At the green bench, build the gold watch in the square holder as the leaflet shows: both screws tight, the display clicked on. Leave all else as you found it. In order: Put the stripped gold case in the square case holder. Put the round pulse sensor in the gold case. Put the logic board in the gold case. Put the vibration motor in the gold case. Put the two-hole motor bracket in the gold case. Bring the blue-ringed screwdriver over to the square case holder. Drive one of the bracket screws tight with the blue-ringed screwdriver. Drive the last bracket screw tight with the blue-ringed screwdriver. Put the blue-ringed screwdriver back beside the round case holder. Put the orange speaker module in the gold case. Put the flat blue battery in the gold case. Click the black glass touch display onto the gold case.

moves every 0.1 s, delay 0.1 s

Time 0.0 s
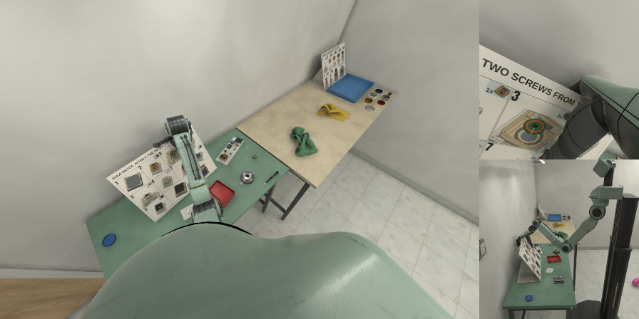C553 R421653386500600500445500583115t519487647i527625649m505626650r484626645e470644299 E467554

hold
R500492500
R501480499
R501467498
R502457498501500500500
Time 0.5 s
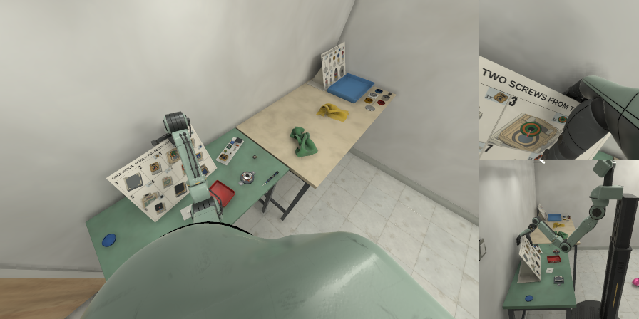C553 R421648386500600500445500583115t519487647i527625649m505626650r484626645e470643300 E467554

R502451497503500502500
R503450496507500504500
R505454492510500505500
R507460487513500506500
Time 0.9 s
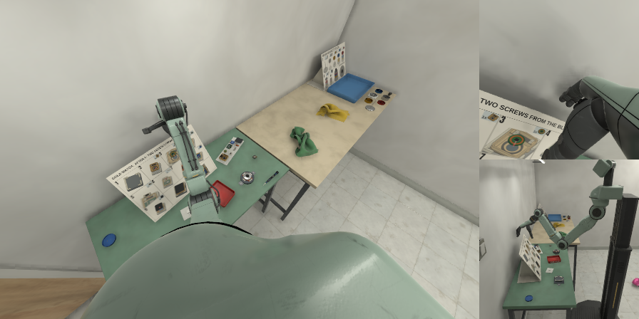C553 R423624384495599511445488583115t519487647i527625649m505626650r484626645e467638306 E467554

R511472482515500507500
R515487476515500508500
R517496473515499508500
R518499472515500507500
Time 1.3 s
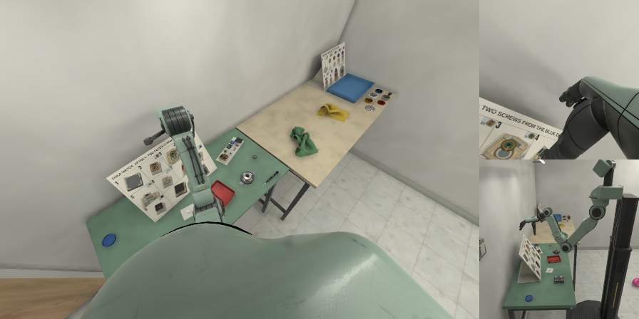C553 R428615376483593534448463577115t519487647i527625649m505626650r484626645e474647295 E467554

R516500475513500507500
R512500479511500506500
R508500487507500503500
hold
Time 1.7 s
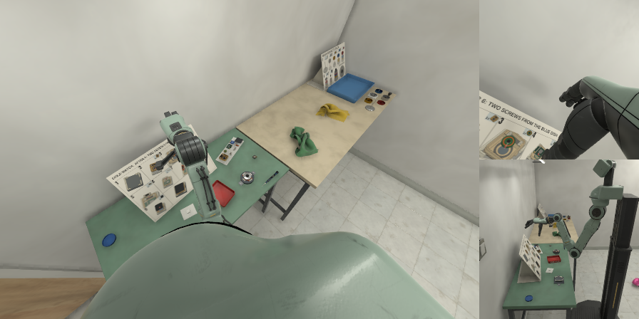C553 R434614367476584549452446569115t519487647i527625649m505626650r484626645e481656280 E467554

hold
hold
hold
Rm500498500
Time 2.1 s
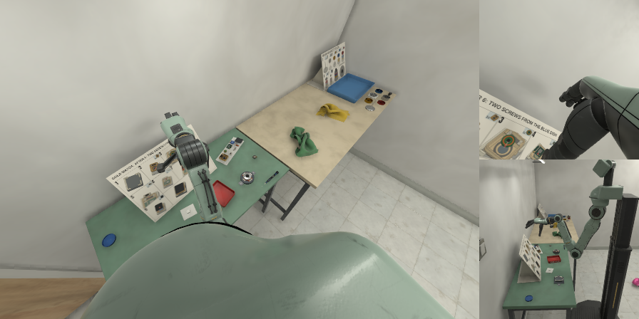C553 R434615367476584549452446569115t519487647i527625649m505626650r484626645e481656279 E467554

Ri497500500m500477498r500488501
Ri495500500m501448482r500451492
Ri494500499m502437455r502430465
Ri495500499m502456451r503443438
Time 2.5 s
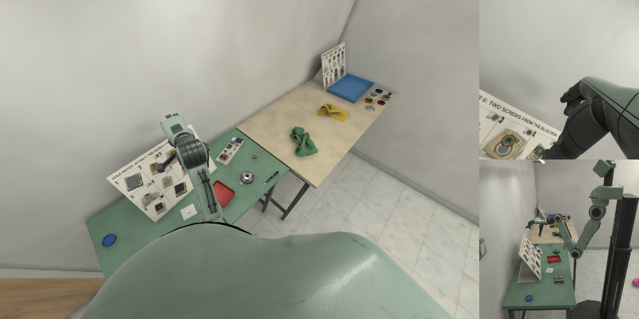C553 R434615367476584549452446569091t519487648i522623649m506571628r483574634e481656279 E467554

Rm502482466r503475446
hold
Rm500498492r500500492
Rm500500495
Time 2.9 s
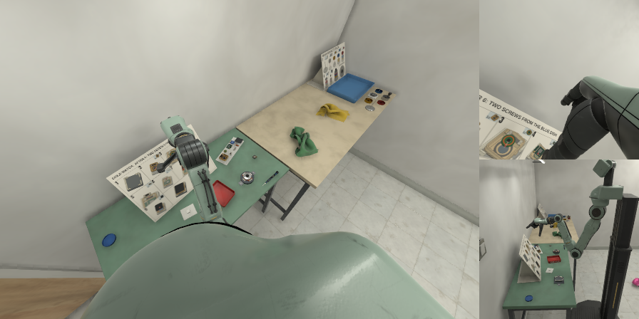C553 R434615367476584549452446569080t520487647i520620650m508553593r486549580e481656279 E467554

B500500498
Rm500500499 B500500493
B501500485
B502500477
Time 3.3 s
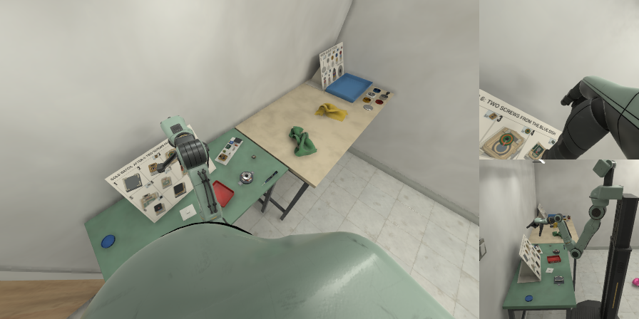C553 R434615367476584549452446569080t520487647i520620650m508553590r486548580e481656279 E467554

R501500501 B502500470
B502500464
R501500500 B502500458
B503500452
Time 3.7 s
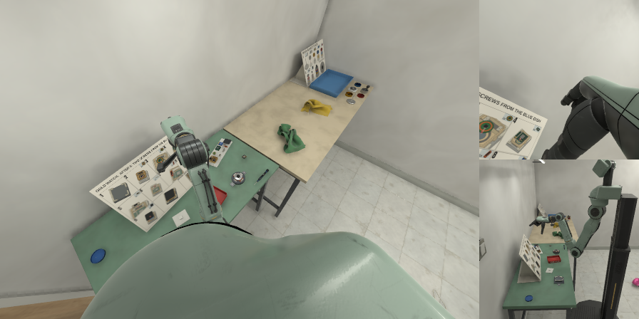C553 R434615367476584549452446569080t520487647i520620650m508552590r486548580e481656279 E467554

R501500500 B503500447
B503500443
B503500439
B504500436
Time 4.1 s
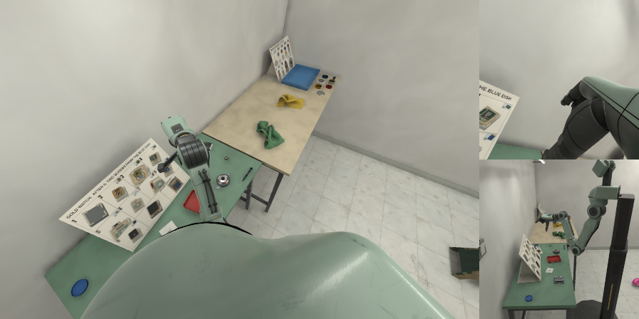C553 R434615367476584549452446569080t520487647i520620650m508552590r486548580e482656279 E467554

B504500435
B504500434
B504500433
B504500433
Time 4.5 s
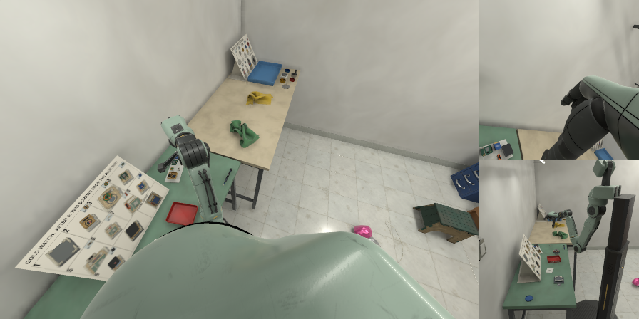C553 R434615367476584548452446569080t520487647i520620650m508552590r486548580e482656279 E467554

B504500435
B503500438
B503500441
B503500445
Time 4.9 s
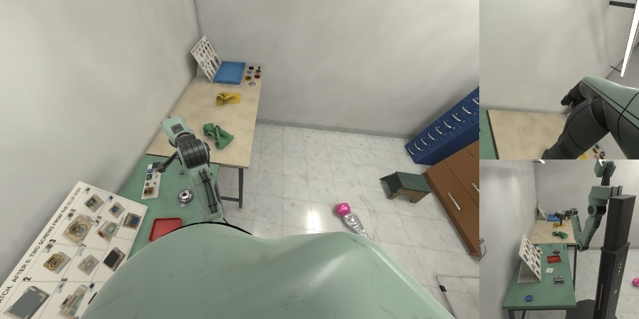C553 R434615367476584548452446569080t520487647i520620650m508552590r486548580e480656279 E467554

B503500449
B503500454
B503500460
B502500466
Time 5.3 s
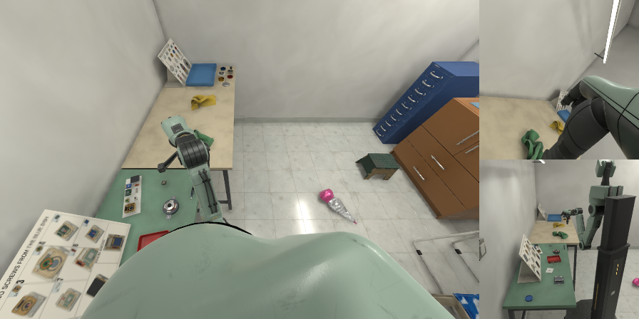C553 R434615367476584548452446569080t520487647i520620650m508552590r486548580e481656279 E467554

B501500473
R499500499 B501500480
B501500488
B501500495
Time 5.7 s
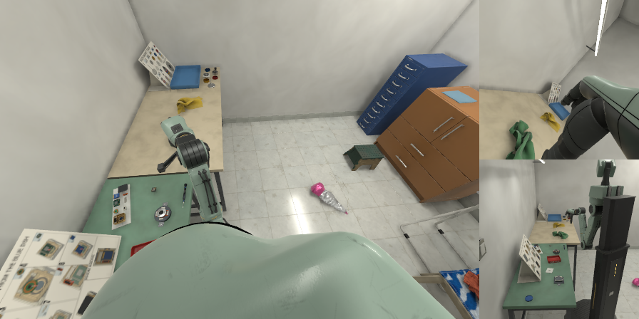C553 R434615367476584549452446569080t520487647i520620650m508552590r486548580e481656279 E467554

R499500500
hold
hold
hold
E505500
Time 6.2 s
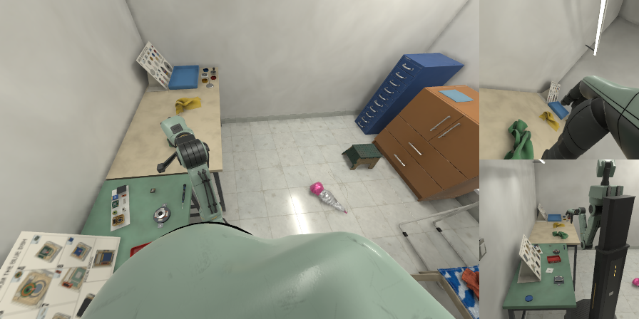C553 R434615367476584549452446569080t520487647i520620650m508552590r486548580e481656279 E467554

E522501
E549502
E581504
E610505
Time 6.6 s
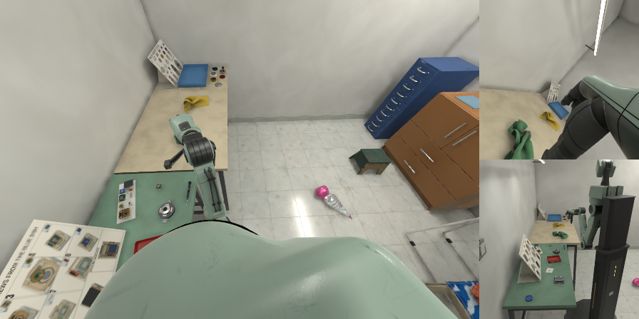C553 R451615375482584551461446575080t520487647i520620650m508552590r486548580e487656281 E474554

E633506
E648506
E655506
E653506
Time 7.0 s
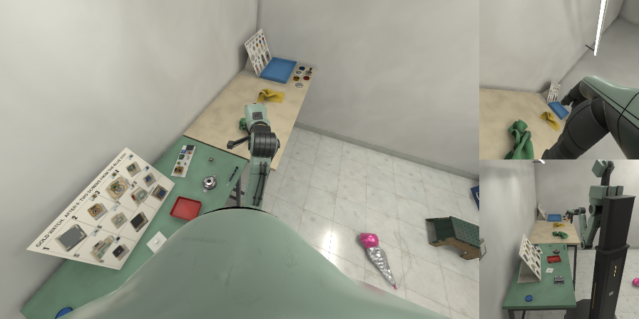C554 R524614382508584554501446584080t520487647i520620650m508552590r486548580e511656282 E502555

E642506
E622506
E595505
E563503
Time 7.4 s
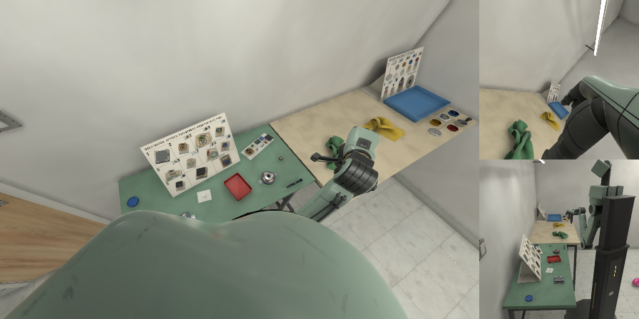C556 R606614339539584538551446567080t520487647i520620650m508552590r486548580e537655267 E539557

hold
hold
hold
hold
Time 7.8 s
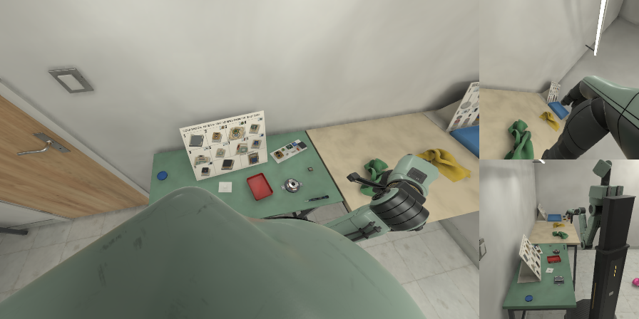C557 R626614314546584529564446555080t520487647i520620650m508552590r486548580e543655259 E551557

hold
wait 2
R496508510498495498500t500503501i500498500
R492516521496490497500t500507501i500495500
R488522528495487496500t500509501i500493499
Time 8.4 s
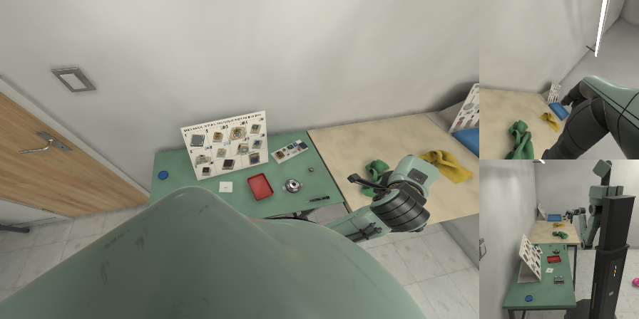C556 R625616317546584529560446559076t520489648i520616651m508552590r486548580e540656259 E552557

R486526532494485495500t500510500i500496498
R485527534494484494500t500510500
R485527535494484494500t500510500i500496499
R486527535494484495500t500511500i500493500
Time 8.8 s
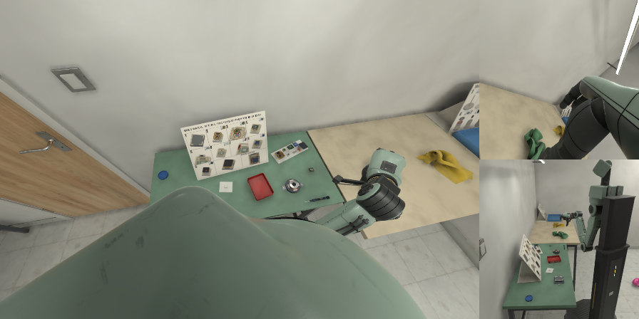C557 R619627331546583532541449575059t520502649i520609650m508552590r486548580e534658258 E552557

R486527535494483495500t500511500i500490500
R486527535494483495500t500511500i500494500
R486527534494484497500t500503500i500495500
R487526533493484499500t500503500i500495500
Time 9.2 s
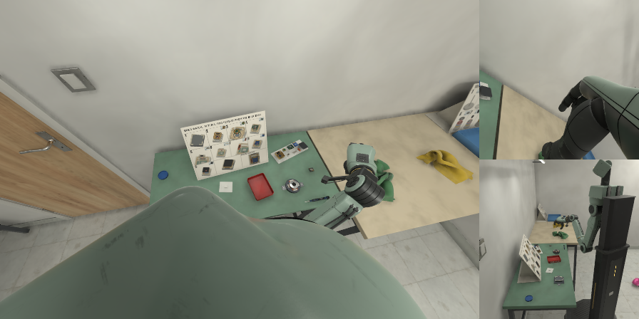C557 R612639347544583534517455588041t520515649i520599650m508552590r486548580e532658260 E552557

R489524532492484502500t500501500i500496500
R490523530491485505500t500511499i501489499m500500497r500500498
R490522529490486506500t500501500i500499500m500500499r500499500
R490521528490486507500m500500501r500500501
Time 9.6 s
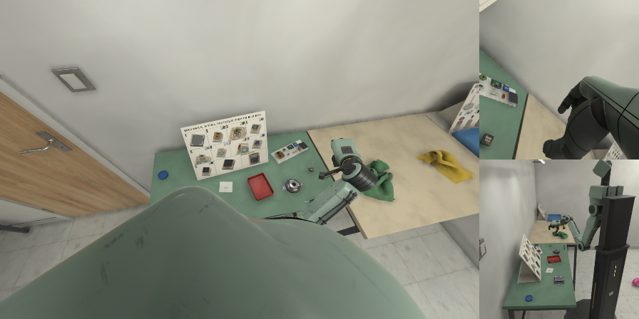C557 R607651361533589532497468595031t520521648i520590649m508552588r486548579e539654269 E552557

R491520528490487507500r500500501
R491521528489487507500m500500501
R491521528489486507500
R491521528490487507500
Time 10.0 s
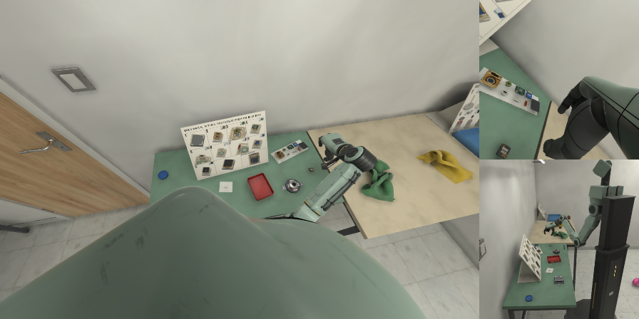C557 R602661373518596521479483596037t520517649i520594650m508552590r486548580e548647281 E552557

R491521528490487506500
R492519526491488506500
R492518525492489506500
R493516522493490505500
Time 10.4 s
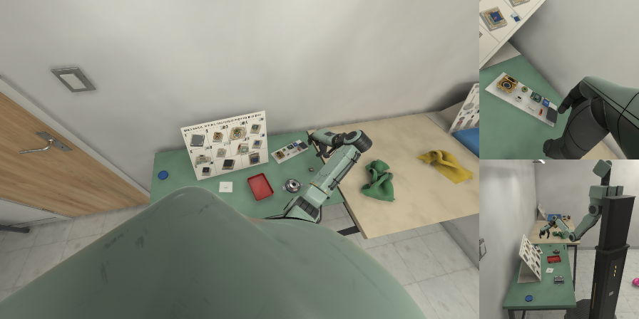C557 R597670384505600508462495592037t520517649i520594650m508552590r486548580e555636294 E552557

R493514519494491504500
R495509512496495502500
hold
R500499500500500500500
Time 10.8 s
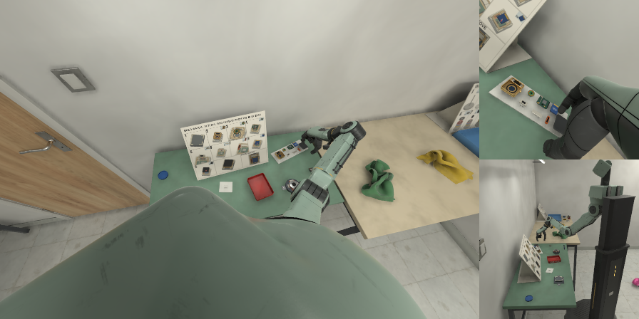C557 R594676391500600500452500588037t520517649i520594650m508552590r486548580e558628301 E552557

hold
hold
R493503500503500498500
R482505499508499496500
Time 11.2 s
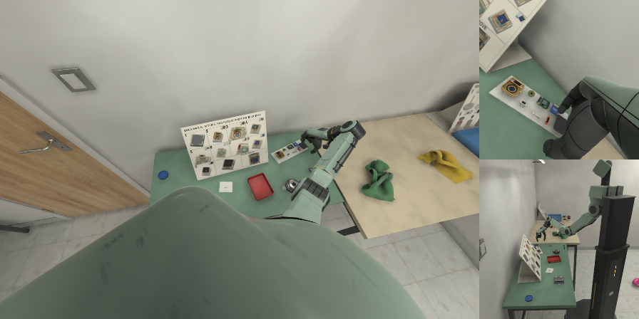C557 R594675391500600500452500588037t520517649i520594650m508552590r486548580e557630300 E552557

R468509498511499495500
R459511498512499494500
R454515499505499497500
R455517502495499503500
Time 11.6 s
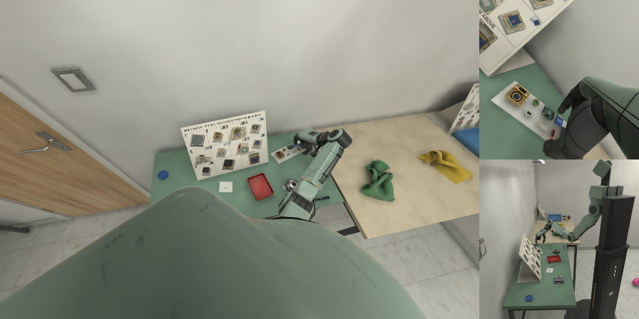C557 R582679391507599515451491587037t520517649i520594650m508552590r486548580e547642292 E552557

R462515504490499506500
R472512503489499506500
R483507501492499504500
R493502500
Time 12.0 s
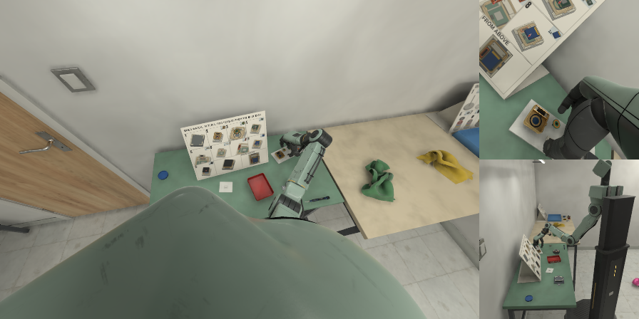C557 R565686391501600502450499587037t520517649i520594650m508552590r486548580e540643294 E552557

hold
hold
R500500501
hold
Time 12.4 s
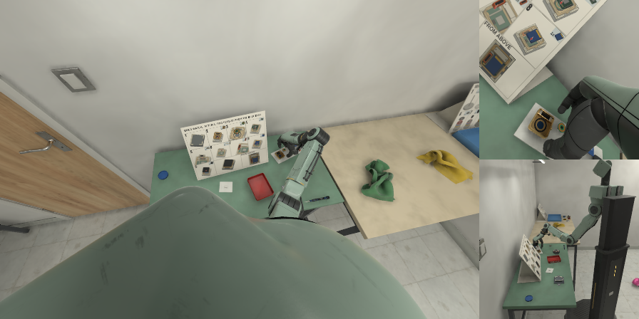C557 R564686391500600500450500586037t520517649i520594650m508552590r486548580e540643294 E552557

R497501499
R491506494
R485511491
R488515493
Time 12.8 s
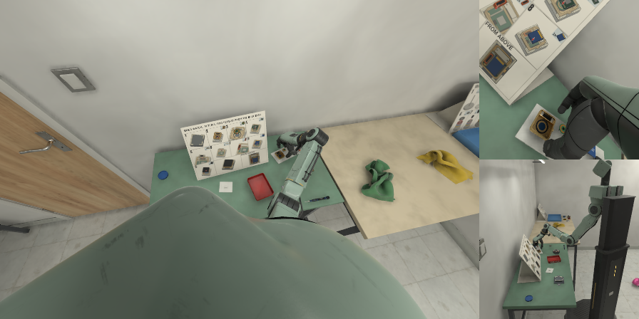C557 R561688390500600500450500586037t520517649i520594650m508552590r486548580e537645292 E552557

R494514497
R499509499
R500503500
hold
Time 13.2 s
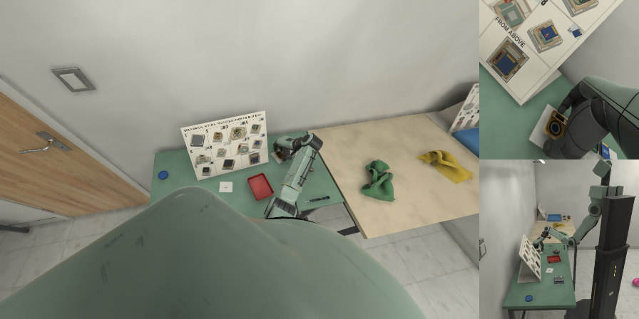C557 R559693388500600500450500586037t520517649i520594650m508552590r486548580e536646290 E552557

hold
Rt500503500i500498500
Rt500506500i500495500
hold
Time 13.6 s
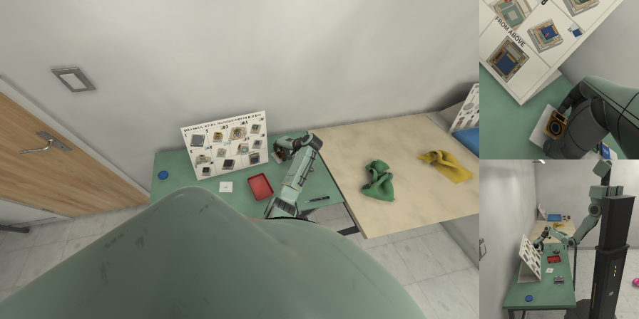C557 R558692388500600501450500586035t520519649i520593650m508552590r486548580e536646290 E552557

Rt500504500i500496500
Rt500504500i500496500
Ri500496500
Rt500501500i500499500
Rt500505499i500495499m500500498r500500498
Rt501509498i501491498m500499496r500500496
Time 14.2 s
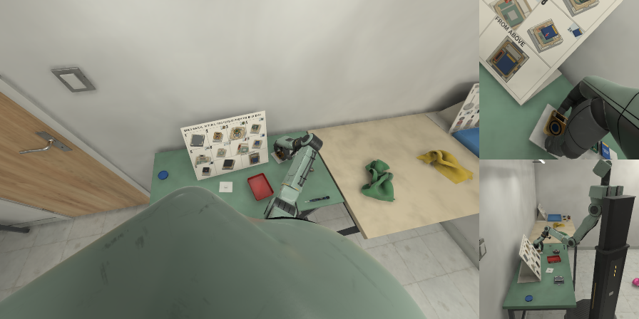C557 R558692388500600500450500586028t520523649i520589650m508552590r486548580e536646290 E552557

Rt501509498
Rt501510498i501490499m500500496r500500496
Rm500500496r500500497
Rt500510499m500500496r500500497
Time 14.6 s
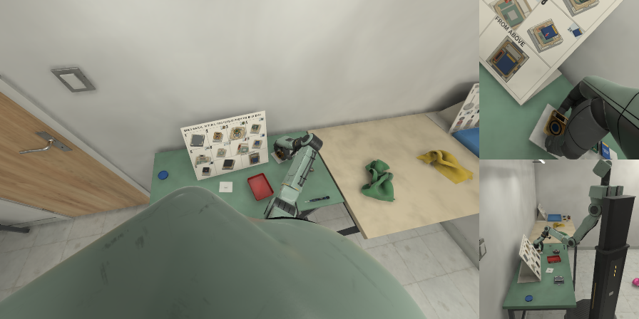C557 R558692388500600500450500586026t520525648i520588650m508552585r487548575e536646290 E552557

Rm500500496r500501497
hold
R500499500m500500496r500501497
R500496500
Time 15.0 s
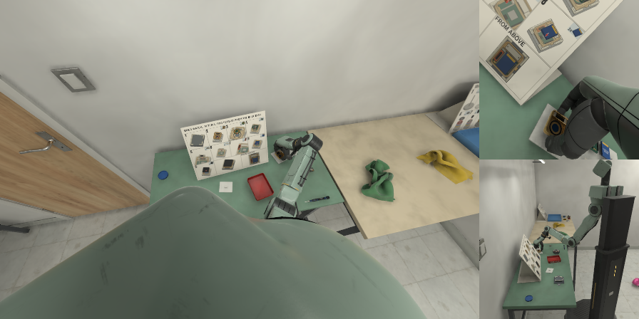C557 R558692388500600500450500586026t519525649i520588650m508552580r486549571e536646290 E552557

R502491500m500501497r500501497
R509483499
R514478496
R512481485500502500500m500501499r500502499
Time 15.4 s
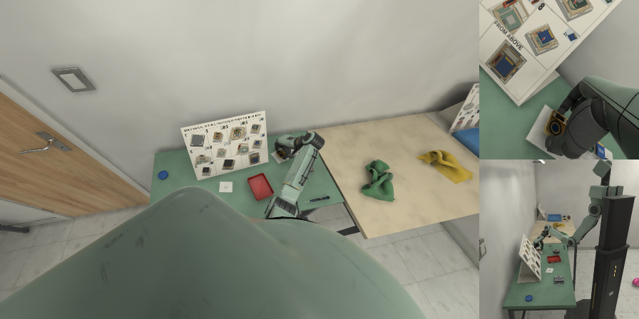C557 R561687388500600501450499586026t519525649i520588650m508553576r486550568e538645291 E552557

R502489474501503500500
R481495470502504501500
R463497471503506501500
R454499473504507501500
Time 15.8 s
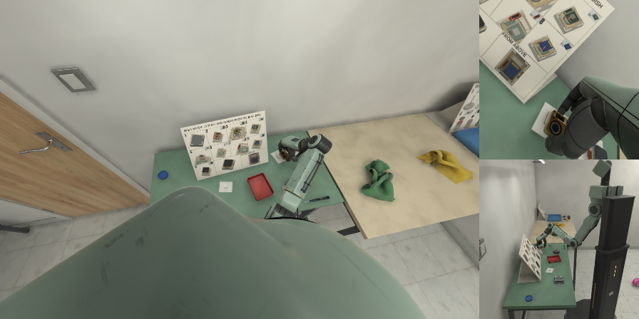C557 R560682379500600503454497589027t519525649i520588650m508554576r486552567e534650283 E552557

R453499474504507501500
R454499473503507501500
R454499473503507501500
R454499473504507501500
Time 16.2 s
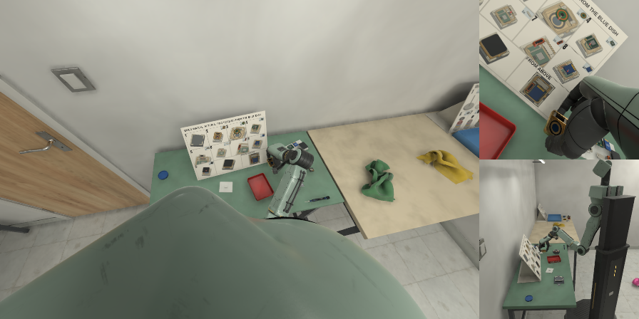C557 R538681366500600510465491593027t519525649i520588650m508554576r486552567e517660259 E552557

R454499473504506501500
R454499473504506501500
R454499474503506502500
R455499474501505502500
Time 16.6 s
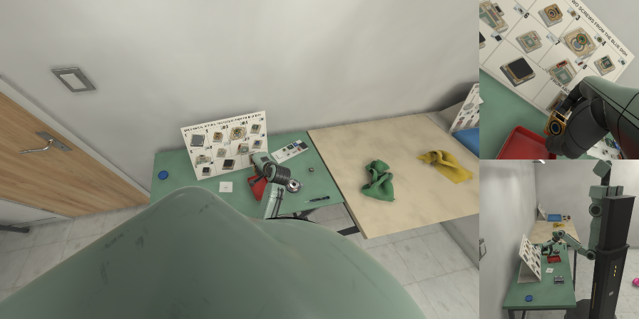C557 R517681354501599516475485596027t519525649i520588650m508554576r486552567e509661238 E552557

R455499474500503501500
R457499476498501500500
R458499477497501501500
R460499478496501501500
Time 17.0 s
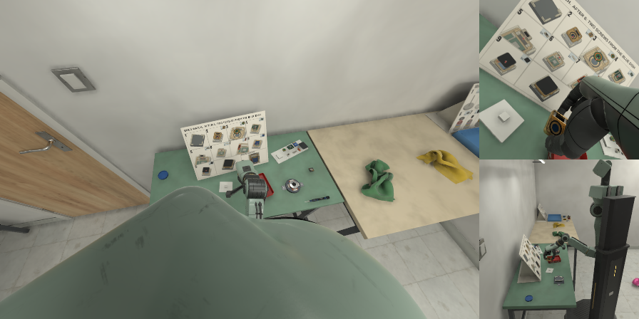C557 R498680343501599515480486597027t519525649i520588650m508554576r486552567e511660226 E552557

R461500478496500501500
R461500478496500501500
R461500479496500501500
R462499480496500501500
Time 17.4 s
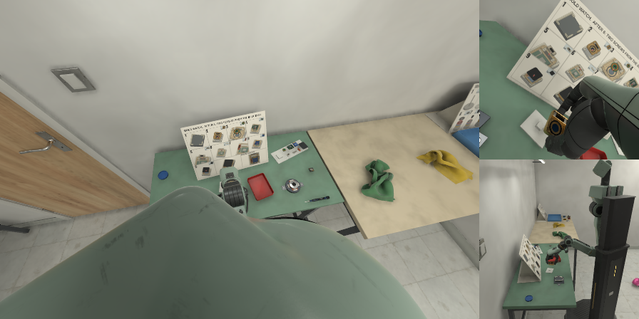C557 R480680332501600510481491598027t519525649i520588650m508554576r486552567e518659224 E552557

R463499480496500501500
R462499479496500501500
R461501479496500500500
R460504478495500500500
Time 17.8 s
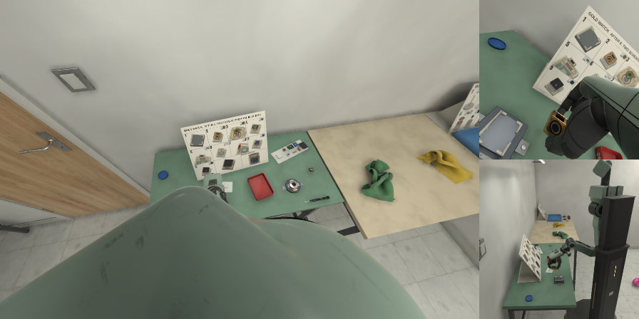C557 R463679323501600505482495598027t519525649i520588650m508554576r486552567e521660231 E552557

R467509483496500501500
R478515490
R489513495
hold
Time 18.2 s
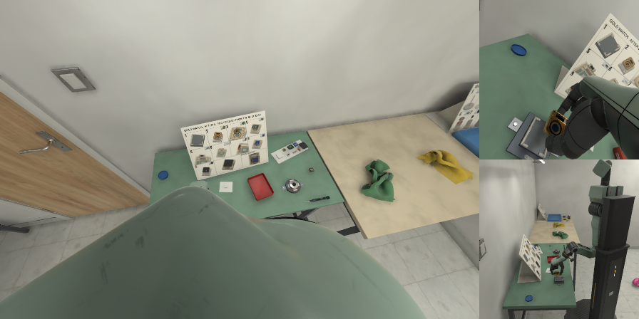C557 R451684316501600501482499598027t519525649i520588650m508554576r486552567e521661234 E552557

hold
hold
R499505496499499500500
R499509492
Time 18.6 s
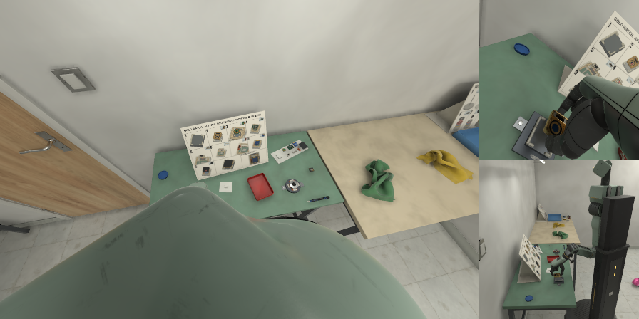C557 R451685315500600501482499598027t519525649i520588650m508554576r486552567e521661234 E552557

R500509492499499501500
R500507494
R500504497500499500500
R500501499
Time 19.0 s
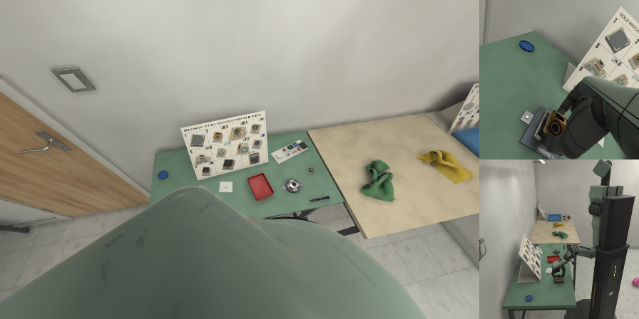C557 R450689312500600499481501598027t519525649i520588650m508554576r486552567e524660232 E552557

hold
hold
R499503500
R498506500
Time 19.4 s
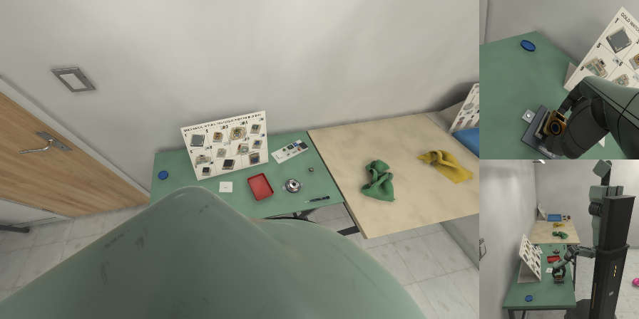C557 R450689312500600500480500598027t519525649i520588650m508554576r486552567e524660232 E552557

R499506499
R500504499
R500502500
hold
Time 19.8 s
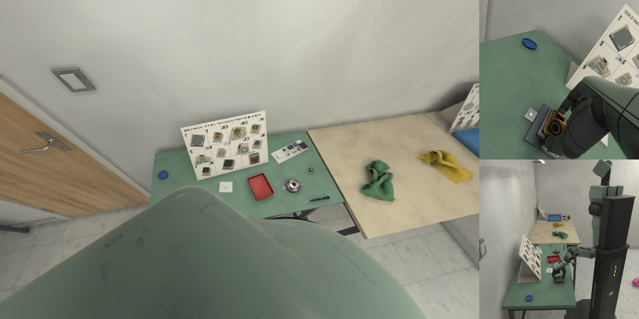C557 R450691312500600500480500598027t519525649i520588650m508554576r486552567e524660232 E552557

hold
R500500500t501507499i500493499
Rt500502500i500498500
Rt500499500i500501500
hold
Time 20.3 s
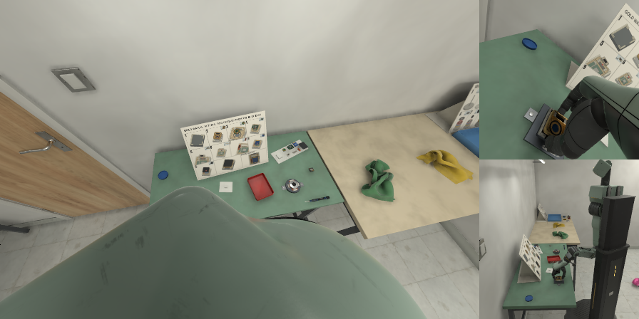C557 R450691312500600500480500598028t519524649i519589650m508554576r486552567e524660232 E552557

Rt500499500i500501500
hold
Rt500497500i500503500
Rt500494500i500505500m500499504r500498503
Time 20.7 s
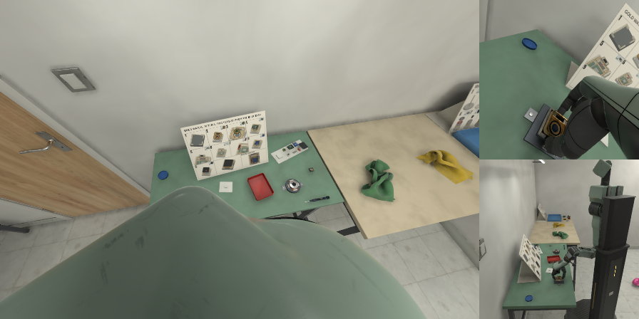C557 R450691312500600500480500598031t519522649i519591650m508554576r486552567e524660232 E552557

Rt500495500m500499507r500497507
Ri500502500m500500507r500497508
Rm500500507r500498507
Rm500500507r500499505
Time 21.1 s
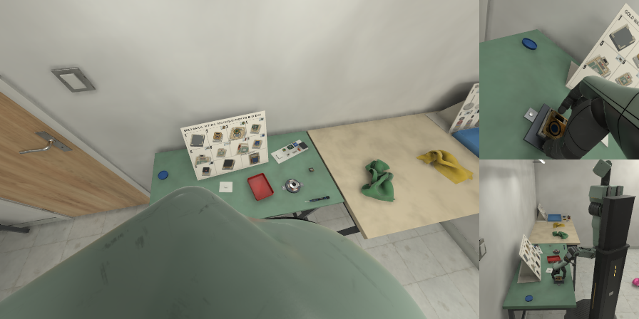C557 R450691312500600500480500598037t519517649i519594650m508553583r487549575e524660232 E552557

Rr500500504
hold
Rm500500501
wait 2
R503492501
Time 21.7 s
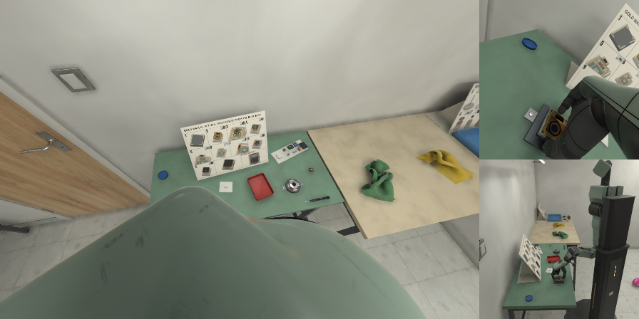C557 R450691312500600500480500598037t519517649i519594650m508553589r487548580e524660232 E552557

R507484501
R513482502
R517486503
R512492502
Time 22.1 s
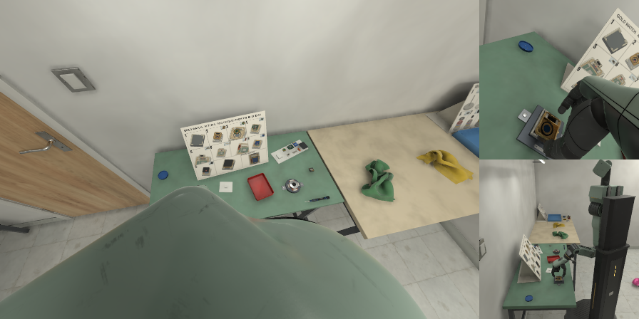C557 R453686313500600500480500598037t519517649i519594650m508552589r487548580e524660231 E552557

hold
hold
hold
hold
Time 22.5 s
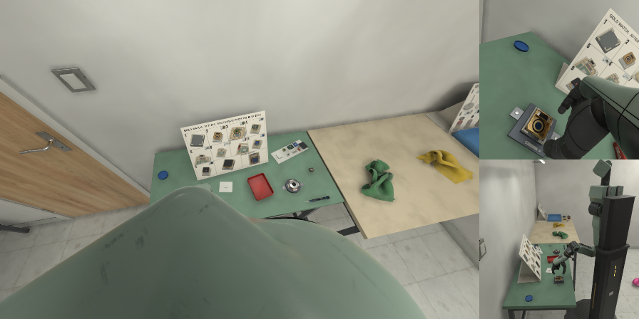C557 R456684313500600500480500598037t519517649i519594650m508552589r487548580e524660230 E552557

Rt500497501i500505501
Rt500488501i500515501
Rt500480501i500522500
Rt501479499i501520498
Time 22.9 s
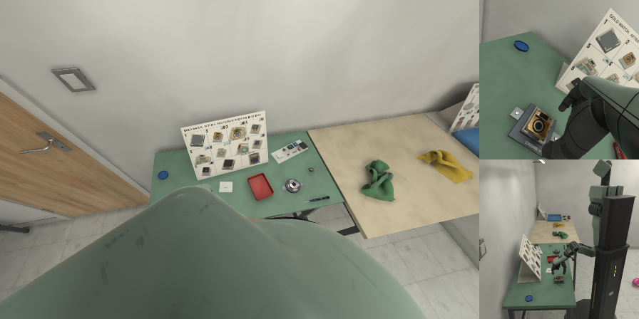C557 R456684313500600500480500598051t519509650i519606651m508553589r487548580e524660230 E552557

Rt500482497i500515497
Ri500508498
hold
hold
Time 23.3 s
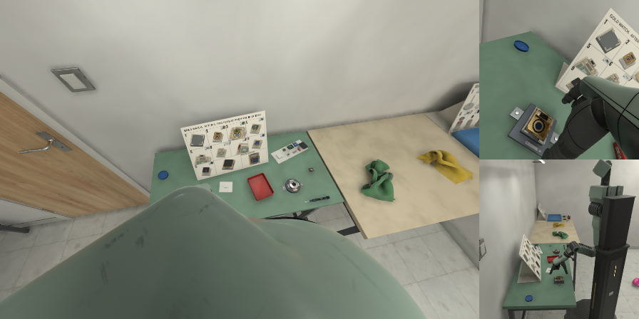C557 R456684313500600500480500598082t519487648i519625648m508553589r487548580e524660230 E552557

R513500507502502500500t500501500i500498500
R526500514503505500500t500505501i500495501
R536500518503507500500t500508501i500493501
R542500520504508500500t500510501i500491501
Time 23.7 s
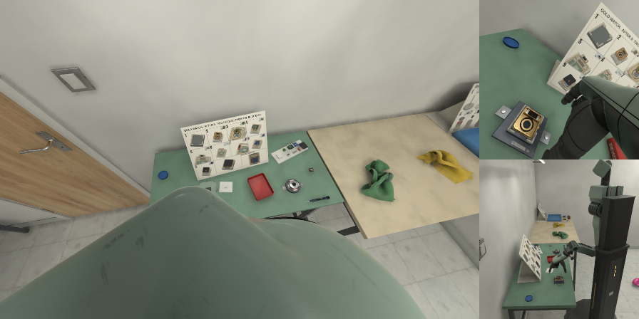C557 R464684317500600502485498599077t519491648i520621649m508553589r487548580e525659227 E552557

R544500522505508500500t500510500i500490500
R544499523505508500500t500510500i500490500
R544500522504508500500t500510500i500490500
R544500522504509500500t500509499i500490497
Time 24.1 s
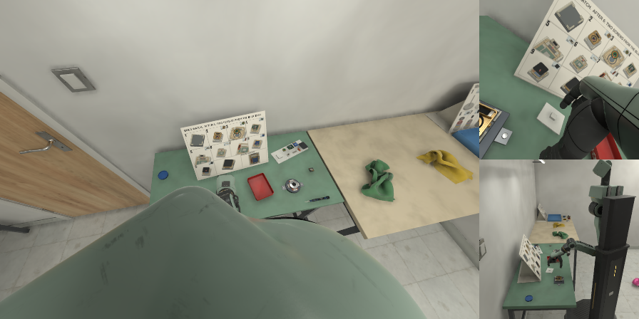C557 R485684329499600508498492600055t519505649i520606650m508553589r487548580e519658218 E552557

R544500523505509499500t500510493i500490491
R545500523505508499500t501511485i501490486
R545500523505508499500t502509484i502491485
R544500524504508499500t502506488i502491490
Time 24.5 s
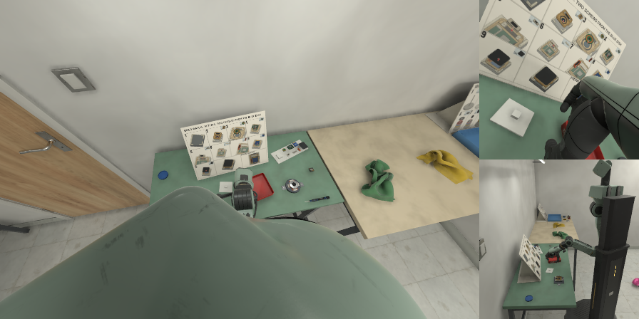C557 R505684339500599514511486598033t521520635i521591635m508553589r487548580e511659219 E552557

R542501526503507499500t502506494i502491496
R541501528502505499500t500508497i501491499
R540502530500503499500t500510499i501495500
R539503533498502499500i501496500
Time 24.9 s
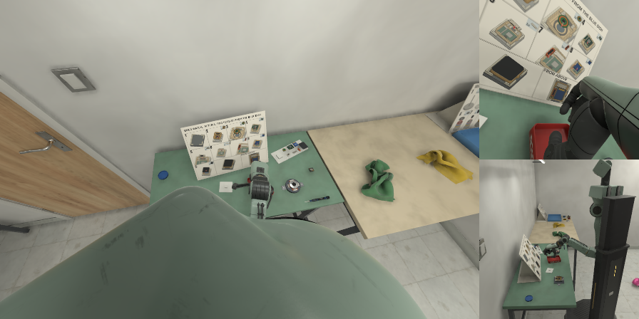C557 R523685351501599516518484597018t522529629i523580631m508553589r487548580e508661232 E552557

R538503534497501500500t500502500
R537503534497500500500t500500499i500498500
R537503534498500499500t500501500
R537502533498500499500t501499500i500499500
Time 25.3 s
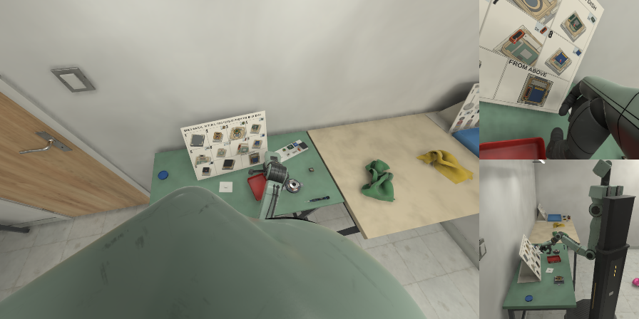C557 R539686366500599512518489598014t522532629i523578631m508553589r487548580e513661252 E552557

R537502533497500499500t500502499i500497498m500500498r500500498
R536503534497500500500t500502500i499500500m500500501r500500501
R536503534497500500500t500502500i500499500m500500501r500500499
R536503533498500499500i500501501r500500501
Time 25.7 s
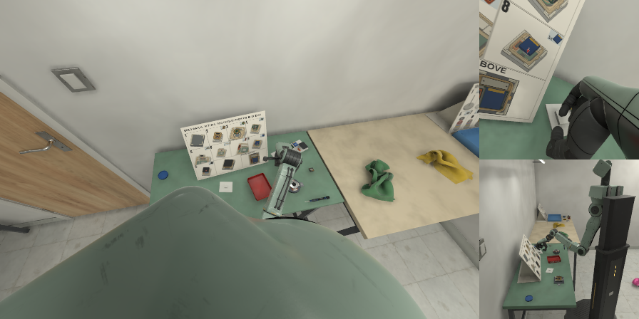C557 R556688381500600506518494598011t522534629i523577630m508552589r487548579e522657272 E552557

R537503533498500499500i500501500
R535503532498500500500
R530502527498500500500
R522502521499500499500
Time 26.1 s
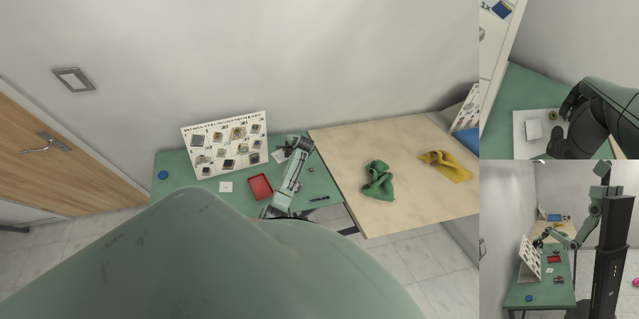C557 R569689394500600502517498598012t522535628i523578630m508552590r486548580e530651285 E552557

R511501511
R503499503
hold
hold
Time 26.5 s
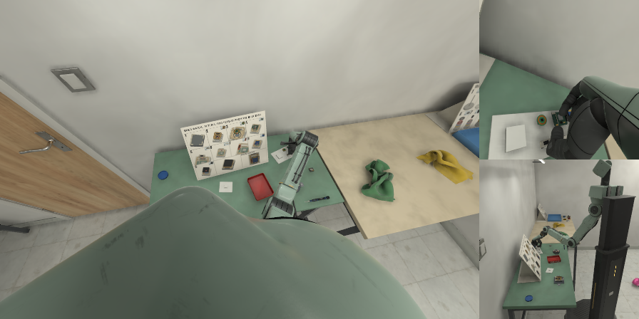C557 R574689398500600502517498598012t522535628i523578630m508553590r486548580e534647291 E552557

R489507502
R480513504499500500500
R483516503
R492515502
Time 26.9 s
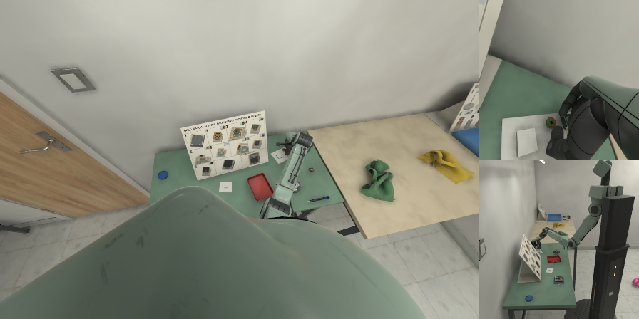C557 R568694399501600501517499598012t522535628i523578630m508553590r486548580e532648290 E552557

R498510500
hold
R500500500
hold
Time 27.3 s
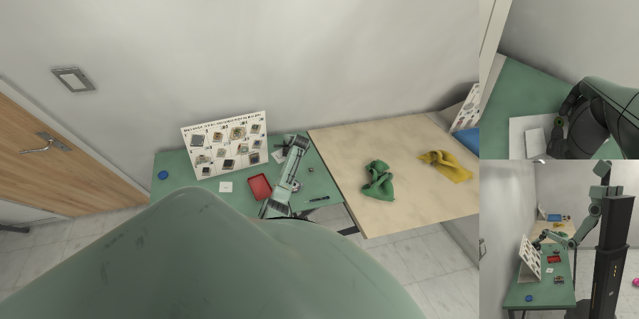C557 R567697399500600501517499598012t522535628i523578630m508553590r486548580e531648290 E552557

hold
hold
hold
R500499500
hold
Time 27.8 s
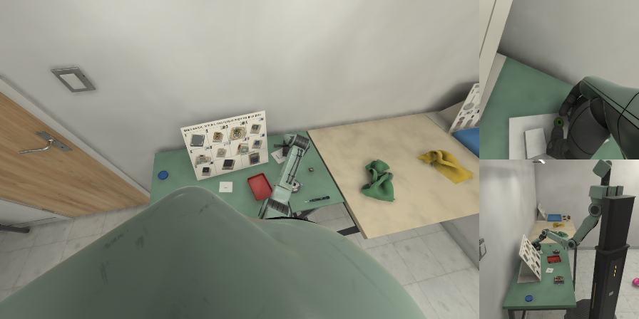C557 R567697399500600501517499598012t522535628i523578630m508553590r486548580e531648290 E552557

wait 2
Rt500503500i500497500
Rt500505500i500495500
hold
Ri501495500
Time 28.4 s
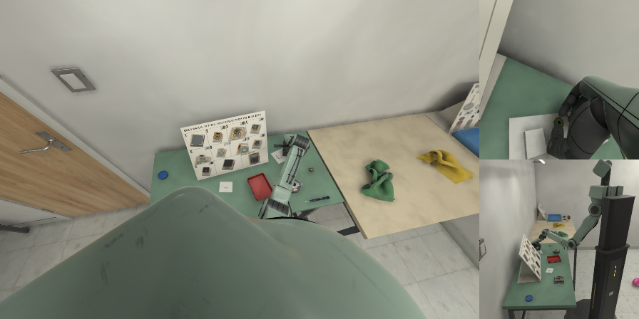C557 R567696399501600501517499598006t522538628i524575631m508552590r486548580e531648290 E552557

Rt500499500i500498500
Ri500498499m500500499r500500499
Rt500501498i500497498m500499496r500500496
hold
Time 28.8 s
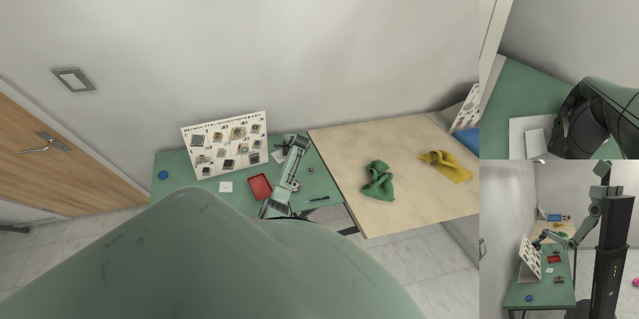C557 R567696399501600501517499598006t522537629i524573630m508552589r486548579e531648290 E552557

Rt500504499i500496499m500500496r500500496
Ri501496499m500500496r500500497
Rm500500496r500500497
Rm500500496r500501497
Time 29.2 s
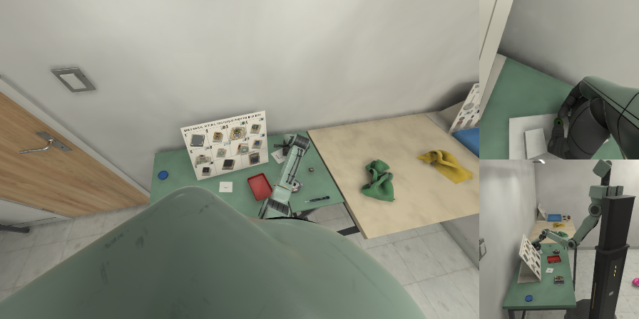C557 R567696399501600501517499598006t522537629i524572631m508552584r487549574e531648290 E552557

Rm500500496r500501497
R500498500
R500495500m500501498r500501498
R496490496
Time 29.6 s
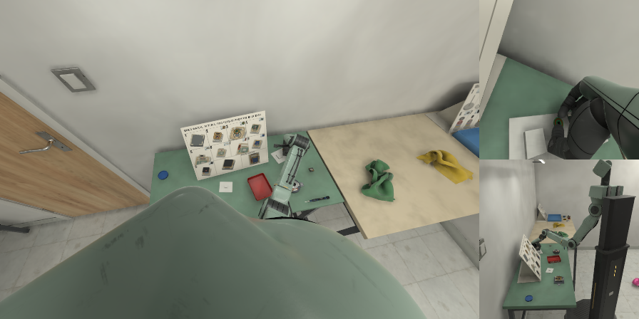C557 R567696399501600501517499598005t522537629i524572631m508552579r486550571e531648290 E552557

R489484489501500500500
R479484480502500500500
R469489471503500500500
R463493465503500500500
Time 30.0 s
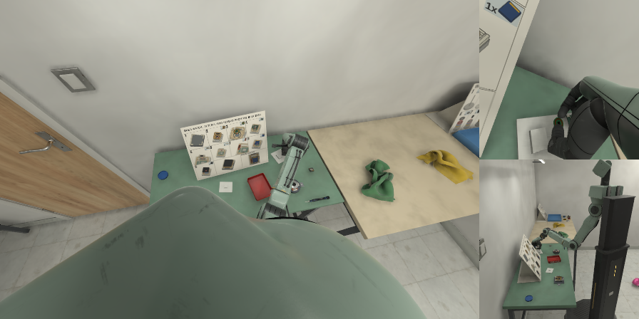C557 R561690393501600504517496598006t522537629i524572631m508553578r486550570e525653280 E552557

R462494463503500500500
R462495463503500501500
R462496464502500501500
R462496464502500501500
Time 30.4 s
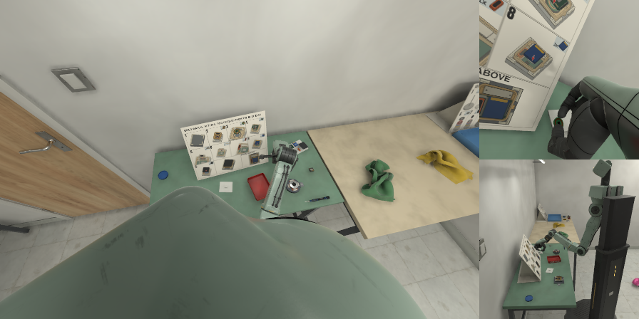C557 R546687379501600509518491598006t522537629i524572631m508553578r486550570e518659266 E552557

R462495464503500501500
R462495463503500500500
R462496463502499500500
R462496464502499501500
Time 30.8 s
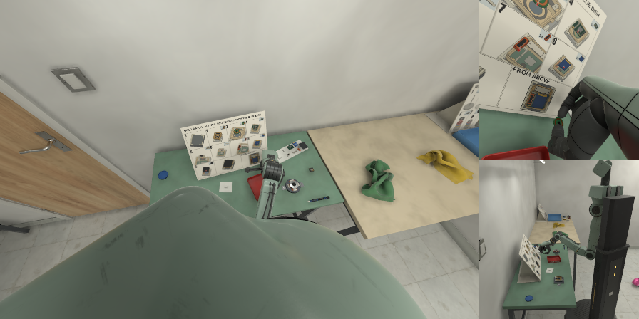C557 R530684363502599514518486597006t522537629i524572631m508553578r486550570e510662246 E552557

R461496465502499501500
R460498466501498501500
R458499469500496500500
R457501471498494500500
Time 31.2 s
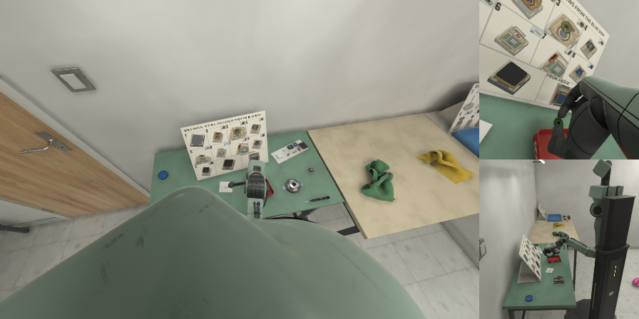C557 R511683345501599517516483597006t522537629i524572631m508553578r486550570e511659223 E552557

R455503474496492500500
R454504475495491500500
R454504475495491501500
R454504475495491501500
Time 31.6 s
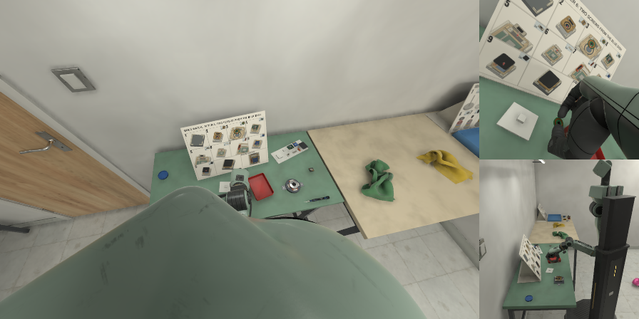C557 R491683333501599513504487599006t522537629i524572631m508553578r486550570e519658218 E552557

R454504476495491500500
R454504476495491500500
R453504476495491500500
R453505476495491501500
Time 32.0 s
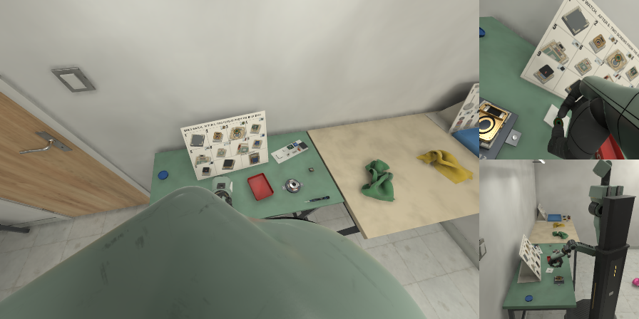C557 R471685322501600507492493599006t522537629i524572631m508553578r486550570e525658224 E552557

R455507476495491501500
R463511480495493500500t501504498
R475516488496496500500
R487515494498498501500
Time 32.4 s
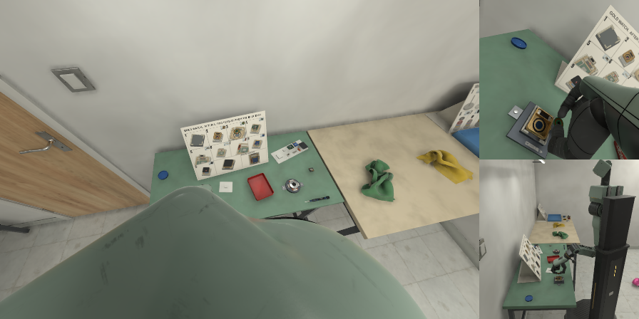C557 R455688313501600502481498598006t522537629i524572631m508553578r486550570e526659230 E552557

R495508498
hold
hold
R500500500500512500500
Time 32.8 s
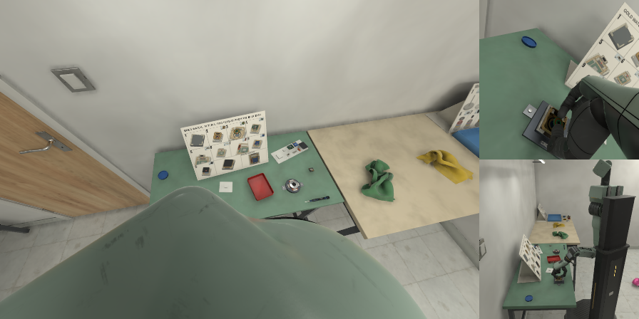C557 R452692311500600500480500598006t523538629i524572631m508553578r486550570e526660231 E552557

R500500499500525500500
R499500499500530500500
R499500499499530500500
R499500499499530500500
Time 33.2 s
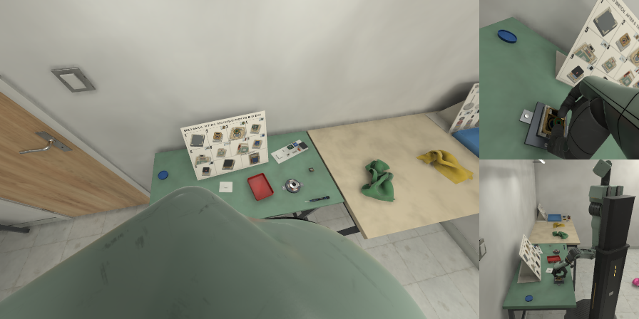C557 R452692311500600500510500600006t523538629i524572631m508553578r486550570e522661236 E552557

R499500499500528500500
R499500499500517499500
R500500500499506499500
hold
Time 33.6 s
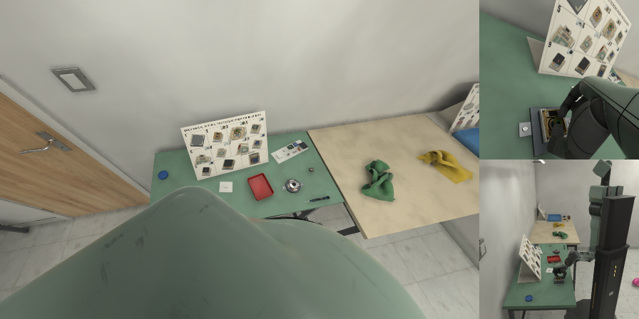C557 R452692311499600500546500589006t523538629i524572631m508553578r486550570e513662242 E552557

hold
R500502500500500499500
R499503500
R499503500
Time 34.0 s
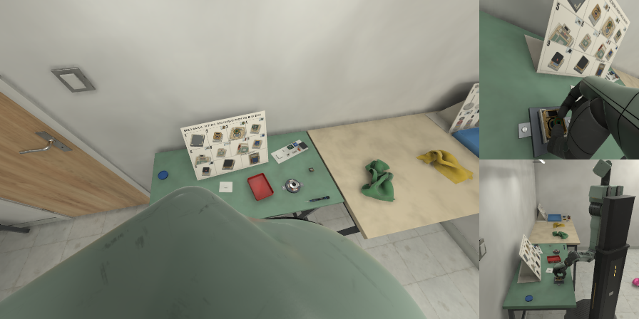C557 R452692311500600500547500588006t523538629i524572631m508553578r486550570e512662242 E552557

R500502500
hold
hold
hold
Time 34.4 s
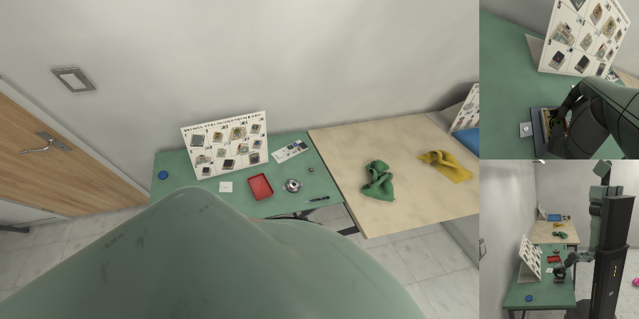C557 R451693311500600500547500588006t523538629i524572631m508553578r486550570e513662242 E552557

hold
R500499501
R500500501
R500501500
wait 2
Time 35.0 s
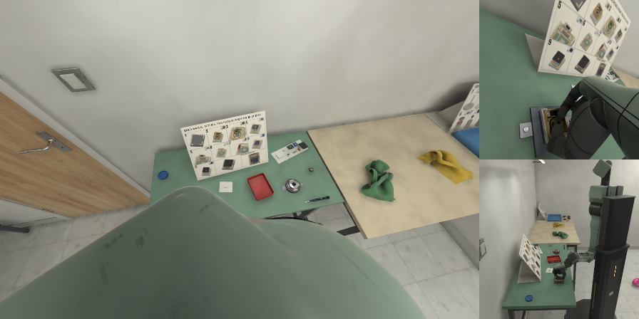C557 R451693311500600500547500588006t523538629i524572631m508553578r486550570e512662242 E552557

Rt500503499i500497499
Rt500501500i500499500
Rt500499500i500501500
hold
Rt500498500i500502500
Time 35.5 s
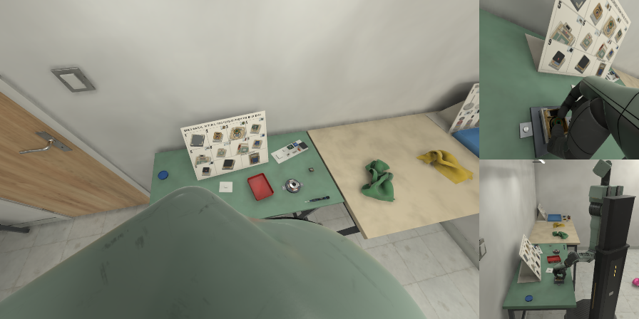C557 R451693311500600500547500588007t523537629i524573631m508553578r486550570e512662242 E552557

Rt500497500i500504500m500499505r500499504
Rt500499500m500500507r500499506
Ri499502500m500500507r500499507
Rm500500506r500499506
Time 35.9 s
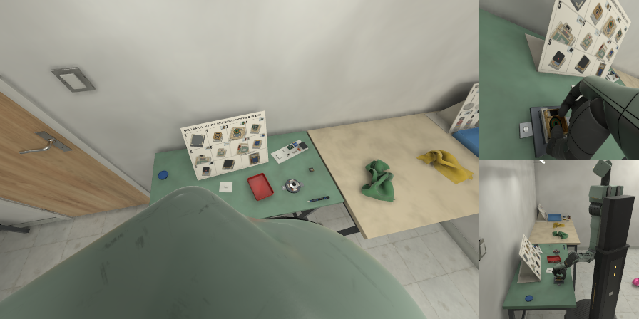C557 R451693311500600500547500588010t523535629i524577631m508553585r487549576e512662242 E552557

Rm500500504
hold
Rm500500502r500500501
Rm500500501
R501498500
R503491501
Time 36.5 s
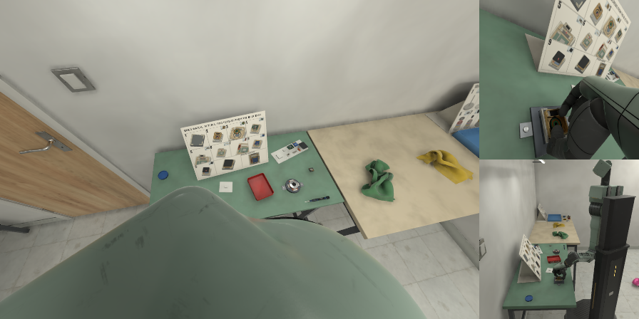C557 R451693311500600500547500588010t523535629i523577631m508552589r487548580e512662242 E552557

R507485501
R513484502
R517486503
R512492502
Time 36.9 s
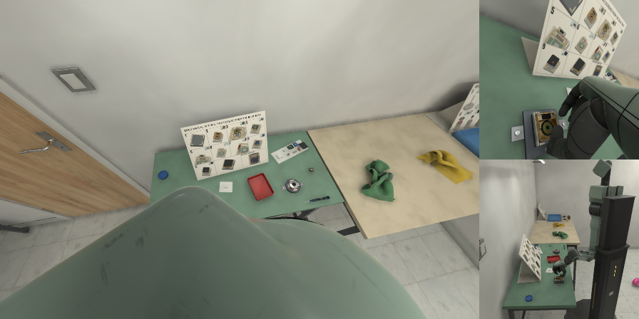C557 R456687312500600500547500588010t523535629i523577631m508552589r487548580e514662241 E552557

hold
hold
hold
R513499507502499500500t500499500i500502499
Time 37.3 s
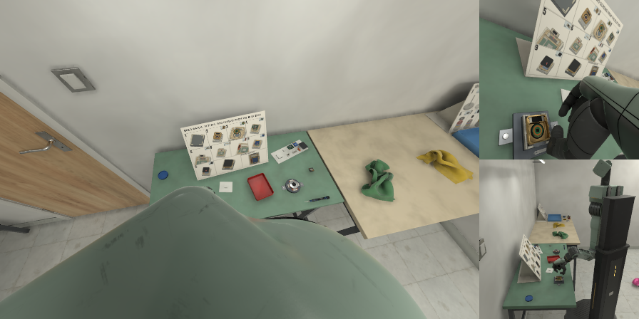C557 R458686312500600500547500588010t523536629i523577631m508552589r487548580e514661241 E552557

R527498513504497500500t500496500i500505499
R538498517505496500500
R543498519505496500500
R543498519506497500500
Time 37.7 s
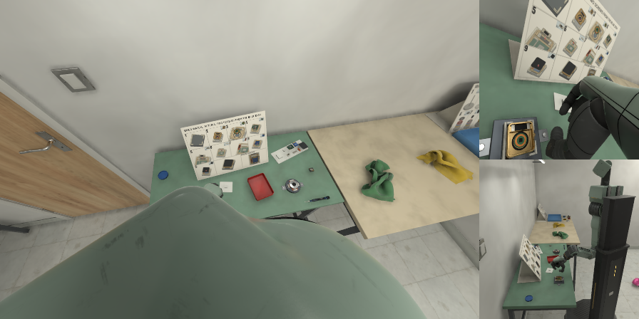C557 R468685317500600504543497590015t523532629i523581630m508552589r487548580e520661235 E552557

R541498519506497500500
R538498518506497500500
R536498517506497499500
R535498517506497499500
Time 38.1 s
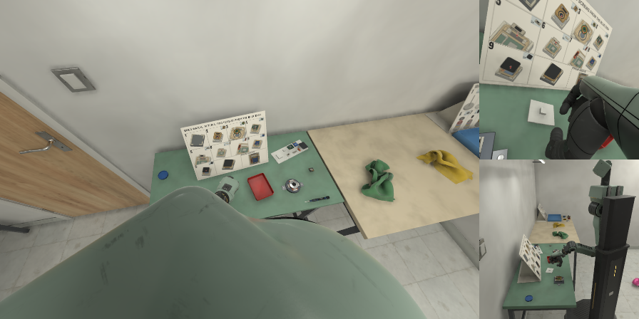C557 R487684327499599511538490592016t523532629i523582630m508552589r487548580e523658221 E552557

R534499517505497499500
R532499518504496499500
R532499519503495499500
R532499520502495498500
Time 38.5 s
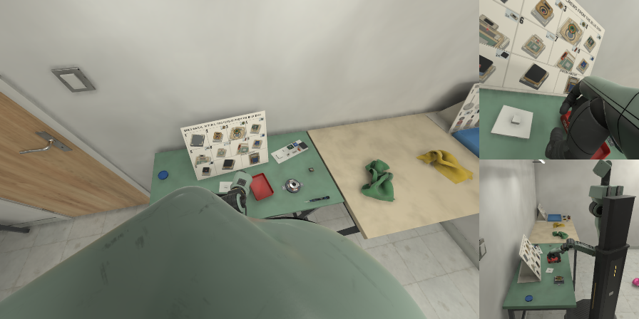C557 R502684336498599517532485594016t523532629i523582630m508552589r487548580e515658217 E552557

R532500522502495497500
R534500525501493497500
R537500527501492496500
R539499529501492496500
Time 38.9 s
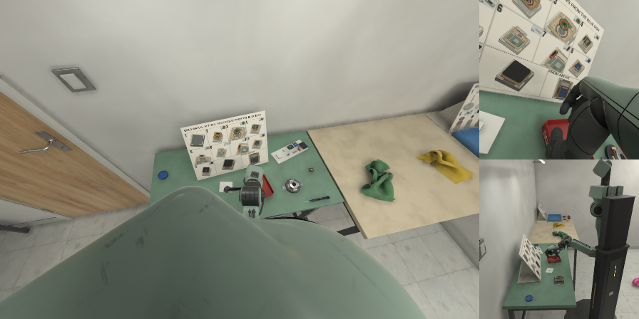C557 R514684344499598518523483596016t523532629i523582630m508552589r487548580e509659223 E552557

R540500530500492496500
R540500530500492496500
R540500530500491497500
R539500531499491497500
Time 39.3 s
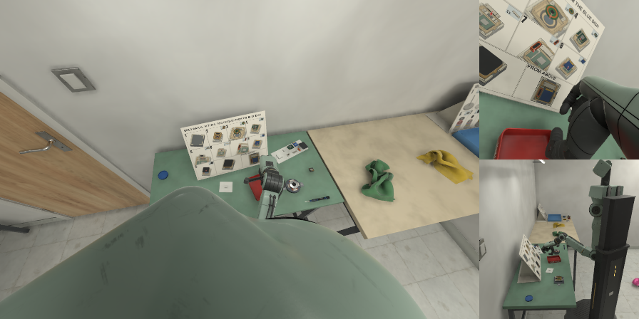C557 R534684359503598518508482598016t523532629i523582630m508552589r487548580e510662245 E552557

R538501533499490497500
R537503534498489498500
R537504535497488499500
R535504535496487500500
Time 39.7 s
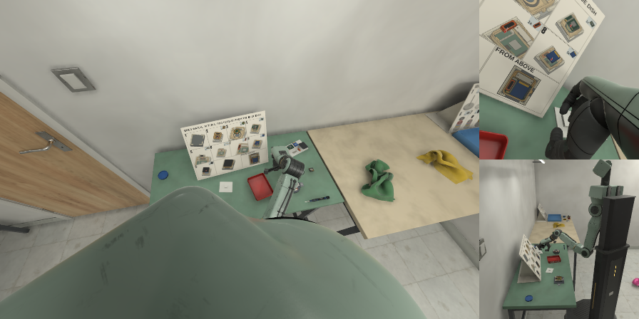C557 R551685374503599515490485598016t523532629i523582630m508552589r487548580e522658266 E552557

R533504534496488500500
R531503532497489500500
R527503528497490499500
R525503526497491499500
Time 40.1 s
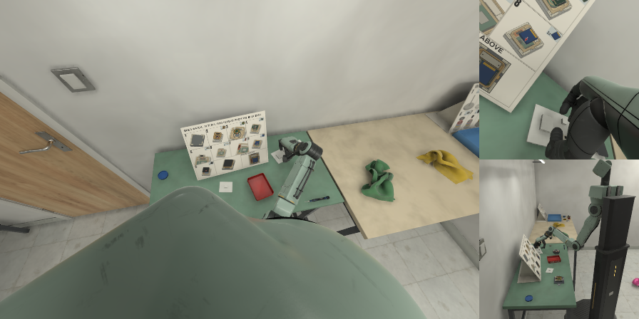C557 R565687389500600509472491596016t523532629i523582630m508552589r487548580e536649286 E552557

R522503524498492500500
R520503522498493500500
R519503520498493499500
R518502519499493499500
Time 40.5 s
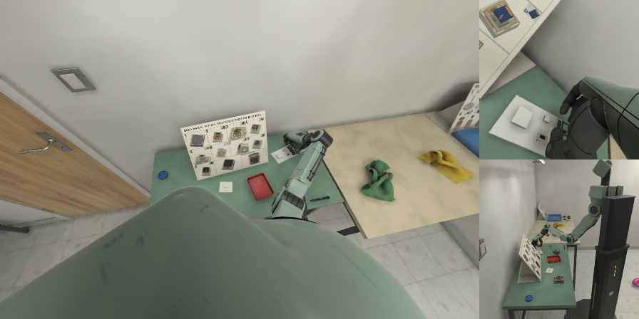C557 R573689398499600505461495592016t523532629i523582630m508552589r487548580e544639297 E552557

R516501516499495500500
R513501514499496500500
R512501513499496499500
R509501509499497499500
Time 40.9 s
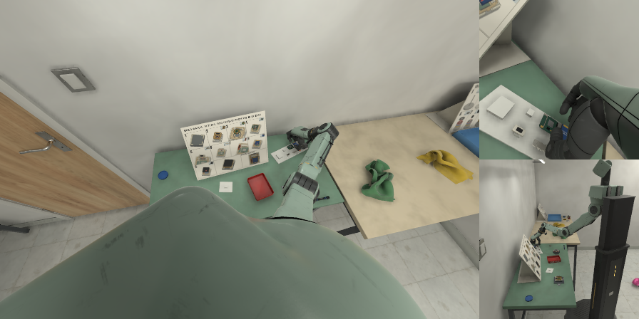C557 R581690406499600502452497588016t523532629i523582630m508552589r487548580e554622311 E552557

R504500504
hold
hold
R492505494500499500500
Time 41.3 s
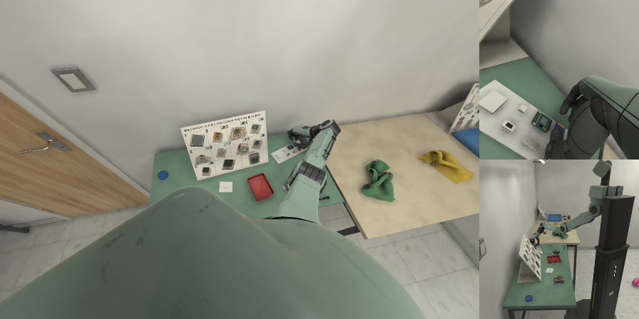C557 R583690408499600501451498587016t523532629i523582630m508552589r487548580e556619313 E552557

R485512489
R487516491
R493515496
R498509498500500500500
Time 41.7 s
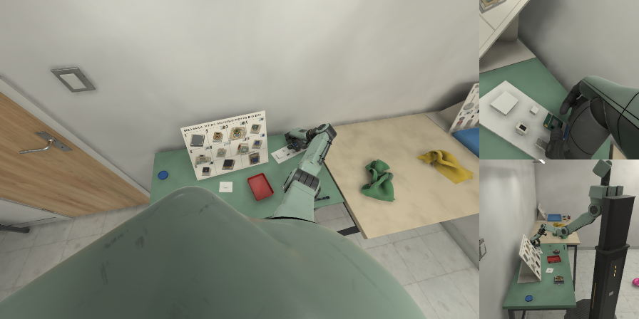C557 R578695405499600501450498586016t523532629i523582630m508552589r487548580e552626309 E552557

hold
R501500500
R500500500
Rt500502500i500499500
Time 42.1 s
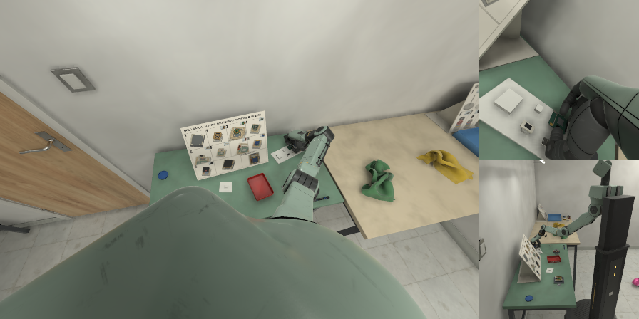C557 R578696404499600501450498586016t523532629i523582630m508552589r487548580e552626309 E552557

Rt500505500i500495500
hold
Ri500495500
Rt500499499i500499499
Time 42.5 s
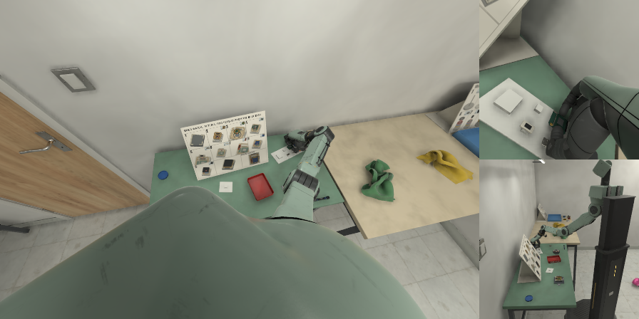C557 R578696405499600501450498586012t523534629i523579631m508552589r487548580e552626309 E552557

Rt500501498i500498499m500500497r500500497
Rt500502498m500500496r500500496
Rt500503499i500497499m500500496
Rm500500496r500500497
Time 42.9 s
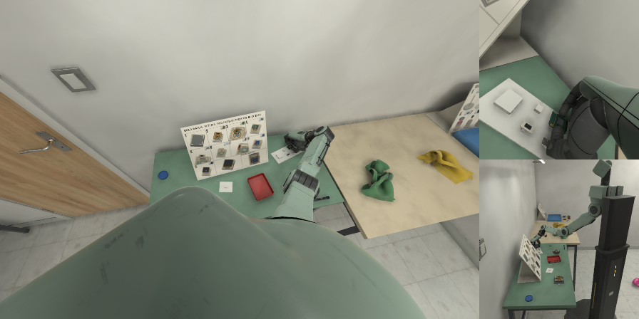C557 R578696404499600501450498586010t522535628i523577630m508552586r487548576e552626309 E552557

Rt500502500i500497500m500500496r500500497
Rt500502500i500498500m500500496r500500497
Rt500502500i500498500m500500496r500501497
R500499500t500502500r500501497
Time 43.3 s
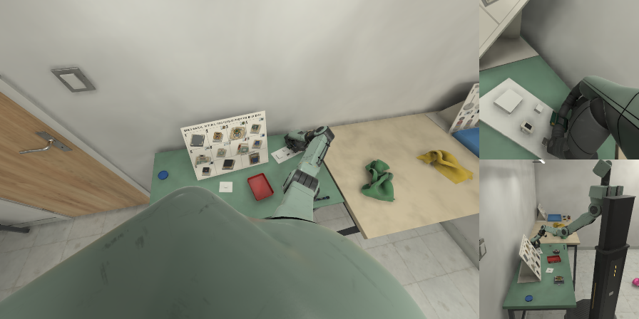C557 R578696404499600501450498586006t522538628i524574629m508552581r487549573e552626309 E552557

R500496500t500502500i500498500m500501498
R499493499t500502500r500501498
R495489494500501500500t500502500i500498500m500501499r500502499
R489485488500502500500t500501501i500499501m500499511r500499510
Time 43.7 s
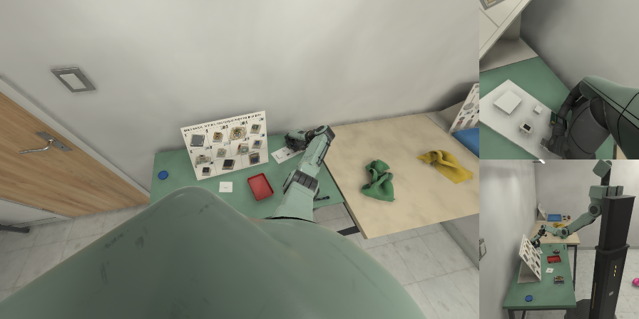C557 R578694404499600502450498587003t523540628i524572629m508553578r487550570e551629307 E552557

R484487482500503500500t500503501i500497502
R481493478500504500500t499504501i500497501
R488498485t500504500i501495500
R496500496t500504500i501495500
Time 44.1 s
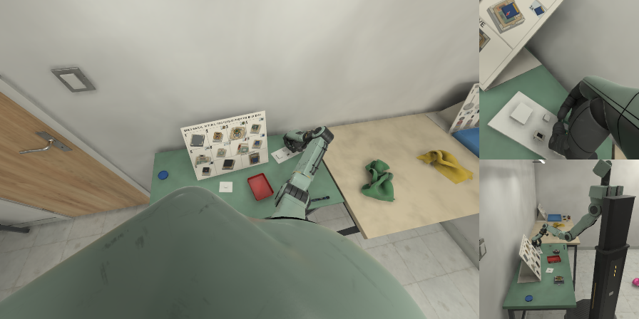C557 R572690397500600502454498589000t522543629i524569631m508552589r487549580e545638299 E552557

R500501501499500501500t500504500i500495500
R500501500t500504500i500496500
Rt500504500
R500499500t500500499i500499499
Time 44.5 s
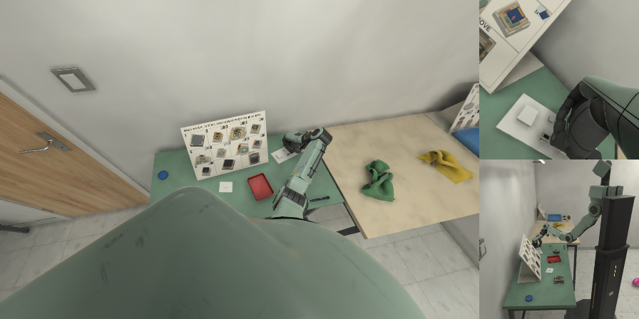C557 R571690396500600501454498589000t522547629i525564631m508552589r487549580e544639298 E552557

R506500506500499500500t500497499i500502499
R515500513500498500500t500490500i499510499
R520500517500498500500t500487501i498514500
R520500518500498500500t500487500i498514500
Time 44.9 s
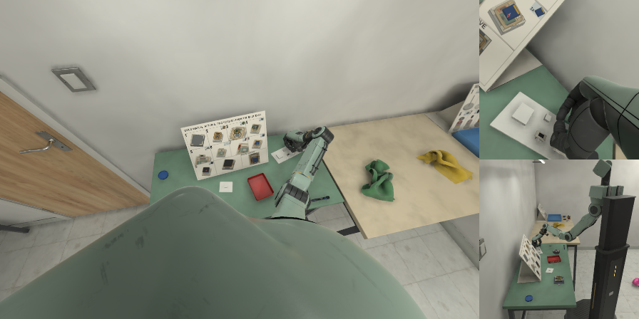C557 R574690399499600501453499588000t522544629i525567630m508552589r487549580e547635301 E552557

R518500517500498500500t500492500
R517499516
R512499510501499499500t500499500
R505499504
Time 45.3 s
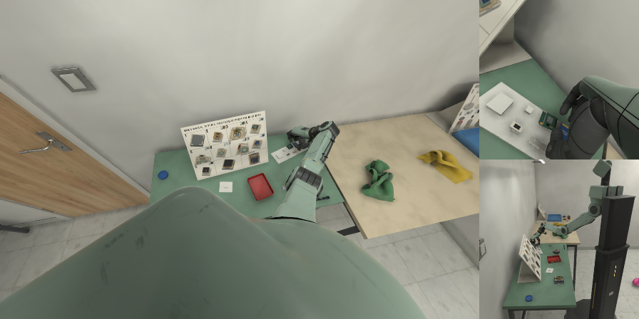C557 R583690407499600501450499587016t522531629i523581630m508552589r487549580e556619312 E552557

hold
R500500499500500500500
R500500499
R500500500
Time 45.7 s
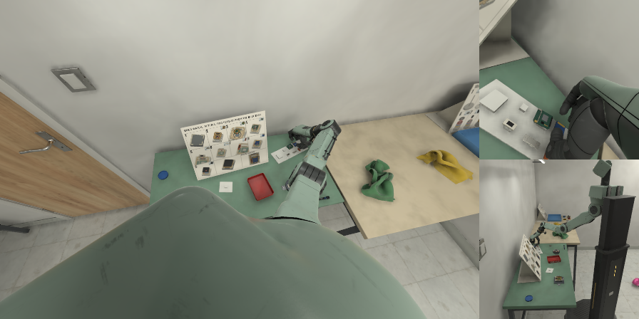C557 R583690407499600501450499586016t522531629i523581630m508552589r487549580e556619313 E552557

R494502498500498500500
R486504494500496500500
R482507491500494500500
R481510492500493500500
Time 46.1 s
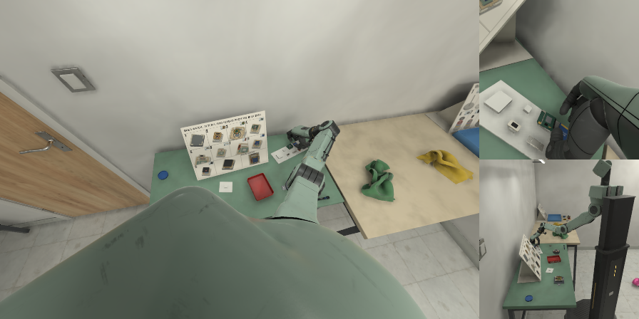C557 R579691406499600501446499584016t522531629i523581630m508552589r487549580e553624310 E552557

R487512494500495500500
R494512497
R499508499
hold
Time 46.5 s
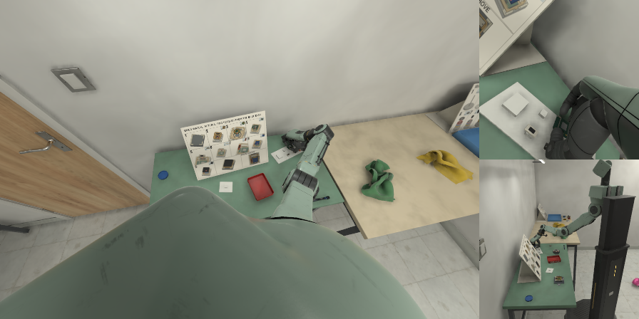C557 R575696403499600501441499581016t522531629i523581630m508552589r487549580e552626309 E552557

hold
hold
Rt500501500i500499500
Rt500504500i500496500
Rt500505500i500495500
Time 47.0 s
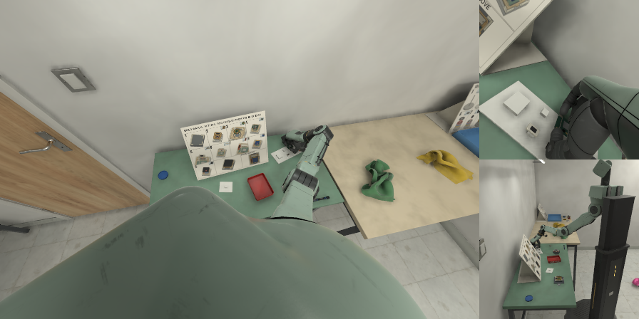C557 R575696403499600501442499581015t522532629i523580630m508552589r487549580e552626309 E552557

Ri500495500
Rt500499500i500499500
Rt500500499i500498499m500500499r500500499
Rt501502498i501497498m500500496r500500496
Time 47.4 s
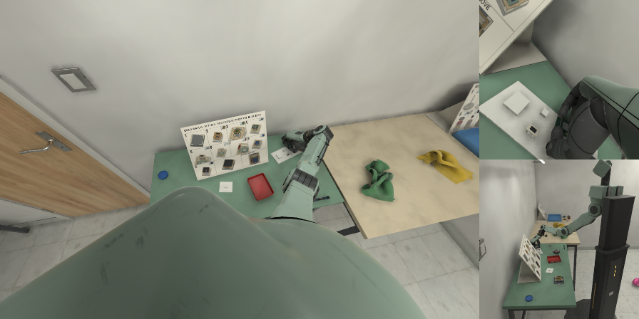C557 R575696403499600501442499581012t522534629i523577631m508552589r487549580e552626309 E552557

hold
Rt501504499i501496499m500500496r500500496
Rt500503499m500500496r500500497
Rm500500496r500500497
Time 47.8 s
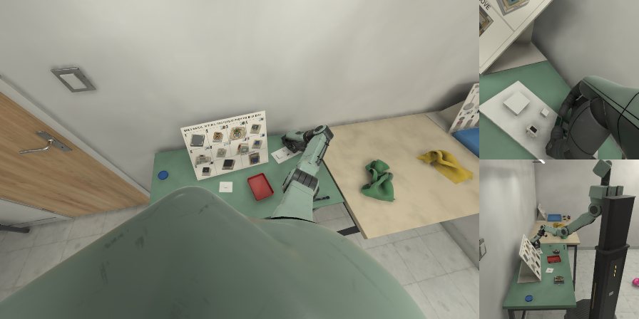C557 R575696403499600501442499581011t523534629i524577631m508552584r487549575e552626309 E552557

Rm500500496r500500497
R500499500m500500496r500501497
R500497500
R500494500m500501498r500501498
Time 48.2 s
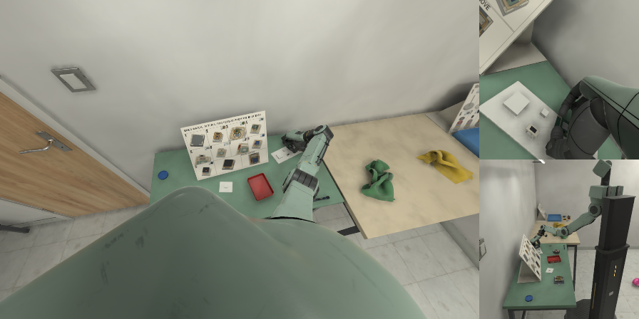C557 R575696403499600501442499581011t523534629i524577631m508552579r487549571e552626309 E552557

R500492500
R500492500
R500492500
R500494500
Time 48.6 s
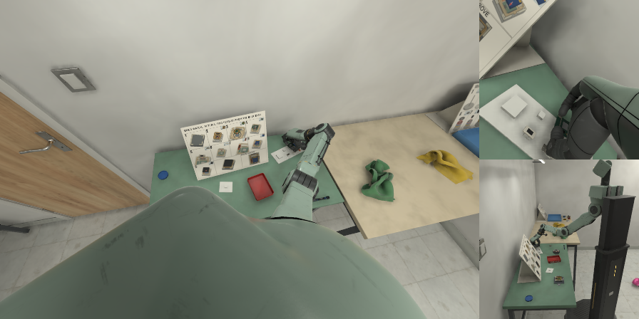C557 R575692404499600501442499581012t523534629i524577631m508553578r487550570e551626309 E552557

hold
hold
hold
R493496493500501500500
R486492485500503500500
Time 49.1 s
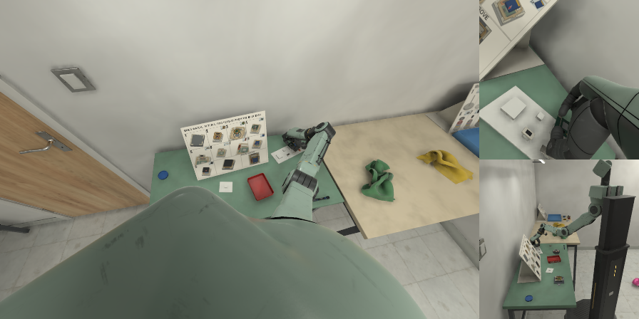C557 R574691403499600501442499581012t523534629i524577631m508553578r487550570e550629307 E552557

R482493479500504500500
R479495475499505500500
R477498473499505501500
R475498472499505501500
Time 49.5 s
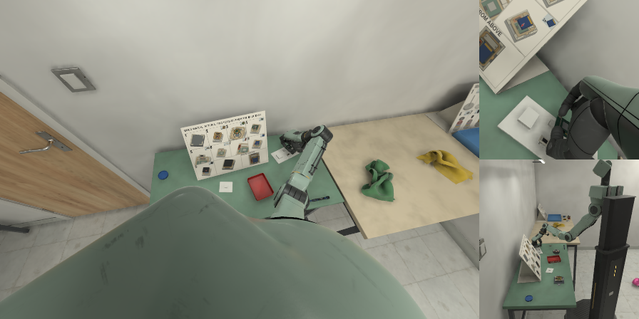C557 R566688394500600501447499585012t523534629i524577631m508553578r487550570e541642295 E552557

R472498469499506500500
R469498465499507500500
R467497462499507501500
R465497461499508501500
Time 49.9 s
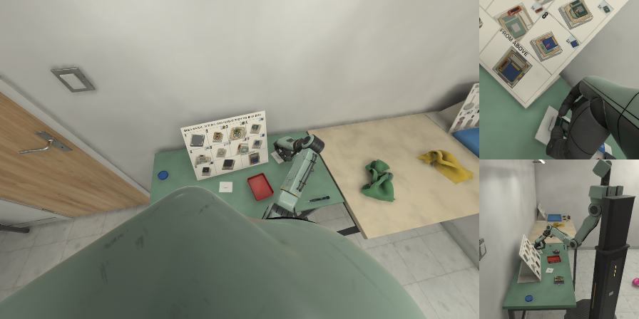C557 R556687381500600501455499589012t523534629i524577631m508553578r487550570e533651283 E552557

R465497460499508501500
R465497460499508501500
R464497460499508500500
R465497460499507500500
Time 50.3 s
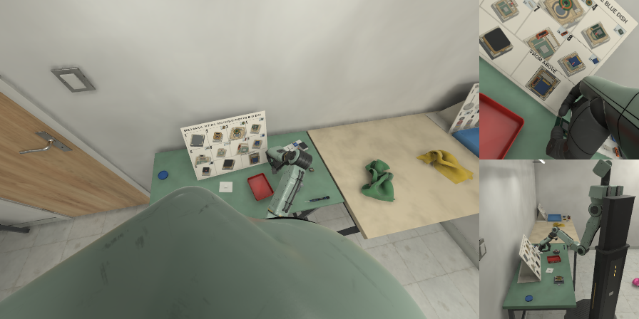C557 R541685364500600501466499594012t523534629i524577631m508553578r487550570e520659264 E552557

R465497460499507501500
R464497460499508501500
R463497461499507500500
R462497464499506500500
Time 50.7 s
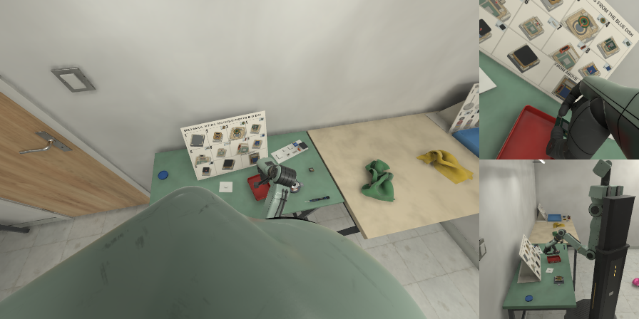C557 R523684344500600501479499598012t523534629i524577631m508553578r487550570e508661238 E552557

R459499470499504501500
R457500476500502501500
R459501481500501501500
R461502485
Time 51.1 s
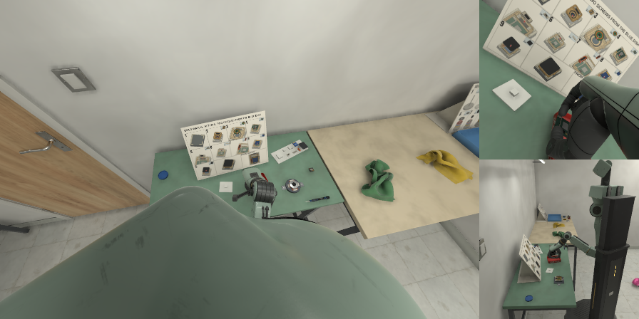C557 R505683331500600501485499599012t523534629i524577631m508553578r487550570e509659221 E552557

R463502487
R464502487
R464501487
R465501488
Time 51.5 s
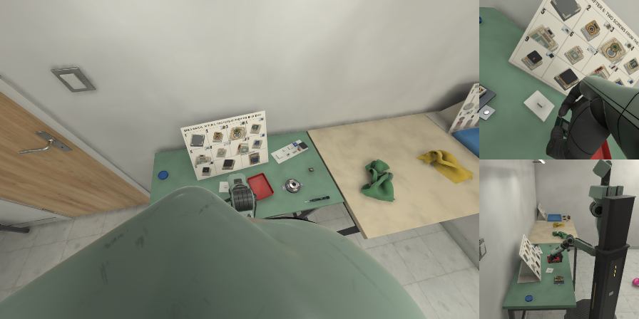C557 R491684326500600501485499599012t523534629i524577631m508553578r487550570e515658218 E552557

R465501488
R465502488
R464502488
R463501487499499500500
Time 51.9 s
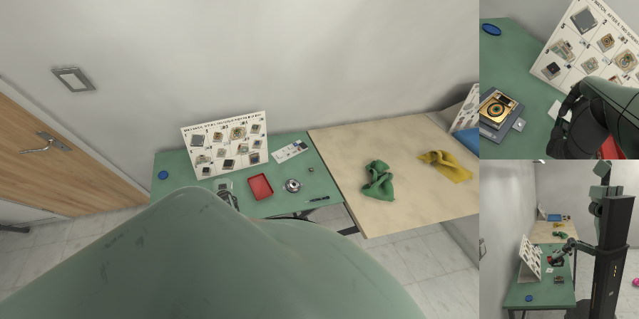C557 R473684319500600501485499599012t523534629i524577631m508553578r487550570e524658222 E552557

R462502487
R461504486
R460506486
R468511489
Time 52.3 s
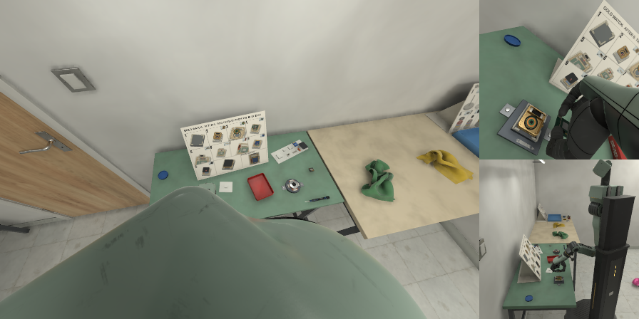C557 R456686313501600501485499599012t523534629i524577631m508553578r487550570e525660231 E552557

R480516493
R491512497
hold
R500500500
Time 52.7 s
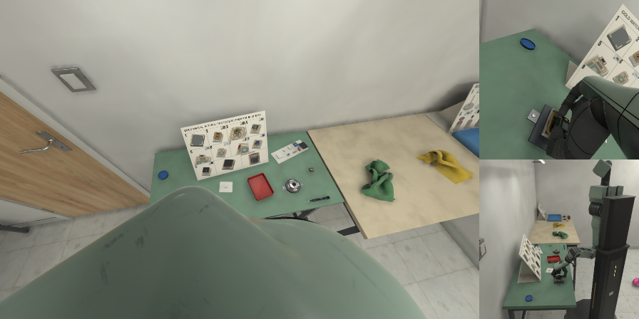C557 R449691310501600500485500599012t523534629i524577631m508553578r487550570e524660234 E552557

hold
hold
R500502500
R499504499
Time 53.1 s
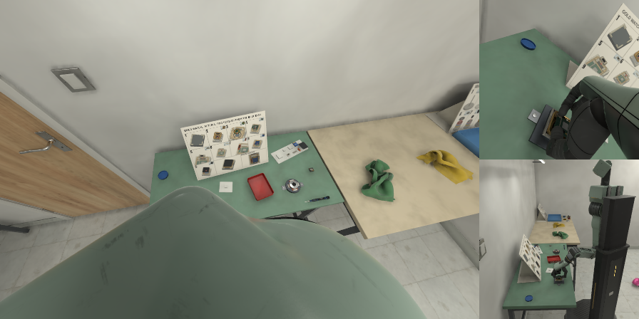C557 R449691310500600500485500599012t523534629i524577631m508553578r487550570e524660233 E552557

R499505499
R499504500t499503499i500495498r500501499
hold
hold
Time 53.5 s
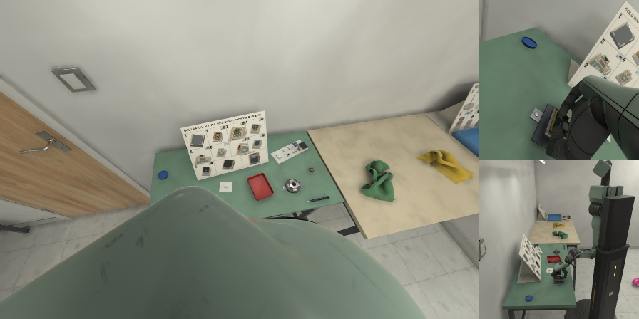C557 R448693310500600500485500599012t522534629i523577631m508553578r487551569e524660233 E552557

hold
Rt500502499i500497499
Rt500501500i500499500
Rt500499500i500501500
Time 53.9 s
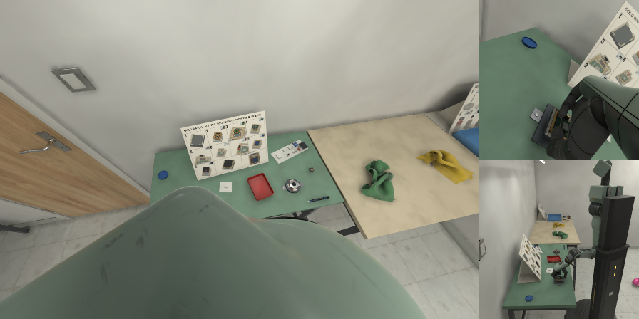C557 R448693310500600500485500599012t522534629i523577631m508553578r487551569e524660233 E552557

hold
Rt500498500i500502500
Rt500497500i499505500m500499505r500498505
Rt500498500i499504500m500499508r500499506
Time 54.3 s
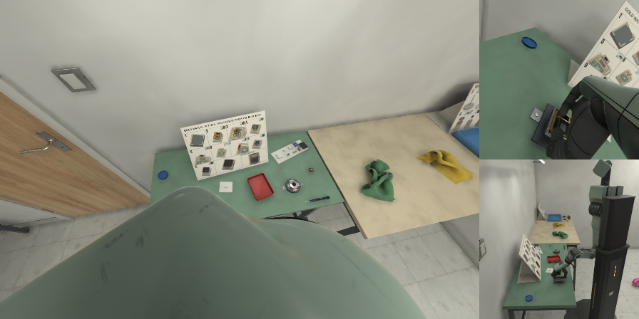C557 R448693310500600500485500599015t522532629i523579631m508553579r487550570e524660233 E552557

Rm500499508r500499507
Rm500500506r500499506
Rt501500499m500500504
hold
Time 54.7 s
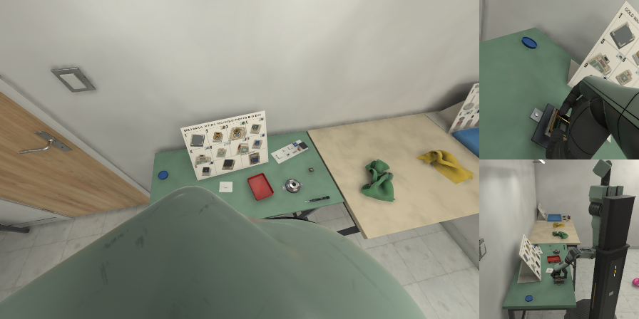C557 R448693310500600500485500599017t522531629i523582631m508552588r487549579e524660233 E552557

Rr500500501
hold
R501496500
R504488500
R509483502
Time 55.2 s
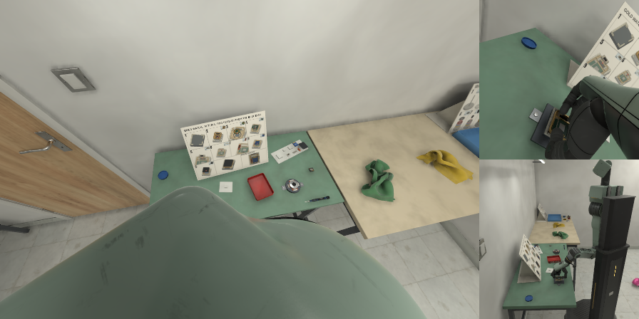C557 R449690310500600500485500599017t522531628i523582631m508552589r487549579e524660233 E552557

R515484503
R516488503
hold
R502499500
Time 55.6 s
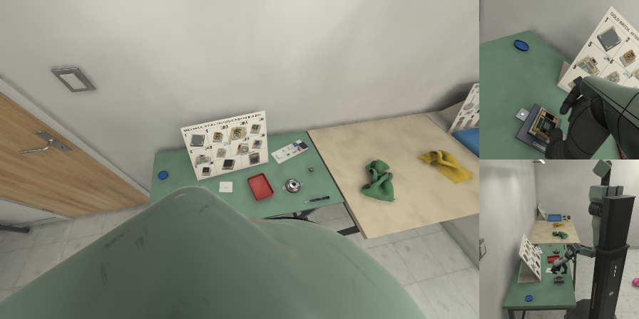C557 R454685312500600500485500599017t522531628i523582631m508552589r487549579e525660231 E552557

hold
hold
R512500508501500500500t500503500i501496499
R525500516502500500500t500505500i501494499
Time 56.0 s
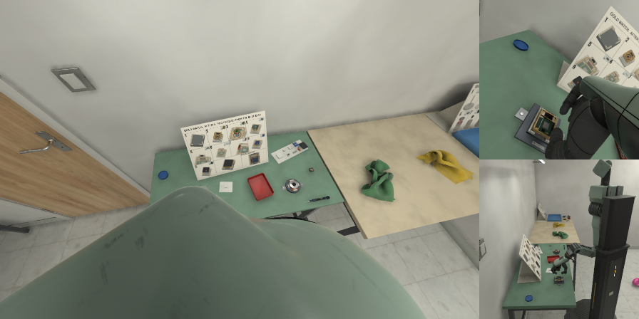C557 R456685313500600501484499599016t522531628i523581631m508552589r487549579e525660230 E552557

R533499520503500500500
R535499522503500500500i501495500
R536499523503500500500i500496500
R536499523504500500500t500501500
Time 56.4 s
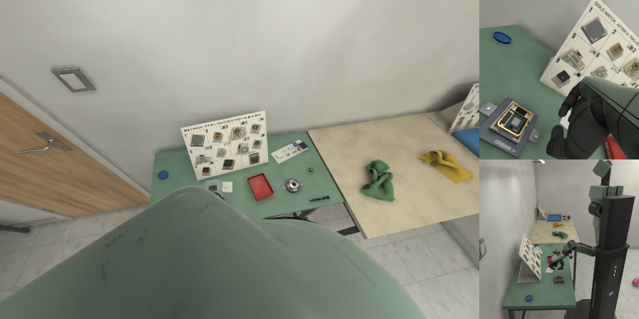C557 R471685323499600504484496599008t522536628i524574630m508552589r487549579e523659223 E552557

R536499522504500499500t500503500i500499500
R536499522504501499500t500504500
R537499523504501499500t500500499i500498500
R537500524504500499500t500499500i500499500
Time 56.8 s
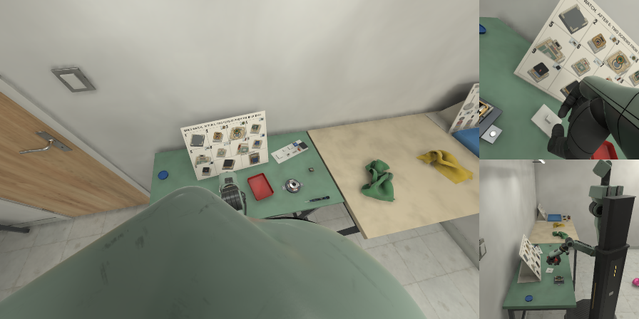C557 R485684332499600509484492598004t523539628i524573630m508552589r487549579e517659220 E552557

R538499525504500499500
R540499525504501499500t500502500i500499499m500500499r500500499
R541499526504501499500t500502500i500501500m500500501r500500501
R542500526503500499500i500499500m500501500r500499500
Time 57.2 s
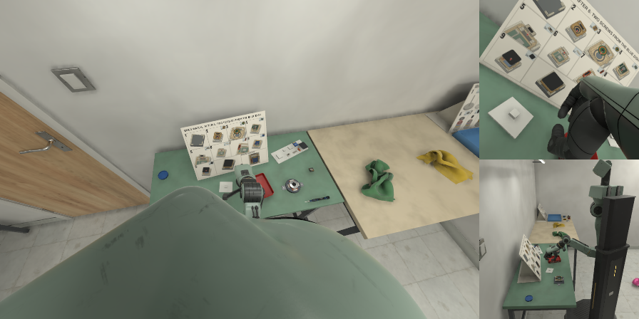C557 R505684345500599515484486598004t523539628i524572630m508552589r487549579e509660227 E552557

R542500527502499499500i500501501m500500501r500500501
R542501527501497499500
R542502528500495499500
R543502528498494499500
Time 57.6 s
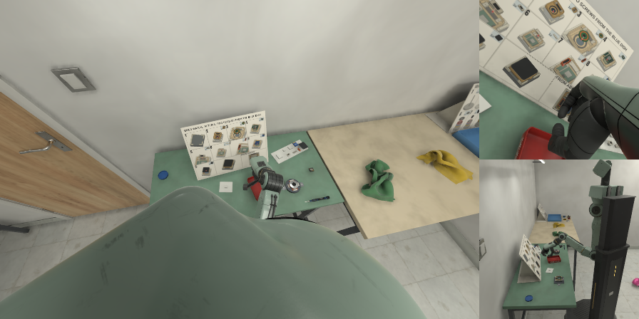C557 R521685355500599516480484597004t523539628i524573631m508552590r487548580e508661238 E552557

R543502528497494499500
R542503527497494499500
R541504527497493499500
R542503528497493499500
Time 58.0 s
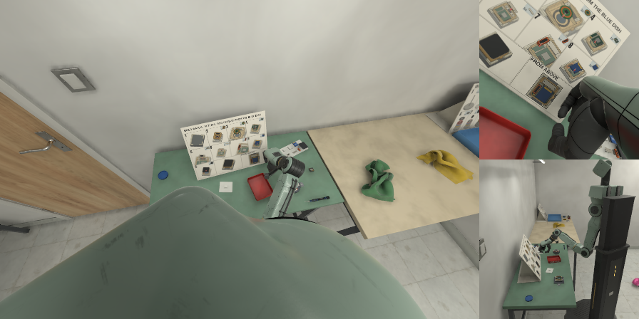C557 R540686368499599512470488595004t523539628i524573631m508552590r487548580e517660258 E552557

R542502528497494499500
R542503527496494499500
R542503527497493499500
R540502526497493499500
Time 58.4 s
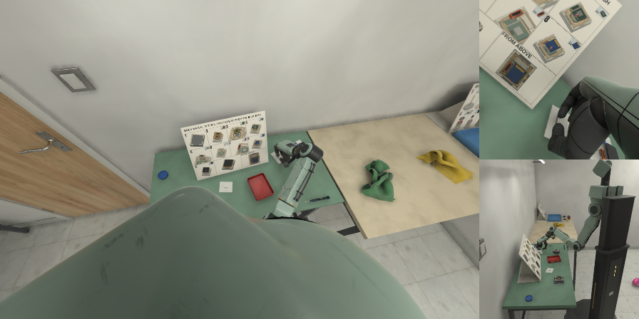C557 R558688380498600506460494592004t523539628i524573631m508552590r487548580e530654278 E552557

R537502525497494499500
R533502522498495499500
R528502519499496499500
R520501513499497499500
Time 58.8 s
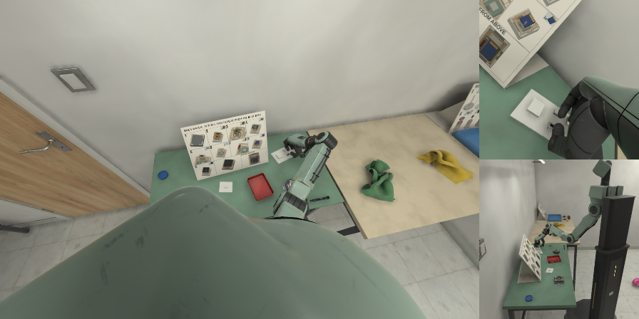C557 R574689391498600501452498587004t523539628i524573631m508552590r487548580e544641294 E552557

hold
hold
R499500499
hold
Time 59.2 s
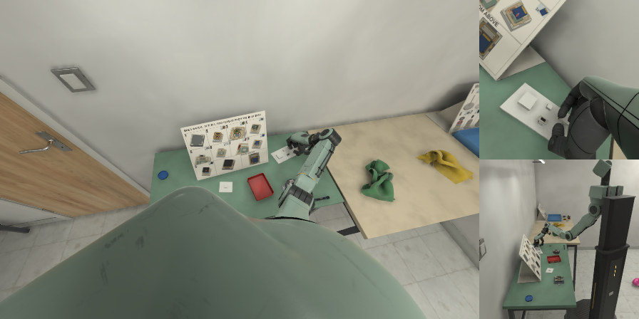C557 R578689393499600500450499586004t523539628i524573631m508552590r487548580e549636299 E552557

R495503498
R487509493501500499500
R485513491
R490515494
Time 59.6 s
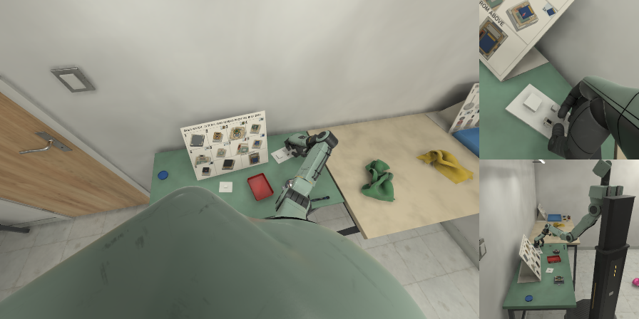C557 R574692391500600501450499586004t523539628i524573631m508552590r487548580e546639296 E552557

R496513498
hold
hold
hold
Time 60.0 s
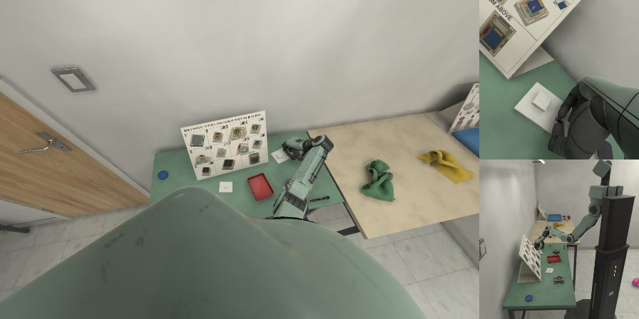C557 R572696390500600501450499587004t523539628i524573631m508552590r487548580e544641294 E552557

hold
hold
Rt500501500i500498500
Rt500505500i501495500
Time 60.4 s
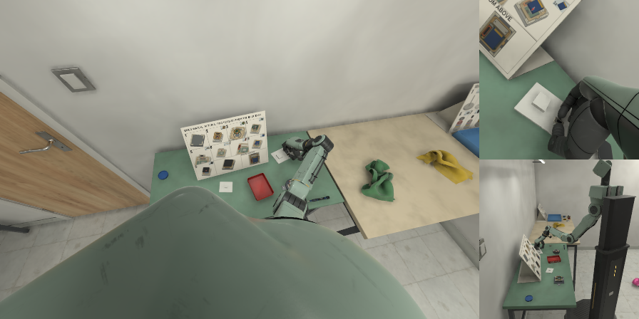C557 R573696390500600501450499587004t523539628i524573631m508552590r487548580e544641294 E552557

hold
Ri501495500
Rt500503500i500495500
Rt500499500i500499499
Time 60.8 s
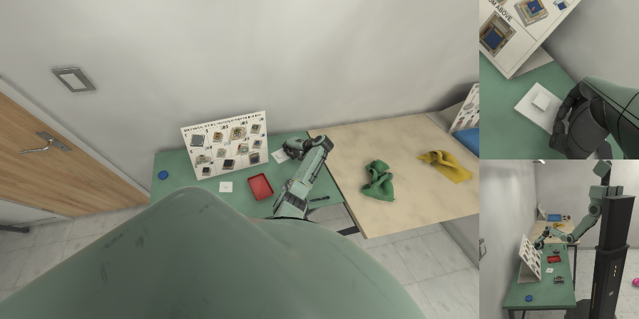C557 R573696390500600501450499587000t522544629i525568631m508552590r487548580e544641294 E552557

Rt500502498i500497497m500500497r500500497
Rm500499496r500500496
Rt500504498i500497499m500500496
Rt501505498m500500496r500500496
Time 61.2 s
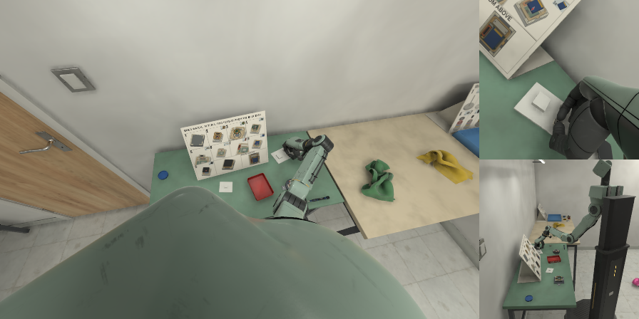C557 R573696390500600501450499587000t522543629i525567630m508552586r487549577e544641294 E552557

Rm500500496
Rm500500496r500500497
Ri501496498m500500496r500501497
hold
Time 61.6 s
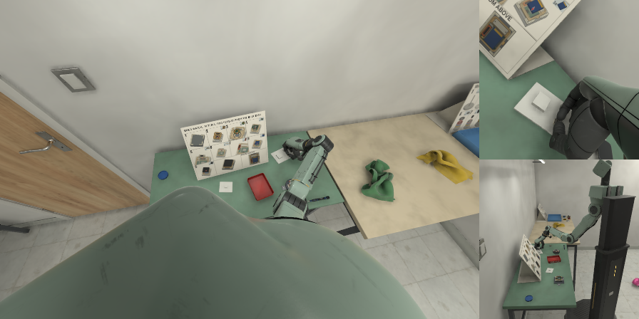C557 R573696390500600501450499587000t522543629i524567631m508552581r487549573e544641294 E552557

R500498500m500501497r500501497
R500496500
R500494500
R500492500
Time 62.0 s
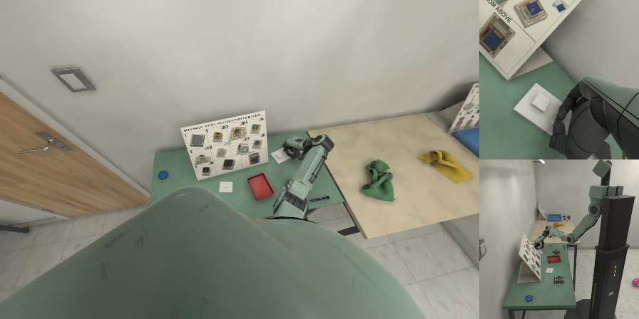C557 R573695390500600501450499587000t522543629i525567631m508553578r487550570e544641294 E552557

R500492500
R500492500
R500495500
R500498500
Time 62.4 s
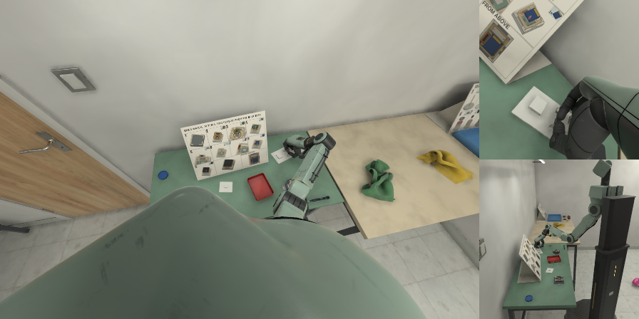C557 R573691390500600502450499587000t522543629i525567631m508553578r487550570e544641294 E552557

hold
hold
R490495492500502500500
R479491484500504500500
R470492476500505500500
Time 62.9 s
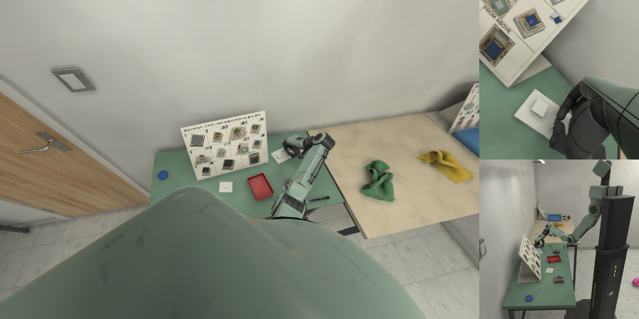C557 R568689387500600502453499588000t522543629i525567631m508553578r487550570e540645290 E552557

R464494472500506501500
R460496470499507501500
R460497469499507501500
R459497469499507501500
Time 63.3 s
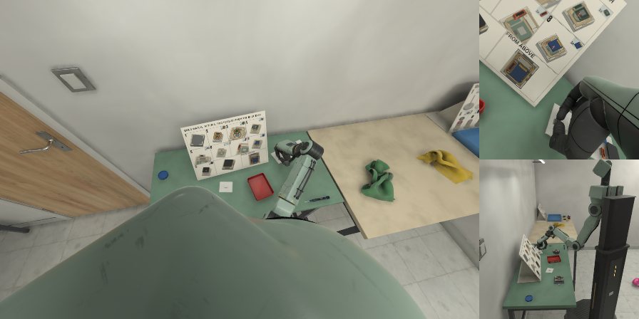C557 R554687376500600502461498592000t522543628i525567631m508553578r487550570e531653279 E552557

R459497469499507501500
R460496468499507501500
R460496468499507501500
R459496469500507501500
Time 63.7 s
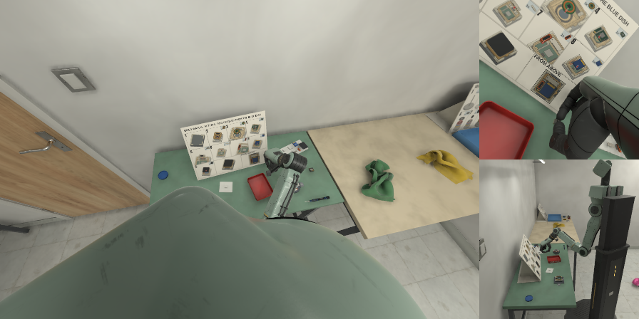C557 R534685360500600501473499596000t522543629i525567631m508553578r487550570e516660258 E552557

R459497470500507501500
R459497470499506501500
R459497471499506501500
R458499474499505501500
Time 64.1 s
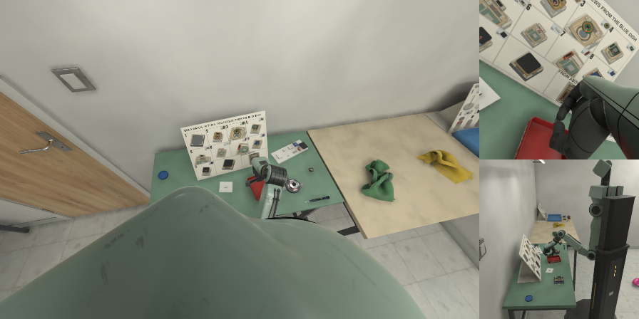C557 R516683346499600501483499599000t522543628i525567631m508553578r487550570e509662240 E552557

R456501476
R456501479500501500500
R458502481
R459503483500500501500
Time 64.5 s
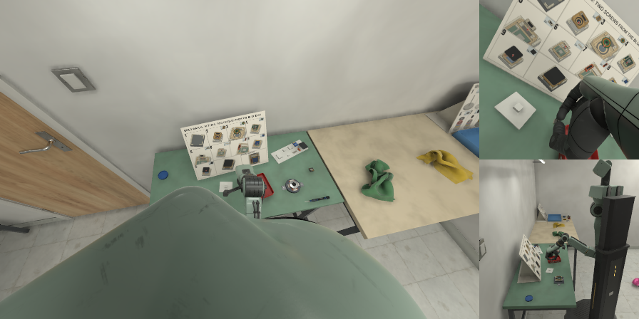C557 R497684336500600501486499599000t522543628i525567631m508553578r487550570e511660227 E552557

R459503483
R460502484499501502500
R461502484
R461502484500500501500
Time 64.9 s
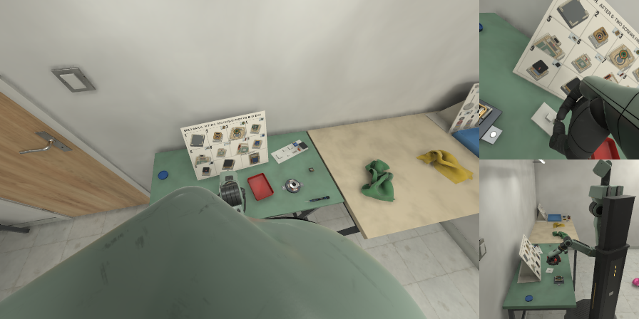C557 R479685329499600501488499599000t522543628i525567631m508553578r487550570e517660225 E552557

R461502484
R461502484
R460503484499500501500
R459506483
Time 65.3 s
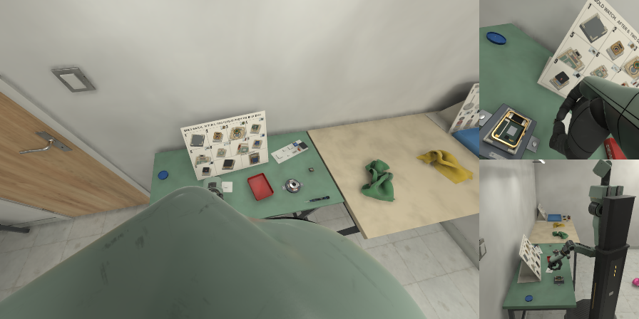C557 R462686321499600501488499599000t522543628i525567631m508553578r487550570e521660230 E552557

R465511485
R477516491
R489514496
hold
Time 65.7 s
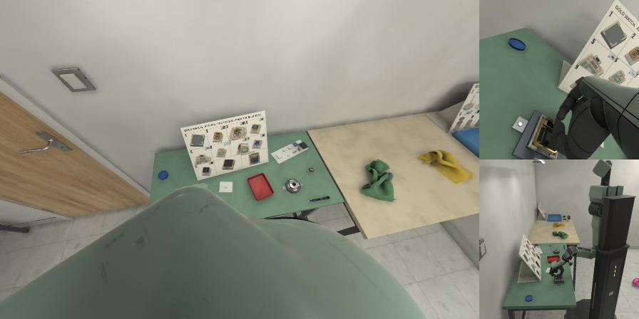C557 R451691317499600501488499599000t522543629i525567631m508553578r487550570e522660233 E552557

R500501500500500501500
hold
hold
R499502499
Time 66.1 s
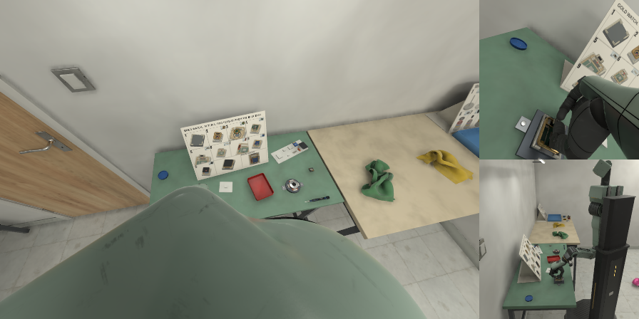C557 R450692317498600501488499599000t522543629i525567631m508553578r487550570e522660233 E552557

R498503499
R499503499500501500500
R500502500
hold
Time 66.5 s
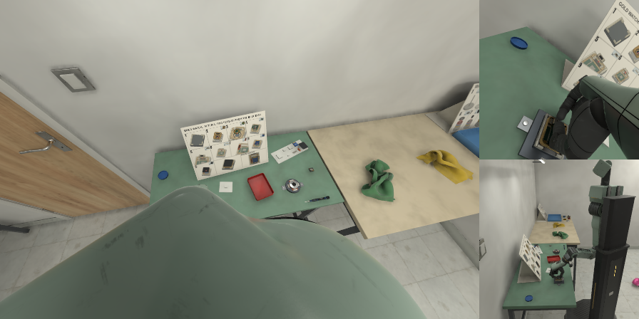C557 R450693316498600501489499599000t522543629i525567631m508553578r487550570e522660233 E552557

hold
hold
hold
R500499500
R500500500
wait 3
Rt500502499i500498499
Rt501500500i500499500
Rt500499500i500501500
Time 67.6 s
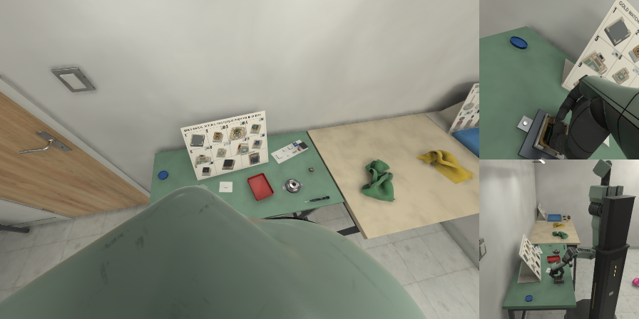C557 R450693317498600501489499599000t522543629i525567631m508553578r487550570e522660233 E552557

hold
Rt500498500i500502500
Rt500496500i499505500m500499505r500499504
Rt500497500m500500507r500499507
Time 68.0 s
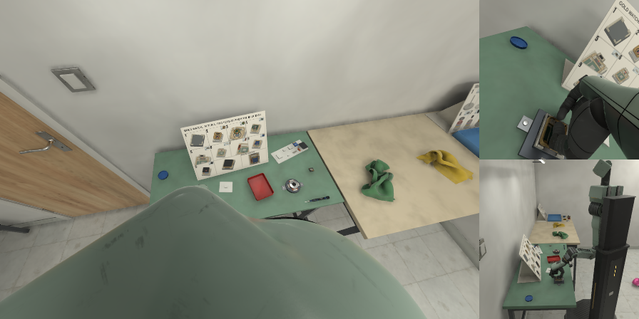C557 R450693317498600501489499599000t522542629i525568631m508553578r487550570e522660233 E552557

Rt500499500m500500507r500499507
Rm500500506r500500505
Ri500500499m500500503r500500503
Rm499500503r500500502
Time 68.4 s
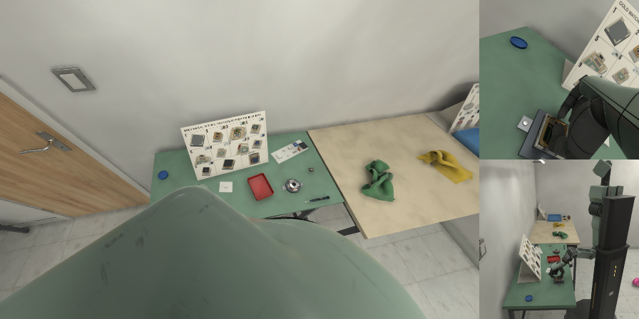C557 R450693317498600501489499599004t522540629i524573631m508552587r487549578e522660233 E552557

hold
hold
R503492500m500500501
R507484501
R513482503
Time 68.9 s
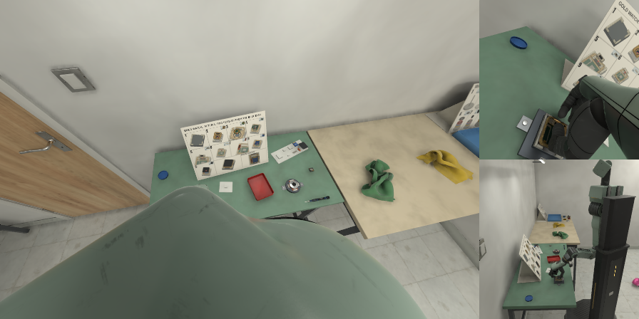C557 R451690317498600501489499599003t522540629i524573630m508552589r487549579e522660233 E552557

R517485504
R512492502
hold
hold
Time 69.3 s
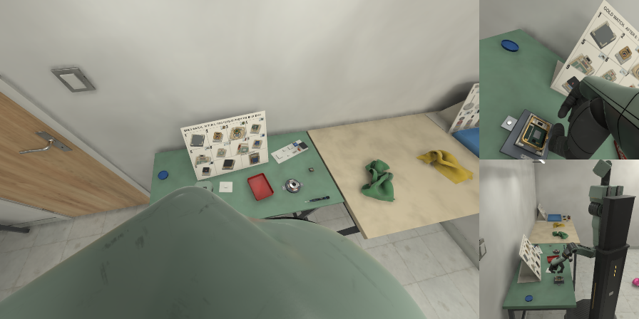C557 R456685318498600501489499599003t522540629i524573630m508552589r487549579e522660231 E552557

hold
hold
R513500508501500500500
R527499516502500500500
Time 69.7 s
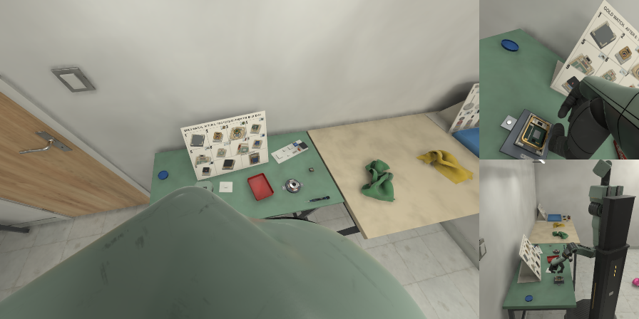C557 R457685318498600501489499599003t522540629i524573630m508552589r487549579e522660230 E552557

R535499520502500500500
R538499522503500499500
R539499523504500499500
R539499523504500499500
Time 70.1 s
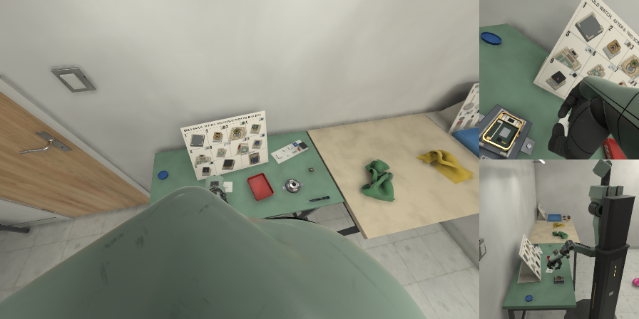C557 R472685328498600504488495599003t522540629i524573630m508552589r487549579e519659225 E552557

R540500523504500499500
R540500523504500499500
R540499523504500499500
R541499524504500498500
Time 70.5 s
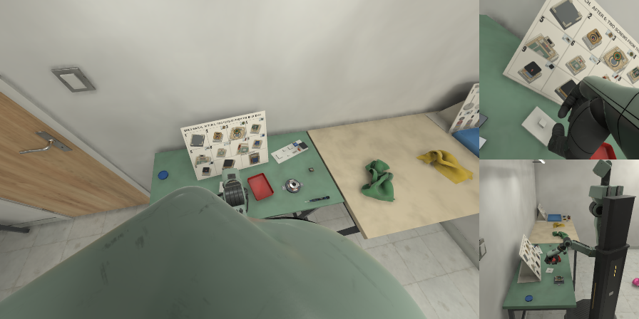C557 R490685338498600509488491599003t522540629i524573630m508552589r487549579e512660225 E552557

R542500525504500498500
R543499526504500499500
R544499526503500499500
R545500526503499499500
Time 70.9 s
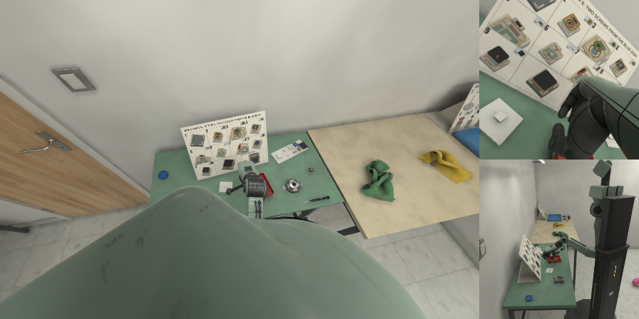C557 R506684349499599514487486598003t522540629i524573630m508552589r487549579e509661231 E552557

R545500527502498499500
R545501527500497498500
R545502527499495498500
R545503527498494499500
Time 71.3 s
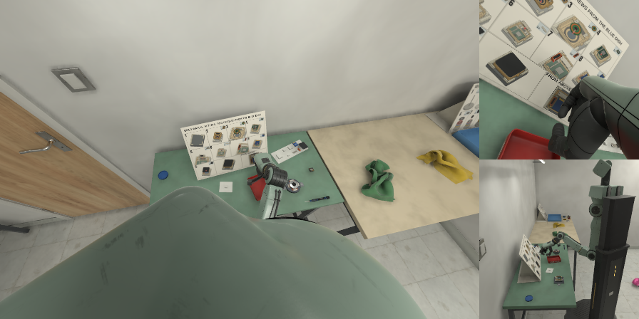C557 R529685362500599516482484597003t522540629i524573630m508552589r487549579e513661251 E552557

R545503527497493499500
R545503527497493499500
R545503528497493499500
R545504528497493499500
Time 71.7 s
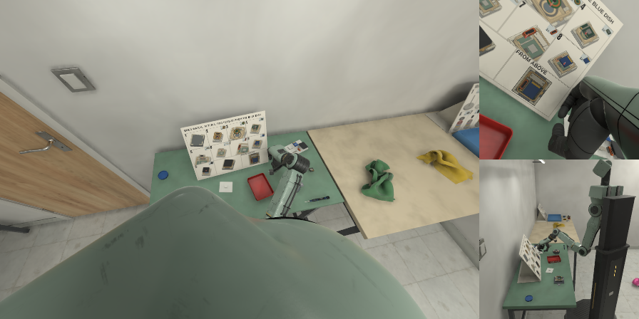C557 R549687374499599512471488595003t522540629i524573630m508552589r487549579e525657271 E552557

R545503527497493499500
R542503525497493499500
R539502524497494499500
R536502522498495499500
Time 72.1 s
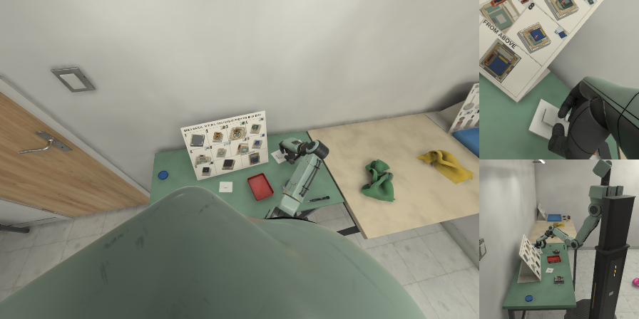C557 R566688385498600507461493592003t522540629i524573630m508552589r487549579e537649284 E552557

R532502519498495498500
R529502518498495499500
R527502517499496499500
R525502515499497499500
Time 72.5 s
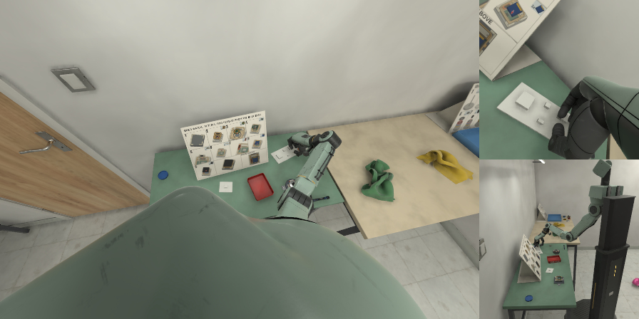C557 R582689395498600502453497588003t522540629i524573630m508552589r487549579e552632301 E552557

R519501511499497499500
R509500506
hold
R499500499
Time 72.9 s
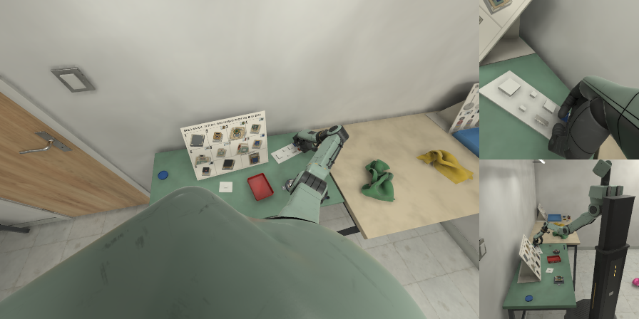C557 R588690399499600501450499586003t522540629i524573630m508552589r487549579e557625306 E552557

hold
R497503498
R489508494
R484512491
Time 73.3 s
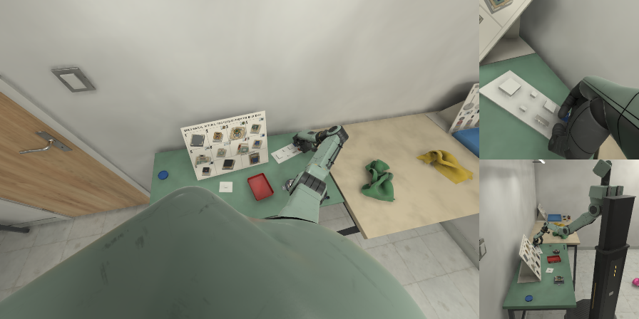C557 R587691398499600501450499587003t522540629i524573630m508552589r487549579e555628304 E552557

R488515493
R495514497
R499508500
hold
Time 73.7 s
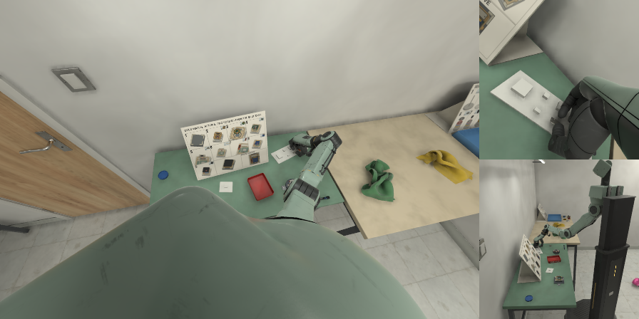C557 R583697396499600501450499587003t522540629i524573630m508552589r487549579e553631302 E552557

hold
hold
hold
Rt500501500i500499500
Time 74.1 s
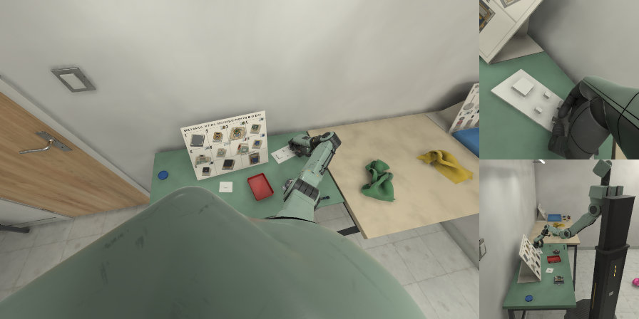C557 R583697396499600501450499587003t522540629i524573630m508552589r487549579e553631302 E552557

Rt500504500i500496500
Rt500505500i501495500
Ri501495500
Rt500503500i501495500
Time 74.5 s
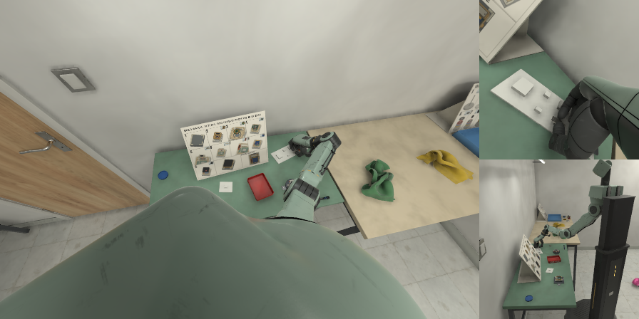C557 R583697396499600501450499587000t522544629i525569631m508552589r487549579e553631302 E552557

Rt500498500i500495500
Rt500499500i500499500
Rt500502498i500498498m500500498r500500499
Rt501504498i501498498m500500496r500500496
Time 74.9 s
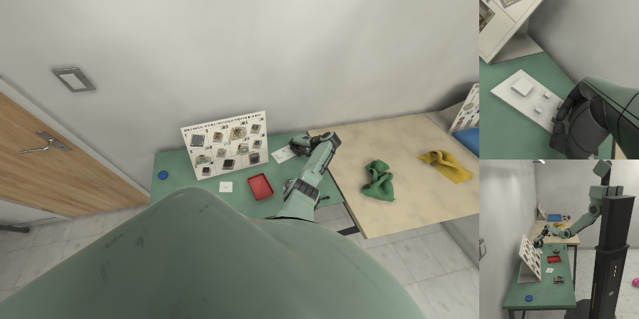C557 R583697396499600501450499587000t522543629i525566631m508552589r487549579e553631302 E552557

Ri500497498
Rm500500496r500500496
Rt500504499m500500496r500500497
Ri501496498m500500496r500500497
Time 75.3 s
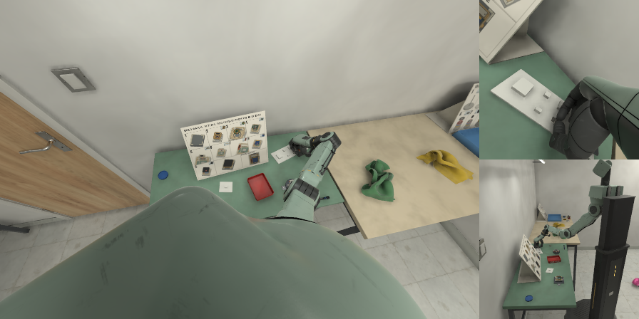C557 R583697396499600501450499587000t522544628i525566631m508552584r487549574e553631302 E552557

Rm500500496r500501497
R500499500
R500497500m500501497r500501498
R500495500
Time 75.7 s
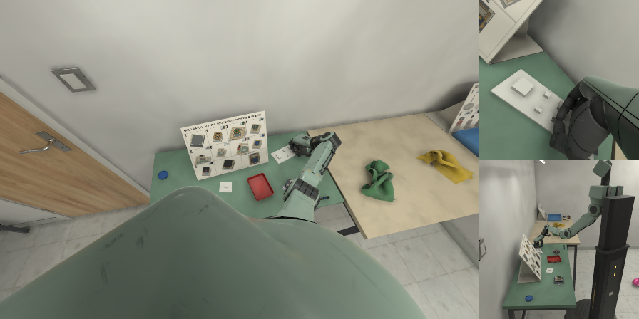C557 R583697396499600501450499587000t522544629i525566631m508552580r487550571e553631302 E552557

R500493500r500501498
R500492499
R500492500t500502499
R500495500i500498500
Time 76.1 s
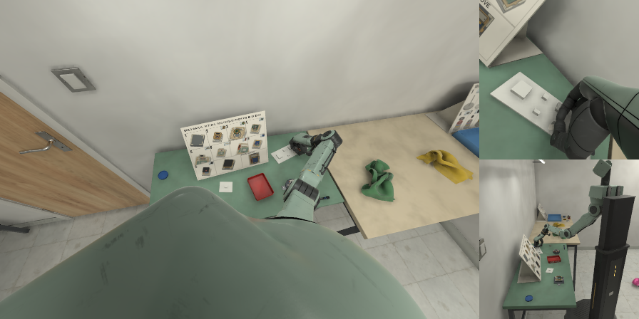C557 R583693396499600501450499587000t522547628i526563629m508553578r487551569e553632302 E552557

hold
Rt500502499
hold
Ri500498499
R505499500t500501500i500500499m500500502r500500502
R511497499t500497500i499505500m500499506r500499506
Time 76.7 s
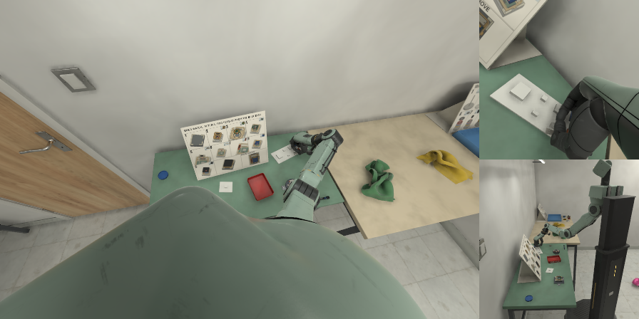C557 R583693396499600501450499587000t522547628i525563630m508553578r487551569e553632302 E552557

R513496499t500494501i499509501m500500505r500497508
R513497499t500493501i499508501m500500508r500498508
R508498499m500500506
R503499499t500498500m500499504
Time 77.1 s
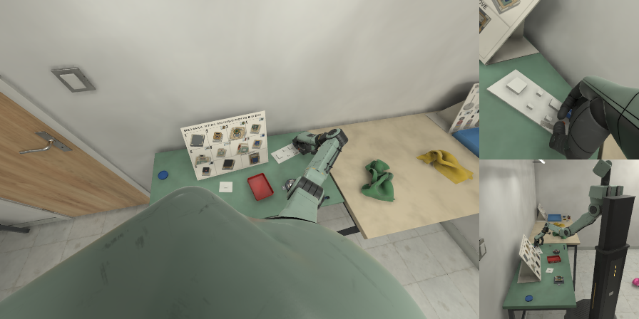C557 R589691395499600501450499587002t522541629i524572630m508552586r487548578e556628303 E552557

Rm500500502
hold
Rt500502500i500499500
R499506502503498501500
R498514503506496503500t500503499i500497499m500500498r500500498
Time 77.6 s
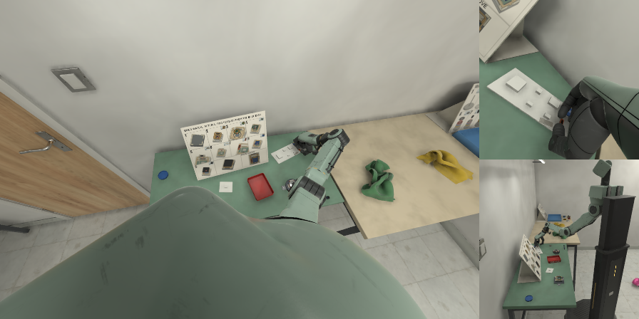C557 R589692395499600502450498586002t522541628i524572631m508552589r487548579e557628303 E552557

R498516503505496502500t500501500i500498500m500500501r500500501
R499514501502498501500i500498499m500500499r500501500
R499509500t500499501i500500501m500500501r500500501
Rt500500501
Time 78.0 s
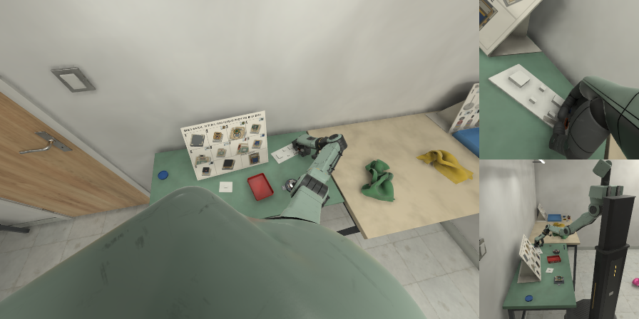C557 R588698396496600507446492584000t522542628i524570630m508552589r487548579e558626304 E552557

hold
hold
R500501501
R500502501
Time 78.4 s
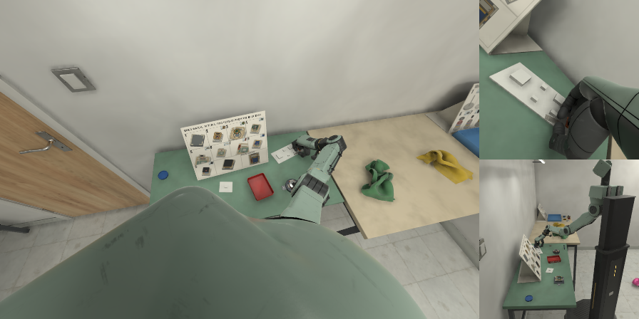C557 R588698397496600507446492584000t522542629i524571631m508552589r487548580e559625304 E552557

Ri500500499
R500503500t500500499
hold
hold
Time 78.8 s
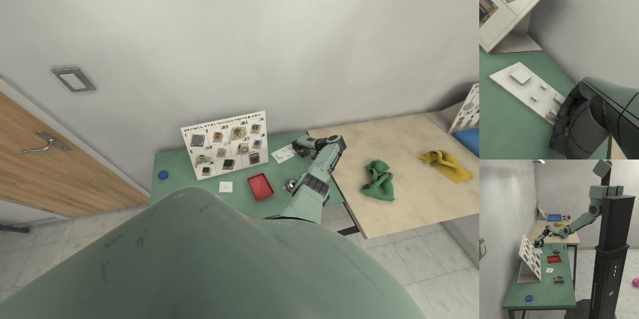C557 R588699397496600507446492584000t522542628i524570630m508552589r487548580e559625305 E552557

hold
Rt500502500i500498500m500500499r500500499
Rt500503499i500497499m500500496r500500496
hold
Rm500500496r500500496
Rt500502500i500499500m500500496r500500497
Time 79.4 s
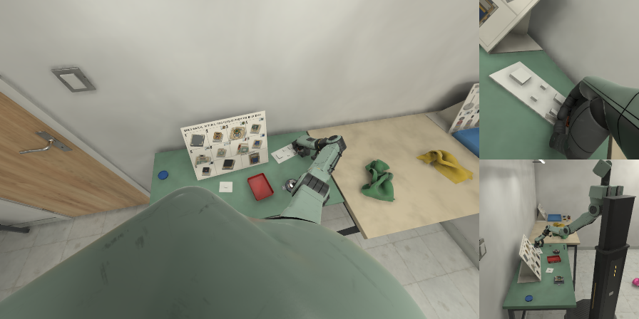C557 R588699397496600507446492584000t522544627i525568629m508552585r487548575e559625305 E552557

Rm500500496r500500497
Ri500499500m500500496r500501497
Rt500502500m500500497r500501497
Ri500499500m500501497
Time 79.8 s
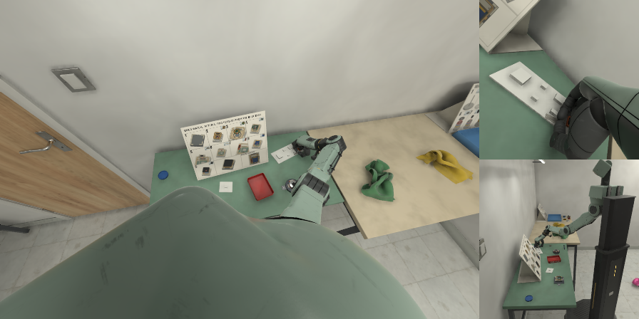C557 R588699397496600507446492584000t522545627i525567629m508552580r487549571e559625305 E552557

Rr500501498
Rt500503500i500499500
Rr500501499
Ri500498500
hold
R499501501t500501500i500499500
R499499501t500500499i500500499
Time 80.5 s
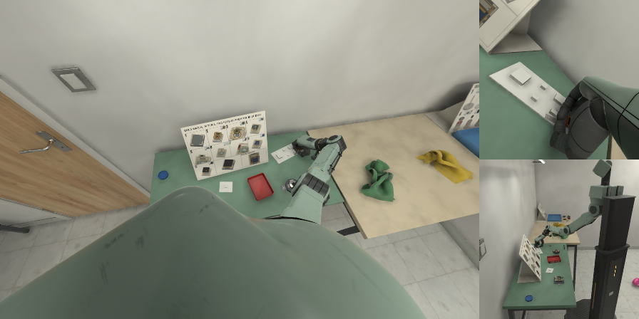C556 R588699397496600507446492584000t522545628i525567630m508553578r487551569e559625305 E552557

R500498501498503499500t500499500i500501500
R500498501495509497500i500502500
R500498500495510497500t500498500m500500501r500499501
Rt500498500i499502500m500499506r500498505
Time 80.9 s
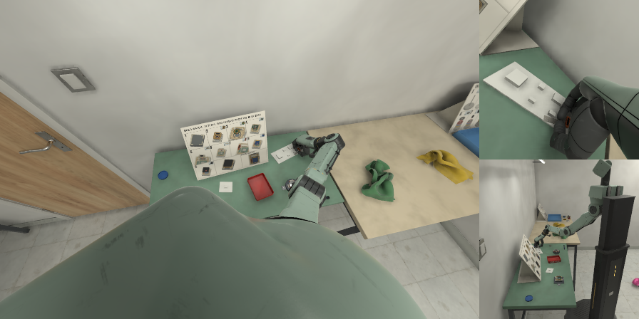C557 R588698397499600503453497588000t522544628i525568630m508553578r487551569e557628304 E552557

Ri499502501m500500507r500499507
Rt500499501m500500507r500499507
Rm500500505r500500505
Rm500500504
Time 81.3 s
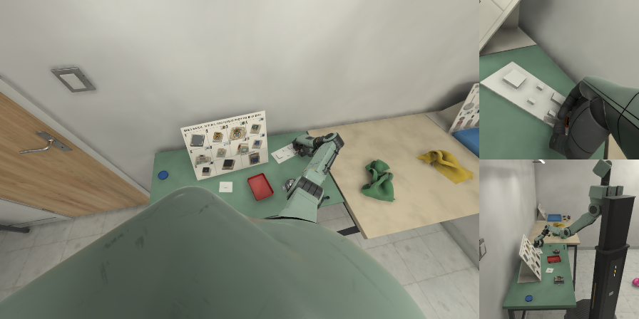C557 R588698397499600502455498589000t522542628i524571631m508553586r487549577e555629303 E552557

R499499500500501500500r500500502
R500500500
hold
Rt501498500i500502500
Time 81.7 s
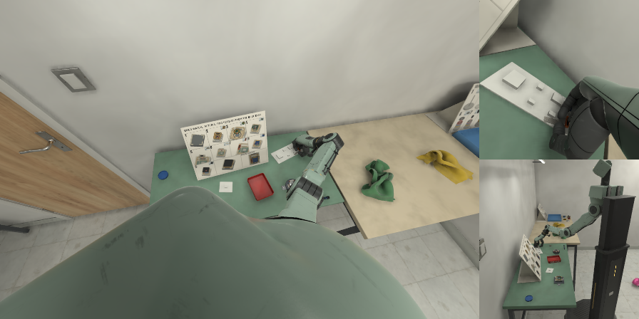C557 R588698397499600502456498590000t522542629i524571631m508553589r487548580e555629303 E552557

hold
Rt500498500
hold
R500501500
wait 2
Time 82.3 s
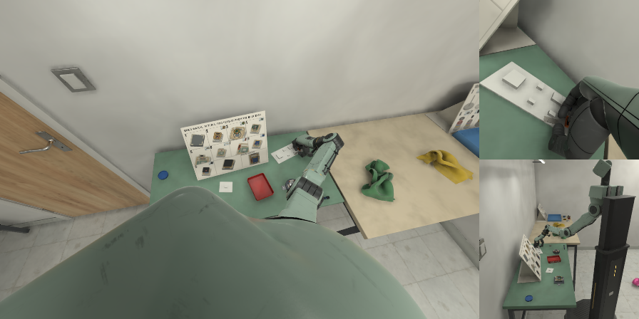C557 R588698397499600502456498590003t522540629i524572631m508553589r487548580e555629303 E552557

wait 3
R500502500
hold
hold
R499493499
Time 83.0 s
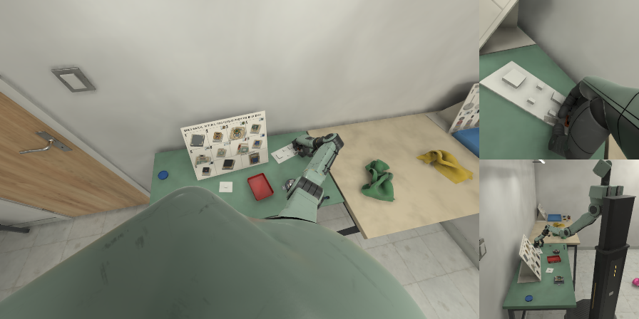C557 R588698397499600502456498590003t522540629i524572631m508553589r487548580e555629303 E552557

R498484498499499500500i499500500
R496477494499497499500
R495474490499496499500
R494475489499496500500i500501500
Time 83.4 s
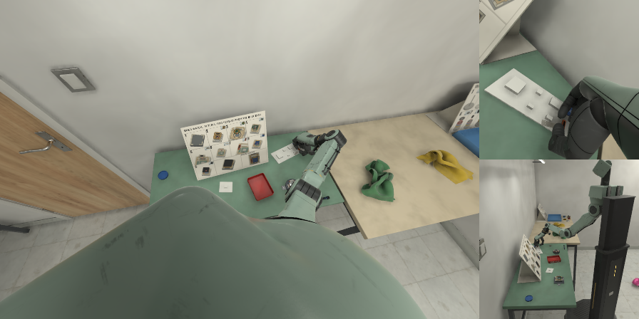C557 R587691395500600501453499588003t522540629i524572631m508553589r487549580e554631302 E552557

R495480490499496500500i500501500
R498489494i500499500
R500496498499499501500i500499500
hold
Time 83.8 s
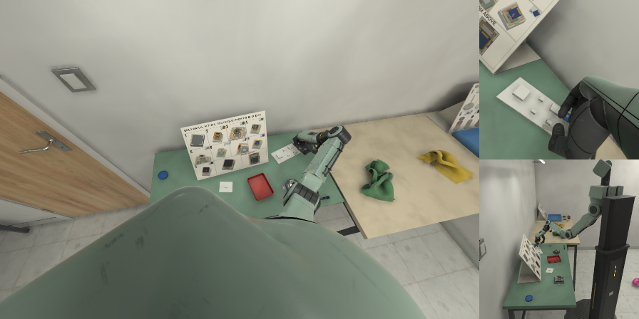C557 R586684391501600500450500586004t522540629i524572631m508553589r487549580e553634299 E552557

hold
Ri500501500
Rt515507502i499508504m499499505r500500501
Rt541525499i496545511m498511536r500499519
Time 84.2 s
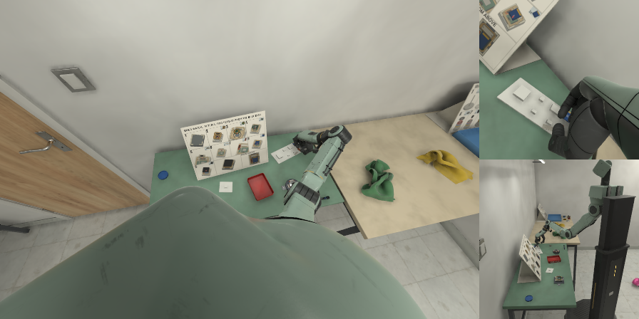C557 R586684391500600500449500586003t526541630i524575632m508552591r487548580e553633300 E552557

Rt553544486i501577500m495562560r496531556
Rt540558470i507577484m497615535r492592554
Rt509559461i510550476m500610495r492615517
Rt490542469i510521484r496584483
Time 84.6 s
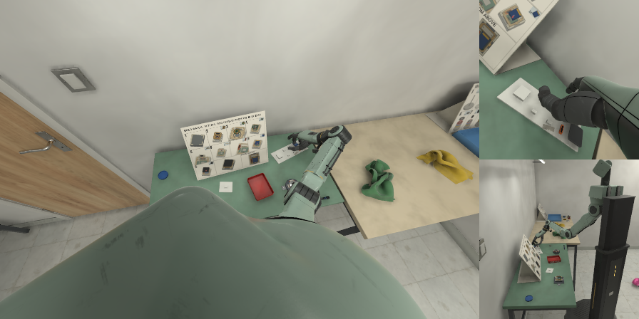C557 R586684391500600500449500586038t583593610i526657629m504643649r480611645e553633300 E552557

R500500500t489519486i506505495m502518486
Rt494503499i499487512m500499501r500510491
Rt497484511i490453531m499449523r501477514
Rt488466516i489417532m500395504r504420518
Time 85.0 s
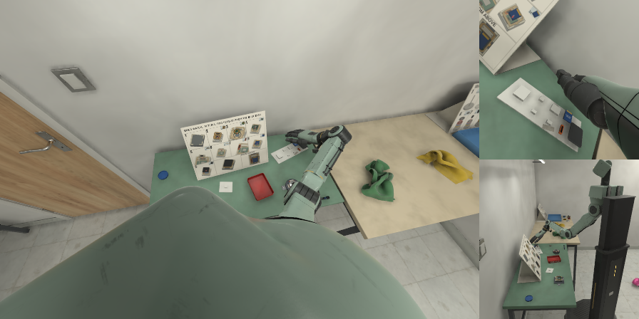C557 R586684391500600500449500586019t570619594i529651635m505662639r478662627e553633300 E552557

Rt475452511i495412515m502390458r507389479
Rt463451496i500438500m503435445r507417444
Rt472466494i501473495r504466444
Rt484480496i500493498m501497490
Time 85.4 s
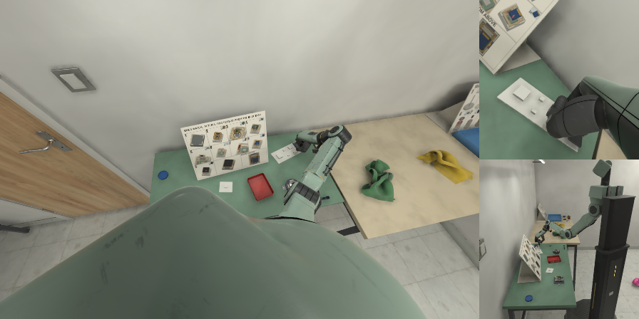C557 R586684391500600500449500586000t541566602i523560650m507553599r486550595e553633300 E552557

Rt492494495i500499500m500500493
R500501500t496498497i501495498r500500498
R499508500t498499498i500498499r500500499
R499515500t498499498
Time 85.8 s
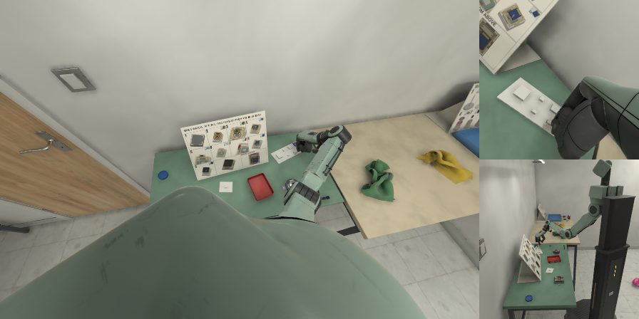C557 R586684391500600500449500586000t529554598i523556648m508553590r487549580e553633300 E552557

R499516500
R499512500t499500499
R499506499
hold
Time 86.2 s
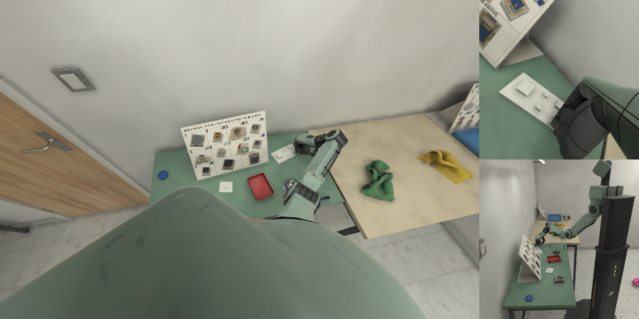C557 R585690391500600500449500586000t527553597i523558649m508553590r487549580e553633299 E552557

R500500500
hold
R499501500
R497504501
R495507502
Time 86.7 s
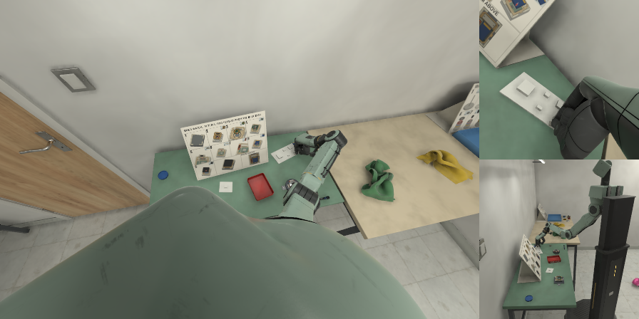C557 R585691391500600500449500586000t527553597i523558649m508553590r487549580e552634299 E552557

R496507501
R499505500
R500503500
R500503500i499504501
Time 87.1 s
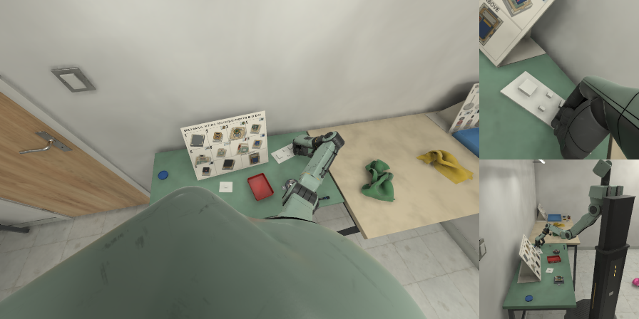C557 R584693392500600500449500586000t527553597i523557649m508553590r487549580e552634300 E552557

Ri499503501
Ri499504502
Ri499505502
Ri500502501
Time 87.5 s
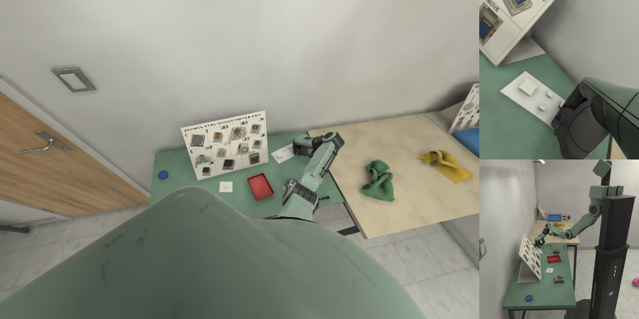C556 R584693392500600500449500586000t527553597i523557649m508553590r487549580e552634300 E552557

Ri500501500
R500501500i500499500
R500500500i500499500
R501500499i500498500
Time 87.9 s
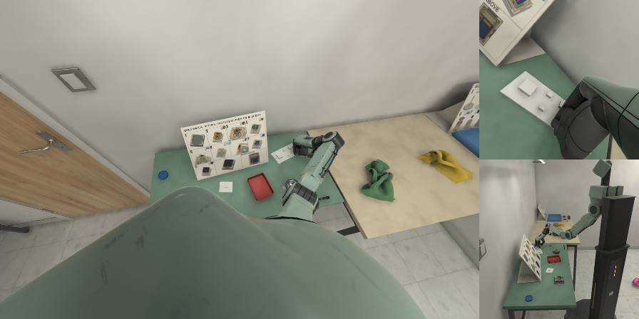C557 R584693392500600500449500586000t527553597i523556649m508553590r487549580e552634299 E552557

R501500498i500501500
hold
R500501500i500499500
Ri500500501
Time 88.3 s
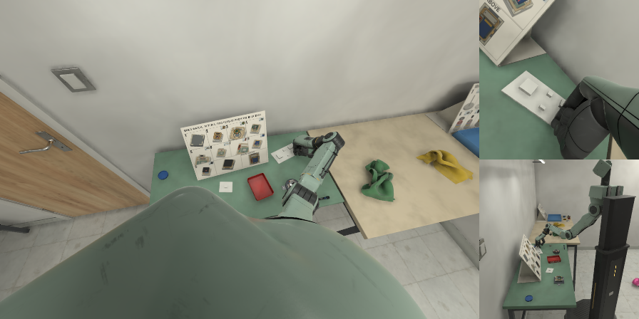C557 R584693391500600500449500586000t527553597i523556648m508553590r487549580e552634299 E552557

Ri500499500
R499501499i499503501
R497501498
R496501498
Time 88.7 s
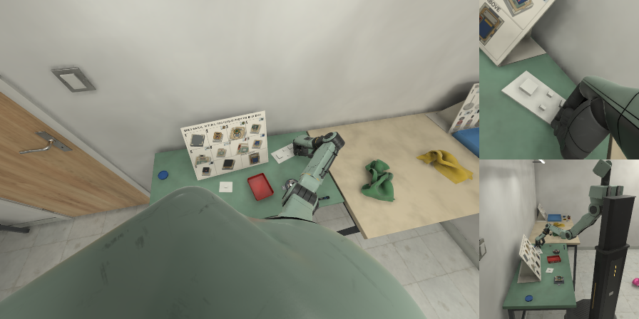C557 R583693391500600500449500586000t527553596i523557649m508553590r487549580e551635299 E552557

R496501498i500502501
R496501498
R496501498
hold
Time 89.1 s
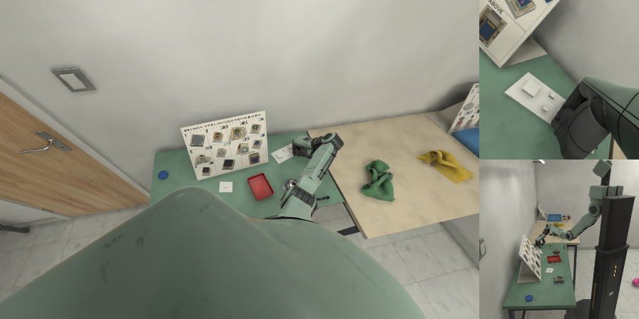C557 R582693390500600500450500586000t527553596i523558649m508553590r487549580e551636298 E552557

hold
Ri499502500
hold
R501500500
R505493503i499503501
R511486507
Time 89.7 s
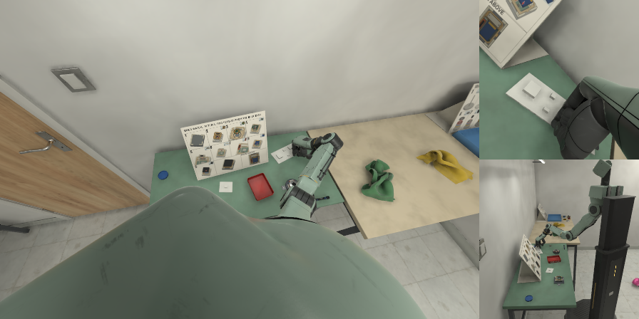C557 R582693390500600500449500586000t527553597i523557649m508553590r487549580e551636298 E552557

R518486511i500501500
R521491512i500499500
R515495507i500499500
hold
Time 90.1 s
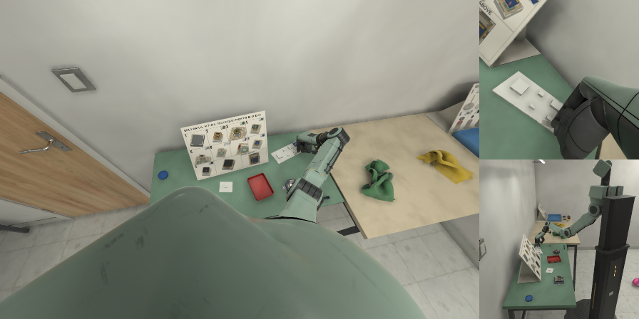C557 R589688394500600500449500586000t527553596i523558649m508553590r487549580e557627304 E552557

R500499500
hold
R499500500501500500500
R498501498506500503500
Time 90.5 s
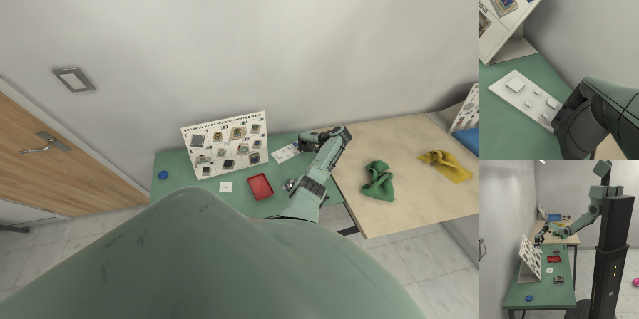C557 R590688395500600500449500586000t527553596i523557649m508553590r487549580e557628304 E552557

R496501495511500506500
R494501492513500508500
R493501492514500509500
R493504493515500508500
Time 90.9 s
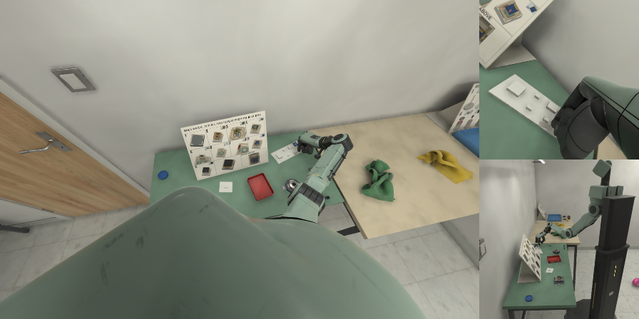C557 R587688393491598516450482585000t527553596i523557649m508553590r487549580e556635295 E552557

R493508493513501507500
R493512494508500505500
R496514497
R498509499
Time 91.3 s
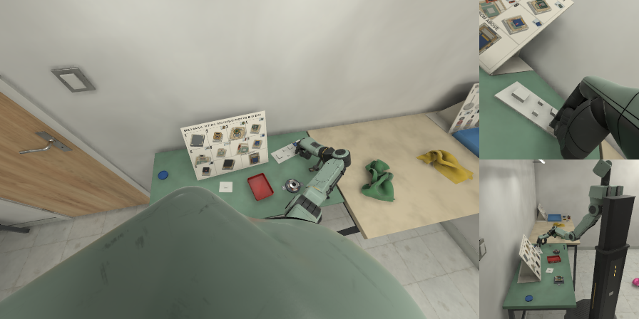C557 R584691391483594530453465581000t527553596i523557649m508553590r487549580e554639290 E552557

R499503500
hold
hold
R500500500
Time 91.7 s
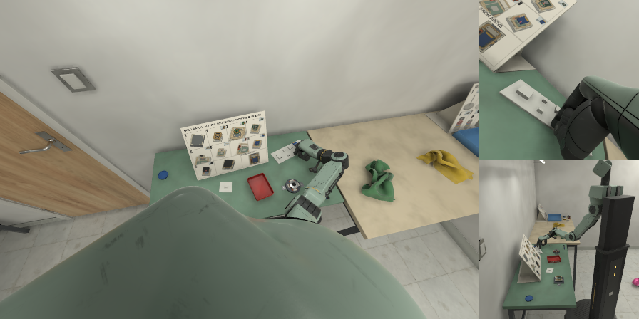C557 R584694391482593531453464581000t527553596i523557649m508553590r487549580e554639290 E552557

R500501500
hold
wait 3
R501501499
hold
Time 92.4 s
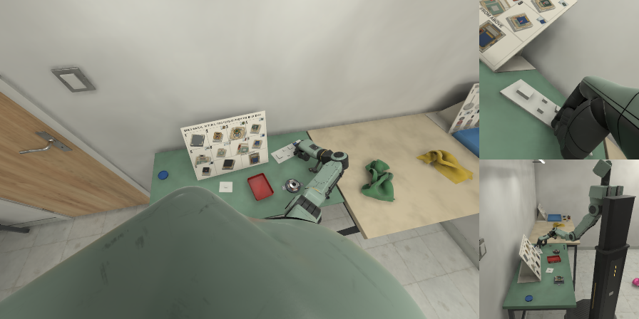C557 R584694391482593531453464581000t527553596i523557649m508553590r487549580e554639290 E552557

R500501500
hold
R500501500
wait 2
R499501499
R497501499
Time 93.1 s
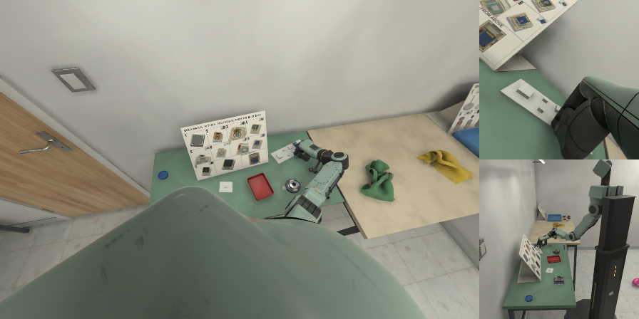C557 R584694391482593531453464581000t527553596i523558649m508553590r487549580e554639290 E552557

R497501498
R497501498
R497500498
R496500498
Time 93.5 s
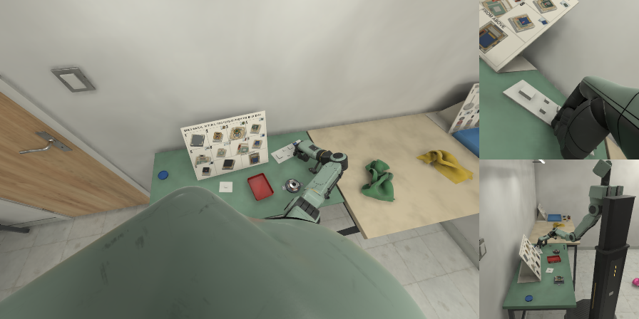C557 R582694390482593531453465581000t527553596i523557649m508553590r487549580e553641288 E552557

hold
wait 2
R500501501
R500502500
hold
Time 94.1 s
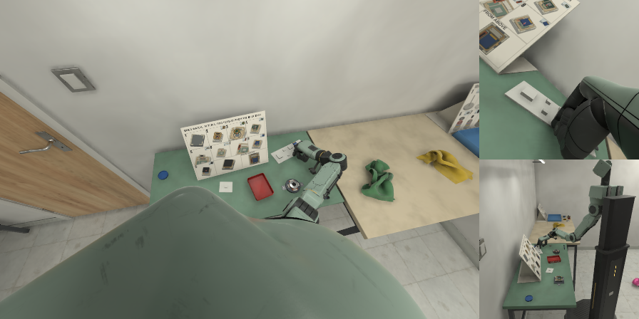C557 R582694390482593531453464581000t527553596i523557649m508553590r487549580e552641288 E552557

Ri500501500
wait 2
R500502500i500502501
R500503500i499503501
hold
Ri500501500
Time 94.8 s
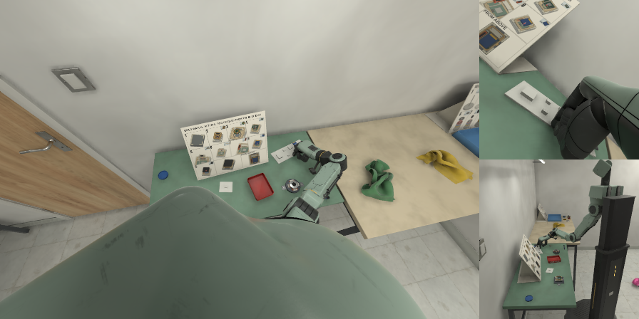C556 R582694390482593531453464581000t527553596i523558649m508553590r487549580e552641289 E552557

Ri500501500
hold
Ri499503501
hold
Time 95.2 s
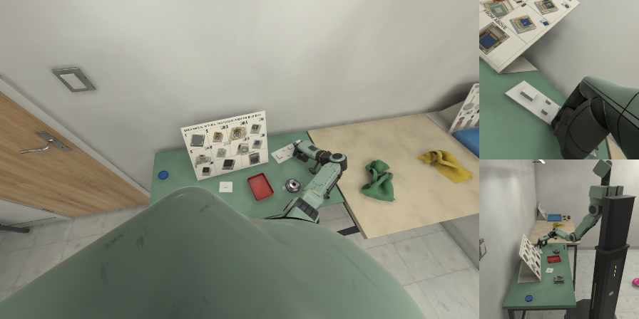C557 R582694390482593531453464581000t527553597i523557649m508553590r487549580e552641288 E552557

R501502501i500502500
R503494504497501499500
R506484508494502497500
R512481514490504495500
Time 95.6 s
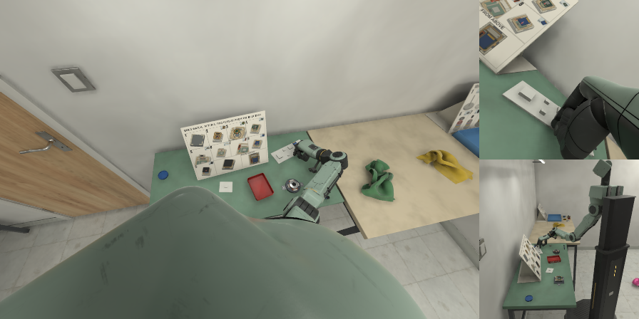C557 R583691391485595527453469583000t527553597i523557649m508553590r487549580e553640290 E552557

R516485517487505493500
R516488518487505493500i499502501
R513491515489504494500
R507494508494502496500i500501500
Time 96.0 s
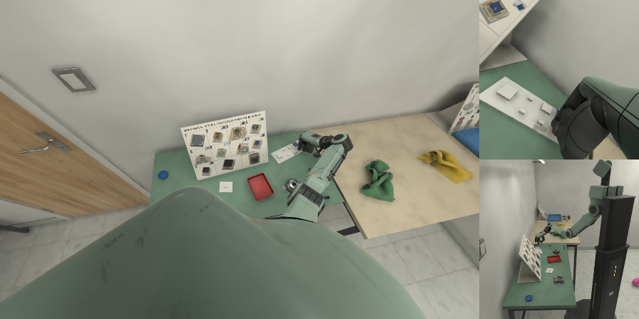C557 R590686397495599509457489590000t527553596i523558649m508553590r487549580e556630300 E552557

Ri500499500
hold
R500500500
hold
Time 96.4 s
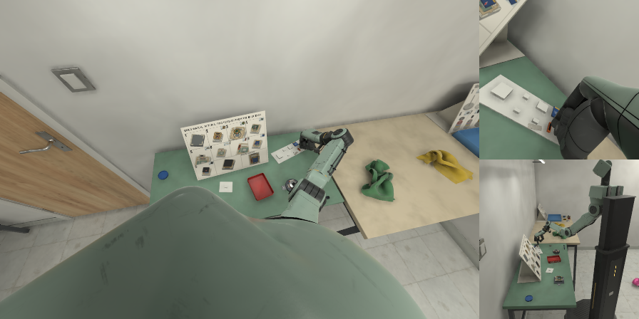C556 R591685398496600508458491590000t527553596i523558649m508553590r487549580e557630301 E552557

hold
Rt500500509i499510503
Rt498490534i497532505
Rt495462550i497550503
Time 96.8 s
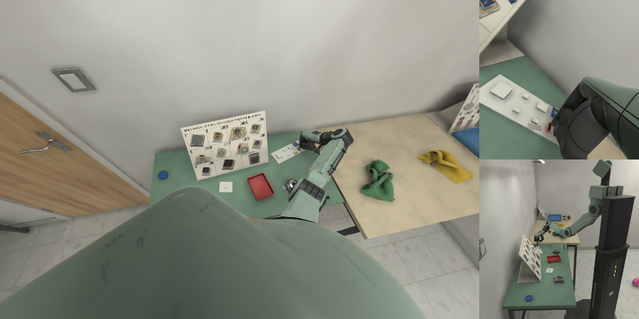C557 R591686398496600508458491590000t527552610i522570652m508553590r487549580e557630301 E552557

Rt493441539i498548498
Rt495449516i499533496
Rt498471499i500521495
Rt500488497
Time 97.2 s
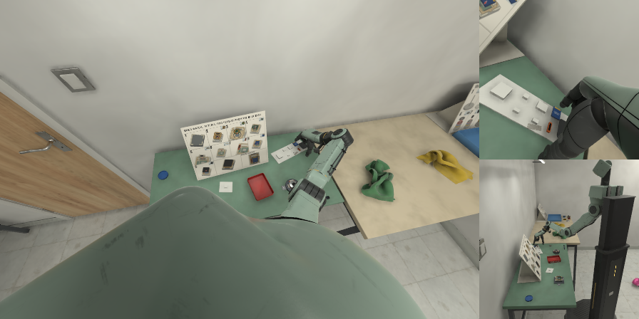C557 R591686398496600508458491590074t520493649i520619650m508553590r487549580e557630301 E552557

hold
hold
Rt500501500i500499500
Rt499509501i499495500
Rt499512501i499493500
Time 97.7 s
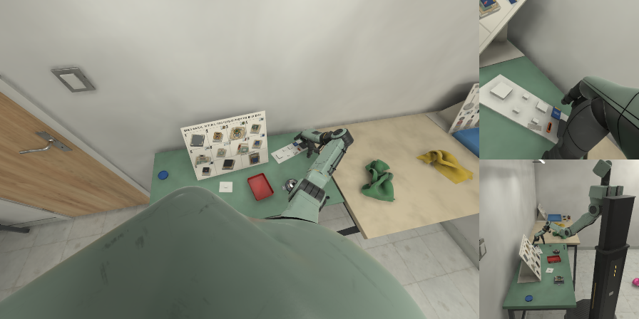C557 R591686398496600508458491590078t520489648i520619650m508553590r487549580e557630301 E552557

Rt500513501i500494499
Rt500511500i500494498
Rt500511500i500494499
Rt500509498i500492500
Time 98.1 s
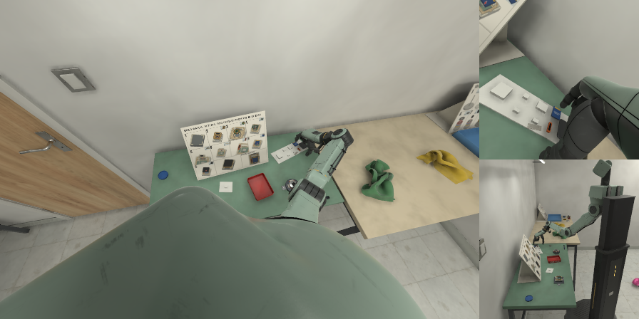C557 R591686398496600508458491590057t520505649i519609650m508553590r487549580e557630301 E552557

Rt500510492i500490496
Rt502511484i501489490
Rt502509483i501491485
Rt502507489i502492486
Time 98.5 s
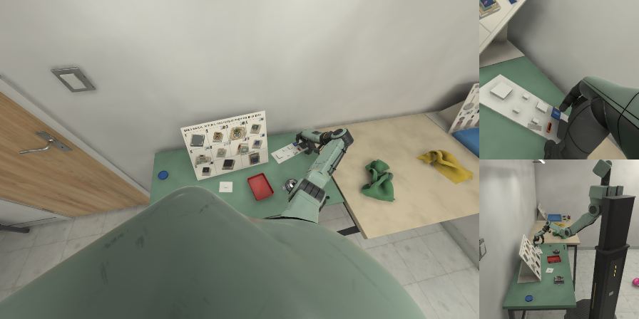C557 R591686398496600508458491590035t521520637i520595642m508553590r487549580e557630301 E552557

Rt501507495i502492491
Rt500509498i501491496
Rt500508499i501490499
Ri501490500
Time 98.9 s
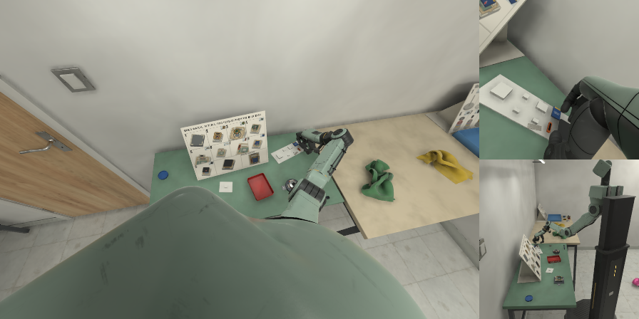C557 R591686398496600508458491590022t522528629i522585630m508553590r487549580e557630301 E552557

Rt500504500i501490500
Rt500506500i501495500
Rt500507500i501495500
Rt500497500i500499500
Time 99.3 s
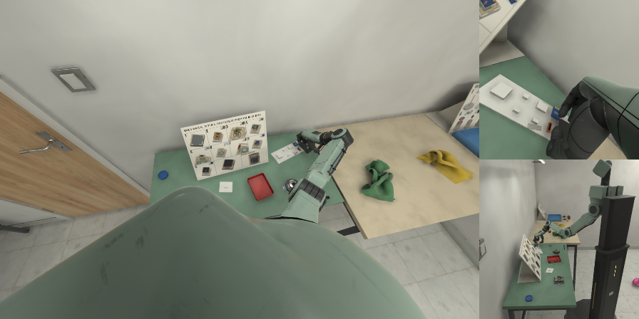C557 R591686398496600508458491590007t522536629i524574631m508552590r487549580e557630301 E552557

Rt500498499i500496499m500500497r500500497
Rt500499500i500499500m501500500r499500500
Rt500503500m500500501r500500501
Rt500504500
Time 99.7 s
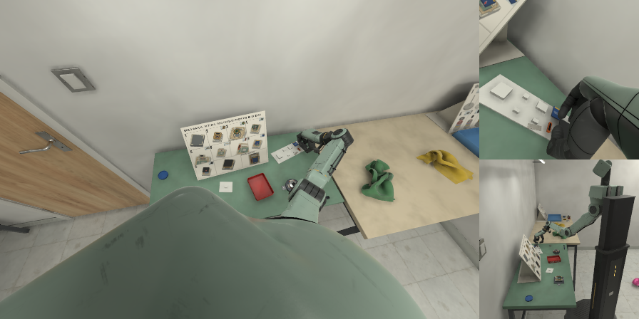C557 R591686398496600508458491590007t522536628i524571630m508552588r487549578e557630301 E552557

Rt500505500
Rt500501500i500498500
Rt500502499i500496499m500500497r500500497
Rt500501500i500501500m500500499r500500499
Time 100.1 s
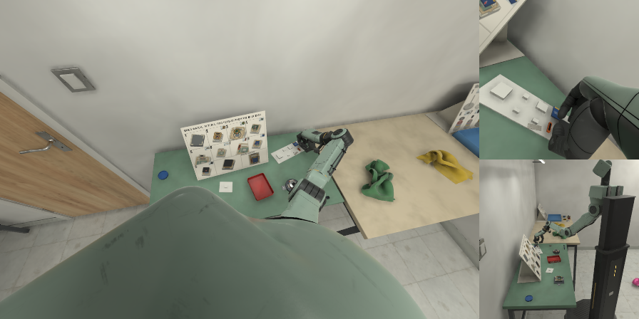C557 R591686398496600508458491590002t522540628i524570631m508552590r487549580e557630301 E552557

Ri500502500m500500501r500500501
hold
Rr500500501
hold
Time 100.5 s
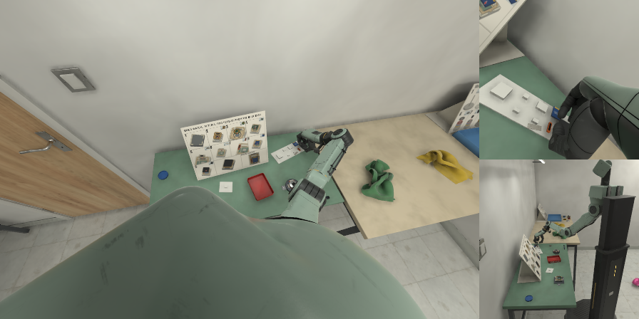C557 R591686398496600508458491590002t522541628i524571630m508552590r487549580e557630301 E552557

hold
R500503500
R501507501
R502509501
R503509501
R503509501
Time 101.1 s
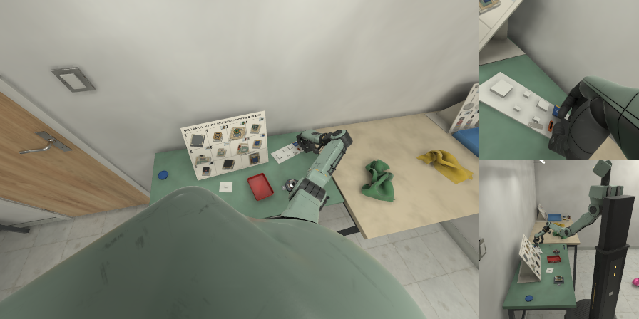C557 R592689398496600508458491590002t522541628i524571630m508552590r487549580e557628302 E552557

R502509501
R501507501
hold
R500500500
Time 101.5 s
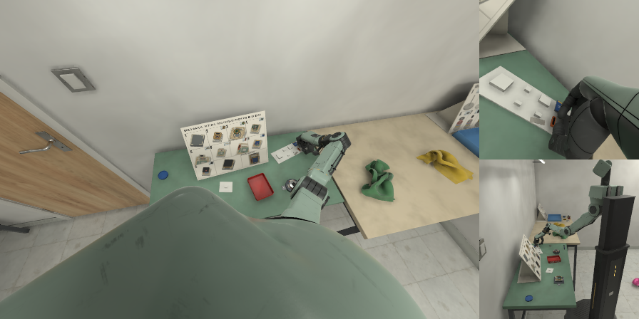C557 R592692399496600508458491590002t522541628i524571630m508552590r487549580e558627303 E552557

hold
hold
R495503497499500500500
R487509493
R487514493
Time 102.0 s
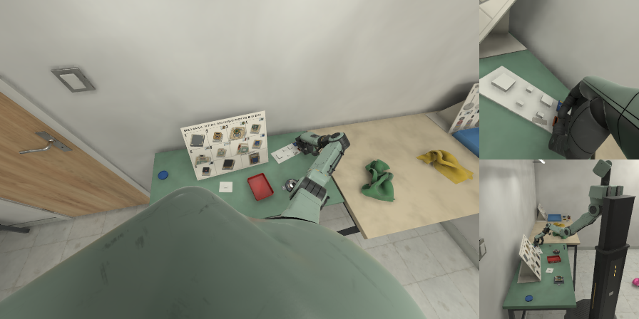C557 R590694397496600507458492590002t522541628i524571630m508552590r487549580e556630301 E552557

R493516496
R498511499
R500505500
R500501500
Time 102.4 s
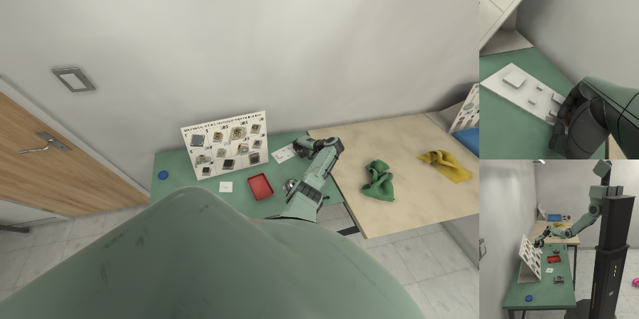C557 R588699396496600507458492590001t522541628i524571630m508552590r487549580e555632300 E552557

hold
hold
Rt500500501
R500501500
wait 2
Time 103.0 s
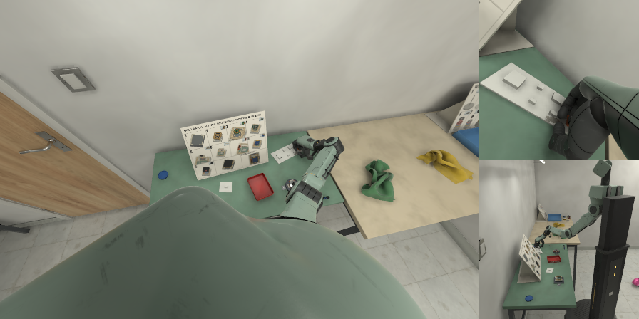C557 R588699396496600507458492590001t522542628i524571630m508552590r487549580e555632300 E552557

Rt500501500i500498500
Rt500504500i500495500
hold
Rt500504500i500495500
Rt500499500i500495500
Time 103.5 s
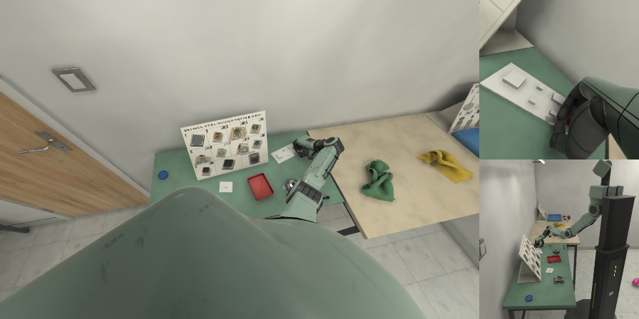C557 R588698396496600507458492590000t522544629i525568630m508552590r487549580e555632300 E552557

hold
Rt501502499i501499499m500500499r500500499
Rt501505498i500498498m500499496r500500496
hold
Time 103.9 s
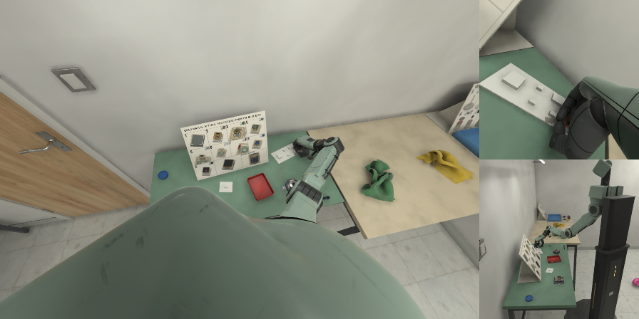C557 R588698397496600507458492590000t522543629i525566631m508552589r487549579e555632300 E552557

Rm500500496r500500496
Rm500500496r500500497
Rm500500496r500500497
Rm500500496r500500497
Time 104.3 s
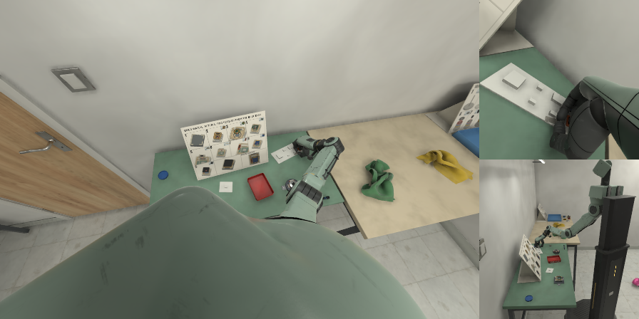C557 R588698396496600507458492590000t522544629i525566630m508552583r487549574e555632300 E552557

Rt501503499m500500498
R500500500t500501500i500499500m500500501r500500501
R500498500t500499500i500501500m500500503r500500502
R500497500
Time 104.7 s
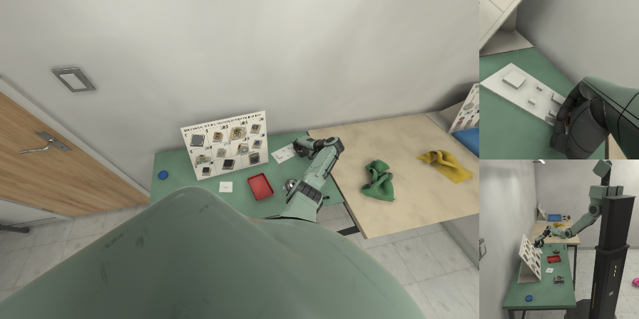C557 R588698396496600507458492590000t522544629i525566630m508552582r487549573e555632300 E552557

R500497500501500500500t500497500i499504500m500500503r500500503
R501498499503501501500t500495500i499506500m500500503r500500504
R501499498504502502500t500496500r500500504
Rm500500503r500500503
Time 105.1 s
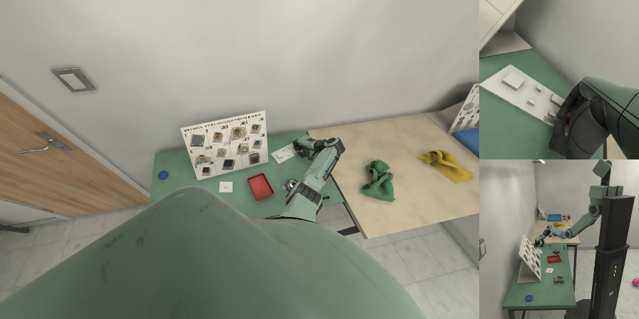C557 R588697396495599511459488590003t522539629i524572630m508552586r487549578e554633298 E552557

Ri500501500m500500503
Rr500500501
Rm500501502
hold
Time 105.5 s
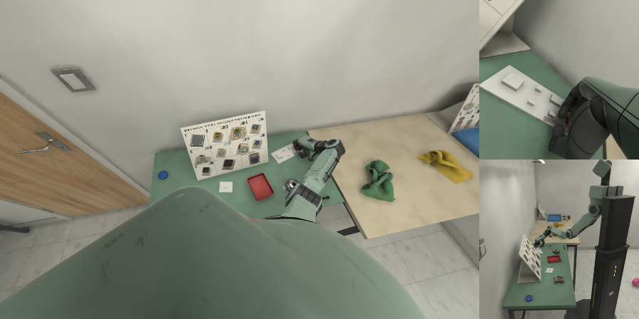C557 R588697396495599511459488591005t522539629i524573631m508552589r487549579e554634298 E552557

hold
R501502499
R501503499
R500503499
R500502500
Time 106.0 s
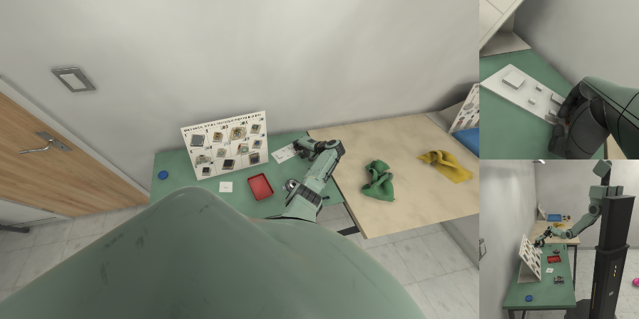C557 R588698396495599511459488591005t522539629i524573630m508553590r487549579e555634298 E552557

R500502500
R500502500
hold
hold
Ri500501501
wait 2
R500501499i499501501
R501501498
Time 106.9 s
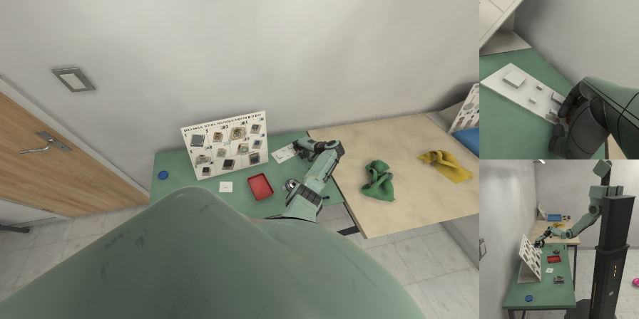C557 R588699396495599511459487591005t522539629i524574630m508553590r487549579e555634298 E552557

hold
R502502498
R502502497
R502502496
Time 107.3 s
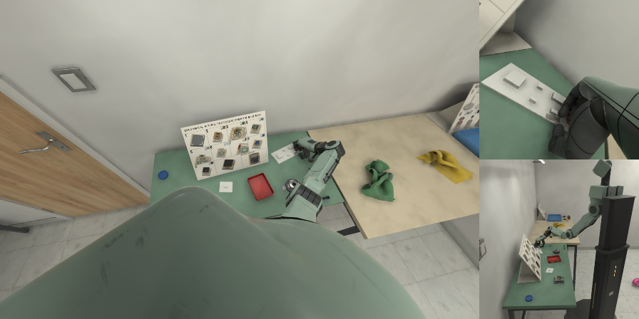C557 R589699395495599512459487590006t522539629i524575631m508553590r487549579e555634298 E552557

R502502497500500500500i500499500
Ri500498500
hold
Ri500498500
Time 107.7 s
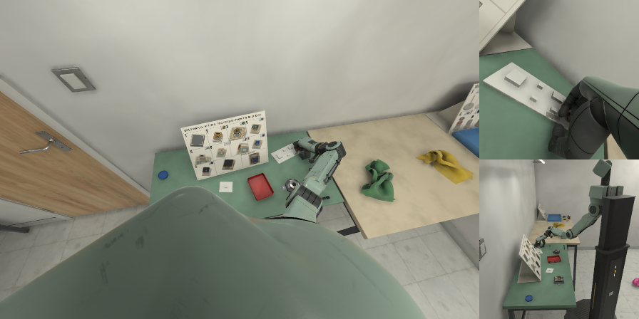C557 R589699395495599512459487590006t522539629i524575631m508553590r487549579e555634297 E552557

Ri500498500
hold
Ri500498500
R500502498i500498500
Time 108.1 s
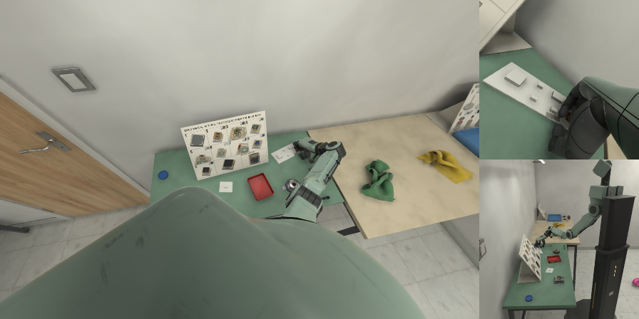C557 R589699395495599512459487590006t522539629i524574631m508553590r487549579e555634297 E552557

R500501497
R500501497i500498500
R500502497
hold
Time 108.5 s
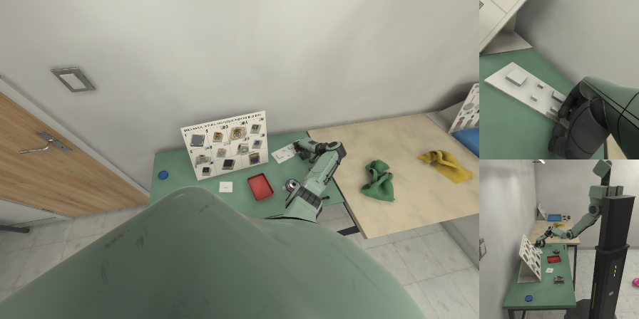C557 R589699394495599512459487591005t522539629i524573631m508553590r487549579e554635296 E552557

hold
hold
R500500500497500499500
R499499502495500498500
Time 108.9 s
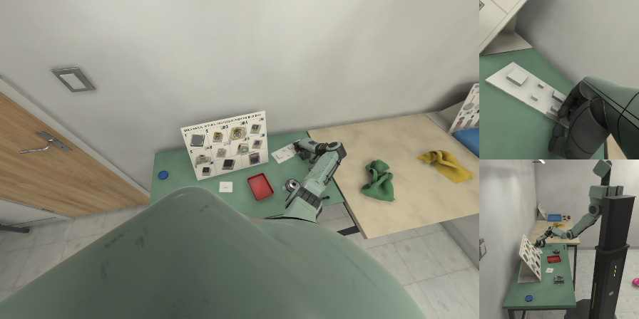C557 R589699394495599510459489591005t522539629i524573631m508553590r487549579e554634297 E552557

R498499504494500497500
R498499504494500497500
R499500502496500498500i500501500
R500501501i500502500
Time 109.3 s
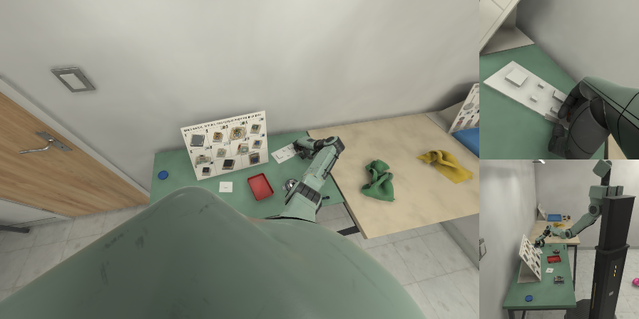C557 R589698394499600502459497591004t522539629i524572630m508553590r487549579e554632300 E552557

R500502500
hold
Ri499502501
hold
Ri499503501
hold
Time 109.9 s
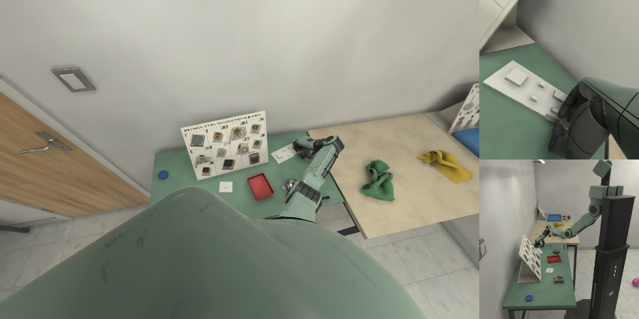C557 R589699395499600502459497591005t522539629i524573629m508553590r487549579e554632300 E552557

Rt501502500i500500501
R500500500t501501500i500500501
Rt500503499i500498500m500500497r500500498
R500500500t500504498i500497499m500499496r500500496
Rm500500496
Rm500500496r500500497
Rt500501500i500499500m500500496r500500497
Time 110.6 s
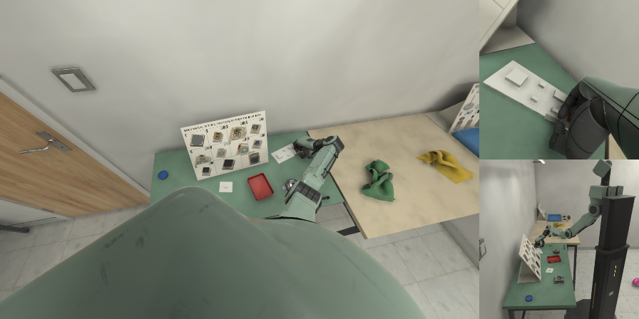C557 R589699394499600502459498591000t522543627i524570629m508552586r487549576e554632300 E552557

Rt500501500i500499500m500500496r500500497
Rt500501500i500499500m500500496r500501497
Rt500498502i500501502m500500508r500500507
R500499500r500499507
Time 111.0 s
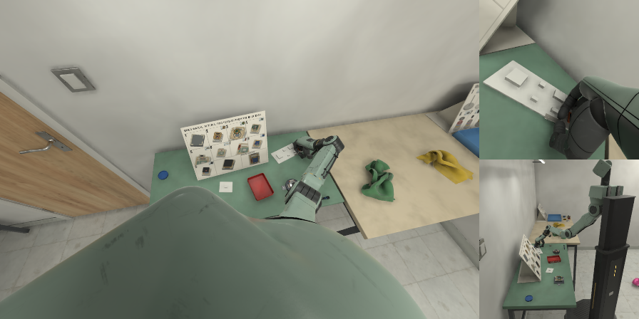C557 R589699394499600502459498591000t522544627i525569629m508553581r487549572e554632300 E552557

Rr500500506
Ri500501500r500500502
Ri499501500
hold
hold
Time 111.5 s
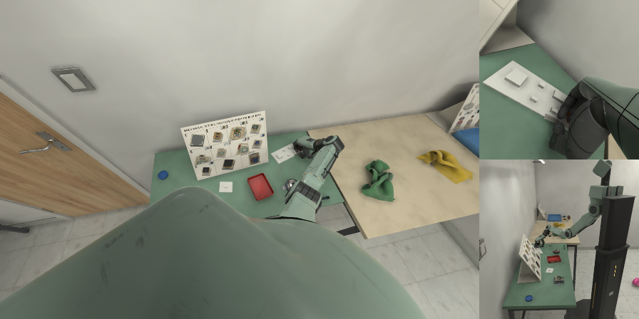C557 R589698394499600502459498591000t522542629i524570631m508552590r487548580e554632300 E552557

Rt500504500i500497500
Rt500505500i501495500
Rt500505500
Rt500501500i501495500
Rt500500499i500499500
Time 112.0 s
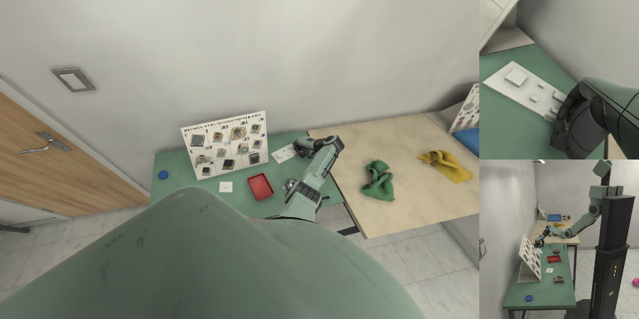C557 R589698395499600502459498591000t522546630i525567631m508552590r487548580e554632300 E552557

Rt500503497i500497498m500500497r500500498
Rm500499496r500500496
Rt501505498
Rm500500496r500500496
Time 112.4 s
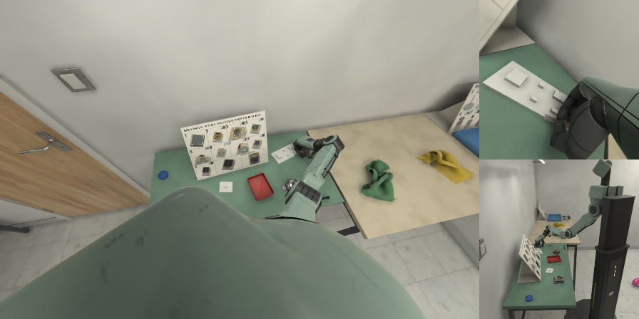C557 R589698395499600502459498591000t522545629i525566630m508552586r487548576e554632300 E552557

Ri501496498m500500496r500500497
Rt501504498m500500496r500500497
Rm500500496r500500497
R500500500
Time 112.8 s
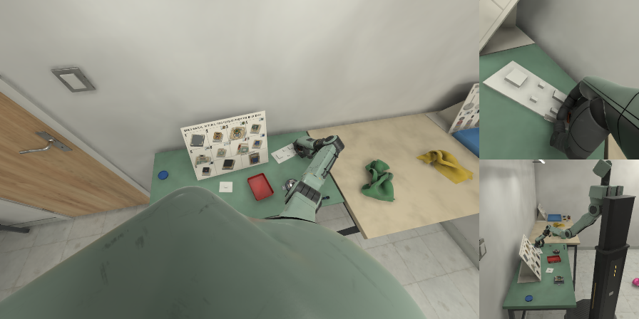C557 R589698394499600502459498591000t522546629i525567631m508552582r487548573e554632300 E552557

R500499500m500501497r500501498
hold
R500499500
Rm500501499r499502499
hold
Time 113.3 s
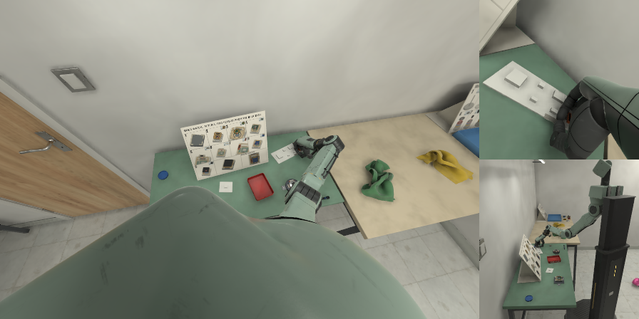C557 R589698394499600502459498591000t522546629i525567631m508553578r487550570e554632300 E552557

hold
R500498500
R500497500
R500496499
R500494499
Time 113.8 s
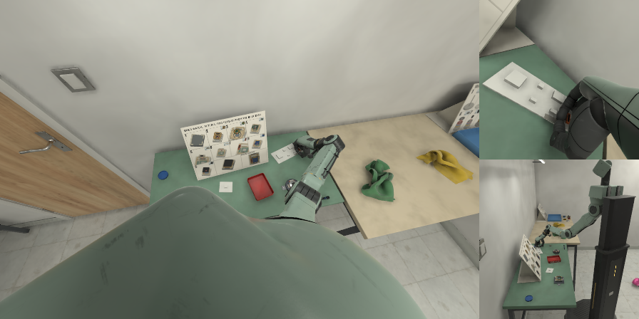C557 R589697394499600502459498591000t522546629i525567631m508554578r486551570e554633300 E552557

R501493500
R500494500
R500496500
hold
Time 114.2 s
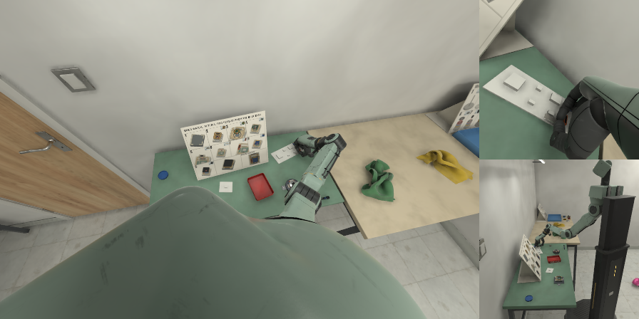C557 R589695394499600502459498591000t522546629i525567631m508554578r486551570e554633300 E552557

hold
hold
R490494494501501500500
R480489488502503500500
R472490483502504500500
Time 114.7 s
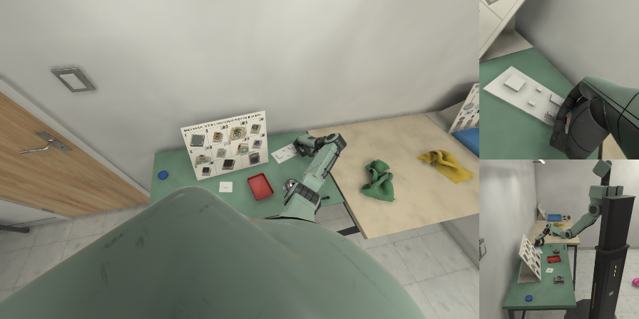C557 R586693392499600503460497592000t522546629i525566631m508554578r486551570e549638295 E552557

R468493482502505501500
R465496480502505501500
R462496478502505501500
R458495476502506501500
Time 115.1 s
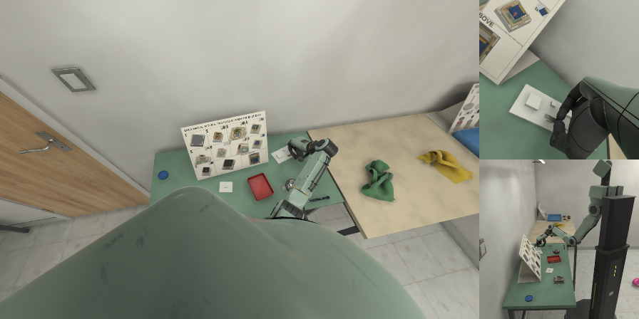C557 R572689384499600507468493594000t522546629i525566631m508554578r486551570e537650282 E552557

R456494475502507501500
R455494474502507501500
R455495474503506501500
R455495474503506501500
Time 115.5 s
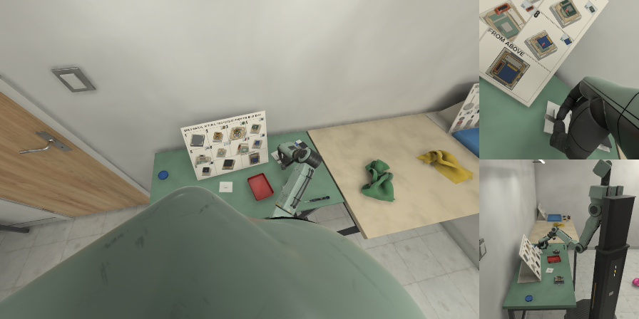C557 R553686374500599512478489597000t522546629i525566631m508554578r486551570e522659265 E552557

R455495474503507501500
R455494474503507501500
R455495474502506501500
R455496474501505501500
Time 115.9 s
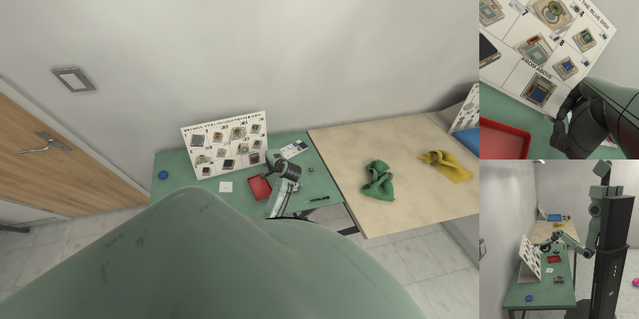C557 R534684362501599517488484598000t522546629i525566631m508554578r486551570e511662246 E552557

R456497475501504500500
R456499475499503500500
R456501475498501501500
R456502476497500501500
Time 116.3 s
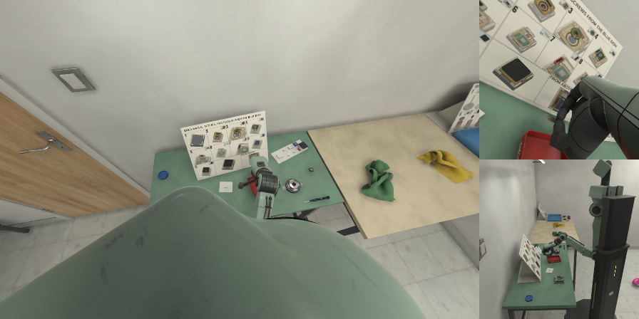C557 R514683351502599516494484598000t522546629i525566631m508554578r486551570e508661230 E552557

R457502477496500501500
R458503477496499502500
R458503477496499502500
R459503478496499501500
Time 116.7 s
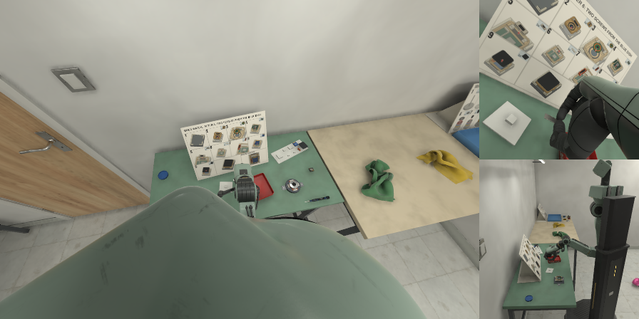C557 R497683341501599512494488599000t522546629i525566631m508554578r486551570e512660224 E552557

R460502479496499501500
R461502479496500501500
R461503479496500501500
R461503478496499501500
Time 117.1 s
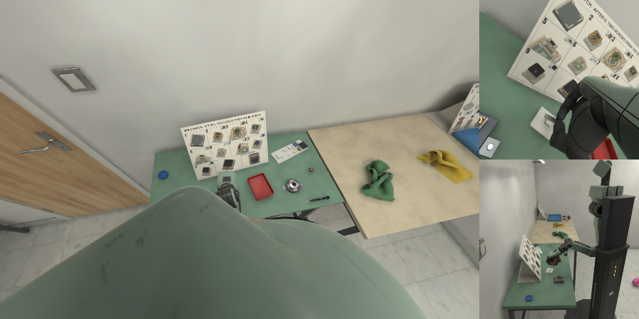C557 R480684331501600507495493600000t522546629i525566631m508554578r486551570e519659224 E552557

R460503478496499501500
R458505478496500501500
R462510480496500501500
R474515487
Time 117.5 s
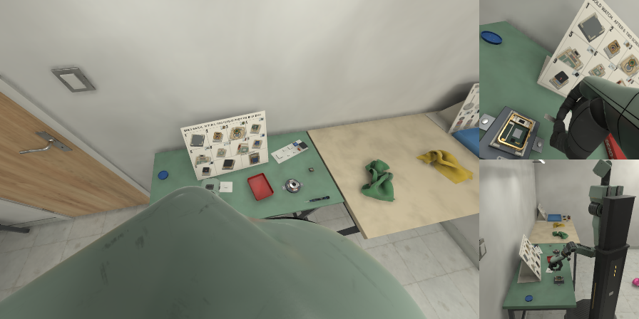C557 R462686321501600503495497600000t522546629i525566631m508554578r486551570e522660230 E552557

R486516494498499501500
R495509498
R499502499
hold
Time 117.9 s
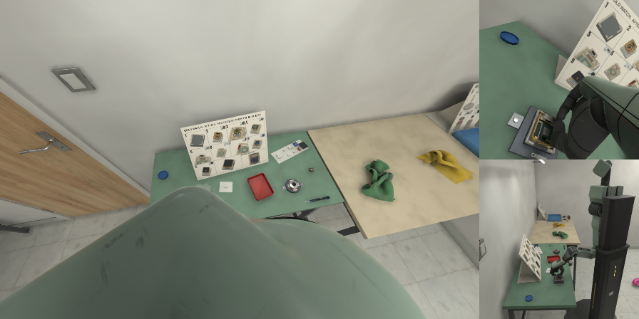C557 R454691317500600500494500600000t522546629i525566631m508554578r486551570e523660233 E552557

hold
R499500501500500498500
R499500500501500496500
R499501500501499496500
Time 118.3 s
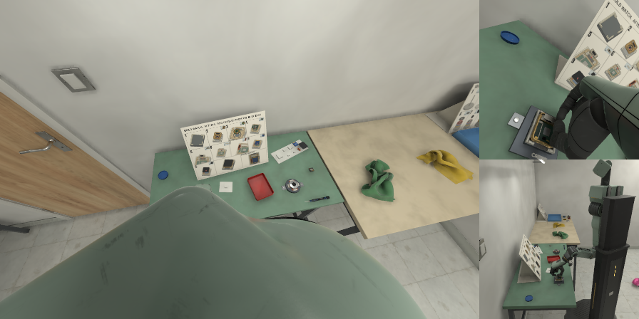C557 R454691317502600501494499600000t522546629i525566631m508554578r486551570e522660233 E552557

R499501500501499496500
R499500500501499495500
R498500500501499496500
R499500500501500497500
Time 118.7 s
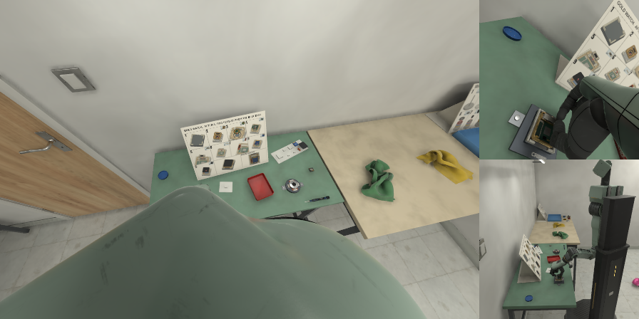C557 R454691317509600503492498600000t522546629i525566631m508554578r486551570e521661235 E552557

hold
R500500500500500500500
Rt500503499r500500499
hold
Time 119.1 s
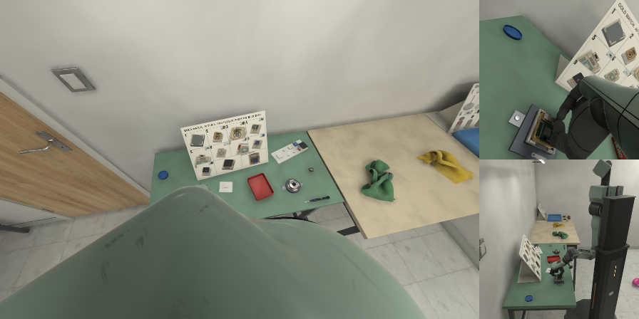C557 R454692317510599503492498600000t522546629i525566631m508554578r486551570e520661236 E552557

hold
R500501500
hold
R501502500
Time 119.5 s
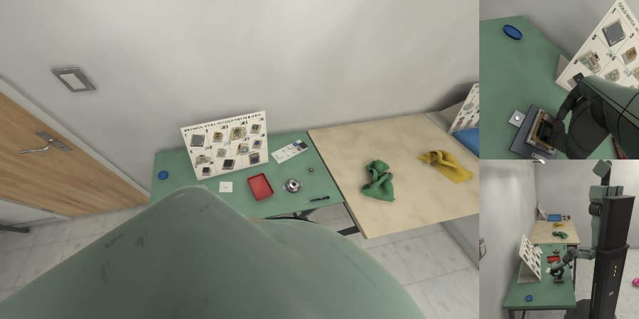C557 R454692317510599503492498600000t522545629i525566630m508554578r486551569e520661236 E552557

R501502500
hold
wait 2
R499499500500502500500
R499499499500504500500
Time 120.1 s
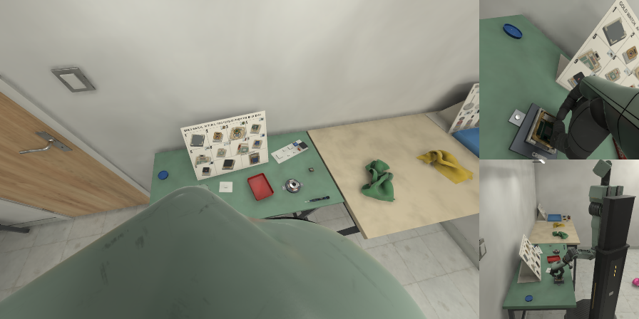C557 R454692317510599503493498600000t522545629i525566630m508554578r486551569e520661236 E552557

R499500500500503500500
R500500500
hold
hold
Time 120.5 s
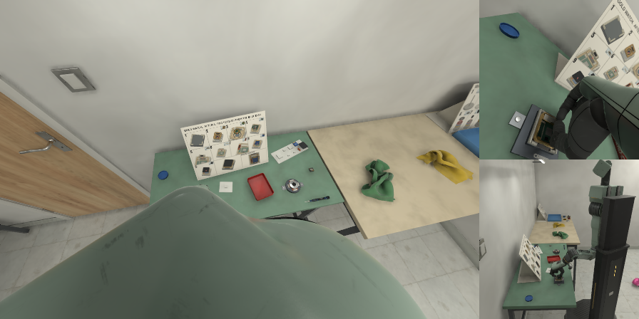C557 R454692317510599503496498600000t522545629i525566630m508554578r486551569e520661236 E552557

hold
R500500500500501498500
R500500500501502496500
R499500500501501497500
hold
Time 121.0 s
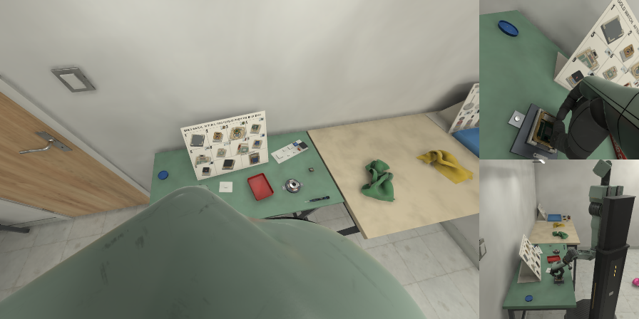C557 R454692317514599503498497600000t522545629i525566630m508554578r486551569e519661237 E552557

hold
hold
hold
R500500501500499500500
R500500501500498500500
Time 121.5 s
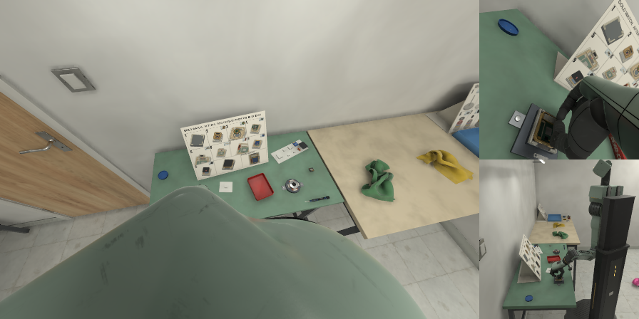C557 R454692317514599504497497600000t522545629i525566630m508554578r486551569e519661238 E552557

hold
hold
hold
Rt500502499i500498499
Rt499500500i500499500
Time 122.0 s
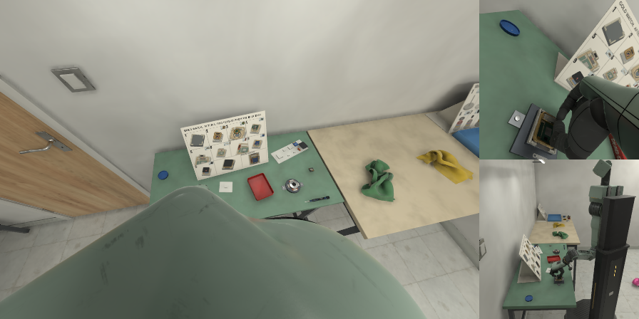C557 R454692317514599504496497600000t522545629i525566630m508554578r486551569e519661237 E552557

Rt500499500i500501500
hold
Rt501498500i500502500m500500501r500500501
Rt500495500i499505500m500499506r500498505
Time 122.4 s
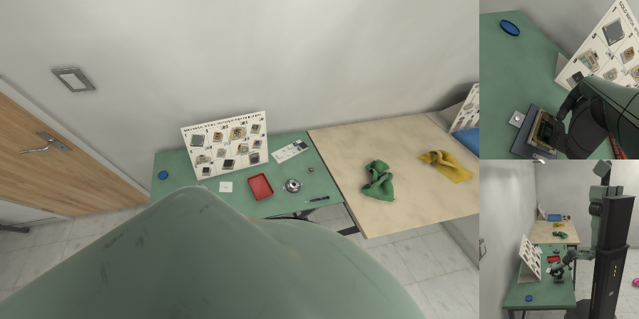C557 R454692317514599504496497600000t522545629i525567630m508554578r486551569e519661237 E552557

Ri499505500m500499508r501498507
Rt500497499i499504500m499499508r501498507
Rm500500503r500499505
Rm500500503r500500503
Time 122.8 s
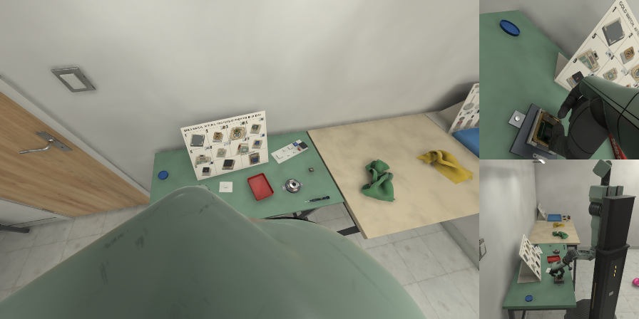C557 R454692317514599504496497600003t522540629i524572631m508552586r487548577e519661237 E552557

Rm500500503r500500502
hold
Rr500500501
hold
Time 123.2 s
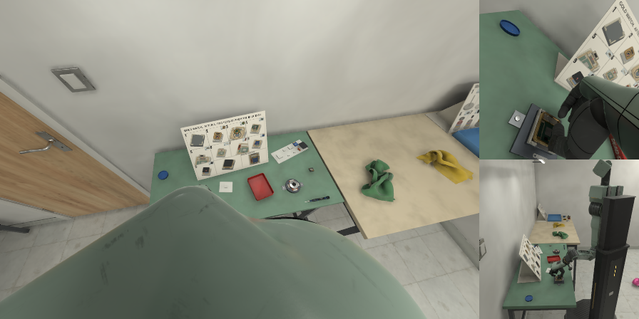C557 R454692317514599504496497600004t522540628i524573631m508552589r487548580e519661237 E552557

hold
R502492500500499501500
R505485501499497502500
R509486502498493505500
R513489503497490508500
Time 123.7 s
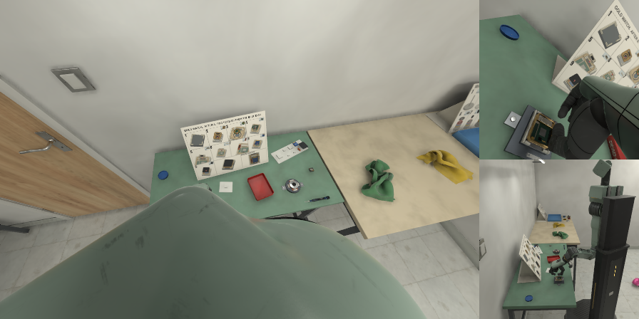C557 R455688317511599503492498600004t522540628i524573631m508552589r487548580e519661237 E552557

R513491502497491508500
R510493502498493507500
hold
R501499500
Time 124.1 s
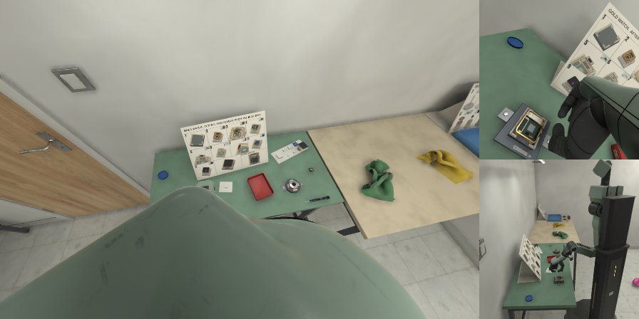C557 R459685318500600500480500598004t522540628i524573631m508552589r487548580e522660230 E552557

hold
hold
R514499503t500498500i500502500
R528498507500501500500t500496500i500504500
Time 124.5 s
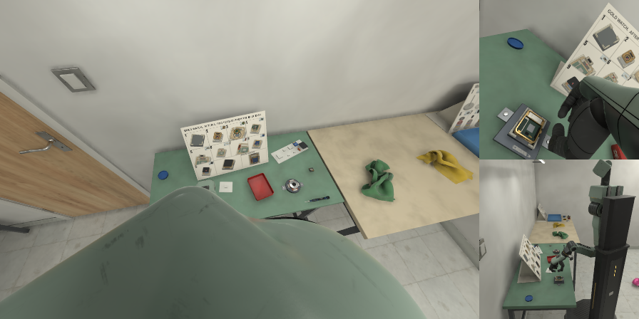C557 R460685318500600500480500598004t522539628i524573631m508552589r487548580e522660229 E552557

R537497509
R540496509500502500500
R541496509
R540497510501502499500
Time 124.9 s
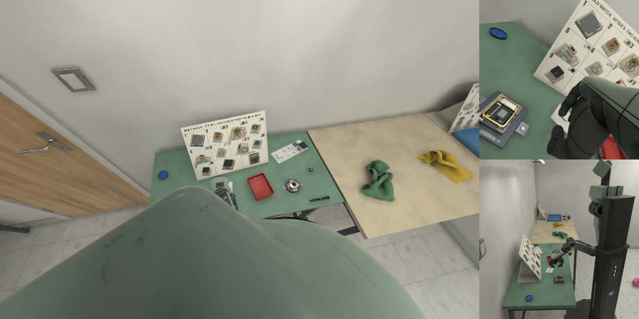C557 R479683323499600499482501598009t522536628i524577631m508552589r487548580e519659221 E552557

R540497510501502499500
R540497509500502499500
R540496509500502499500
R540496510500502499500
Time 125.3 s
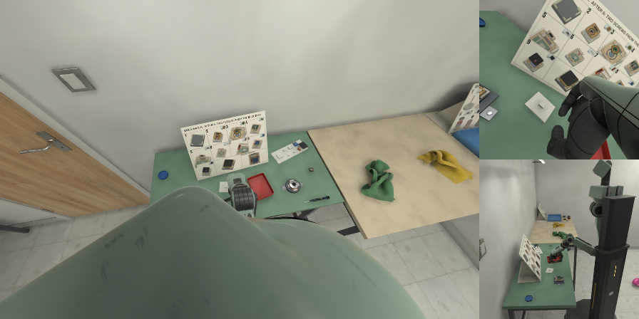C557 R494682326499600500484500599009t522536628i524577631m508552589r487548580e513659219 E552557

R541497510500502499500
R543497510500502499500
R545496511500503499500
R546496511
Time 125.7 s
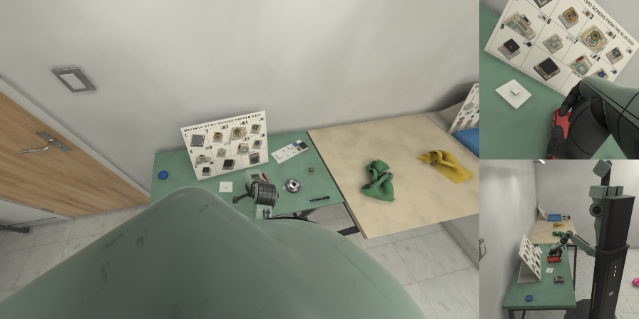C557 R513680331499600500487500599009t522536628i524577631m508552589r487548580e507660225 E552557

R547497510500502499500
R548498507
R549500503
R549502498
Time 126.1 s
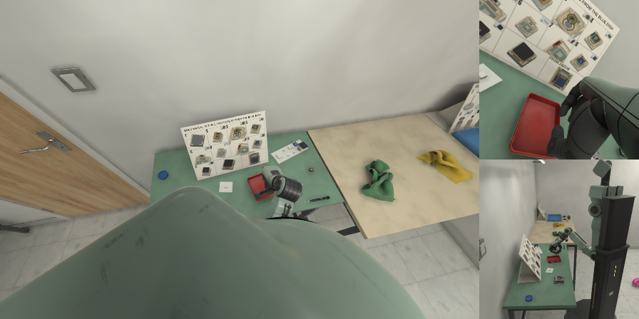C557 R537679335499600500489500599009t522536628i524577631m508552589r487548580e507661239 E552557

R549503495
R548504494499499499500
R548505493499498499500
R548505493
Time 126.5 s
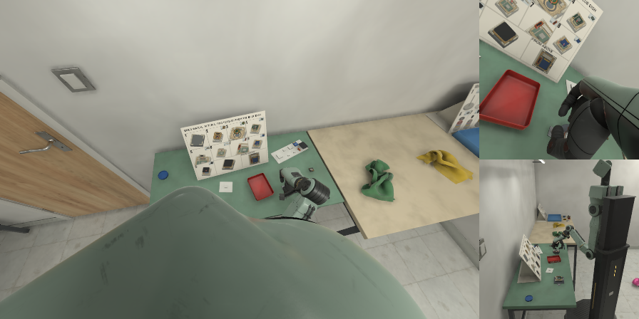C557 R556681333500600500488500599010t522536628i524577631m508552589r487548580e512662246 E552557

R548505493500499500500
R549505492500499499500
R549505492499499499500
R548505493499499499500
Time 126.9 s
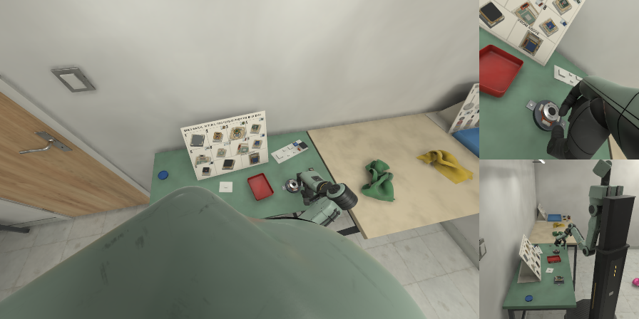C557 R581683329499600500486500599010t522536628i524577631m508552590r487548580e526660255 E552557

R548505493500499499500
R548505493500498499500
R548504493
R543504493
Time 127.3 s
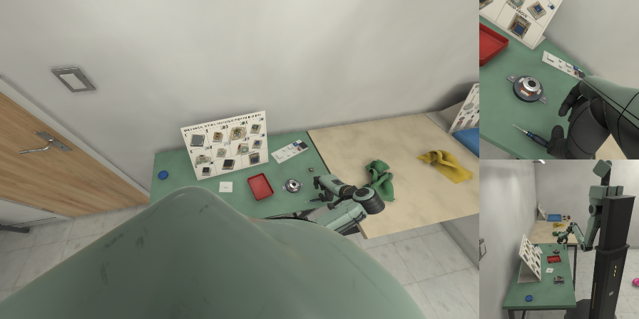C557 R602686326499600500483500599010t522536628i524577631m508552589r487548580e540656259 E552557

R534503495500499499500
R522502497
R510500498
hold
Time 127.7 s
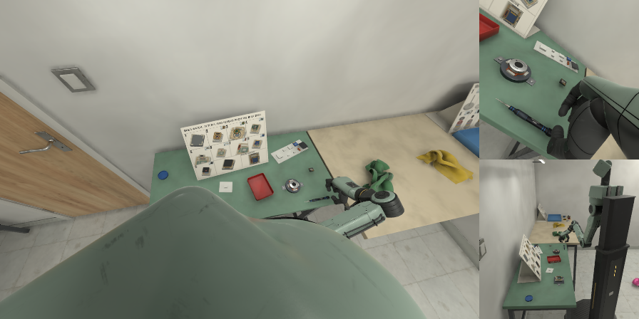C557 R612687325499600500482500598010t522536628i524577631m508552590r487548580e548653261 E552557

hold
R499500501
hold
R499501500
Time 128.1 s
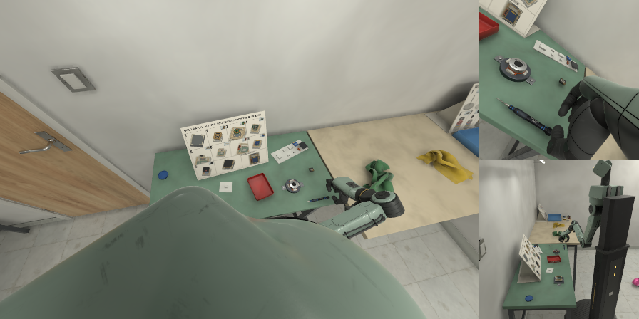C557 R613687325500600500482500598010t522536628i524577631m508552590r487548580e548653261 E552557

R494507498500499500500
R488514497
R486521497500499500500
R488524497500498500500
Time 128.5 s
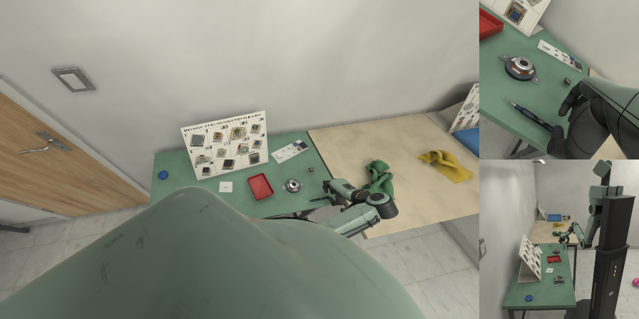C557 R609692324500600500481500598010t522536628i524577631m508552590r487548580e544655259 E552557

R493522498
R498516499
R499508499
hold
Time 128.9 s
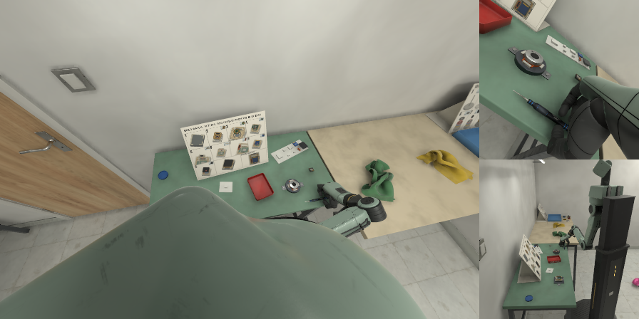C557 R607700323500600500480500598009t522536628i524577631m508552590r487548580e541656258 E552557

R500500500
hold
Rt500501500i500498500
Rt500505500i500495500
Ri500495500
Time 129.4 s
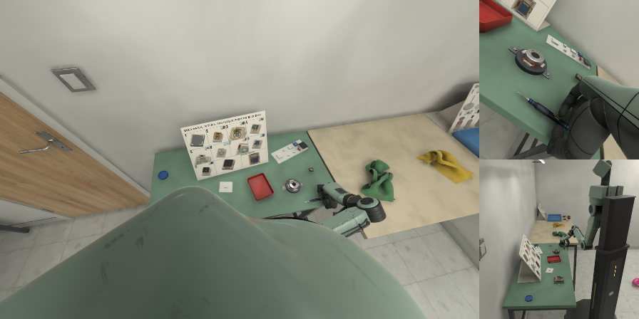C557 R607700323500600500480500598009t522536628i524576631m508552589r487548580e541656258 E552557

Ri500495500
Ri501495500
Rt500501500i501495500
Rt500502500i501495500
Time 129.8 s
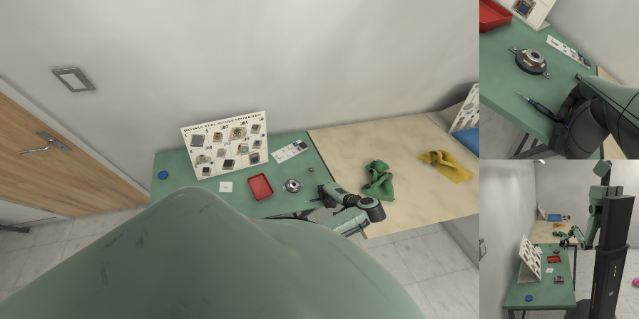C557 R607700323500600500480500598001t522541628i524570631m508552589r487548580e541656258 E552557

Rt500500499i500499499
Rt500503498i500497498m500500498r500500498
Rt501506497i501495497m500500496r500500496
Rt501507497i501495497
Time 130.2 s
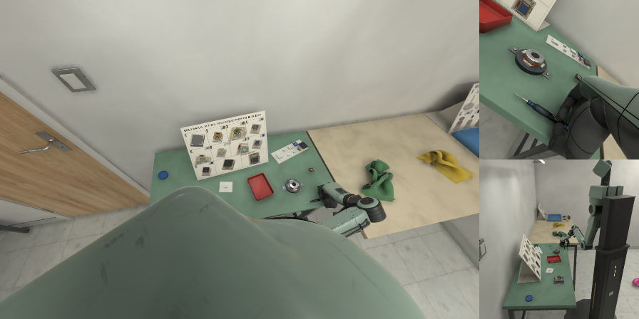C557 R607700323500600500480500598000t522541628i525567630m508552588r487549578e541656258 E552557

Rt501507497i501494497m500500496r500500496
Rm500500496r500500497
Rt501507498m500500496r500500497
Rm500500496r500501497
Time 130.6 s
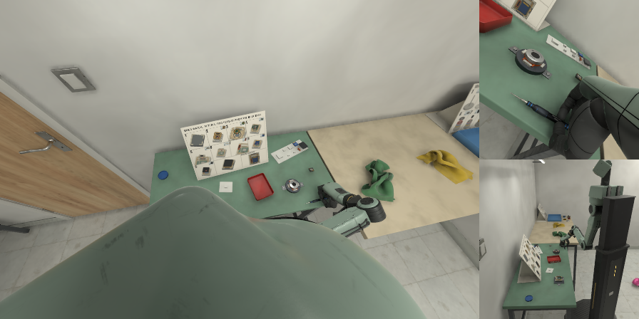C557 R607700323500600500480500598000t522542628i525566630m508552583r487549574e541656258 E552557

R500498500m500500496r500501497
R500485500
R499472501500501500500m500501497r500501497
R495467505500507500500
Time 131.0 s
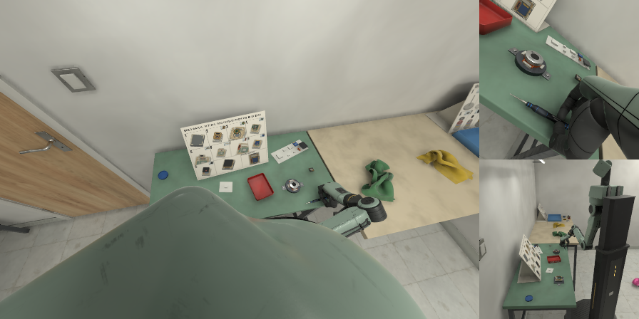C557 R607695323500600500480500598000t522543628i525566630m508553578r487550570e542655258 E552557

R491471509499512501500
R488481512499515501500m500501499r500501499
R486491513500517500500
R486495513501518500500
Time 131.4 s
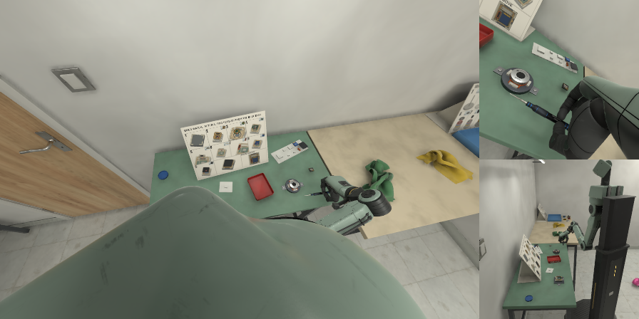C557 R602684327500600499499501600000t522543628i525566630m508554576r487551568e536657258 E552557

R486496513501518500500
R486496513500518500500
R486496514500518500500
R487497514500518499500
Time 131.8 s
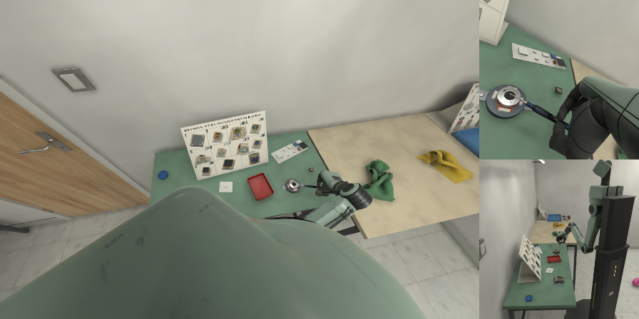C557 R596683333499600500527501596000t522543628i525566630m508554576r487551568e528659257 E552557

R486497513500518499500
R486496513500518500500
R486496514501517500500
R486498514500517500500
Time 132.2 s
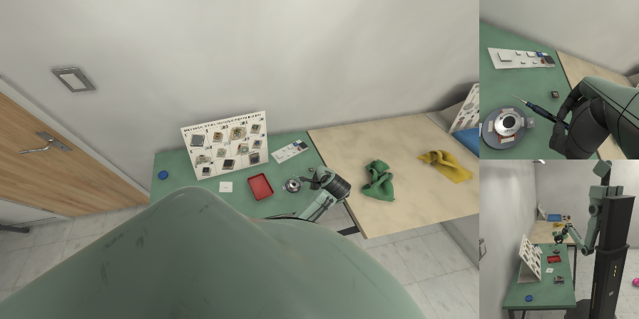C557 R590681339500600500553500585000t522543628i525566630m508554576r487551568e522660256 E552557

R486499513500518500500
R486498513500518500500
R486499513500518500500
R486499514500518500500
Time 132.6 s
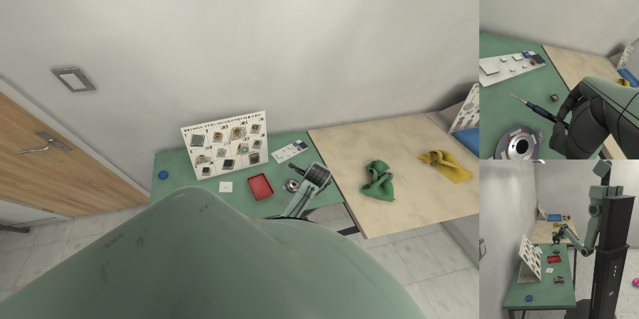C557 R584680344500600500572500570000t522543628i525566630m508554576r487551568e520660257 E552557

R487499514500518500500
R487499514500517500500
R486500513500517500500
R486499513500518500500
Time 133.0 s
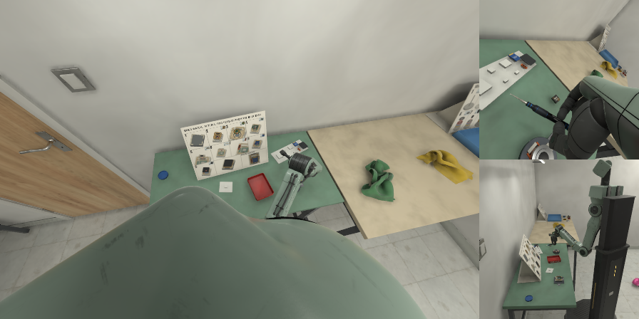C557 R578680351500600500590500544000t522543628i525566630m508554576r487551568e519659264 E552557

R487499513500517500500
R489499511500514500500
R491500508500511500500
R495500505500506501500
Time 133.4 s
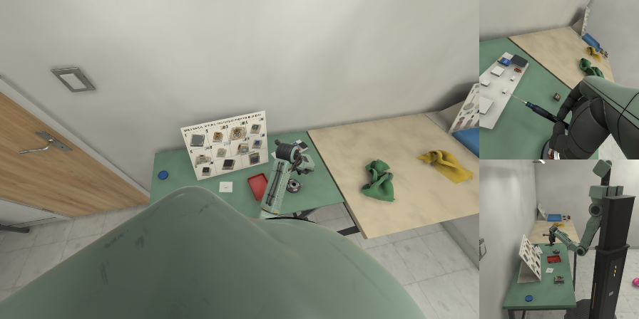C557 R572680356500600501598500521000t522543628i525566630m508554576r487551568e519658271 E552557

hold
hold
hold
hold
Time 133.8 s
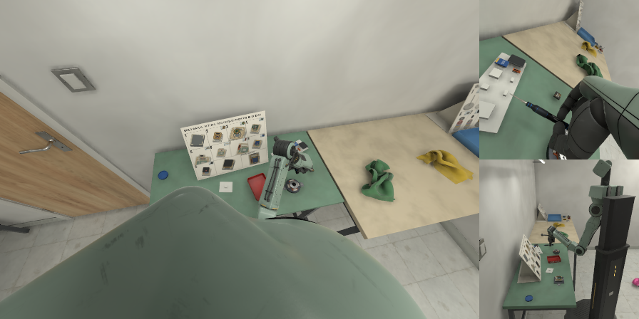C557 R571680357500600501598500518000t522543628i525566630m508554576r487551568e519657272 E552557

hold
Re500497499
Re499494498
Re499492497
R500501499e499491496
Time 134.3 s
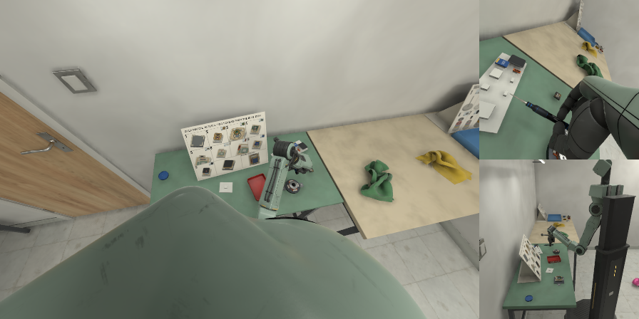C557 R571682357499600500598500518000t522543628i525566630m508554576r487551568e519658271 E552557

Re498489496
R500501500e498487496
Re498485495
Re498483495
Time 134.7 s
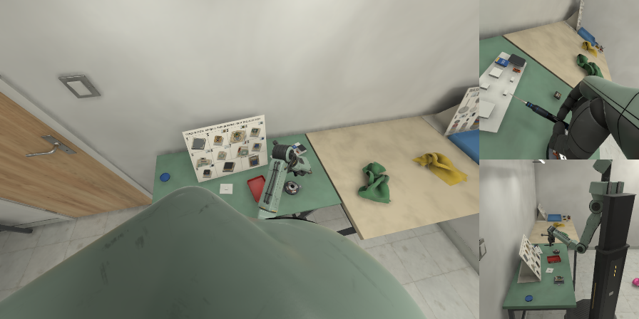C557 R571689357499600500598501518000t522543628i525566630m508554576r487551568e518658269 E552557

Re498482495
Re498481495
Re498481495
Re498481496
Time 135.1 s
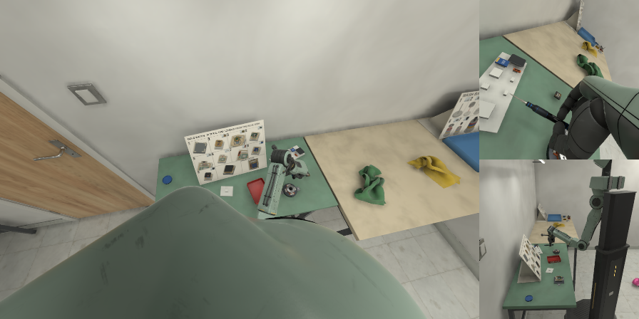C557 R571698357499600500598501518000t522543628i525566630m508554576r487551568e517659267 E552557

Re499481497
Re499481497
Re499481498
Re499481498
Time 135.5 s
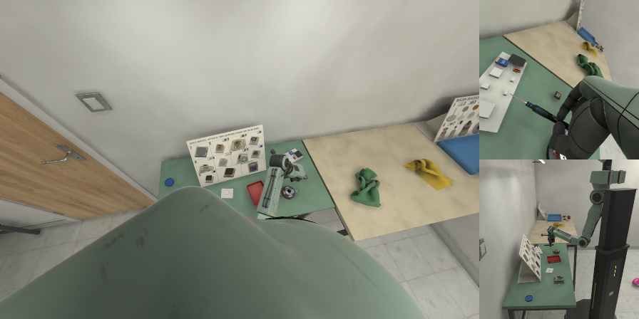C557 R572707357499600500598501518000t522543628i525566630m508554576r487551568e517659265 E552557

Re499480498
Re499480499
Re500480499
R500499500e500480500
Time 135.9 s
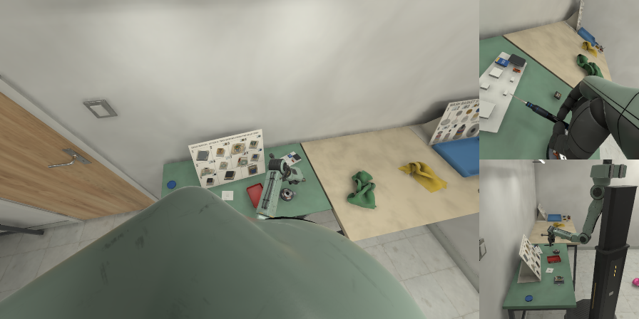C557 R572716357499600500598501518000t522543628i525566630m508554576r487551568e517659265 E552557

Re500482500
Re500486500
Re500490500
Re500492501
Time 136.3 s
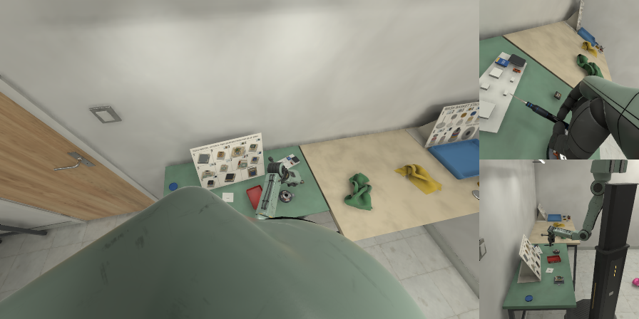C557 R572722357499600500598501518000t522543628i525566630m508554576r487551568e517660265 E552557

hold
R500498500e500496501
hold
hold
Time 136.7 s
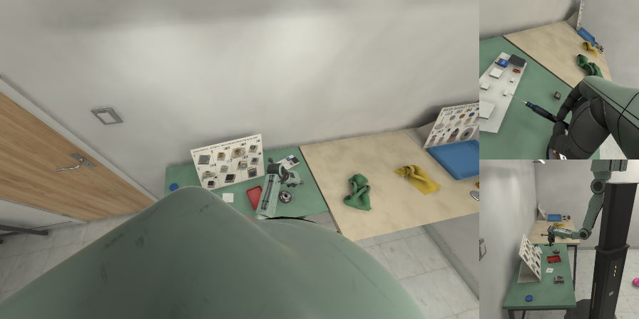C557 R572724357499600500598500518000t522543628i525566630m508554576r487551568e517659265 E552557

R500500499
hold
hold
hold
B496500500
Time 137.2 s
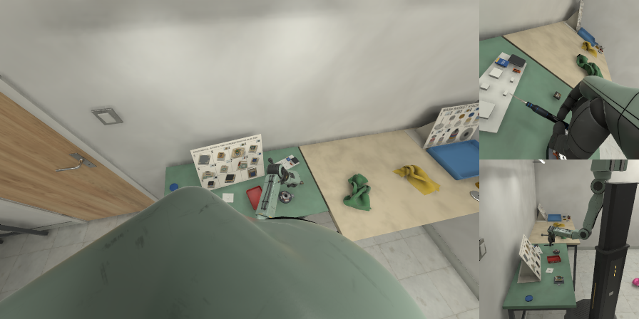C557 R572724357499600501598500518000t522543628i525566630m508554576r487551568e517659265 E552557

B488500500
B479500500
B472500500
B465500499
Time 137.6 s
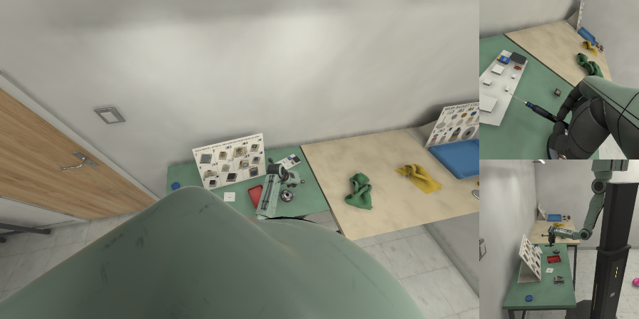C557 R571724356499600500598501518000t522543628i525566630m508554576r487551568e514659263 E552557

B458500499
B452500500
B447500500
B443500500
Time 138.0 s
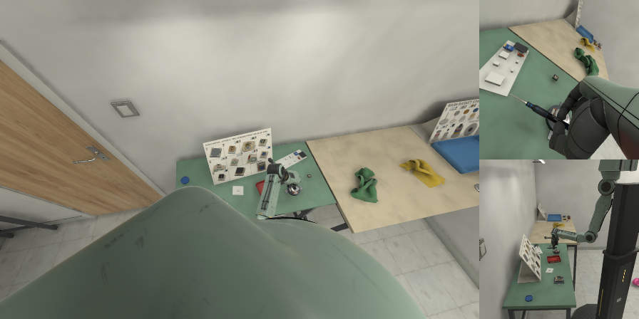C557 R571724356499600500598501518000t522543628i525566630m508554576r487551568e516659264 E552557

B441500500
B439500501
B439500501
B440500501
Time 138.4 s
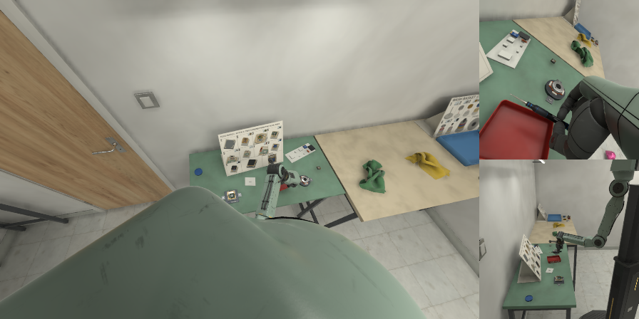C557 R572724357499600501598500518000t522543628i525566630m508554576r487551568e514659263 E552557

Rt502507496i501494498 B442500501
B445500500
B450500500
B455500501
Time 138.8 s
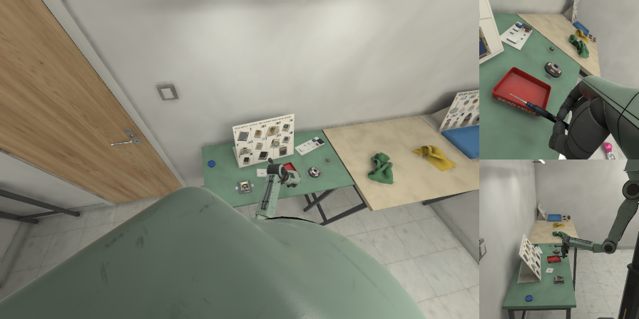C556 R572724357500600501598500518000t523543627i525567631m508554576r487551568e515659263 E552557

B461500501
B469500500
B476500500
B484500500
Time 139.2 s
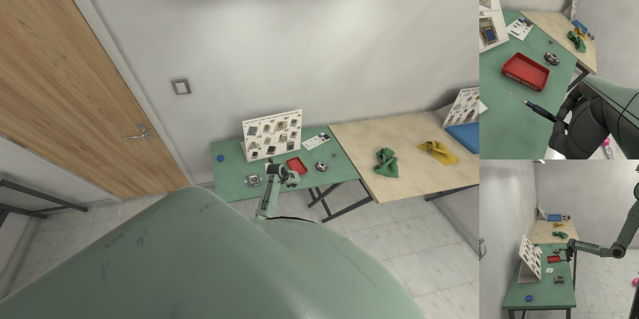C556 R572723357500600501598500518000t523543627i525567631m508554576r487551568e516659264 E552557

B492500500
hold
hold
hold
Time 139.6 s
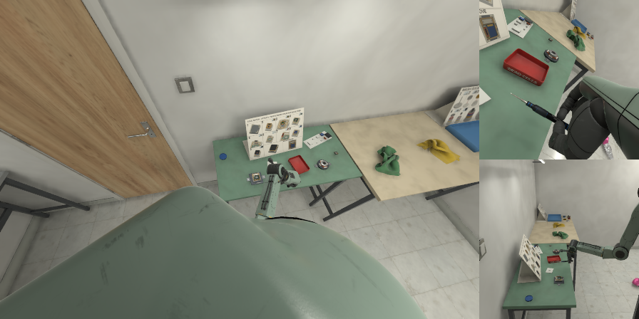C556 R572724357500600501598500518000t523543627i525567631m508554576r487551568e517659265 E552557

hold
Rt500506498
hold
hold
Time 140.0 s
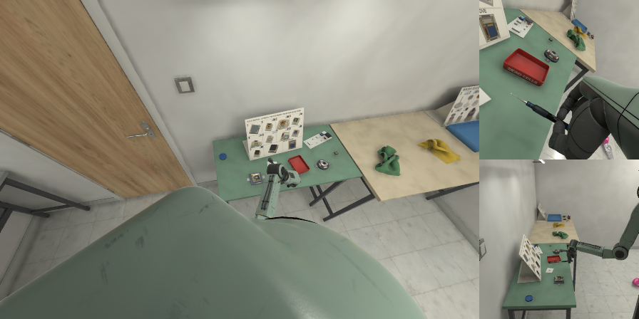C557 R572724357500600501598500518000t523543627i525567631m508554576r487551568e517659265 E552557

R503513496500501500500
R505526490500503500500
R507534487500504500500
R507536487500504499500
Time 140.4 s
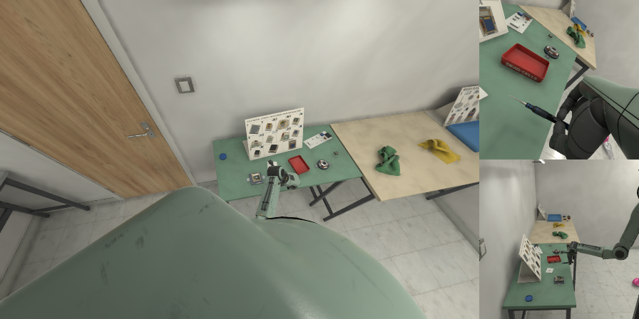C557 R573731354499600500599501515000t522543628i525567631m508554576r487551568e517659264 E552557

R504531491
R502521496
R501510499
R500503500
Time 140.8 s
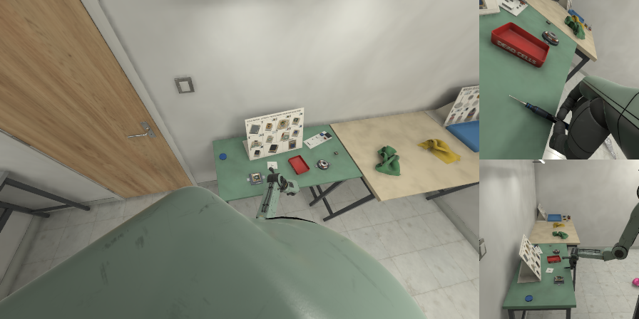C557 R575743351500600500599500513000t522543628i525567631m508554576r487551568e517659265 E552557

Ri502493496
hold
Rt501504498i501495497
Rt501501499i500498499
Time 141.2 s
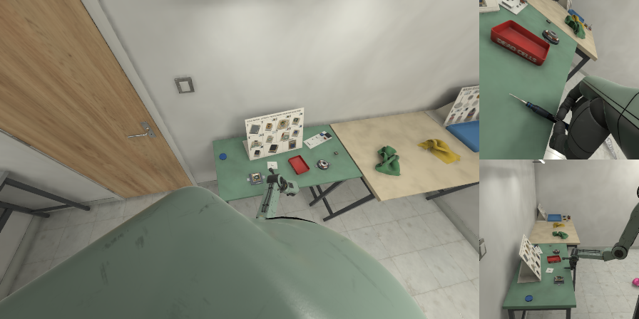C557 R575744351500600500599500513000t522543628i525567631m508554576r487551568e518659266 E552557

Rt500499500i499500500
Ri499501500
hold
Rt500499500i500501500
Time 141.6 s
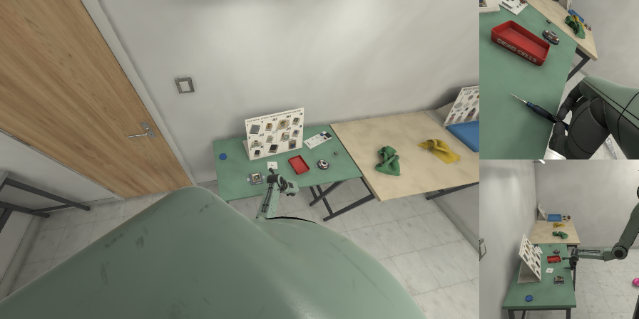C557 R575743351500600500599500513000t522542628i524568631m508554576r487551568e518659266 E552557

Rt500497500i500503500
Rt500492501i499509499m500499504r500499503
Rt500492501i499509499m500500507r500498507
Rt500496500m500500507r500497508
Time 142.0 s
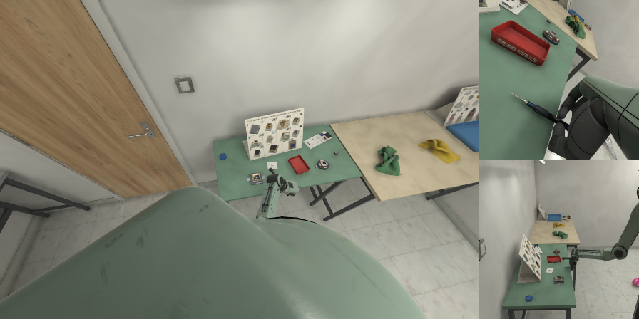C557 R575743351500600500599500513008t522536628i524574631m508554578r487550569e518659266 E552557

Rt500501500i500501500m500500507r500499507
Rm500499506r500500505
Rm500499505r500500503
hold
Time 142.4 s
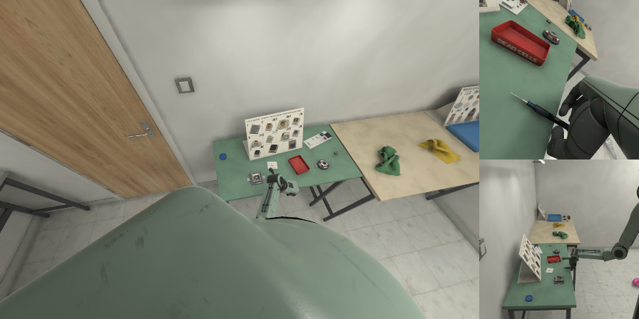C557 R575743351500600500599500513010t522536628i524577630m508553588r487549578e518659266 E552557

Rr500500501
R500498499
R500491498
R501484494
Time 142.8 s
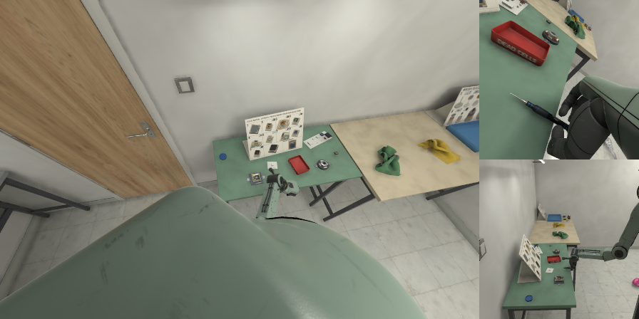C557 R575742350500600500599500513010t522536629i524577630m508553589r487549580e517659264 E552557

R503483481
R506487469
R506491468
R505494474
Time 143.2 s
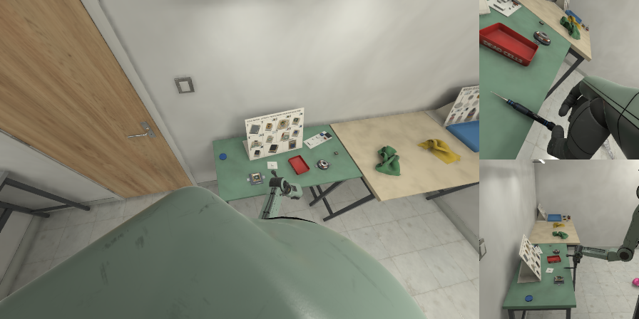C557 R577736341500600500599500513010t522536628i524577630m508553589r487549580e515661257 E552557

R503498486
R501500496
hold
hold
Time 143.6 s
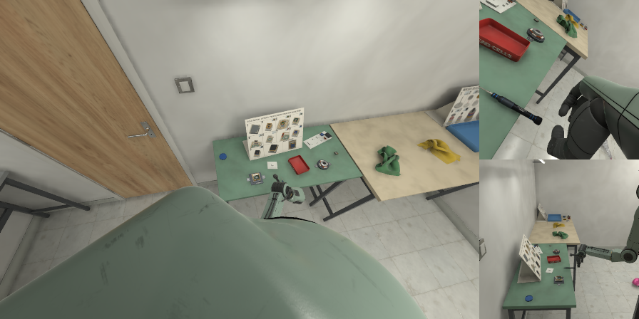C557 R578735336500600500599500513010t522536628i524577630m508553589r487549580e513661250 E552557

hold
Rt501496505i499505507m499500505
Rt501484516i500520518m499501524
Rt500471519i502535518m498526548
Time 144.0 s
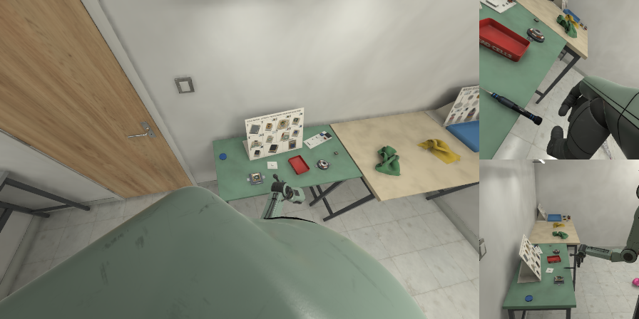C557 R578735336500600500599500513019t523530636i522586641m508551599r487549580e513661251 E552557

Rt500460513i505537509m500564551
Rt499470504i506521502m501561532
Rt497483499i505507500m502542510
Rt497493498i503504499m501519500
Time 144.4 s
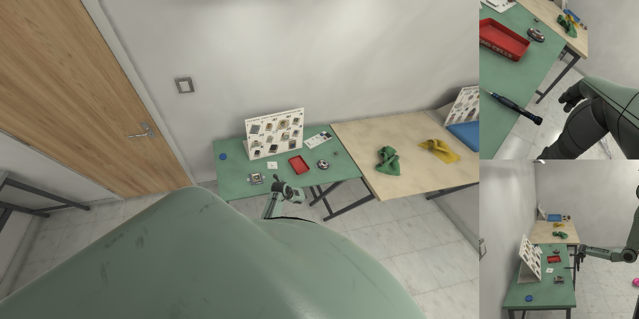C557 R578735336500600500599500513110t521490648i529621650m507617651r487549580e513661251 E552557

hold
R500500500500501501500t499502501i501500500m500499499
R501501499502503504500t500507501i501494500m500493499
R502501498505506507500t500510501i500491500m500490500
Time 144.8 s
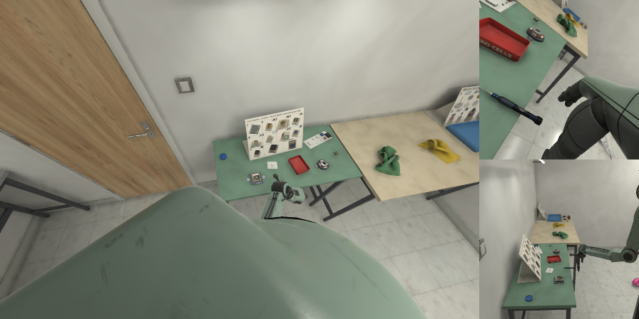C557 R578735336498600501599502511112t519489648i531621650m508621650r487549580e513661251 E552557

R502501497507508509500t500511500i500491499m500490500
R502502497508509511500i500491500m500489501
R503502496508509512500t500505498i500490500m500489500
R503502496509509512500t500504499i500489500m501489500
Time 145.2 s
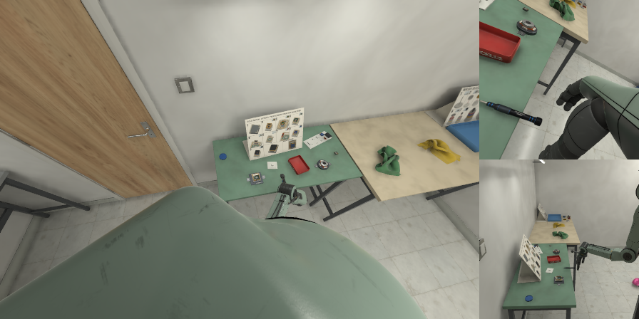C557 R578736335482597514598518499087t520502649i531608650m508607650r487549580e514661251 E552557

R503502497509510512500t500507500i500489500m501489500
R503502496508510512500t500509500i500490500m500490500
R502502496508509511500t500511500i500490500m500490500
R502503496508509511500t500511500i500490500m500489500
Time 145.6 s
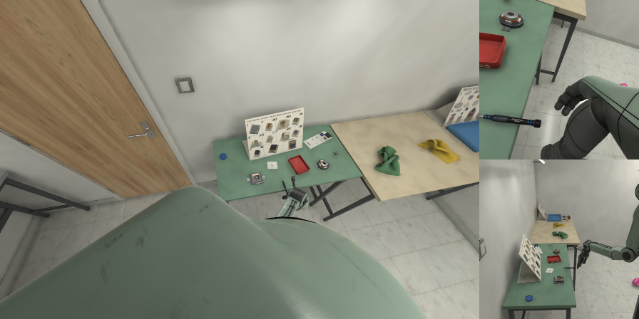C557 R579736334468590530592537488063t520511649i531594650m508594650r487549580e515661250 E552557

R502503496509510512500t500511500i500489500m500489500
R502503496509510512500t500510500i500489500m500489500
R502503496508509512500t500510500i500495500m500495500
R502503496508509512500t500510500i500496500m500496500
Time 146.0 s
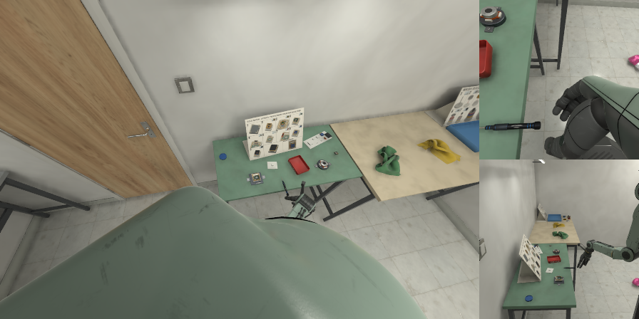C557 R579737333459579545583553482039t520523649i531582650m508581650r487549580e515661249 E552557

R502503496508510511500t500500499i500499500
R501504496508510511500t500505499i500494499m500495499r500500498
R500504497509510512500t500502500i500498500m500499500r500499500
R501503496509509512500t500503501m500501500r500500501
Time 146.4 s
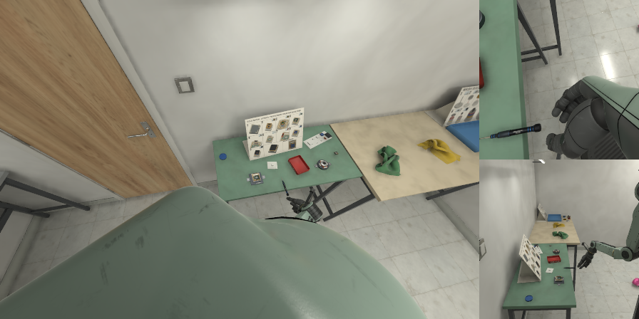C557 R579738333454562563566572478027t520531648i531577649m508577650r487548579e517661249 E552557

R501503496508509512500t500503500r500500501
R501504496508510512500t500505499i500498499m500498499r500500499
R500504497508510512500t500502500i500501500m499500500r499500500
R500504497508509512500m500501500r500500501
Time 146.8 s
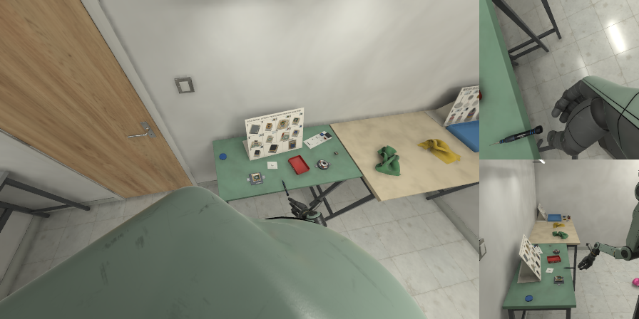C557 R579739332454546575551584480024t520534648i531577649m508577649r487548579e518661249 E552557

R500504496508509511500r500500501
R500504496509510511500
R499504497509510512500
R499504497508509512500
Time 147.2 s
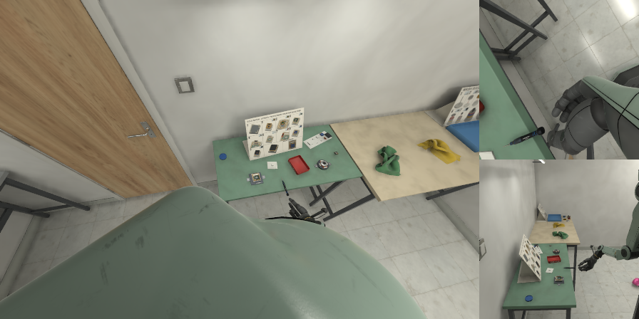C557 R580740331460525588529595487026t520533649i531579650m508579650r486548580e520661249 E552557

R500504497508509512500
R500504497508510512500
R499504498508509512500
R498504501508509511500
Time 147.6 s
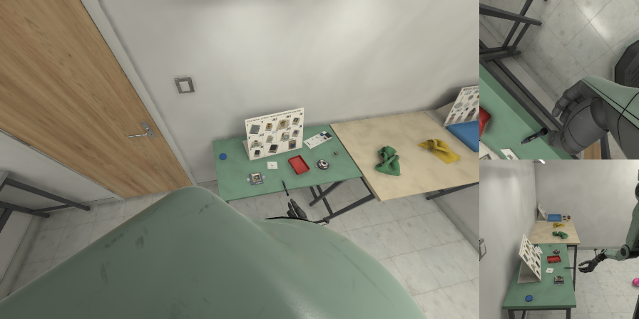C557 R580741330469509595512599495026t520533649i531579650m508579650r486548580e522661249 E552557

R495503514507508509500
R493502528504505507500
R493501531502502503500
R494501526
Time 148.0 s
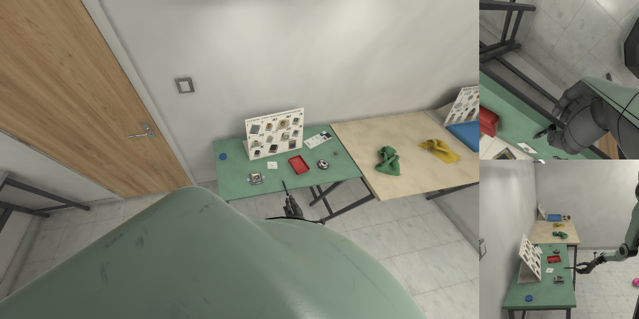C557 R578741340478496597499600504026t520533649i531579650m508579650r486548580e526660252 E552557

R496500515
hold
hold
R500500500
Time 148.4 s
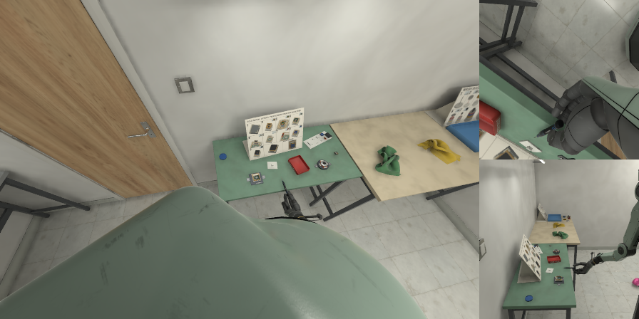C557 R577741344478496597499600503026t520533649i531579650m508579650r486548580e526660253 E552557

R500500502
R499500508
R499500512500501500500
R499499509
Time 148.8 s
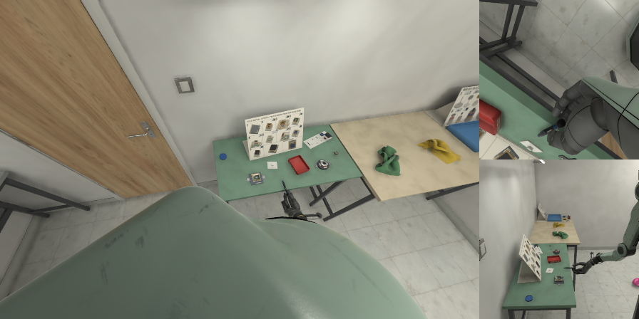C557 R576741346478497598499600503026t520533649i531579650m508579650r486548580e527660253 E552557

hold
hold
hold
Rt500506501i498496500m498496501
hold
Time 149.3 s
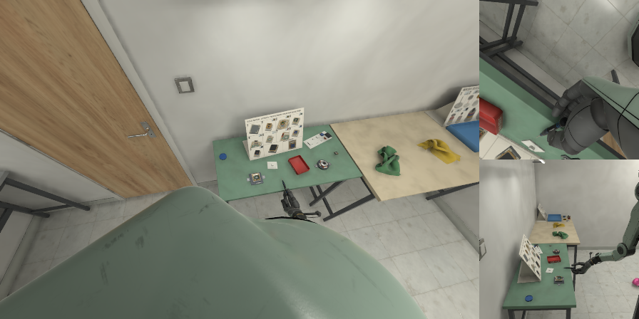C557 R576741347479497598499600503024t520535649i530578650m508578650r486548580e527660254 E552557

Rt500507500i498496500m498496500
Rt501509499i499496500m498495499
Ri499496500m499495499
Ri499496500m500495500
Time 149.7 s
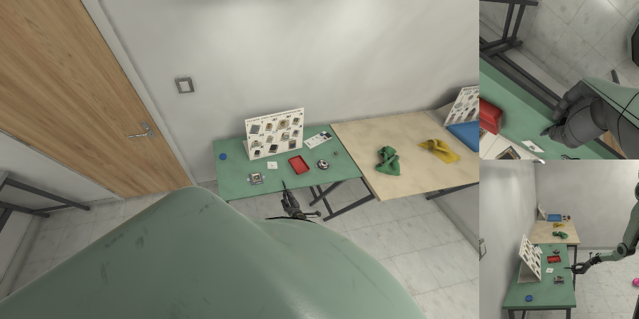C557 R576741347479497598499600503010t520543649i528573650m505573650r486548580e527660254 E552557

Ri500496500m500495499
Ri500496500m500494499
Rt499502500i500495499m500494498
Rt499503500i499494499m500493498
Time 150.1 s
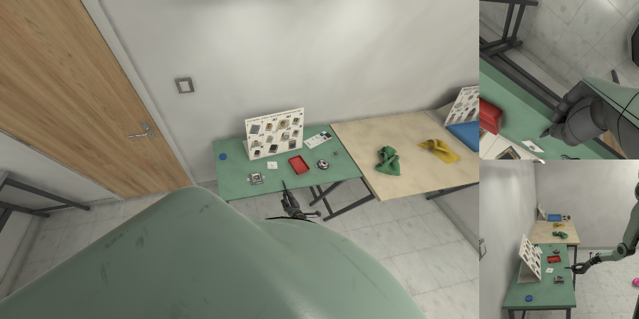C557 R576741347479497598499600503003t521545649i528568650m505567649r486548580e527660254 E552557

Rt498505499m501493497
Rt498506498i499494498m501492496
R500498500t498507497i500494497
R500486500499499500500t497507497i500495498
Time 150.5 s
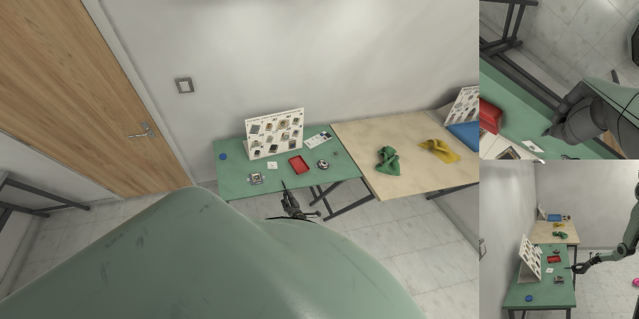C557 R576741347479497598499600503000t520544649i527563649m505563648r486548580e526660254 E552557

R500473500499498499500t497509497i500495498
R500469501497495495500
R500472502494492490500
R501478503492491488500
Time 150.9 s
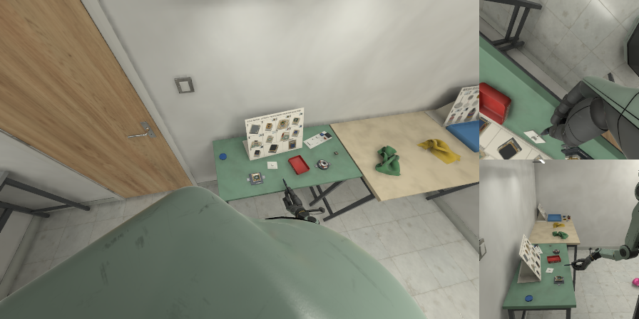C557 R576729348472505596508600497000t520544649i527562648m505563648r486548580e520661250 E552557

R502485503492490488500
R502488504493489488500
R501488503493489487500
R500488503492490487500
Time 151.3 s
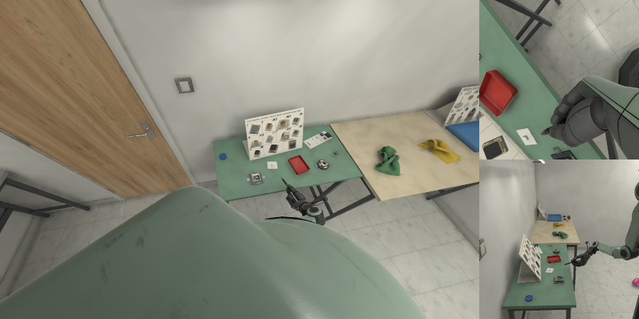C557 R576724348460523589528595488000t520544649i527562648m505563648r486548580e519661250 E552557

R500488503492490488500
R500488504492490488500
R500489504492490488500
R500489503492489488500
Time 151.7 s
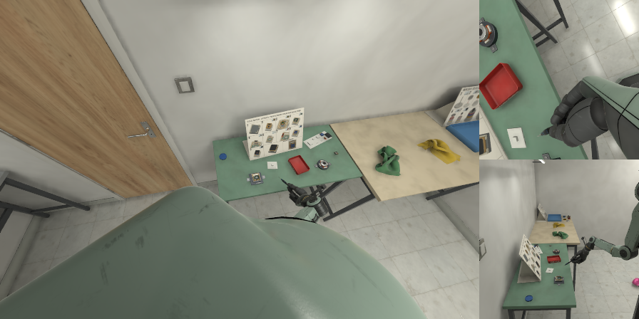C557 R576720349454542578548586482000t519544649i527562648m505563648r486548580e520661252 E552557

R500488503492489488500
R499488504492490488500
R499489504492490488500
R499489504492490488500
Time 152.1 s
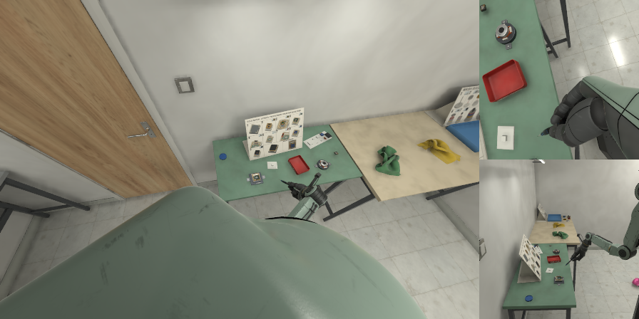C557 R576716350452558566564575481000t519544649i527562648m505563648r486548580e520661254 E552557

R499489504492490488500
R499489504492489487500
R498489504492490488500
R498489504492490488500
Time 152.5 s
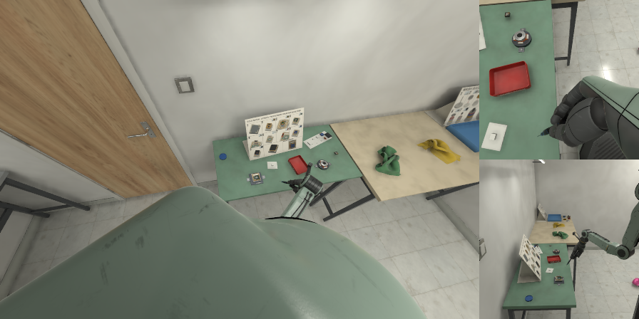C557 R575711351456576548581556484000t519544649i527562648m505563648r486548580e521660257 E552557

R498489504492490488500
R498489504492490488500
R498489504492490488500
R498490503492489488500
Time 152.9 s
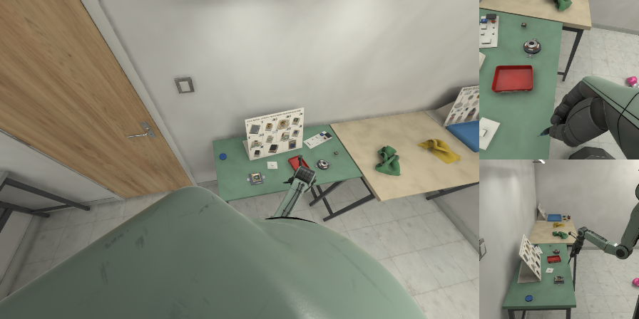C557 R575707352466589531592538492000t519544649i527562648m505563648r486548580e520660260 E552557

R498490503492489488500
R498490504492490487500
R497490504492491488500
R498494502495494493500
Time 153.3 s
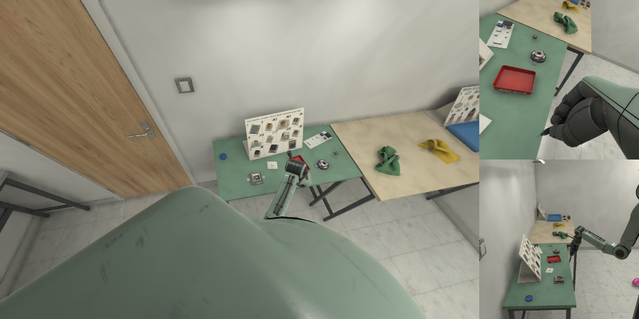C557 R575703353479596517598521503000t519544649i527562648m505563648r486548580e519660262 E552557

R499498501
hold
R501500500500500500500
hold
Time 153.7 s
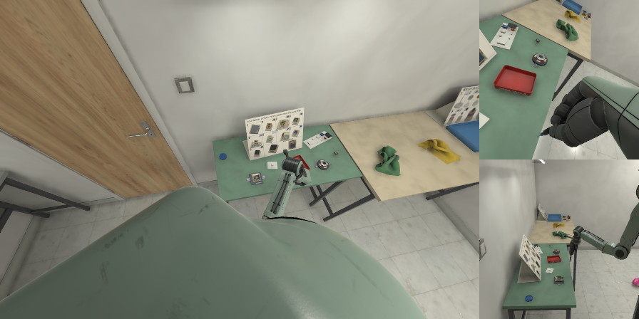C557 R574702353482597514598517505000t519544649i527562648m505563648r486548580e519659263 E552557

R500499500500499499500
R498496501497496495500
R497493503493492491500
R492491507493489489500
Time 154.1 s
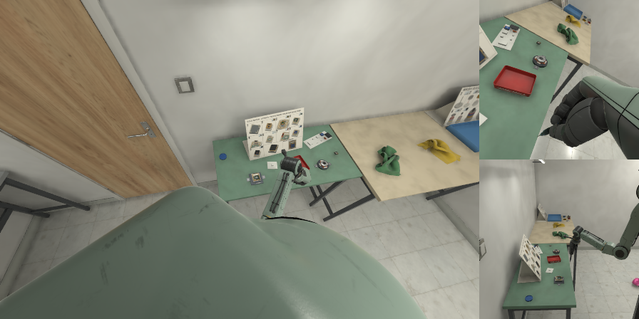C557 R574701353489599508599510511000t519544649i527562648m505563648r486548580e518659263 E552557

R486492510494487490500
R477495515496485493500
R468497520498483496500
R463498523499482499500
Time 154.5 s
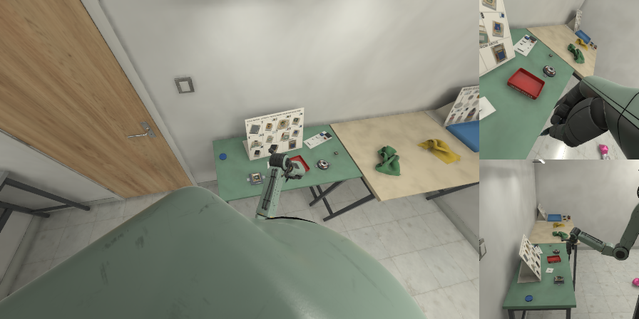C557 R565698359500600500594500533000t519544649i527562648m505563648r486548580e515659264 E552557

R462498525500482500500
R461499526501482500500
R460499526501482501500
R461499525500482501500
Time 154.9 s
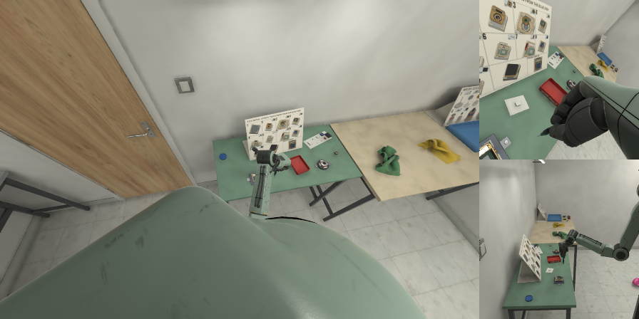C557 R550698369501600500583499555000t519544649i527562648m505563648r486548580e514659265 E552557

R461499525500482501500
R461499525501482501500
R460499526501482501500
R459500526500482501500
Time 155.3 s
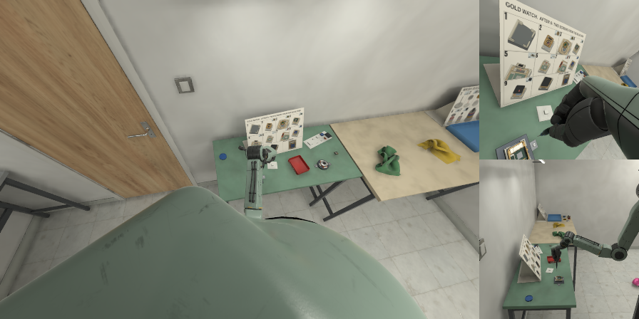C557 R530697382501600500562499578000t519544649i527562648m505563648r486548580e511658271 E552557

R459500527500482501500
R458500527501482501500
R457501528501483501500
R457502528500483501500
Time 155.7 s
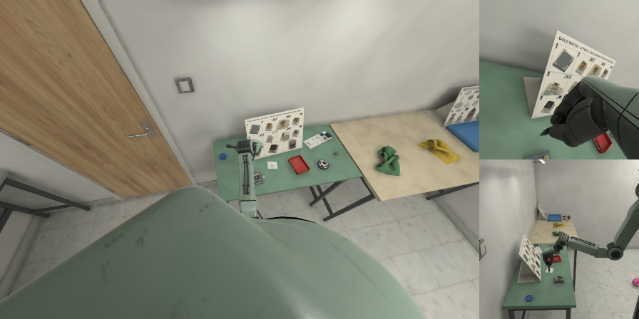C557 R511698393501600500539500592000t519544649i527562648m505563648r486548580e508655279 E552557

R457502528500483501500
R457502528501484502500
R457502527501484502500
R457501527501483501500
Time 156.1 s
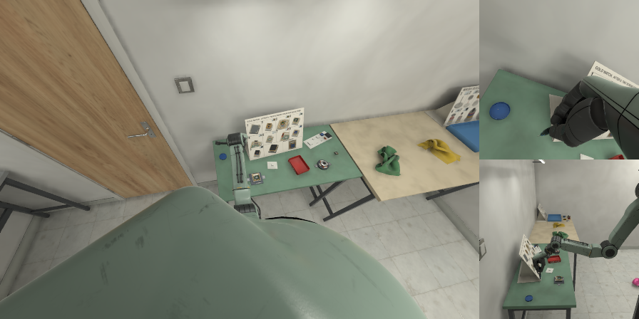C557 R491699405500600499514501599000t519544649i527562648m505563648r486548580e503650290 E552557

R457501528501484501500
R458504528501484501500
R460506527501484501500
R471513520501489501500
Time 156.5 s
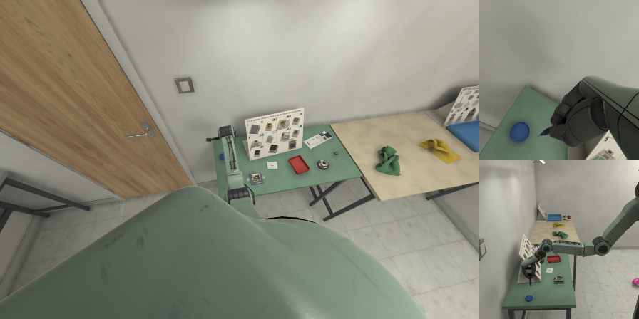C557 R472701417501600500489500599000t519544649i527562648m505563648r486548580e498641304 E552557

R483518511500494501500
R493514504500497501500
R499504501
hold
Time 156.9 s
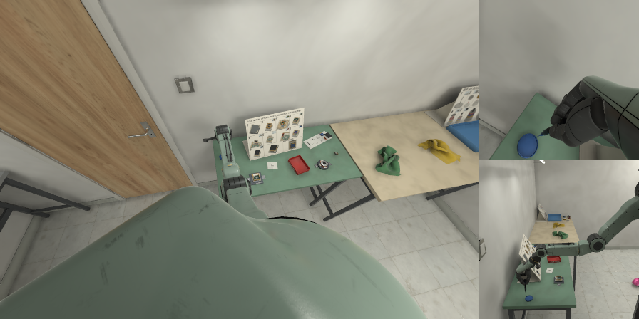C557 R467706420500600499483501599000t519544649i527562648m505563648r486548580e496637308 E552557

hold
hold
hold
R497506494
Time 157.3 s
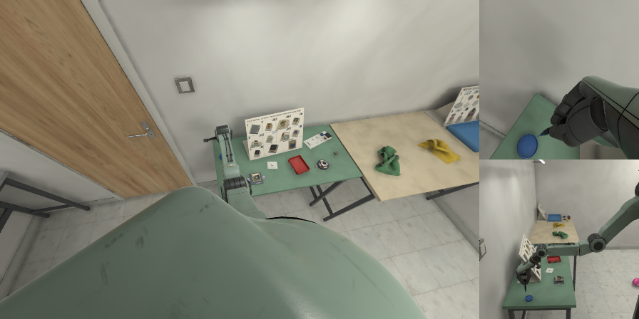C557 R468706420500600500483500599000t519544649i527562648m505563648r486548580e496637308 E552557

R493511487499500501500
R494513488
R497511494499500500500
R498507497
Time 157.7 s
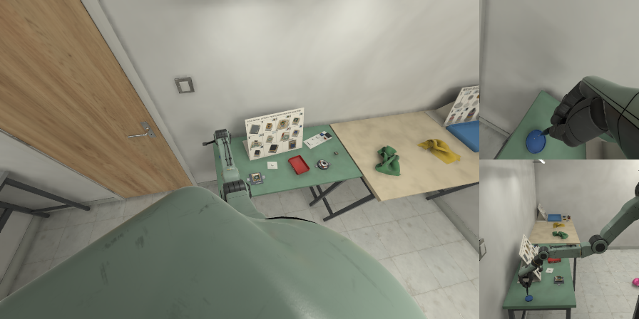C556 R465712416499600498483502599000t519544649i527562648m505563648r486548580e495639306 E552557

R499502500
hold
hold
hold
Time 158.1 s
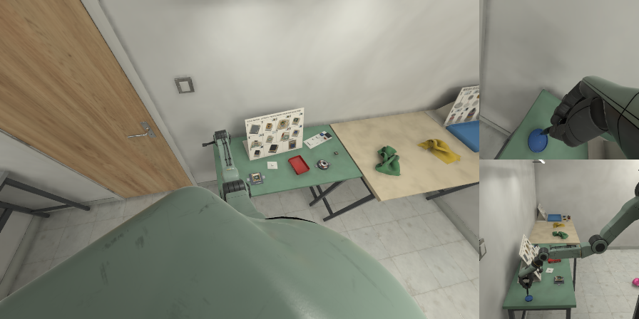C557 R465712416499600498483502599000t519544649i527562648m505563648r486548580e495639306 E552557

hold
hold
R500499500
R500498500
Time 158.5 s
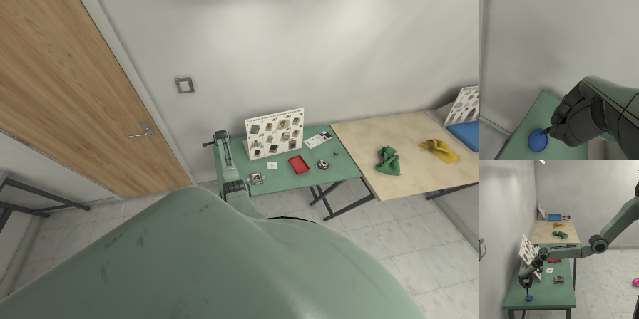C557 R465712416499600498483502599000t519544649i527562648m505563648r486548580e495639306 E552557

R500494500
R501489499500499500500
R504483497500497500500
R508479493500493500500
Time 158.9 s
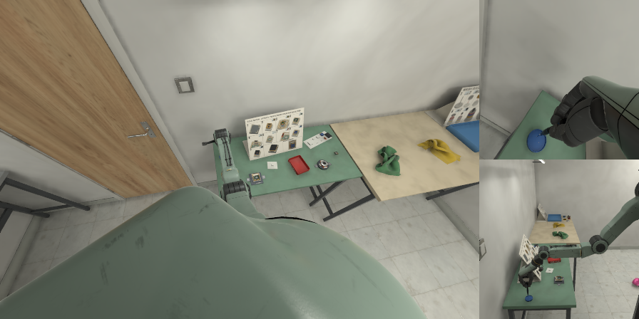C557 R466707415500600498481502598000t519544649i527562648m505563648r486548580e496640304 E552557

R515484489500488500500
R520491486500484500500
R522496483499482500500
R522497483499482501500
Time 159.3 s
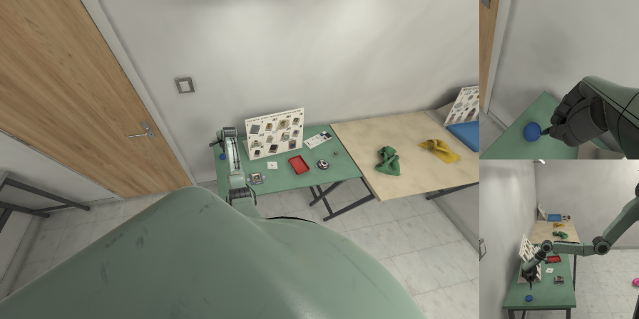C557 R472702411500600499463501593000t519544649i527562648m505563648r486548580e500644301 E552557

R522498484499482501500
R522497484500482500500
R522497483500482500500
R523498483499482500500
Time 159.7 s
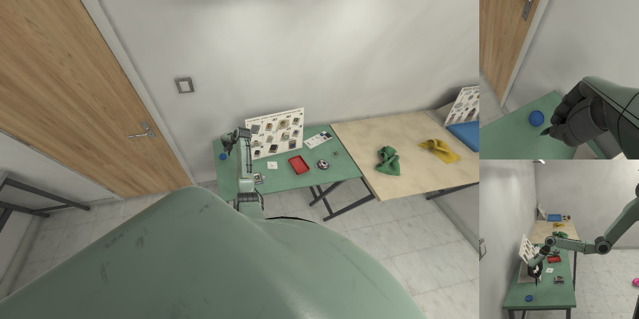C557 R483701402500600499436501577000t519544649i527562648m505563648r486548580e508647297 E552557

R523497484499482500500
R522497484499482500500
R522498483499482500500
R523498483499482500500
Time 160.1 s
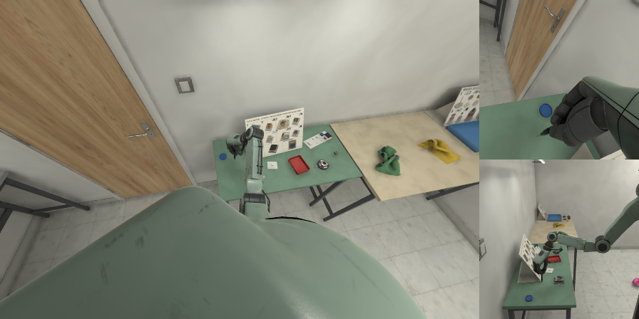C557 R493700395501600499418501557000t519544649i527562648m505563648r486548580e514647296 E552557

R523498483499482500500
R524498483499482500500
R524498482499482500500
R524498482499482500500
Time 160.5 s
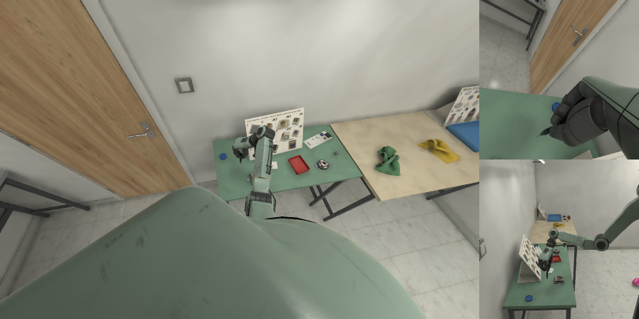C557 R502699388501600500407501536000t519544649i527562648m505563648r486548580e518646298 E552557

R524499482499482500500
R523499482499482499500
R523498483498482499500
R524498483498482500500
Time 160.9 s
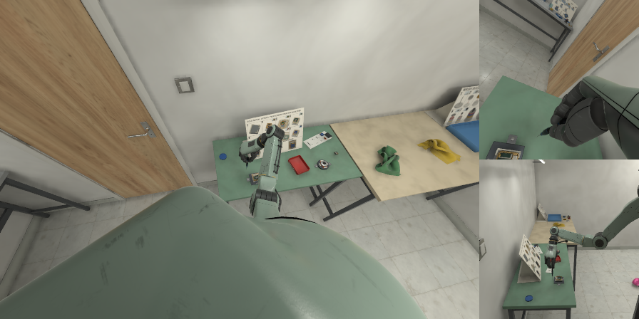C557 R513698380502600500400502505000t519544649i527562648m505563648r486548580e523644300 E552557

R522501484499482500500
R518504486499482499500
R512507491499482499500
R508511495499483499500
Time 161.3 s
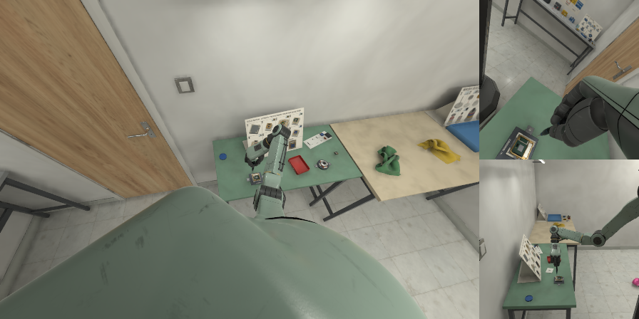C557 R521700374502600500402502478000t519544649i527562648m505563648r486548580e526641303 E552557

R504512498499486499500
R501510499499490500500
R500505500500495500500
hold
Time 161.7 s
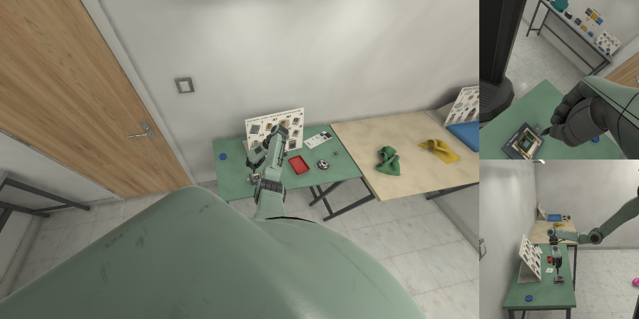C557 R522704373502600500407501463000t519544649i527562648m505563648r486548580e526638307 E552557

hold
hold
hold
R501502503
R503503506
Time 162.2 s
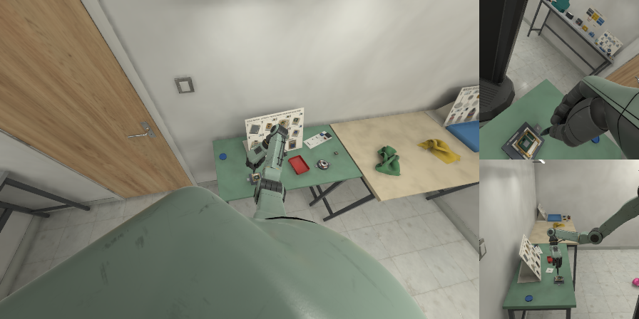C557 R522704373502600500407502463000t519544649i527562648m505563648r486548580e526638307 E552557

R503503507
R502504505
R501503502
hold
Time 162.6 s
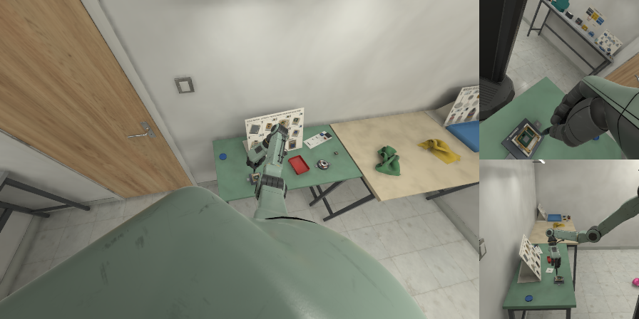C557 R523706376502600499407502463000t519544649i527562648m505563648r486548580e527635310 E552557

hold
hold
R500500500501517499500
R500500500501533499500
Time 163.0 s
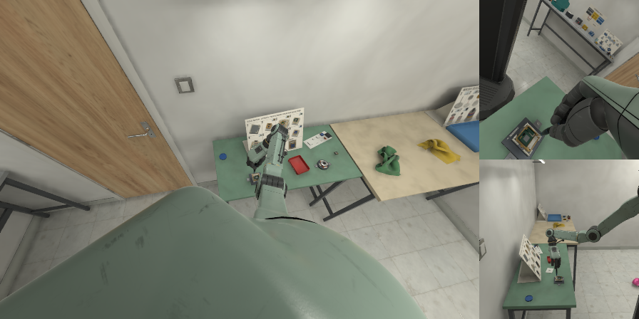C557 R523706376502600500406502466000t519544649i527562648m505563648r486548580e527638307 E552557

R499500498501539500500
R499500499501540501500
R499500499500539501500
R499500500500536500500
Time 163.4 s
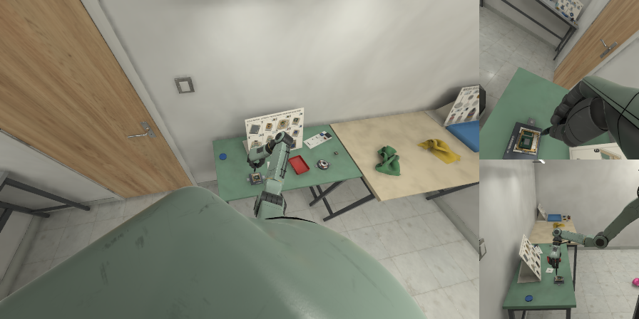C556 R523706376503600499402503517000t519544649i527562648m505563648r486548580e526646295 E552557

R499500500501523500500
hold
hold
hold
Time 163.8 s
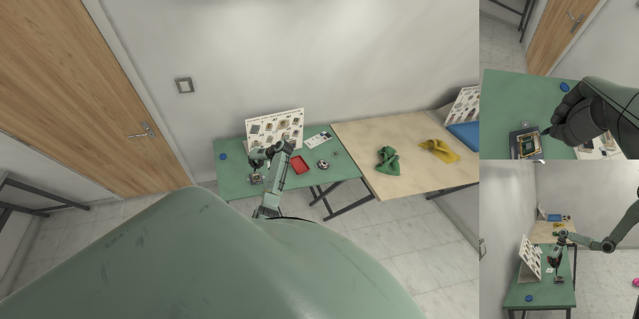C557 R523706376502600499413503550000t519544649i527562648m505563648r486548580e524652285 E552557

hold
R499501500
R498501499
hold
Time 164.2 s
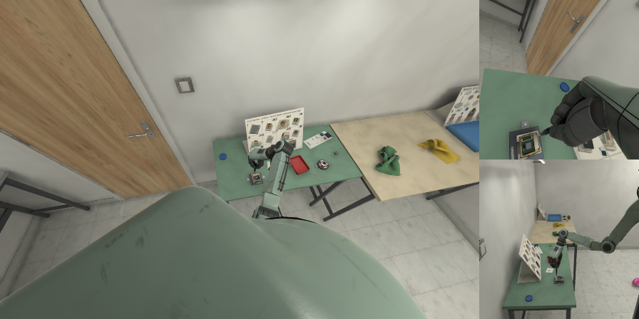C557 R523706376502600499413502550000t519544649i527562648m505563648r486548580e523652284 E552557

R500501499
R500501500
hold
hold
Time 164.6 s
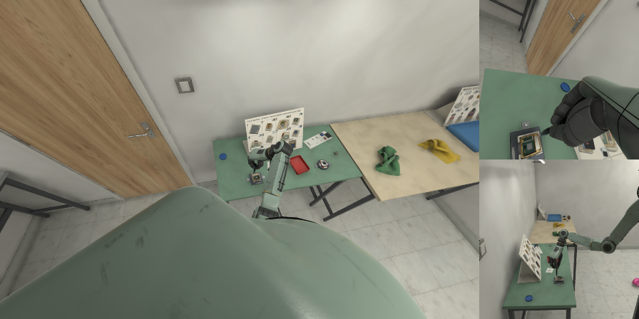C557 R522707375502600499413503550000t519544649i527562648m505563648r486548580e523652284 E552557

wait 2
R500500499
hold
R500501500
R500501500
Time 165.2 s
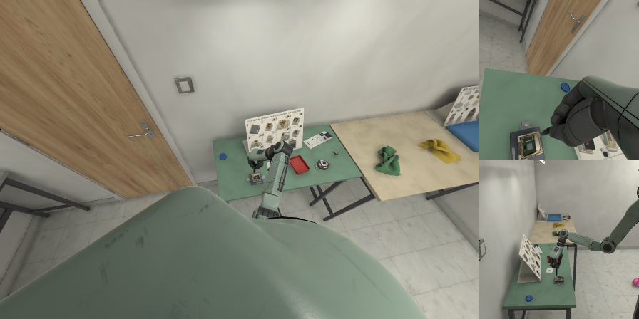C557 R522707375502600499413502550000t519544649i527562648m505563648r486548580e523652284 E552557

R500501500
hold
hold
hold
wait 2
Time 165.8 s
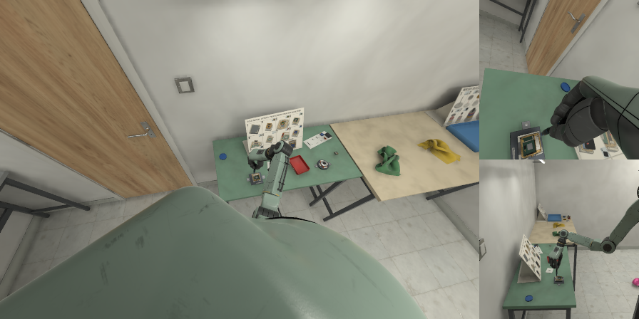C557 R522707375502600499413502550000t519544649i527562648m505563648r486548580e523652284 E552557

hold
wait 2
R500501500500514500500
R499501500500528500500
R498501499500532500500
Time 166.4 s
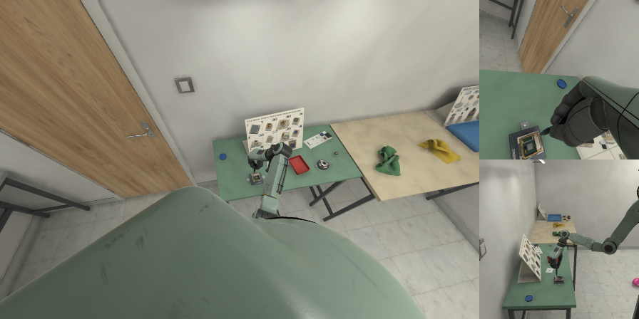C557 R522707375502600498426503567000t519544649i527562648m505563648r486548580e521655278 E552557

R499501499500532500500
R499501500500532500500
R499501501500533500500
R499501501501532500500
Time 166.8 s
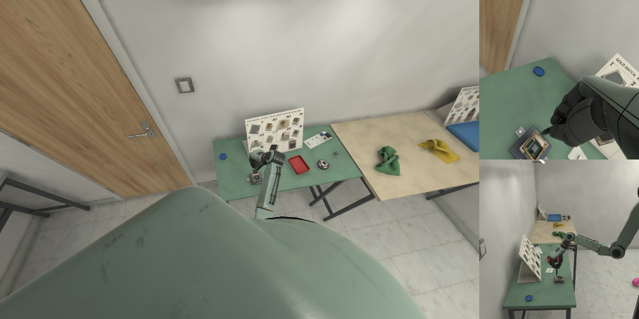C557 R522707376500600497466503594000t519544649i527561648m505563648r486548580e516658268 E552557

R499501500501531500500
R498501500500530499500
R499501501500530499500
R499501501500530500500
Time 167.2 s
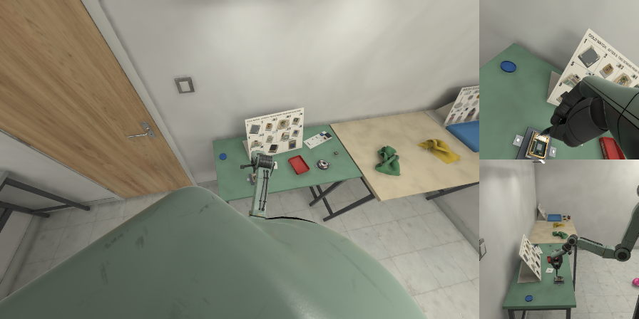C556 R521707376499600497506503600000t519544649i527561648m505563648r486548580e513660263 E552557

R499501501500529500500
R500501501500529499500
R500501501500530499500
R499501501500531500500
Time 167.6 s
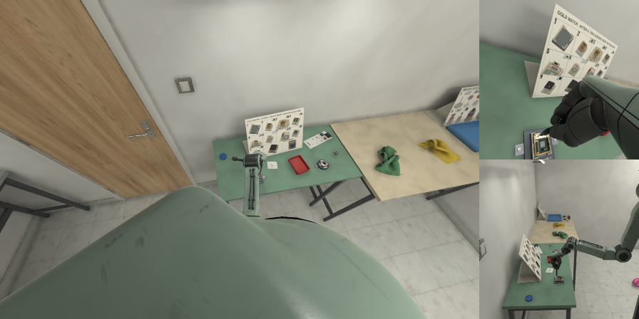C557 R522707377498600498550503587000t519544649i527561648m505563648r486548580e510660263 E552557

R499501501500531500500
R500501501499531499500
R501501501499532500500
R501501501499532500500
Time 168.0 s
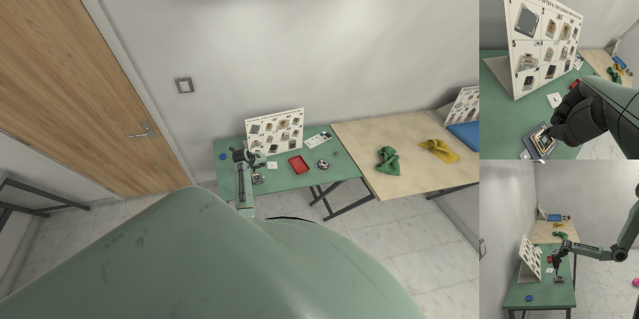C557 R522707377497600500587503549000t519544649i527561648m505563648r486548580e507657273 E552557

R501501501499532500500
R500501501499532500500
R500501501499532500500
R501501501499532500500
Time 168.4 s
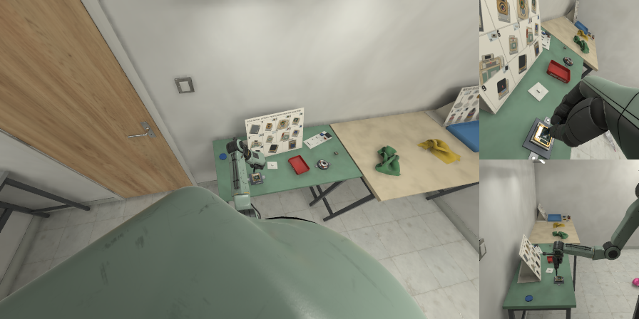C557 R522707377497600501600503501000t519544649i527561648m505563648r486548580e504652287 E552557

R501501500499532500500
R501501500499526500500t498506499i500502501
R501501500499513500500t499508498i500504501
Rt499511497i499504501
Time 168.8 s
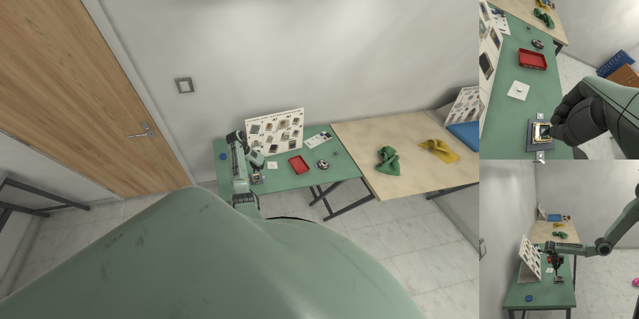C557 R522707377499600502594502466000t519544650i527563649m505563648r486548580e503646297 E552557

R500501499499500501500t499513496
Rt499515495i499500500
Rt498515495i500496499
hold
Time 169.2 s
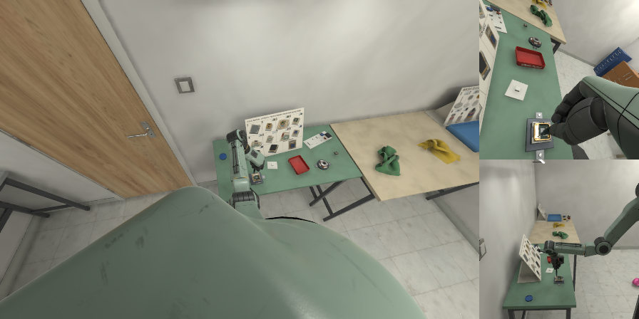C557 R522707378498600501594502466000t520547649i526567650m505563648r486548580e503646298 E552557

hold
R500498500
R500496500500497500500
R499497500500482500500
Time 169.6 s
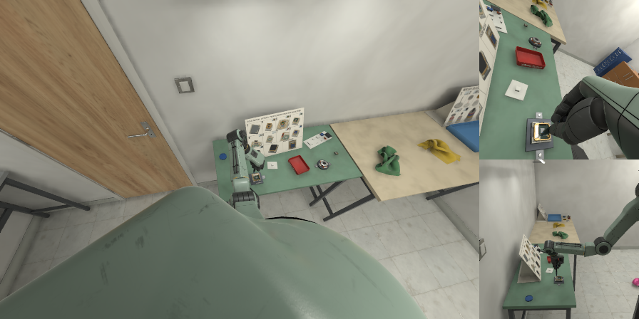C557 R522707378498600501594503466000t520547649i527567650m505563648r486548580e503646298 E552557

R499499500500467500500
R499500499500460500500
R499499498501458500500
R499500498501459500500
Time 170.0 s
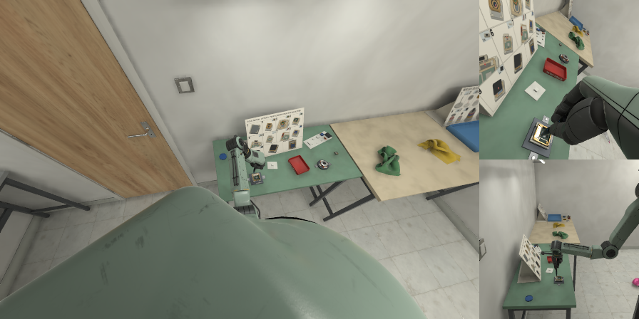C557 R522706377497600499597503523000t520547649i527567650m505563648r486548580e505654282 E552557

R499500499501461500500
R499500499501463500500
R499500499501466500500
R499499499502468500500
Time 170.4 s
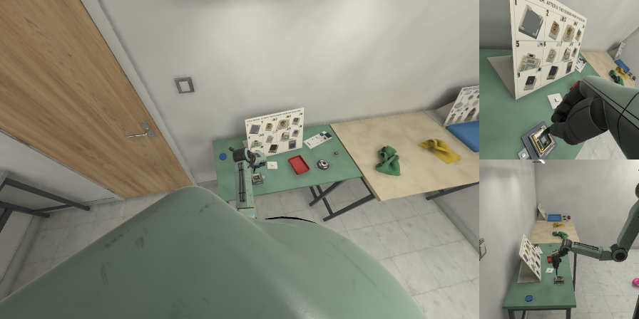C557 R521706377498600498574503567000t520547649i527567650m505563648r486548580e508658270 E552557

R500499498502469500500
R501500498501470500500
R501500500501471501500
R500500500500471501500
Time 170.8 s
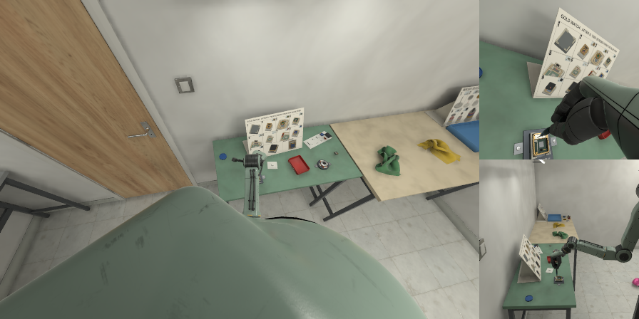C557 R521706376499600498530502595000t520547649i527567650m505563648r486548580e511660262 E552557

R500499499500471500500
R501499499501472501500
R501499499501472501500
R502500499500471501500
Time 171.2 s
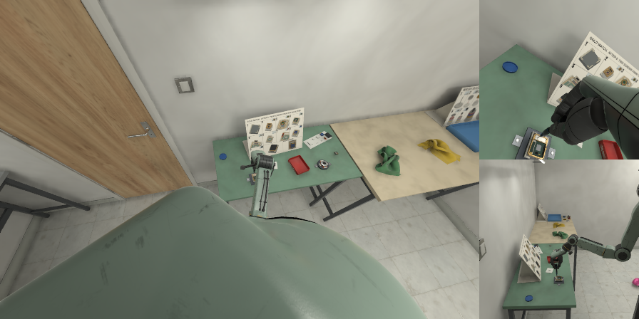C557 R522706376500600498492502600000t520547649i527567650m505563648r486548580e513660263 E552557

R502500499500469501500
R501499500500468500500
R501500500500467500500
R502500500499465501500
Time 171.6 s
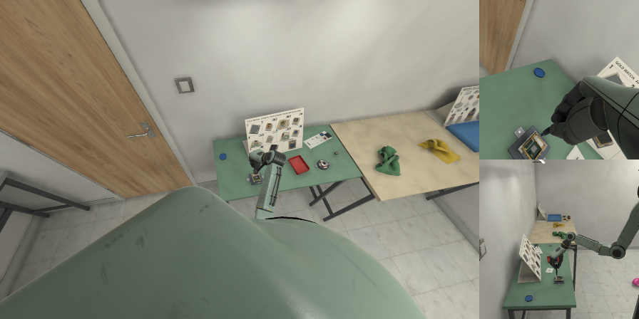C557 R522706375501600499447501585000t520548649i527567650m505563648r486548580e517658269 E552557

R503500499499463501500
R502499500499460500500
R502499501499459500500
R502499501499458501500
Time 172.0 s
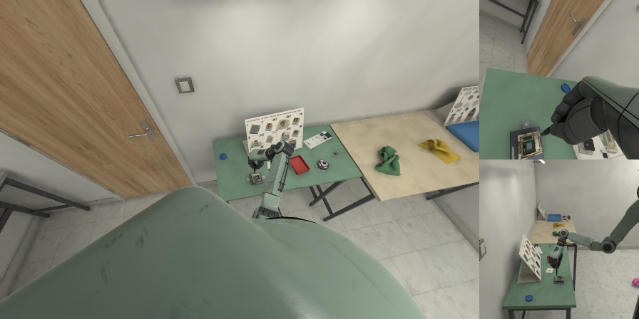C557 R523706375502600500406502534000t520548649i527567650m505563648r486548580e525650289 E552557

R502499501499457501500
R501499501499457500500
R501499501499460500500
R500499501499474500500
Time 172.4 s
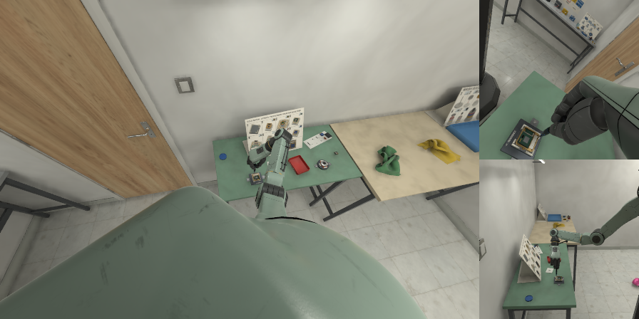C557 R523707376501600501403501477000t520548649i527567650m505563648r486548580e528640303 E552557

R500499500
R500500499499499499500
hold
hold
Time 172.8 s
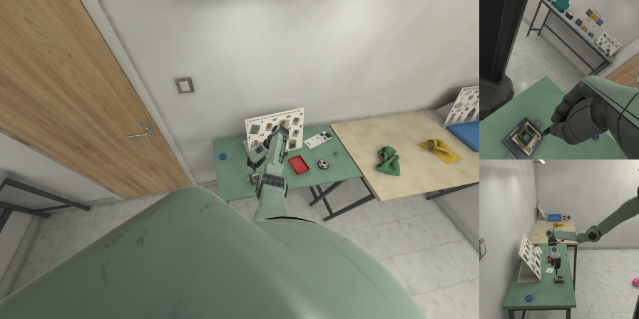C557 R524707376501600500407501463000t520548649i527567650m505563648r486548580e528635310 E552557

hold
R498500499
R497500498
hold
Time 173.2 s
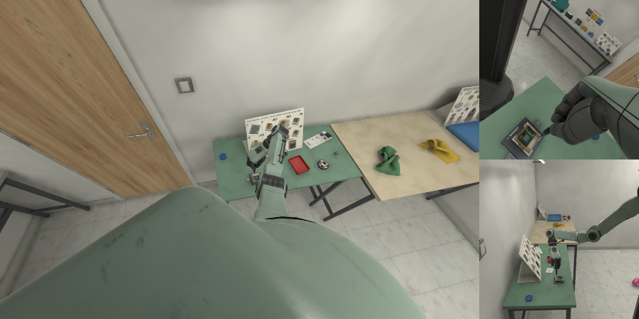C557 R523707375501600500407501463000t520548649i527567650m505563648r486548580e527635310 E552557

R500500499
hold
hold
hold
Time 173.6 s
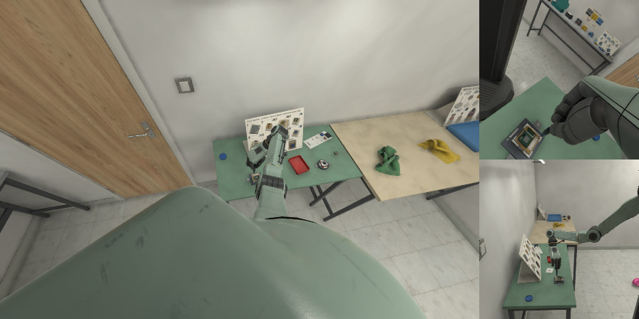C557 R523707375501600500407501463000t520548649i527567650m505563648r486548580e527635310 E552557

R500500500
hold
R500501500
R500502500
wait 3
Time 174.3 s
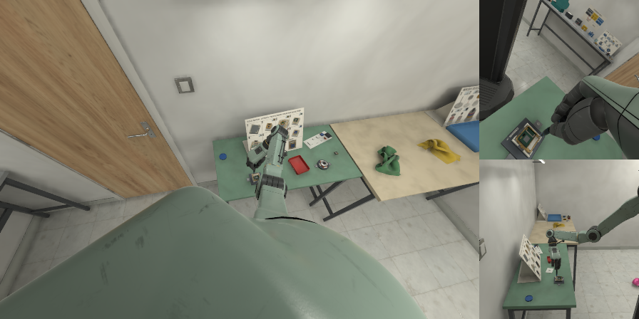C557 R523707375501600500407501463000t520548649i527567650m505563648r486548580e527635310 E552557

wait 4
R500500500
R500499500
hold
hold
R500501499
hold
R500501500
hold
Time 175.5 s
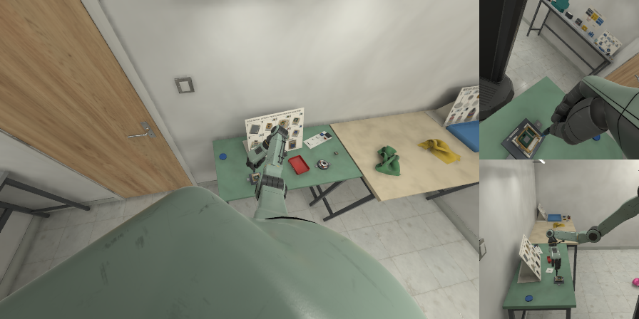C557 R523707375501600500407501463000t520548649i527567650m505563648r486548580e527636310 E552557

hold
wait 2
Rt495499500i500492497
Rt494498499m501494497
R500499500t494498499i501492497
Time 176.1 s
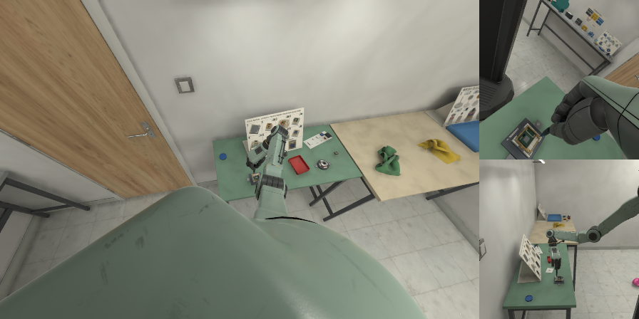C557 R523707375501600500407501463000t520547649i527566650m505563648r486548580e527635310 E552557

R500497500t496504498i500492497
R500497500t499509497i500494498
Rt501515497i499497499
hold
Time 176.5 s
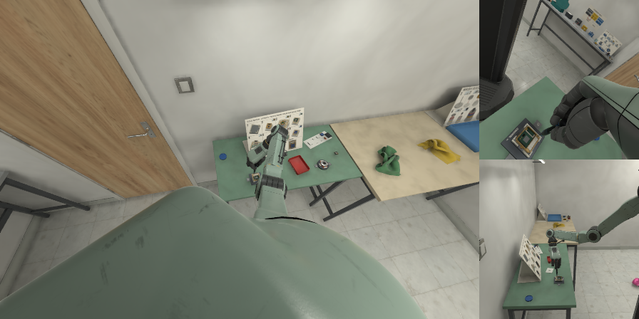C557 R523707375501600500407501463000t515541649i528560648m506561647r486548580e527636309 E552557

hold
Rt502507498i499502500
Rt503510497i499502500
R500500500t504511496
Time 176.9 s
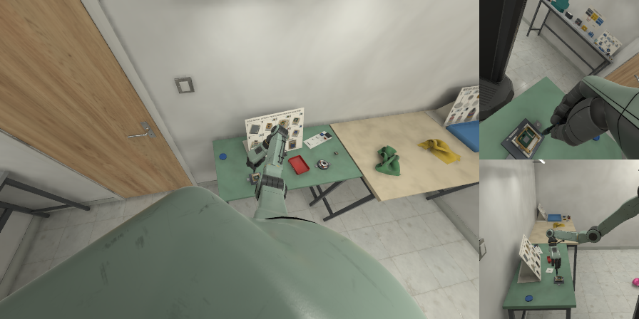C557 R523707375501600500407501463000t517544649i527564649m506562647r486548580e527636309 E552557

Rt504513495i499498499
Rt503514495i499494498
R501500499t502514495i500494499
R502500498
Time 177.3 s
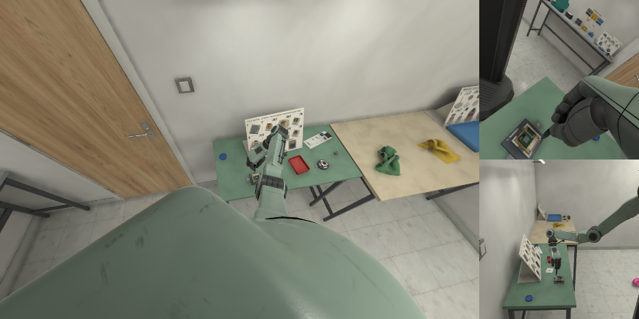C557 R523707375501600500407501463000t520546648i527568650m506561647r486548580e527636309 E552557

hold
hold
R500501500
hold
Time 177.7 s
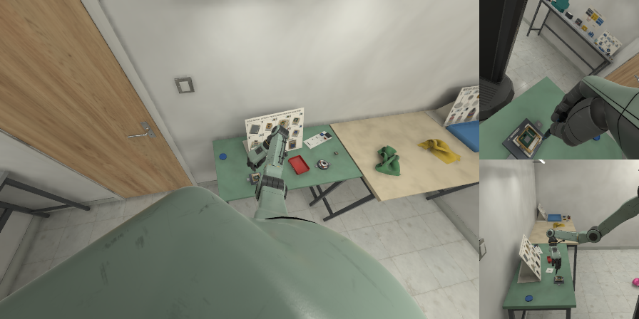C557 R523707375501600500407501463000t521549648i528569651m506559646r486548580e528636309 E552557

hold
R500499500500501500500
R499498504500507500500
R497499507500514501500
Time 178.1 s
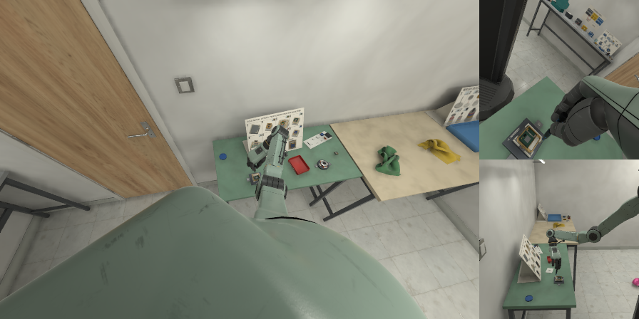C557 R523707375501600500407501464000t521549648i528569651m506559646r486548580e528636309 E552557

R496502508501517501500
R497504508501518500500
R497506508500518500500
R497508507500517500500
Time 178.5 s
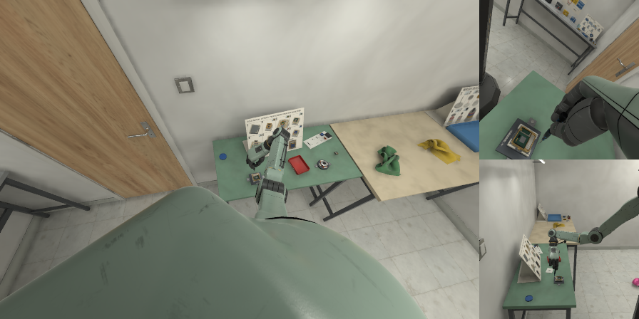C557 R522708379501600500400501490000t521549648i528569651m506559646r486548580e528639305 E552557

R498510505501514500500
R499510503501509500500
R500507501501504500500
R500502501
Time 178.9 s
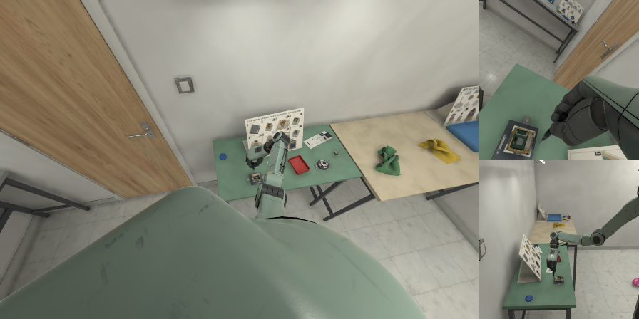C557 R521712381501600500400501508000t521549648i528569651m506559646r486548580e527641302 E552557

hold
hold
R500501500
R500502500
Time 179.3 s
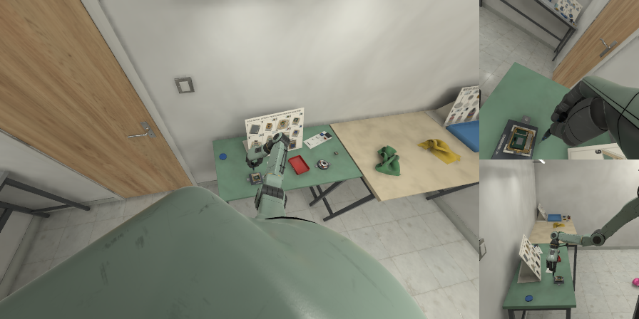C557 R521712381501600500400501509000t521549648i528569651m506559646r486548580e527641302 E552557

R500503500
R500503500
hold
hold
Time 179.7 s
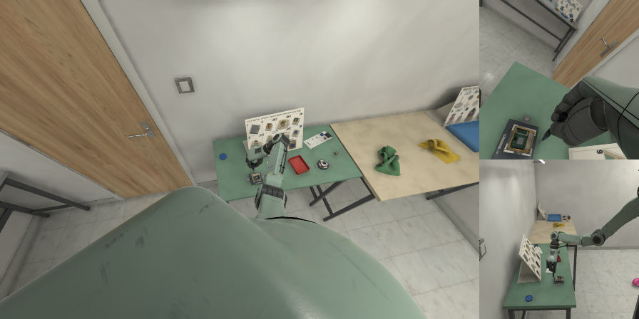C557 R521714381501600500400501509000t521549648i528569651m506559646r486548580e527641302 E552557

R501500502
R501500503
R502499504
R502499504
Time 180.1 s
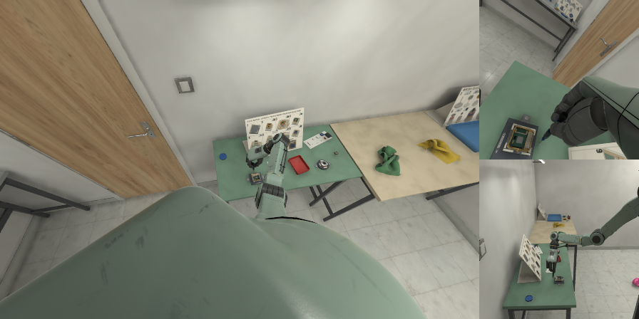C557 R521714382501600500400501509000t521549648i528569651m506559646r486548580e528640304 E552557

R501500504
R501500504
R501499503
hold
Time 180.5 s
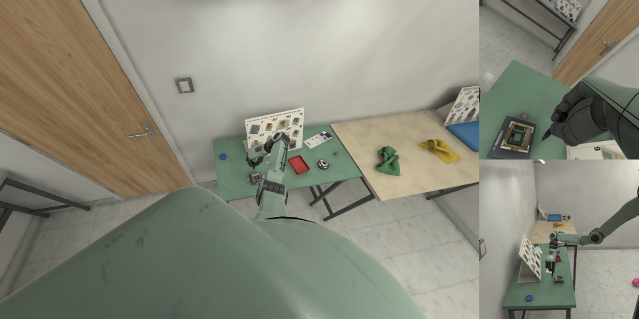C557 R522714384501600500400501508000t521549648i528569651m506559646r486548580e529638306 E552557

hold
hold
R500502500
R500503500
hold
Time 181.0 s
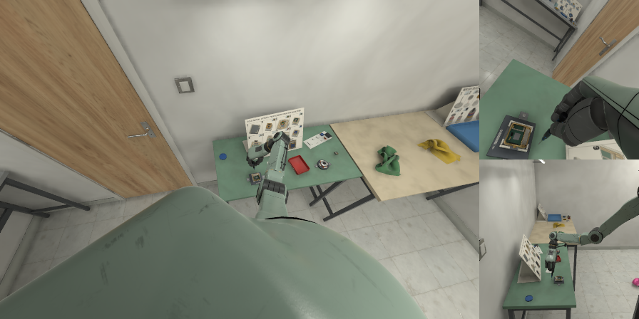C557 R522714384501600500400501509000t521549648i528569651m506559646r486548580e529638306 E552557

hold
hold
R500501499
R500502500
R500502500
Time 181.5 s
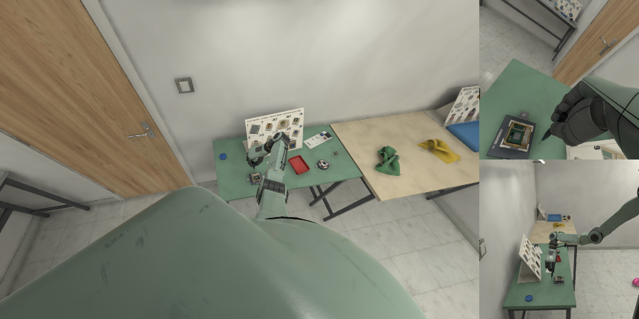C557 R522714384501600500400501509000t521549647i528569651m506559646r486548580e529638306 E552557

hold
hold
R501501501
R501501503
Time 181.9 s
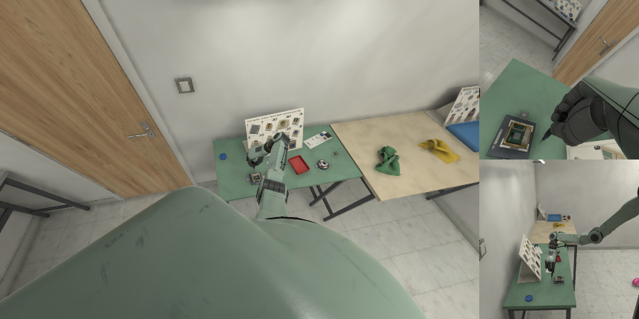C557 R522714384501600500400501509000t521549647i528569651m506559646r486548580e529638307 E552557

R502501504
R502501503
R502501503
R502501504
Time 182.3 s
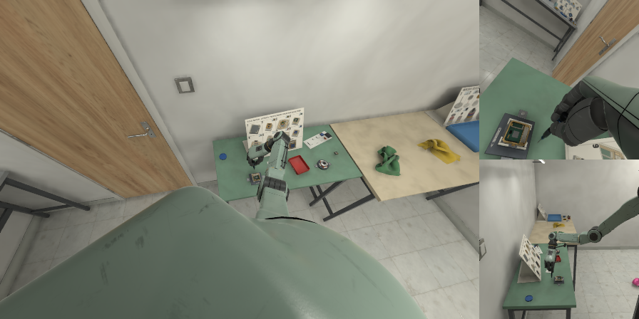C557 R522714386501600500400500509000t521549647i528569651m506559646r486548580e529636308 E552557

R502501504
R502501503
hold
hold
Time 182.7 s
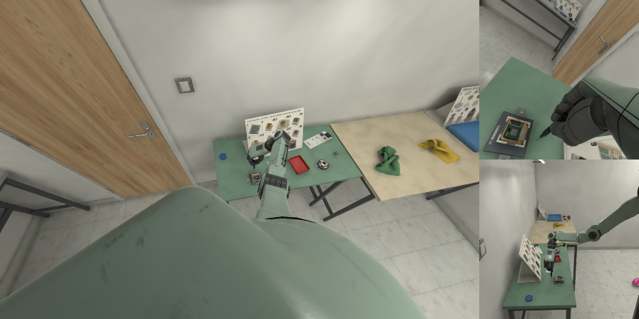C557 R523714387500600500400500509000t521550647i528569651m506559646r486548580e530635310 E552557

hold
Rt500494499i500503500m500505503
Rt501495499m500507504
Rt501495499m500508504
Rt500495501i499501500m499507504
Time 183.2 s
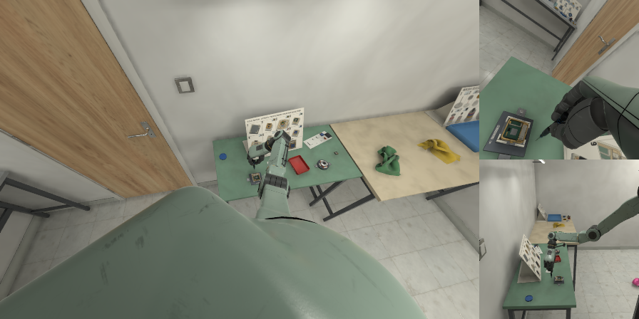C557 R523714387500600500400500509002t521546646i528572651m506562648r486548580e530635310 E552557

R500501500t499498501
Ri499500500m500503502
Rt499501500i500501499m501500501
Rt499500501i500502500m500497500
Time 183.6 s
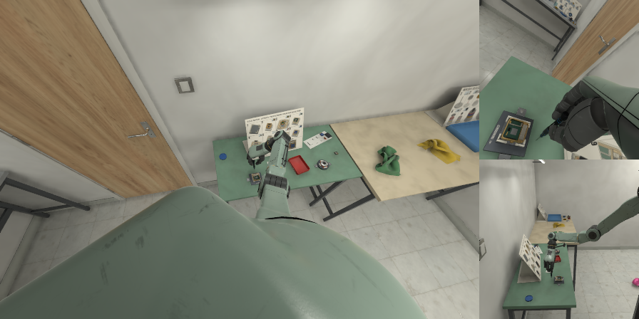C557 R523715387501600500400501509009t521543647i527574651m506568651r486548580e530634310 E552557

Rt499498501m500497499
Rt499497501
Rm500500499
hold
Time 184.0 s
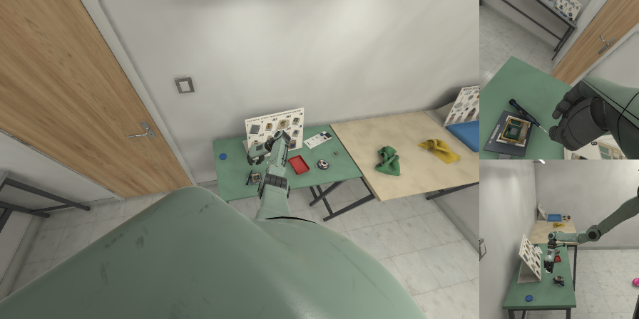C557 R523715387501600500400501509011t520541648i527576651m506565650r486548580e530634310 E552557

Rt500499501
hold
R500498500t500499500
R500496500
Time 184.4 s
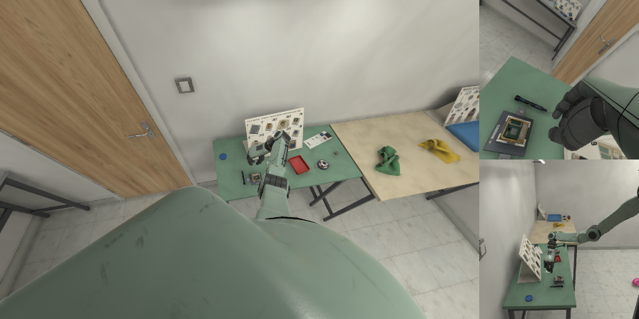C557 R523715387501600500400501509012t520539649i527576651m506565650r486548580e530635310 E552557

R501496500
R501496501
R501496501
hold
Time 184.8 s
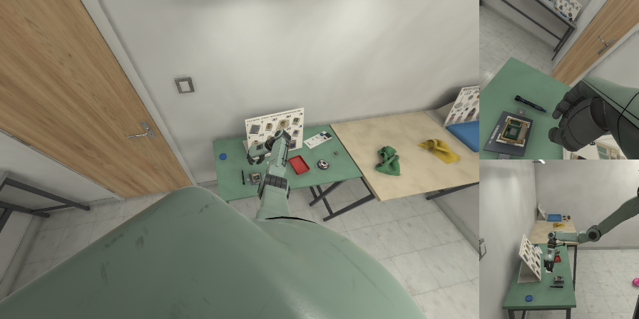C557 R523713387501600500400501509013t520539648i527576651m506565650r486548580e530635310 E552557

hold
Ri500502500m500498498
Ri500494499
hold
hold
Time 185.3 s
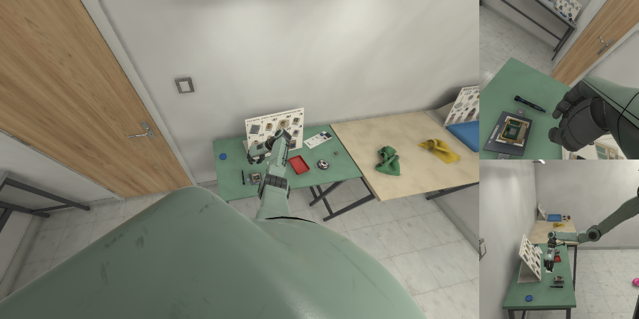C557 R523712387501600500400501509010t520539648i527574651m506564648r486548580e530635310 E552557

Ri500494499
Ri500494498
Ri500494498
Ri500496499
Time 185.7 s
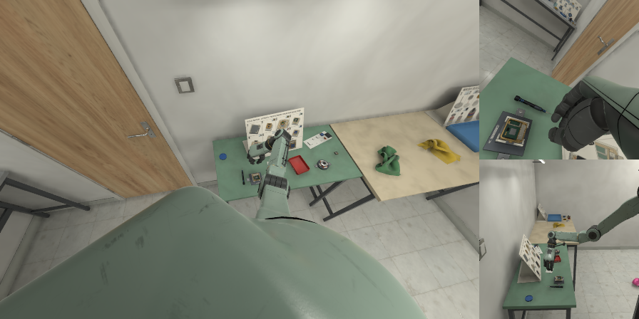C557 R523712387501600500400501509006t520539648i527566649m506564648r486548580e530635310 E552557

hold
hold
hold
Rt500499501i500503501m500499499
Rt499488503i499518505m500494493
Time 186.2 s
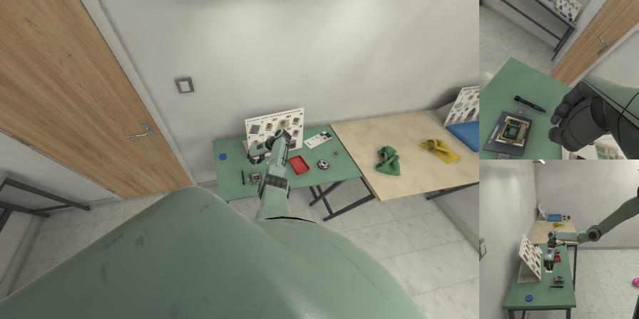C557 R523712387501600500400501509005t520539649i527563649m506563648r486548580e530635310 E552557

Rt499470503i497535505m501485471
Rt501461500i496544501m502488453
Rt501463496i494541495m502497455
Rt501477496i495527494m501503476
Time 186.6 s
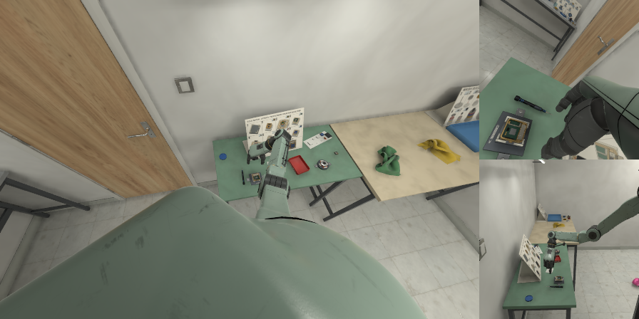C557 R523712387501600500400501509053t519505651i524606653m507548606r486548580e530635310 E552557

Rt500488497
Ri499504499m500502497
hold
hold
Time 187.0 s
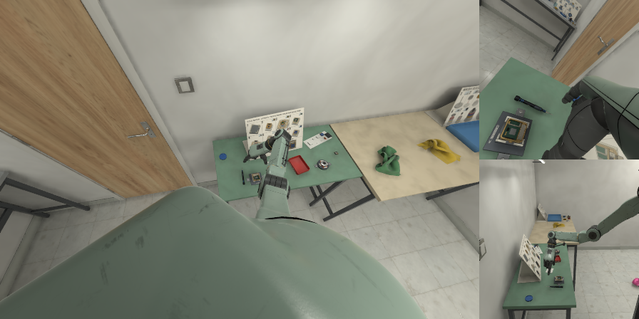C557 R523712387501600500400501509082t520487647i520626648m508552590r486548580e530635310 E552557

R499501499500506500500t500507501i500493502
R497502497500511500500t500510501i500489501
R496504496500514500500t500512501i500490501
R497504496500517500500t500511500i500492500
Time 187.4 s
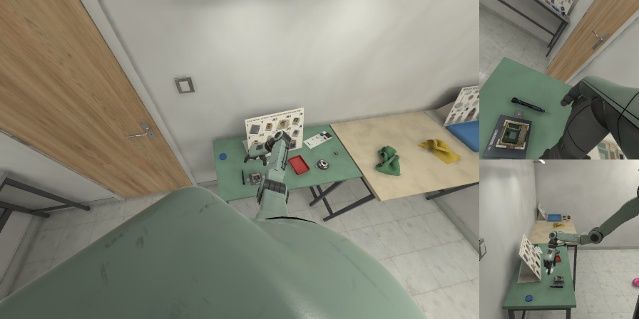C557 R522713386501600500403501523067t520497649i520614650m508553590r486548580e528640304 E552557

R497504495500518500500t500511500i500492500
R496504496500518500500t500510500i500490500
R496504496501518500500t500509495i500489495
R496504496501517500500t500511488i500490490
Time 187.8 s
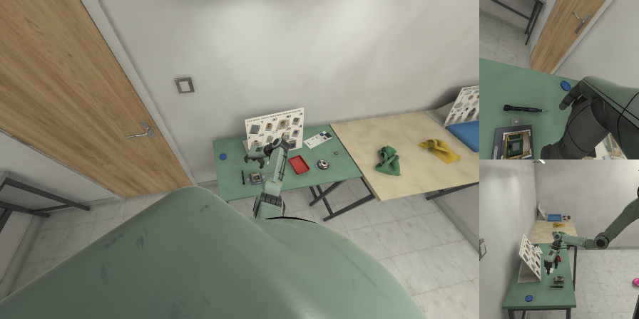C557 R521715384501600500413501549047t520511648i520601649m508553590r486548580e525648293 E552557

R496504496500517500500t501509484i501491485
R496504496500518500500t501506488i502492486
R496504496501518500500t502506491i502491491
R497504496501518500500t501508496i502491497
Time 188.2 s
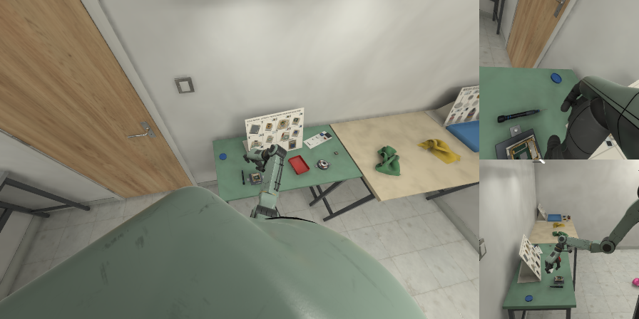C557 R519717383500600500429501571029t522522631i522588631m508553590r486548580e521653283 E552557

R497504496500517500500t500510498i501490499
R496504496500517500500t500508500i501495500
R496504496501518500500i500495500
R496504495501518500500t501504500i501496500
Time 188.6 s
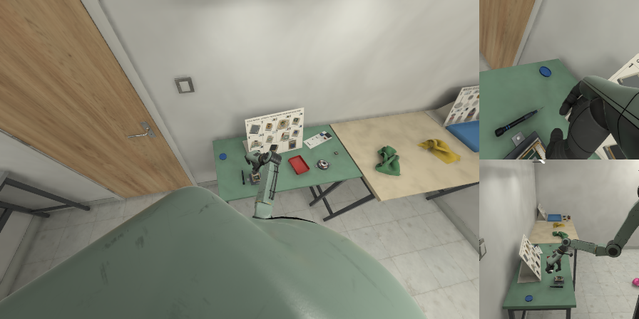C557 R518719381500600500451500587015t522532629i523580631m508553590r486548580e517657274 E552557

R496503495500517499500t500499499i500499499
R496503496500517499500t500501498i501495498m500500498r500500498
R496504496500518500500t500499500i500498500m500499500r500500499
R496505496500518500500t500504501i500499501m500500501
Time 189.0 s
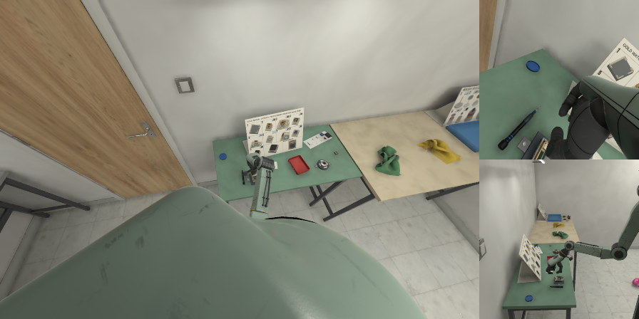C557 R516720379500600499477501597011t522534628i524575630m508552589r486548579e514659266 E552557

R496504496500517500500t500501500i500499500m500500501
R496504496500517500500t501506498i501495498m500500497r500500498
R496504496500518499500t500501500i500501500m499500500r500500501
R496504496500518499500t500501500i500499500m499500500r500500501
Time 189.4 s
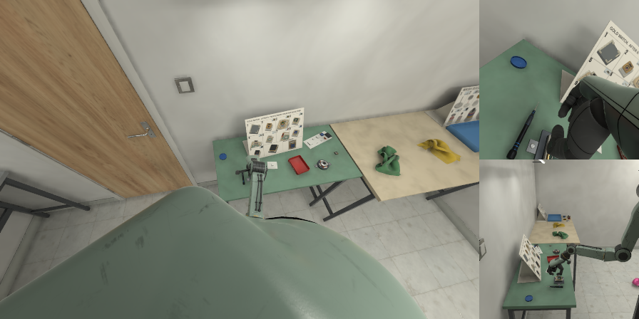C557 R514722378500600499501501600006t523537628i524572629m508552588r486548578e512660263 E552557

R496504496500518500500i499503501m500500502
R496503496500518500500
R496503496500517500500
R496504496500517500500t500500501
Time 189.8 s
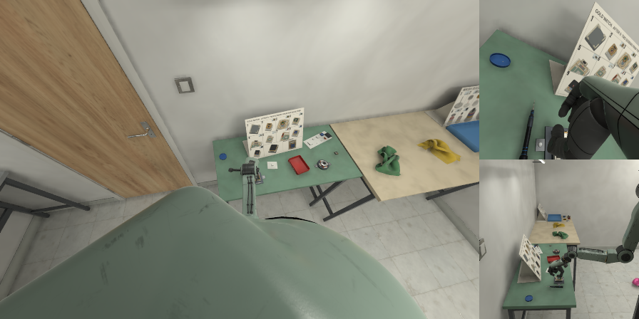C557 R513723376500600499531501595007t522537628i524575630m508552590r486548579e510660260 E552557

R496505496500518500500
R496504496500518499500
R496503496500518499500
R496503496500518500500
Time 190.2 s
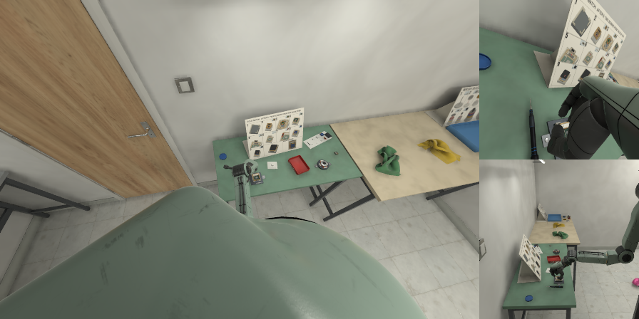C557 R511725374500600500556500583007t522537629i524576630m508552590r486548579e508660261 E552557

R496504496500517500500
R497504496500517500500
R497504496499518500500
R496504496499518500500
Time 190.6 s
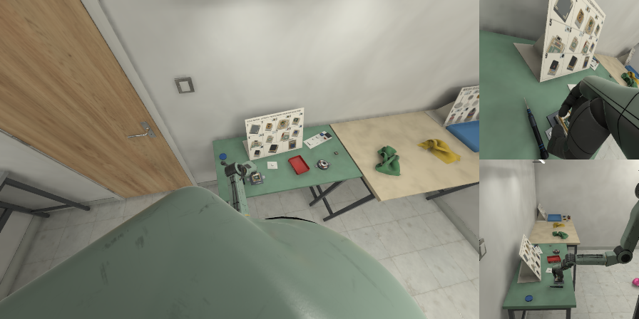C557 R509727372500600500577500564007t522537629i524576630m508552590r486548579e506659265 E552557

R496504497500518500500
R496504496500517500500
R496503496499517500500
R496504496499518500500
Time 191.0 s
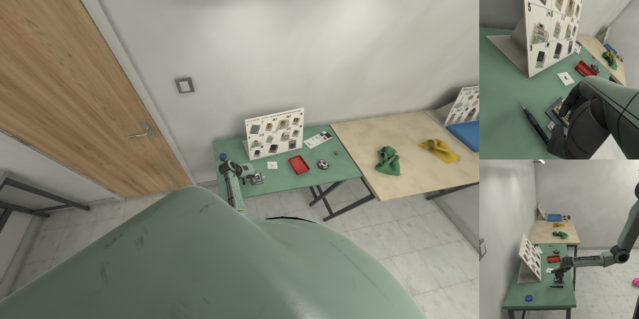C557 R508729370500600501590500544007t522537629i524576630m508552590r486548579e504658269 E552557

R496504497499518500500
R496504496499517500500
R497503497499514500500
R498502498500511500500
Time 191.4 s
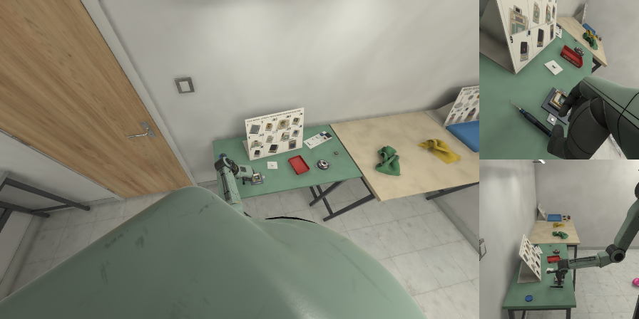C557 R506731368500600500599500517007t522537629i524576630m508552590r486548579e500655278 E552557

R499501498500506500500
hold
hold
hold
R499507506500500498500
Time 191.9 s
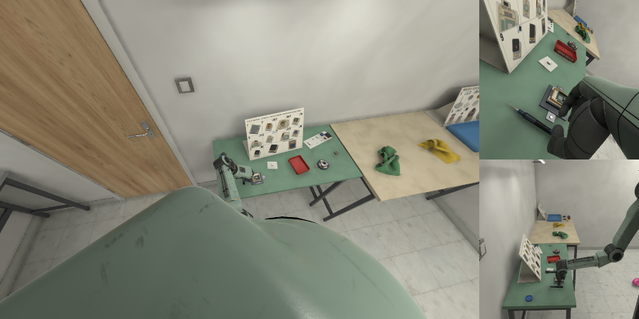C557 R506731368500600500599500511007t522537629i524576630m508552590r486548579e499654280 E552557

R497515512500500497500
R496520514500499497500
R497523512500499497500
R498520507
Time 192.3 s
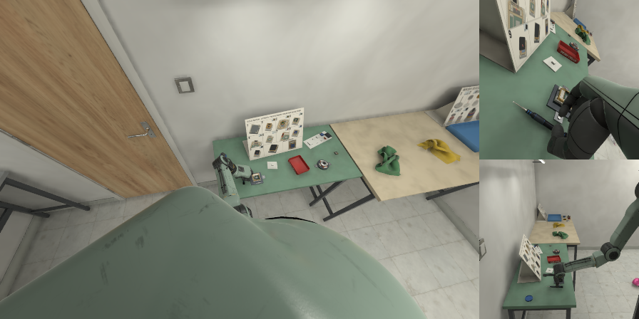C557 R505737372503600500599497512007t522537629i524576630m508552590r486548579e497651287 E552557

R500513502
R500506499
R500502499
hold
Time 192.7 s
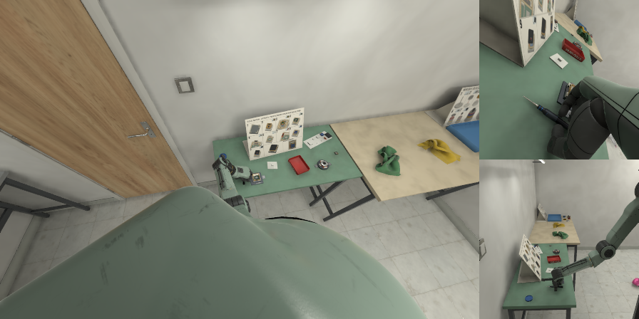C557 R505743374505600500599495512007t522537629i524576630m508552590r486548579e494647293 E552557

R500500500
Rt500501500i500499501
Rt500505500i501496501
Ri501495500
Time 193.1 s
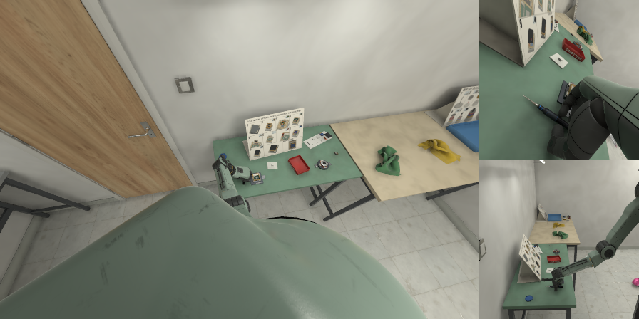C557 R505743374505600500599495512007t522538629i524575631m508552590r486548579e495648293 E552557

Ri501494500
Rt500502500i500495500
Rt500502500i500495500
Rt500499499i500498499
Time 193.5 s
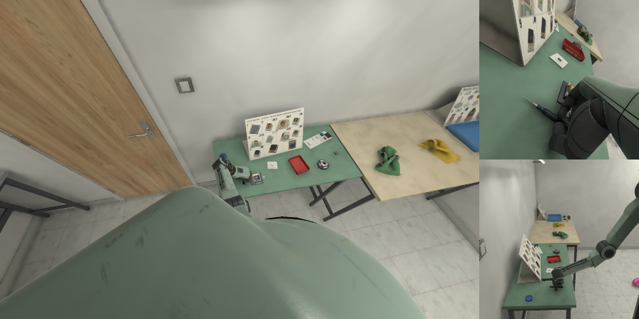C557 R505743374505600500599495512000t522542629i524569631m508552590r486548579e495648293 E552557

Rt500502497i501496497m500500497r500500498
Rt500506496i501494496m500499496r500500496
Rt501507497m500500496
Rt501507498i501494498m500500496r500500496
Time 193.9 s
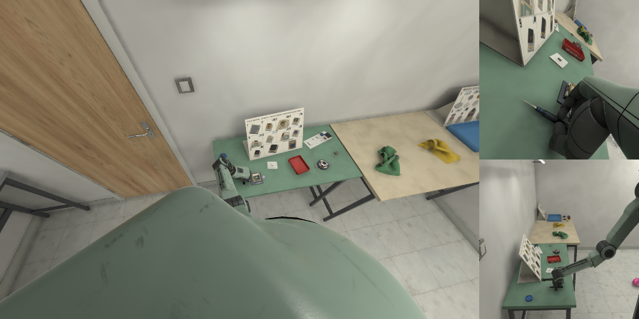C557 R505743374505600500599495512000t522542628i525567630m508552587r486548577e495648293 E552557

Rm500500496r500500497
Rm500500496r500500497
Rm500500496r500501497
Rt501507497m500500496r500501497
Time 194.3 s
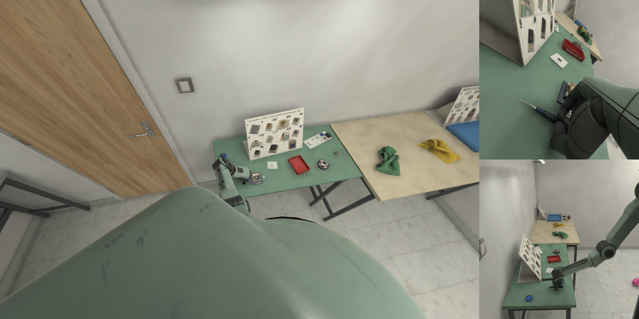C557 R505743374505600500599495512000t522543628i525567631m508552582r486548573e495648293 E552557

R500498500
R500486500m500501497r500501497
R501474499
R507468497502500500500
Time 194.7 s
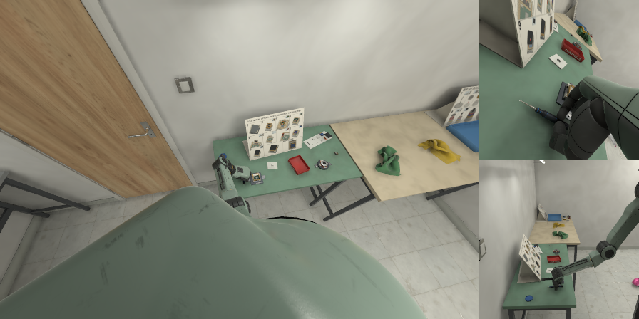C557 R505741374505600500599495512000t522543628i525567631m508552578r486550570e495649291 E552557

R514468495503500499500i501493496m500501499r500502499
R523472493505500498500
R534479490508500497500
R543485486510500497500
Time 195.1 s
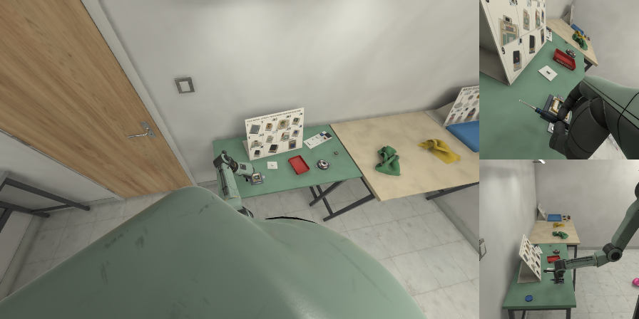C557 R512726372506600507599493512000t522543628i525567631m508554576r486552567e502656276 E552557

R546487484511500497500
R546489484510500497500
R546493485508500497500
R546499487
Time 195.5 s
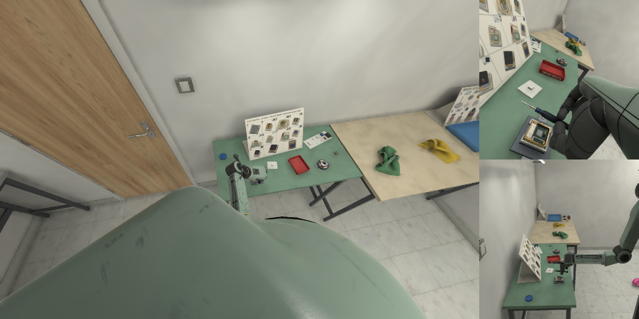C556 R532721366509597521599489511000t522543628i525567631m508554576r486552567e508660260 E552557

R546505488499500499500
R546511489495500501500
R545515489492500502500
R544517490490500501500
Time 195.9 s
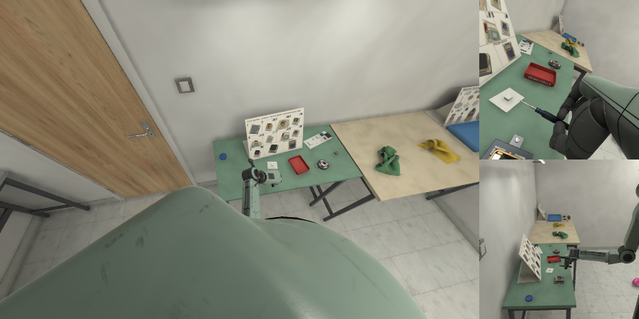C557 R550723361508598519599489511000t522543628i525567631m508554576r486552567e511661257 E552557

R544517491489500501500
R539515491490500502500
R532512492492500501500
R521508494495500500500
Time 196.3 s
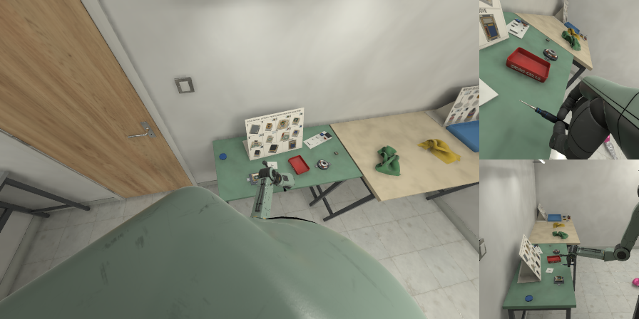C557 R570731356504600503599495513000t522543628i525567631m508554576r486552567e516659265 E552557

R509503498
hold
hold
hold
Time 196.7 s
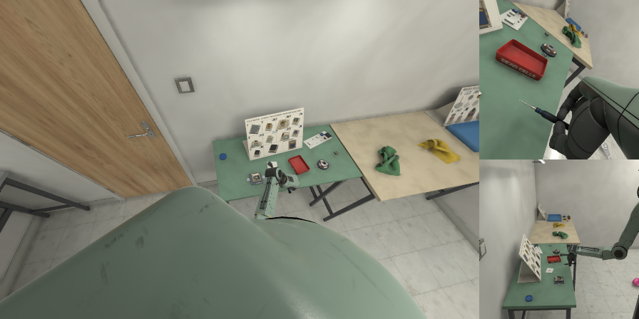C557 R574732355504600500599496513000t522543628i525567631m508554576r486552567e517659266 E552557

R500513500500501500500
R500526500500502500500
R500526500500502500500
R499519500
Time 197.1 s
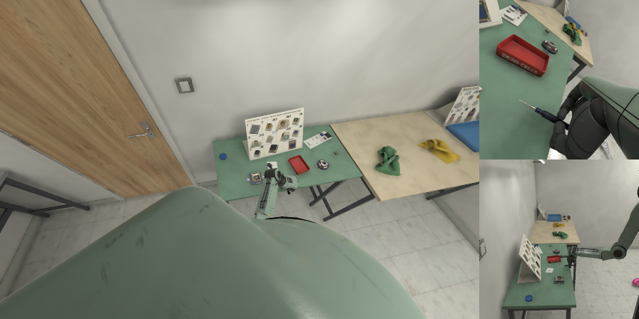C557 R574740355505600499599496512000t522543628i525567631m508554576r486552567e518658270 E552557

R499510500
hold
hold
hold
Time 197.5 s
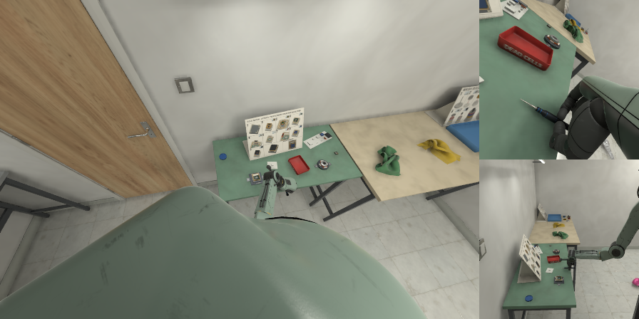C557 R574743355505600500599495511000t522543628i525567631m508554576r486552567e518658270 E552557

Rt501504499i501495497
Rt500501499i500498499
Rt500499500i500501500
hold
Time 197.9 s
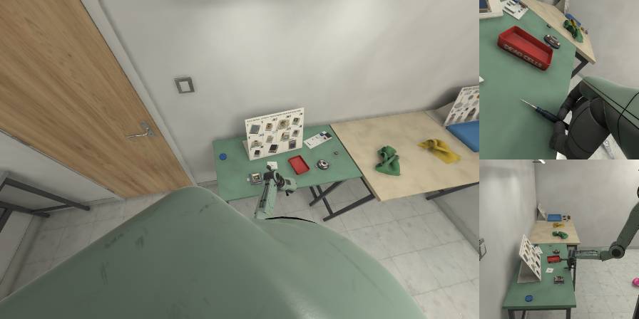C557 R574743355505600500599495511000t522543628i525567631m508554576r486552567e518658270 E552557

Rt500499500i500501500
Ri500501500
Rt500497500i499503500
Rt501493501i499509500m500499504r500498503
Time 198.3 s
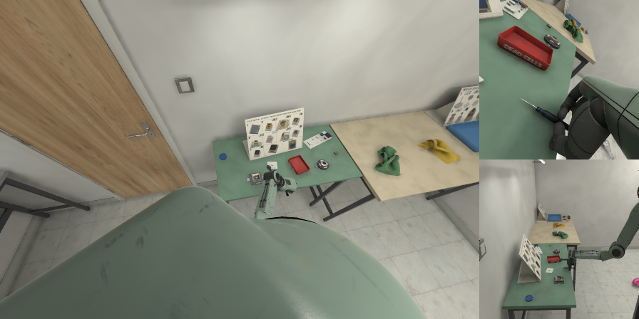C557 R574743355505600500599496511001t522541628i524569631m508554576r486552567e518658270 E552557

Ri499507500m500500507r500497507
Rt500497500m500500507r500497508
Rm500500507r500499507
Rm500499506r500500505
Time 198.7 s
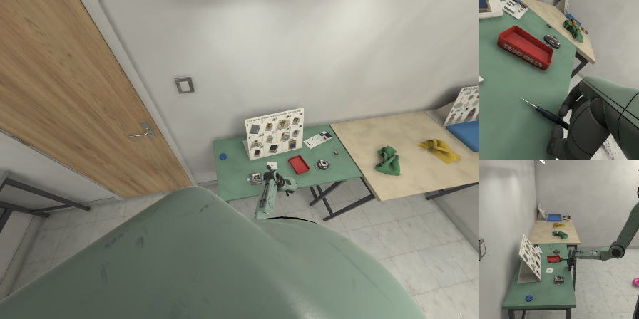C557 R574743355505600500599496511010t522535629i523576631m508553583r486549575e518658270 E552557

Rt500501500m500499505
Rm500500502r500500502
Rm500500501
R500498500m500500501
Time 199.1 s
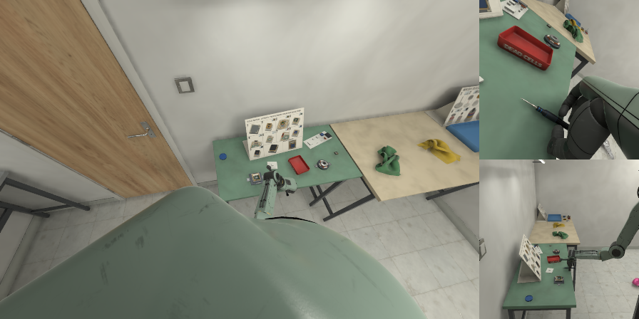C557 R574743355505600500599496511009t522536628i523576631m508552589r486549579e518658270 E552557

R501490497
R502482491
R505483476
R507488462
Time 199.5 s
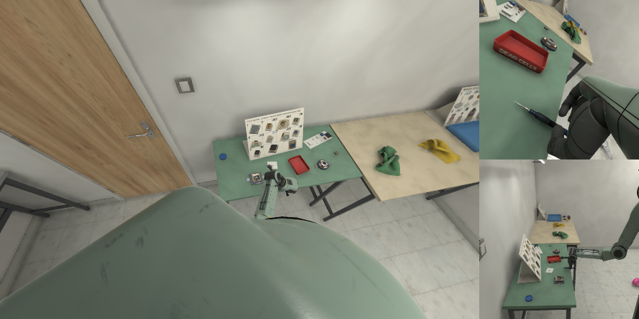C557 R575737350505600500599495511009t522536628i523577631m508552590r486549579e516659263 E552557

R507492460
R506495468
R503498483
R501500495
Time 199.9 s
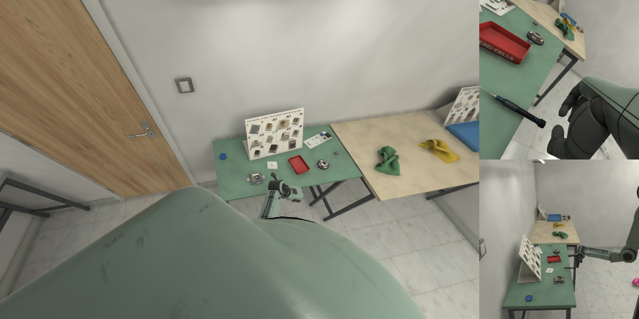C556 R577735338504600500599496511009t522536628i523577631m508552590r486549579e513661253 E552557

hold
hold
hold
Rt500497505i500503505m499500505
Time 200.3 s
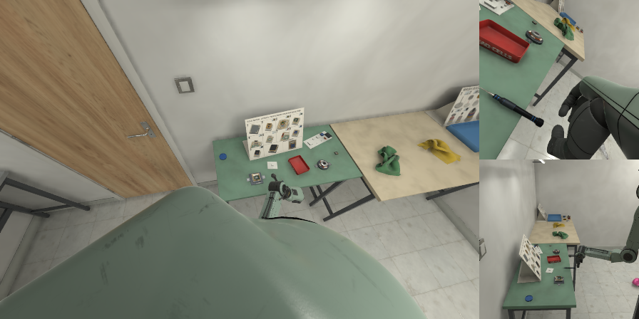C557 R577735337505600500599496511009t522536628i523577631m508552590r486549579e513661251 E552557

Rt500485515i499519516m499502522
Rt500467520i500535519m498526549
Rt500462513i507537511m500564551
Rt498471504i506526501m501561532
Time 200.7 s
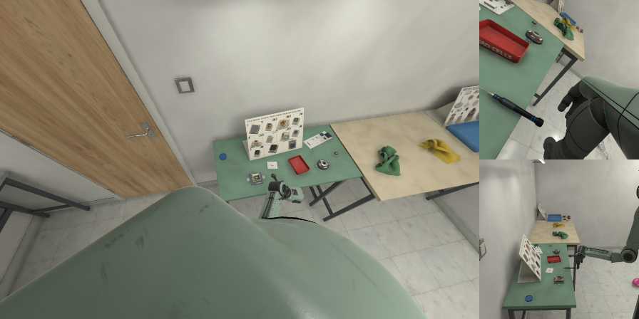C557 R577735337505600500599496511073t522505649i524613651m506580641r486549579e513661251 E552557

Rt497483498i506512498m502540508
Rm501519500
Rt499496499i502502500
hold
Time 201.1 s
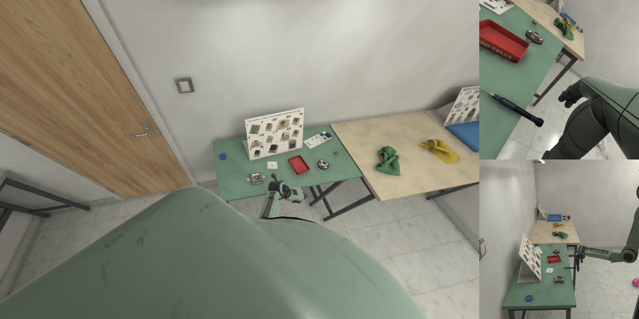C557 R577735337505600500599495511115t519488647i530625649m508624650r486549579e513661251 E552557

hold
R501501499503503503500t500509501i500495500m500495500
R502501498506506507500t500512501i500492500m500492500
R503501497507508510500t500511500i500491499m500489500
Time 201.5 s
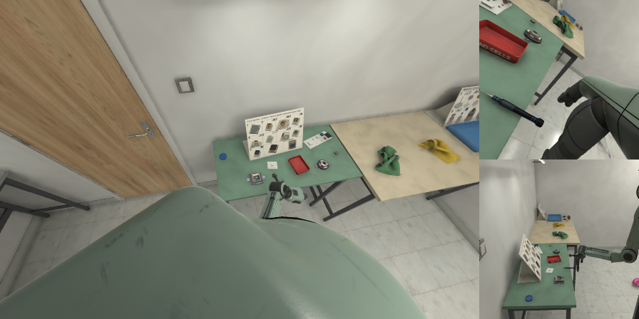C557 R578735337500600504600500507105t519495649i530618651m508621650r486549579e513661251 E552557

R503501496508509512500t500509500i500493498m500489500
R503501496509509512500t500509500i500494499m500489500
R502502496509509512500t500510500i500492500m500490500
R502502496509510512500t500511500i500490500m500490500
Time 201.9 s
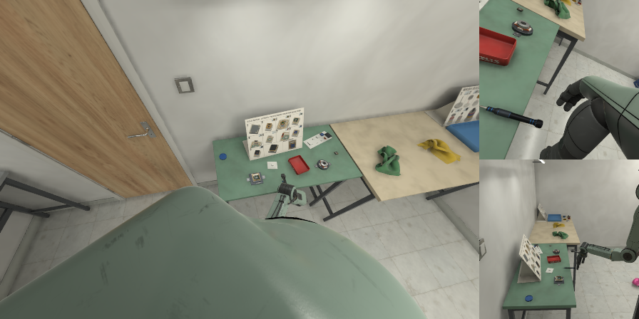C557 R578736336485597516599516495084t519505649i530609650m508608649r486549579e514661250 E552557

R503502496509510512500t500511500i500490500m501489500
R503503496509509512500t500511500i500490500m501489500
R502503495509509511500t500510500i500490500m500489500
R502503495509510511500t500509500i500489500m500490500
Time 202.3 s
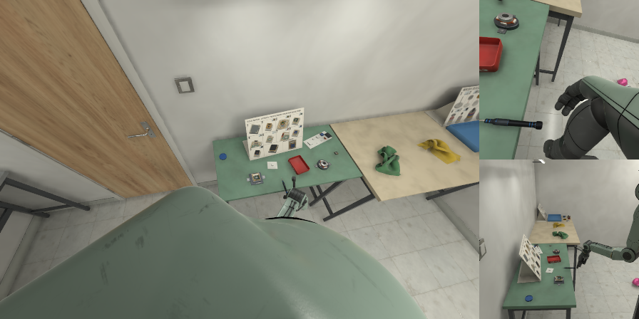C557 R578737335469588535591538484054t519521649i530594650m508593650r486549579e514661249 E552557

R502503495509510512500t500509500i500489500m500490500
R501503496509509512500t500509500i500489500m500490500
R501503496508509512500t500508500i500496500m500495500
R501504496508509512500t500502500i500496500m500496500
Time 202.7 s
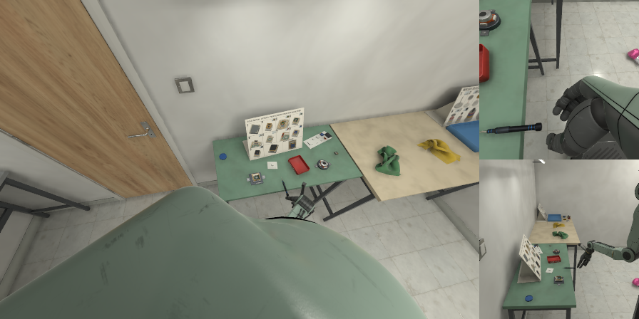C557 R578738333460576551579557478031t519531649i530581650m508581650r486549579e515661248 E552557

R502503496509509512500t500498500i501500500m499500500
R502503495509509512500t500503499i500497499m500497499r500500499
R501504495509510512500t500501500i500499500m500499500r500500501
R500504496509510512500t500502500r500500501
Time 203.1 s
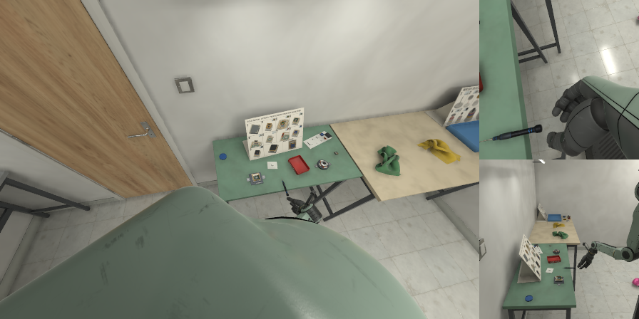C557 R579738332456559567563574477027t519533648i531579649m508578649r486549579e516661248 E552557

R500504496509509512500t501508498i500497499m500497499r500500498
R501504496508509512500t500500501i500500501m500500501r500499500
R501504497508510512500t500501500i500500501m500499500r500499500
R501503497509510511500t500506499i500497500m500497499r500500498
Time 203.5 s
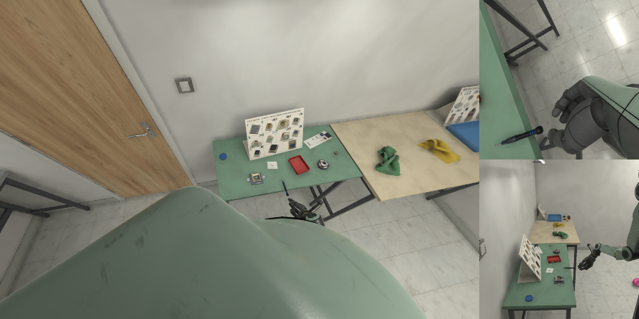C557 R579739331457541580544587479024t520535648i531579650m508578650r486548579e517661248 E552557

R500504496509509511500t500499500i500499500m500501500r500501500
R499504496509509512500
R499504497509509512500i500502500r500500502
R499504497509509512500
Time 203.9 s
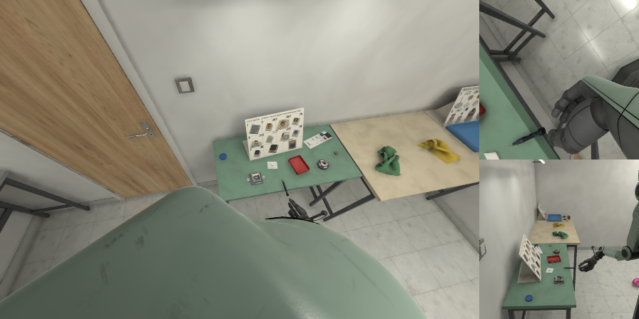C557 R579740331463521591525596488024t520535648i531578650m508579650r486549579e519661248 E552557

R499504496508510512500
R499504497508510512500
R499504500509509512500
R496503514507507510500
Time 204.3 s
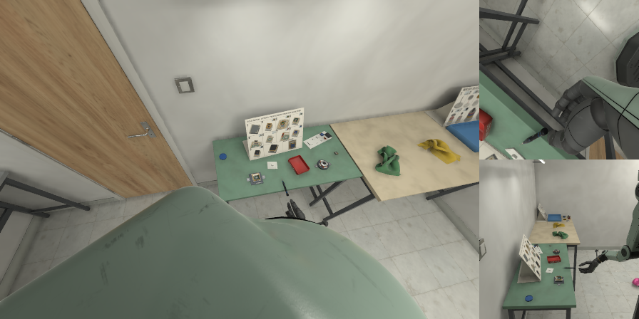C557 R579741330475503597505600499025t520534648i531579650m508579650r486548580e521661248 E552557

R494502527505505507500
R493502531
R494501527
R496500516
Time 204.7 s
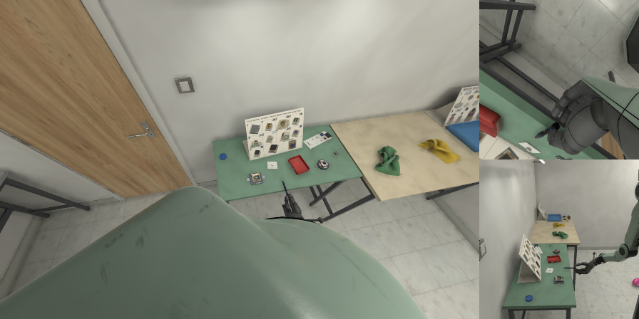C557 R577742341480496598499600503025t520534648i531579650m508579650r486548580e524660251 E552557

hold
hold
hold
R499500507
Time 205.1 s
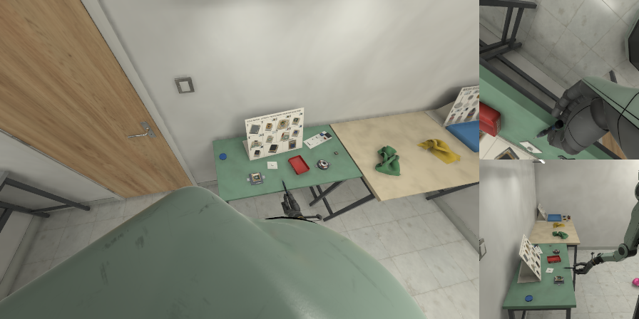C557 R576742343479497598499600503025t520534648i531579650m508579650r486548580e525660252 E552557

R498500512
R498499509500501500500
hold
hold
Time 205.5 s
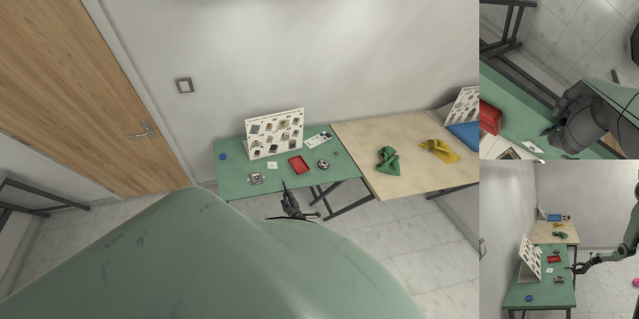C557 R576741347480497598499600503025t520534648i531579650m508579650r486548580e525660253 E552557

hold
Rt500507501i498496500m498496501
Rt500505501
Rt500507500i498496500m498496500
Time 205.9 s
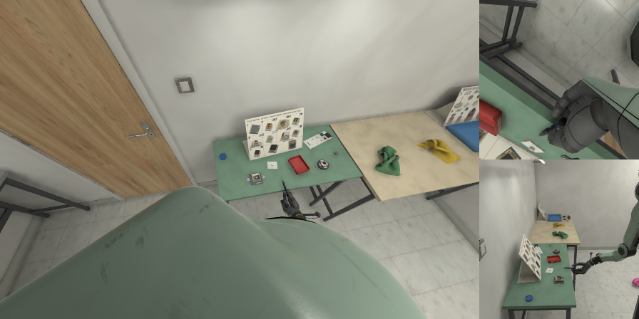C557 R576741347480497598499600503020t520537649i529577650m507577651r486548580e525660253 E552557

Rt501508499i499496500m498495499
R500500500i499496500m499494499
Ri499496500m500495499
Ri500496500m500494499
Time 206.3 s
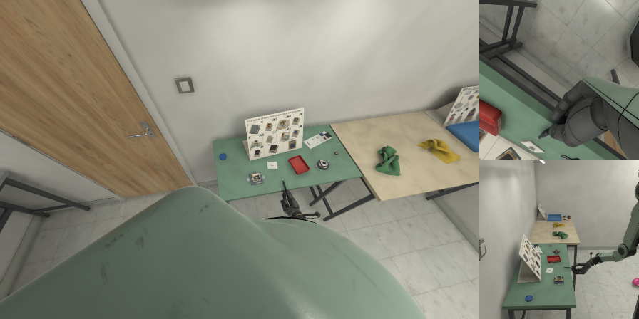C557 R576741347480497598499600503005t521546649i528571650m505569650r486548580e525660253 E552557

Rt500501500i500496499m500494498
Ri500495499m500494498
Rt499503500i499495499m501494498
Rt499505500m501494498
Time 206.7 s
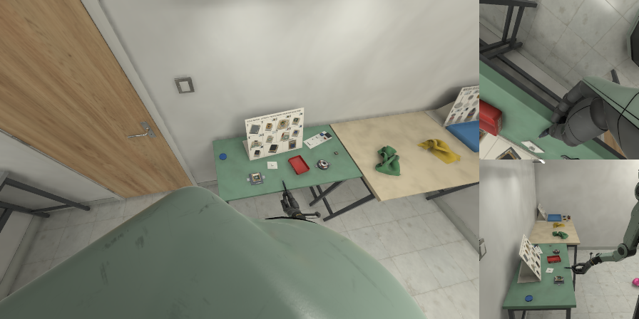C557 R576741347480497598499600503001t521544649i527566649m505564648r486548580e525660253 E552557

Rt498508499i499496500m501494498
R500498500t498509497i500495499
R500485500499499499500t497506497i500492497m500496497
R500471500499498498500t496503498i500493498m500497498
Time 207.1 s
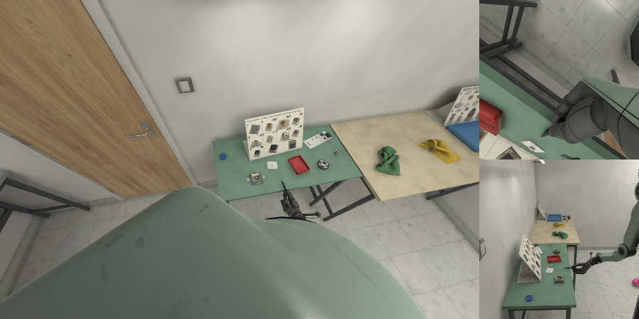C557 R576739347480498598500600502000t520545650i527565650m506563648r486548580e523660252 E552557

R500468501497495495500
R501472502494492490500
R502479503492490488500
R502485504492489488500
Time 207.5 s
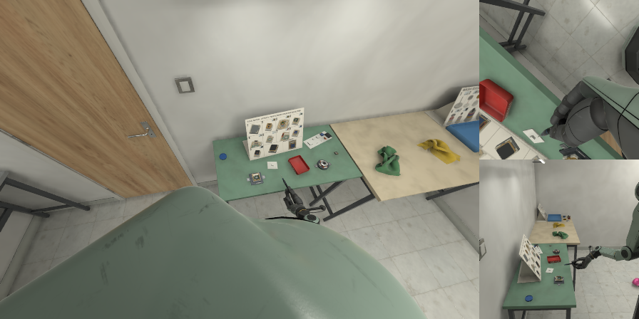C557 R576727347470510595513599494001t518543650i527562649m505563648r486548580e518661249 E552557

R501488504492489487500
R500488503492489487500
R500488503492489488500
R501488504492490488500
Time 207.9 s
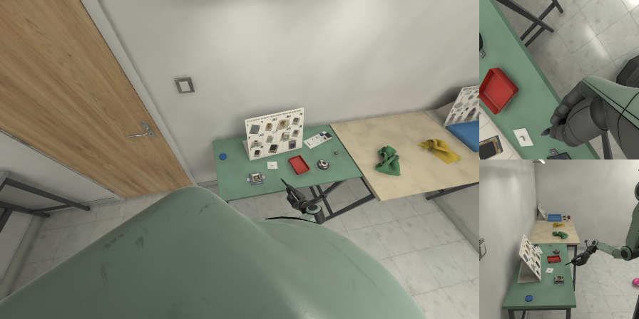C557 R576723348458529586534593485001t518543649i527562649m505563648r486548580e518661250 E552557

R501488504492490487500
R500488504492489487500
R500488504492489488500
R500488504492490488500
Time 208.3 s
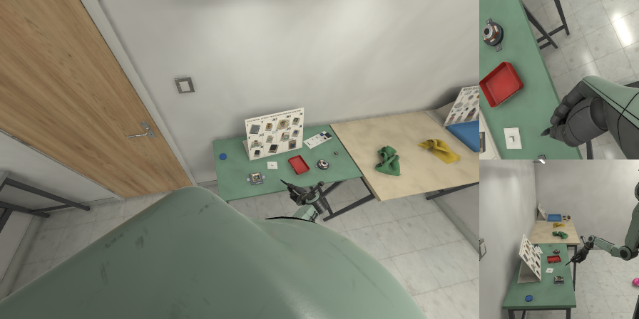C557 R575718349453548574554582481001t518543649i527562649m505563648r486548580e519661252 E552557

R499488504491490487500
R499488504491489487500
R499489504492489488500
R499489504492489488500
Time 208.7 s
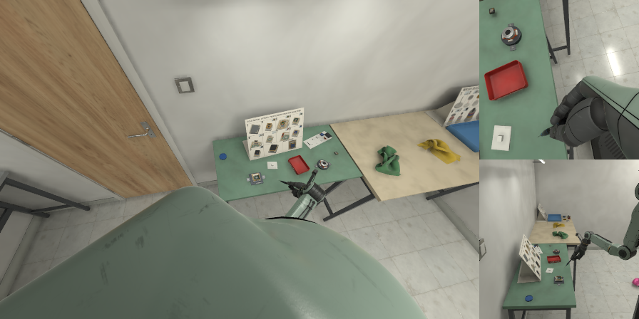C557 R575714350453564561570569481001t518543649i527562649m505563648r486548580e520661254 E552557

R499488505492489488500
R499488505492490488500
R498489504491490487500
R498489504491489487500
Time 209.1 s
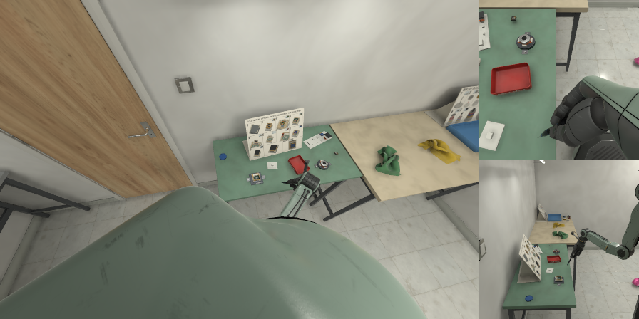C557 R575710351459580544585552486001t518543649i527562649m505563648r486548580e520660257 E552557

R498489504492489488500
R498490504492490488500
R498490504491490487500
R497489504491489487500
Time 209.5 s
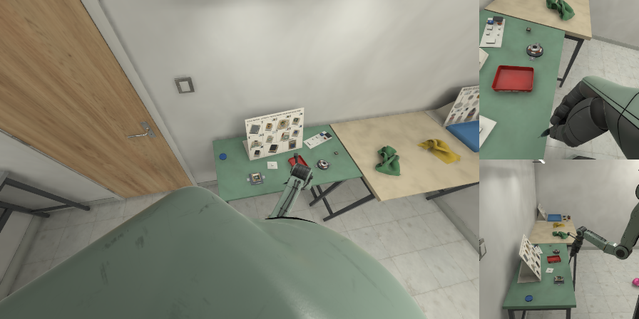C557 R575705352472593525595530496001t518543649i527562649m505563648r486548580e520660261 E552557

R497490504492489488500
R497490504492490488500
R497490504492490488500
R497491504492489488500
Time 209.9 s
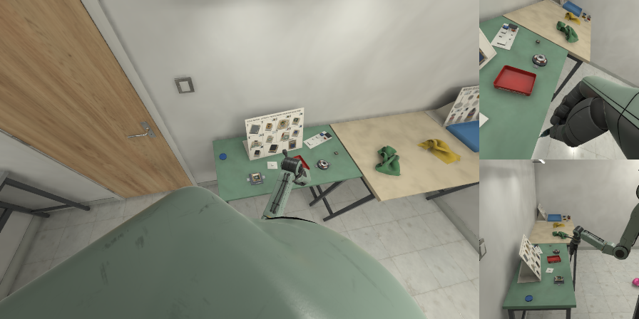C557 R574701353488599509599511510001t518543649i527562649m505563648r486548580e518659263 E552557

R495492504493487490500
R493494505495485492500
R492497504498483495500
R490498504500481498500
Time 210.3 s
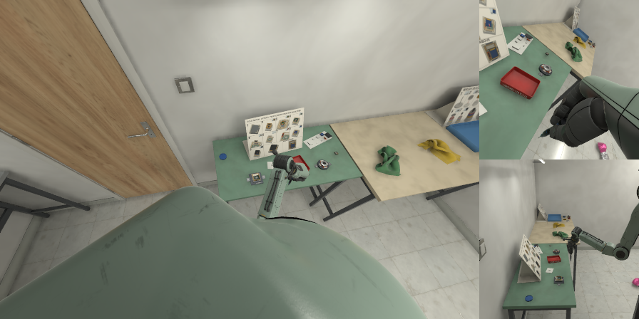C557 R572698354499600500596500528001t518543649i527562649m505563648r486548580e517660263 E552557

R490499504500481500500
R490500505500482500500
R490500505500482500500
R489500504501482501500
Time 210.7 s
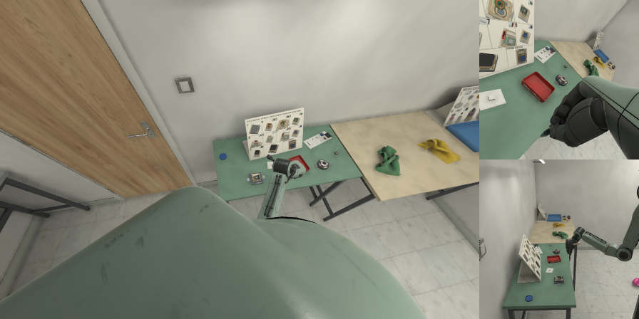C557 R568698356501600499584500554001t518543649i527562649m505563648r486548580e515660258 E552557

R489500504501482501500
R490500504500482500500
R494499503500488500500
hold
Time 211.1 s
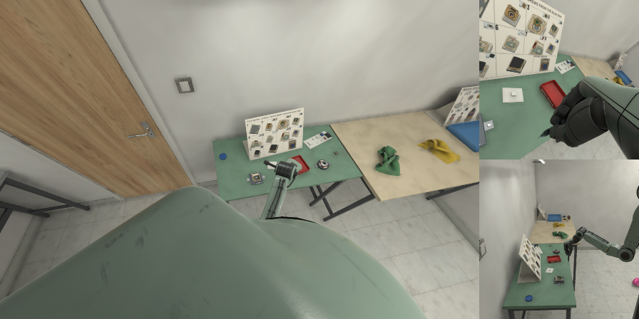C557 R563698358501600500566500575001t518543649i527562649m505563648r486548580e515661256 E552557

hold
R495500501500493501500
R491500503500485501500
R490500504501482500500
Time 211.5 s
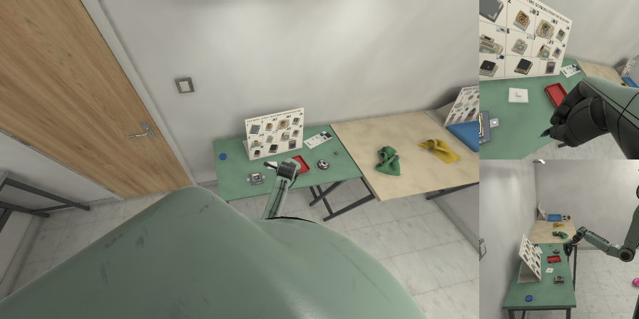C557 R562698359500600500559500581001t518543649i527562649m505563648r486548580e515661255 E552557

R490500505501481500500
R489499505500481500500
R489499505500481500500
R490500505500482501500
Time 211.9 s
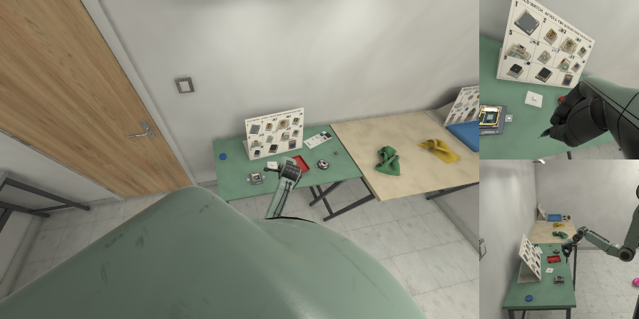C557 R557698361500600500533500594001t518543649i527562649m505563648r486548580e515661255 E552557

R490500504500482501500
R489499504500481500500
R490499505500482500500
R490500505500482501500
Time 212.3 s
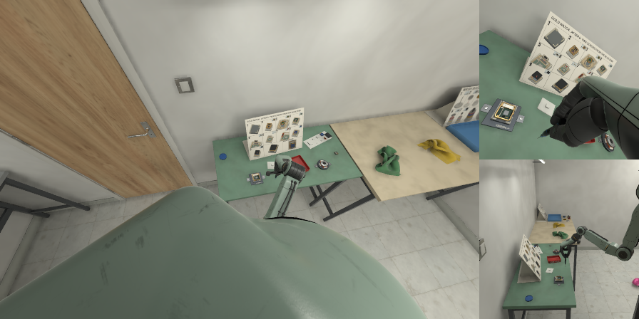C557 R552698363500600500502500600001t518543649i527562649m505563648r486548580e518660259 E552557

R490500505500481501500
R490499505500482500500
R489499504500482500500
R489499505500482501500
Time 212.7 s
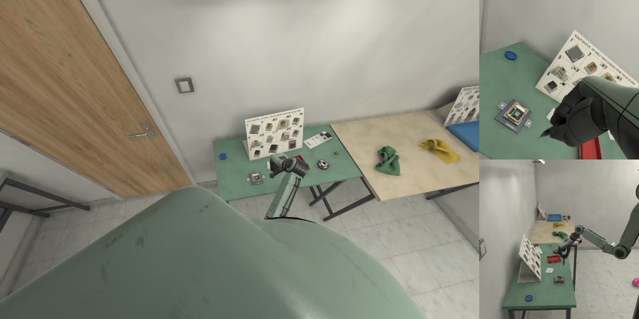C557 R547698365501600500473500596001t518543649i527562649m505563648r486548580e520659263 E552557

R490500505500482501500
R490500505500481500500
R489500504500481500500
R490499504500482501500
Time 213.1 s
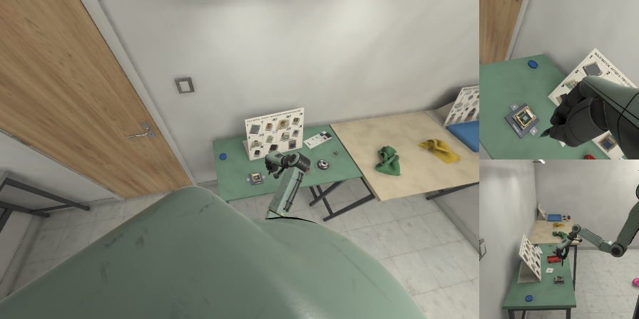C557 R543698367501600500450500586001t518543649i527562649m505563648r486548580e523658268 E552557

R490499505500482501500
R489499505500482500500
R489500505499482500500
R490500505499482501500
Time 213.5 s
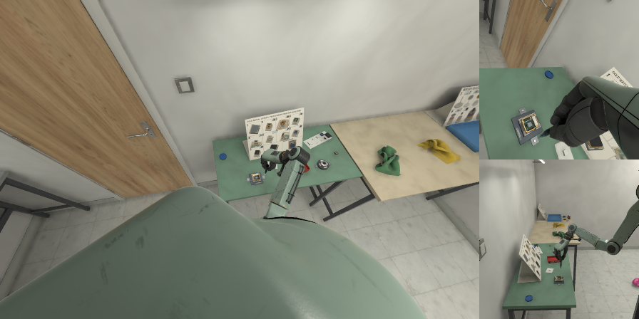C557 R538698369500600500427500569001t518543649i527562649m505563648r486548580e525655275 E552557

R490499505500481501500
R489499504500481500500
R490499504500482500500
R489499505500482500500
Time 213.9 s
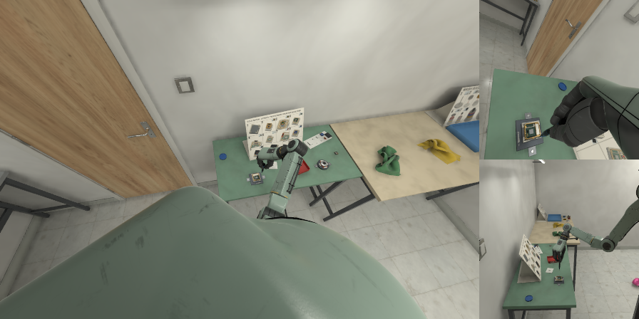C557 R533697371500600500409500542001t518543649i527562649m505563648r486548580e528651285 E552557

R489499505500482500500
R490500505500482500500
R490499505500481500500
R489499505500481500500
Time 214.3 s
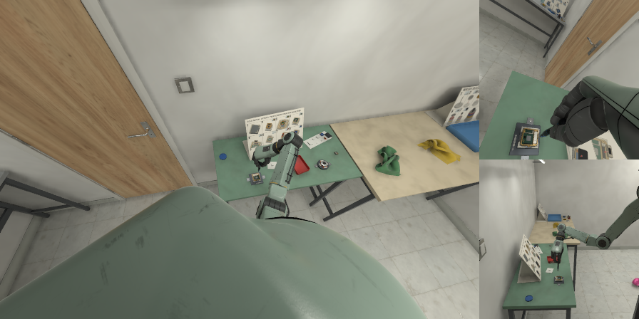C557 R528697373500600500402500518001t518543649i527562649m505563648r486548580e529648292 E552557

R489500504499482500500
R491503503499482500500
R493505503500482500500
R496509502500482501500
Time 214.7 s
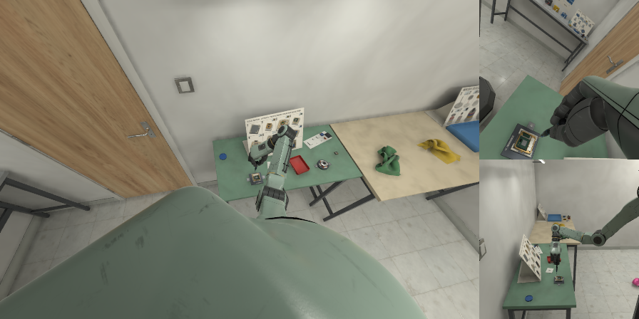C557 R524699375500600500401500486001t518543649i527562649m505563648r486548580e528641303 E552557

R499513502500483500500
R500513501500486500500
R500510500500489500500
hold
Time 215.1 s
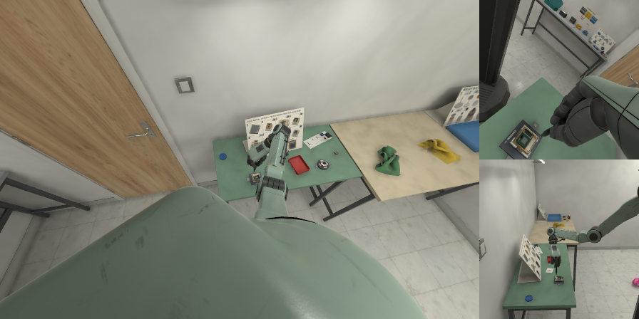C557 R523704376499600500406499466001t518543649i527562649m505563648r486548580e528636308 E552557

hold
hold
R500500500
hold
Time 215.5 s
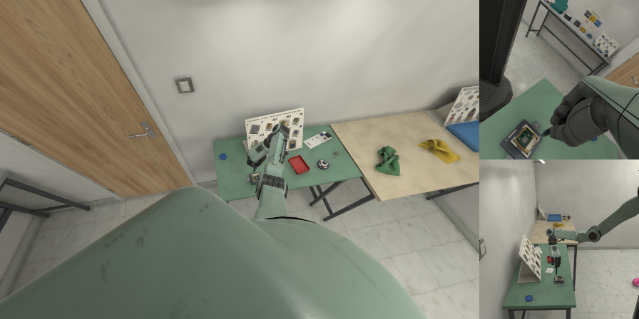C557 R523704376500600500407500463001t518543649i527562649m505563648r486548580e528635310 E552557

R500501500499500499500
R499501499499500498500
R499501499499500498500
R499502499499500498500
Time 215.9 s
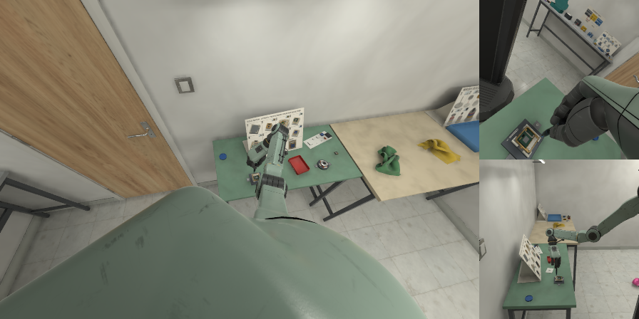C557 R523705375502600498407501463001t518543649i527562649m505563648r486548580e527635310 E552557

R500502499
R500502499
R500502500
hold
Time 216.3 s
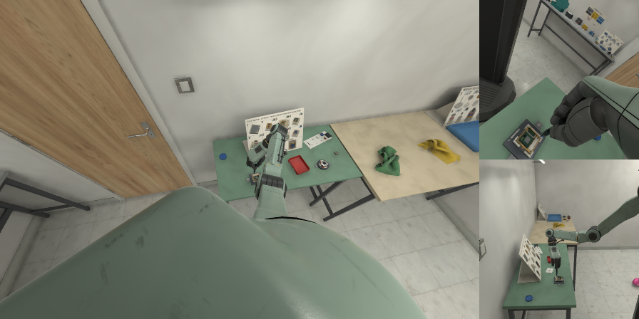C557 R523706375503600498407502463001t518543649i527562649m505563648r486548580e527635310 E552557

hold
hold
R501499500
hold
hold
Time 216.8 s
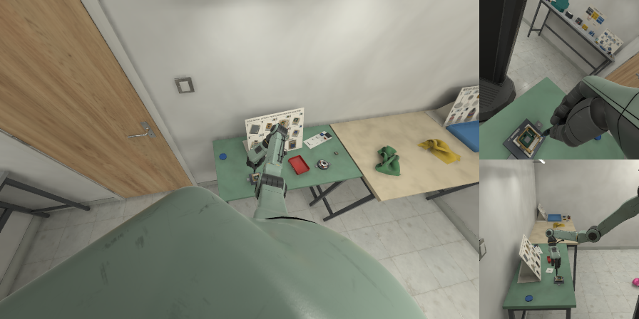C557 R523706375503600498407502463001t518543649i527562649m505563648r486548580e527635310 E552557

hold
hold
R500500500
R499501500
R500502500
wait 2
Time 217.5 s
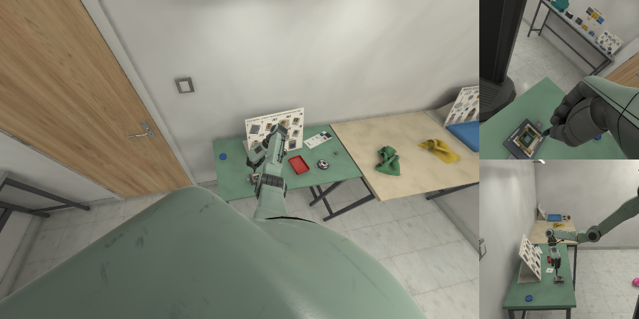C557 R523706375503600498407502463001t518543649i527562649m505563648r486548580e527635310 E552557

hold
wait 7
R499501500500514500500
R498501499500528500500
R499501498500533500500
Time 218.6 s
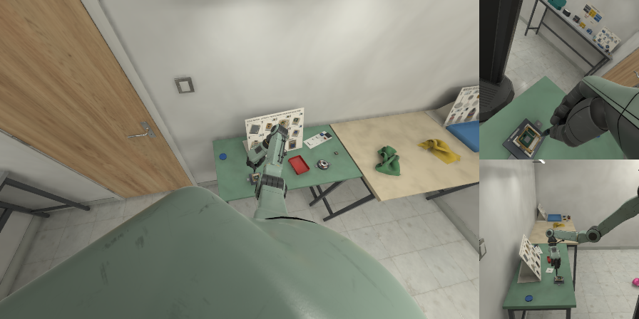C557 R523706375503600498404502471001t518543649i527562649m505563648r486548580e527636308 E552557

R499501499500534500500
R499501500501534500500
R498501500501534500500
R498501500500534500500
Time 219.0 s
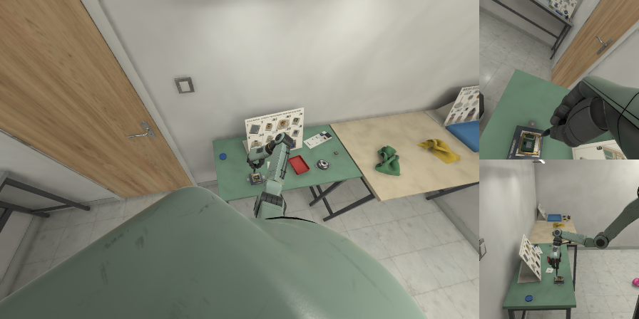C557 R522706375502600496402502522001t517542649i527561649m505563648r486548580e526647294 E552557

R499501500500534500500
R499501500501534500500
R498501500501534500500
R499501500501534500500
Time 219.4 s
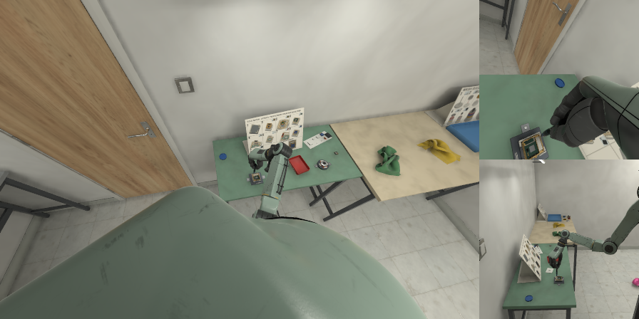C557 R522706375500600496426502567001t517542649i527561649m505563648r486548580e522654280 E552557

R499501501500533500500
R498501501500533500500
R499501501501532499500
R499501501501531499500
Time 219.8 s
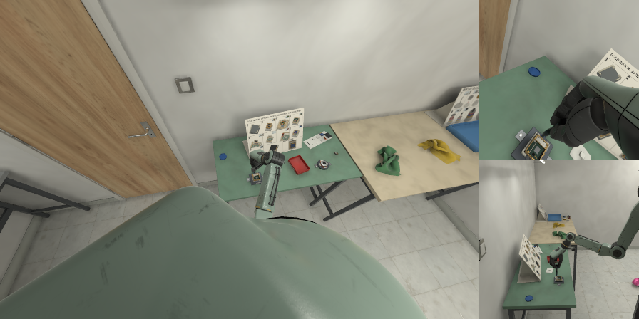C557 R521707376497600496468503595001t517542649i527561649m505563648r486548580e516658268 E552557

R499501501500530500500
R500501501500529500500
R500501501500529499500
R499501501500529499500
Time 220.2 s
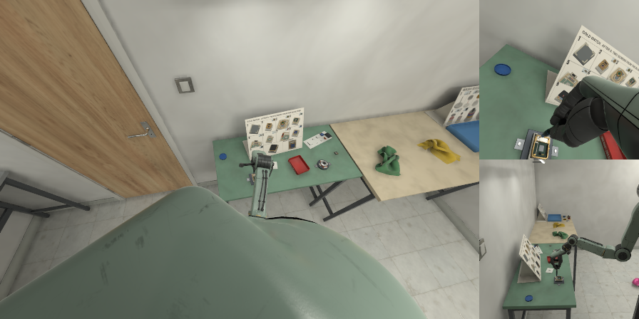C557 R521707376496600498520503598001t517542649i527561649m505563648r486548580e512660262 E552557

R499501501500529499500
R500501501500530499500
R500501501500531499500
R500501502500532500500
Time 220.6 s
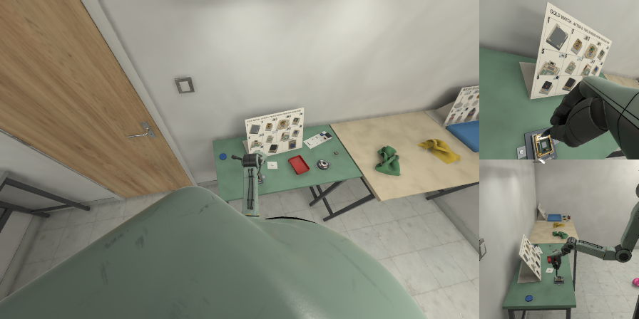C557 R521707377496600500556502583001t517542649i527561649m505563648r486548580e510660264 E552557

R501501502500533500500
R501501501499534500500
R501501501499534500500
R501501501499533499500
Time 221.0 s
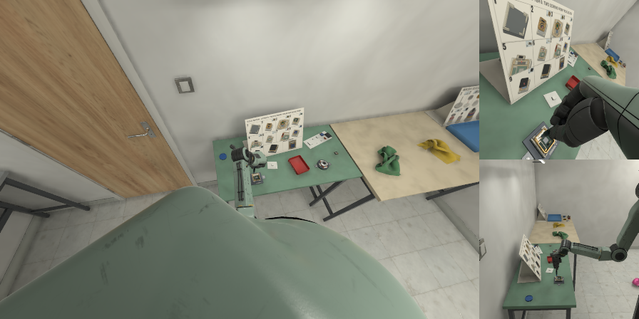C557 R522706378496600503589502545001t517542649i527561649m505563648r486548580e507657273 E552557

R501501501499533500500
R501501500499534500500
R501501500499534500500
R501501500499531500500
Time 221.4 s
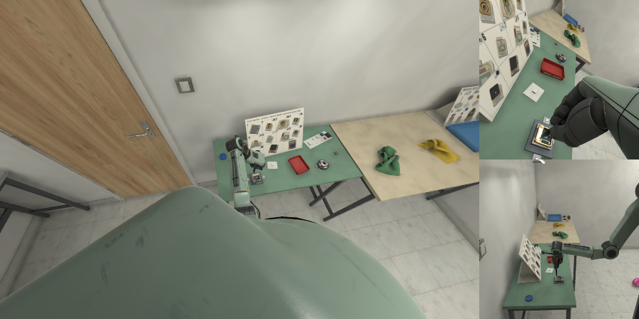C557 R522707378498600504600502495001t517542649i527561649m505563648r486548580e504652287 E552557

R501501500498519500500
hold
hold
R500501499500500501500
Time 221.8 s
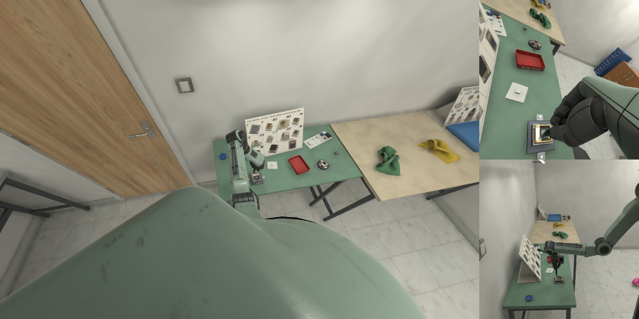C557 R523707378500600503594501465001t517542649i527561649m505563648r486548580e503646297 E552557

R500501500
hold
hold
R500499500
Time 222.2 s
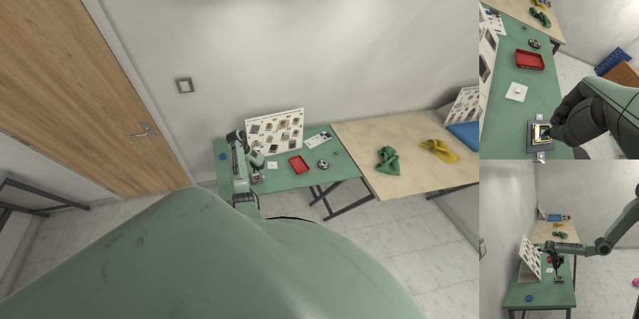C557 R523707378499600503594502465001t517542649i527561649m505563648r486548580e503646297 E552557

R500497500
R500496500500488500500
R500497500500471500500
R499499498500461500500
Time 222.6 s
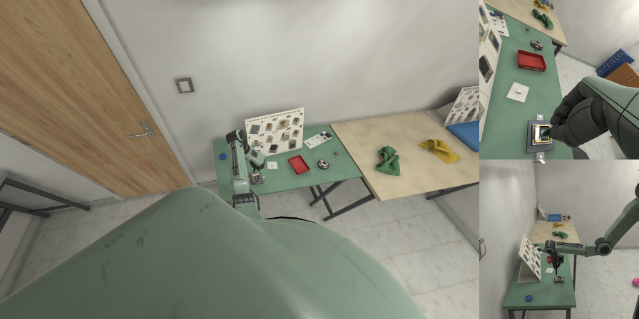C557 R523705378498600503598502478001t517542649i527561649m505563648r486548580e504650291 E552557

R499500498500459500500
R499500499501459500500
R498500500501460500500
R498500500501462499500
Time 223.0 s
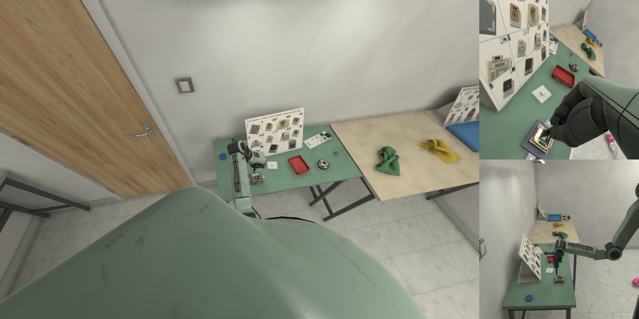C556 R522705378497600501595503532001t517542649i527561649m505563648r486548580e506656278 E552557

R499500499501465499500
R499500498501467500500
R499500499501468501500
R499500499501469500500
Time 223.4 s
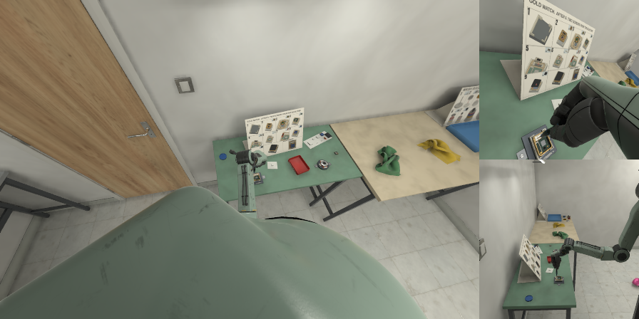C557 R521705377498600499559502580001t517542649i527561649m505563648r486548580e510660264 E552557

R500500499501470500500
R500500499500470500500
R500499499500471501500
R500499499501472501500
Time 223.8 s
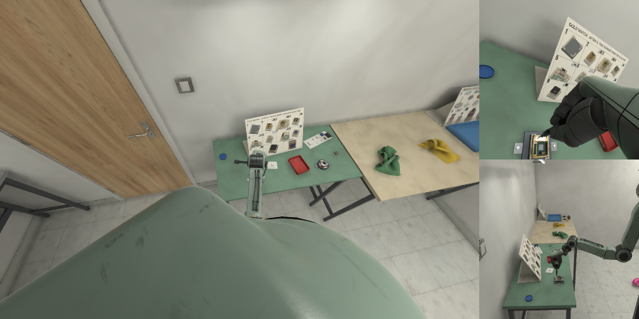C557 R521706376499600498517502599001t517542649i527561649m505563648r486548580e512660262 E552557

R500500499501471500500
R500500498500471500500
R500500498500470501500
R501500499500469501500
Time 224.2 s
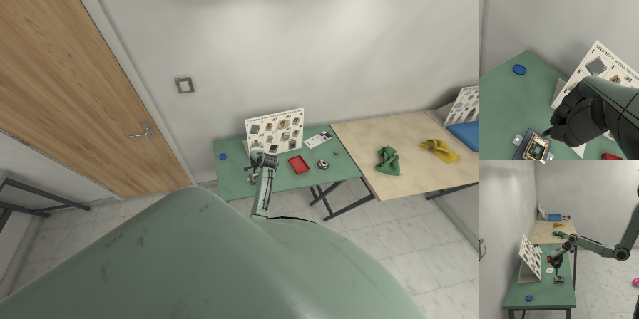C557 R521706376500600499479501598001t517542649i527561649m505563648r486548580e514659265 E552557

R501500499499467500500
R501499499499465500500
R502499499500463501500
R502500499500461501500
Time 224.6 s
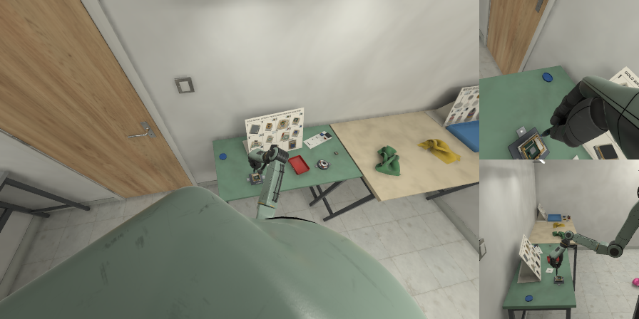C557 R521705375501600499434501575001t517542649i527561649m505563648r486548580e520656275 E552557

R503500499499460500500
R503499499499458500500
R502499499499457500500
R502499500499457500500
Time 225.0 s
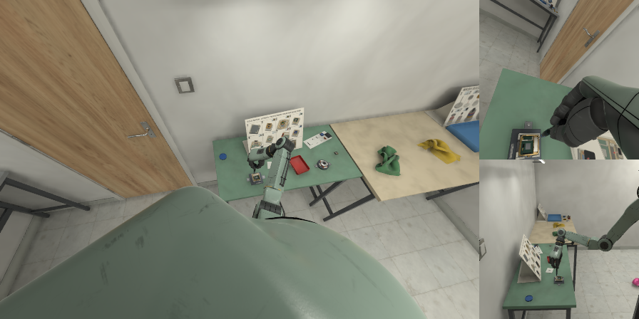C557 R522706375501600500403501523001t517542649i527561649m505563648r486548580e526648291 E552557

R502499501499458500500
R502499501499469500500
R501500500498486500500
hold
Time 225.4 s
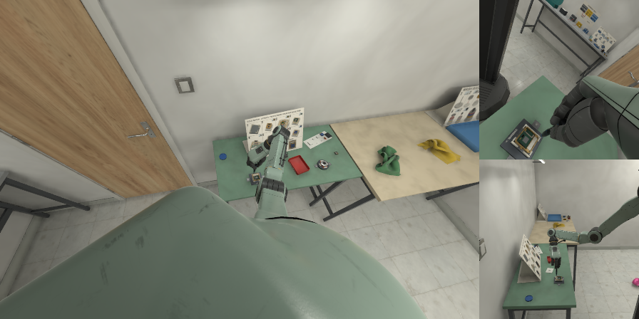C557 R523706375500600501406500465001t517542649i527561649m505563648r486548580e528636308 E552557

hold
R500499499
hold
hold
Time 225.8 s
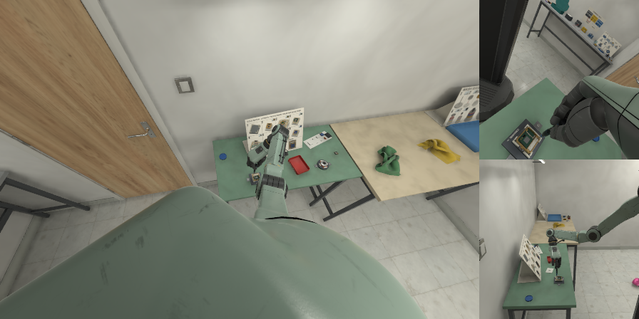C557 R523706375500600499407500462001t517542649i527561649m505563648r486548580e528635310 E552557

hold
R501501500
R501502500
R500502500
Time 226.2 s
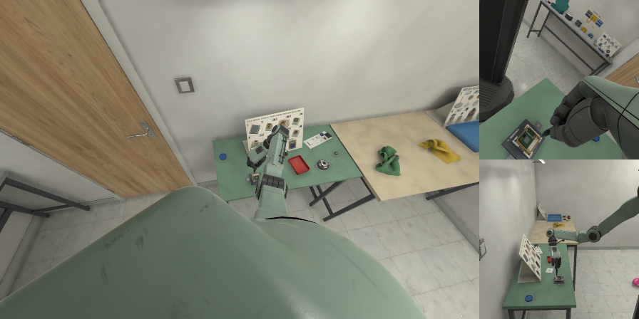C557 R523706375500600499407500463001t517542649i527561649m505563648r486548580e528635310 E552557

R500502500
hold
hold
R499501499500514500500
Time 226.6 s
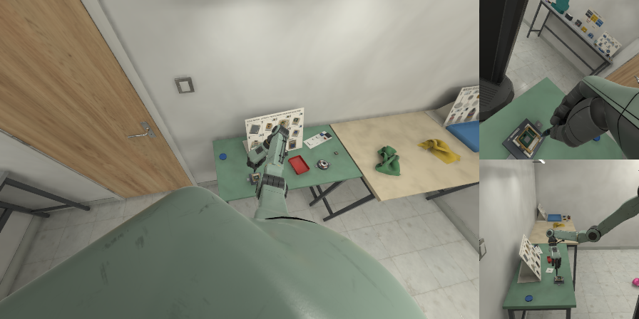C557 R524707375500600499407500463001t517542649i527561649m505563648r486548580e528635310 E552557

R498501499500529500500
R499502498500534500500
R499502498500534500500
R498501498501534500500
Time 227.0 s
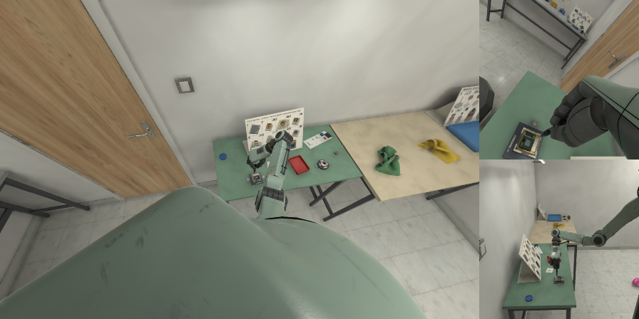C556 R523707375501600499400501509001t516542649i527561649m505563648r486548580e527645297 E552557

R497502499501534500500
R498502500500534500500
R498501500500534500500
R498501500501534500500
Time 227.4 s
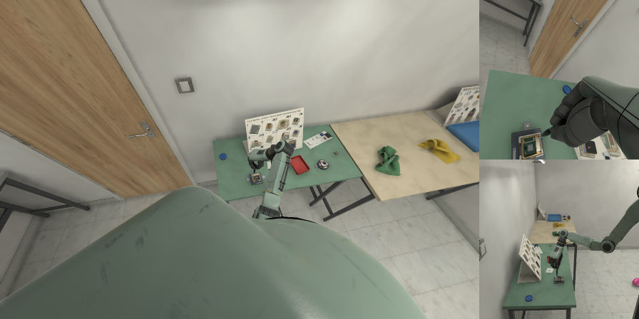C557 R522707375500600499418501557000t516543649i527561649m505563648r486548580e523654281 E552557

R498502500501534500500
R498502501500534500500
R498501501500533500500
R498501501501532500500
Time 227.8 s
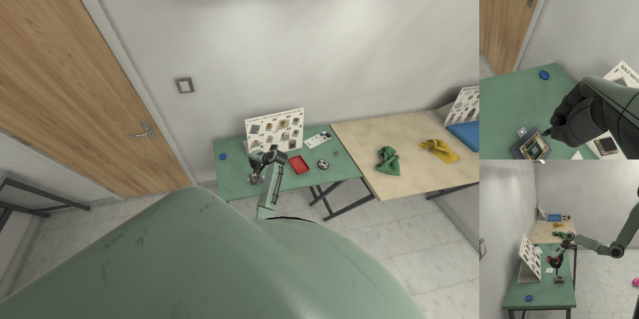C557 R521707375499600498456501590000t516543649i527561649m505563648r486548580e517658269 E552557

R499501501501532499500
R499501501501530499500
R499502502501529500500
R500502502500529500500
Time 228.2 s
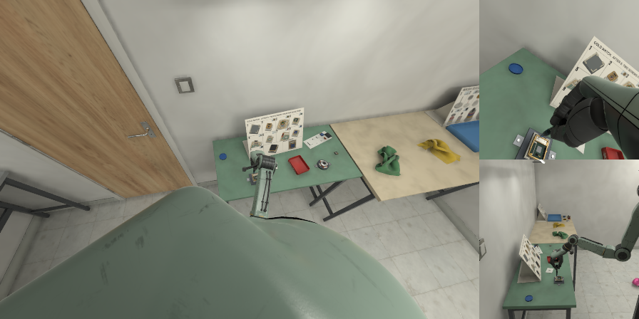C556 R521707376499600500501500600000t516543649i527561649m505563648r486548580e513660262 E552557

R500501501500528500500
R499501502500528499500
R500501502500528499500
R500501502500529499500
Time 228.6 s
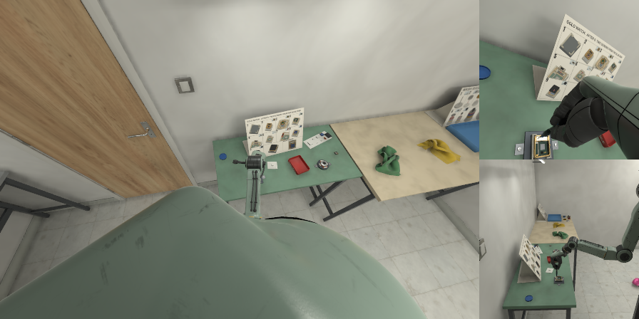C557 R521707377499600500538501592000t516543649i527561649m505563648r486548580e511660261 E552557

R500502502500531500500
R501502502500532500500
R501501502499533500500
R501502501499534500500
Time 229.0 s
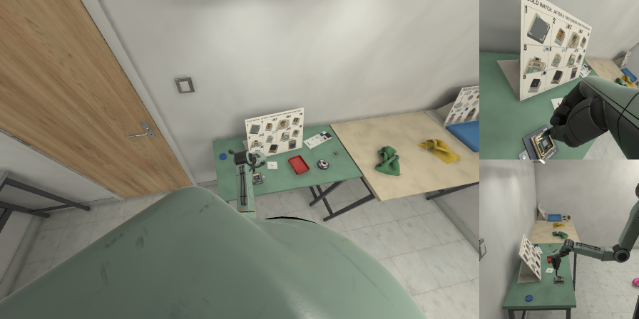C556 R521707378498600501580501560000t516543649i527561649m505563648r486548580e508658270 E552557

R502502502499534499500
R502501501499534499500
R502501501499534500500
R502501501499533500500
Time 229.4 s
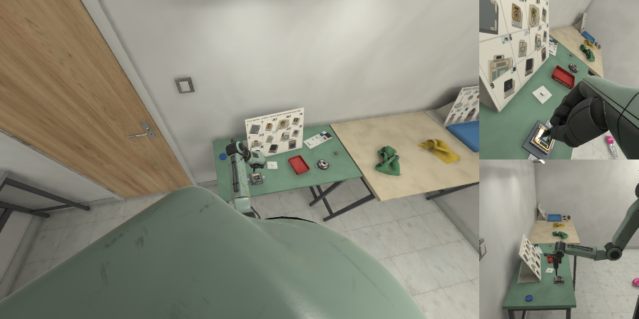C557 R522707378499600502598500518000t516543649i527560649m505563648r486548580e505655280 E552557

R502501500499533500500
R502501500499533500500
R501501500499523500500
R500501500499510500500
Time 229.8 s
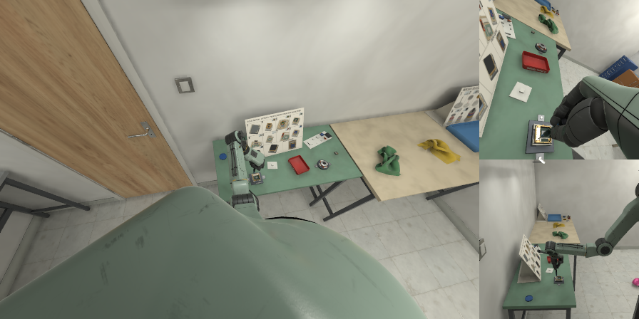C557 R522707378500600502595500467000t516542649i527560649m505563648r486548580e503646298 E552557

hold
hold
hold
hold
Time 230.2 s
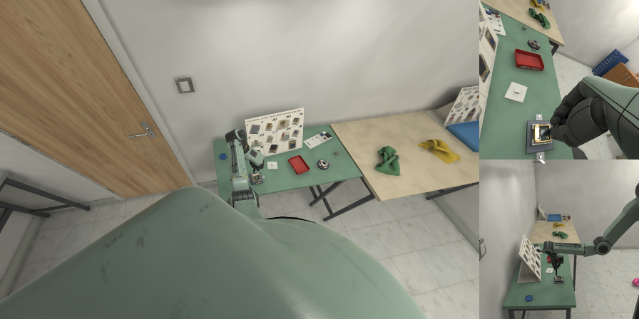C556 R522707378501600501594500465000t516543649i527560649m505563648r486548580e503645299 E552557

R501499501
R500496500500497501500
R499496500500482501500
R498498500500466500500
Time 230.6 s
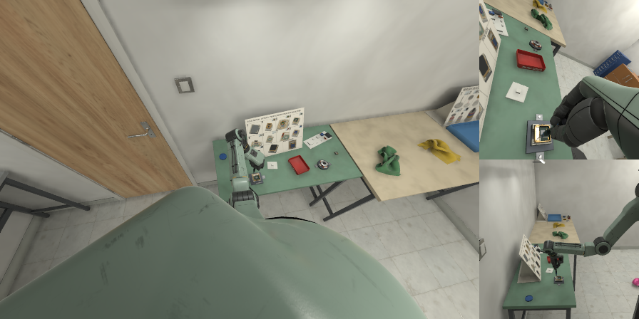C557 R522706378500600501596501471000t516543649i527561649m505563648r486548580e503645298 E552557

R498499498500459500500
R498499498501458500500
R498500498501459500500
R499500498501461500500
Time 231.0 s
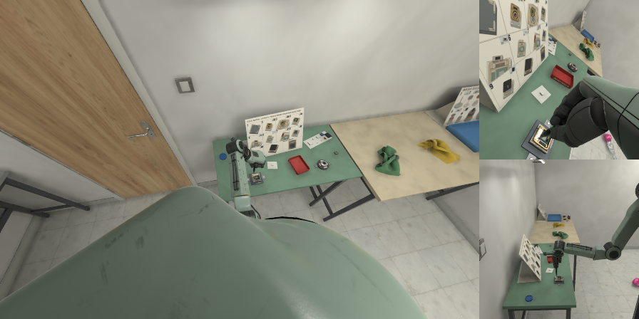C556 R521706378499600500593501538000t516543649i527561649m505563648r486548580e506656278 E552557

R499500499501463500500
R499500499501466500500
R499500498501468501500
R500500498501469501500
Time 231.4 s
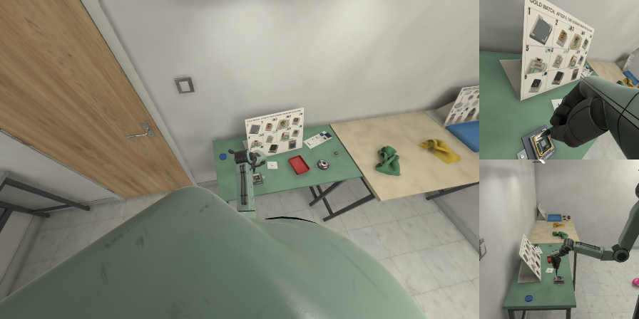C557 R521706377499600499561501579000t516543649i527561649m505563648r486548580e509659266 E552557

R500500498501470501500
R500499499501471501500
R500500499501471501500
R500500498500471501500
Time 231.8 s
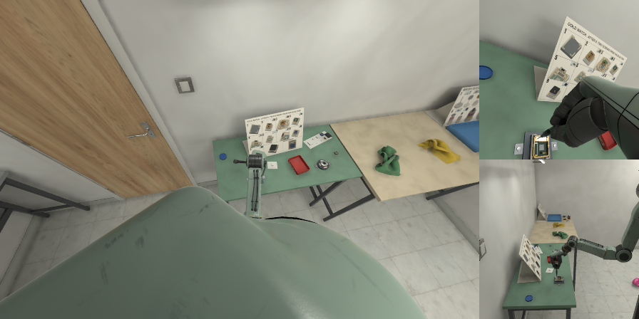C557 R521706377499600499525501597000t516543649i527561649m505563648r486548580e511660262 E552557

R501500498500471500500
R501499499500472500500
R501500499500471501500
R501500499500469501500
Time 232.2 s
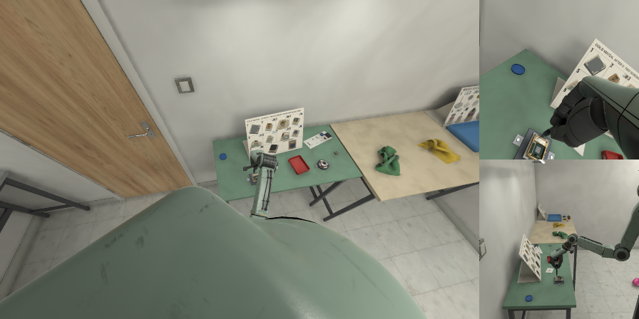C557 R521706376499600498475501597000t516543649i527561649m505563648r486548580e515659265 E552557

R501499499500468501500
R502499499499466501500
R502500499499464501500
R502500500499462500500
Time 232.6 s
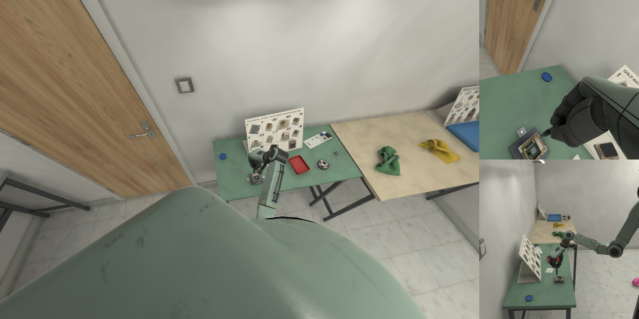C557 R521706375500600498430501571000t516543649i527561649m505563648r486548580e520656277 E552557

R502500500499460500500
R502499500499458500500
R502499500498457500500
R501499500498457500500
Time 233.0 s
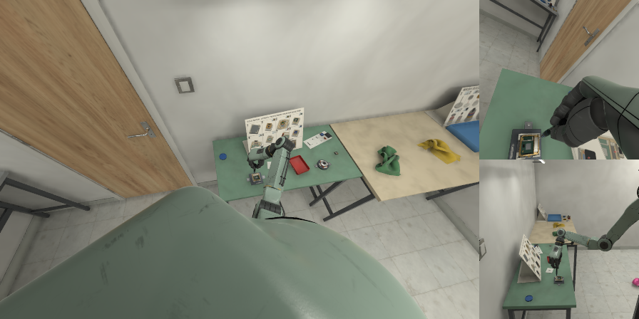C557 R522706375502600498401502516000t516543649i527561649m505563648r486548580e526647295 E552557

R501499500499458500500
R501499500499461500500
R501499500498476499500
R500500500499492499500
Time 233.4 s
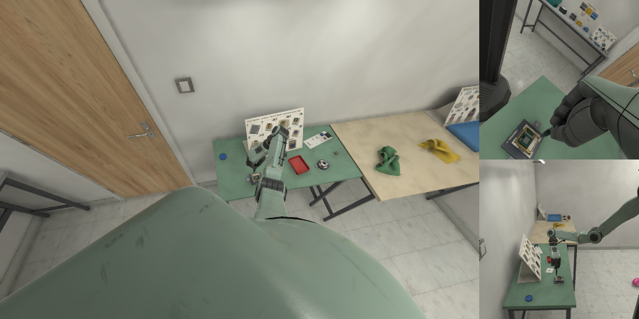C557 R523706375502600499407502464000t516543649i527561649m505563648r486548580e527635309 E552557

hold
hold
hold
hold
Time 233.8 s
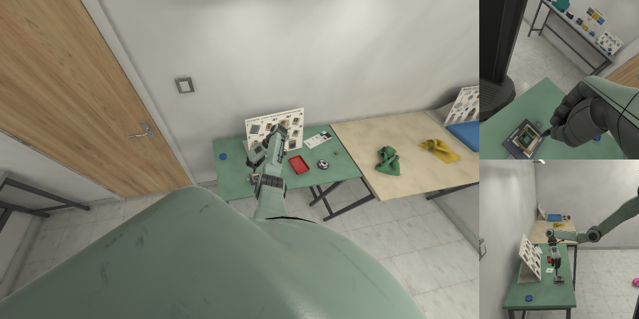C557 R523706375503600499407502463000t516543649i527561649m505563648r486548580e527635310 E552557

R500500499
R500501499
R500502499
R500503499
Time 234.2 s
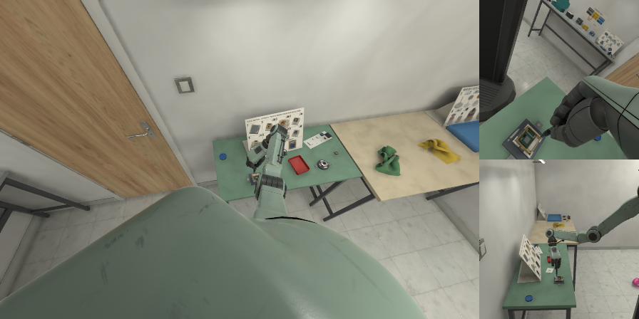C557 R523706375503600499407502463000t516543649i527561649m505563648r486548580e527635310 E552557

hold
hold
hold
R499501500499514500500
R499501500500529500500
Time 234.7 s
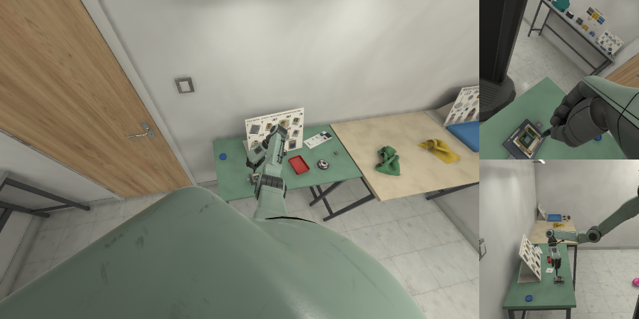C557 R523707375503600498404502471000t516543649i527560649m505563648r486548580e527637308 E552557

R499501499500534500500
R498501499500534500500
R498501500501534500500
R498501500501534501500
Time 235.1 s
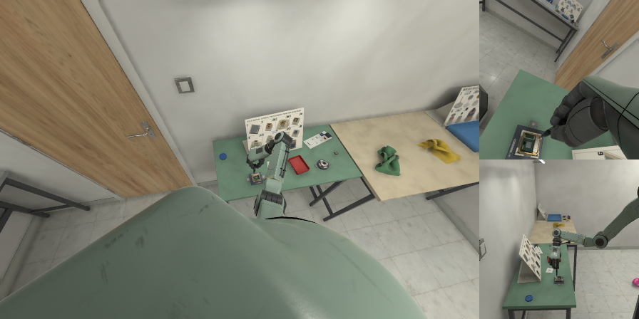C556 R522707375502600497401503515000t516543649i527560649m505563648r486548580e526645298 E552557

R499501501500534501500
R499501501500534500500
R499501500501534500500
R498501500501534500500
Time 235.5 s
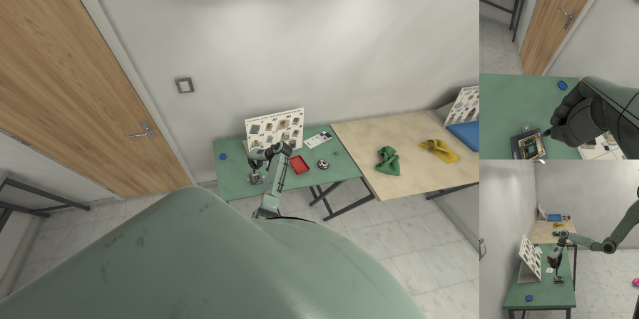C557 R521707375499600496426502567000t516543649i527560649m505563648r486548580e521654279 E552557

R499501501501534500500
R499501501500533500500
R499501501500532500500
R499501501501531499500
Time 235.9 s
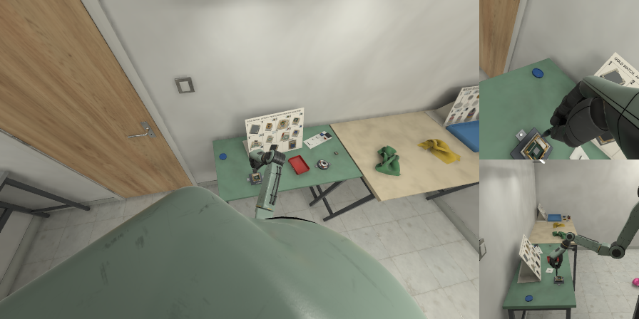C557 R521707376498600496462502593000t516543649i527560649m505563648r486548580e517658270 E552557

R499501501501530499500
R500501501500530500500
R500501502500530500500
R500501502500529499500
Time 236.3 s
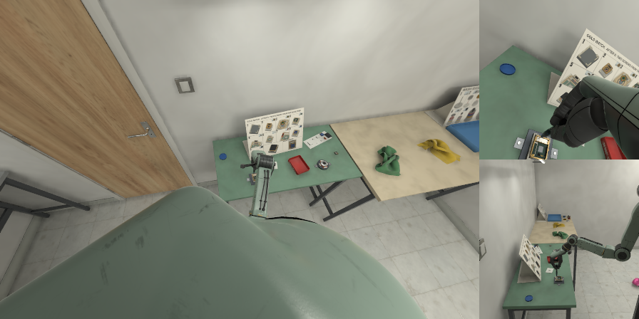C556 R521707377496600498508502600000t516543649i527560649m505563648r486548580e513660263 E552557

R500501501500529499500
R500501501500529499500
R500501501500529499500
R500502501500531500500
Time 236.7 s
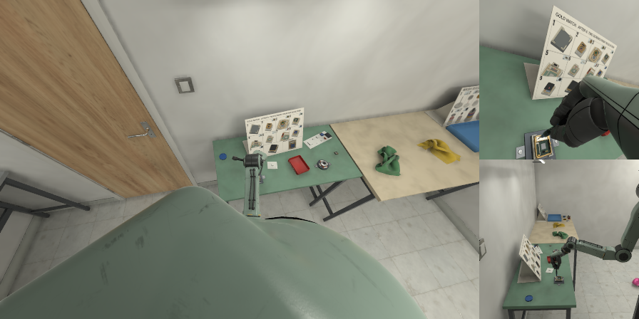C557 R521707377497600500555502584000t516543649i527560649m505563648r486548580e510660264 E552557

R501501501500533500500
R501501501499533499500
R501501501499533499500
R501501501499533500500
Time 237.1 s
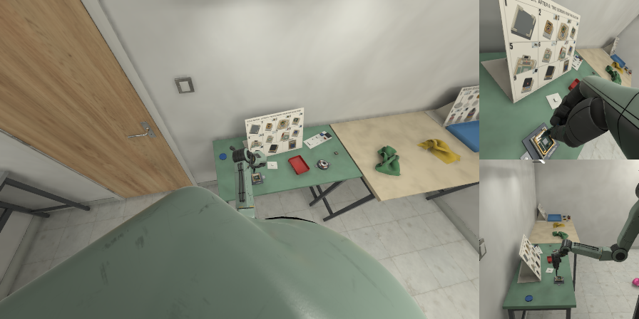C557 R522707378497600502589502546000t516543649i527560649m505563648r486548580e507657273 E552557

R501502500499534500500
R501502500499534500500
R502501500499533500500
R502501500499533500500
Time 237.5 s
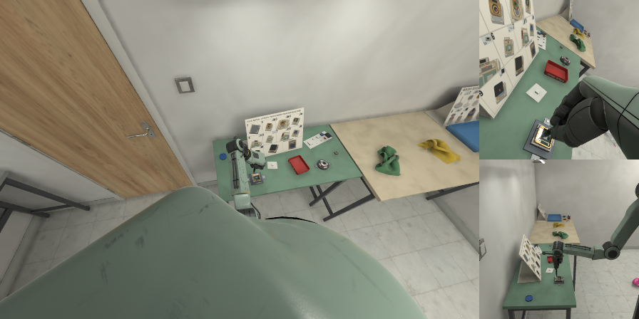C557 R523707378498600503600502503000t516543649i527560649m505563648r486548580e505653284 E552557

R501501500499532500500
R501501500499521500500
hold
R500501499
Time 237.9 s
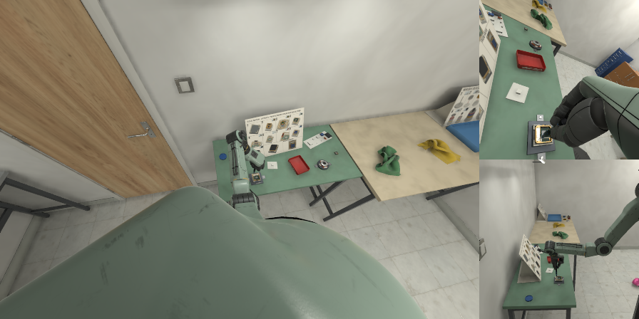C557 R523707378500600503594501465000t516543649i527561649m505563648r486548580e503646297 E552557

hold
hold
R500498501
R500496501500497501500
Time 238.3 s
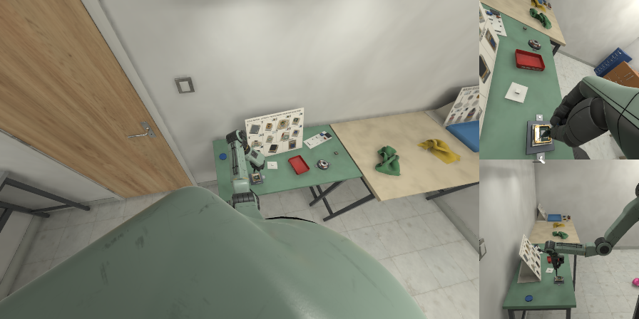C557 R523706378500600503594501466000t516543649i527561649m505563648r486548580e503646297 E552557

R500497501500482501500
R499498501500466500500
R498499499500460499500
R498499499501459500500
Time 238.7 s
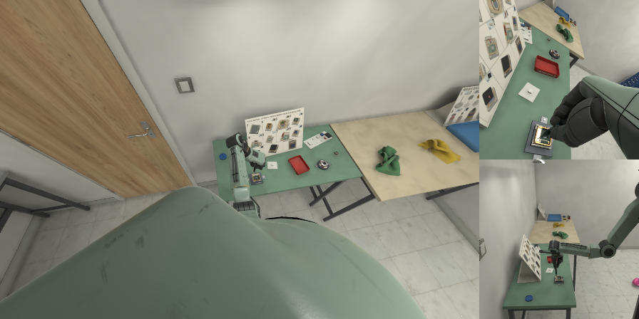C557 R523706378498600502600502507000t516543649i527561649m505563648r486548580e504653285 E552557

R498500499501459500500
R498500500501461500500
R498500500501463500500
R499500499501465500500
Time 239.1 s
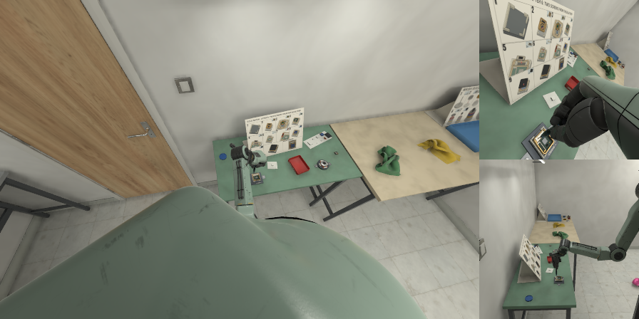C557 R522706378497600500578502562000t516543649i527561649m505563648r486548580e508658270 E552557

R499500498501467500500
R499500498501469501500
R499500499501470501500
R499499499501470500500
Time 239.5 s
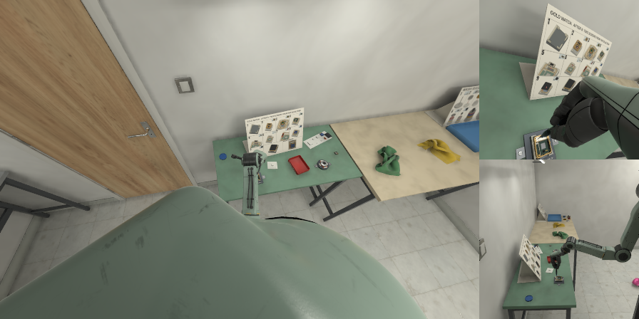C557 R521706377497600499540502591000t516543649i527561649m505563648r486548580e511660263 E552557

R499499498501470500500
R500500498500471501500
R500500499500471501500
R500500499500471501500
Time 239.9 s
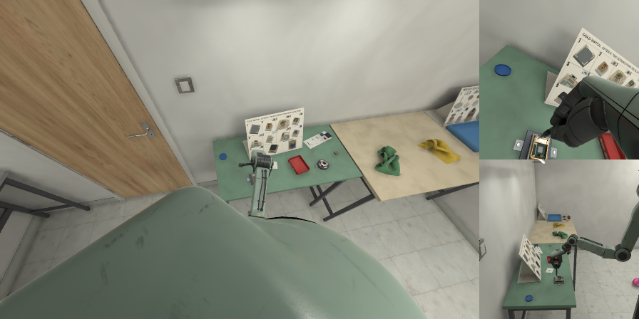C557 R521706377498600498496502600000t516543649i527561649m505563648r486548580e513660264 E552557

R500500499500471501500
R501499499500470501500
R501500498500468501500
R501500498500465500500
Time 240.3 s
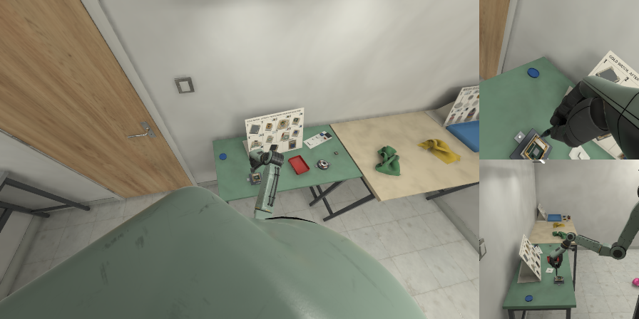C557 R521706376498600497451501587000t516543649i527561649m505563648r486548580e518658271 E552557

R501499499500463500500
R501499499499462501500
R502500499498460501500
R502500499499458500500
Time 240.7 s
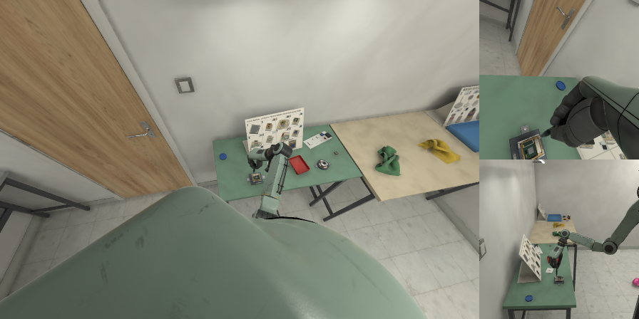C557 R521706375500600497415501553000t516543649i527561649m505563648r486548580e522654282 E552557

R502499499499457500500
R502499499499457500500
R502498500499458500500
R501498500498462500500
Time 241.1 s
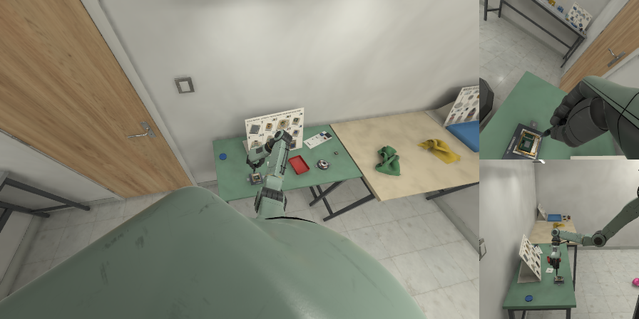C557 R522706375502600498402501482000t516543649i527561649m505563648r486548580e527640304 E552557

R500499500498477500500
R500500500
hold
R501500499
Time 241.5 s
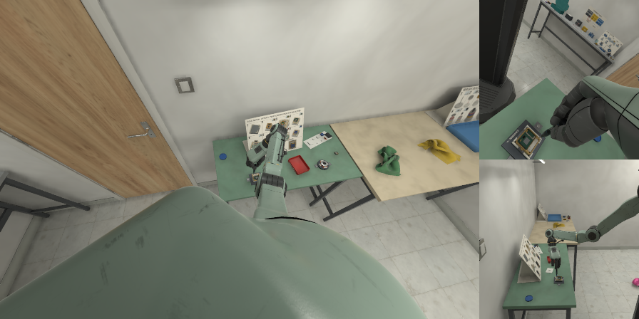C557 R523706375502600497407501463000t516543649i527561649m505563648r486548580e527634311 E552557

hold
hold
R500500501
R500500501
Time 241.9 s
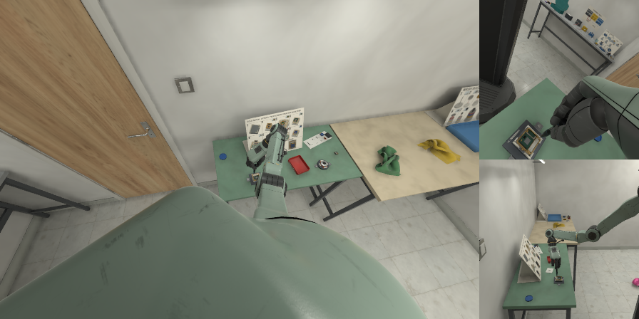C557 R523706375502600497407501463000t516543649i527561649m505563648r486548580e527634311 E552557

hold
R500501500
R500502500
R500502500
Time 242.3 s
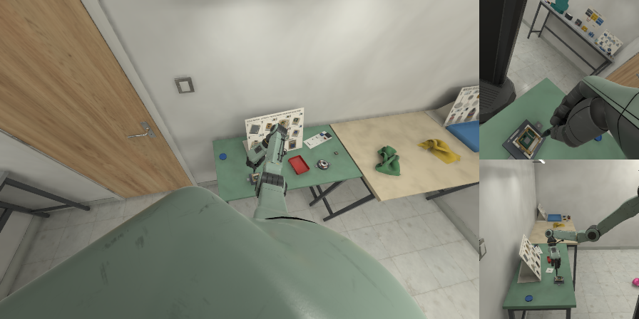C557 R523707375502600497407501463000t516543649i527561649m505563648r486548580e527634312 E552557

hold
hold
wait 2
R500498500
R500496500
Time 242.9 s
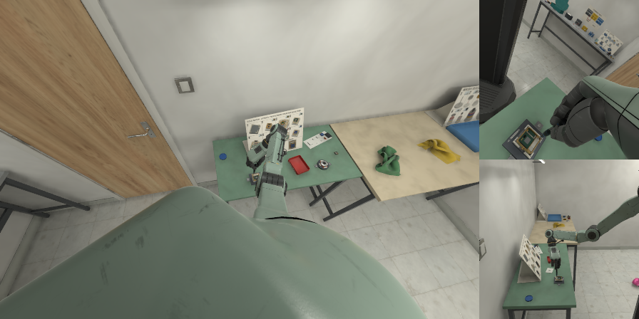C557 R523707375502600497407501463000t516543649i527561649m505563648r486548580e527634312 E552557

hold
R501498500
R501500500
R500501501
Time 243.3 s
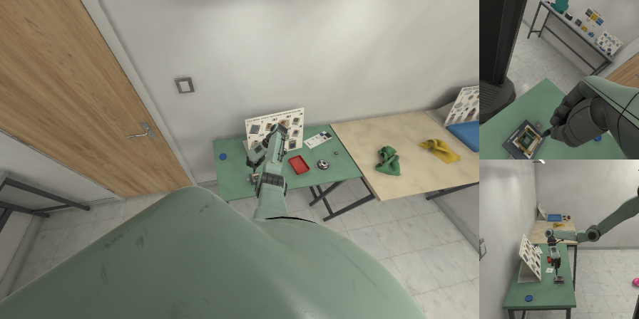C557 R523706375502600497407501463000t516543649i527561649m505563648r486548580e527634311 E552557

hold
R500500500
hold
hold
R500500499
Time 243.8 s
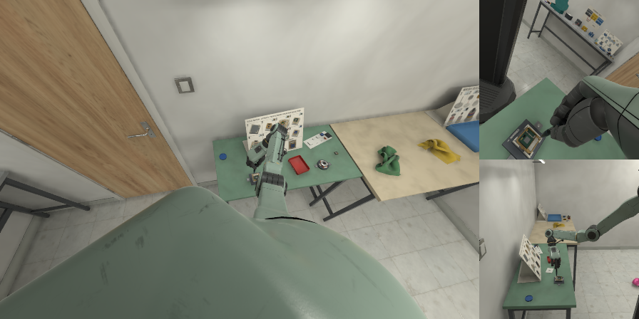C557 R523706376502600497407501463000t516543649i527561649m505563648r486548580e527634312 E552557

R500501499
R500502499
R500502500
hold
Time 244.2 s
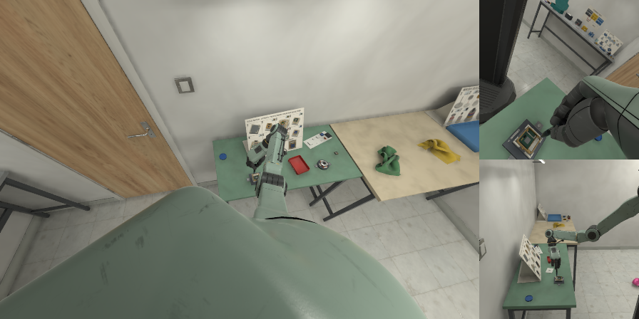C557 R523707375502600497407501463000t516543649i527561649m505563648r486548580e527634311 E552557

R500501500
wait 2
R500499499
R500497499
hold
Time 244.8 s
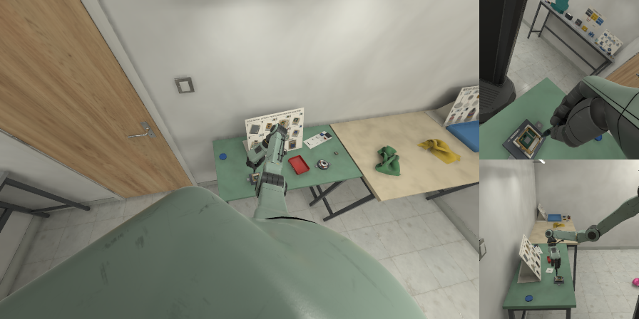C557 R523706375502600497407501463000t516543649i527561649m505563648r486548580e527634311 E552557

R500498501
R500500501
hold
R500502500
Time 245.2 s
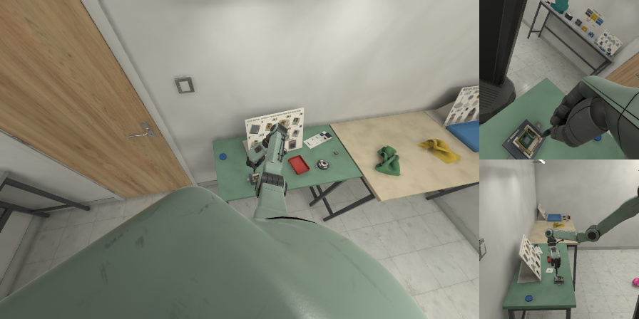C557 R523706375502600497407501463000t516543649i527561649m505563648r486548580e527634312 E552557

R500503500
hold
hold
hold
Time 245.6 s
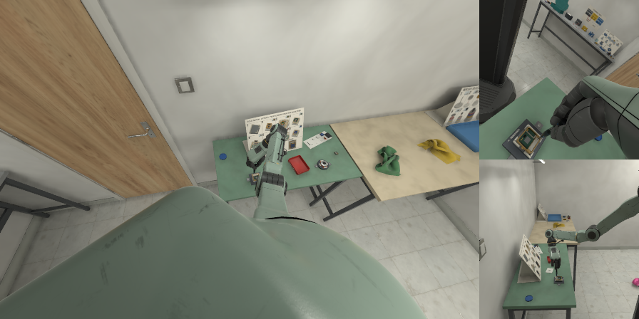C557 R523707375502600497407501463000t516543649i527561649m505563648r486548580e527634312 E552557

R500501500500514500500
R499501500500528500500
R499501498500533500500
R499501498501534500500
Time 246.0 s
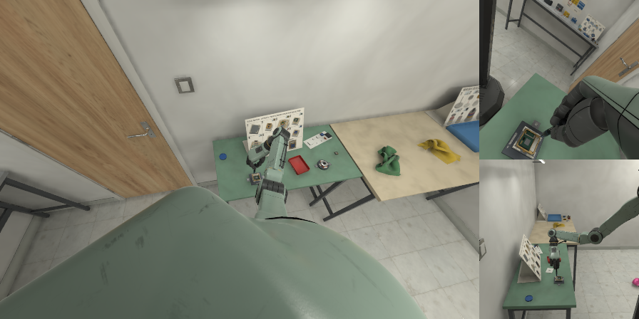C557 R522707375502600496400501495000t515543649i527560649m505563648r486548580e527641302 E552557

R499501500501534500500
R499501500500534500500
R499501500500534500500
R499501500501534500500
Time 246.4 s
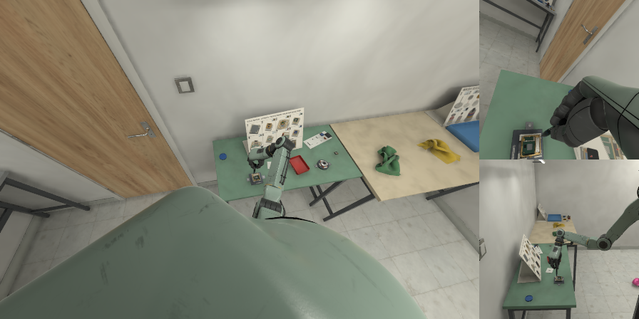C557 R522707375500600496411502546000t515543649i527560649m505563648r486548580e525651287 E552557

R499501500501534500500
R499501500500534500500
R499501501500534500500
R499501501501534500500
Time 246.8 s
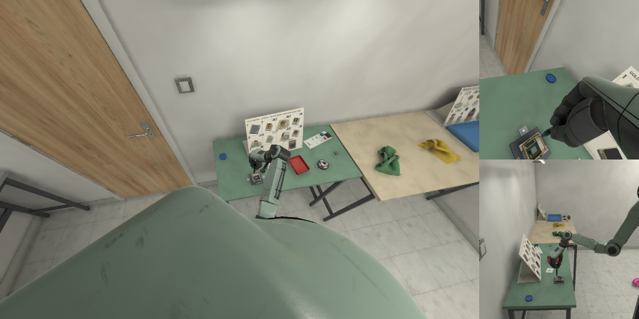C557 R522707376498600496445502584000t515542649i527560649m505563648r486548580e519657274 E552557

R499501501501533500500
R500501500501532500500
R499501500501531499500
R499501501500530499500
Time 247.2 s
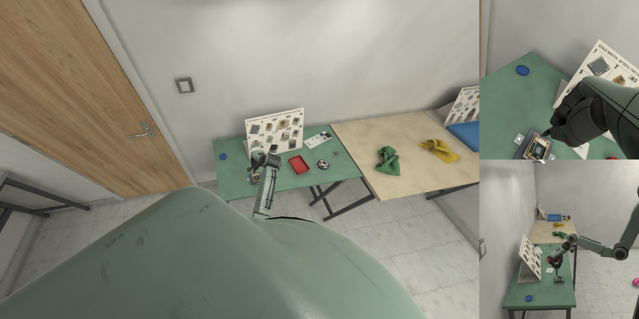C556 R522707376496600498491501600000t516543649i527560649m505563648r486548580e514660264 E552557

R500501501500529500500
R500501501500529500500
R500501501500529499500
R500501501500528499500
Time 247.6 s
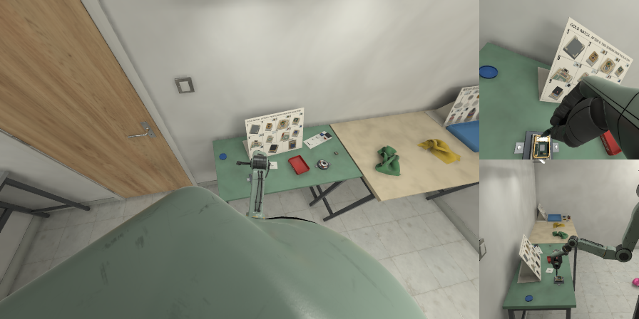C557 R522707377496600500535502594000t516543649i527560649m505563648r486548580e511660262 E552557

R499501501500529499500
R500501501500530500500
R500501501500531500500
R500501501499532499500
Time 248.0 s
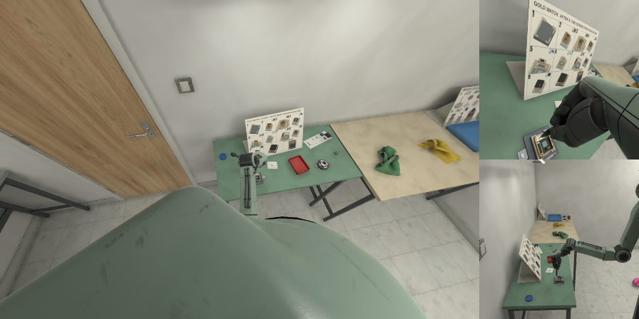C557 R522707377496600503573501568000t516543649i527560649m505563648r486548580e509659266 E552557

R500501500499533499500
R500501501499534500500
R501501501499534500500
R501501501499533500500
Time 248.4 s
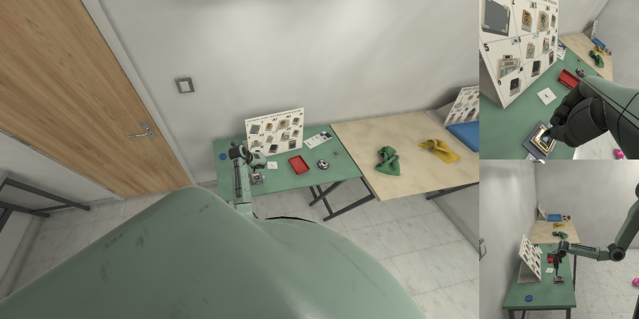C557 R522707377498600504597501523000t516543649i527560649m505563648r486548580e506655279 E552557

R501501500499533500500
R500501500499534500500
R500501500499533500500
R500501500499522500500
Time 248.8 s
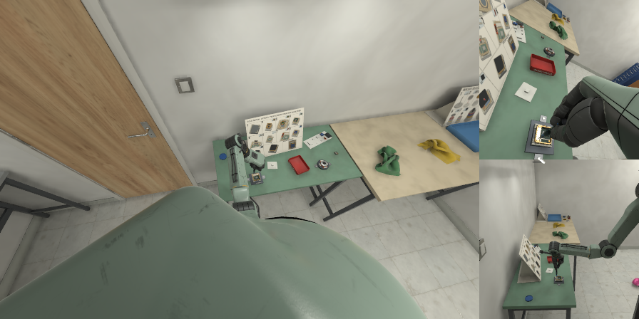C557 R523707377500600505596501473000t516542649i527560649m505563648r486548580e503648294 E552557

hold
hold
R500498499499500501500
R500496500499497501500
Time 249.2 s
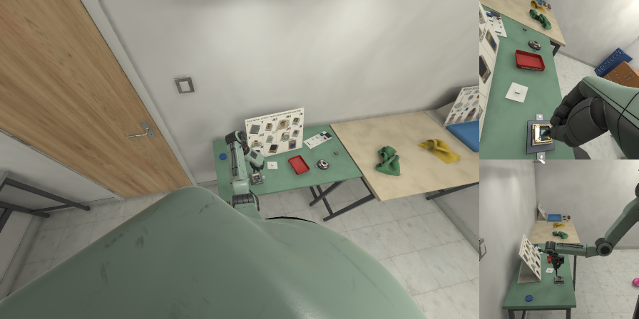C556 R522707377500600504594501466000t516542649i527560649m505563648r486548580e503647296 E552557

R500497502500482500500
R500498501500466500500
R499498499500460500500
R499499498501458500500
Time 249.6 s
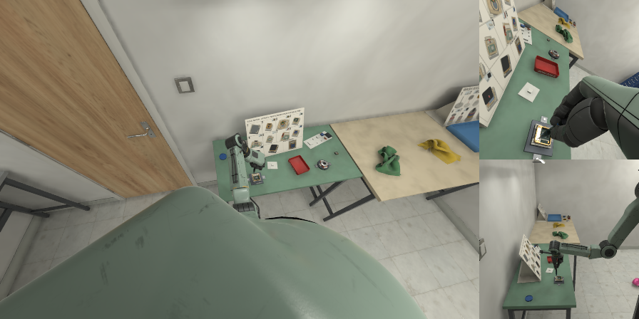C557 R522705377498600503600502507000t516543649i527561649m505563648r486548580e505653284 E552557

R499500499501459500500
R499500499501462500500
R499500500501463500500
R500500500501465500500
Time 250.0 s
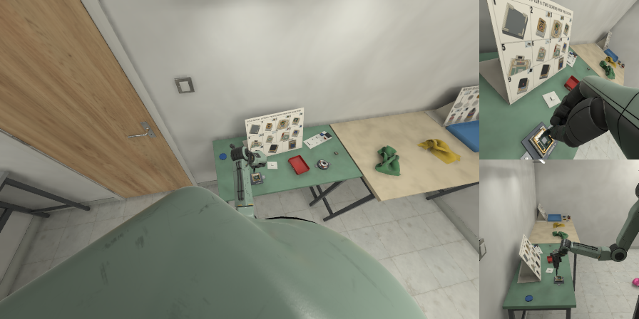C557 R522706377497600501583502556000t516543649i527561649m505563648r486548580e507658272 E552557

R500499499501468500500
R499499499501469501500
R499500499501470501500
R500500499501471500500
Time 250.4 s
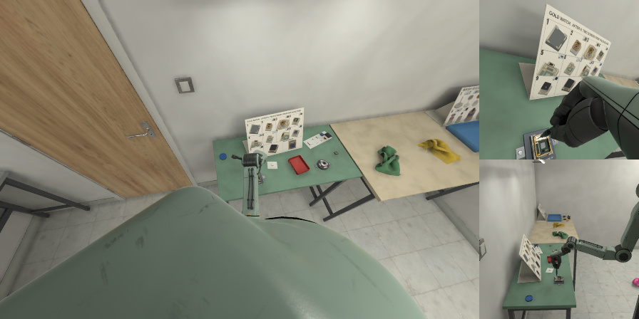C557 R521705377496600500541502591000t516543649i527561649m505563648r486548580e511660263 E552557

R500500499501471500500
R500499499500471501500
R501499499500471501500
R501500500500471501500
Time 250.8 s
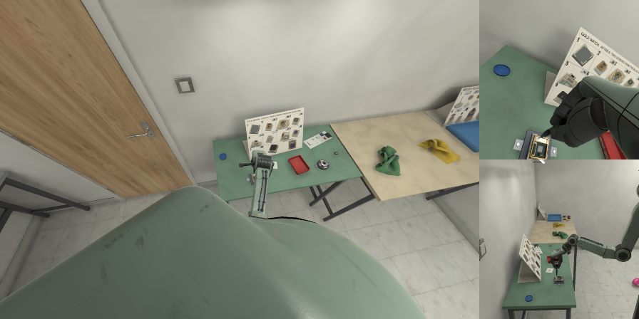C557 R521705376497600498503502600000t516543649i527561649m505563648r486548580e513660262 E552557

R500500500500470501500
R500499500500469500500
R501500499500468500500
R501500499500465501500
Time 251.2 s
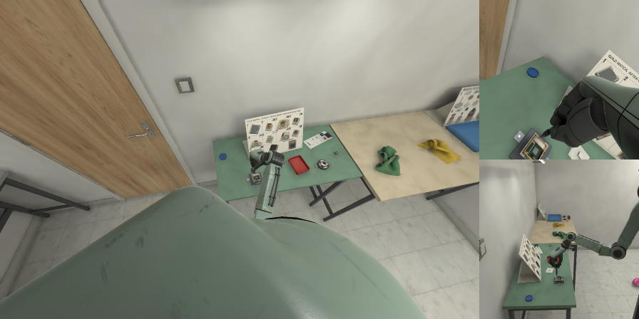C557 R522706376498600497452501588000t516543649i527561649m505563648r486548580e518658271 E552557

R501499499499463501500
R501499499499461500500
R501500500499459500500
R501500500499458501500
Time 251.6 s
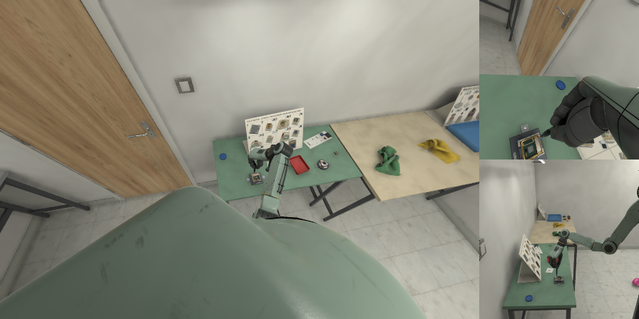C557 R522706375500600497411502545000t516543649i527561649m505563648r486548580e524651286 E552557

R501499500499457501500
R502498500499457500500
R502498500499458500500
R501499500499462500500
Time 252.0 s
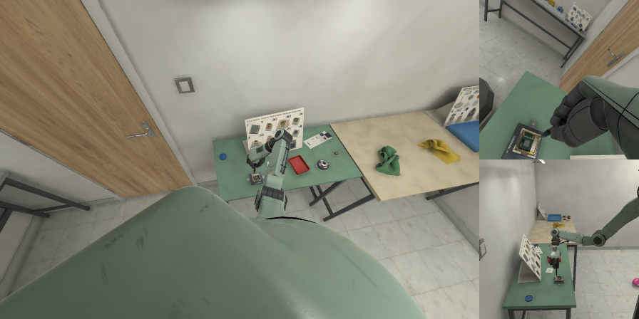C557 R523706375501600498402501482000t516543649i527561649m505563648r486548580e528639305 E552557

R500500499499477499500
R499500499
R500500499
hold
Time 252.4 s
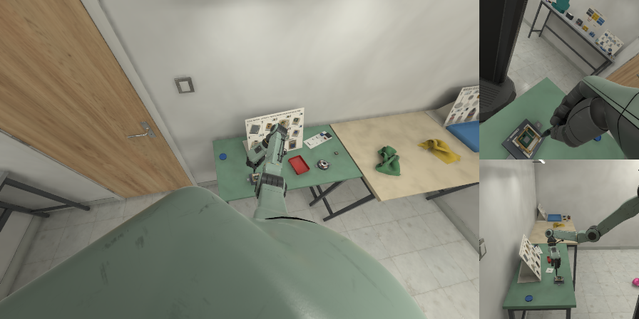C557 R523706375503600498407502462000t516543649i527561649m505563648r486548580e527634311 E552557

hold
hold
R500501500
hold
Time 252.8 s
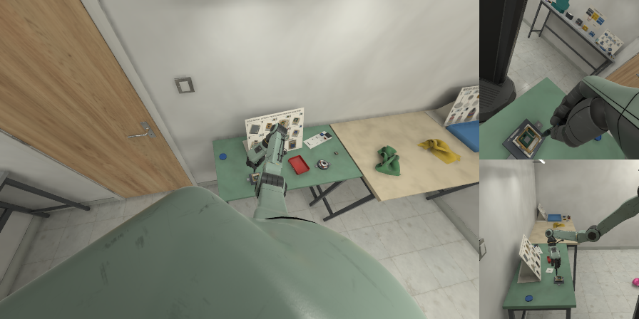C557 R523706375503600497407502463000t516543649i527561649m505563648r486548580e527634311 E552557

R500501499
R500502500
R500502500
hold
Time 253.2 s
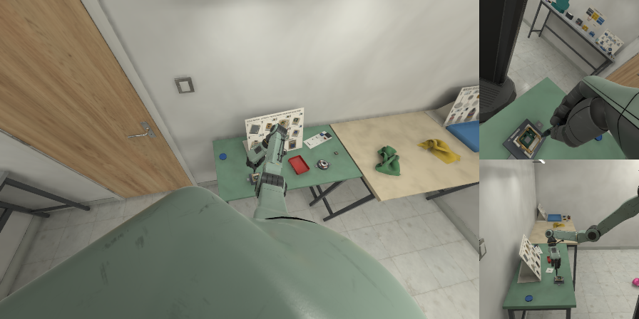C557 R523707375503600497407502463000t516543649i527561649m505563648r486548580e527634311 E552557

hold
R500499500
R500498500
R500498500
hold
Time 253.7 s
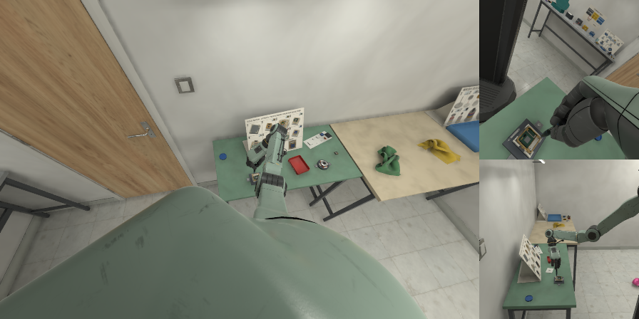C557 R523706375503600497407502463000t516543649i527561649m505563648r486548580e527634311 E552557

hold
R500501499
R500502500
R500502500
R500501500
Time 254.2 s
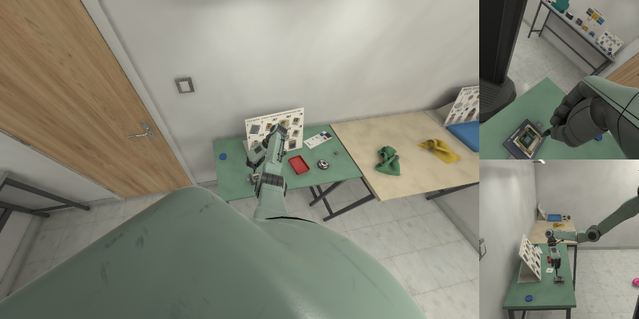C557 R523707375503600497407502463000t516543649i527561649m505563648r486548580e527634311 E552557

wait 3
R500499500
R500498500
R500498500
R499498500
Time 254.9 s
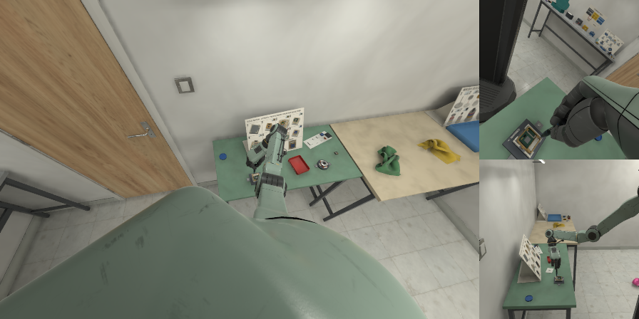C557 R523706375503600497407502463000t516543649i527561649m505563648r486548580e527634311 E552557

R499499500
R500501500
R500502500
R500502500
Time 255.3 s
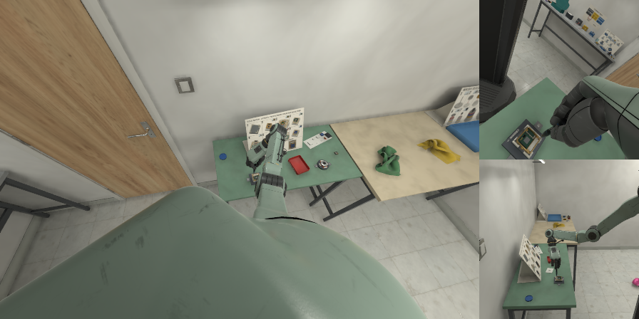C557 R523706375503600497407502463000t516543649i527561649m505563648r486548580e527634311 E552557

hold
R500501500
hold
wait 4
R500501500500502500500
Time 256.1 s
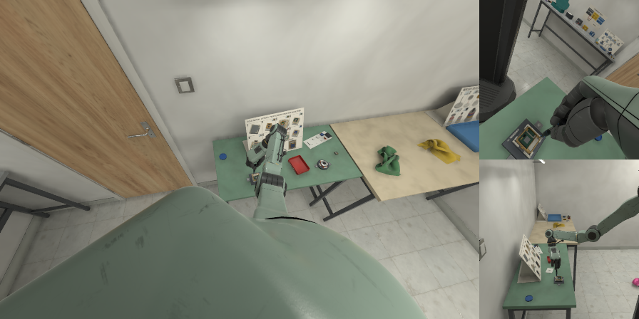C557 R523707375503600497407502463000t516543649i527561649m505563648r486548580e527634311 E552557

R500501500500514500500
R500501500500527500500
R500501499500533501500
R499501500500534501500
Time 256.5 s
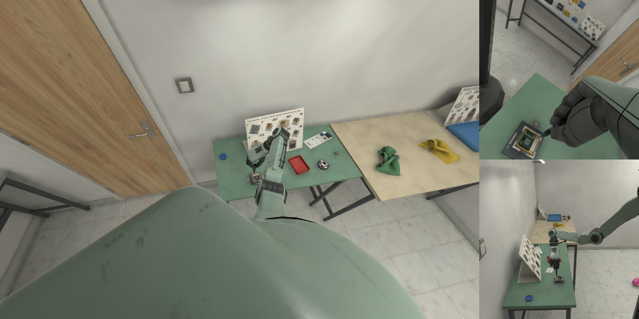C557 R522707375502600496400501496000t516542649i527560649m505563648r486548580e527641302 E552557

R499501500500534500500
R499501500500534500500
R499501500501534500500
R500501500501534500500
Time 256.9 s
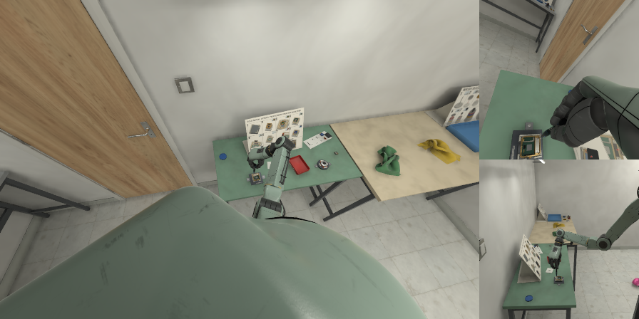C557 R522707376500600496411502546000t516543649i527560649m505563648r486548580e525651287 E552557

R500501500500534500500
R500501500500534500500
R499501501501534500500
R499501501501534500500
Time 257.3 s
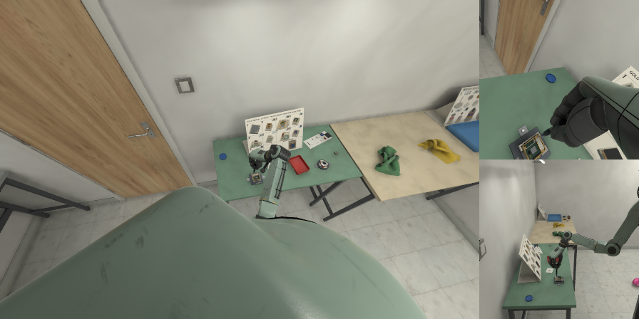C557 R522707376497600496445502584000t516543649i527560649m505563648r486548580e519657274 E552557

R499501500501533500500
R500501500500532499500
R500501501500531499500
R500501501501530500500
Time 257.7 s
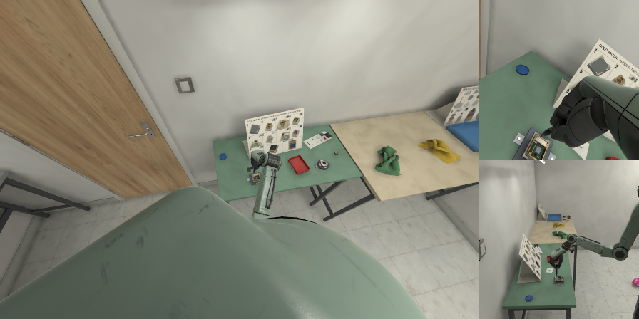C556 R522707376496600497486502599000t516542649i527560649m505563648r486548580e515659266 E552557

R500501501501529500500
R500501500500529499500
R500501500500529499500
R500501501500529499500
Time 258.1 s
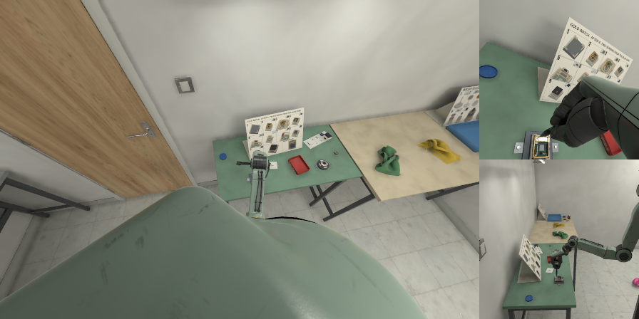C557 R522707377496600500530501595000t515542649i527560649m505563648r486548580e512660262 E552557

R500501501500529500500
R500501501500530500500
R500501501499531499500
R500501501499532499500
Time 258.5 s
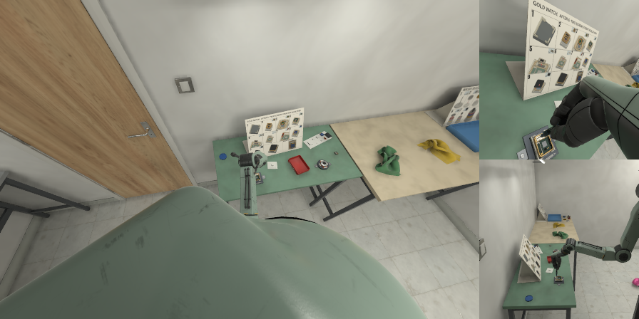C557 R522707377496600502573501568000t515542649i527560649m505563648r486548580e509659267 E552557

R500501500499533500500
R501501500499534500500
R501501501499534500500
R500501501499533500500
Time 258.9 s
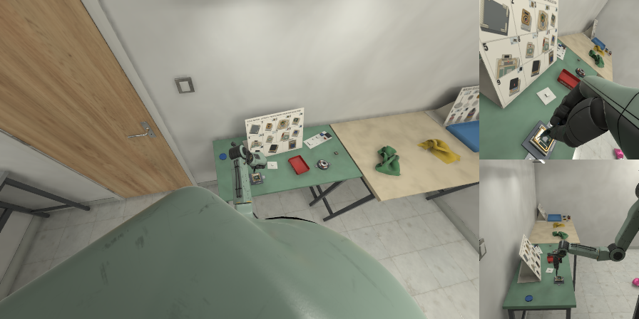C557 R522707377497600504597502523000t515543649i527560649m505563648r486548580e506655278 E552557

R500501500499533500500
R500501500499534500500
R501501500499533500500
R501501500499522500500
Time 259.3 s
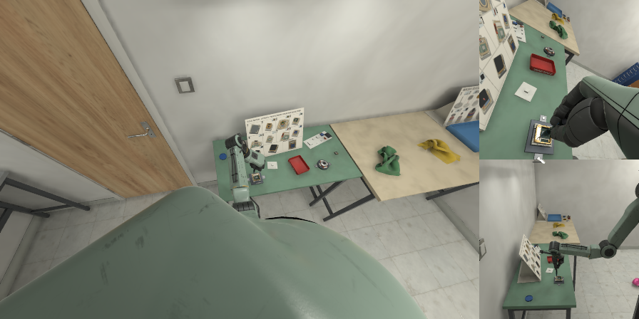C557 R523707377500600505596502473000t515543649i527560649m505563648r486548580e503649293 E552557

hold
R500501499499501500500
R500501499499500500500
hold
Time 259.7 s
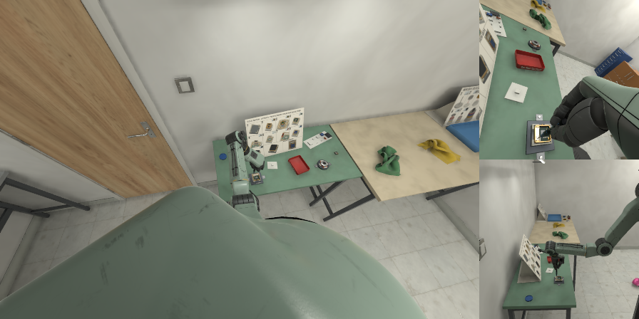C557 R523707377500600504594501466000t515542649i527560649m505563648r486548580e503647296 E552557

hold
hold
hold
hold
hold
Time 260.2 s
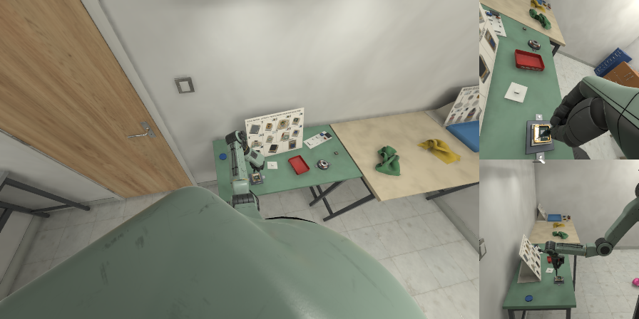C557 R523707377500600504594501466000t515543649i527560649m505563648r486548580e503647296 E552557

hold
hold
hold
hold
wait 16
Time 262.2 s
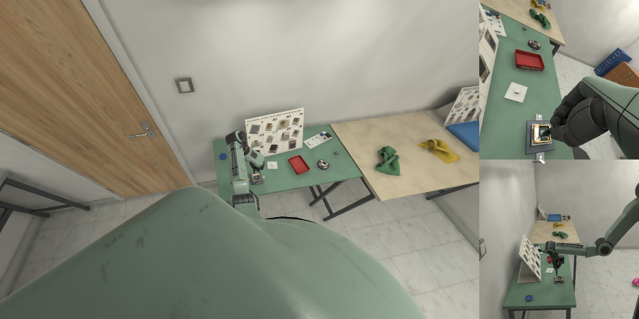C557 R523707377500600504594501466000t515543649i527560649m505563648r486548580e503647296 E552557

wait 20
R500498500
R500496500500497500500
R500496500500482500500
R500498499500466500500
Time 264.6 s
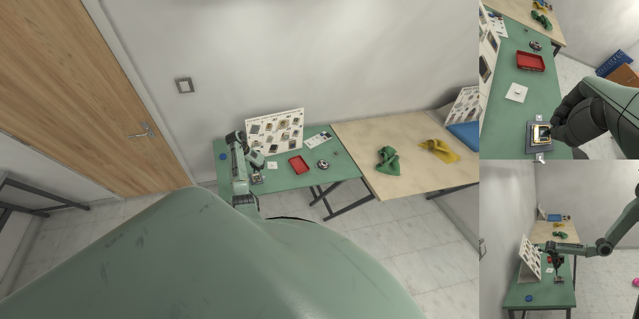C557 R523706377500600503597501477000t516542649i527560649m505564648r486548580e503649292 E552557

R500499498500460500500
R500499499501459500500
R500499500501459500500
R500500500501461500500
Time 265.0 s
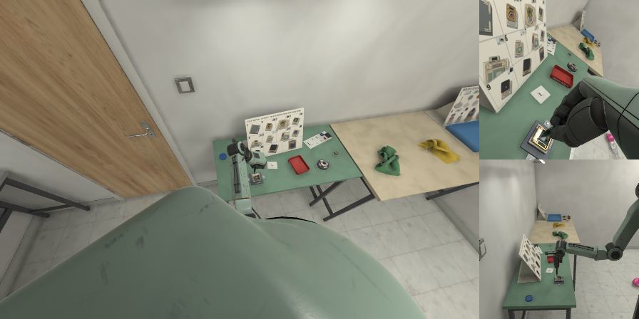C556 R523705377498600502593501538000t516542649i527560649m505564648r486548580e506657275 E552557

R500500501501463500500
R500500500501466500500
R499499500501469501500
R499499500501470501500
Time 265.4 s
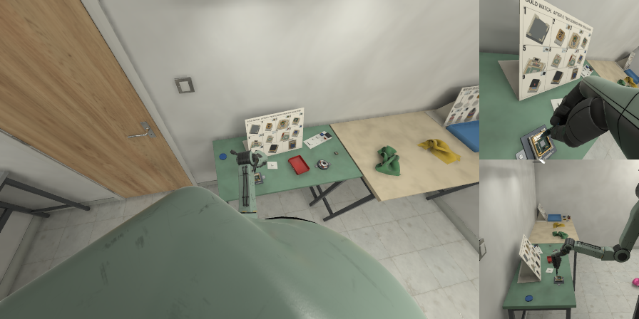C557 R522706377497600501566501575000t516542649i527560649m505564648r486548580e509659266 E552557

R500499500501470500500
R500500500501471500500
R500500500500471501500
R500500500500471501500
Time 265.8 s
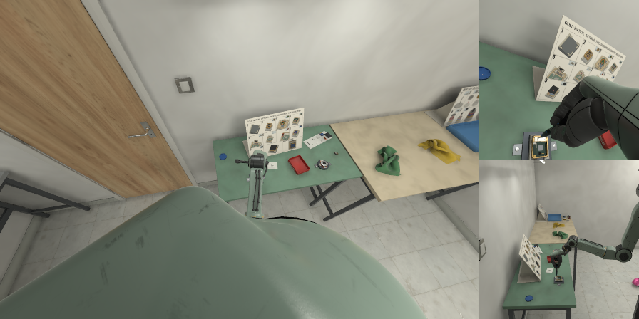C557 R522706376497600499526502597000t516542649i527560649m505564648r486548580e511660262 E552557

R500499501501471501500
R500499500501472500500
R500500500500471500500
R500500500499469501500
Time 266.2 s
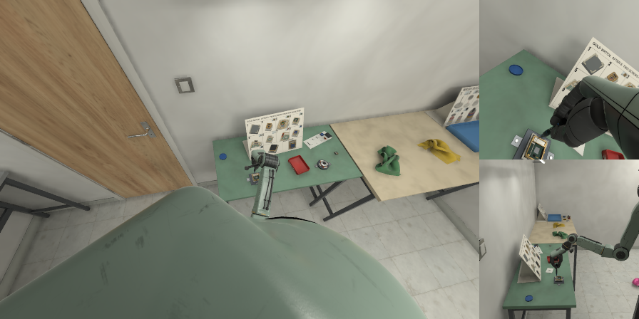C557 R522706377498600498476501597000t516542649i527560649m505564648r486548580e515659266 E552557

R500500500499467501500
R500499500500465501500
R500499500500463501500
R500500499499461500500
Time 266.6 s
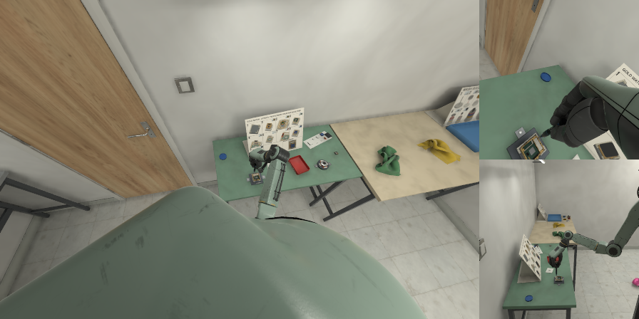C557 R522706376499600497430501571000t516543649i527560649m505564648r486548580e521655278 E552557

R500500499499460500500
R500499500499459500500
R500499500499457500500
R500499499499457500500
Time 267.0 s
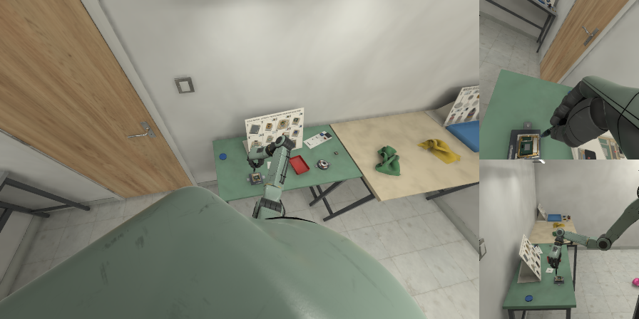C557 R522706376501600497401502516000t516542649i527560649m505564648r486548580e526646296 E552557

R500499499499458500500
R500499499498461500500
R500499499498476500500
R500500500499492499500
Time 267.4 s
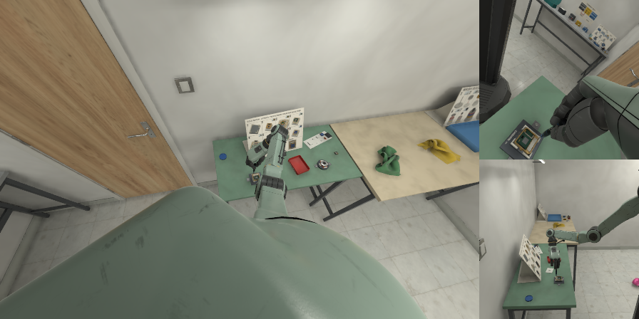C557 R522706376502600498406501465000t516542649i527560649m505564648r486548580e527636309 E552557

hold
hold
R500500499
hold
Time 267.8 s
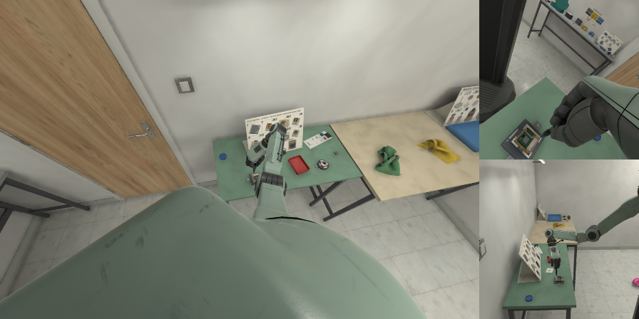C557 R522706376503600497407502463000t516542649i527560649m505564648r486548580e527634312 E552557

hold
R501499499
R502499498
hold
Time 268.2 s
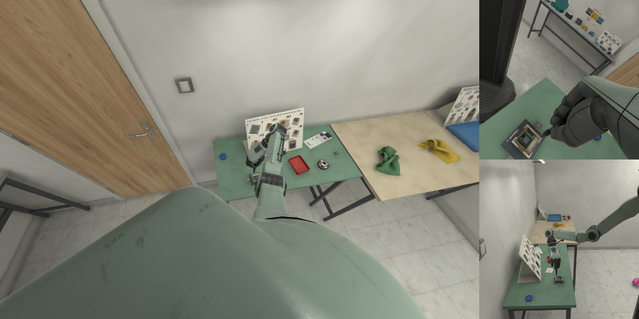C557 R523706375503600497407502463000t516542649i527560649m505564648r486548580e527634311 E552557

R501501499
hold
hold
hold
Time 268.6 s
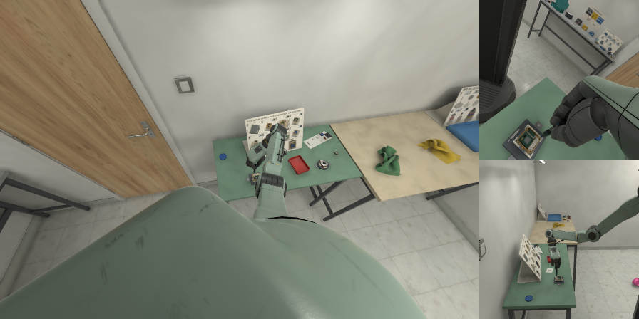C557 R523706375503600497407502463000t516542649i527560649m505564648r486548580e527634311 E552557

R499499500
R499499501
hold
R500501500
R500502500
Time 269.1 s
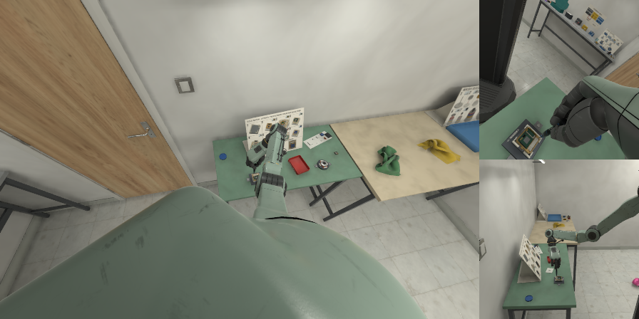C557 R523706376503600497407502463000t516543649i527560649m505564648r486548580e527634311 E552557

R500503500
hold
hold
hold
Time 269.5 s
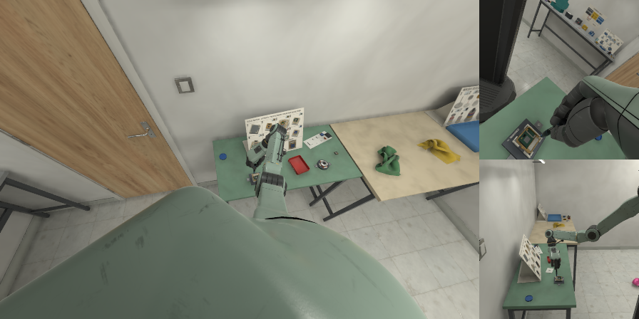C557 R522707376503600497407502463000t516543649i527560649m505563648r486548580e527634312 E552557

R500501500500514500500
R500501500500528500500
R500501499500533501500
R500501499501534501500
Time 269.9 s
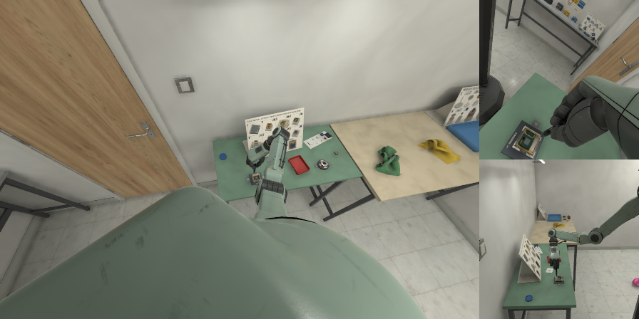C557 R522707376502600496400501496000t515543649i527560649m505563648r486548580e527641303 E552557

R500501500500534500500
R499502500500534500500
R499502500501534500500
R499501500501534500500
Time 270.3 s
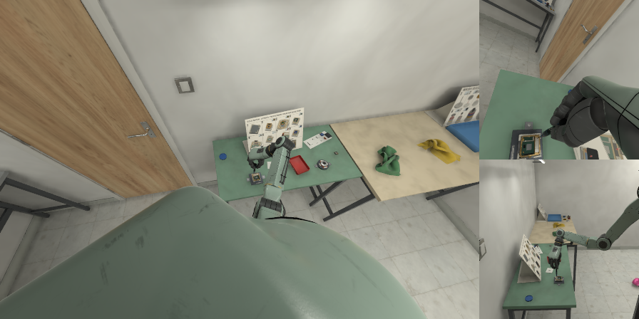C557 R522707376500600496408502540000t515543649i527560649m505563648r486548580e526648291 E552557

R500501500500534500500
R500502500500534500500
R500502500501534500500
R499501500501533500500
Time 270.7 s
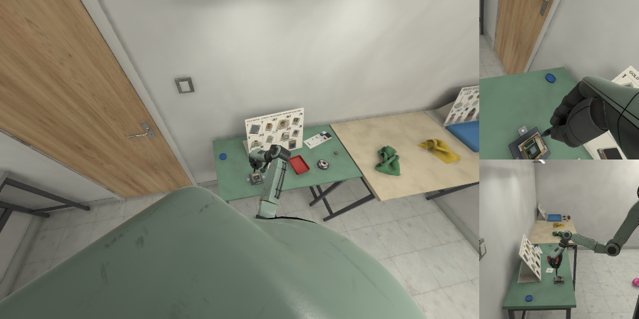C557 R522707376497600497446502584000t515543649i527560649m505563648r486548580e519657274 E552557

R499501500501533500500
R500502500500532499500
R500501501500531499500
R499501501500530500500
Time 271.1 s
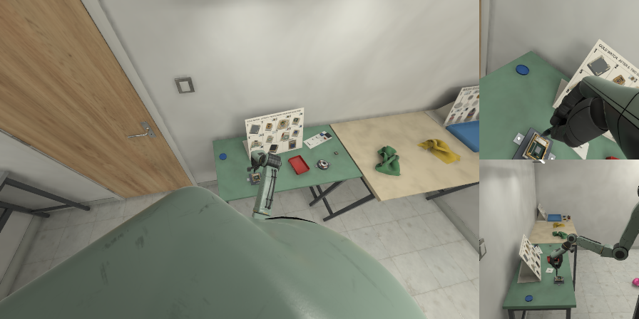C556 R522707377496600498492502600000t515542649i527560649m505563648r486548580e514659264 E552557

R499502500501529500500
R500501500501529499500
R500501500500528499500
R500502501500528499500
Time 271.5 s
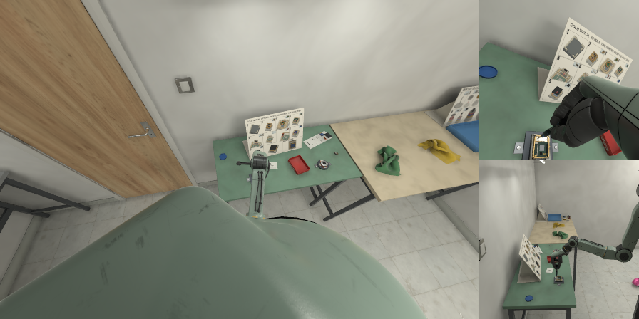C556 R522707377496600500530501595000t515542649i527560649m505563648r486548580e512660261 E552557

R500502502500530500500
R500501501499531500500
R501501500499531499500
R501502501500532499500
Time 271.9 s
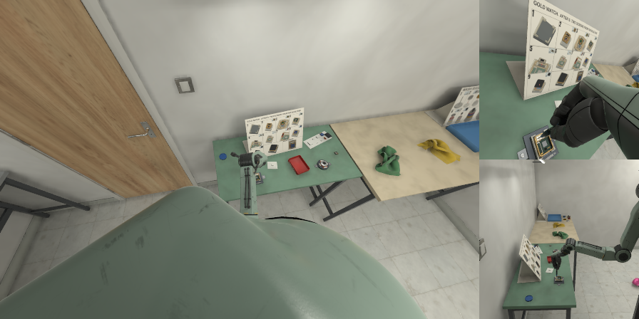C557 R522707377496600502573501568000t515542649i527560649m505563648r486548580e509659266 E552557

R500502501499534500500
R500501501499534500500
R501501501499534499500
R501502500499534499500
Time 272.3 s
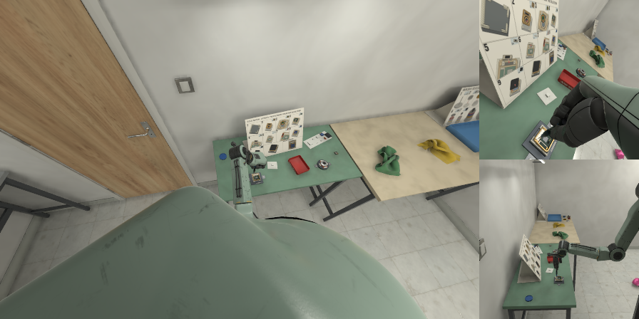C557 R522707377498600504597501523000t515542649i527560649m505563648r486548580e506655279 E552557

R500501500499534500500
R500501500499534500500
R501501500499533500500
R501501500499522500500
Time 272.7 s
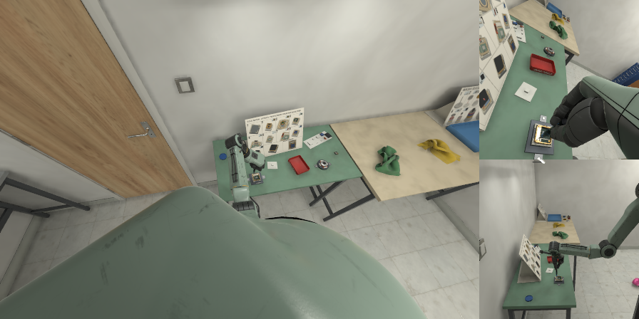C557 R523707377500600505596502473000t515542649i527560649m505563648r486548580e503648294 E552557

hold
hold
hold
hold
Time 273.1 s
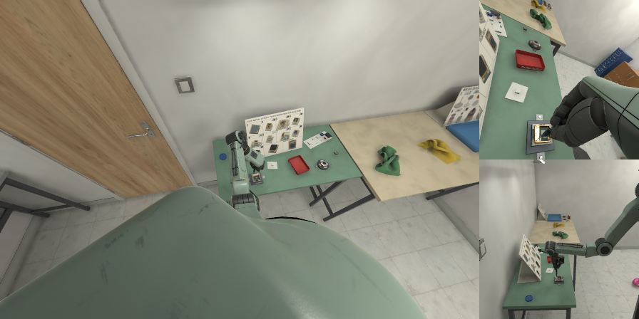C556 R523707377500600504594501466000t516542649i527560649m505563648r486548580e503647296 E552557

R500499501
R500496501500498500500
R500496500500483500500
R499497500500466500500
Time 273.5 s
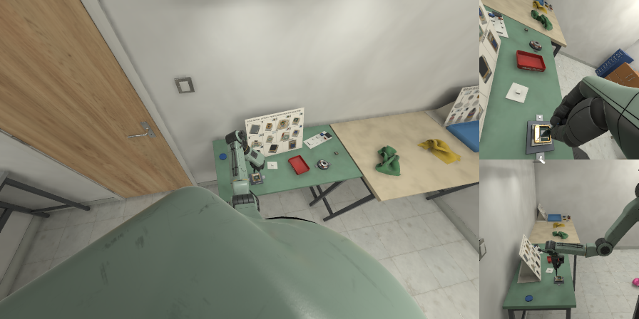C557 R523706377500600504596501471000t516542649i527561649m505563648r486548580e503647295 E552557

R499498499500459500500
R499498499501458500500
R499500499501460500500
R499501500501462500500
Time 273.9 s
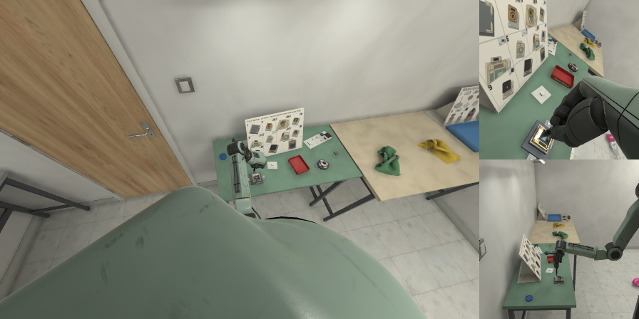C556 R522705377497600502593502537000t516542649i527561649m505563648r486548580e506656276 E552557

R499500500501463500500
R500499499501465500500
R500499499501467500500
R499499499501469500500
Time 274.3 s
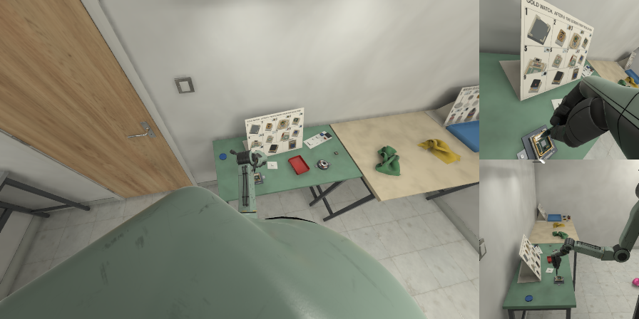C557 R522705377497600500560502580000t516542649i527561649m505563648r486548580e510659265 E552557

R499500500501470501500
R500500500501471501500
R500500500501471500500
R500500499500471500500
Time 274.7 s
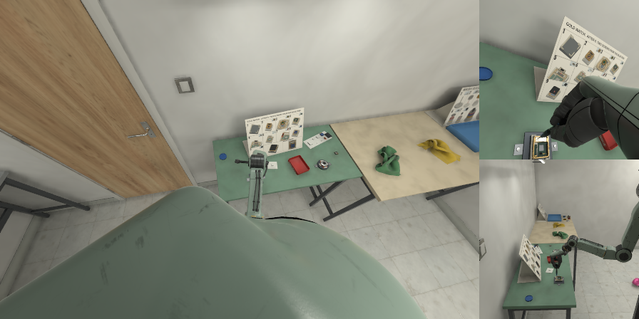C557 R521706377497600499519501598000t516542649i527561649m505563648r486548580e512660262 E552557

R500499499500472501500
R500499499500472501500
R500500500500470501500
R501500500500469501500
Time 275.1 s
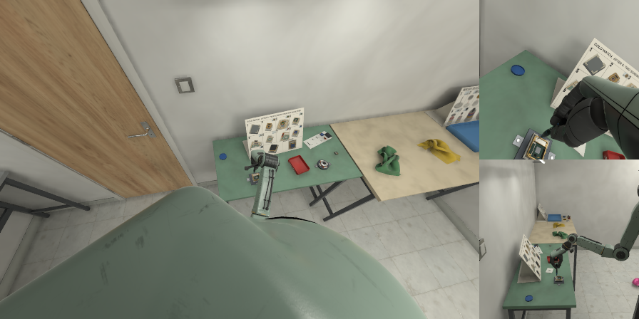C557 R521705376497600498475501597000t516542649i527561649m505563648r486548580e515659266 E552557

R501500499500468500500
R501500499500465500500
R501500500499463501500
R501499500499461501500
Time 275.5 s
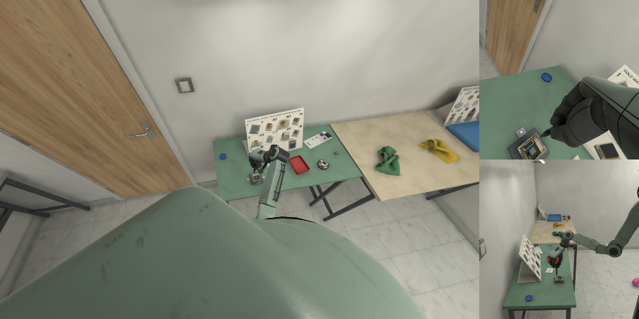C557 R522706376499600497429501571000t516542649i527561649m505563648r486548580e521655278 E552557

R501499500499459500500
R501500499499458500500
R500499499499457500500
R501499500499457500500
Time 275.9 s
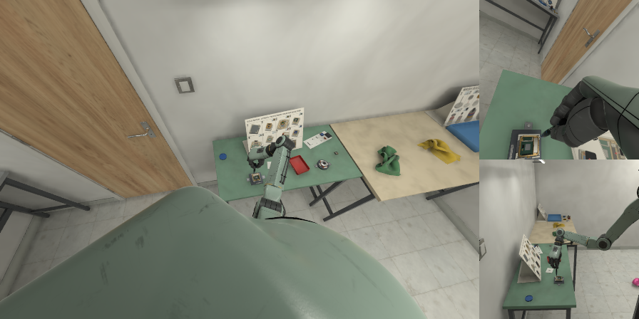C557 R522706375501600498401501514000t516542649i527561649m505563648r486548580e527646296 E552557

R501499500499458500500
R501499500498462499500
R500500500498478499500
R499500499499493499500
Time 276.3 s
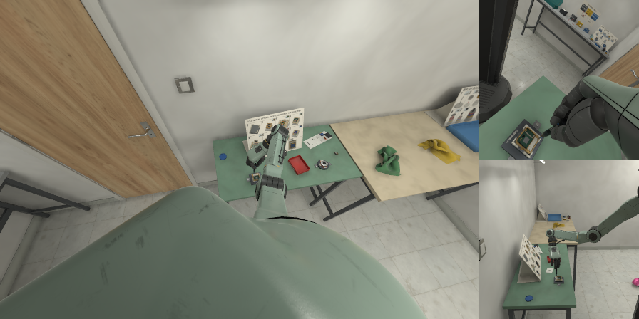C557 R522706376502600498407501463000t516542649i527561649m505563648r486548580e527634311 E552557

hold
R501500499
hold
hold
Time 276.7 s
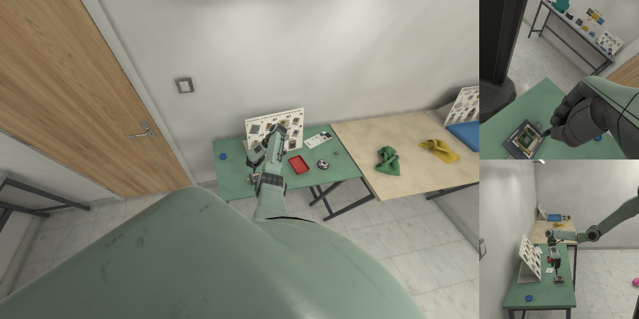C556 R523706376503600497407502462000t516542649i527561649m505563648r486548580e527634312 E552557

hold
hold
R500500499
R500501499
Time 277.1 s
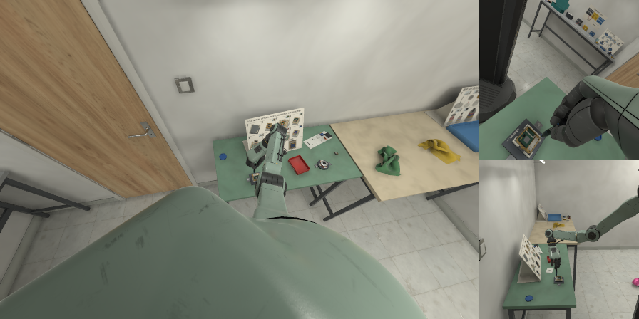C557 R523706376503600497407502463000t516542649i527561649m505563648r486548580e527634311 E552557

R500502500
R500503500
hold
hold
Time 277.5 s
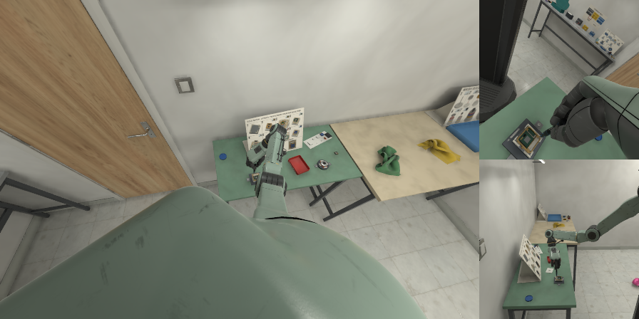C557 R523707376503600497407502463000t516542649i527561649m505563648r486548580e527634312 E552557

hold
R500499500
R500498500
R500498500
hold
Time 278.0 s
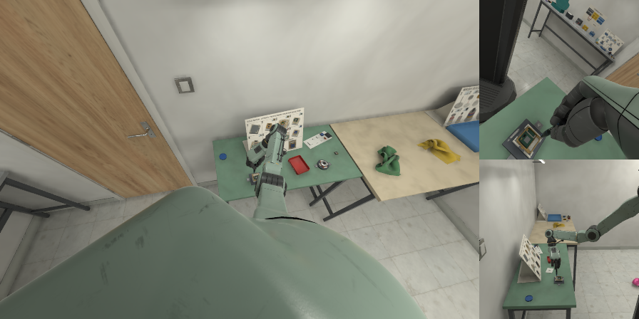C557 R523706375503600497407502463000t516542649i527561649m505563648r486548580e527634311 E552557

hold
R500501500
R500502500
R500502500
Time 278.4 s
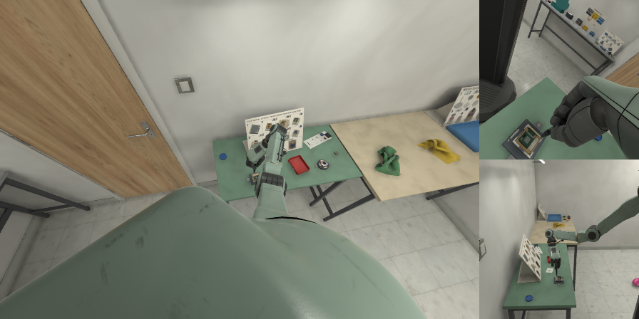C557 R523707375503600497407502463000t516542649i527561649m505563648r486548580e527634312 E552557

hold
R500501500
hold
hold
R499501500500514501500
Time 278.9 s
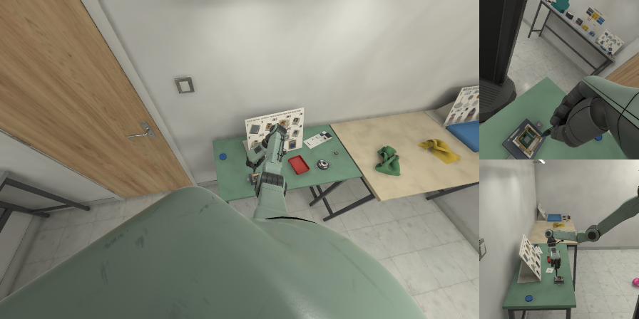C557 R523707376503600497407502463000t516542649i527561649m505563648r486548580e527634312 E552557

R499501500500529500500
R500501499500534500500
R500501499500534501500
R500502500500534500500
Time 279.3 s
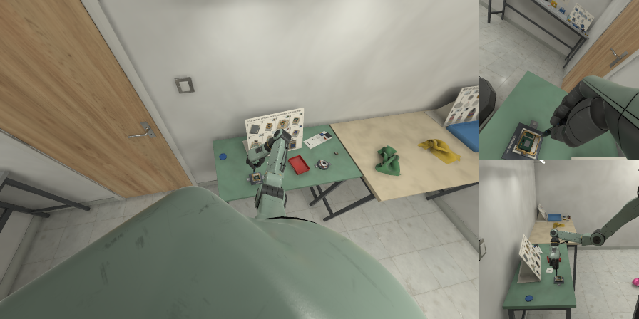C556 R522707376501600496400501509000t515542649i527560649m505563648r486548580e527644299 E552557

R499502501501534500500
R499501500501534500500
R500501500500534500500
R500502500500534500500
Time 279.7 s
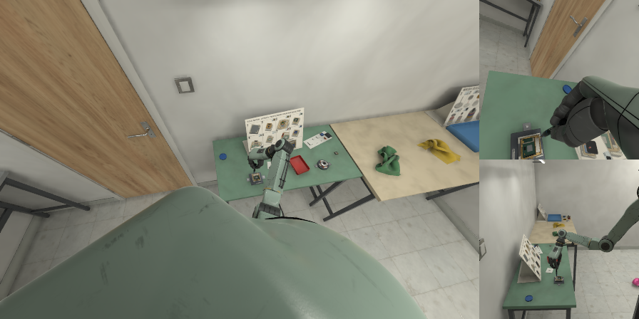C557 R522707376499600496418502557000t515542649i527560649m505563648r486548580e523652284 E552557

R500502500501534500500
R499501500501534500500
R499501500500533500500
R500502501500533500500
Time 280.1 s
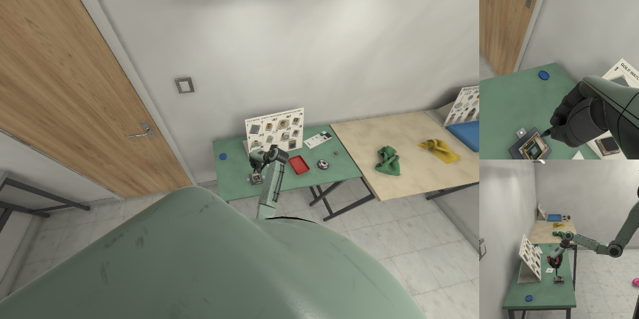C557 R522707376497600497456502590000t515542649i527560649m505563648r486548580e518658271 E552557

R500502501501533499500
R500501500501531499500
R500501500500529500500
R500502501500529500500
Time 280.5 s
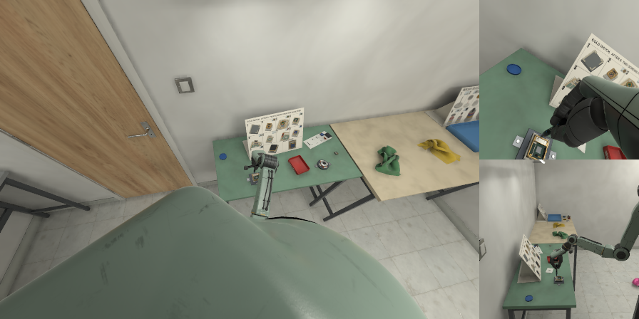C556 R522707377496600498503502600000t515542649i527560649m505563648r486548580e513660263 E552557

R500502501500529499500
R500501500500529499500
R500502500500529499500
R500502500500529499500
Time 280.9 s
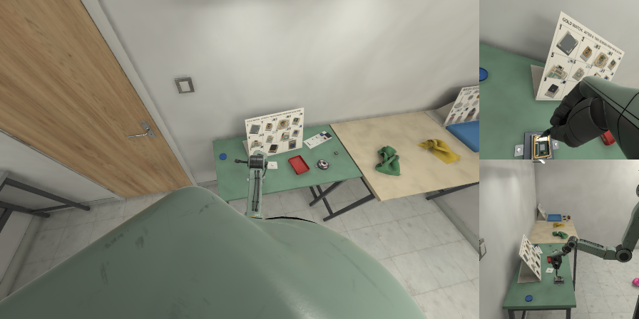C557 R522707377496600501545501589000t515542649i527560649m505563648r486548580e511660262 E552557

R500502500500530500500
R500502501500532500500
R501502501499533499500
R501502500499533499500
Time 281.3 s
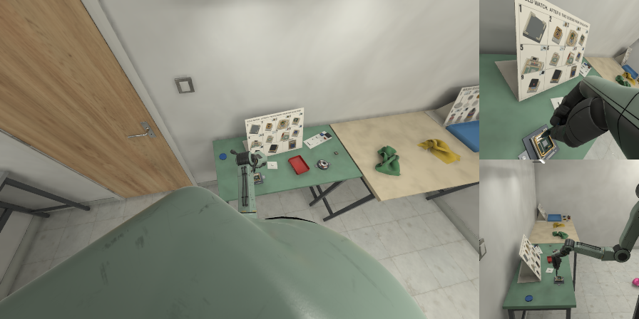C556 R522707377496600503581501558000t515542649i527560649m505563648r486548580e508658269 E552557

R500502500499534500500
R500501501499534500500
R501501501499534500500
R501501500499534500500
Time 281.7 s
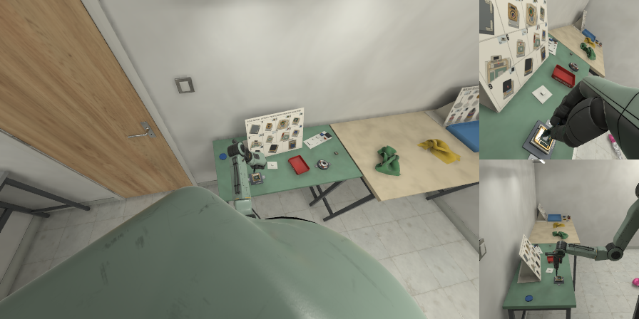C556 R523707377498600504598502517000t515542649i527560649m505563648r486548580e506655279 E552557

R501501500499534500500
R501501500499533499500
R500501500499522499500
R500501499499509500500
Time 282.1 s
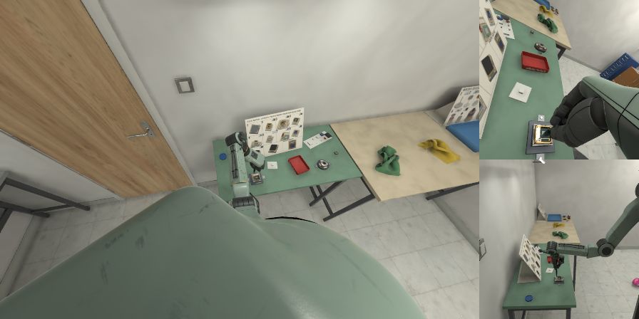C557 R523707377501600505594501467000t516542649i527560649m505563648r486548580e503647295 E552557

hold
hold
hold
R500499501
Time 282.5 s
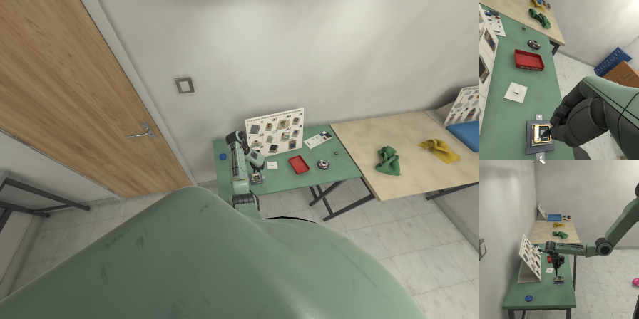C556 R523707377500600504594501465000t516542649i527560649m505563648r486548580e503647296 E552557

R500496501500497500500
R500496501500482500500
R499497500500466500500
R498498499500459500500
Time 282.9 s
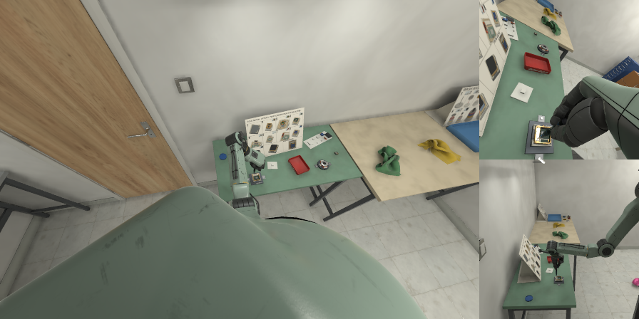C557 R523706377499600503599501484000t516542649i527561649m505563648r486548580e503649292 E552557

R499499499500458500500
R499500500501460500500
R499500500501462500500
R499500500501463500500
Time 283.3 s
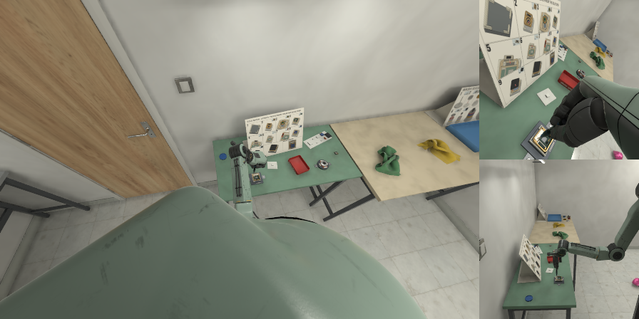C557 R522706377497600501586502550000t516542649i527561649m505563648r486548580e507658272 E552557

R499500500501465500500
R499499499501467500500
R500499499501469501500
R500500499501470501500
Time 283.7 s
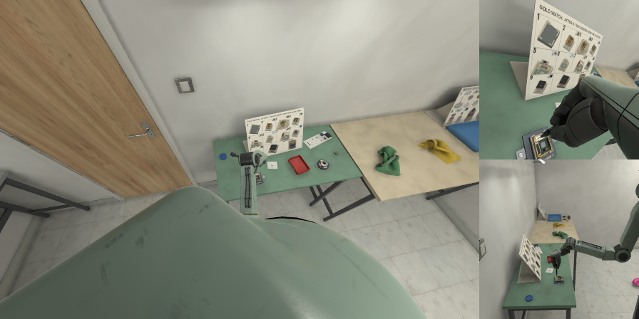C557 R522706377497600500555502583000t516542649i527561649m505563648r486548580e510659265 E552557

R500500500501471501500
R500500500501471500500
R500499499501471500500
R500499499500472501500
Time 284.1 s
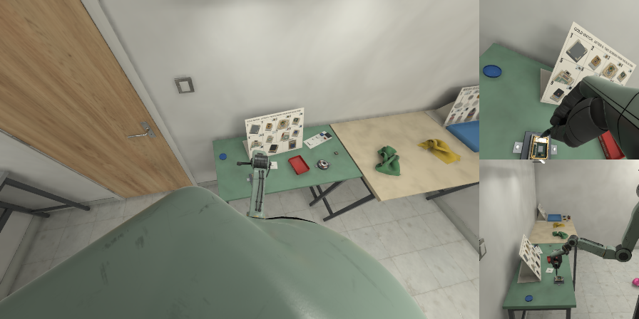C557 R521706377497600499514501599000t516542649i527561649m505563648r486548580e512660262 E552557

R500500499500472501500
R500500500500470501500
R500500500500468500500
R500500499499467500500
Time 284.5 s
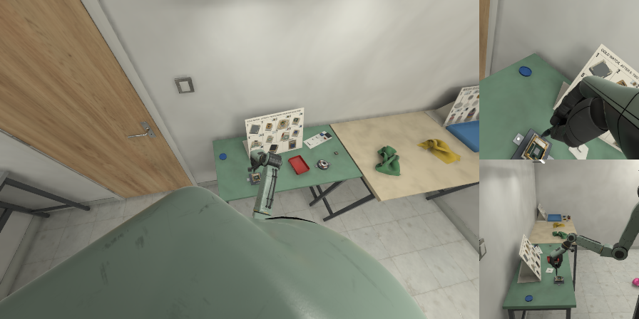C557 R521706376498600498463501593000t516542649i527561649m505563648r486548580e516658269 E552557

R501500499499466501500
R501499500499463501500
R501499500499461501500
R501499499499460500500
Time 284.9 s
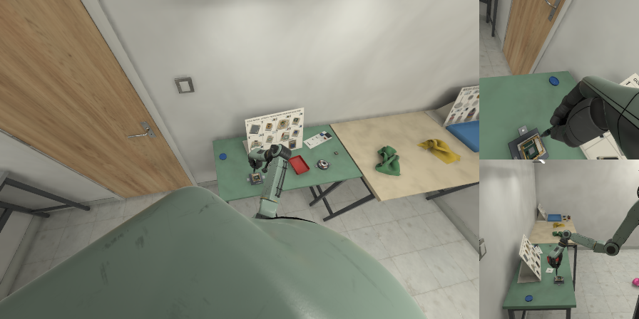C557 R521706376499600497424501565000t516542649i527561649m505563648r486548580e521655278 E552557

R501499499499459500500
R501499499499457500500
R501499500499456500500
R501499500499457500500
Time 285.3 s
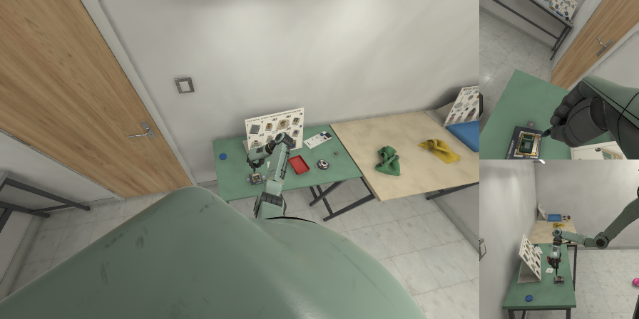C557 R522706375502600498400502498000t516542649i527561649m505563648r486548580e527642301 E552557

R501499500499462500500
R500500500498478500500
hold
R500500499
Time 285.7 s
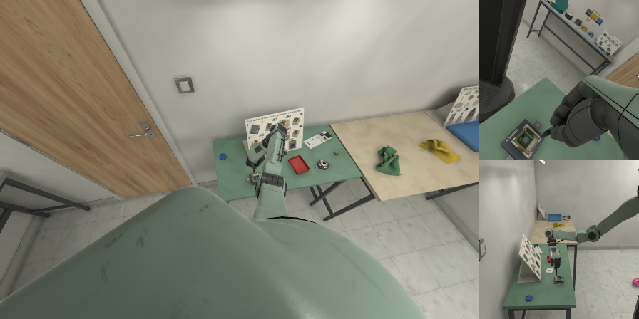C557 R522706375502600497407501462000t516542649i527561649m505563648r486548580e527634311 E552557

hold
hold
hold
R501500500
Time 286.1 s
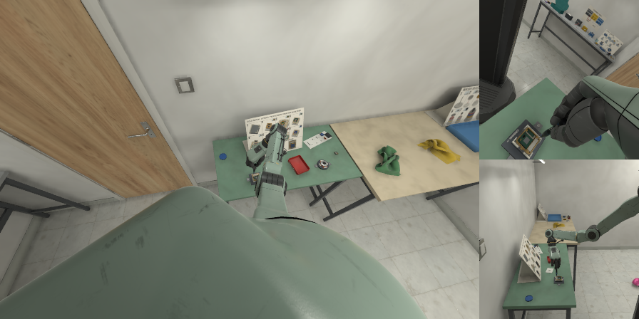C557 R522706376502600497407501463000t516542649i527561649m505563648r486548580e527634312 E552557

hold
R501500499
hold
R500502500
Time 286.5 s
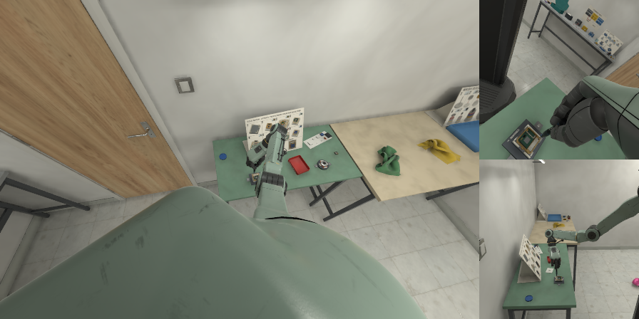C557 R523706375502600497407501463000t516542649i527561649m505563648r486548580e527634312 E552557

R500503500
R500502500
hold
hold
hold
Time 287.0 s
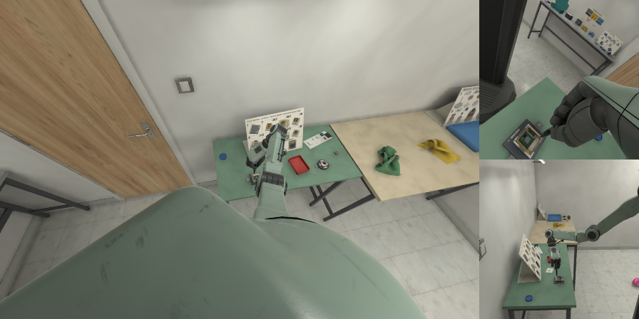C557 R523707376502600497407501463000t516542649i527561649m505563648r486548580e527633312 E552557

R500499500
R500497500
hold
R500499500
R500500500
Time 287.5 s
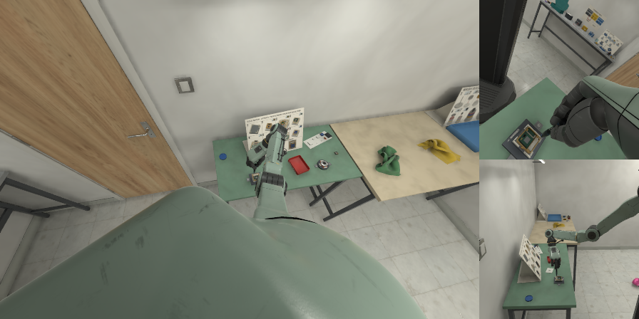C557 R523706375502600497407501463000t516542649i527561649m505563648r486548580e527634312 E552557

R500501500
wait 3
R500499500
hold
R499500501
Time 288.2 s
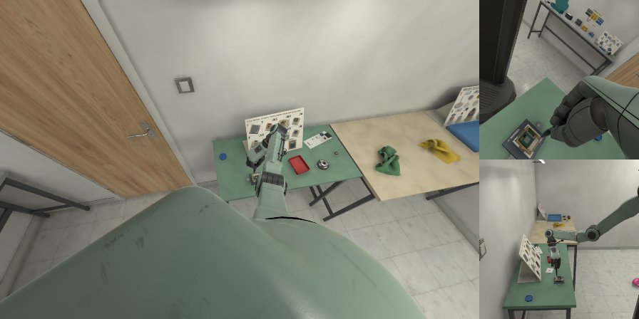C557 R523706376502600497407501463000t516542649i527561649m505563648r486548580e527633312 E552557

hold
R500501500
R501502500
hold
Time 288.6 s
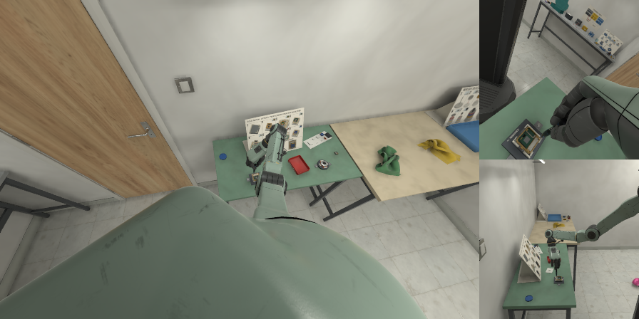C557 R523707376502600497407501463000t516542649i527561649m505563648r486548580e527633312 E552557

hold
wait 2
R499499499
R500497499
hold
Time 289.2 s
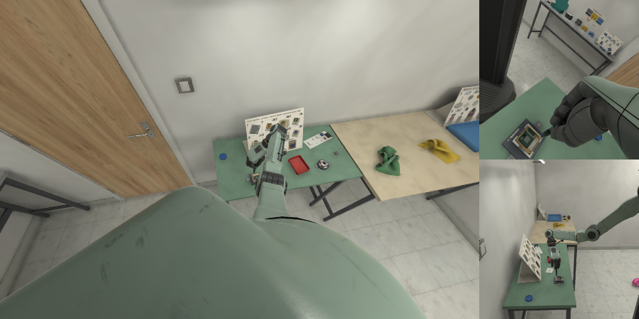C557 R523707376502600497407501463000t516542649i527561649m505563648r486548580e527633312 E552557

R500499499
hold
R499501500
R500502500
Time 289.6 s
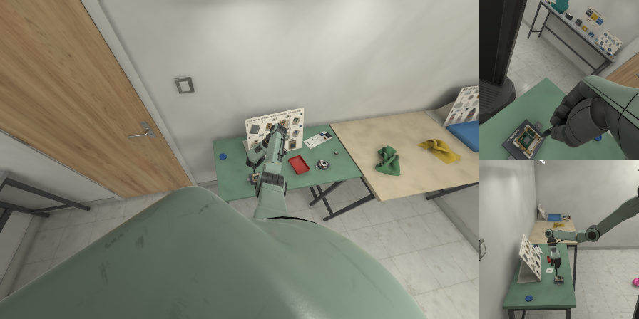C557 R523706375502600497407501463000t516542649i527561649m505563648r486548580e527634312 E552557

R500503500
hold
hold
hold
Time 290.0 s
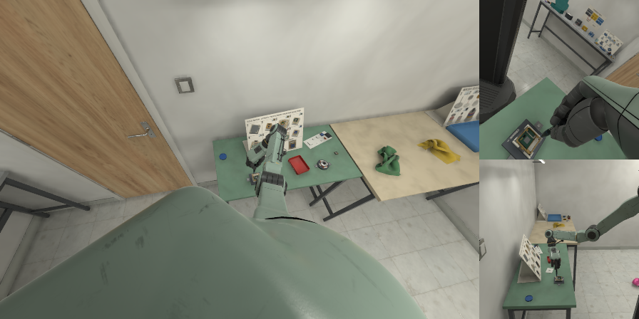C557 R522707376502600497407501463000t516542649i527561649m505563648r486548580e527633312 E552557

hold
hold
hold
R501500500
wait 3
R500501500
hold
hold
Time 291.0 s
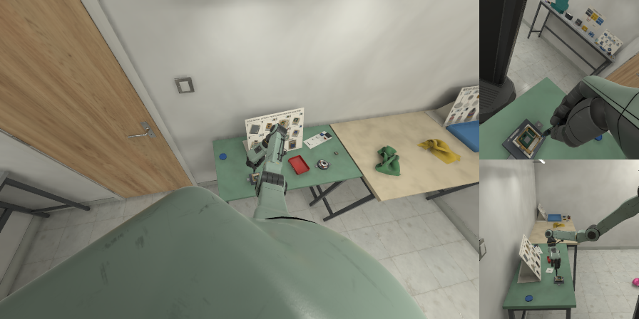C557 R523707376502600497407501463000t516542649i527561649m505563648r486548580e527633312 E552557

hold
R500500500
R500499500
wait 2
R500501500
hold
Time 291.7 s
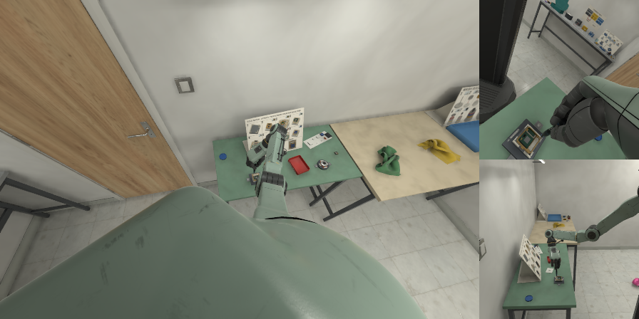C557 R523707376502600497407501463000t516542649i527561649m505563648r486548580e527633312 E552557

R500501500
hold
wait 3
R500501500500514500500
R499502500500529500500
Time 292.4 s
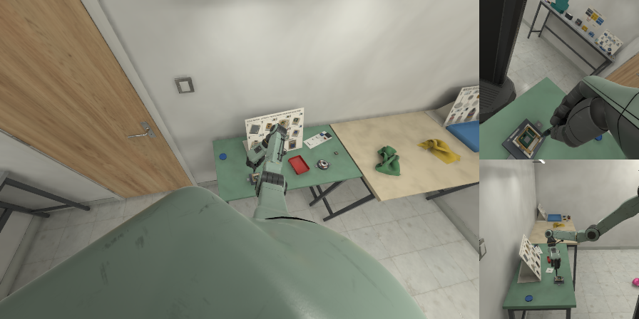C557 R523707376502600497404501471000t516542649i527561649m505563648r486548580e528635310 E552557

R499502498500534500500
R500502498500534500500
R500502499501534500500
R499502500501534500500
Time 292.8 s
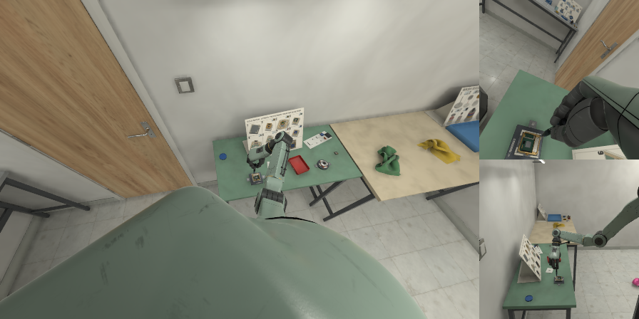C556 R522707376501600496402502522000t515542649i527560649m505563648r486548580e526646295 E552557

R499502500500533500500
R499502500500534501500
R499502500501534500500
R500502500500534500500
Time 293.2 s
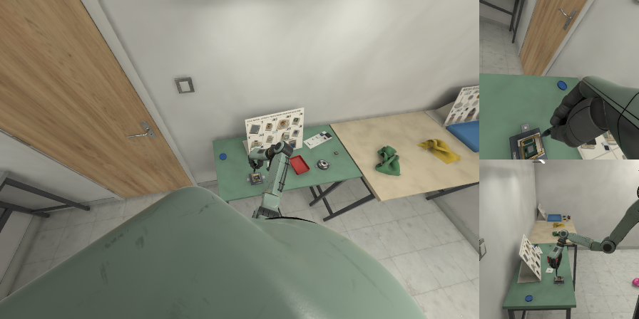C557 R522707376499600496422501562000t515542649i527560649m505563648r486548580e523652284 E552557

R499502500500534500500
R499502500501534500500
R499502500501533500500
R500502500500532499500
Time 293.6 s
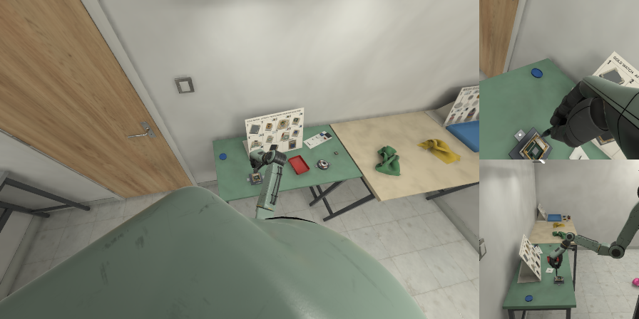C557 R522707376496600498468501595000t515542649i527560649m505563648r486548580e516658268 E552557

R500502500500531499500
R500502500500530500500
R500502500500529500500
R500502500500529499500
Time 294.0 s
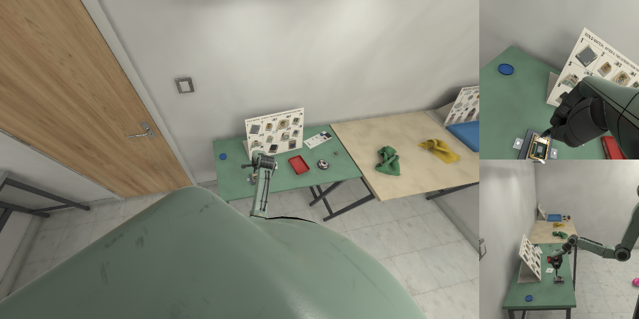C557 R522707377496600499514502599000t515542649i527560649m505563648r486548580e513660262 E552557

R499502500500529499500
R500502500500529499500
R500502500500529500500
R500502501500530500500
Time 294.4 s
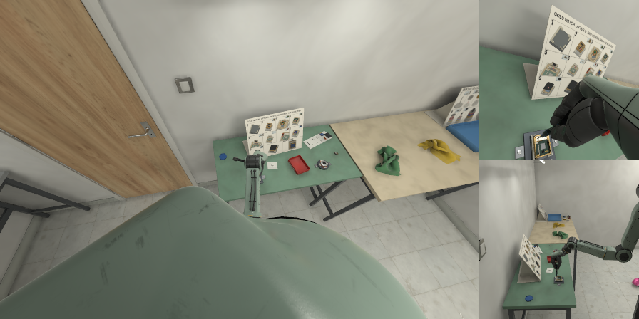C556 R522707377496600501550501587000t515542649i527560649m505563648r486548580e511660262 E552557

R500502501499532499500
R500502500499533499500
R501502500500533500500
R501502500499533500500
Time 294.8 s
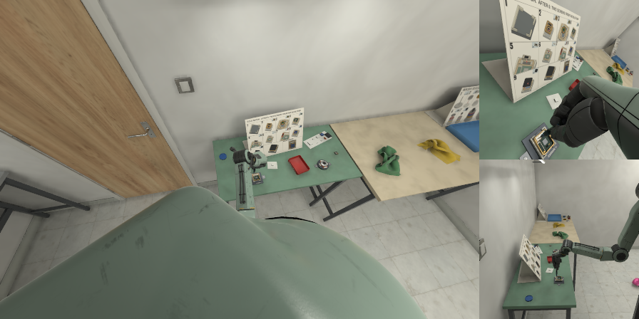C557 R522707377497600504588501548000t515542649i527560649m505563648r486548580e507658272 E552557

R501502500499534500500
R500502500499534499500
R500502500499534499500
R501502500499534500500
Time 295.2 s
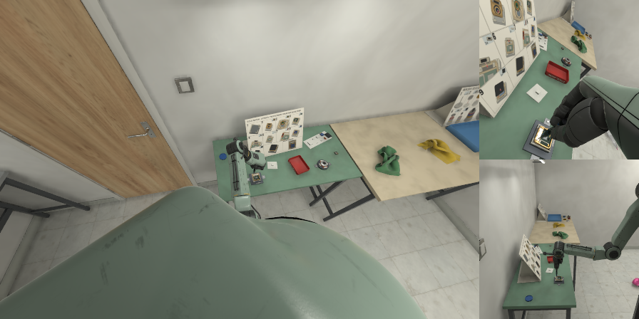C557 R523707377499600505600501498000t515542649i527560649m505563648r486548580e504652286 E552557

R501502499499533500500
R500501499499523500500
hold
hold
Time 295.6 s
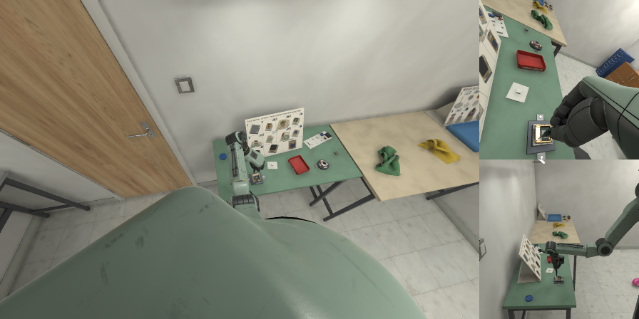C557 R523707377500600505594501466000t515542649i527560649m505564648r486548580e503647295 E552557

R501502499499506500500
R501502499499512500500
R500502500500514500500
R500502500500515500500
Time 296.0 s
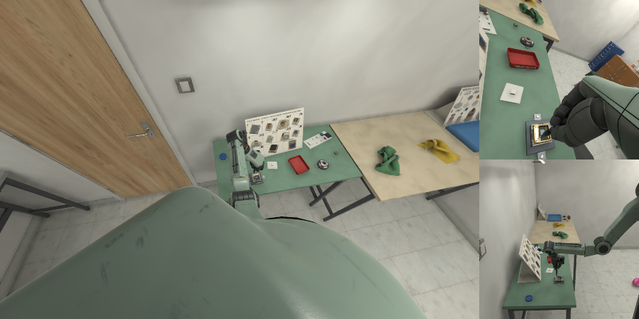C557 R523707377501600504588501453000t515542649i527560648m505564648r486548580e503644300 E552557

R501501500499515501500
R501501499499514501500
R500502500500514500500
R500501500500514500500
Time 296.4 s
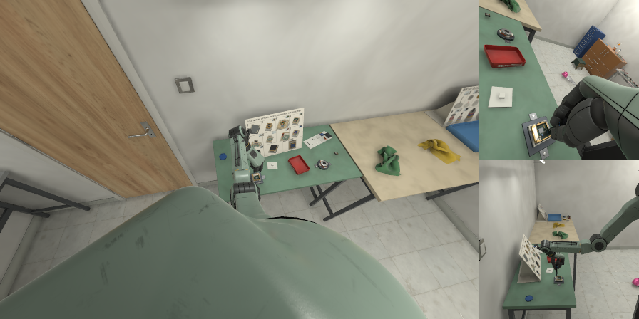C556 R523707377501600504576501435000t515542649i527559648m505564648r486548580e504640307 E552557

hold
R500502500500503500500
R500501499
hold
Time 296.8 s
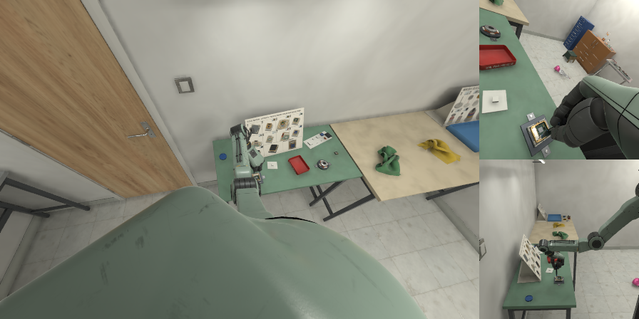C557 R523707377502600504570501429000t515542649i527559648m505564648r486548580e504638309 E552557

R500502500499501500500
R500502500499506500500
R501501500500512500500
R501501500500515500500
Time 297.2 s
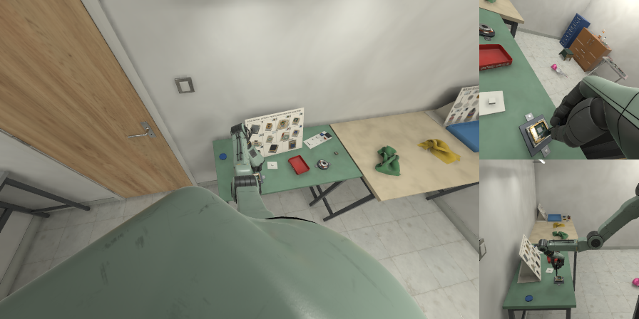C557 R523707377502600503563501423000t515542649i527559648m505564648r486548580e505636312 E552557

R500502500500516500500
R500501500500516500500
R501501499500516501500
R501501499500516501500
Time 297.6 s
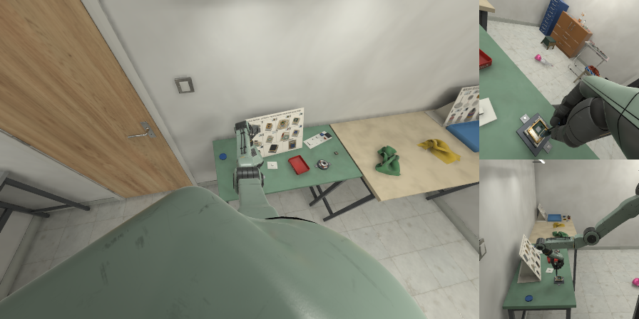C557 R523707377503600503546501411000t515542649i527559648m505564648r486548580e506631317 E552557

R500501500500516500500
R500501500500516500500
R500501500500515500500
R501500500500509500500
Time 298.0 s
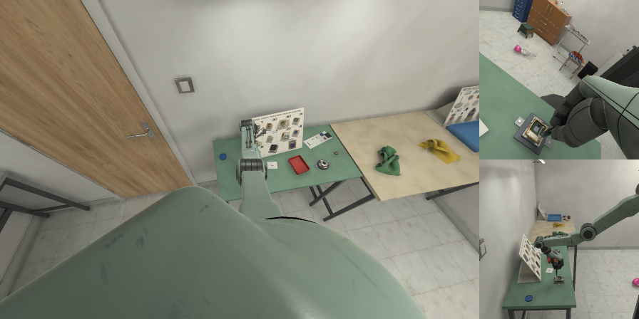C557 R523708377504600502520501402000t514542649i527558648m505564648r486548580e510624323 E552557

R501500500500503501500
R500501500
hold
R500500500500499500500
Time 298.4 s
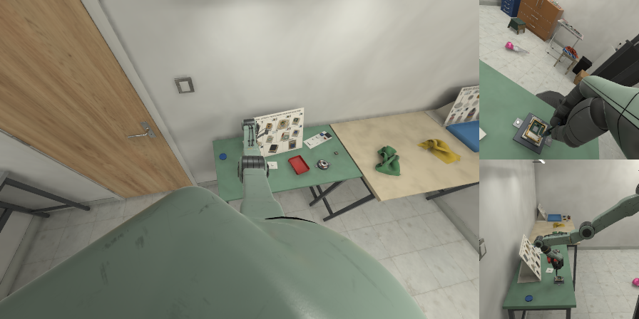C557 R523708377503600502517501401000t514542649i527558648m505564648r486548580e511623324 E552557

R500501500500494500500
R500501500500489500500
R500500500500486500500
R500500500500487499500t503506499i500504501m500499499
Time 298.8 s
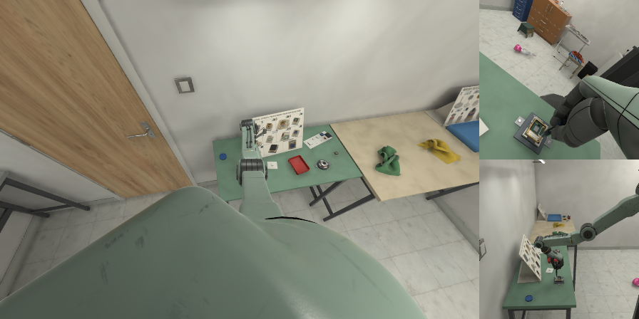C557 R523707377502600502531502405000t515542649i527559648m505564648r486548580e509627321 E552557

R500499501499490499500t505510498m500498499
R500497503497492500500t506514497i500504501m500496498
R500497505497487500500t506515496i499504501m501494497
R500498505497481500500t504513495i499504500m501492496
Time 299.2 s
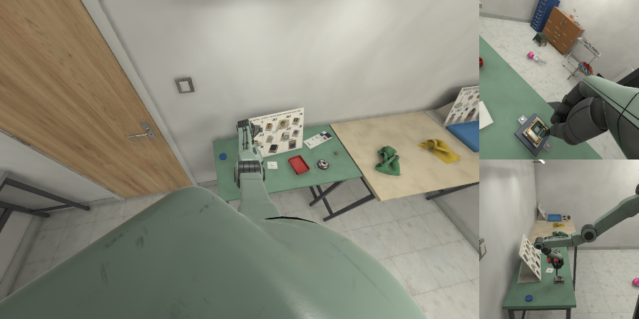C557 R523707378503600500543499410000t520547649i527565650m505566649r486548580e507627321 E552557

R499500502498476501500t502510496i499503500
R499499501499473501500
R500498498501472501500
R499496497502474501500
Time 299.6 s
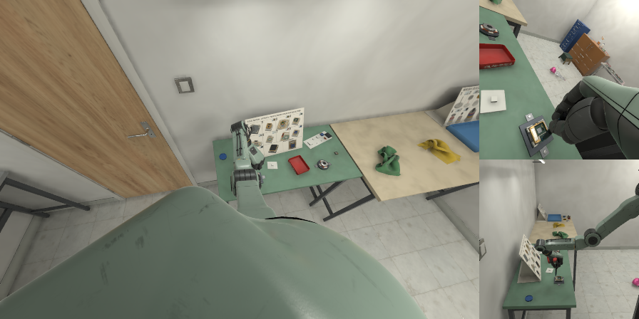C557 R523706378501600498577498437000t525552647i526571651m506561647r486548580e504636311 E552557

R500495497503475500500t493491502i500496499
R500491499502473500500t491486503i500495499
R499488501500471500500t489485503m500499499
R491488506500470499500t496494501i500496499m500502501
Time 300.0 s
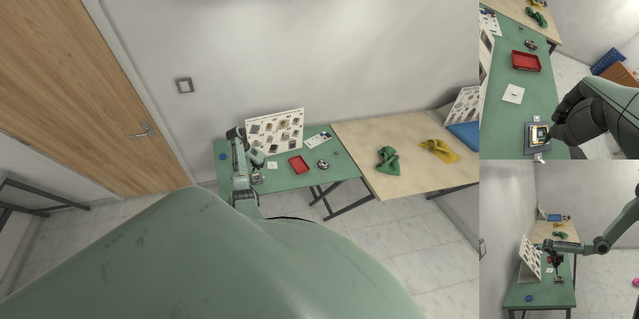C557 R523702378500600500596500474005t516539650i527569650m506557645r486548580e503647297 E552557

R482490512500469499500t502504499i500496499m500504502
R474493518501469500500t505508499
R468495522501469500500t504507499i500495499m500503502
R465497523500469500500t502504499i500495498
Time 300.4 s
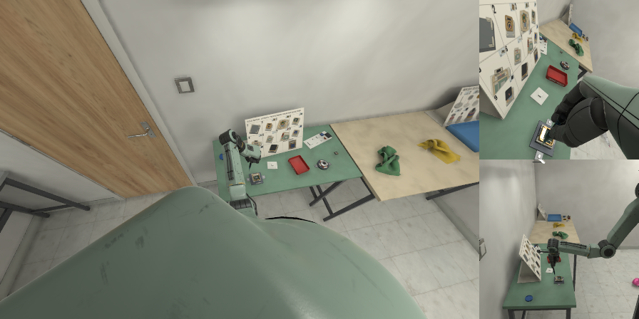C557 R512698385501600500598499521000t519544649i527568650m506559645r486548580e500650291 E552557

R465499523500469500500t501504499
R466500522501469501500t501505499
R466501522501469501500t502507498i500496499m500501501
R466501522501469501500t502508498
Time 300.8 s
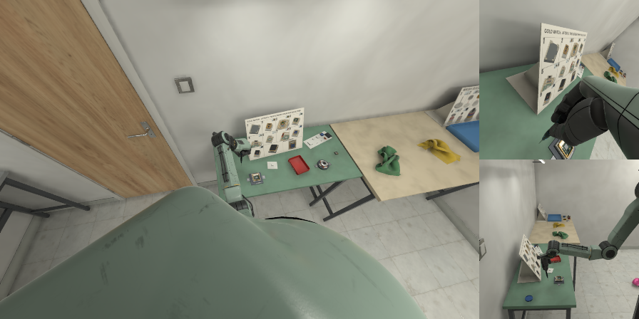C557 R497698395501600500577499564000t519546649i527568650m506559646r486548580e498650290 E552557

R466502522501469501500t502509497m500501500
R466502523501469502500
R466503522501469502500
R466504522501469501500
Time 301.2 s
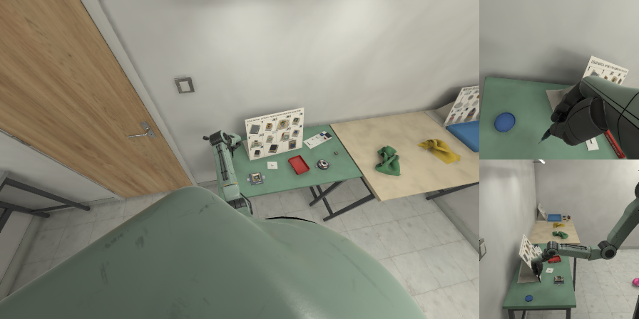C557 R482699405501600500538500592000t520548648i528569651m506560646r486548580e497648292 E552557

R467505522501469501500
R468506521500470502500
R470508520500471502500
R479513515501479502500
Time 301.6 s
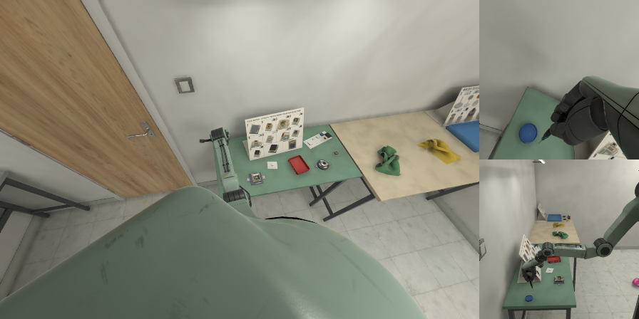C557 R469702413501600500498500600000t520548648i528569651m506560646r486548580e496645298 E552557

R489517508501489502500
R496513502
hold
R500500499
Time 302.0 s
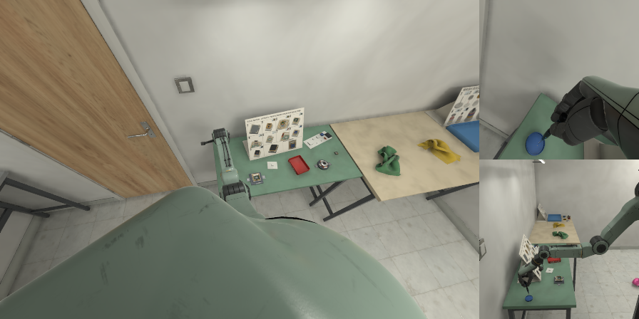C557 R464707416500600500483500598000t520548648i528569651m506560646r486548580e495641304 E552557

hold
Rt499498501i499494498
Rt499497501i499492497
Rt499497501
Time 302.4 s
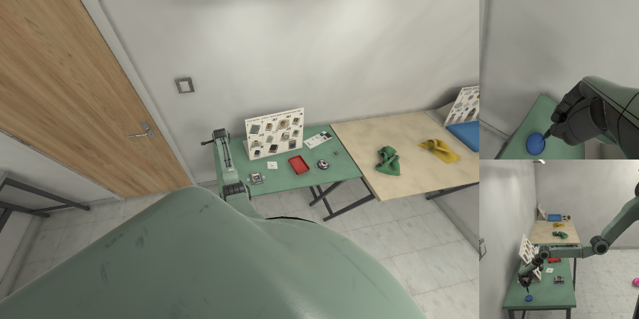C557 R464707416499600500483499599000t520546649i528568650m506560646r486548580e495641304 E552557

Rt499500500
Rt499503499i499495498m500502501
Rt500506498i499496499
Rt500508497
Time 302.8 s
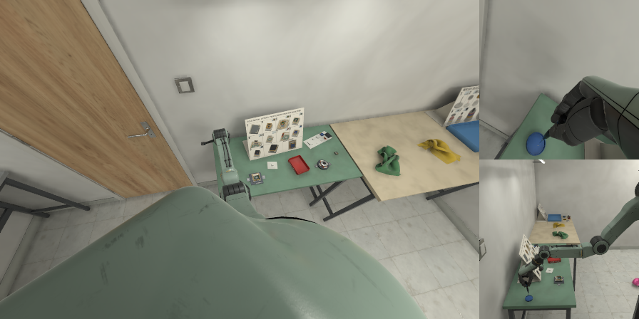C557 R464707416499600500483499599000t519544649i527566650m506559645r486548580e495641304 E552557

hold
hold
Rt499501500
Rt500502500
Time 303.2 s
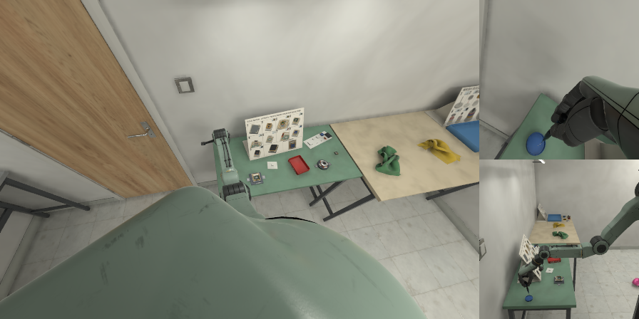C557 R464707416499600500483499599000t519546649i527568650m506560646r486548580e495641304 E552557

hold
Rt500505500
Rt500506499
Rt501507498
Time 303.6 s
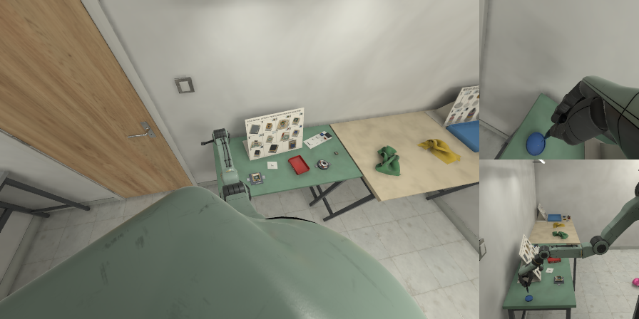C557 R464707416499600500483499599000t519546650i527567650m506560646r486548580e495641304 E552557

hold
R498503500
R493509501
R492512501
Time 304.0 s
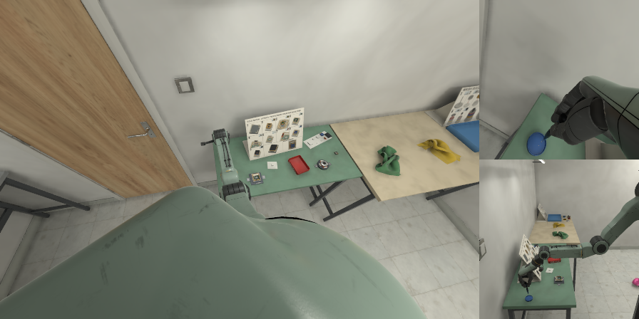C557 R463709416499600500483499599000t519546649i527568650m506560646r486548580e494640305 E552557

R495512500
R498508500
hold
hold
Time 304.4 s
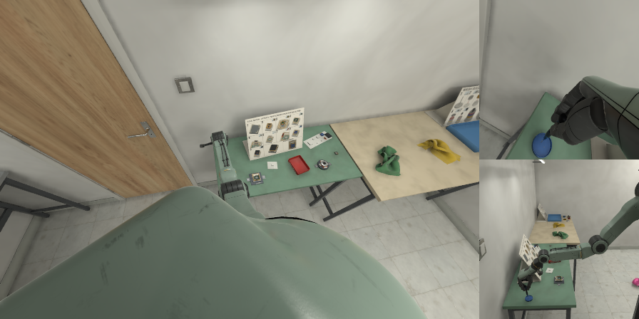C557 R461713416499600500483500599000t519546649i527568650m506560646r486548580e493639305 E552557

hold
hold
hold
R500501500
hold
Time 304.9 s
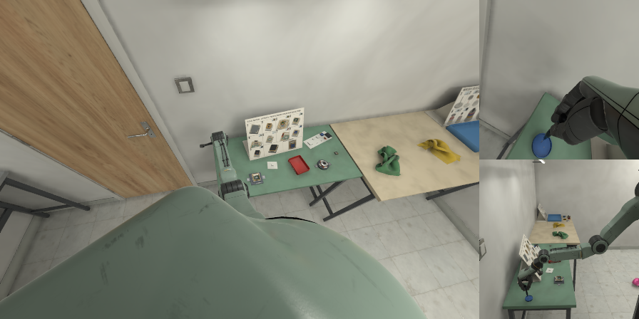C557 R461713416499600500483499599000t519546649i527568650m506560646r486548580e494639305 E552557

R501500500
R502500500
R503500499
R503500499
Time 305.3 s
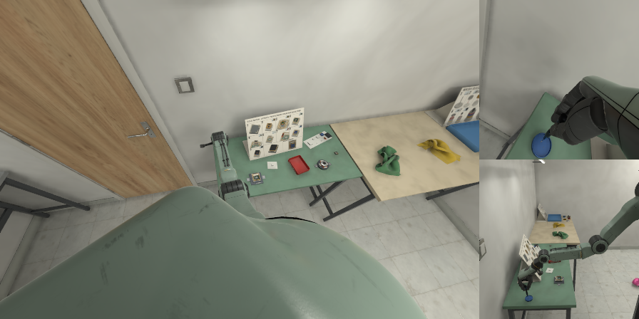C557 R462713416499600501483499599000t519546649i527568650m506560646r486548580e494639306 E552557

R503500499
R504500499
R504500499
R503500499
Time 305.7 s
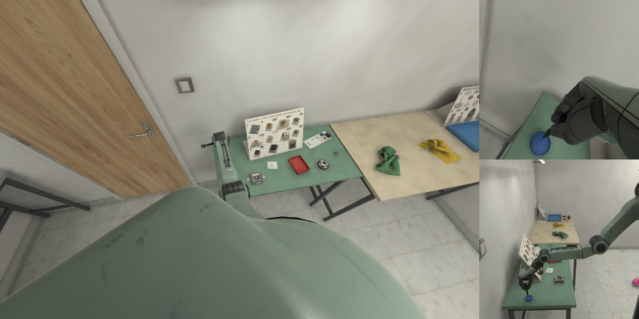C557 R464713416499600500483499599000t519546649i527568650m506560646r486548580e495640305 E552557

R503500499
R503500499
R503500499
hold
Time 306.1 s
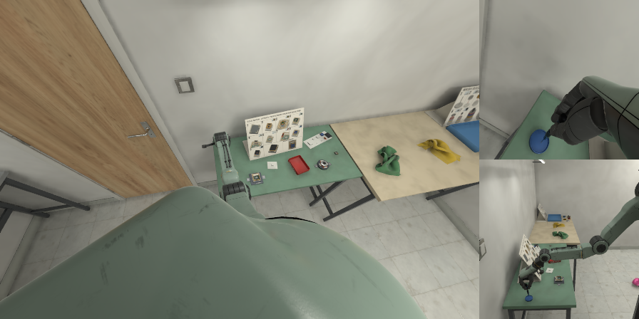C557 R465713416499600500483499599000t519546649i527568650m506560646r486548580e495640304 E552557

hold
hold
R500499501
R499498502
R497498504
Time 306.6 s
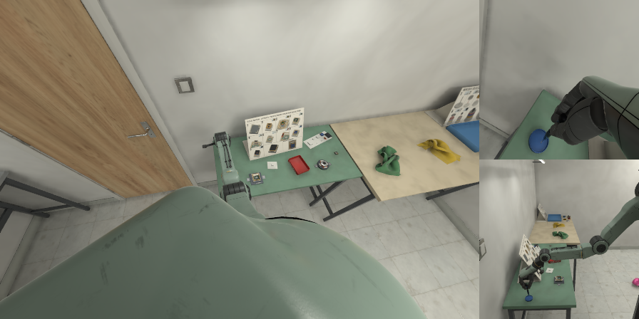C557 R465713416499600500483499599000t519546649i527568650m506560646r486548580e495640305 E552557

R496499506
R497500506
R498501504
R499502501
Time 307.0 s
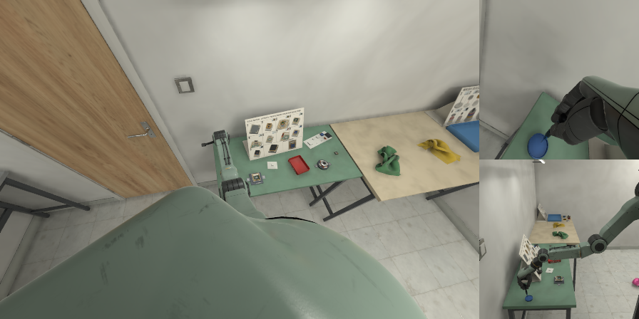C557 R463713418499600500483500599000t519546649i527568650m506560646r486548580e494638307 E552557

R500502500
hold
hold
hold
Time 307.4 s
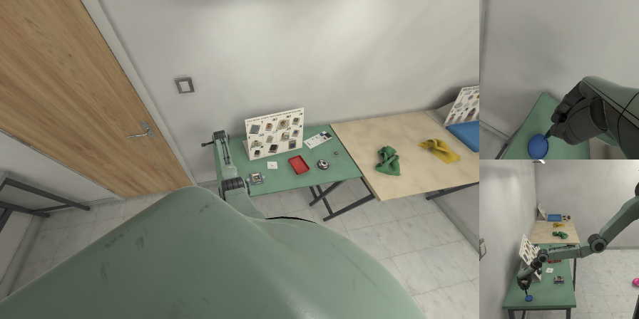C557 R463713419499600501483499599000t519546649i527568650m506560646r486548580e494637308 E552557

hold
R502501499
R503501499
R503501499
R504501499
R504501499
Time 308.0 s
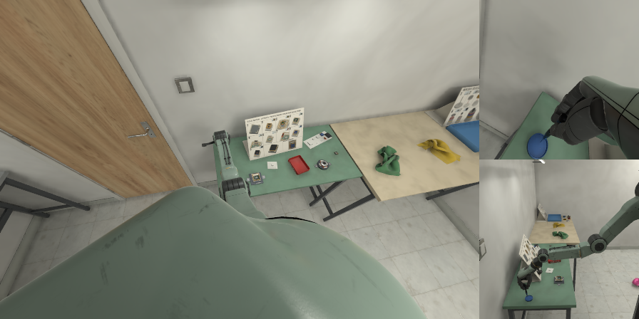C557 R464713418499600501483499599000t519546649i527568650m506560646r486548580e495638307 E552557

R504501499
R504501499
R503501499
R503501499
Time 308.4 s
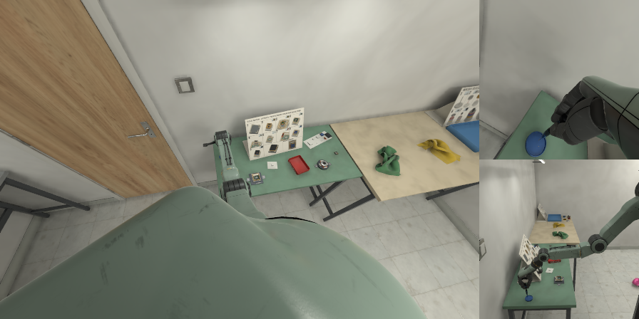C557 R466713418499600501483499599000t519546649i527568650m506560646r486548580e495639307 E552557

R503501499
R503501499
hold
hold
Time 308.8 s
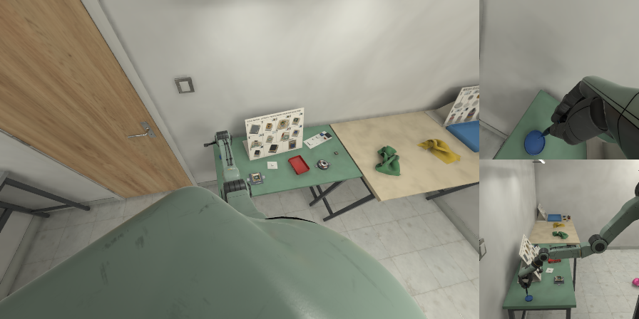C557 R467713418499600501483499599000t519546649i527568650m506560646r486548580e496639306 E552557

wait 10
Rt499500499m500507504
Rm500508504
hold
Rt500504498m500506502
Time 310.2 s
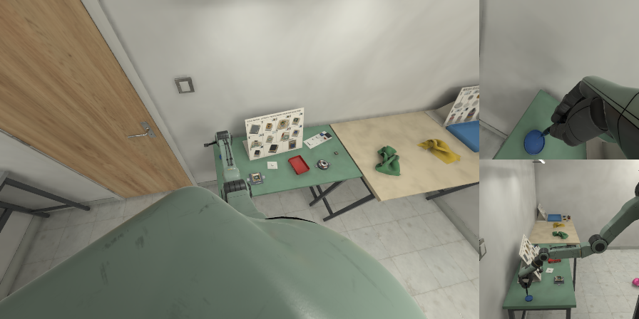C557 R467713418499600501483499599003t518544649i527566650m506567650r486548580e496639306 E552557

Rt502507498i500498499m500501500
R500500500t502508498m500496498
hold
Rt500499501m500493497
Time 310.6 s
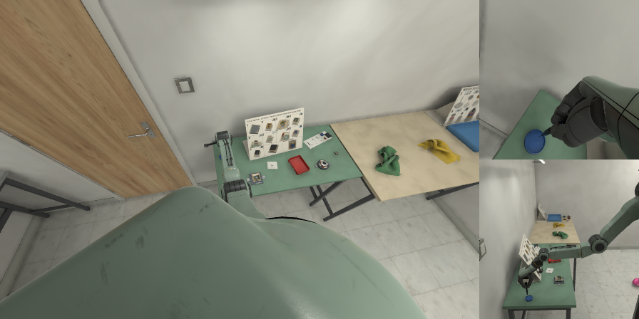C557 R467713418499600500483499599000t519547648i527564649m506570650r486548580e496639306 E552557

Rt499498502m500492497
Rm500492496
Rm501492496
Rt499505499m501493496
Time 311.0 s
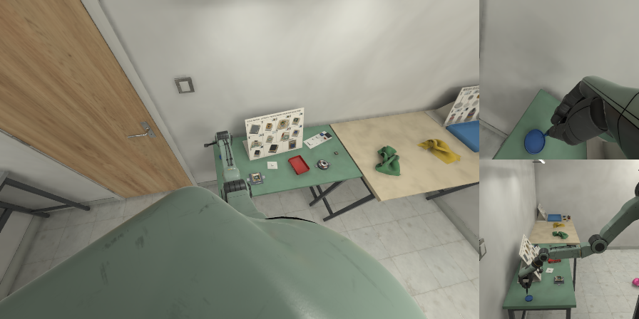C557 R467713418499600500483499599002t519543650i527563649m505565649r486548580e496639306 E552557

Rt499507498
hold
hold
R502498499499500501500
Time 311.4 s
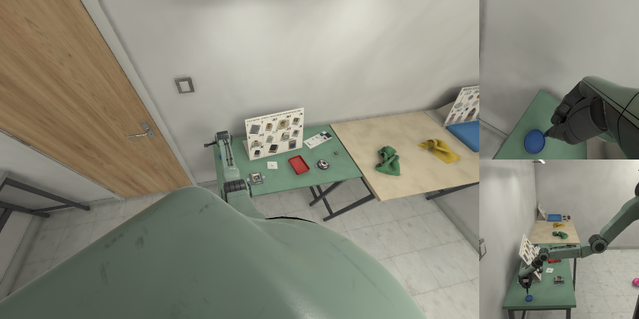C557 R467713418499600500483499599001t519543650i527564649m506564648r486548580e496639306 E552557

R504496497498500503500
R505497496497500503500
R504502496497500503500
R503504497
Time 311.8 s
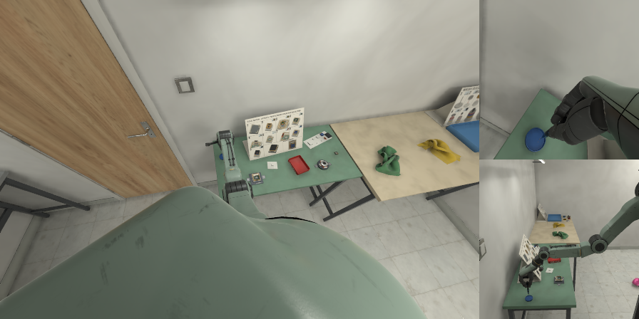C557 R468712417496600498483502599001t519543650i527564649m506564648r486548580e497639306 E552557

hold
hold
hold
R500498500
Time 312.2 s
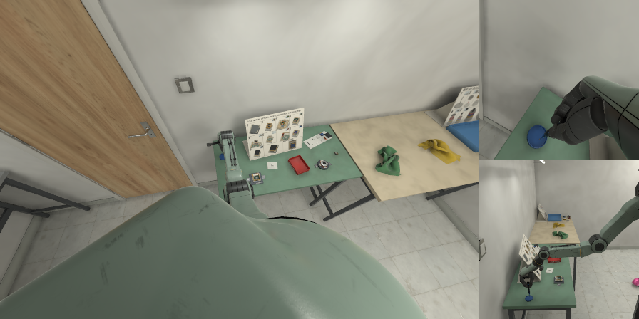C557 R469713416495600496483503599001t519543650i527564649m506564648r486548580e498640306 E552557

R500497500
R500497501
R500499501
R500500501
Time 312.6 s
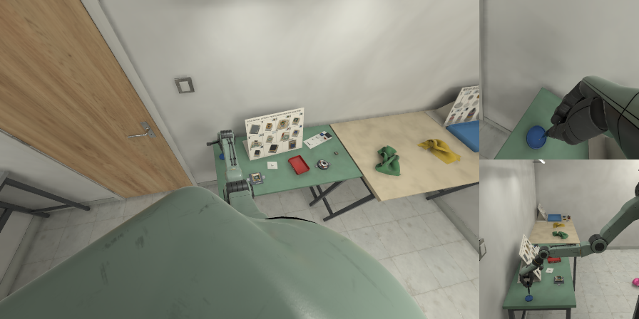C557 R469712416495600496483503599001t519543650i527564649m506564648r486548580e498639306 E552557

R500502501
hold
R500501500
hold
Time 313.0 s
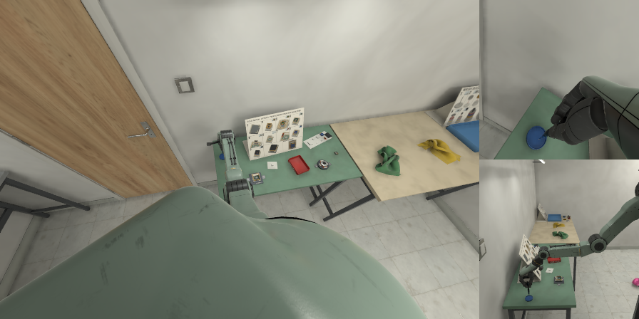C557 R469713416495600496483503599002t519543650i527564649m506564648r486548580e498639307 E552557

hold
hold
R500490499
R501481499500498500500
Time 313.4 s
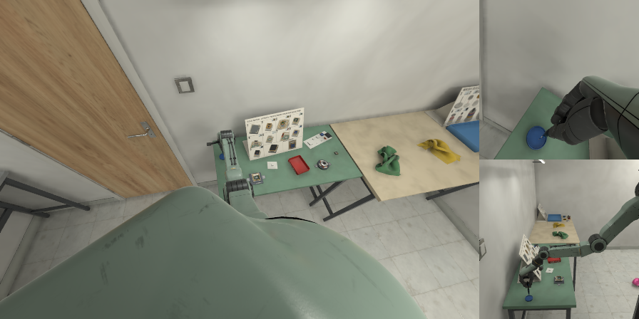C557 R469713416495600496483503599002t519543650i527564649m506564647r486548580e498639307 E552557

R506479495500493500500
R513482490500487500500
R516487488500484500500
R517491488500482500500
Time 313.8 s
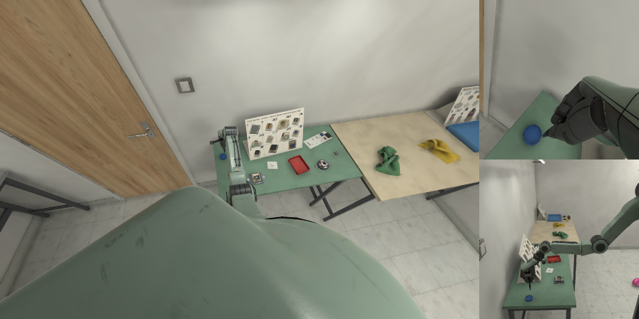C557 R472704414495600496470502595002t519543650i527564649m506564647r486548580e501642304 E552557

R518494487500482500500
R518493487500482500500
R517493487500482500500
R518494487500482500500
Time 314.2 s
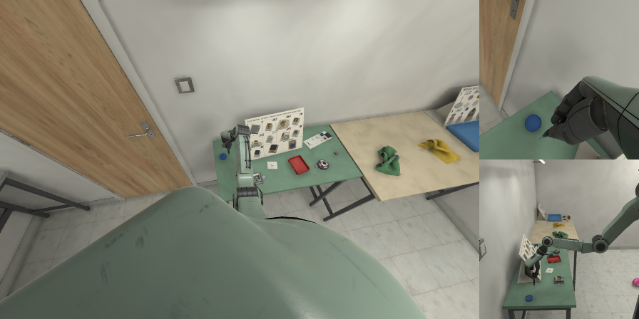C557 R481700407497600497442501582001t519543650i527564649m506564647r486548580e508644301 E552557

R518497487499482501500
R518499488499482501500
R519500489499482500500
R519500488499482500500
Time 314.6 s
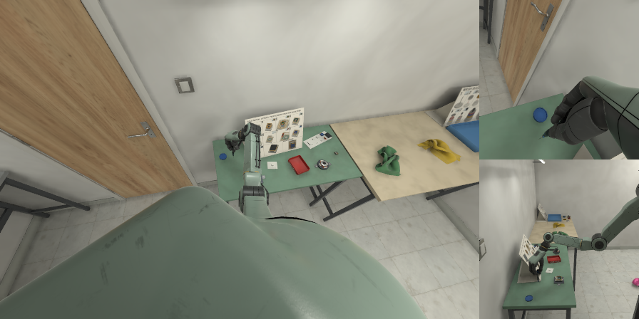C557 R488700402498600496424501566001t519543650i527564649m506564647r486548580e512643303 E552557

R518500488499481500500
R518500487499482500500
R518499488500482500500
R518500488500482500500
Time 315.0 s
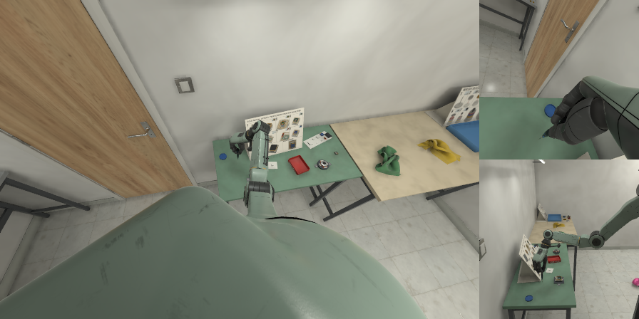C557 R496699397499600496409501542001t519543650i527564649m506564647r486548580e516640306 E552557

R519501488499482500500
R519501489499482500500
R518501489499482500500
R518501488499482500500
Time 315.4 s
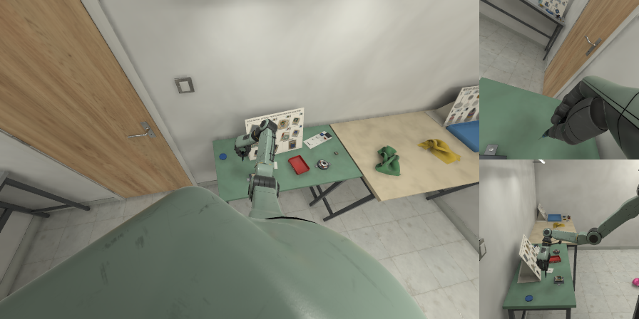C557 R506700391500600496401501512001t519543650i527564649m506564647r486548580e522635311 E552557

R518501488499482499500
R519500488499482499500
R519501488499483500500
R518502488500483500500
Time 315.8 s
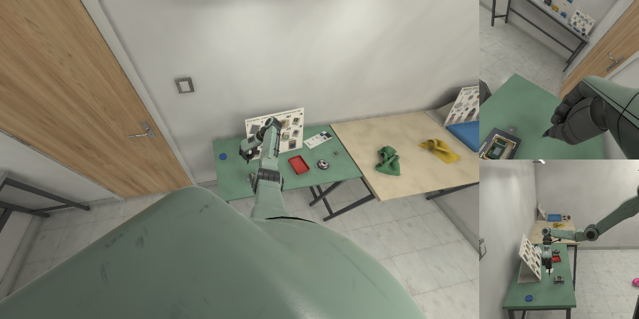C557 R514700386502600496401501484001t519543650i527564649m506564647r486548580e525630315 E552557

R518502489500482499500
R518502489499482499500
R518503488499482500500
R519503488500482500500
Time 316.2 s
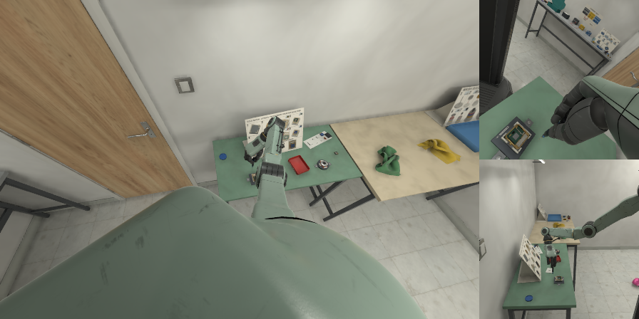C557 R522702381503600497409501458001t519543650i527564649m506564647r486548580e527626319 E552557

R518503489500483499500
R516503490499484499500
R512508492499488499500
R507511496500493499500
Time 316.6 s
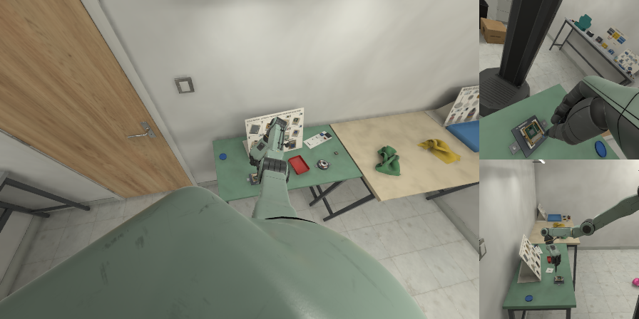C557 R529704377504600497422501438001t519543650i527564649m506564647r486548580e529623322 E552557

R503508499
hold
hold
hold
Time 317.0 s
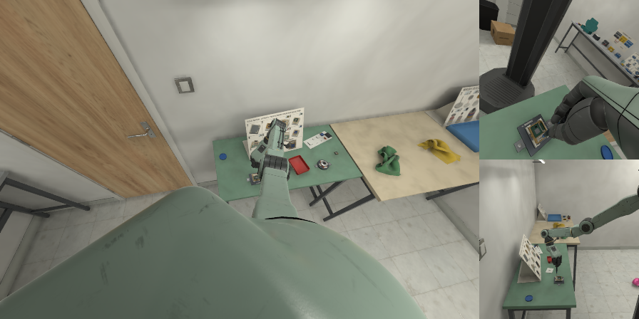C557 R530706376504600497423502436001t519543650i527564649m506564647r486548580e529621322 E552557

R499501499
R499503499
R499503500
R500502500
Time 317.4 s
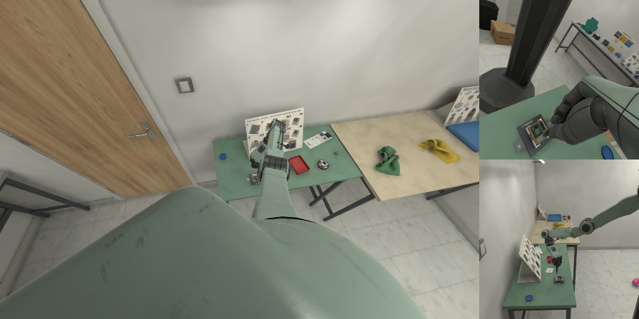C557 R530707376504600497423502436001t519543650i527564649m506564647r486548580e529621323 E552557

R500502500
hold
hold
hold
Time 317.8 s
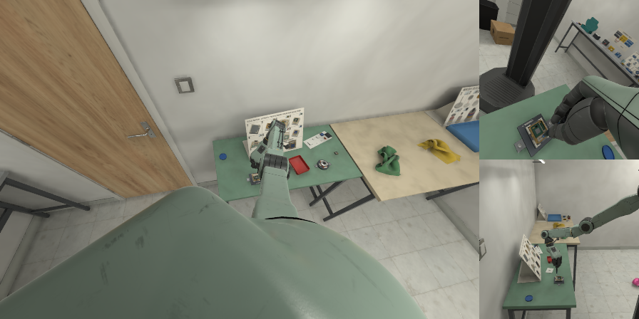C557 R530708376504600497423502436001t519543650i527564649m506564647r486548580e529621323 E552557

hold
R500501500
hold
R500501500
R500502500
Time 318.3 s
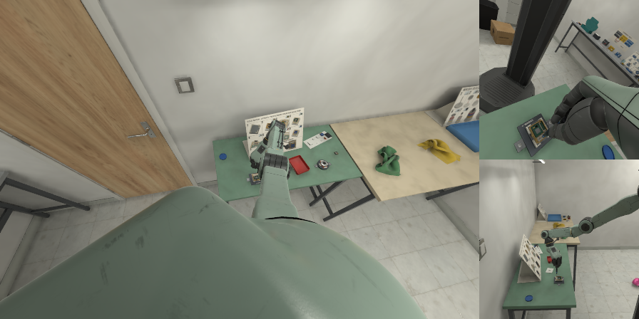C557 R530708376504600497423502436001t520543650i527564649m506563647r486548580e529620324 E552557

hold
Rt498505498m500502502
Rt498504497m499503502
R500501499t497504497m499503502
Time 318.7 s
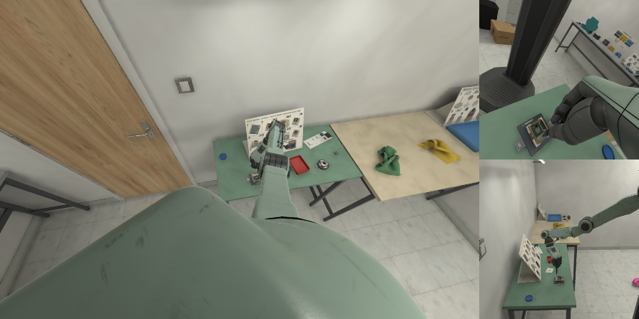C557 R530708377504600497423502436002t519544649i527564649m506566649r486548580e529620324 E552557

Rt498507497
Rt500509497m500497499
Rt501510498m501494497
hold
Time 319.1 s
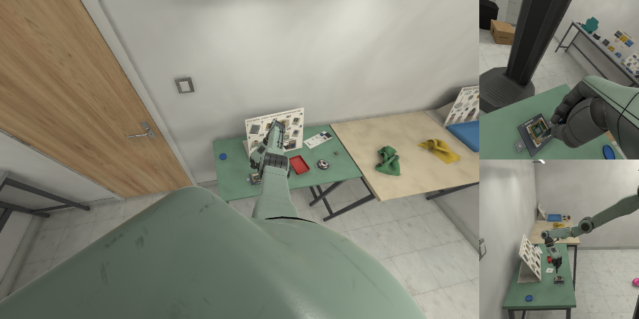C557 R530709376504600497423502436000t518547648i527564649m505568650r486548580e529620324 E552557

Rt500500501m501495497
Rt499499501m501493496
Rm501492496
hold
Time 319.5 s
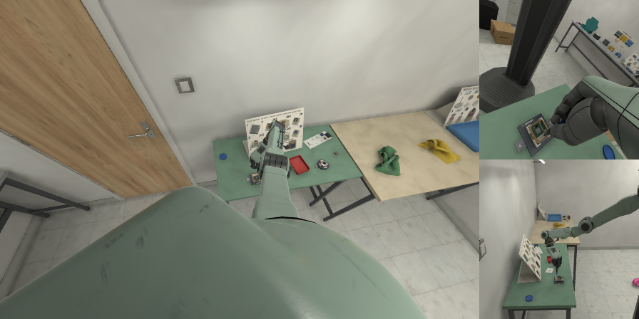C557 R530709376504600497423502436002t518543650i527563649m506566648r486548580e529620324 E552557

Rt500506499m501493497
Rt501510497
hold
R499496500500501500500
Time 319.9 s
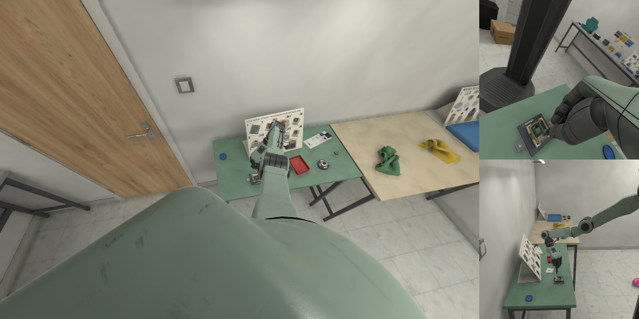C557 R530709376504600497423502436001t519544650i527564649m507565649r486548580e529620324 E552557

R497489501500503500500t499504499m499499500
R494487503500508499500t499506497m499499499
R491491504500513499500t500508497m499498499
R489494505500516499500t500510496m499497497
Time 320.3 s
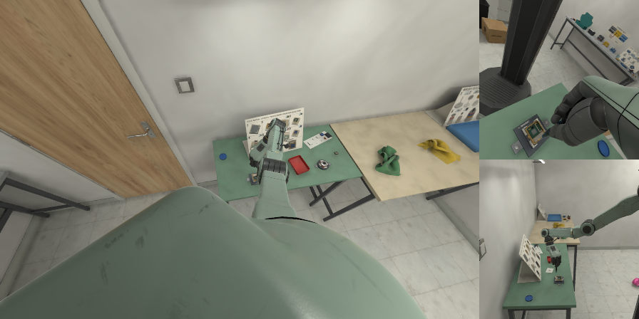C557 R528704377505600497418503443002t519544649i527564649m506566649r486548580e528624321 E552557

R489497505500517499500t501511496m500495497
R489498506500517500500t501512497m500493497
R489499506500517500500
R489499506500518500500
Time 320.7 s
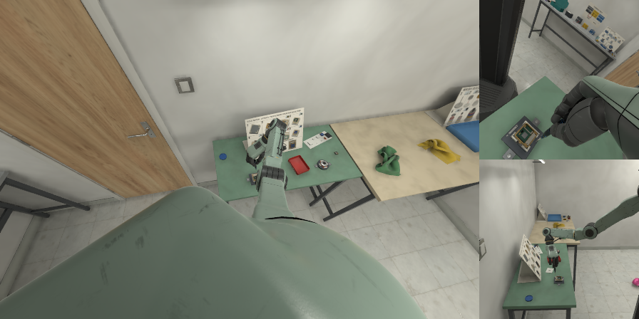C557 R522703380506600495405504469000t520547648i527566649m504566648r486548580e527631315 E552557

R489499506500518501500
R490500506500517501500
R490500506501517500500
R489500506501517500500
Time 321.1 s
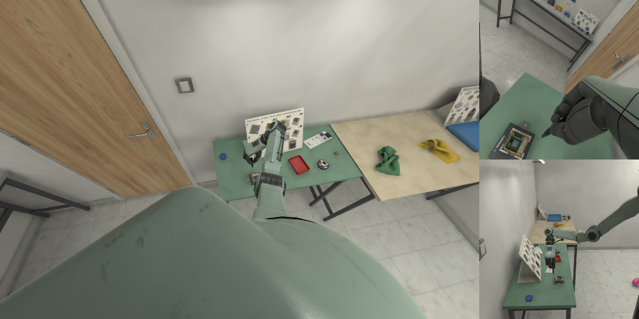C557 R517703383504600494400503496000t520548648i527566650m504565648r486548580e526636310 E552557

R490500506500517500500
R490501506500518500500
R490502506501518500500
R490503506501517500500
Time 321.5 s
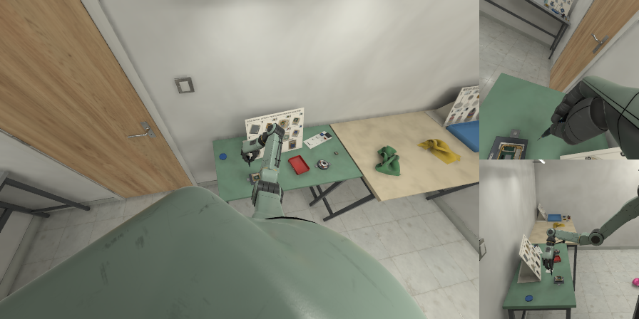C557 R512703386502600493403504523000t520548648i527566650m504565648r486548580e523641304 E552557

R490503506501517500500
R490503506501517500500
R489503506500517501500
R489503506500517501500
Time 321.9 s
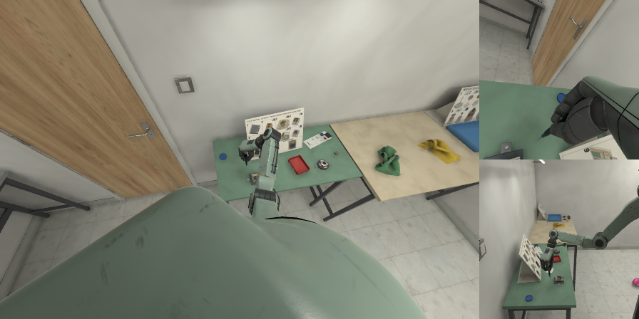C557 R508705388500600492412504548000t520548648i527566650m504565648r486548580e521645298 E552557

R490503507501518500500
R489505506501518499500
R488506507500517498500
R487511507499516496500
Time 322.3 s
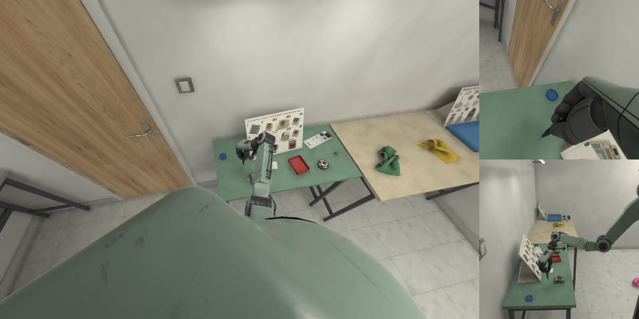C557 R503706391499600493427504568000t520548648i527566650m504565648r486548580e518648294 E552557

R484516508499514493500
R486519507499511493500
R491518505499507495500
R496513502
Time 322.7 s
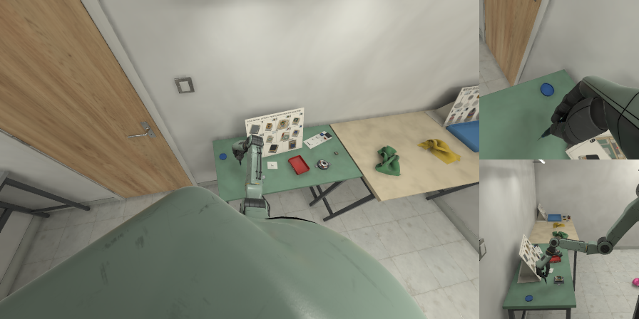C557 R498713394506599490442512581000t520548648i527566650m504565648r486548580e513649292 E552557

R499506500
hold
hold
hold
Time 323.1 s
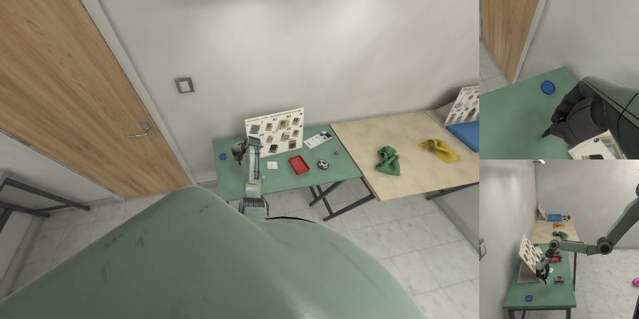C557 R497716394507599490443512581000t520548648i527566650m504565648r486548580e512649293 E552557

Rt500494500i500499500m501499500
Rt501496499i500499500m501498500
Ri500500499
Rt500495499i500501500m501498499
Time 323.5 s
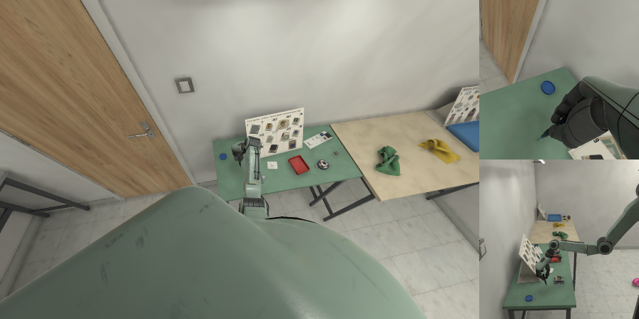C557 R497716394507599490443512581002t521544648i527566650m505564649r486548580e512649293 E552557

Rt500493500
Rt500493501
Rt499500501i500499500m500501500
Rt499503501m500503501
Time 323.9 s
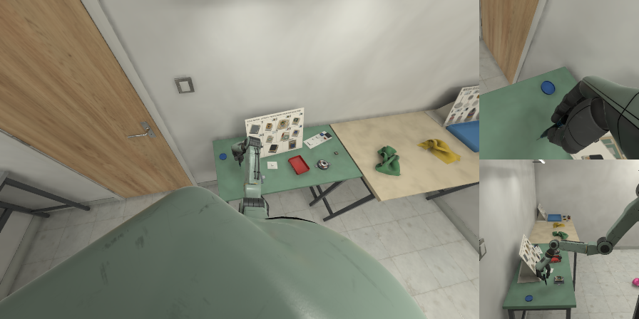C557 R497716394507599490443512581009t521537648i527567650m506563648r486548580e512649293 E552557

Rt499504500m500503502
Rt499502500m500503502
hold
Rm499501500
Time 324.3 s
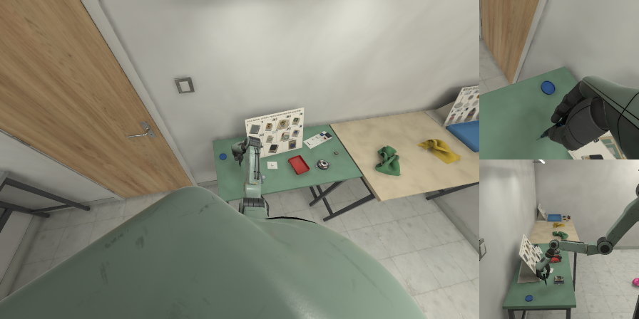C557 R497716394507599490443512581007t520540649i527566650m506567650r486548580e512649293 E552557

Rt499497500
hold
hold
hold
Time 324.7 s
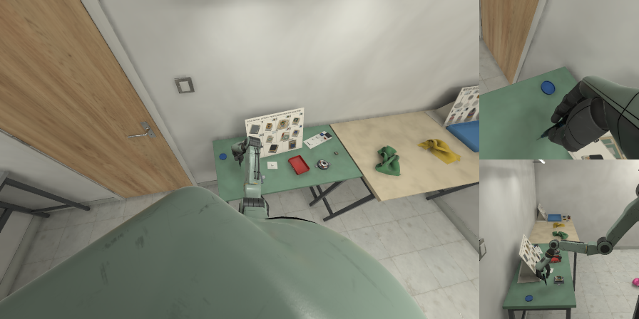C557 R497716394507599490443512581010t519538649i527566650m505567650r486548580e512649293 E552557

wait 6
R500499499
R500498499
R500497499
R500496499
R500496499
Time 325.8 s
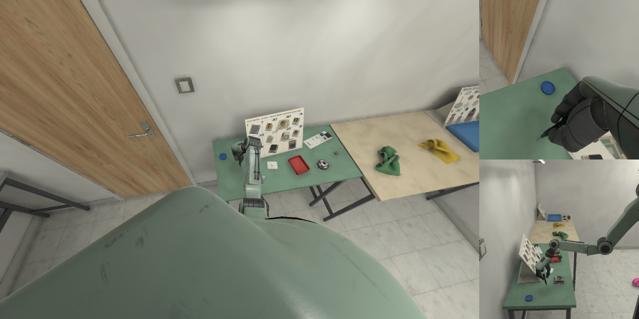C557 R497715394507599490443512581010t519538649i527566650m505567650r486548580e512649292 E552557

R501495499
R501496499
R500497499
hold
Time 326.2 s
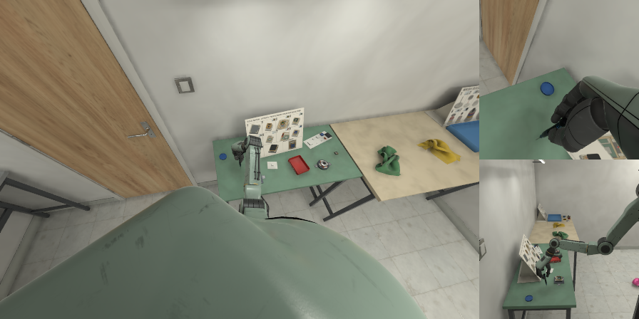C557 R497713394507599490443512581010t519538649i527566650m505567650r486548580e512649292 E552557

hold
hold
Rt501509500i500497499m500499500
hold
hold
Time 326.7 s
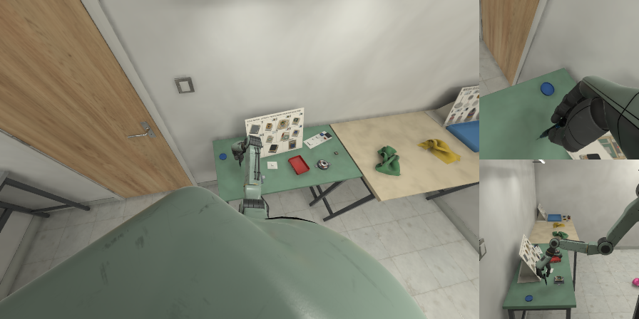C557 R497713394507599490443512581005t519542649i527565649m505567650r486548580e512649292 E552557

Rt500505499i500498499m501499500
Rt500506499i500497498m501497500
Rt500508499i500495498m501496500
Rt500509498i500495498m500495499
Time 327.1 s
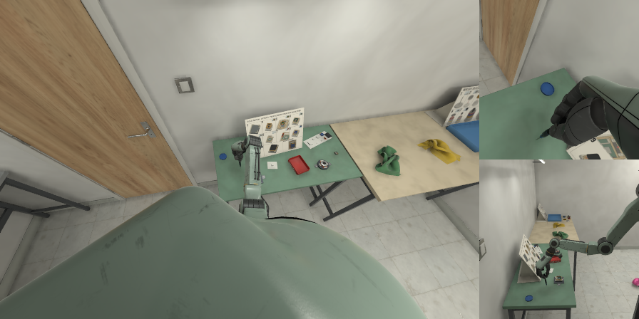C557 R497713394507599490443512581001t520545649i527563648m506567651r486548580e512649292 E552557

Rt500510497m500494498
Rt500510496i500496499m500494496
hold
hold
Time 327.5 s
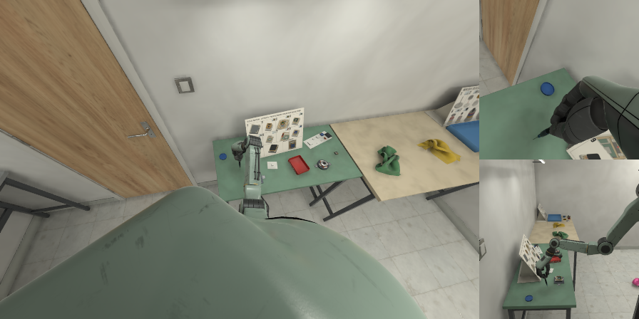C557 R497713394507599490443512581000t521548648i528561648m505567650r486548580e512649292 E552557

hold
hold
hold
Rt497499501i499503501m500499500
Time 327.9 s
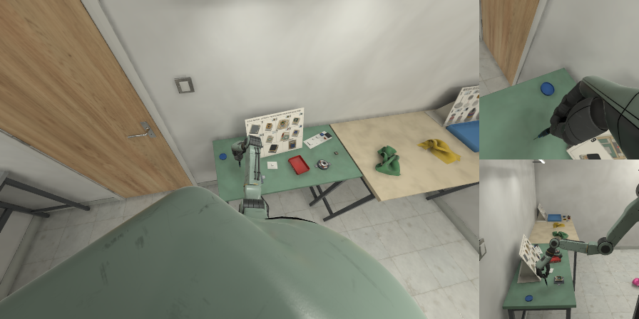C557 R497713394507599490443512581000t521548648i528561648m505567650r486548580e512649292 E552557

R500499500t497497501i499505501m501498499
R501492499501499500500t496497501i498506502m501497499
R503482497501497501500t498499500i499505501m501495498
R507480494503493502500t499502498i500502500m501494497
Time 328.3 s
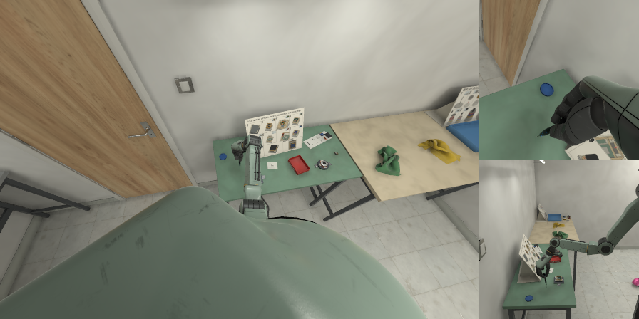C557 R498709393506599491441511580004t518543650i526567650m506566650r486548580e512650291 E552557

R511484490505488504500t500506497i501498499
R514489487506485505500
R514490487506485505500
R514491489505484504500t500506500i500495499m498501501
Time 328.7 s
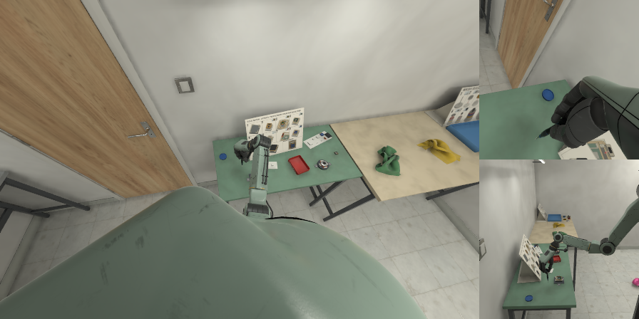C557 R503703389501600501426500567002t518544649i527566649m506565649r486548580e516652287 E552557

R513493490504483503500t500508500i501494499m498502501
R512496493502483502500t501510499i501494499m498502501
R512498495500483501500t502511497i500494498m499500499
R512499496499482500500m501496498
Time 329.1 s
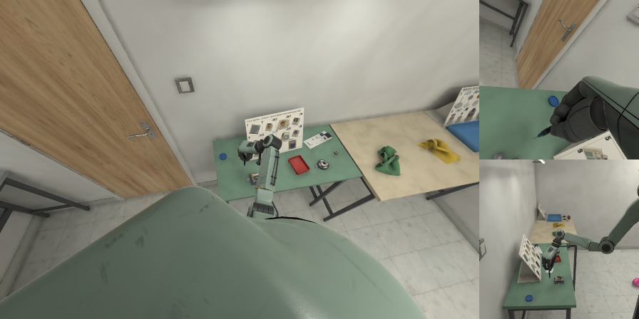C557 R508701385497600505411495545000t519549649i528561648m503569651r486548580e521650290 E552557

R512499496499482500500t500503497i499500499m502493496
R511499496499482500500t499496500i499503500
R511499495499483500500
R511499495499483500500i499505502
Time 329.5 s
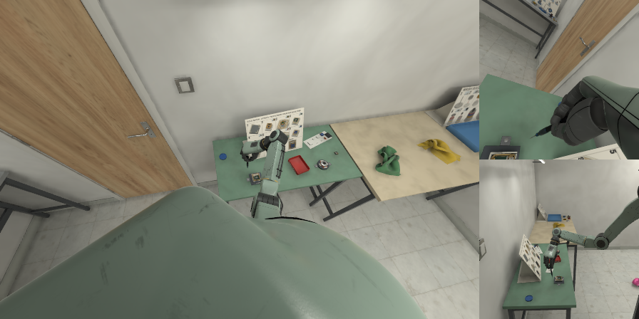C557 R513701383496600504402495519000t517546648i527560647m504569650r486548580e525645298 E552557

R511498496500483500500t501500500i499507503m501495498
R511499496500482500500i500508503
R511500496499482499500i500510503
R511500496499483499500i500511504m501493497
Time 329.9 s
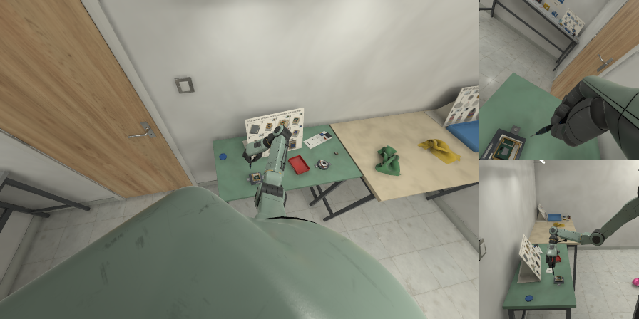C557 R518700382495600503400495495001t517546648i527561648m504571651r486548580e527641303 E552557

R511500496500483500500i501511503
R511500496500483500500i500506502m501494498
R512501496499482499500i500499499m501497498
R511501496499482499500i499493498m500504501
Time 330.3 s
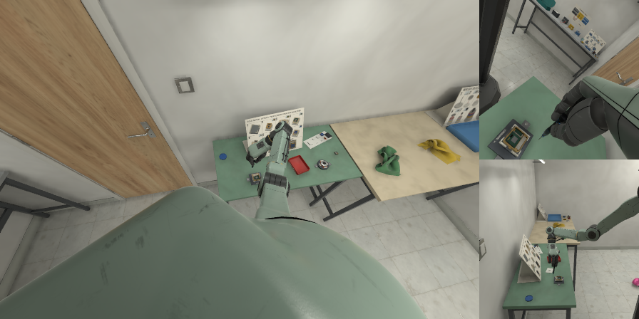C557 R523701380494600501405495469003t518546648i528571651m505565649r486548580e530634311 E552557

R511500496500483500500i499492497m499507502
R510500496500483500500i499493498m499508503
R510501496500484499500t500501500i500498499m500502501
R508505497500487499500i501508503m501493497
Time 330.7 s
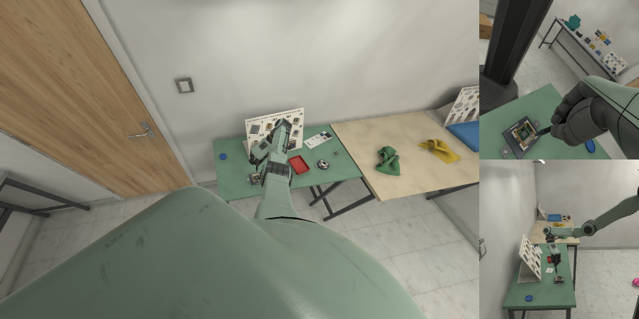C557 R528701378494600500417495444003t518546648i527563648m504573652r486548580e531626318 E552557

R505510498499492500500m501492497
R502508499499496500500
R501503500t500503499
Rt500504499
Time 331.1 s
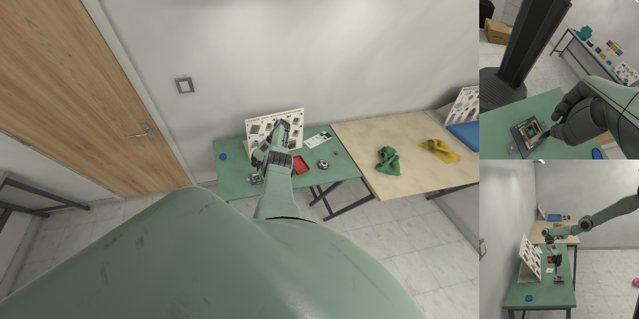C557 R530705377494600498424495436005t519545649i528571651m505569650r486548580e532618324 E552557

Rt501505499
Rt500506499m501496498
Rt500507498m501495498
hold
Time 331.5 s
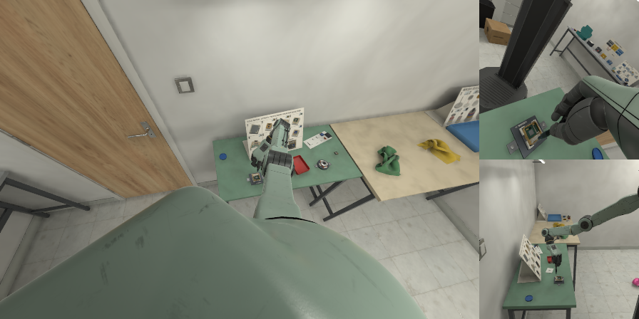C557 R530704377495600499424495436004t520547649i528571651m505569650r486548580e532618325 E552557

R499495501500502500500
R497488501500504499500
R494487502499509499500
R490491504499514500500
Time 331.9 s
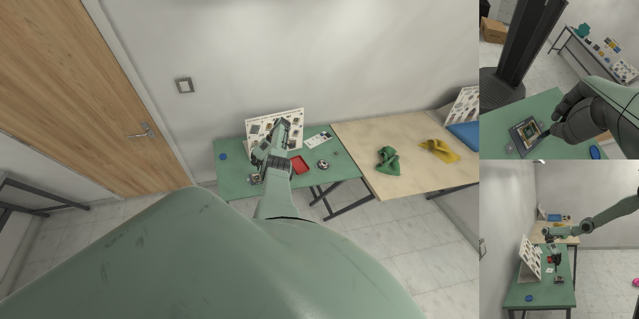C557 R528700378496600498419496442003t520548649i528571651m505569650r486548580e531623321 E552557

R489495506499517500500
R489497507499517500500
R490498506499518500500
R490499505500518500500
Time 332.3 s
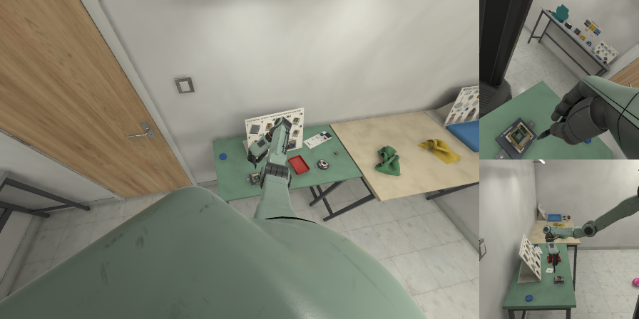C557 R523699381496600498406495465003t520548649i528571651m505569650r486548580e530629316 E552557

R490500505501518500500
R490499505500518501500
R490499505500518501500
R490500505501518500500
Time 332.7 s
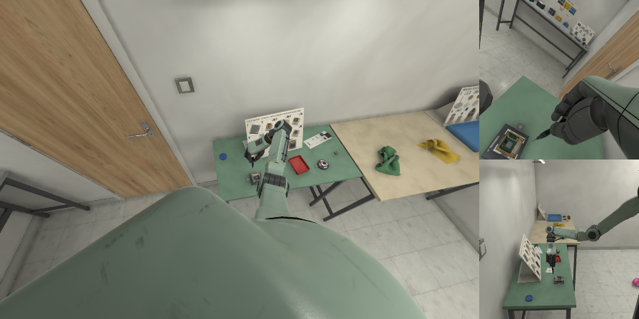C557 R519698383495600499401495489003t520548649i528571651m505569650r486548580e529634311 E552557

R489501505501518500500
R489500505500517500500
R490501505500517500500
R490503505501518500500
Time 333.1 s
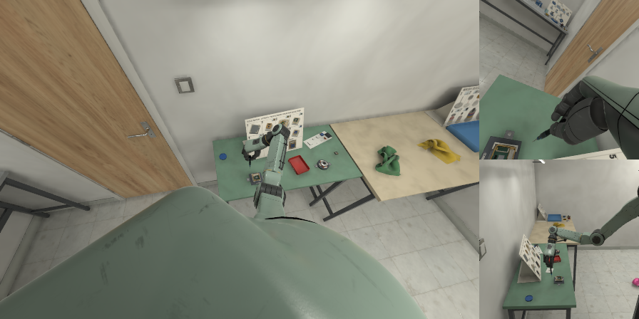C557 R515698385496600500401496516003t520548649i528571651m505569650r486548580e526641304 E552557

R490504505501518500500
R490503505501518501500
R490503505501518501500
R490503505500518500500
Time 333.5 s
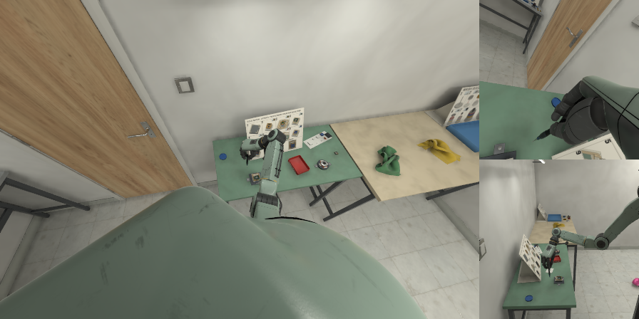C557 R510700388495600502411495546003t520548649i528571651m505569650r486548580e522648294 E552557

R490503506500518500500
R489503506501517500500
R488507507500517498500
R486510509498516495500
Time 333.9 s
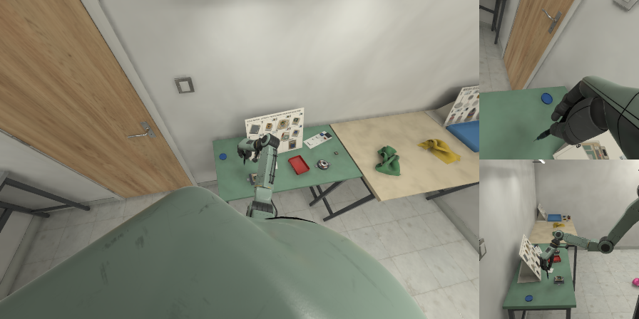C557 R505702391496600502425496566003t520548649i528571651m505569650r486548580e519650289 E552557

R484513511495514493500
R483515514493512491500
R486517512495509492500
R491517507497505495500
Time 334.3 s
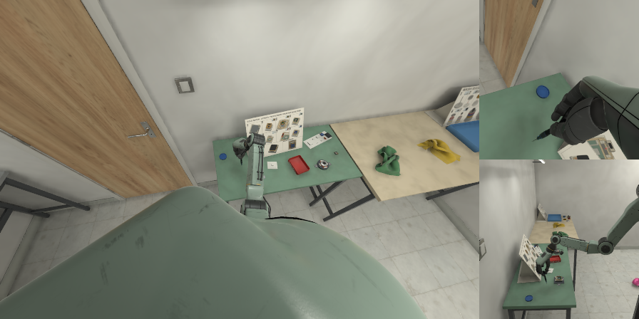C557 R499709396508599493442510581003t520548649i528571651m505569650r486548580e512649292 E552557

R497511502
R500503499500500499500
R501500499
hold
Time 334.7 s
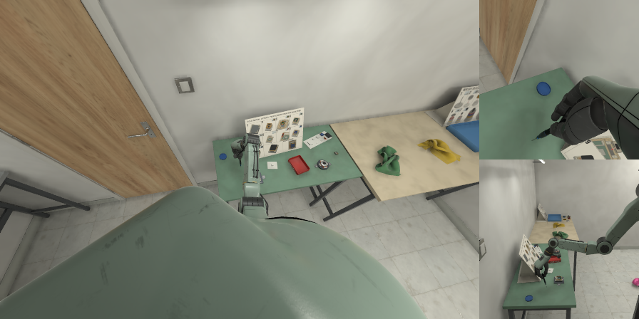C557 R497712396510599491443513581003t520548649i528571651m505569650r486548580e511649294 E552557

hold
Rt498499500i500503500
Rt497497500i499496498
hold
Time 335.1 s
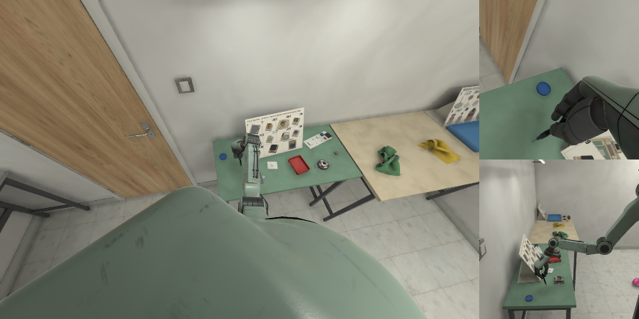C557 R498712396510599492443513581005t520546649i528572651m505569650r486548580e511649293 E552557

Rt497500500
Rt498503499
Rt498507498m500496498
Rt499510497
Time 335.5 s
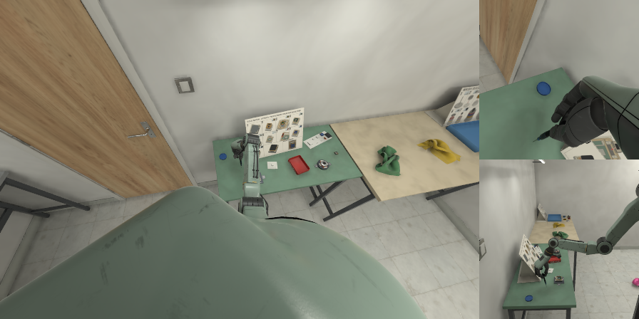C557 R498712396510599492443513581004t518544649i527568650m505567650r486548580e511649293 E552557

hold
hold
R499500499t499502500
R499500498t499503500
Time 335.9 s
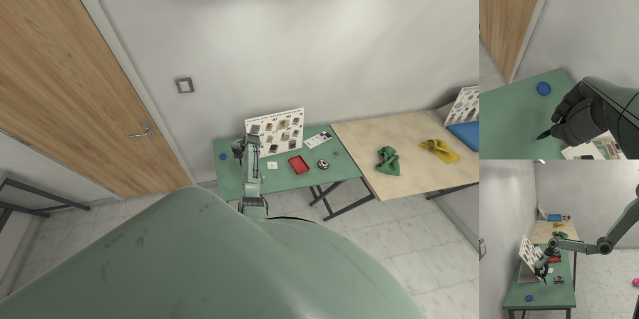C557 R497712396510599492443513581003t518546649i527568650m505568650r486548580e511649293 E552557

R499500497t499504499
R498500496t499506498
Rt499507497
Rt499507497
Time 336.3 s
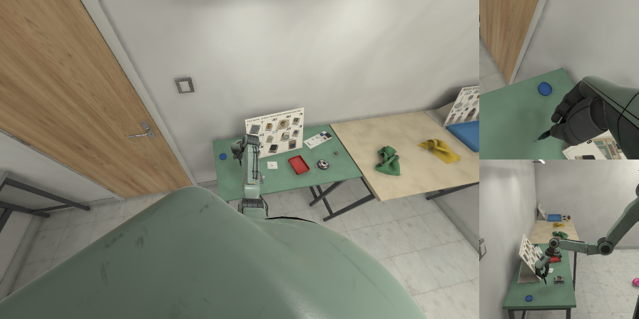C557 R497712395510599492443513581003t518546649i527568650m505568650r486548580e511649292 E552557

hold
hold
R499500498502500499500
R498500496503500498500
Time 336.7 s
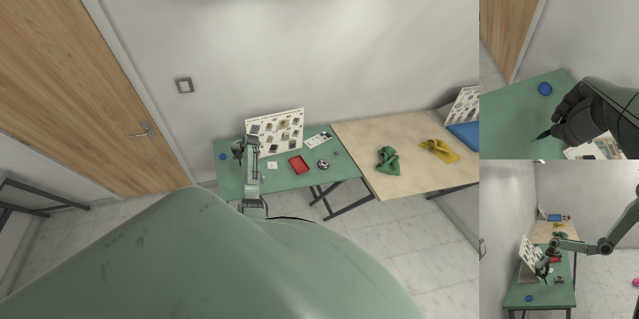C557 R497712395511599493443512581002t519546648i527568650m505568650r486548580e511650291 E552557

R497500495503500498500
R496500495504500497500
R496501495504500497500
R497500496503500498500
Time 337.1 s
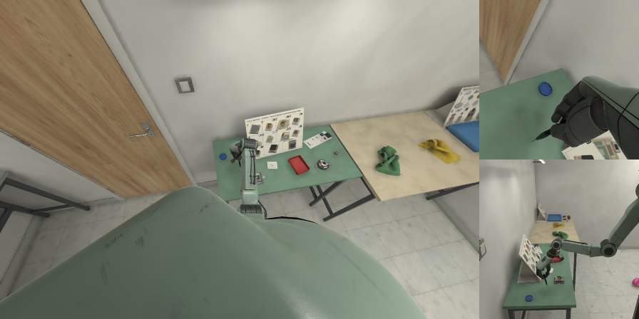C557 R495712393515599498444510582002t519546648i527568650m505568650r486548580e509652286 E552557

R499500498502500499500
R500500499
hold
hold
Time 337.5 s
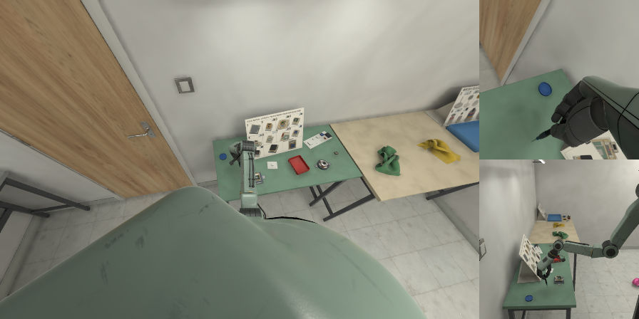C557 R495712392515599500444509582002t519546648i527568650m505568650r486548580e509653284 E552557

Rt500494500m500499500
Rm500499500
Rt500494499m500501500
Rt500495499m500501500
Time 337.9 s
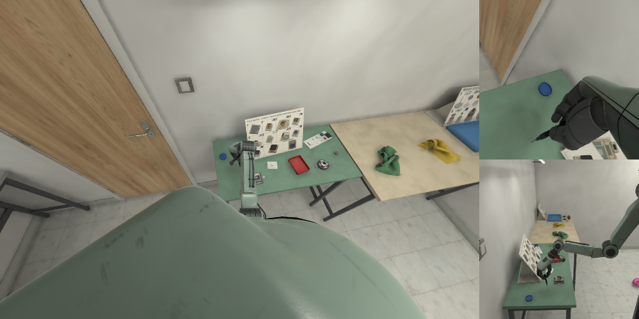C557 R495712392515599500444509582007t519541648i527568650m505568650r486548580e509653284 E552557

Rt500499500
Rt500502501
hold
hold
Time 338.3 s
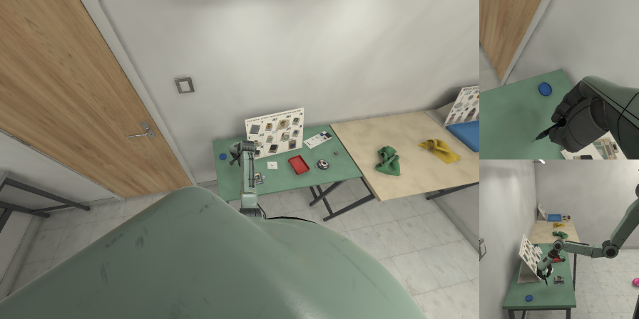C557 R495712392515599500444509582008t519540648i527568650m505569650r486548580e509653284 E552557

hold
hold
Rt499497500
hold
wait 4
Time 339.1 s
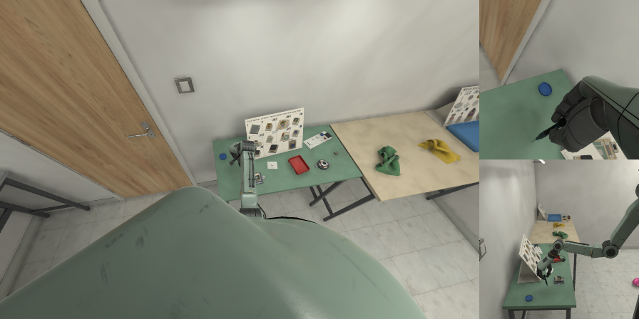C557 R495712392515599500444509582011t518538648i527568650m505569650r486548580e509653284 E552557

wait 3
R501500500499500500500
R501501501498500501500
R502501501497500502500
R503501501496501502500
R503501502495501502500
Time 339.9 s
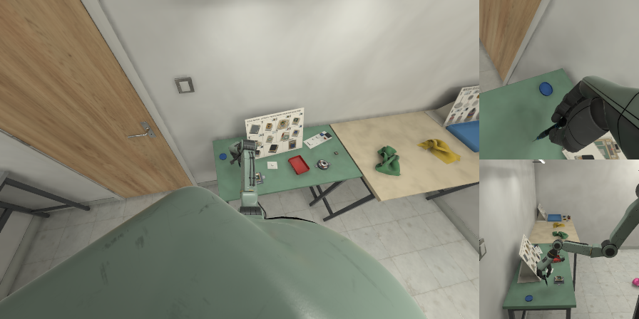C557 R496712392514599497444511582011t518538648i527568650m505569650r486548580e510652287 E552557

R503502502495500503500
R503501501496500503500
R503501501497500502500
hold
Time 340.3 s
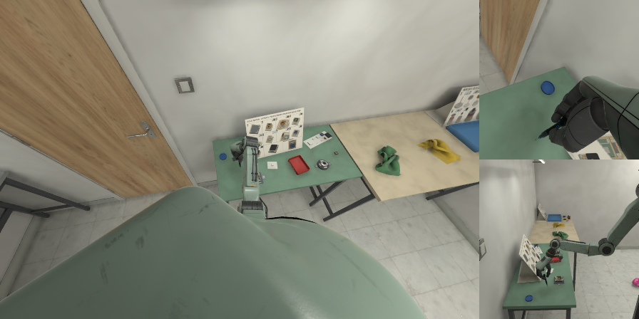C557 R497713393510599490444514581011t518538648i527568650m505569650r486548580e511650291 E552557

hold
hold
Ri500495499m500494498
hold
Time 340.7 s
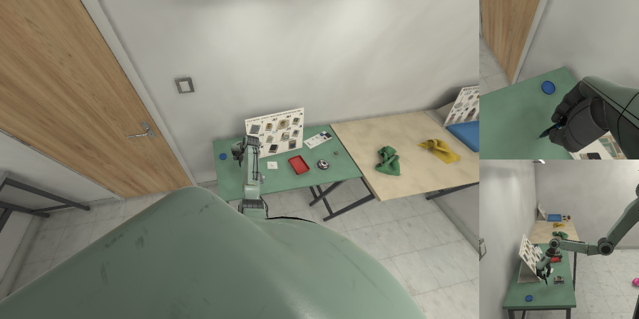C557 R497713393509599489443514581010t518538648i527567649m505568650r486548580e511650292 E552557

hold
hold
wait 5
Rt501506500
hold
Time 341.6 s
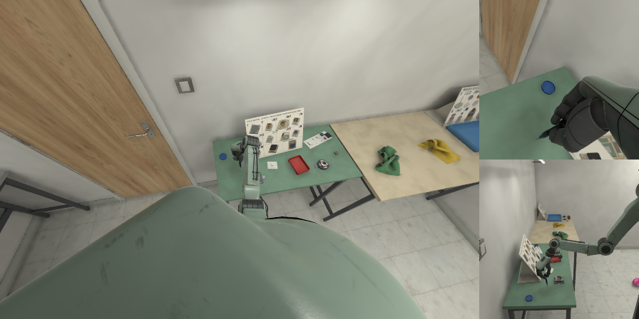C557 R497713393510599489443514581005t518539649i527563649m505563648r486548580e511650292 E552557

Rt501507500
Rt501508499m501500499
Rt502509499i501499499
Rt502509498i501498498m501498498
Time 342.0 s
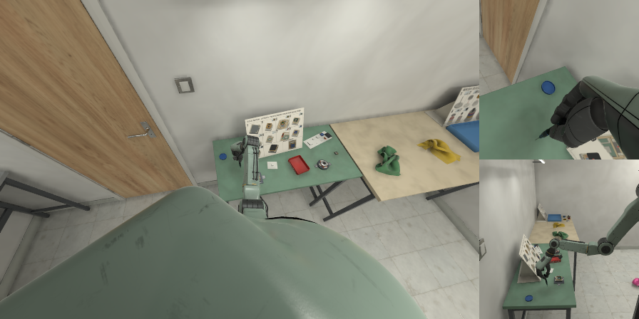C557 R497713393510599489443514581002t519544649i527564649m505565648r486548580e511650292 E552557

Rt502508498i501496498m501496498
Rt502505498i499494498m500494497
Rt501502498i498496500
hold
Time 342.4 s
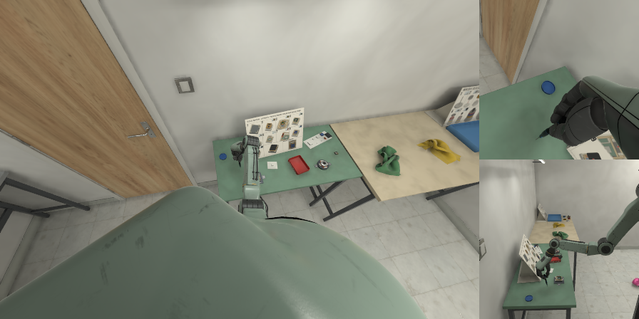C557 R497713393510599489443514581000t520545649i528564649m506564648r486548580e511650292 E552557

hold
hold
R500500500
R500501500
hold
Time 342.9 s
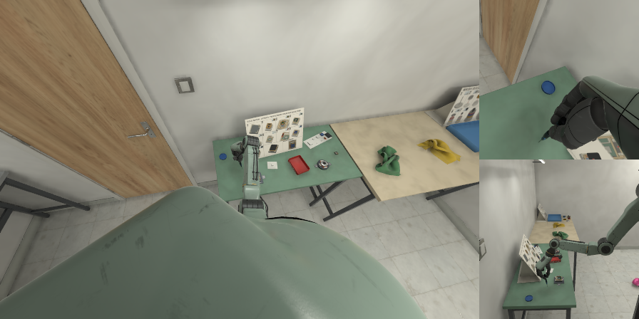C557 R497713393510599489443514581001t520543648i527564649m505562647r486548580e511650292 E552557

hold
hold
Rt500501501i501501500m500504503
Rt500502501i502503500
Rt500504500i502504500m499505503
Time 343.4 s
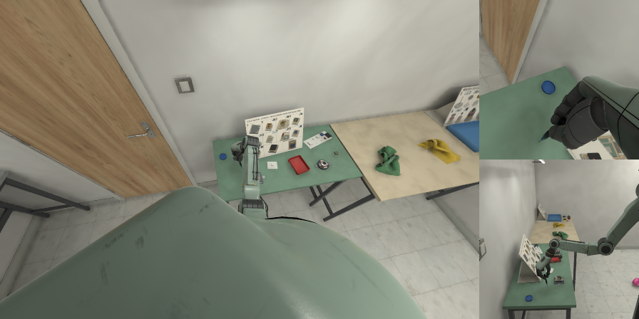C557 R497713393509599489443514581002t520543649i527565650m505564648r486548580e511650292 E552557

Ri501501500m499504502
Ri499496499m499502501
Rt499499499i498494498m500498499
Rt499496499i498494498m501497498
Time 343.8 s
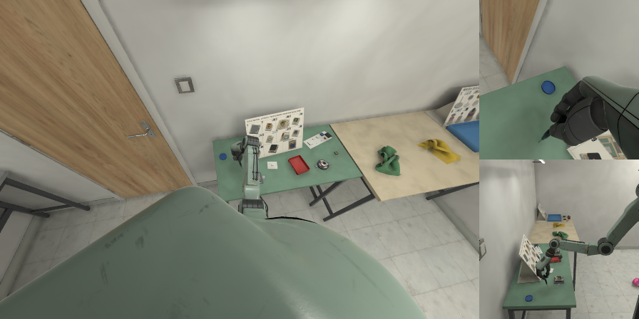C557 R497714393510599489443514581002t520545649i528565649m504568651r486548580e511650292 E552557

Rt499495500i499494498m501494497
Rt499496500i499496499m501493496
Ri499499500m501493496
Rt500503500i500503501
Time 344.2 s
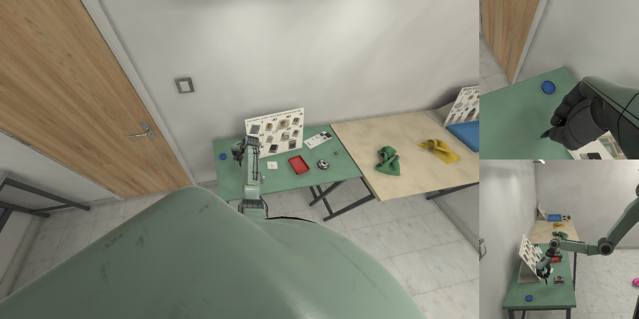C557 R497714393510599489443514581002t519539649i526559647m505563648r486548580e511650292 E552557

Rt501507500i501506503m501498500
hold
Rt501508499i501500500m499505503
Rt500509498i500500499m499505503
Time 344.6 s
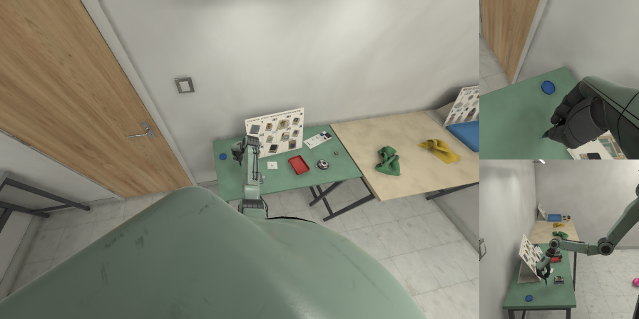C557 R497713393510599489443514581003t521541650i527565650m506563648r486548580e511650292 E552557

Rt500509497m498505502
Rt500506497i500499499m499501500
Rt499501498i500496498m499497498
Rt498496500i500494498m500493497
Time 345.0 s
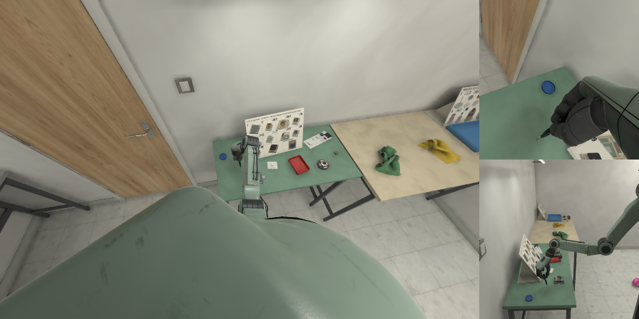C557 R497714393510599489443514581000t521548647i527565649m504569651r486548580e511650292 E552557

Rt498493501i499493498m501492496
hold
hold
hold
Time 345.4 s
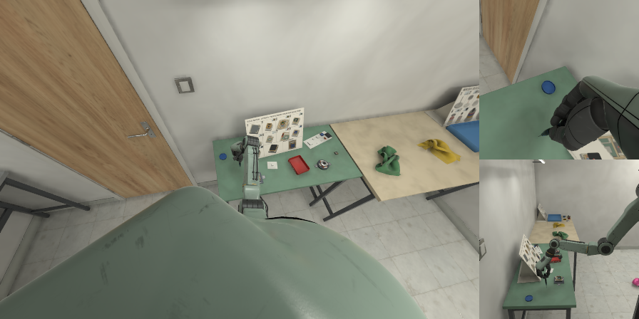C557 R497714393510599489443514581001t519540648i527558647m505563648r486548580e511650292 E552557

R500501500
hold
R500501500
hold
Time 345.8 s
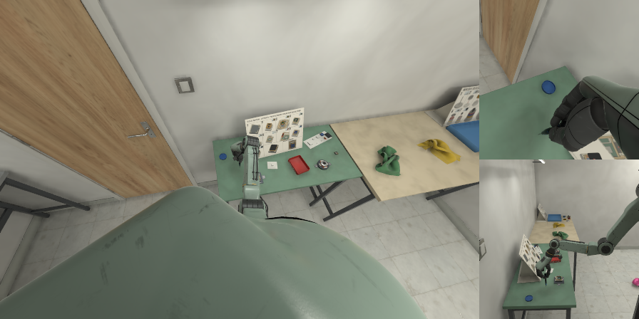C557 R497714393510599489443514581001t519539648i526557647m505562647r486548580e511650292 E552557

hold
hold
R500501499
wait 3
R500499500
R500498500
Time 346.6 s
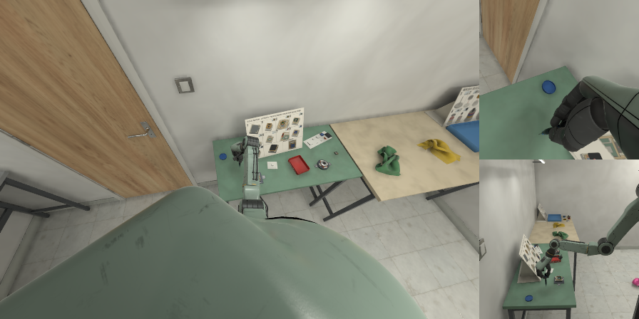C557 R497714393510599489443514581001t519539648i526557647m505562647r486548580e511650292 E552557

hold
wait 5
R500499500
hold
hold
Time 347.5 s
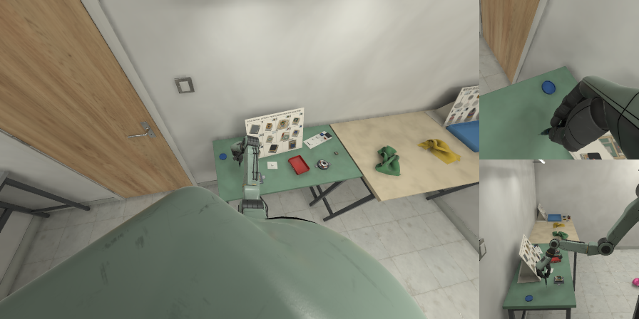C557 R497713393510599489443514581001t519539648i526557647m505562647r486548580e511650292 E552557

hold
R501494499500495501500
R501488498501489501500
R502484497502486502500
R503484495502484502500
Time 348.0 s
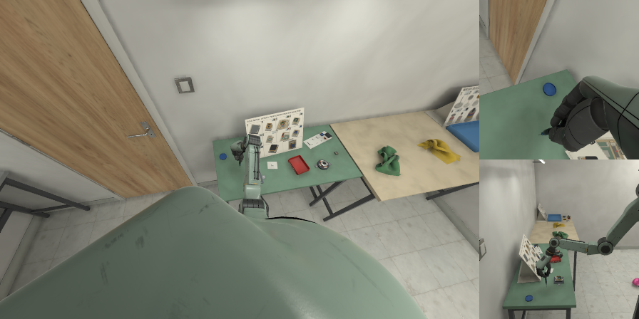C557 R497711393510599491437513576001t519539648i526557647m505562647r486548580e512649292 E552557

R504484495502483502500
R506486495501483502500
R510490494500483501500
R513495493500482501500
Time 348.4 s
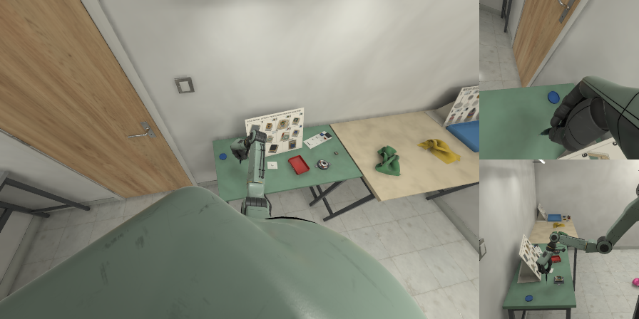C557 R499703391508600497417509556001t519539648i526557647m505562647r486548580e515648295 E552557

R516498492499482501500
R517499492499483500500
R517499492500483500500
R517499491499483500500
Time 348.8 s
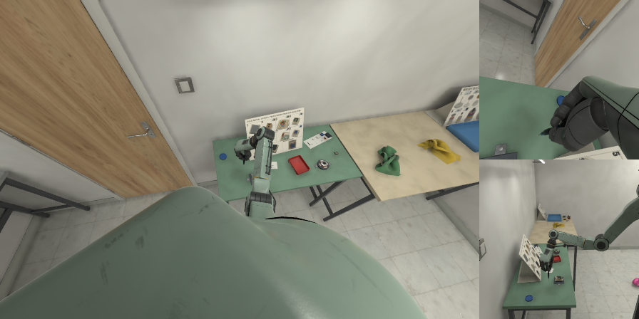C557 R506702387508600500405508531001t519539648i526557647m505562647r486548580e519645298 E552557

R517499491499483500500
R517499492500483500500
R517500492499483500500
R517499492499483499500
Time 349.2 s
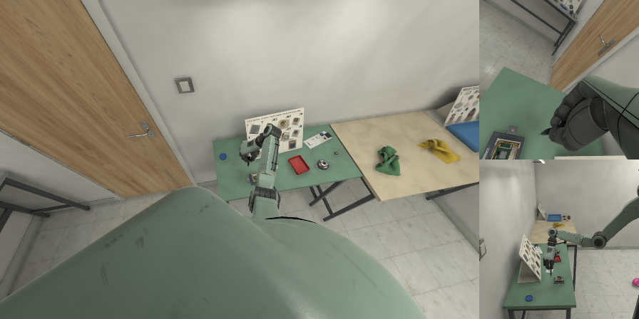C557 R513702384508600502401508508001t519539648i526557647m505562647r486548580e522643301 E552557

R517499492499483499500
R517498492500483500500
R517498492500483500500
R517499492499483499500
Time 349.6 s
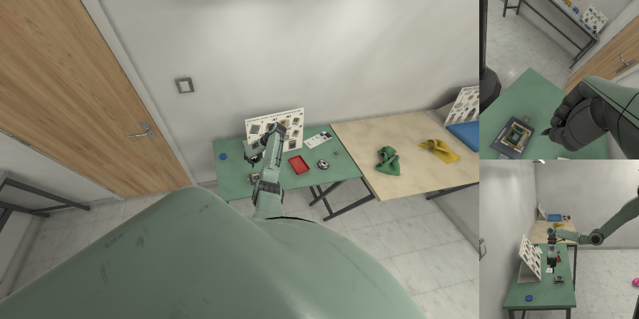C557 R522702380507600504403508479001t519539648i526557647m505562647r486548580e526638306 E552557

R517500492499482499500
R515501493499482500500
R511503495500483500500
R506506497500484499500
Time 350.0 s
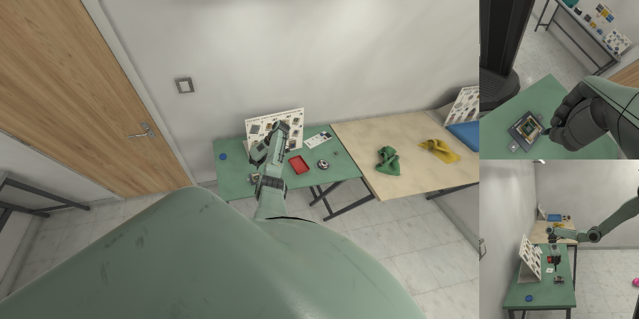C557 R528702377506600505412508453001t519539648i526557647m505562647r486548580e528635311 E552557

R503507499500486499500
R501507499499489499500
R500504500500493500500
R500501500500498500500
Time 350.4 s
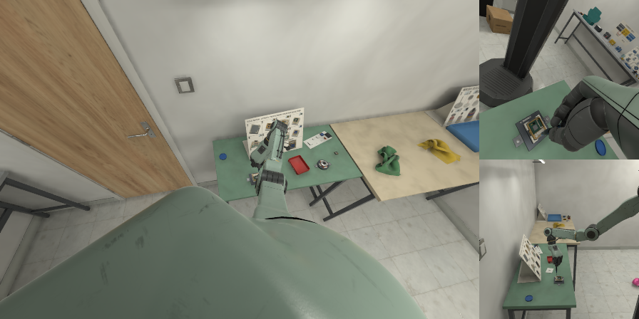C557 R530705376505600506423508437001t519539648i526557647m505562647r486548580e527631314 E552557

hold
hold
R499501500
R499503500
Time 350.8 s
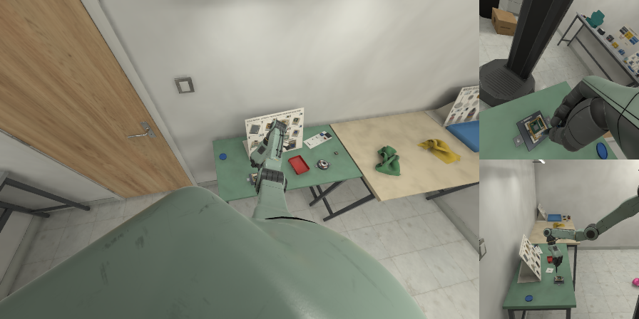C557 R530705376505600506423508436001t519539648i526557647m505562647r486548580e527631314 E552557

R500504500
hold
R500501499
hold
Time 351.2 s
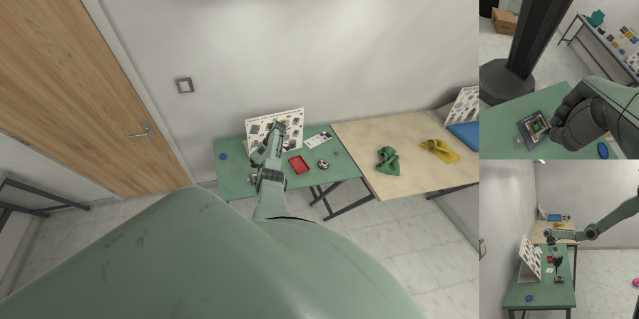C557 R530707376506600506423508436001t519539648i526557647m505562647r486548580e527631314 E552557

hold
R500500500
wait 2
R500500500
R500501500
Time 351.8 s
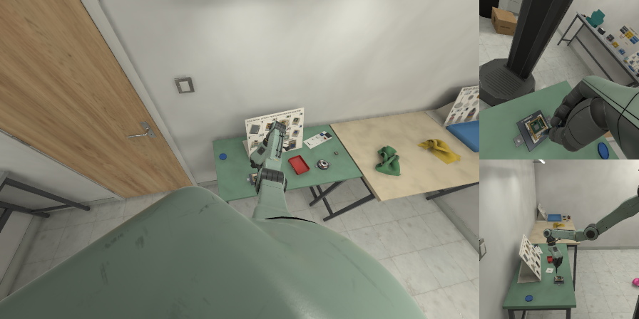C557 R530707376506600506423508436001t519539648i526557647m505562647r486548580e527631314 E552557

hold
R500501500
hold
hold
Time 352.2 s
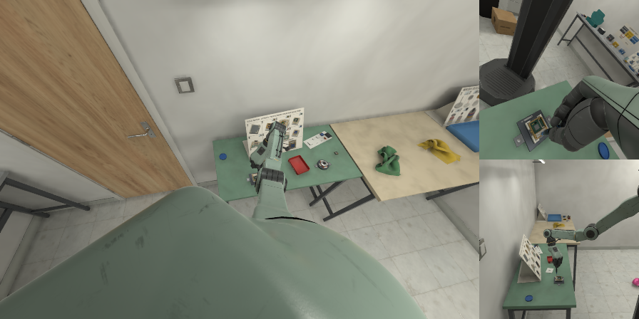C557 R530707376506600506423508436001t519539648i526557647m505562647r486548580e527631314 E552557

hold
R500499500
hold
R500498500
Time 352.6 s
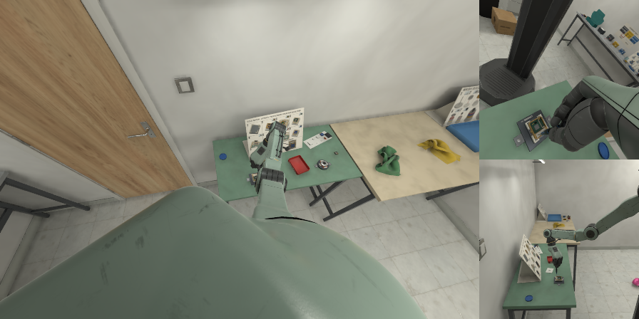C557 R530707376506600506423508436001t519539648i526557647m505562647r486548580e527631314 E552557

hold
hold
hold
R500500499
hold
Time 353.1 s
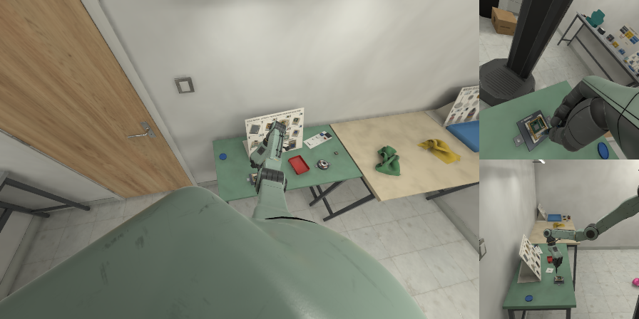C557 R530707376506600506423508436001t519539648i526557647m505562647r486548580e527631314 E552557

R500500499
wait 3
R500500500
hold
R500500500
R500501500
hold
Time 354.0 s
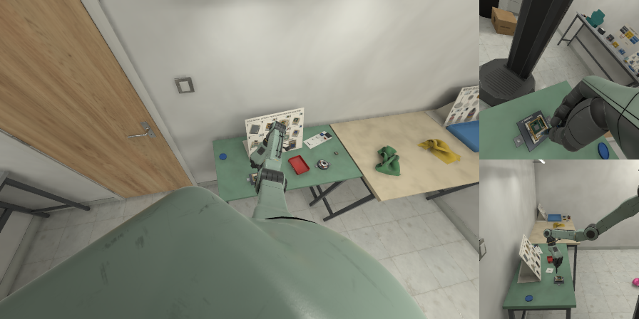C557 R530707376506600506423508436001t519539648i526557647m505562647r486548580e527631314 E552557

hold
R500500500
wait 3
R500499501
hold
R500500500
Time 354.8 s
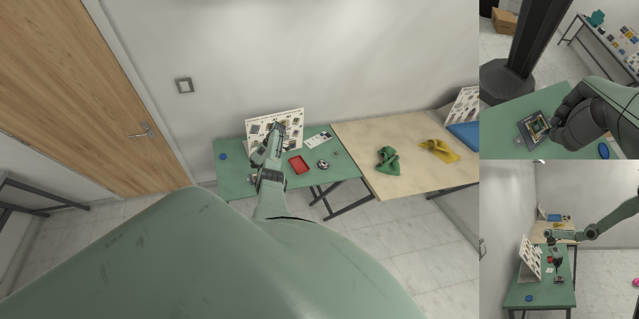C557 R530707376506600506423508436001t519539648i526557647m505562647r486548580e527631314 E552557

hold
R500501500
hold
hold
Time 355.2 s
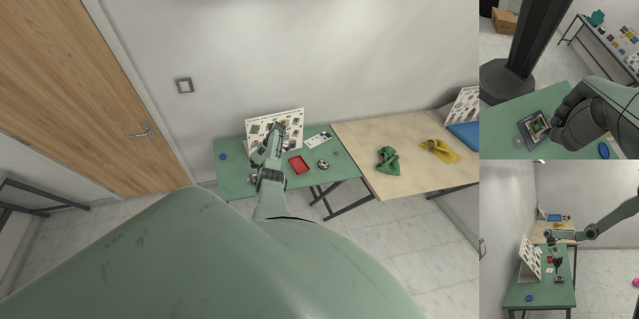C557 R529708376506600506423508436001t519539648i526557647m505562647r486548580e527631315 E552557

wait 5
R500501500
hold
hold
hold
R500501499500514500500
R499501499500528500500
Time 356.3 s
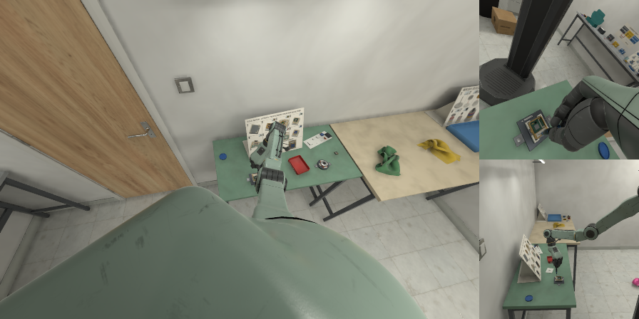C557 R530708376506600506418509443001t519539648i526557647m505562647r486548580e528632313 E552557

R499501499500532500500
R499501499500533500500
R498501500501533501500
R498500500501533501500
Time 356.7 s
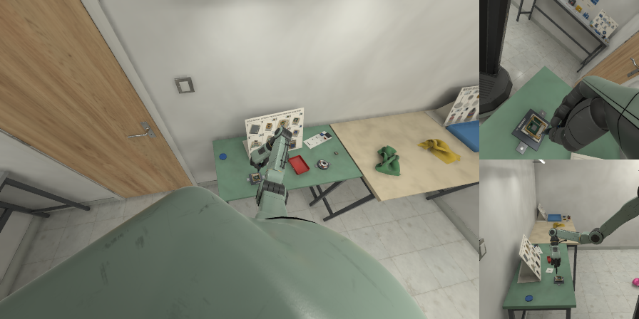C557 R529708376508600502401509489001t519539649i526557647m505562647r486548580e528641302 E552557

R498500500500533500500
R499501501500533500500
R499501501501533500500
R499500501501533500500
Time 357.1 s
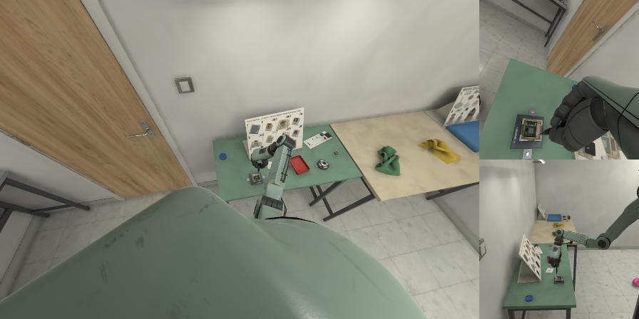C557 R528708377509600498408509538001t519539649i526557647m505562647r486548580e526649290 E552557

R499501501500533500500
R499501501500532500500
R499500501501532500500
R499501501501533500500
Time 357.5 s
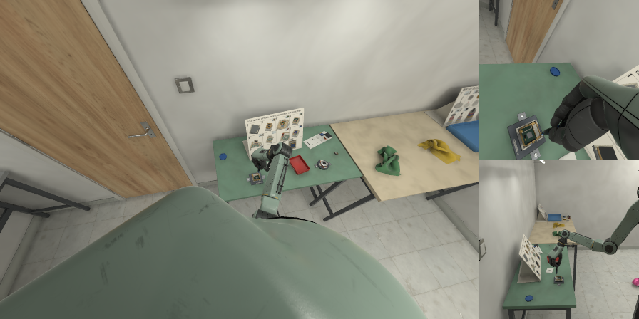C557 R528708377506600494438509578001t519539649i526557647m505562647r486548580e521655278 E552557

R499501501501533500500
R499500501500532499500
R500501502500532499500
R501501502501531499500
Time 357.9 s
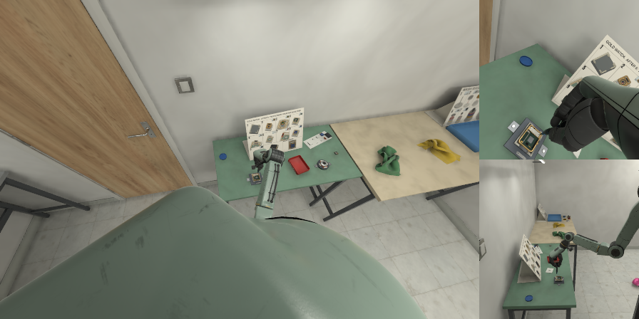C557 R528708378502600491484509598001t519539649i526557647m505562647r486548580e516658271 E552557

R501500501500531500500
R501500501500531500500
R501501501500531499500
R500501501500531499500
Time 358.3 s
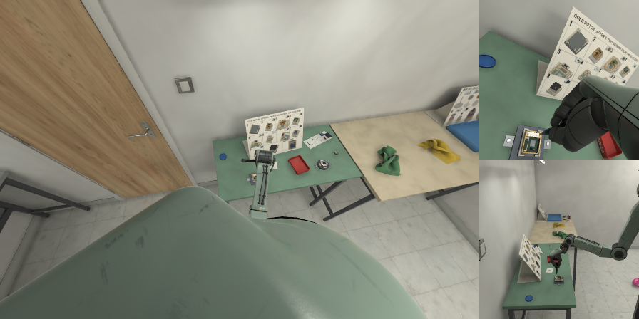C557 R528708378498600491525509596001t519539649i526557647m505562647r486548580e514659268 E552557

R500501501500531499500
R501501501500532499500
R501500501499532500500
R502500501499532500500
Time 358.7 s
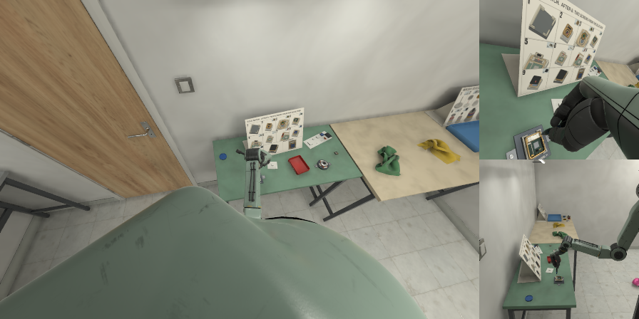C557 R528708379495600494568508573001t519539649i526557647m505562647r486548580e511658271 E552557

R502501501499533499500
R501501500499533499500
R501500500499532500500
R502500500499532500500
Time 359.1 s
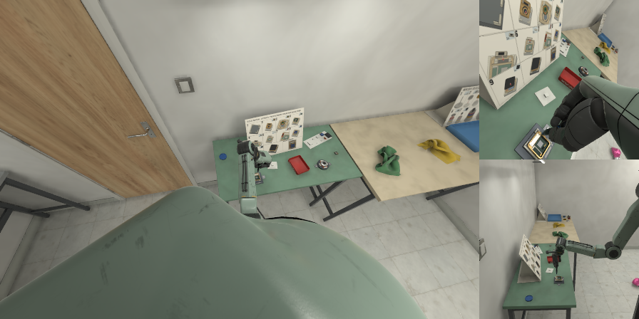C557 R529708379492600497596508526001t519539649i526557647m505562647r486548580e508654283 E552557

R502501499499533500500
R501501499499533500500
R501500499499532500500
R501500499499532500500
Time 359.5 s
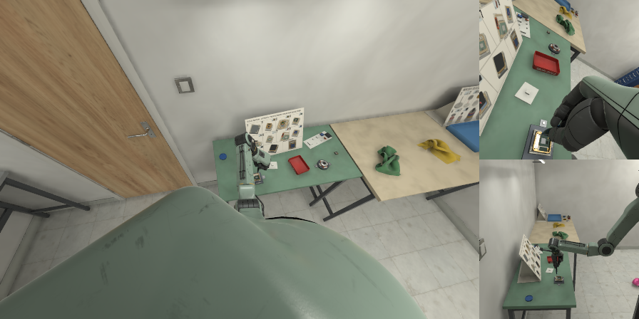C557 R530708379492600502597508476001t519539649i526557647m505562647r486548580e507648295 E552557

R501500499499533501500
R501500499499532501500
R501500499499522500500
R500500499499509500500
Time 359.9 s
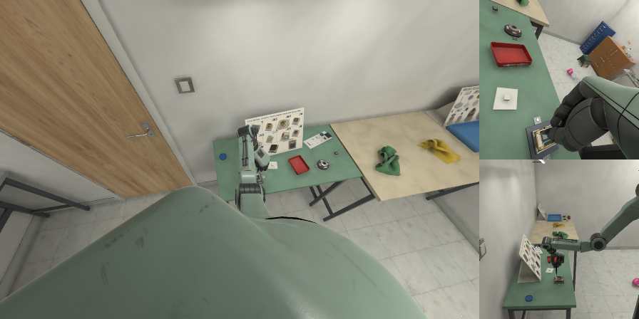C557 R530708378493600505577508437001t519539649i526557647m505562647r486548580e509640306 E552557

R500500499
hold
hold
R500498501
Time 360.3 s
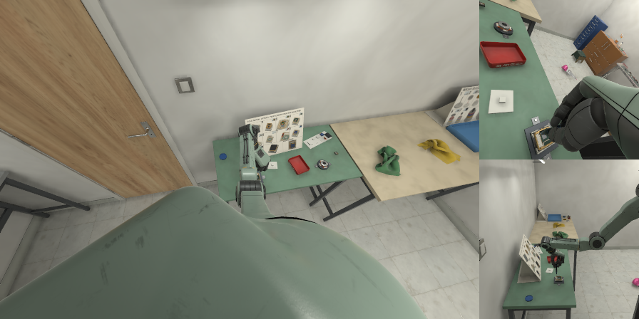C557 R530708378493600504576508436001t519539649i526557647m505562647r486548580e509640307 E552557

R500496501
R500496501500488500500
R500497501500472501500
R500498500500463500500
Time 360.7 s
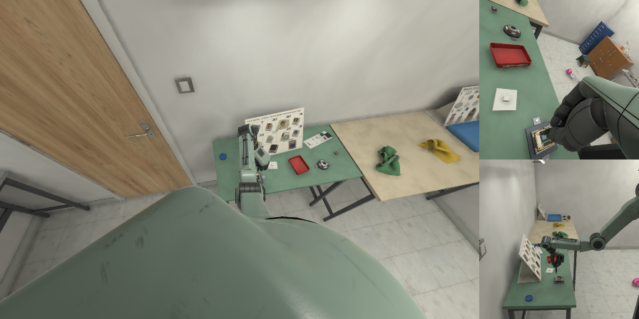C557 R530707378492600503584508447002t519539649i526558647m505562647r486548580e508641305 E552557

R499499501501460500500
R498500501501459500500
R498500501501459499500
R498500501501460500500
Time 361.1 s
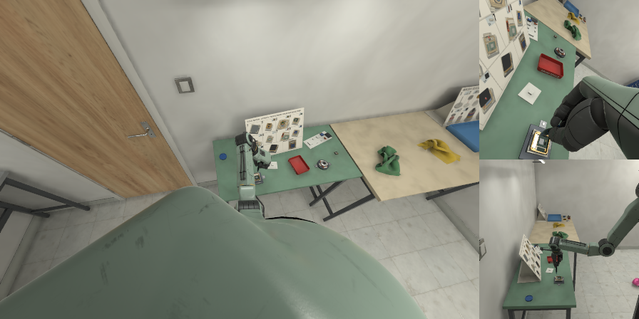C557 R529706379492600497599509513002t519539649i526558647m505562647r486548580e508652287 E552557

R498500500501461500500
R499500499501462500500
R499500499501464500500
R498500500501465500500
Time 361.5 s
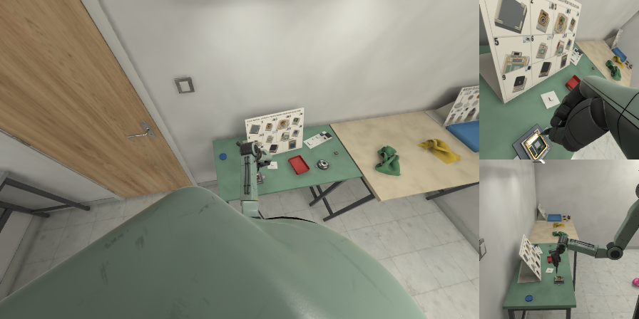C557 R529706379494600493580509560002t519539649i526558647m505562647r486548580e510656277 E552557

R498500500501467500500
R499500499501468501500
R499500499500469501500
R499500499500469500500
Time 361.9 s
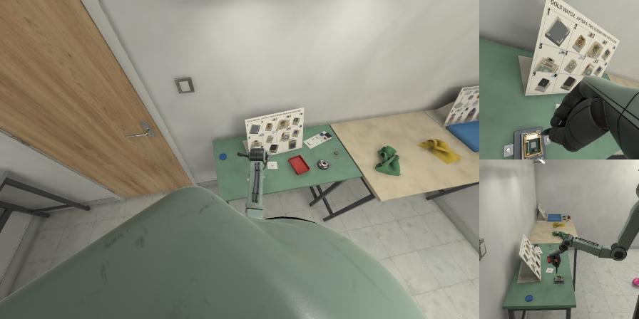C557 R528706379498600491541509591002t519539649i526558647m505562647r486548580e512658270 E552557

R499500499501469501500
R499500498501470501500
R500500498500469501500
R500500498500469501500
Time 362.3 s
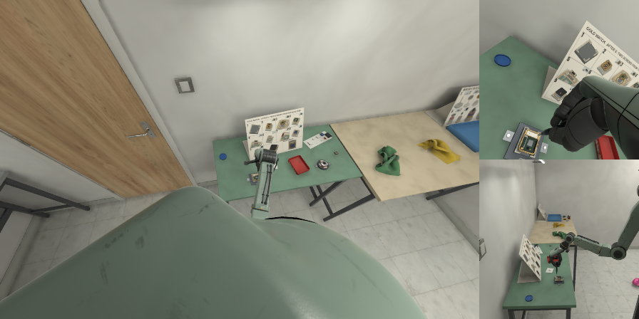C557 R528706378503600492488509599002t519539649i526558647m505562647r486548580e516658270 E552557

R500500499500468501500
R500500498500467500500
R500499498500466500500
R501500498499464501500
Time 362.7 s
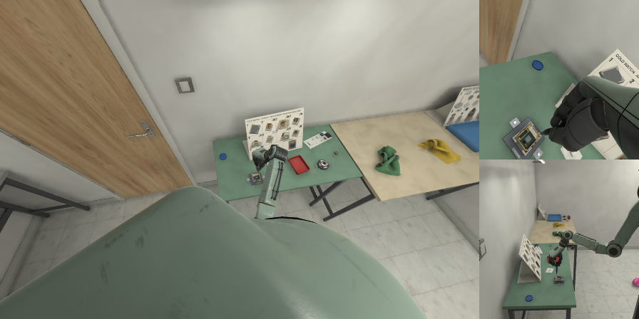C557 R527706377507600495442508581002t519539649i526558647m505562647r486548580e520655277 E552557

R501500498499462501500
R502500498499461500500
R502500498499460500500
R501499498499459500500
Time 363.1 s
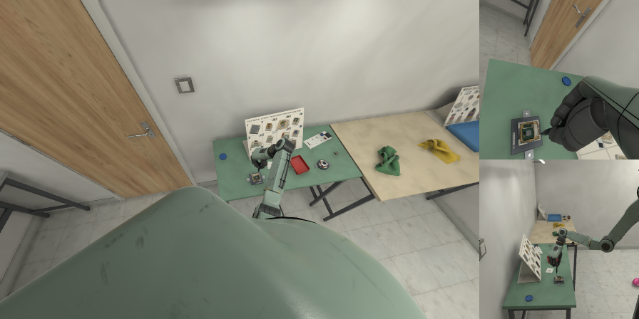C557 R528707376509600500406509533002t519539649i526558647m505562647r486548580e526649290 E552557

R501499499499458500500
R502499499498457500500
R503499499498457500500
R503499499499458500500
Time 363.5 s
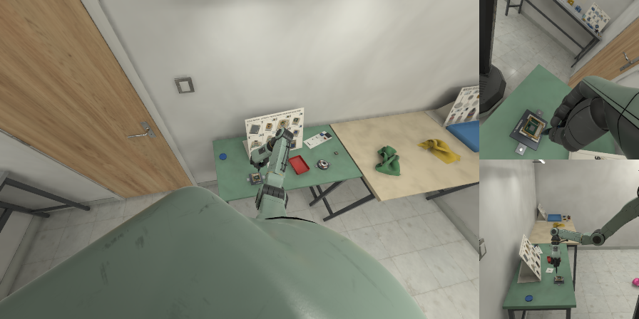C557 R529707376508600504403509477002t519539649i526558647m505562647r486548580e528641302 E552557

R502499499499461500500
R501499499499475499500
R500500500
R500501499
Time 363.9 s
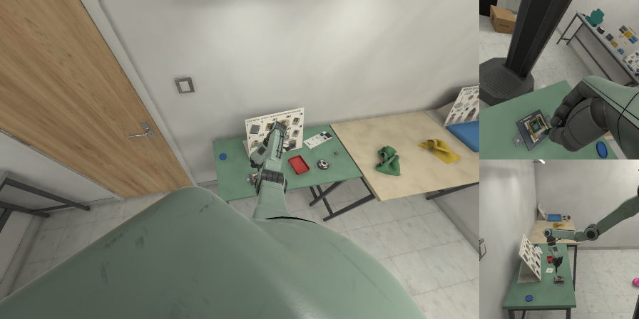C557 R530707376505600507424509436002t519539649i526558647m505562647r486548580e527632314 E552557

hold
hold
R500500500
hold
R499501500
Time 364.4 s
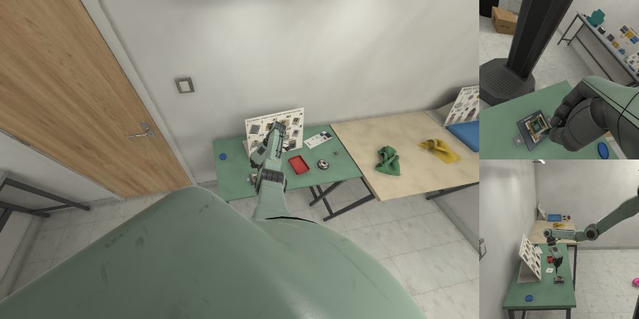C557 R530707376506600507423509436002t519539649i526558647m505562647r486548580e527632314 E552557

hold
R499501499
R500501500
R500502500
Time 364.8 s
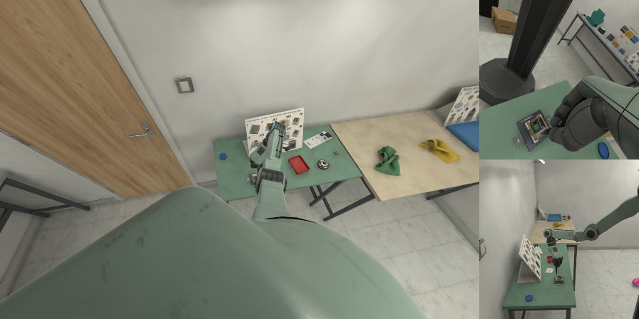C557 R529708376506600507423509436002t519539649i526558647m505562647r486548580e527632314 E552557

R500502500
hold
hold
hold
R499501500500514500500
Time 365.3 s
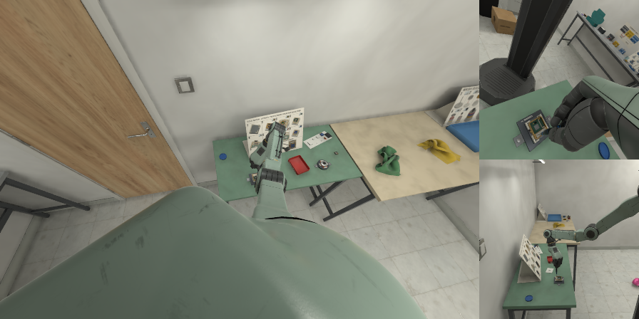C557 R529708376506600507423509436001t519539649i526558647m505562647r486548580e527631314 E552557

R499501500500528500500
R499500500500532501500
R499500500500533501500
R499501500500533500500
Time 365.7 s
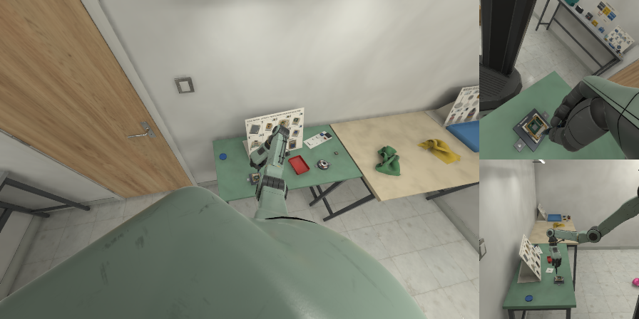C557 R529708376508600504405508471002t519539649i526558647m505562647r486548580e528639305 E552557

R499501501500533500500
R498500501501533500500
R499500501501533500500
R500501501501532500500
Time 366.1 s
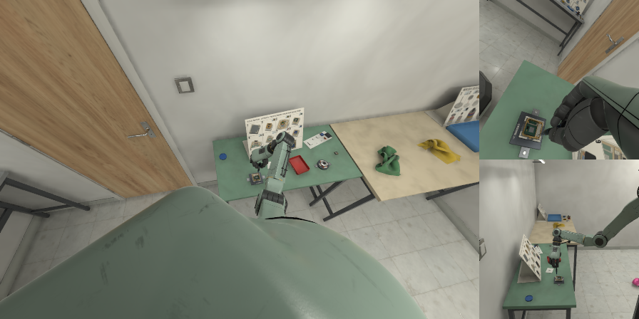C557 R528708377509600499403509521002t519539649i526558647m505562647r486548580e526647293 E552557

R499501501501532500500
R499500501500533500500
R499500501500533500500
R500501502501532500500
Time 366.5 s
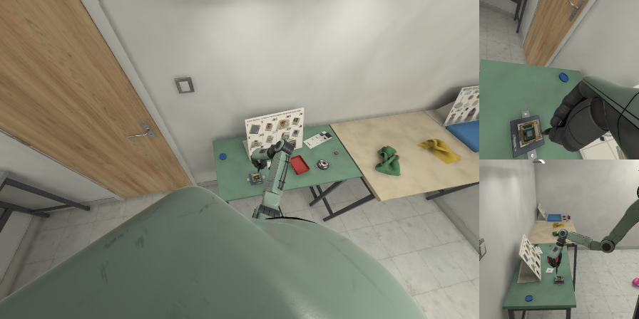C557 R528708377507600495425509565002t519539649i526558647m505562647r486548580e522654281 E552557

R500501501501532500500
R501500501501533500500
R501500501500533499500
R500501502500531499500
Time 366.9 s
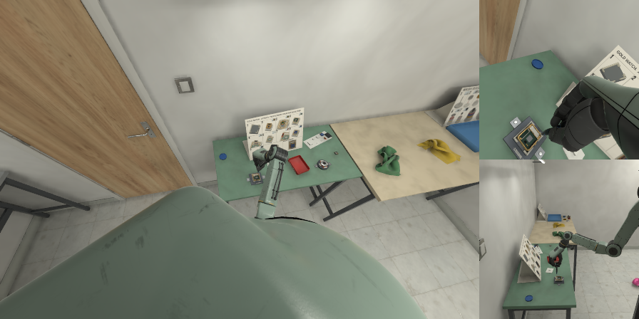C557 R528708378504600493460508591002t519539649i526558647m505562647r486548580e519657274 E552557

R500501502501531499500
R501500501500531499500
R501500501500531500500
R501501501500531500500
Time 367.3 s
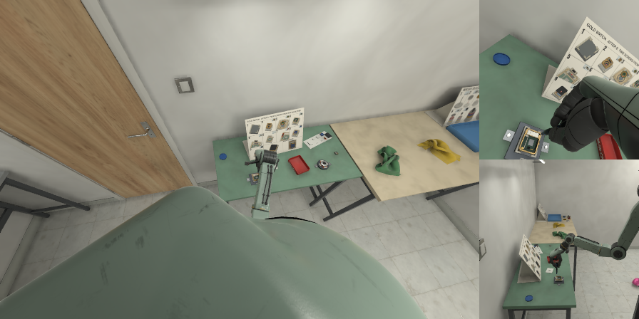C557 R528708378500600491507509599002t519539649i526558647m505562647r486548580e515658269 E552557

R501501500500531499500
R501500500500531499500
R501500501499532499500
R502501501499532499500
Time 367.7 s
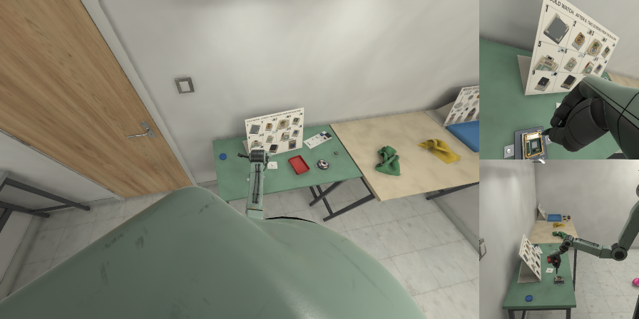C557 R528708379496600493553508585002t519539649i526558647m505562647r486548580e512658269 E552557

R502501501500532499500
R501500500499533500500
R501500500499533500500
R502501499499532500500
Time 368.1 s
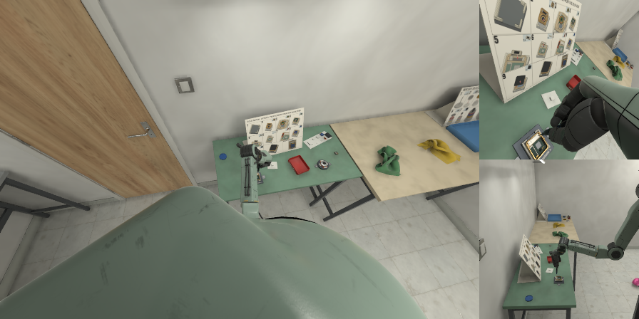C557 R529708379492600496590509543002t519539649i526558647m505562647r486548580e509655280 E552557

R501500499499532500500
R501500499499533500500
R501500499499533500500
R501500499498532500500
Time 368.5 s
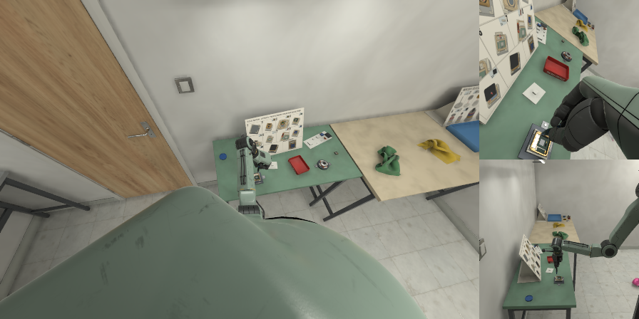C557 R530708379491600500599509494002t519539649i526558647m505562647r486548580e508650291 E552557

R501500499498532500500
R501500499499533500500
R501500498499532500500
R501500498499522501500
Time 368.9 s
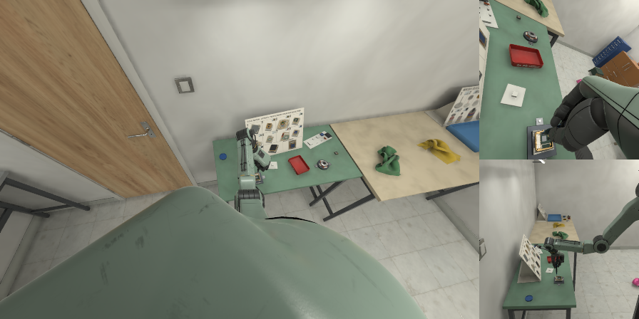C557 R530708378493600504585508447002t519539649i526558647m505562647r486548580e508642304 E552557

R500500500500509501500
hold
hold
R500497499
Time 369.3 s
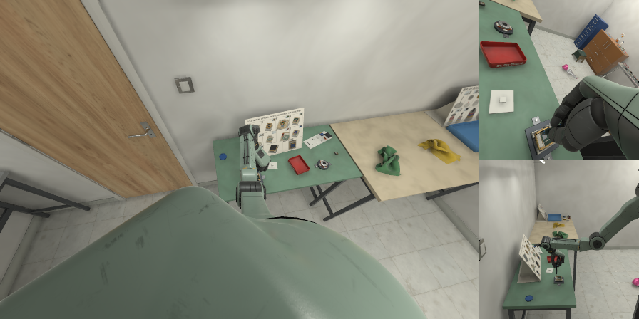C557 R530708378493600505576509436002t519539649i526558647m505562647r486548580e509640306 E552557

R500495500500497500500
R500497501500483500500
R500498502500468500500
R499499501500462500500
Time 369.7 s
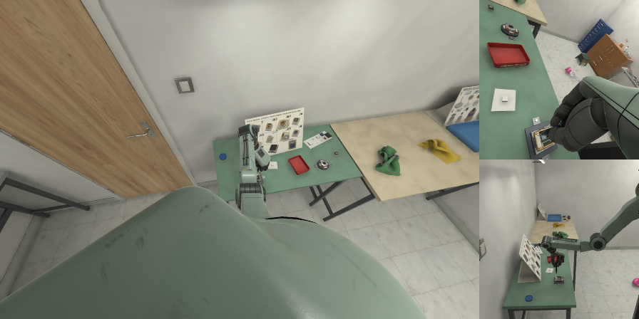C557 R530707378491600503586509451002t519539649i526558647m505562647r486548580e508644300 E552557

R499499501500460500500
R499500502500459499500
R499500502501459499500
R498500501501460500500
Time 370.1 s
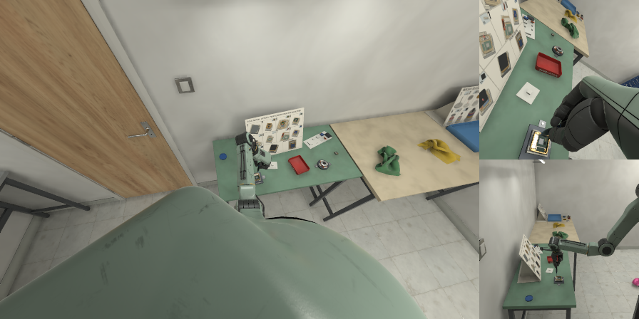C557 R530707379492600497599508509002t519539649i526558647m505562647r486548580e508652286 E552557

R498500500501462500500
R498500500501464500500
R498500500501465500500
R499500500501466501500
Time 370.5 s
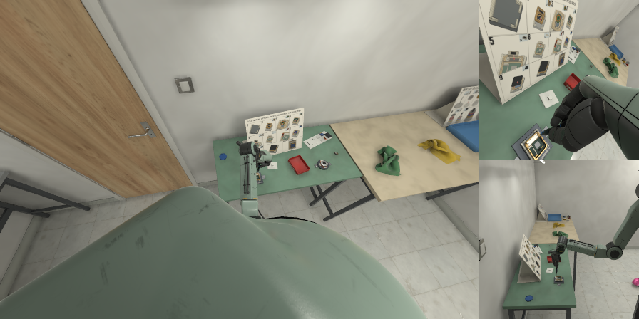C557 R529707379494600493582509556002t519539649i526558647m505562647r486548580e510656277 E552557

R499500499501467501500
R499499500501468500500
R499499499501469500500
R499499499501469501500
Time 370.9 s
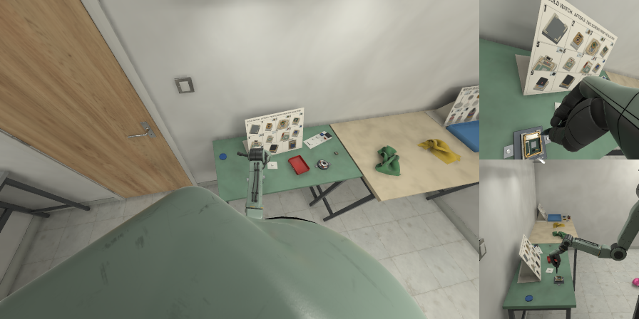C557 R528707379499600491539509592002t519539649i526558647m505562647r486548580e513658269 E552557

R499500499500469501500
R499500499500469501500
R499500499500469501500
R500500499500469500500
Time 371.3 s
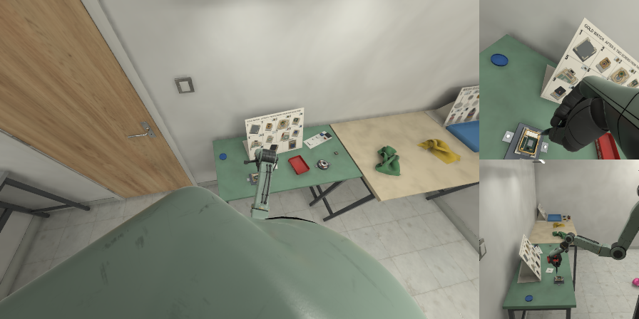C557 R528707378502600491498509600002t519539649i526558647m505562647r486548580e515658270 E552557

R500499498500468500500
R500500498500466501500
R500500499500466501500
R500500498499464501500
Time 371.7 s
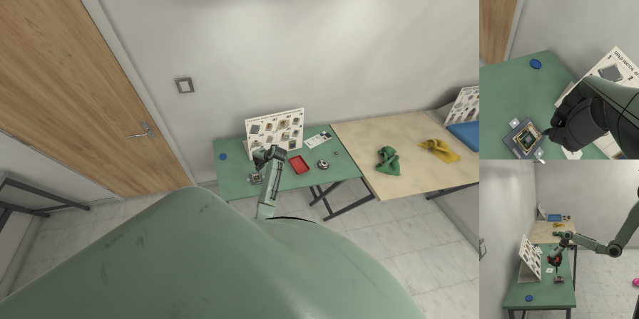C557 R528707378506600494450508586002t519539649i526558647m505562647r486548580e519656276 E552557

R501499498499462501500
R502499498499461500500
R501500498499460500500
R501499498499458500500
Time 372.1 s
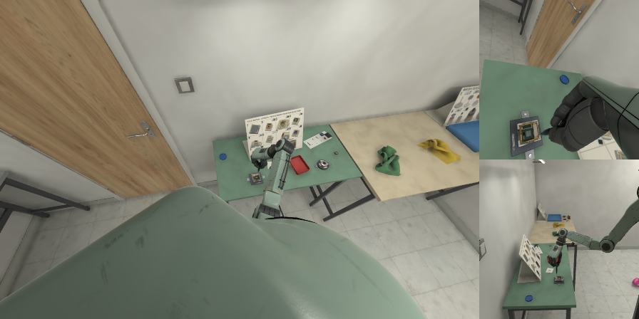C557 R528707377509600499408509538002t519539649i526558647m505562647r486548580e526648291 E552557

R502499498499457500500
R502499499499458500500
R502499499499458500500
R502499499499458500500
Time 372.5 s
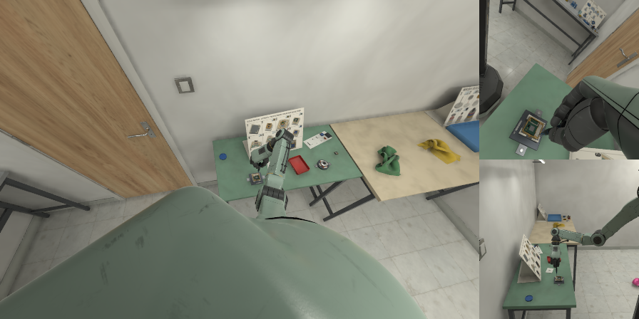C557 R529707376508600504402509482002t519539649i526558647m505562647r486548580e528641303 E552557

R502499499499463500500
R501500499499478499500
R500501499
R500501499
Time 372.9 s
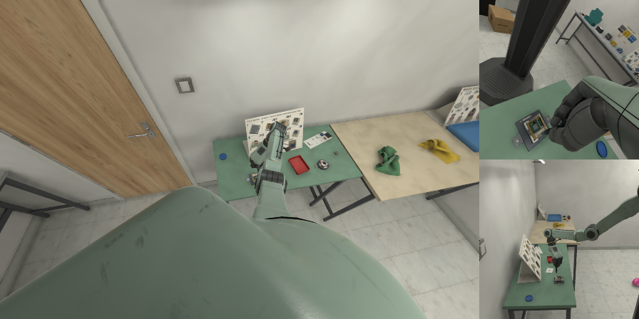C557 R529707376505600507423508436002t519539649i526558647m505562647r486548580e527632313 E552557

hold
hold
hold
R499500500
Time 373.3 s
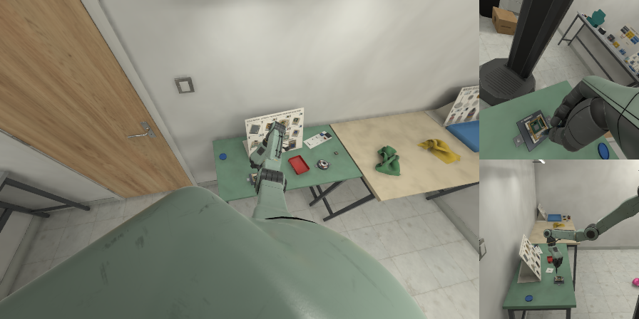C557 R529707376506600507424509436002t519539649i526558647m505562647r486548580e527632314 E552557

R499501500
R499502500
hold
R500501500
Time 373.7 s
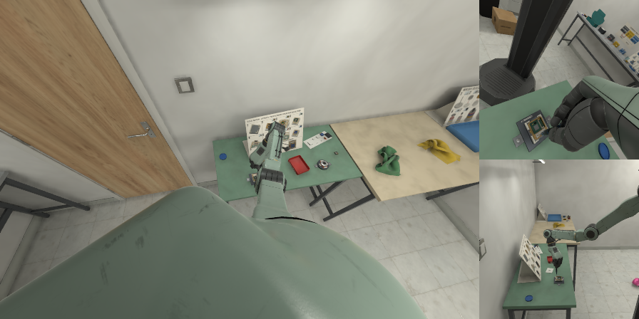C557 R529708376506600506424509436002t519539649i526558647m505562647r486548580e527631314 E552557

R500501500
R500501500
hold
hold
R500501500500514500500
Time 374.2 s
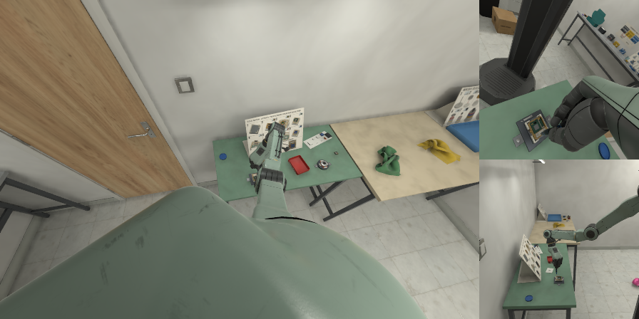C557 R529708376506600507424509436002t519539649i526558647m505562647r486548580e527631314 E552557

R499501500500528500500
R498500500500533501500
R499500500500533501500
R499501500500533500500
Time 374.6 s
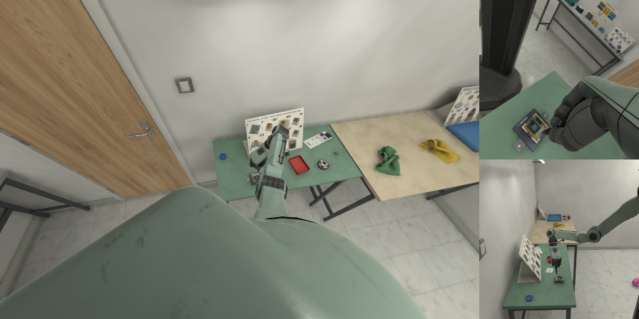C557 R528708377508600504405509471002t519539649i526558647m505562647r486548580e528639305 E552557

R499501501501533500500
R499500501501533500500
R499500501500533500500
R500500501500532501500
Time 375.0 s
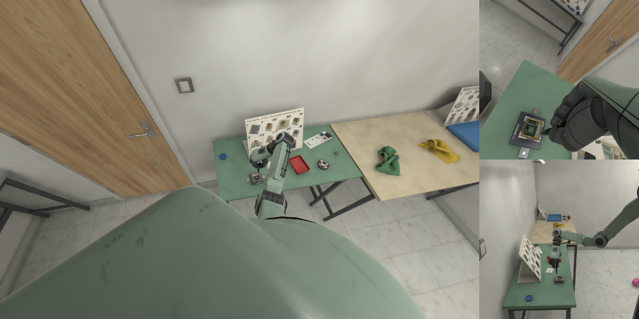C557 R528708377509600500401509515002t519539649i526558647m505562647r486548580e527646296 E552557

R500500502501532500500
R500501502501533500500
R499501501501533500500
R499500501501532500500
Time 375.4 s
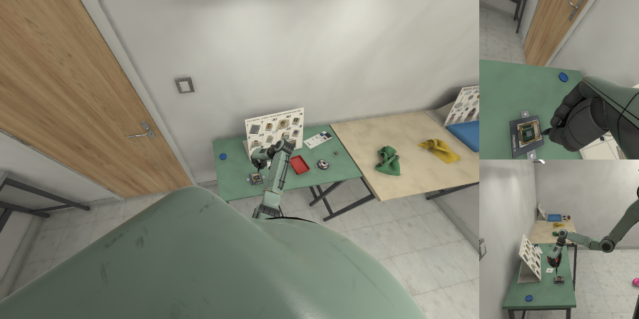C557 R528708377507600495421509561002t519539649i526558647m505562647r486548580e523652284 E552557

R500500501500532499500
R501501502500532499500
R501501502501532500500
R501500501501532500500
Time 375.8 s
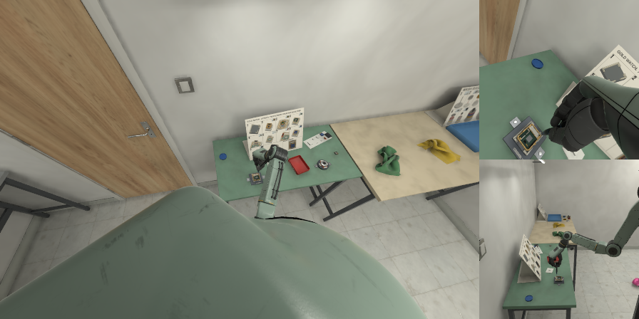C557 R528708378504600492465509593002t519539649i526558647m505562647r486548580e518657273 E552557

R500500500500531499500
R501501501500531499500
R501501501500531499500
R501500501500531499500
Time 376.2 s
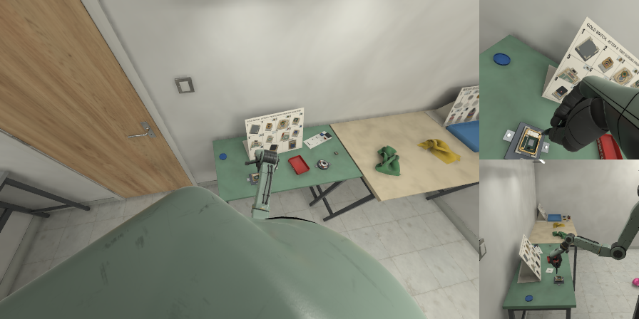C557 R528708379500600492507508599002t519539649i526558647m505562647r486548580e515658269 E552557

R501500501500531499500
R501501500500531499500
R501501500499532499500
R502500500499532500500
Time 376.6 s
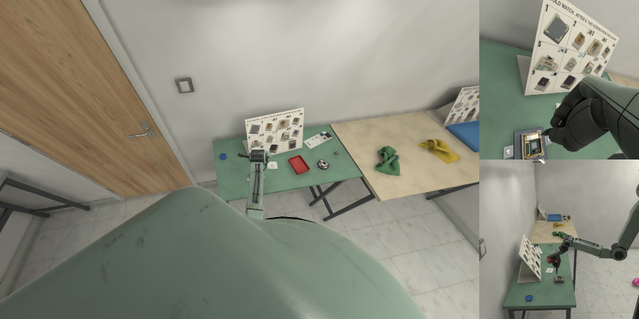C557 R529709379496600493558508581002t519539649i526558647m505562647r486548580e511658271 E552557

R502500500500532500500
R501501500499533500500
R501500500499533499500
R502500499499532499500
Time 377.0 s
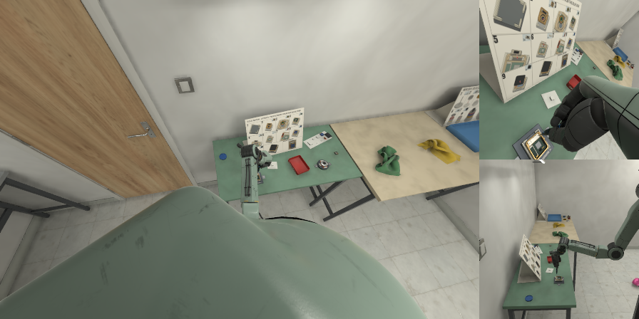C557 R529709379493600495587509549002t519539649i526558647m505562647r486548580e510656277 E552557

R501500499499532500500
R501500499499533500500
R501500499499533500500
R501500498499532500500
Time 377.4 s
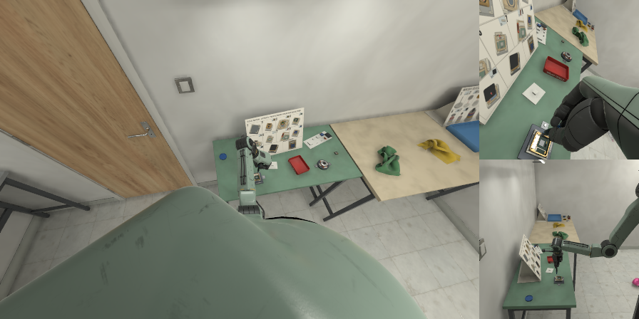C557 R530708379492600500600508494002t519539649i526558647m505562647r486548580e508650291 E552557

R500500498498532501500
R500500498499533501500
R500500499499532500500
R501500499499523500500
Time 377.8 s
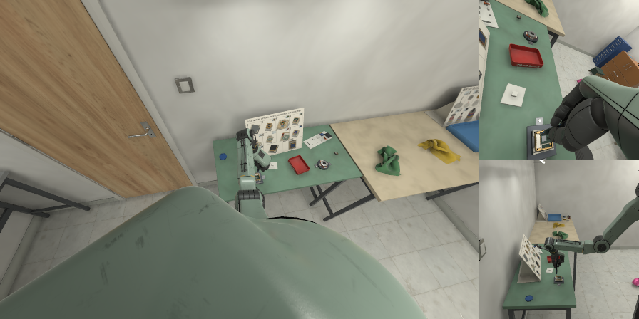C557 R530709378492600504588509453002t519539649i526558647m505562647r486548580e508644301 E552557

hold
hold
hold
R499498500
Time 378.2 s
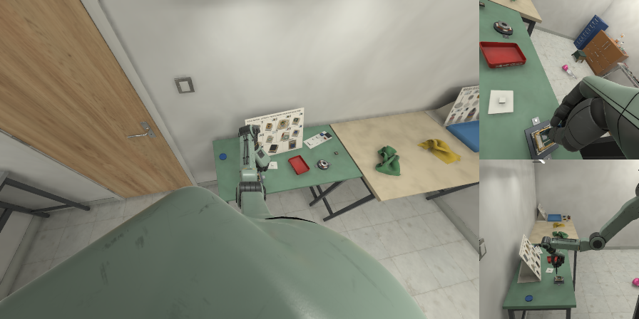C557 R530708378493600505576508436002t519539649i526558647m505562647r486548580e509640306 E552557

R500495501500497501500
R500496501500483500500
R500499501500468500500
R499499501500462500500
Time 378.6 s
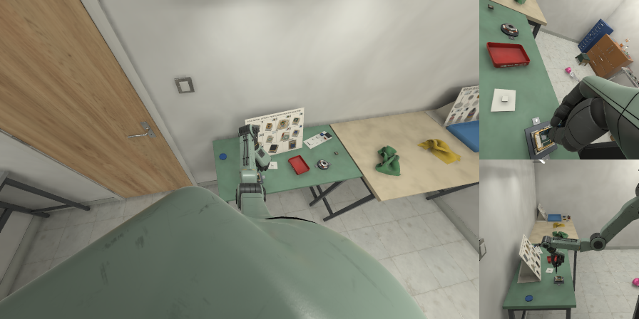C557 R530707378492600504583509445002t519539649i526558647m505562647r486548580e508642303 E552557

R499499501500460500500
R499500502501459500500
R499500502501460500500
R499500501501460500500
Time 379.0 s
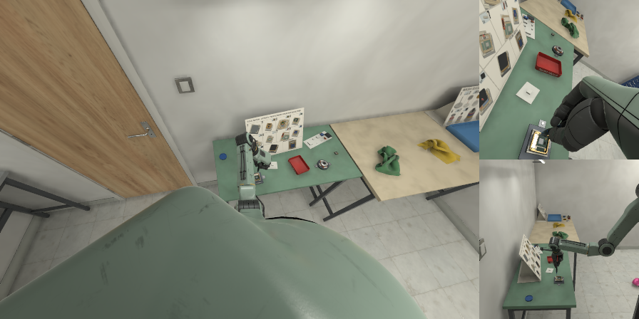C557 R530707379491600497599509509002t519539649i526558647m505562647r486548580e508653286 E552557

R498500501501461499500
R498500500501464500500
R498500500501465500500
R499500500501466500500
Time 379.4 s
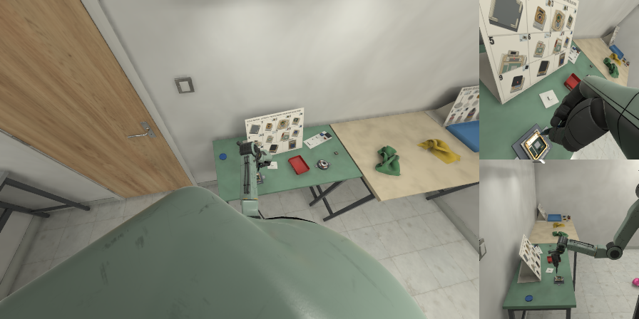C557 R529707379494600493578509562002t519539649i526558647m505562647r486548580e511657274 E552557

R499500500501467501500
R499499500501468501500
R498500500501469500500
R498500500501469500500
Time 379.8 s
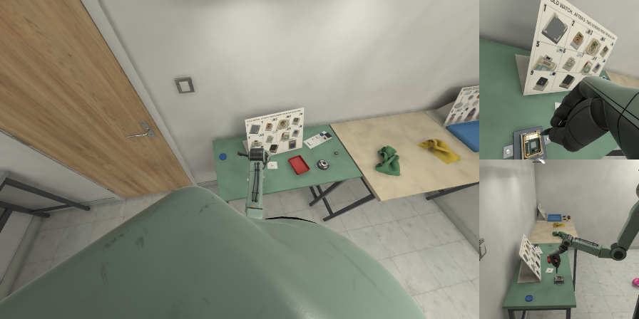C557 R528707379498600491538509592002t519539649i526558647m505562647r486548580e513658269 E552557

R499500499500469501500
R499500499500469501500
R499500499500469501500
R499499499500469501500
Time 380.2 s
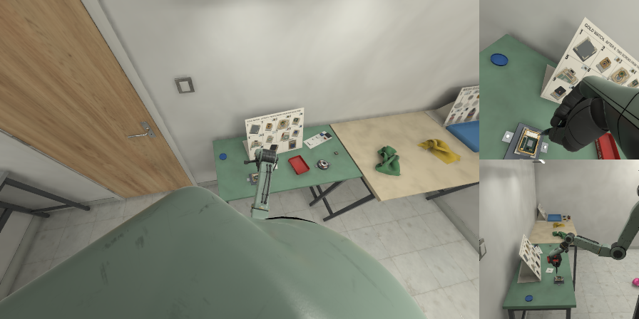C557 R528707378502600491498509600002t519539649i526558647m505562647r486548580e515658270 E552557

R500499499500468501500
R500500498500467501500
R499500498500466500500
R500500498500464500500
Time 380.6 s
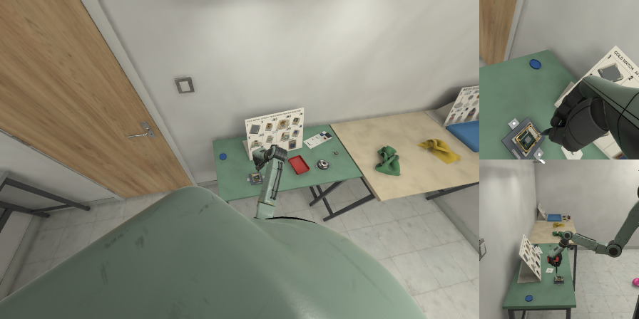C557 R528707378506600494445508583002t519539649i526558647m505562647r486548580e521655278 E552557

R500499498499462501500
R501499498499461501500
R501499498499459500500
R501500498499458500500
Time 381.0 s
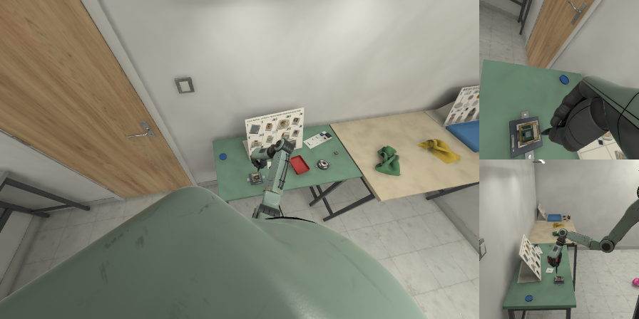C557 R528707377509600499408508538002t519539649i526558647m505562647r486548580e526648291 E552557

R501499498499458500500
R501499498499457500500
R502499499499457500500
R502499499499458500500
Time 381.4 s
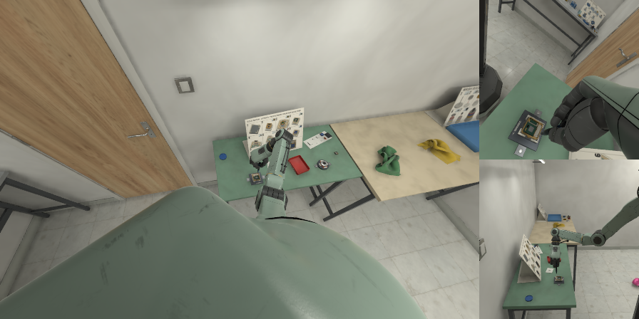C557 R528707377507600505404508474002t519539649i526558647m505562647r486548580e528638307 E552557

R502499499499463499500
R501500499499479499500
R500501499499494499500
hold
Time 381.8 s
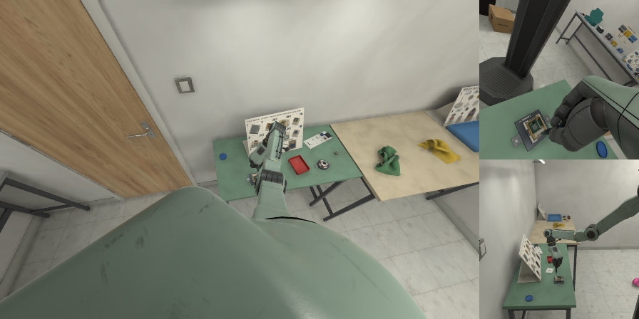C557 R529707376505600507423508436002t519539649i526558647m505562647r486548580e527632314 E552557

hold
hold
R501501500
hold
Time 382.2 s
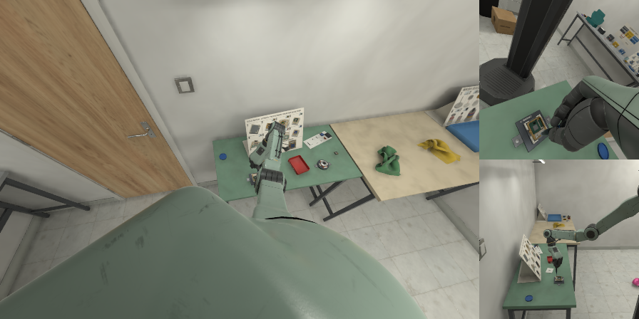C557 R529708376505600507423508436002t519539649i526558647m505562647r486548580e527631314 E552557

hold
R500501500
R500502500
R500502500
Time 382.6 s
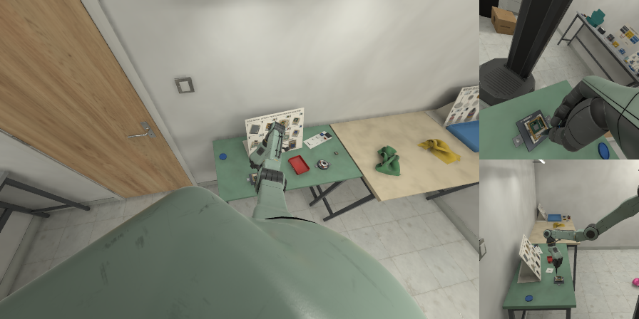C557 R529708376506600507423508436002t519539649i526558647m505562647r486548580e527631314 E552557

hold
hold
hold
R499500500500514500500
R499500500500528500500
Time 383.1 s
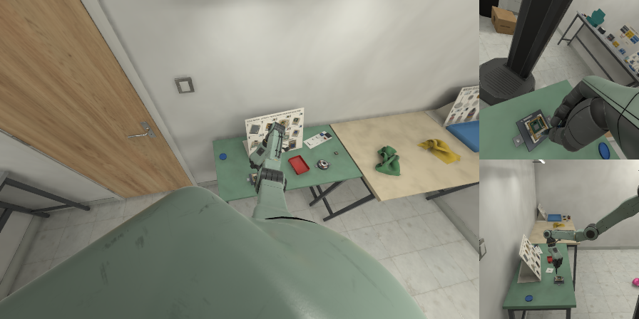C557 R529709376506600507423509436002t519539649i526558647m505562647r486548580e527631314 E552557

R499501500500532500500
R499501500500533500500
R499500501500533501500
R499501501501533501500
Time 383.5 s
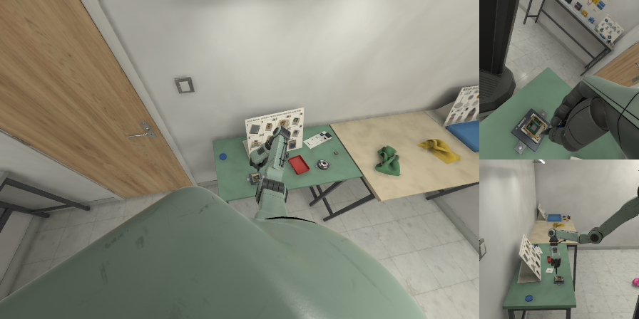C557 R528709377509600502402509483002t519539649i526558647m505562647r486548580e528641303 E552557

R499501501501533500500
R499500501500533500500
R499500501500533500500
R500501502501533500500
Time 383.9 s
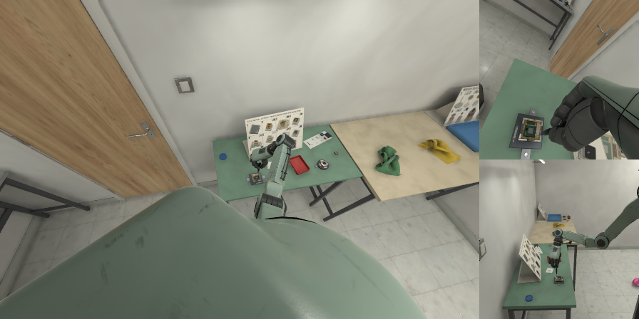C557 R528709377509600498406509533002t519539649i526558647m505562647r486548580e526649290 E552557

R500501502501532500500
R500500501501532500500
R500500502501533500500
R500501502501533500500
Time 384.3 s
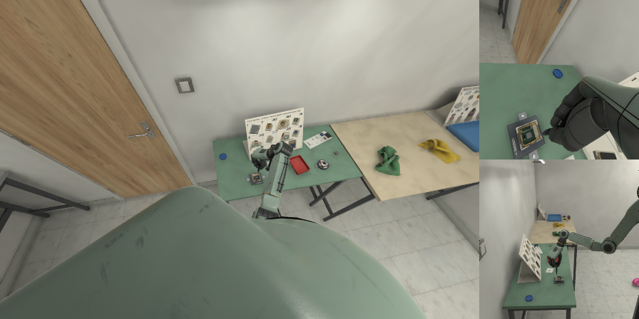C557 R528709378507600495429509570002t519539649i526558647m505562647r486548580e522653282 E552557

R501501501500532499500
R501500501500532499500
R501500501501532499500
R501501501500531499500
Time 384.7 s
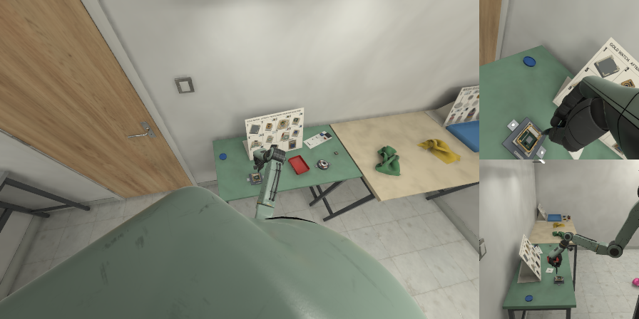C557 R528709378503600492472509595002t519539649i526558647m505562647r486548580e518657273 E552557

R501501501500531500500
R501500501500531500500
R501500500500531499500
R502501500500531499500
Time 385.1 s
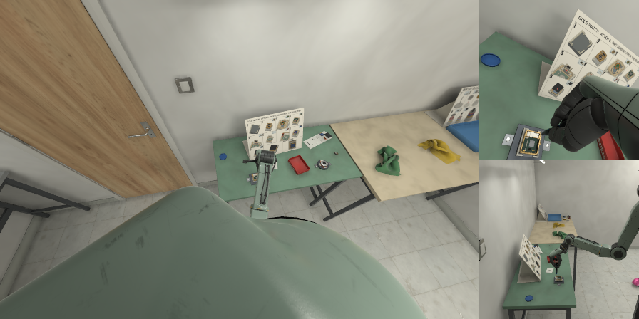C557 R528709379498600491525509596002t519539649i526558647m505562647r486548580e513658269 E552557

R502501500500531499500
R501500500500532499500
R501500500499532499500
R502501501499532500500
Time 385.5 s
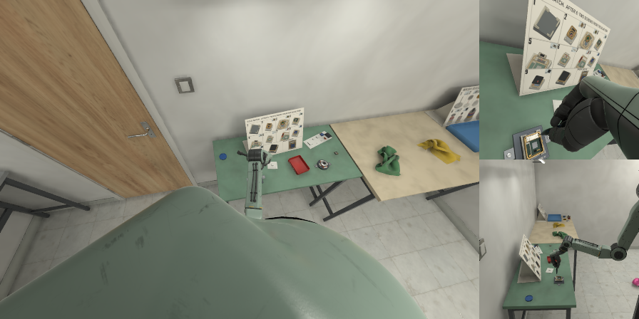C557 R529709379495600493567508573002t519539649i526558647m505562647r486548580e511657273 E552557

R501501500499533500500
R501500499499533499500
R501500499499532499500
R501500499499532500500
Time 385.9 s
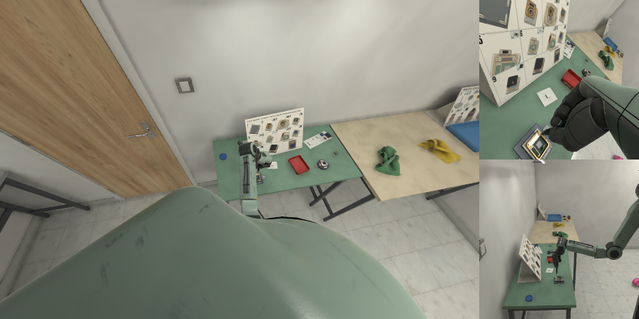C557 R530709379493600496592508537002t519539649i526558647m505562647r486548580e509655280 E552557

R501500499499533500500
R501500499499533500500
R500500499499532500500
R500500498499532500500
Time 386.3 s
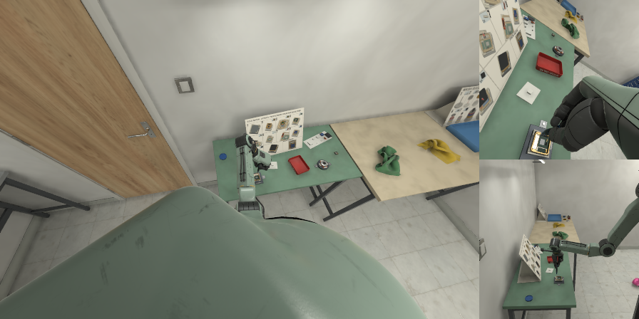C557 R530709378492600500599508488002t519539649i526558647m505562647r486548580e508650291 E552557

R500500498499533501500
R500500498499532501500
R501500499499522500500
R501500500499509500500
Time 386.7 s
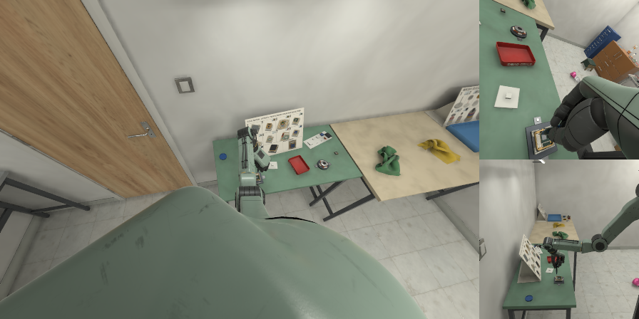C557 R530709378493600505579508439002t519539649i526558647m505562647r486548580e509641305 E552557

hold
hold
R500498500
R500495500500497501500
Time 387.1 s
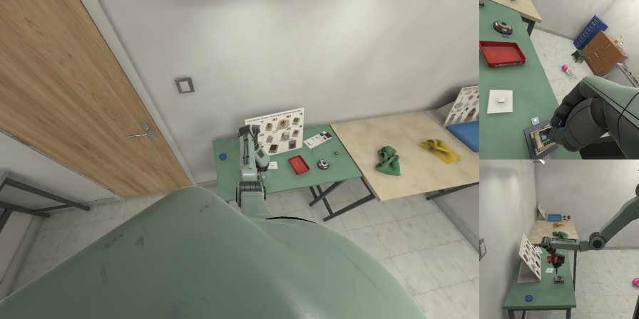C557 R530709378493600504576508436002t519539649i526558647m505562647r486548580e509640306 E552557

R500496501500483501500
R500499502500468500500
R500499502501461499500
R500499501501460500500
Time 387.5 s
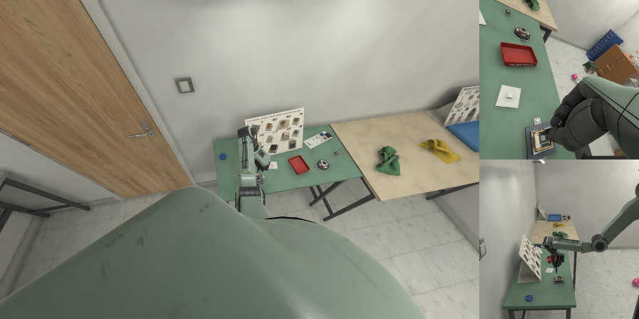C557 R530707378491600502590509457002t519539649i526558647m505562647r486548580e508644300 E552557

R499500501500460500500
R499500502501460500500
R499500502501460500500
R498500501501461500500
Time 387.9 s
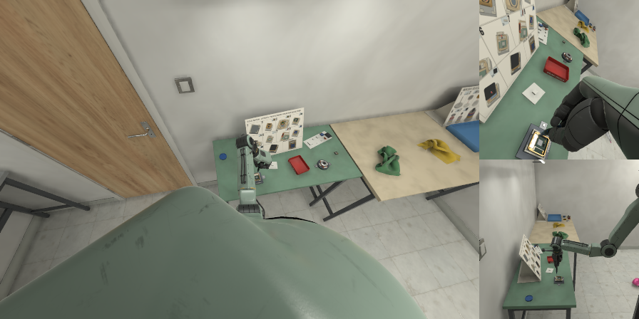C557 R530707379492600496597509524002t519539649i526558647m505562647r486548580e509654282 E552557

R498500500501463500500
R498500500501465500500
R499500501501466500500
R499500501501467500500
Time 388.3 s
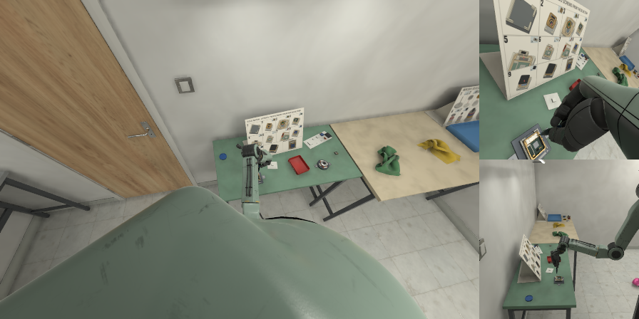C557 R529707379496600492569509572002t519539649i526558647m505562647r486548580e511657273 E552557

R498499500501468501500
R498500499501469501500
R499499500501470501500
R499500499500470501500
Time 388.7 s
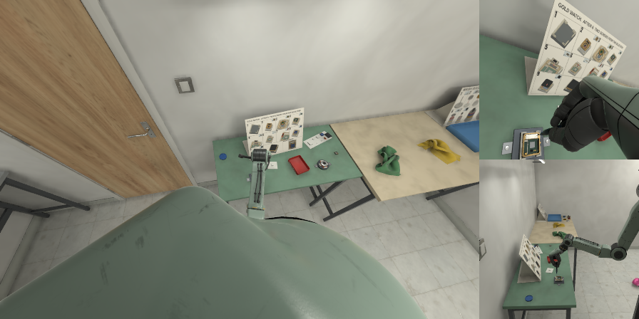C557 R528707379499600491533509594002t519539649i526558647m505562647r486548580e513658269 E552557

R499500499500469501500
R499500499500469500500
R499499499501469500500
R499500499500468501500
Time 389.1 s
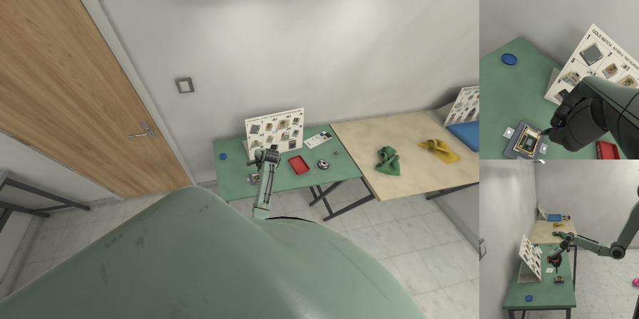C557 R528707378504600492480509598002t519539649i526558647m505562647r486548580e517657272 E552557

R499500499499466501500
R500499499500465501500
R500500498500464501500
R500500498499462501500
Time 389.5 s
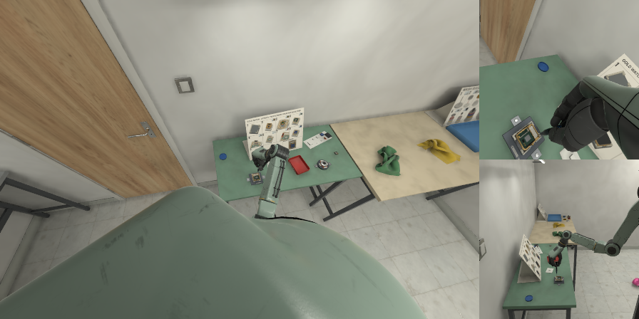C557 R528707378507600495434508574002t519539649i526558647m505562647r486548580e522654281 E552557

R501499497499461500500
R501499498499460500500
R501500498499458500500
R501499498499457500500
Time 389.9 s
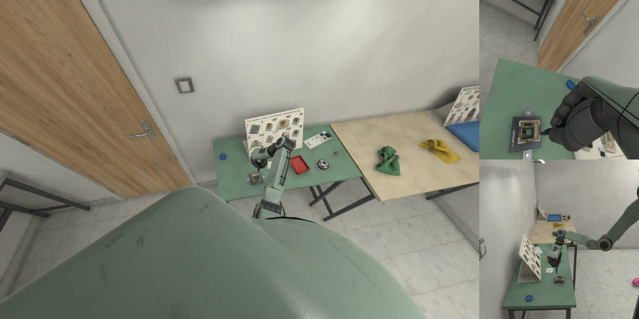C557 R528707377509600500403509523002t519539649i526558647m505562647r486548580e527646295 E552557

R501499498499458500500
R502499498499458500500
R502499498498457500500
R502499499499463499500
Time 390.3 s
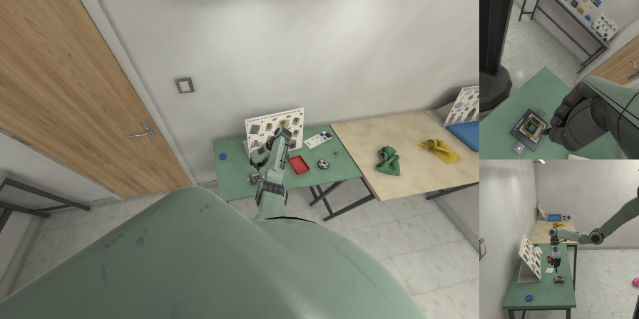C557 R529707376507600506409508459002t519539649i526558647m505562647r486548580e528635310 E552557

R501500499499479499500
R500501499
hold
hold
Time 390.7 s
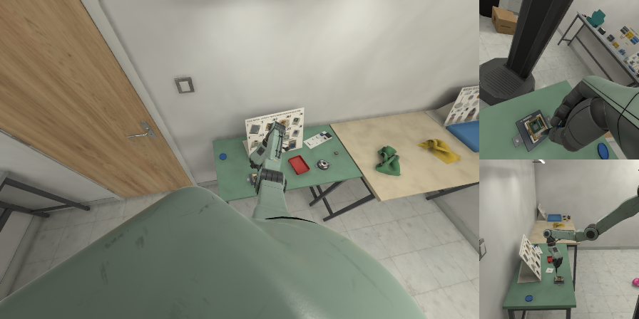C557 R529708376505600507424508436002t519539649i526558647m505562647r486548580e527631314 E552557

hold
R500501500
hold
R500501500
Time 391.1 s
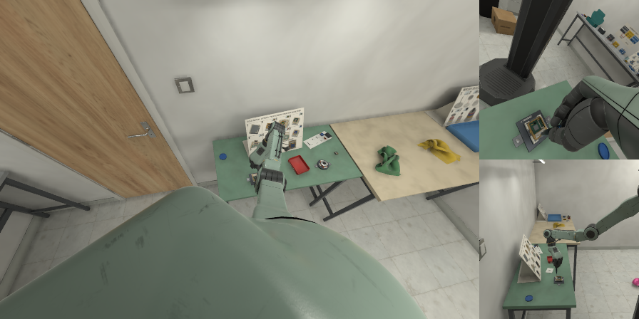C557 R529708376506600506423508436002t519539649i526558647m505562647r486548580e527631314 E552557

R500501500
R500502500
hold
R500501500
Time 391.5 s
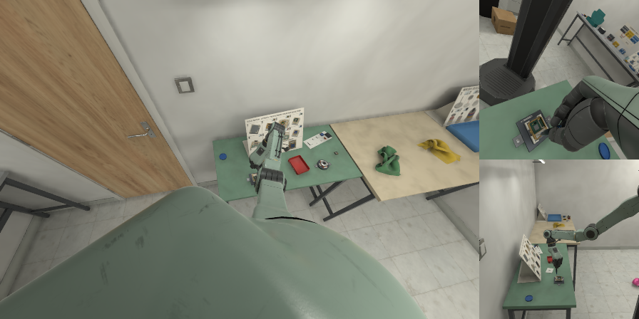C557 R529709376506600506423508436002t519539649i526558647m505562647r486548580e527631315 E552557

hold
hold
hold
R499499500
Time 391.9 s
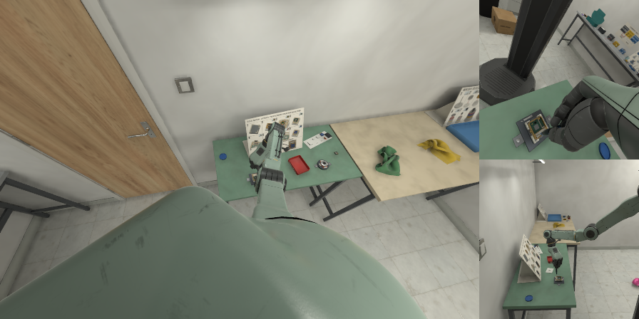C557 R529709376506600506423509436002t519539649i526558647m505562647r486548580e527631315 E552557

R499498500
hold
hold
R500501500
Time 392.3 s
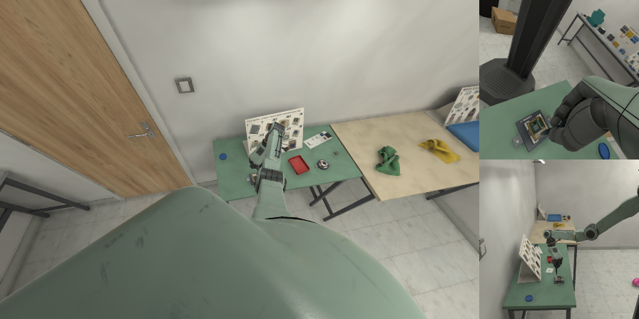C557 R529708376506600506423508436002t519539649i526558647m505562647r486548580e527631314 E552557

hold
R500501500
hold
hold
R500500500500514500500
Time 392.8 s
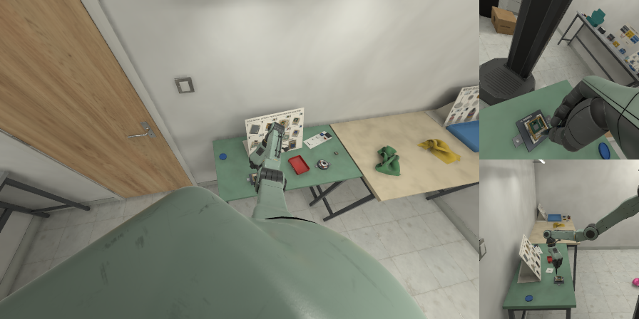C557 R528709376506600506423509436002t519539649i526558647m505562647r486548580e527631315 E552557

R499501500500528500500
R499501500500532501500
R499500501501533500500
R499501501501533500500
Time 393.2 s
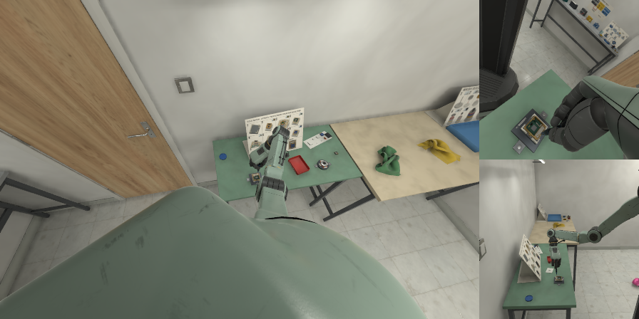C557 R528709377508600504405509470002t519539649i526558647m505562647r486548580e528637308 E552557

R499501501500533501500
R499500502500533501500
R500501502501533500500
R500501501501533500500
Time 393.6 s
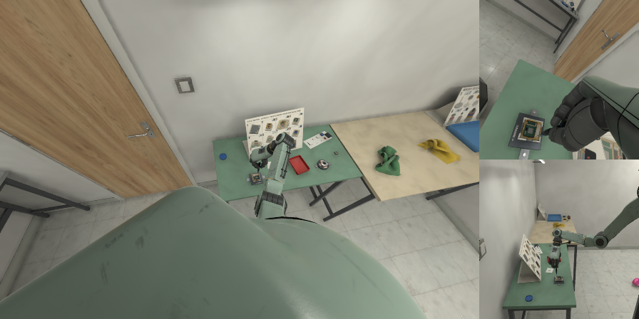C557 R528709377509600499402509520002t519539649i526558647m505562647r486548580e527645297 E552557

R500500501500533500500
R500500502500533500500
R500501502501533500500
R500500502501533500500
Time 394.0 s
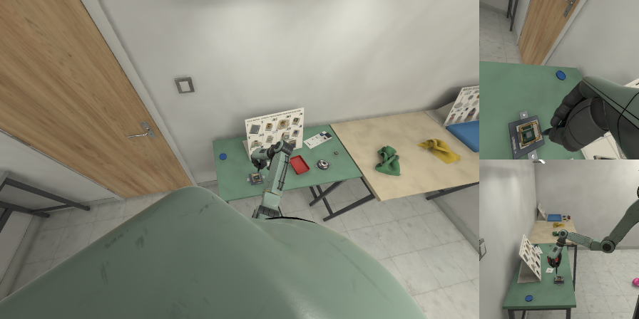C557 R528709378507600494429509570002t519539649i526558647m505562647r486548580e522653282 E552557

R501500501501533500500
R501501501501533499500
R501500501500532499500
R501500501500532500500
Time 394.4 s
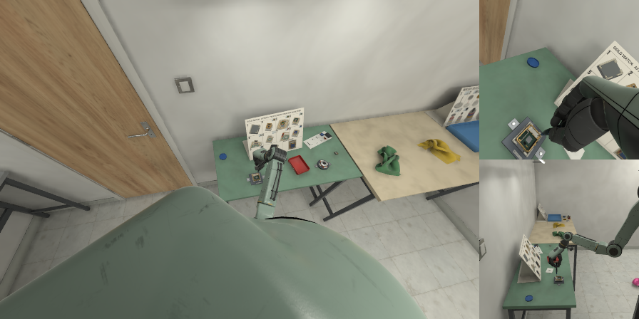C557 R528709378503600492471509595002t519539649i526558647m505562647r486548580e518657273 E552557

R501501501501531499500
R502501501500531499500
R502500500500531500500
R501500500500531499500
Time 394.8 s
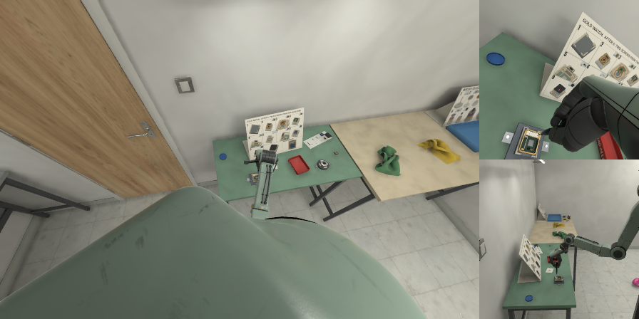C557 R529709379499600491519509598002t519539649i526558647m505562647r486548580e514658269 E552557

R501501500500531499500
R501501500500531499500
R501500500500532499500
R502500500500532500500
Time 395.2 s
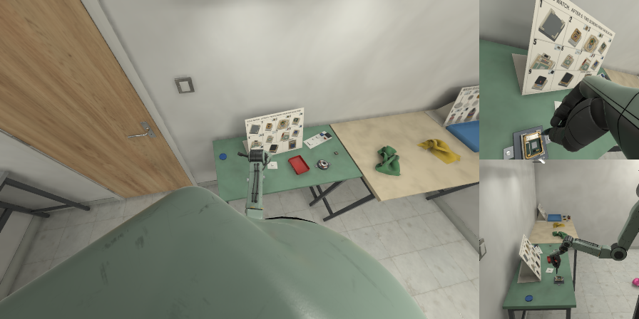C557 R529709379495600493563508577002t519539649i526558647m505562647r486548580e511658271 E552557

R502500500499532500500
R501501499499533499500
R501500500499533499500
R501500499499532500500
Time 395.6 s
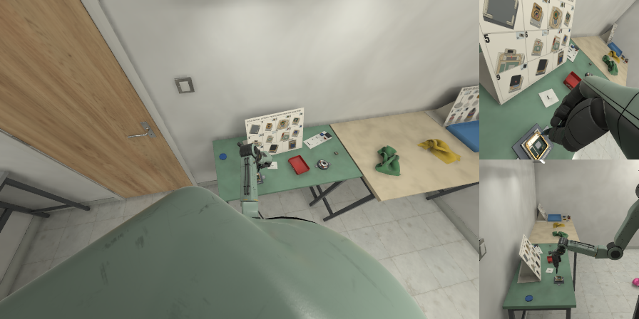C557 R530709378493600496590508543002t519539649i526558647m505562647r486548580e510656277 E552557

R501500499499532500500
R501500498499533500500
R500500498499533500500
R500500499499532500500
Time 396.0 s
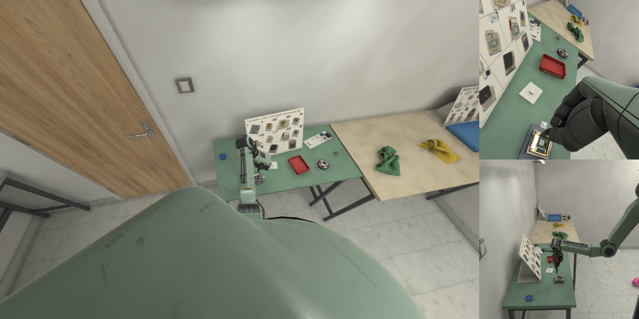C557 R530709378492600501599508488002t519539649i526558647m505562647r486548580e508650291 E552557

R500500499499532500500
R500500498499533501500
R500500498499532501500
R501500499499522500500
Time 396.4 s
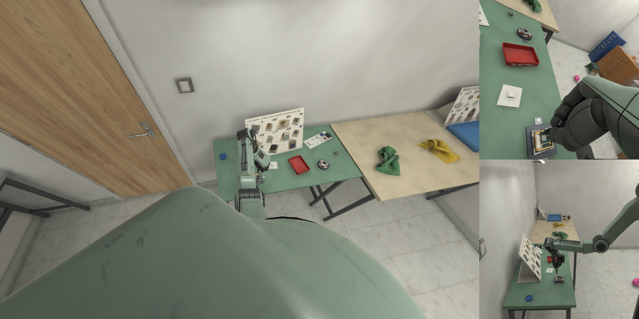C557 R530709377493600505581509442002t519539649i526558647m505562647r486548580e509642303 E552557

R500500499499509500500
hold
hold
R500497500
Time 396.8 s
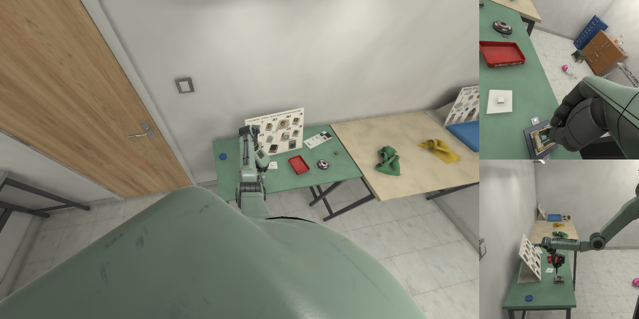C557 R530709377493600504576508436002t519539649i526558647m505562647r486548580e509641306 E552557

R500495501500497501500
R501497502500483501500
R501498502500468500500
R500499501500462500500
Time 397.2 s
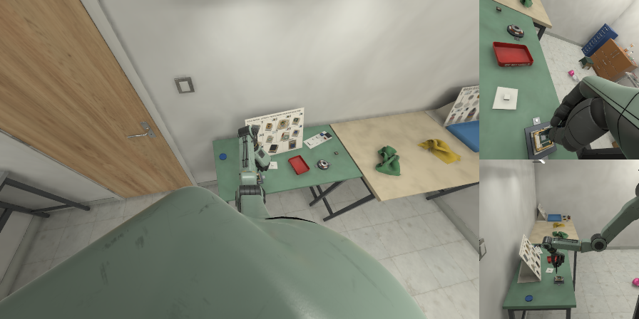C557 R530708378491600502590509457002t519539649i526558647m505562647r486548580e508645300 E552557

R499499501500460500500
R499500502501459500500
R500500502501459500500
R499500502501460500500
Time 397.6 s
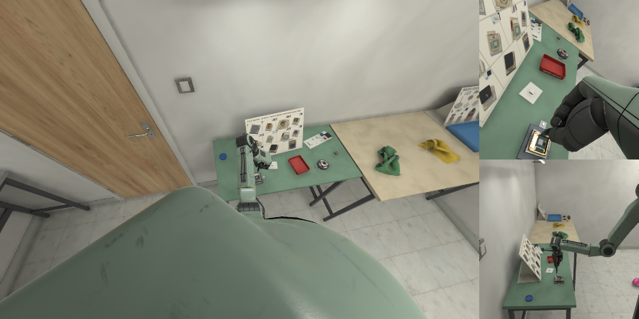C557 R530707379491600497599509509002t519539649i526558647m505562647r486548580e508651289 E552557

R499500501501462500500
R498500500501464500500
R498500501501464500500
R498500501501466500500
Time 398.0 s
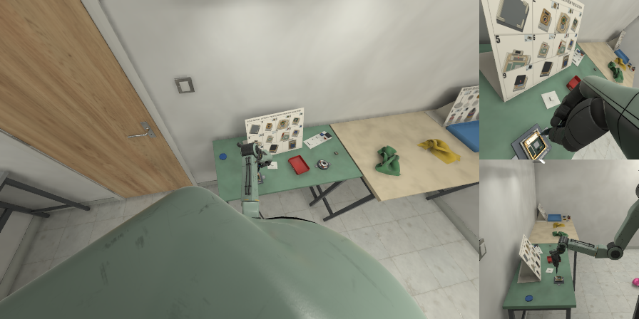C557 R529707379495600492573509567002t519539649i526558647m505562647r486548580e511657275 E552557

R498500500501468500500
R499500500501468501500
R499500500501468501500
R499499500501469501500
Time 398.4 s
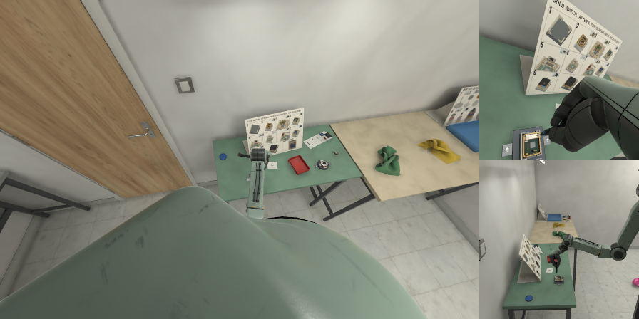C557 R529707379499600491533509594002t519539649i526558647m505562647r486548580e513658270 E552557

R499500499501470500500
R498500499501469500500
R498500499500469501500
R499499499500469501500
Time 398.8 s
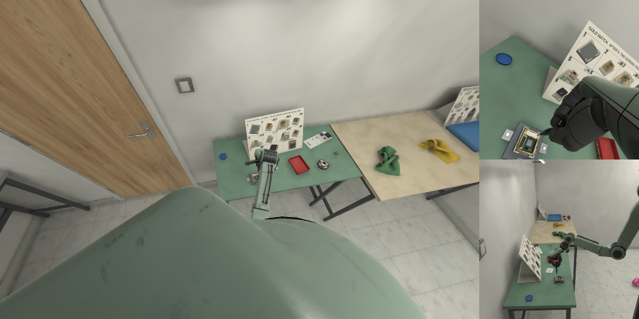C557 R528708379503600492492508599002t519539649i526558647m505562647r486548580e515658270 E552557

R499500499500468501500
R499500499499466501500
R500499499499465500500
R500499498500464500500
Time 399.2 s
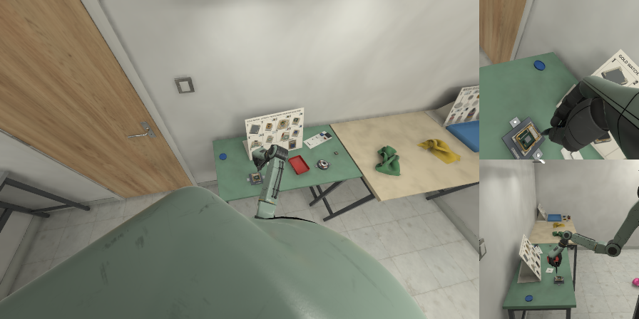C557 R528707378506600494444509583002t519539649i526558647m505562647r486548580e520656276 E552557

R499500498500463501500
R500500498499461501500
R501500497499459500500
R501499497499458500500
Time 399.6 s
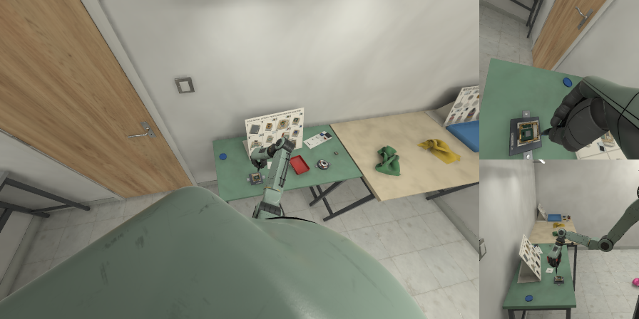C557 R528708377509600500405509530002t519539649i526558647m505562647r486548580e526648292 E552557

R500499498499458500500
R501499498499458500500
R502499498498457500500
R502499498498457499500
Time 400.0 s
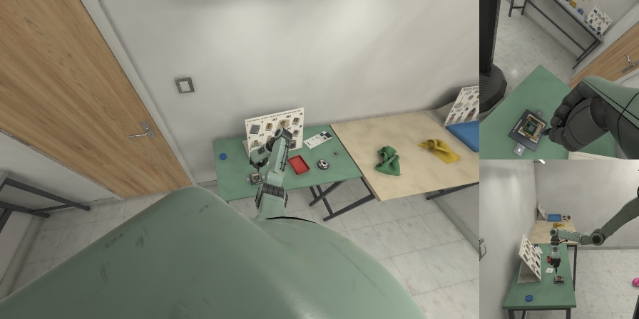C557 R528708377507600505406508466002t519539649i526558647m505562647r486548580e528637307 E552557

R502499498499463499500
R500500499499479500500
R500501499
hold
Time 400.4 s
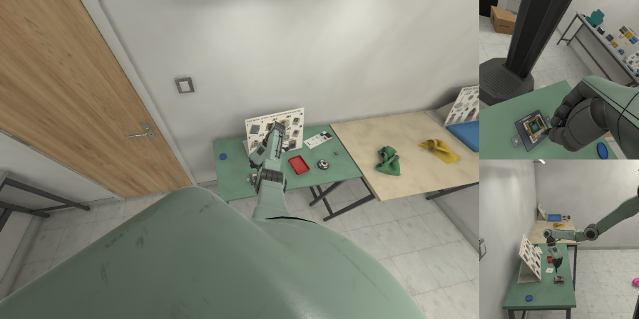C557 R529708376505600507424508436002t519539649i526558647m505562647r486548580e527631314 E552557

R501500499500500499500
R500500500
hold
hold
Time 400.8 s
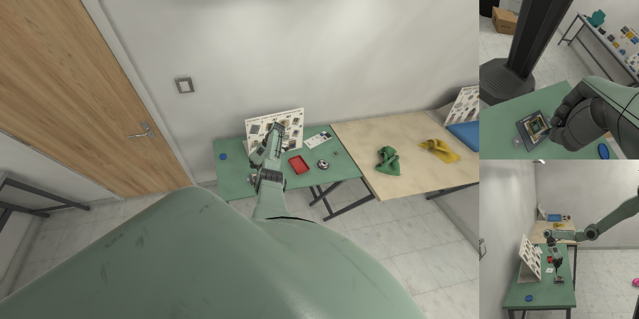C557 R528708376506600507424508436002t519539649i526558647m505562647r486548580e526632314 E552557

R500500500
R500501500
hold
R500501500
R500502500
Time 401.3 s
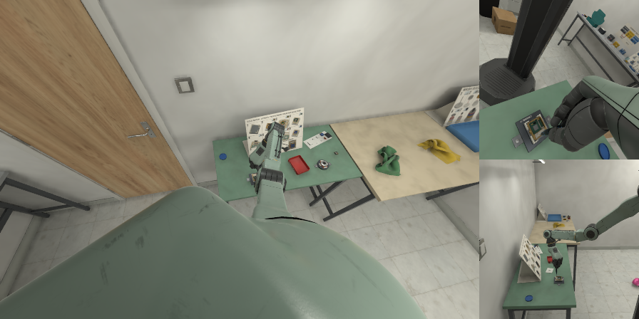C557 R528708376506600507424509436002t519539649i526558647m505562647r486548580e526631314 E552557

R500502500
hold
hold
hold
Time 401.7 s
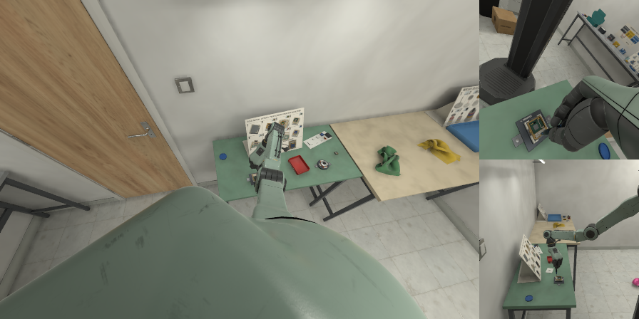C557 R528709376506600507424509436002t519539649i526558647m505562647r486548580e526631315 E552557

hold
hold
hold
hold
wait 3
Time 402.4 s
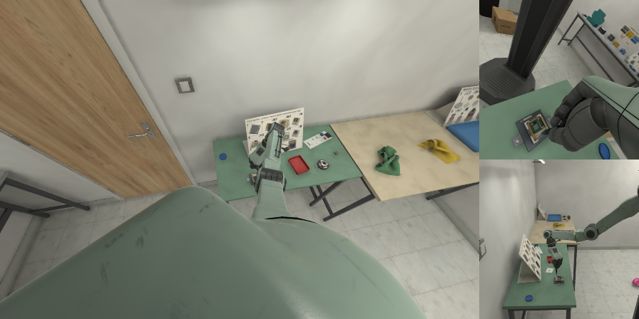C557 R528709376506600507424509436002t519539649i526558647m505562647r486548580e526631315 E552557

hold
hold
R500501500500514500500
R499501501500528500500
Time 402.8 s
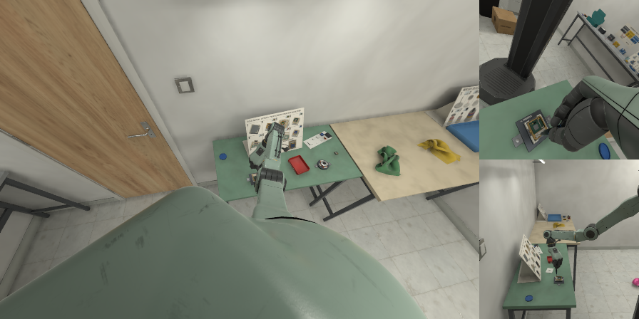C557 R528709376506600506418509443002t519539649i526558647m505562647r486548580e527632313 E552557

R499501501500533500500
R499500501500533500500
R499500501501533501500
R499501502501533501500
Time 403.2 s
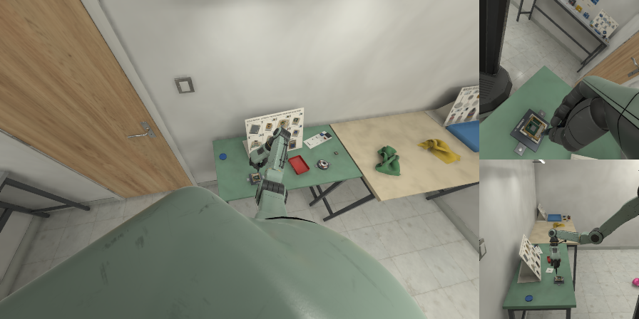C557 R528709377509600502402509483002t519539649i526558647m505562647r486548580e528639306 E552557

R499501502501533500500
R500500501500533500500
R500500501500533500500
R500500502501533500500
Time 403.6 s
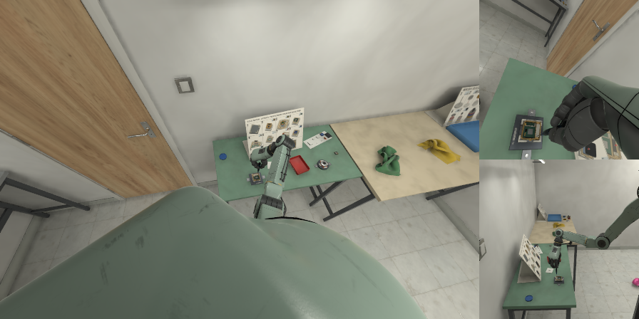C557 R528709377508600497408509539002t519539649i526558647m505562647r486548580e526649291 E552557

R500500502501532500500
R501501502501533500500
R501500502501533500500
R501500501501532499500
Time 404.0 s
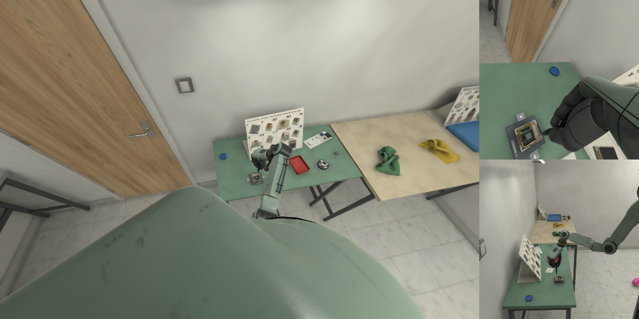C557 R528709378506600494438508578002t519539649i526558647m505562647r486548580e521654279 E552557

R501501501500532499500
R501500502500533500500
R501500501501532500500
R501501501501531499500
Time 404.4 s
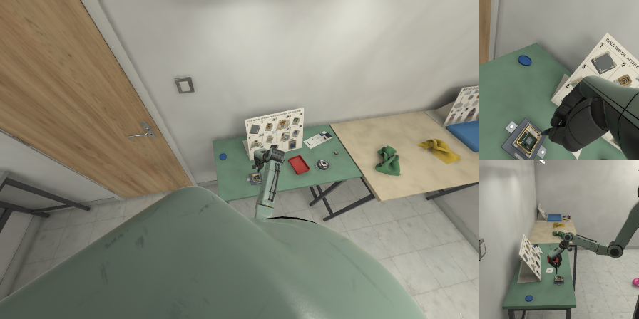C557 R528709379502600491478509597002t519539649i526558647m505562647r486548580e518657273 E552557

R502500501500531499500
R502500500500531499500
R501501500500531499500
R501500500500531499500
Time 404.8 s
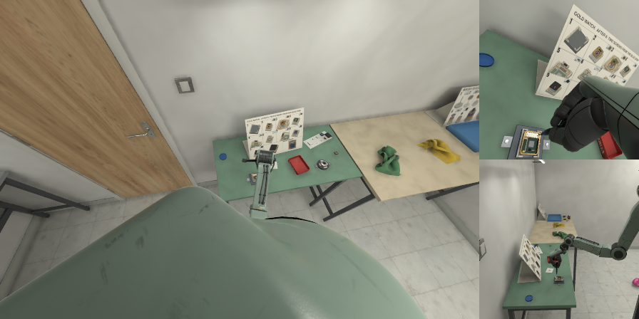C557 R529709379499600491525509596002t519539649i526558647m505562647r486548580e514658269 E552557

R501500500500531499500
R502501500500532499500
R502501500499532500500
R502500500499532500500
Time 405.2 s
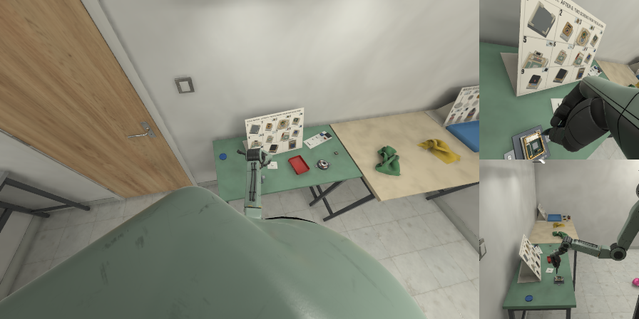C557 R529709379494600494572508569002t519539649i526558647m505562647r486548580e511657273 E552557

R501500499499533499500
R501500499499533499500
R501500499499532500500
R501501498499532500500
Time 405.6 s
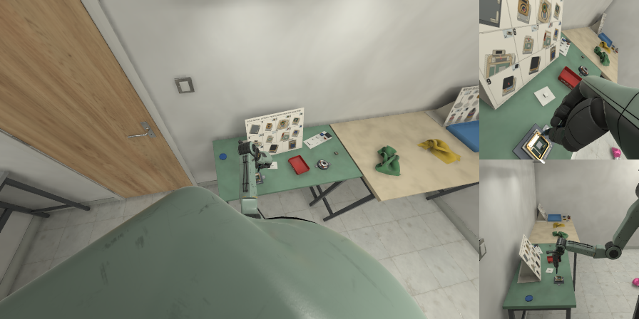C557 R530709379492600497596509526002t519539649i526558647m505562647r486548580e509654282 E552557

R501501498499533500500
R500500499499533500500
R500500499499532500500
R500500498499532500500
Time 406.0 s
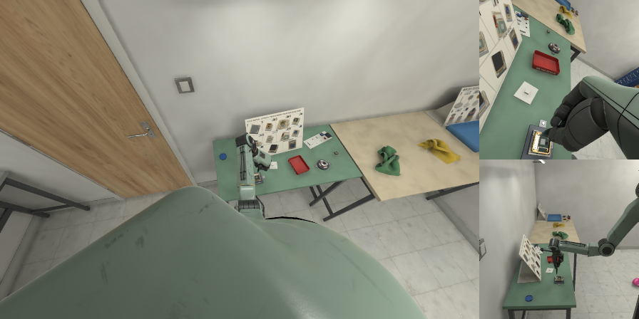C557 R530709378492600502597508476002t519539649i526558647m505562647r486548580e508648294 E552557

R500500498499533500500
R500500498499532501500
R500500498499522501500
R500500499499509501500
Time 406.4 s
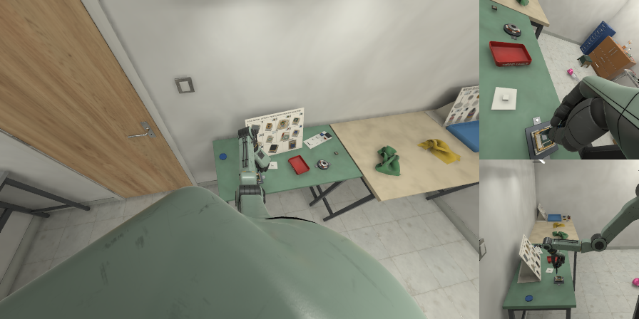C557 R530709377493600505579509439002t519539649i526558647m505562647r486548580e509642303 E552557

hold
hold
R500497500
R500495501500497500500
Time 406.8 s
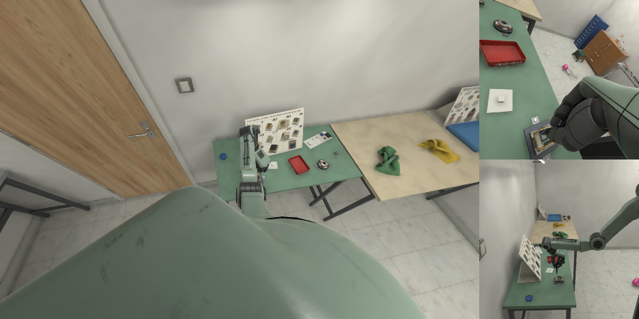C557 R530709377492600504576509436002t519539649i526558647m505562647r486548580e509641306 E552557

R501496501500483500500
R501499502500468500500
R500500501500462500500
R500499501500460500500
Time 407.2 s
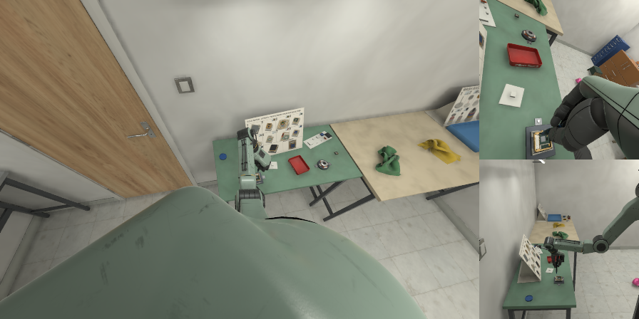C557 R530708378491600501595509471002t519539649i526558647m505562647r486548580e508647296 E552557

R500500502501459500500
R499500503501459499500
R499500502501460499500
R499500501501462500500
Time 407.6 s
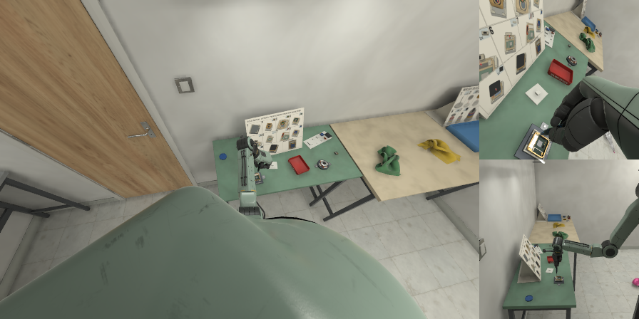C557 R530708379492600496597509524002t519539649i526558647m505562647r486548580e508653285 E552557

R499500501501464500500
R498500501501464500500
R498500501501466501500
R498500500501467501500
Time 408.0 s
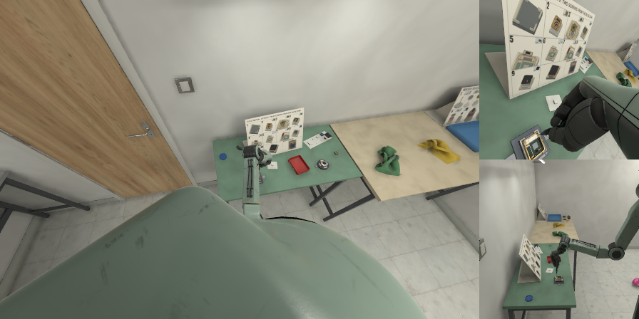C557 R529708379496600492565509576002t519539649i526558647m505562647r486548580e511657273 E552557

R499499500501468500500
R499500500501469500500
R498500500501469501500
R498500500500469501500
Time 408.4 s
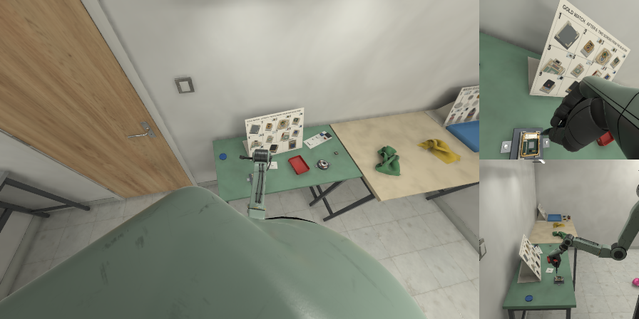C557 R529708379500600491527509596002t519539649i526558647m505562647r486548580e513658270 E552557

R499499500500469500500
R499499499500469500500
R499500499500469501500
R499500499500468501500
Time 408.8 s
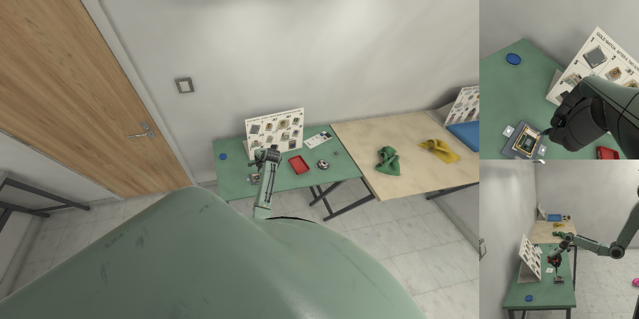C557 R528708379504600492474509596002t519539649i526558647m505562647r486548580e517657273 E552557

R499499498500466501500
R499499498500465501500
R499500498500464501500
R499500498499463501500
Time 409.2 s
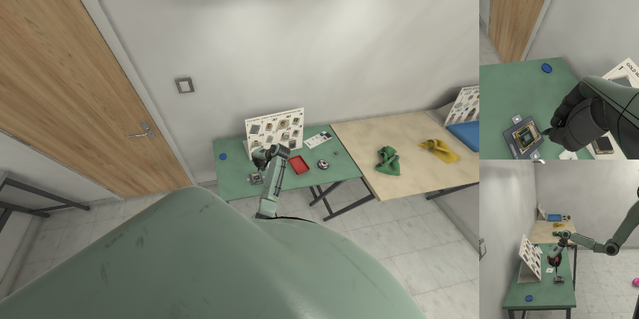C557 R527708378507600496428508569002t519539649i526558647m505562647r486548580e522654281 E552557

R500500498499461500500
R501499498499459500500
R501499497499458500500
R501499497499458500500
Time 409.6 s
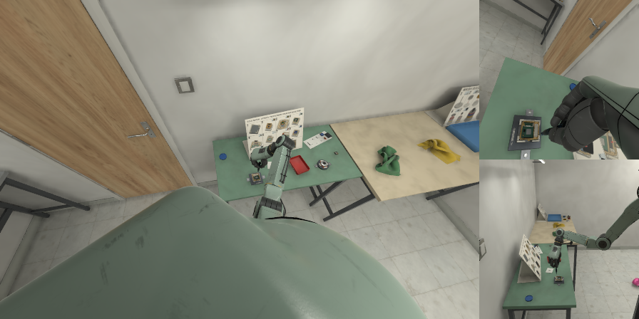C557 R528708377509600500403509523002t519539649i526558647m505562647r486548580e526648292 E552557

R501499497499457500500
R501499498499457500500
R501499498498457500500
R502499498498463499500
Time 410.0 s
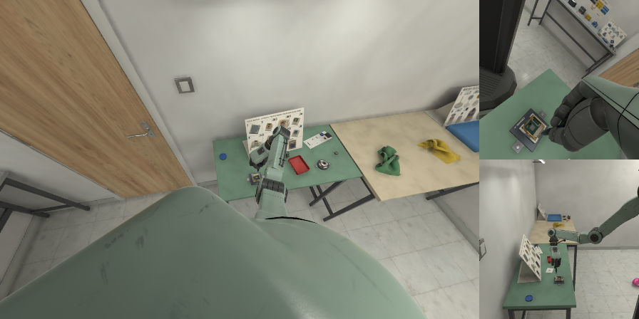C557 R528708377507600506409509459002t519539649i526558647m505562647r486548580e528638307 E552557

R501500499499479499500
R500501499
hold
hold
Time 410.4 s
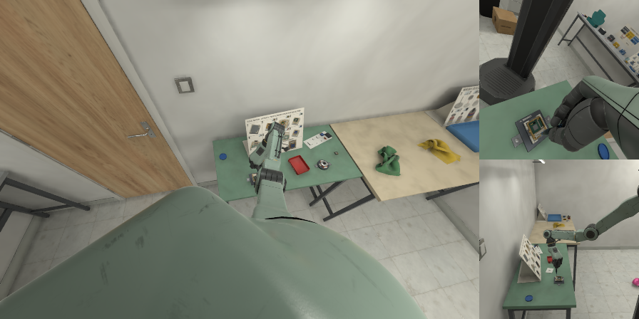C557 R528708376505600507424508436002t519539649i526558647m505562647r486548580e527631314 E552557

hold
R500501500
R500502500
hold
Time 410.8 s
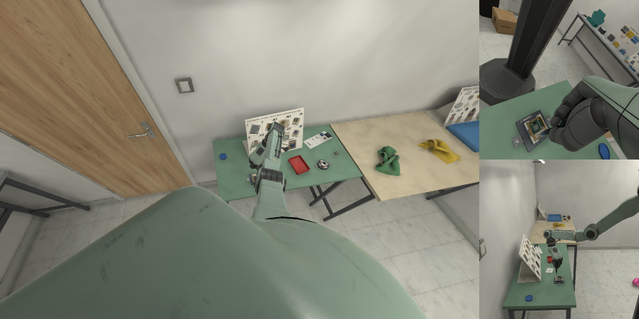C557 R528709376506600506424509436002t519539649i526558647m505562647r486548580e526631314 E552557

R501501500
R501502500
R500502500
hold
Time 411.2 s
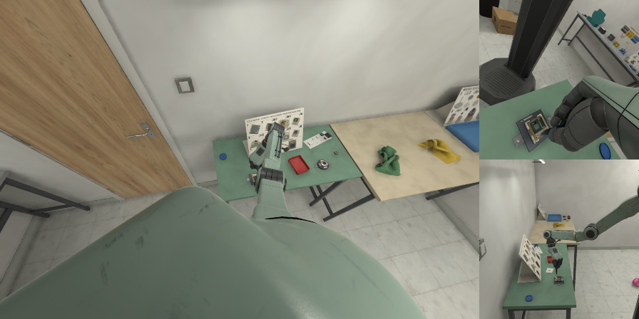C557 R529709376506600506424509436002t519539649i526558647m505562647r486548580e527631315 E552557

hold
hold
hold
hold
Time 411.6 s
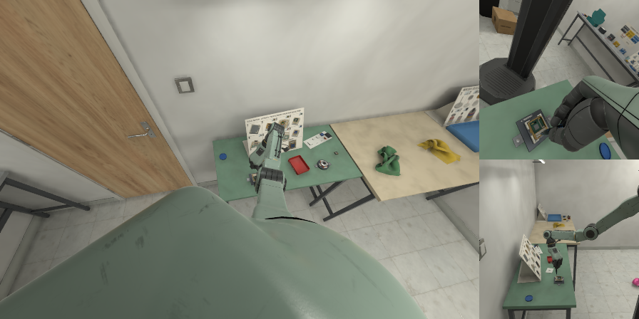C557 R528709376506600506424509436002t519539649i526558647m505562647r486548580e526631315 E552557

hold
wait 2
R500499500
hold
R500499500
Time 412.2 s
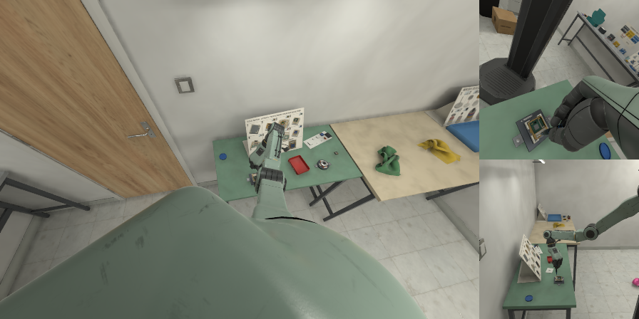C557 R528709376506600506424509436002t519539649i526558647m505562647r486548580e526631315 E552557

hold
R500500499
R500501499
R500501500
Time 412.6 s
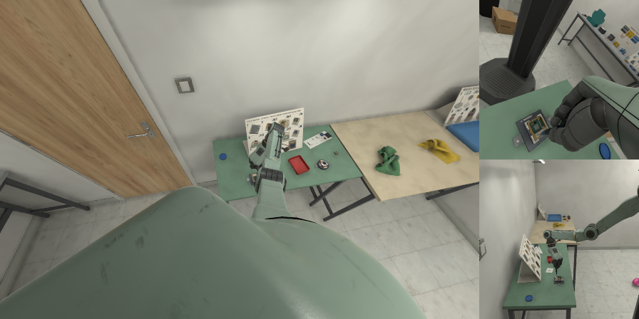C557 R528709376506600506424509436002t519539649i526558647m505562647r486548580e526631315 E552557

hold
hold
R499501500500513500500
R499501501500525500500
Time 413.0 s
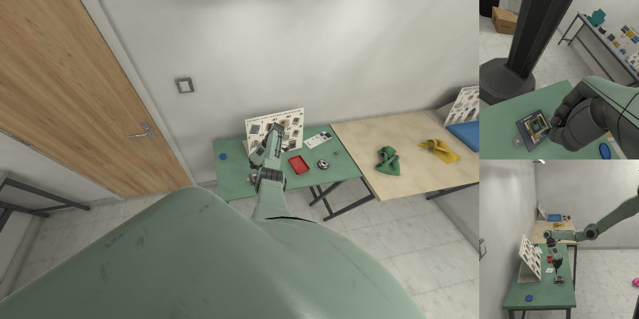C557 R528709376507600506419509442002t519539649i526558647m505562647r486548580e527632313 E552557

R499501500500529501500
R499501500501530501500
R499501501501530500500
R499501502500529500500
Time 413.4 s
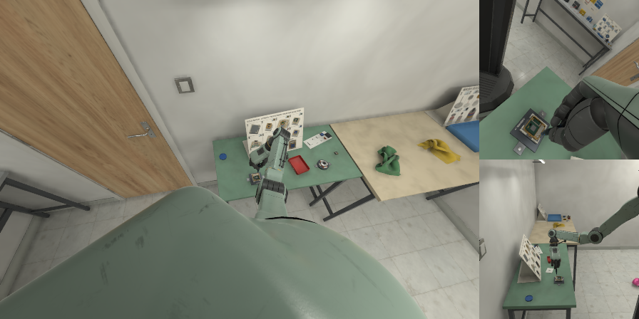C557 R528710377508600503403509478002t519539649i526558647m505562647r486548580e528638306 E552557

R500501502500529500500
R500500501500530500500
R500500501501530500500
R500501501501529500500
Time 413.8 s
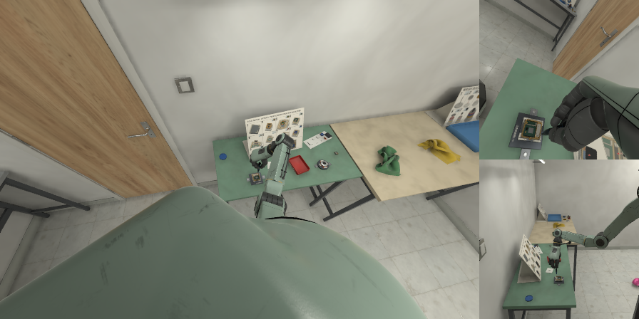C557 R528710377509600498405509528002t519539649i526558647m505562647r486548580e526647293 E552557

R500501501501529500500
R500501501501529500500
R500501502500529500500
R500501502500529500500
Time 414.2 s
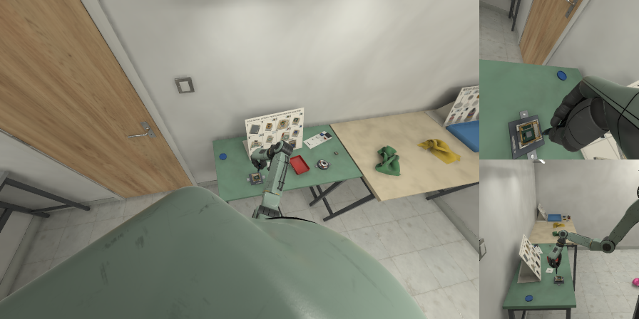C557 R528710378507600495423509563002t519539649i526558647m505562647r486548580e524652285 E552557

R501500501501529500500
R501500500501527500500
R500501500500517500500
hold
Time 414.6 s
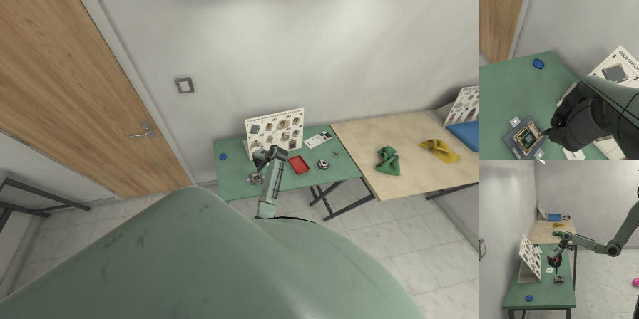C556 R528710378504600493456508590002t519539649i526558647m505562647r486548580e519656275 E552557

hold
hold
hold
R501500500500512499500
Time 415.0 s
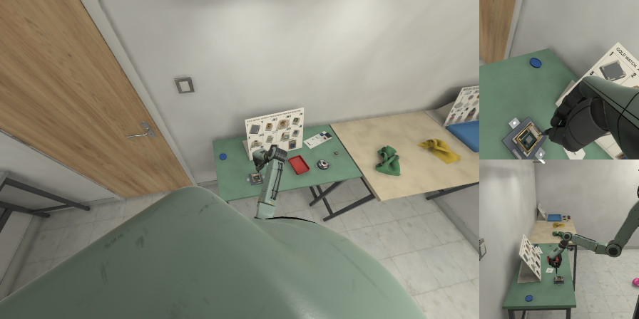C557 R528710378504600493457508590002t519539649i526558647m505562647r486548580e519656275 E552557

R501500501500525499500
R501500501500529500500
R501501501501530500500
R501501500501530500500
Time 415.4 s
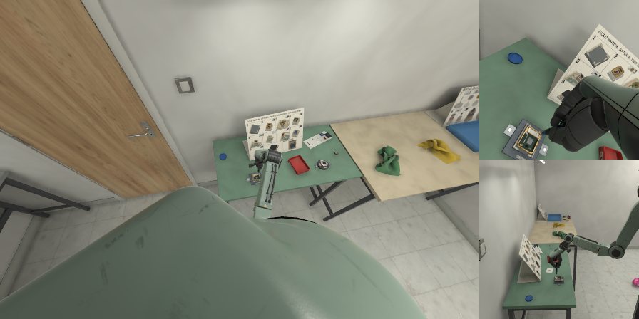C557 R528710379501600491496509600002t519539649i526558647m505562647r486548580e516658270 E552557

R501500500500529499500
R501500501500529499500
R501500500500529500500
R501500500500529500500
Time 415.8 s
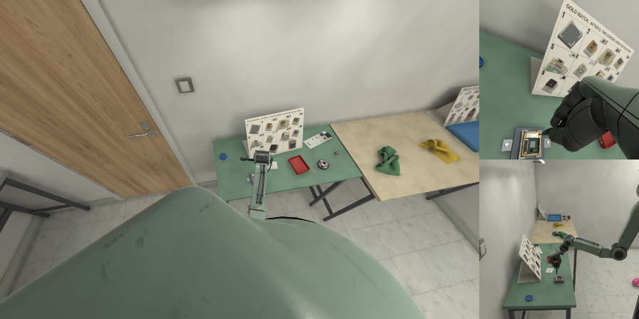C557 R529710379497600492540509591002t519539649i526558647m505562647r486548580e513658269 E552557

R502500500500529499500
R502500500500529499500
R501500500499530500500
R501500499499530500500
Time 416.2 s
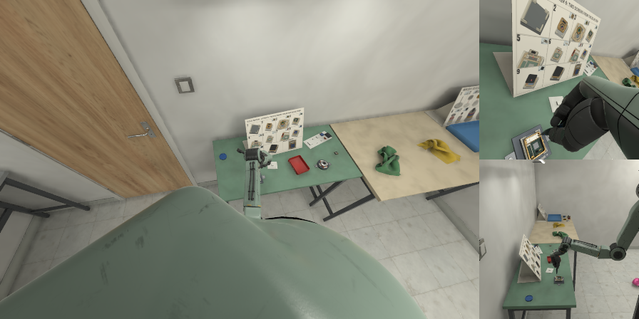C557 R529710379494600494572508568002t519539649i526558647m505562647r486548580e511658272 E552557

R501500499499527499500
R500500500499516499500
R500500500500505500500
hold
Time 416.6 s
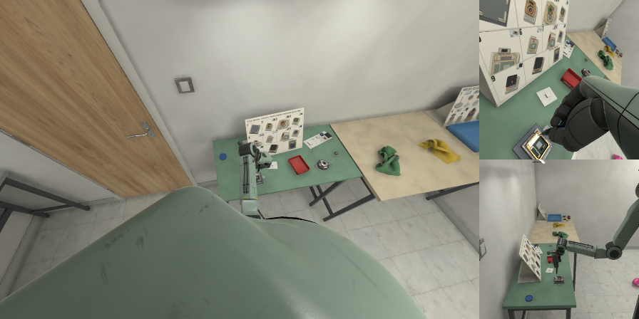C557 R530710378493600496590508542002t519539649i526558647m505562647r486548580e509655278 E552557

hold
R500500500499512500500
R500500500499525500500
R500500500500529500500
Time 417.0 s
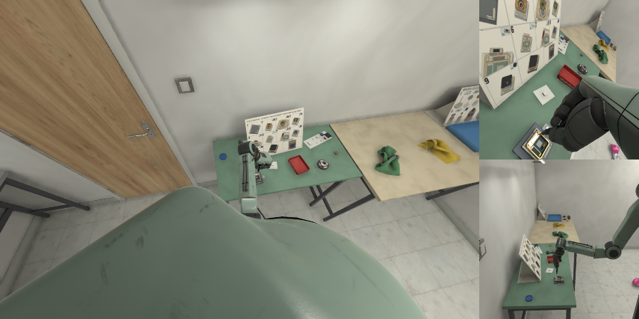C556 R530710379492600496595509530002t519539649i526558647m505562647r486548580e509655281 E552557

R501500499500530500500
R501500498499530500500
R501500498499529500500
R500500499499529500500
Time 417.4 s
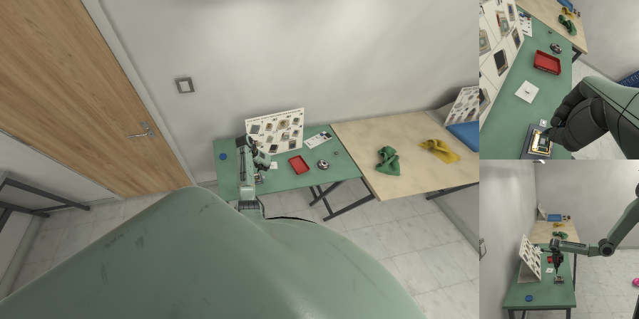C557 R530710378491600500598509485002t519539649i526558647m505562647r486548580e508650291 E552557

R500500499499529500500
R500500499500529500500
R500500498500527500500
R501500498499517500500t501507500i501506502m501504502
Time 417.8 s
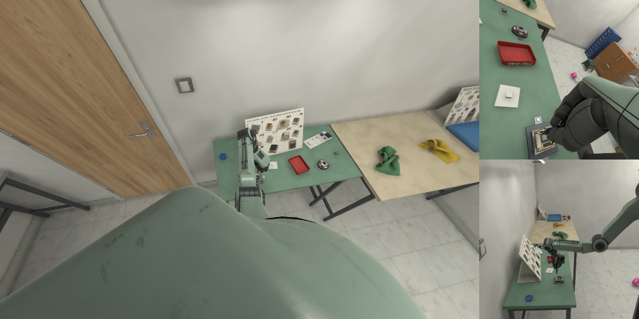C557 R530710377493600505579508440002t518538649i526558647m505562647r486548580e509642304 E552557

Rt501505501m501505503
R500499500t501505501i502506502m501505503
Rt502507500i502506502
Rt502507498i500501500m500498499
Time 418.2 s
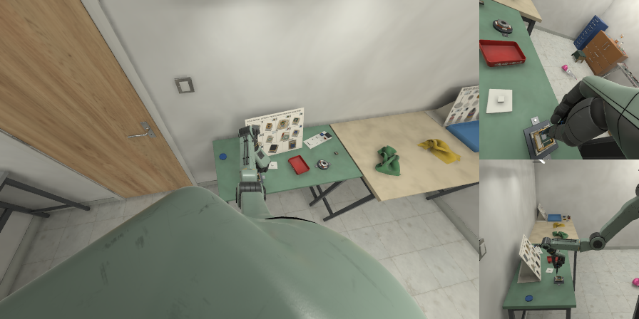C557 R530710377493600504576508436003t520544650i528565649m506568651r486548580e509640306 E552557

Rt501504498i499498499m499494497
R500500500500508500500
R500500499500520500500
R500500499500526500500t499497500i499497499m501498499
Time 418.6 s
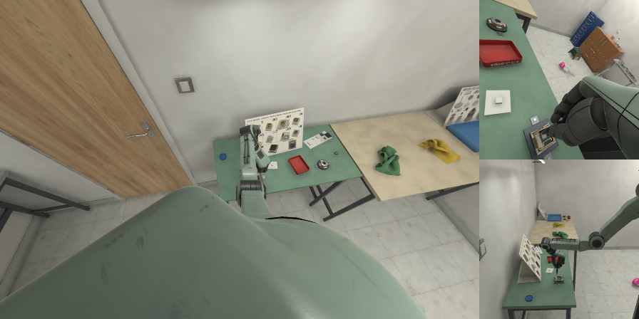C557 R530710377494600505570508429001t521545649i528565649m505565649r486548580e509640307 E552557

R500500499500528501500t498495500i499495499m501497499
R499499499500521501500t498495500m501497498
Rm500497498
Rt499502499
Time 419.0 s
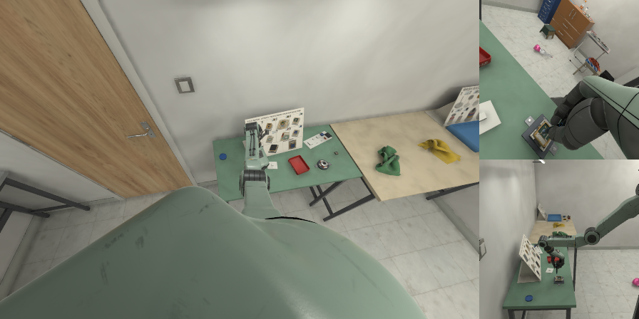C557 R530710377495600507542508410003t519539649i527560648m506563648r486548580e512633314 E552557

R500500500500500500500t500506499i500502500m500499499
hold
hold
R501498500500496500500i500501500m500501501
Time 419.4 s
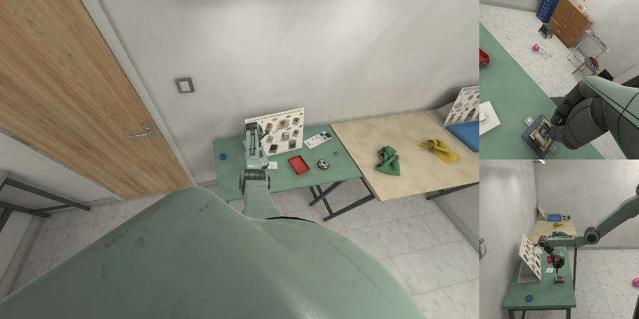C557 R530710377495600507542508410002t519542649i527562648m506564648r486548580e512632315 E552557

R501496500500491500500t501505500i501501501
R500496501500485500500t501506500m499499501
R499497501500479500500t501506499
R499498502500475500500i500498499m499496499
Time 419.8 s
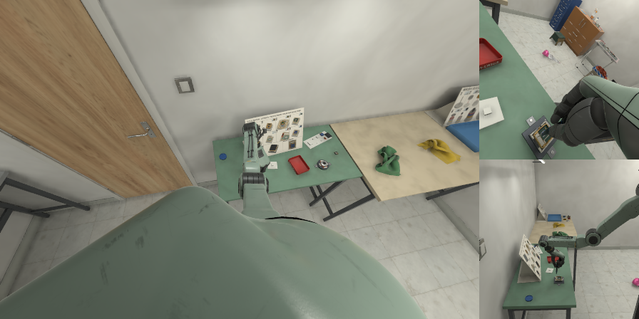C557 R530709377494600506557508418001t520545649i528564649m505566650r486548580e511635313 E552557

R499498502500472500500t500502499i499497499m501495498
R499497502501471500500
R499496502501471500500
R498495502500470499500t499499500i500500499m500500499
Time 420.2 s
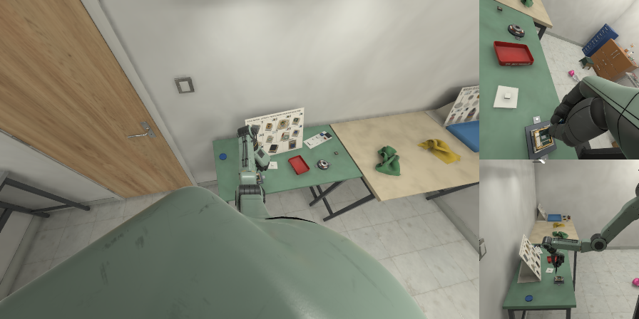C557 R529707378491600502589509455000t520544649i527562649m505564650r486548580e508644301 E552557

R498496502500470499500t499499499i500502500m500501499
R496497502501470500500t499499499m501502499
R494498503501470500500m501500499
R492498504501470500500m501499499
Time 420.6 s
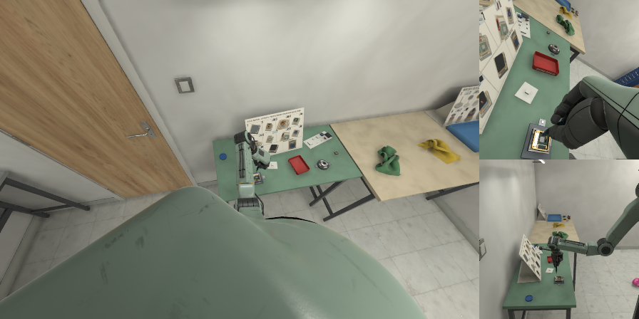C557 R528706379491600499599509494003t520542648i527564649m505566649r486548580e507649293 E552557

R490499506501471500500t499502500i500498500m500497499
R489500506500471500500t500503500i500497499m500495499
R489500506500470500500t500506500i500496499m499496500
R489499506501470500500t501507499i500496498m499496500
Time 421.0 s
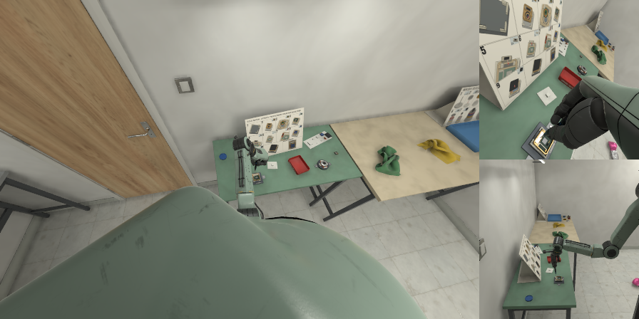C557 R523705382493600494589509544002t519542649i527562648m505564649r486548580e507654282 E552557

R489499506500471501500t501508499
R488500507499471502500i500498499
R487500509499470502500t500505499i499500500m501498498
R485501509499470502500t499502499i499502501m501500499
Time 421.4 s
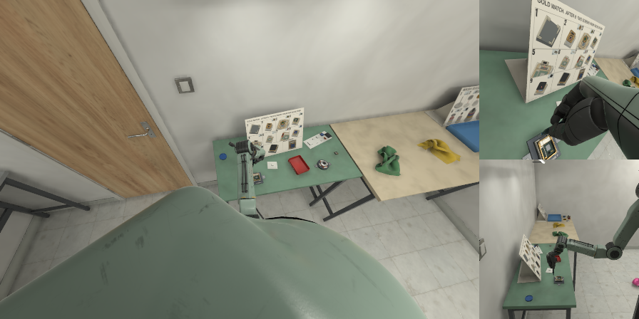C557 R518705385496599490560510579000t520545650i527562648m504564650r486548580e509655279 E552557

R485501509498471502500
R485500509498471502500t499499499i501501500
R485500510498470502500t499498499m501497498
R484500510498470501500m501496497
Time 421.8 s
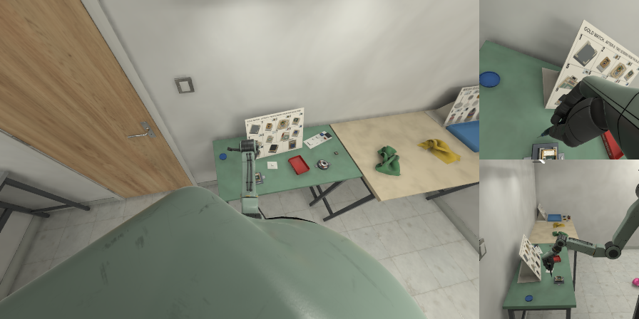C557 R511705389500599486519514597002t519543649i527563648m505565649r486548580e510654281 E552557

R483500510497471501500m501496497
R482500510496471501500t500501499m500496498
R482501510496470500500t500504499
R482506509496472500500t501506499m499498500
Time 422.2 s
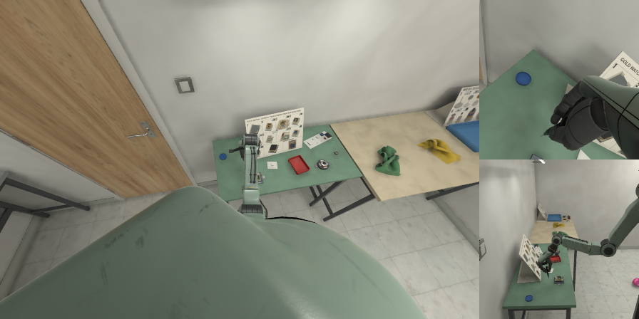C557 R504705393508598482474519594003t520541648i528563648m506563648r486548580e510650290 E552557

R483513508496474500500
R487519506497479500500
R492522503498487500500
R496517501499494500500
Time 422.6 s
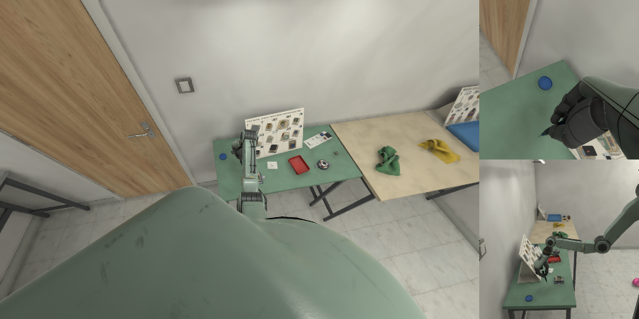C557 R498713395515597481446525581001t521544648i528564648m505564649r486548580e510645299 E552557

hold
hold
hold
R500501499501500501500
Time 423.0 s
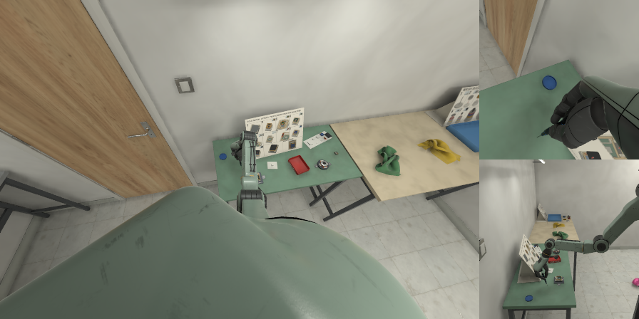C557 R498715396516597481445525580001t521544648i528564648m505564649r486548580e510645300 E552557

R500503496504500500500
R500504493506500500500
R499504494505499500500
R500503498
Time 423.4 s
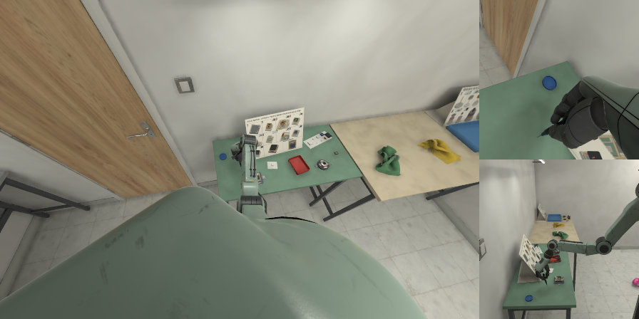C557 R498716394515598487444520581001t521544648i528564648m505564649r486548580e510648295 E552557

R500502500
R500503500
hold
Rt499499500i499499500m501501500
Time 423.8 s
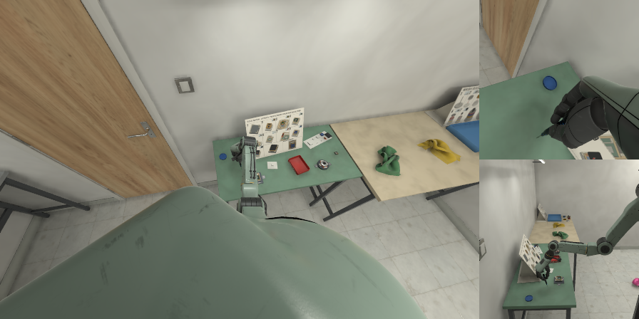C557 R498717394516598488444519581000t521544648i528564648m505564648r486548580e510649293 E552557

Rt499499501i499498500
Rt498498501i499496499
Rt499500501m501500500
hold
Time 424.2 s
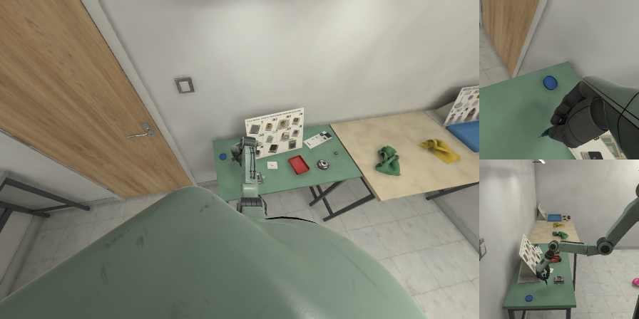C557 R498717394516598488444519581003t519541650i527561648m506565649r486548580e510649293 E552557

Rt499490501i500500501m500499500
Rt500495499i501502501m499498499
Rt501497498i501504501m499497499
Rt500496499i500502500m499500500
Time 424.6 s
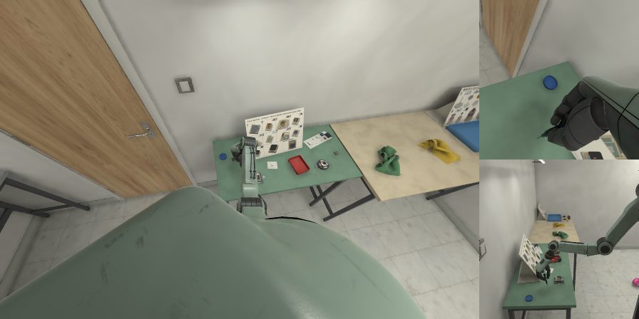C557 R498717394516598488444519581008t519536650i527562649m505564648r486548580e510649293 E552557

Rt500498500m500501501
Rt499500500m500502501
Rt500502500i500499500
hold
hold
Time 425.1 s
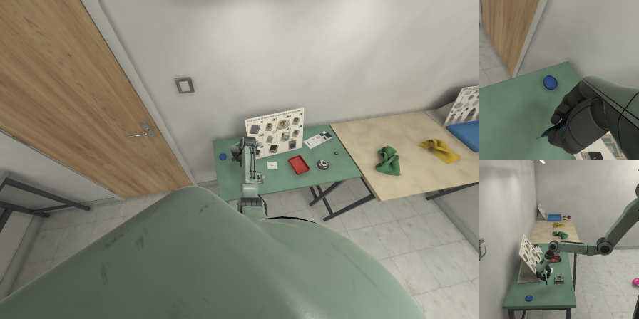C557 R498717394516598488444519581009t519535649i527563649m505565649r486548580e510649293 E552557

hold
R500497500
R500495499
R499494499
R499494499
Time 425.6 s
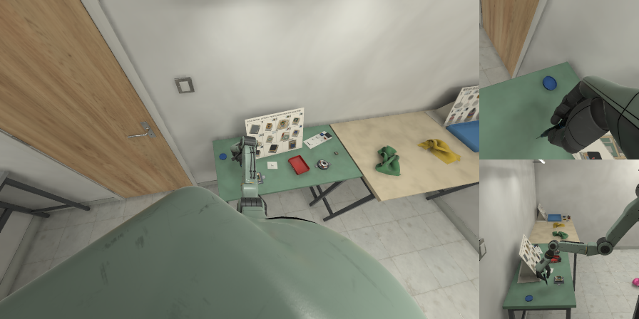C557 R498716394516598488444519581009t519535649i527563649m505565649r486548580e510649293 E552557

R499494499
R499494499
Rm500501501
hold
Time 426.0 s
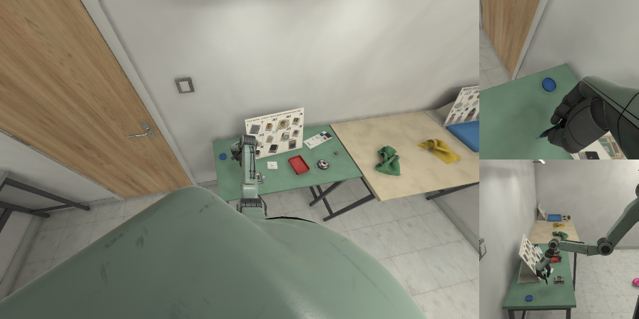C557 R497713393516598488444519581009t519535649i527563649m505565649r486548580e510649292 E552557

Rt500501500
hold
Rm500497498
hold
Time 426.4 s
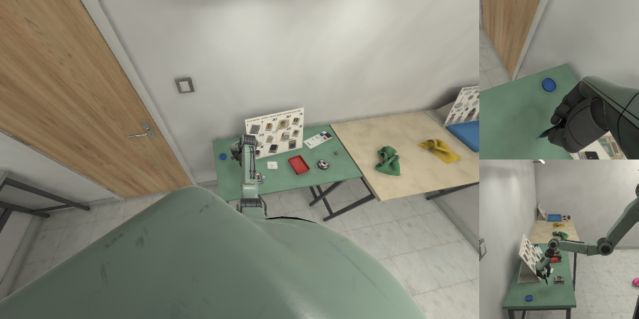C557 R497713393516598488444519581009t519536649i527563649m505566650r486548580e510649293 E552557

hold
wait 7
Rt500506501
hold
Rt501508500
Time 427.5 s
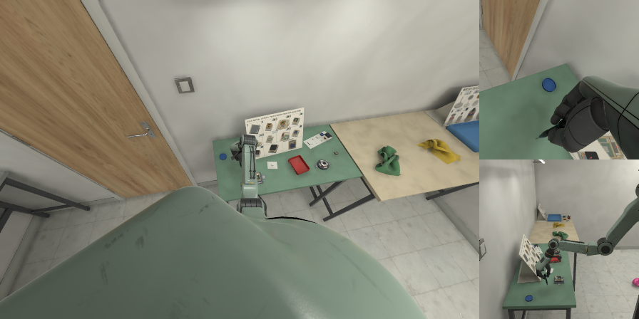C557 R497713393516598488444519581005t519539650i527563649m505563648r486548580e510649293 E552557

Rt501510498m501500499
Rt502514497i500501500m501499499
Rt502516495i500502500m501498498
Rm501495498
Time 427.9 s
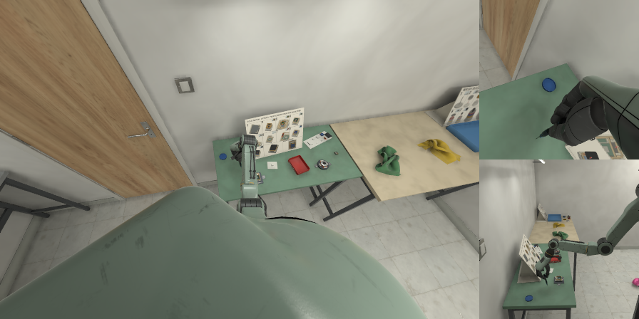C557 R497713393516598488444519581000t521546649i527565650m506566649r486548580e510649293 E552557

Rt499511496i500498499m500493497
Rt498509496i500493497
Rt497507497i500492497
hold
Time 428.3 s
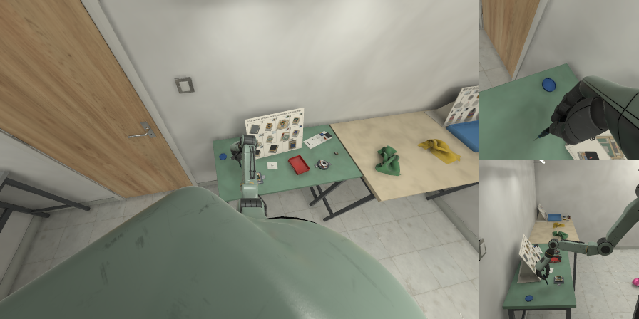C557 R497713393516598488444519581000t521548648i528566649m505565648r486548580e510649293 E552557

hold
R502495497502505501500
R504490494505510503500
R506487493507513504500
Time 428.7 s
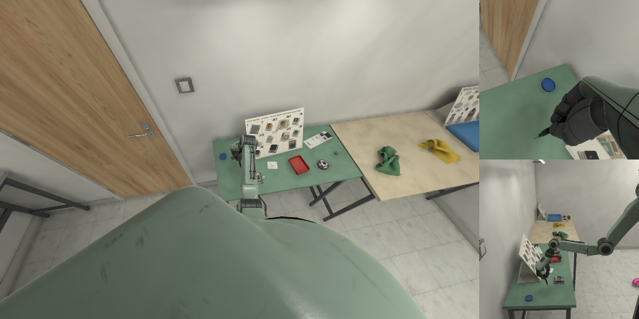C557 R498712392514598489448516584000t521547648i528564649m505565648r486548580e510651288 E552557

R507486492507515504500
R508486492507516504500
R507486492507516504500
R507487493507516504500
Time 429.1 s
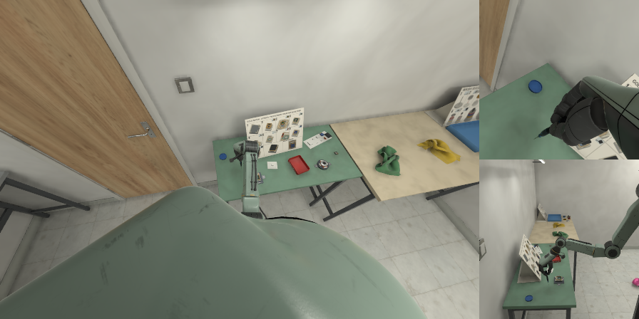C557 R500706390505600498468503595000t521547648i528564649m505565648r486548580e510656276 E552557

R507489493506516503500
R509494494504517502500
R510498495502518501500
R510499496500518500500
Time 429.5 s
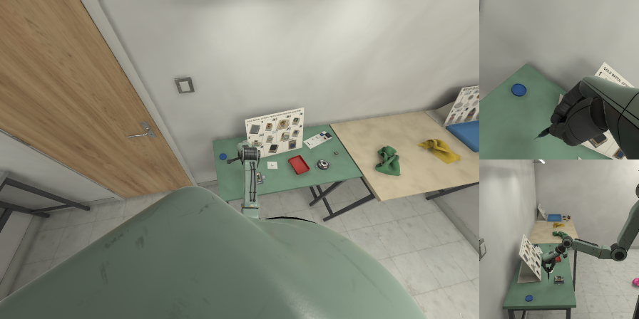C557 R503702387501600505490495599000t521547648i528564649m505565648r486548580e510658270 E552557

R511500496499518499500
R511500496500518499500
R510499496500518499500
R510499496500518499500
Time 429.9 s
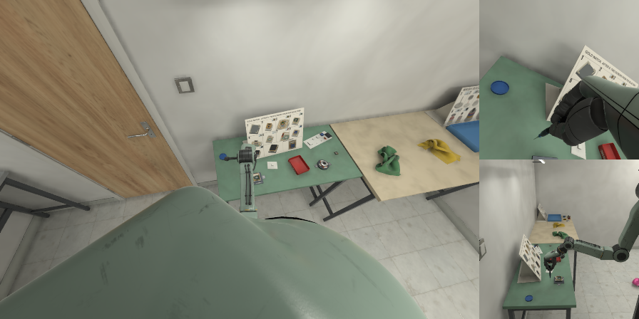C557 R509702385503600505522495597000t521547648i528564649m505565648r486548580e509659267 E552557

R510499496500517500500
R511500496499517500500
R511499497499518499500
R511499497500518499500
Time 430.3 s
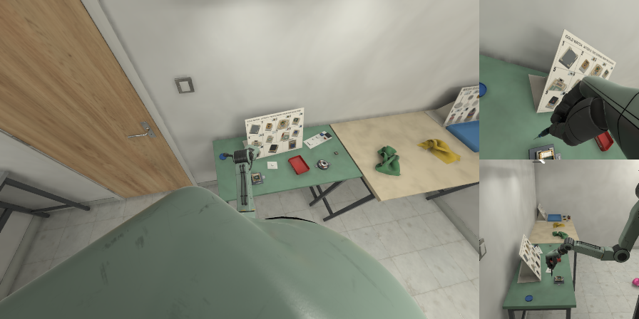C557 R513702384504600504544495589000t521547648i528564649m505565648r486548580e508659268 E552557

R510500496500518500500
R511500495500518500500
R511499496499518499500
R510499496499518499500
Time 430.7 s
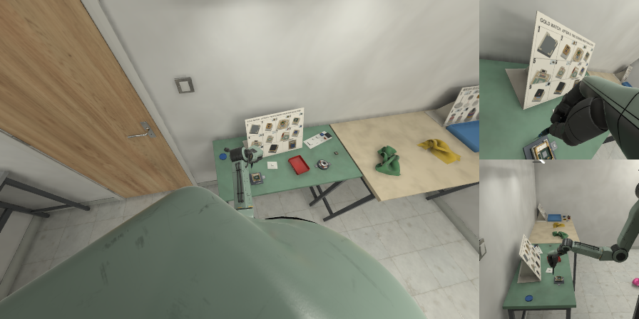C557 R518701382505600503568495573000t521547648i528564649m505565648r486548580e507658270 E552557

R510500497500518500500
R511500496500518500500
R511499496499517500500
R511499496499517500500
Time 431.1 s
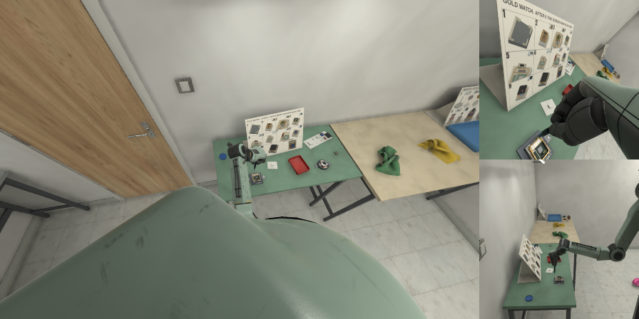C557 R523701380505600501587495549000t521547648i528564649m505565648r486548580e506656276 E552557

R511500496499518499500
R509503497499518499500
R506505498500517500500
R503508499500515500500
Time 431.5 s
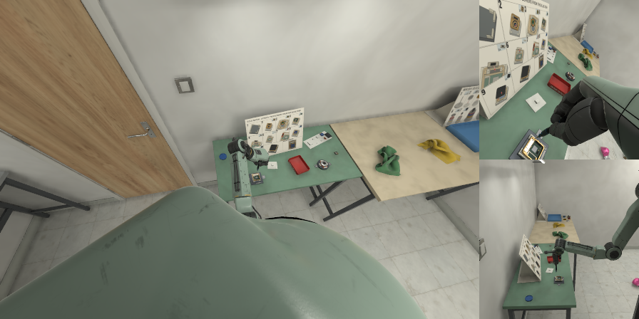C557 R528702378506600499597495523000t521547648i528564649m505565648r486548580e505654283 E552557

R501509500500512500500
R500506500499507500500
hold
hold
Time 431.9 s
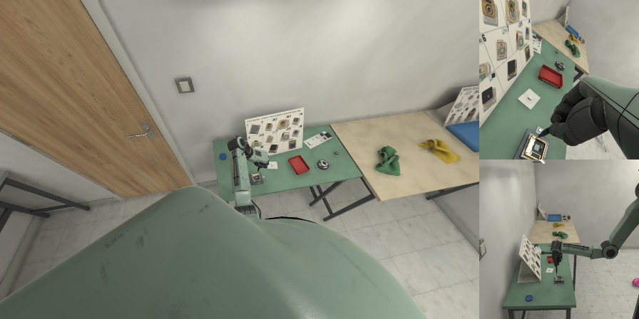C557 R528705378505600498600495509000t521547648i528564649m505565648r486548580e505652287 E552557

hold
R501501499
R501503499
R501503499
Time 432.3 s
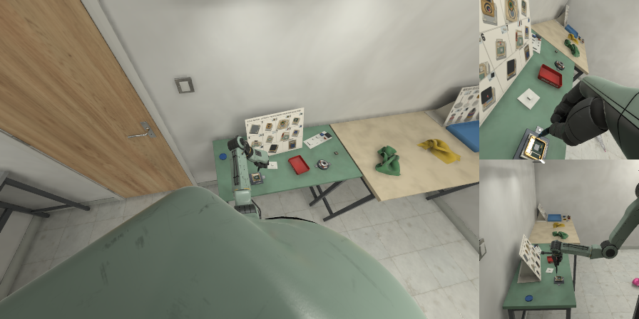C557 R528705378505600498600495509000t521547648i528564649m505565648r486548580e505652287 E552557

R500502500
hold
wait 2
R501500500
R501501500
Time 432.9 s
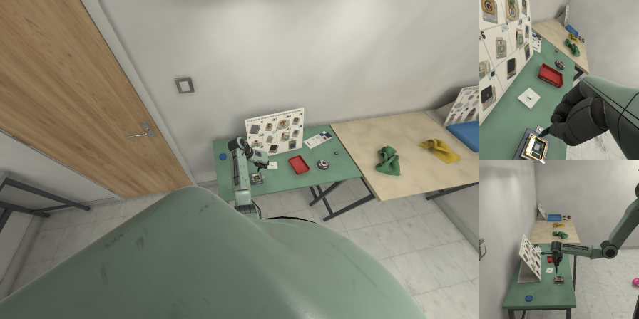C557 R528706378505600498600495509000t521547648i528564649m505565648r486548580e505652287 E552557

R501502500
R500502500
hold
hold
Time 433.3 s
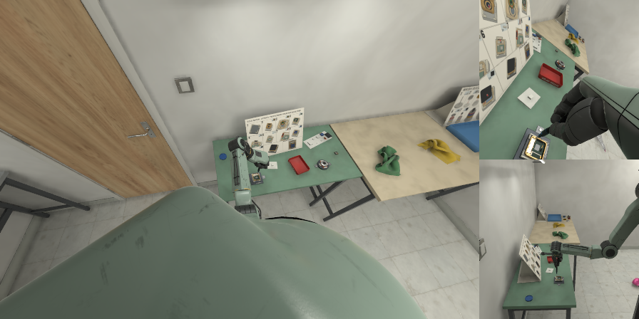C557 R529707378505600498600495509000t521547648i528564649m505565648r486548580e505652287 E552557

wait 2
R500501500
hold
R500501500
hold
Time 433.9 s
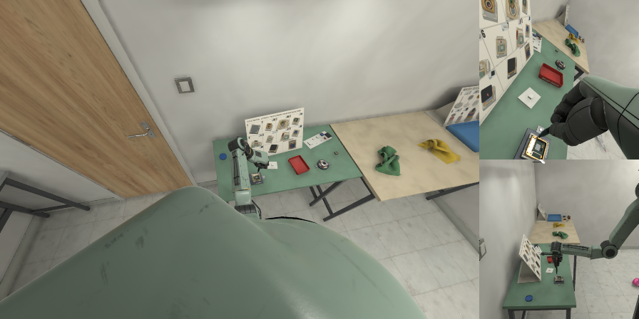C557 R529707378505600498599495509000t521547648i528564649m505565648r486548580e505652287 E552557

hold
R501501500500512500500
R501501500500524500500
R501501501500528500500
R501501501500527500500
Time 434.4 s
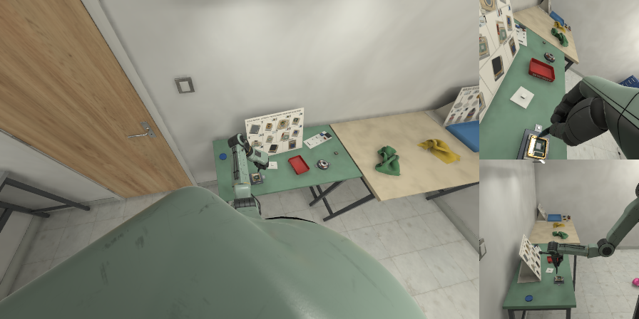C556 R529707378505600497599495485000t520547648i528564648m505565648r486548580e504649293 E552557

R501501500499517500500
hold
hold
hold
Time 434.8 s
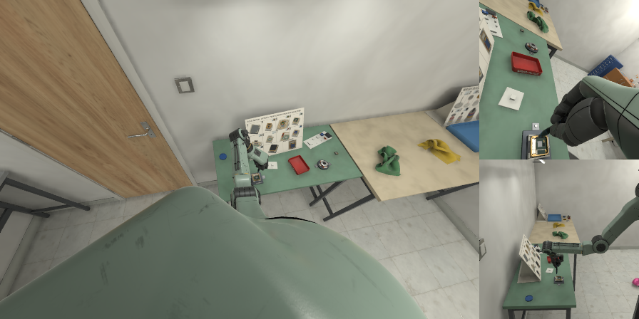C557 R529707378504600496594495466000t519547648i528563648m505565648r486548580e504643302 E552557

R500501501500506500500
R500501501500513500500
R501501501500515500500
R501501500500515500500
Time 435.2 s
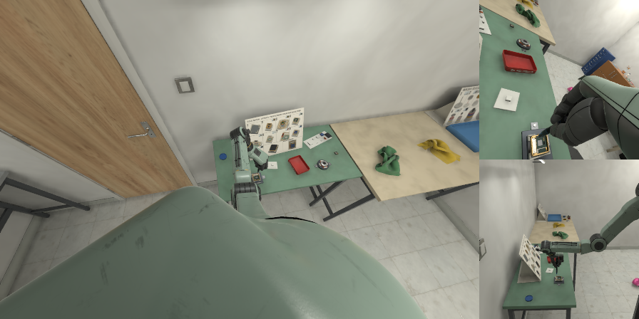C557 R529707378504600496587495451000t519547648i528563648m505565649r486548580e505639307 E552557

R501501500500515500500
R501501499500514500500t499500500i499500500m501497499
R501500500500508501500t499499501i499499500m501495498
Ri499498500m501493497
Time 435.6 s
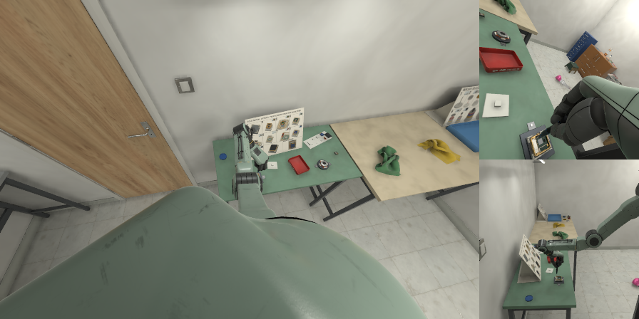C557 R529707378503600495577495436000t518545649i527562648m505565649r486548580e506634313 E552557

Rt500502500i499498500
R500501500500500500500t501505499m500496498
Rt502509498
hold
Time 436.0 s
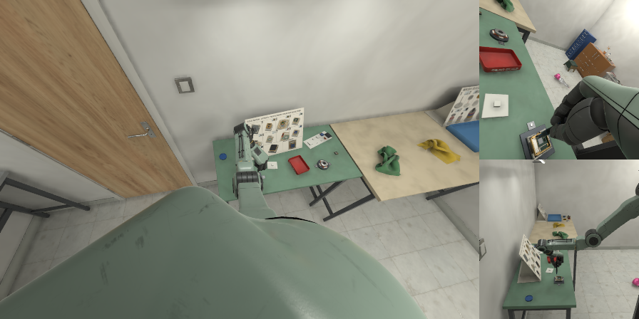C557 R529707378502600495576495436000t518544650i527560648m505564648r486548580e506634313 E552557

R500501500500501500500
R500501500500506500500
R500501500500512500500
R501501500500515500500
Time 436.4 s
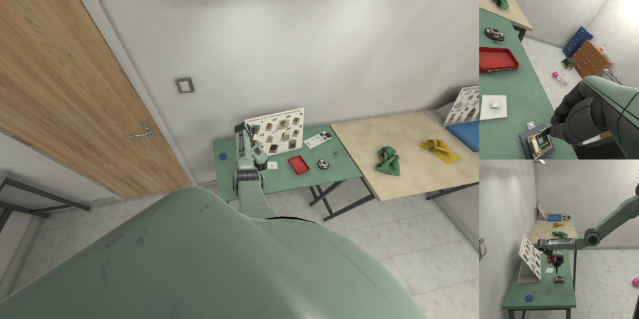C556 R529707378502600495570495429000t518545650i527561648m505565649r486548580e507631317 E552557

R501501500499515500500
R501501500499515501500
R501501500500514501500
R500501500500509500500
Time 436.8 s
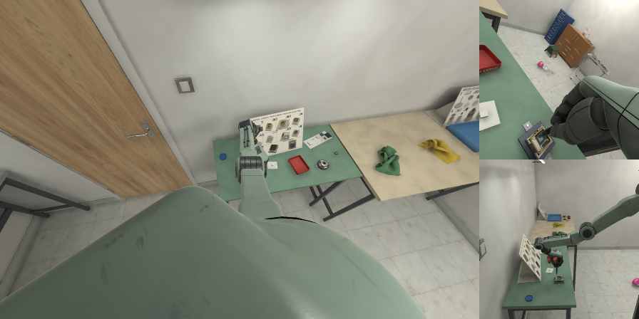C557 R530707378501600494554495416000t518545649i527561648m505565649r486548580e509623323 E552557

hold
hold
hold
R500501500500491500500
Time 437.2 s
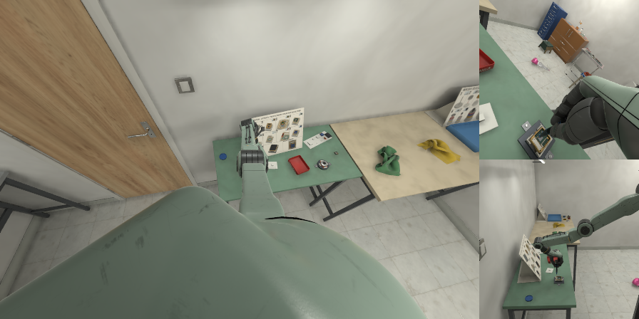C557 R529707378501600494550495413000t518545650i527561648m505565649r486548580e510619327 E552557

R500501500500483500500
R500499499500486500500
R500497499
R500497500500490500500
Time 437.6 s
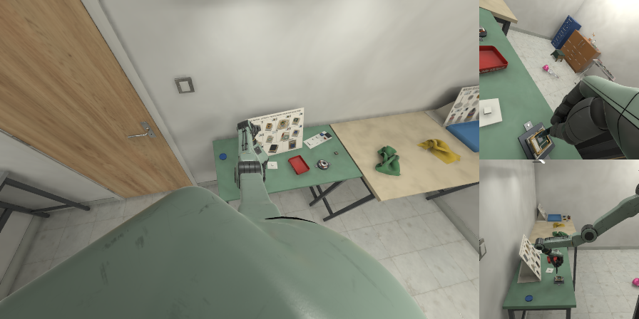C556 R530707378502600494564495423000t518545650i527561648m505565649r486548580e508628320 E552557

R499498501500478500500
R498499500500472500500
R498499499501469500500
R499499498501465499500
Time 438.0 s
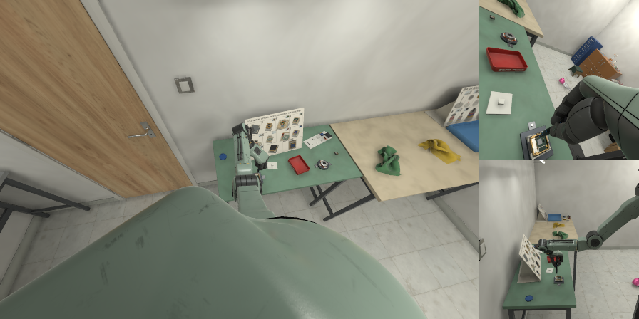C557 R529706378503600495588496453000t519545650i527561648m505565649r486548580e505640306 E552557

R499500499501463499500
R499500499500460500500
R499500499500458500500
R498500498501458500500
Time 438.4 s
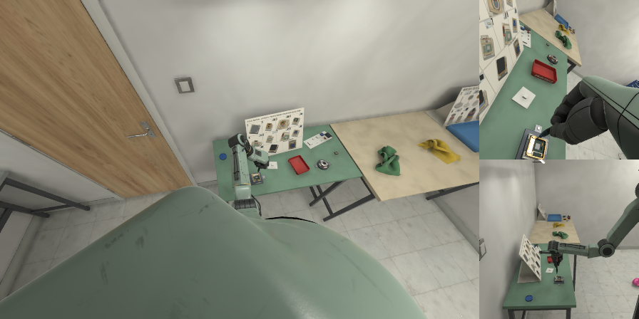C557 R529706378505600497599496512000t519545650i527561648m505565649r486548580e505652286 E552557

R499500498502459500500
R500500498502461500500
R500499498501464500500
R500499499501467500500
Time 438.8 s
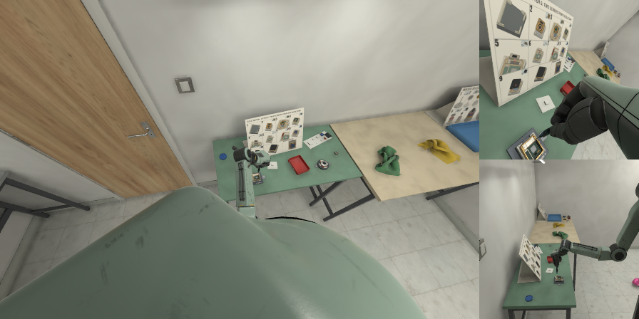C557 R528706378505600500576496565000t519545650i527561648m505565649r486548580e509659269 E552557

R500500500501469500500
R500500499501471500500
R500499499501472500500
R501499499501473501500
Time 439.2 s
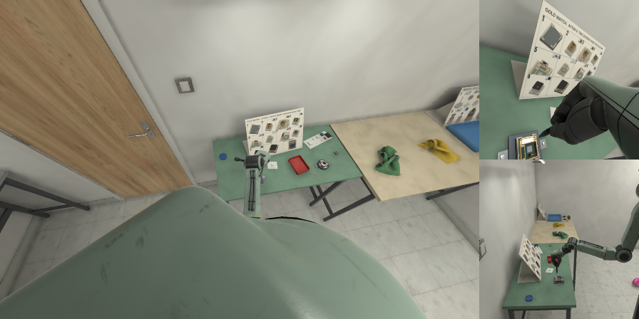C557 R528706377505600503539496592000t519545650i527562648m505565649r486548580e511660261 E552557

R501499499501473501500
R501500499501473501500
R501500500500473501500
R501500500500473501500
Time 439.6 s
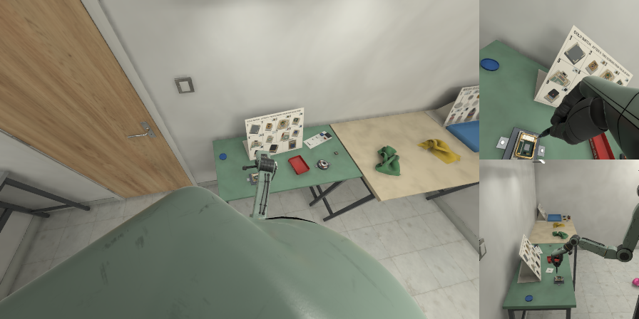C557 R528706377503600505499495600000t519545650i527562648m505565649r486548580e514660261 E552557

R501499500500473501500
R501499499500472500500
R501499500500477500500
R501500500500489501500
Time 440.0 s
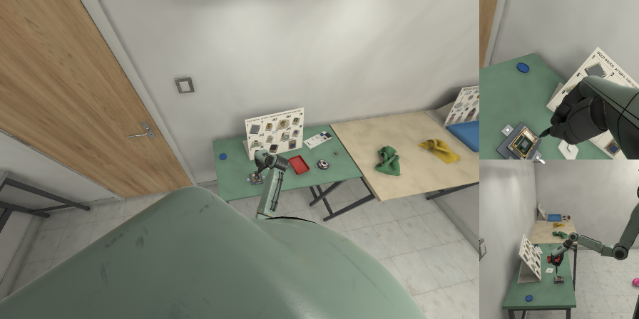C557 R529706377501600506463495593000t519545650i527562648m505565649r486548580e517659265 E552557

R500500500500497501500
hold
hold
R499501499
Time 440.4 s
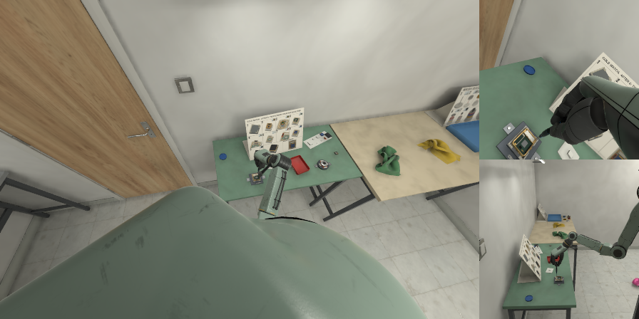C557 R529706377500600506458495590000t519545650i527562648m505565649r486548580e518659267 E552557

R498503499
hold
R499501500
R500502500
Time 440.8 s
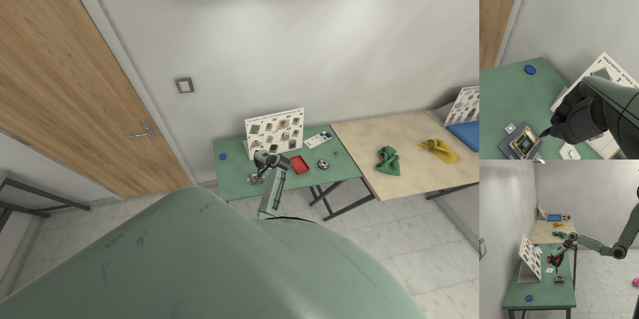C557 R528707376500600506458495590000t519545650i527562648m505565649r486548580e518659267 E552557

R500503500
hold
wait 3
R501500500
R501499500
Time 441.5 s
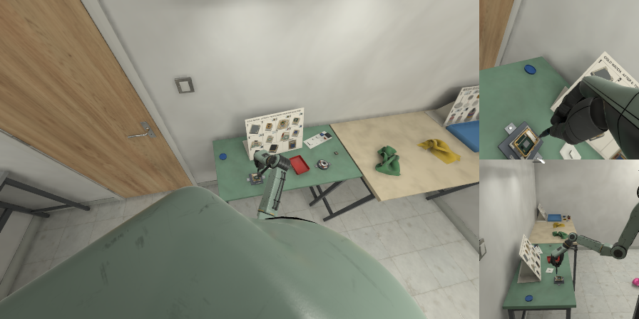C557 R528707376500600506458495590000t519545650i527562648m505565649r486548580e518659267 E552557

hold
R500499500
R500500500
R500501500
R500501500
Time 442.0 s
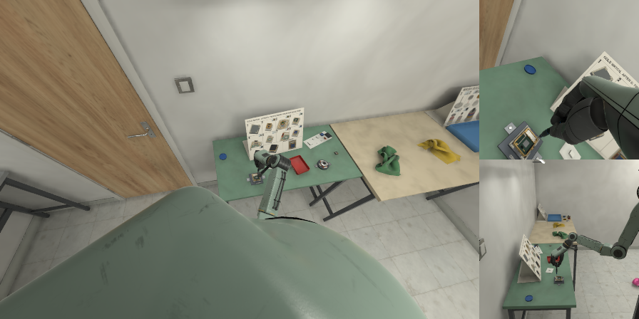C557 R528707376500600506458495590000t519545650i527562648m505565649r486548580e518659267 E552557

hold
hold
R499501500500512500500
R499501500500524500500
R498500500500528500500
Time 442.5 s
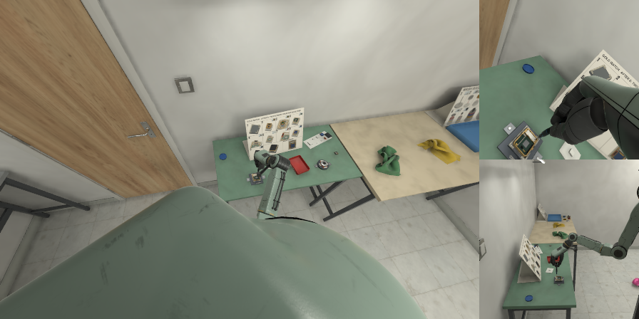C557 R528707377501600506469495595000t519545650i527561648m505565649r486548580e516659263 E552557

R498501501500528500500
R499501502500527500500
R500501502500526499500
R500501501500526499500
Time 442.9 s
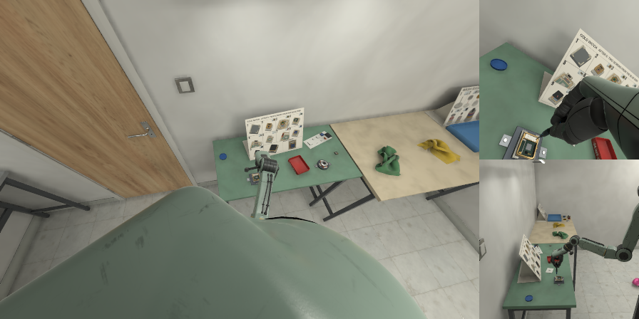C557 R528707377502600504511495599000t519545650i527561648m505565649r486548580e513660260 E552557

R499501501500527500500
R499501501501520500500
R500501500500508499500
R500501500
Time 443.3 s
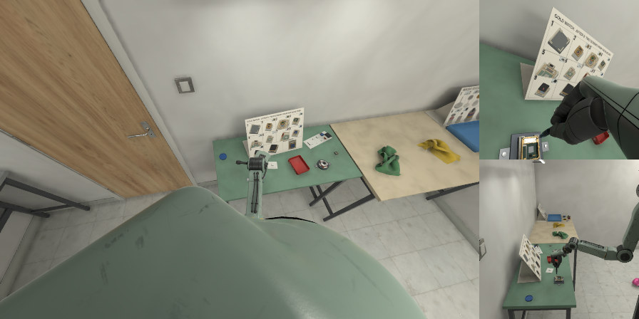C557 R528707378504600504542495591000t519545650i527561648m505565649r486548580e511660260 E552557

R500501500500500500500
hold
hold
R500501501500508500500
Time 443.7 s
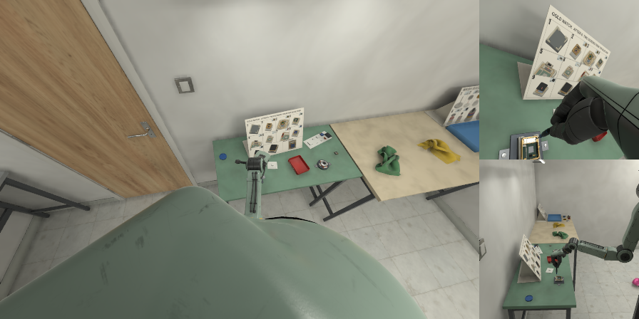C557 R528707377504600504542495590000t519545650i527561648m505565649r486548580e511660260 E552557

R500501501500519500500
R500501502499526500500
R500501502499529500500
R500501502500529500500
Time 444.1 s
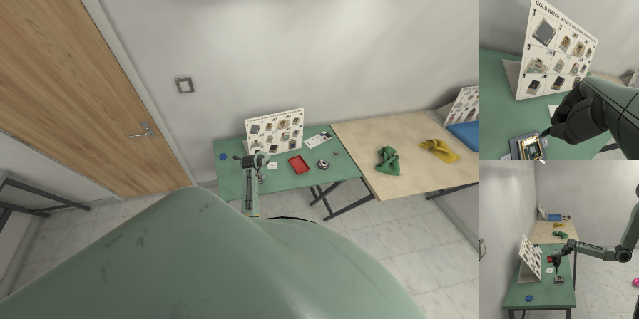C556 R528707378505600502567495574000t518545650i527561648m505565649r486548580e509659267 E552557

R500501502500528500500
R501501502499528500500
R501501501499529500500
R500501501499521499500
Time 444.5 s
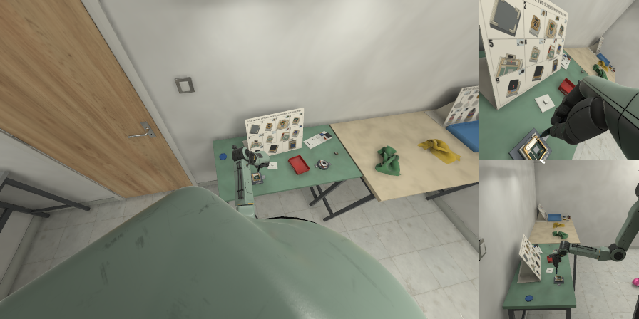C556 R528707379505600501592495539000t518545650i527561648m505565649r486548580e506655279 E552557

R500501501499509499500
hold
hold
R501501500500510501500
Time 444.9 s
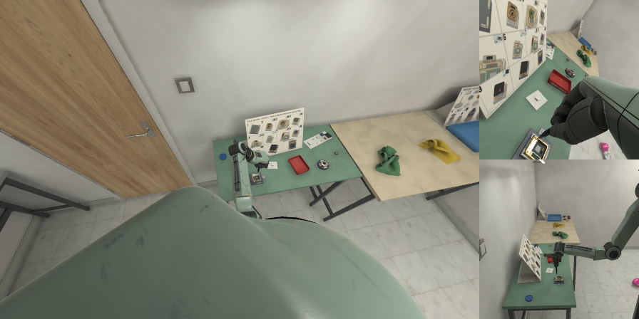C557 R528707379506600499596494526000t519545650i527560648m505566649r486548580e506654281 E552557

R501501501500520501500
R500501502499522500500
R500501502499522500500t500502498
R501501501500523500500t500501498
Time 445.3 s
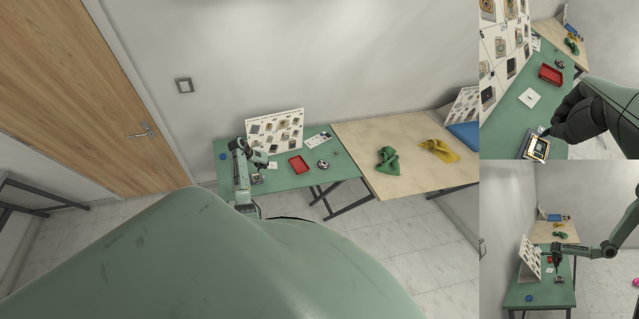C557 R528707379505600498600495499000t519545650i526560648m505566649r486548580e504649292 E552557

R502501500500522500500t500501498
R501500500499513500500t501506497
Rt502510498m500497499
hold
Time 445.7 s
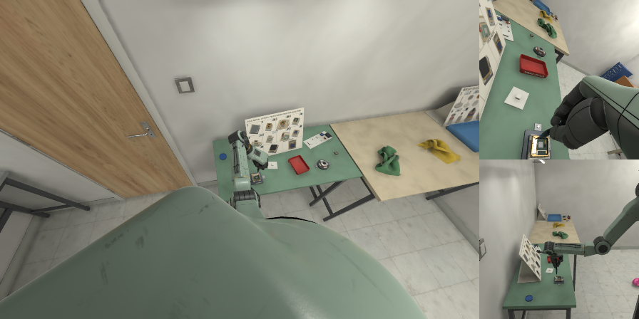C557 R529708379505600496596495474000t519543648i526560648m505564648r486548580e504645299 E552557

R500500500
hold
hold
R500498500
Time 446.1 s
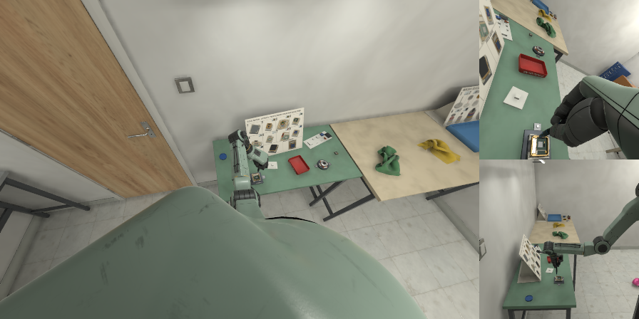C557 R529708379505600496596495474000t519545649i526561648m505565649r486548580e504645300 E552557

R500496500500497500500
R499496500500483500500
R498498499501469500500
R498499498501462500500
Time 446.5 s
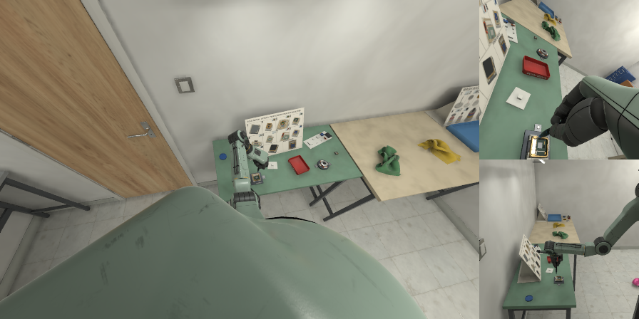C557 R529706379505600496599495485000t520545649i526562648m505565649r486548580e504647295 E552557

R499499497500459500500
R500499498501459500500
R500500498501462500500
R500500498501465500500
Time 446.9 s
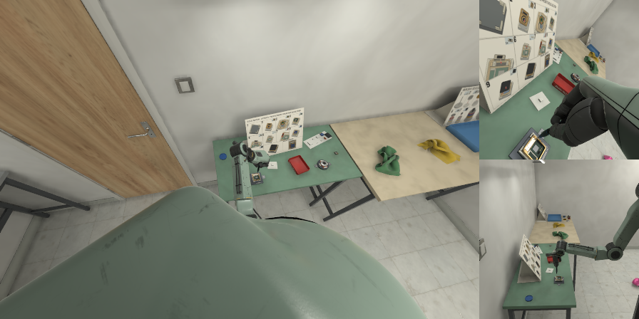C557 R528706378505600500586495550000t520545649i526562649m505565649r486548580e508658272 E552557

R500500498501467500500
R500500498501470500500
R500499498501472501500
R501499499501472501500
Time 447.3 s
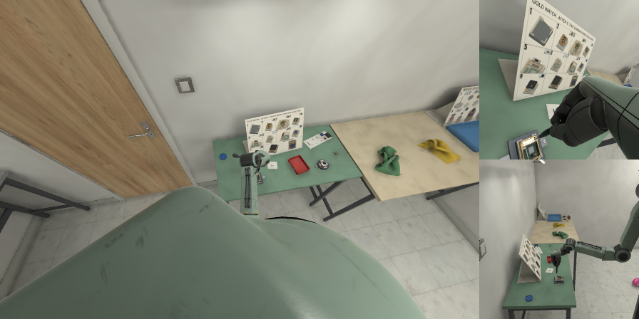C557 R528706378505600502553495585000t520545649i526562649m505565649r486548580e511660262 E552557

R501500499501473500500
R501500499501473500500
R502500499501473501500
R502500499500474501500
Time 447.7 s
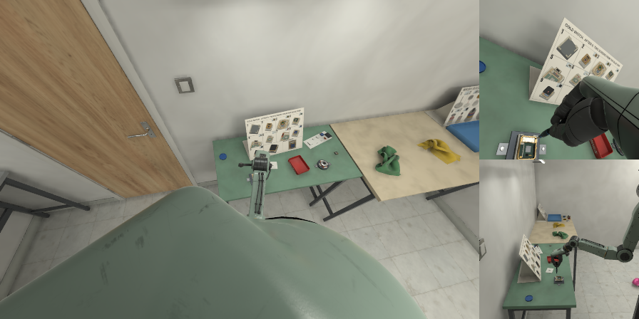C557 R528706377504600504519495598000t520545649i526562649m505565649r486548580e512660260 E552557

R502499499500473501500
R502499499500473501500
R502500499500473500500
R501500499500477500500
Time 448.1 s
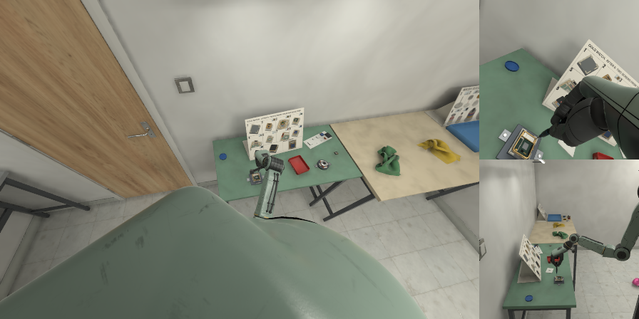C557 R528706377501600506473495596000t520545649i526562649m505565649r486548580e517659265 E552557

R501499500500488501500
hold
hold
hold
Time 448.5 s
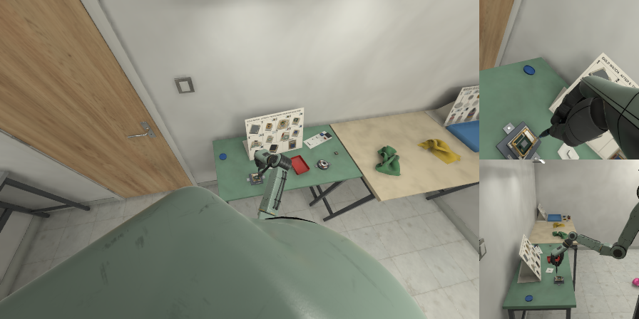C557 R529706377500600506457494590000t520545649i526562649m505565649r486548580e518658267 E552557

R493501499
R486501498
R483500497
R485500497
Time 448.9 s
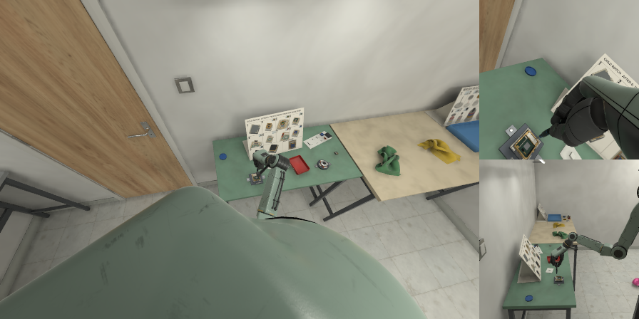C557 R526706376500600506458495590000t520545649i526562649m505565649r486548580e517659266 E552557

R491501498
R497502499
hold
hold
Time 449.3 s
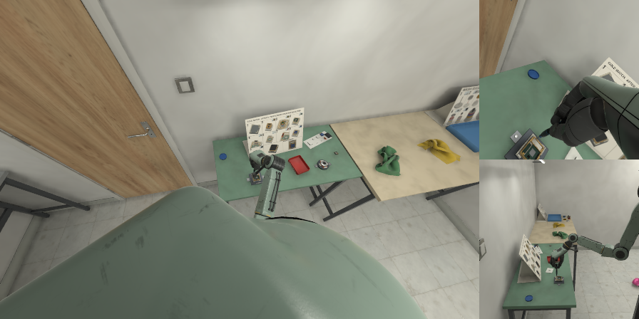C557 R522706375500600506458495591000t520545649i526562649m505565649r486548580e516659264 E552557

hold
R501500501500492500500
R502501501500486500500
R502501501500490500500
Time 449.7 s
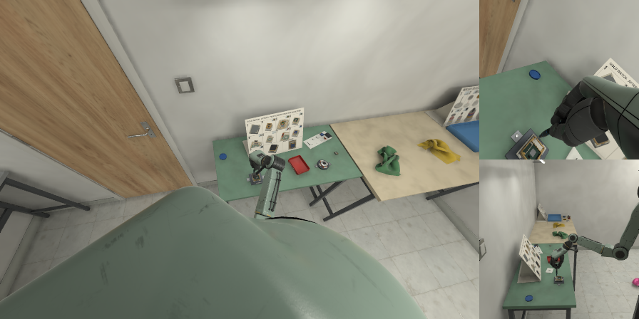C556 R522707376499600506451494587000t520545649i526562649m505565649r486548580e517659267 E552557

R501501500
R500502499
R499502499
hold
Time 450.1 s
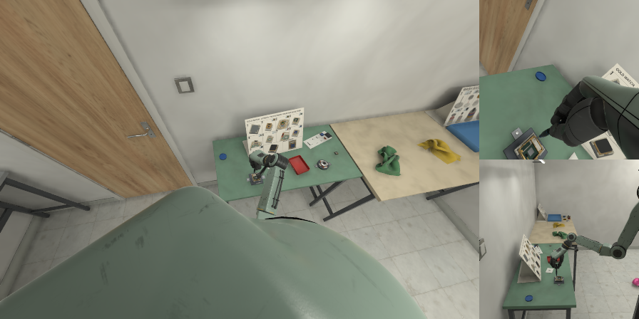C557 R522707376499600506446495584000t520545649i526562649m505565649r486548580e518658268 E552557

hold
hold
R500500500
R499499500
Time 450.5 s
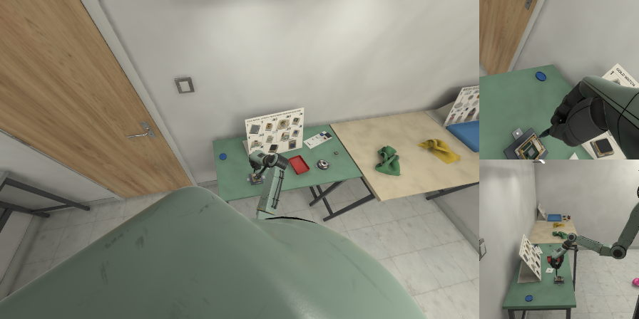C557 R522708376499600506446495584000t520545649i526562649m505565649r486548580e517658268 E552557

R499498500
R500499500
R501501500
R501502500
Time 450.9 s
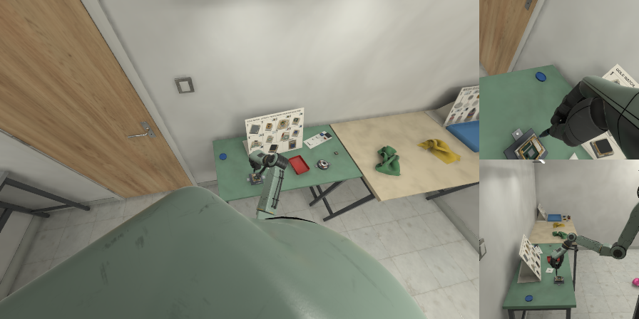C557 R522707376499600506446495584000t520545649i526562649m505565649r486548580e518658268 E552557

R500501500
hold
hold
hold
hold
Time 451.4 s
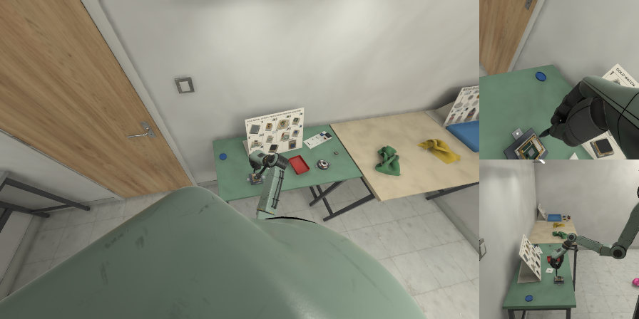C557 R522707376499600506446495584000t520545649i526562649m505565649r486548580e517658268 E552557

R500500500
R500499499
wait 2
R500500501
R500501501
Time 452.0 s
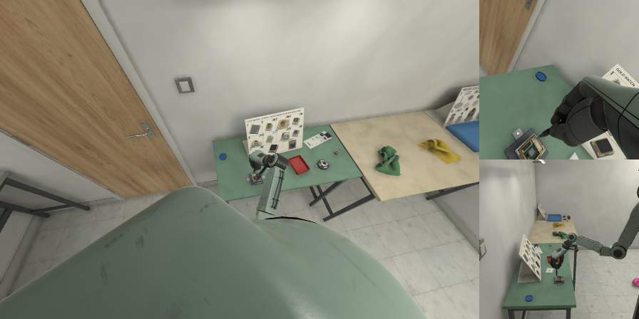C557 R522707375499600506446495584000t520545649i526562649m505565649r486548580e517658267 E552557

R500501500
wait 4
R500500500
R500499500
hold
hold
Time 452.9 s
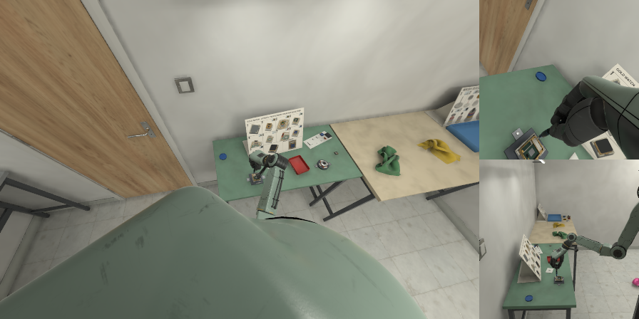C557 R522707375499600506446495584000t520545649i526562649m505565649r486548580e517658268 E552557

R500500500
R500501500
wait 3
R500501501500513500500
R500501501500526500500
R498501499500529500500
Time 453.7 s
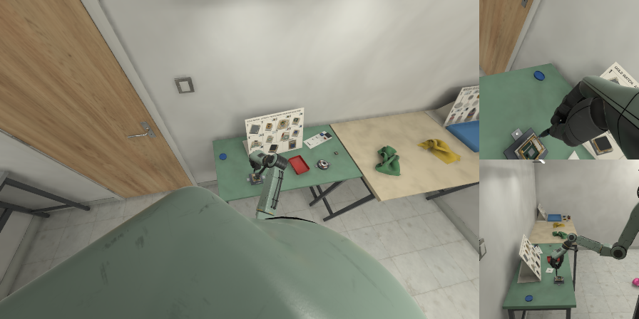C557 R522708376500600506458495590000t520545649i526562648m505565649r486548580e515659264 E552557

R498501499500529500500
R499501501500528500500
R500501502500527500500
R500501501500526499500
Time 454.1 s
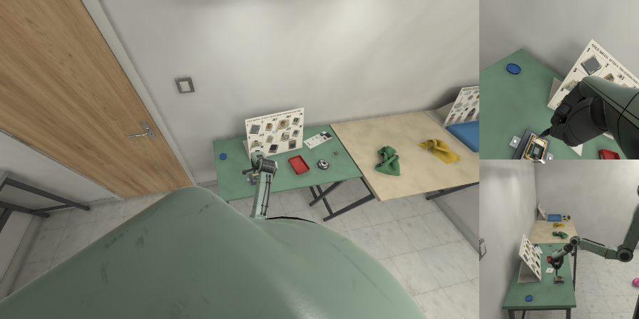C557 R522708376502600505500495600000t519545649i526562648m505565649r486548580e512661258 E552557

R499501501500526499500
R499501501500527499500
R500501501500524499500
R500501501500514500500
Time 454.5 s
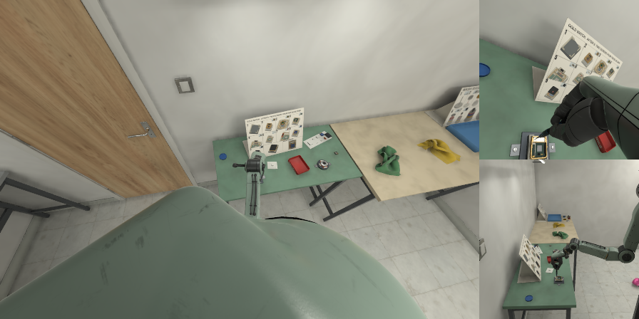C556 R522708376504600504538495592000t519545649i526562648m505565649r486548580e510660259 E552557

hold
hold
R500501500500512500500
R500501500500524500500
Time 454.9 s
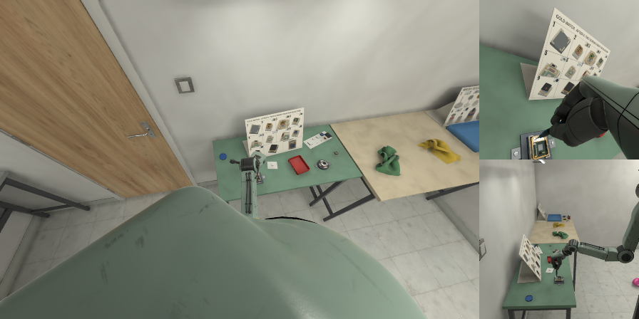C557 R522708376504600504548495588000t519545649i526561648m505565649r486548580e509660261 E552557

R499501501499528500500
R499501502499528500500
R500501502500528499500
R501501501500529499500
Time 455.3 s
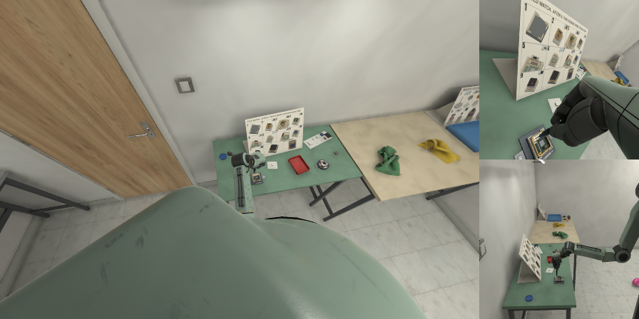C557 R522708377505600502576495564000t519545649i526561648m505565649r486548580e508659267 E552557

R501501501499529500500
R500501501499528500500
R500501502499528500500
R501501501499529500500
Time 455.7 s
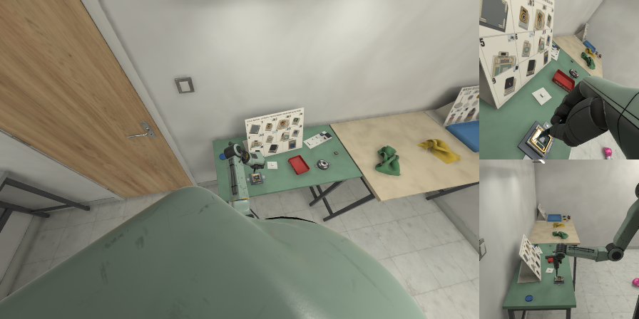C557 R522708377506600500598495521000t519545649i526561648m505566649r486548580e503653284 E552557

R501501501499529500500
R501501501499527500500
R501501500499516500500
hold
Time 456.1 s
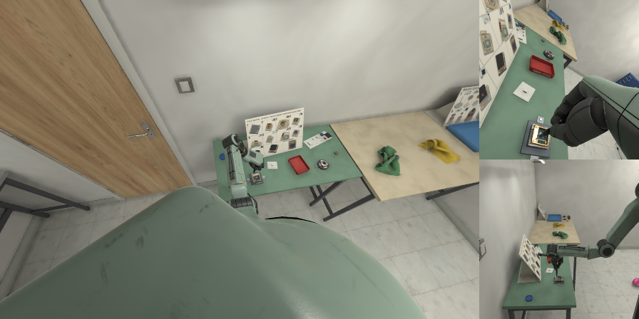C557 R522708377505600497598495481000t519545649i526561648m505566649r486548580e502647296 E552557

R500500500500501501500
R500500500
R500501500500500500500
R500501501500501500500
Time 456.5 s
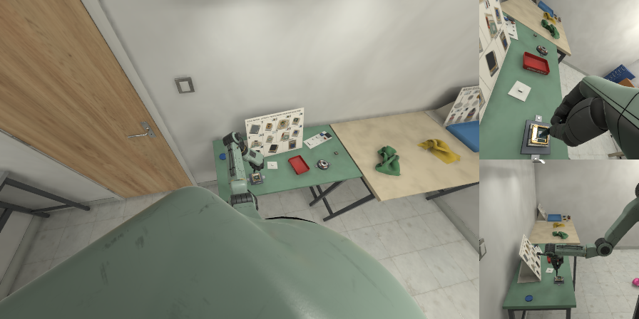C556 R522708377504600497598495479000t519545649i526561648m505566649r486548580e502647296 E552557

R500501501500508500500
R501501500500515500500
R501501500499518500500
R501501501499519500500
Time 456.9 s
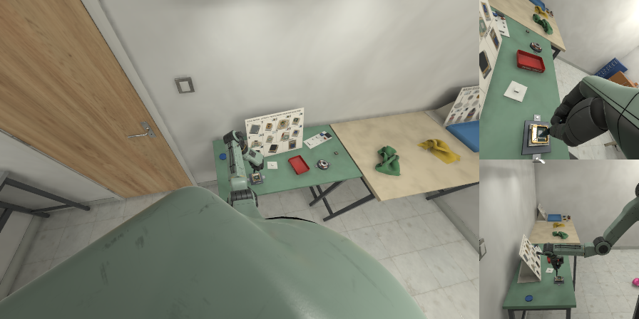C556 R522708377504600496593495464000t519545649i526561648m505566649r486548580e502642303 E552557

R501501501500519500500
R501500500500517501500
R501500500500510501500
R500500500500504500500
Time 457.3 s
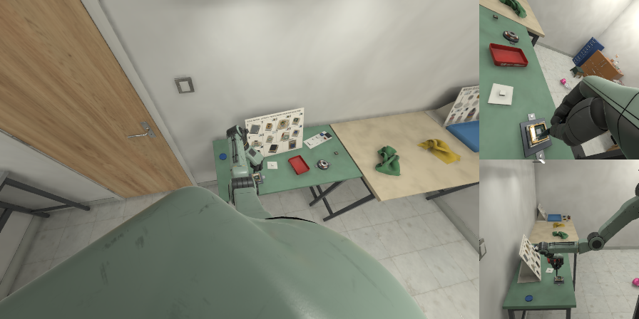C557 R523708377503600495581495441000t519546649i526560648m505566649r486548580e503636311 E552557

hold
hold
R500500500500492500500
R500499500500485500500
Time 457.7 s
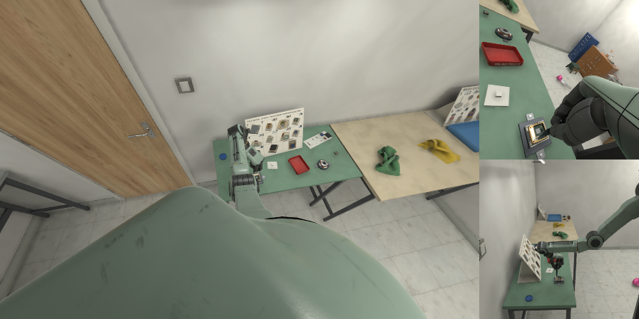C557 R523708377503600495579495439000t519546649i526560648m505566649r486548580e503636311 E552557

R499498499500489500500
R500497499500494500500
R500497501500484500500
R498498501500470500500
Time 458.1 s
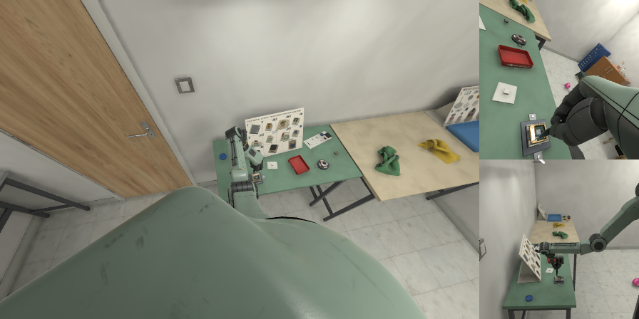C557 R523707377503600496590495456000t520546649i526561648m504566649r486548580e502642303 E552557

R497498499500463500500
R498499497501459500500
R499500498501458500500
R499500498501459500500
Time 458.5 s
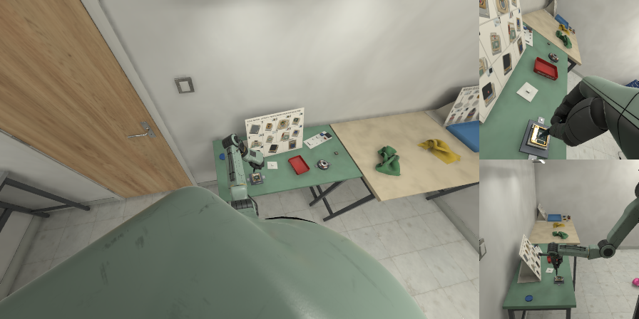C557 R522706377505600498599496512000t520546649i526561648m504566649r486548580e504653283 E552557

R499500499501460500500
R499500499501462500500
R499499499501465500500
R500499498501467500500
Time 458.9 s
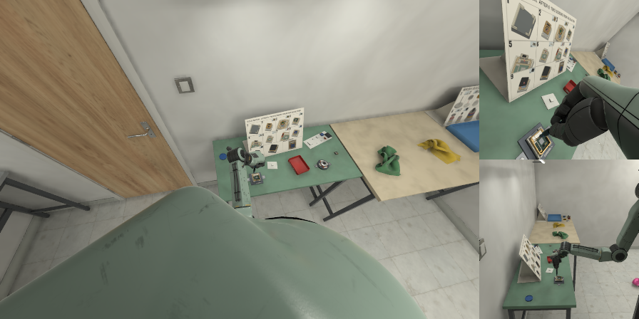C557 R521706377505600500579496561000t520546649i526561648m504566649r486548580e507658270 E552557

R500500498501469500500
R500500499501471501500
R500500499501472501500
R500499500501472501500
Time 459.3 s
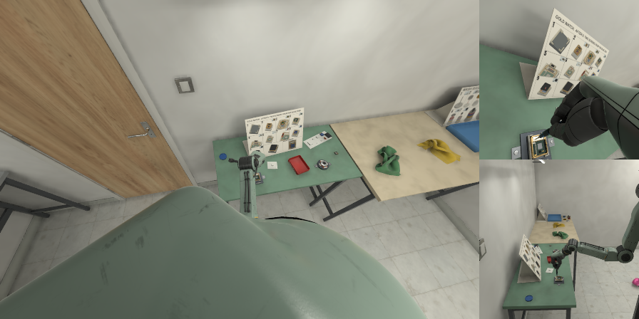C557 R521706376505600503537495593000t520546649i526561648m504566649r486548580e510660259 E552557

R500500499501473501500
R500499500501474501500
R501500499500473501500
R501500500500472500500
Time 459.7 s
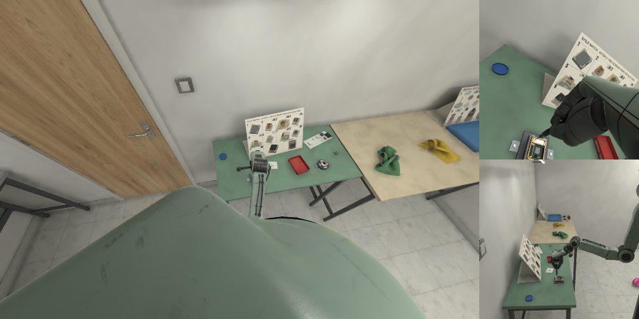C557 R521706376503600505497495600000t520546649i526561648m504566649r486548580e513660259 E552557

R501500500500472500500
R501499500500475501500
R501499500500485501500
hold
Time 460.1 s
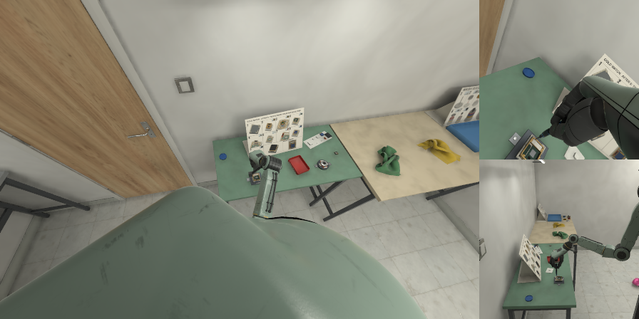C557 R521706376501600506459495591000t520546649i526561648m504566649r486548580e516659264 E552557

hold
hold
hold
R501502499
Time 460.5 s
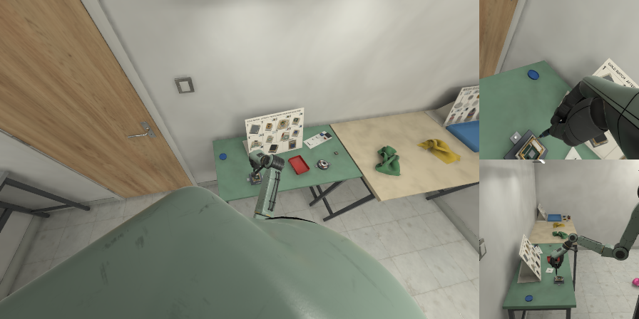C557 R521706376500600506458495590000t520546649i526561648m504566649r486548580e516659265 E552557

R501504499
R501503499
R501502500
R500501500
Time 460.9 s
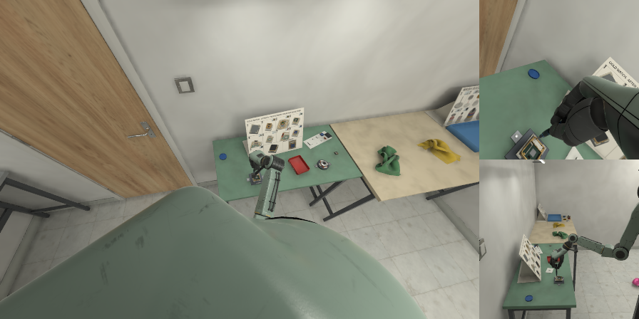C557 R521707375500600506458495590000t520546649i526561648m504566649r486548580e516659264 E552557

hold
hold
hold
R501501500
hold
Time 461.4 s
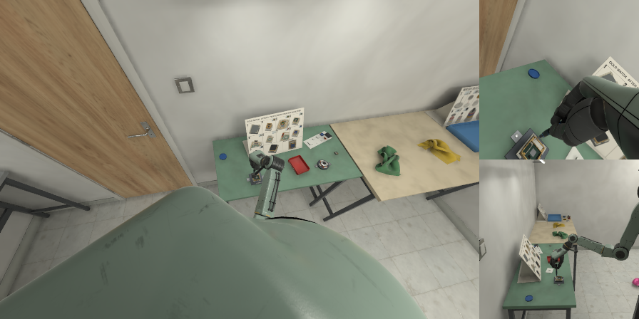C557 R521707376500600506458495590000t520546649i526561648m504566649r486548580e516659264 E552557

R500501500
R500501500
R500502500
hold
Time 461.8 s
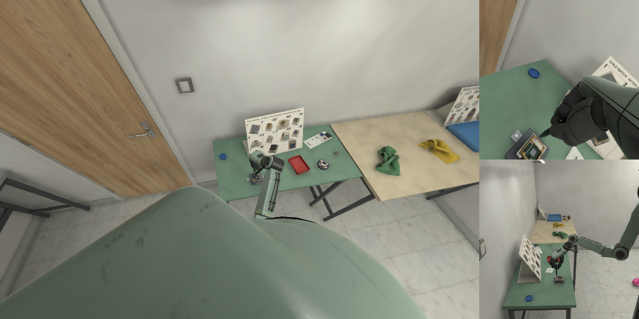C557 R522708376500600506458495590000t520546649i526561648m504566649r486548580e516659264 E552557

hold
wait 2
R500501500500512500500
R499501500500524500500
R498501500500528500500
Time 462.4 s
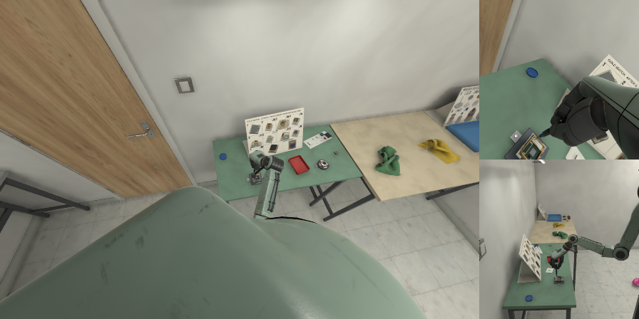C557 R522708376501600506465495593000t520546649i526561648m504566649r486548580e515660263 E552557

R499501501500527500500
R500501501500526500500
R500501501500527500500
R500501501500527500500
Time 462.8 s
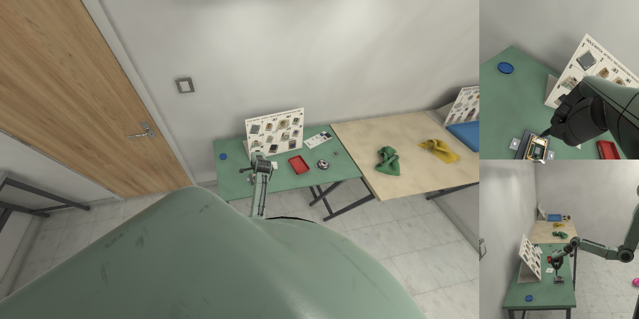C557 R522708376502600505510495599000t520546649i526560648m505566649r486548580e511661258 E552557

R499501501500526499500
R499501502500527499500
R500501502500529500500
R500501501500531500500
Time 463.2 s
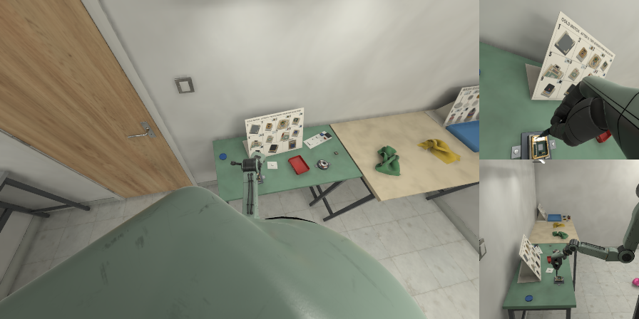C556 R521708377504600504544495589000t520546649i526560648m504566649r486548580e510660260 E552557

R500501501499532499500
R501501502499533499500
R501501502499534500500
R500501501499534500500
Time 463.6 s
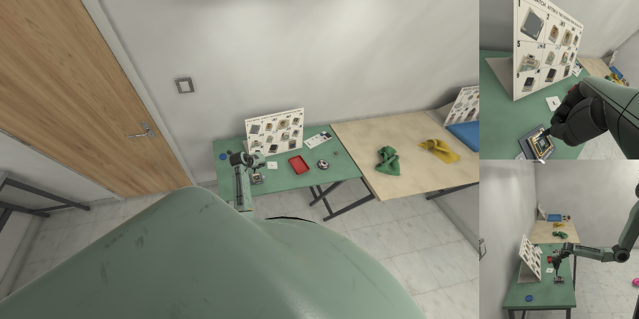C557 R522708377505600501585495553000t520546649i526560648m504567649r486548580e506657273 E552557

R501501501499534500500
R501501501499534500500
R501501501499533500500
R501500500499521499500t499501500
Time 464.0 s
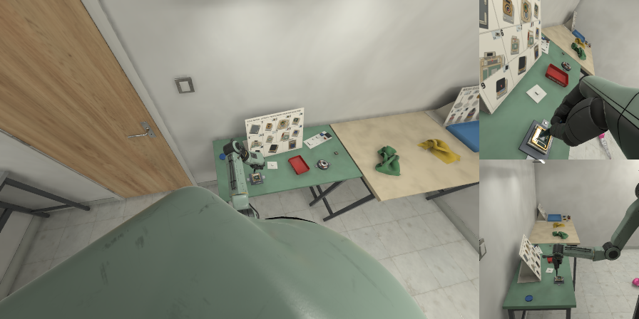C557 R522708377505600499600495504000t520546649i526560648m504567649r486548580e502650290 E552557

R501500500499508500500
Rt499502500m501495498
Rt499505499m501496498
Rt500507498
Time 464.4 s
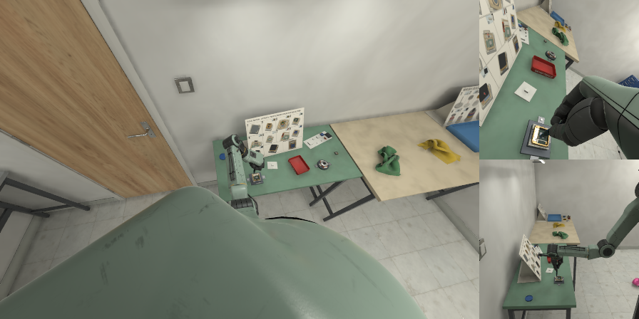C557 R522708377505600497599495491000t520544649i526560648m505566649r486548580e502649292 E552557

Rt500509498
hold
R500501500
hold
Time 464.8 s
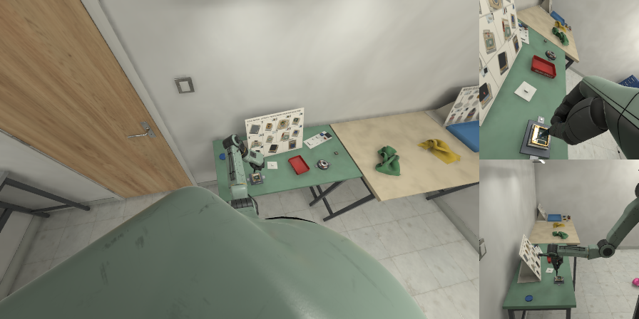C557 R522708377505600497599495491000t520546649i526561648m505567650r486548580e502649292 E552557

R500501500
hold
hold
hold
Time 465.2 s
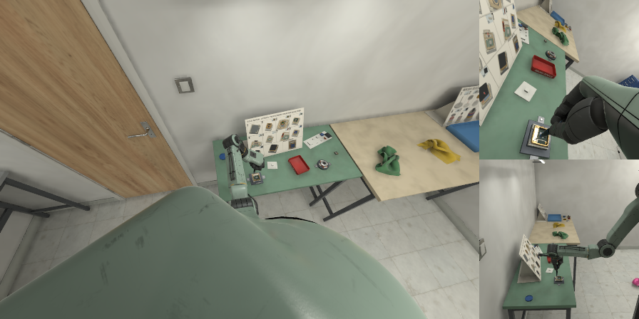C557 R522708377505600497599495491000t520546649i526561648m505567650r486548580e502649292 E552557

hold
R500501500500494500500
R500500500500489500500
R500498499500492500500
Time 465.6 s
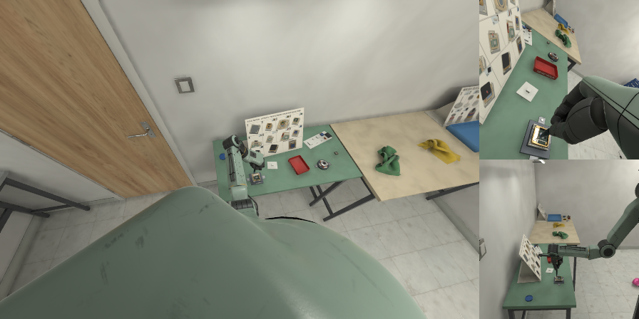C557 R522708377505600497600495499000t520546649i526561648m505567650r486548580e502650290 E552557

R500497499500494500500
R499497500501481500500
R498498500501466500500
R498498498500460500500
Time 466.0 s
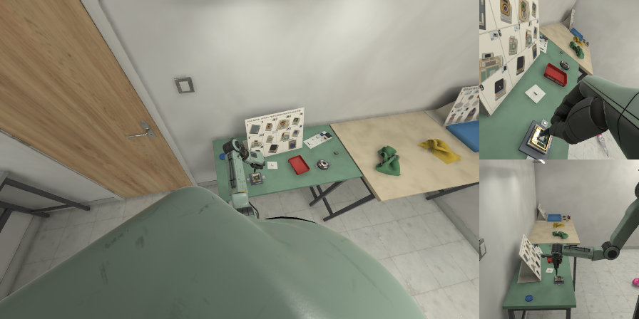C557 R522707377505600499596495529000t520546649i526561648m505567650r486548580e504655279 E552557

R499498498501460500500
R499499498501463500500
R499499499501466500500
R499499500501468500500
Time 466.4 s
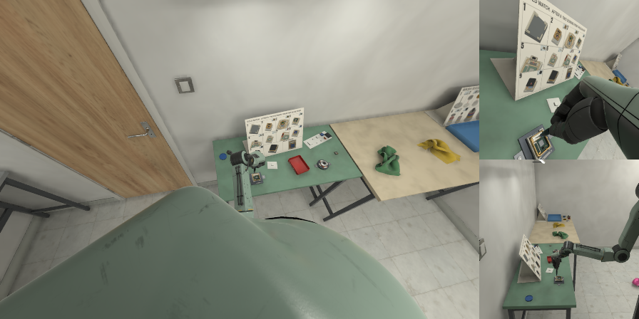C557 R521707377505600502565495576000t520546649i526561648m505567650r486548580e508659265 E552557

R500500499501471500500
R500499498501473500500
R500499498501473501500
R500499499501473501500
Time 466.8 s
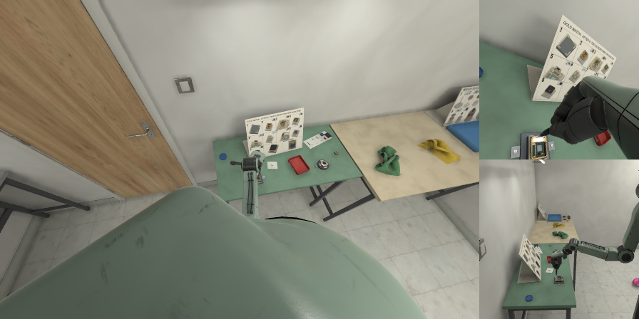C557 R521706376505600504532495595000t520546649i526561648m505567650r486548580e510660259 E552557

R500500500501473501500
R500500500500473500500
R501499499500473500500
R501499499500473501500
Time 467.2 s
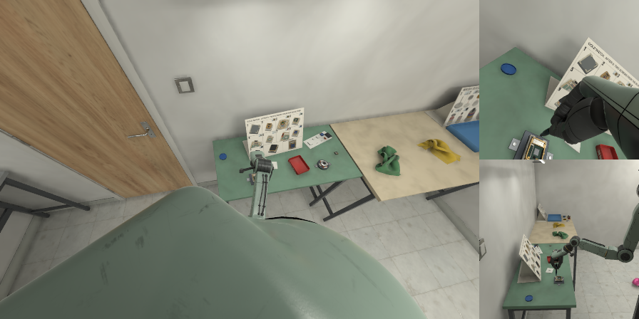C557 R521706376502600506486495599000t520546649i526561648m505567650r486548580e513660260 E552557

R501500499500473501500
R501499500500480501500
R500499500500491501500
hold
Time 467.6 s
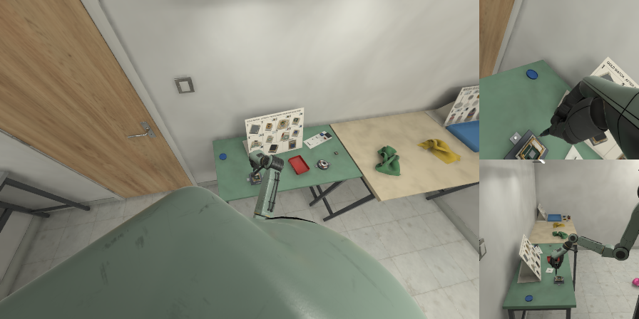C557 R521706376500600506458494591000t520546649i526561648m505567650r486548580e515659264 E552557

R500500499499500500500
hold
R500500500
R502492499500502500500
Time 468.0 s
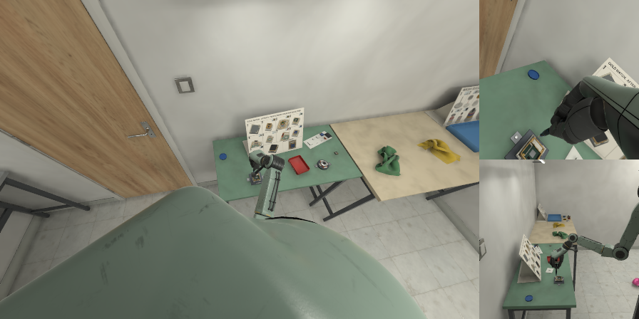C557 R521706376500600506458495591000t520546649i526561648m505567650r486548580e516659265 E552557

R505479498500505500500
R511478495500511500500
R518487492499518501500
R523495490499522501500
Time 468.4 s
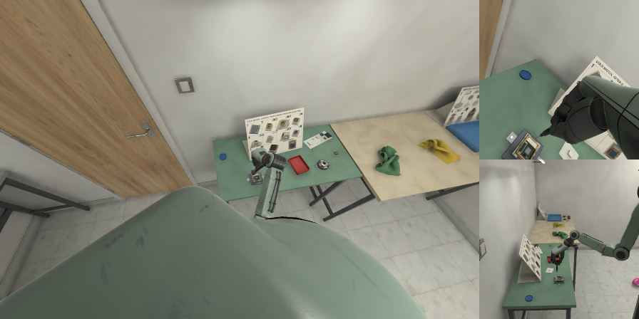C557 R525699374500600506470495595000t520546649i526561648m505567650r486548580e515660263 E552557

R525499490499524500500
R524500490499524500500
R523500490500523500500
R523500490500523500500
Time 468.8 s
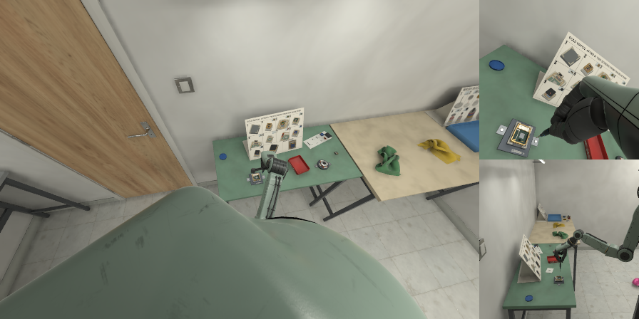C557 R537698369500600504510496599000t520546649i526561648m505567650r486548580e514661256 E552557

R524500490499524500500
R524501490499524500500
R524501490499524500500
R524500490499523500500
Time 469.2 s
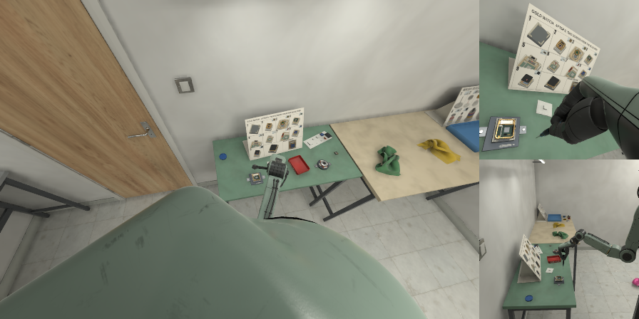C557 R546698365500600503541497591000t520546649i526561648m505567650r486548580e513661254 E552557

R524500490499523500500
R524500490499524500500
R524500490499524500500
R524500491499523499500
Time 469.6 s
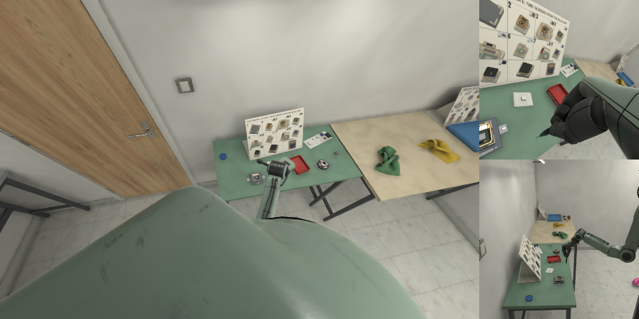C557 R558698360500600502574499568000t520546649i526561648m505567650r486548580e514661255 E552557

R524500491499523499500
R523501490499524500500
R524501490499524501500
R522502491500523503500
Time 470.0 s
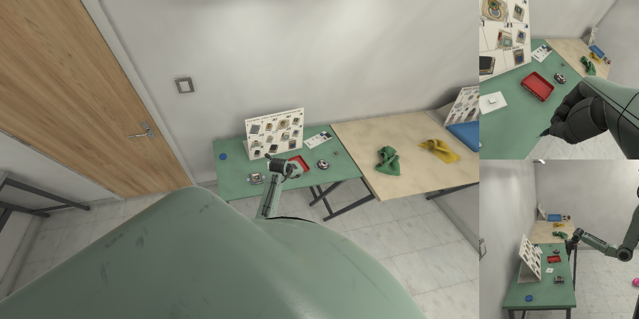C557 R569699356500600502593500537000t520546649i526561648m505567650r486548580e515660260 E552557

R518505491502521506500
R514507493504519510500
R509510494507517514500
R505511495509515515500
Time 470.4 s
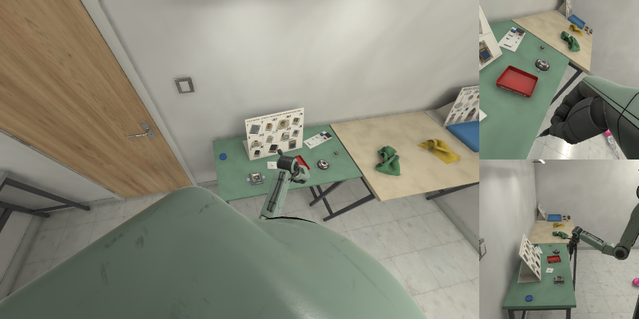C557 R574702353486598511599513508000t520546649i526561648m505567650r486548580e519659263 E552557

R503512496510514515500
R503512496511513515500
R503513495511513516500
R503513495510514516500
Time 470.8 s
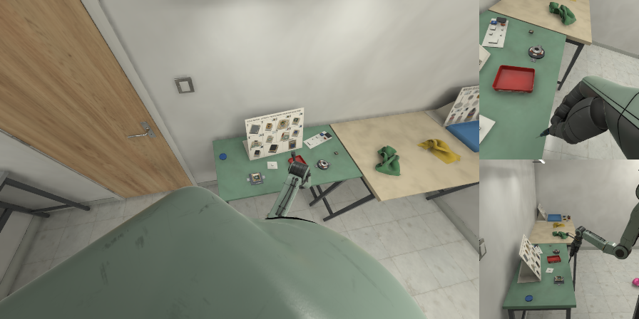C557 R575707352467589531593537492000t520546649i526561648m505567650r486548580e520660260 E552557

R502513496510514516500
R502513496511513516500
R502514495511513515500
R501514495510514515500
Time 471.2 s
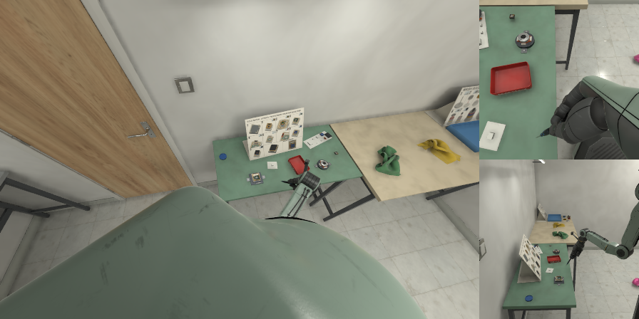C557 R575713351455573552577561482000t520547649i526561648m505567650r486548580e521660257 E552557

R501514495510514516500
R501514495511513516500
R501514495511513515500
R500514496510514515500
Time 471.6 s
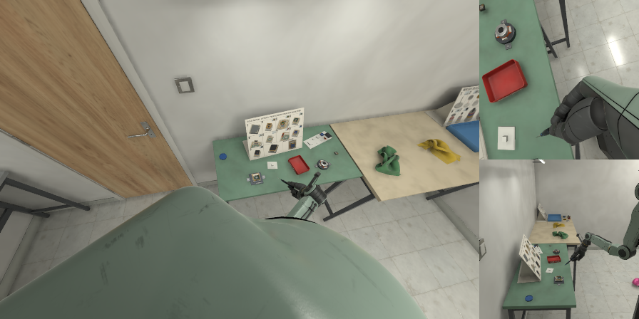C557 R575717350452553570558579480000t520547649i526561648m505567650r486548580e520661254 E552557

R500514496510514516500
R499515496510514516500
R499515496510514516500
R499515496510513515500
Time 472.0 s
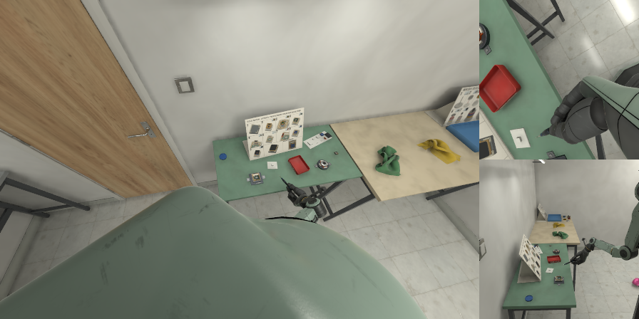C557 R575723350460527588529594484000t520547649i526561648m505567650r486548580e519661251 E552557

R500515496510513515500
R499520497510513515500
R499527498510513514500
R499530498507509510500
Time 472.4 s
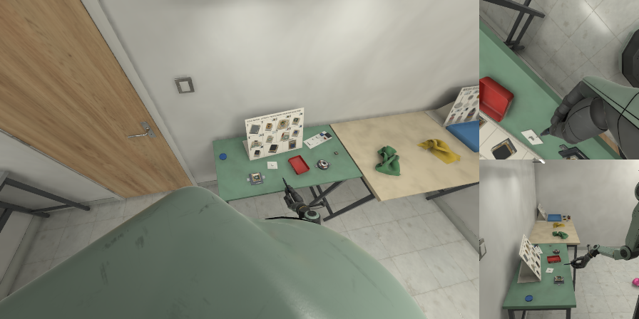C557 R576730349473507596507600495000t520547649i526561648m505567650r486548580e519661250 E552557

R499528498502504504500
R500519499
R500508500499500500500
hold
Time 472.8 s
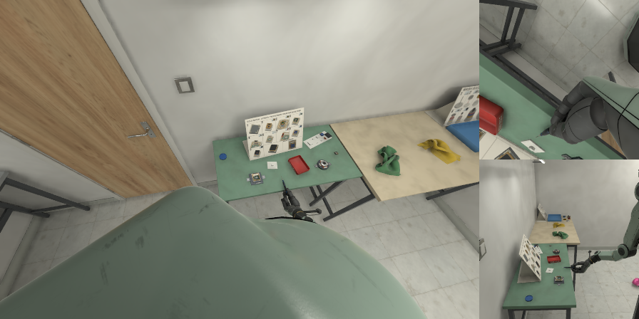C557 R576740348479501598500600499000t520547649i526561648m505567650r486548580e524660253 E552557

hold
hold
hold
R500499500
hold
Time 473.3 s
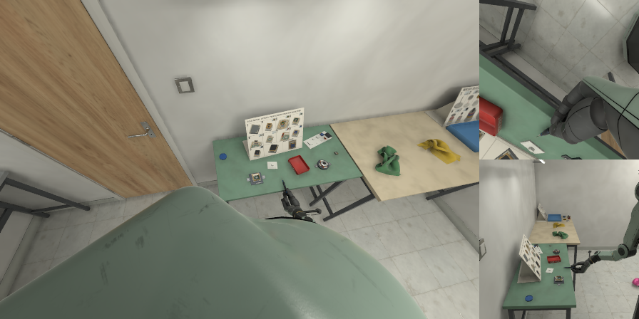C557 R576740348479502598500600498000t520547649i526561648m505567650r486548580e524660253 E552557

hold
hold
R501501499501499500500
R501503498501498500500
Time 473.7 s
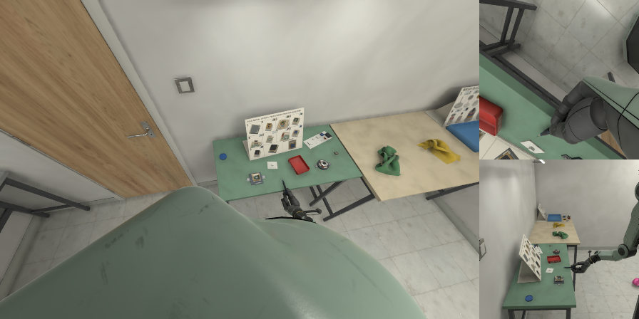C557 R576740348478501598500600499000t520547649i526561648m505567650r486548580e525660253 E552557

R501503499
R501504500
R500503500
R500502499
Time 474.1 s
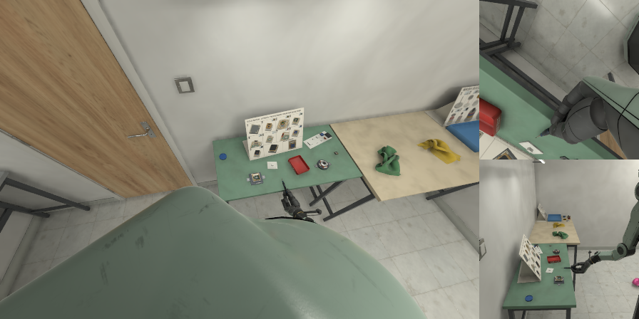C557 R576741348477501597500600500000t520546649i526561648m505567650r486548580e526660254 E552557

hold
hold
hold
Rt499500500i500499500m500497499
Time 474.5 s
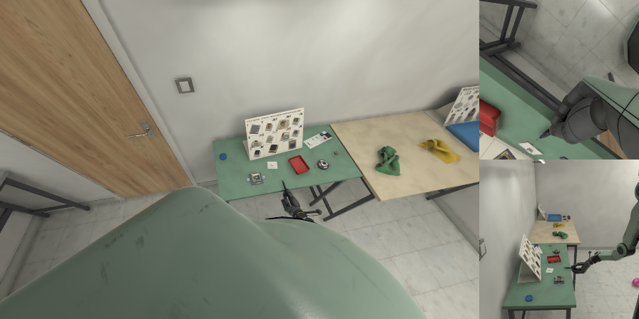C557 R576741348477501597500600499000t520546649i526561648m505567650r486548580e526660254 E552557

Rt500501500i500499500m500499500
Rt500500499i500501500m500501500
Rt500500499i500502500
Ri500502500m500501500
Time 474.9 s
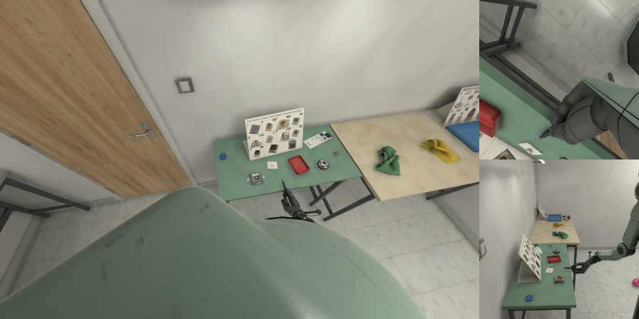C557 R576741348477501597500600499001t520545649i526562648m505568650r486548580e526660254 E552557

Rt500499500i500502500m500501500
Rt500495500i499506500m500505499
Rt500490500i501513501m501511500
Rt500489499i503515501m502512500
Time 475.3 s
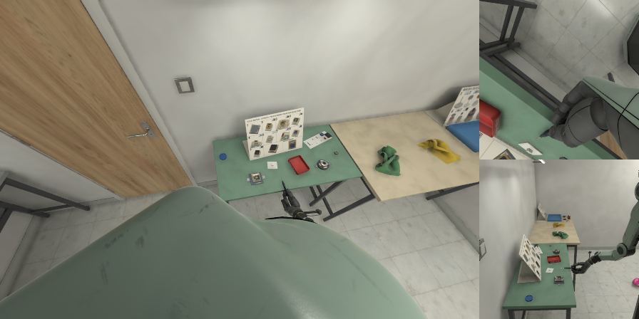C557 R576742348477501597500600499013t520540649i526569649m505574649r486548580e526660254 E552557

Rm502508500
Ri503505501m502502500
hold
Rm501498500
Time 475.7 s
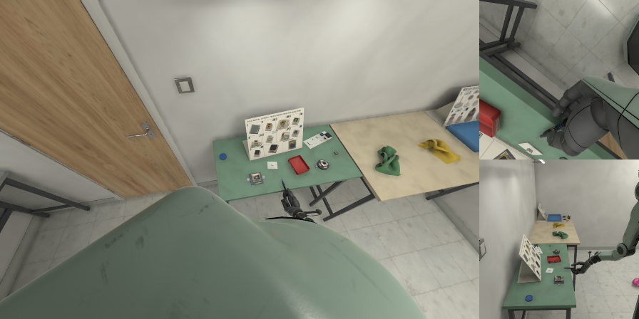C557 R576741348477501597500600499029t520532648i530580650m508580650r486548580e526660254 E552557

Rt499500501
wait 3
R501500493
R503500484
R504500476
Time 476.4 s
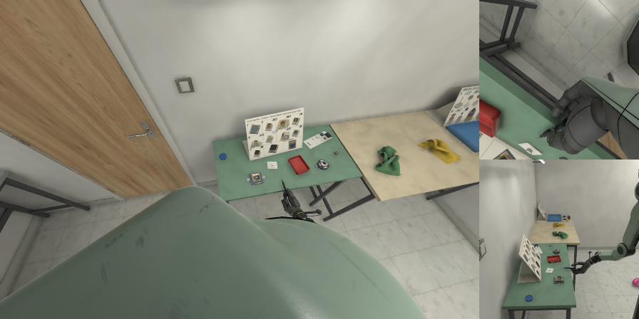C557 R577742345477501597501600499028t519532649i530580650m508580650r486548580e526660253 E552557

R505500472
R505500475
R504500480
R502500489
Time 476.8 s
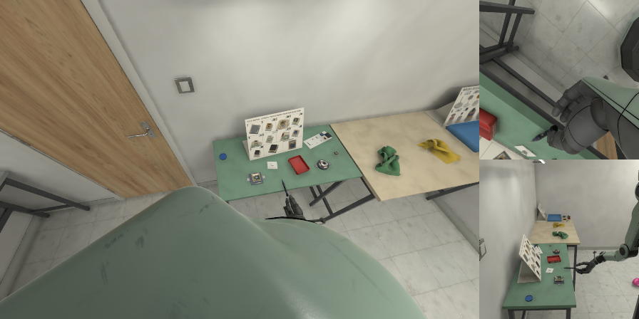C557 R579742335477501597500600499028t519532649i530580650m508580650r486548580e524661250 E552557

hold
hold
hold
hold
Rt500495501i500507502m500496498
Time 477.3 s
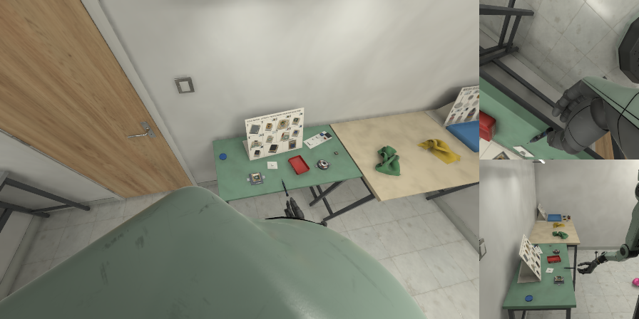C557 R579742333477501597500600499028t519532649i530580650m508580650r486548580e523661249 E552557

Rt500482502i497521503m498481484
Rt500468501i494531501m499475464
Rt501465498i492534497m500479453
Rt500474497i493523496m501493461
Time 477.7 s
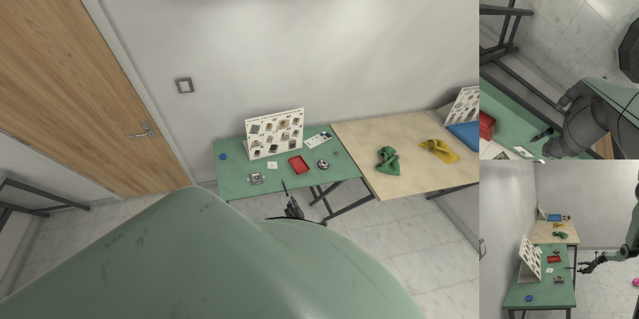C557 R579742333477501597500600499055t519508651i526607653m507556621r486548580e523661249 E552557

Rt500485497i495512497m501499479
Rm501501492
hold
R500499500500499500500t500503501i499498501m500500499
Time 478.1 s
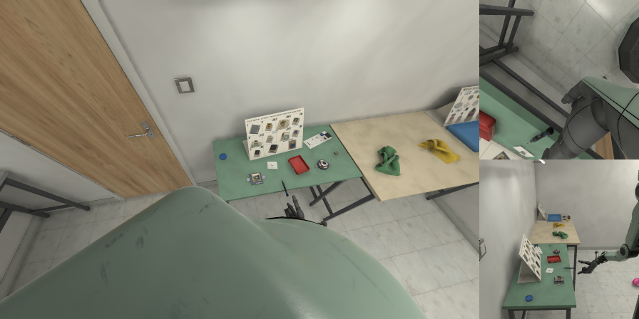C557 R579742333477501597500600499082t519487648i520624649m508553591r486548580e523661249 E552557

R501498500498497497500t500507501i499495501
R501497501496494493500t500510501i500492501
R501496501494492490500t500510500i500491500
R501495501492491488500t500510500i500491500
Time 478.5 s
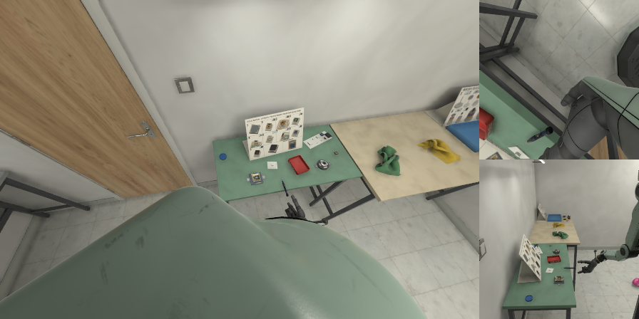C557 R579741333469509595510599494066t519498649i519615650m508553590r486548580e522661249 E552557

R501495501492490488500t500510500i500491500
R501495501492489488500t500510499i500490500
R501494502492490488500t500509496i500489495
R500494502492490488500t501510489i501489489
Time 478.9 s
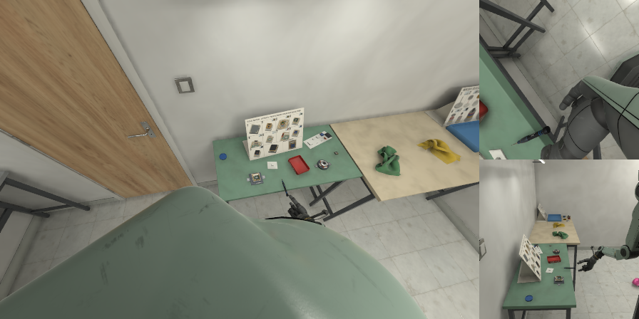C557 R579739333459527587530594485046t519511647i519601649m508553590r486548580e520661249 E552557

R500494502492490488500t502511482i502491484
R500494502492490488500t502508485i502492486
R500495502492489488500t502507491i502492492
R500495502492489488500t500508497i501491497
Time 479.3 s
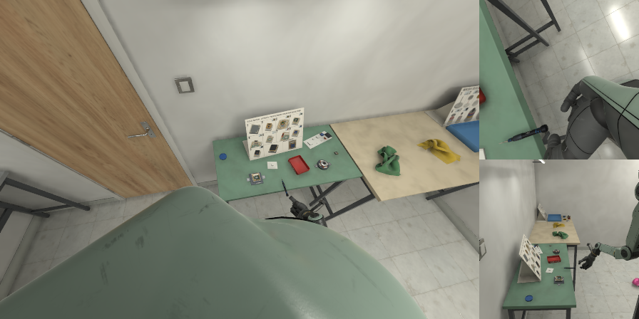C557 R579737333452546575550584480028t522523630i522588631m508553590r486548580e519661249 E552557

R500495503493490488500t500510499i501490500
R499495503493490488500i501495500
R499495502492490488500t500503500i500496500
R499495502492490488500t500499500
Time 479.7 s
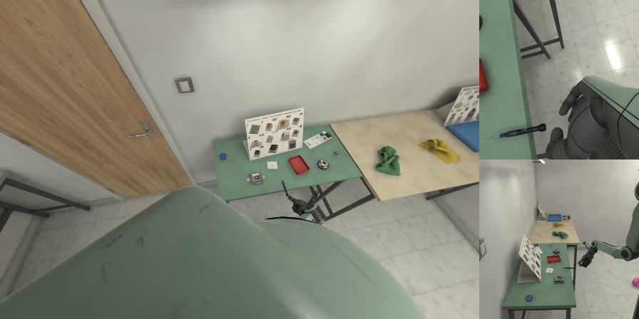C557 R579736333452561563566572480014t522533629i523580631m508552590r486548580e517661249 E552557

R499495502492490488500t501500500i500498500
R499495503492490488500t500502500
R499495503492489488500t500500499i500499500
R499495503492489488500t500503498i501495498m500500498r500500498
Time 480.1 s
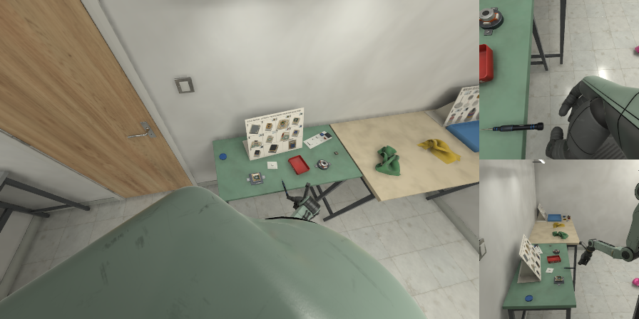C557 R579734334457579544583554485012t522533628i523578631m508552590r486548580e516661249 E552557

R498495503493490488500t500502500i500499500m500500499r501500500
R498496502493490487500t500503500i500498499r500500499
R498496502492490487500t500501501i500502501m500500501r500500501
R498496502492490488500
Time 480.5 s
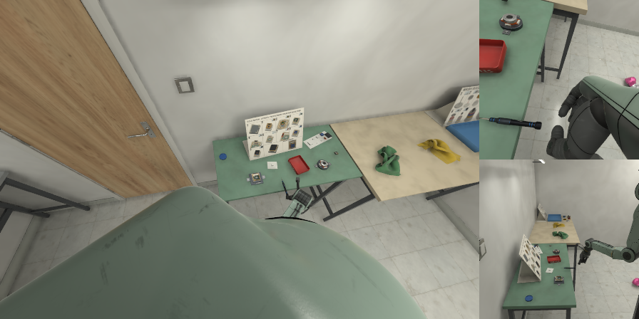C557 R579733334468591528594535494009t522536628i524575630m508552589r487548579e514661249 E552557

R497496502492490488500
R497496502492490488500
R498496502492490488500
R498497503492490488500
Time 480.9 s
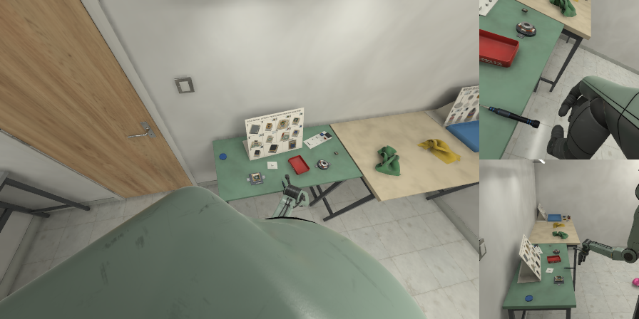C557 R578731334483598513599516506009t522536629i524577631m508552589r487548580e513661248 E552557

R497497505493489488500
R496497509494490489500
R495499517498493493500
R495500523502496496500
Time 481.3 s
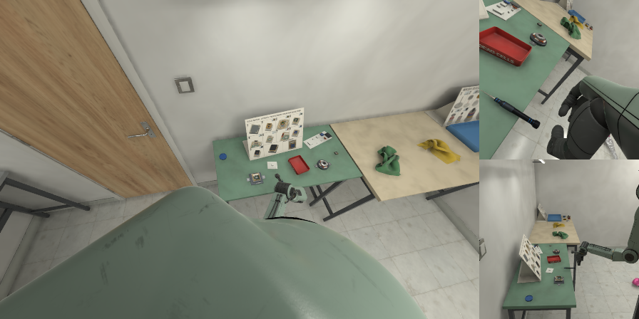C557 R577730338498600503598502519009t522536629i524577631m508552589r487548580e513661250 E552557

R497501515
R499500505
hold
hold
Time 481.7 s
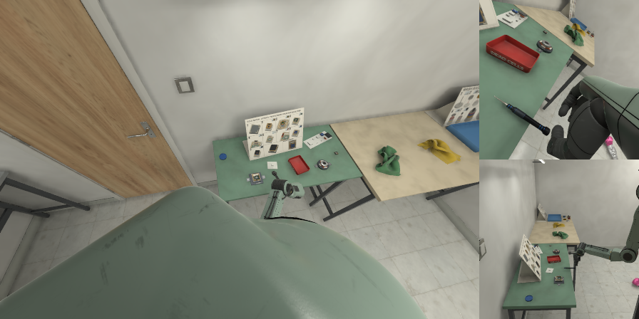C557 R576731342499600505598500520009t522536629i524577631m508552589r487548580e513661251 E552557

hold
hold
R498508508
R495516515499500500500
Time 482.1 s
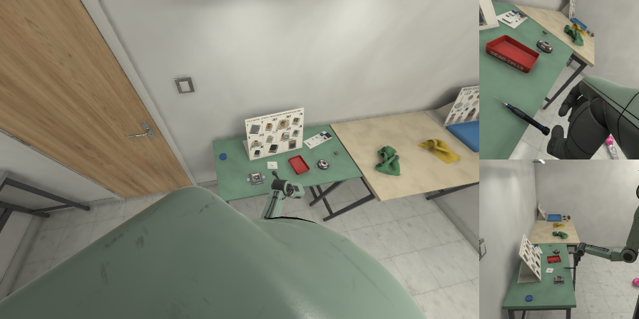C557 R576731343499600505598500520009t522536629i524577631m508552589r487548580e513661251 E552557

R495521518
R496524517
R497523510
R499517503500500500500
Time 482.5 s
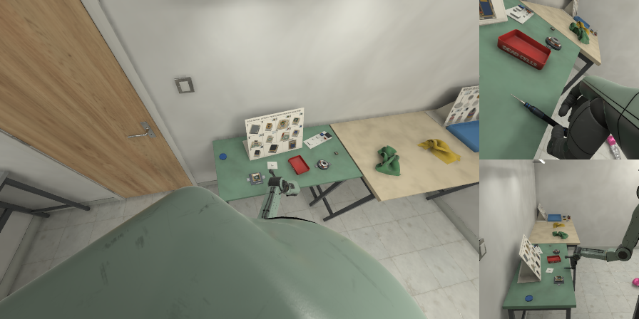C557 R574741350499600504598500520009t522536629i524577631m508552589r487548580e516660259 E552557

R499508500
hold
hold
hold
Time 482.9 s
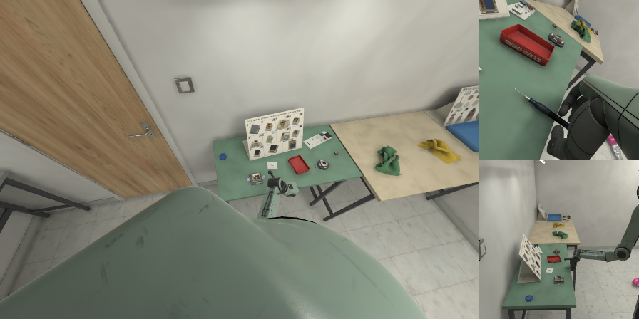C557 R574744350499600504598500520009t522536629i524577631m508552589r487548580e516660261 E552557

Rt500501500i500498500
Rt500505500i500495500
Ri500495500
Ri501495500
Ri501495500
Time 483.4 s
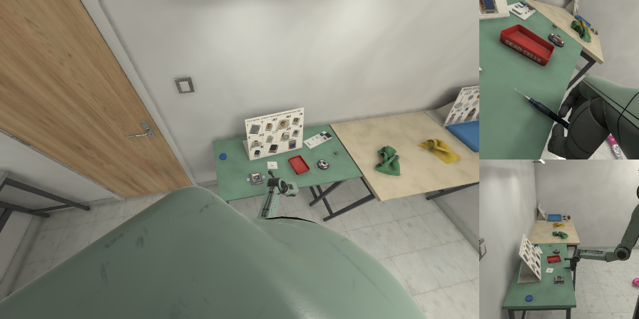C557 R574744350499600504598500520003t522540629i524572631m508552589r487548580e516660261 E552557

Ri501495500
Rt500502500i500495500
Rt500500499i500499499
R500501500t500503498i500497498m500500497r500500498
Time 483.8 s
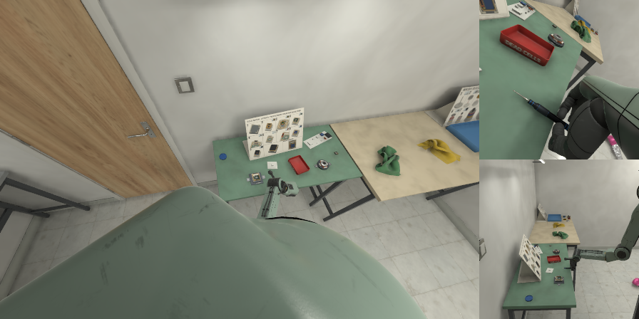C557 R574744350499600504598500520000t522541629i525567631m508552589r487548580e516660261 E552557

Rt501504497i501497497m500500496r500500496
Rt500502499i500499499
Rt500503499i500497499m500500496r500500496
Rm500500496r500500497
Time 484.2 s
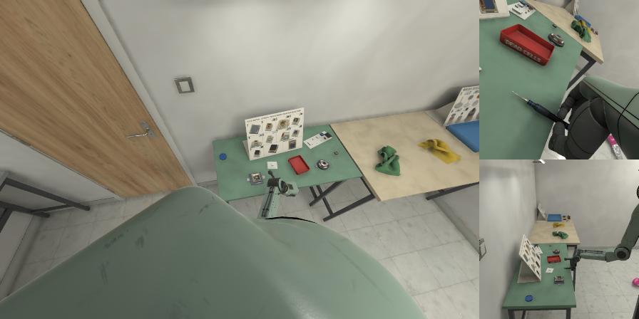C557 R574744350499600504598500520000t522541628i525567630m508552586r487548576e516660261 E552557

Rm500500496r500500497
Rm500500496r500501497
R500499500
R500493500
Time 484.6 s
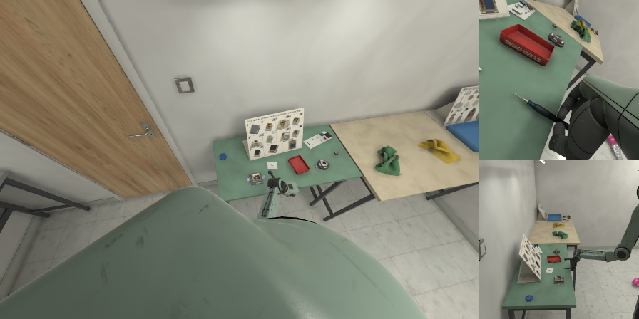C557 R574744350499600504598500520000t522541628i525567630m508553580r487549572e516660261 E552557

R500486500m500501499r500501499
R500478500
R500472500
R500473500
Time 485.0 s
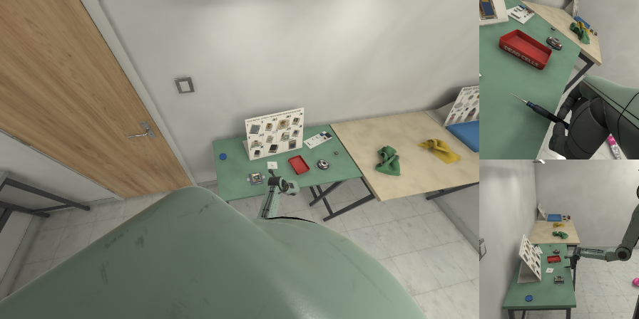C557 R574738350499600504598500520000t522541628i525567630m508553579r487550571e516660259 E552557

R500479500t501504499i501496498m500500499r500501499
R500489500t501505499m500500498r500501498
Rt501504499
Rt500503499i500498499
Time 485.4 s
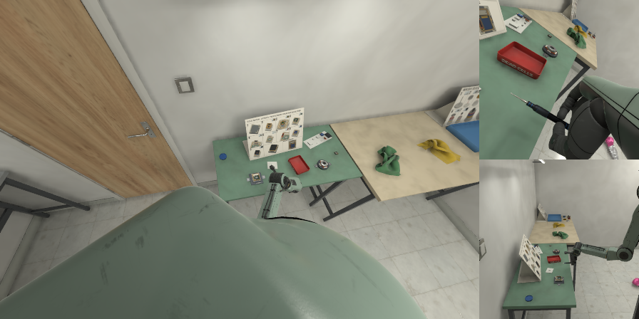C557 R574729350499600504598500520000t522542628i525567630m508554577r487551569e515661258 E552557

Rm500500501
Rt501503499r500500501
B504500499
B510500497
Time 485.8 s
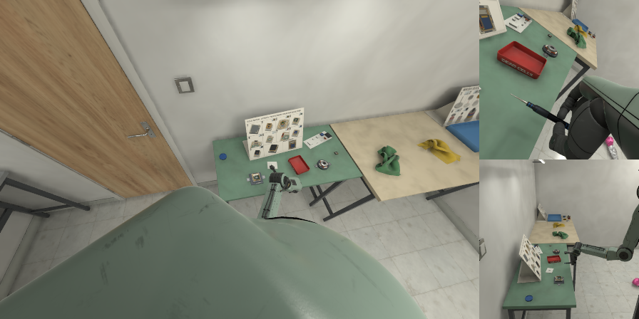C557 R574729350499600504598500520000t522542628i525568631m508553578r487551569e516661258 E552557

B517500496
B524500494
B531500493
B537500491
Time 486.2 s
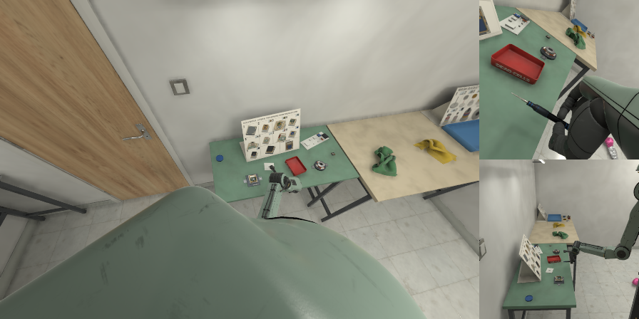C556 R574729350499600504598500520000t522542629i525567631m508554578r487551569e517661259 E552557

B543500489
B548499488
B552499487
B556499487
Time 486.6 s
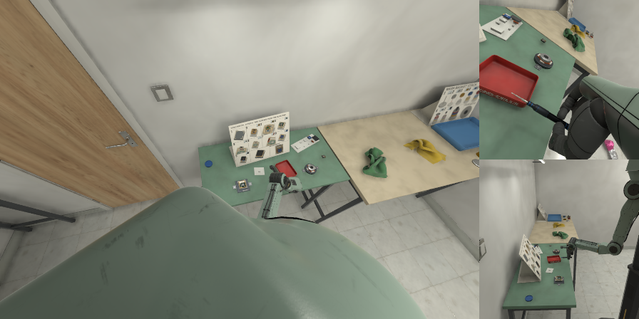C556 R574729350499600504598500520000t522542629i525567631m508554578r487551569e516661258 E552557

B559499486
B561499485
B562499485
B563499485
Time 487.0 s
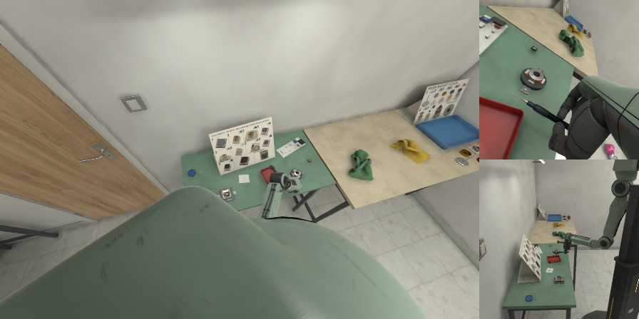C557 R574729350499600504598500520000t522542629i525567631m508554578r487551569e518661260 E552557

B563499485
B561499485
B559499486
B556499487
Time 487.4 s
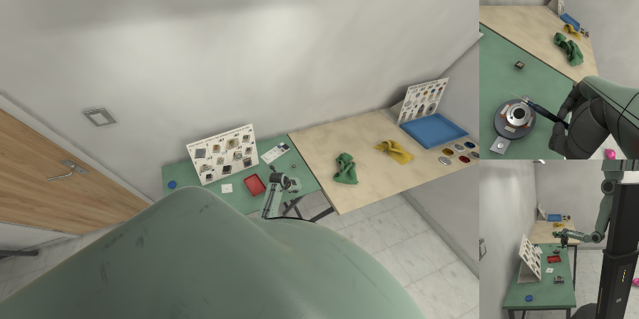C557 R574729350499600504598500520000t522542629i525567631m508554578r487551569e515660257 E552557

B553499487
B549500488
B544500490
B538500490
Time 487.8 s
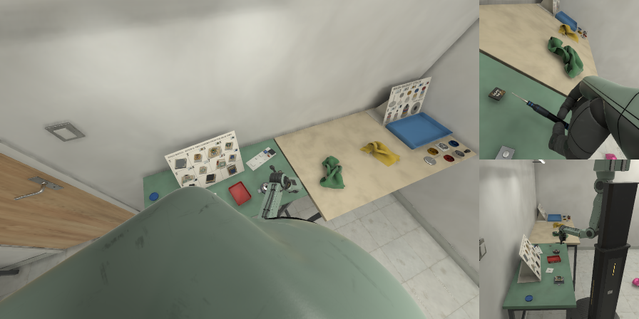C557 R574729350499600504598500520000t522542629i525567631m508554578r487551570e517660259 E552557

B532500491
B525500493
B518500495
B511500497
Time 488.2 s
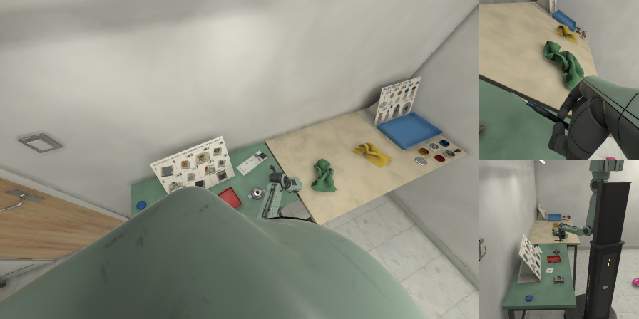C557 R574729350499600504598500520000t522542629i525567631m508554578r487551570e515660257 E552557

hold
hold
hold
hold
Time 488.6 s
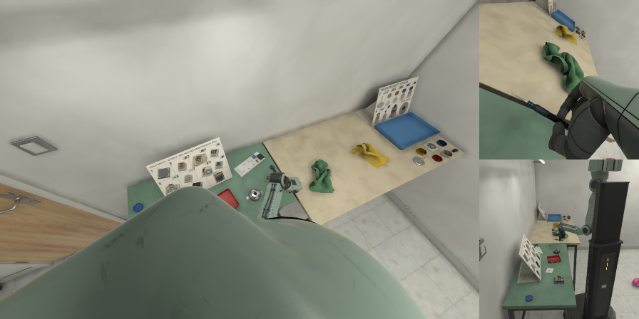C557 R574729350499600504598500520000t522542629i525567631m508554578r487551570e515660258 E552557

hold
hold
hold
hold
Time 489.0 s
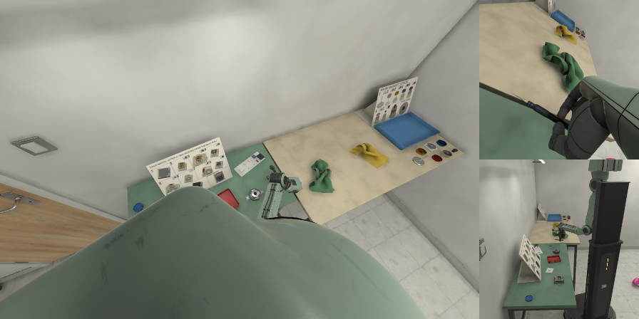C557 R574729350499600504598500520000t522542629i525567631m508554578r487551570e515660257 E552557

Re500505499
R500499500e500508499
Re500510499
Re500511499
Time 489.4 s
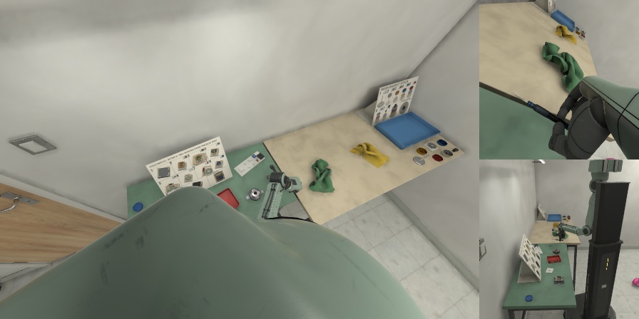C557 R574727350499600504598500520000t522542629i525567631m508554578r487551570e515661257 E552557

Re500513499
Re500514499
Re500516500
Re500518500
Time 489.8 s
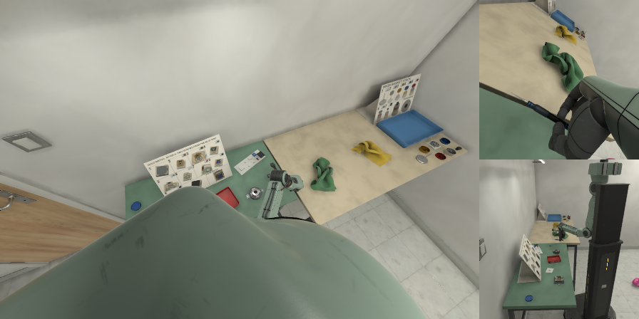C557 R574721350499600504598500520000t522542629i525567631m508554578r487551570e515662257 E552557

Re500519500
R500499500e500519501
Re501519502
Re501519502
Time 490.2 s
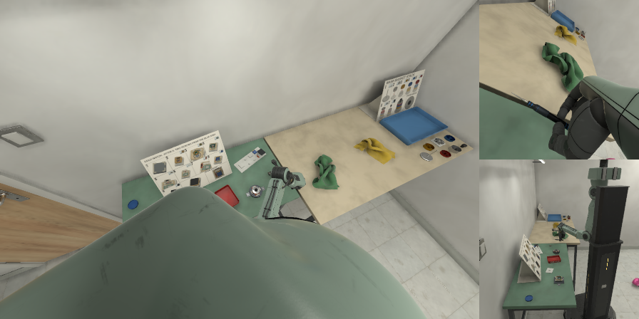C557 R574714350499600504598500520000t522542629i525567631m508554578r487551570e515661257 E552557

Re501519503
Re501519503
Re501519504
Re502519504
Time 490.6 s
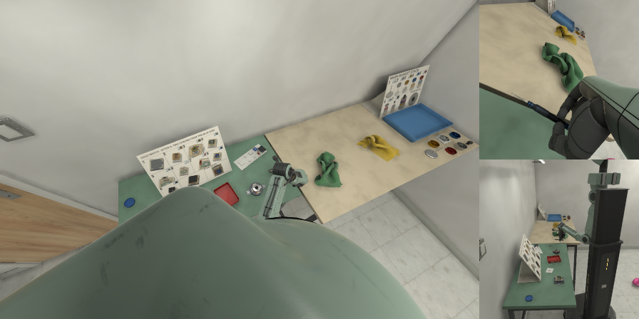C557 R574705350499600504598500520000t522542629i525567631m508554578r487551570e515660258 E552557

Re502519504
Re502519505
Re502519505
R500500500e502519506
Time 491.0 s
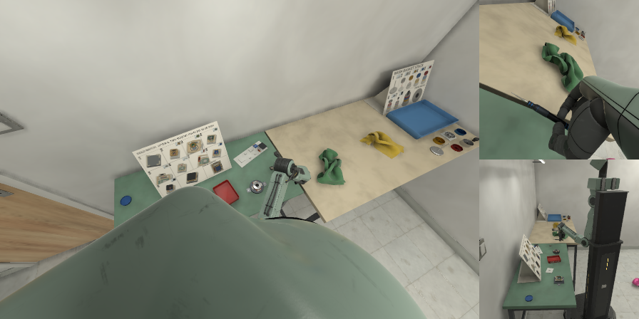C557 R574696350499600504598500520000t522542629i525567631m508554578r487551570e516660259 E552557

Re503519506
Re503519507
Re503517507
R500501500e502513505
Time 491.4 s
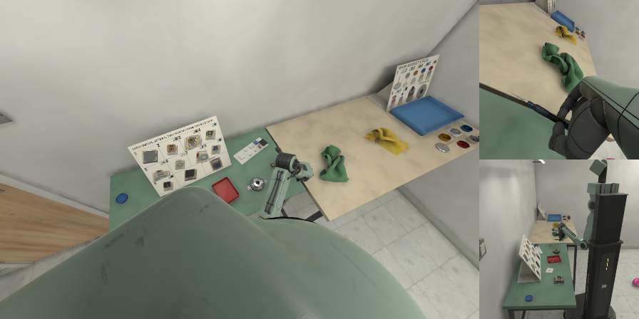C557 R574686350499600504598500520000t522542629i525567631m508554578r487551570e517661262 E552557

Re502509504
Re501507504
hold
Re501504502
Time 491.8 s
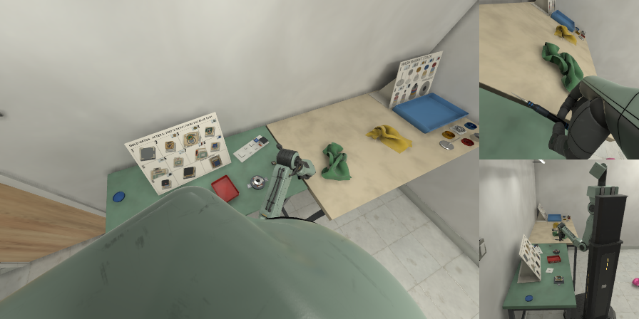C557 R574682350499600504598500520000t522542629i525567631m508554578r487551570e518659264 E552557

hold
hold
hold
hold
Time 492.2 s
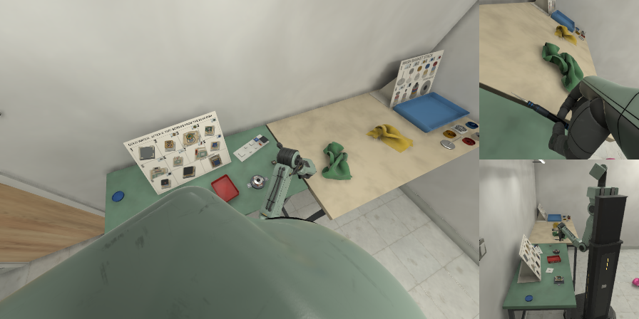C557 R574681350499600504598500520000t522542629i525567631m508554578r487551570e518659264 E552557

R499501498500495500500
R498500497500489500500
R497500496500485500500
R496499495500483499500t500504498i500497499
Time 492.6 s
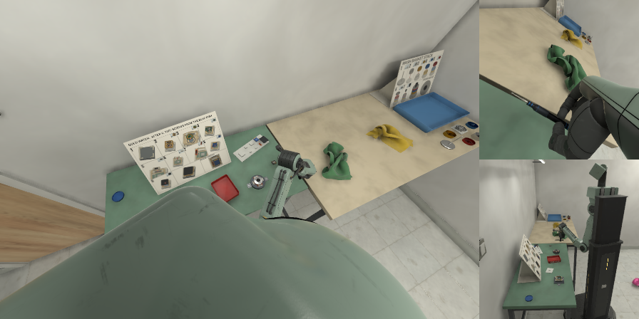C557 R573681349499600503594500534000t522542629i525567631m508554578r487551570e517660261 E552557

R496500495500482499500i501496498m500500499r500500499
R496499495500482500500t501505498i501495498
R496500495500482500500t501506497r500500498
R496500495500482500500t501507497i501494497m500500499
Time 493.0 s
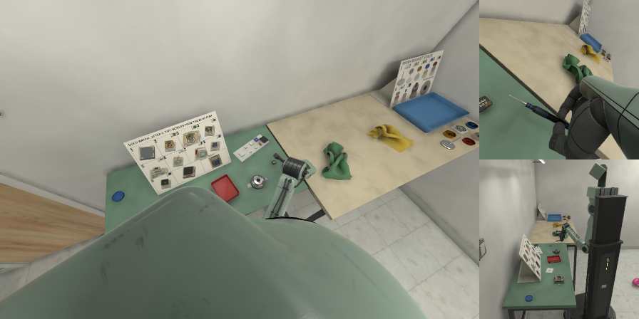C557 R571681347499600502581500559000t522542628i525567631m508554577r487551568e515661255 E552557

R496500495500482500500
R496499495500482500500t501507497i501493497
R496499495500483500500
R496500495500483500500
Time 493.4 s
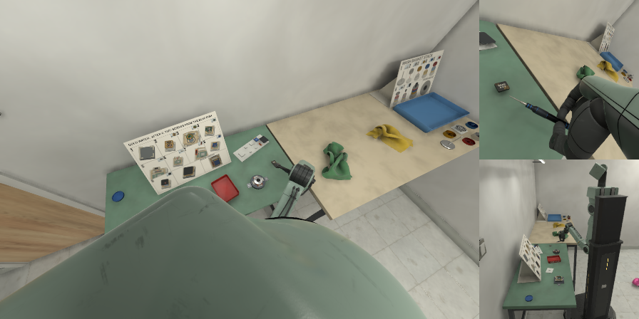C557 R569680345499600502562499579000t522543628i525567631m508554576r487551567e515661251 E552557

R496500495500482500500
R497500495500482500500
R497499495500482500500
R496499495500482500500
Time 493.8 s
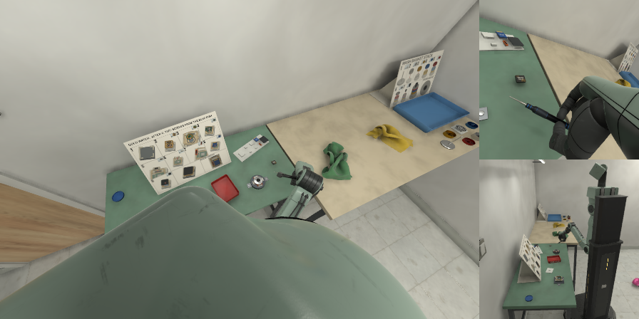C557 R568680342499600501537499593000t522543628i525567631m508553576r487551567e515661250 E552557

R496499495500482500500
R496500495500482500500
R496502495500482500500
R495504494500482500500
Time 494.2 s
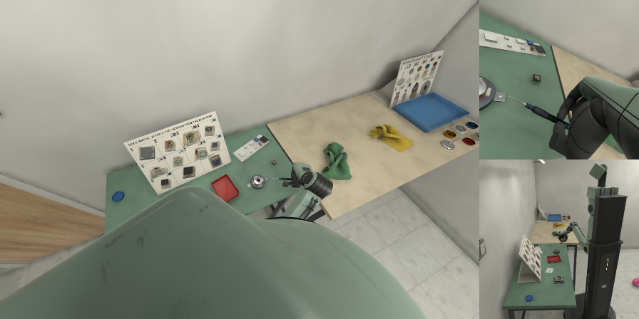C557 R566680340499600501513499599000t522543628i525567631m508553576r487551567e516661251 E552557

R495507493500483500500
R494511493499483500500
R494514493499482500500
R494515493500483500500
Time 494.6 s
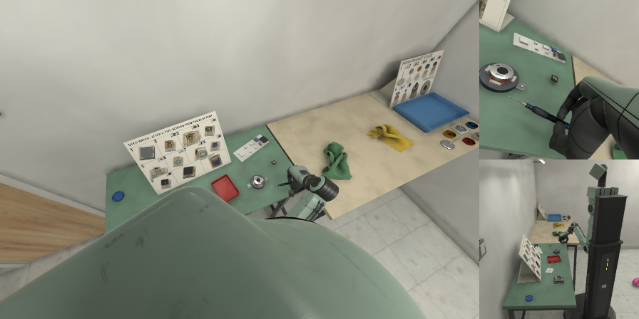C557 R563685337500600501482499598000t522543628i525567631m508553576r487551567e518661252 E552557

R495513493500486500500
R496510495499490500500
R498505497499494500500t501506498i501494497m500501499
R499502499500498500500t501504499i501496498
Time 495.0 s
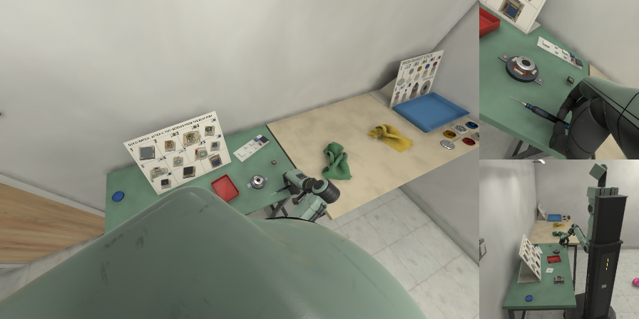C557 R561689335500600500466500594000t522543628i525567631m508554576r487551567e518661252 E552557

R500500500t501503499i501497498m500500501r500500501
Rm500499502
R500500500m500499502r500500502
R500506500m500500502
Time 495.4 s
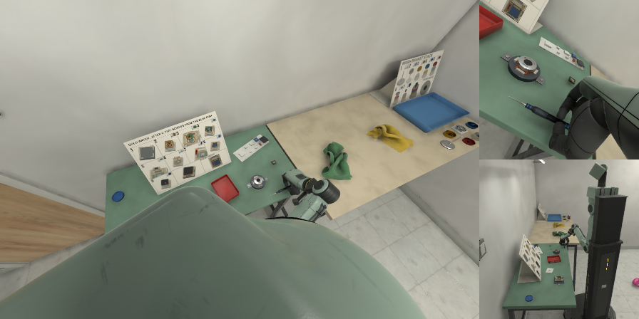C557 R561689335500600500466500594000t522542629i525567631m508554577r487551568e518661251 E552557

R500511500
R500512500
R500510500
R500506500
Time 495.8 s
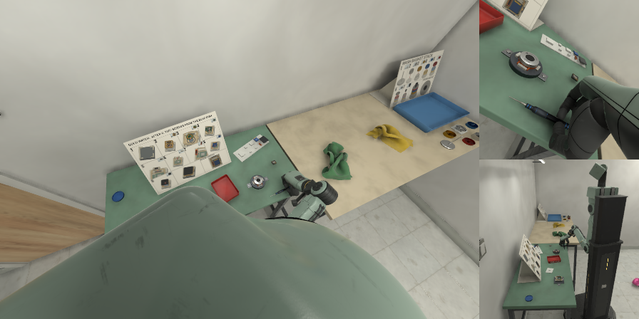C557 R562694335500600500466500594000t522542629i525567631m508554579r487551569e517661251 E552557

hold
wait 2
Rt500502499i500498499
Rt499500500i500499500
Rt500499500i500501500
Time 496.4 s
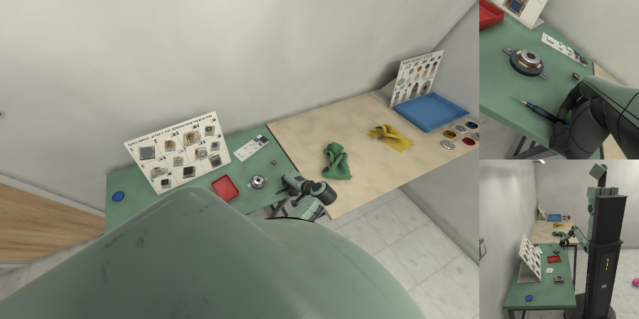C557 R561695335500600500466500594000t522542629i525567631m508554579r487551569e517661250 E552557

hold
Rt501499500i500501500
Rt500499500i500501500
Rt500494500i499506499
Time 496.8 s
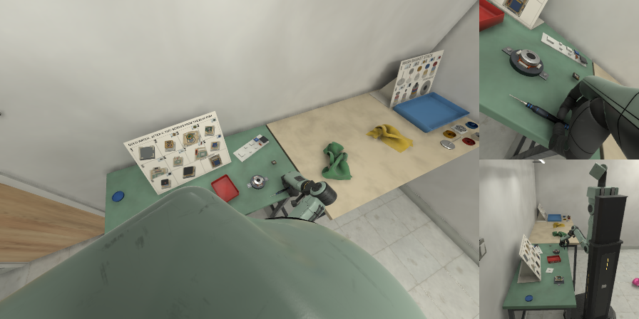C557 R561695335500600500466500594001t522541629i525568631m508554579r487551569e517661250 E552557

Rt500493500i499509499m500499505r500498505
Rt500495500i499507500m500499508r500498507
Rt500499500m500499508r500498507
Rt500501500m500500505r500499505
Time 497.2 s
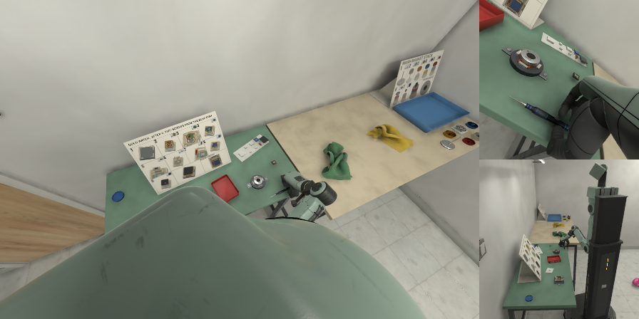C557 R561695335500600500466500594011t522534629i524577631m508553585r487549575e517661250 E552557

Rm500500503
Rr500500502
hold
hold
R499485501t500499500i499501500
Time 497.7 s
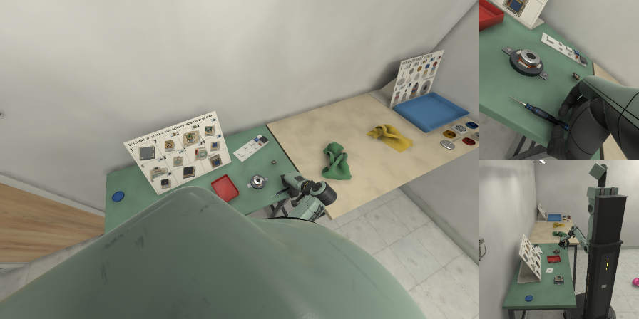C557 R561695335500600500466500594010t522535629i524577631m508552589r487549580e517661250 E552557

R498472505502499499500
R494472516508497496500i500501500
R489479527513495495500
R487486533515494494500
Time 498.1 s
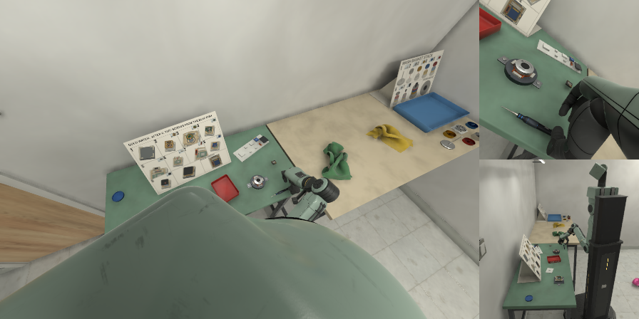C557 R560686338503600506465495593012t522534629i523578631m508552589r487549580e518661252 E552557

R486492534516493493500
R486494534516493493500
R487494534516493494500
R487495535516493494500
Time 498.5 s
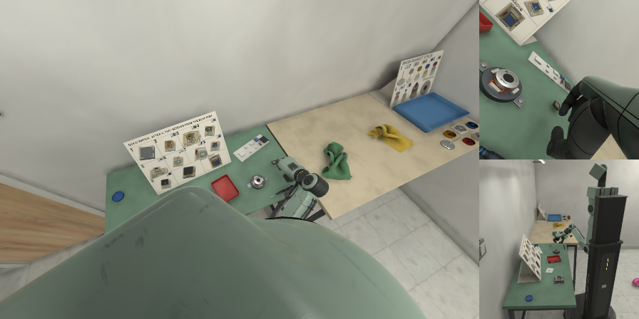C557 R554681354511595529454479586012t522534629i523578631m508552589r487549580e516661251 E552557

R486496538515493494500
R485498542508493496500
R485501546499494499500
R486504547491494502500
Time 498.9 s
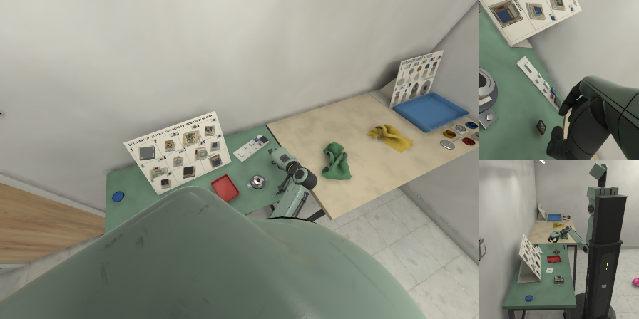C556 R547679374513588546442469576012t522534629i523578631m508552589r487549580e519660260 E552557

R487506545486495504500
R488506542484496504500
R488505540484496504500
R489505537485496504500
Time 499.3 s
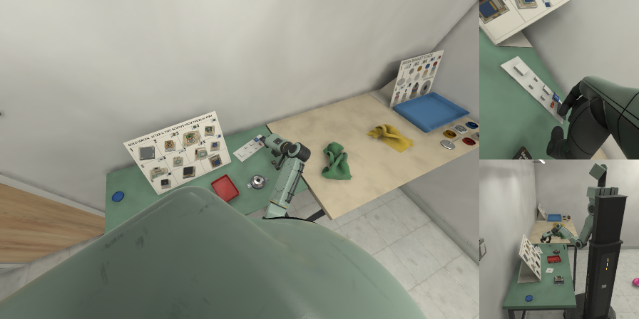C557 R542681390507595530438480576012t522534629i523578631m508552589r487549580e526654278 E552557

R491505533486496503500
R492504530488497503500
R492503528489498503500
R493503521492498502500
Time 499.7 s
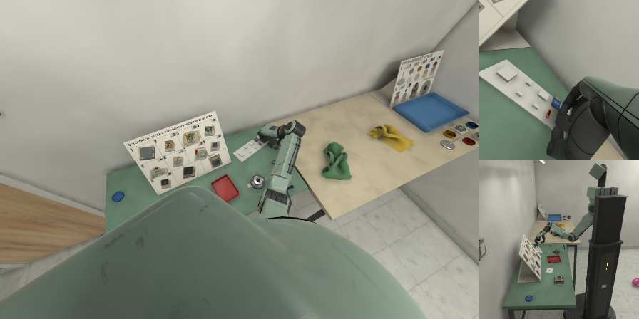C557 R536684406500600507434495575012t522534629i523578631m508552589r487549580e532638305 E552557

R497501510
R499500502500500500500
R500499499500500500500
hold
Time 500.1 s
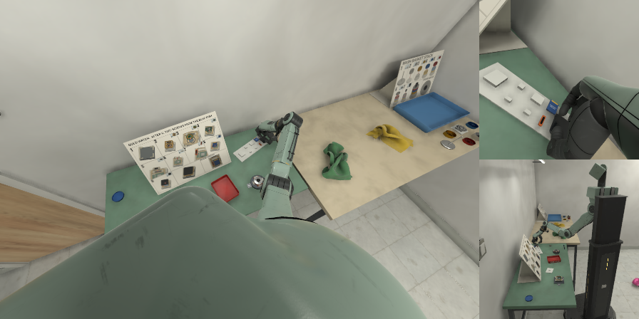C557 R535685410499600501433499574012t522534629i523578631m508552589r487549580e532634309 E552557

hold
R493506493
R486511487500499500500
R488515489
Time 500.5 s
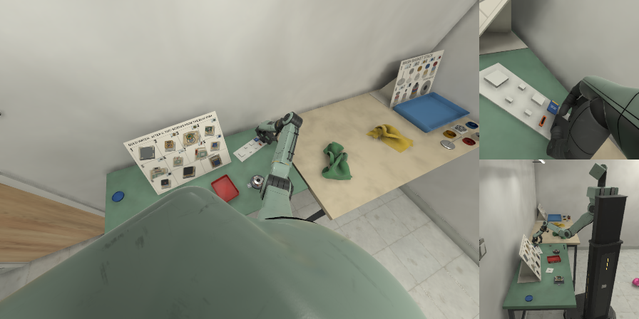C557 R533687408499600501433499574012t522534629i523578631m508552589r487549580e530638306 E552557

R495515495
R499510499
hold
hold
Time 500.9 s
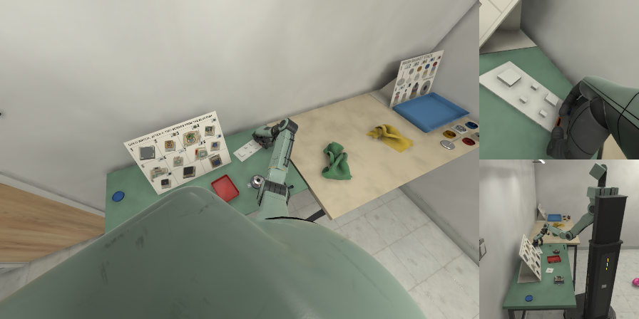C557 R531691406499600501433499574012t522534629i523578631m508552589r487549580e529639305 E552557

hold
hold
Rt500502500i500498500
Rt500505500i500495500
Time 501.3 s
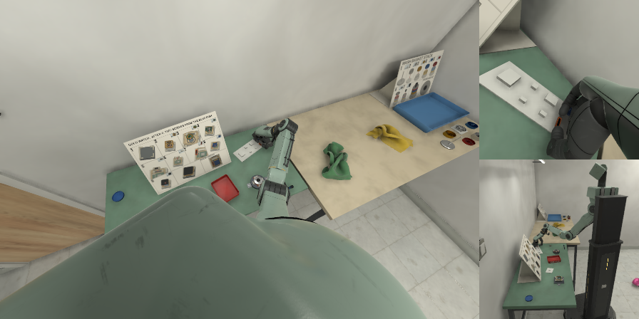C557 R531691406499600501433499574011t522535629i523578631m508552589r487549580e529639305 E552557

Ri500495500
Ri500495500
Ri500495500
Rt500499499i500498499
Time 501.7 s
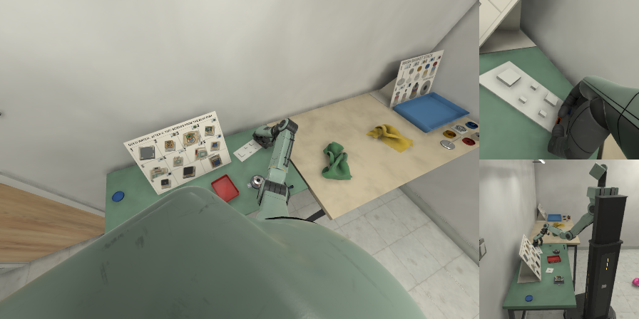C557 R531691406499600501433499574006t522538629i524574631m508552589r487549580e530639305 E552557

Rt501501498i501497497m500500497r500500497
Rm500500496r500500496
Rt501505499i501496499m500500496
Rm500500496r500500497
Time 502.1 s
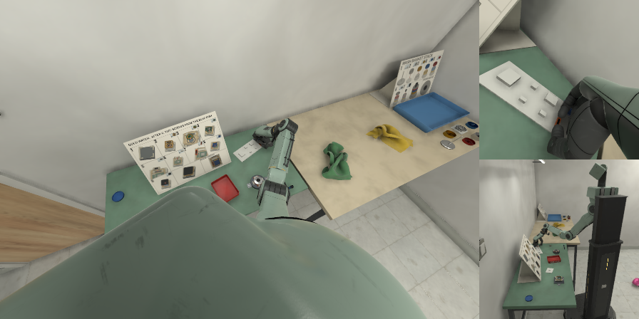C557 R531691406499600501433499574006t523537628i524572630m508552586r487549576e529639305 E552557

Rm500500496r500500497
Rt500504498m500500496r500500497
Rm500500496r500501497
hold
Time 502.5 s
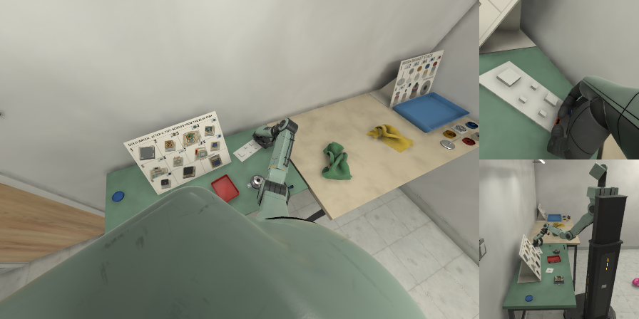C557 R531691406499600501433499574006t523537629i524572631m508553580r487549572e529639305 E552557

R500498500m500501498r500501498
R500496500
R500494500r500501498
R500493500
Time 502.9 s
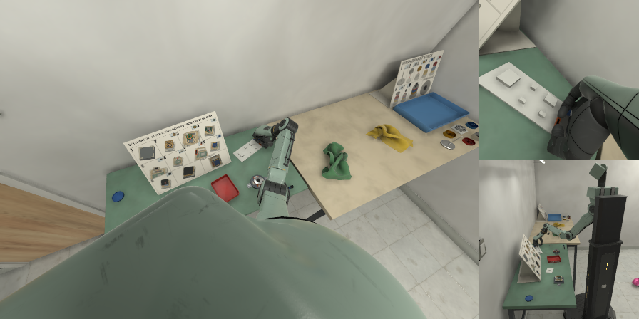C557 R531690406499600501433499574006t523537629i524572631m508554578r487550570e529639305 E552557

R500491500
R500491500
hold
hold
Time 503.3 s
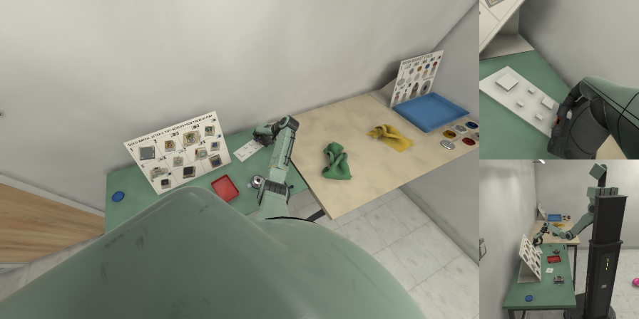C557 R531687406499600501433499574006t522537629i524572631m508554578r487551569e530639305 E552557

hold
R491494491503501501500
R482490480505502503500
R474491472506504504500
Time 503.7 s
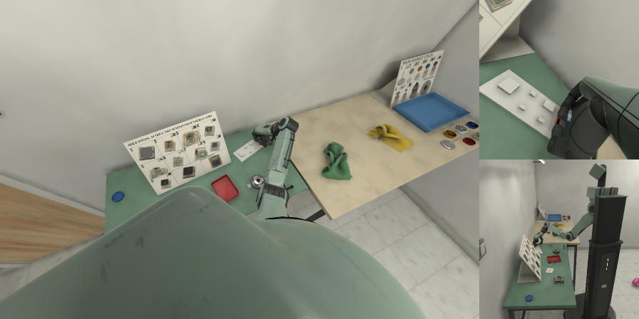C557 R527684402497600505434495575006t522537629i524572631m508554578r487551569e527643299 E552557

R470494469507505504500
R467496466508505505500
R465496464509505505500
R463496463509505505500
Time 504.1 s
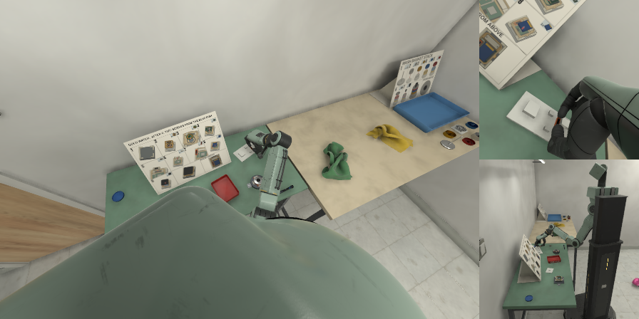C557 R515682390492598516440483578006t522537629i524572631m508554578r487551569e521653284 E552557

R463496463509505506500
R463496463509505506500
R463496462509505506500
R463496462509505506500
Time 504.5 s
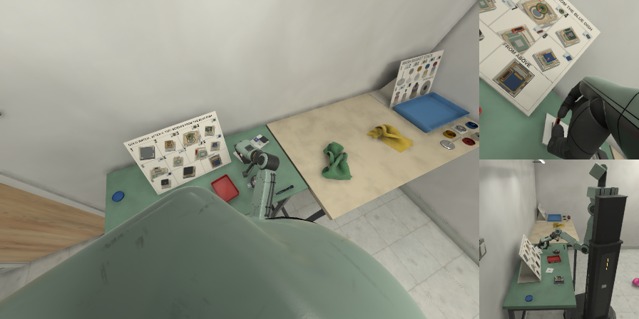C557 R496679372486594532449465579006t522537629i524572631m508554578r487551569e511661251 E552557

R463496462509505506500
R463496462509505506500
R463497463509505505500
R465497465507504504500
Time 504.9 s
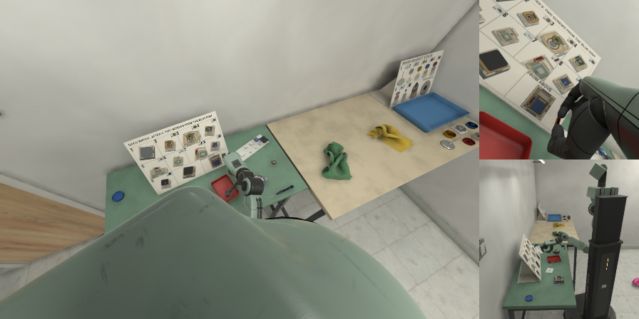C557 R480677356482587545459451577006t522537629i524572631m508554578r487551569e511660225 E552557

R468498468504503504500
R470499471502502503500
R470500473499501500500
R471500474496501499500
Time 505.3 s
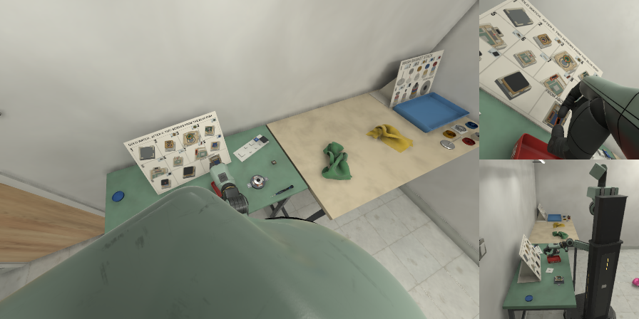C557 R467676343482585549463448577006t522537629i524572631m508554578r487551569e520657214 E552557

R472500475494501499500
R471500475493500498500
R471501475492500498500
R471501474492500498500
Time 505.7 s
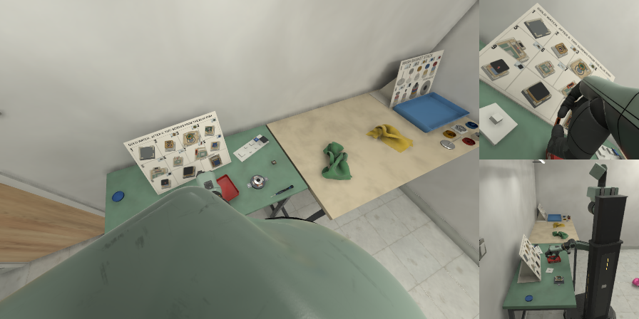C557 R456677333485590542463456582006t522537629i524572631m508554578r487551569e527656216 E552557

R470501473491500497500
R468501472491500497500
R466501471490500497500
R464502469489500497500
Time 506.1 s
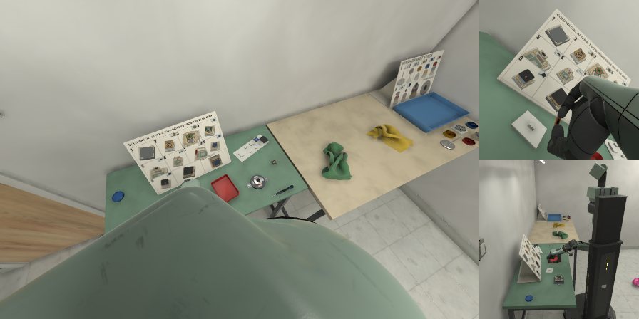C557 R443677320489595531462468587006t522537629i524572631m508554578r487551569e530658227 E552557

R463502467489500496500
R462502467489500496500
R461502467488499496500
R462503467488499497500
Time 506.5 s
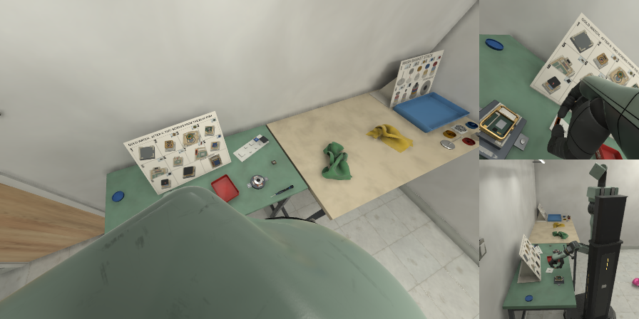C557 R425678303495599514462485591006t522537629i524572631m508554578r487551569e516661241 E552557

R471504475491500497500
R486502488
hold
hold
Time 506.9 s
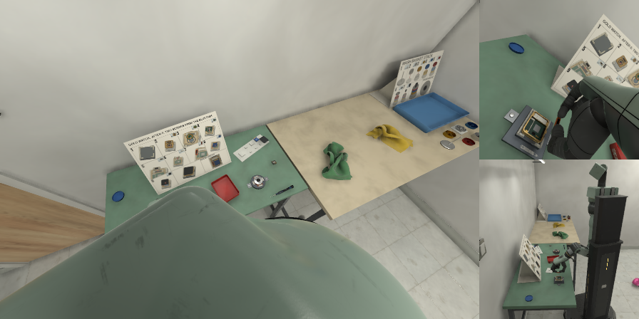C557 R417679296498600507462493592006t522537629i524572631m508554578r487551569e509662244 E552557

hold
R500500501499499500500
hold
R500500500
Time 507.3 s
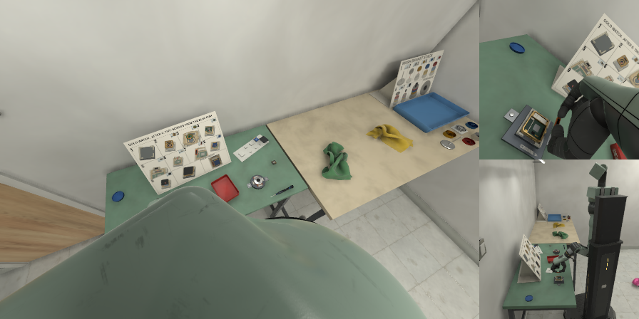C557 R417679296498600506461494592006t522537629i524572631m508554578r487551569e509662244 E552557

hold
R501500501500501500500 B500500502
B500500506
R501500502 B500500509
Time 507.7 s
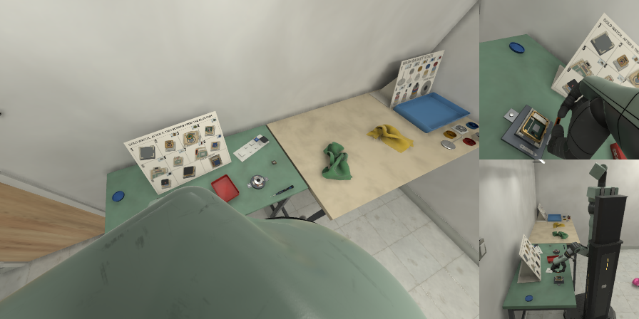C557 R418679296498600506462494592006t522537629i524572631m508554578r487551569e508662244 E552557

R503500503500501500500 B500500512
R504500504500502500500 B500500514
R505500505500502500500 B500500516
R506500507500503500500 B500500518
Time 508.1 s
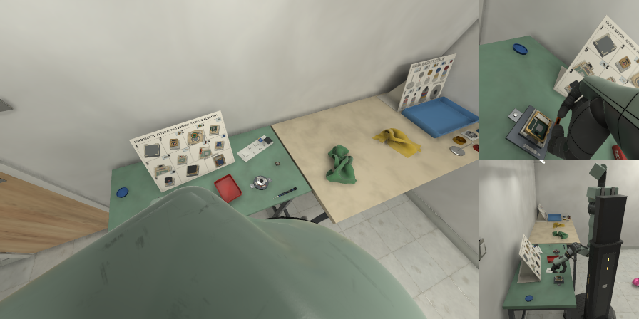C557 R419679298498600506464494593006t522537629i524572631m508554578r487551569e509662244 E552557

R507500508500503500500 B500500520
R508500508500503500500 B500500521
R509500509501504500500 B500500522
R510500510501504500500 B500500522
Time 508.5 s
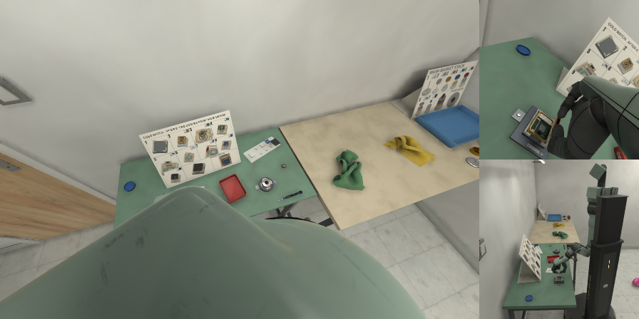C557 R422679301498600506468494595006t522537629i524572631m508554578r487551569e510662244 E552557

R511500510500504500500 B500500522
R511500510500504500500 B500500522
R511500509500504500500 B500500521
R511500509500504500500 B500500519
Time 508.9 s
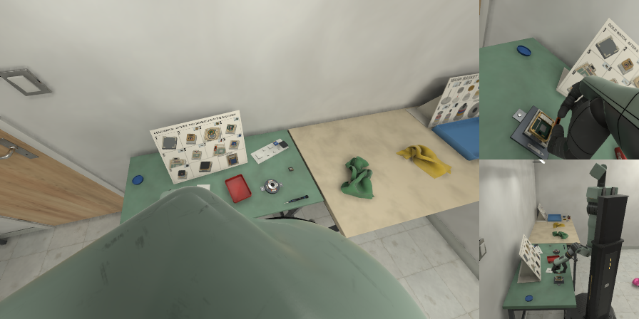C557 R427680306498600506474494596006t522537629i524572631m508554578r487551569e511662243 E552557

R510500509500504499500 B500500517
R510500508501504499500 B500500515
R509500507501504500500 B500500513
R508499506500503500500 B500500510
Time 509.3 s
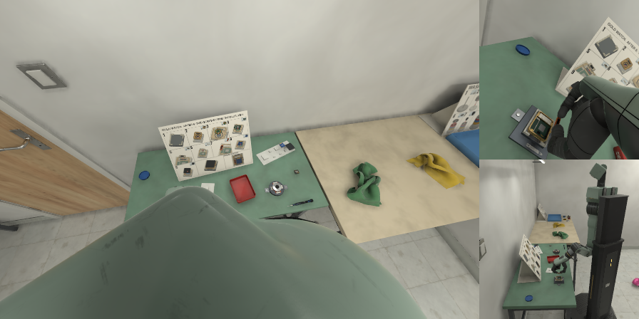C557 R432680310499600506481493598006t522537629i524572631m508554578r487551569e512662243 E552557

R507499506500503500500 B500500508
R506500505
R504500503500501500500
R504500502500501500500
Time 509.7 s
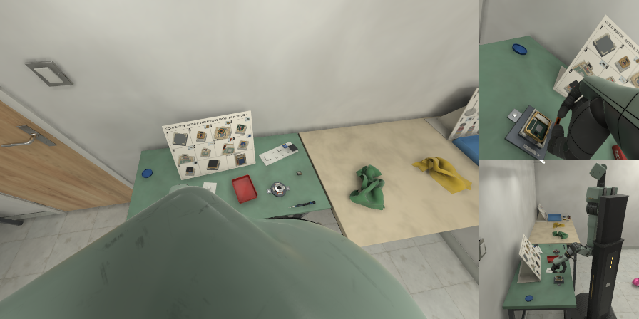C557 R434679312499600506484494598006t522537629i524572631m508554578r487551569e512662242 E552557

hold
R502500501500501500500
hold
hold
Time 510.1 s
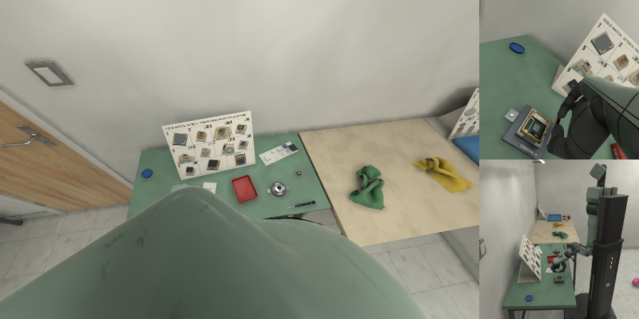C557 R435679312499600506485494599006t522537629i524572631m508554578r487551569e513662242 E552557

R488505495497501500500
R477511490495502499500
R478516490496502499500
R485517494497501500500
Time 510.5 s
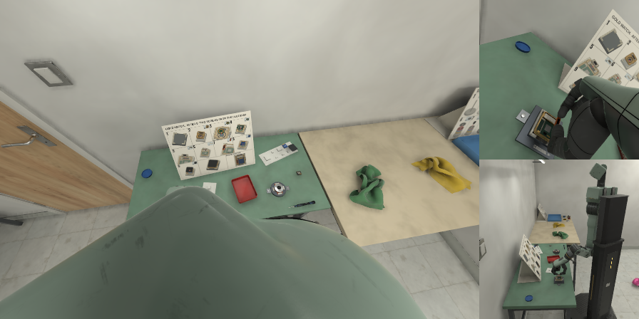C557 R429683310500600502487498599006t522537629i524572631m508554578r487551569e509662244 E552557

R493510497
hold
hold
Ri501495497
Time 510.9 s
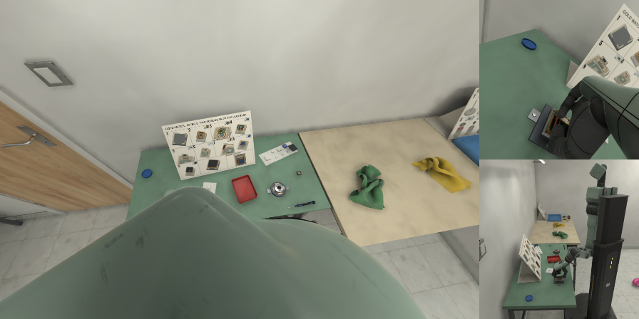C557 R426686308500600500487500599006t522537629i524572631m508554578r487551569e507662245 E552557

R500501500
R498502500500499500500
R497503500
hold
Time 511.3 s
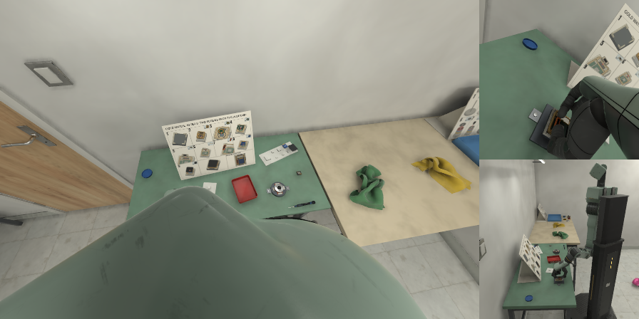C557 R426687308500600500486500599007t522537629i525572631m508554578r487551569e507662245 E552557

R499502500
R500501500
hold
hold
hold
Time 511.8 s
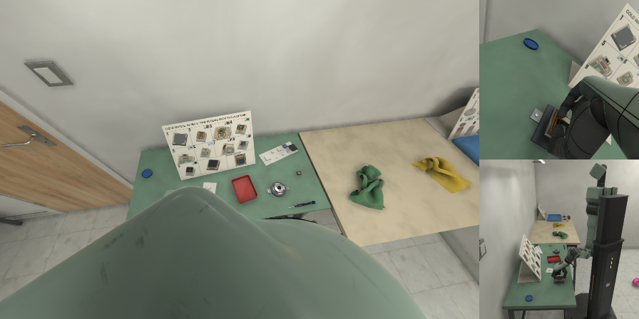C557 R425688308500600500486500599007t522537629i525572631m508554578r487551569e507662245 E552557

R500501501
hold
R501501500
R501501500
R500501500
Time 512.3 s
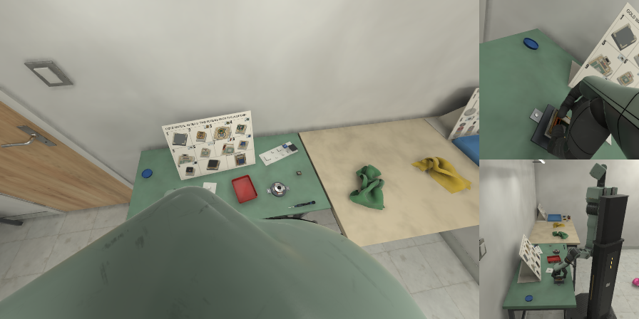C557 R426688308500600500486500599007t522537629i525572631m508554578r487551569e507662245 E552557

R500501500
hold
hold
R500500500
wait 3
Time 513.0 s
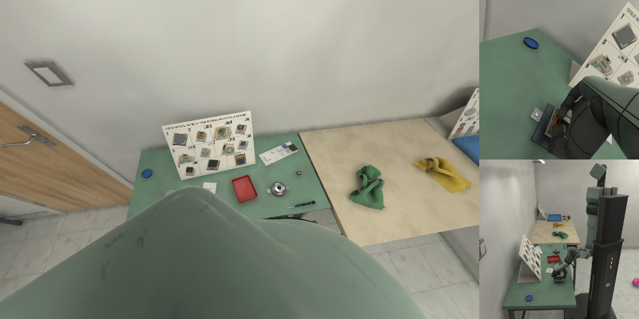C557 R426689308500600500486500599007t522537629i525572631m508554578r487551569e507662245 E552557

R499500500
hold
R500500500
hold
hold
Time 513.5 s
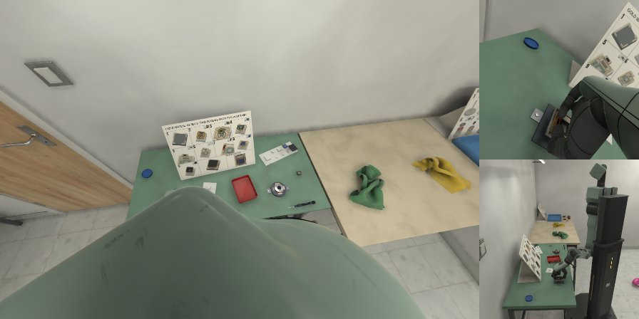C557 R425689309500600500486500599007t522537629i525572631m508554578r487551569e507662245 E552557

Rt501502499i500498499
Rt500501500i500499500
Rt500499500i500501500
hold
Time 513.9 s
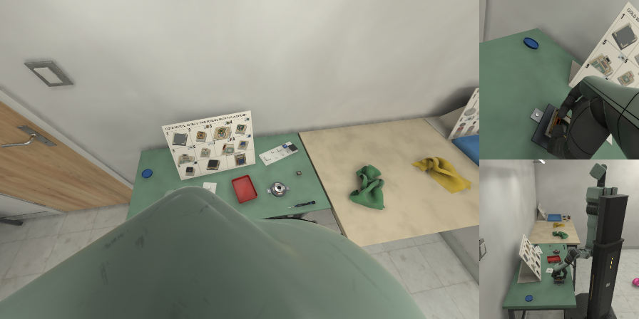C557 R425689309500600500486500599007t523537629i524572631m508554578r487551569e507662245 E552557

Rt500498500i500502500
Rt500497500i500504500m500499502r500499502
Rt500499500
Rm500500502
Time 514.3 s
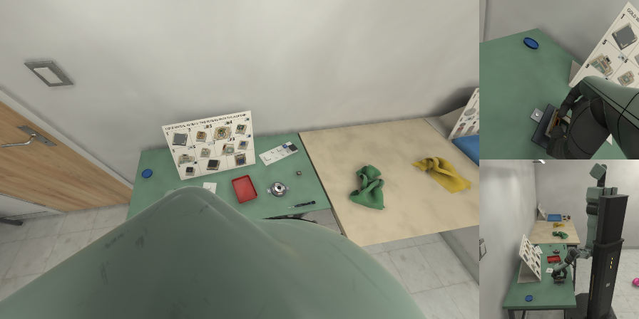C557 R425689309500600500486500599011t523534629i525576630m508553580r487550571e507662245 E552557

hold
hold
R506487501t500497500i499504500m500500502r500500502
R514476503t500496500i499505500m500499505r500499505
R528479509501500500500i499504500m500499506r500499506
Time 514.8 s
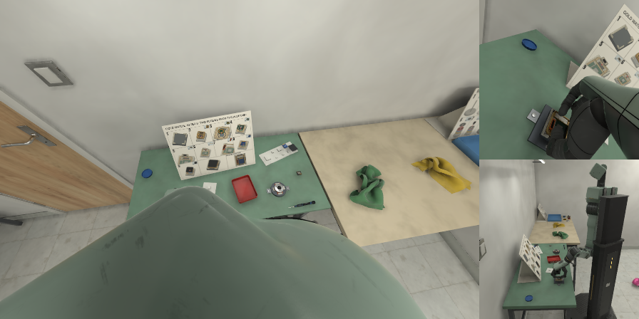C557 R428683309500600500486500599014t522532629i524580631m508553583r487549573e507662245 E552557

R540487515502500500500i499502500m500500506r500499505
R545493520503500500500r500500503
R546498522503500500500r500500502
R545500522504501500500m500500501
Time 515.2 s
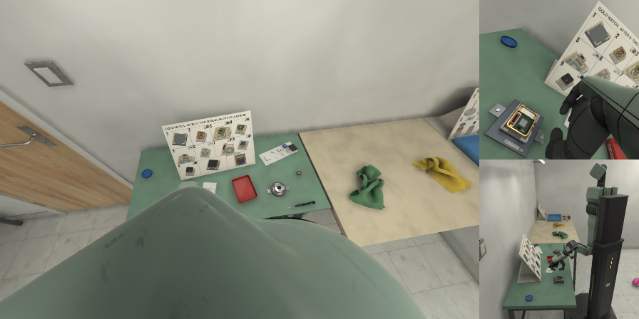C557 R447679318499600503486497599017t522531629i523582631m508553589r487549579e516661238 E552557

R544500522504501499500r500500501
R543500522504500499500
R542500521504501500500
R541500520504501500500
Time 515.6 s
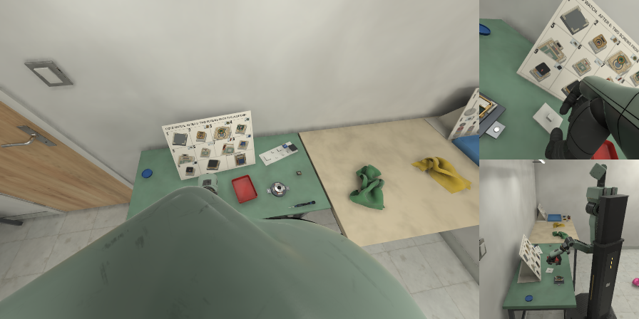C557 R466679328499600508487492599017t522531629i523582631m508552589r487549580e520660229 E552557

R540500520504500499500
R539500520504501499500
R539500520504501500500
R540501521504501500500
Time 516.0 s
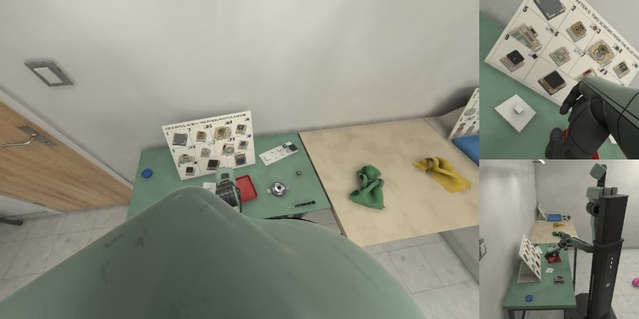C557 R481679336499599512487488598017t522531629i523582631m508552589r487549580e517660225 E552557

R540501521503500499500
R540500522503500499500
R541500524502499499500
R542501527501498499500
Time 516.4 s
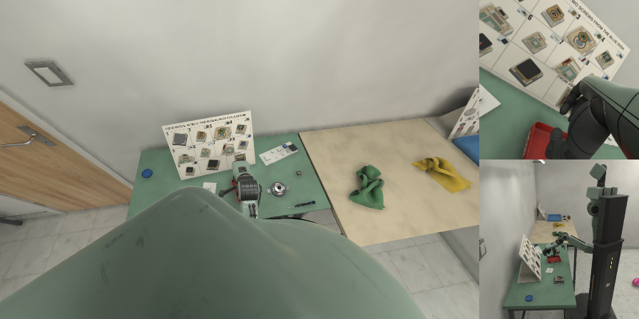C557 R499679346498599516486484598017t522531629i523582631m508552589r487549580e511660227 E552557

R542502529500497499500
R541503531499496499500
R539503532498495499500
R539502533497495499500
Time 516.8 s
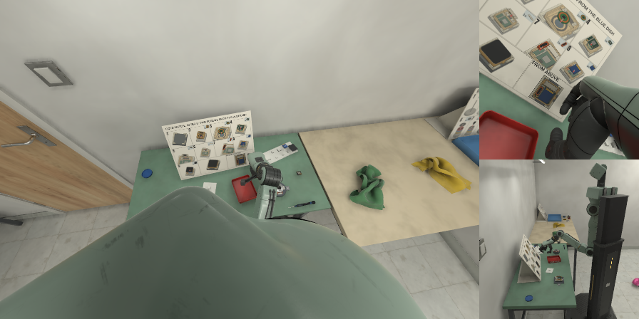C557 R520681361497599515479485597017t522531629i523582631m508552589r487549580e511662247 E552557

R539502533497495499500
R539502532498494499500
R539503532498494498500
R539502532498495498500
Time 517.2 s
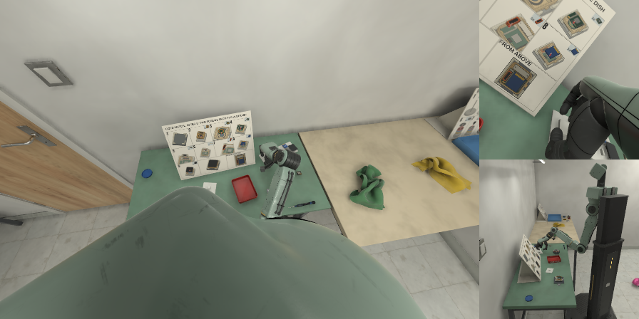C557 R535682373497599511471489595017t522531629i523582631m508552589r487549580e518659263 E552557

R539502532497495499500
R539502533497494499500
R538502532498494499500
R537502530499495499500
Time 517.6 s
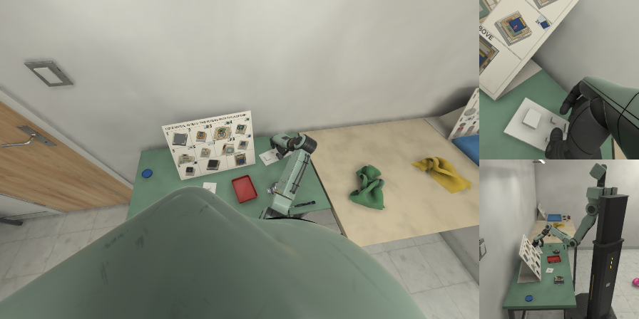C557 R554683389498600505461494592017t522531629i523582631m508552589r487549580e533649287 E552557

R535502528499496499500
R532502527498496499500
R529502525498496498500
R525501522499496498500
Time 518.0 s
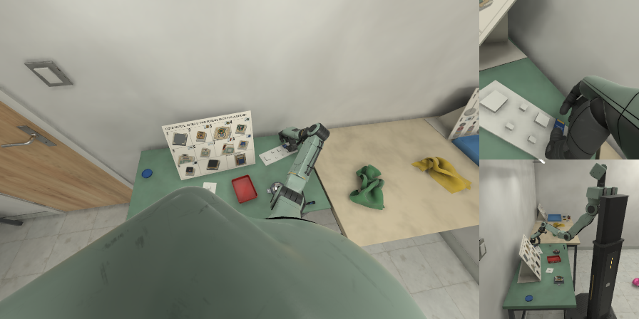C557 R567684400498600502455498589017t522531629i523582631m508552589r487549580e542639299 E552557

R519501515
R509500507
hold
hold
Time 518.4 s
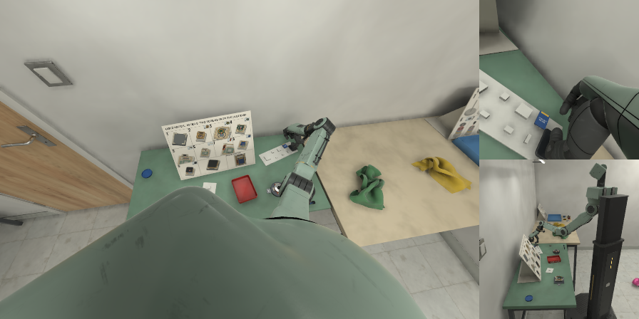C557 R574685406499600501453499588017t522531629i523582631m508552589r487549580e549629307 E552557

hold
hold
hold
R499501500500499500500
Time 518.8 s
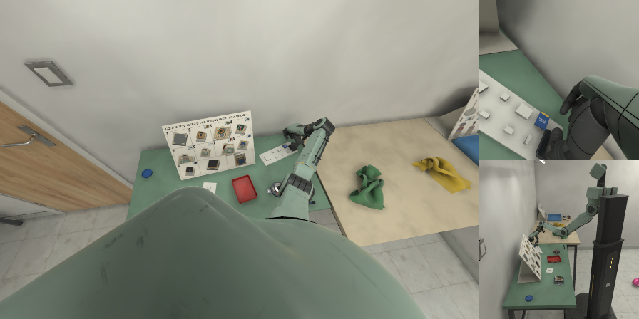C557 R573685406499600501453498588017t522531629i523582631m508552589r487549580e548630307 E552557

hold
R500500500
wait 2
R491505496500498500500
R484511492500496500500
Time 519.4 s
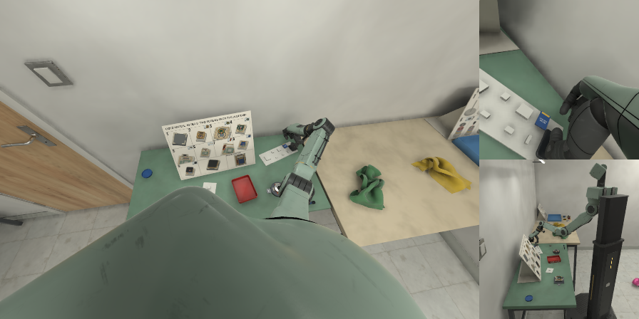C557 R573685406499600501452498588017t522531629i523582631m508552589r487549580e547631306 E552557

R487515493500496500500
R494514497
R498509499
R500503500
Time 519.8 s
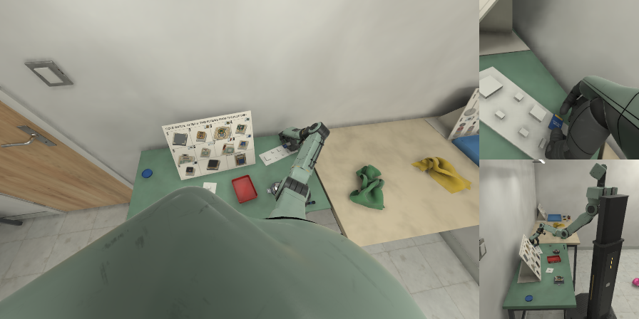C557 R568691403499600501448498585017t522531629i523582631m508552589r487549580e546633305 E552557

hold
hold
hold
hold
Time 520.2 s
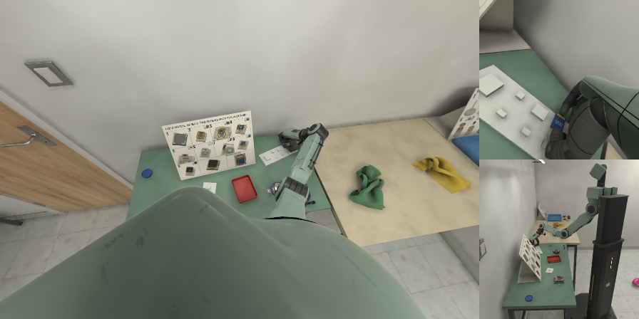C557 R568691403499600501448498586017t522531629i523582631m508552589r487549580e546633305 E552557

hold
R500499500
hold
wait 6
R501501500
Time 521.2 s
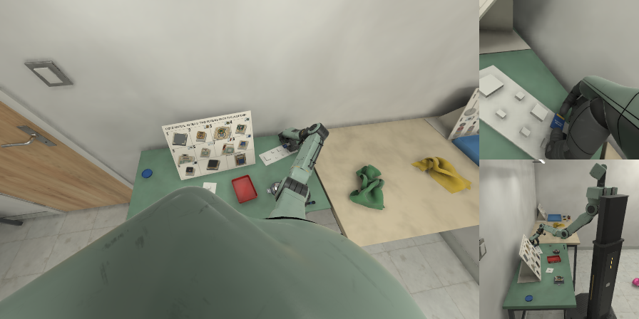C557 R568691403499600501448498586017t522531629i523582631m508552589r487549580e546633305 E552557

hold
R500500500
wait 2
Rt500502500i500498500
Rt500505500i501495500
hold
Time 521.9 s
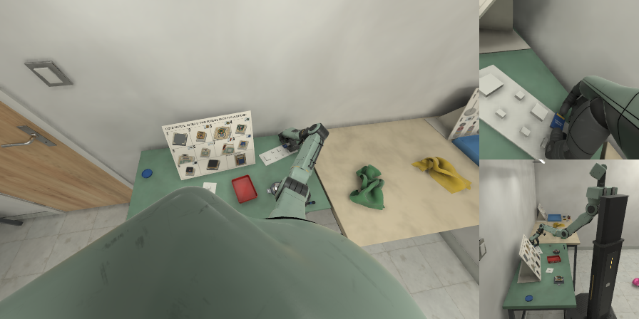C557 R568691403499600501448498586015t523532629i523580631m508552589r487549580e546633305 E552557

Ri501495500
Rt500499499i500498499
Rt500502498i500496498m500500497r500500497
Ri500497498m500500496r500500496
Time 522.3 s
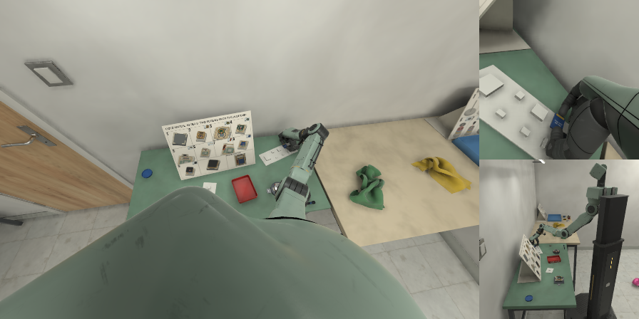C557 R568691403499600501448498586013t522533629i523577631m508552589r487549579e546633305 E552557

Rt500505499i500496499m500500496
Rm500500496r500500497
Ri501496498m500500496r500500497
Rm500500496r500500497
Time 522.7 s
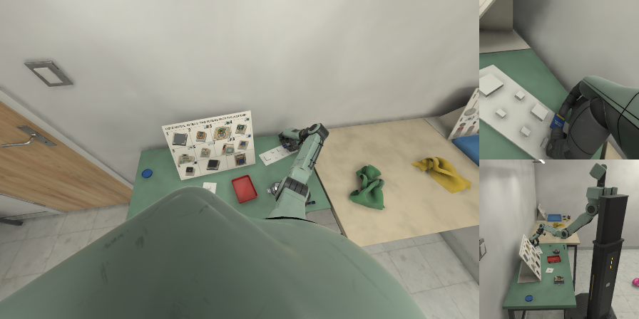C557 R568691403499600501448498586013t522533629i523578631m508553583r487549575e546633305 E552557

Rm500500496r500501497
R500498500
R500496500m500501498r500501498
R500494500
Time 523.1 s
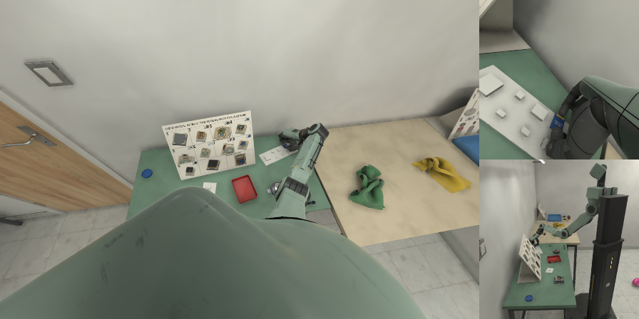C557 R568691403499600501448498586013t522533629i524578631m508553579r487549571e546633305 E552557

R500492500t501504498r500501498
R500491500
R500492500
R500495500
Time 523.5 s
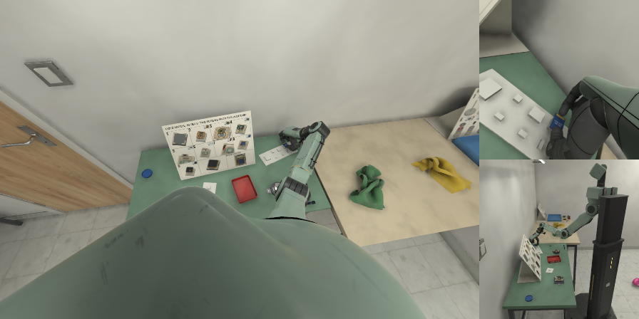C557 R568688403499600501448498586013t523533629i524578631m508554578r487551569e546633305 E552557

hold
hold
R491495491500502501500
R481491482501503501500
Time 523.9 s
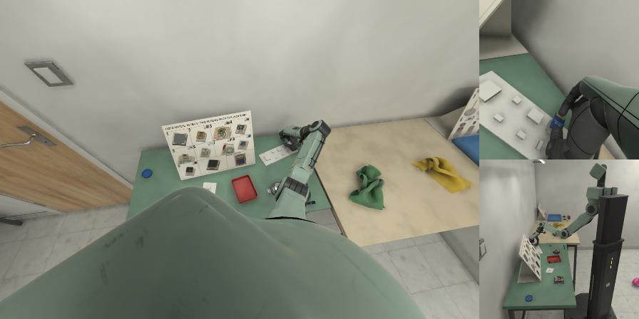C557 R568687403499600501448498586013t523533629i524578631m508554578r487551569e546633305 E552557

R474492476502504500500
R470494474502505500500
R468497472502505501500
R466498469502506501500
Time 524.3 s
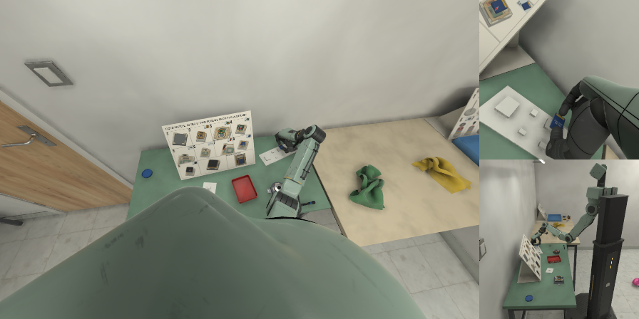C557 R558683394499600504454496589013t523533629i524578631m508554578r487551569e537645293 E552557

R463497466502506501500
R461496464502506502500
R460496464503507502500
R460496465503507501500
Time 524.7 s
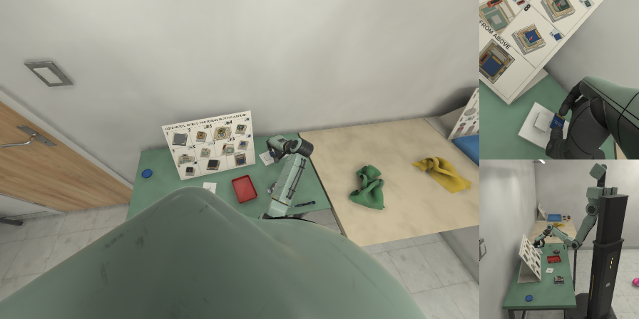C557 R541681378498600509464491593013t523533629i524578631m508554578r487551569e522657270 E552557

R460496464502506501500
R460496464502506501500
R460497464503507501500
R460497464503507502500
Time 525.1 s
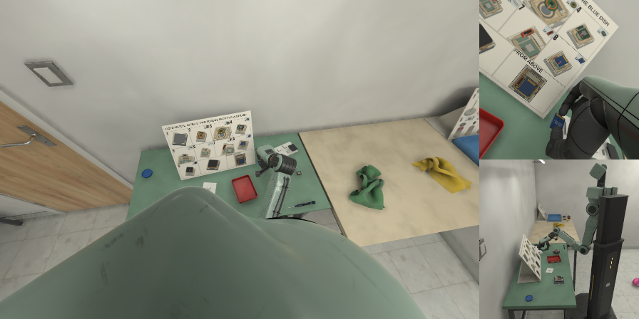C557 R523679362499599514474486596013t523533629i524578631m508554578r487551569e511661248 E552557

R460496465502506502500
R459497468501504501500
R458499470499503501500
R459501474498502501500
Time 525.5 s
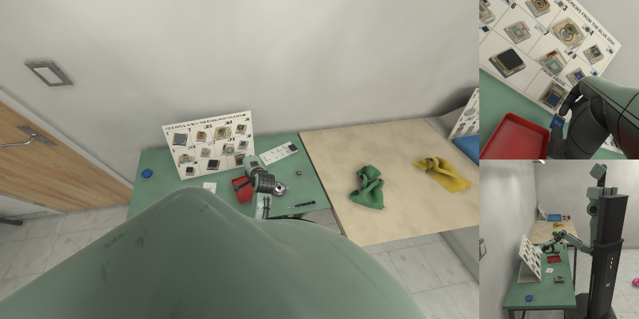C557 R505678347499599517483483597013t523533629i524578631m508554578r487551569e509661229 E552557

R460501477497500500500
R461501479497500500500
R462502480496500501500
R462502480496499501500
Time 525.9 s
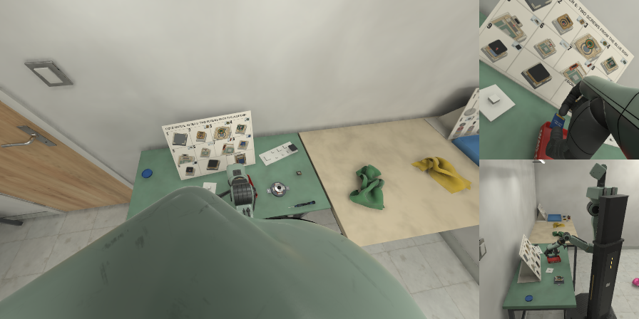C557 R490678338500599514484486598013t523533629i524578631m508554578r487551569e514659223 E552557

R462501480497499501500
R462501480496500501500
R462502479496500500500
R461502480496500500500
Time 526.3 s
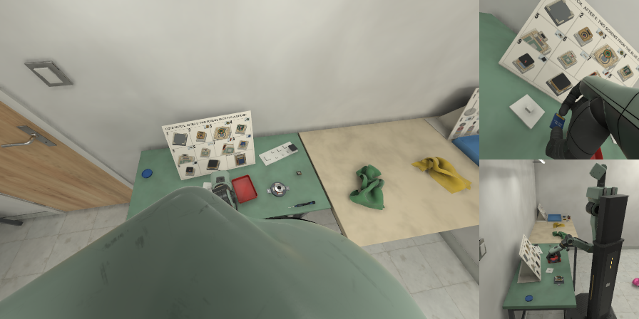C557 R471678327500600509485491598013t523533629i524578631m508554578r487551569e521660227 E552557

R460502480496499501500
R459502479496499501500
R458502478496500500500
R456505478495500500500
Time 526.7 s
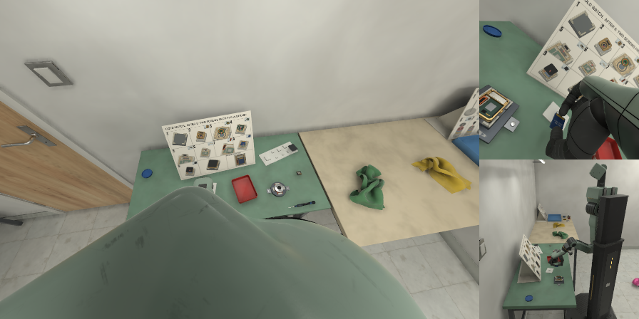C557 R453679317500600504485496599013t523533629i524578631m508554578r487551569e520661236 E552557

R460508483
R468511490
R480509495
R493504498
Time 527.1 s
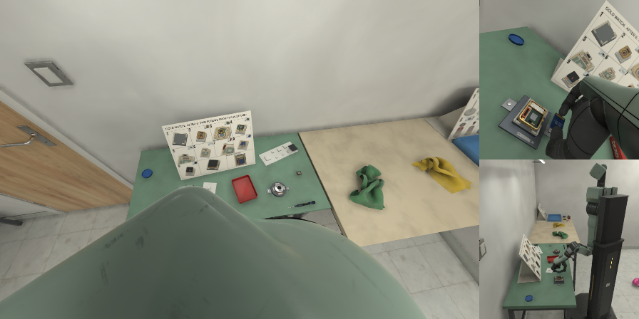C557 R439683311501600501485499599013t523533629i524578631m508554578r487551569e515661241 E552557

R499501500
R500500500499500501500
hold
hold
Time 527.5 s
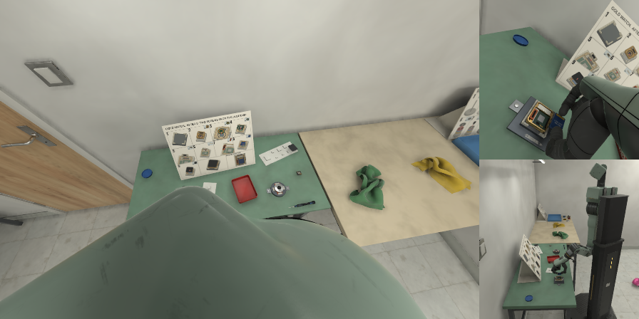C557 R436684310500600500485500599013t523533629i524578631m508554578r487551569e514662241 E552557

R492503499500499500500
R484507498500498500500
R484509498
R489510499
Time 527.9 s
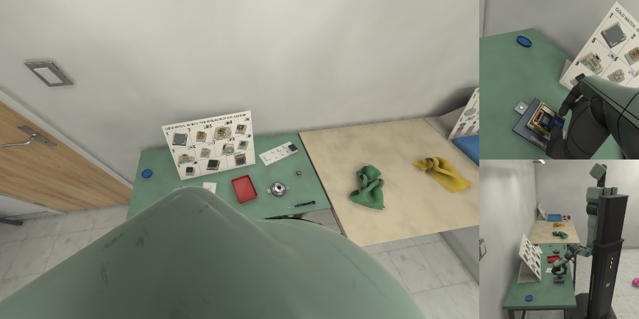C557 R432686309500600500483500599013t523533629i524578631m508554578r487551569e511662243 E552557

R494506499
hold
R501500500
hold
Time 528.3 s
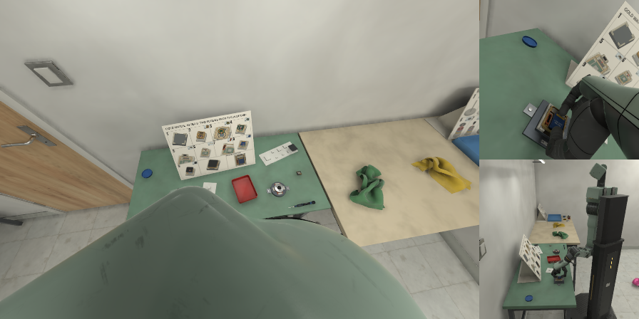C557 R430688309500600500483500599013t523533629i524578631m508554578r487551569e511662243 E552557

hold
R500501500499499501500
hold
R501501500500500501500
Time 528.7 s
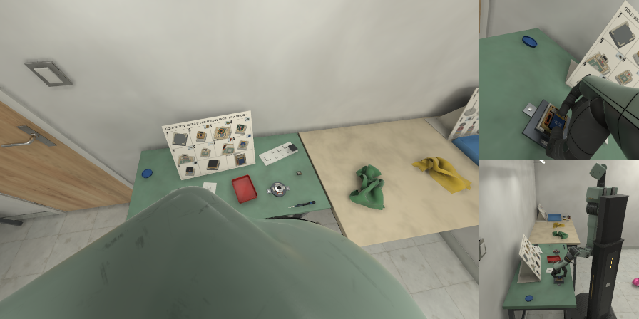C557 R430688309499600499482501598013t523533629i524578631m508554578r487551569e511662243 E552557

hold
R500501500
hold
hold
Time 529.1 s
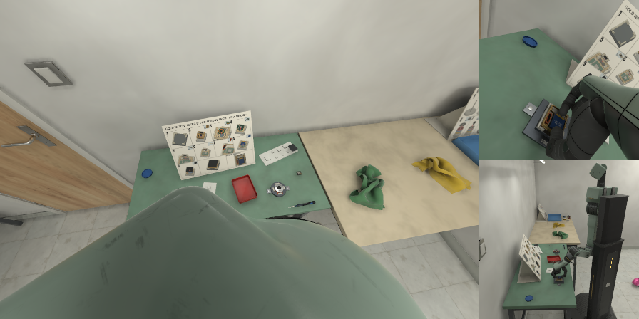C557 R430689309498600499482500598013t523533629i524578630m508554578r487551569e512662243 E552557

hold
hold
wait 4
Rt500502499i500498500
Rt499500500i500499500
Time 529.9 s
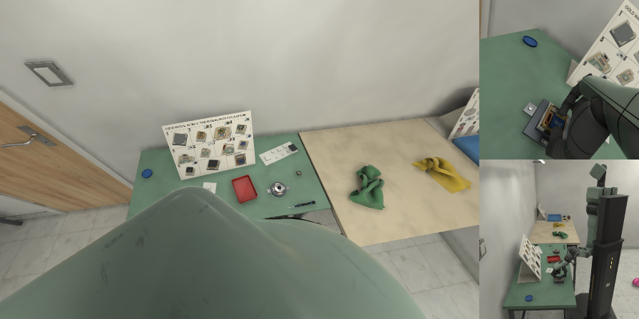C557 R430689309498600499482500598013t523533629i524578630m508554578r487551569e512662243 E552557

Rt500499500i500501500
hold
Rt500498500i500502500
Rt500497500i499503500m500500502r500499502
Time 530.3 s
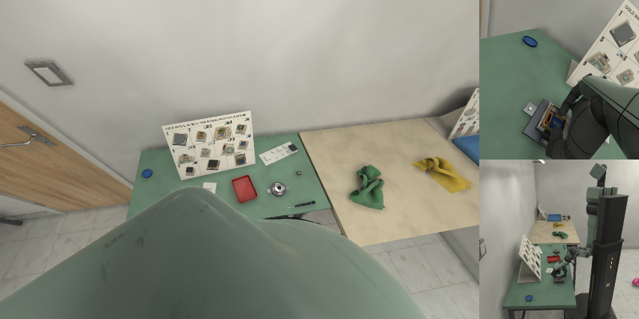C557 R430689309498600499482500598014t523532629i524579631m508554578r487551569e512662242 E552557

Rt500498500i500503500
Ri500502500
hold
hold
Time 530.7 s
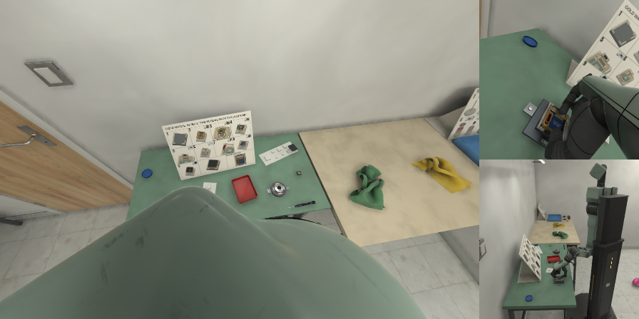C557 R430689309498600499482500598018t523530629i523581631m508554580r487550571e512662243 E552557

R506487501t500497500i499504500m500499501r500500501
R514475503t500494500i499508500m500499505r500499505
R528478510502500500500t500493500m500500506r500499506
R540487518503501500500t499496500m500500506r500499506
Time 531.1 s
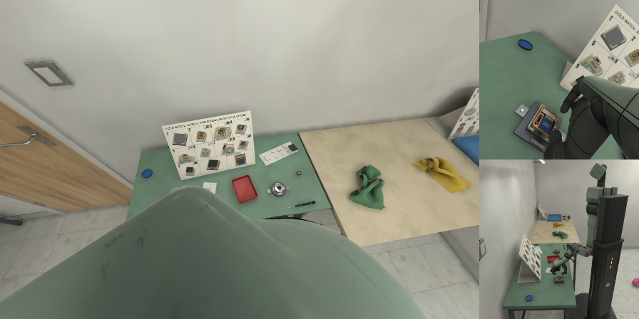C557 R435682310498600500482500598025t523526629i522587631m508552583r487549574e512662242 E552557

R545493523505501500500m500500504
R545498524506501499500m500500503r500500502
R544500525507501499500
R543500526507501499500r500500501
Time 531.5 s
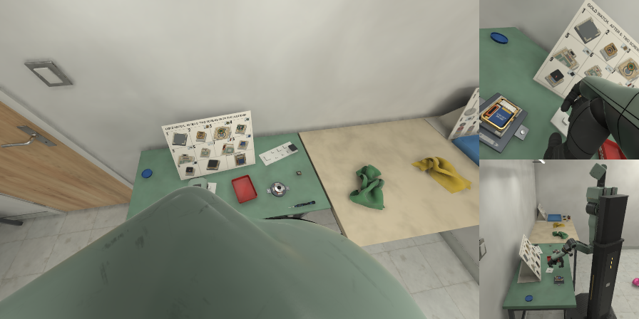C557 R454679321498600507483493598029t522523629i522589631m508553589r487548579e519661235 E552557

R543499525507501499500
R542500524507501500500
R540500523507501500500
R540500524507502499500
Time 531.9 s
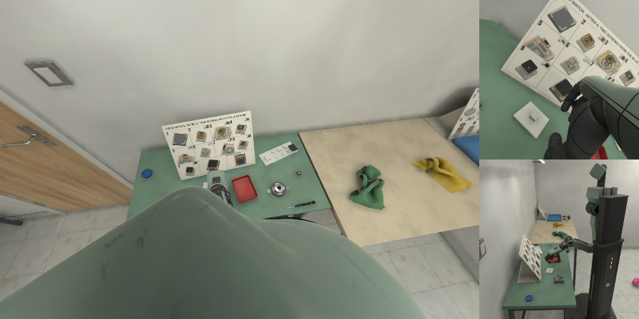C557 R474679334498599517484483597029t522523629i522589631m508553589r487548580e520659223 E552557

R541501524507502499500
R540501524506501499500
R541500524506501499500
R542500525507501500500
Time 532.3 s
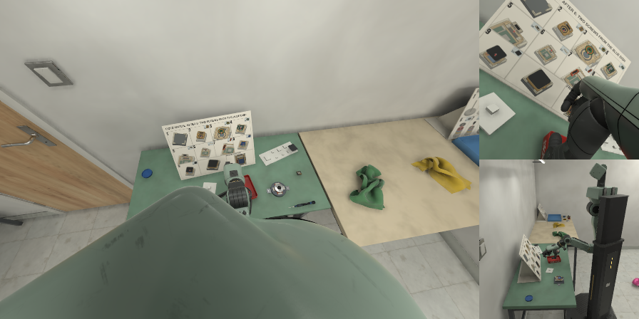C557 R492679345498597526485474596029t522523629i522589631m508553589r487548580e513659221 E552557

R543500525506501500500
R543500525505501499500
R544501526503499498500
R545503527500497498500
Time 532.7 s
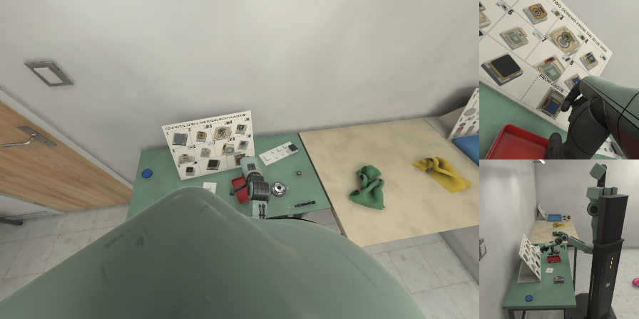C557 R511679357498595532485468593029t522523629i522589631m508553589r487548580e507661230 E552557

R545503528497496499500
R544502528495496499500
R544502528495495498500
R544503528494494498500
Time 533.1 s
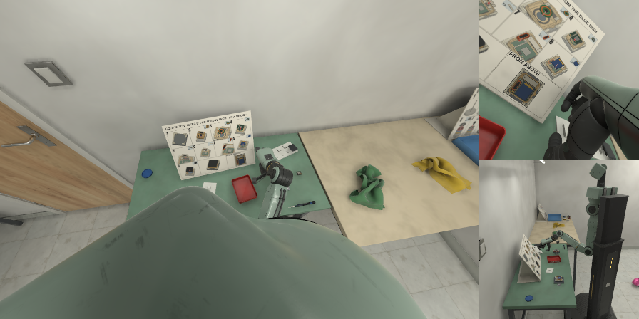C557 R531680369497596526477474594029t522523629i522589631m508553589r487548580e513661251 E552557

R544503528494495498500
R544503528494495498500
R544503527494494499500
R544502527494494499500
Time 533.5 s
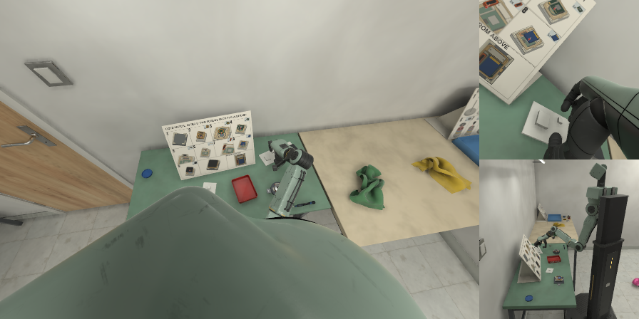C557 R551682381497599517468483593029t522523629i522589631m508553589r487548580e527656273 E552557

R543502527495495498500
R541502526495495498500
R539502525495495498500
R535502522496496498500
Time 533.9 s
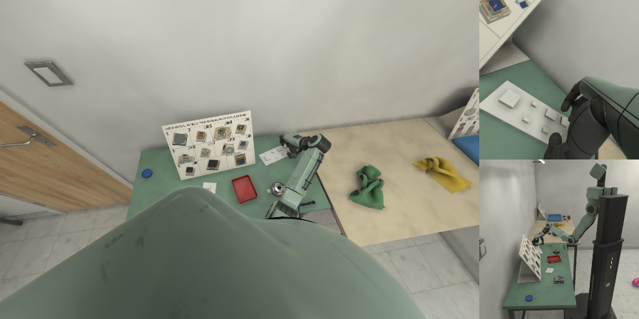C557 R567683391497600509460491591029t522523629i522589631m508553589r487548580e538648287 E552557

R531502520497496498500
R529502518497496499500
R527501517497497499500
R523501515498498498500
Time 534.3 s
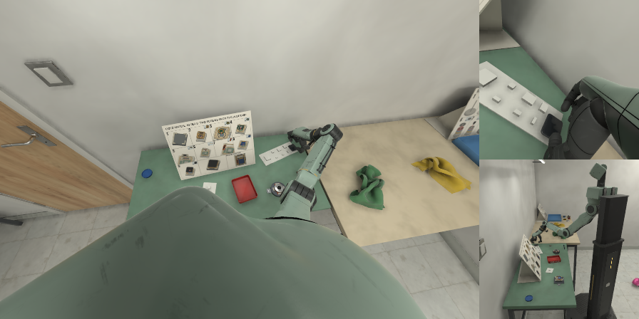C557 R582685401498600502454497589029t522523629i522589631m508553589r487548580e553629305 E552557

R512501508499499498500
R503500502
hold
hold
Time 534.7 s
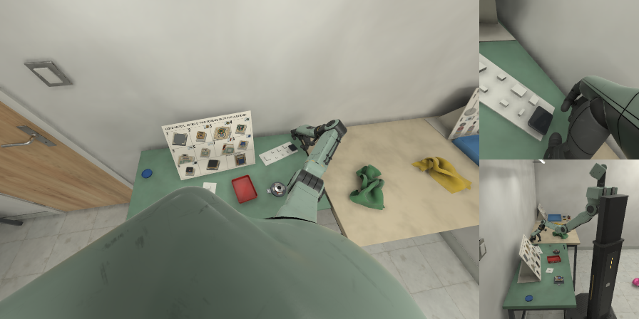C557 R586685403500600501453499588029t522523629i522589631m508553589r487548580e555625308 E552557

R500501500500500500500
hold
R495503497
R485508492
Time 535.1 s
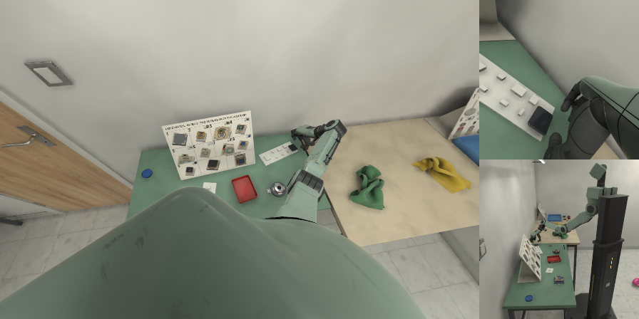C557 R585685402500600501453499588029t522523629i522589631m508553589r487548580e554626307 E552557

R483513492
R489516495
R496514498500500501500
hold
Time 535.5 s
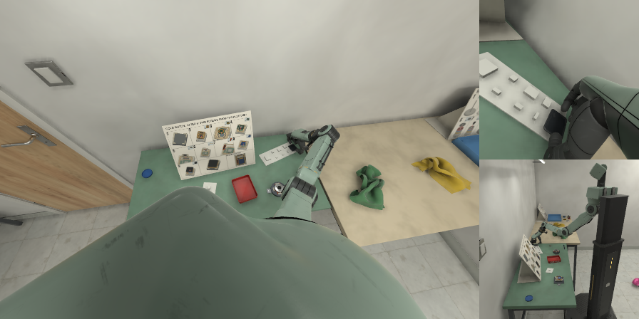C557 R580691400499600501453499588029t522523629i522589631m508553589r487548580e551631304 E552557

hold
hold
hold
hold
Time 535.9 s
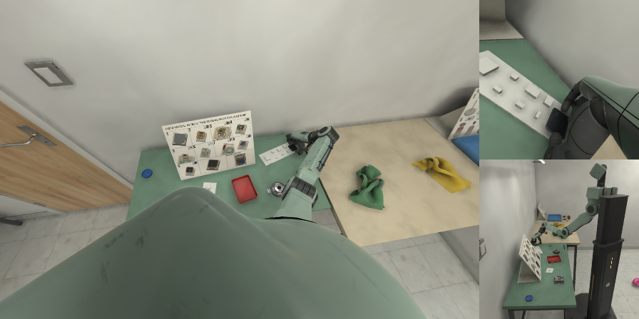C557 R580691400499600501453499588029t522523629i522589631m508553589r487548580e551631304 E552557

R500500500
hold
hold
Rt500502500i500496500
Rt500504500i500495500
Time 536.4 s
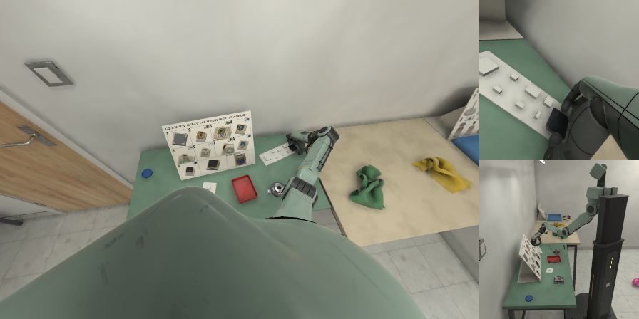C557 R580691400499600501453499588028t522523629i522588631m508553589r487548580e551631304 E552557

Ri500495500
Rt500503500i500498500
Rt500502499i500498499r500500499
Rt501504498i501496498m500500496r500500496
hold
Ri501495499m500500496r500500496
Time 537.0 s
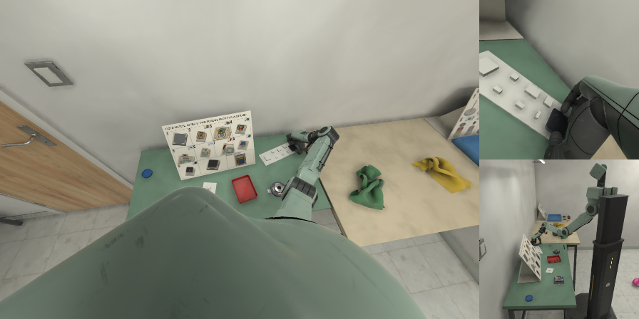C557 R580692400499600501453499588025t522526629i522586631m508553587r487548577e551631304 E552557

Rt500504499m500500496r500500497
Rm500500496r500500497
Rm500500496r500501497
R500499500
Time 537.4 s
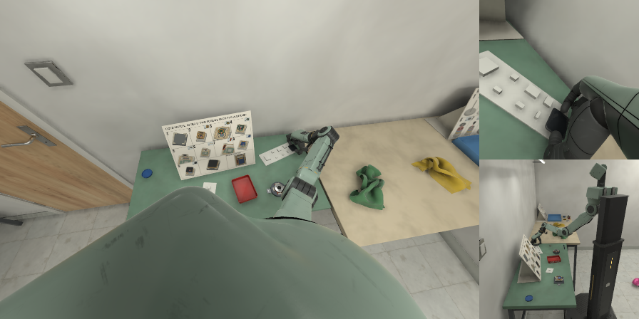C557 R580691400499600501453498588025t522526629i522586631m508553582r487548573e551631304 E552557

R500497500m500500497r500501498
R500495500
R500493500i501495498r500501498
R500492500
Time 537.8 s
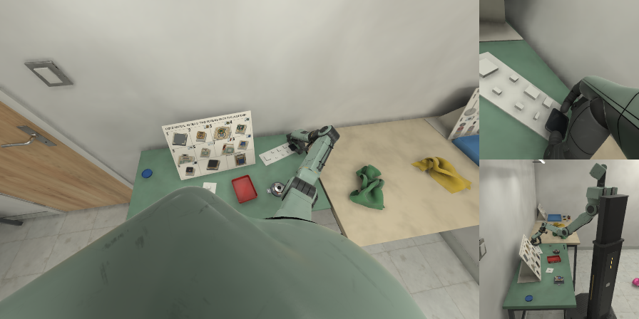C557 R580690400499600501453499588025t522526629i523586631m508553579r487550571e551631304 E552557

R500491500
R500493500
hold
hold
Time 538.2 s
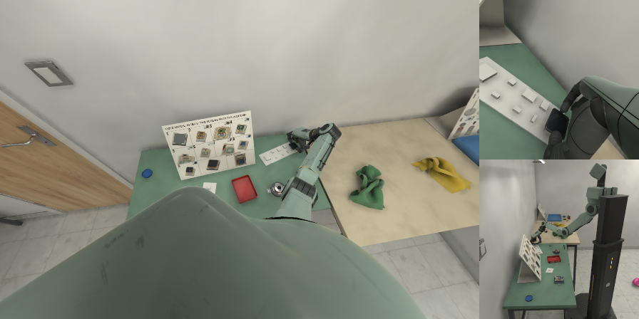C557 R580687400499600501453498588025t522526629i523586631m508553578r487550569e551631304 E552557

hold
R489495493502502500500
R478490485503503500500
R471492480504504501500
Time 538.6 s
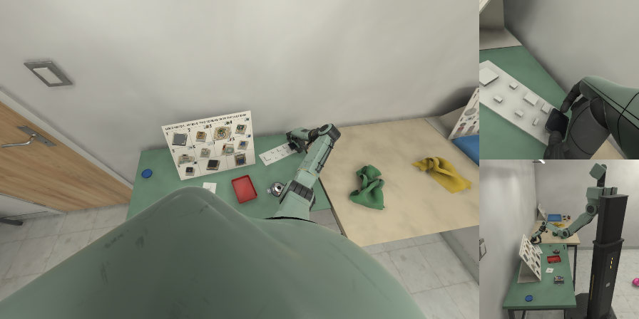C557 R575685397499600504455496589025t522526629i523586631m508553578r487550569e546637298 E552557

R468494479505504501500
R465497477505504501500
R462497476505505501500
R459496474505506502500
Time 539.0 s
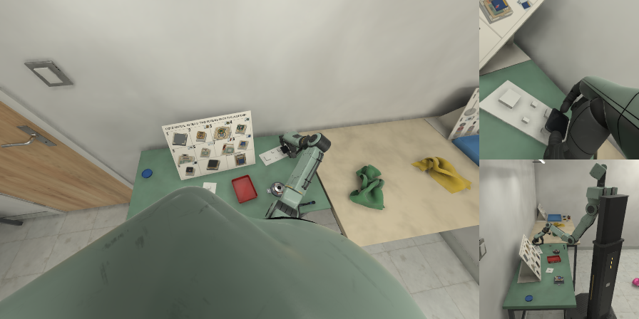C557 R562682389499599511461489591025t522526629i523586631m508553578r487550569e537647288 E552557

R457496472505506502500
R457496471506506501500
R456496472506506501500
R456496472506505502500
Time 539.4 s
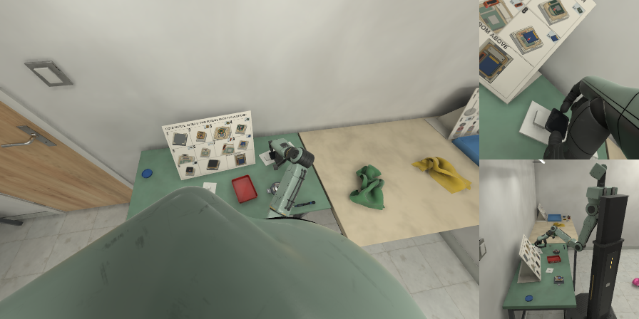C557 R542680375499598521471479594025t522526629i523586631m508553578r487550569e520659264 E552557

R457496472506505502500
R457496472506506502500
R457496471506506501500
R457497472505505501500
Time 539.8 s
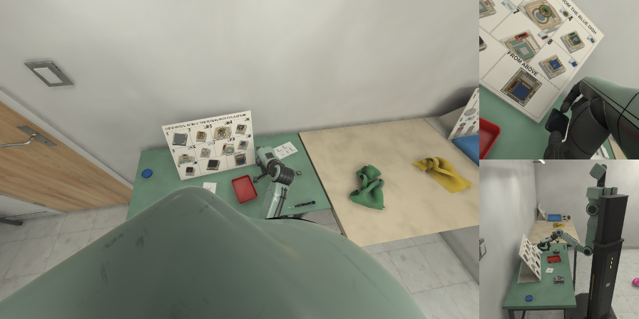C557 R525678365500596529479471594025t522526629i523586631m508553578r487550569e511662247 E552557

R456498473503504501500
R457498473501503501500
R458499474498501501500
R458501474495500501500
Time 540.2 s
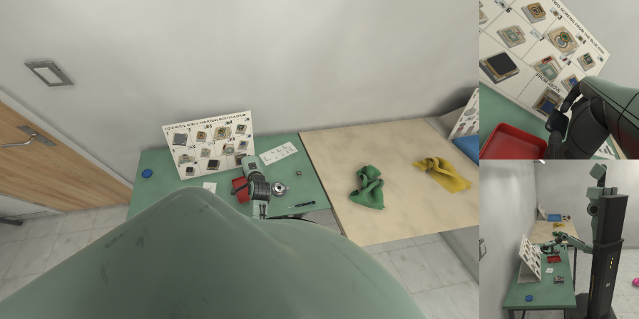C557 R504677351501595532485469594025t522526629i523586631m508553578r487550569e509660224 E552557

R458502475494499501500
R459502476494499501500
R460502476493499501500
R461501477493499501500
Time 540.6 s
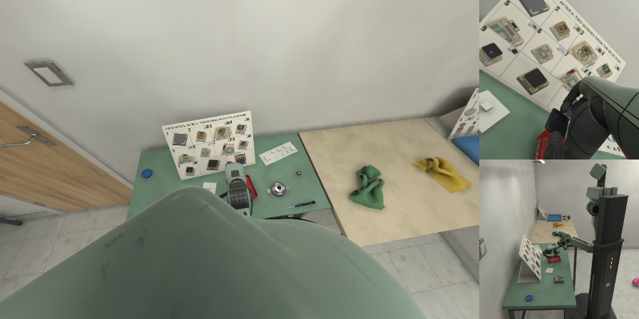C557 R486678340501597523485477596025t522526629i523586631m508553578r487550569e516659220 E552557

R461501478493499501500
R461501478493498500500
R460502477493498500500
R459502476493499501500
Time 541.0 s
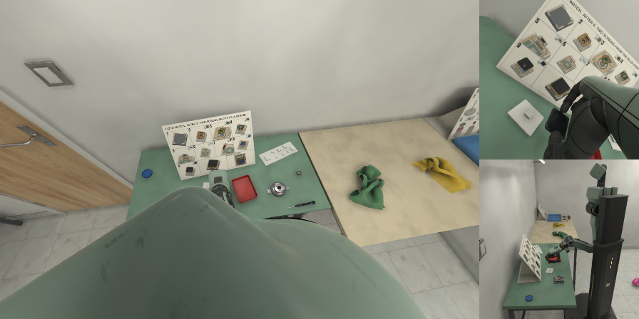C557 R469678329501599514484486598025t522526629i523586631m508553578r487550569e522659226 E552557

R458502475492499501500
R458502475492499500500
R457504476493499500500
R457506478493499501500
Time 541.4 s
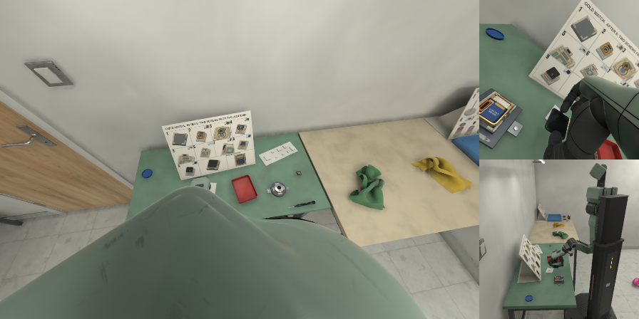C557 R453679318501600506483494598025t522526629i523586631m508553578r487550569e521660233 E552557

R463508484494499501500
R472510491
R484508496
R494504499
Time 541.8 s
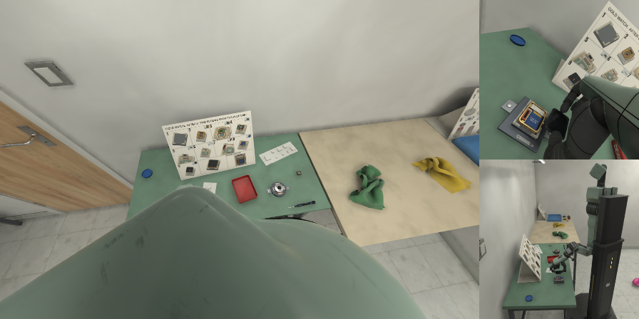C557 R438683312500600501483499599025t522526629i523586631m508553578r487550569e514661241 E552557

hold
hold
R489502498
R479505496
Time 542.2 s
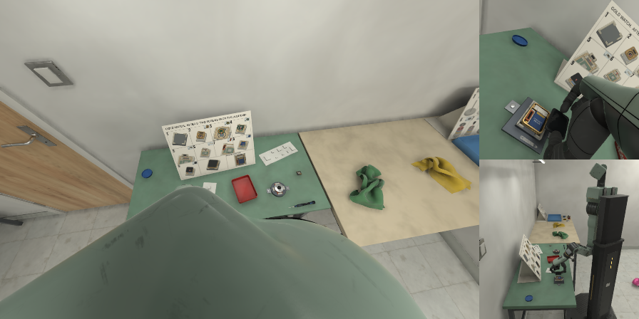C557 R437684312500600500483500599025t522526629i523586631m508553578r487550569e514662241 E552557

R479509496499499500500
R484511498
R492507499500500500500
hold
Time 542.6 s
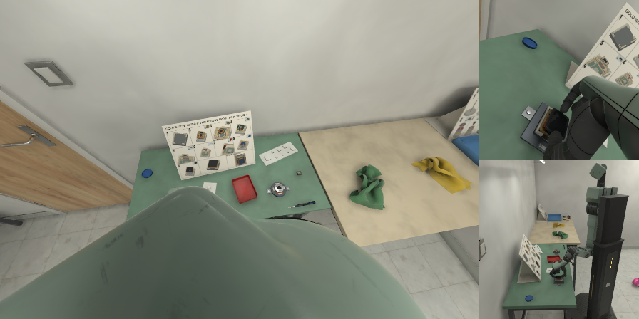C557 R429688310500600500482500598025t522526629i523586631m508553578r487550569e509662244 E552557

hold
R500500500
hold
hold
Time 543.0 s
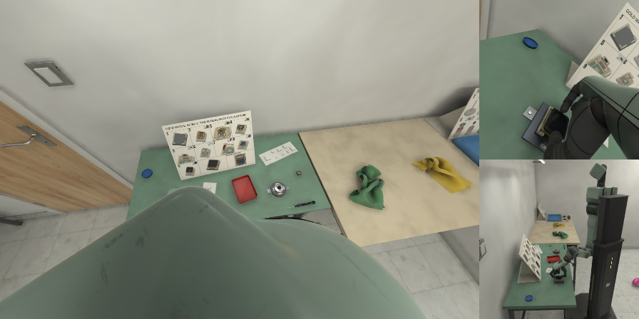C557 R429688310500600500482500598025t522525629i523586631m508553578r487550569e509662244 E552557

hold
R500501500
R500502500
hold
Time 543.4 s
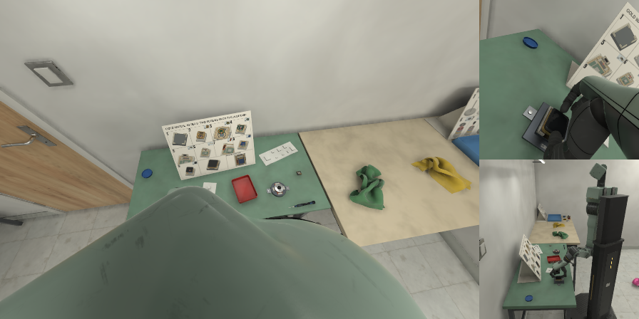C557 R429688310500600500482500598025t522525629i523586631m508553578r487550569e509662244 E552557

hold
R500501500
hold
hold
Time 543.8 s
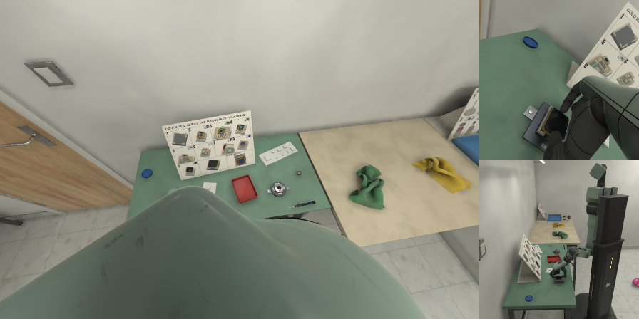C557 R429688310500600500482500598025t522525629i523586631m508553578r487550569e510662244 E552557

Rt499503499i500496499
Rt500501500i500499500
Rt500499500i500501500
hold
Rt500498500i500502500
hold
Rt500498500i500502500m500500503r500499503
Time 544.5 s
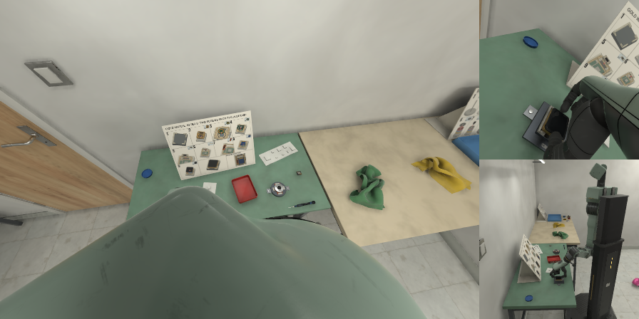C557 R429688310500600500482500598027t522524629i523588631m508553578r487550569e510662244 E552557

Rm500500507r500499506
Ri499501500m500500507r500499507
Rt499501500m500500507r500499506
Rr500499504
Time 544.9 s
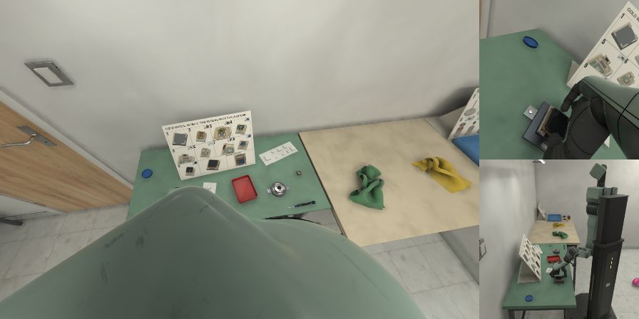C557 R429688310500600500482500598029t522522629i522589631m508553586r487549577e510662244 E552557

Rm500500503
Rr500500502
R500499500
R500493500500501500500
R500488500
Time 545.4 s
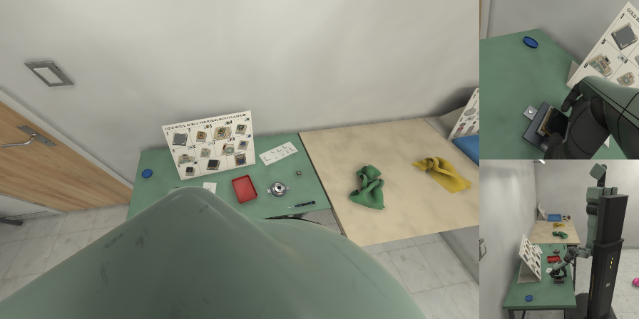C557 R429687310500600500483500598028t521523629i522589631m508553589r487548580e509662244 E552557

R500491499
hold
R500499500
hold
Ri500498500
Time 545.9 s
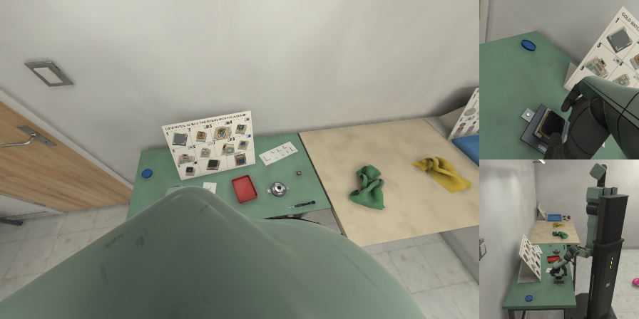C557 R429685310500600500483500599028t521523629i522589631m508553589r487548580e508662244 E552557

R499502500t501504500i501494500
R499503500t501507499i501491500
R500503500t500510499i501490500
R501503500t500510500i500495500
R500503500t500508500i501495500
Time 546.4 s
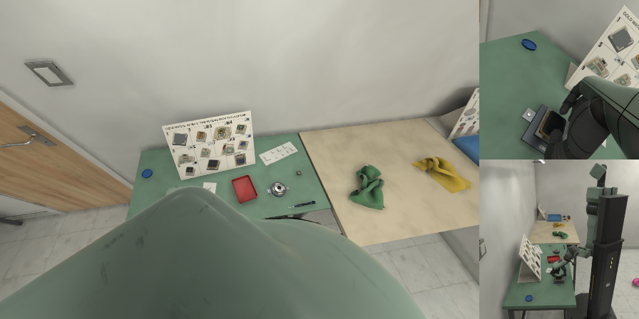C557 R429686310500600500483500599015t522532629i523579631m508553589r487548580e509662244 E552557

R500502500t500504500i500499500
R500502500t500495499i500496499m500500499r500500499
R500502500t500495500i500498500m500500501r499500500
Rt501500500r499500500
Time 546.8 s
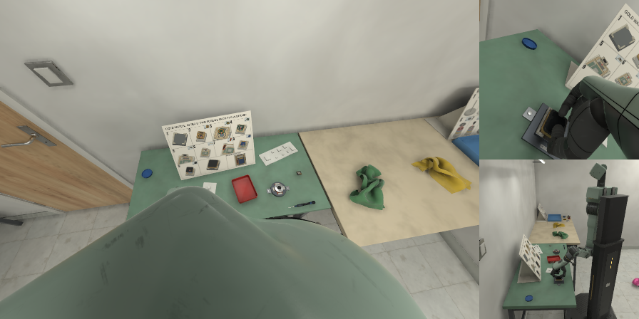C557 R429687310500600500483500599010t522534628i524575630m508553589r487548579e509662244 E552557

R500501500t500503500r500500501
R500502500t500505500r501500500
R500503500t500501499i501498499m500500499
R500504500t500502499i501496499m500500496r500500497
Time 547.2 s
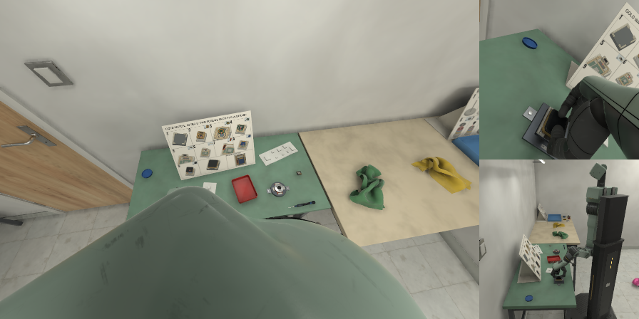C557 R429688310500600500483500599007t522537629i524574631m508553590r487548580e509662244 E552557

R500504500i500496499r500500496
R501505499m500500496
R501506499t500502500m500500496r500500496
R501506499t500501500i500501500m500500496
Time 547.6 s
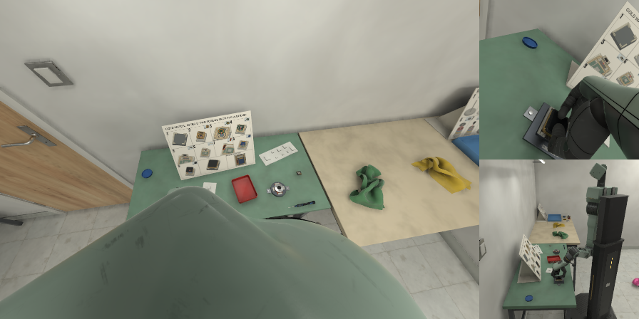C557 R428688310499600500483500599003t522539627i524570629m508553585r487548576e509662244 E552557

R501507500t500500501i500501501m500500496r500500497
Ri499502502r500501498
Rt500498502m500500501r500501500
Ri499503503m500500503r500501501
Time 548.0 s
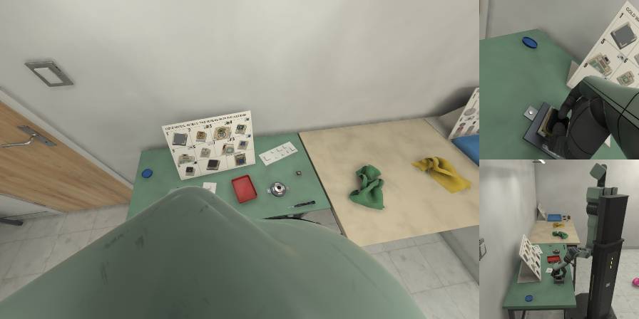C556 R428689311499600500483500599002t522540627i525570628m508553581r487549572e509662244 E552557

Rm500500503r500500503
Rm500500503
R500507499m500500503r500499503
R501505499t500497502i499504503
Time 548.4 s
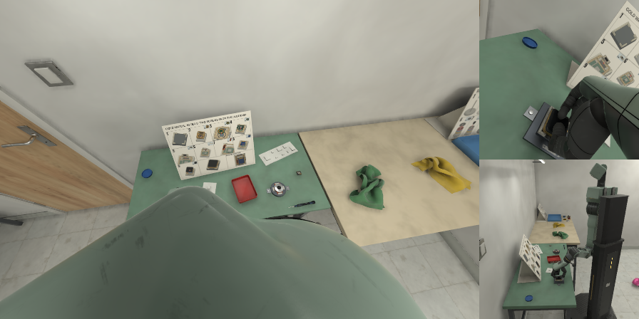C556 R428689311499600500483500599002t522540627i525570628m508552585r487549575e509662244 E552557

R503495500m499500502r500500502
R506485501
R513479502t500501500m500500503r500500503
R518480502t500501500
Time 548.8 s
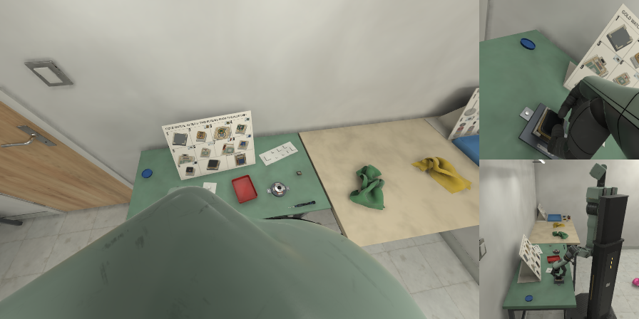C557 R432683310500600500483500599006t522537629i524574631m508552588r487549578e510662244 E552557

R513488502m500500502
hold
hold
hold
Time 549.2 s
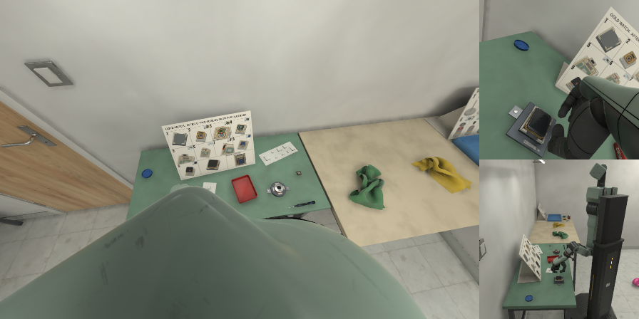C557 R435680311500600500483500599006t522538629i524574631m508552589r487549580e511662243 E552557

R505495499503502503500t500499500i500502500
R511489499506504506500t500495500i499505500
R515485499509505509500t500492500i499508499
R517484499510506510500t500491499i499510499
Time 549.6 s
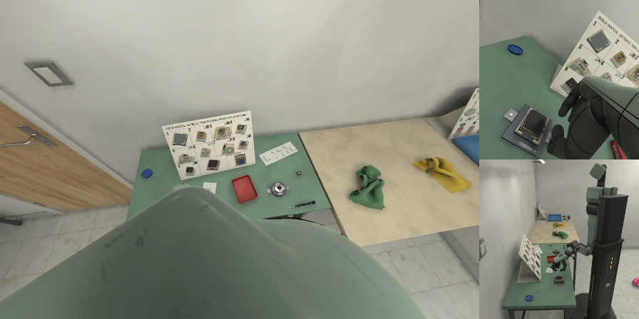C557 R438676311492599508488491599013t522534628i523579631m508552589r487549580e517661239 E552557

R517483499511506511500t500491499i499511499
R517482500511506511500t498489506i498511505
R517483500511507511500t496489511i498507508
R517483499511506511500t498492509
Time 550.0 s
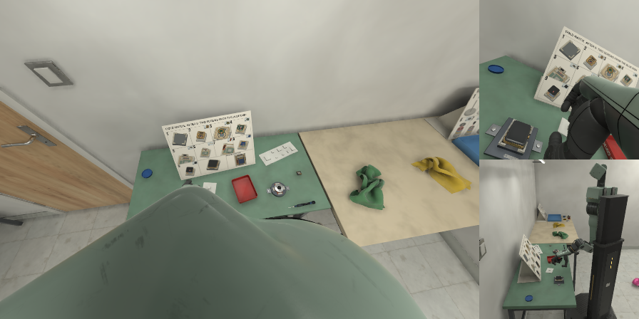C557 R445668312477594525501474597033t520520634i521593635m508552589r487549580e532659232 E552557

R517483499511506511500i499503505
R516484500510506511500t500499501
R513487500509505509500
R510491499507504506500
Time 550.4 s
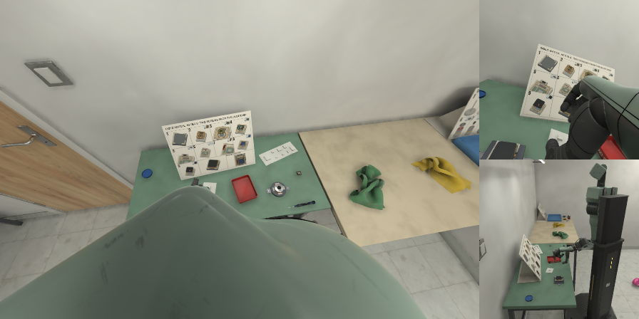C557 R452660313466584541514461591038t520517639i520596640m508552589r487549580e545654228 E552557

R505495500504502504500
hold
hold
hold
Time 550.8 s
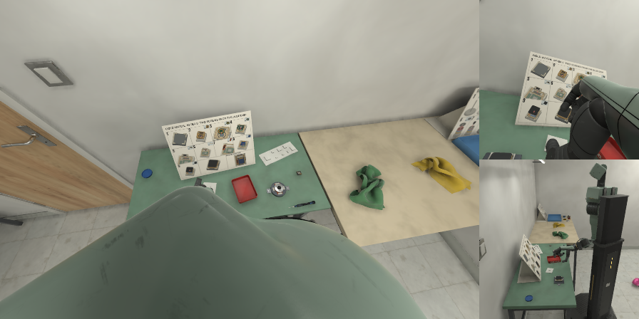C557 R453659313463582545517459590038t519517639i520596640m508552589r487549580e548653227 E552557

hold
hold
hold
hold
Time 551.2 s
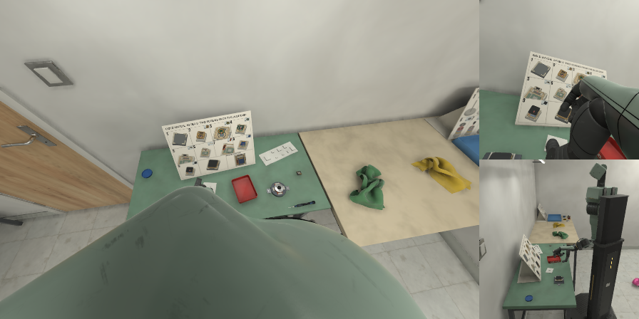C557 R453659313463582545517459590038t519517639i520596640m508552589r487549580e548653227 E552557

hold
hold
hold
hold
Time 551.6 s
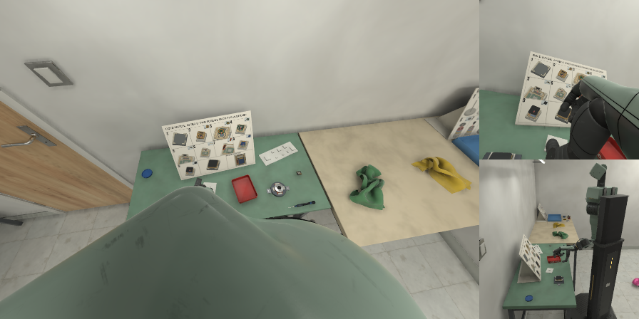C557 R453659313463582545517459590038t519517639i520596640m508552589r487549580e548653227 E552557

done
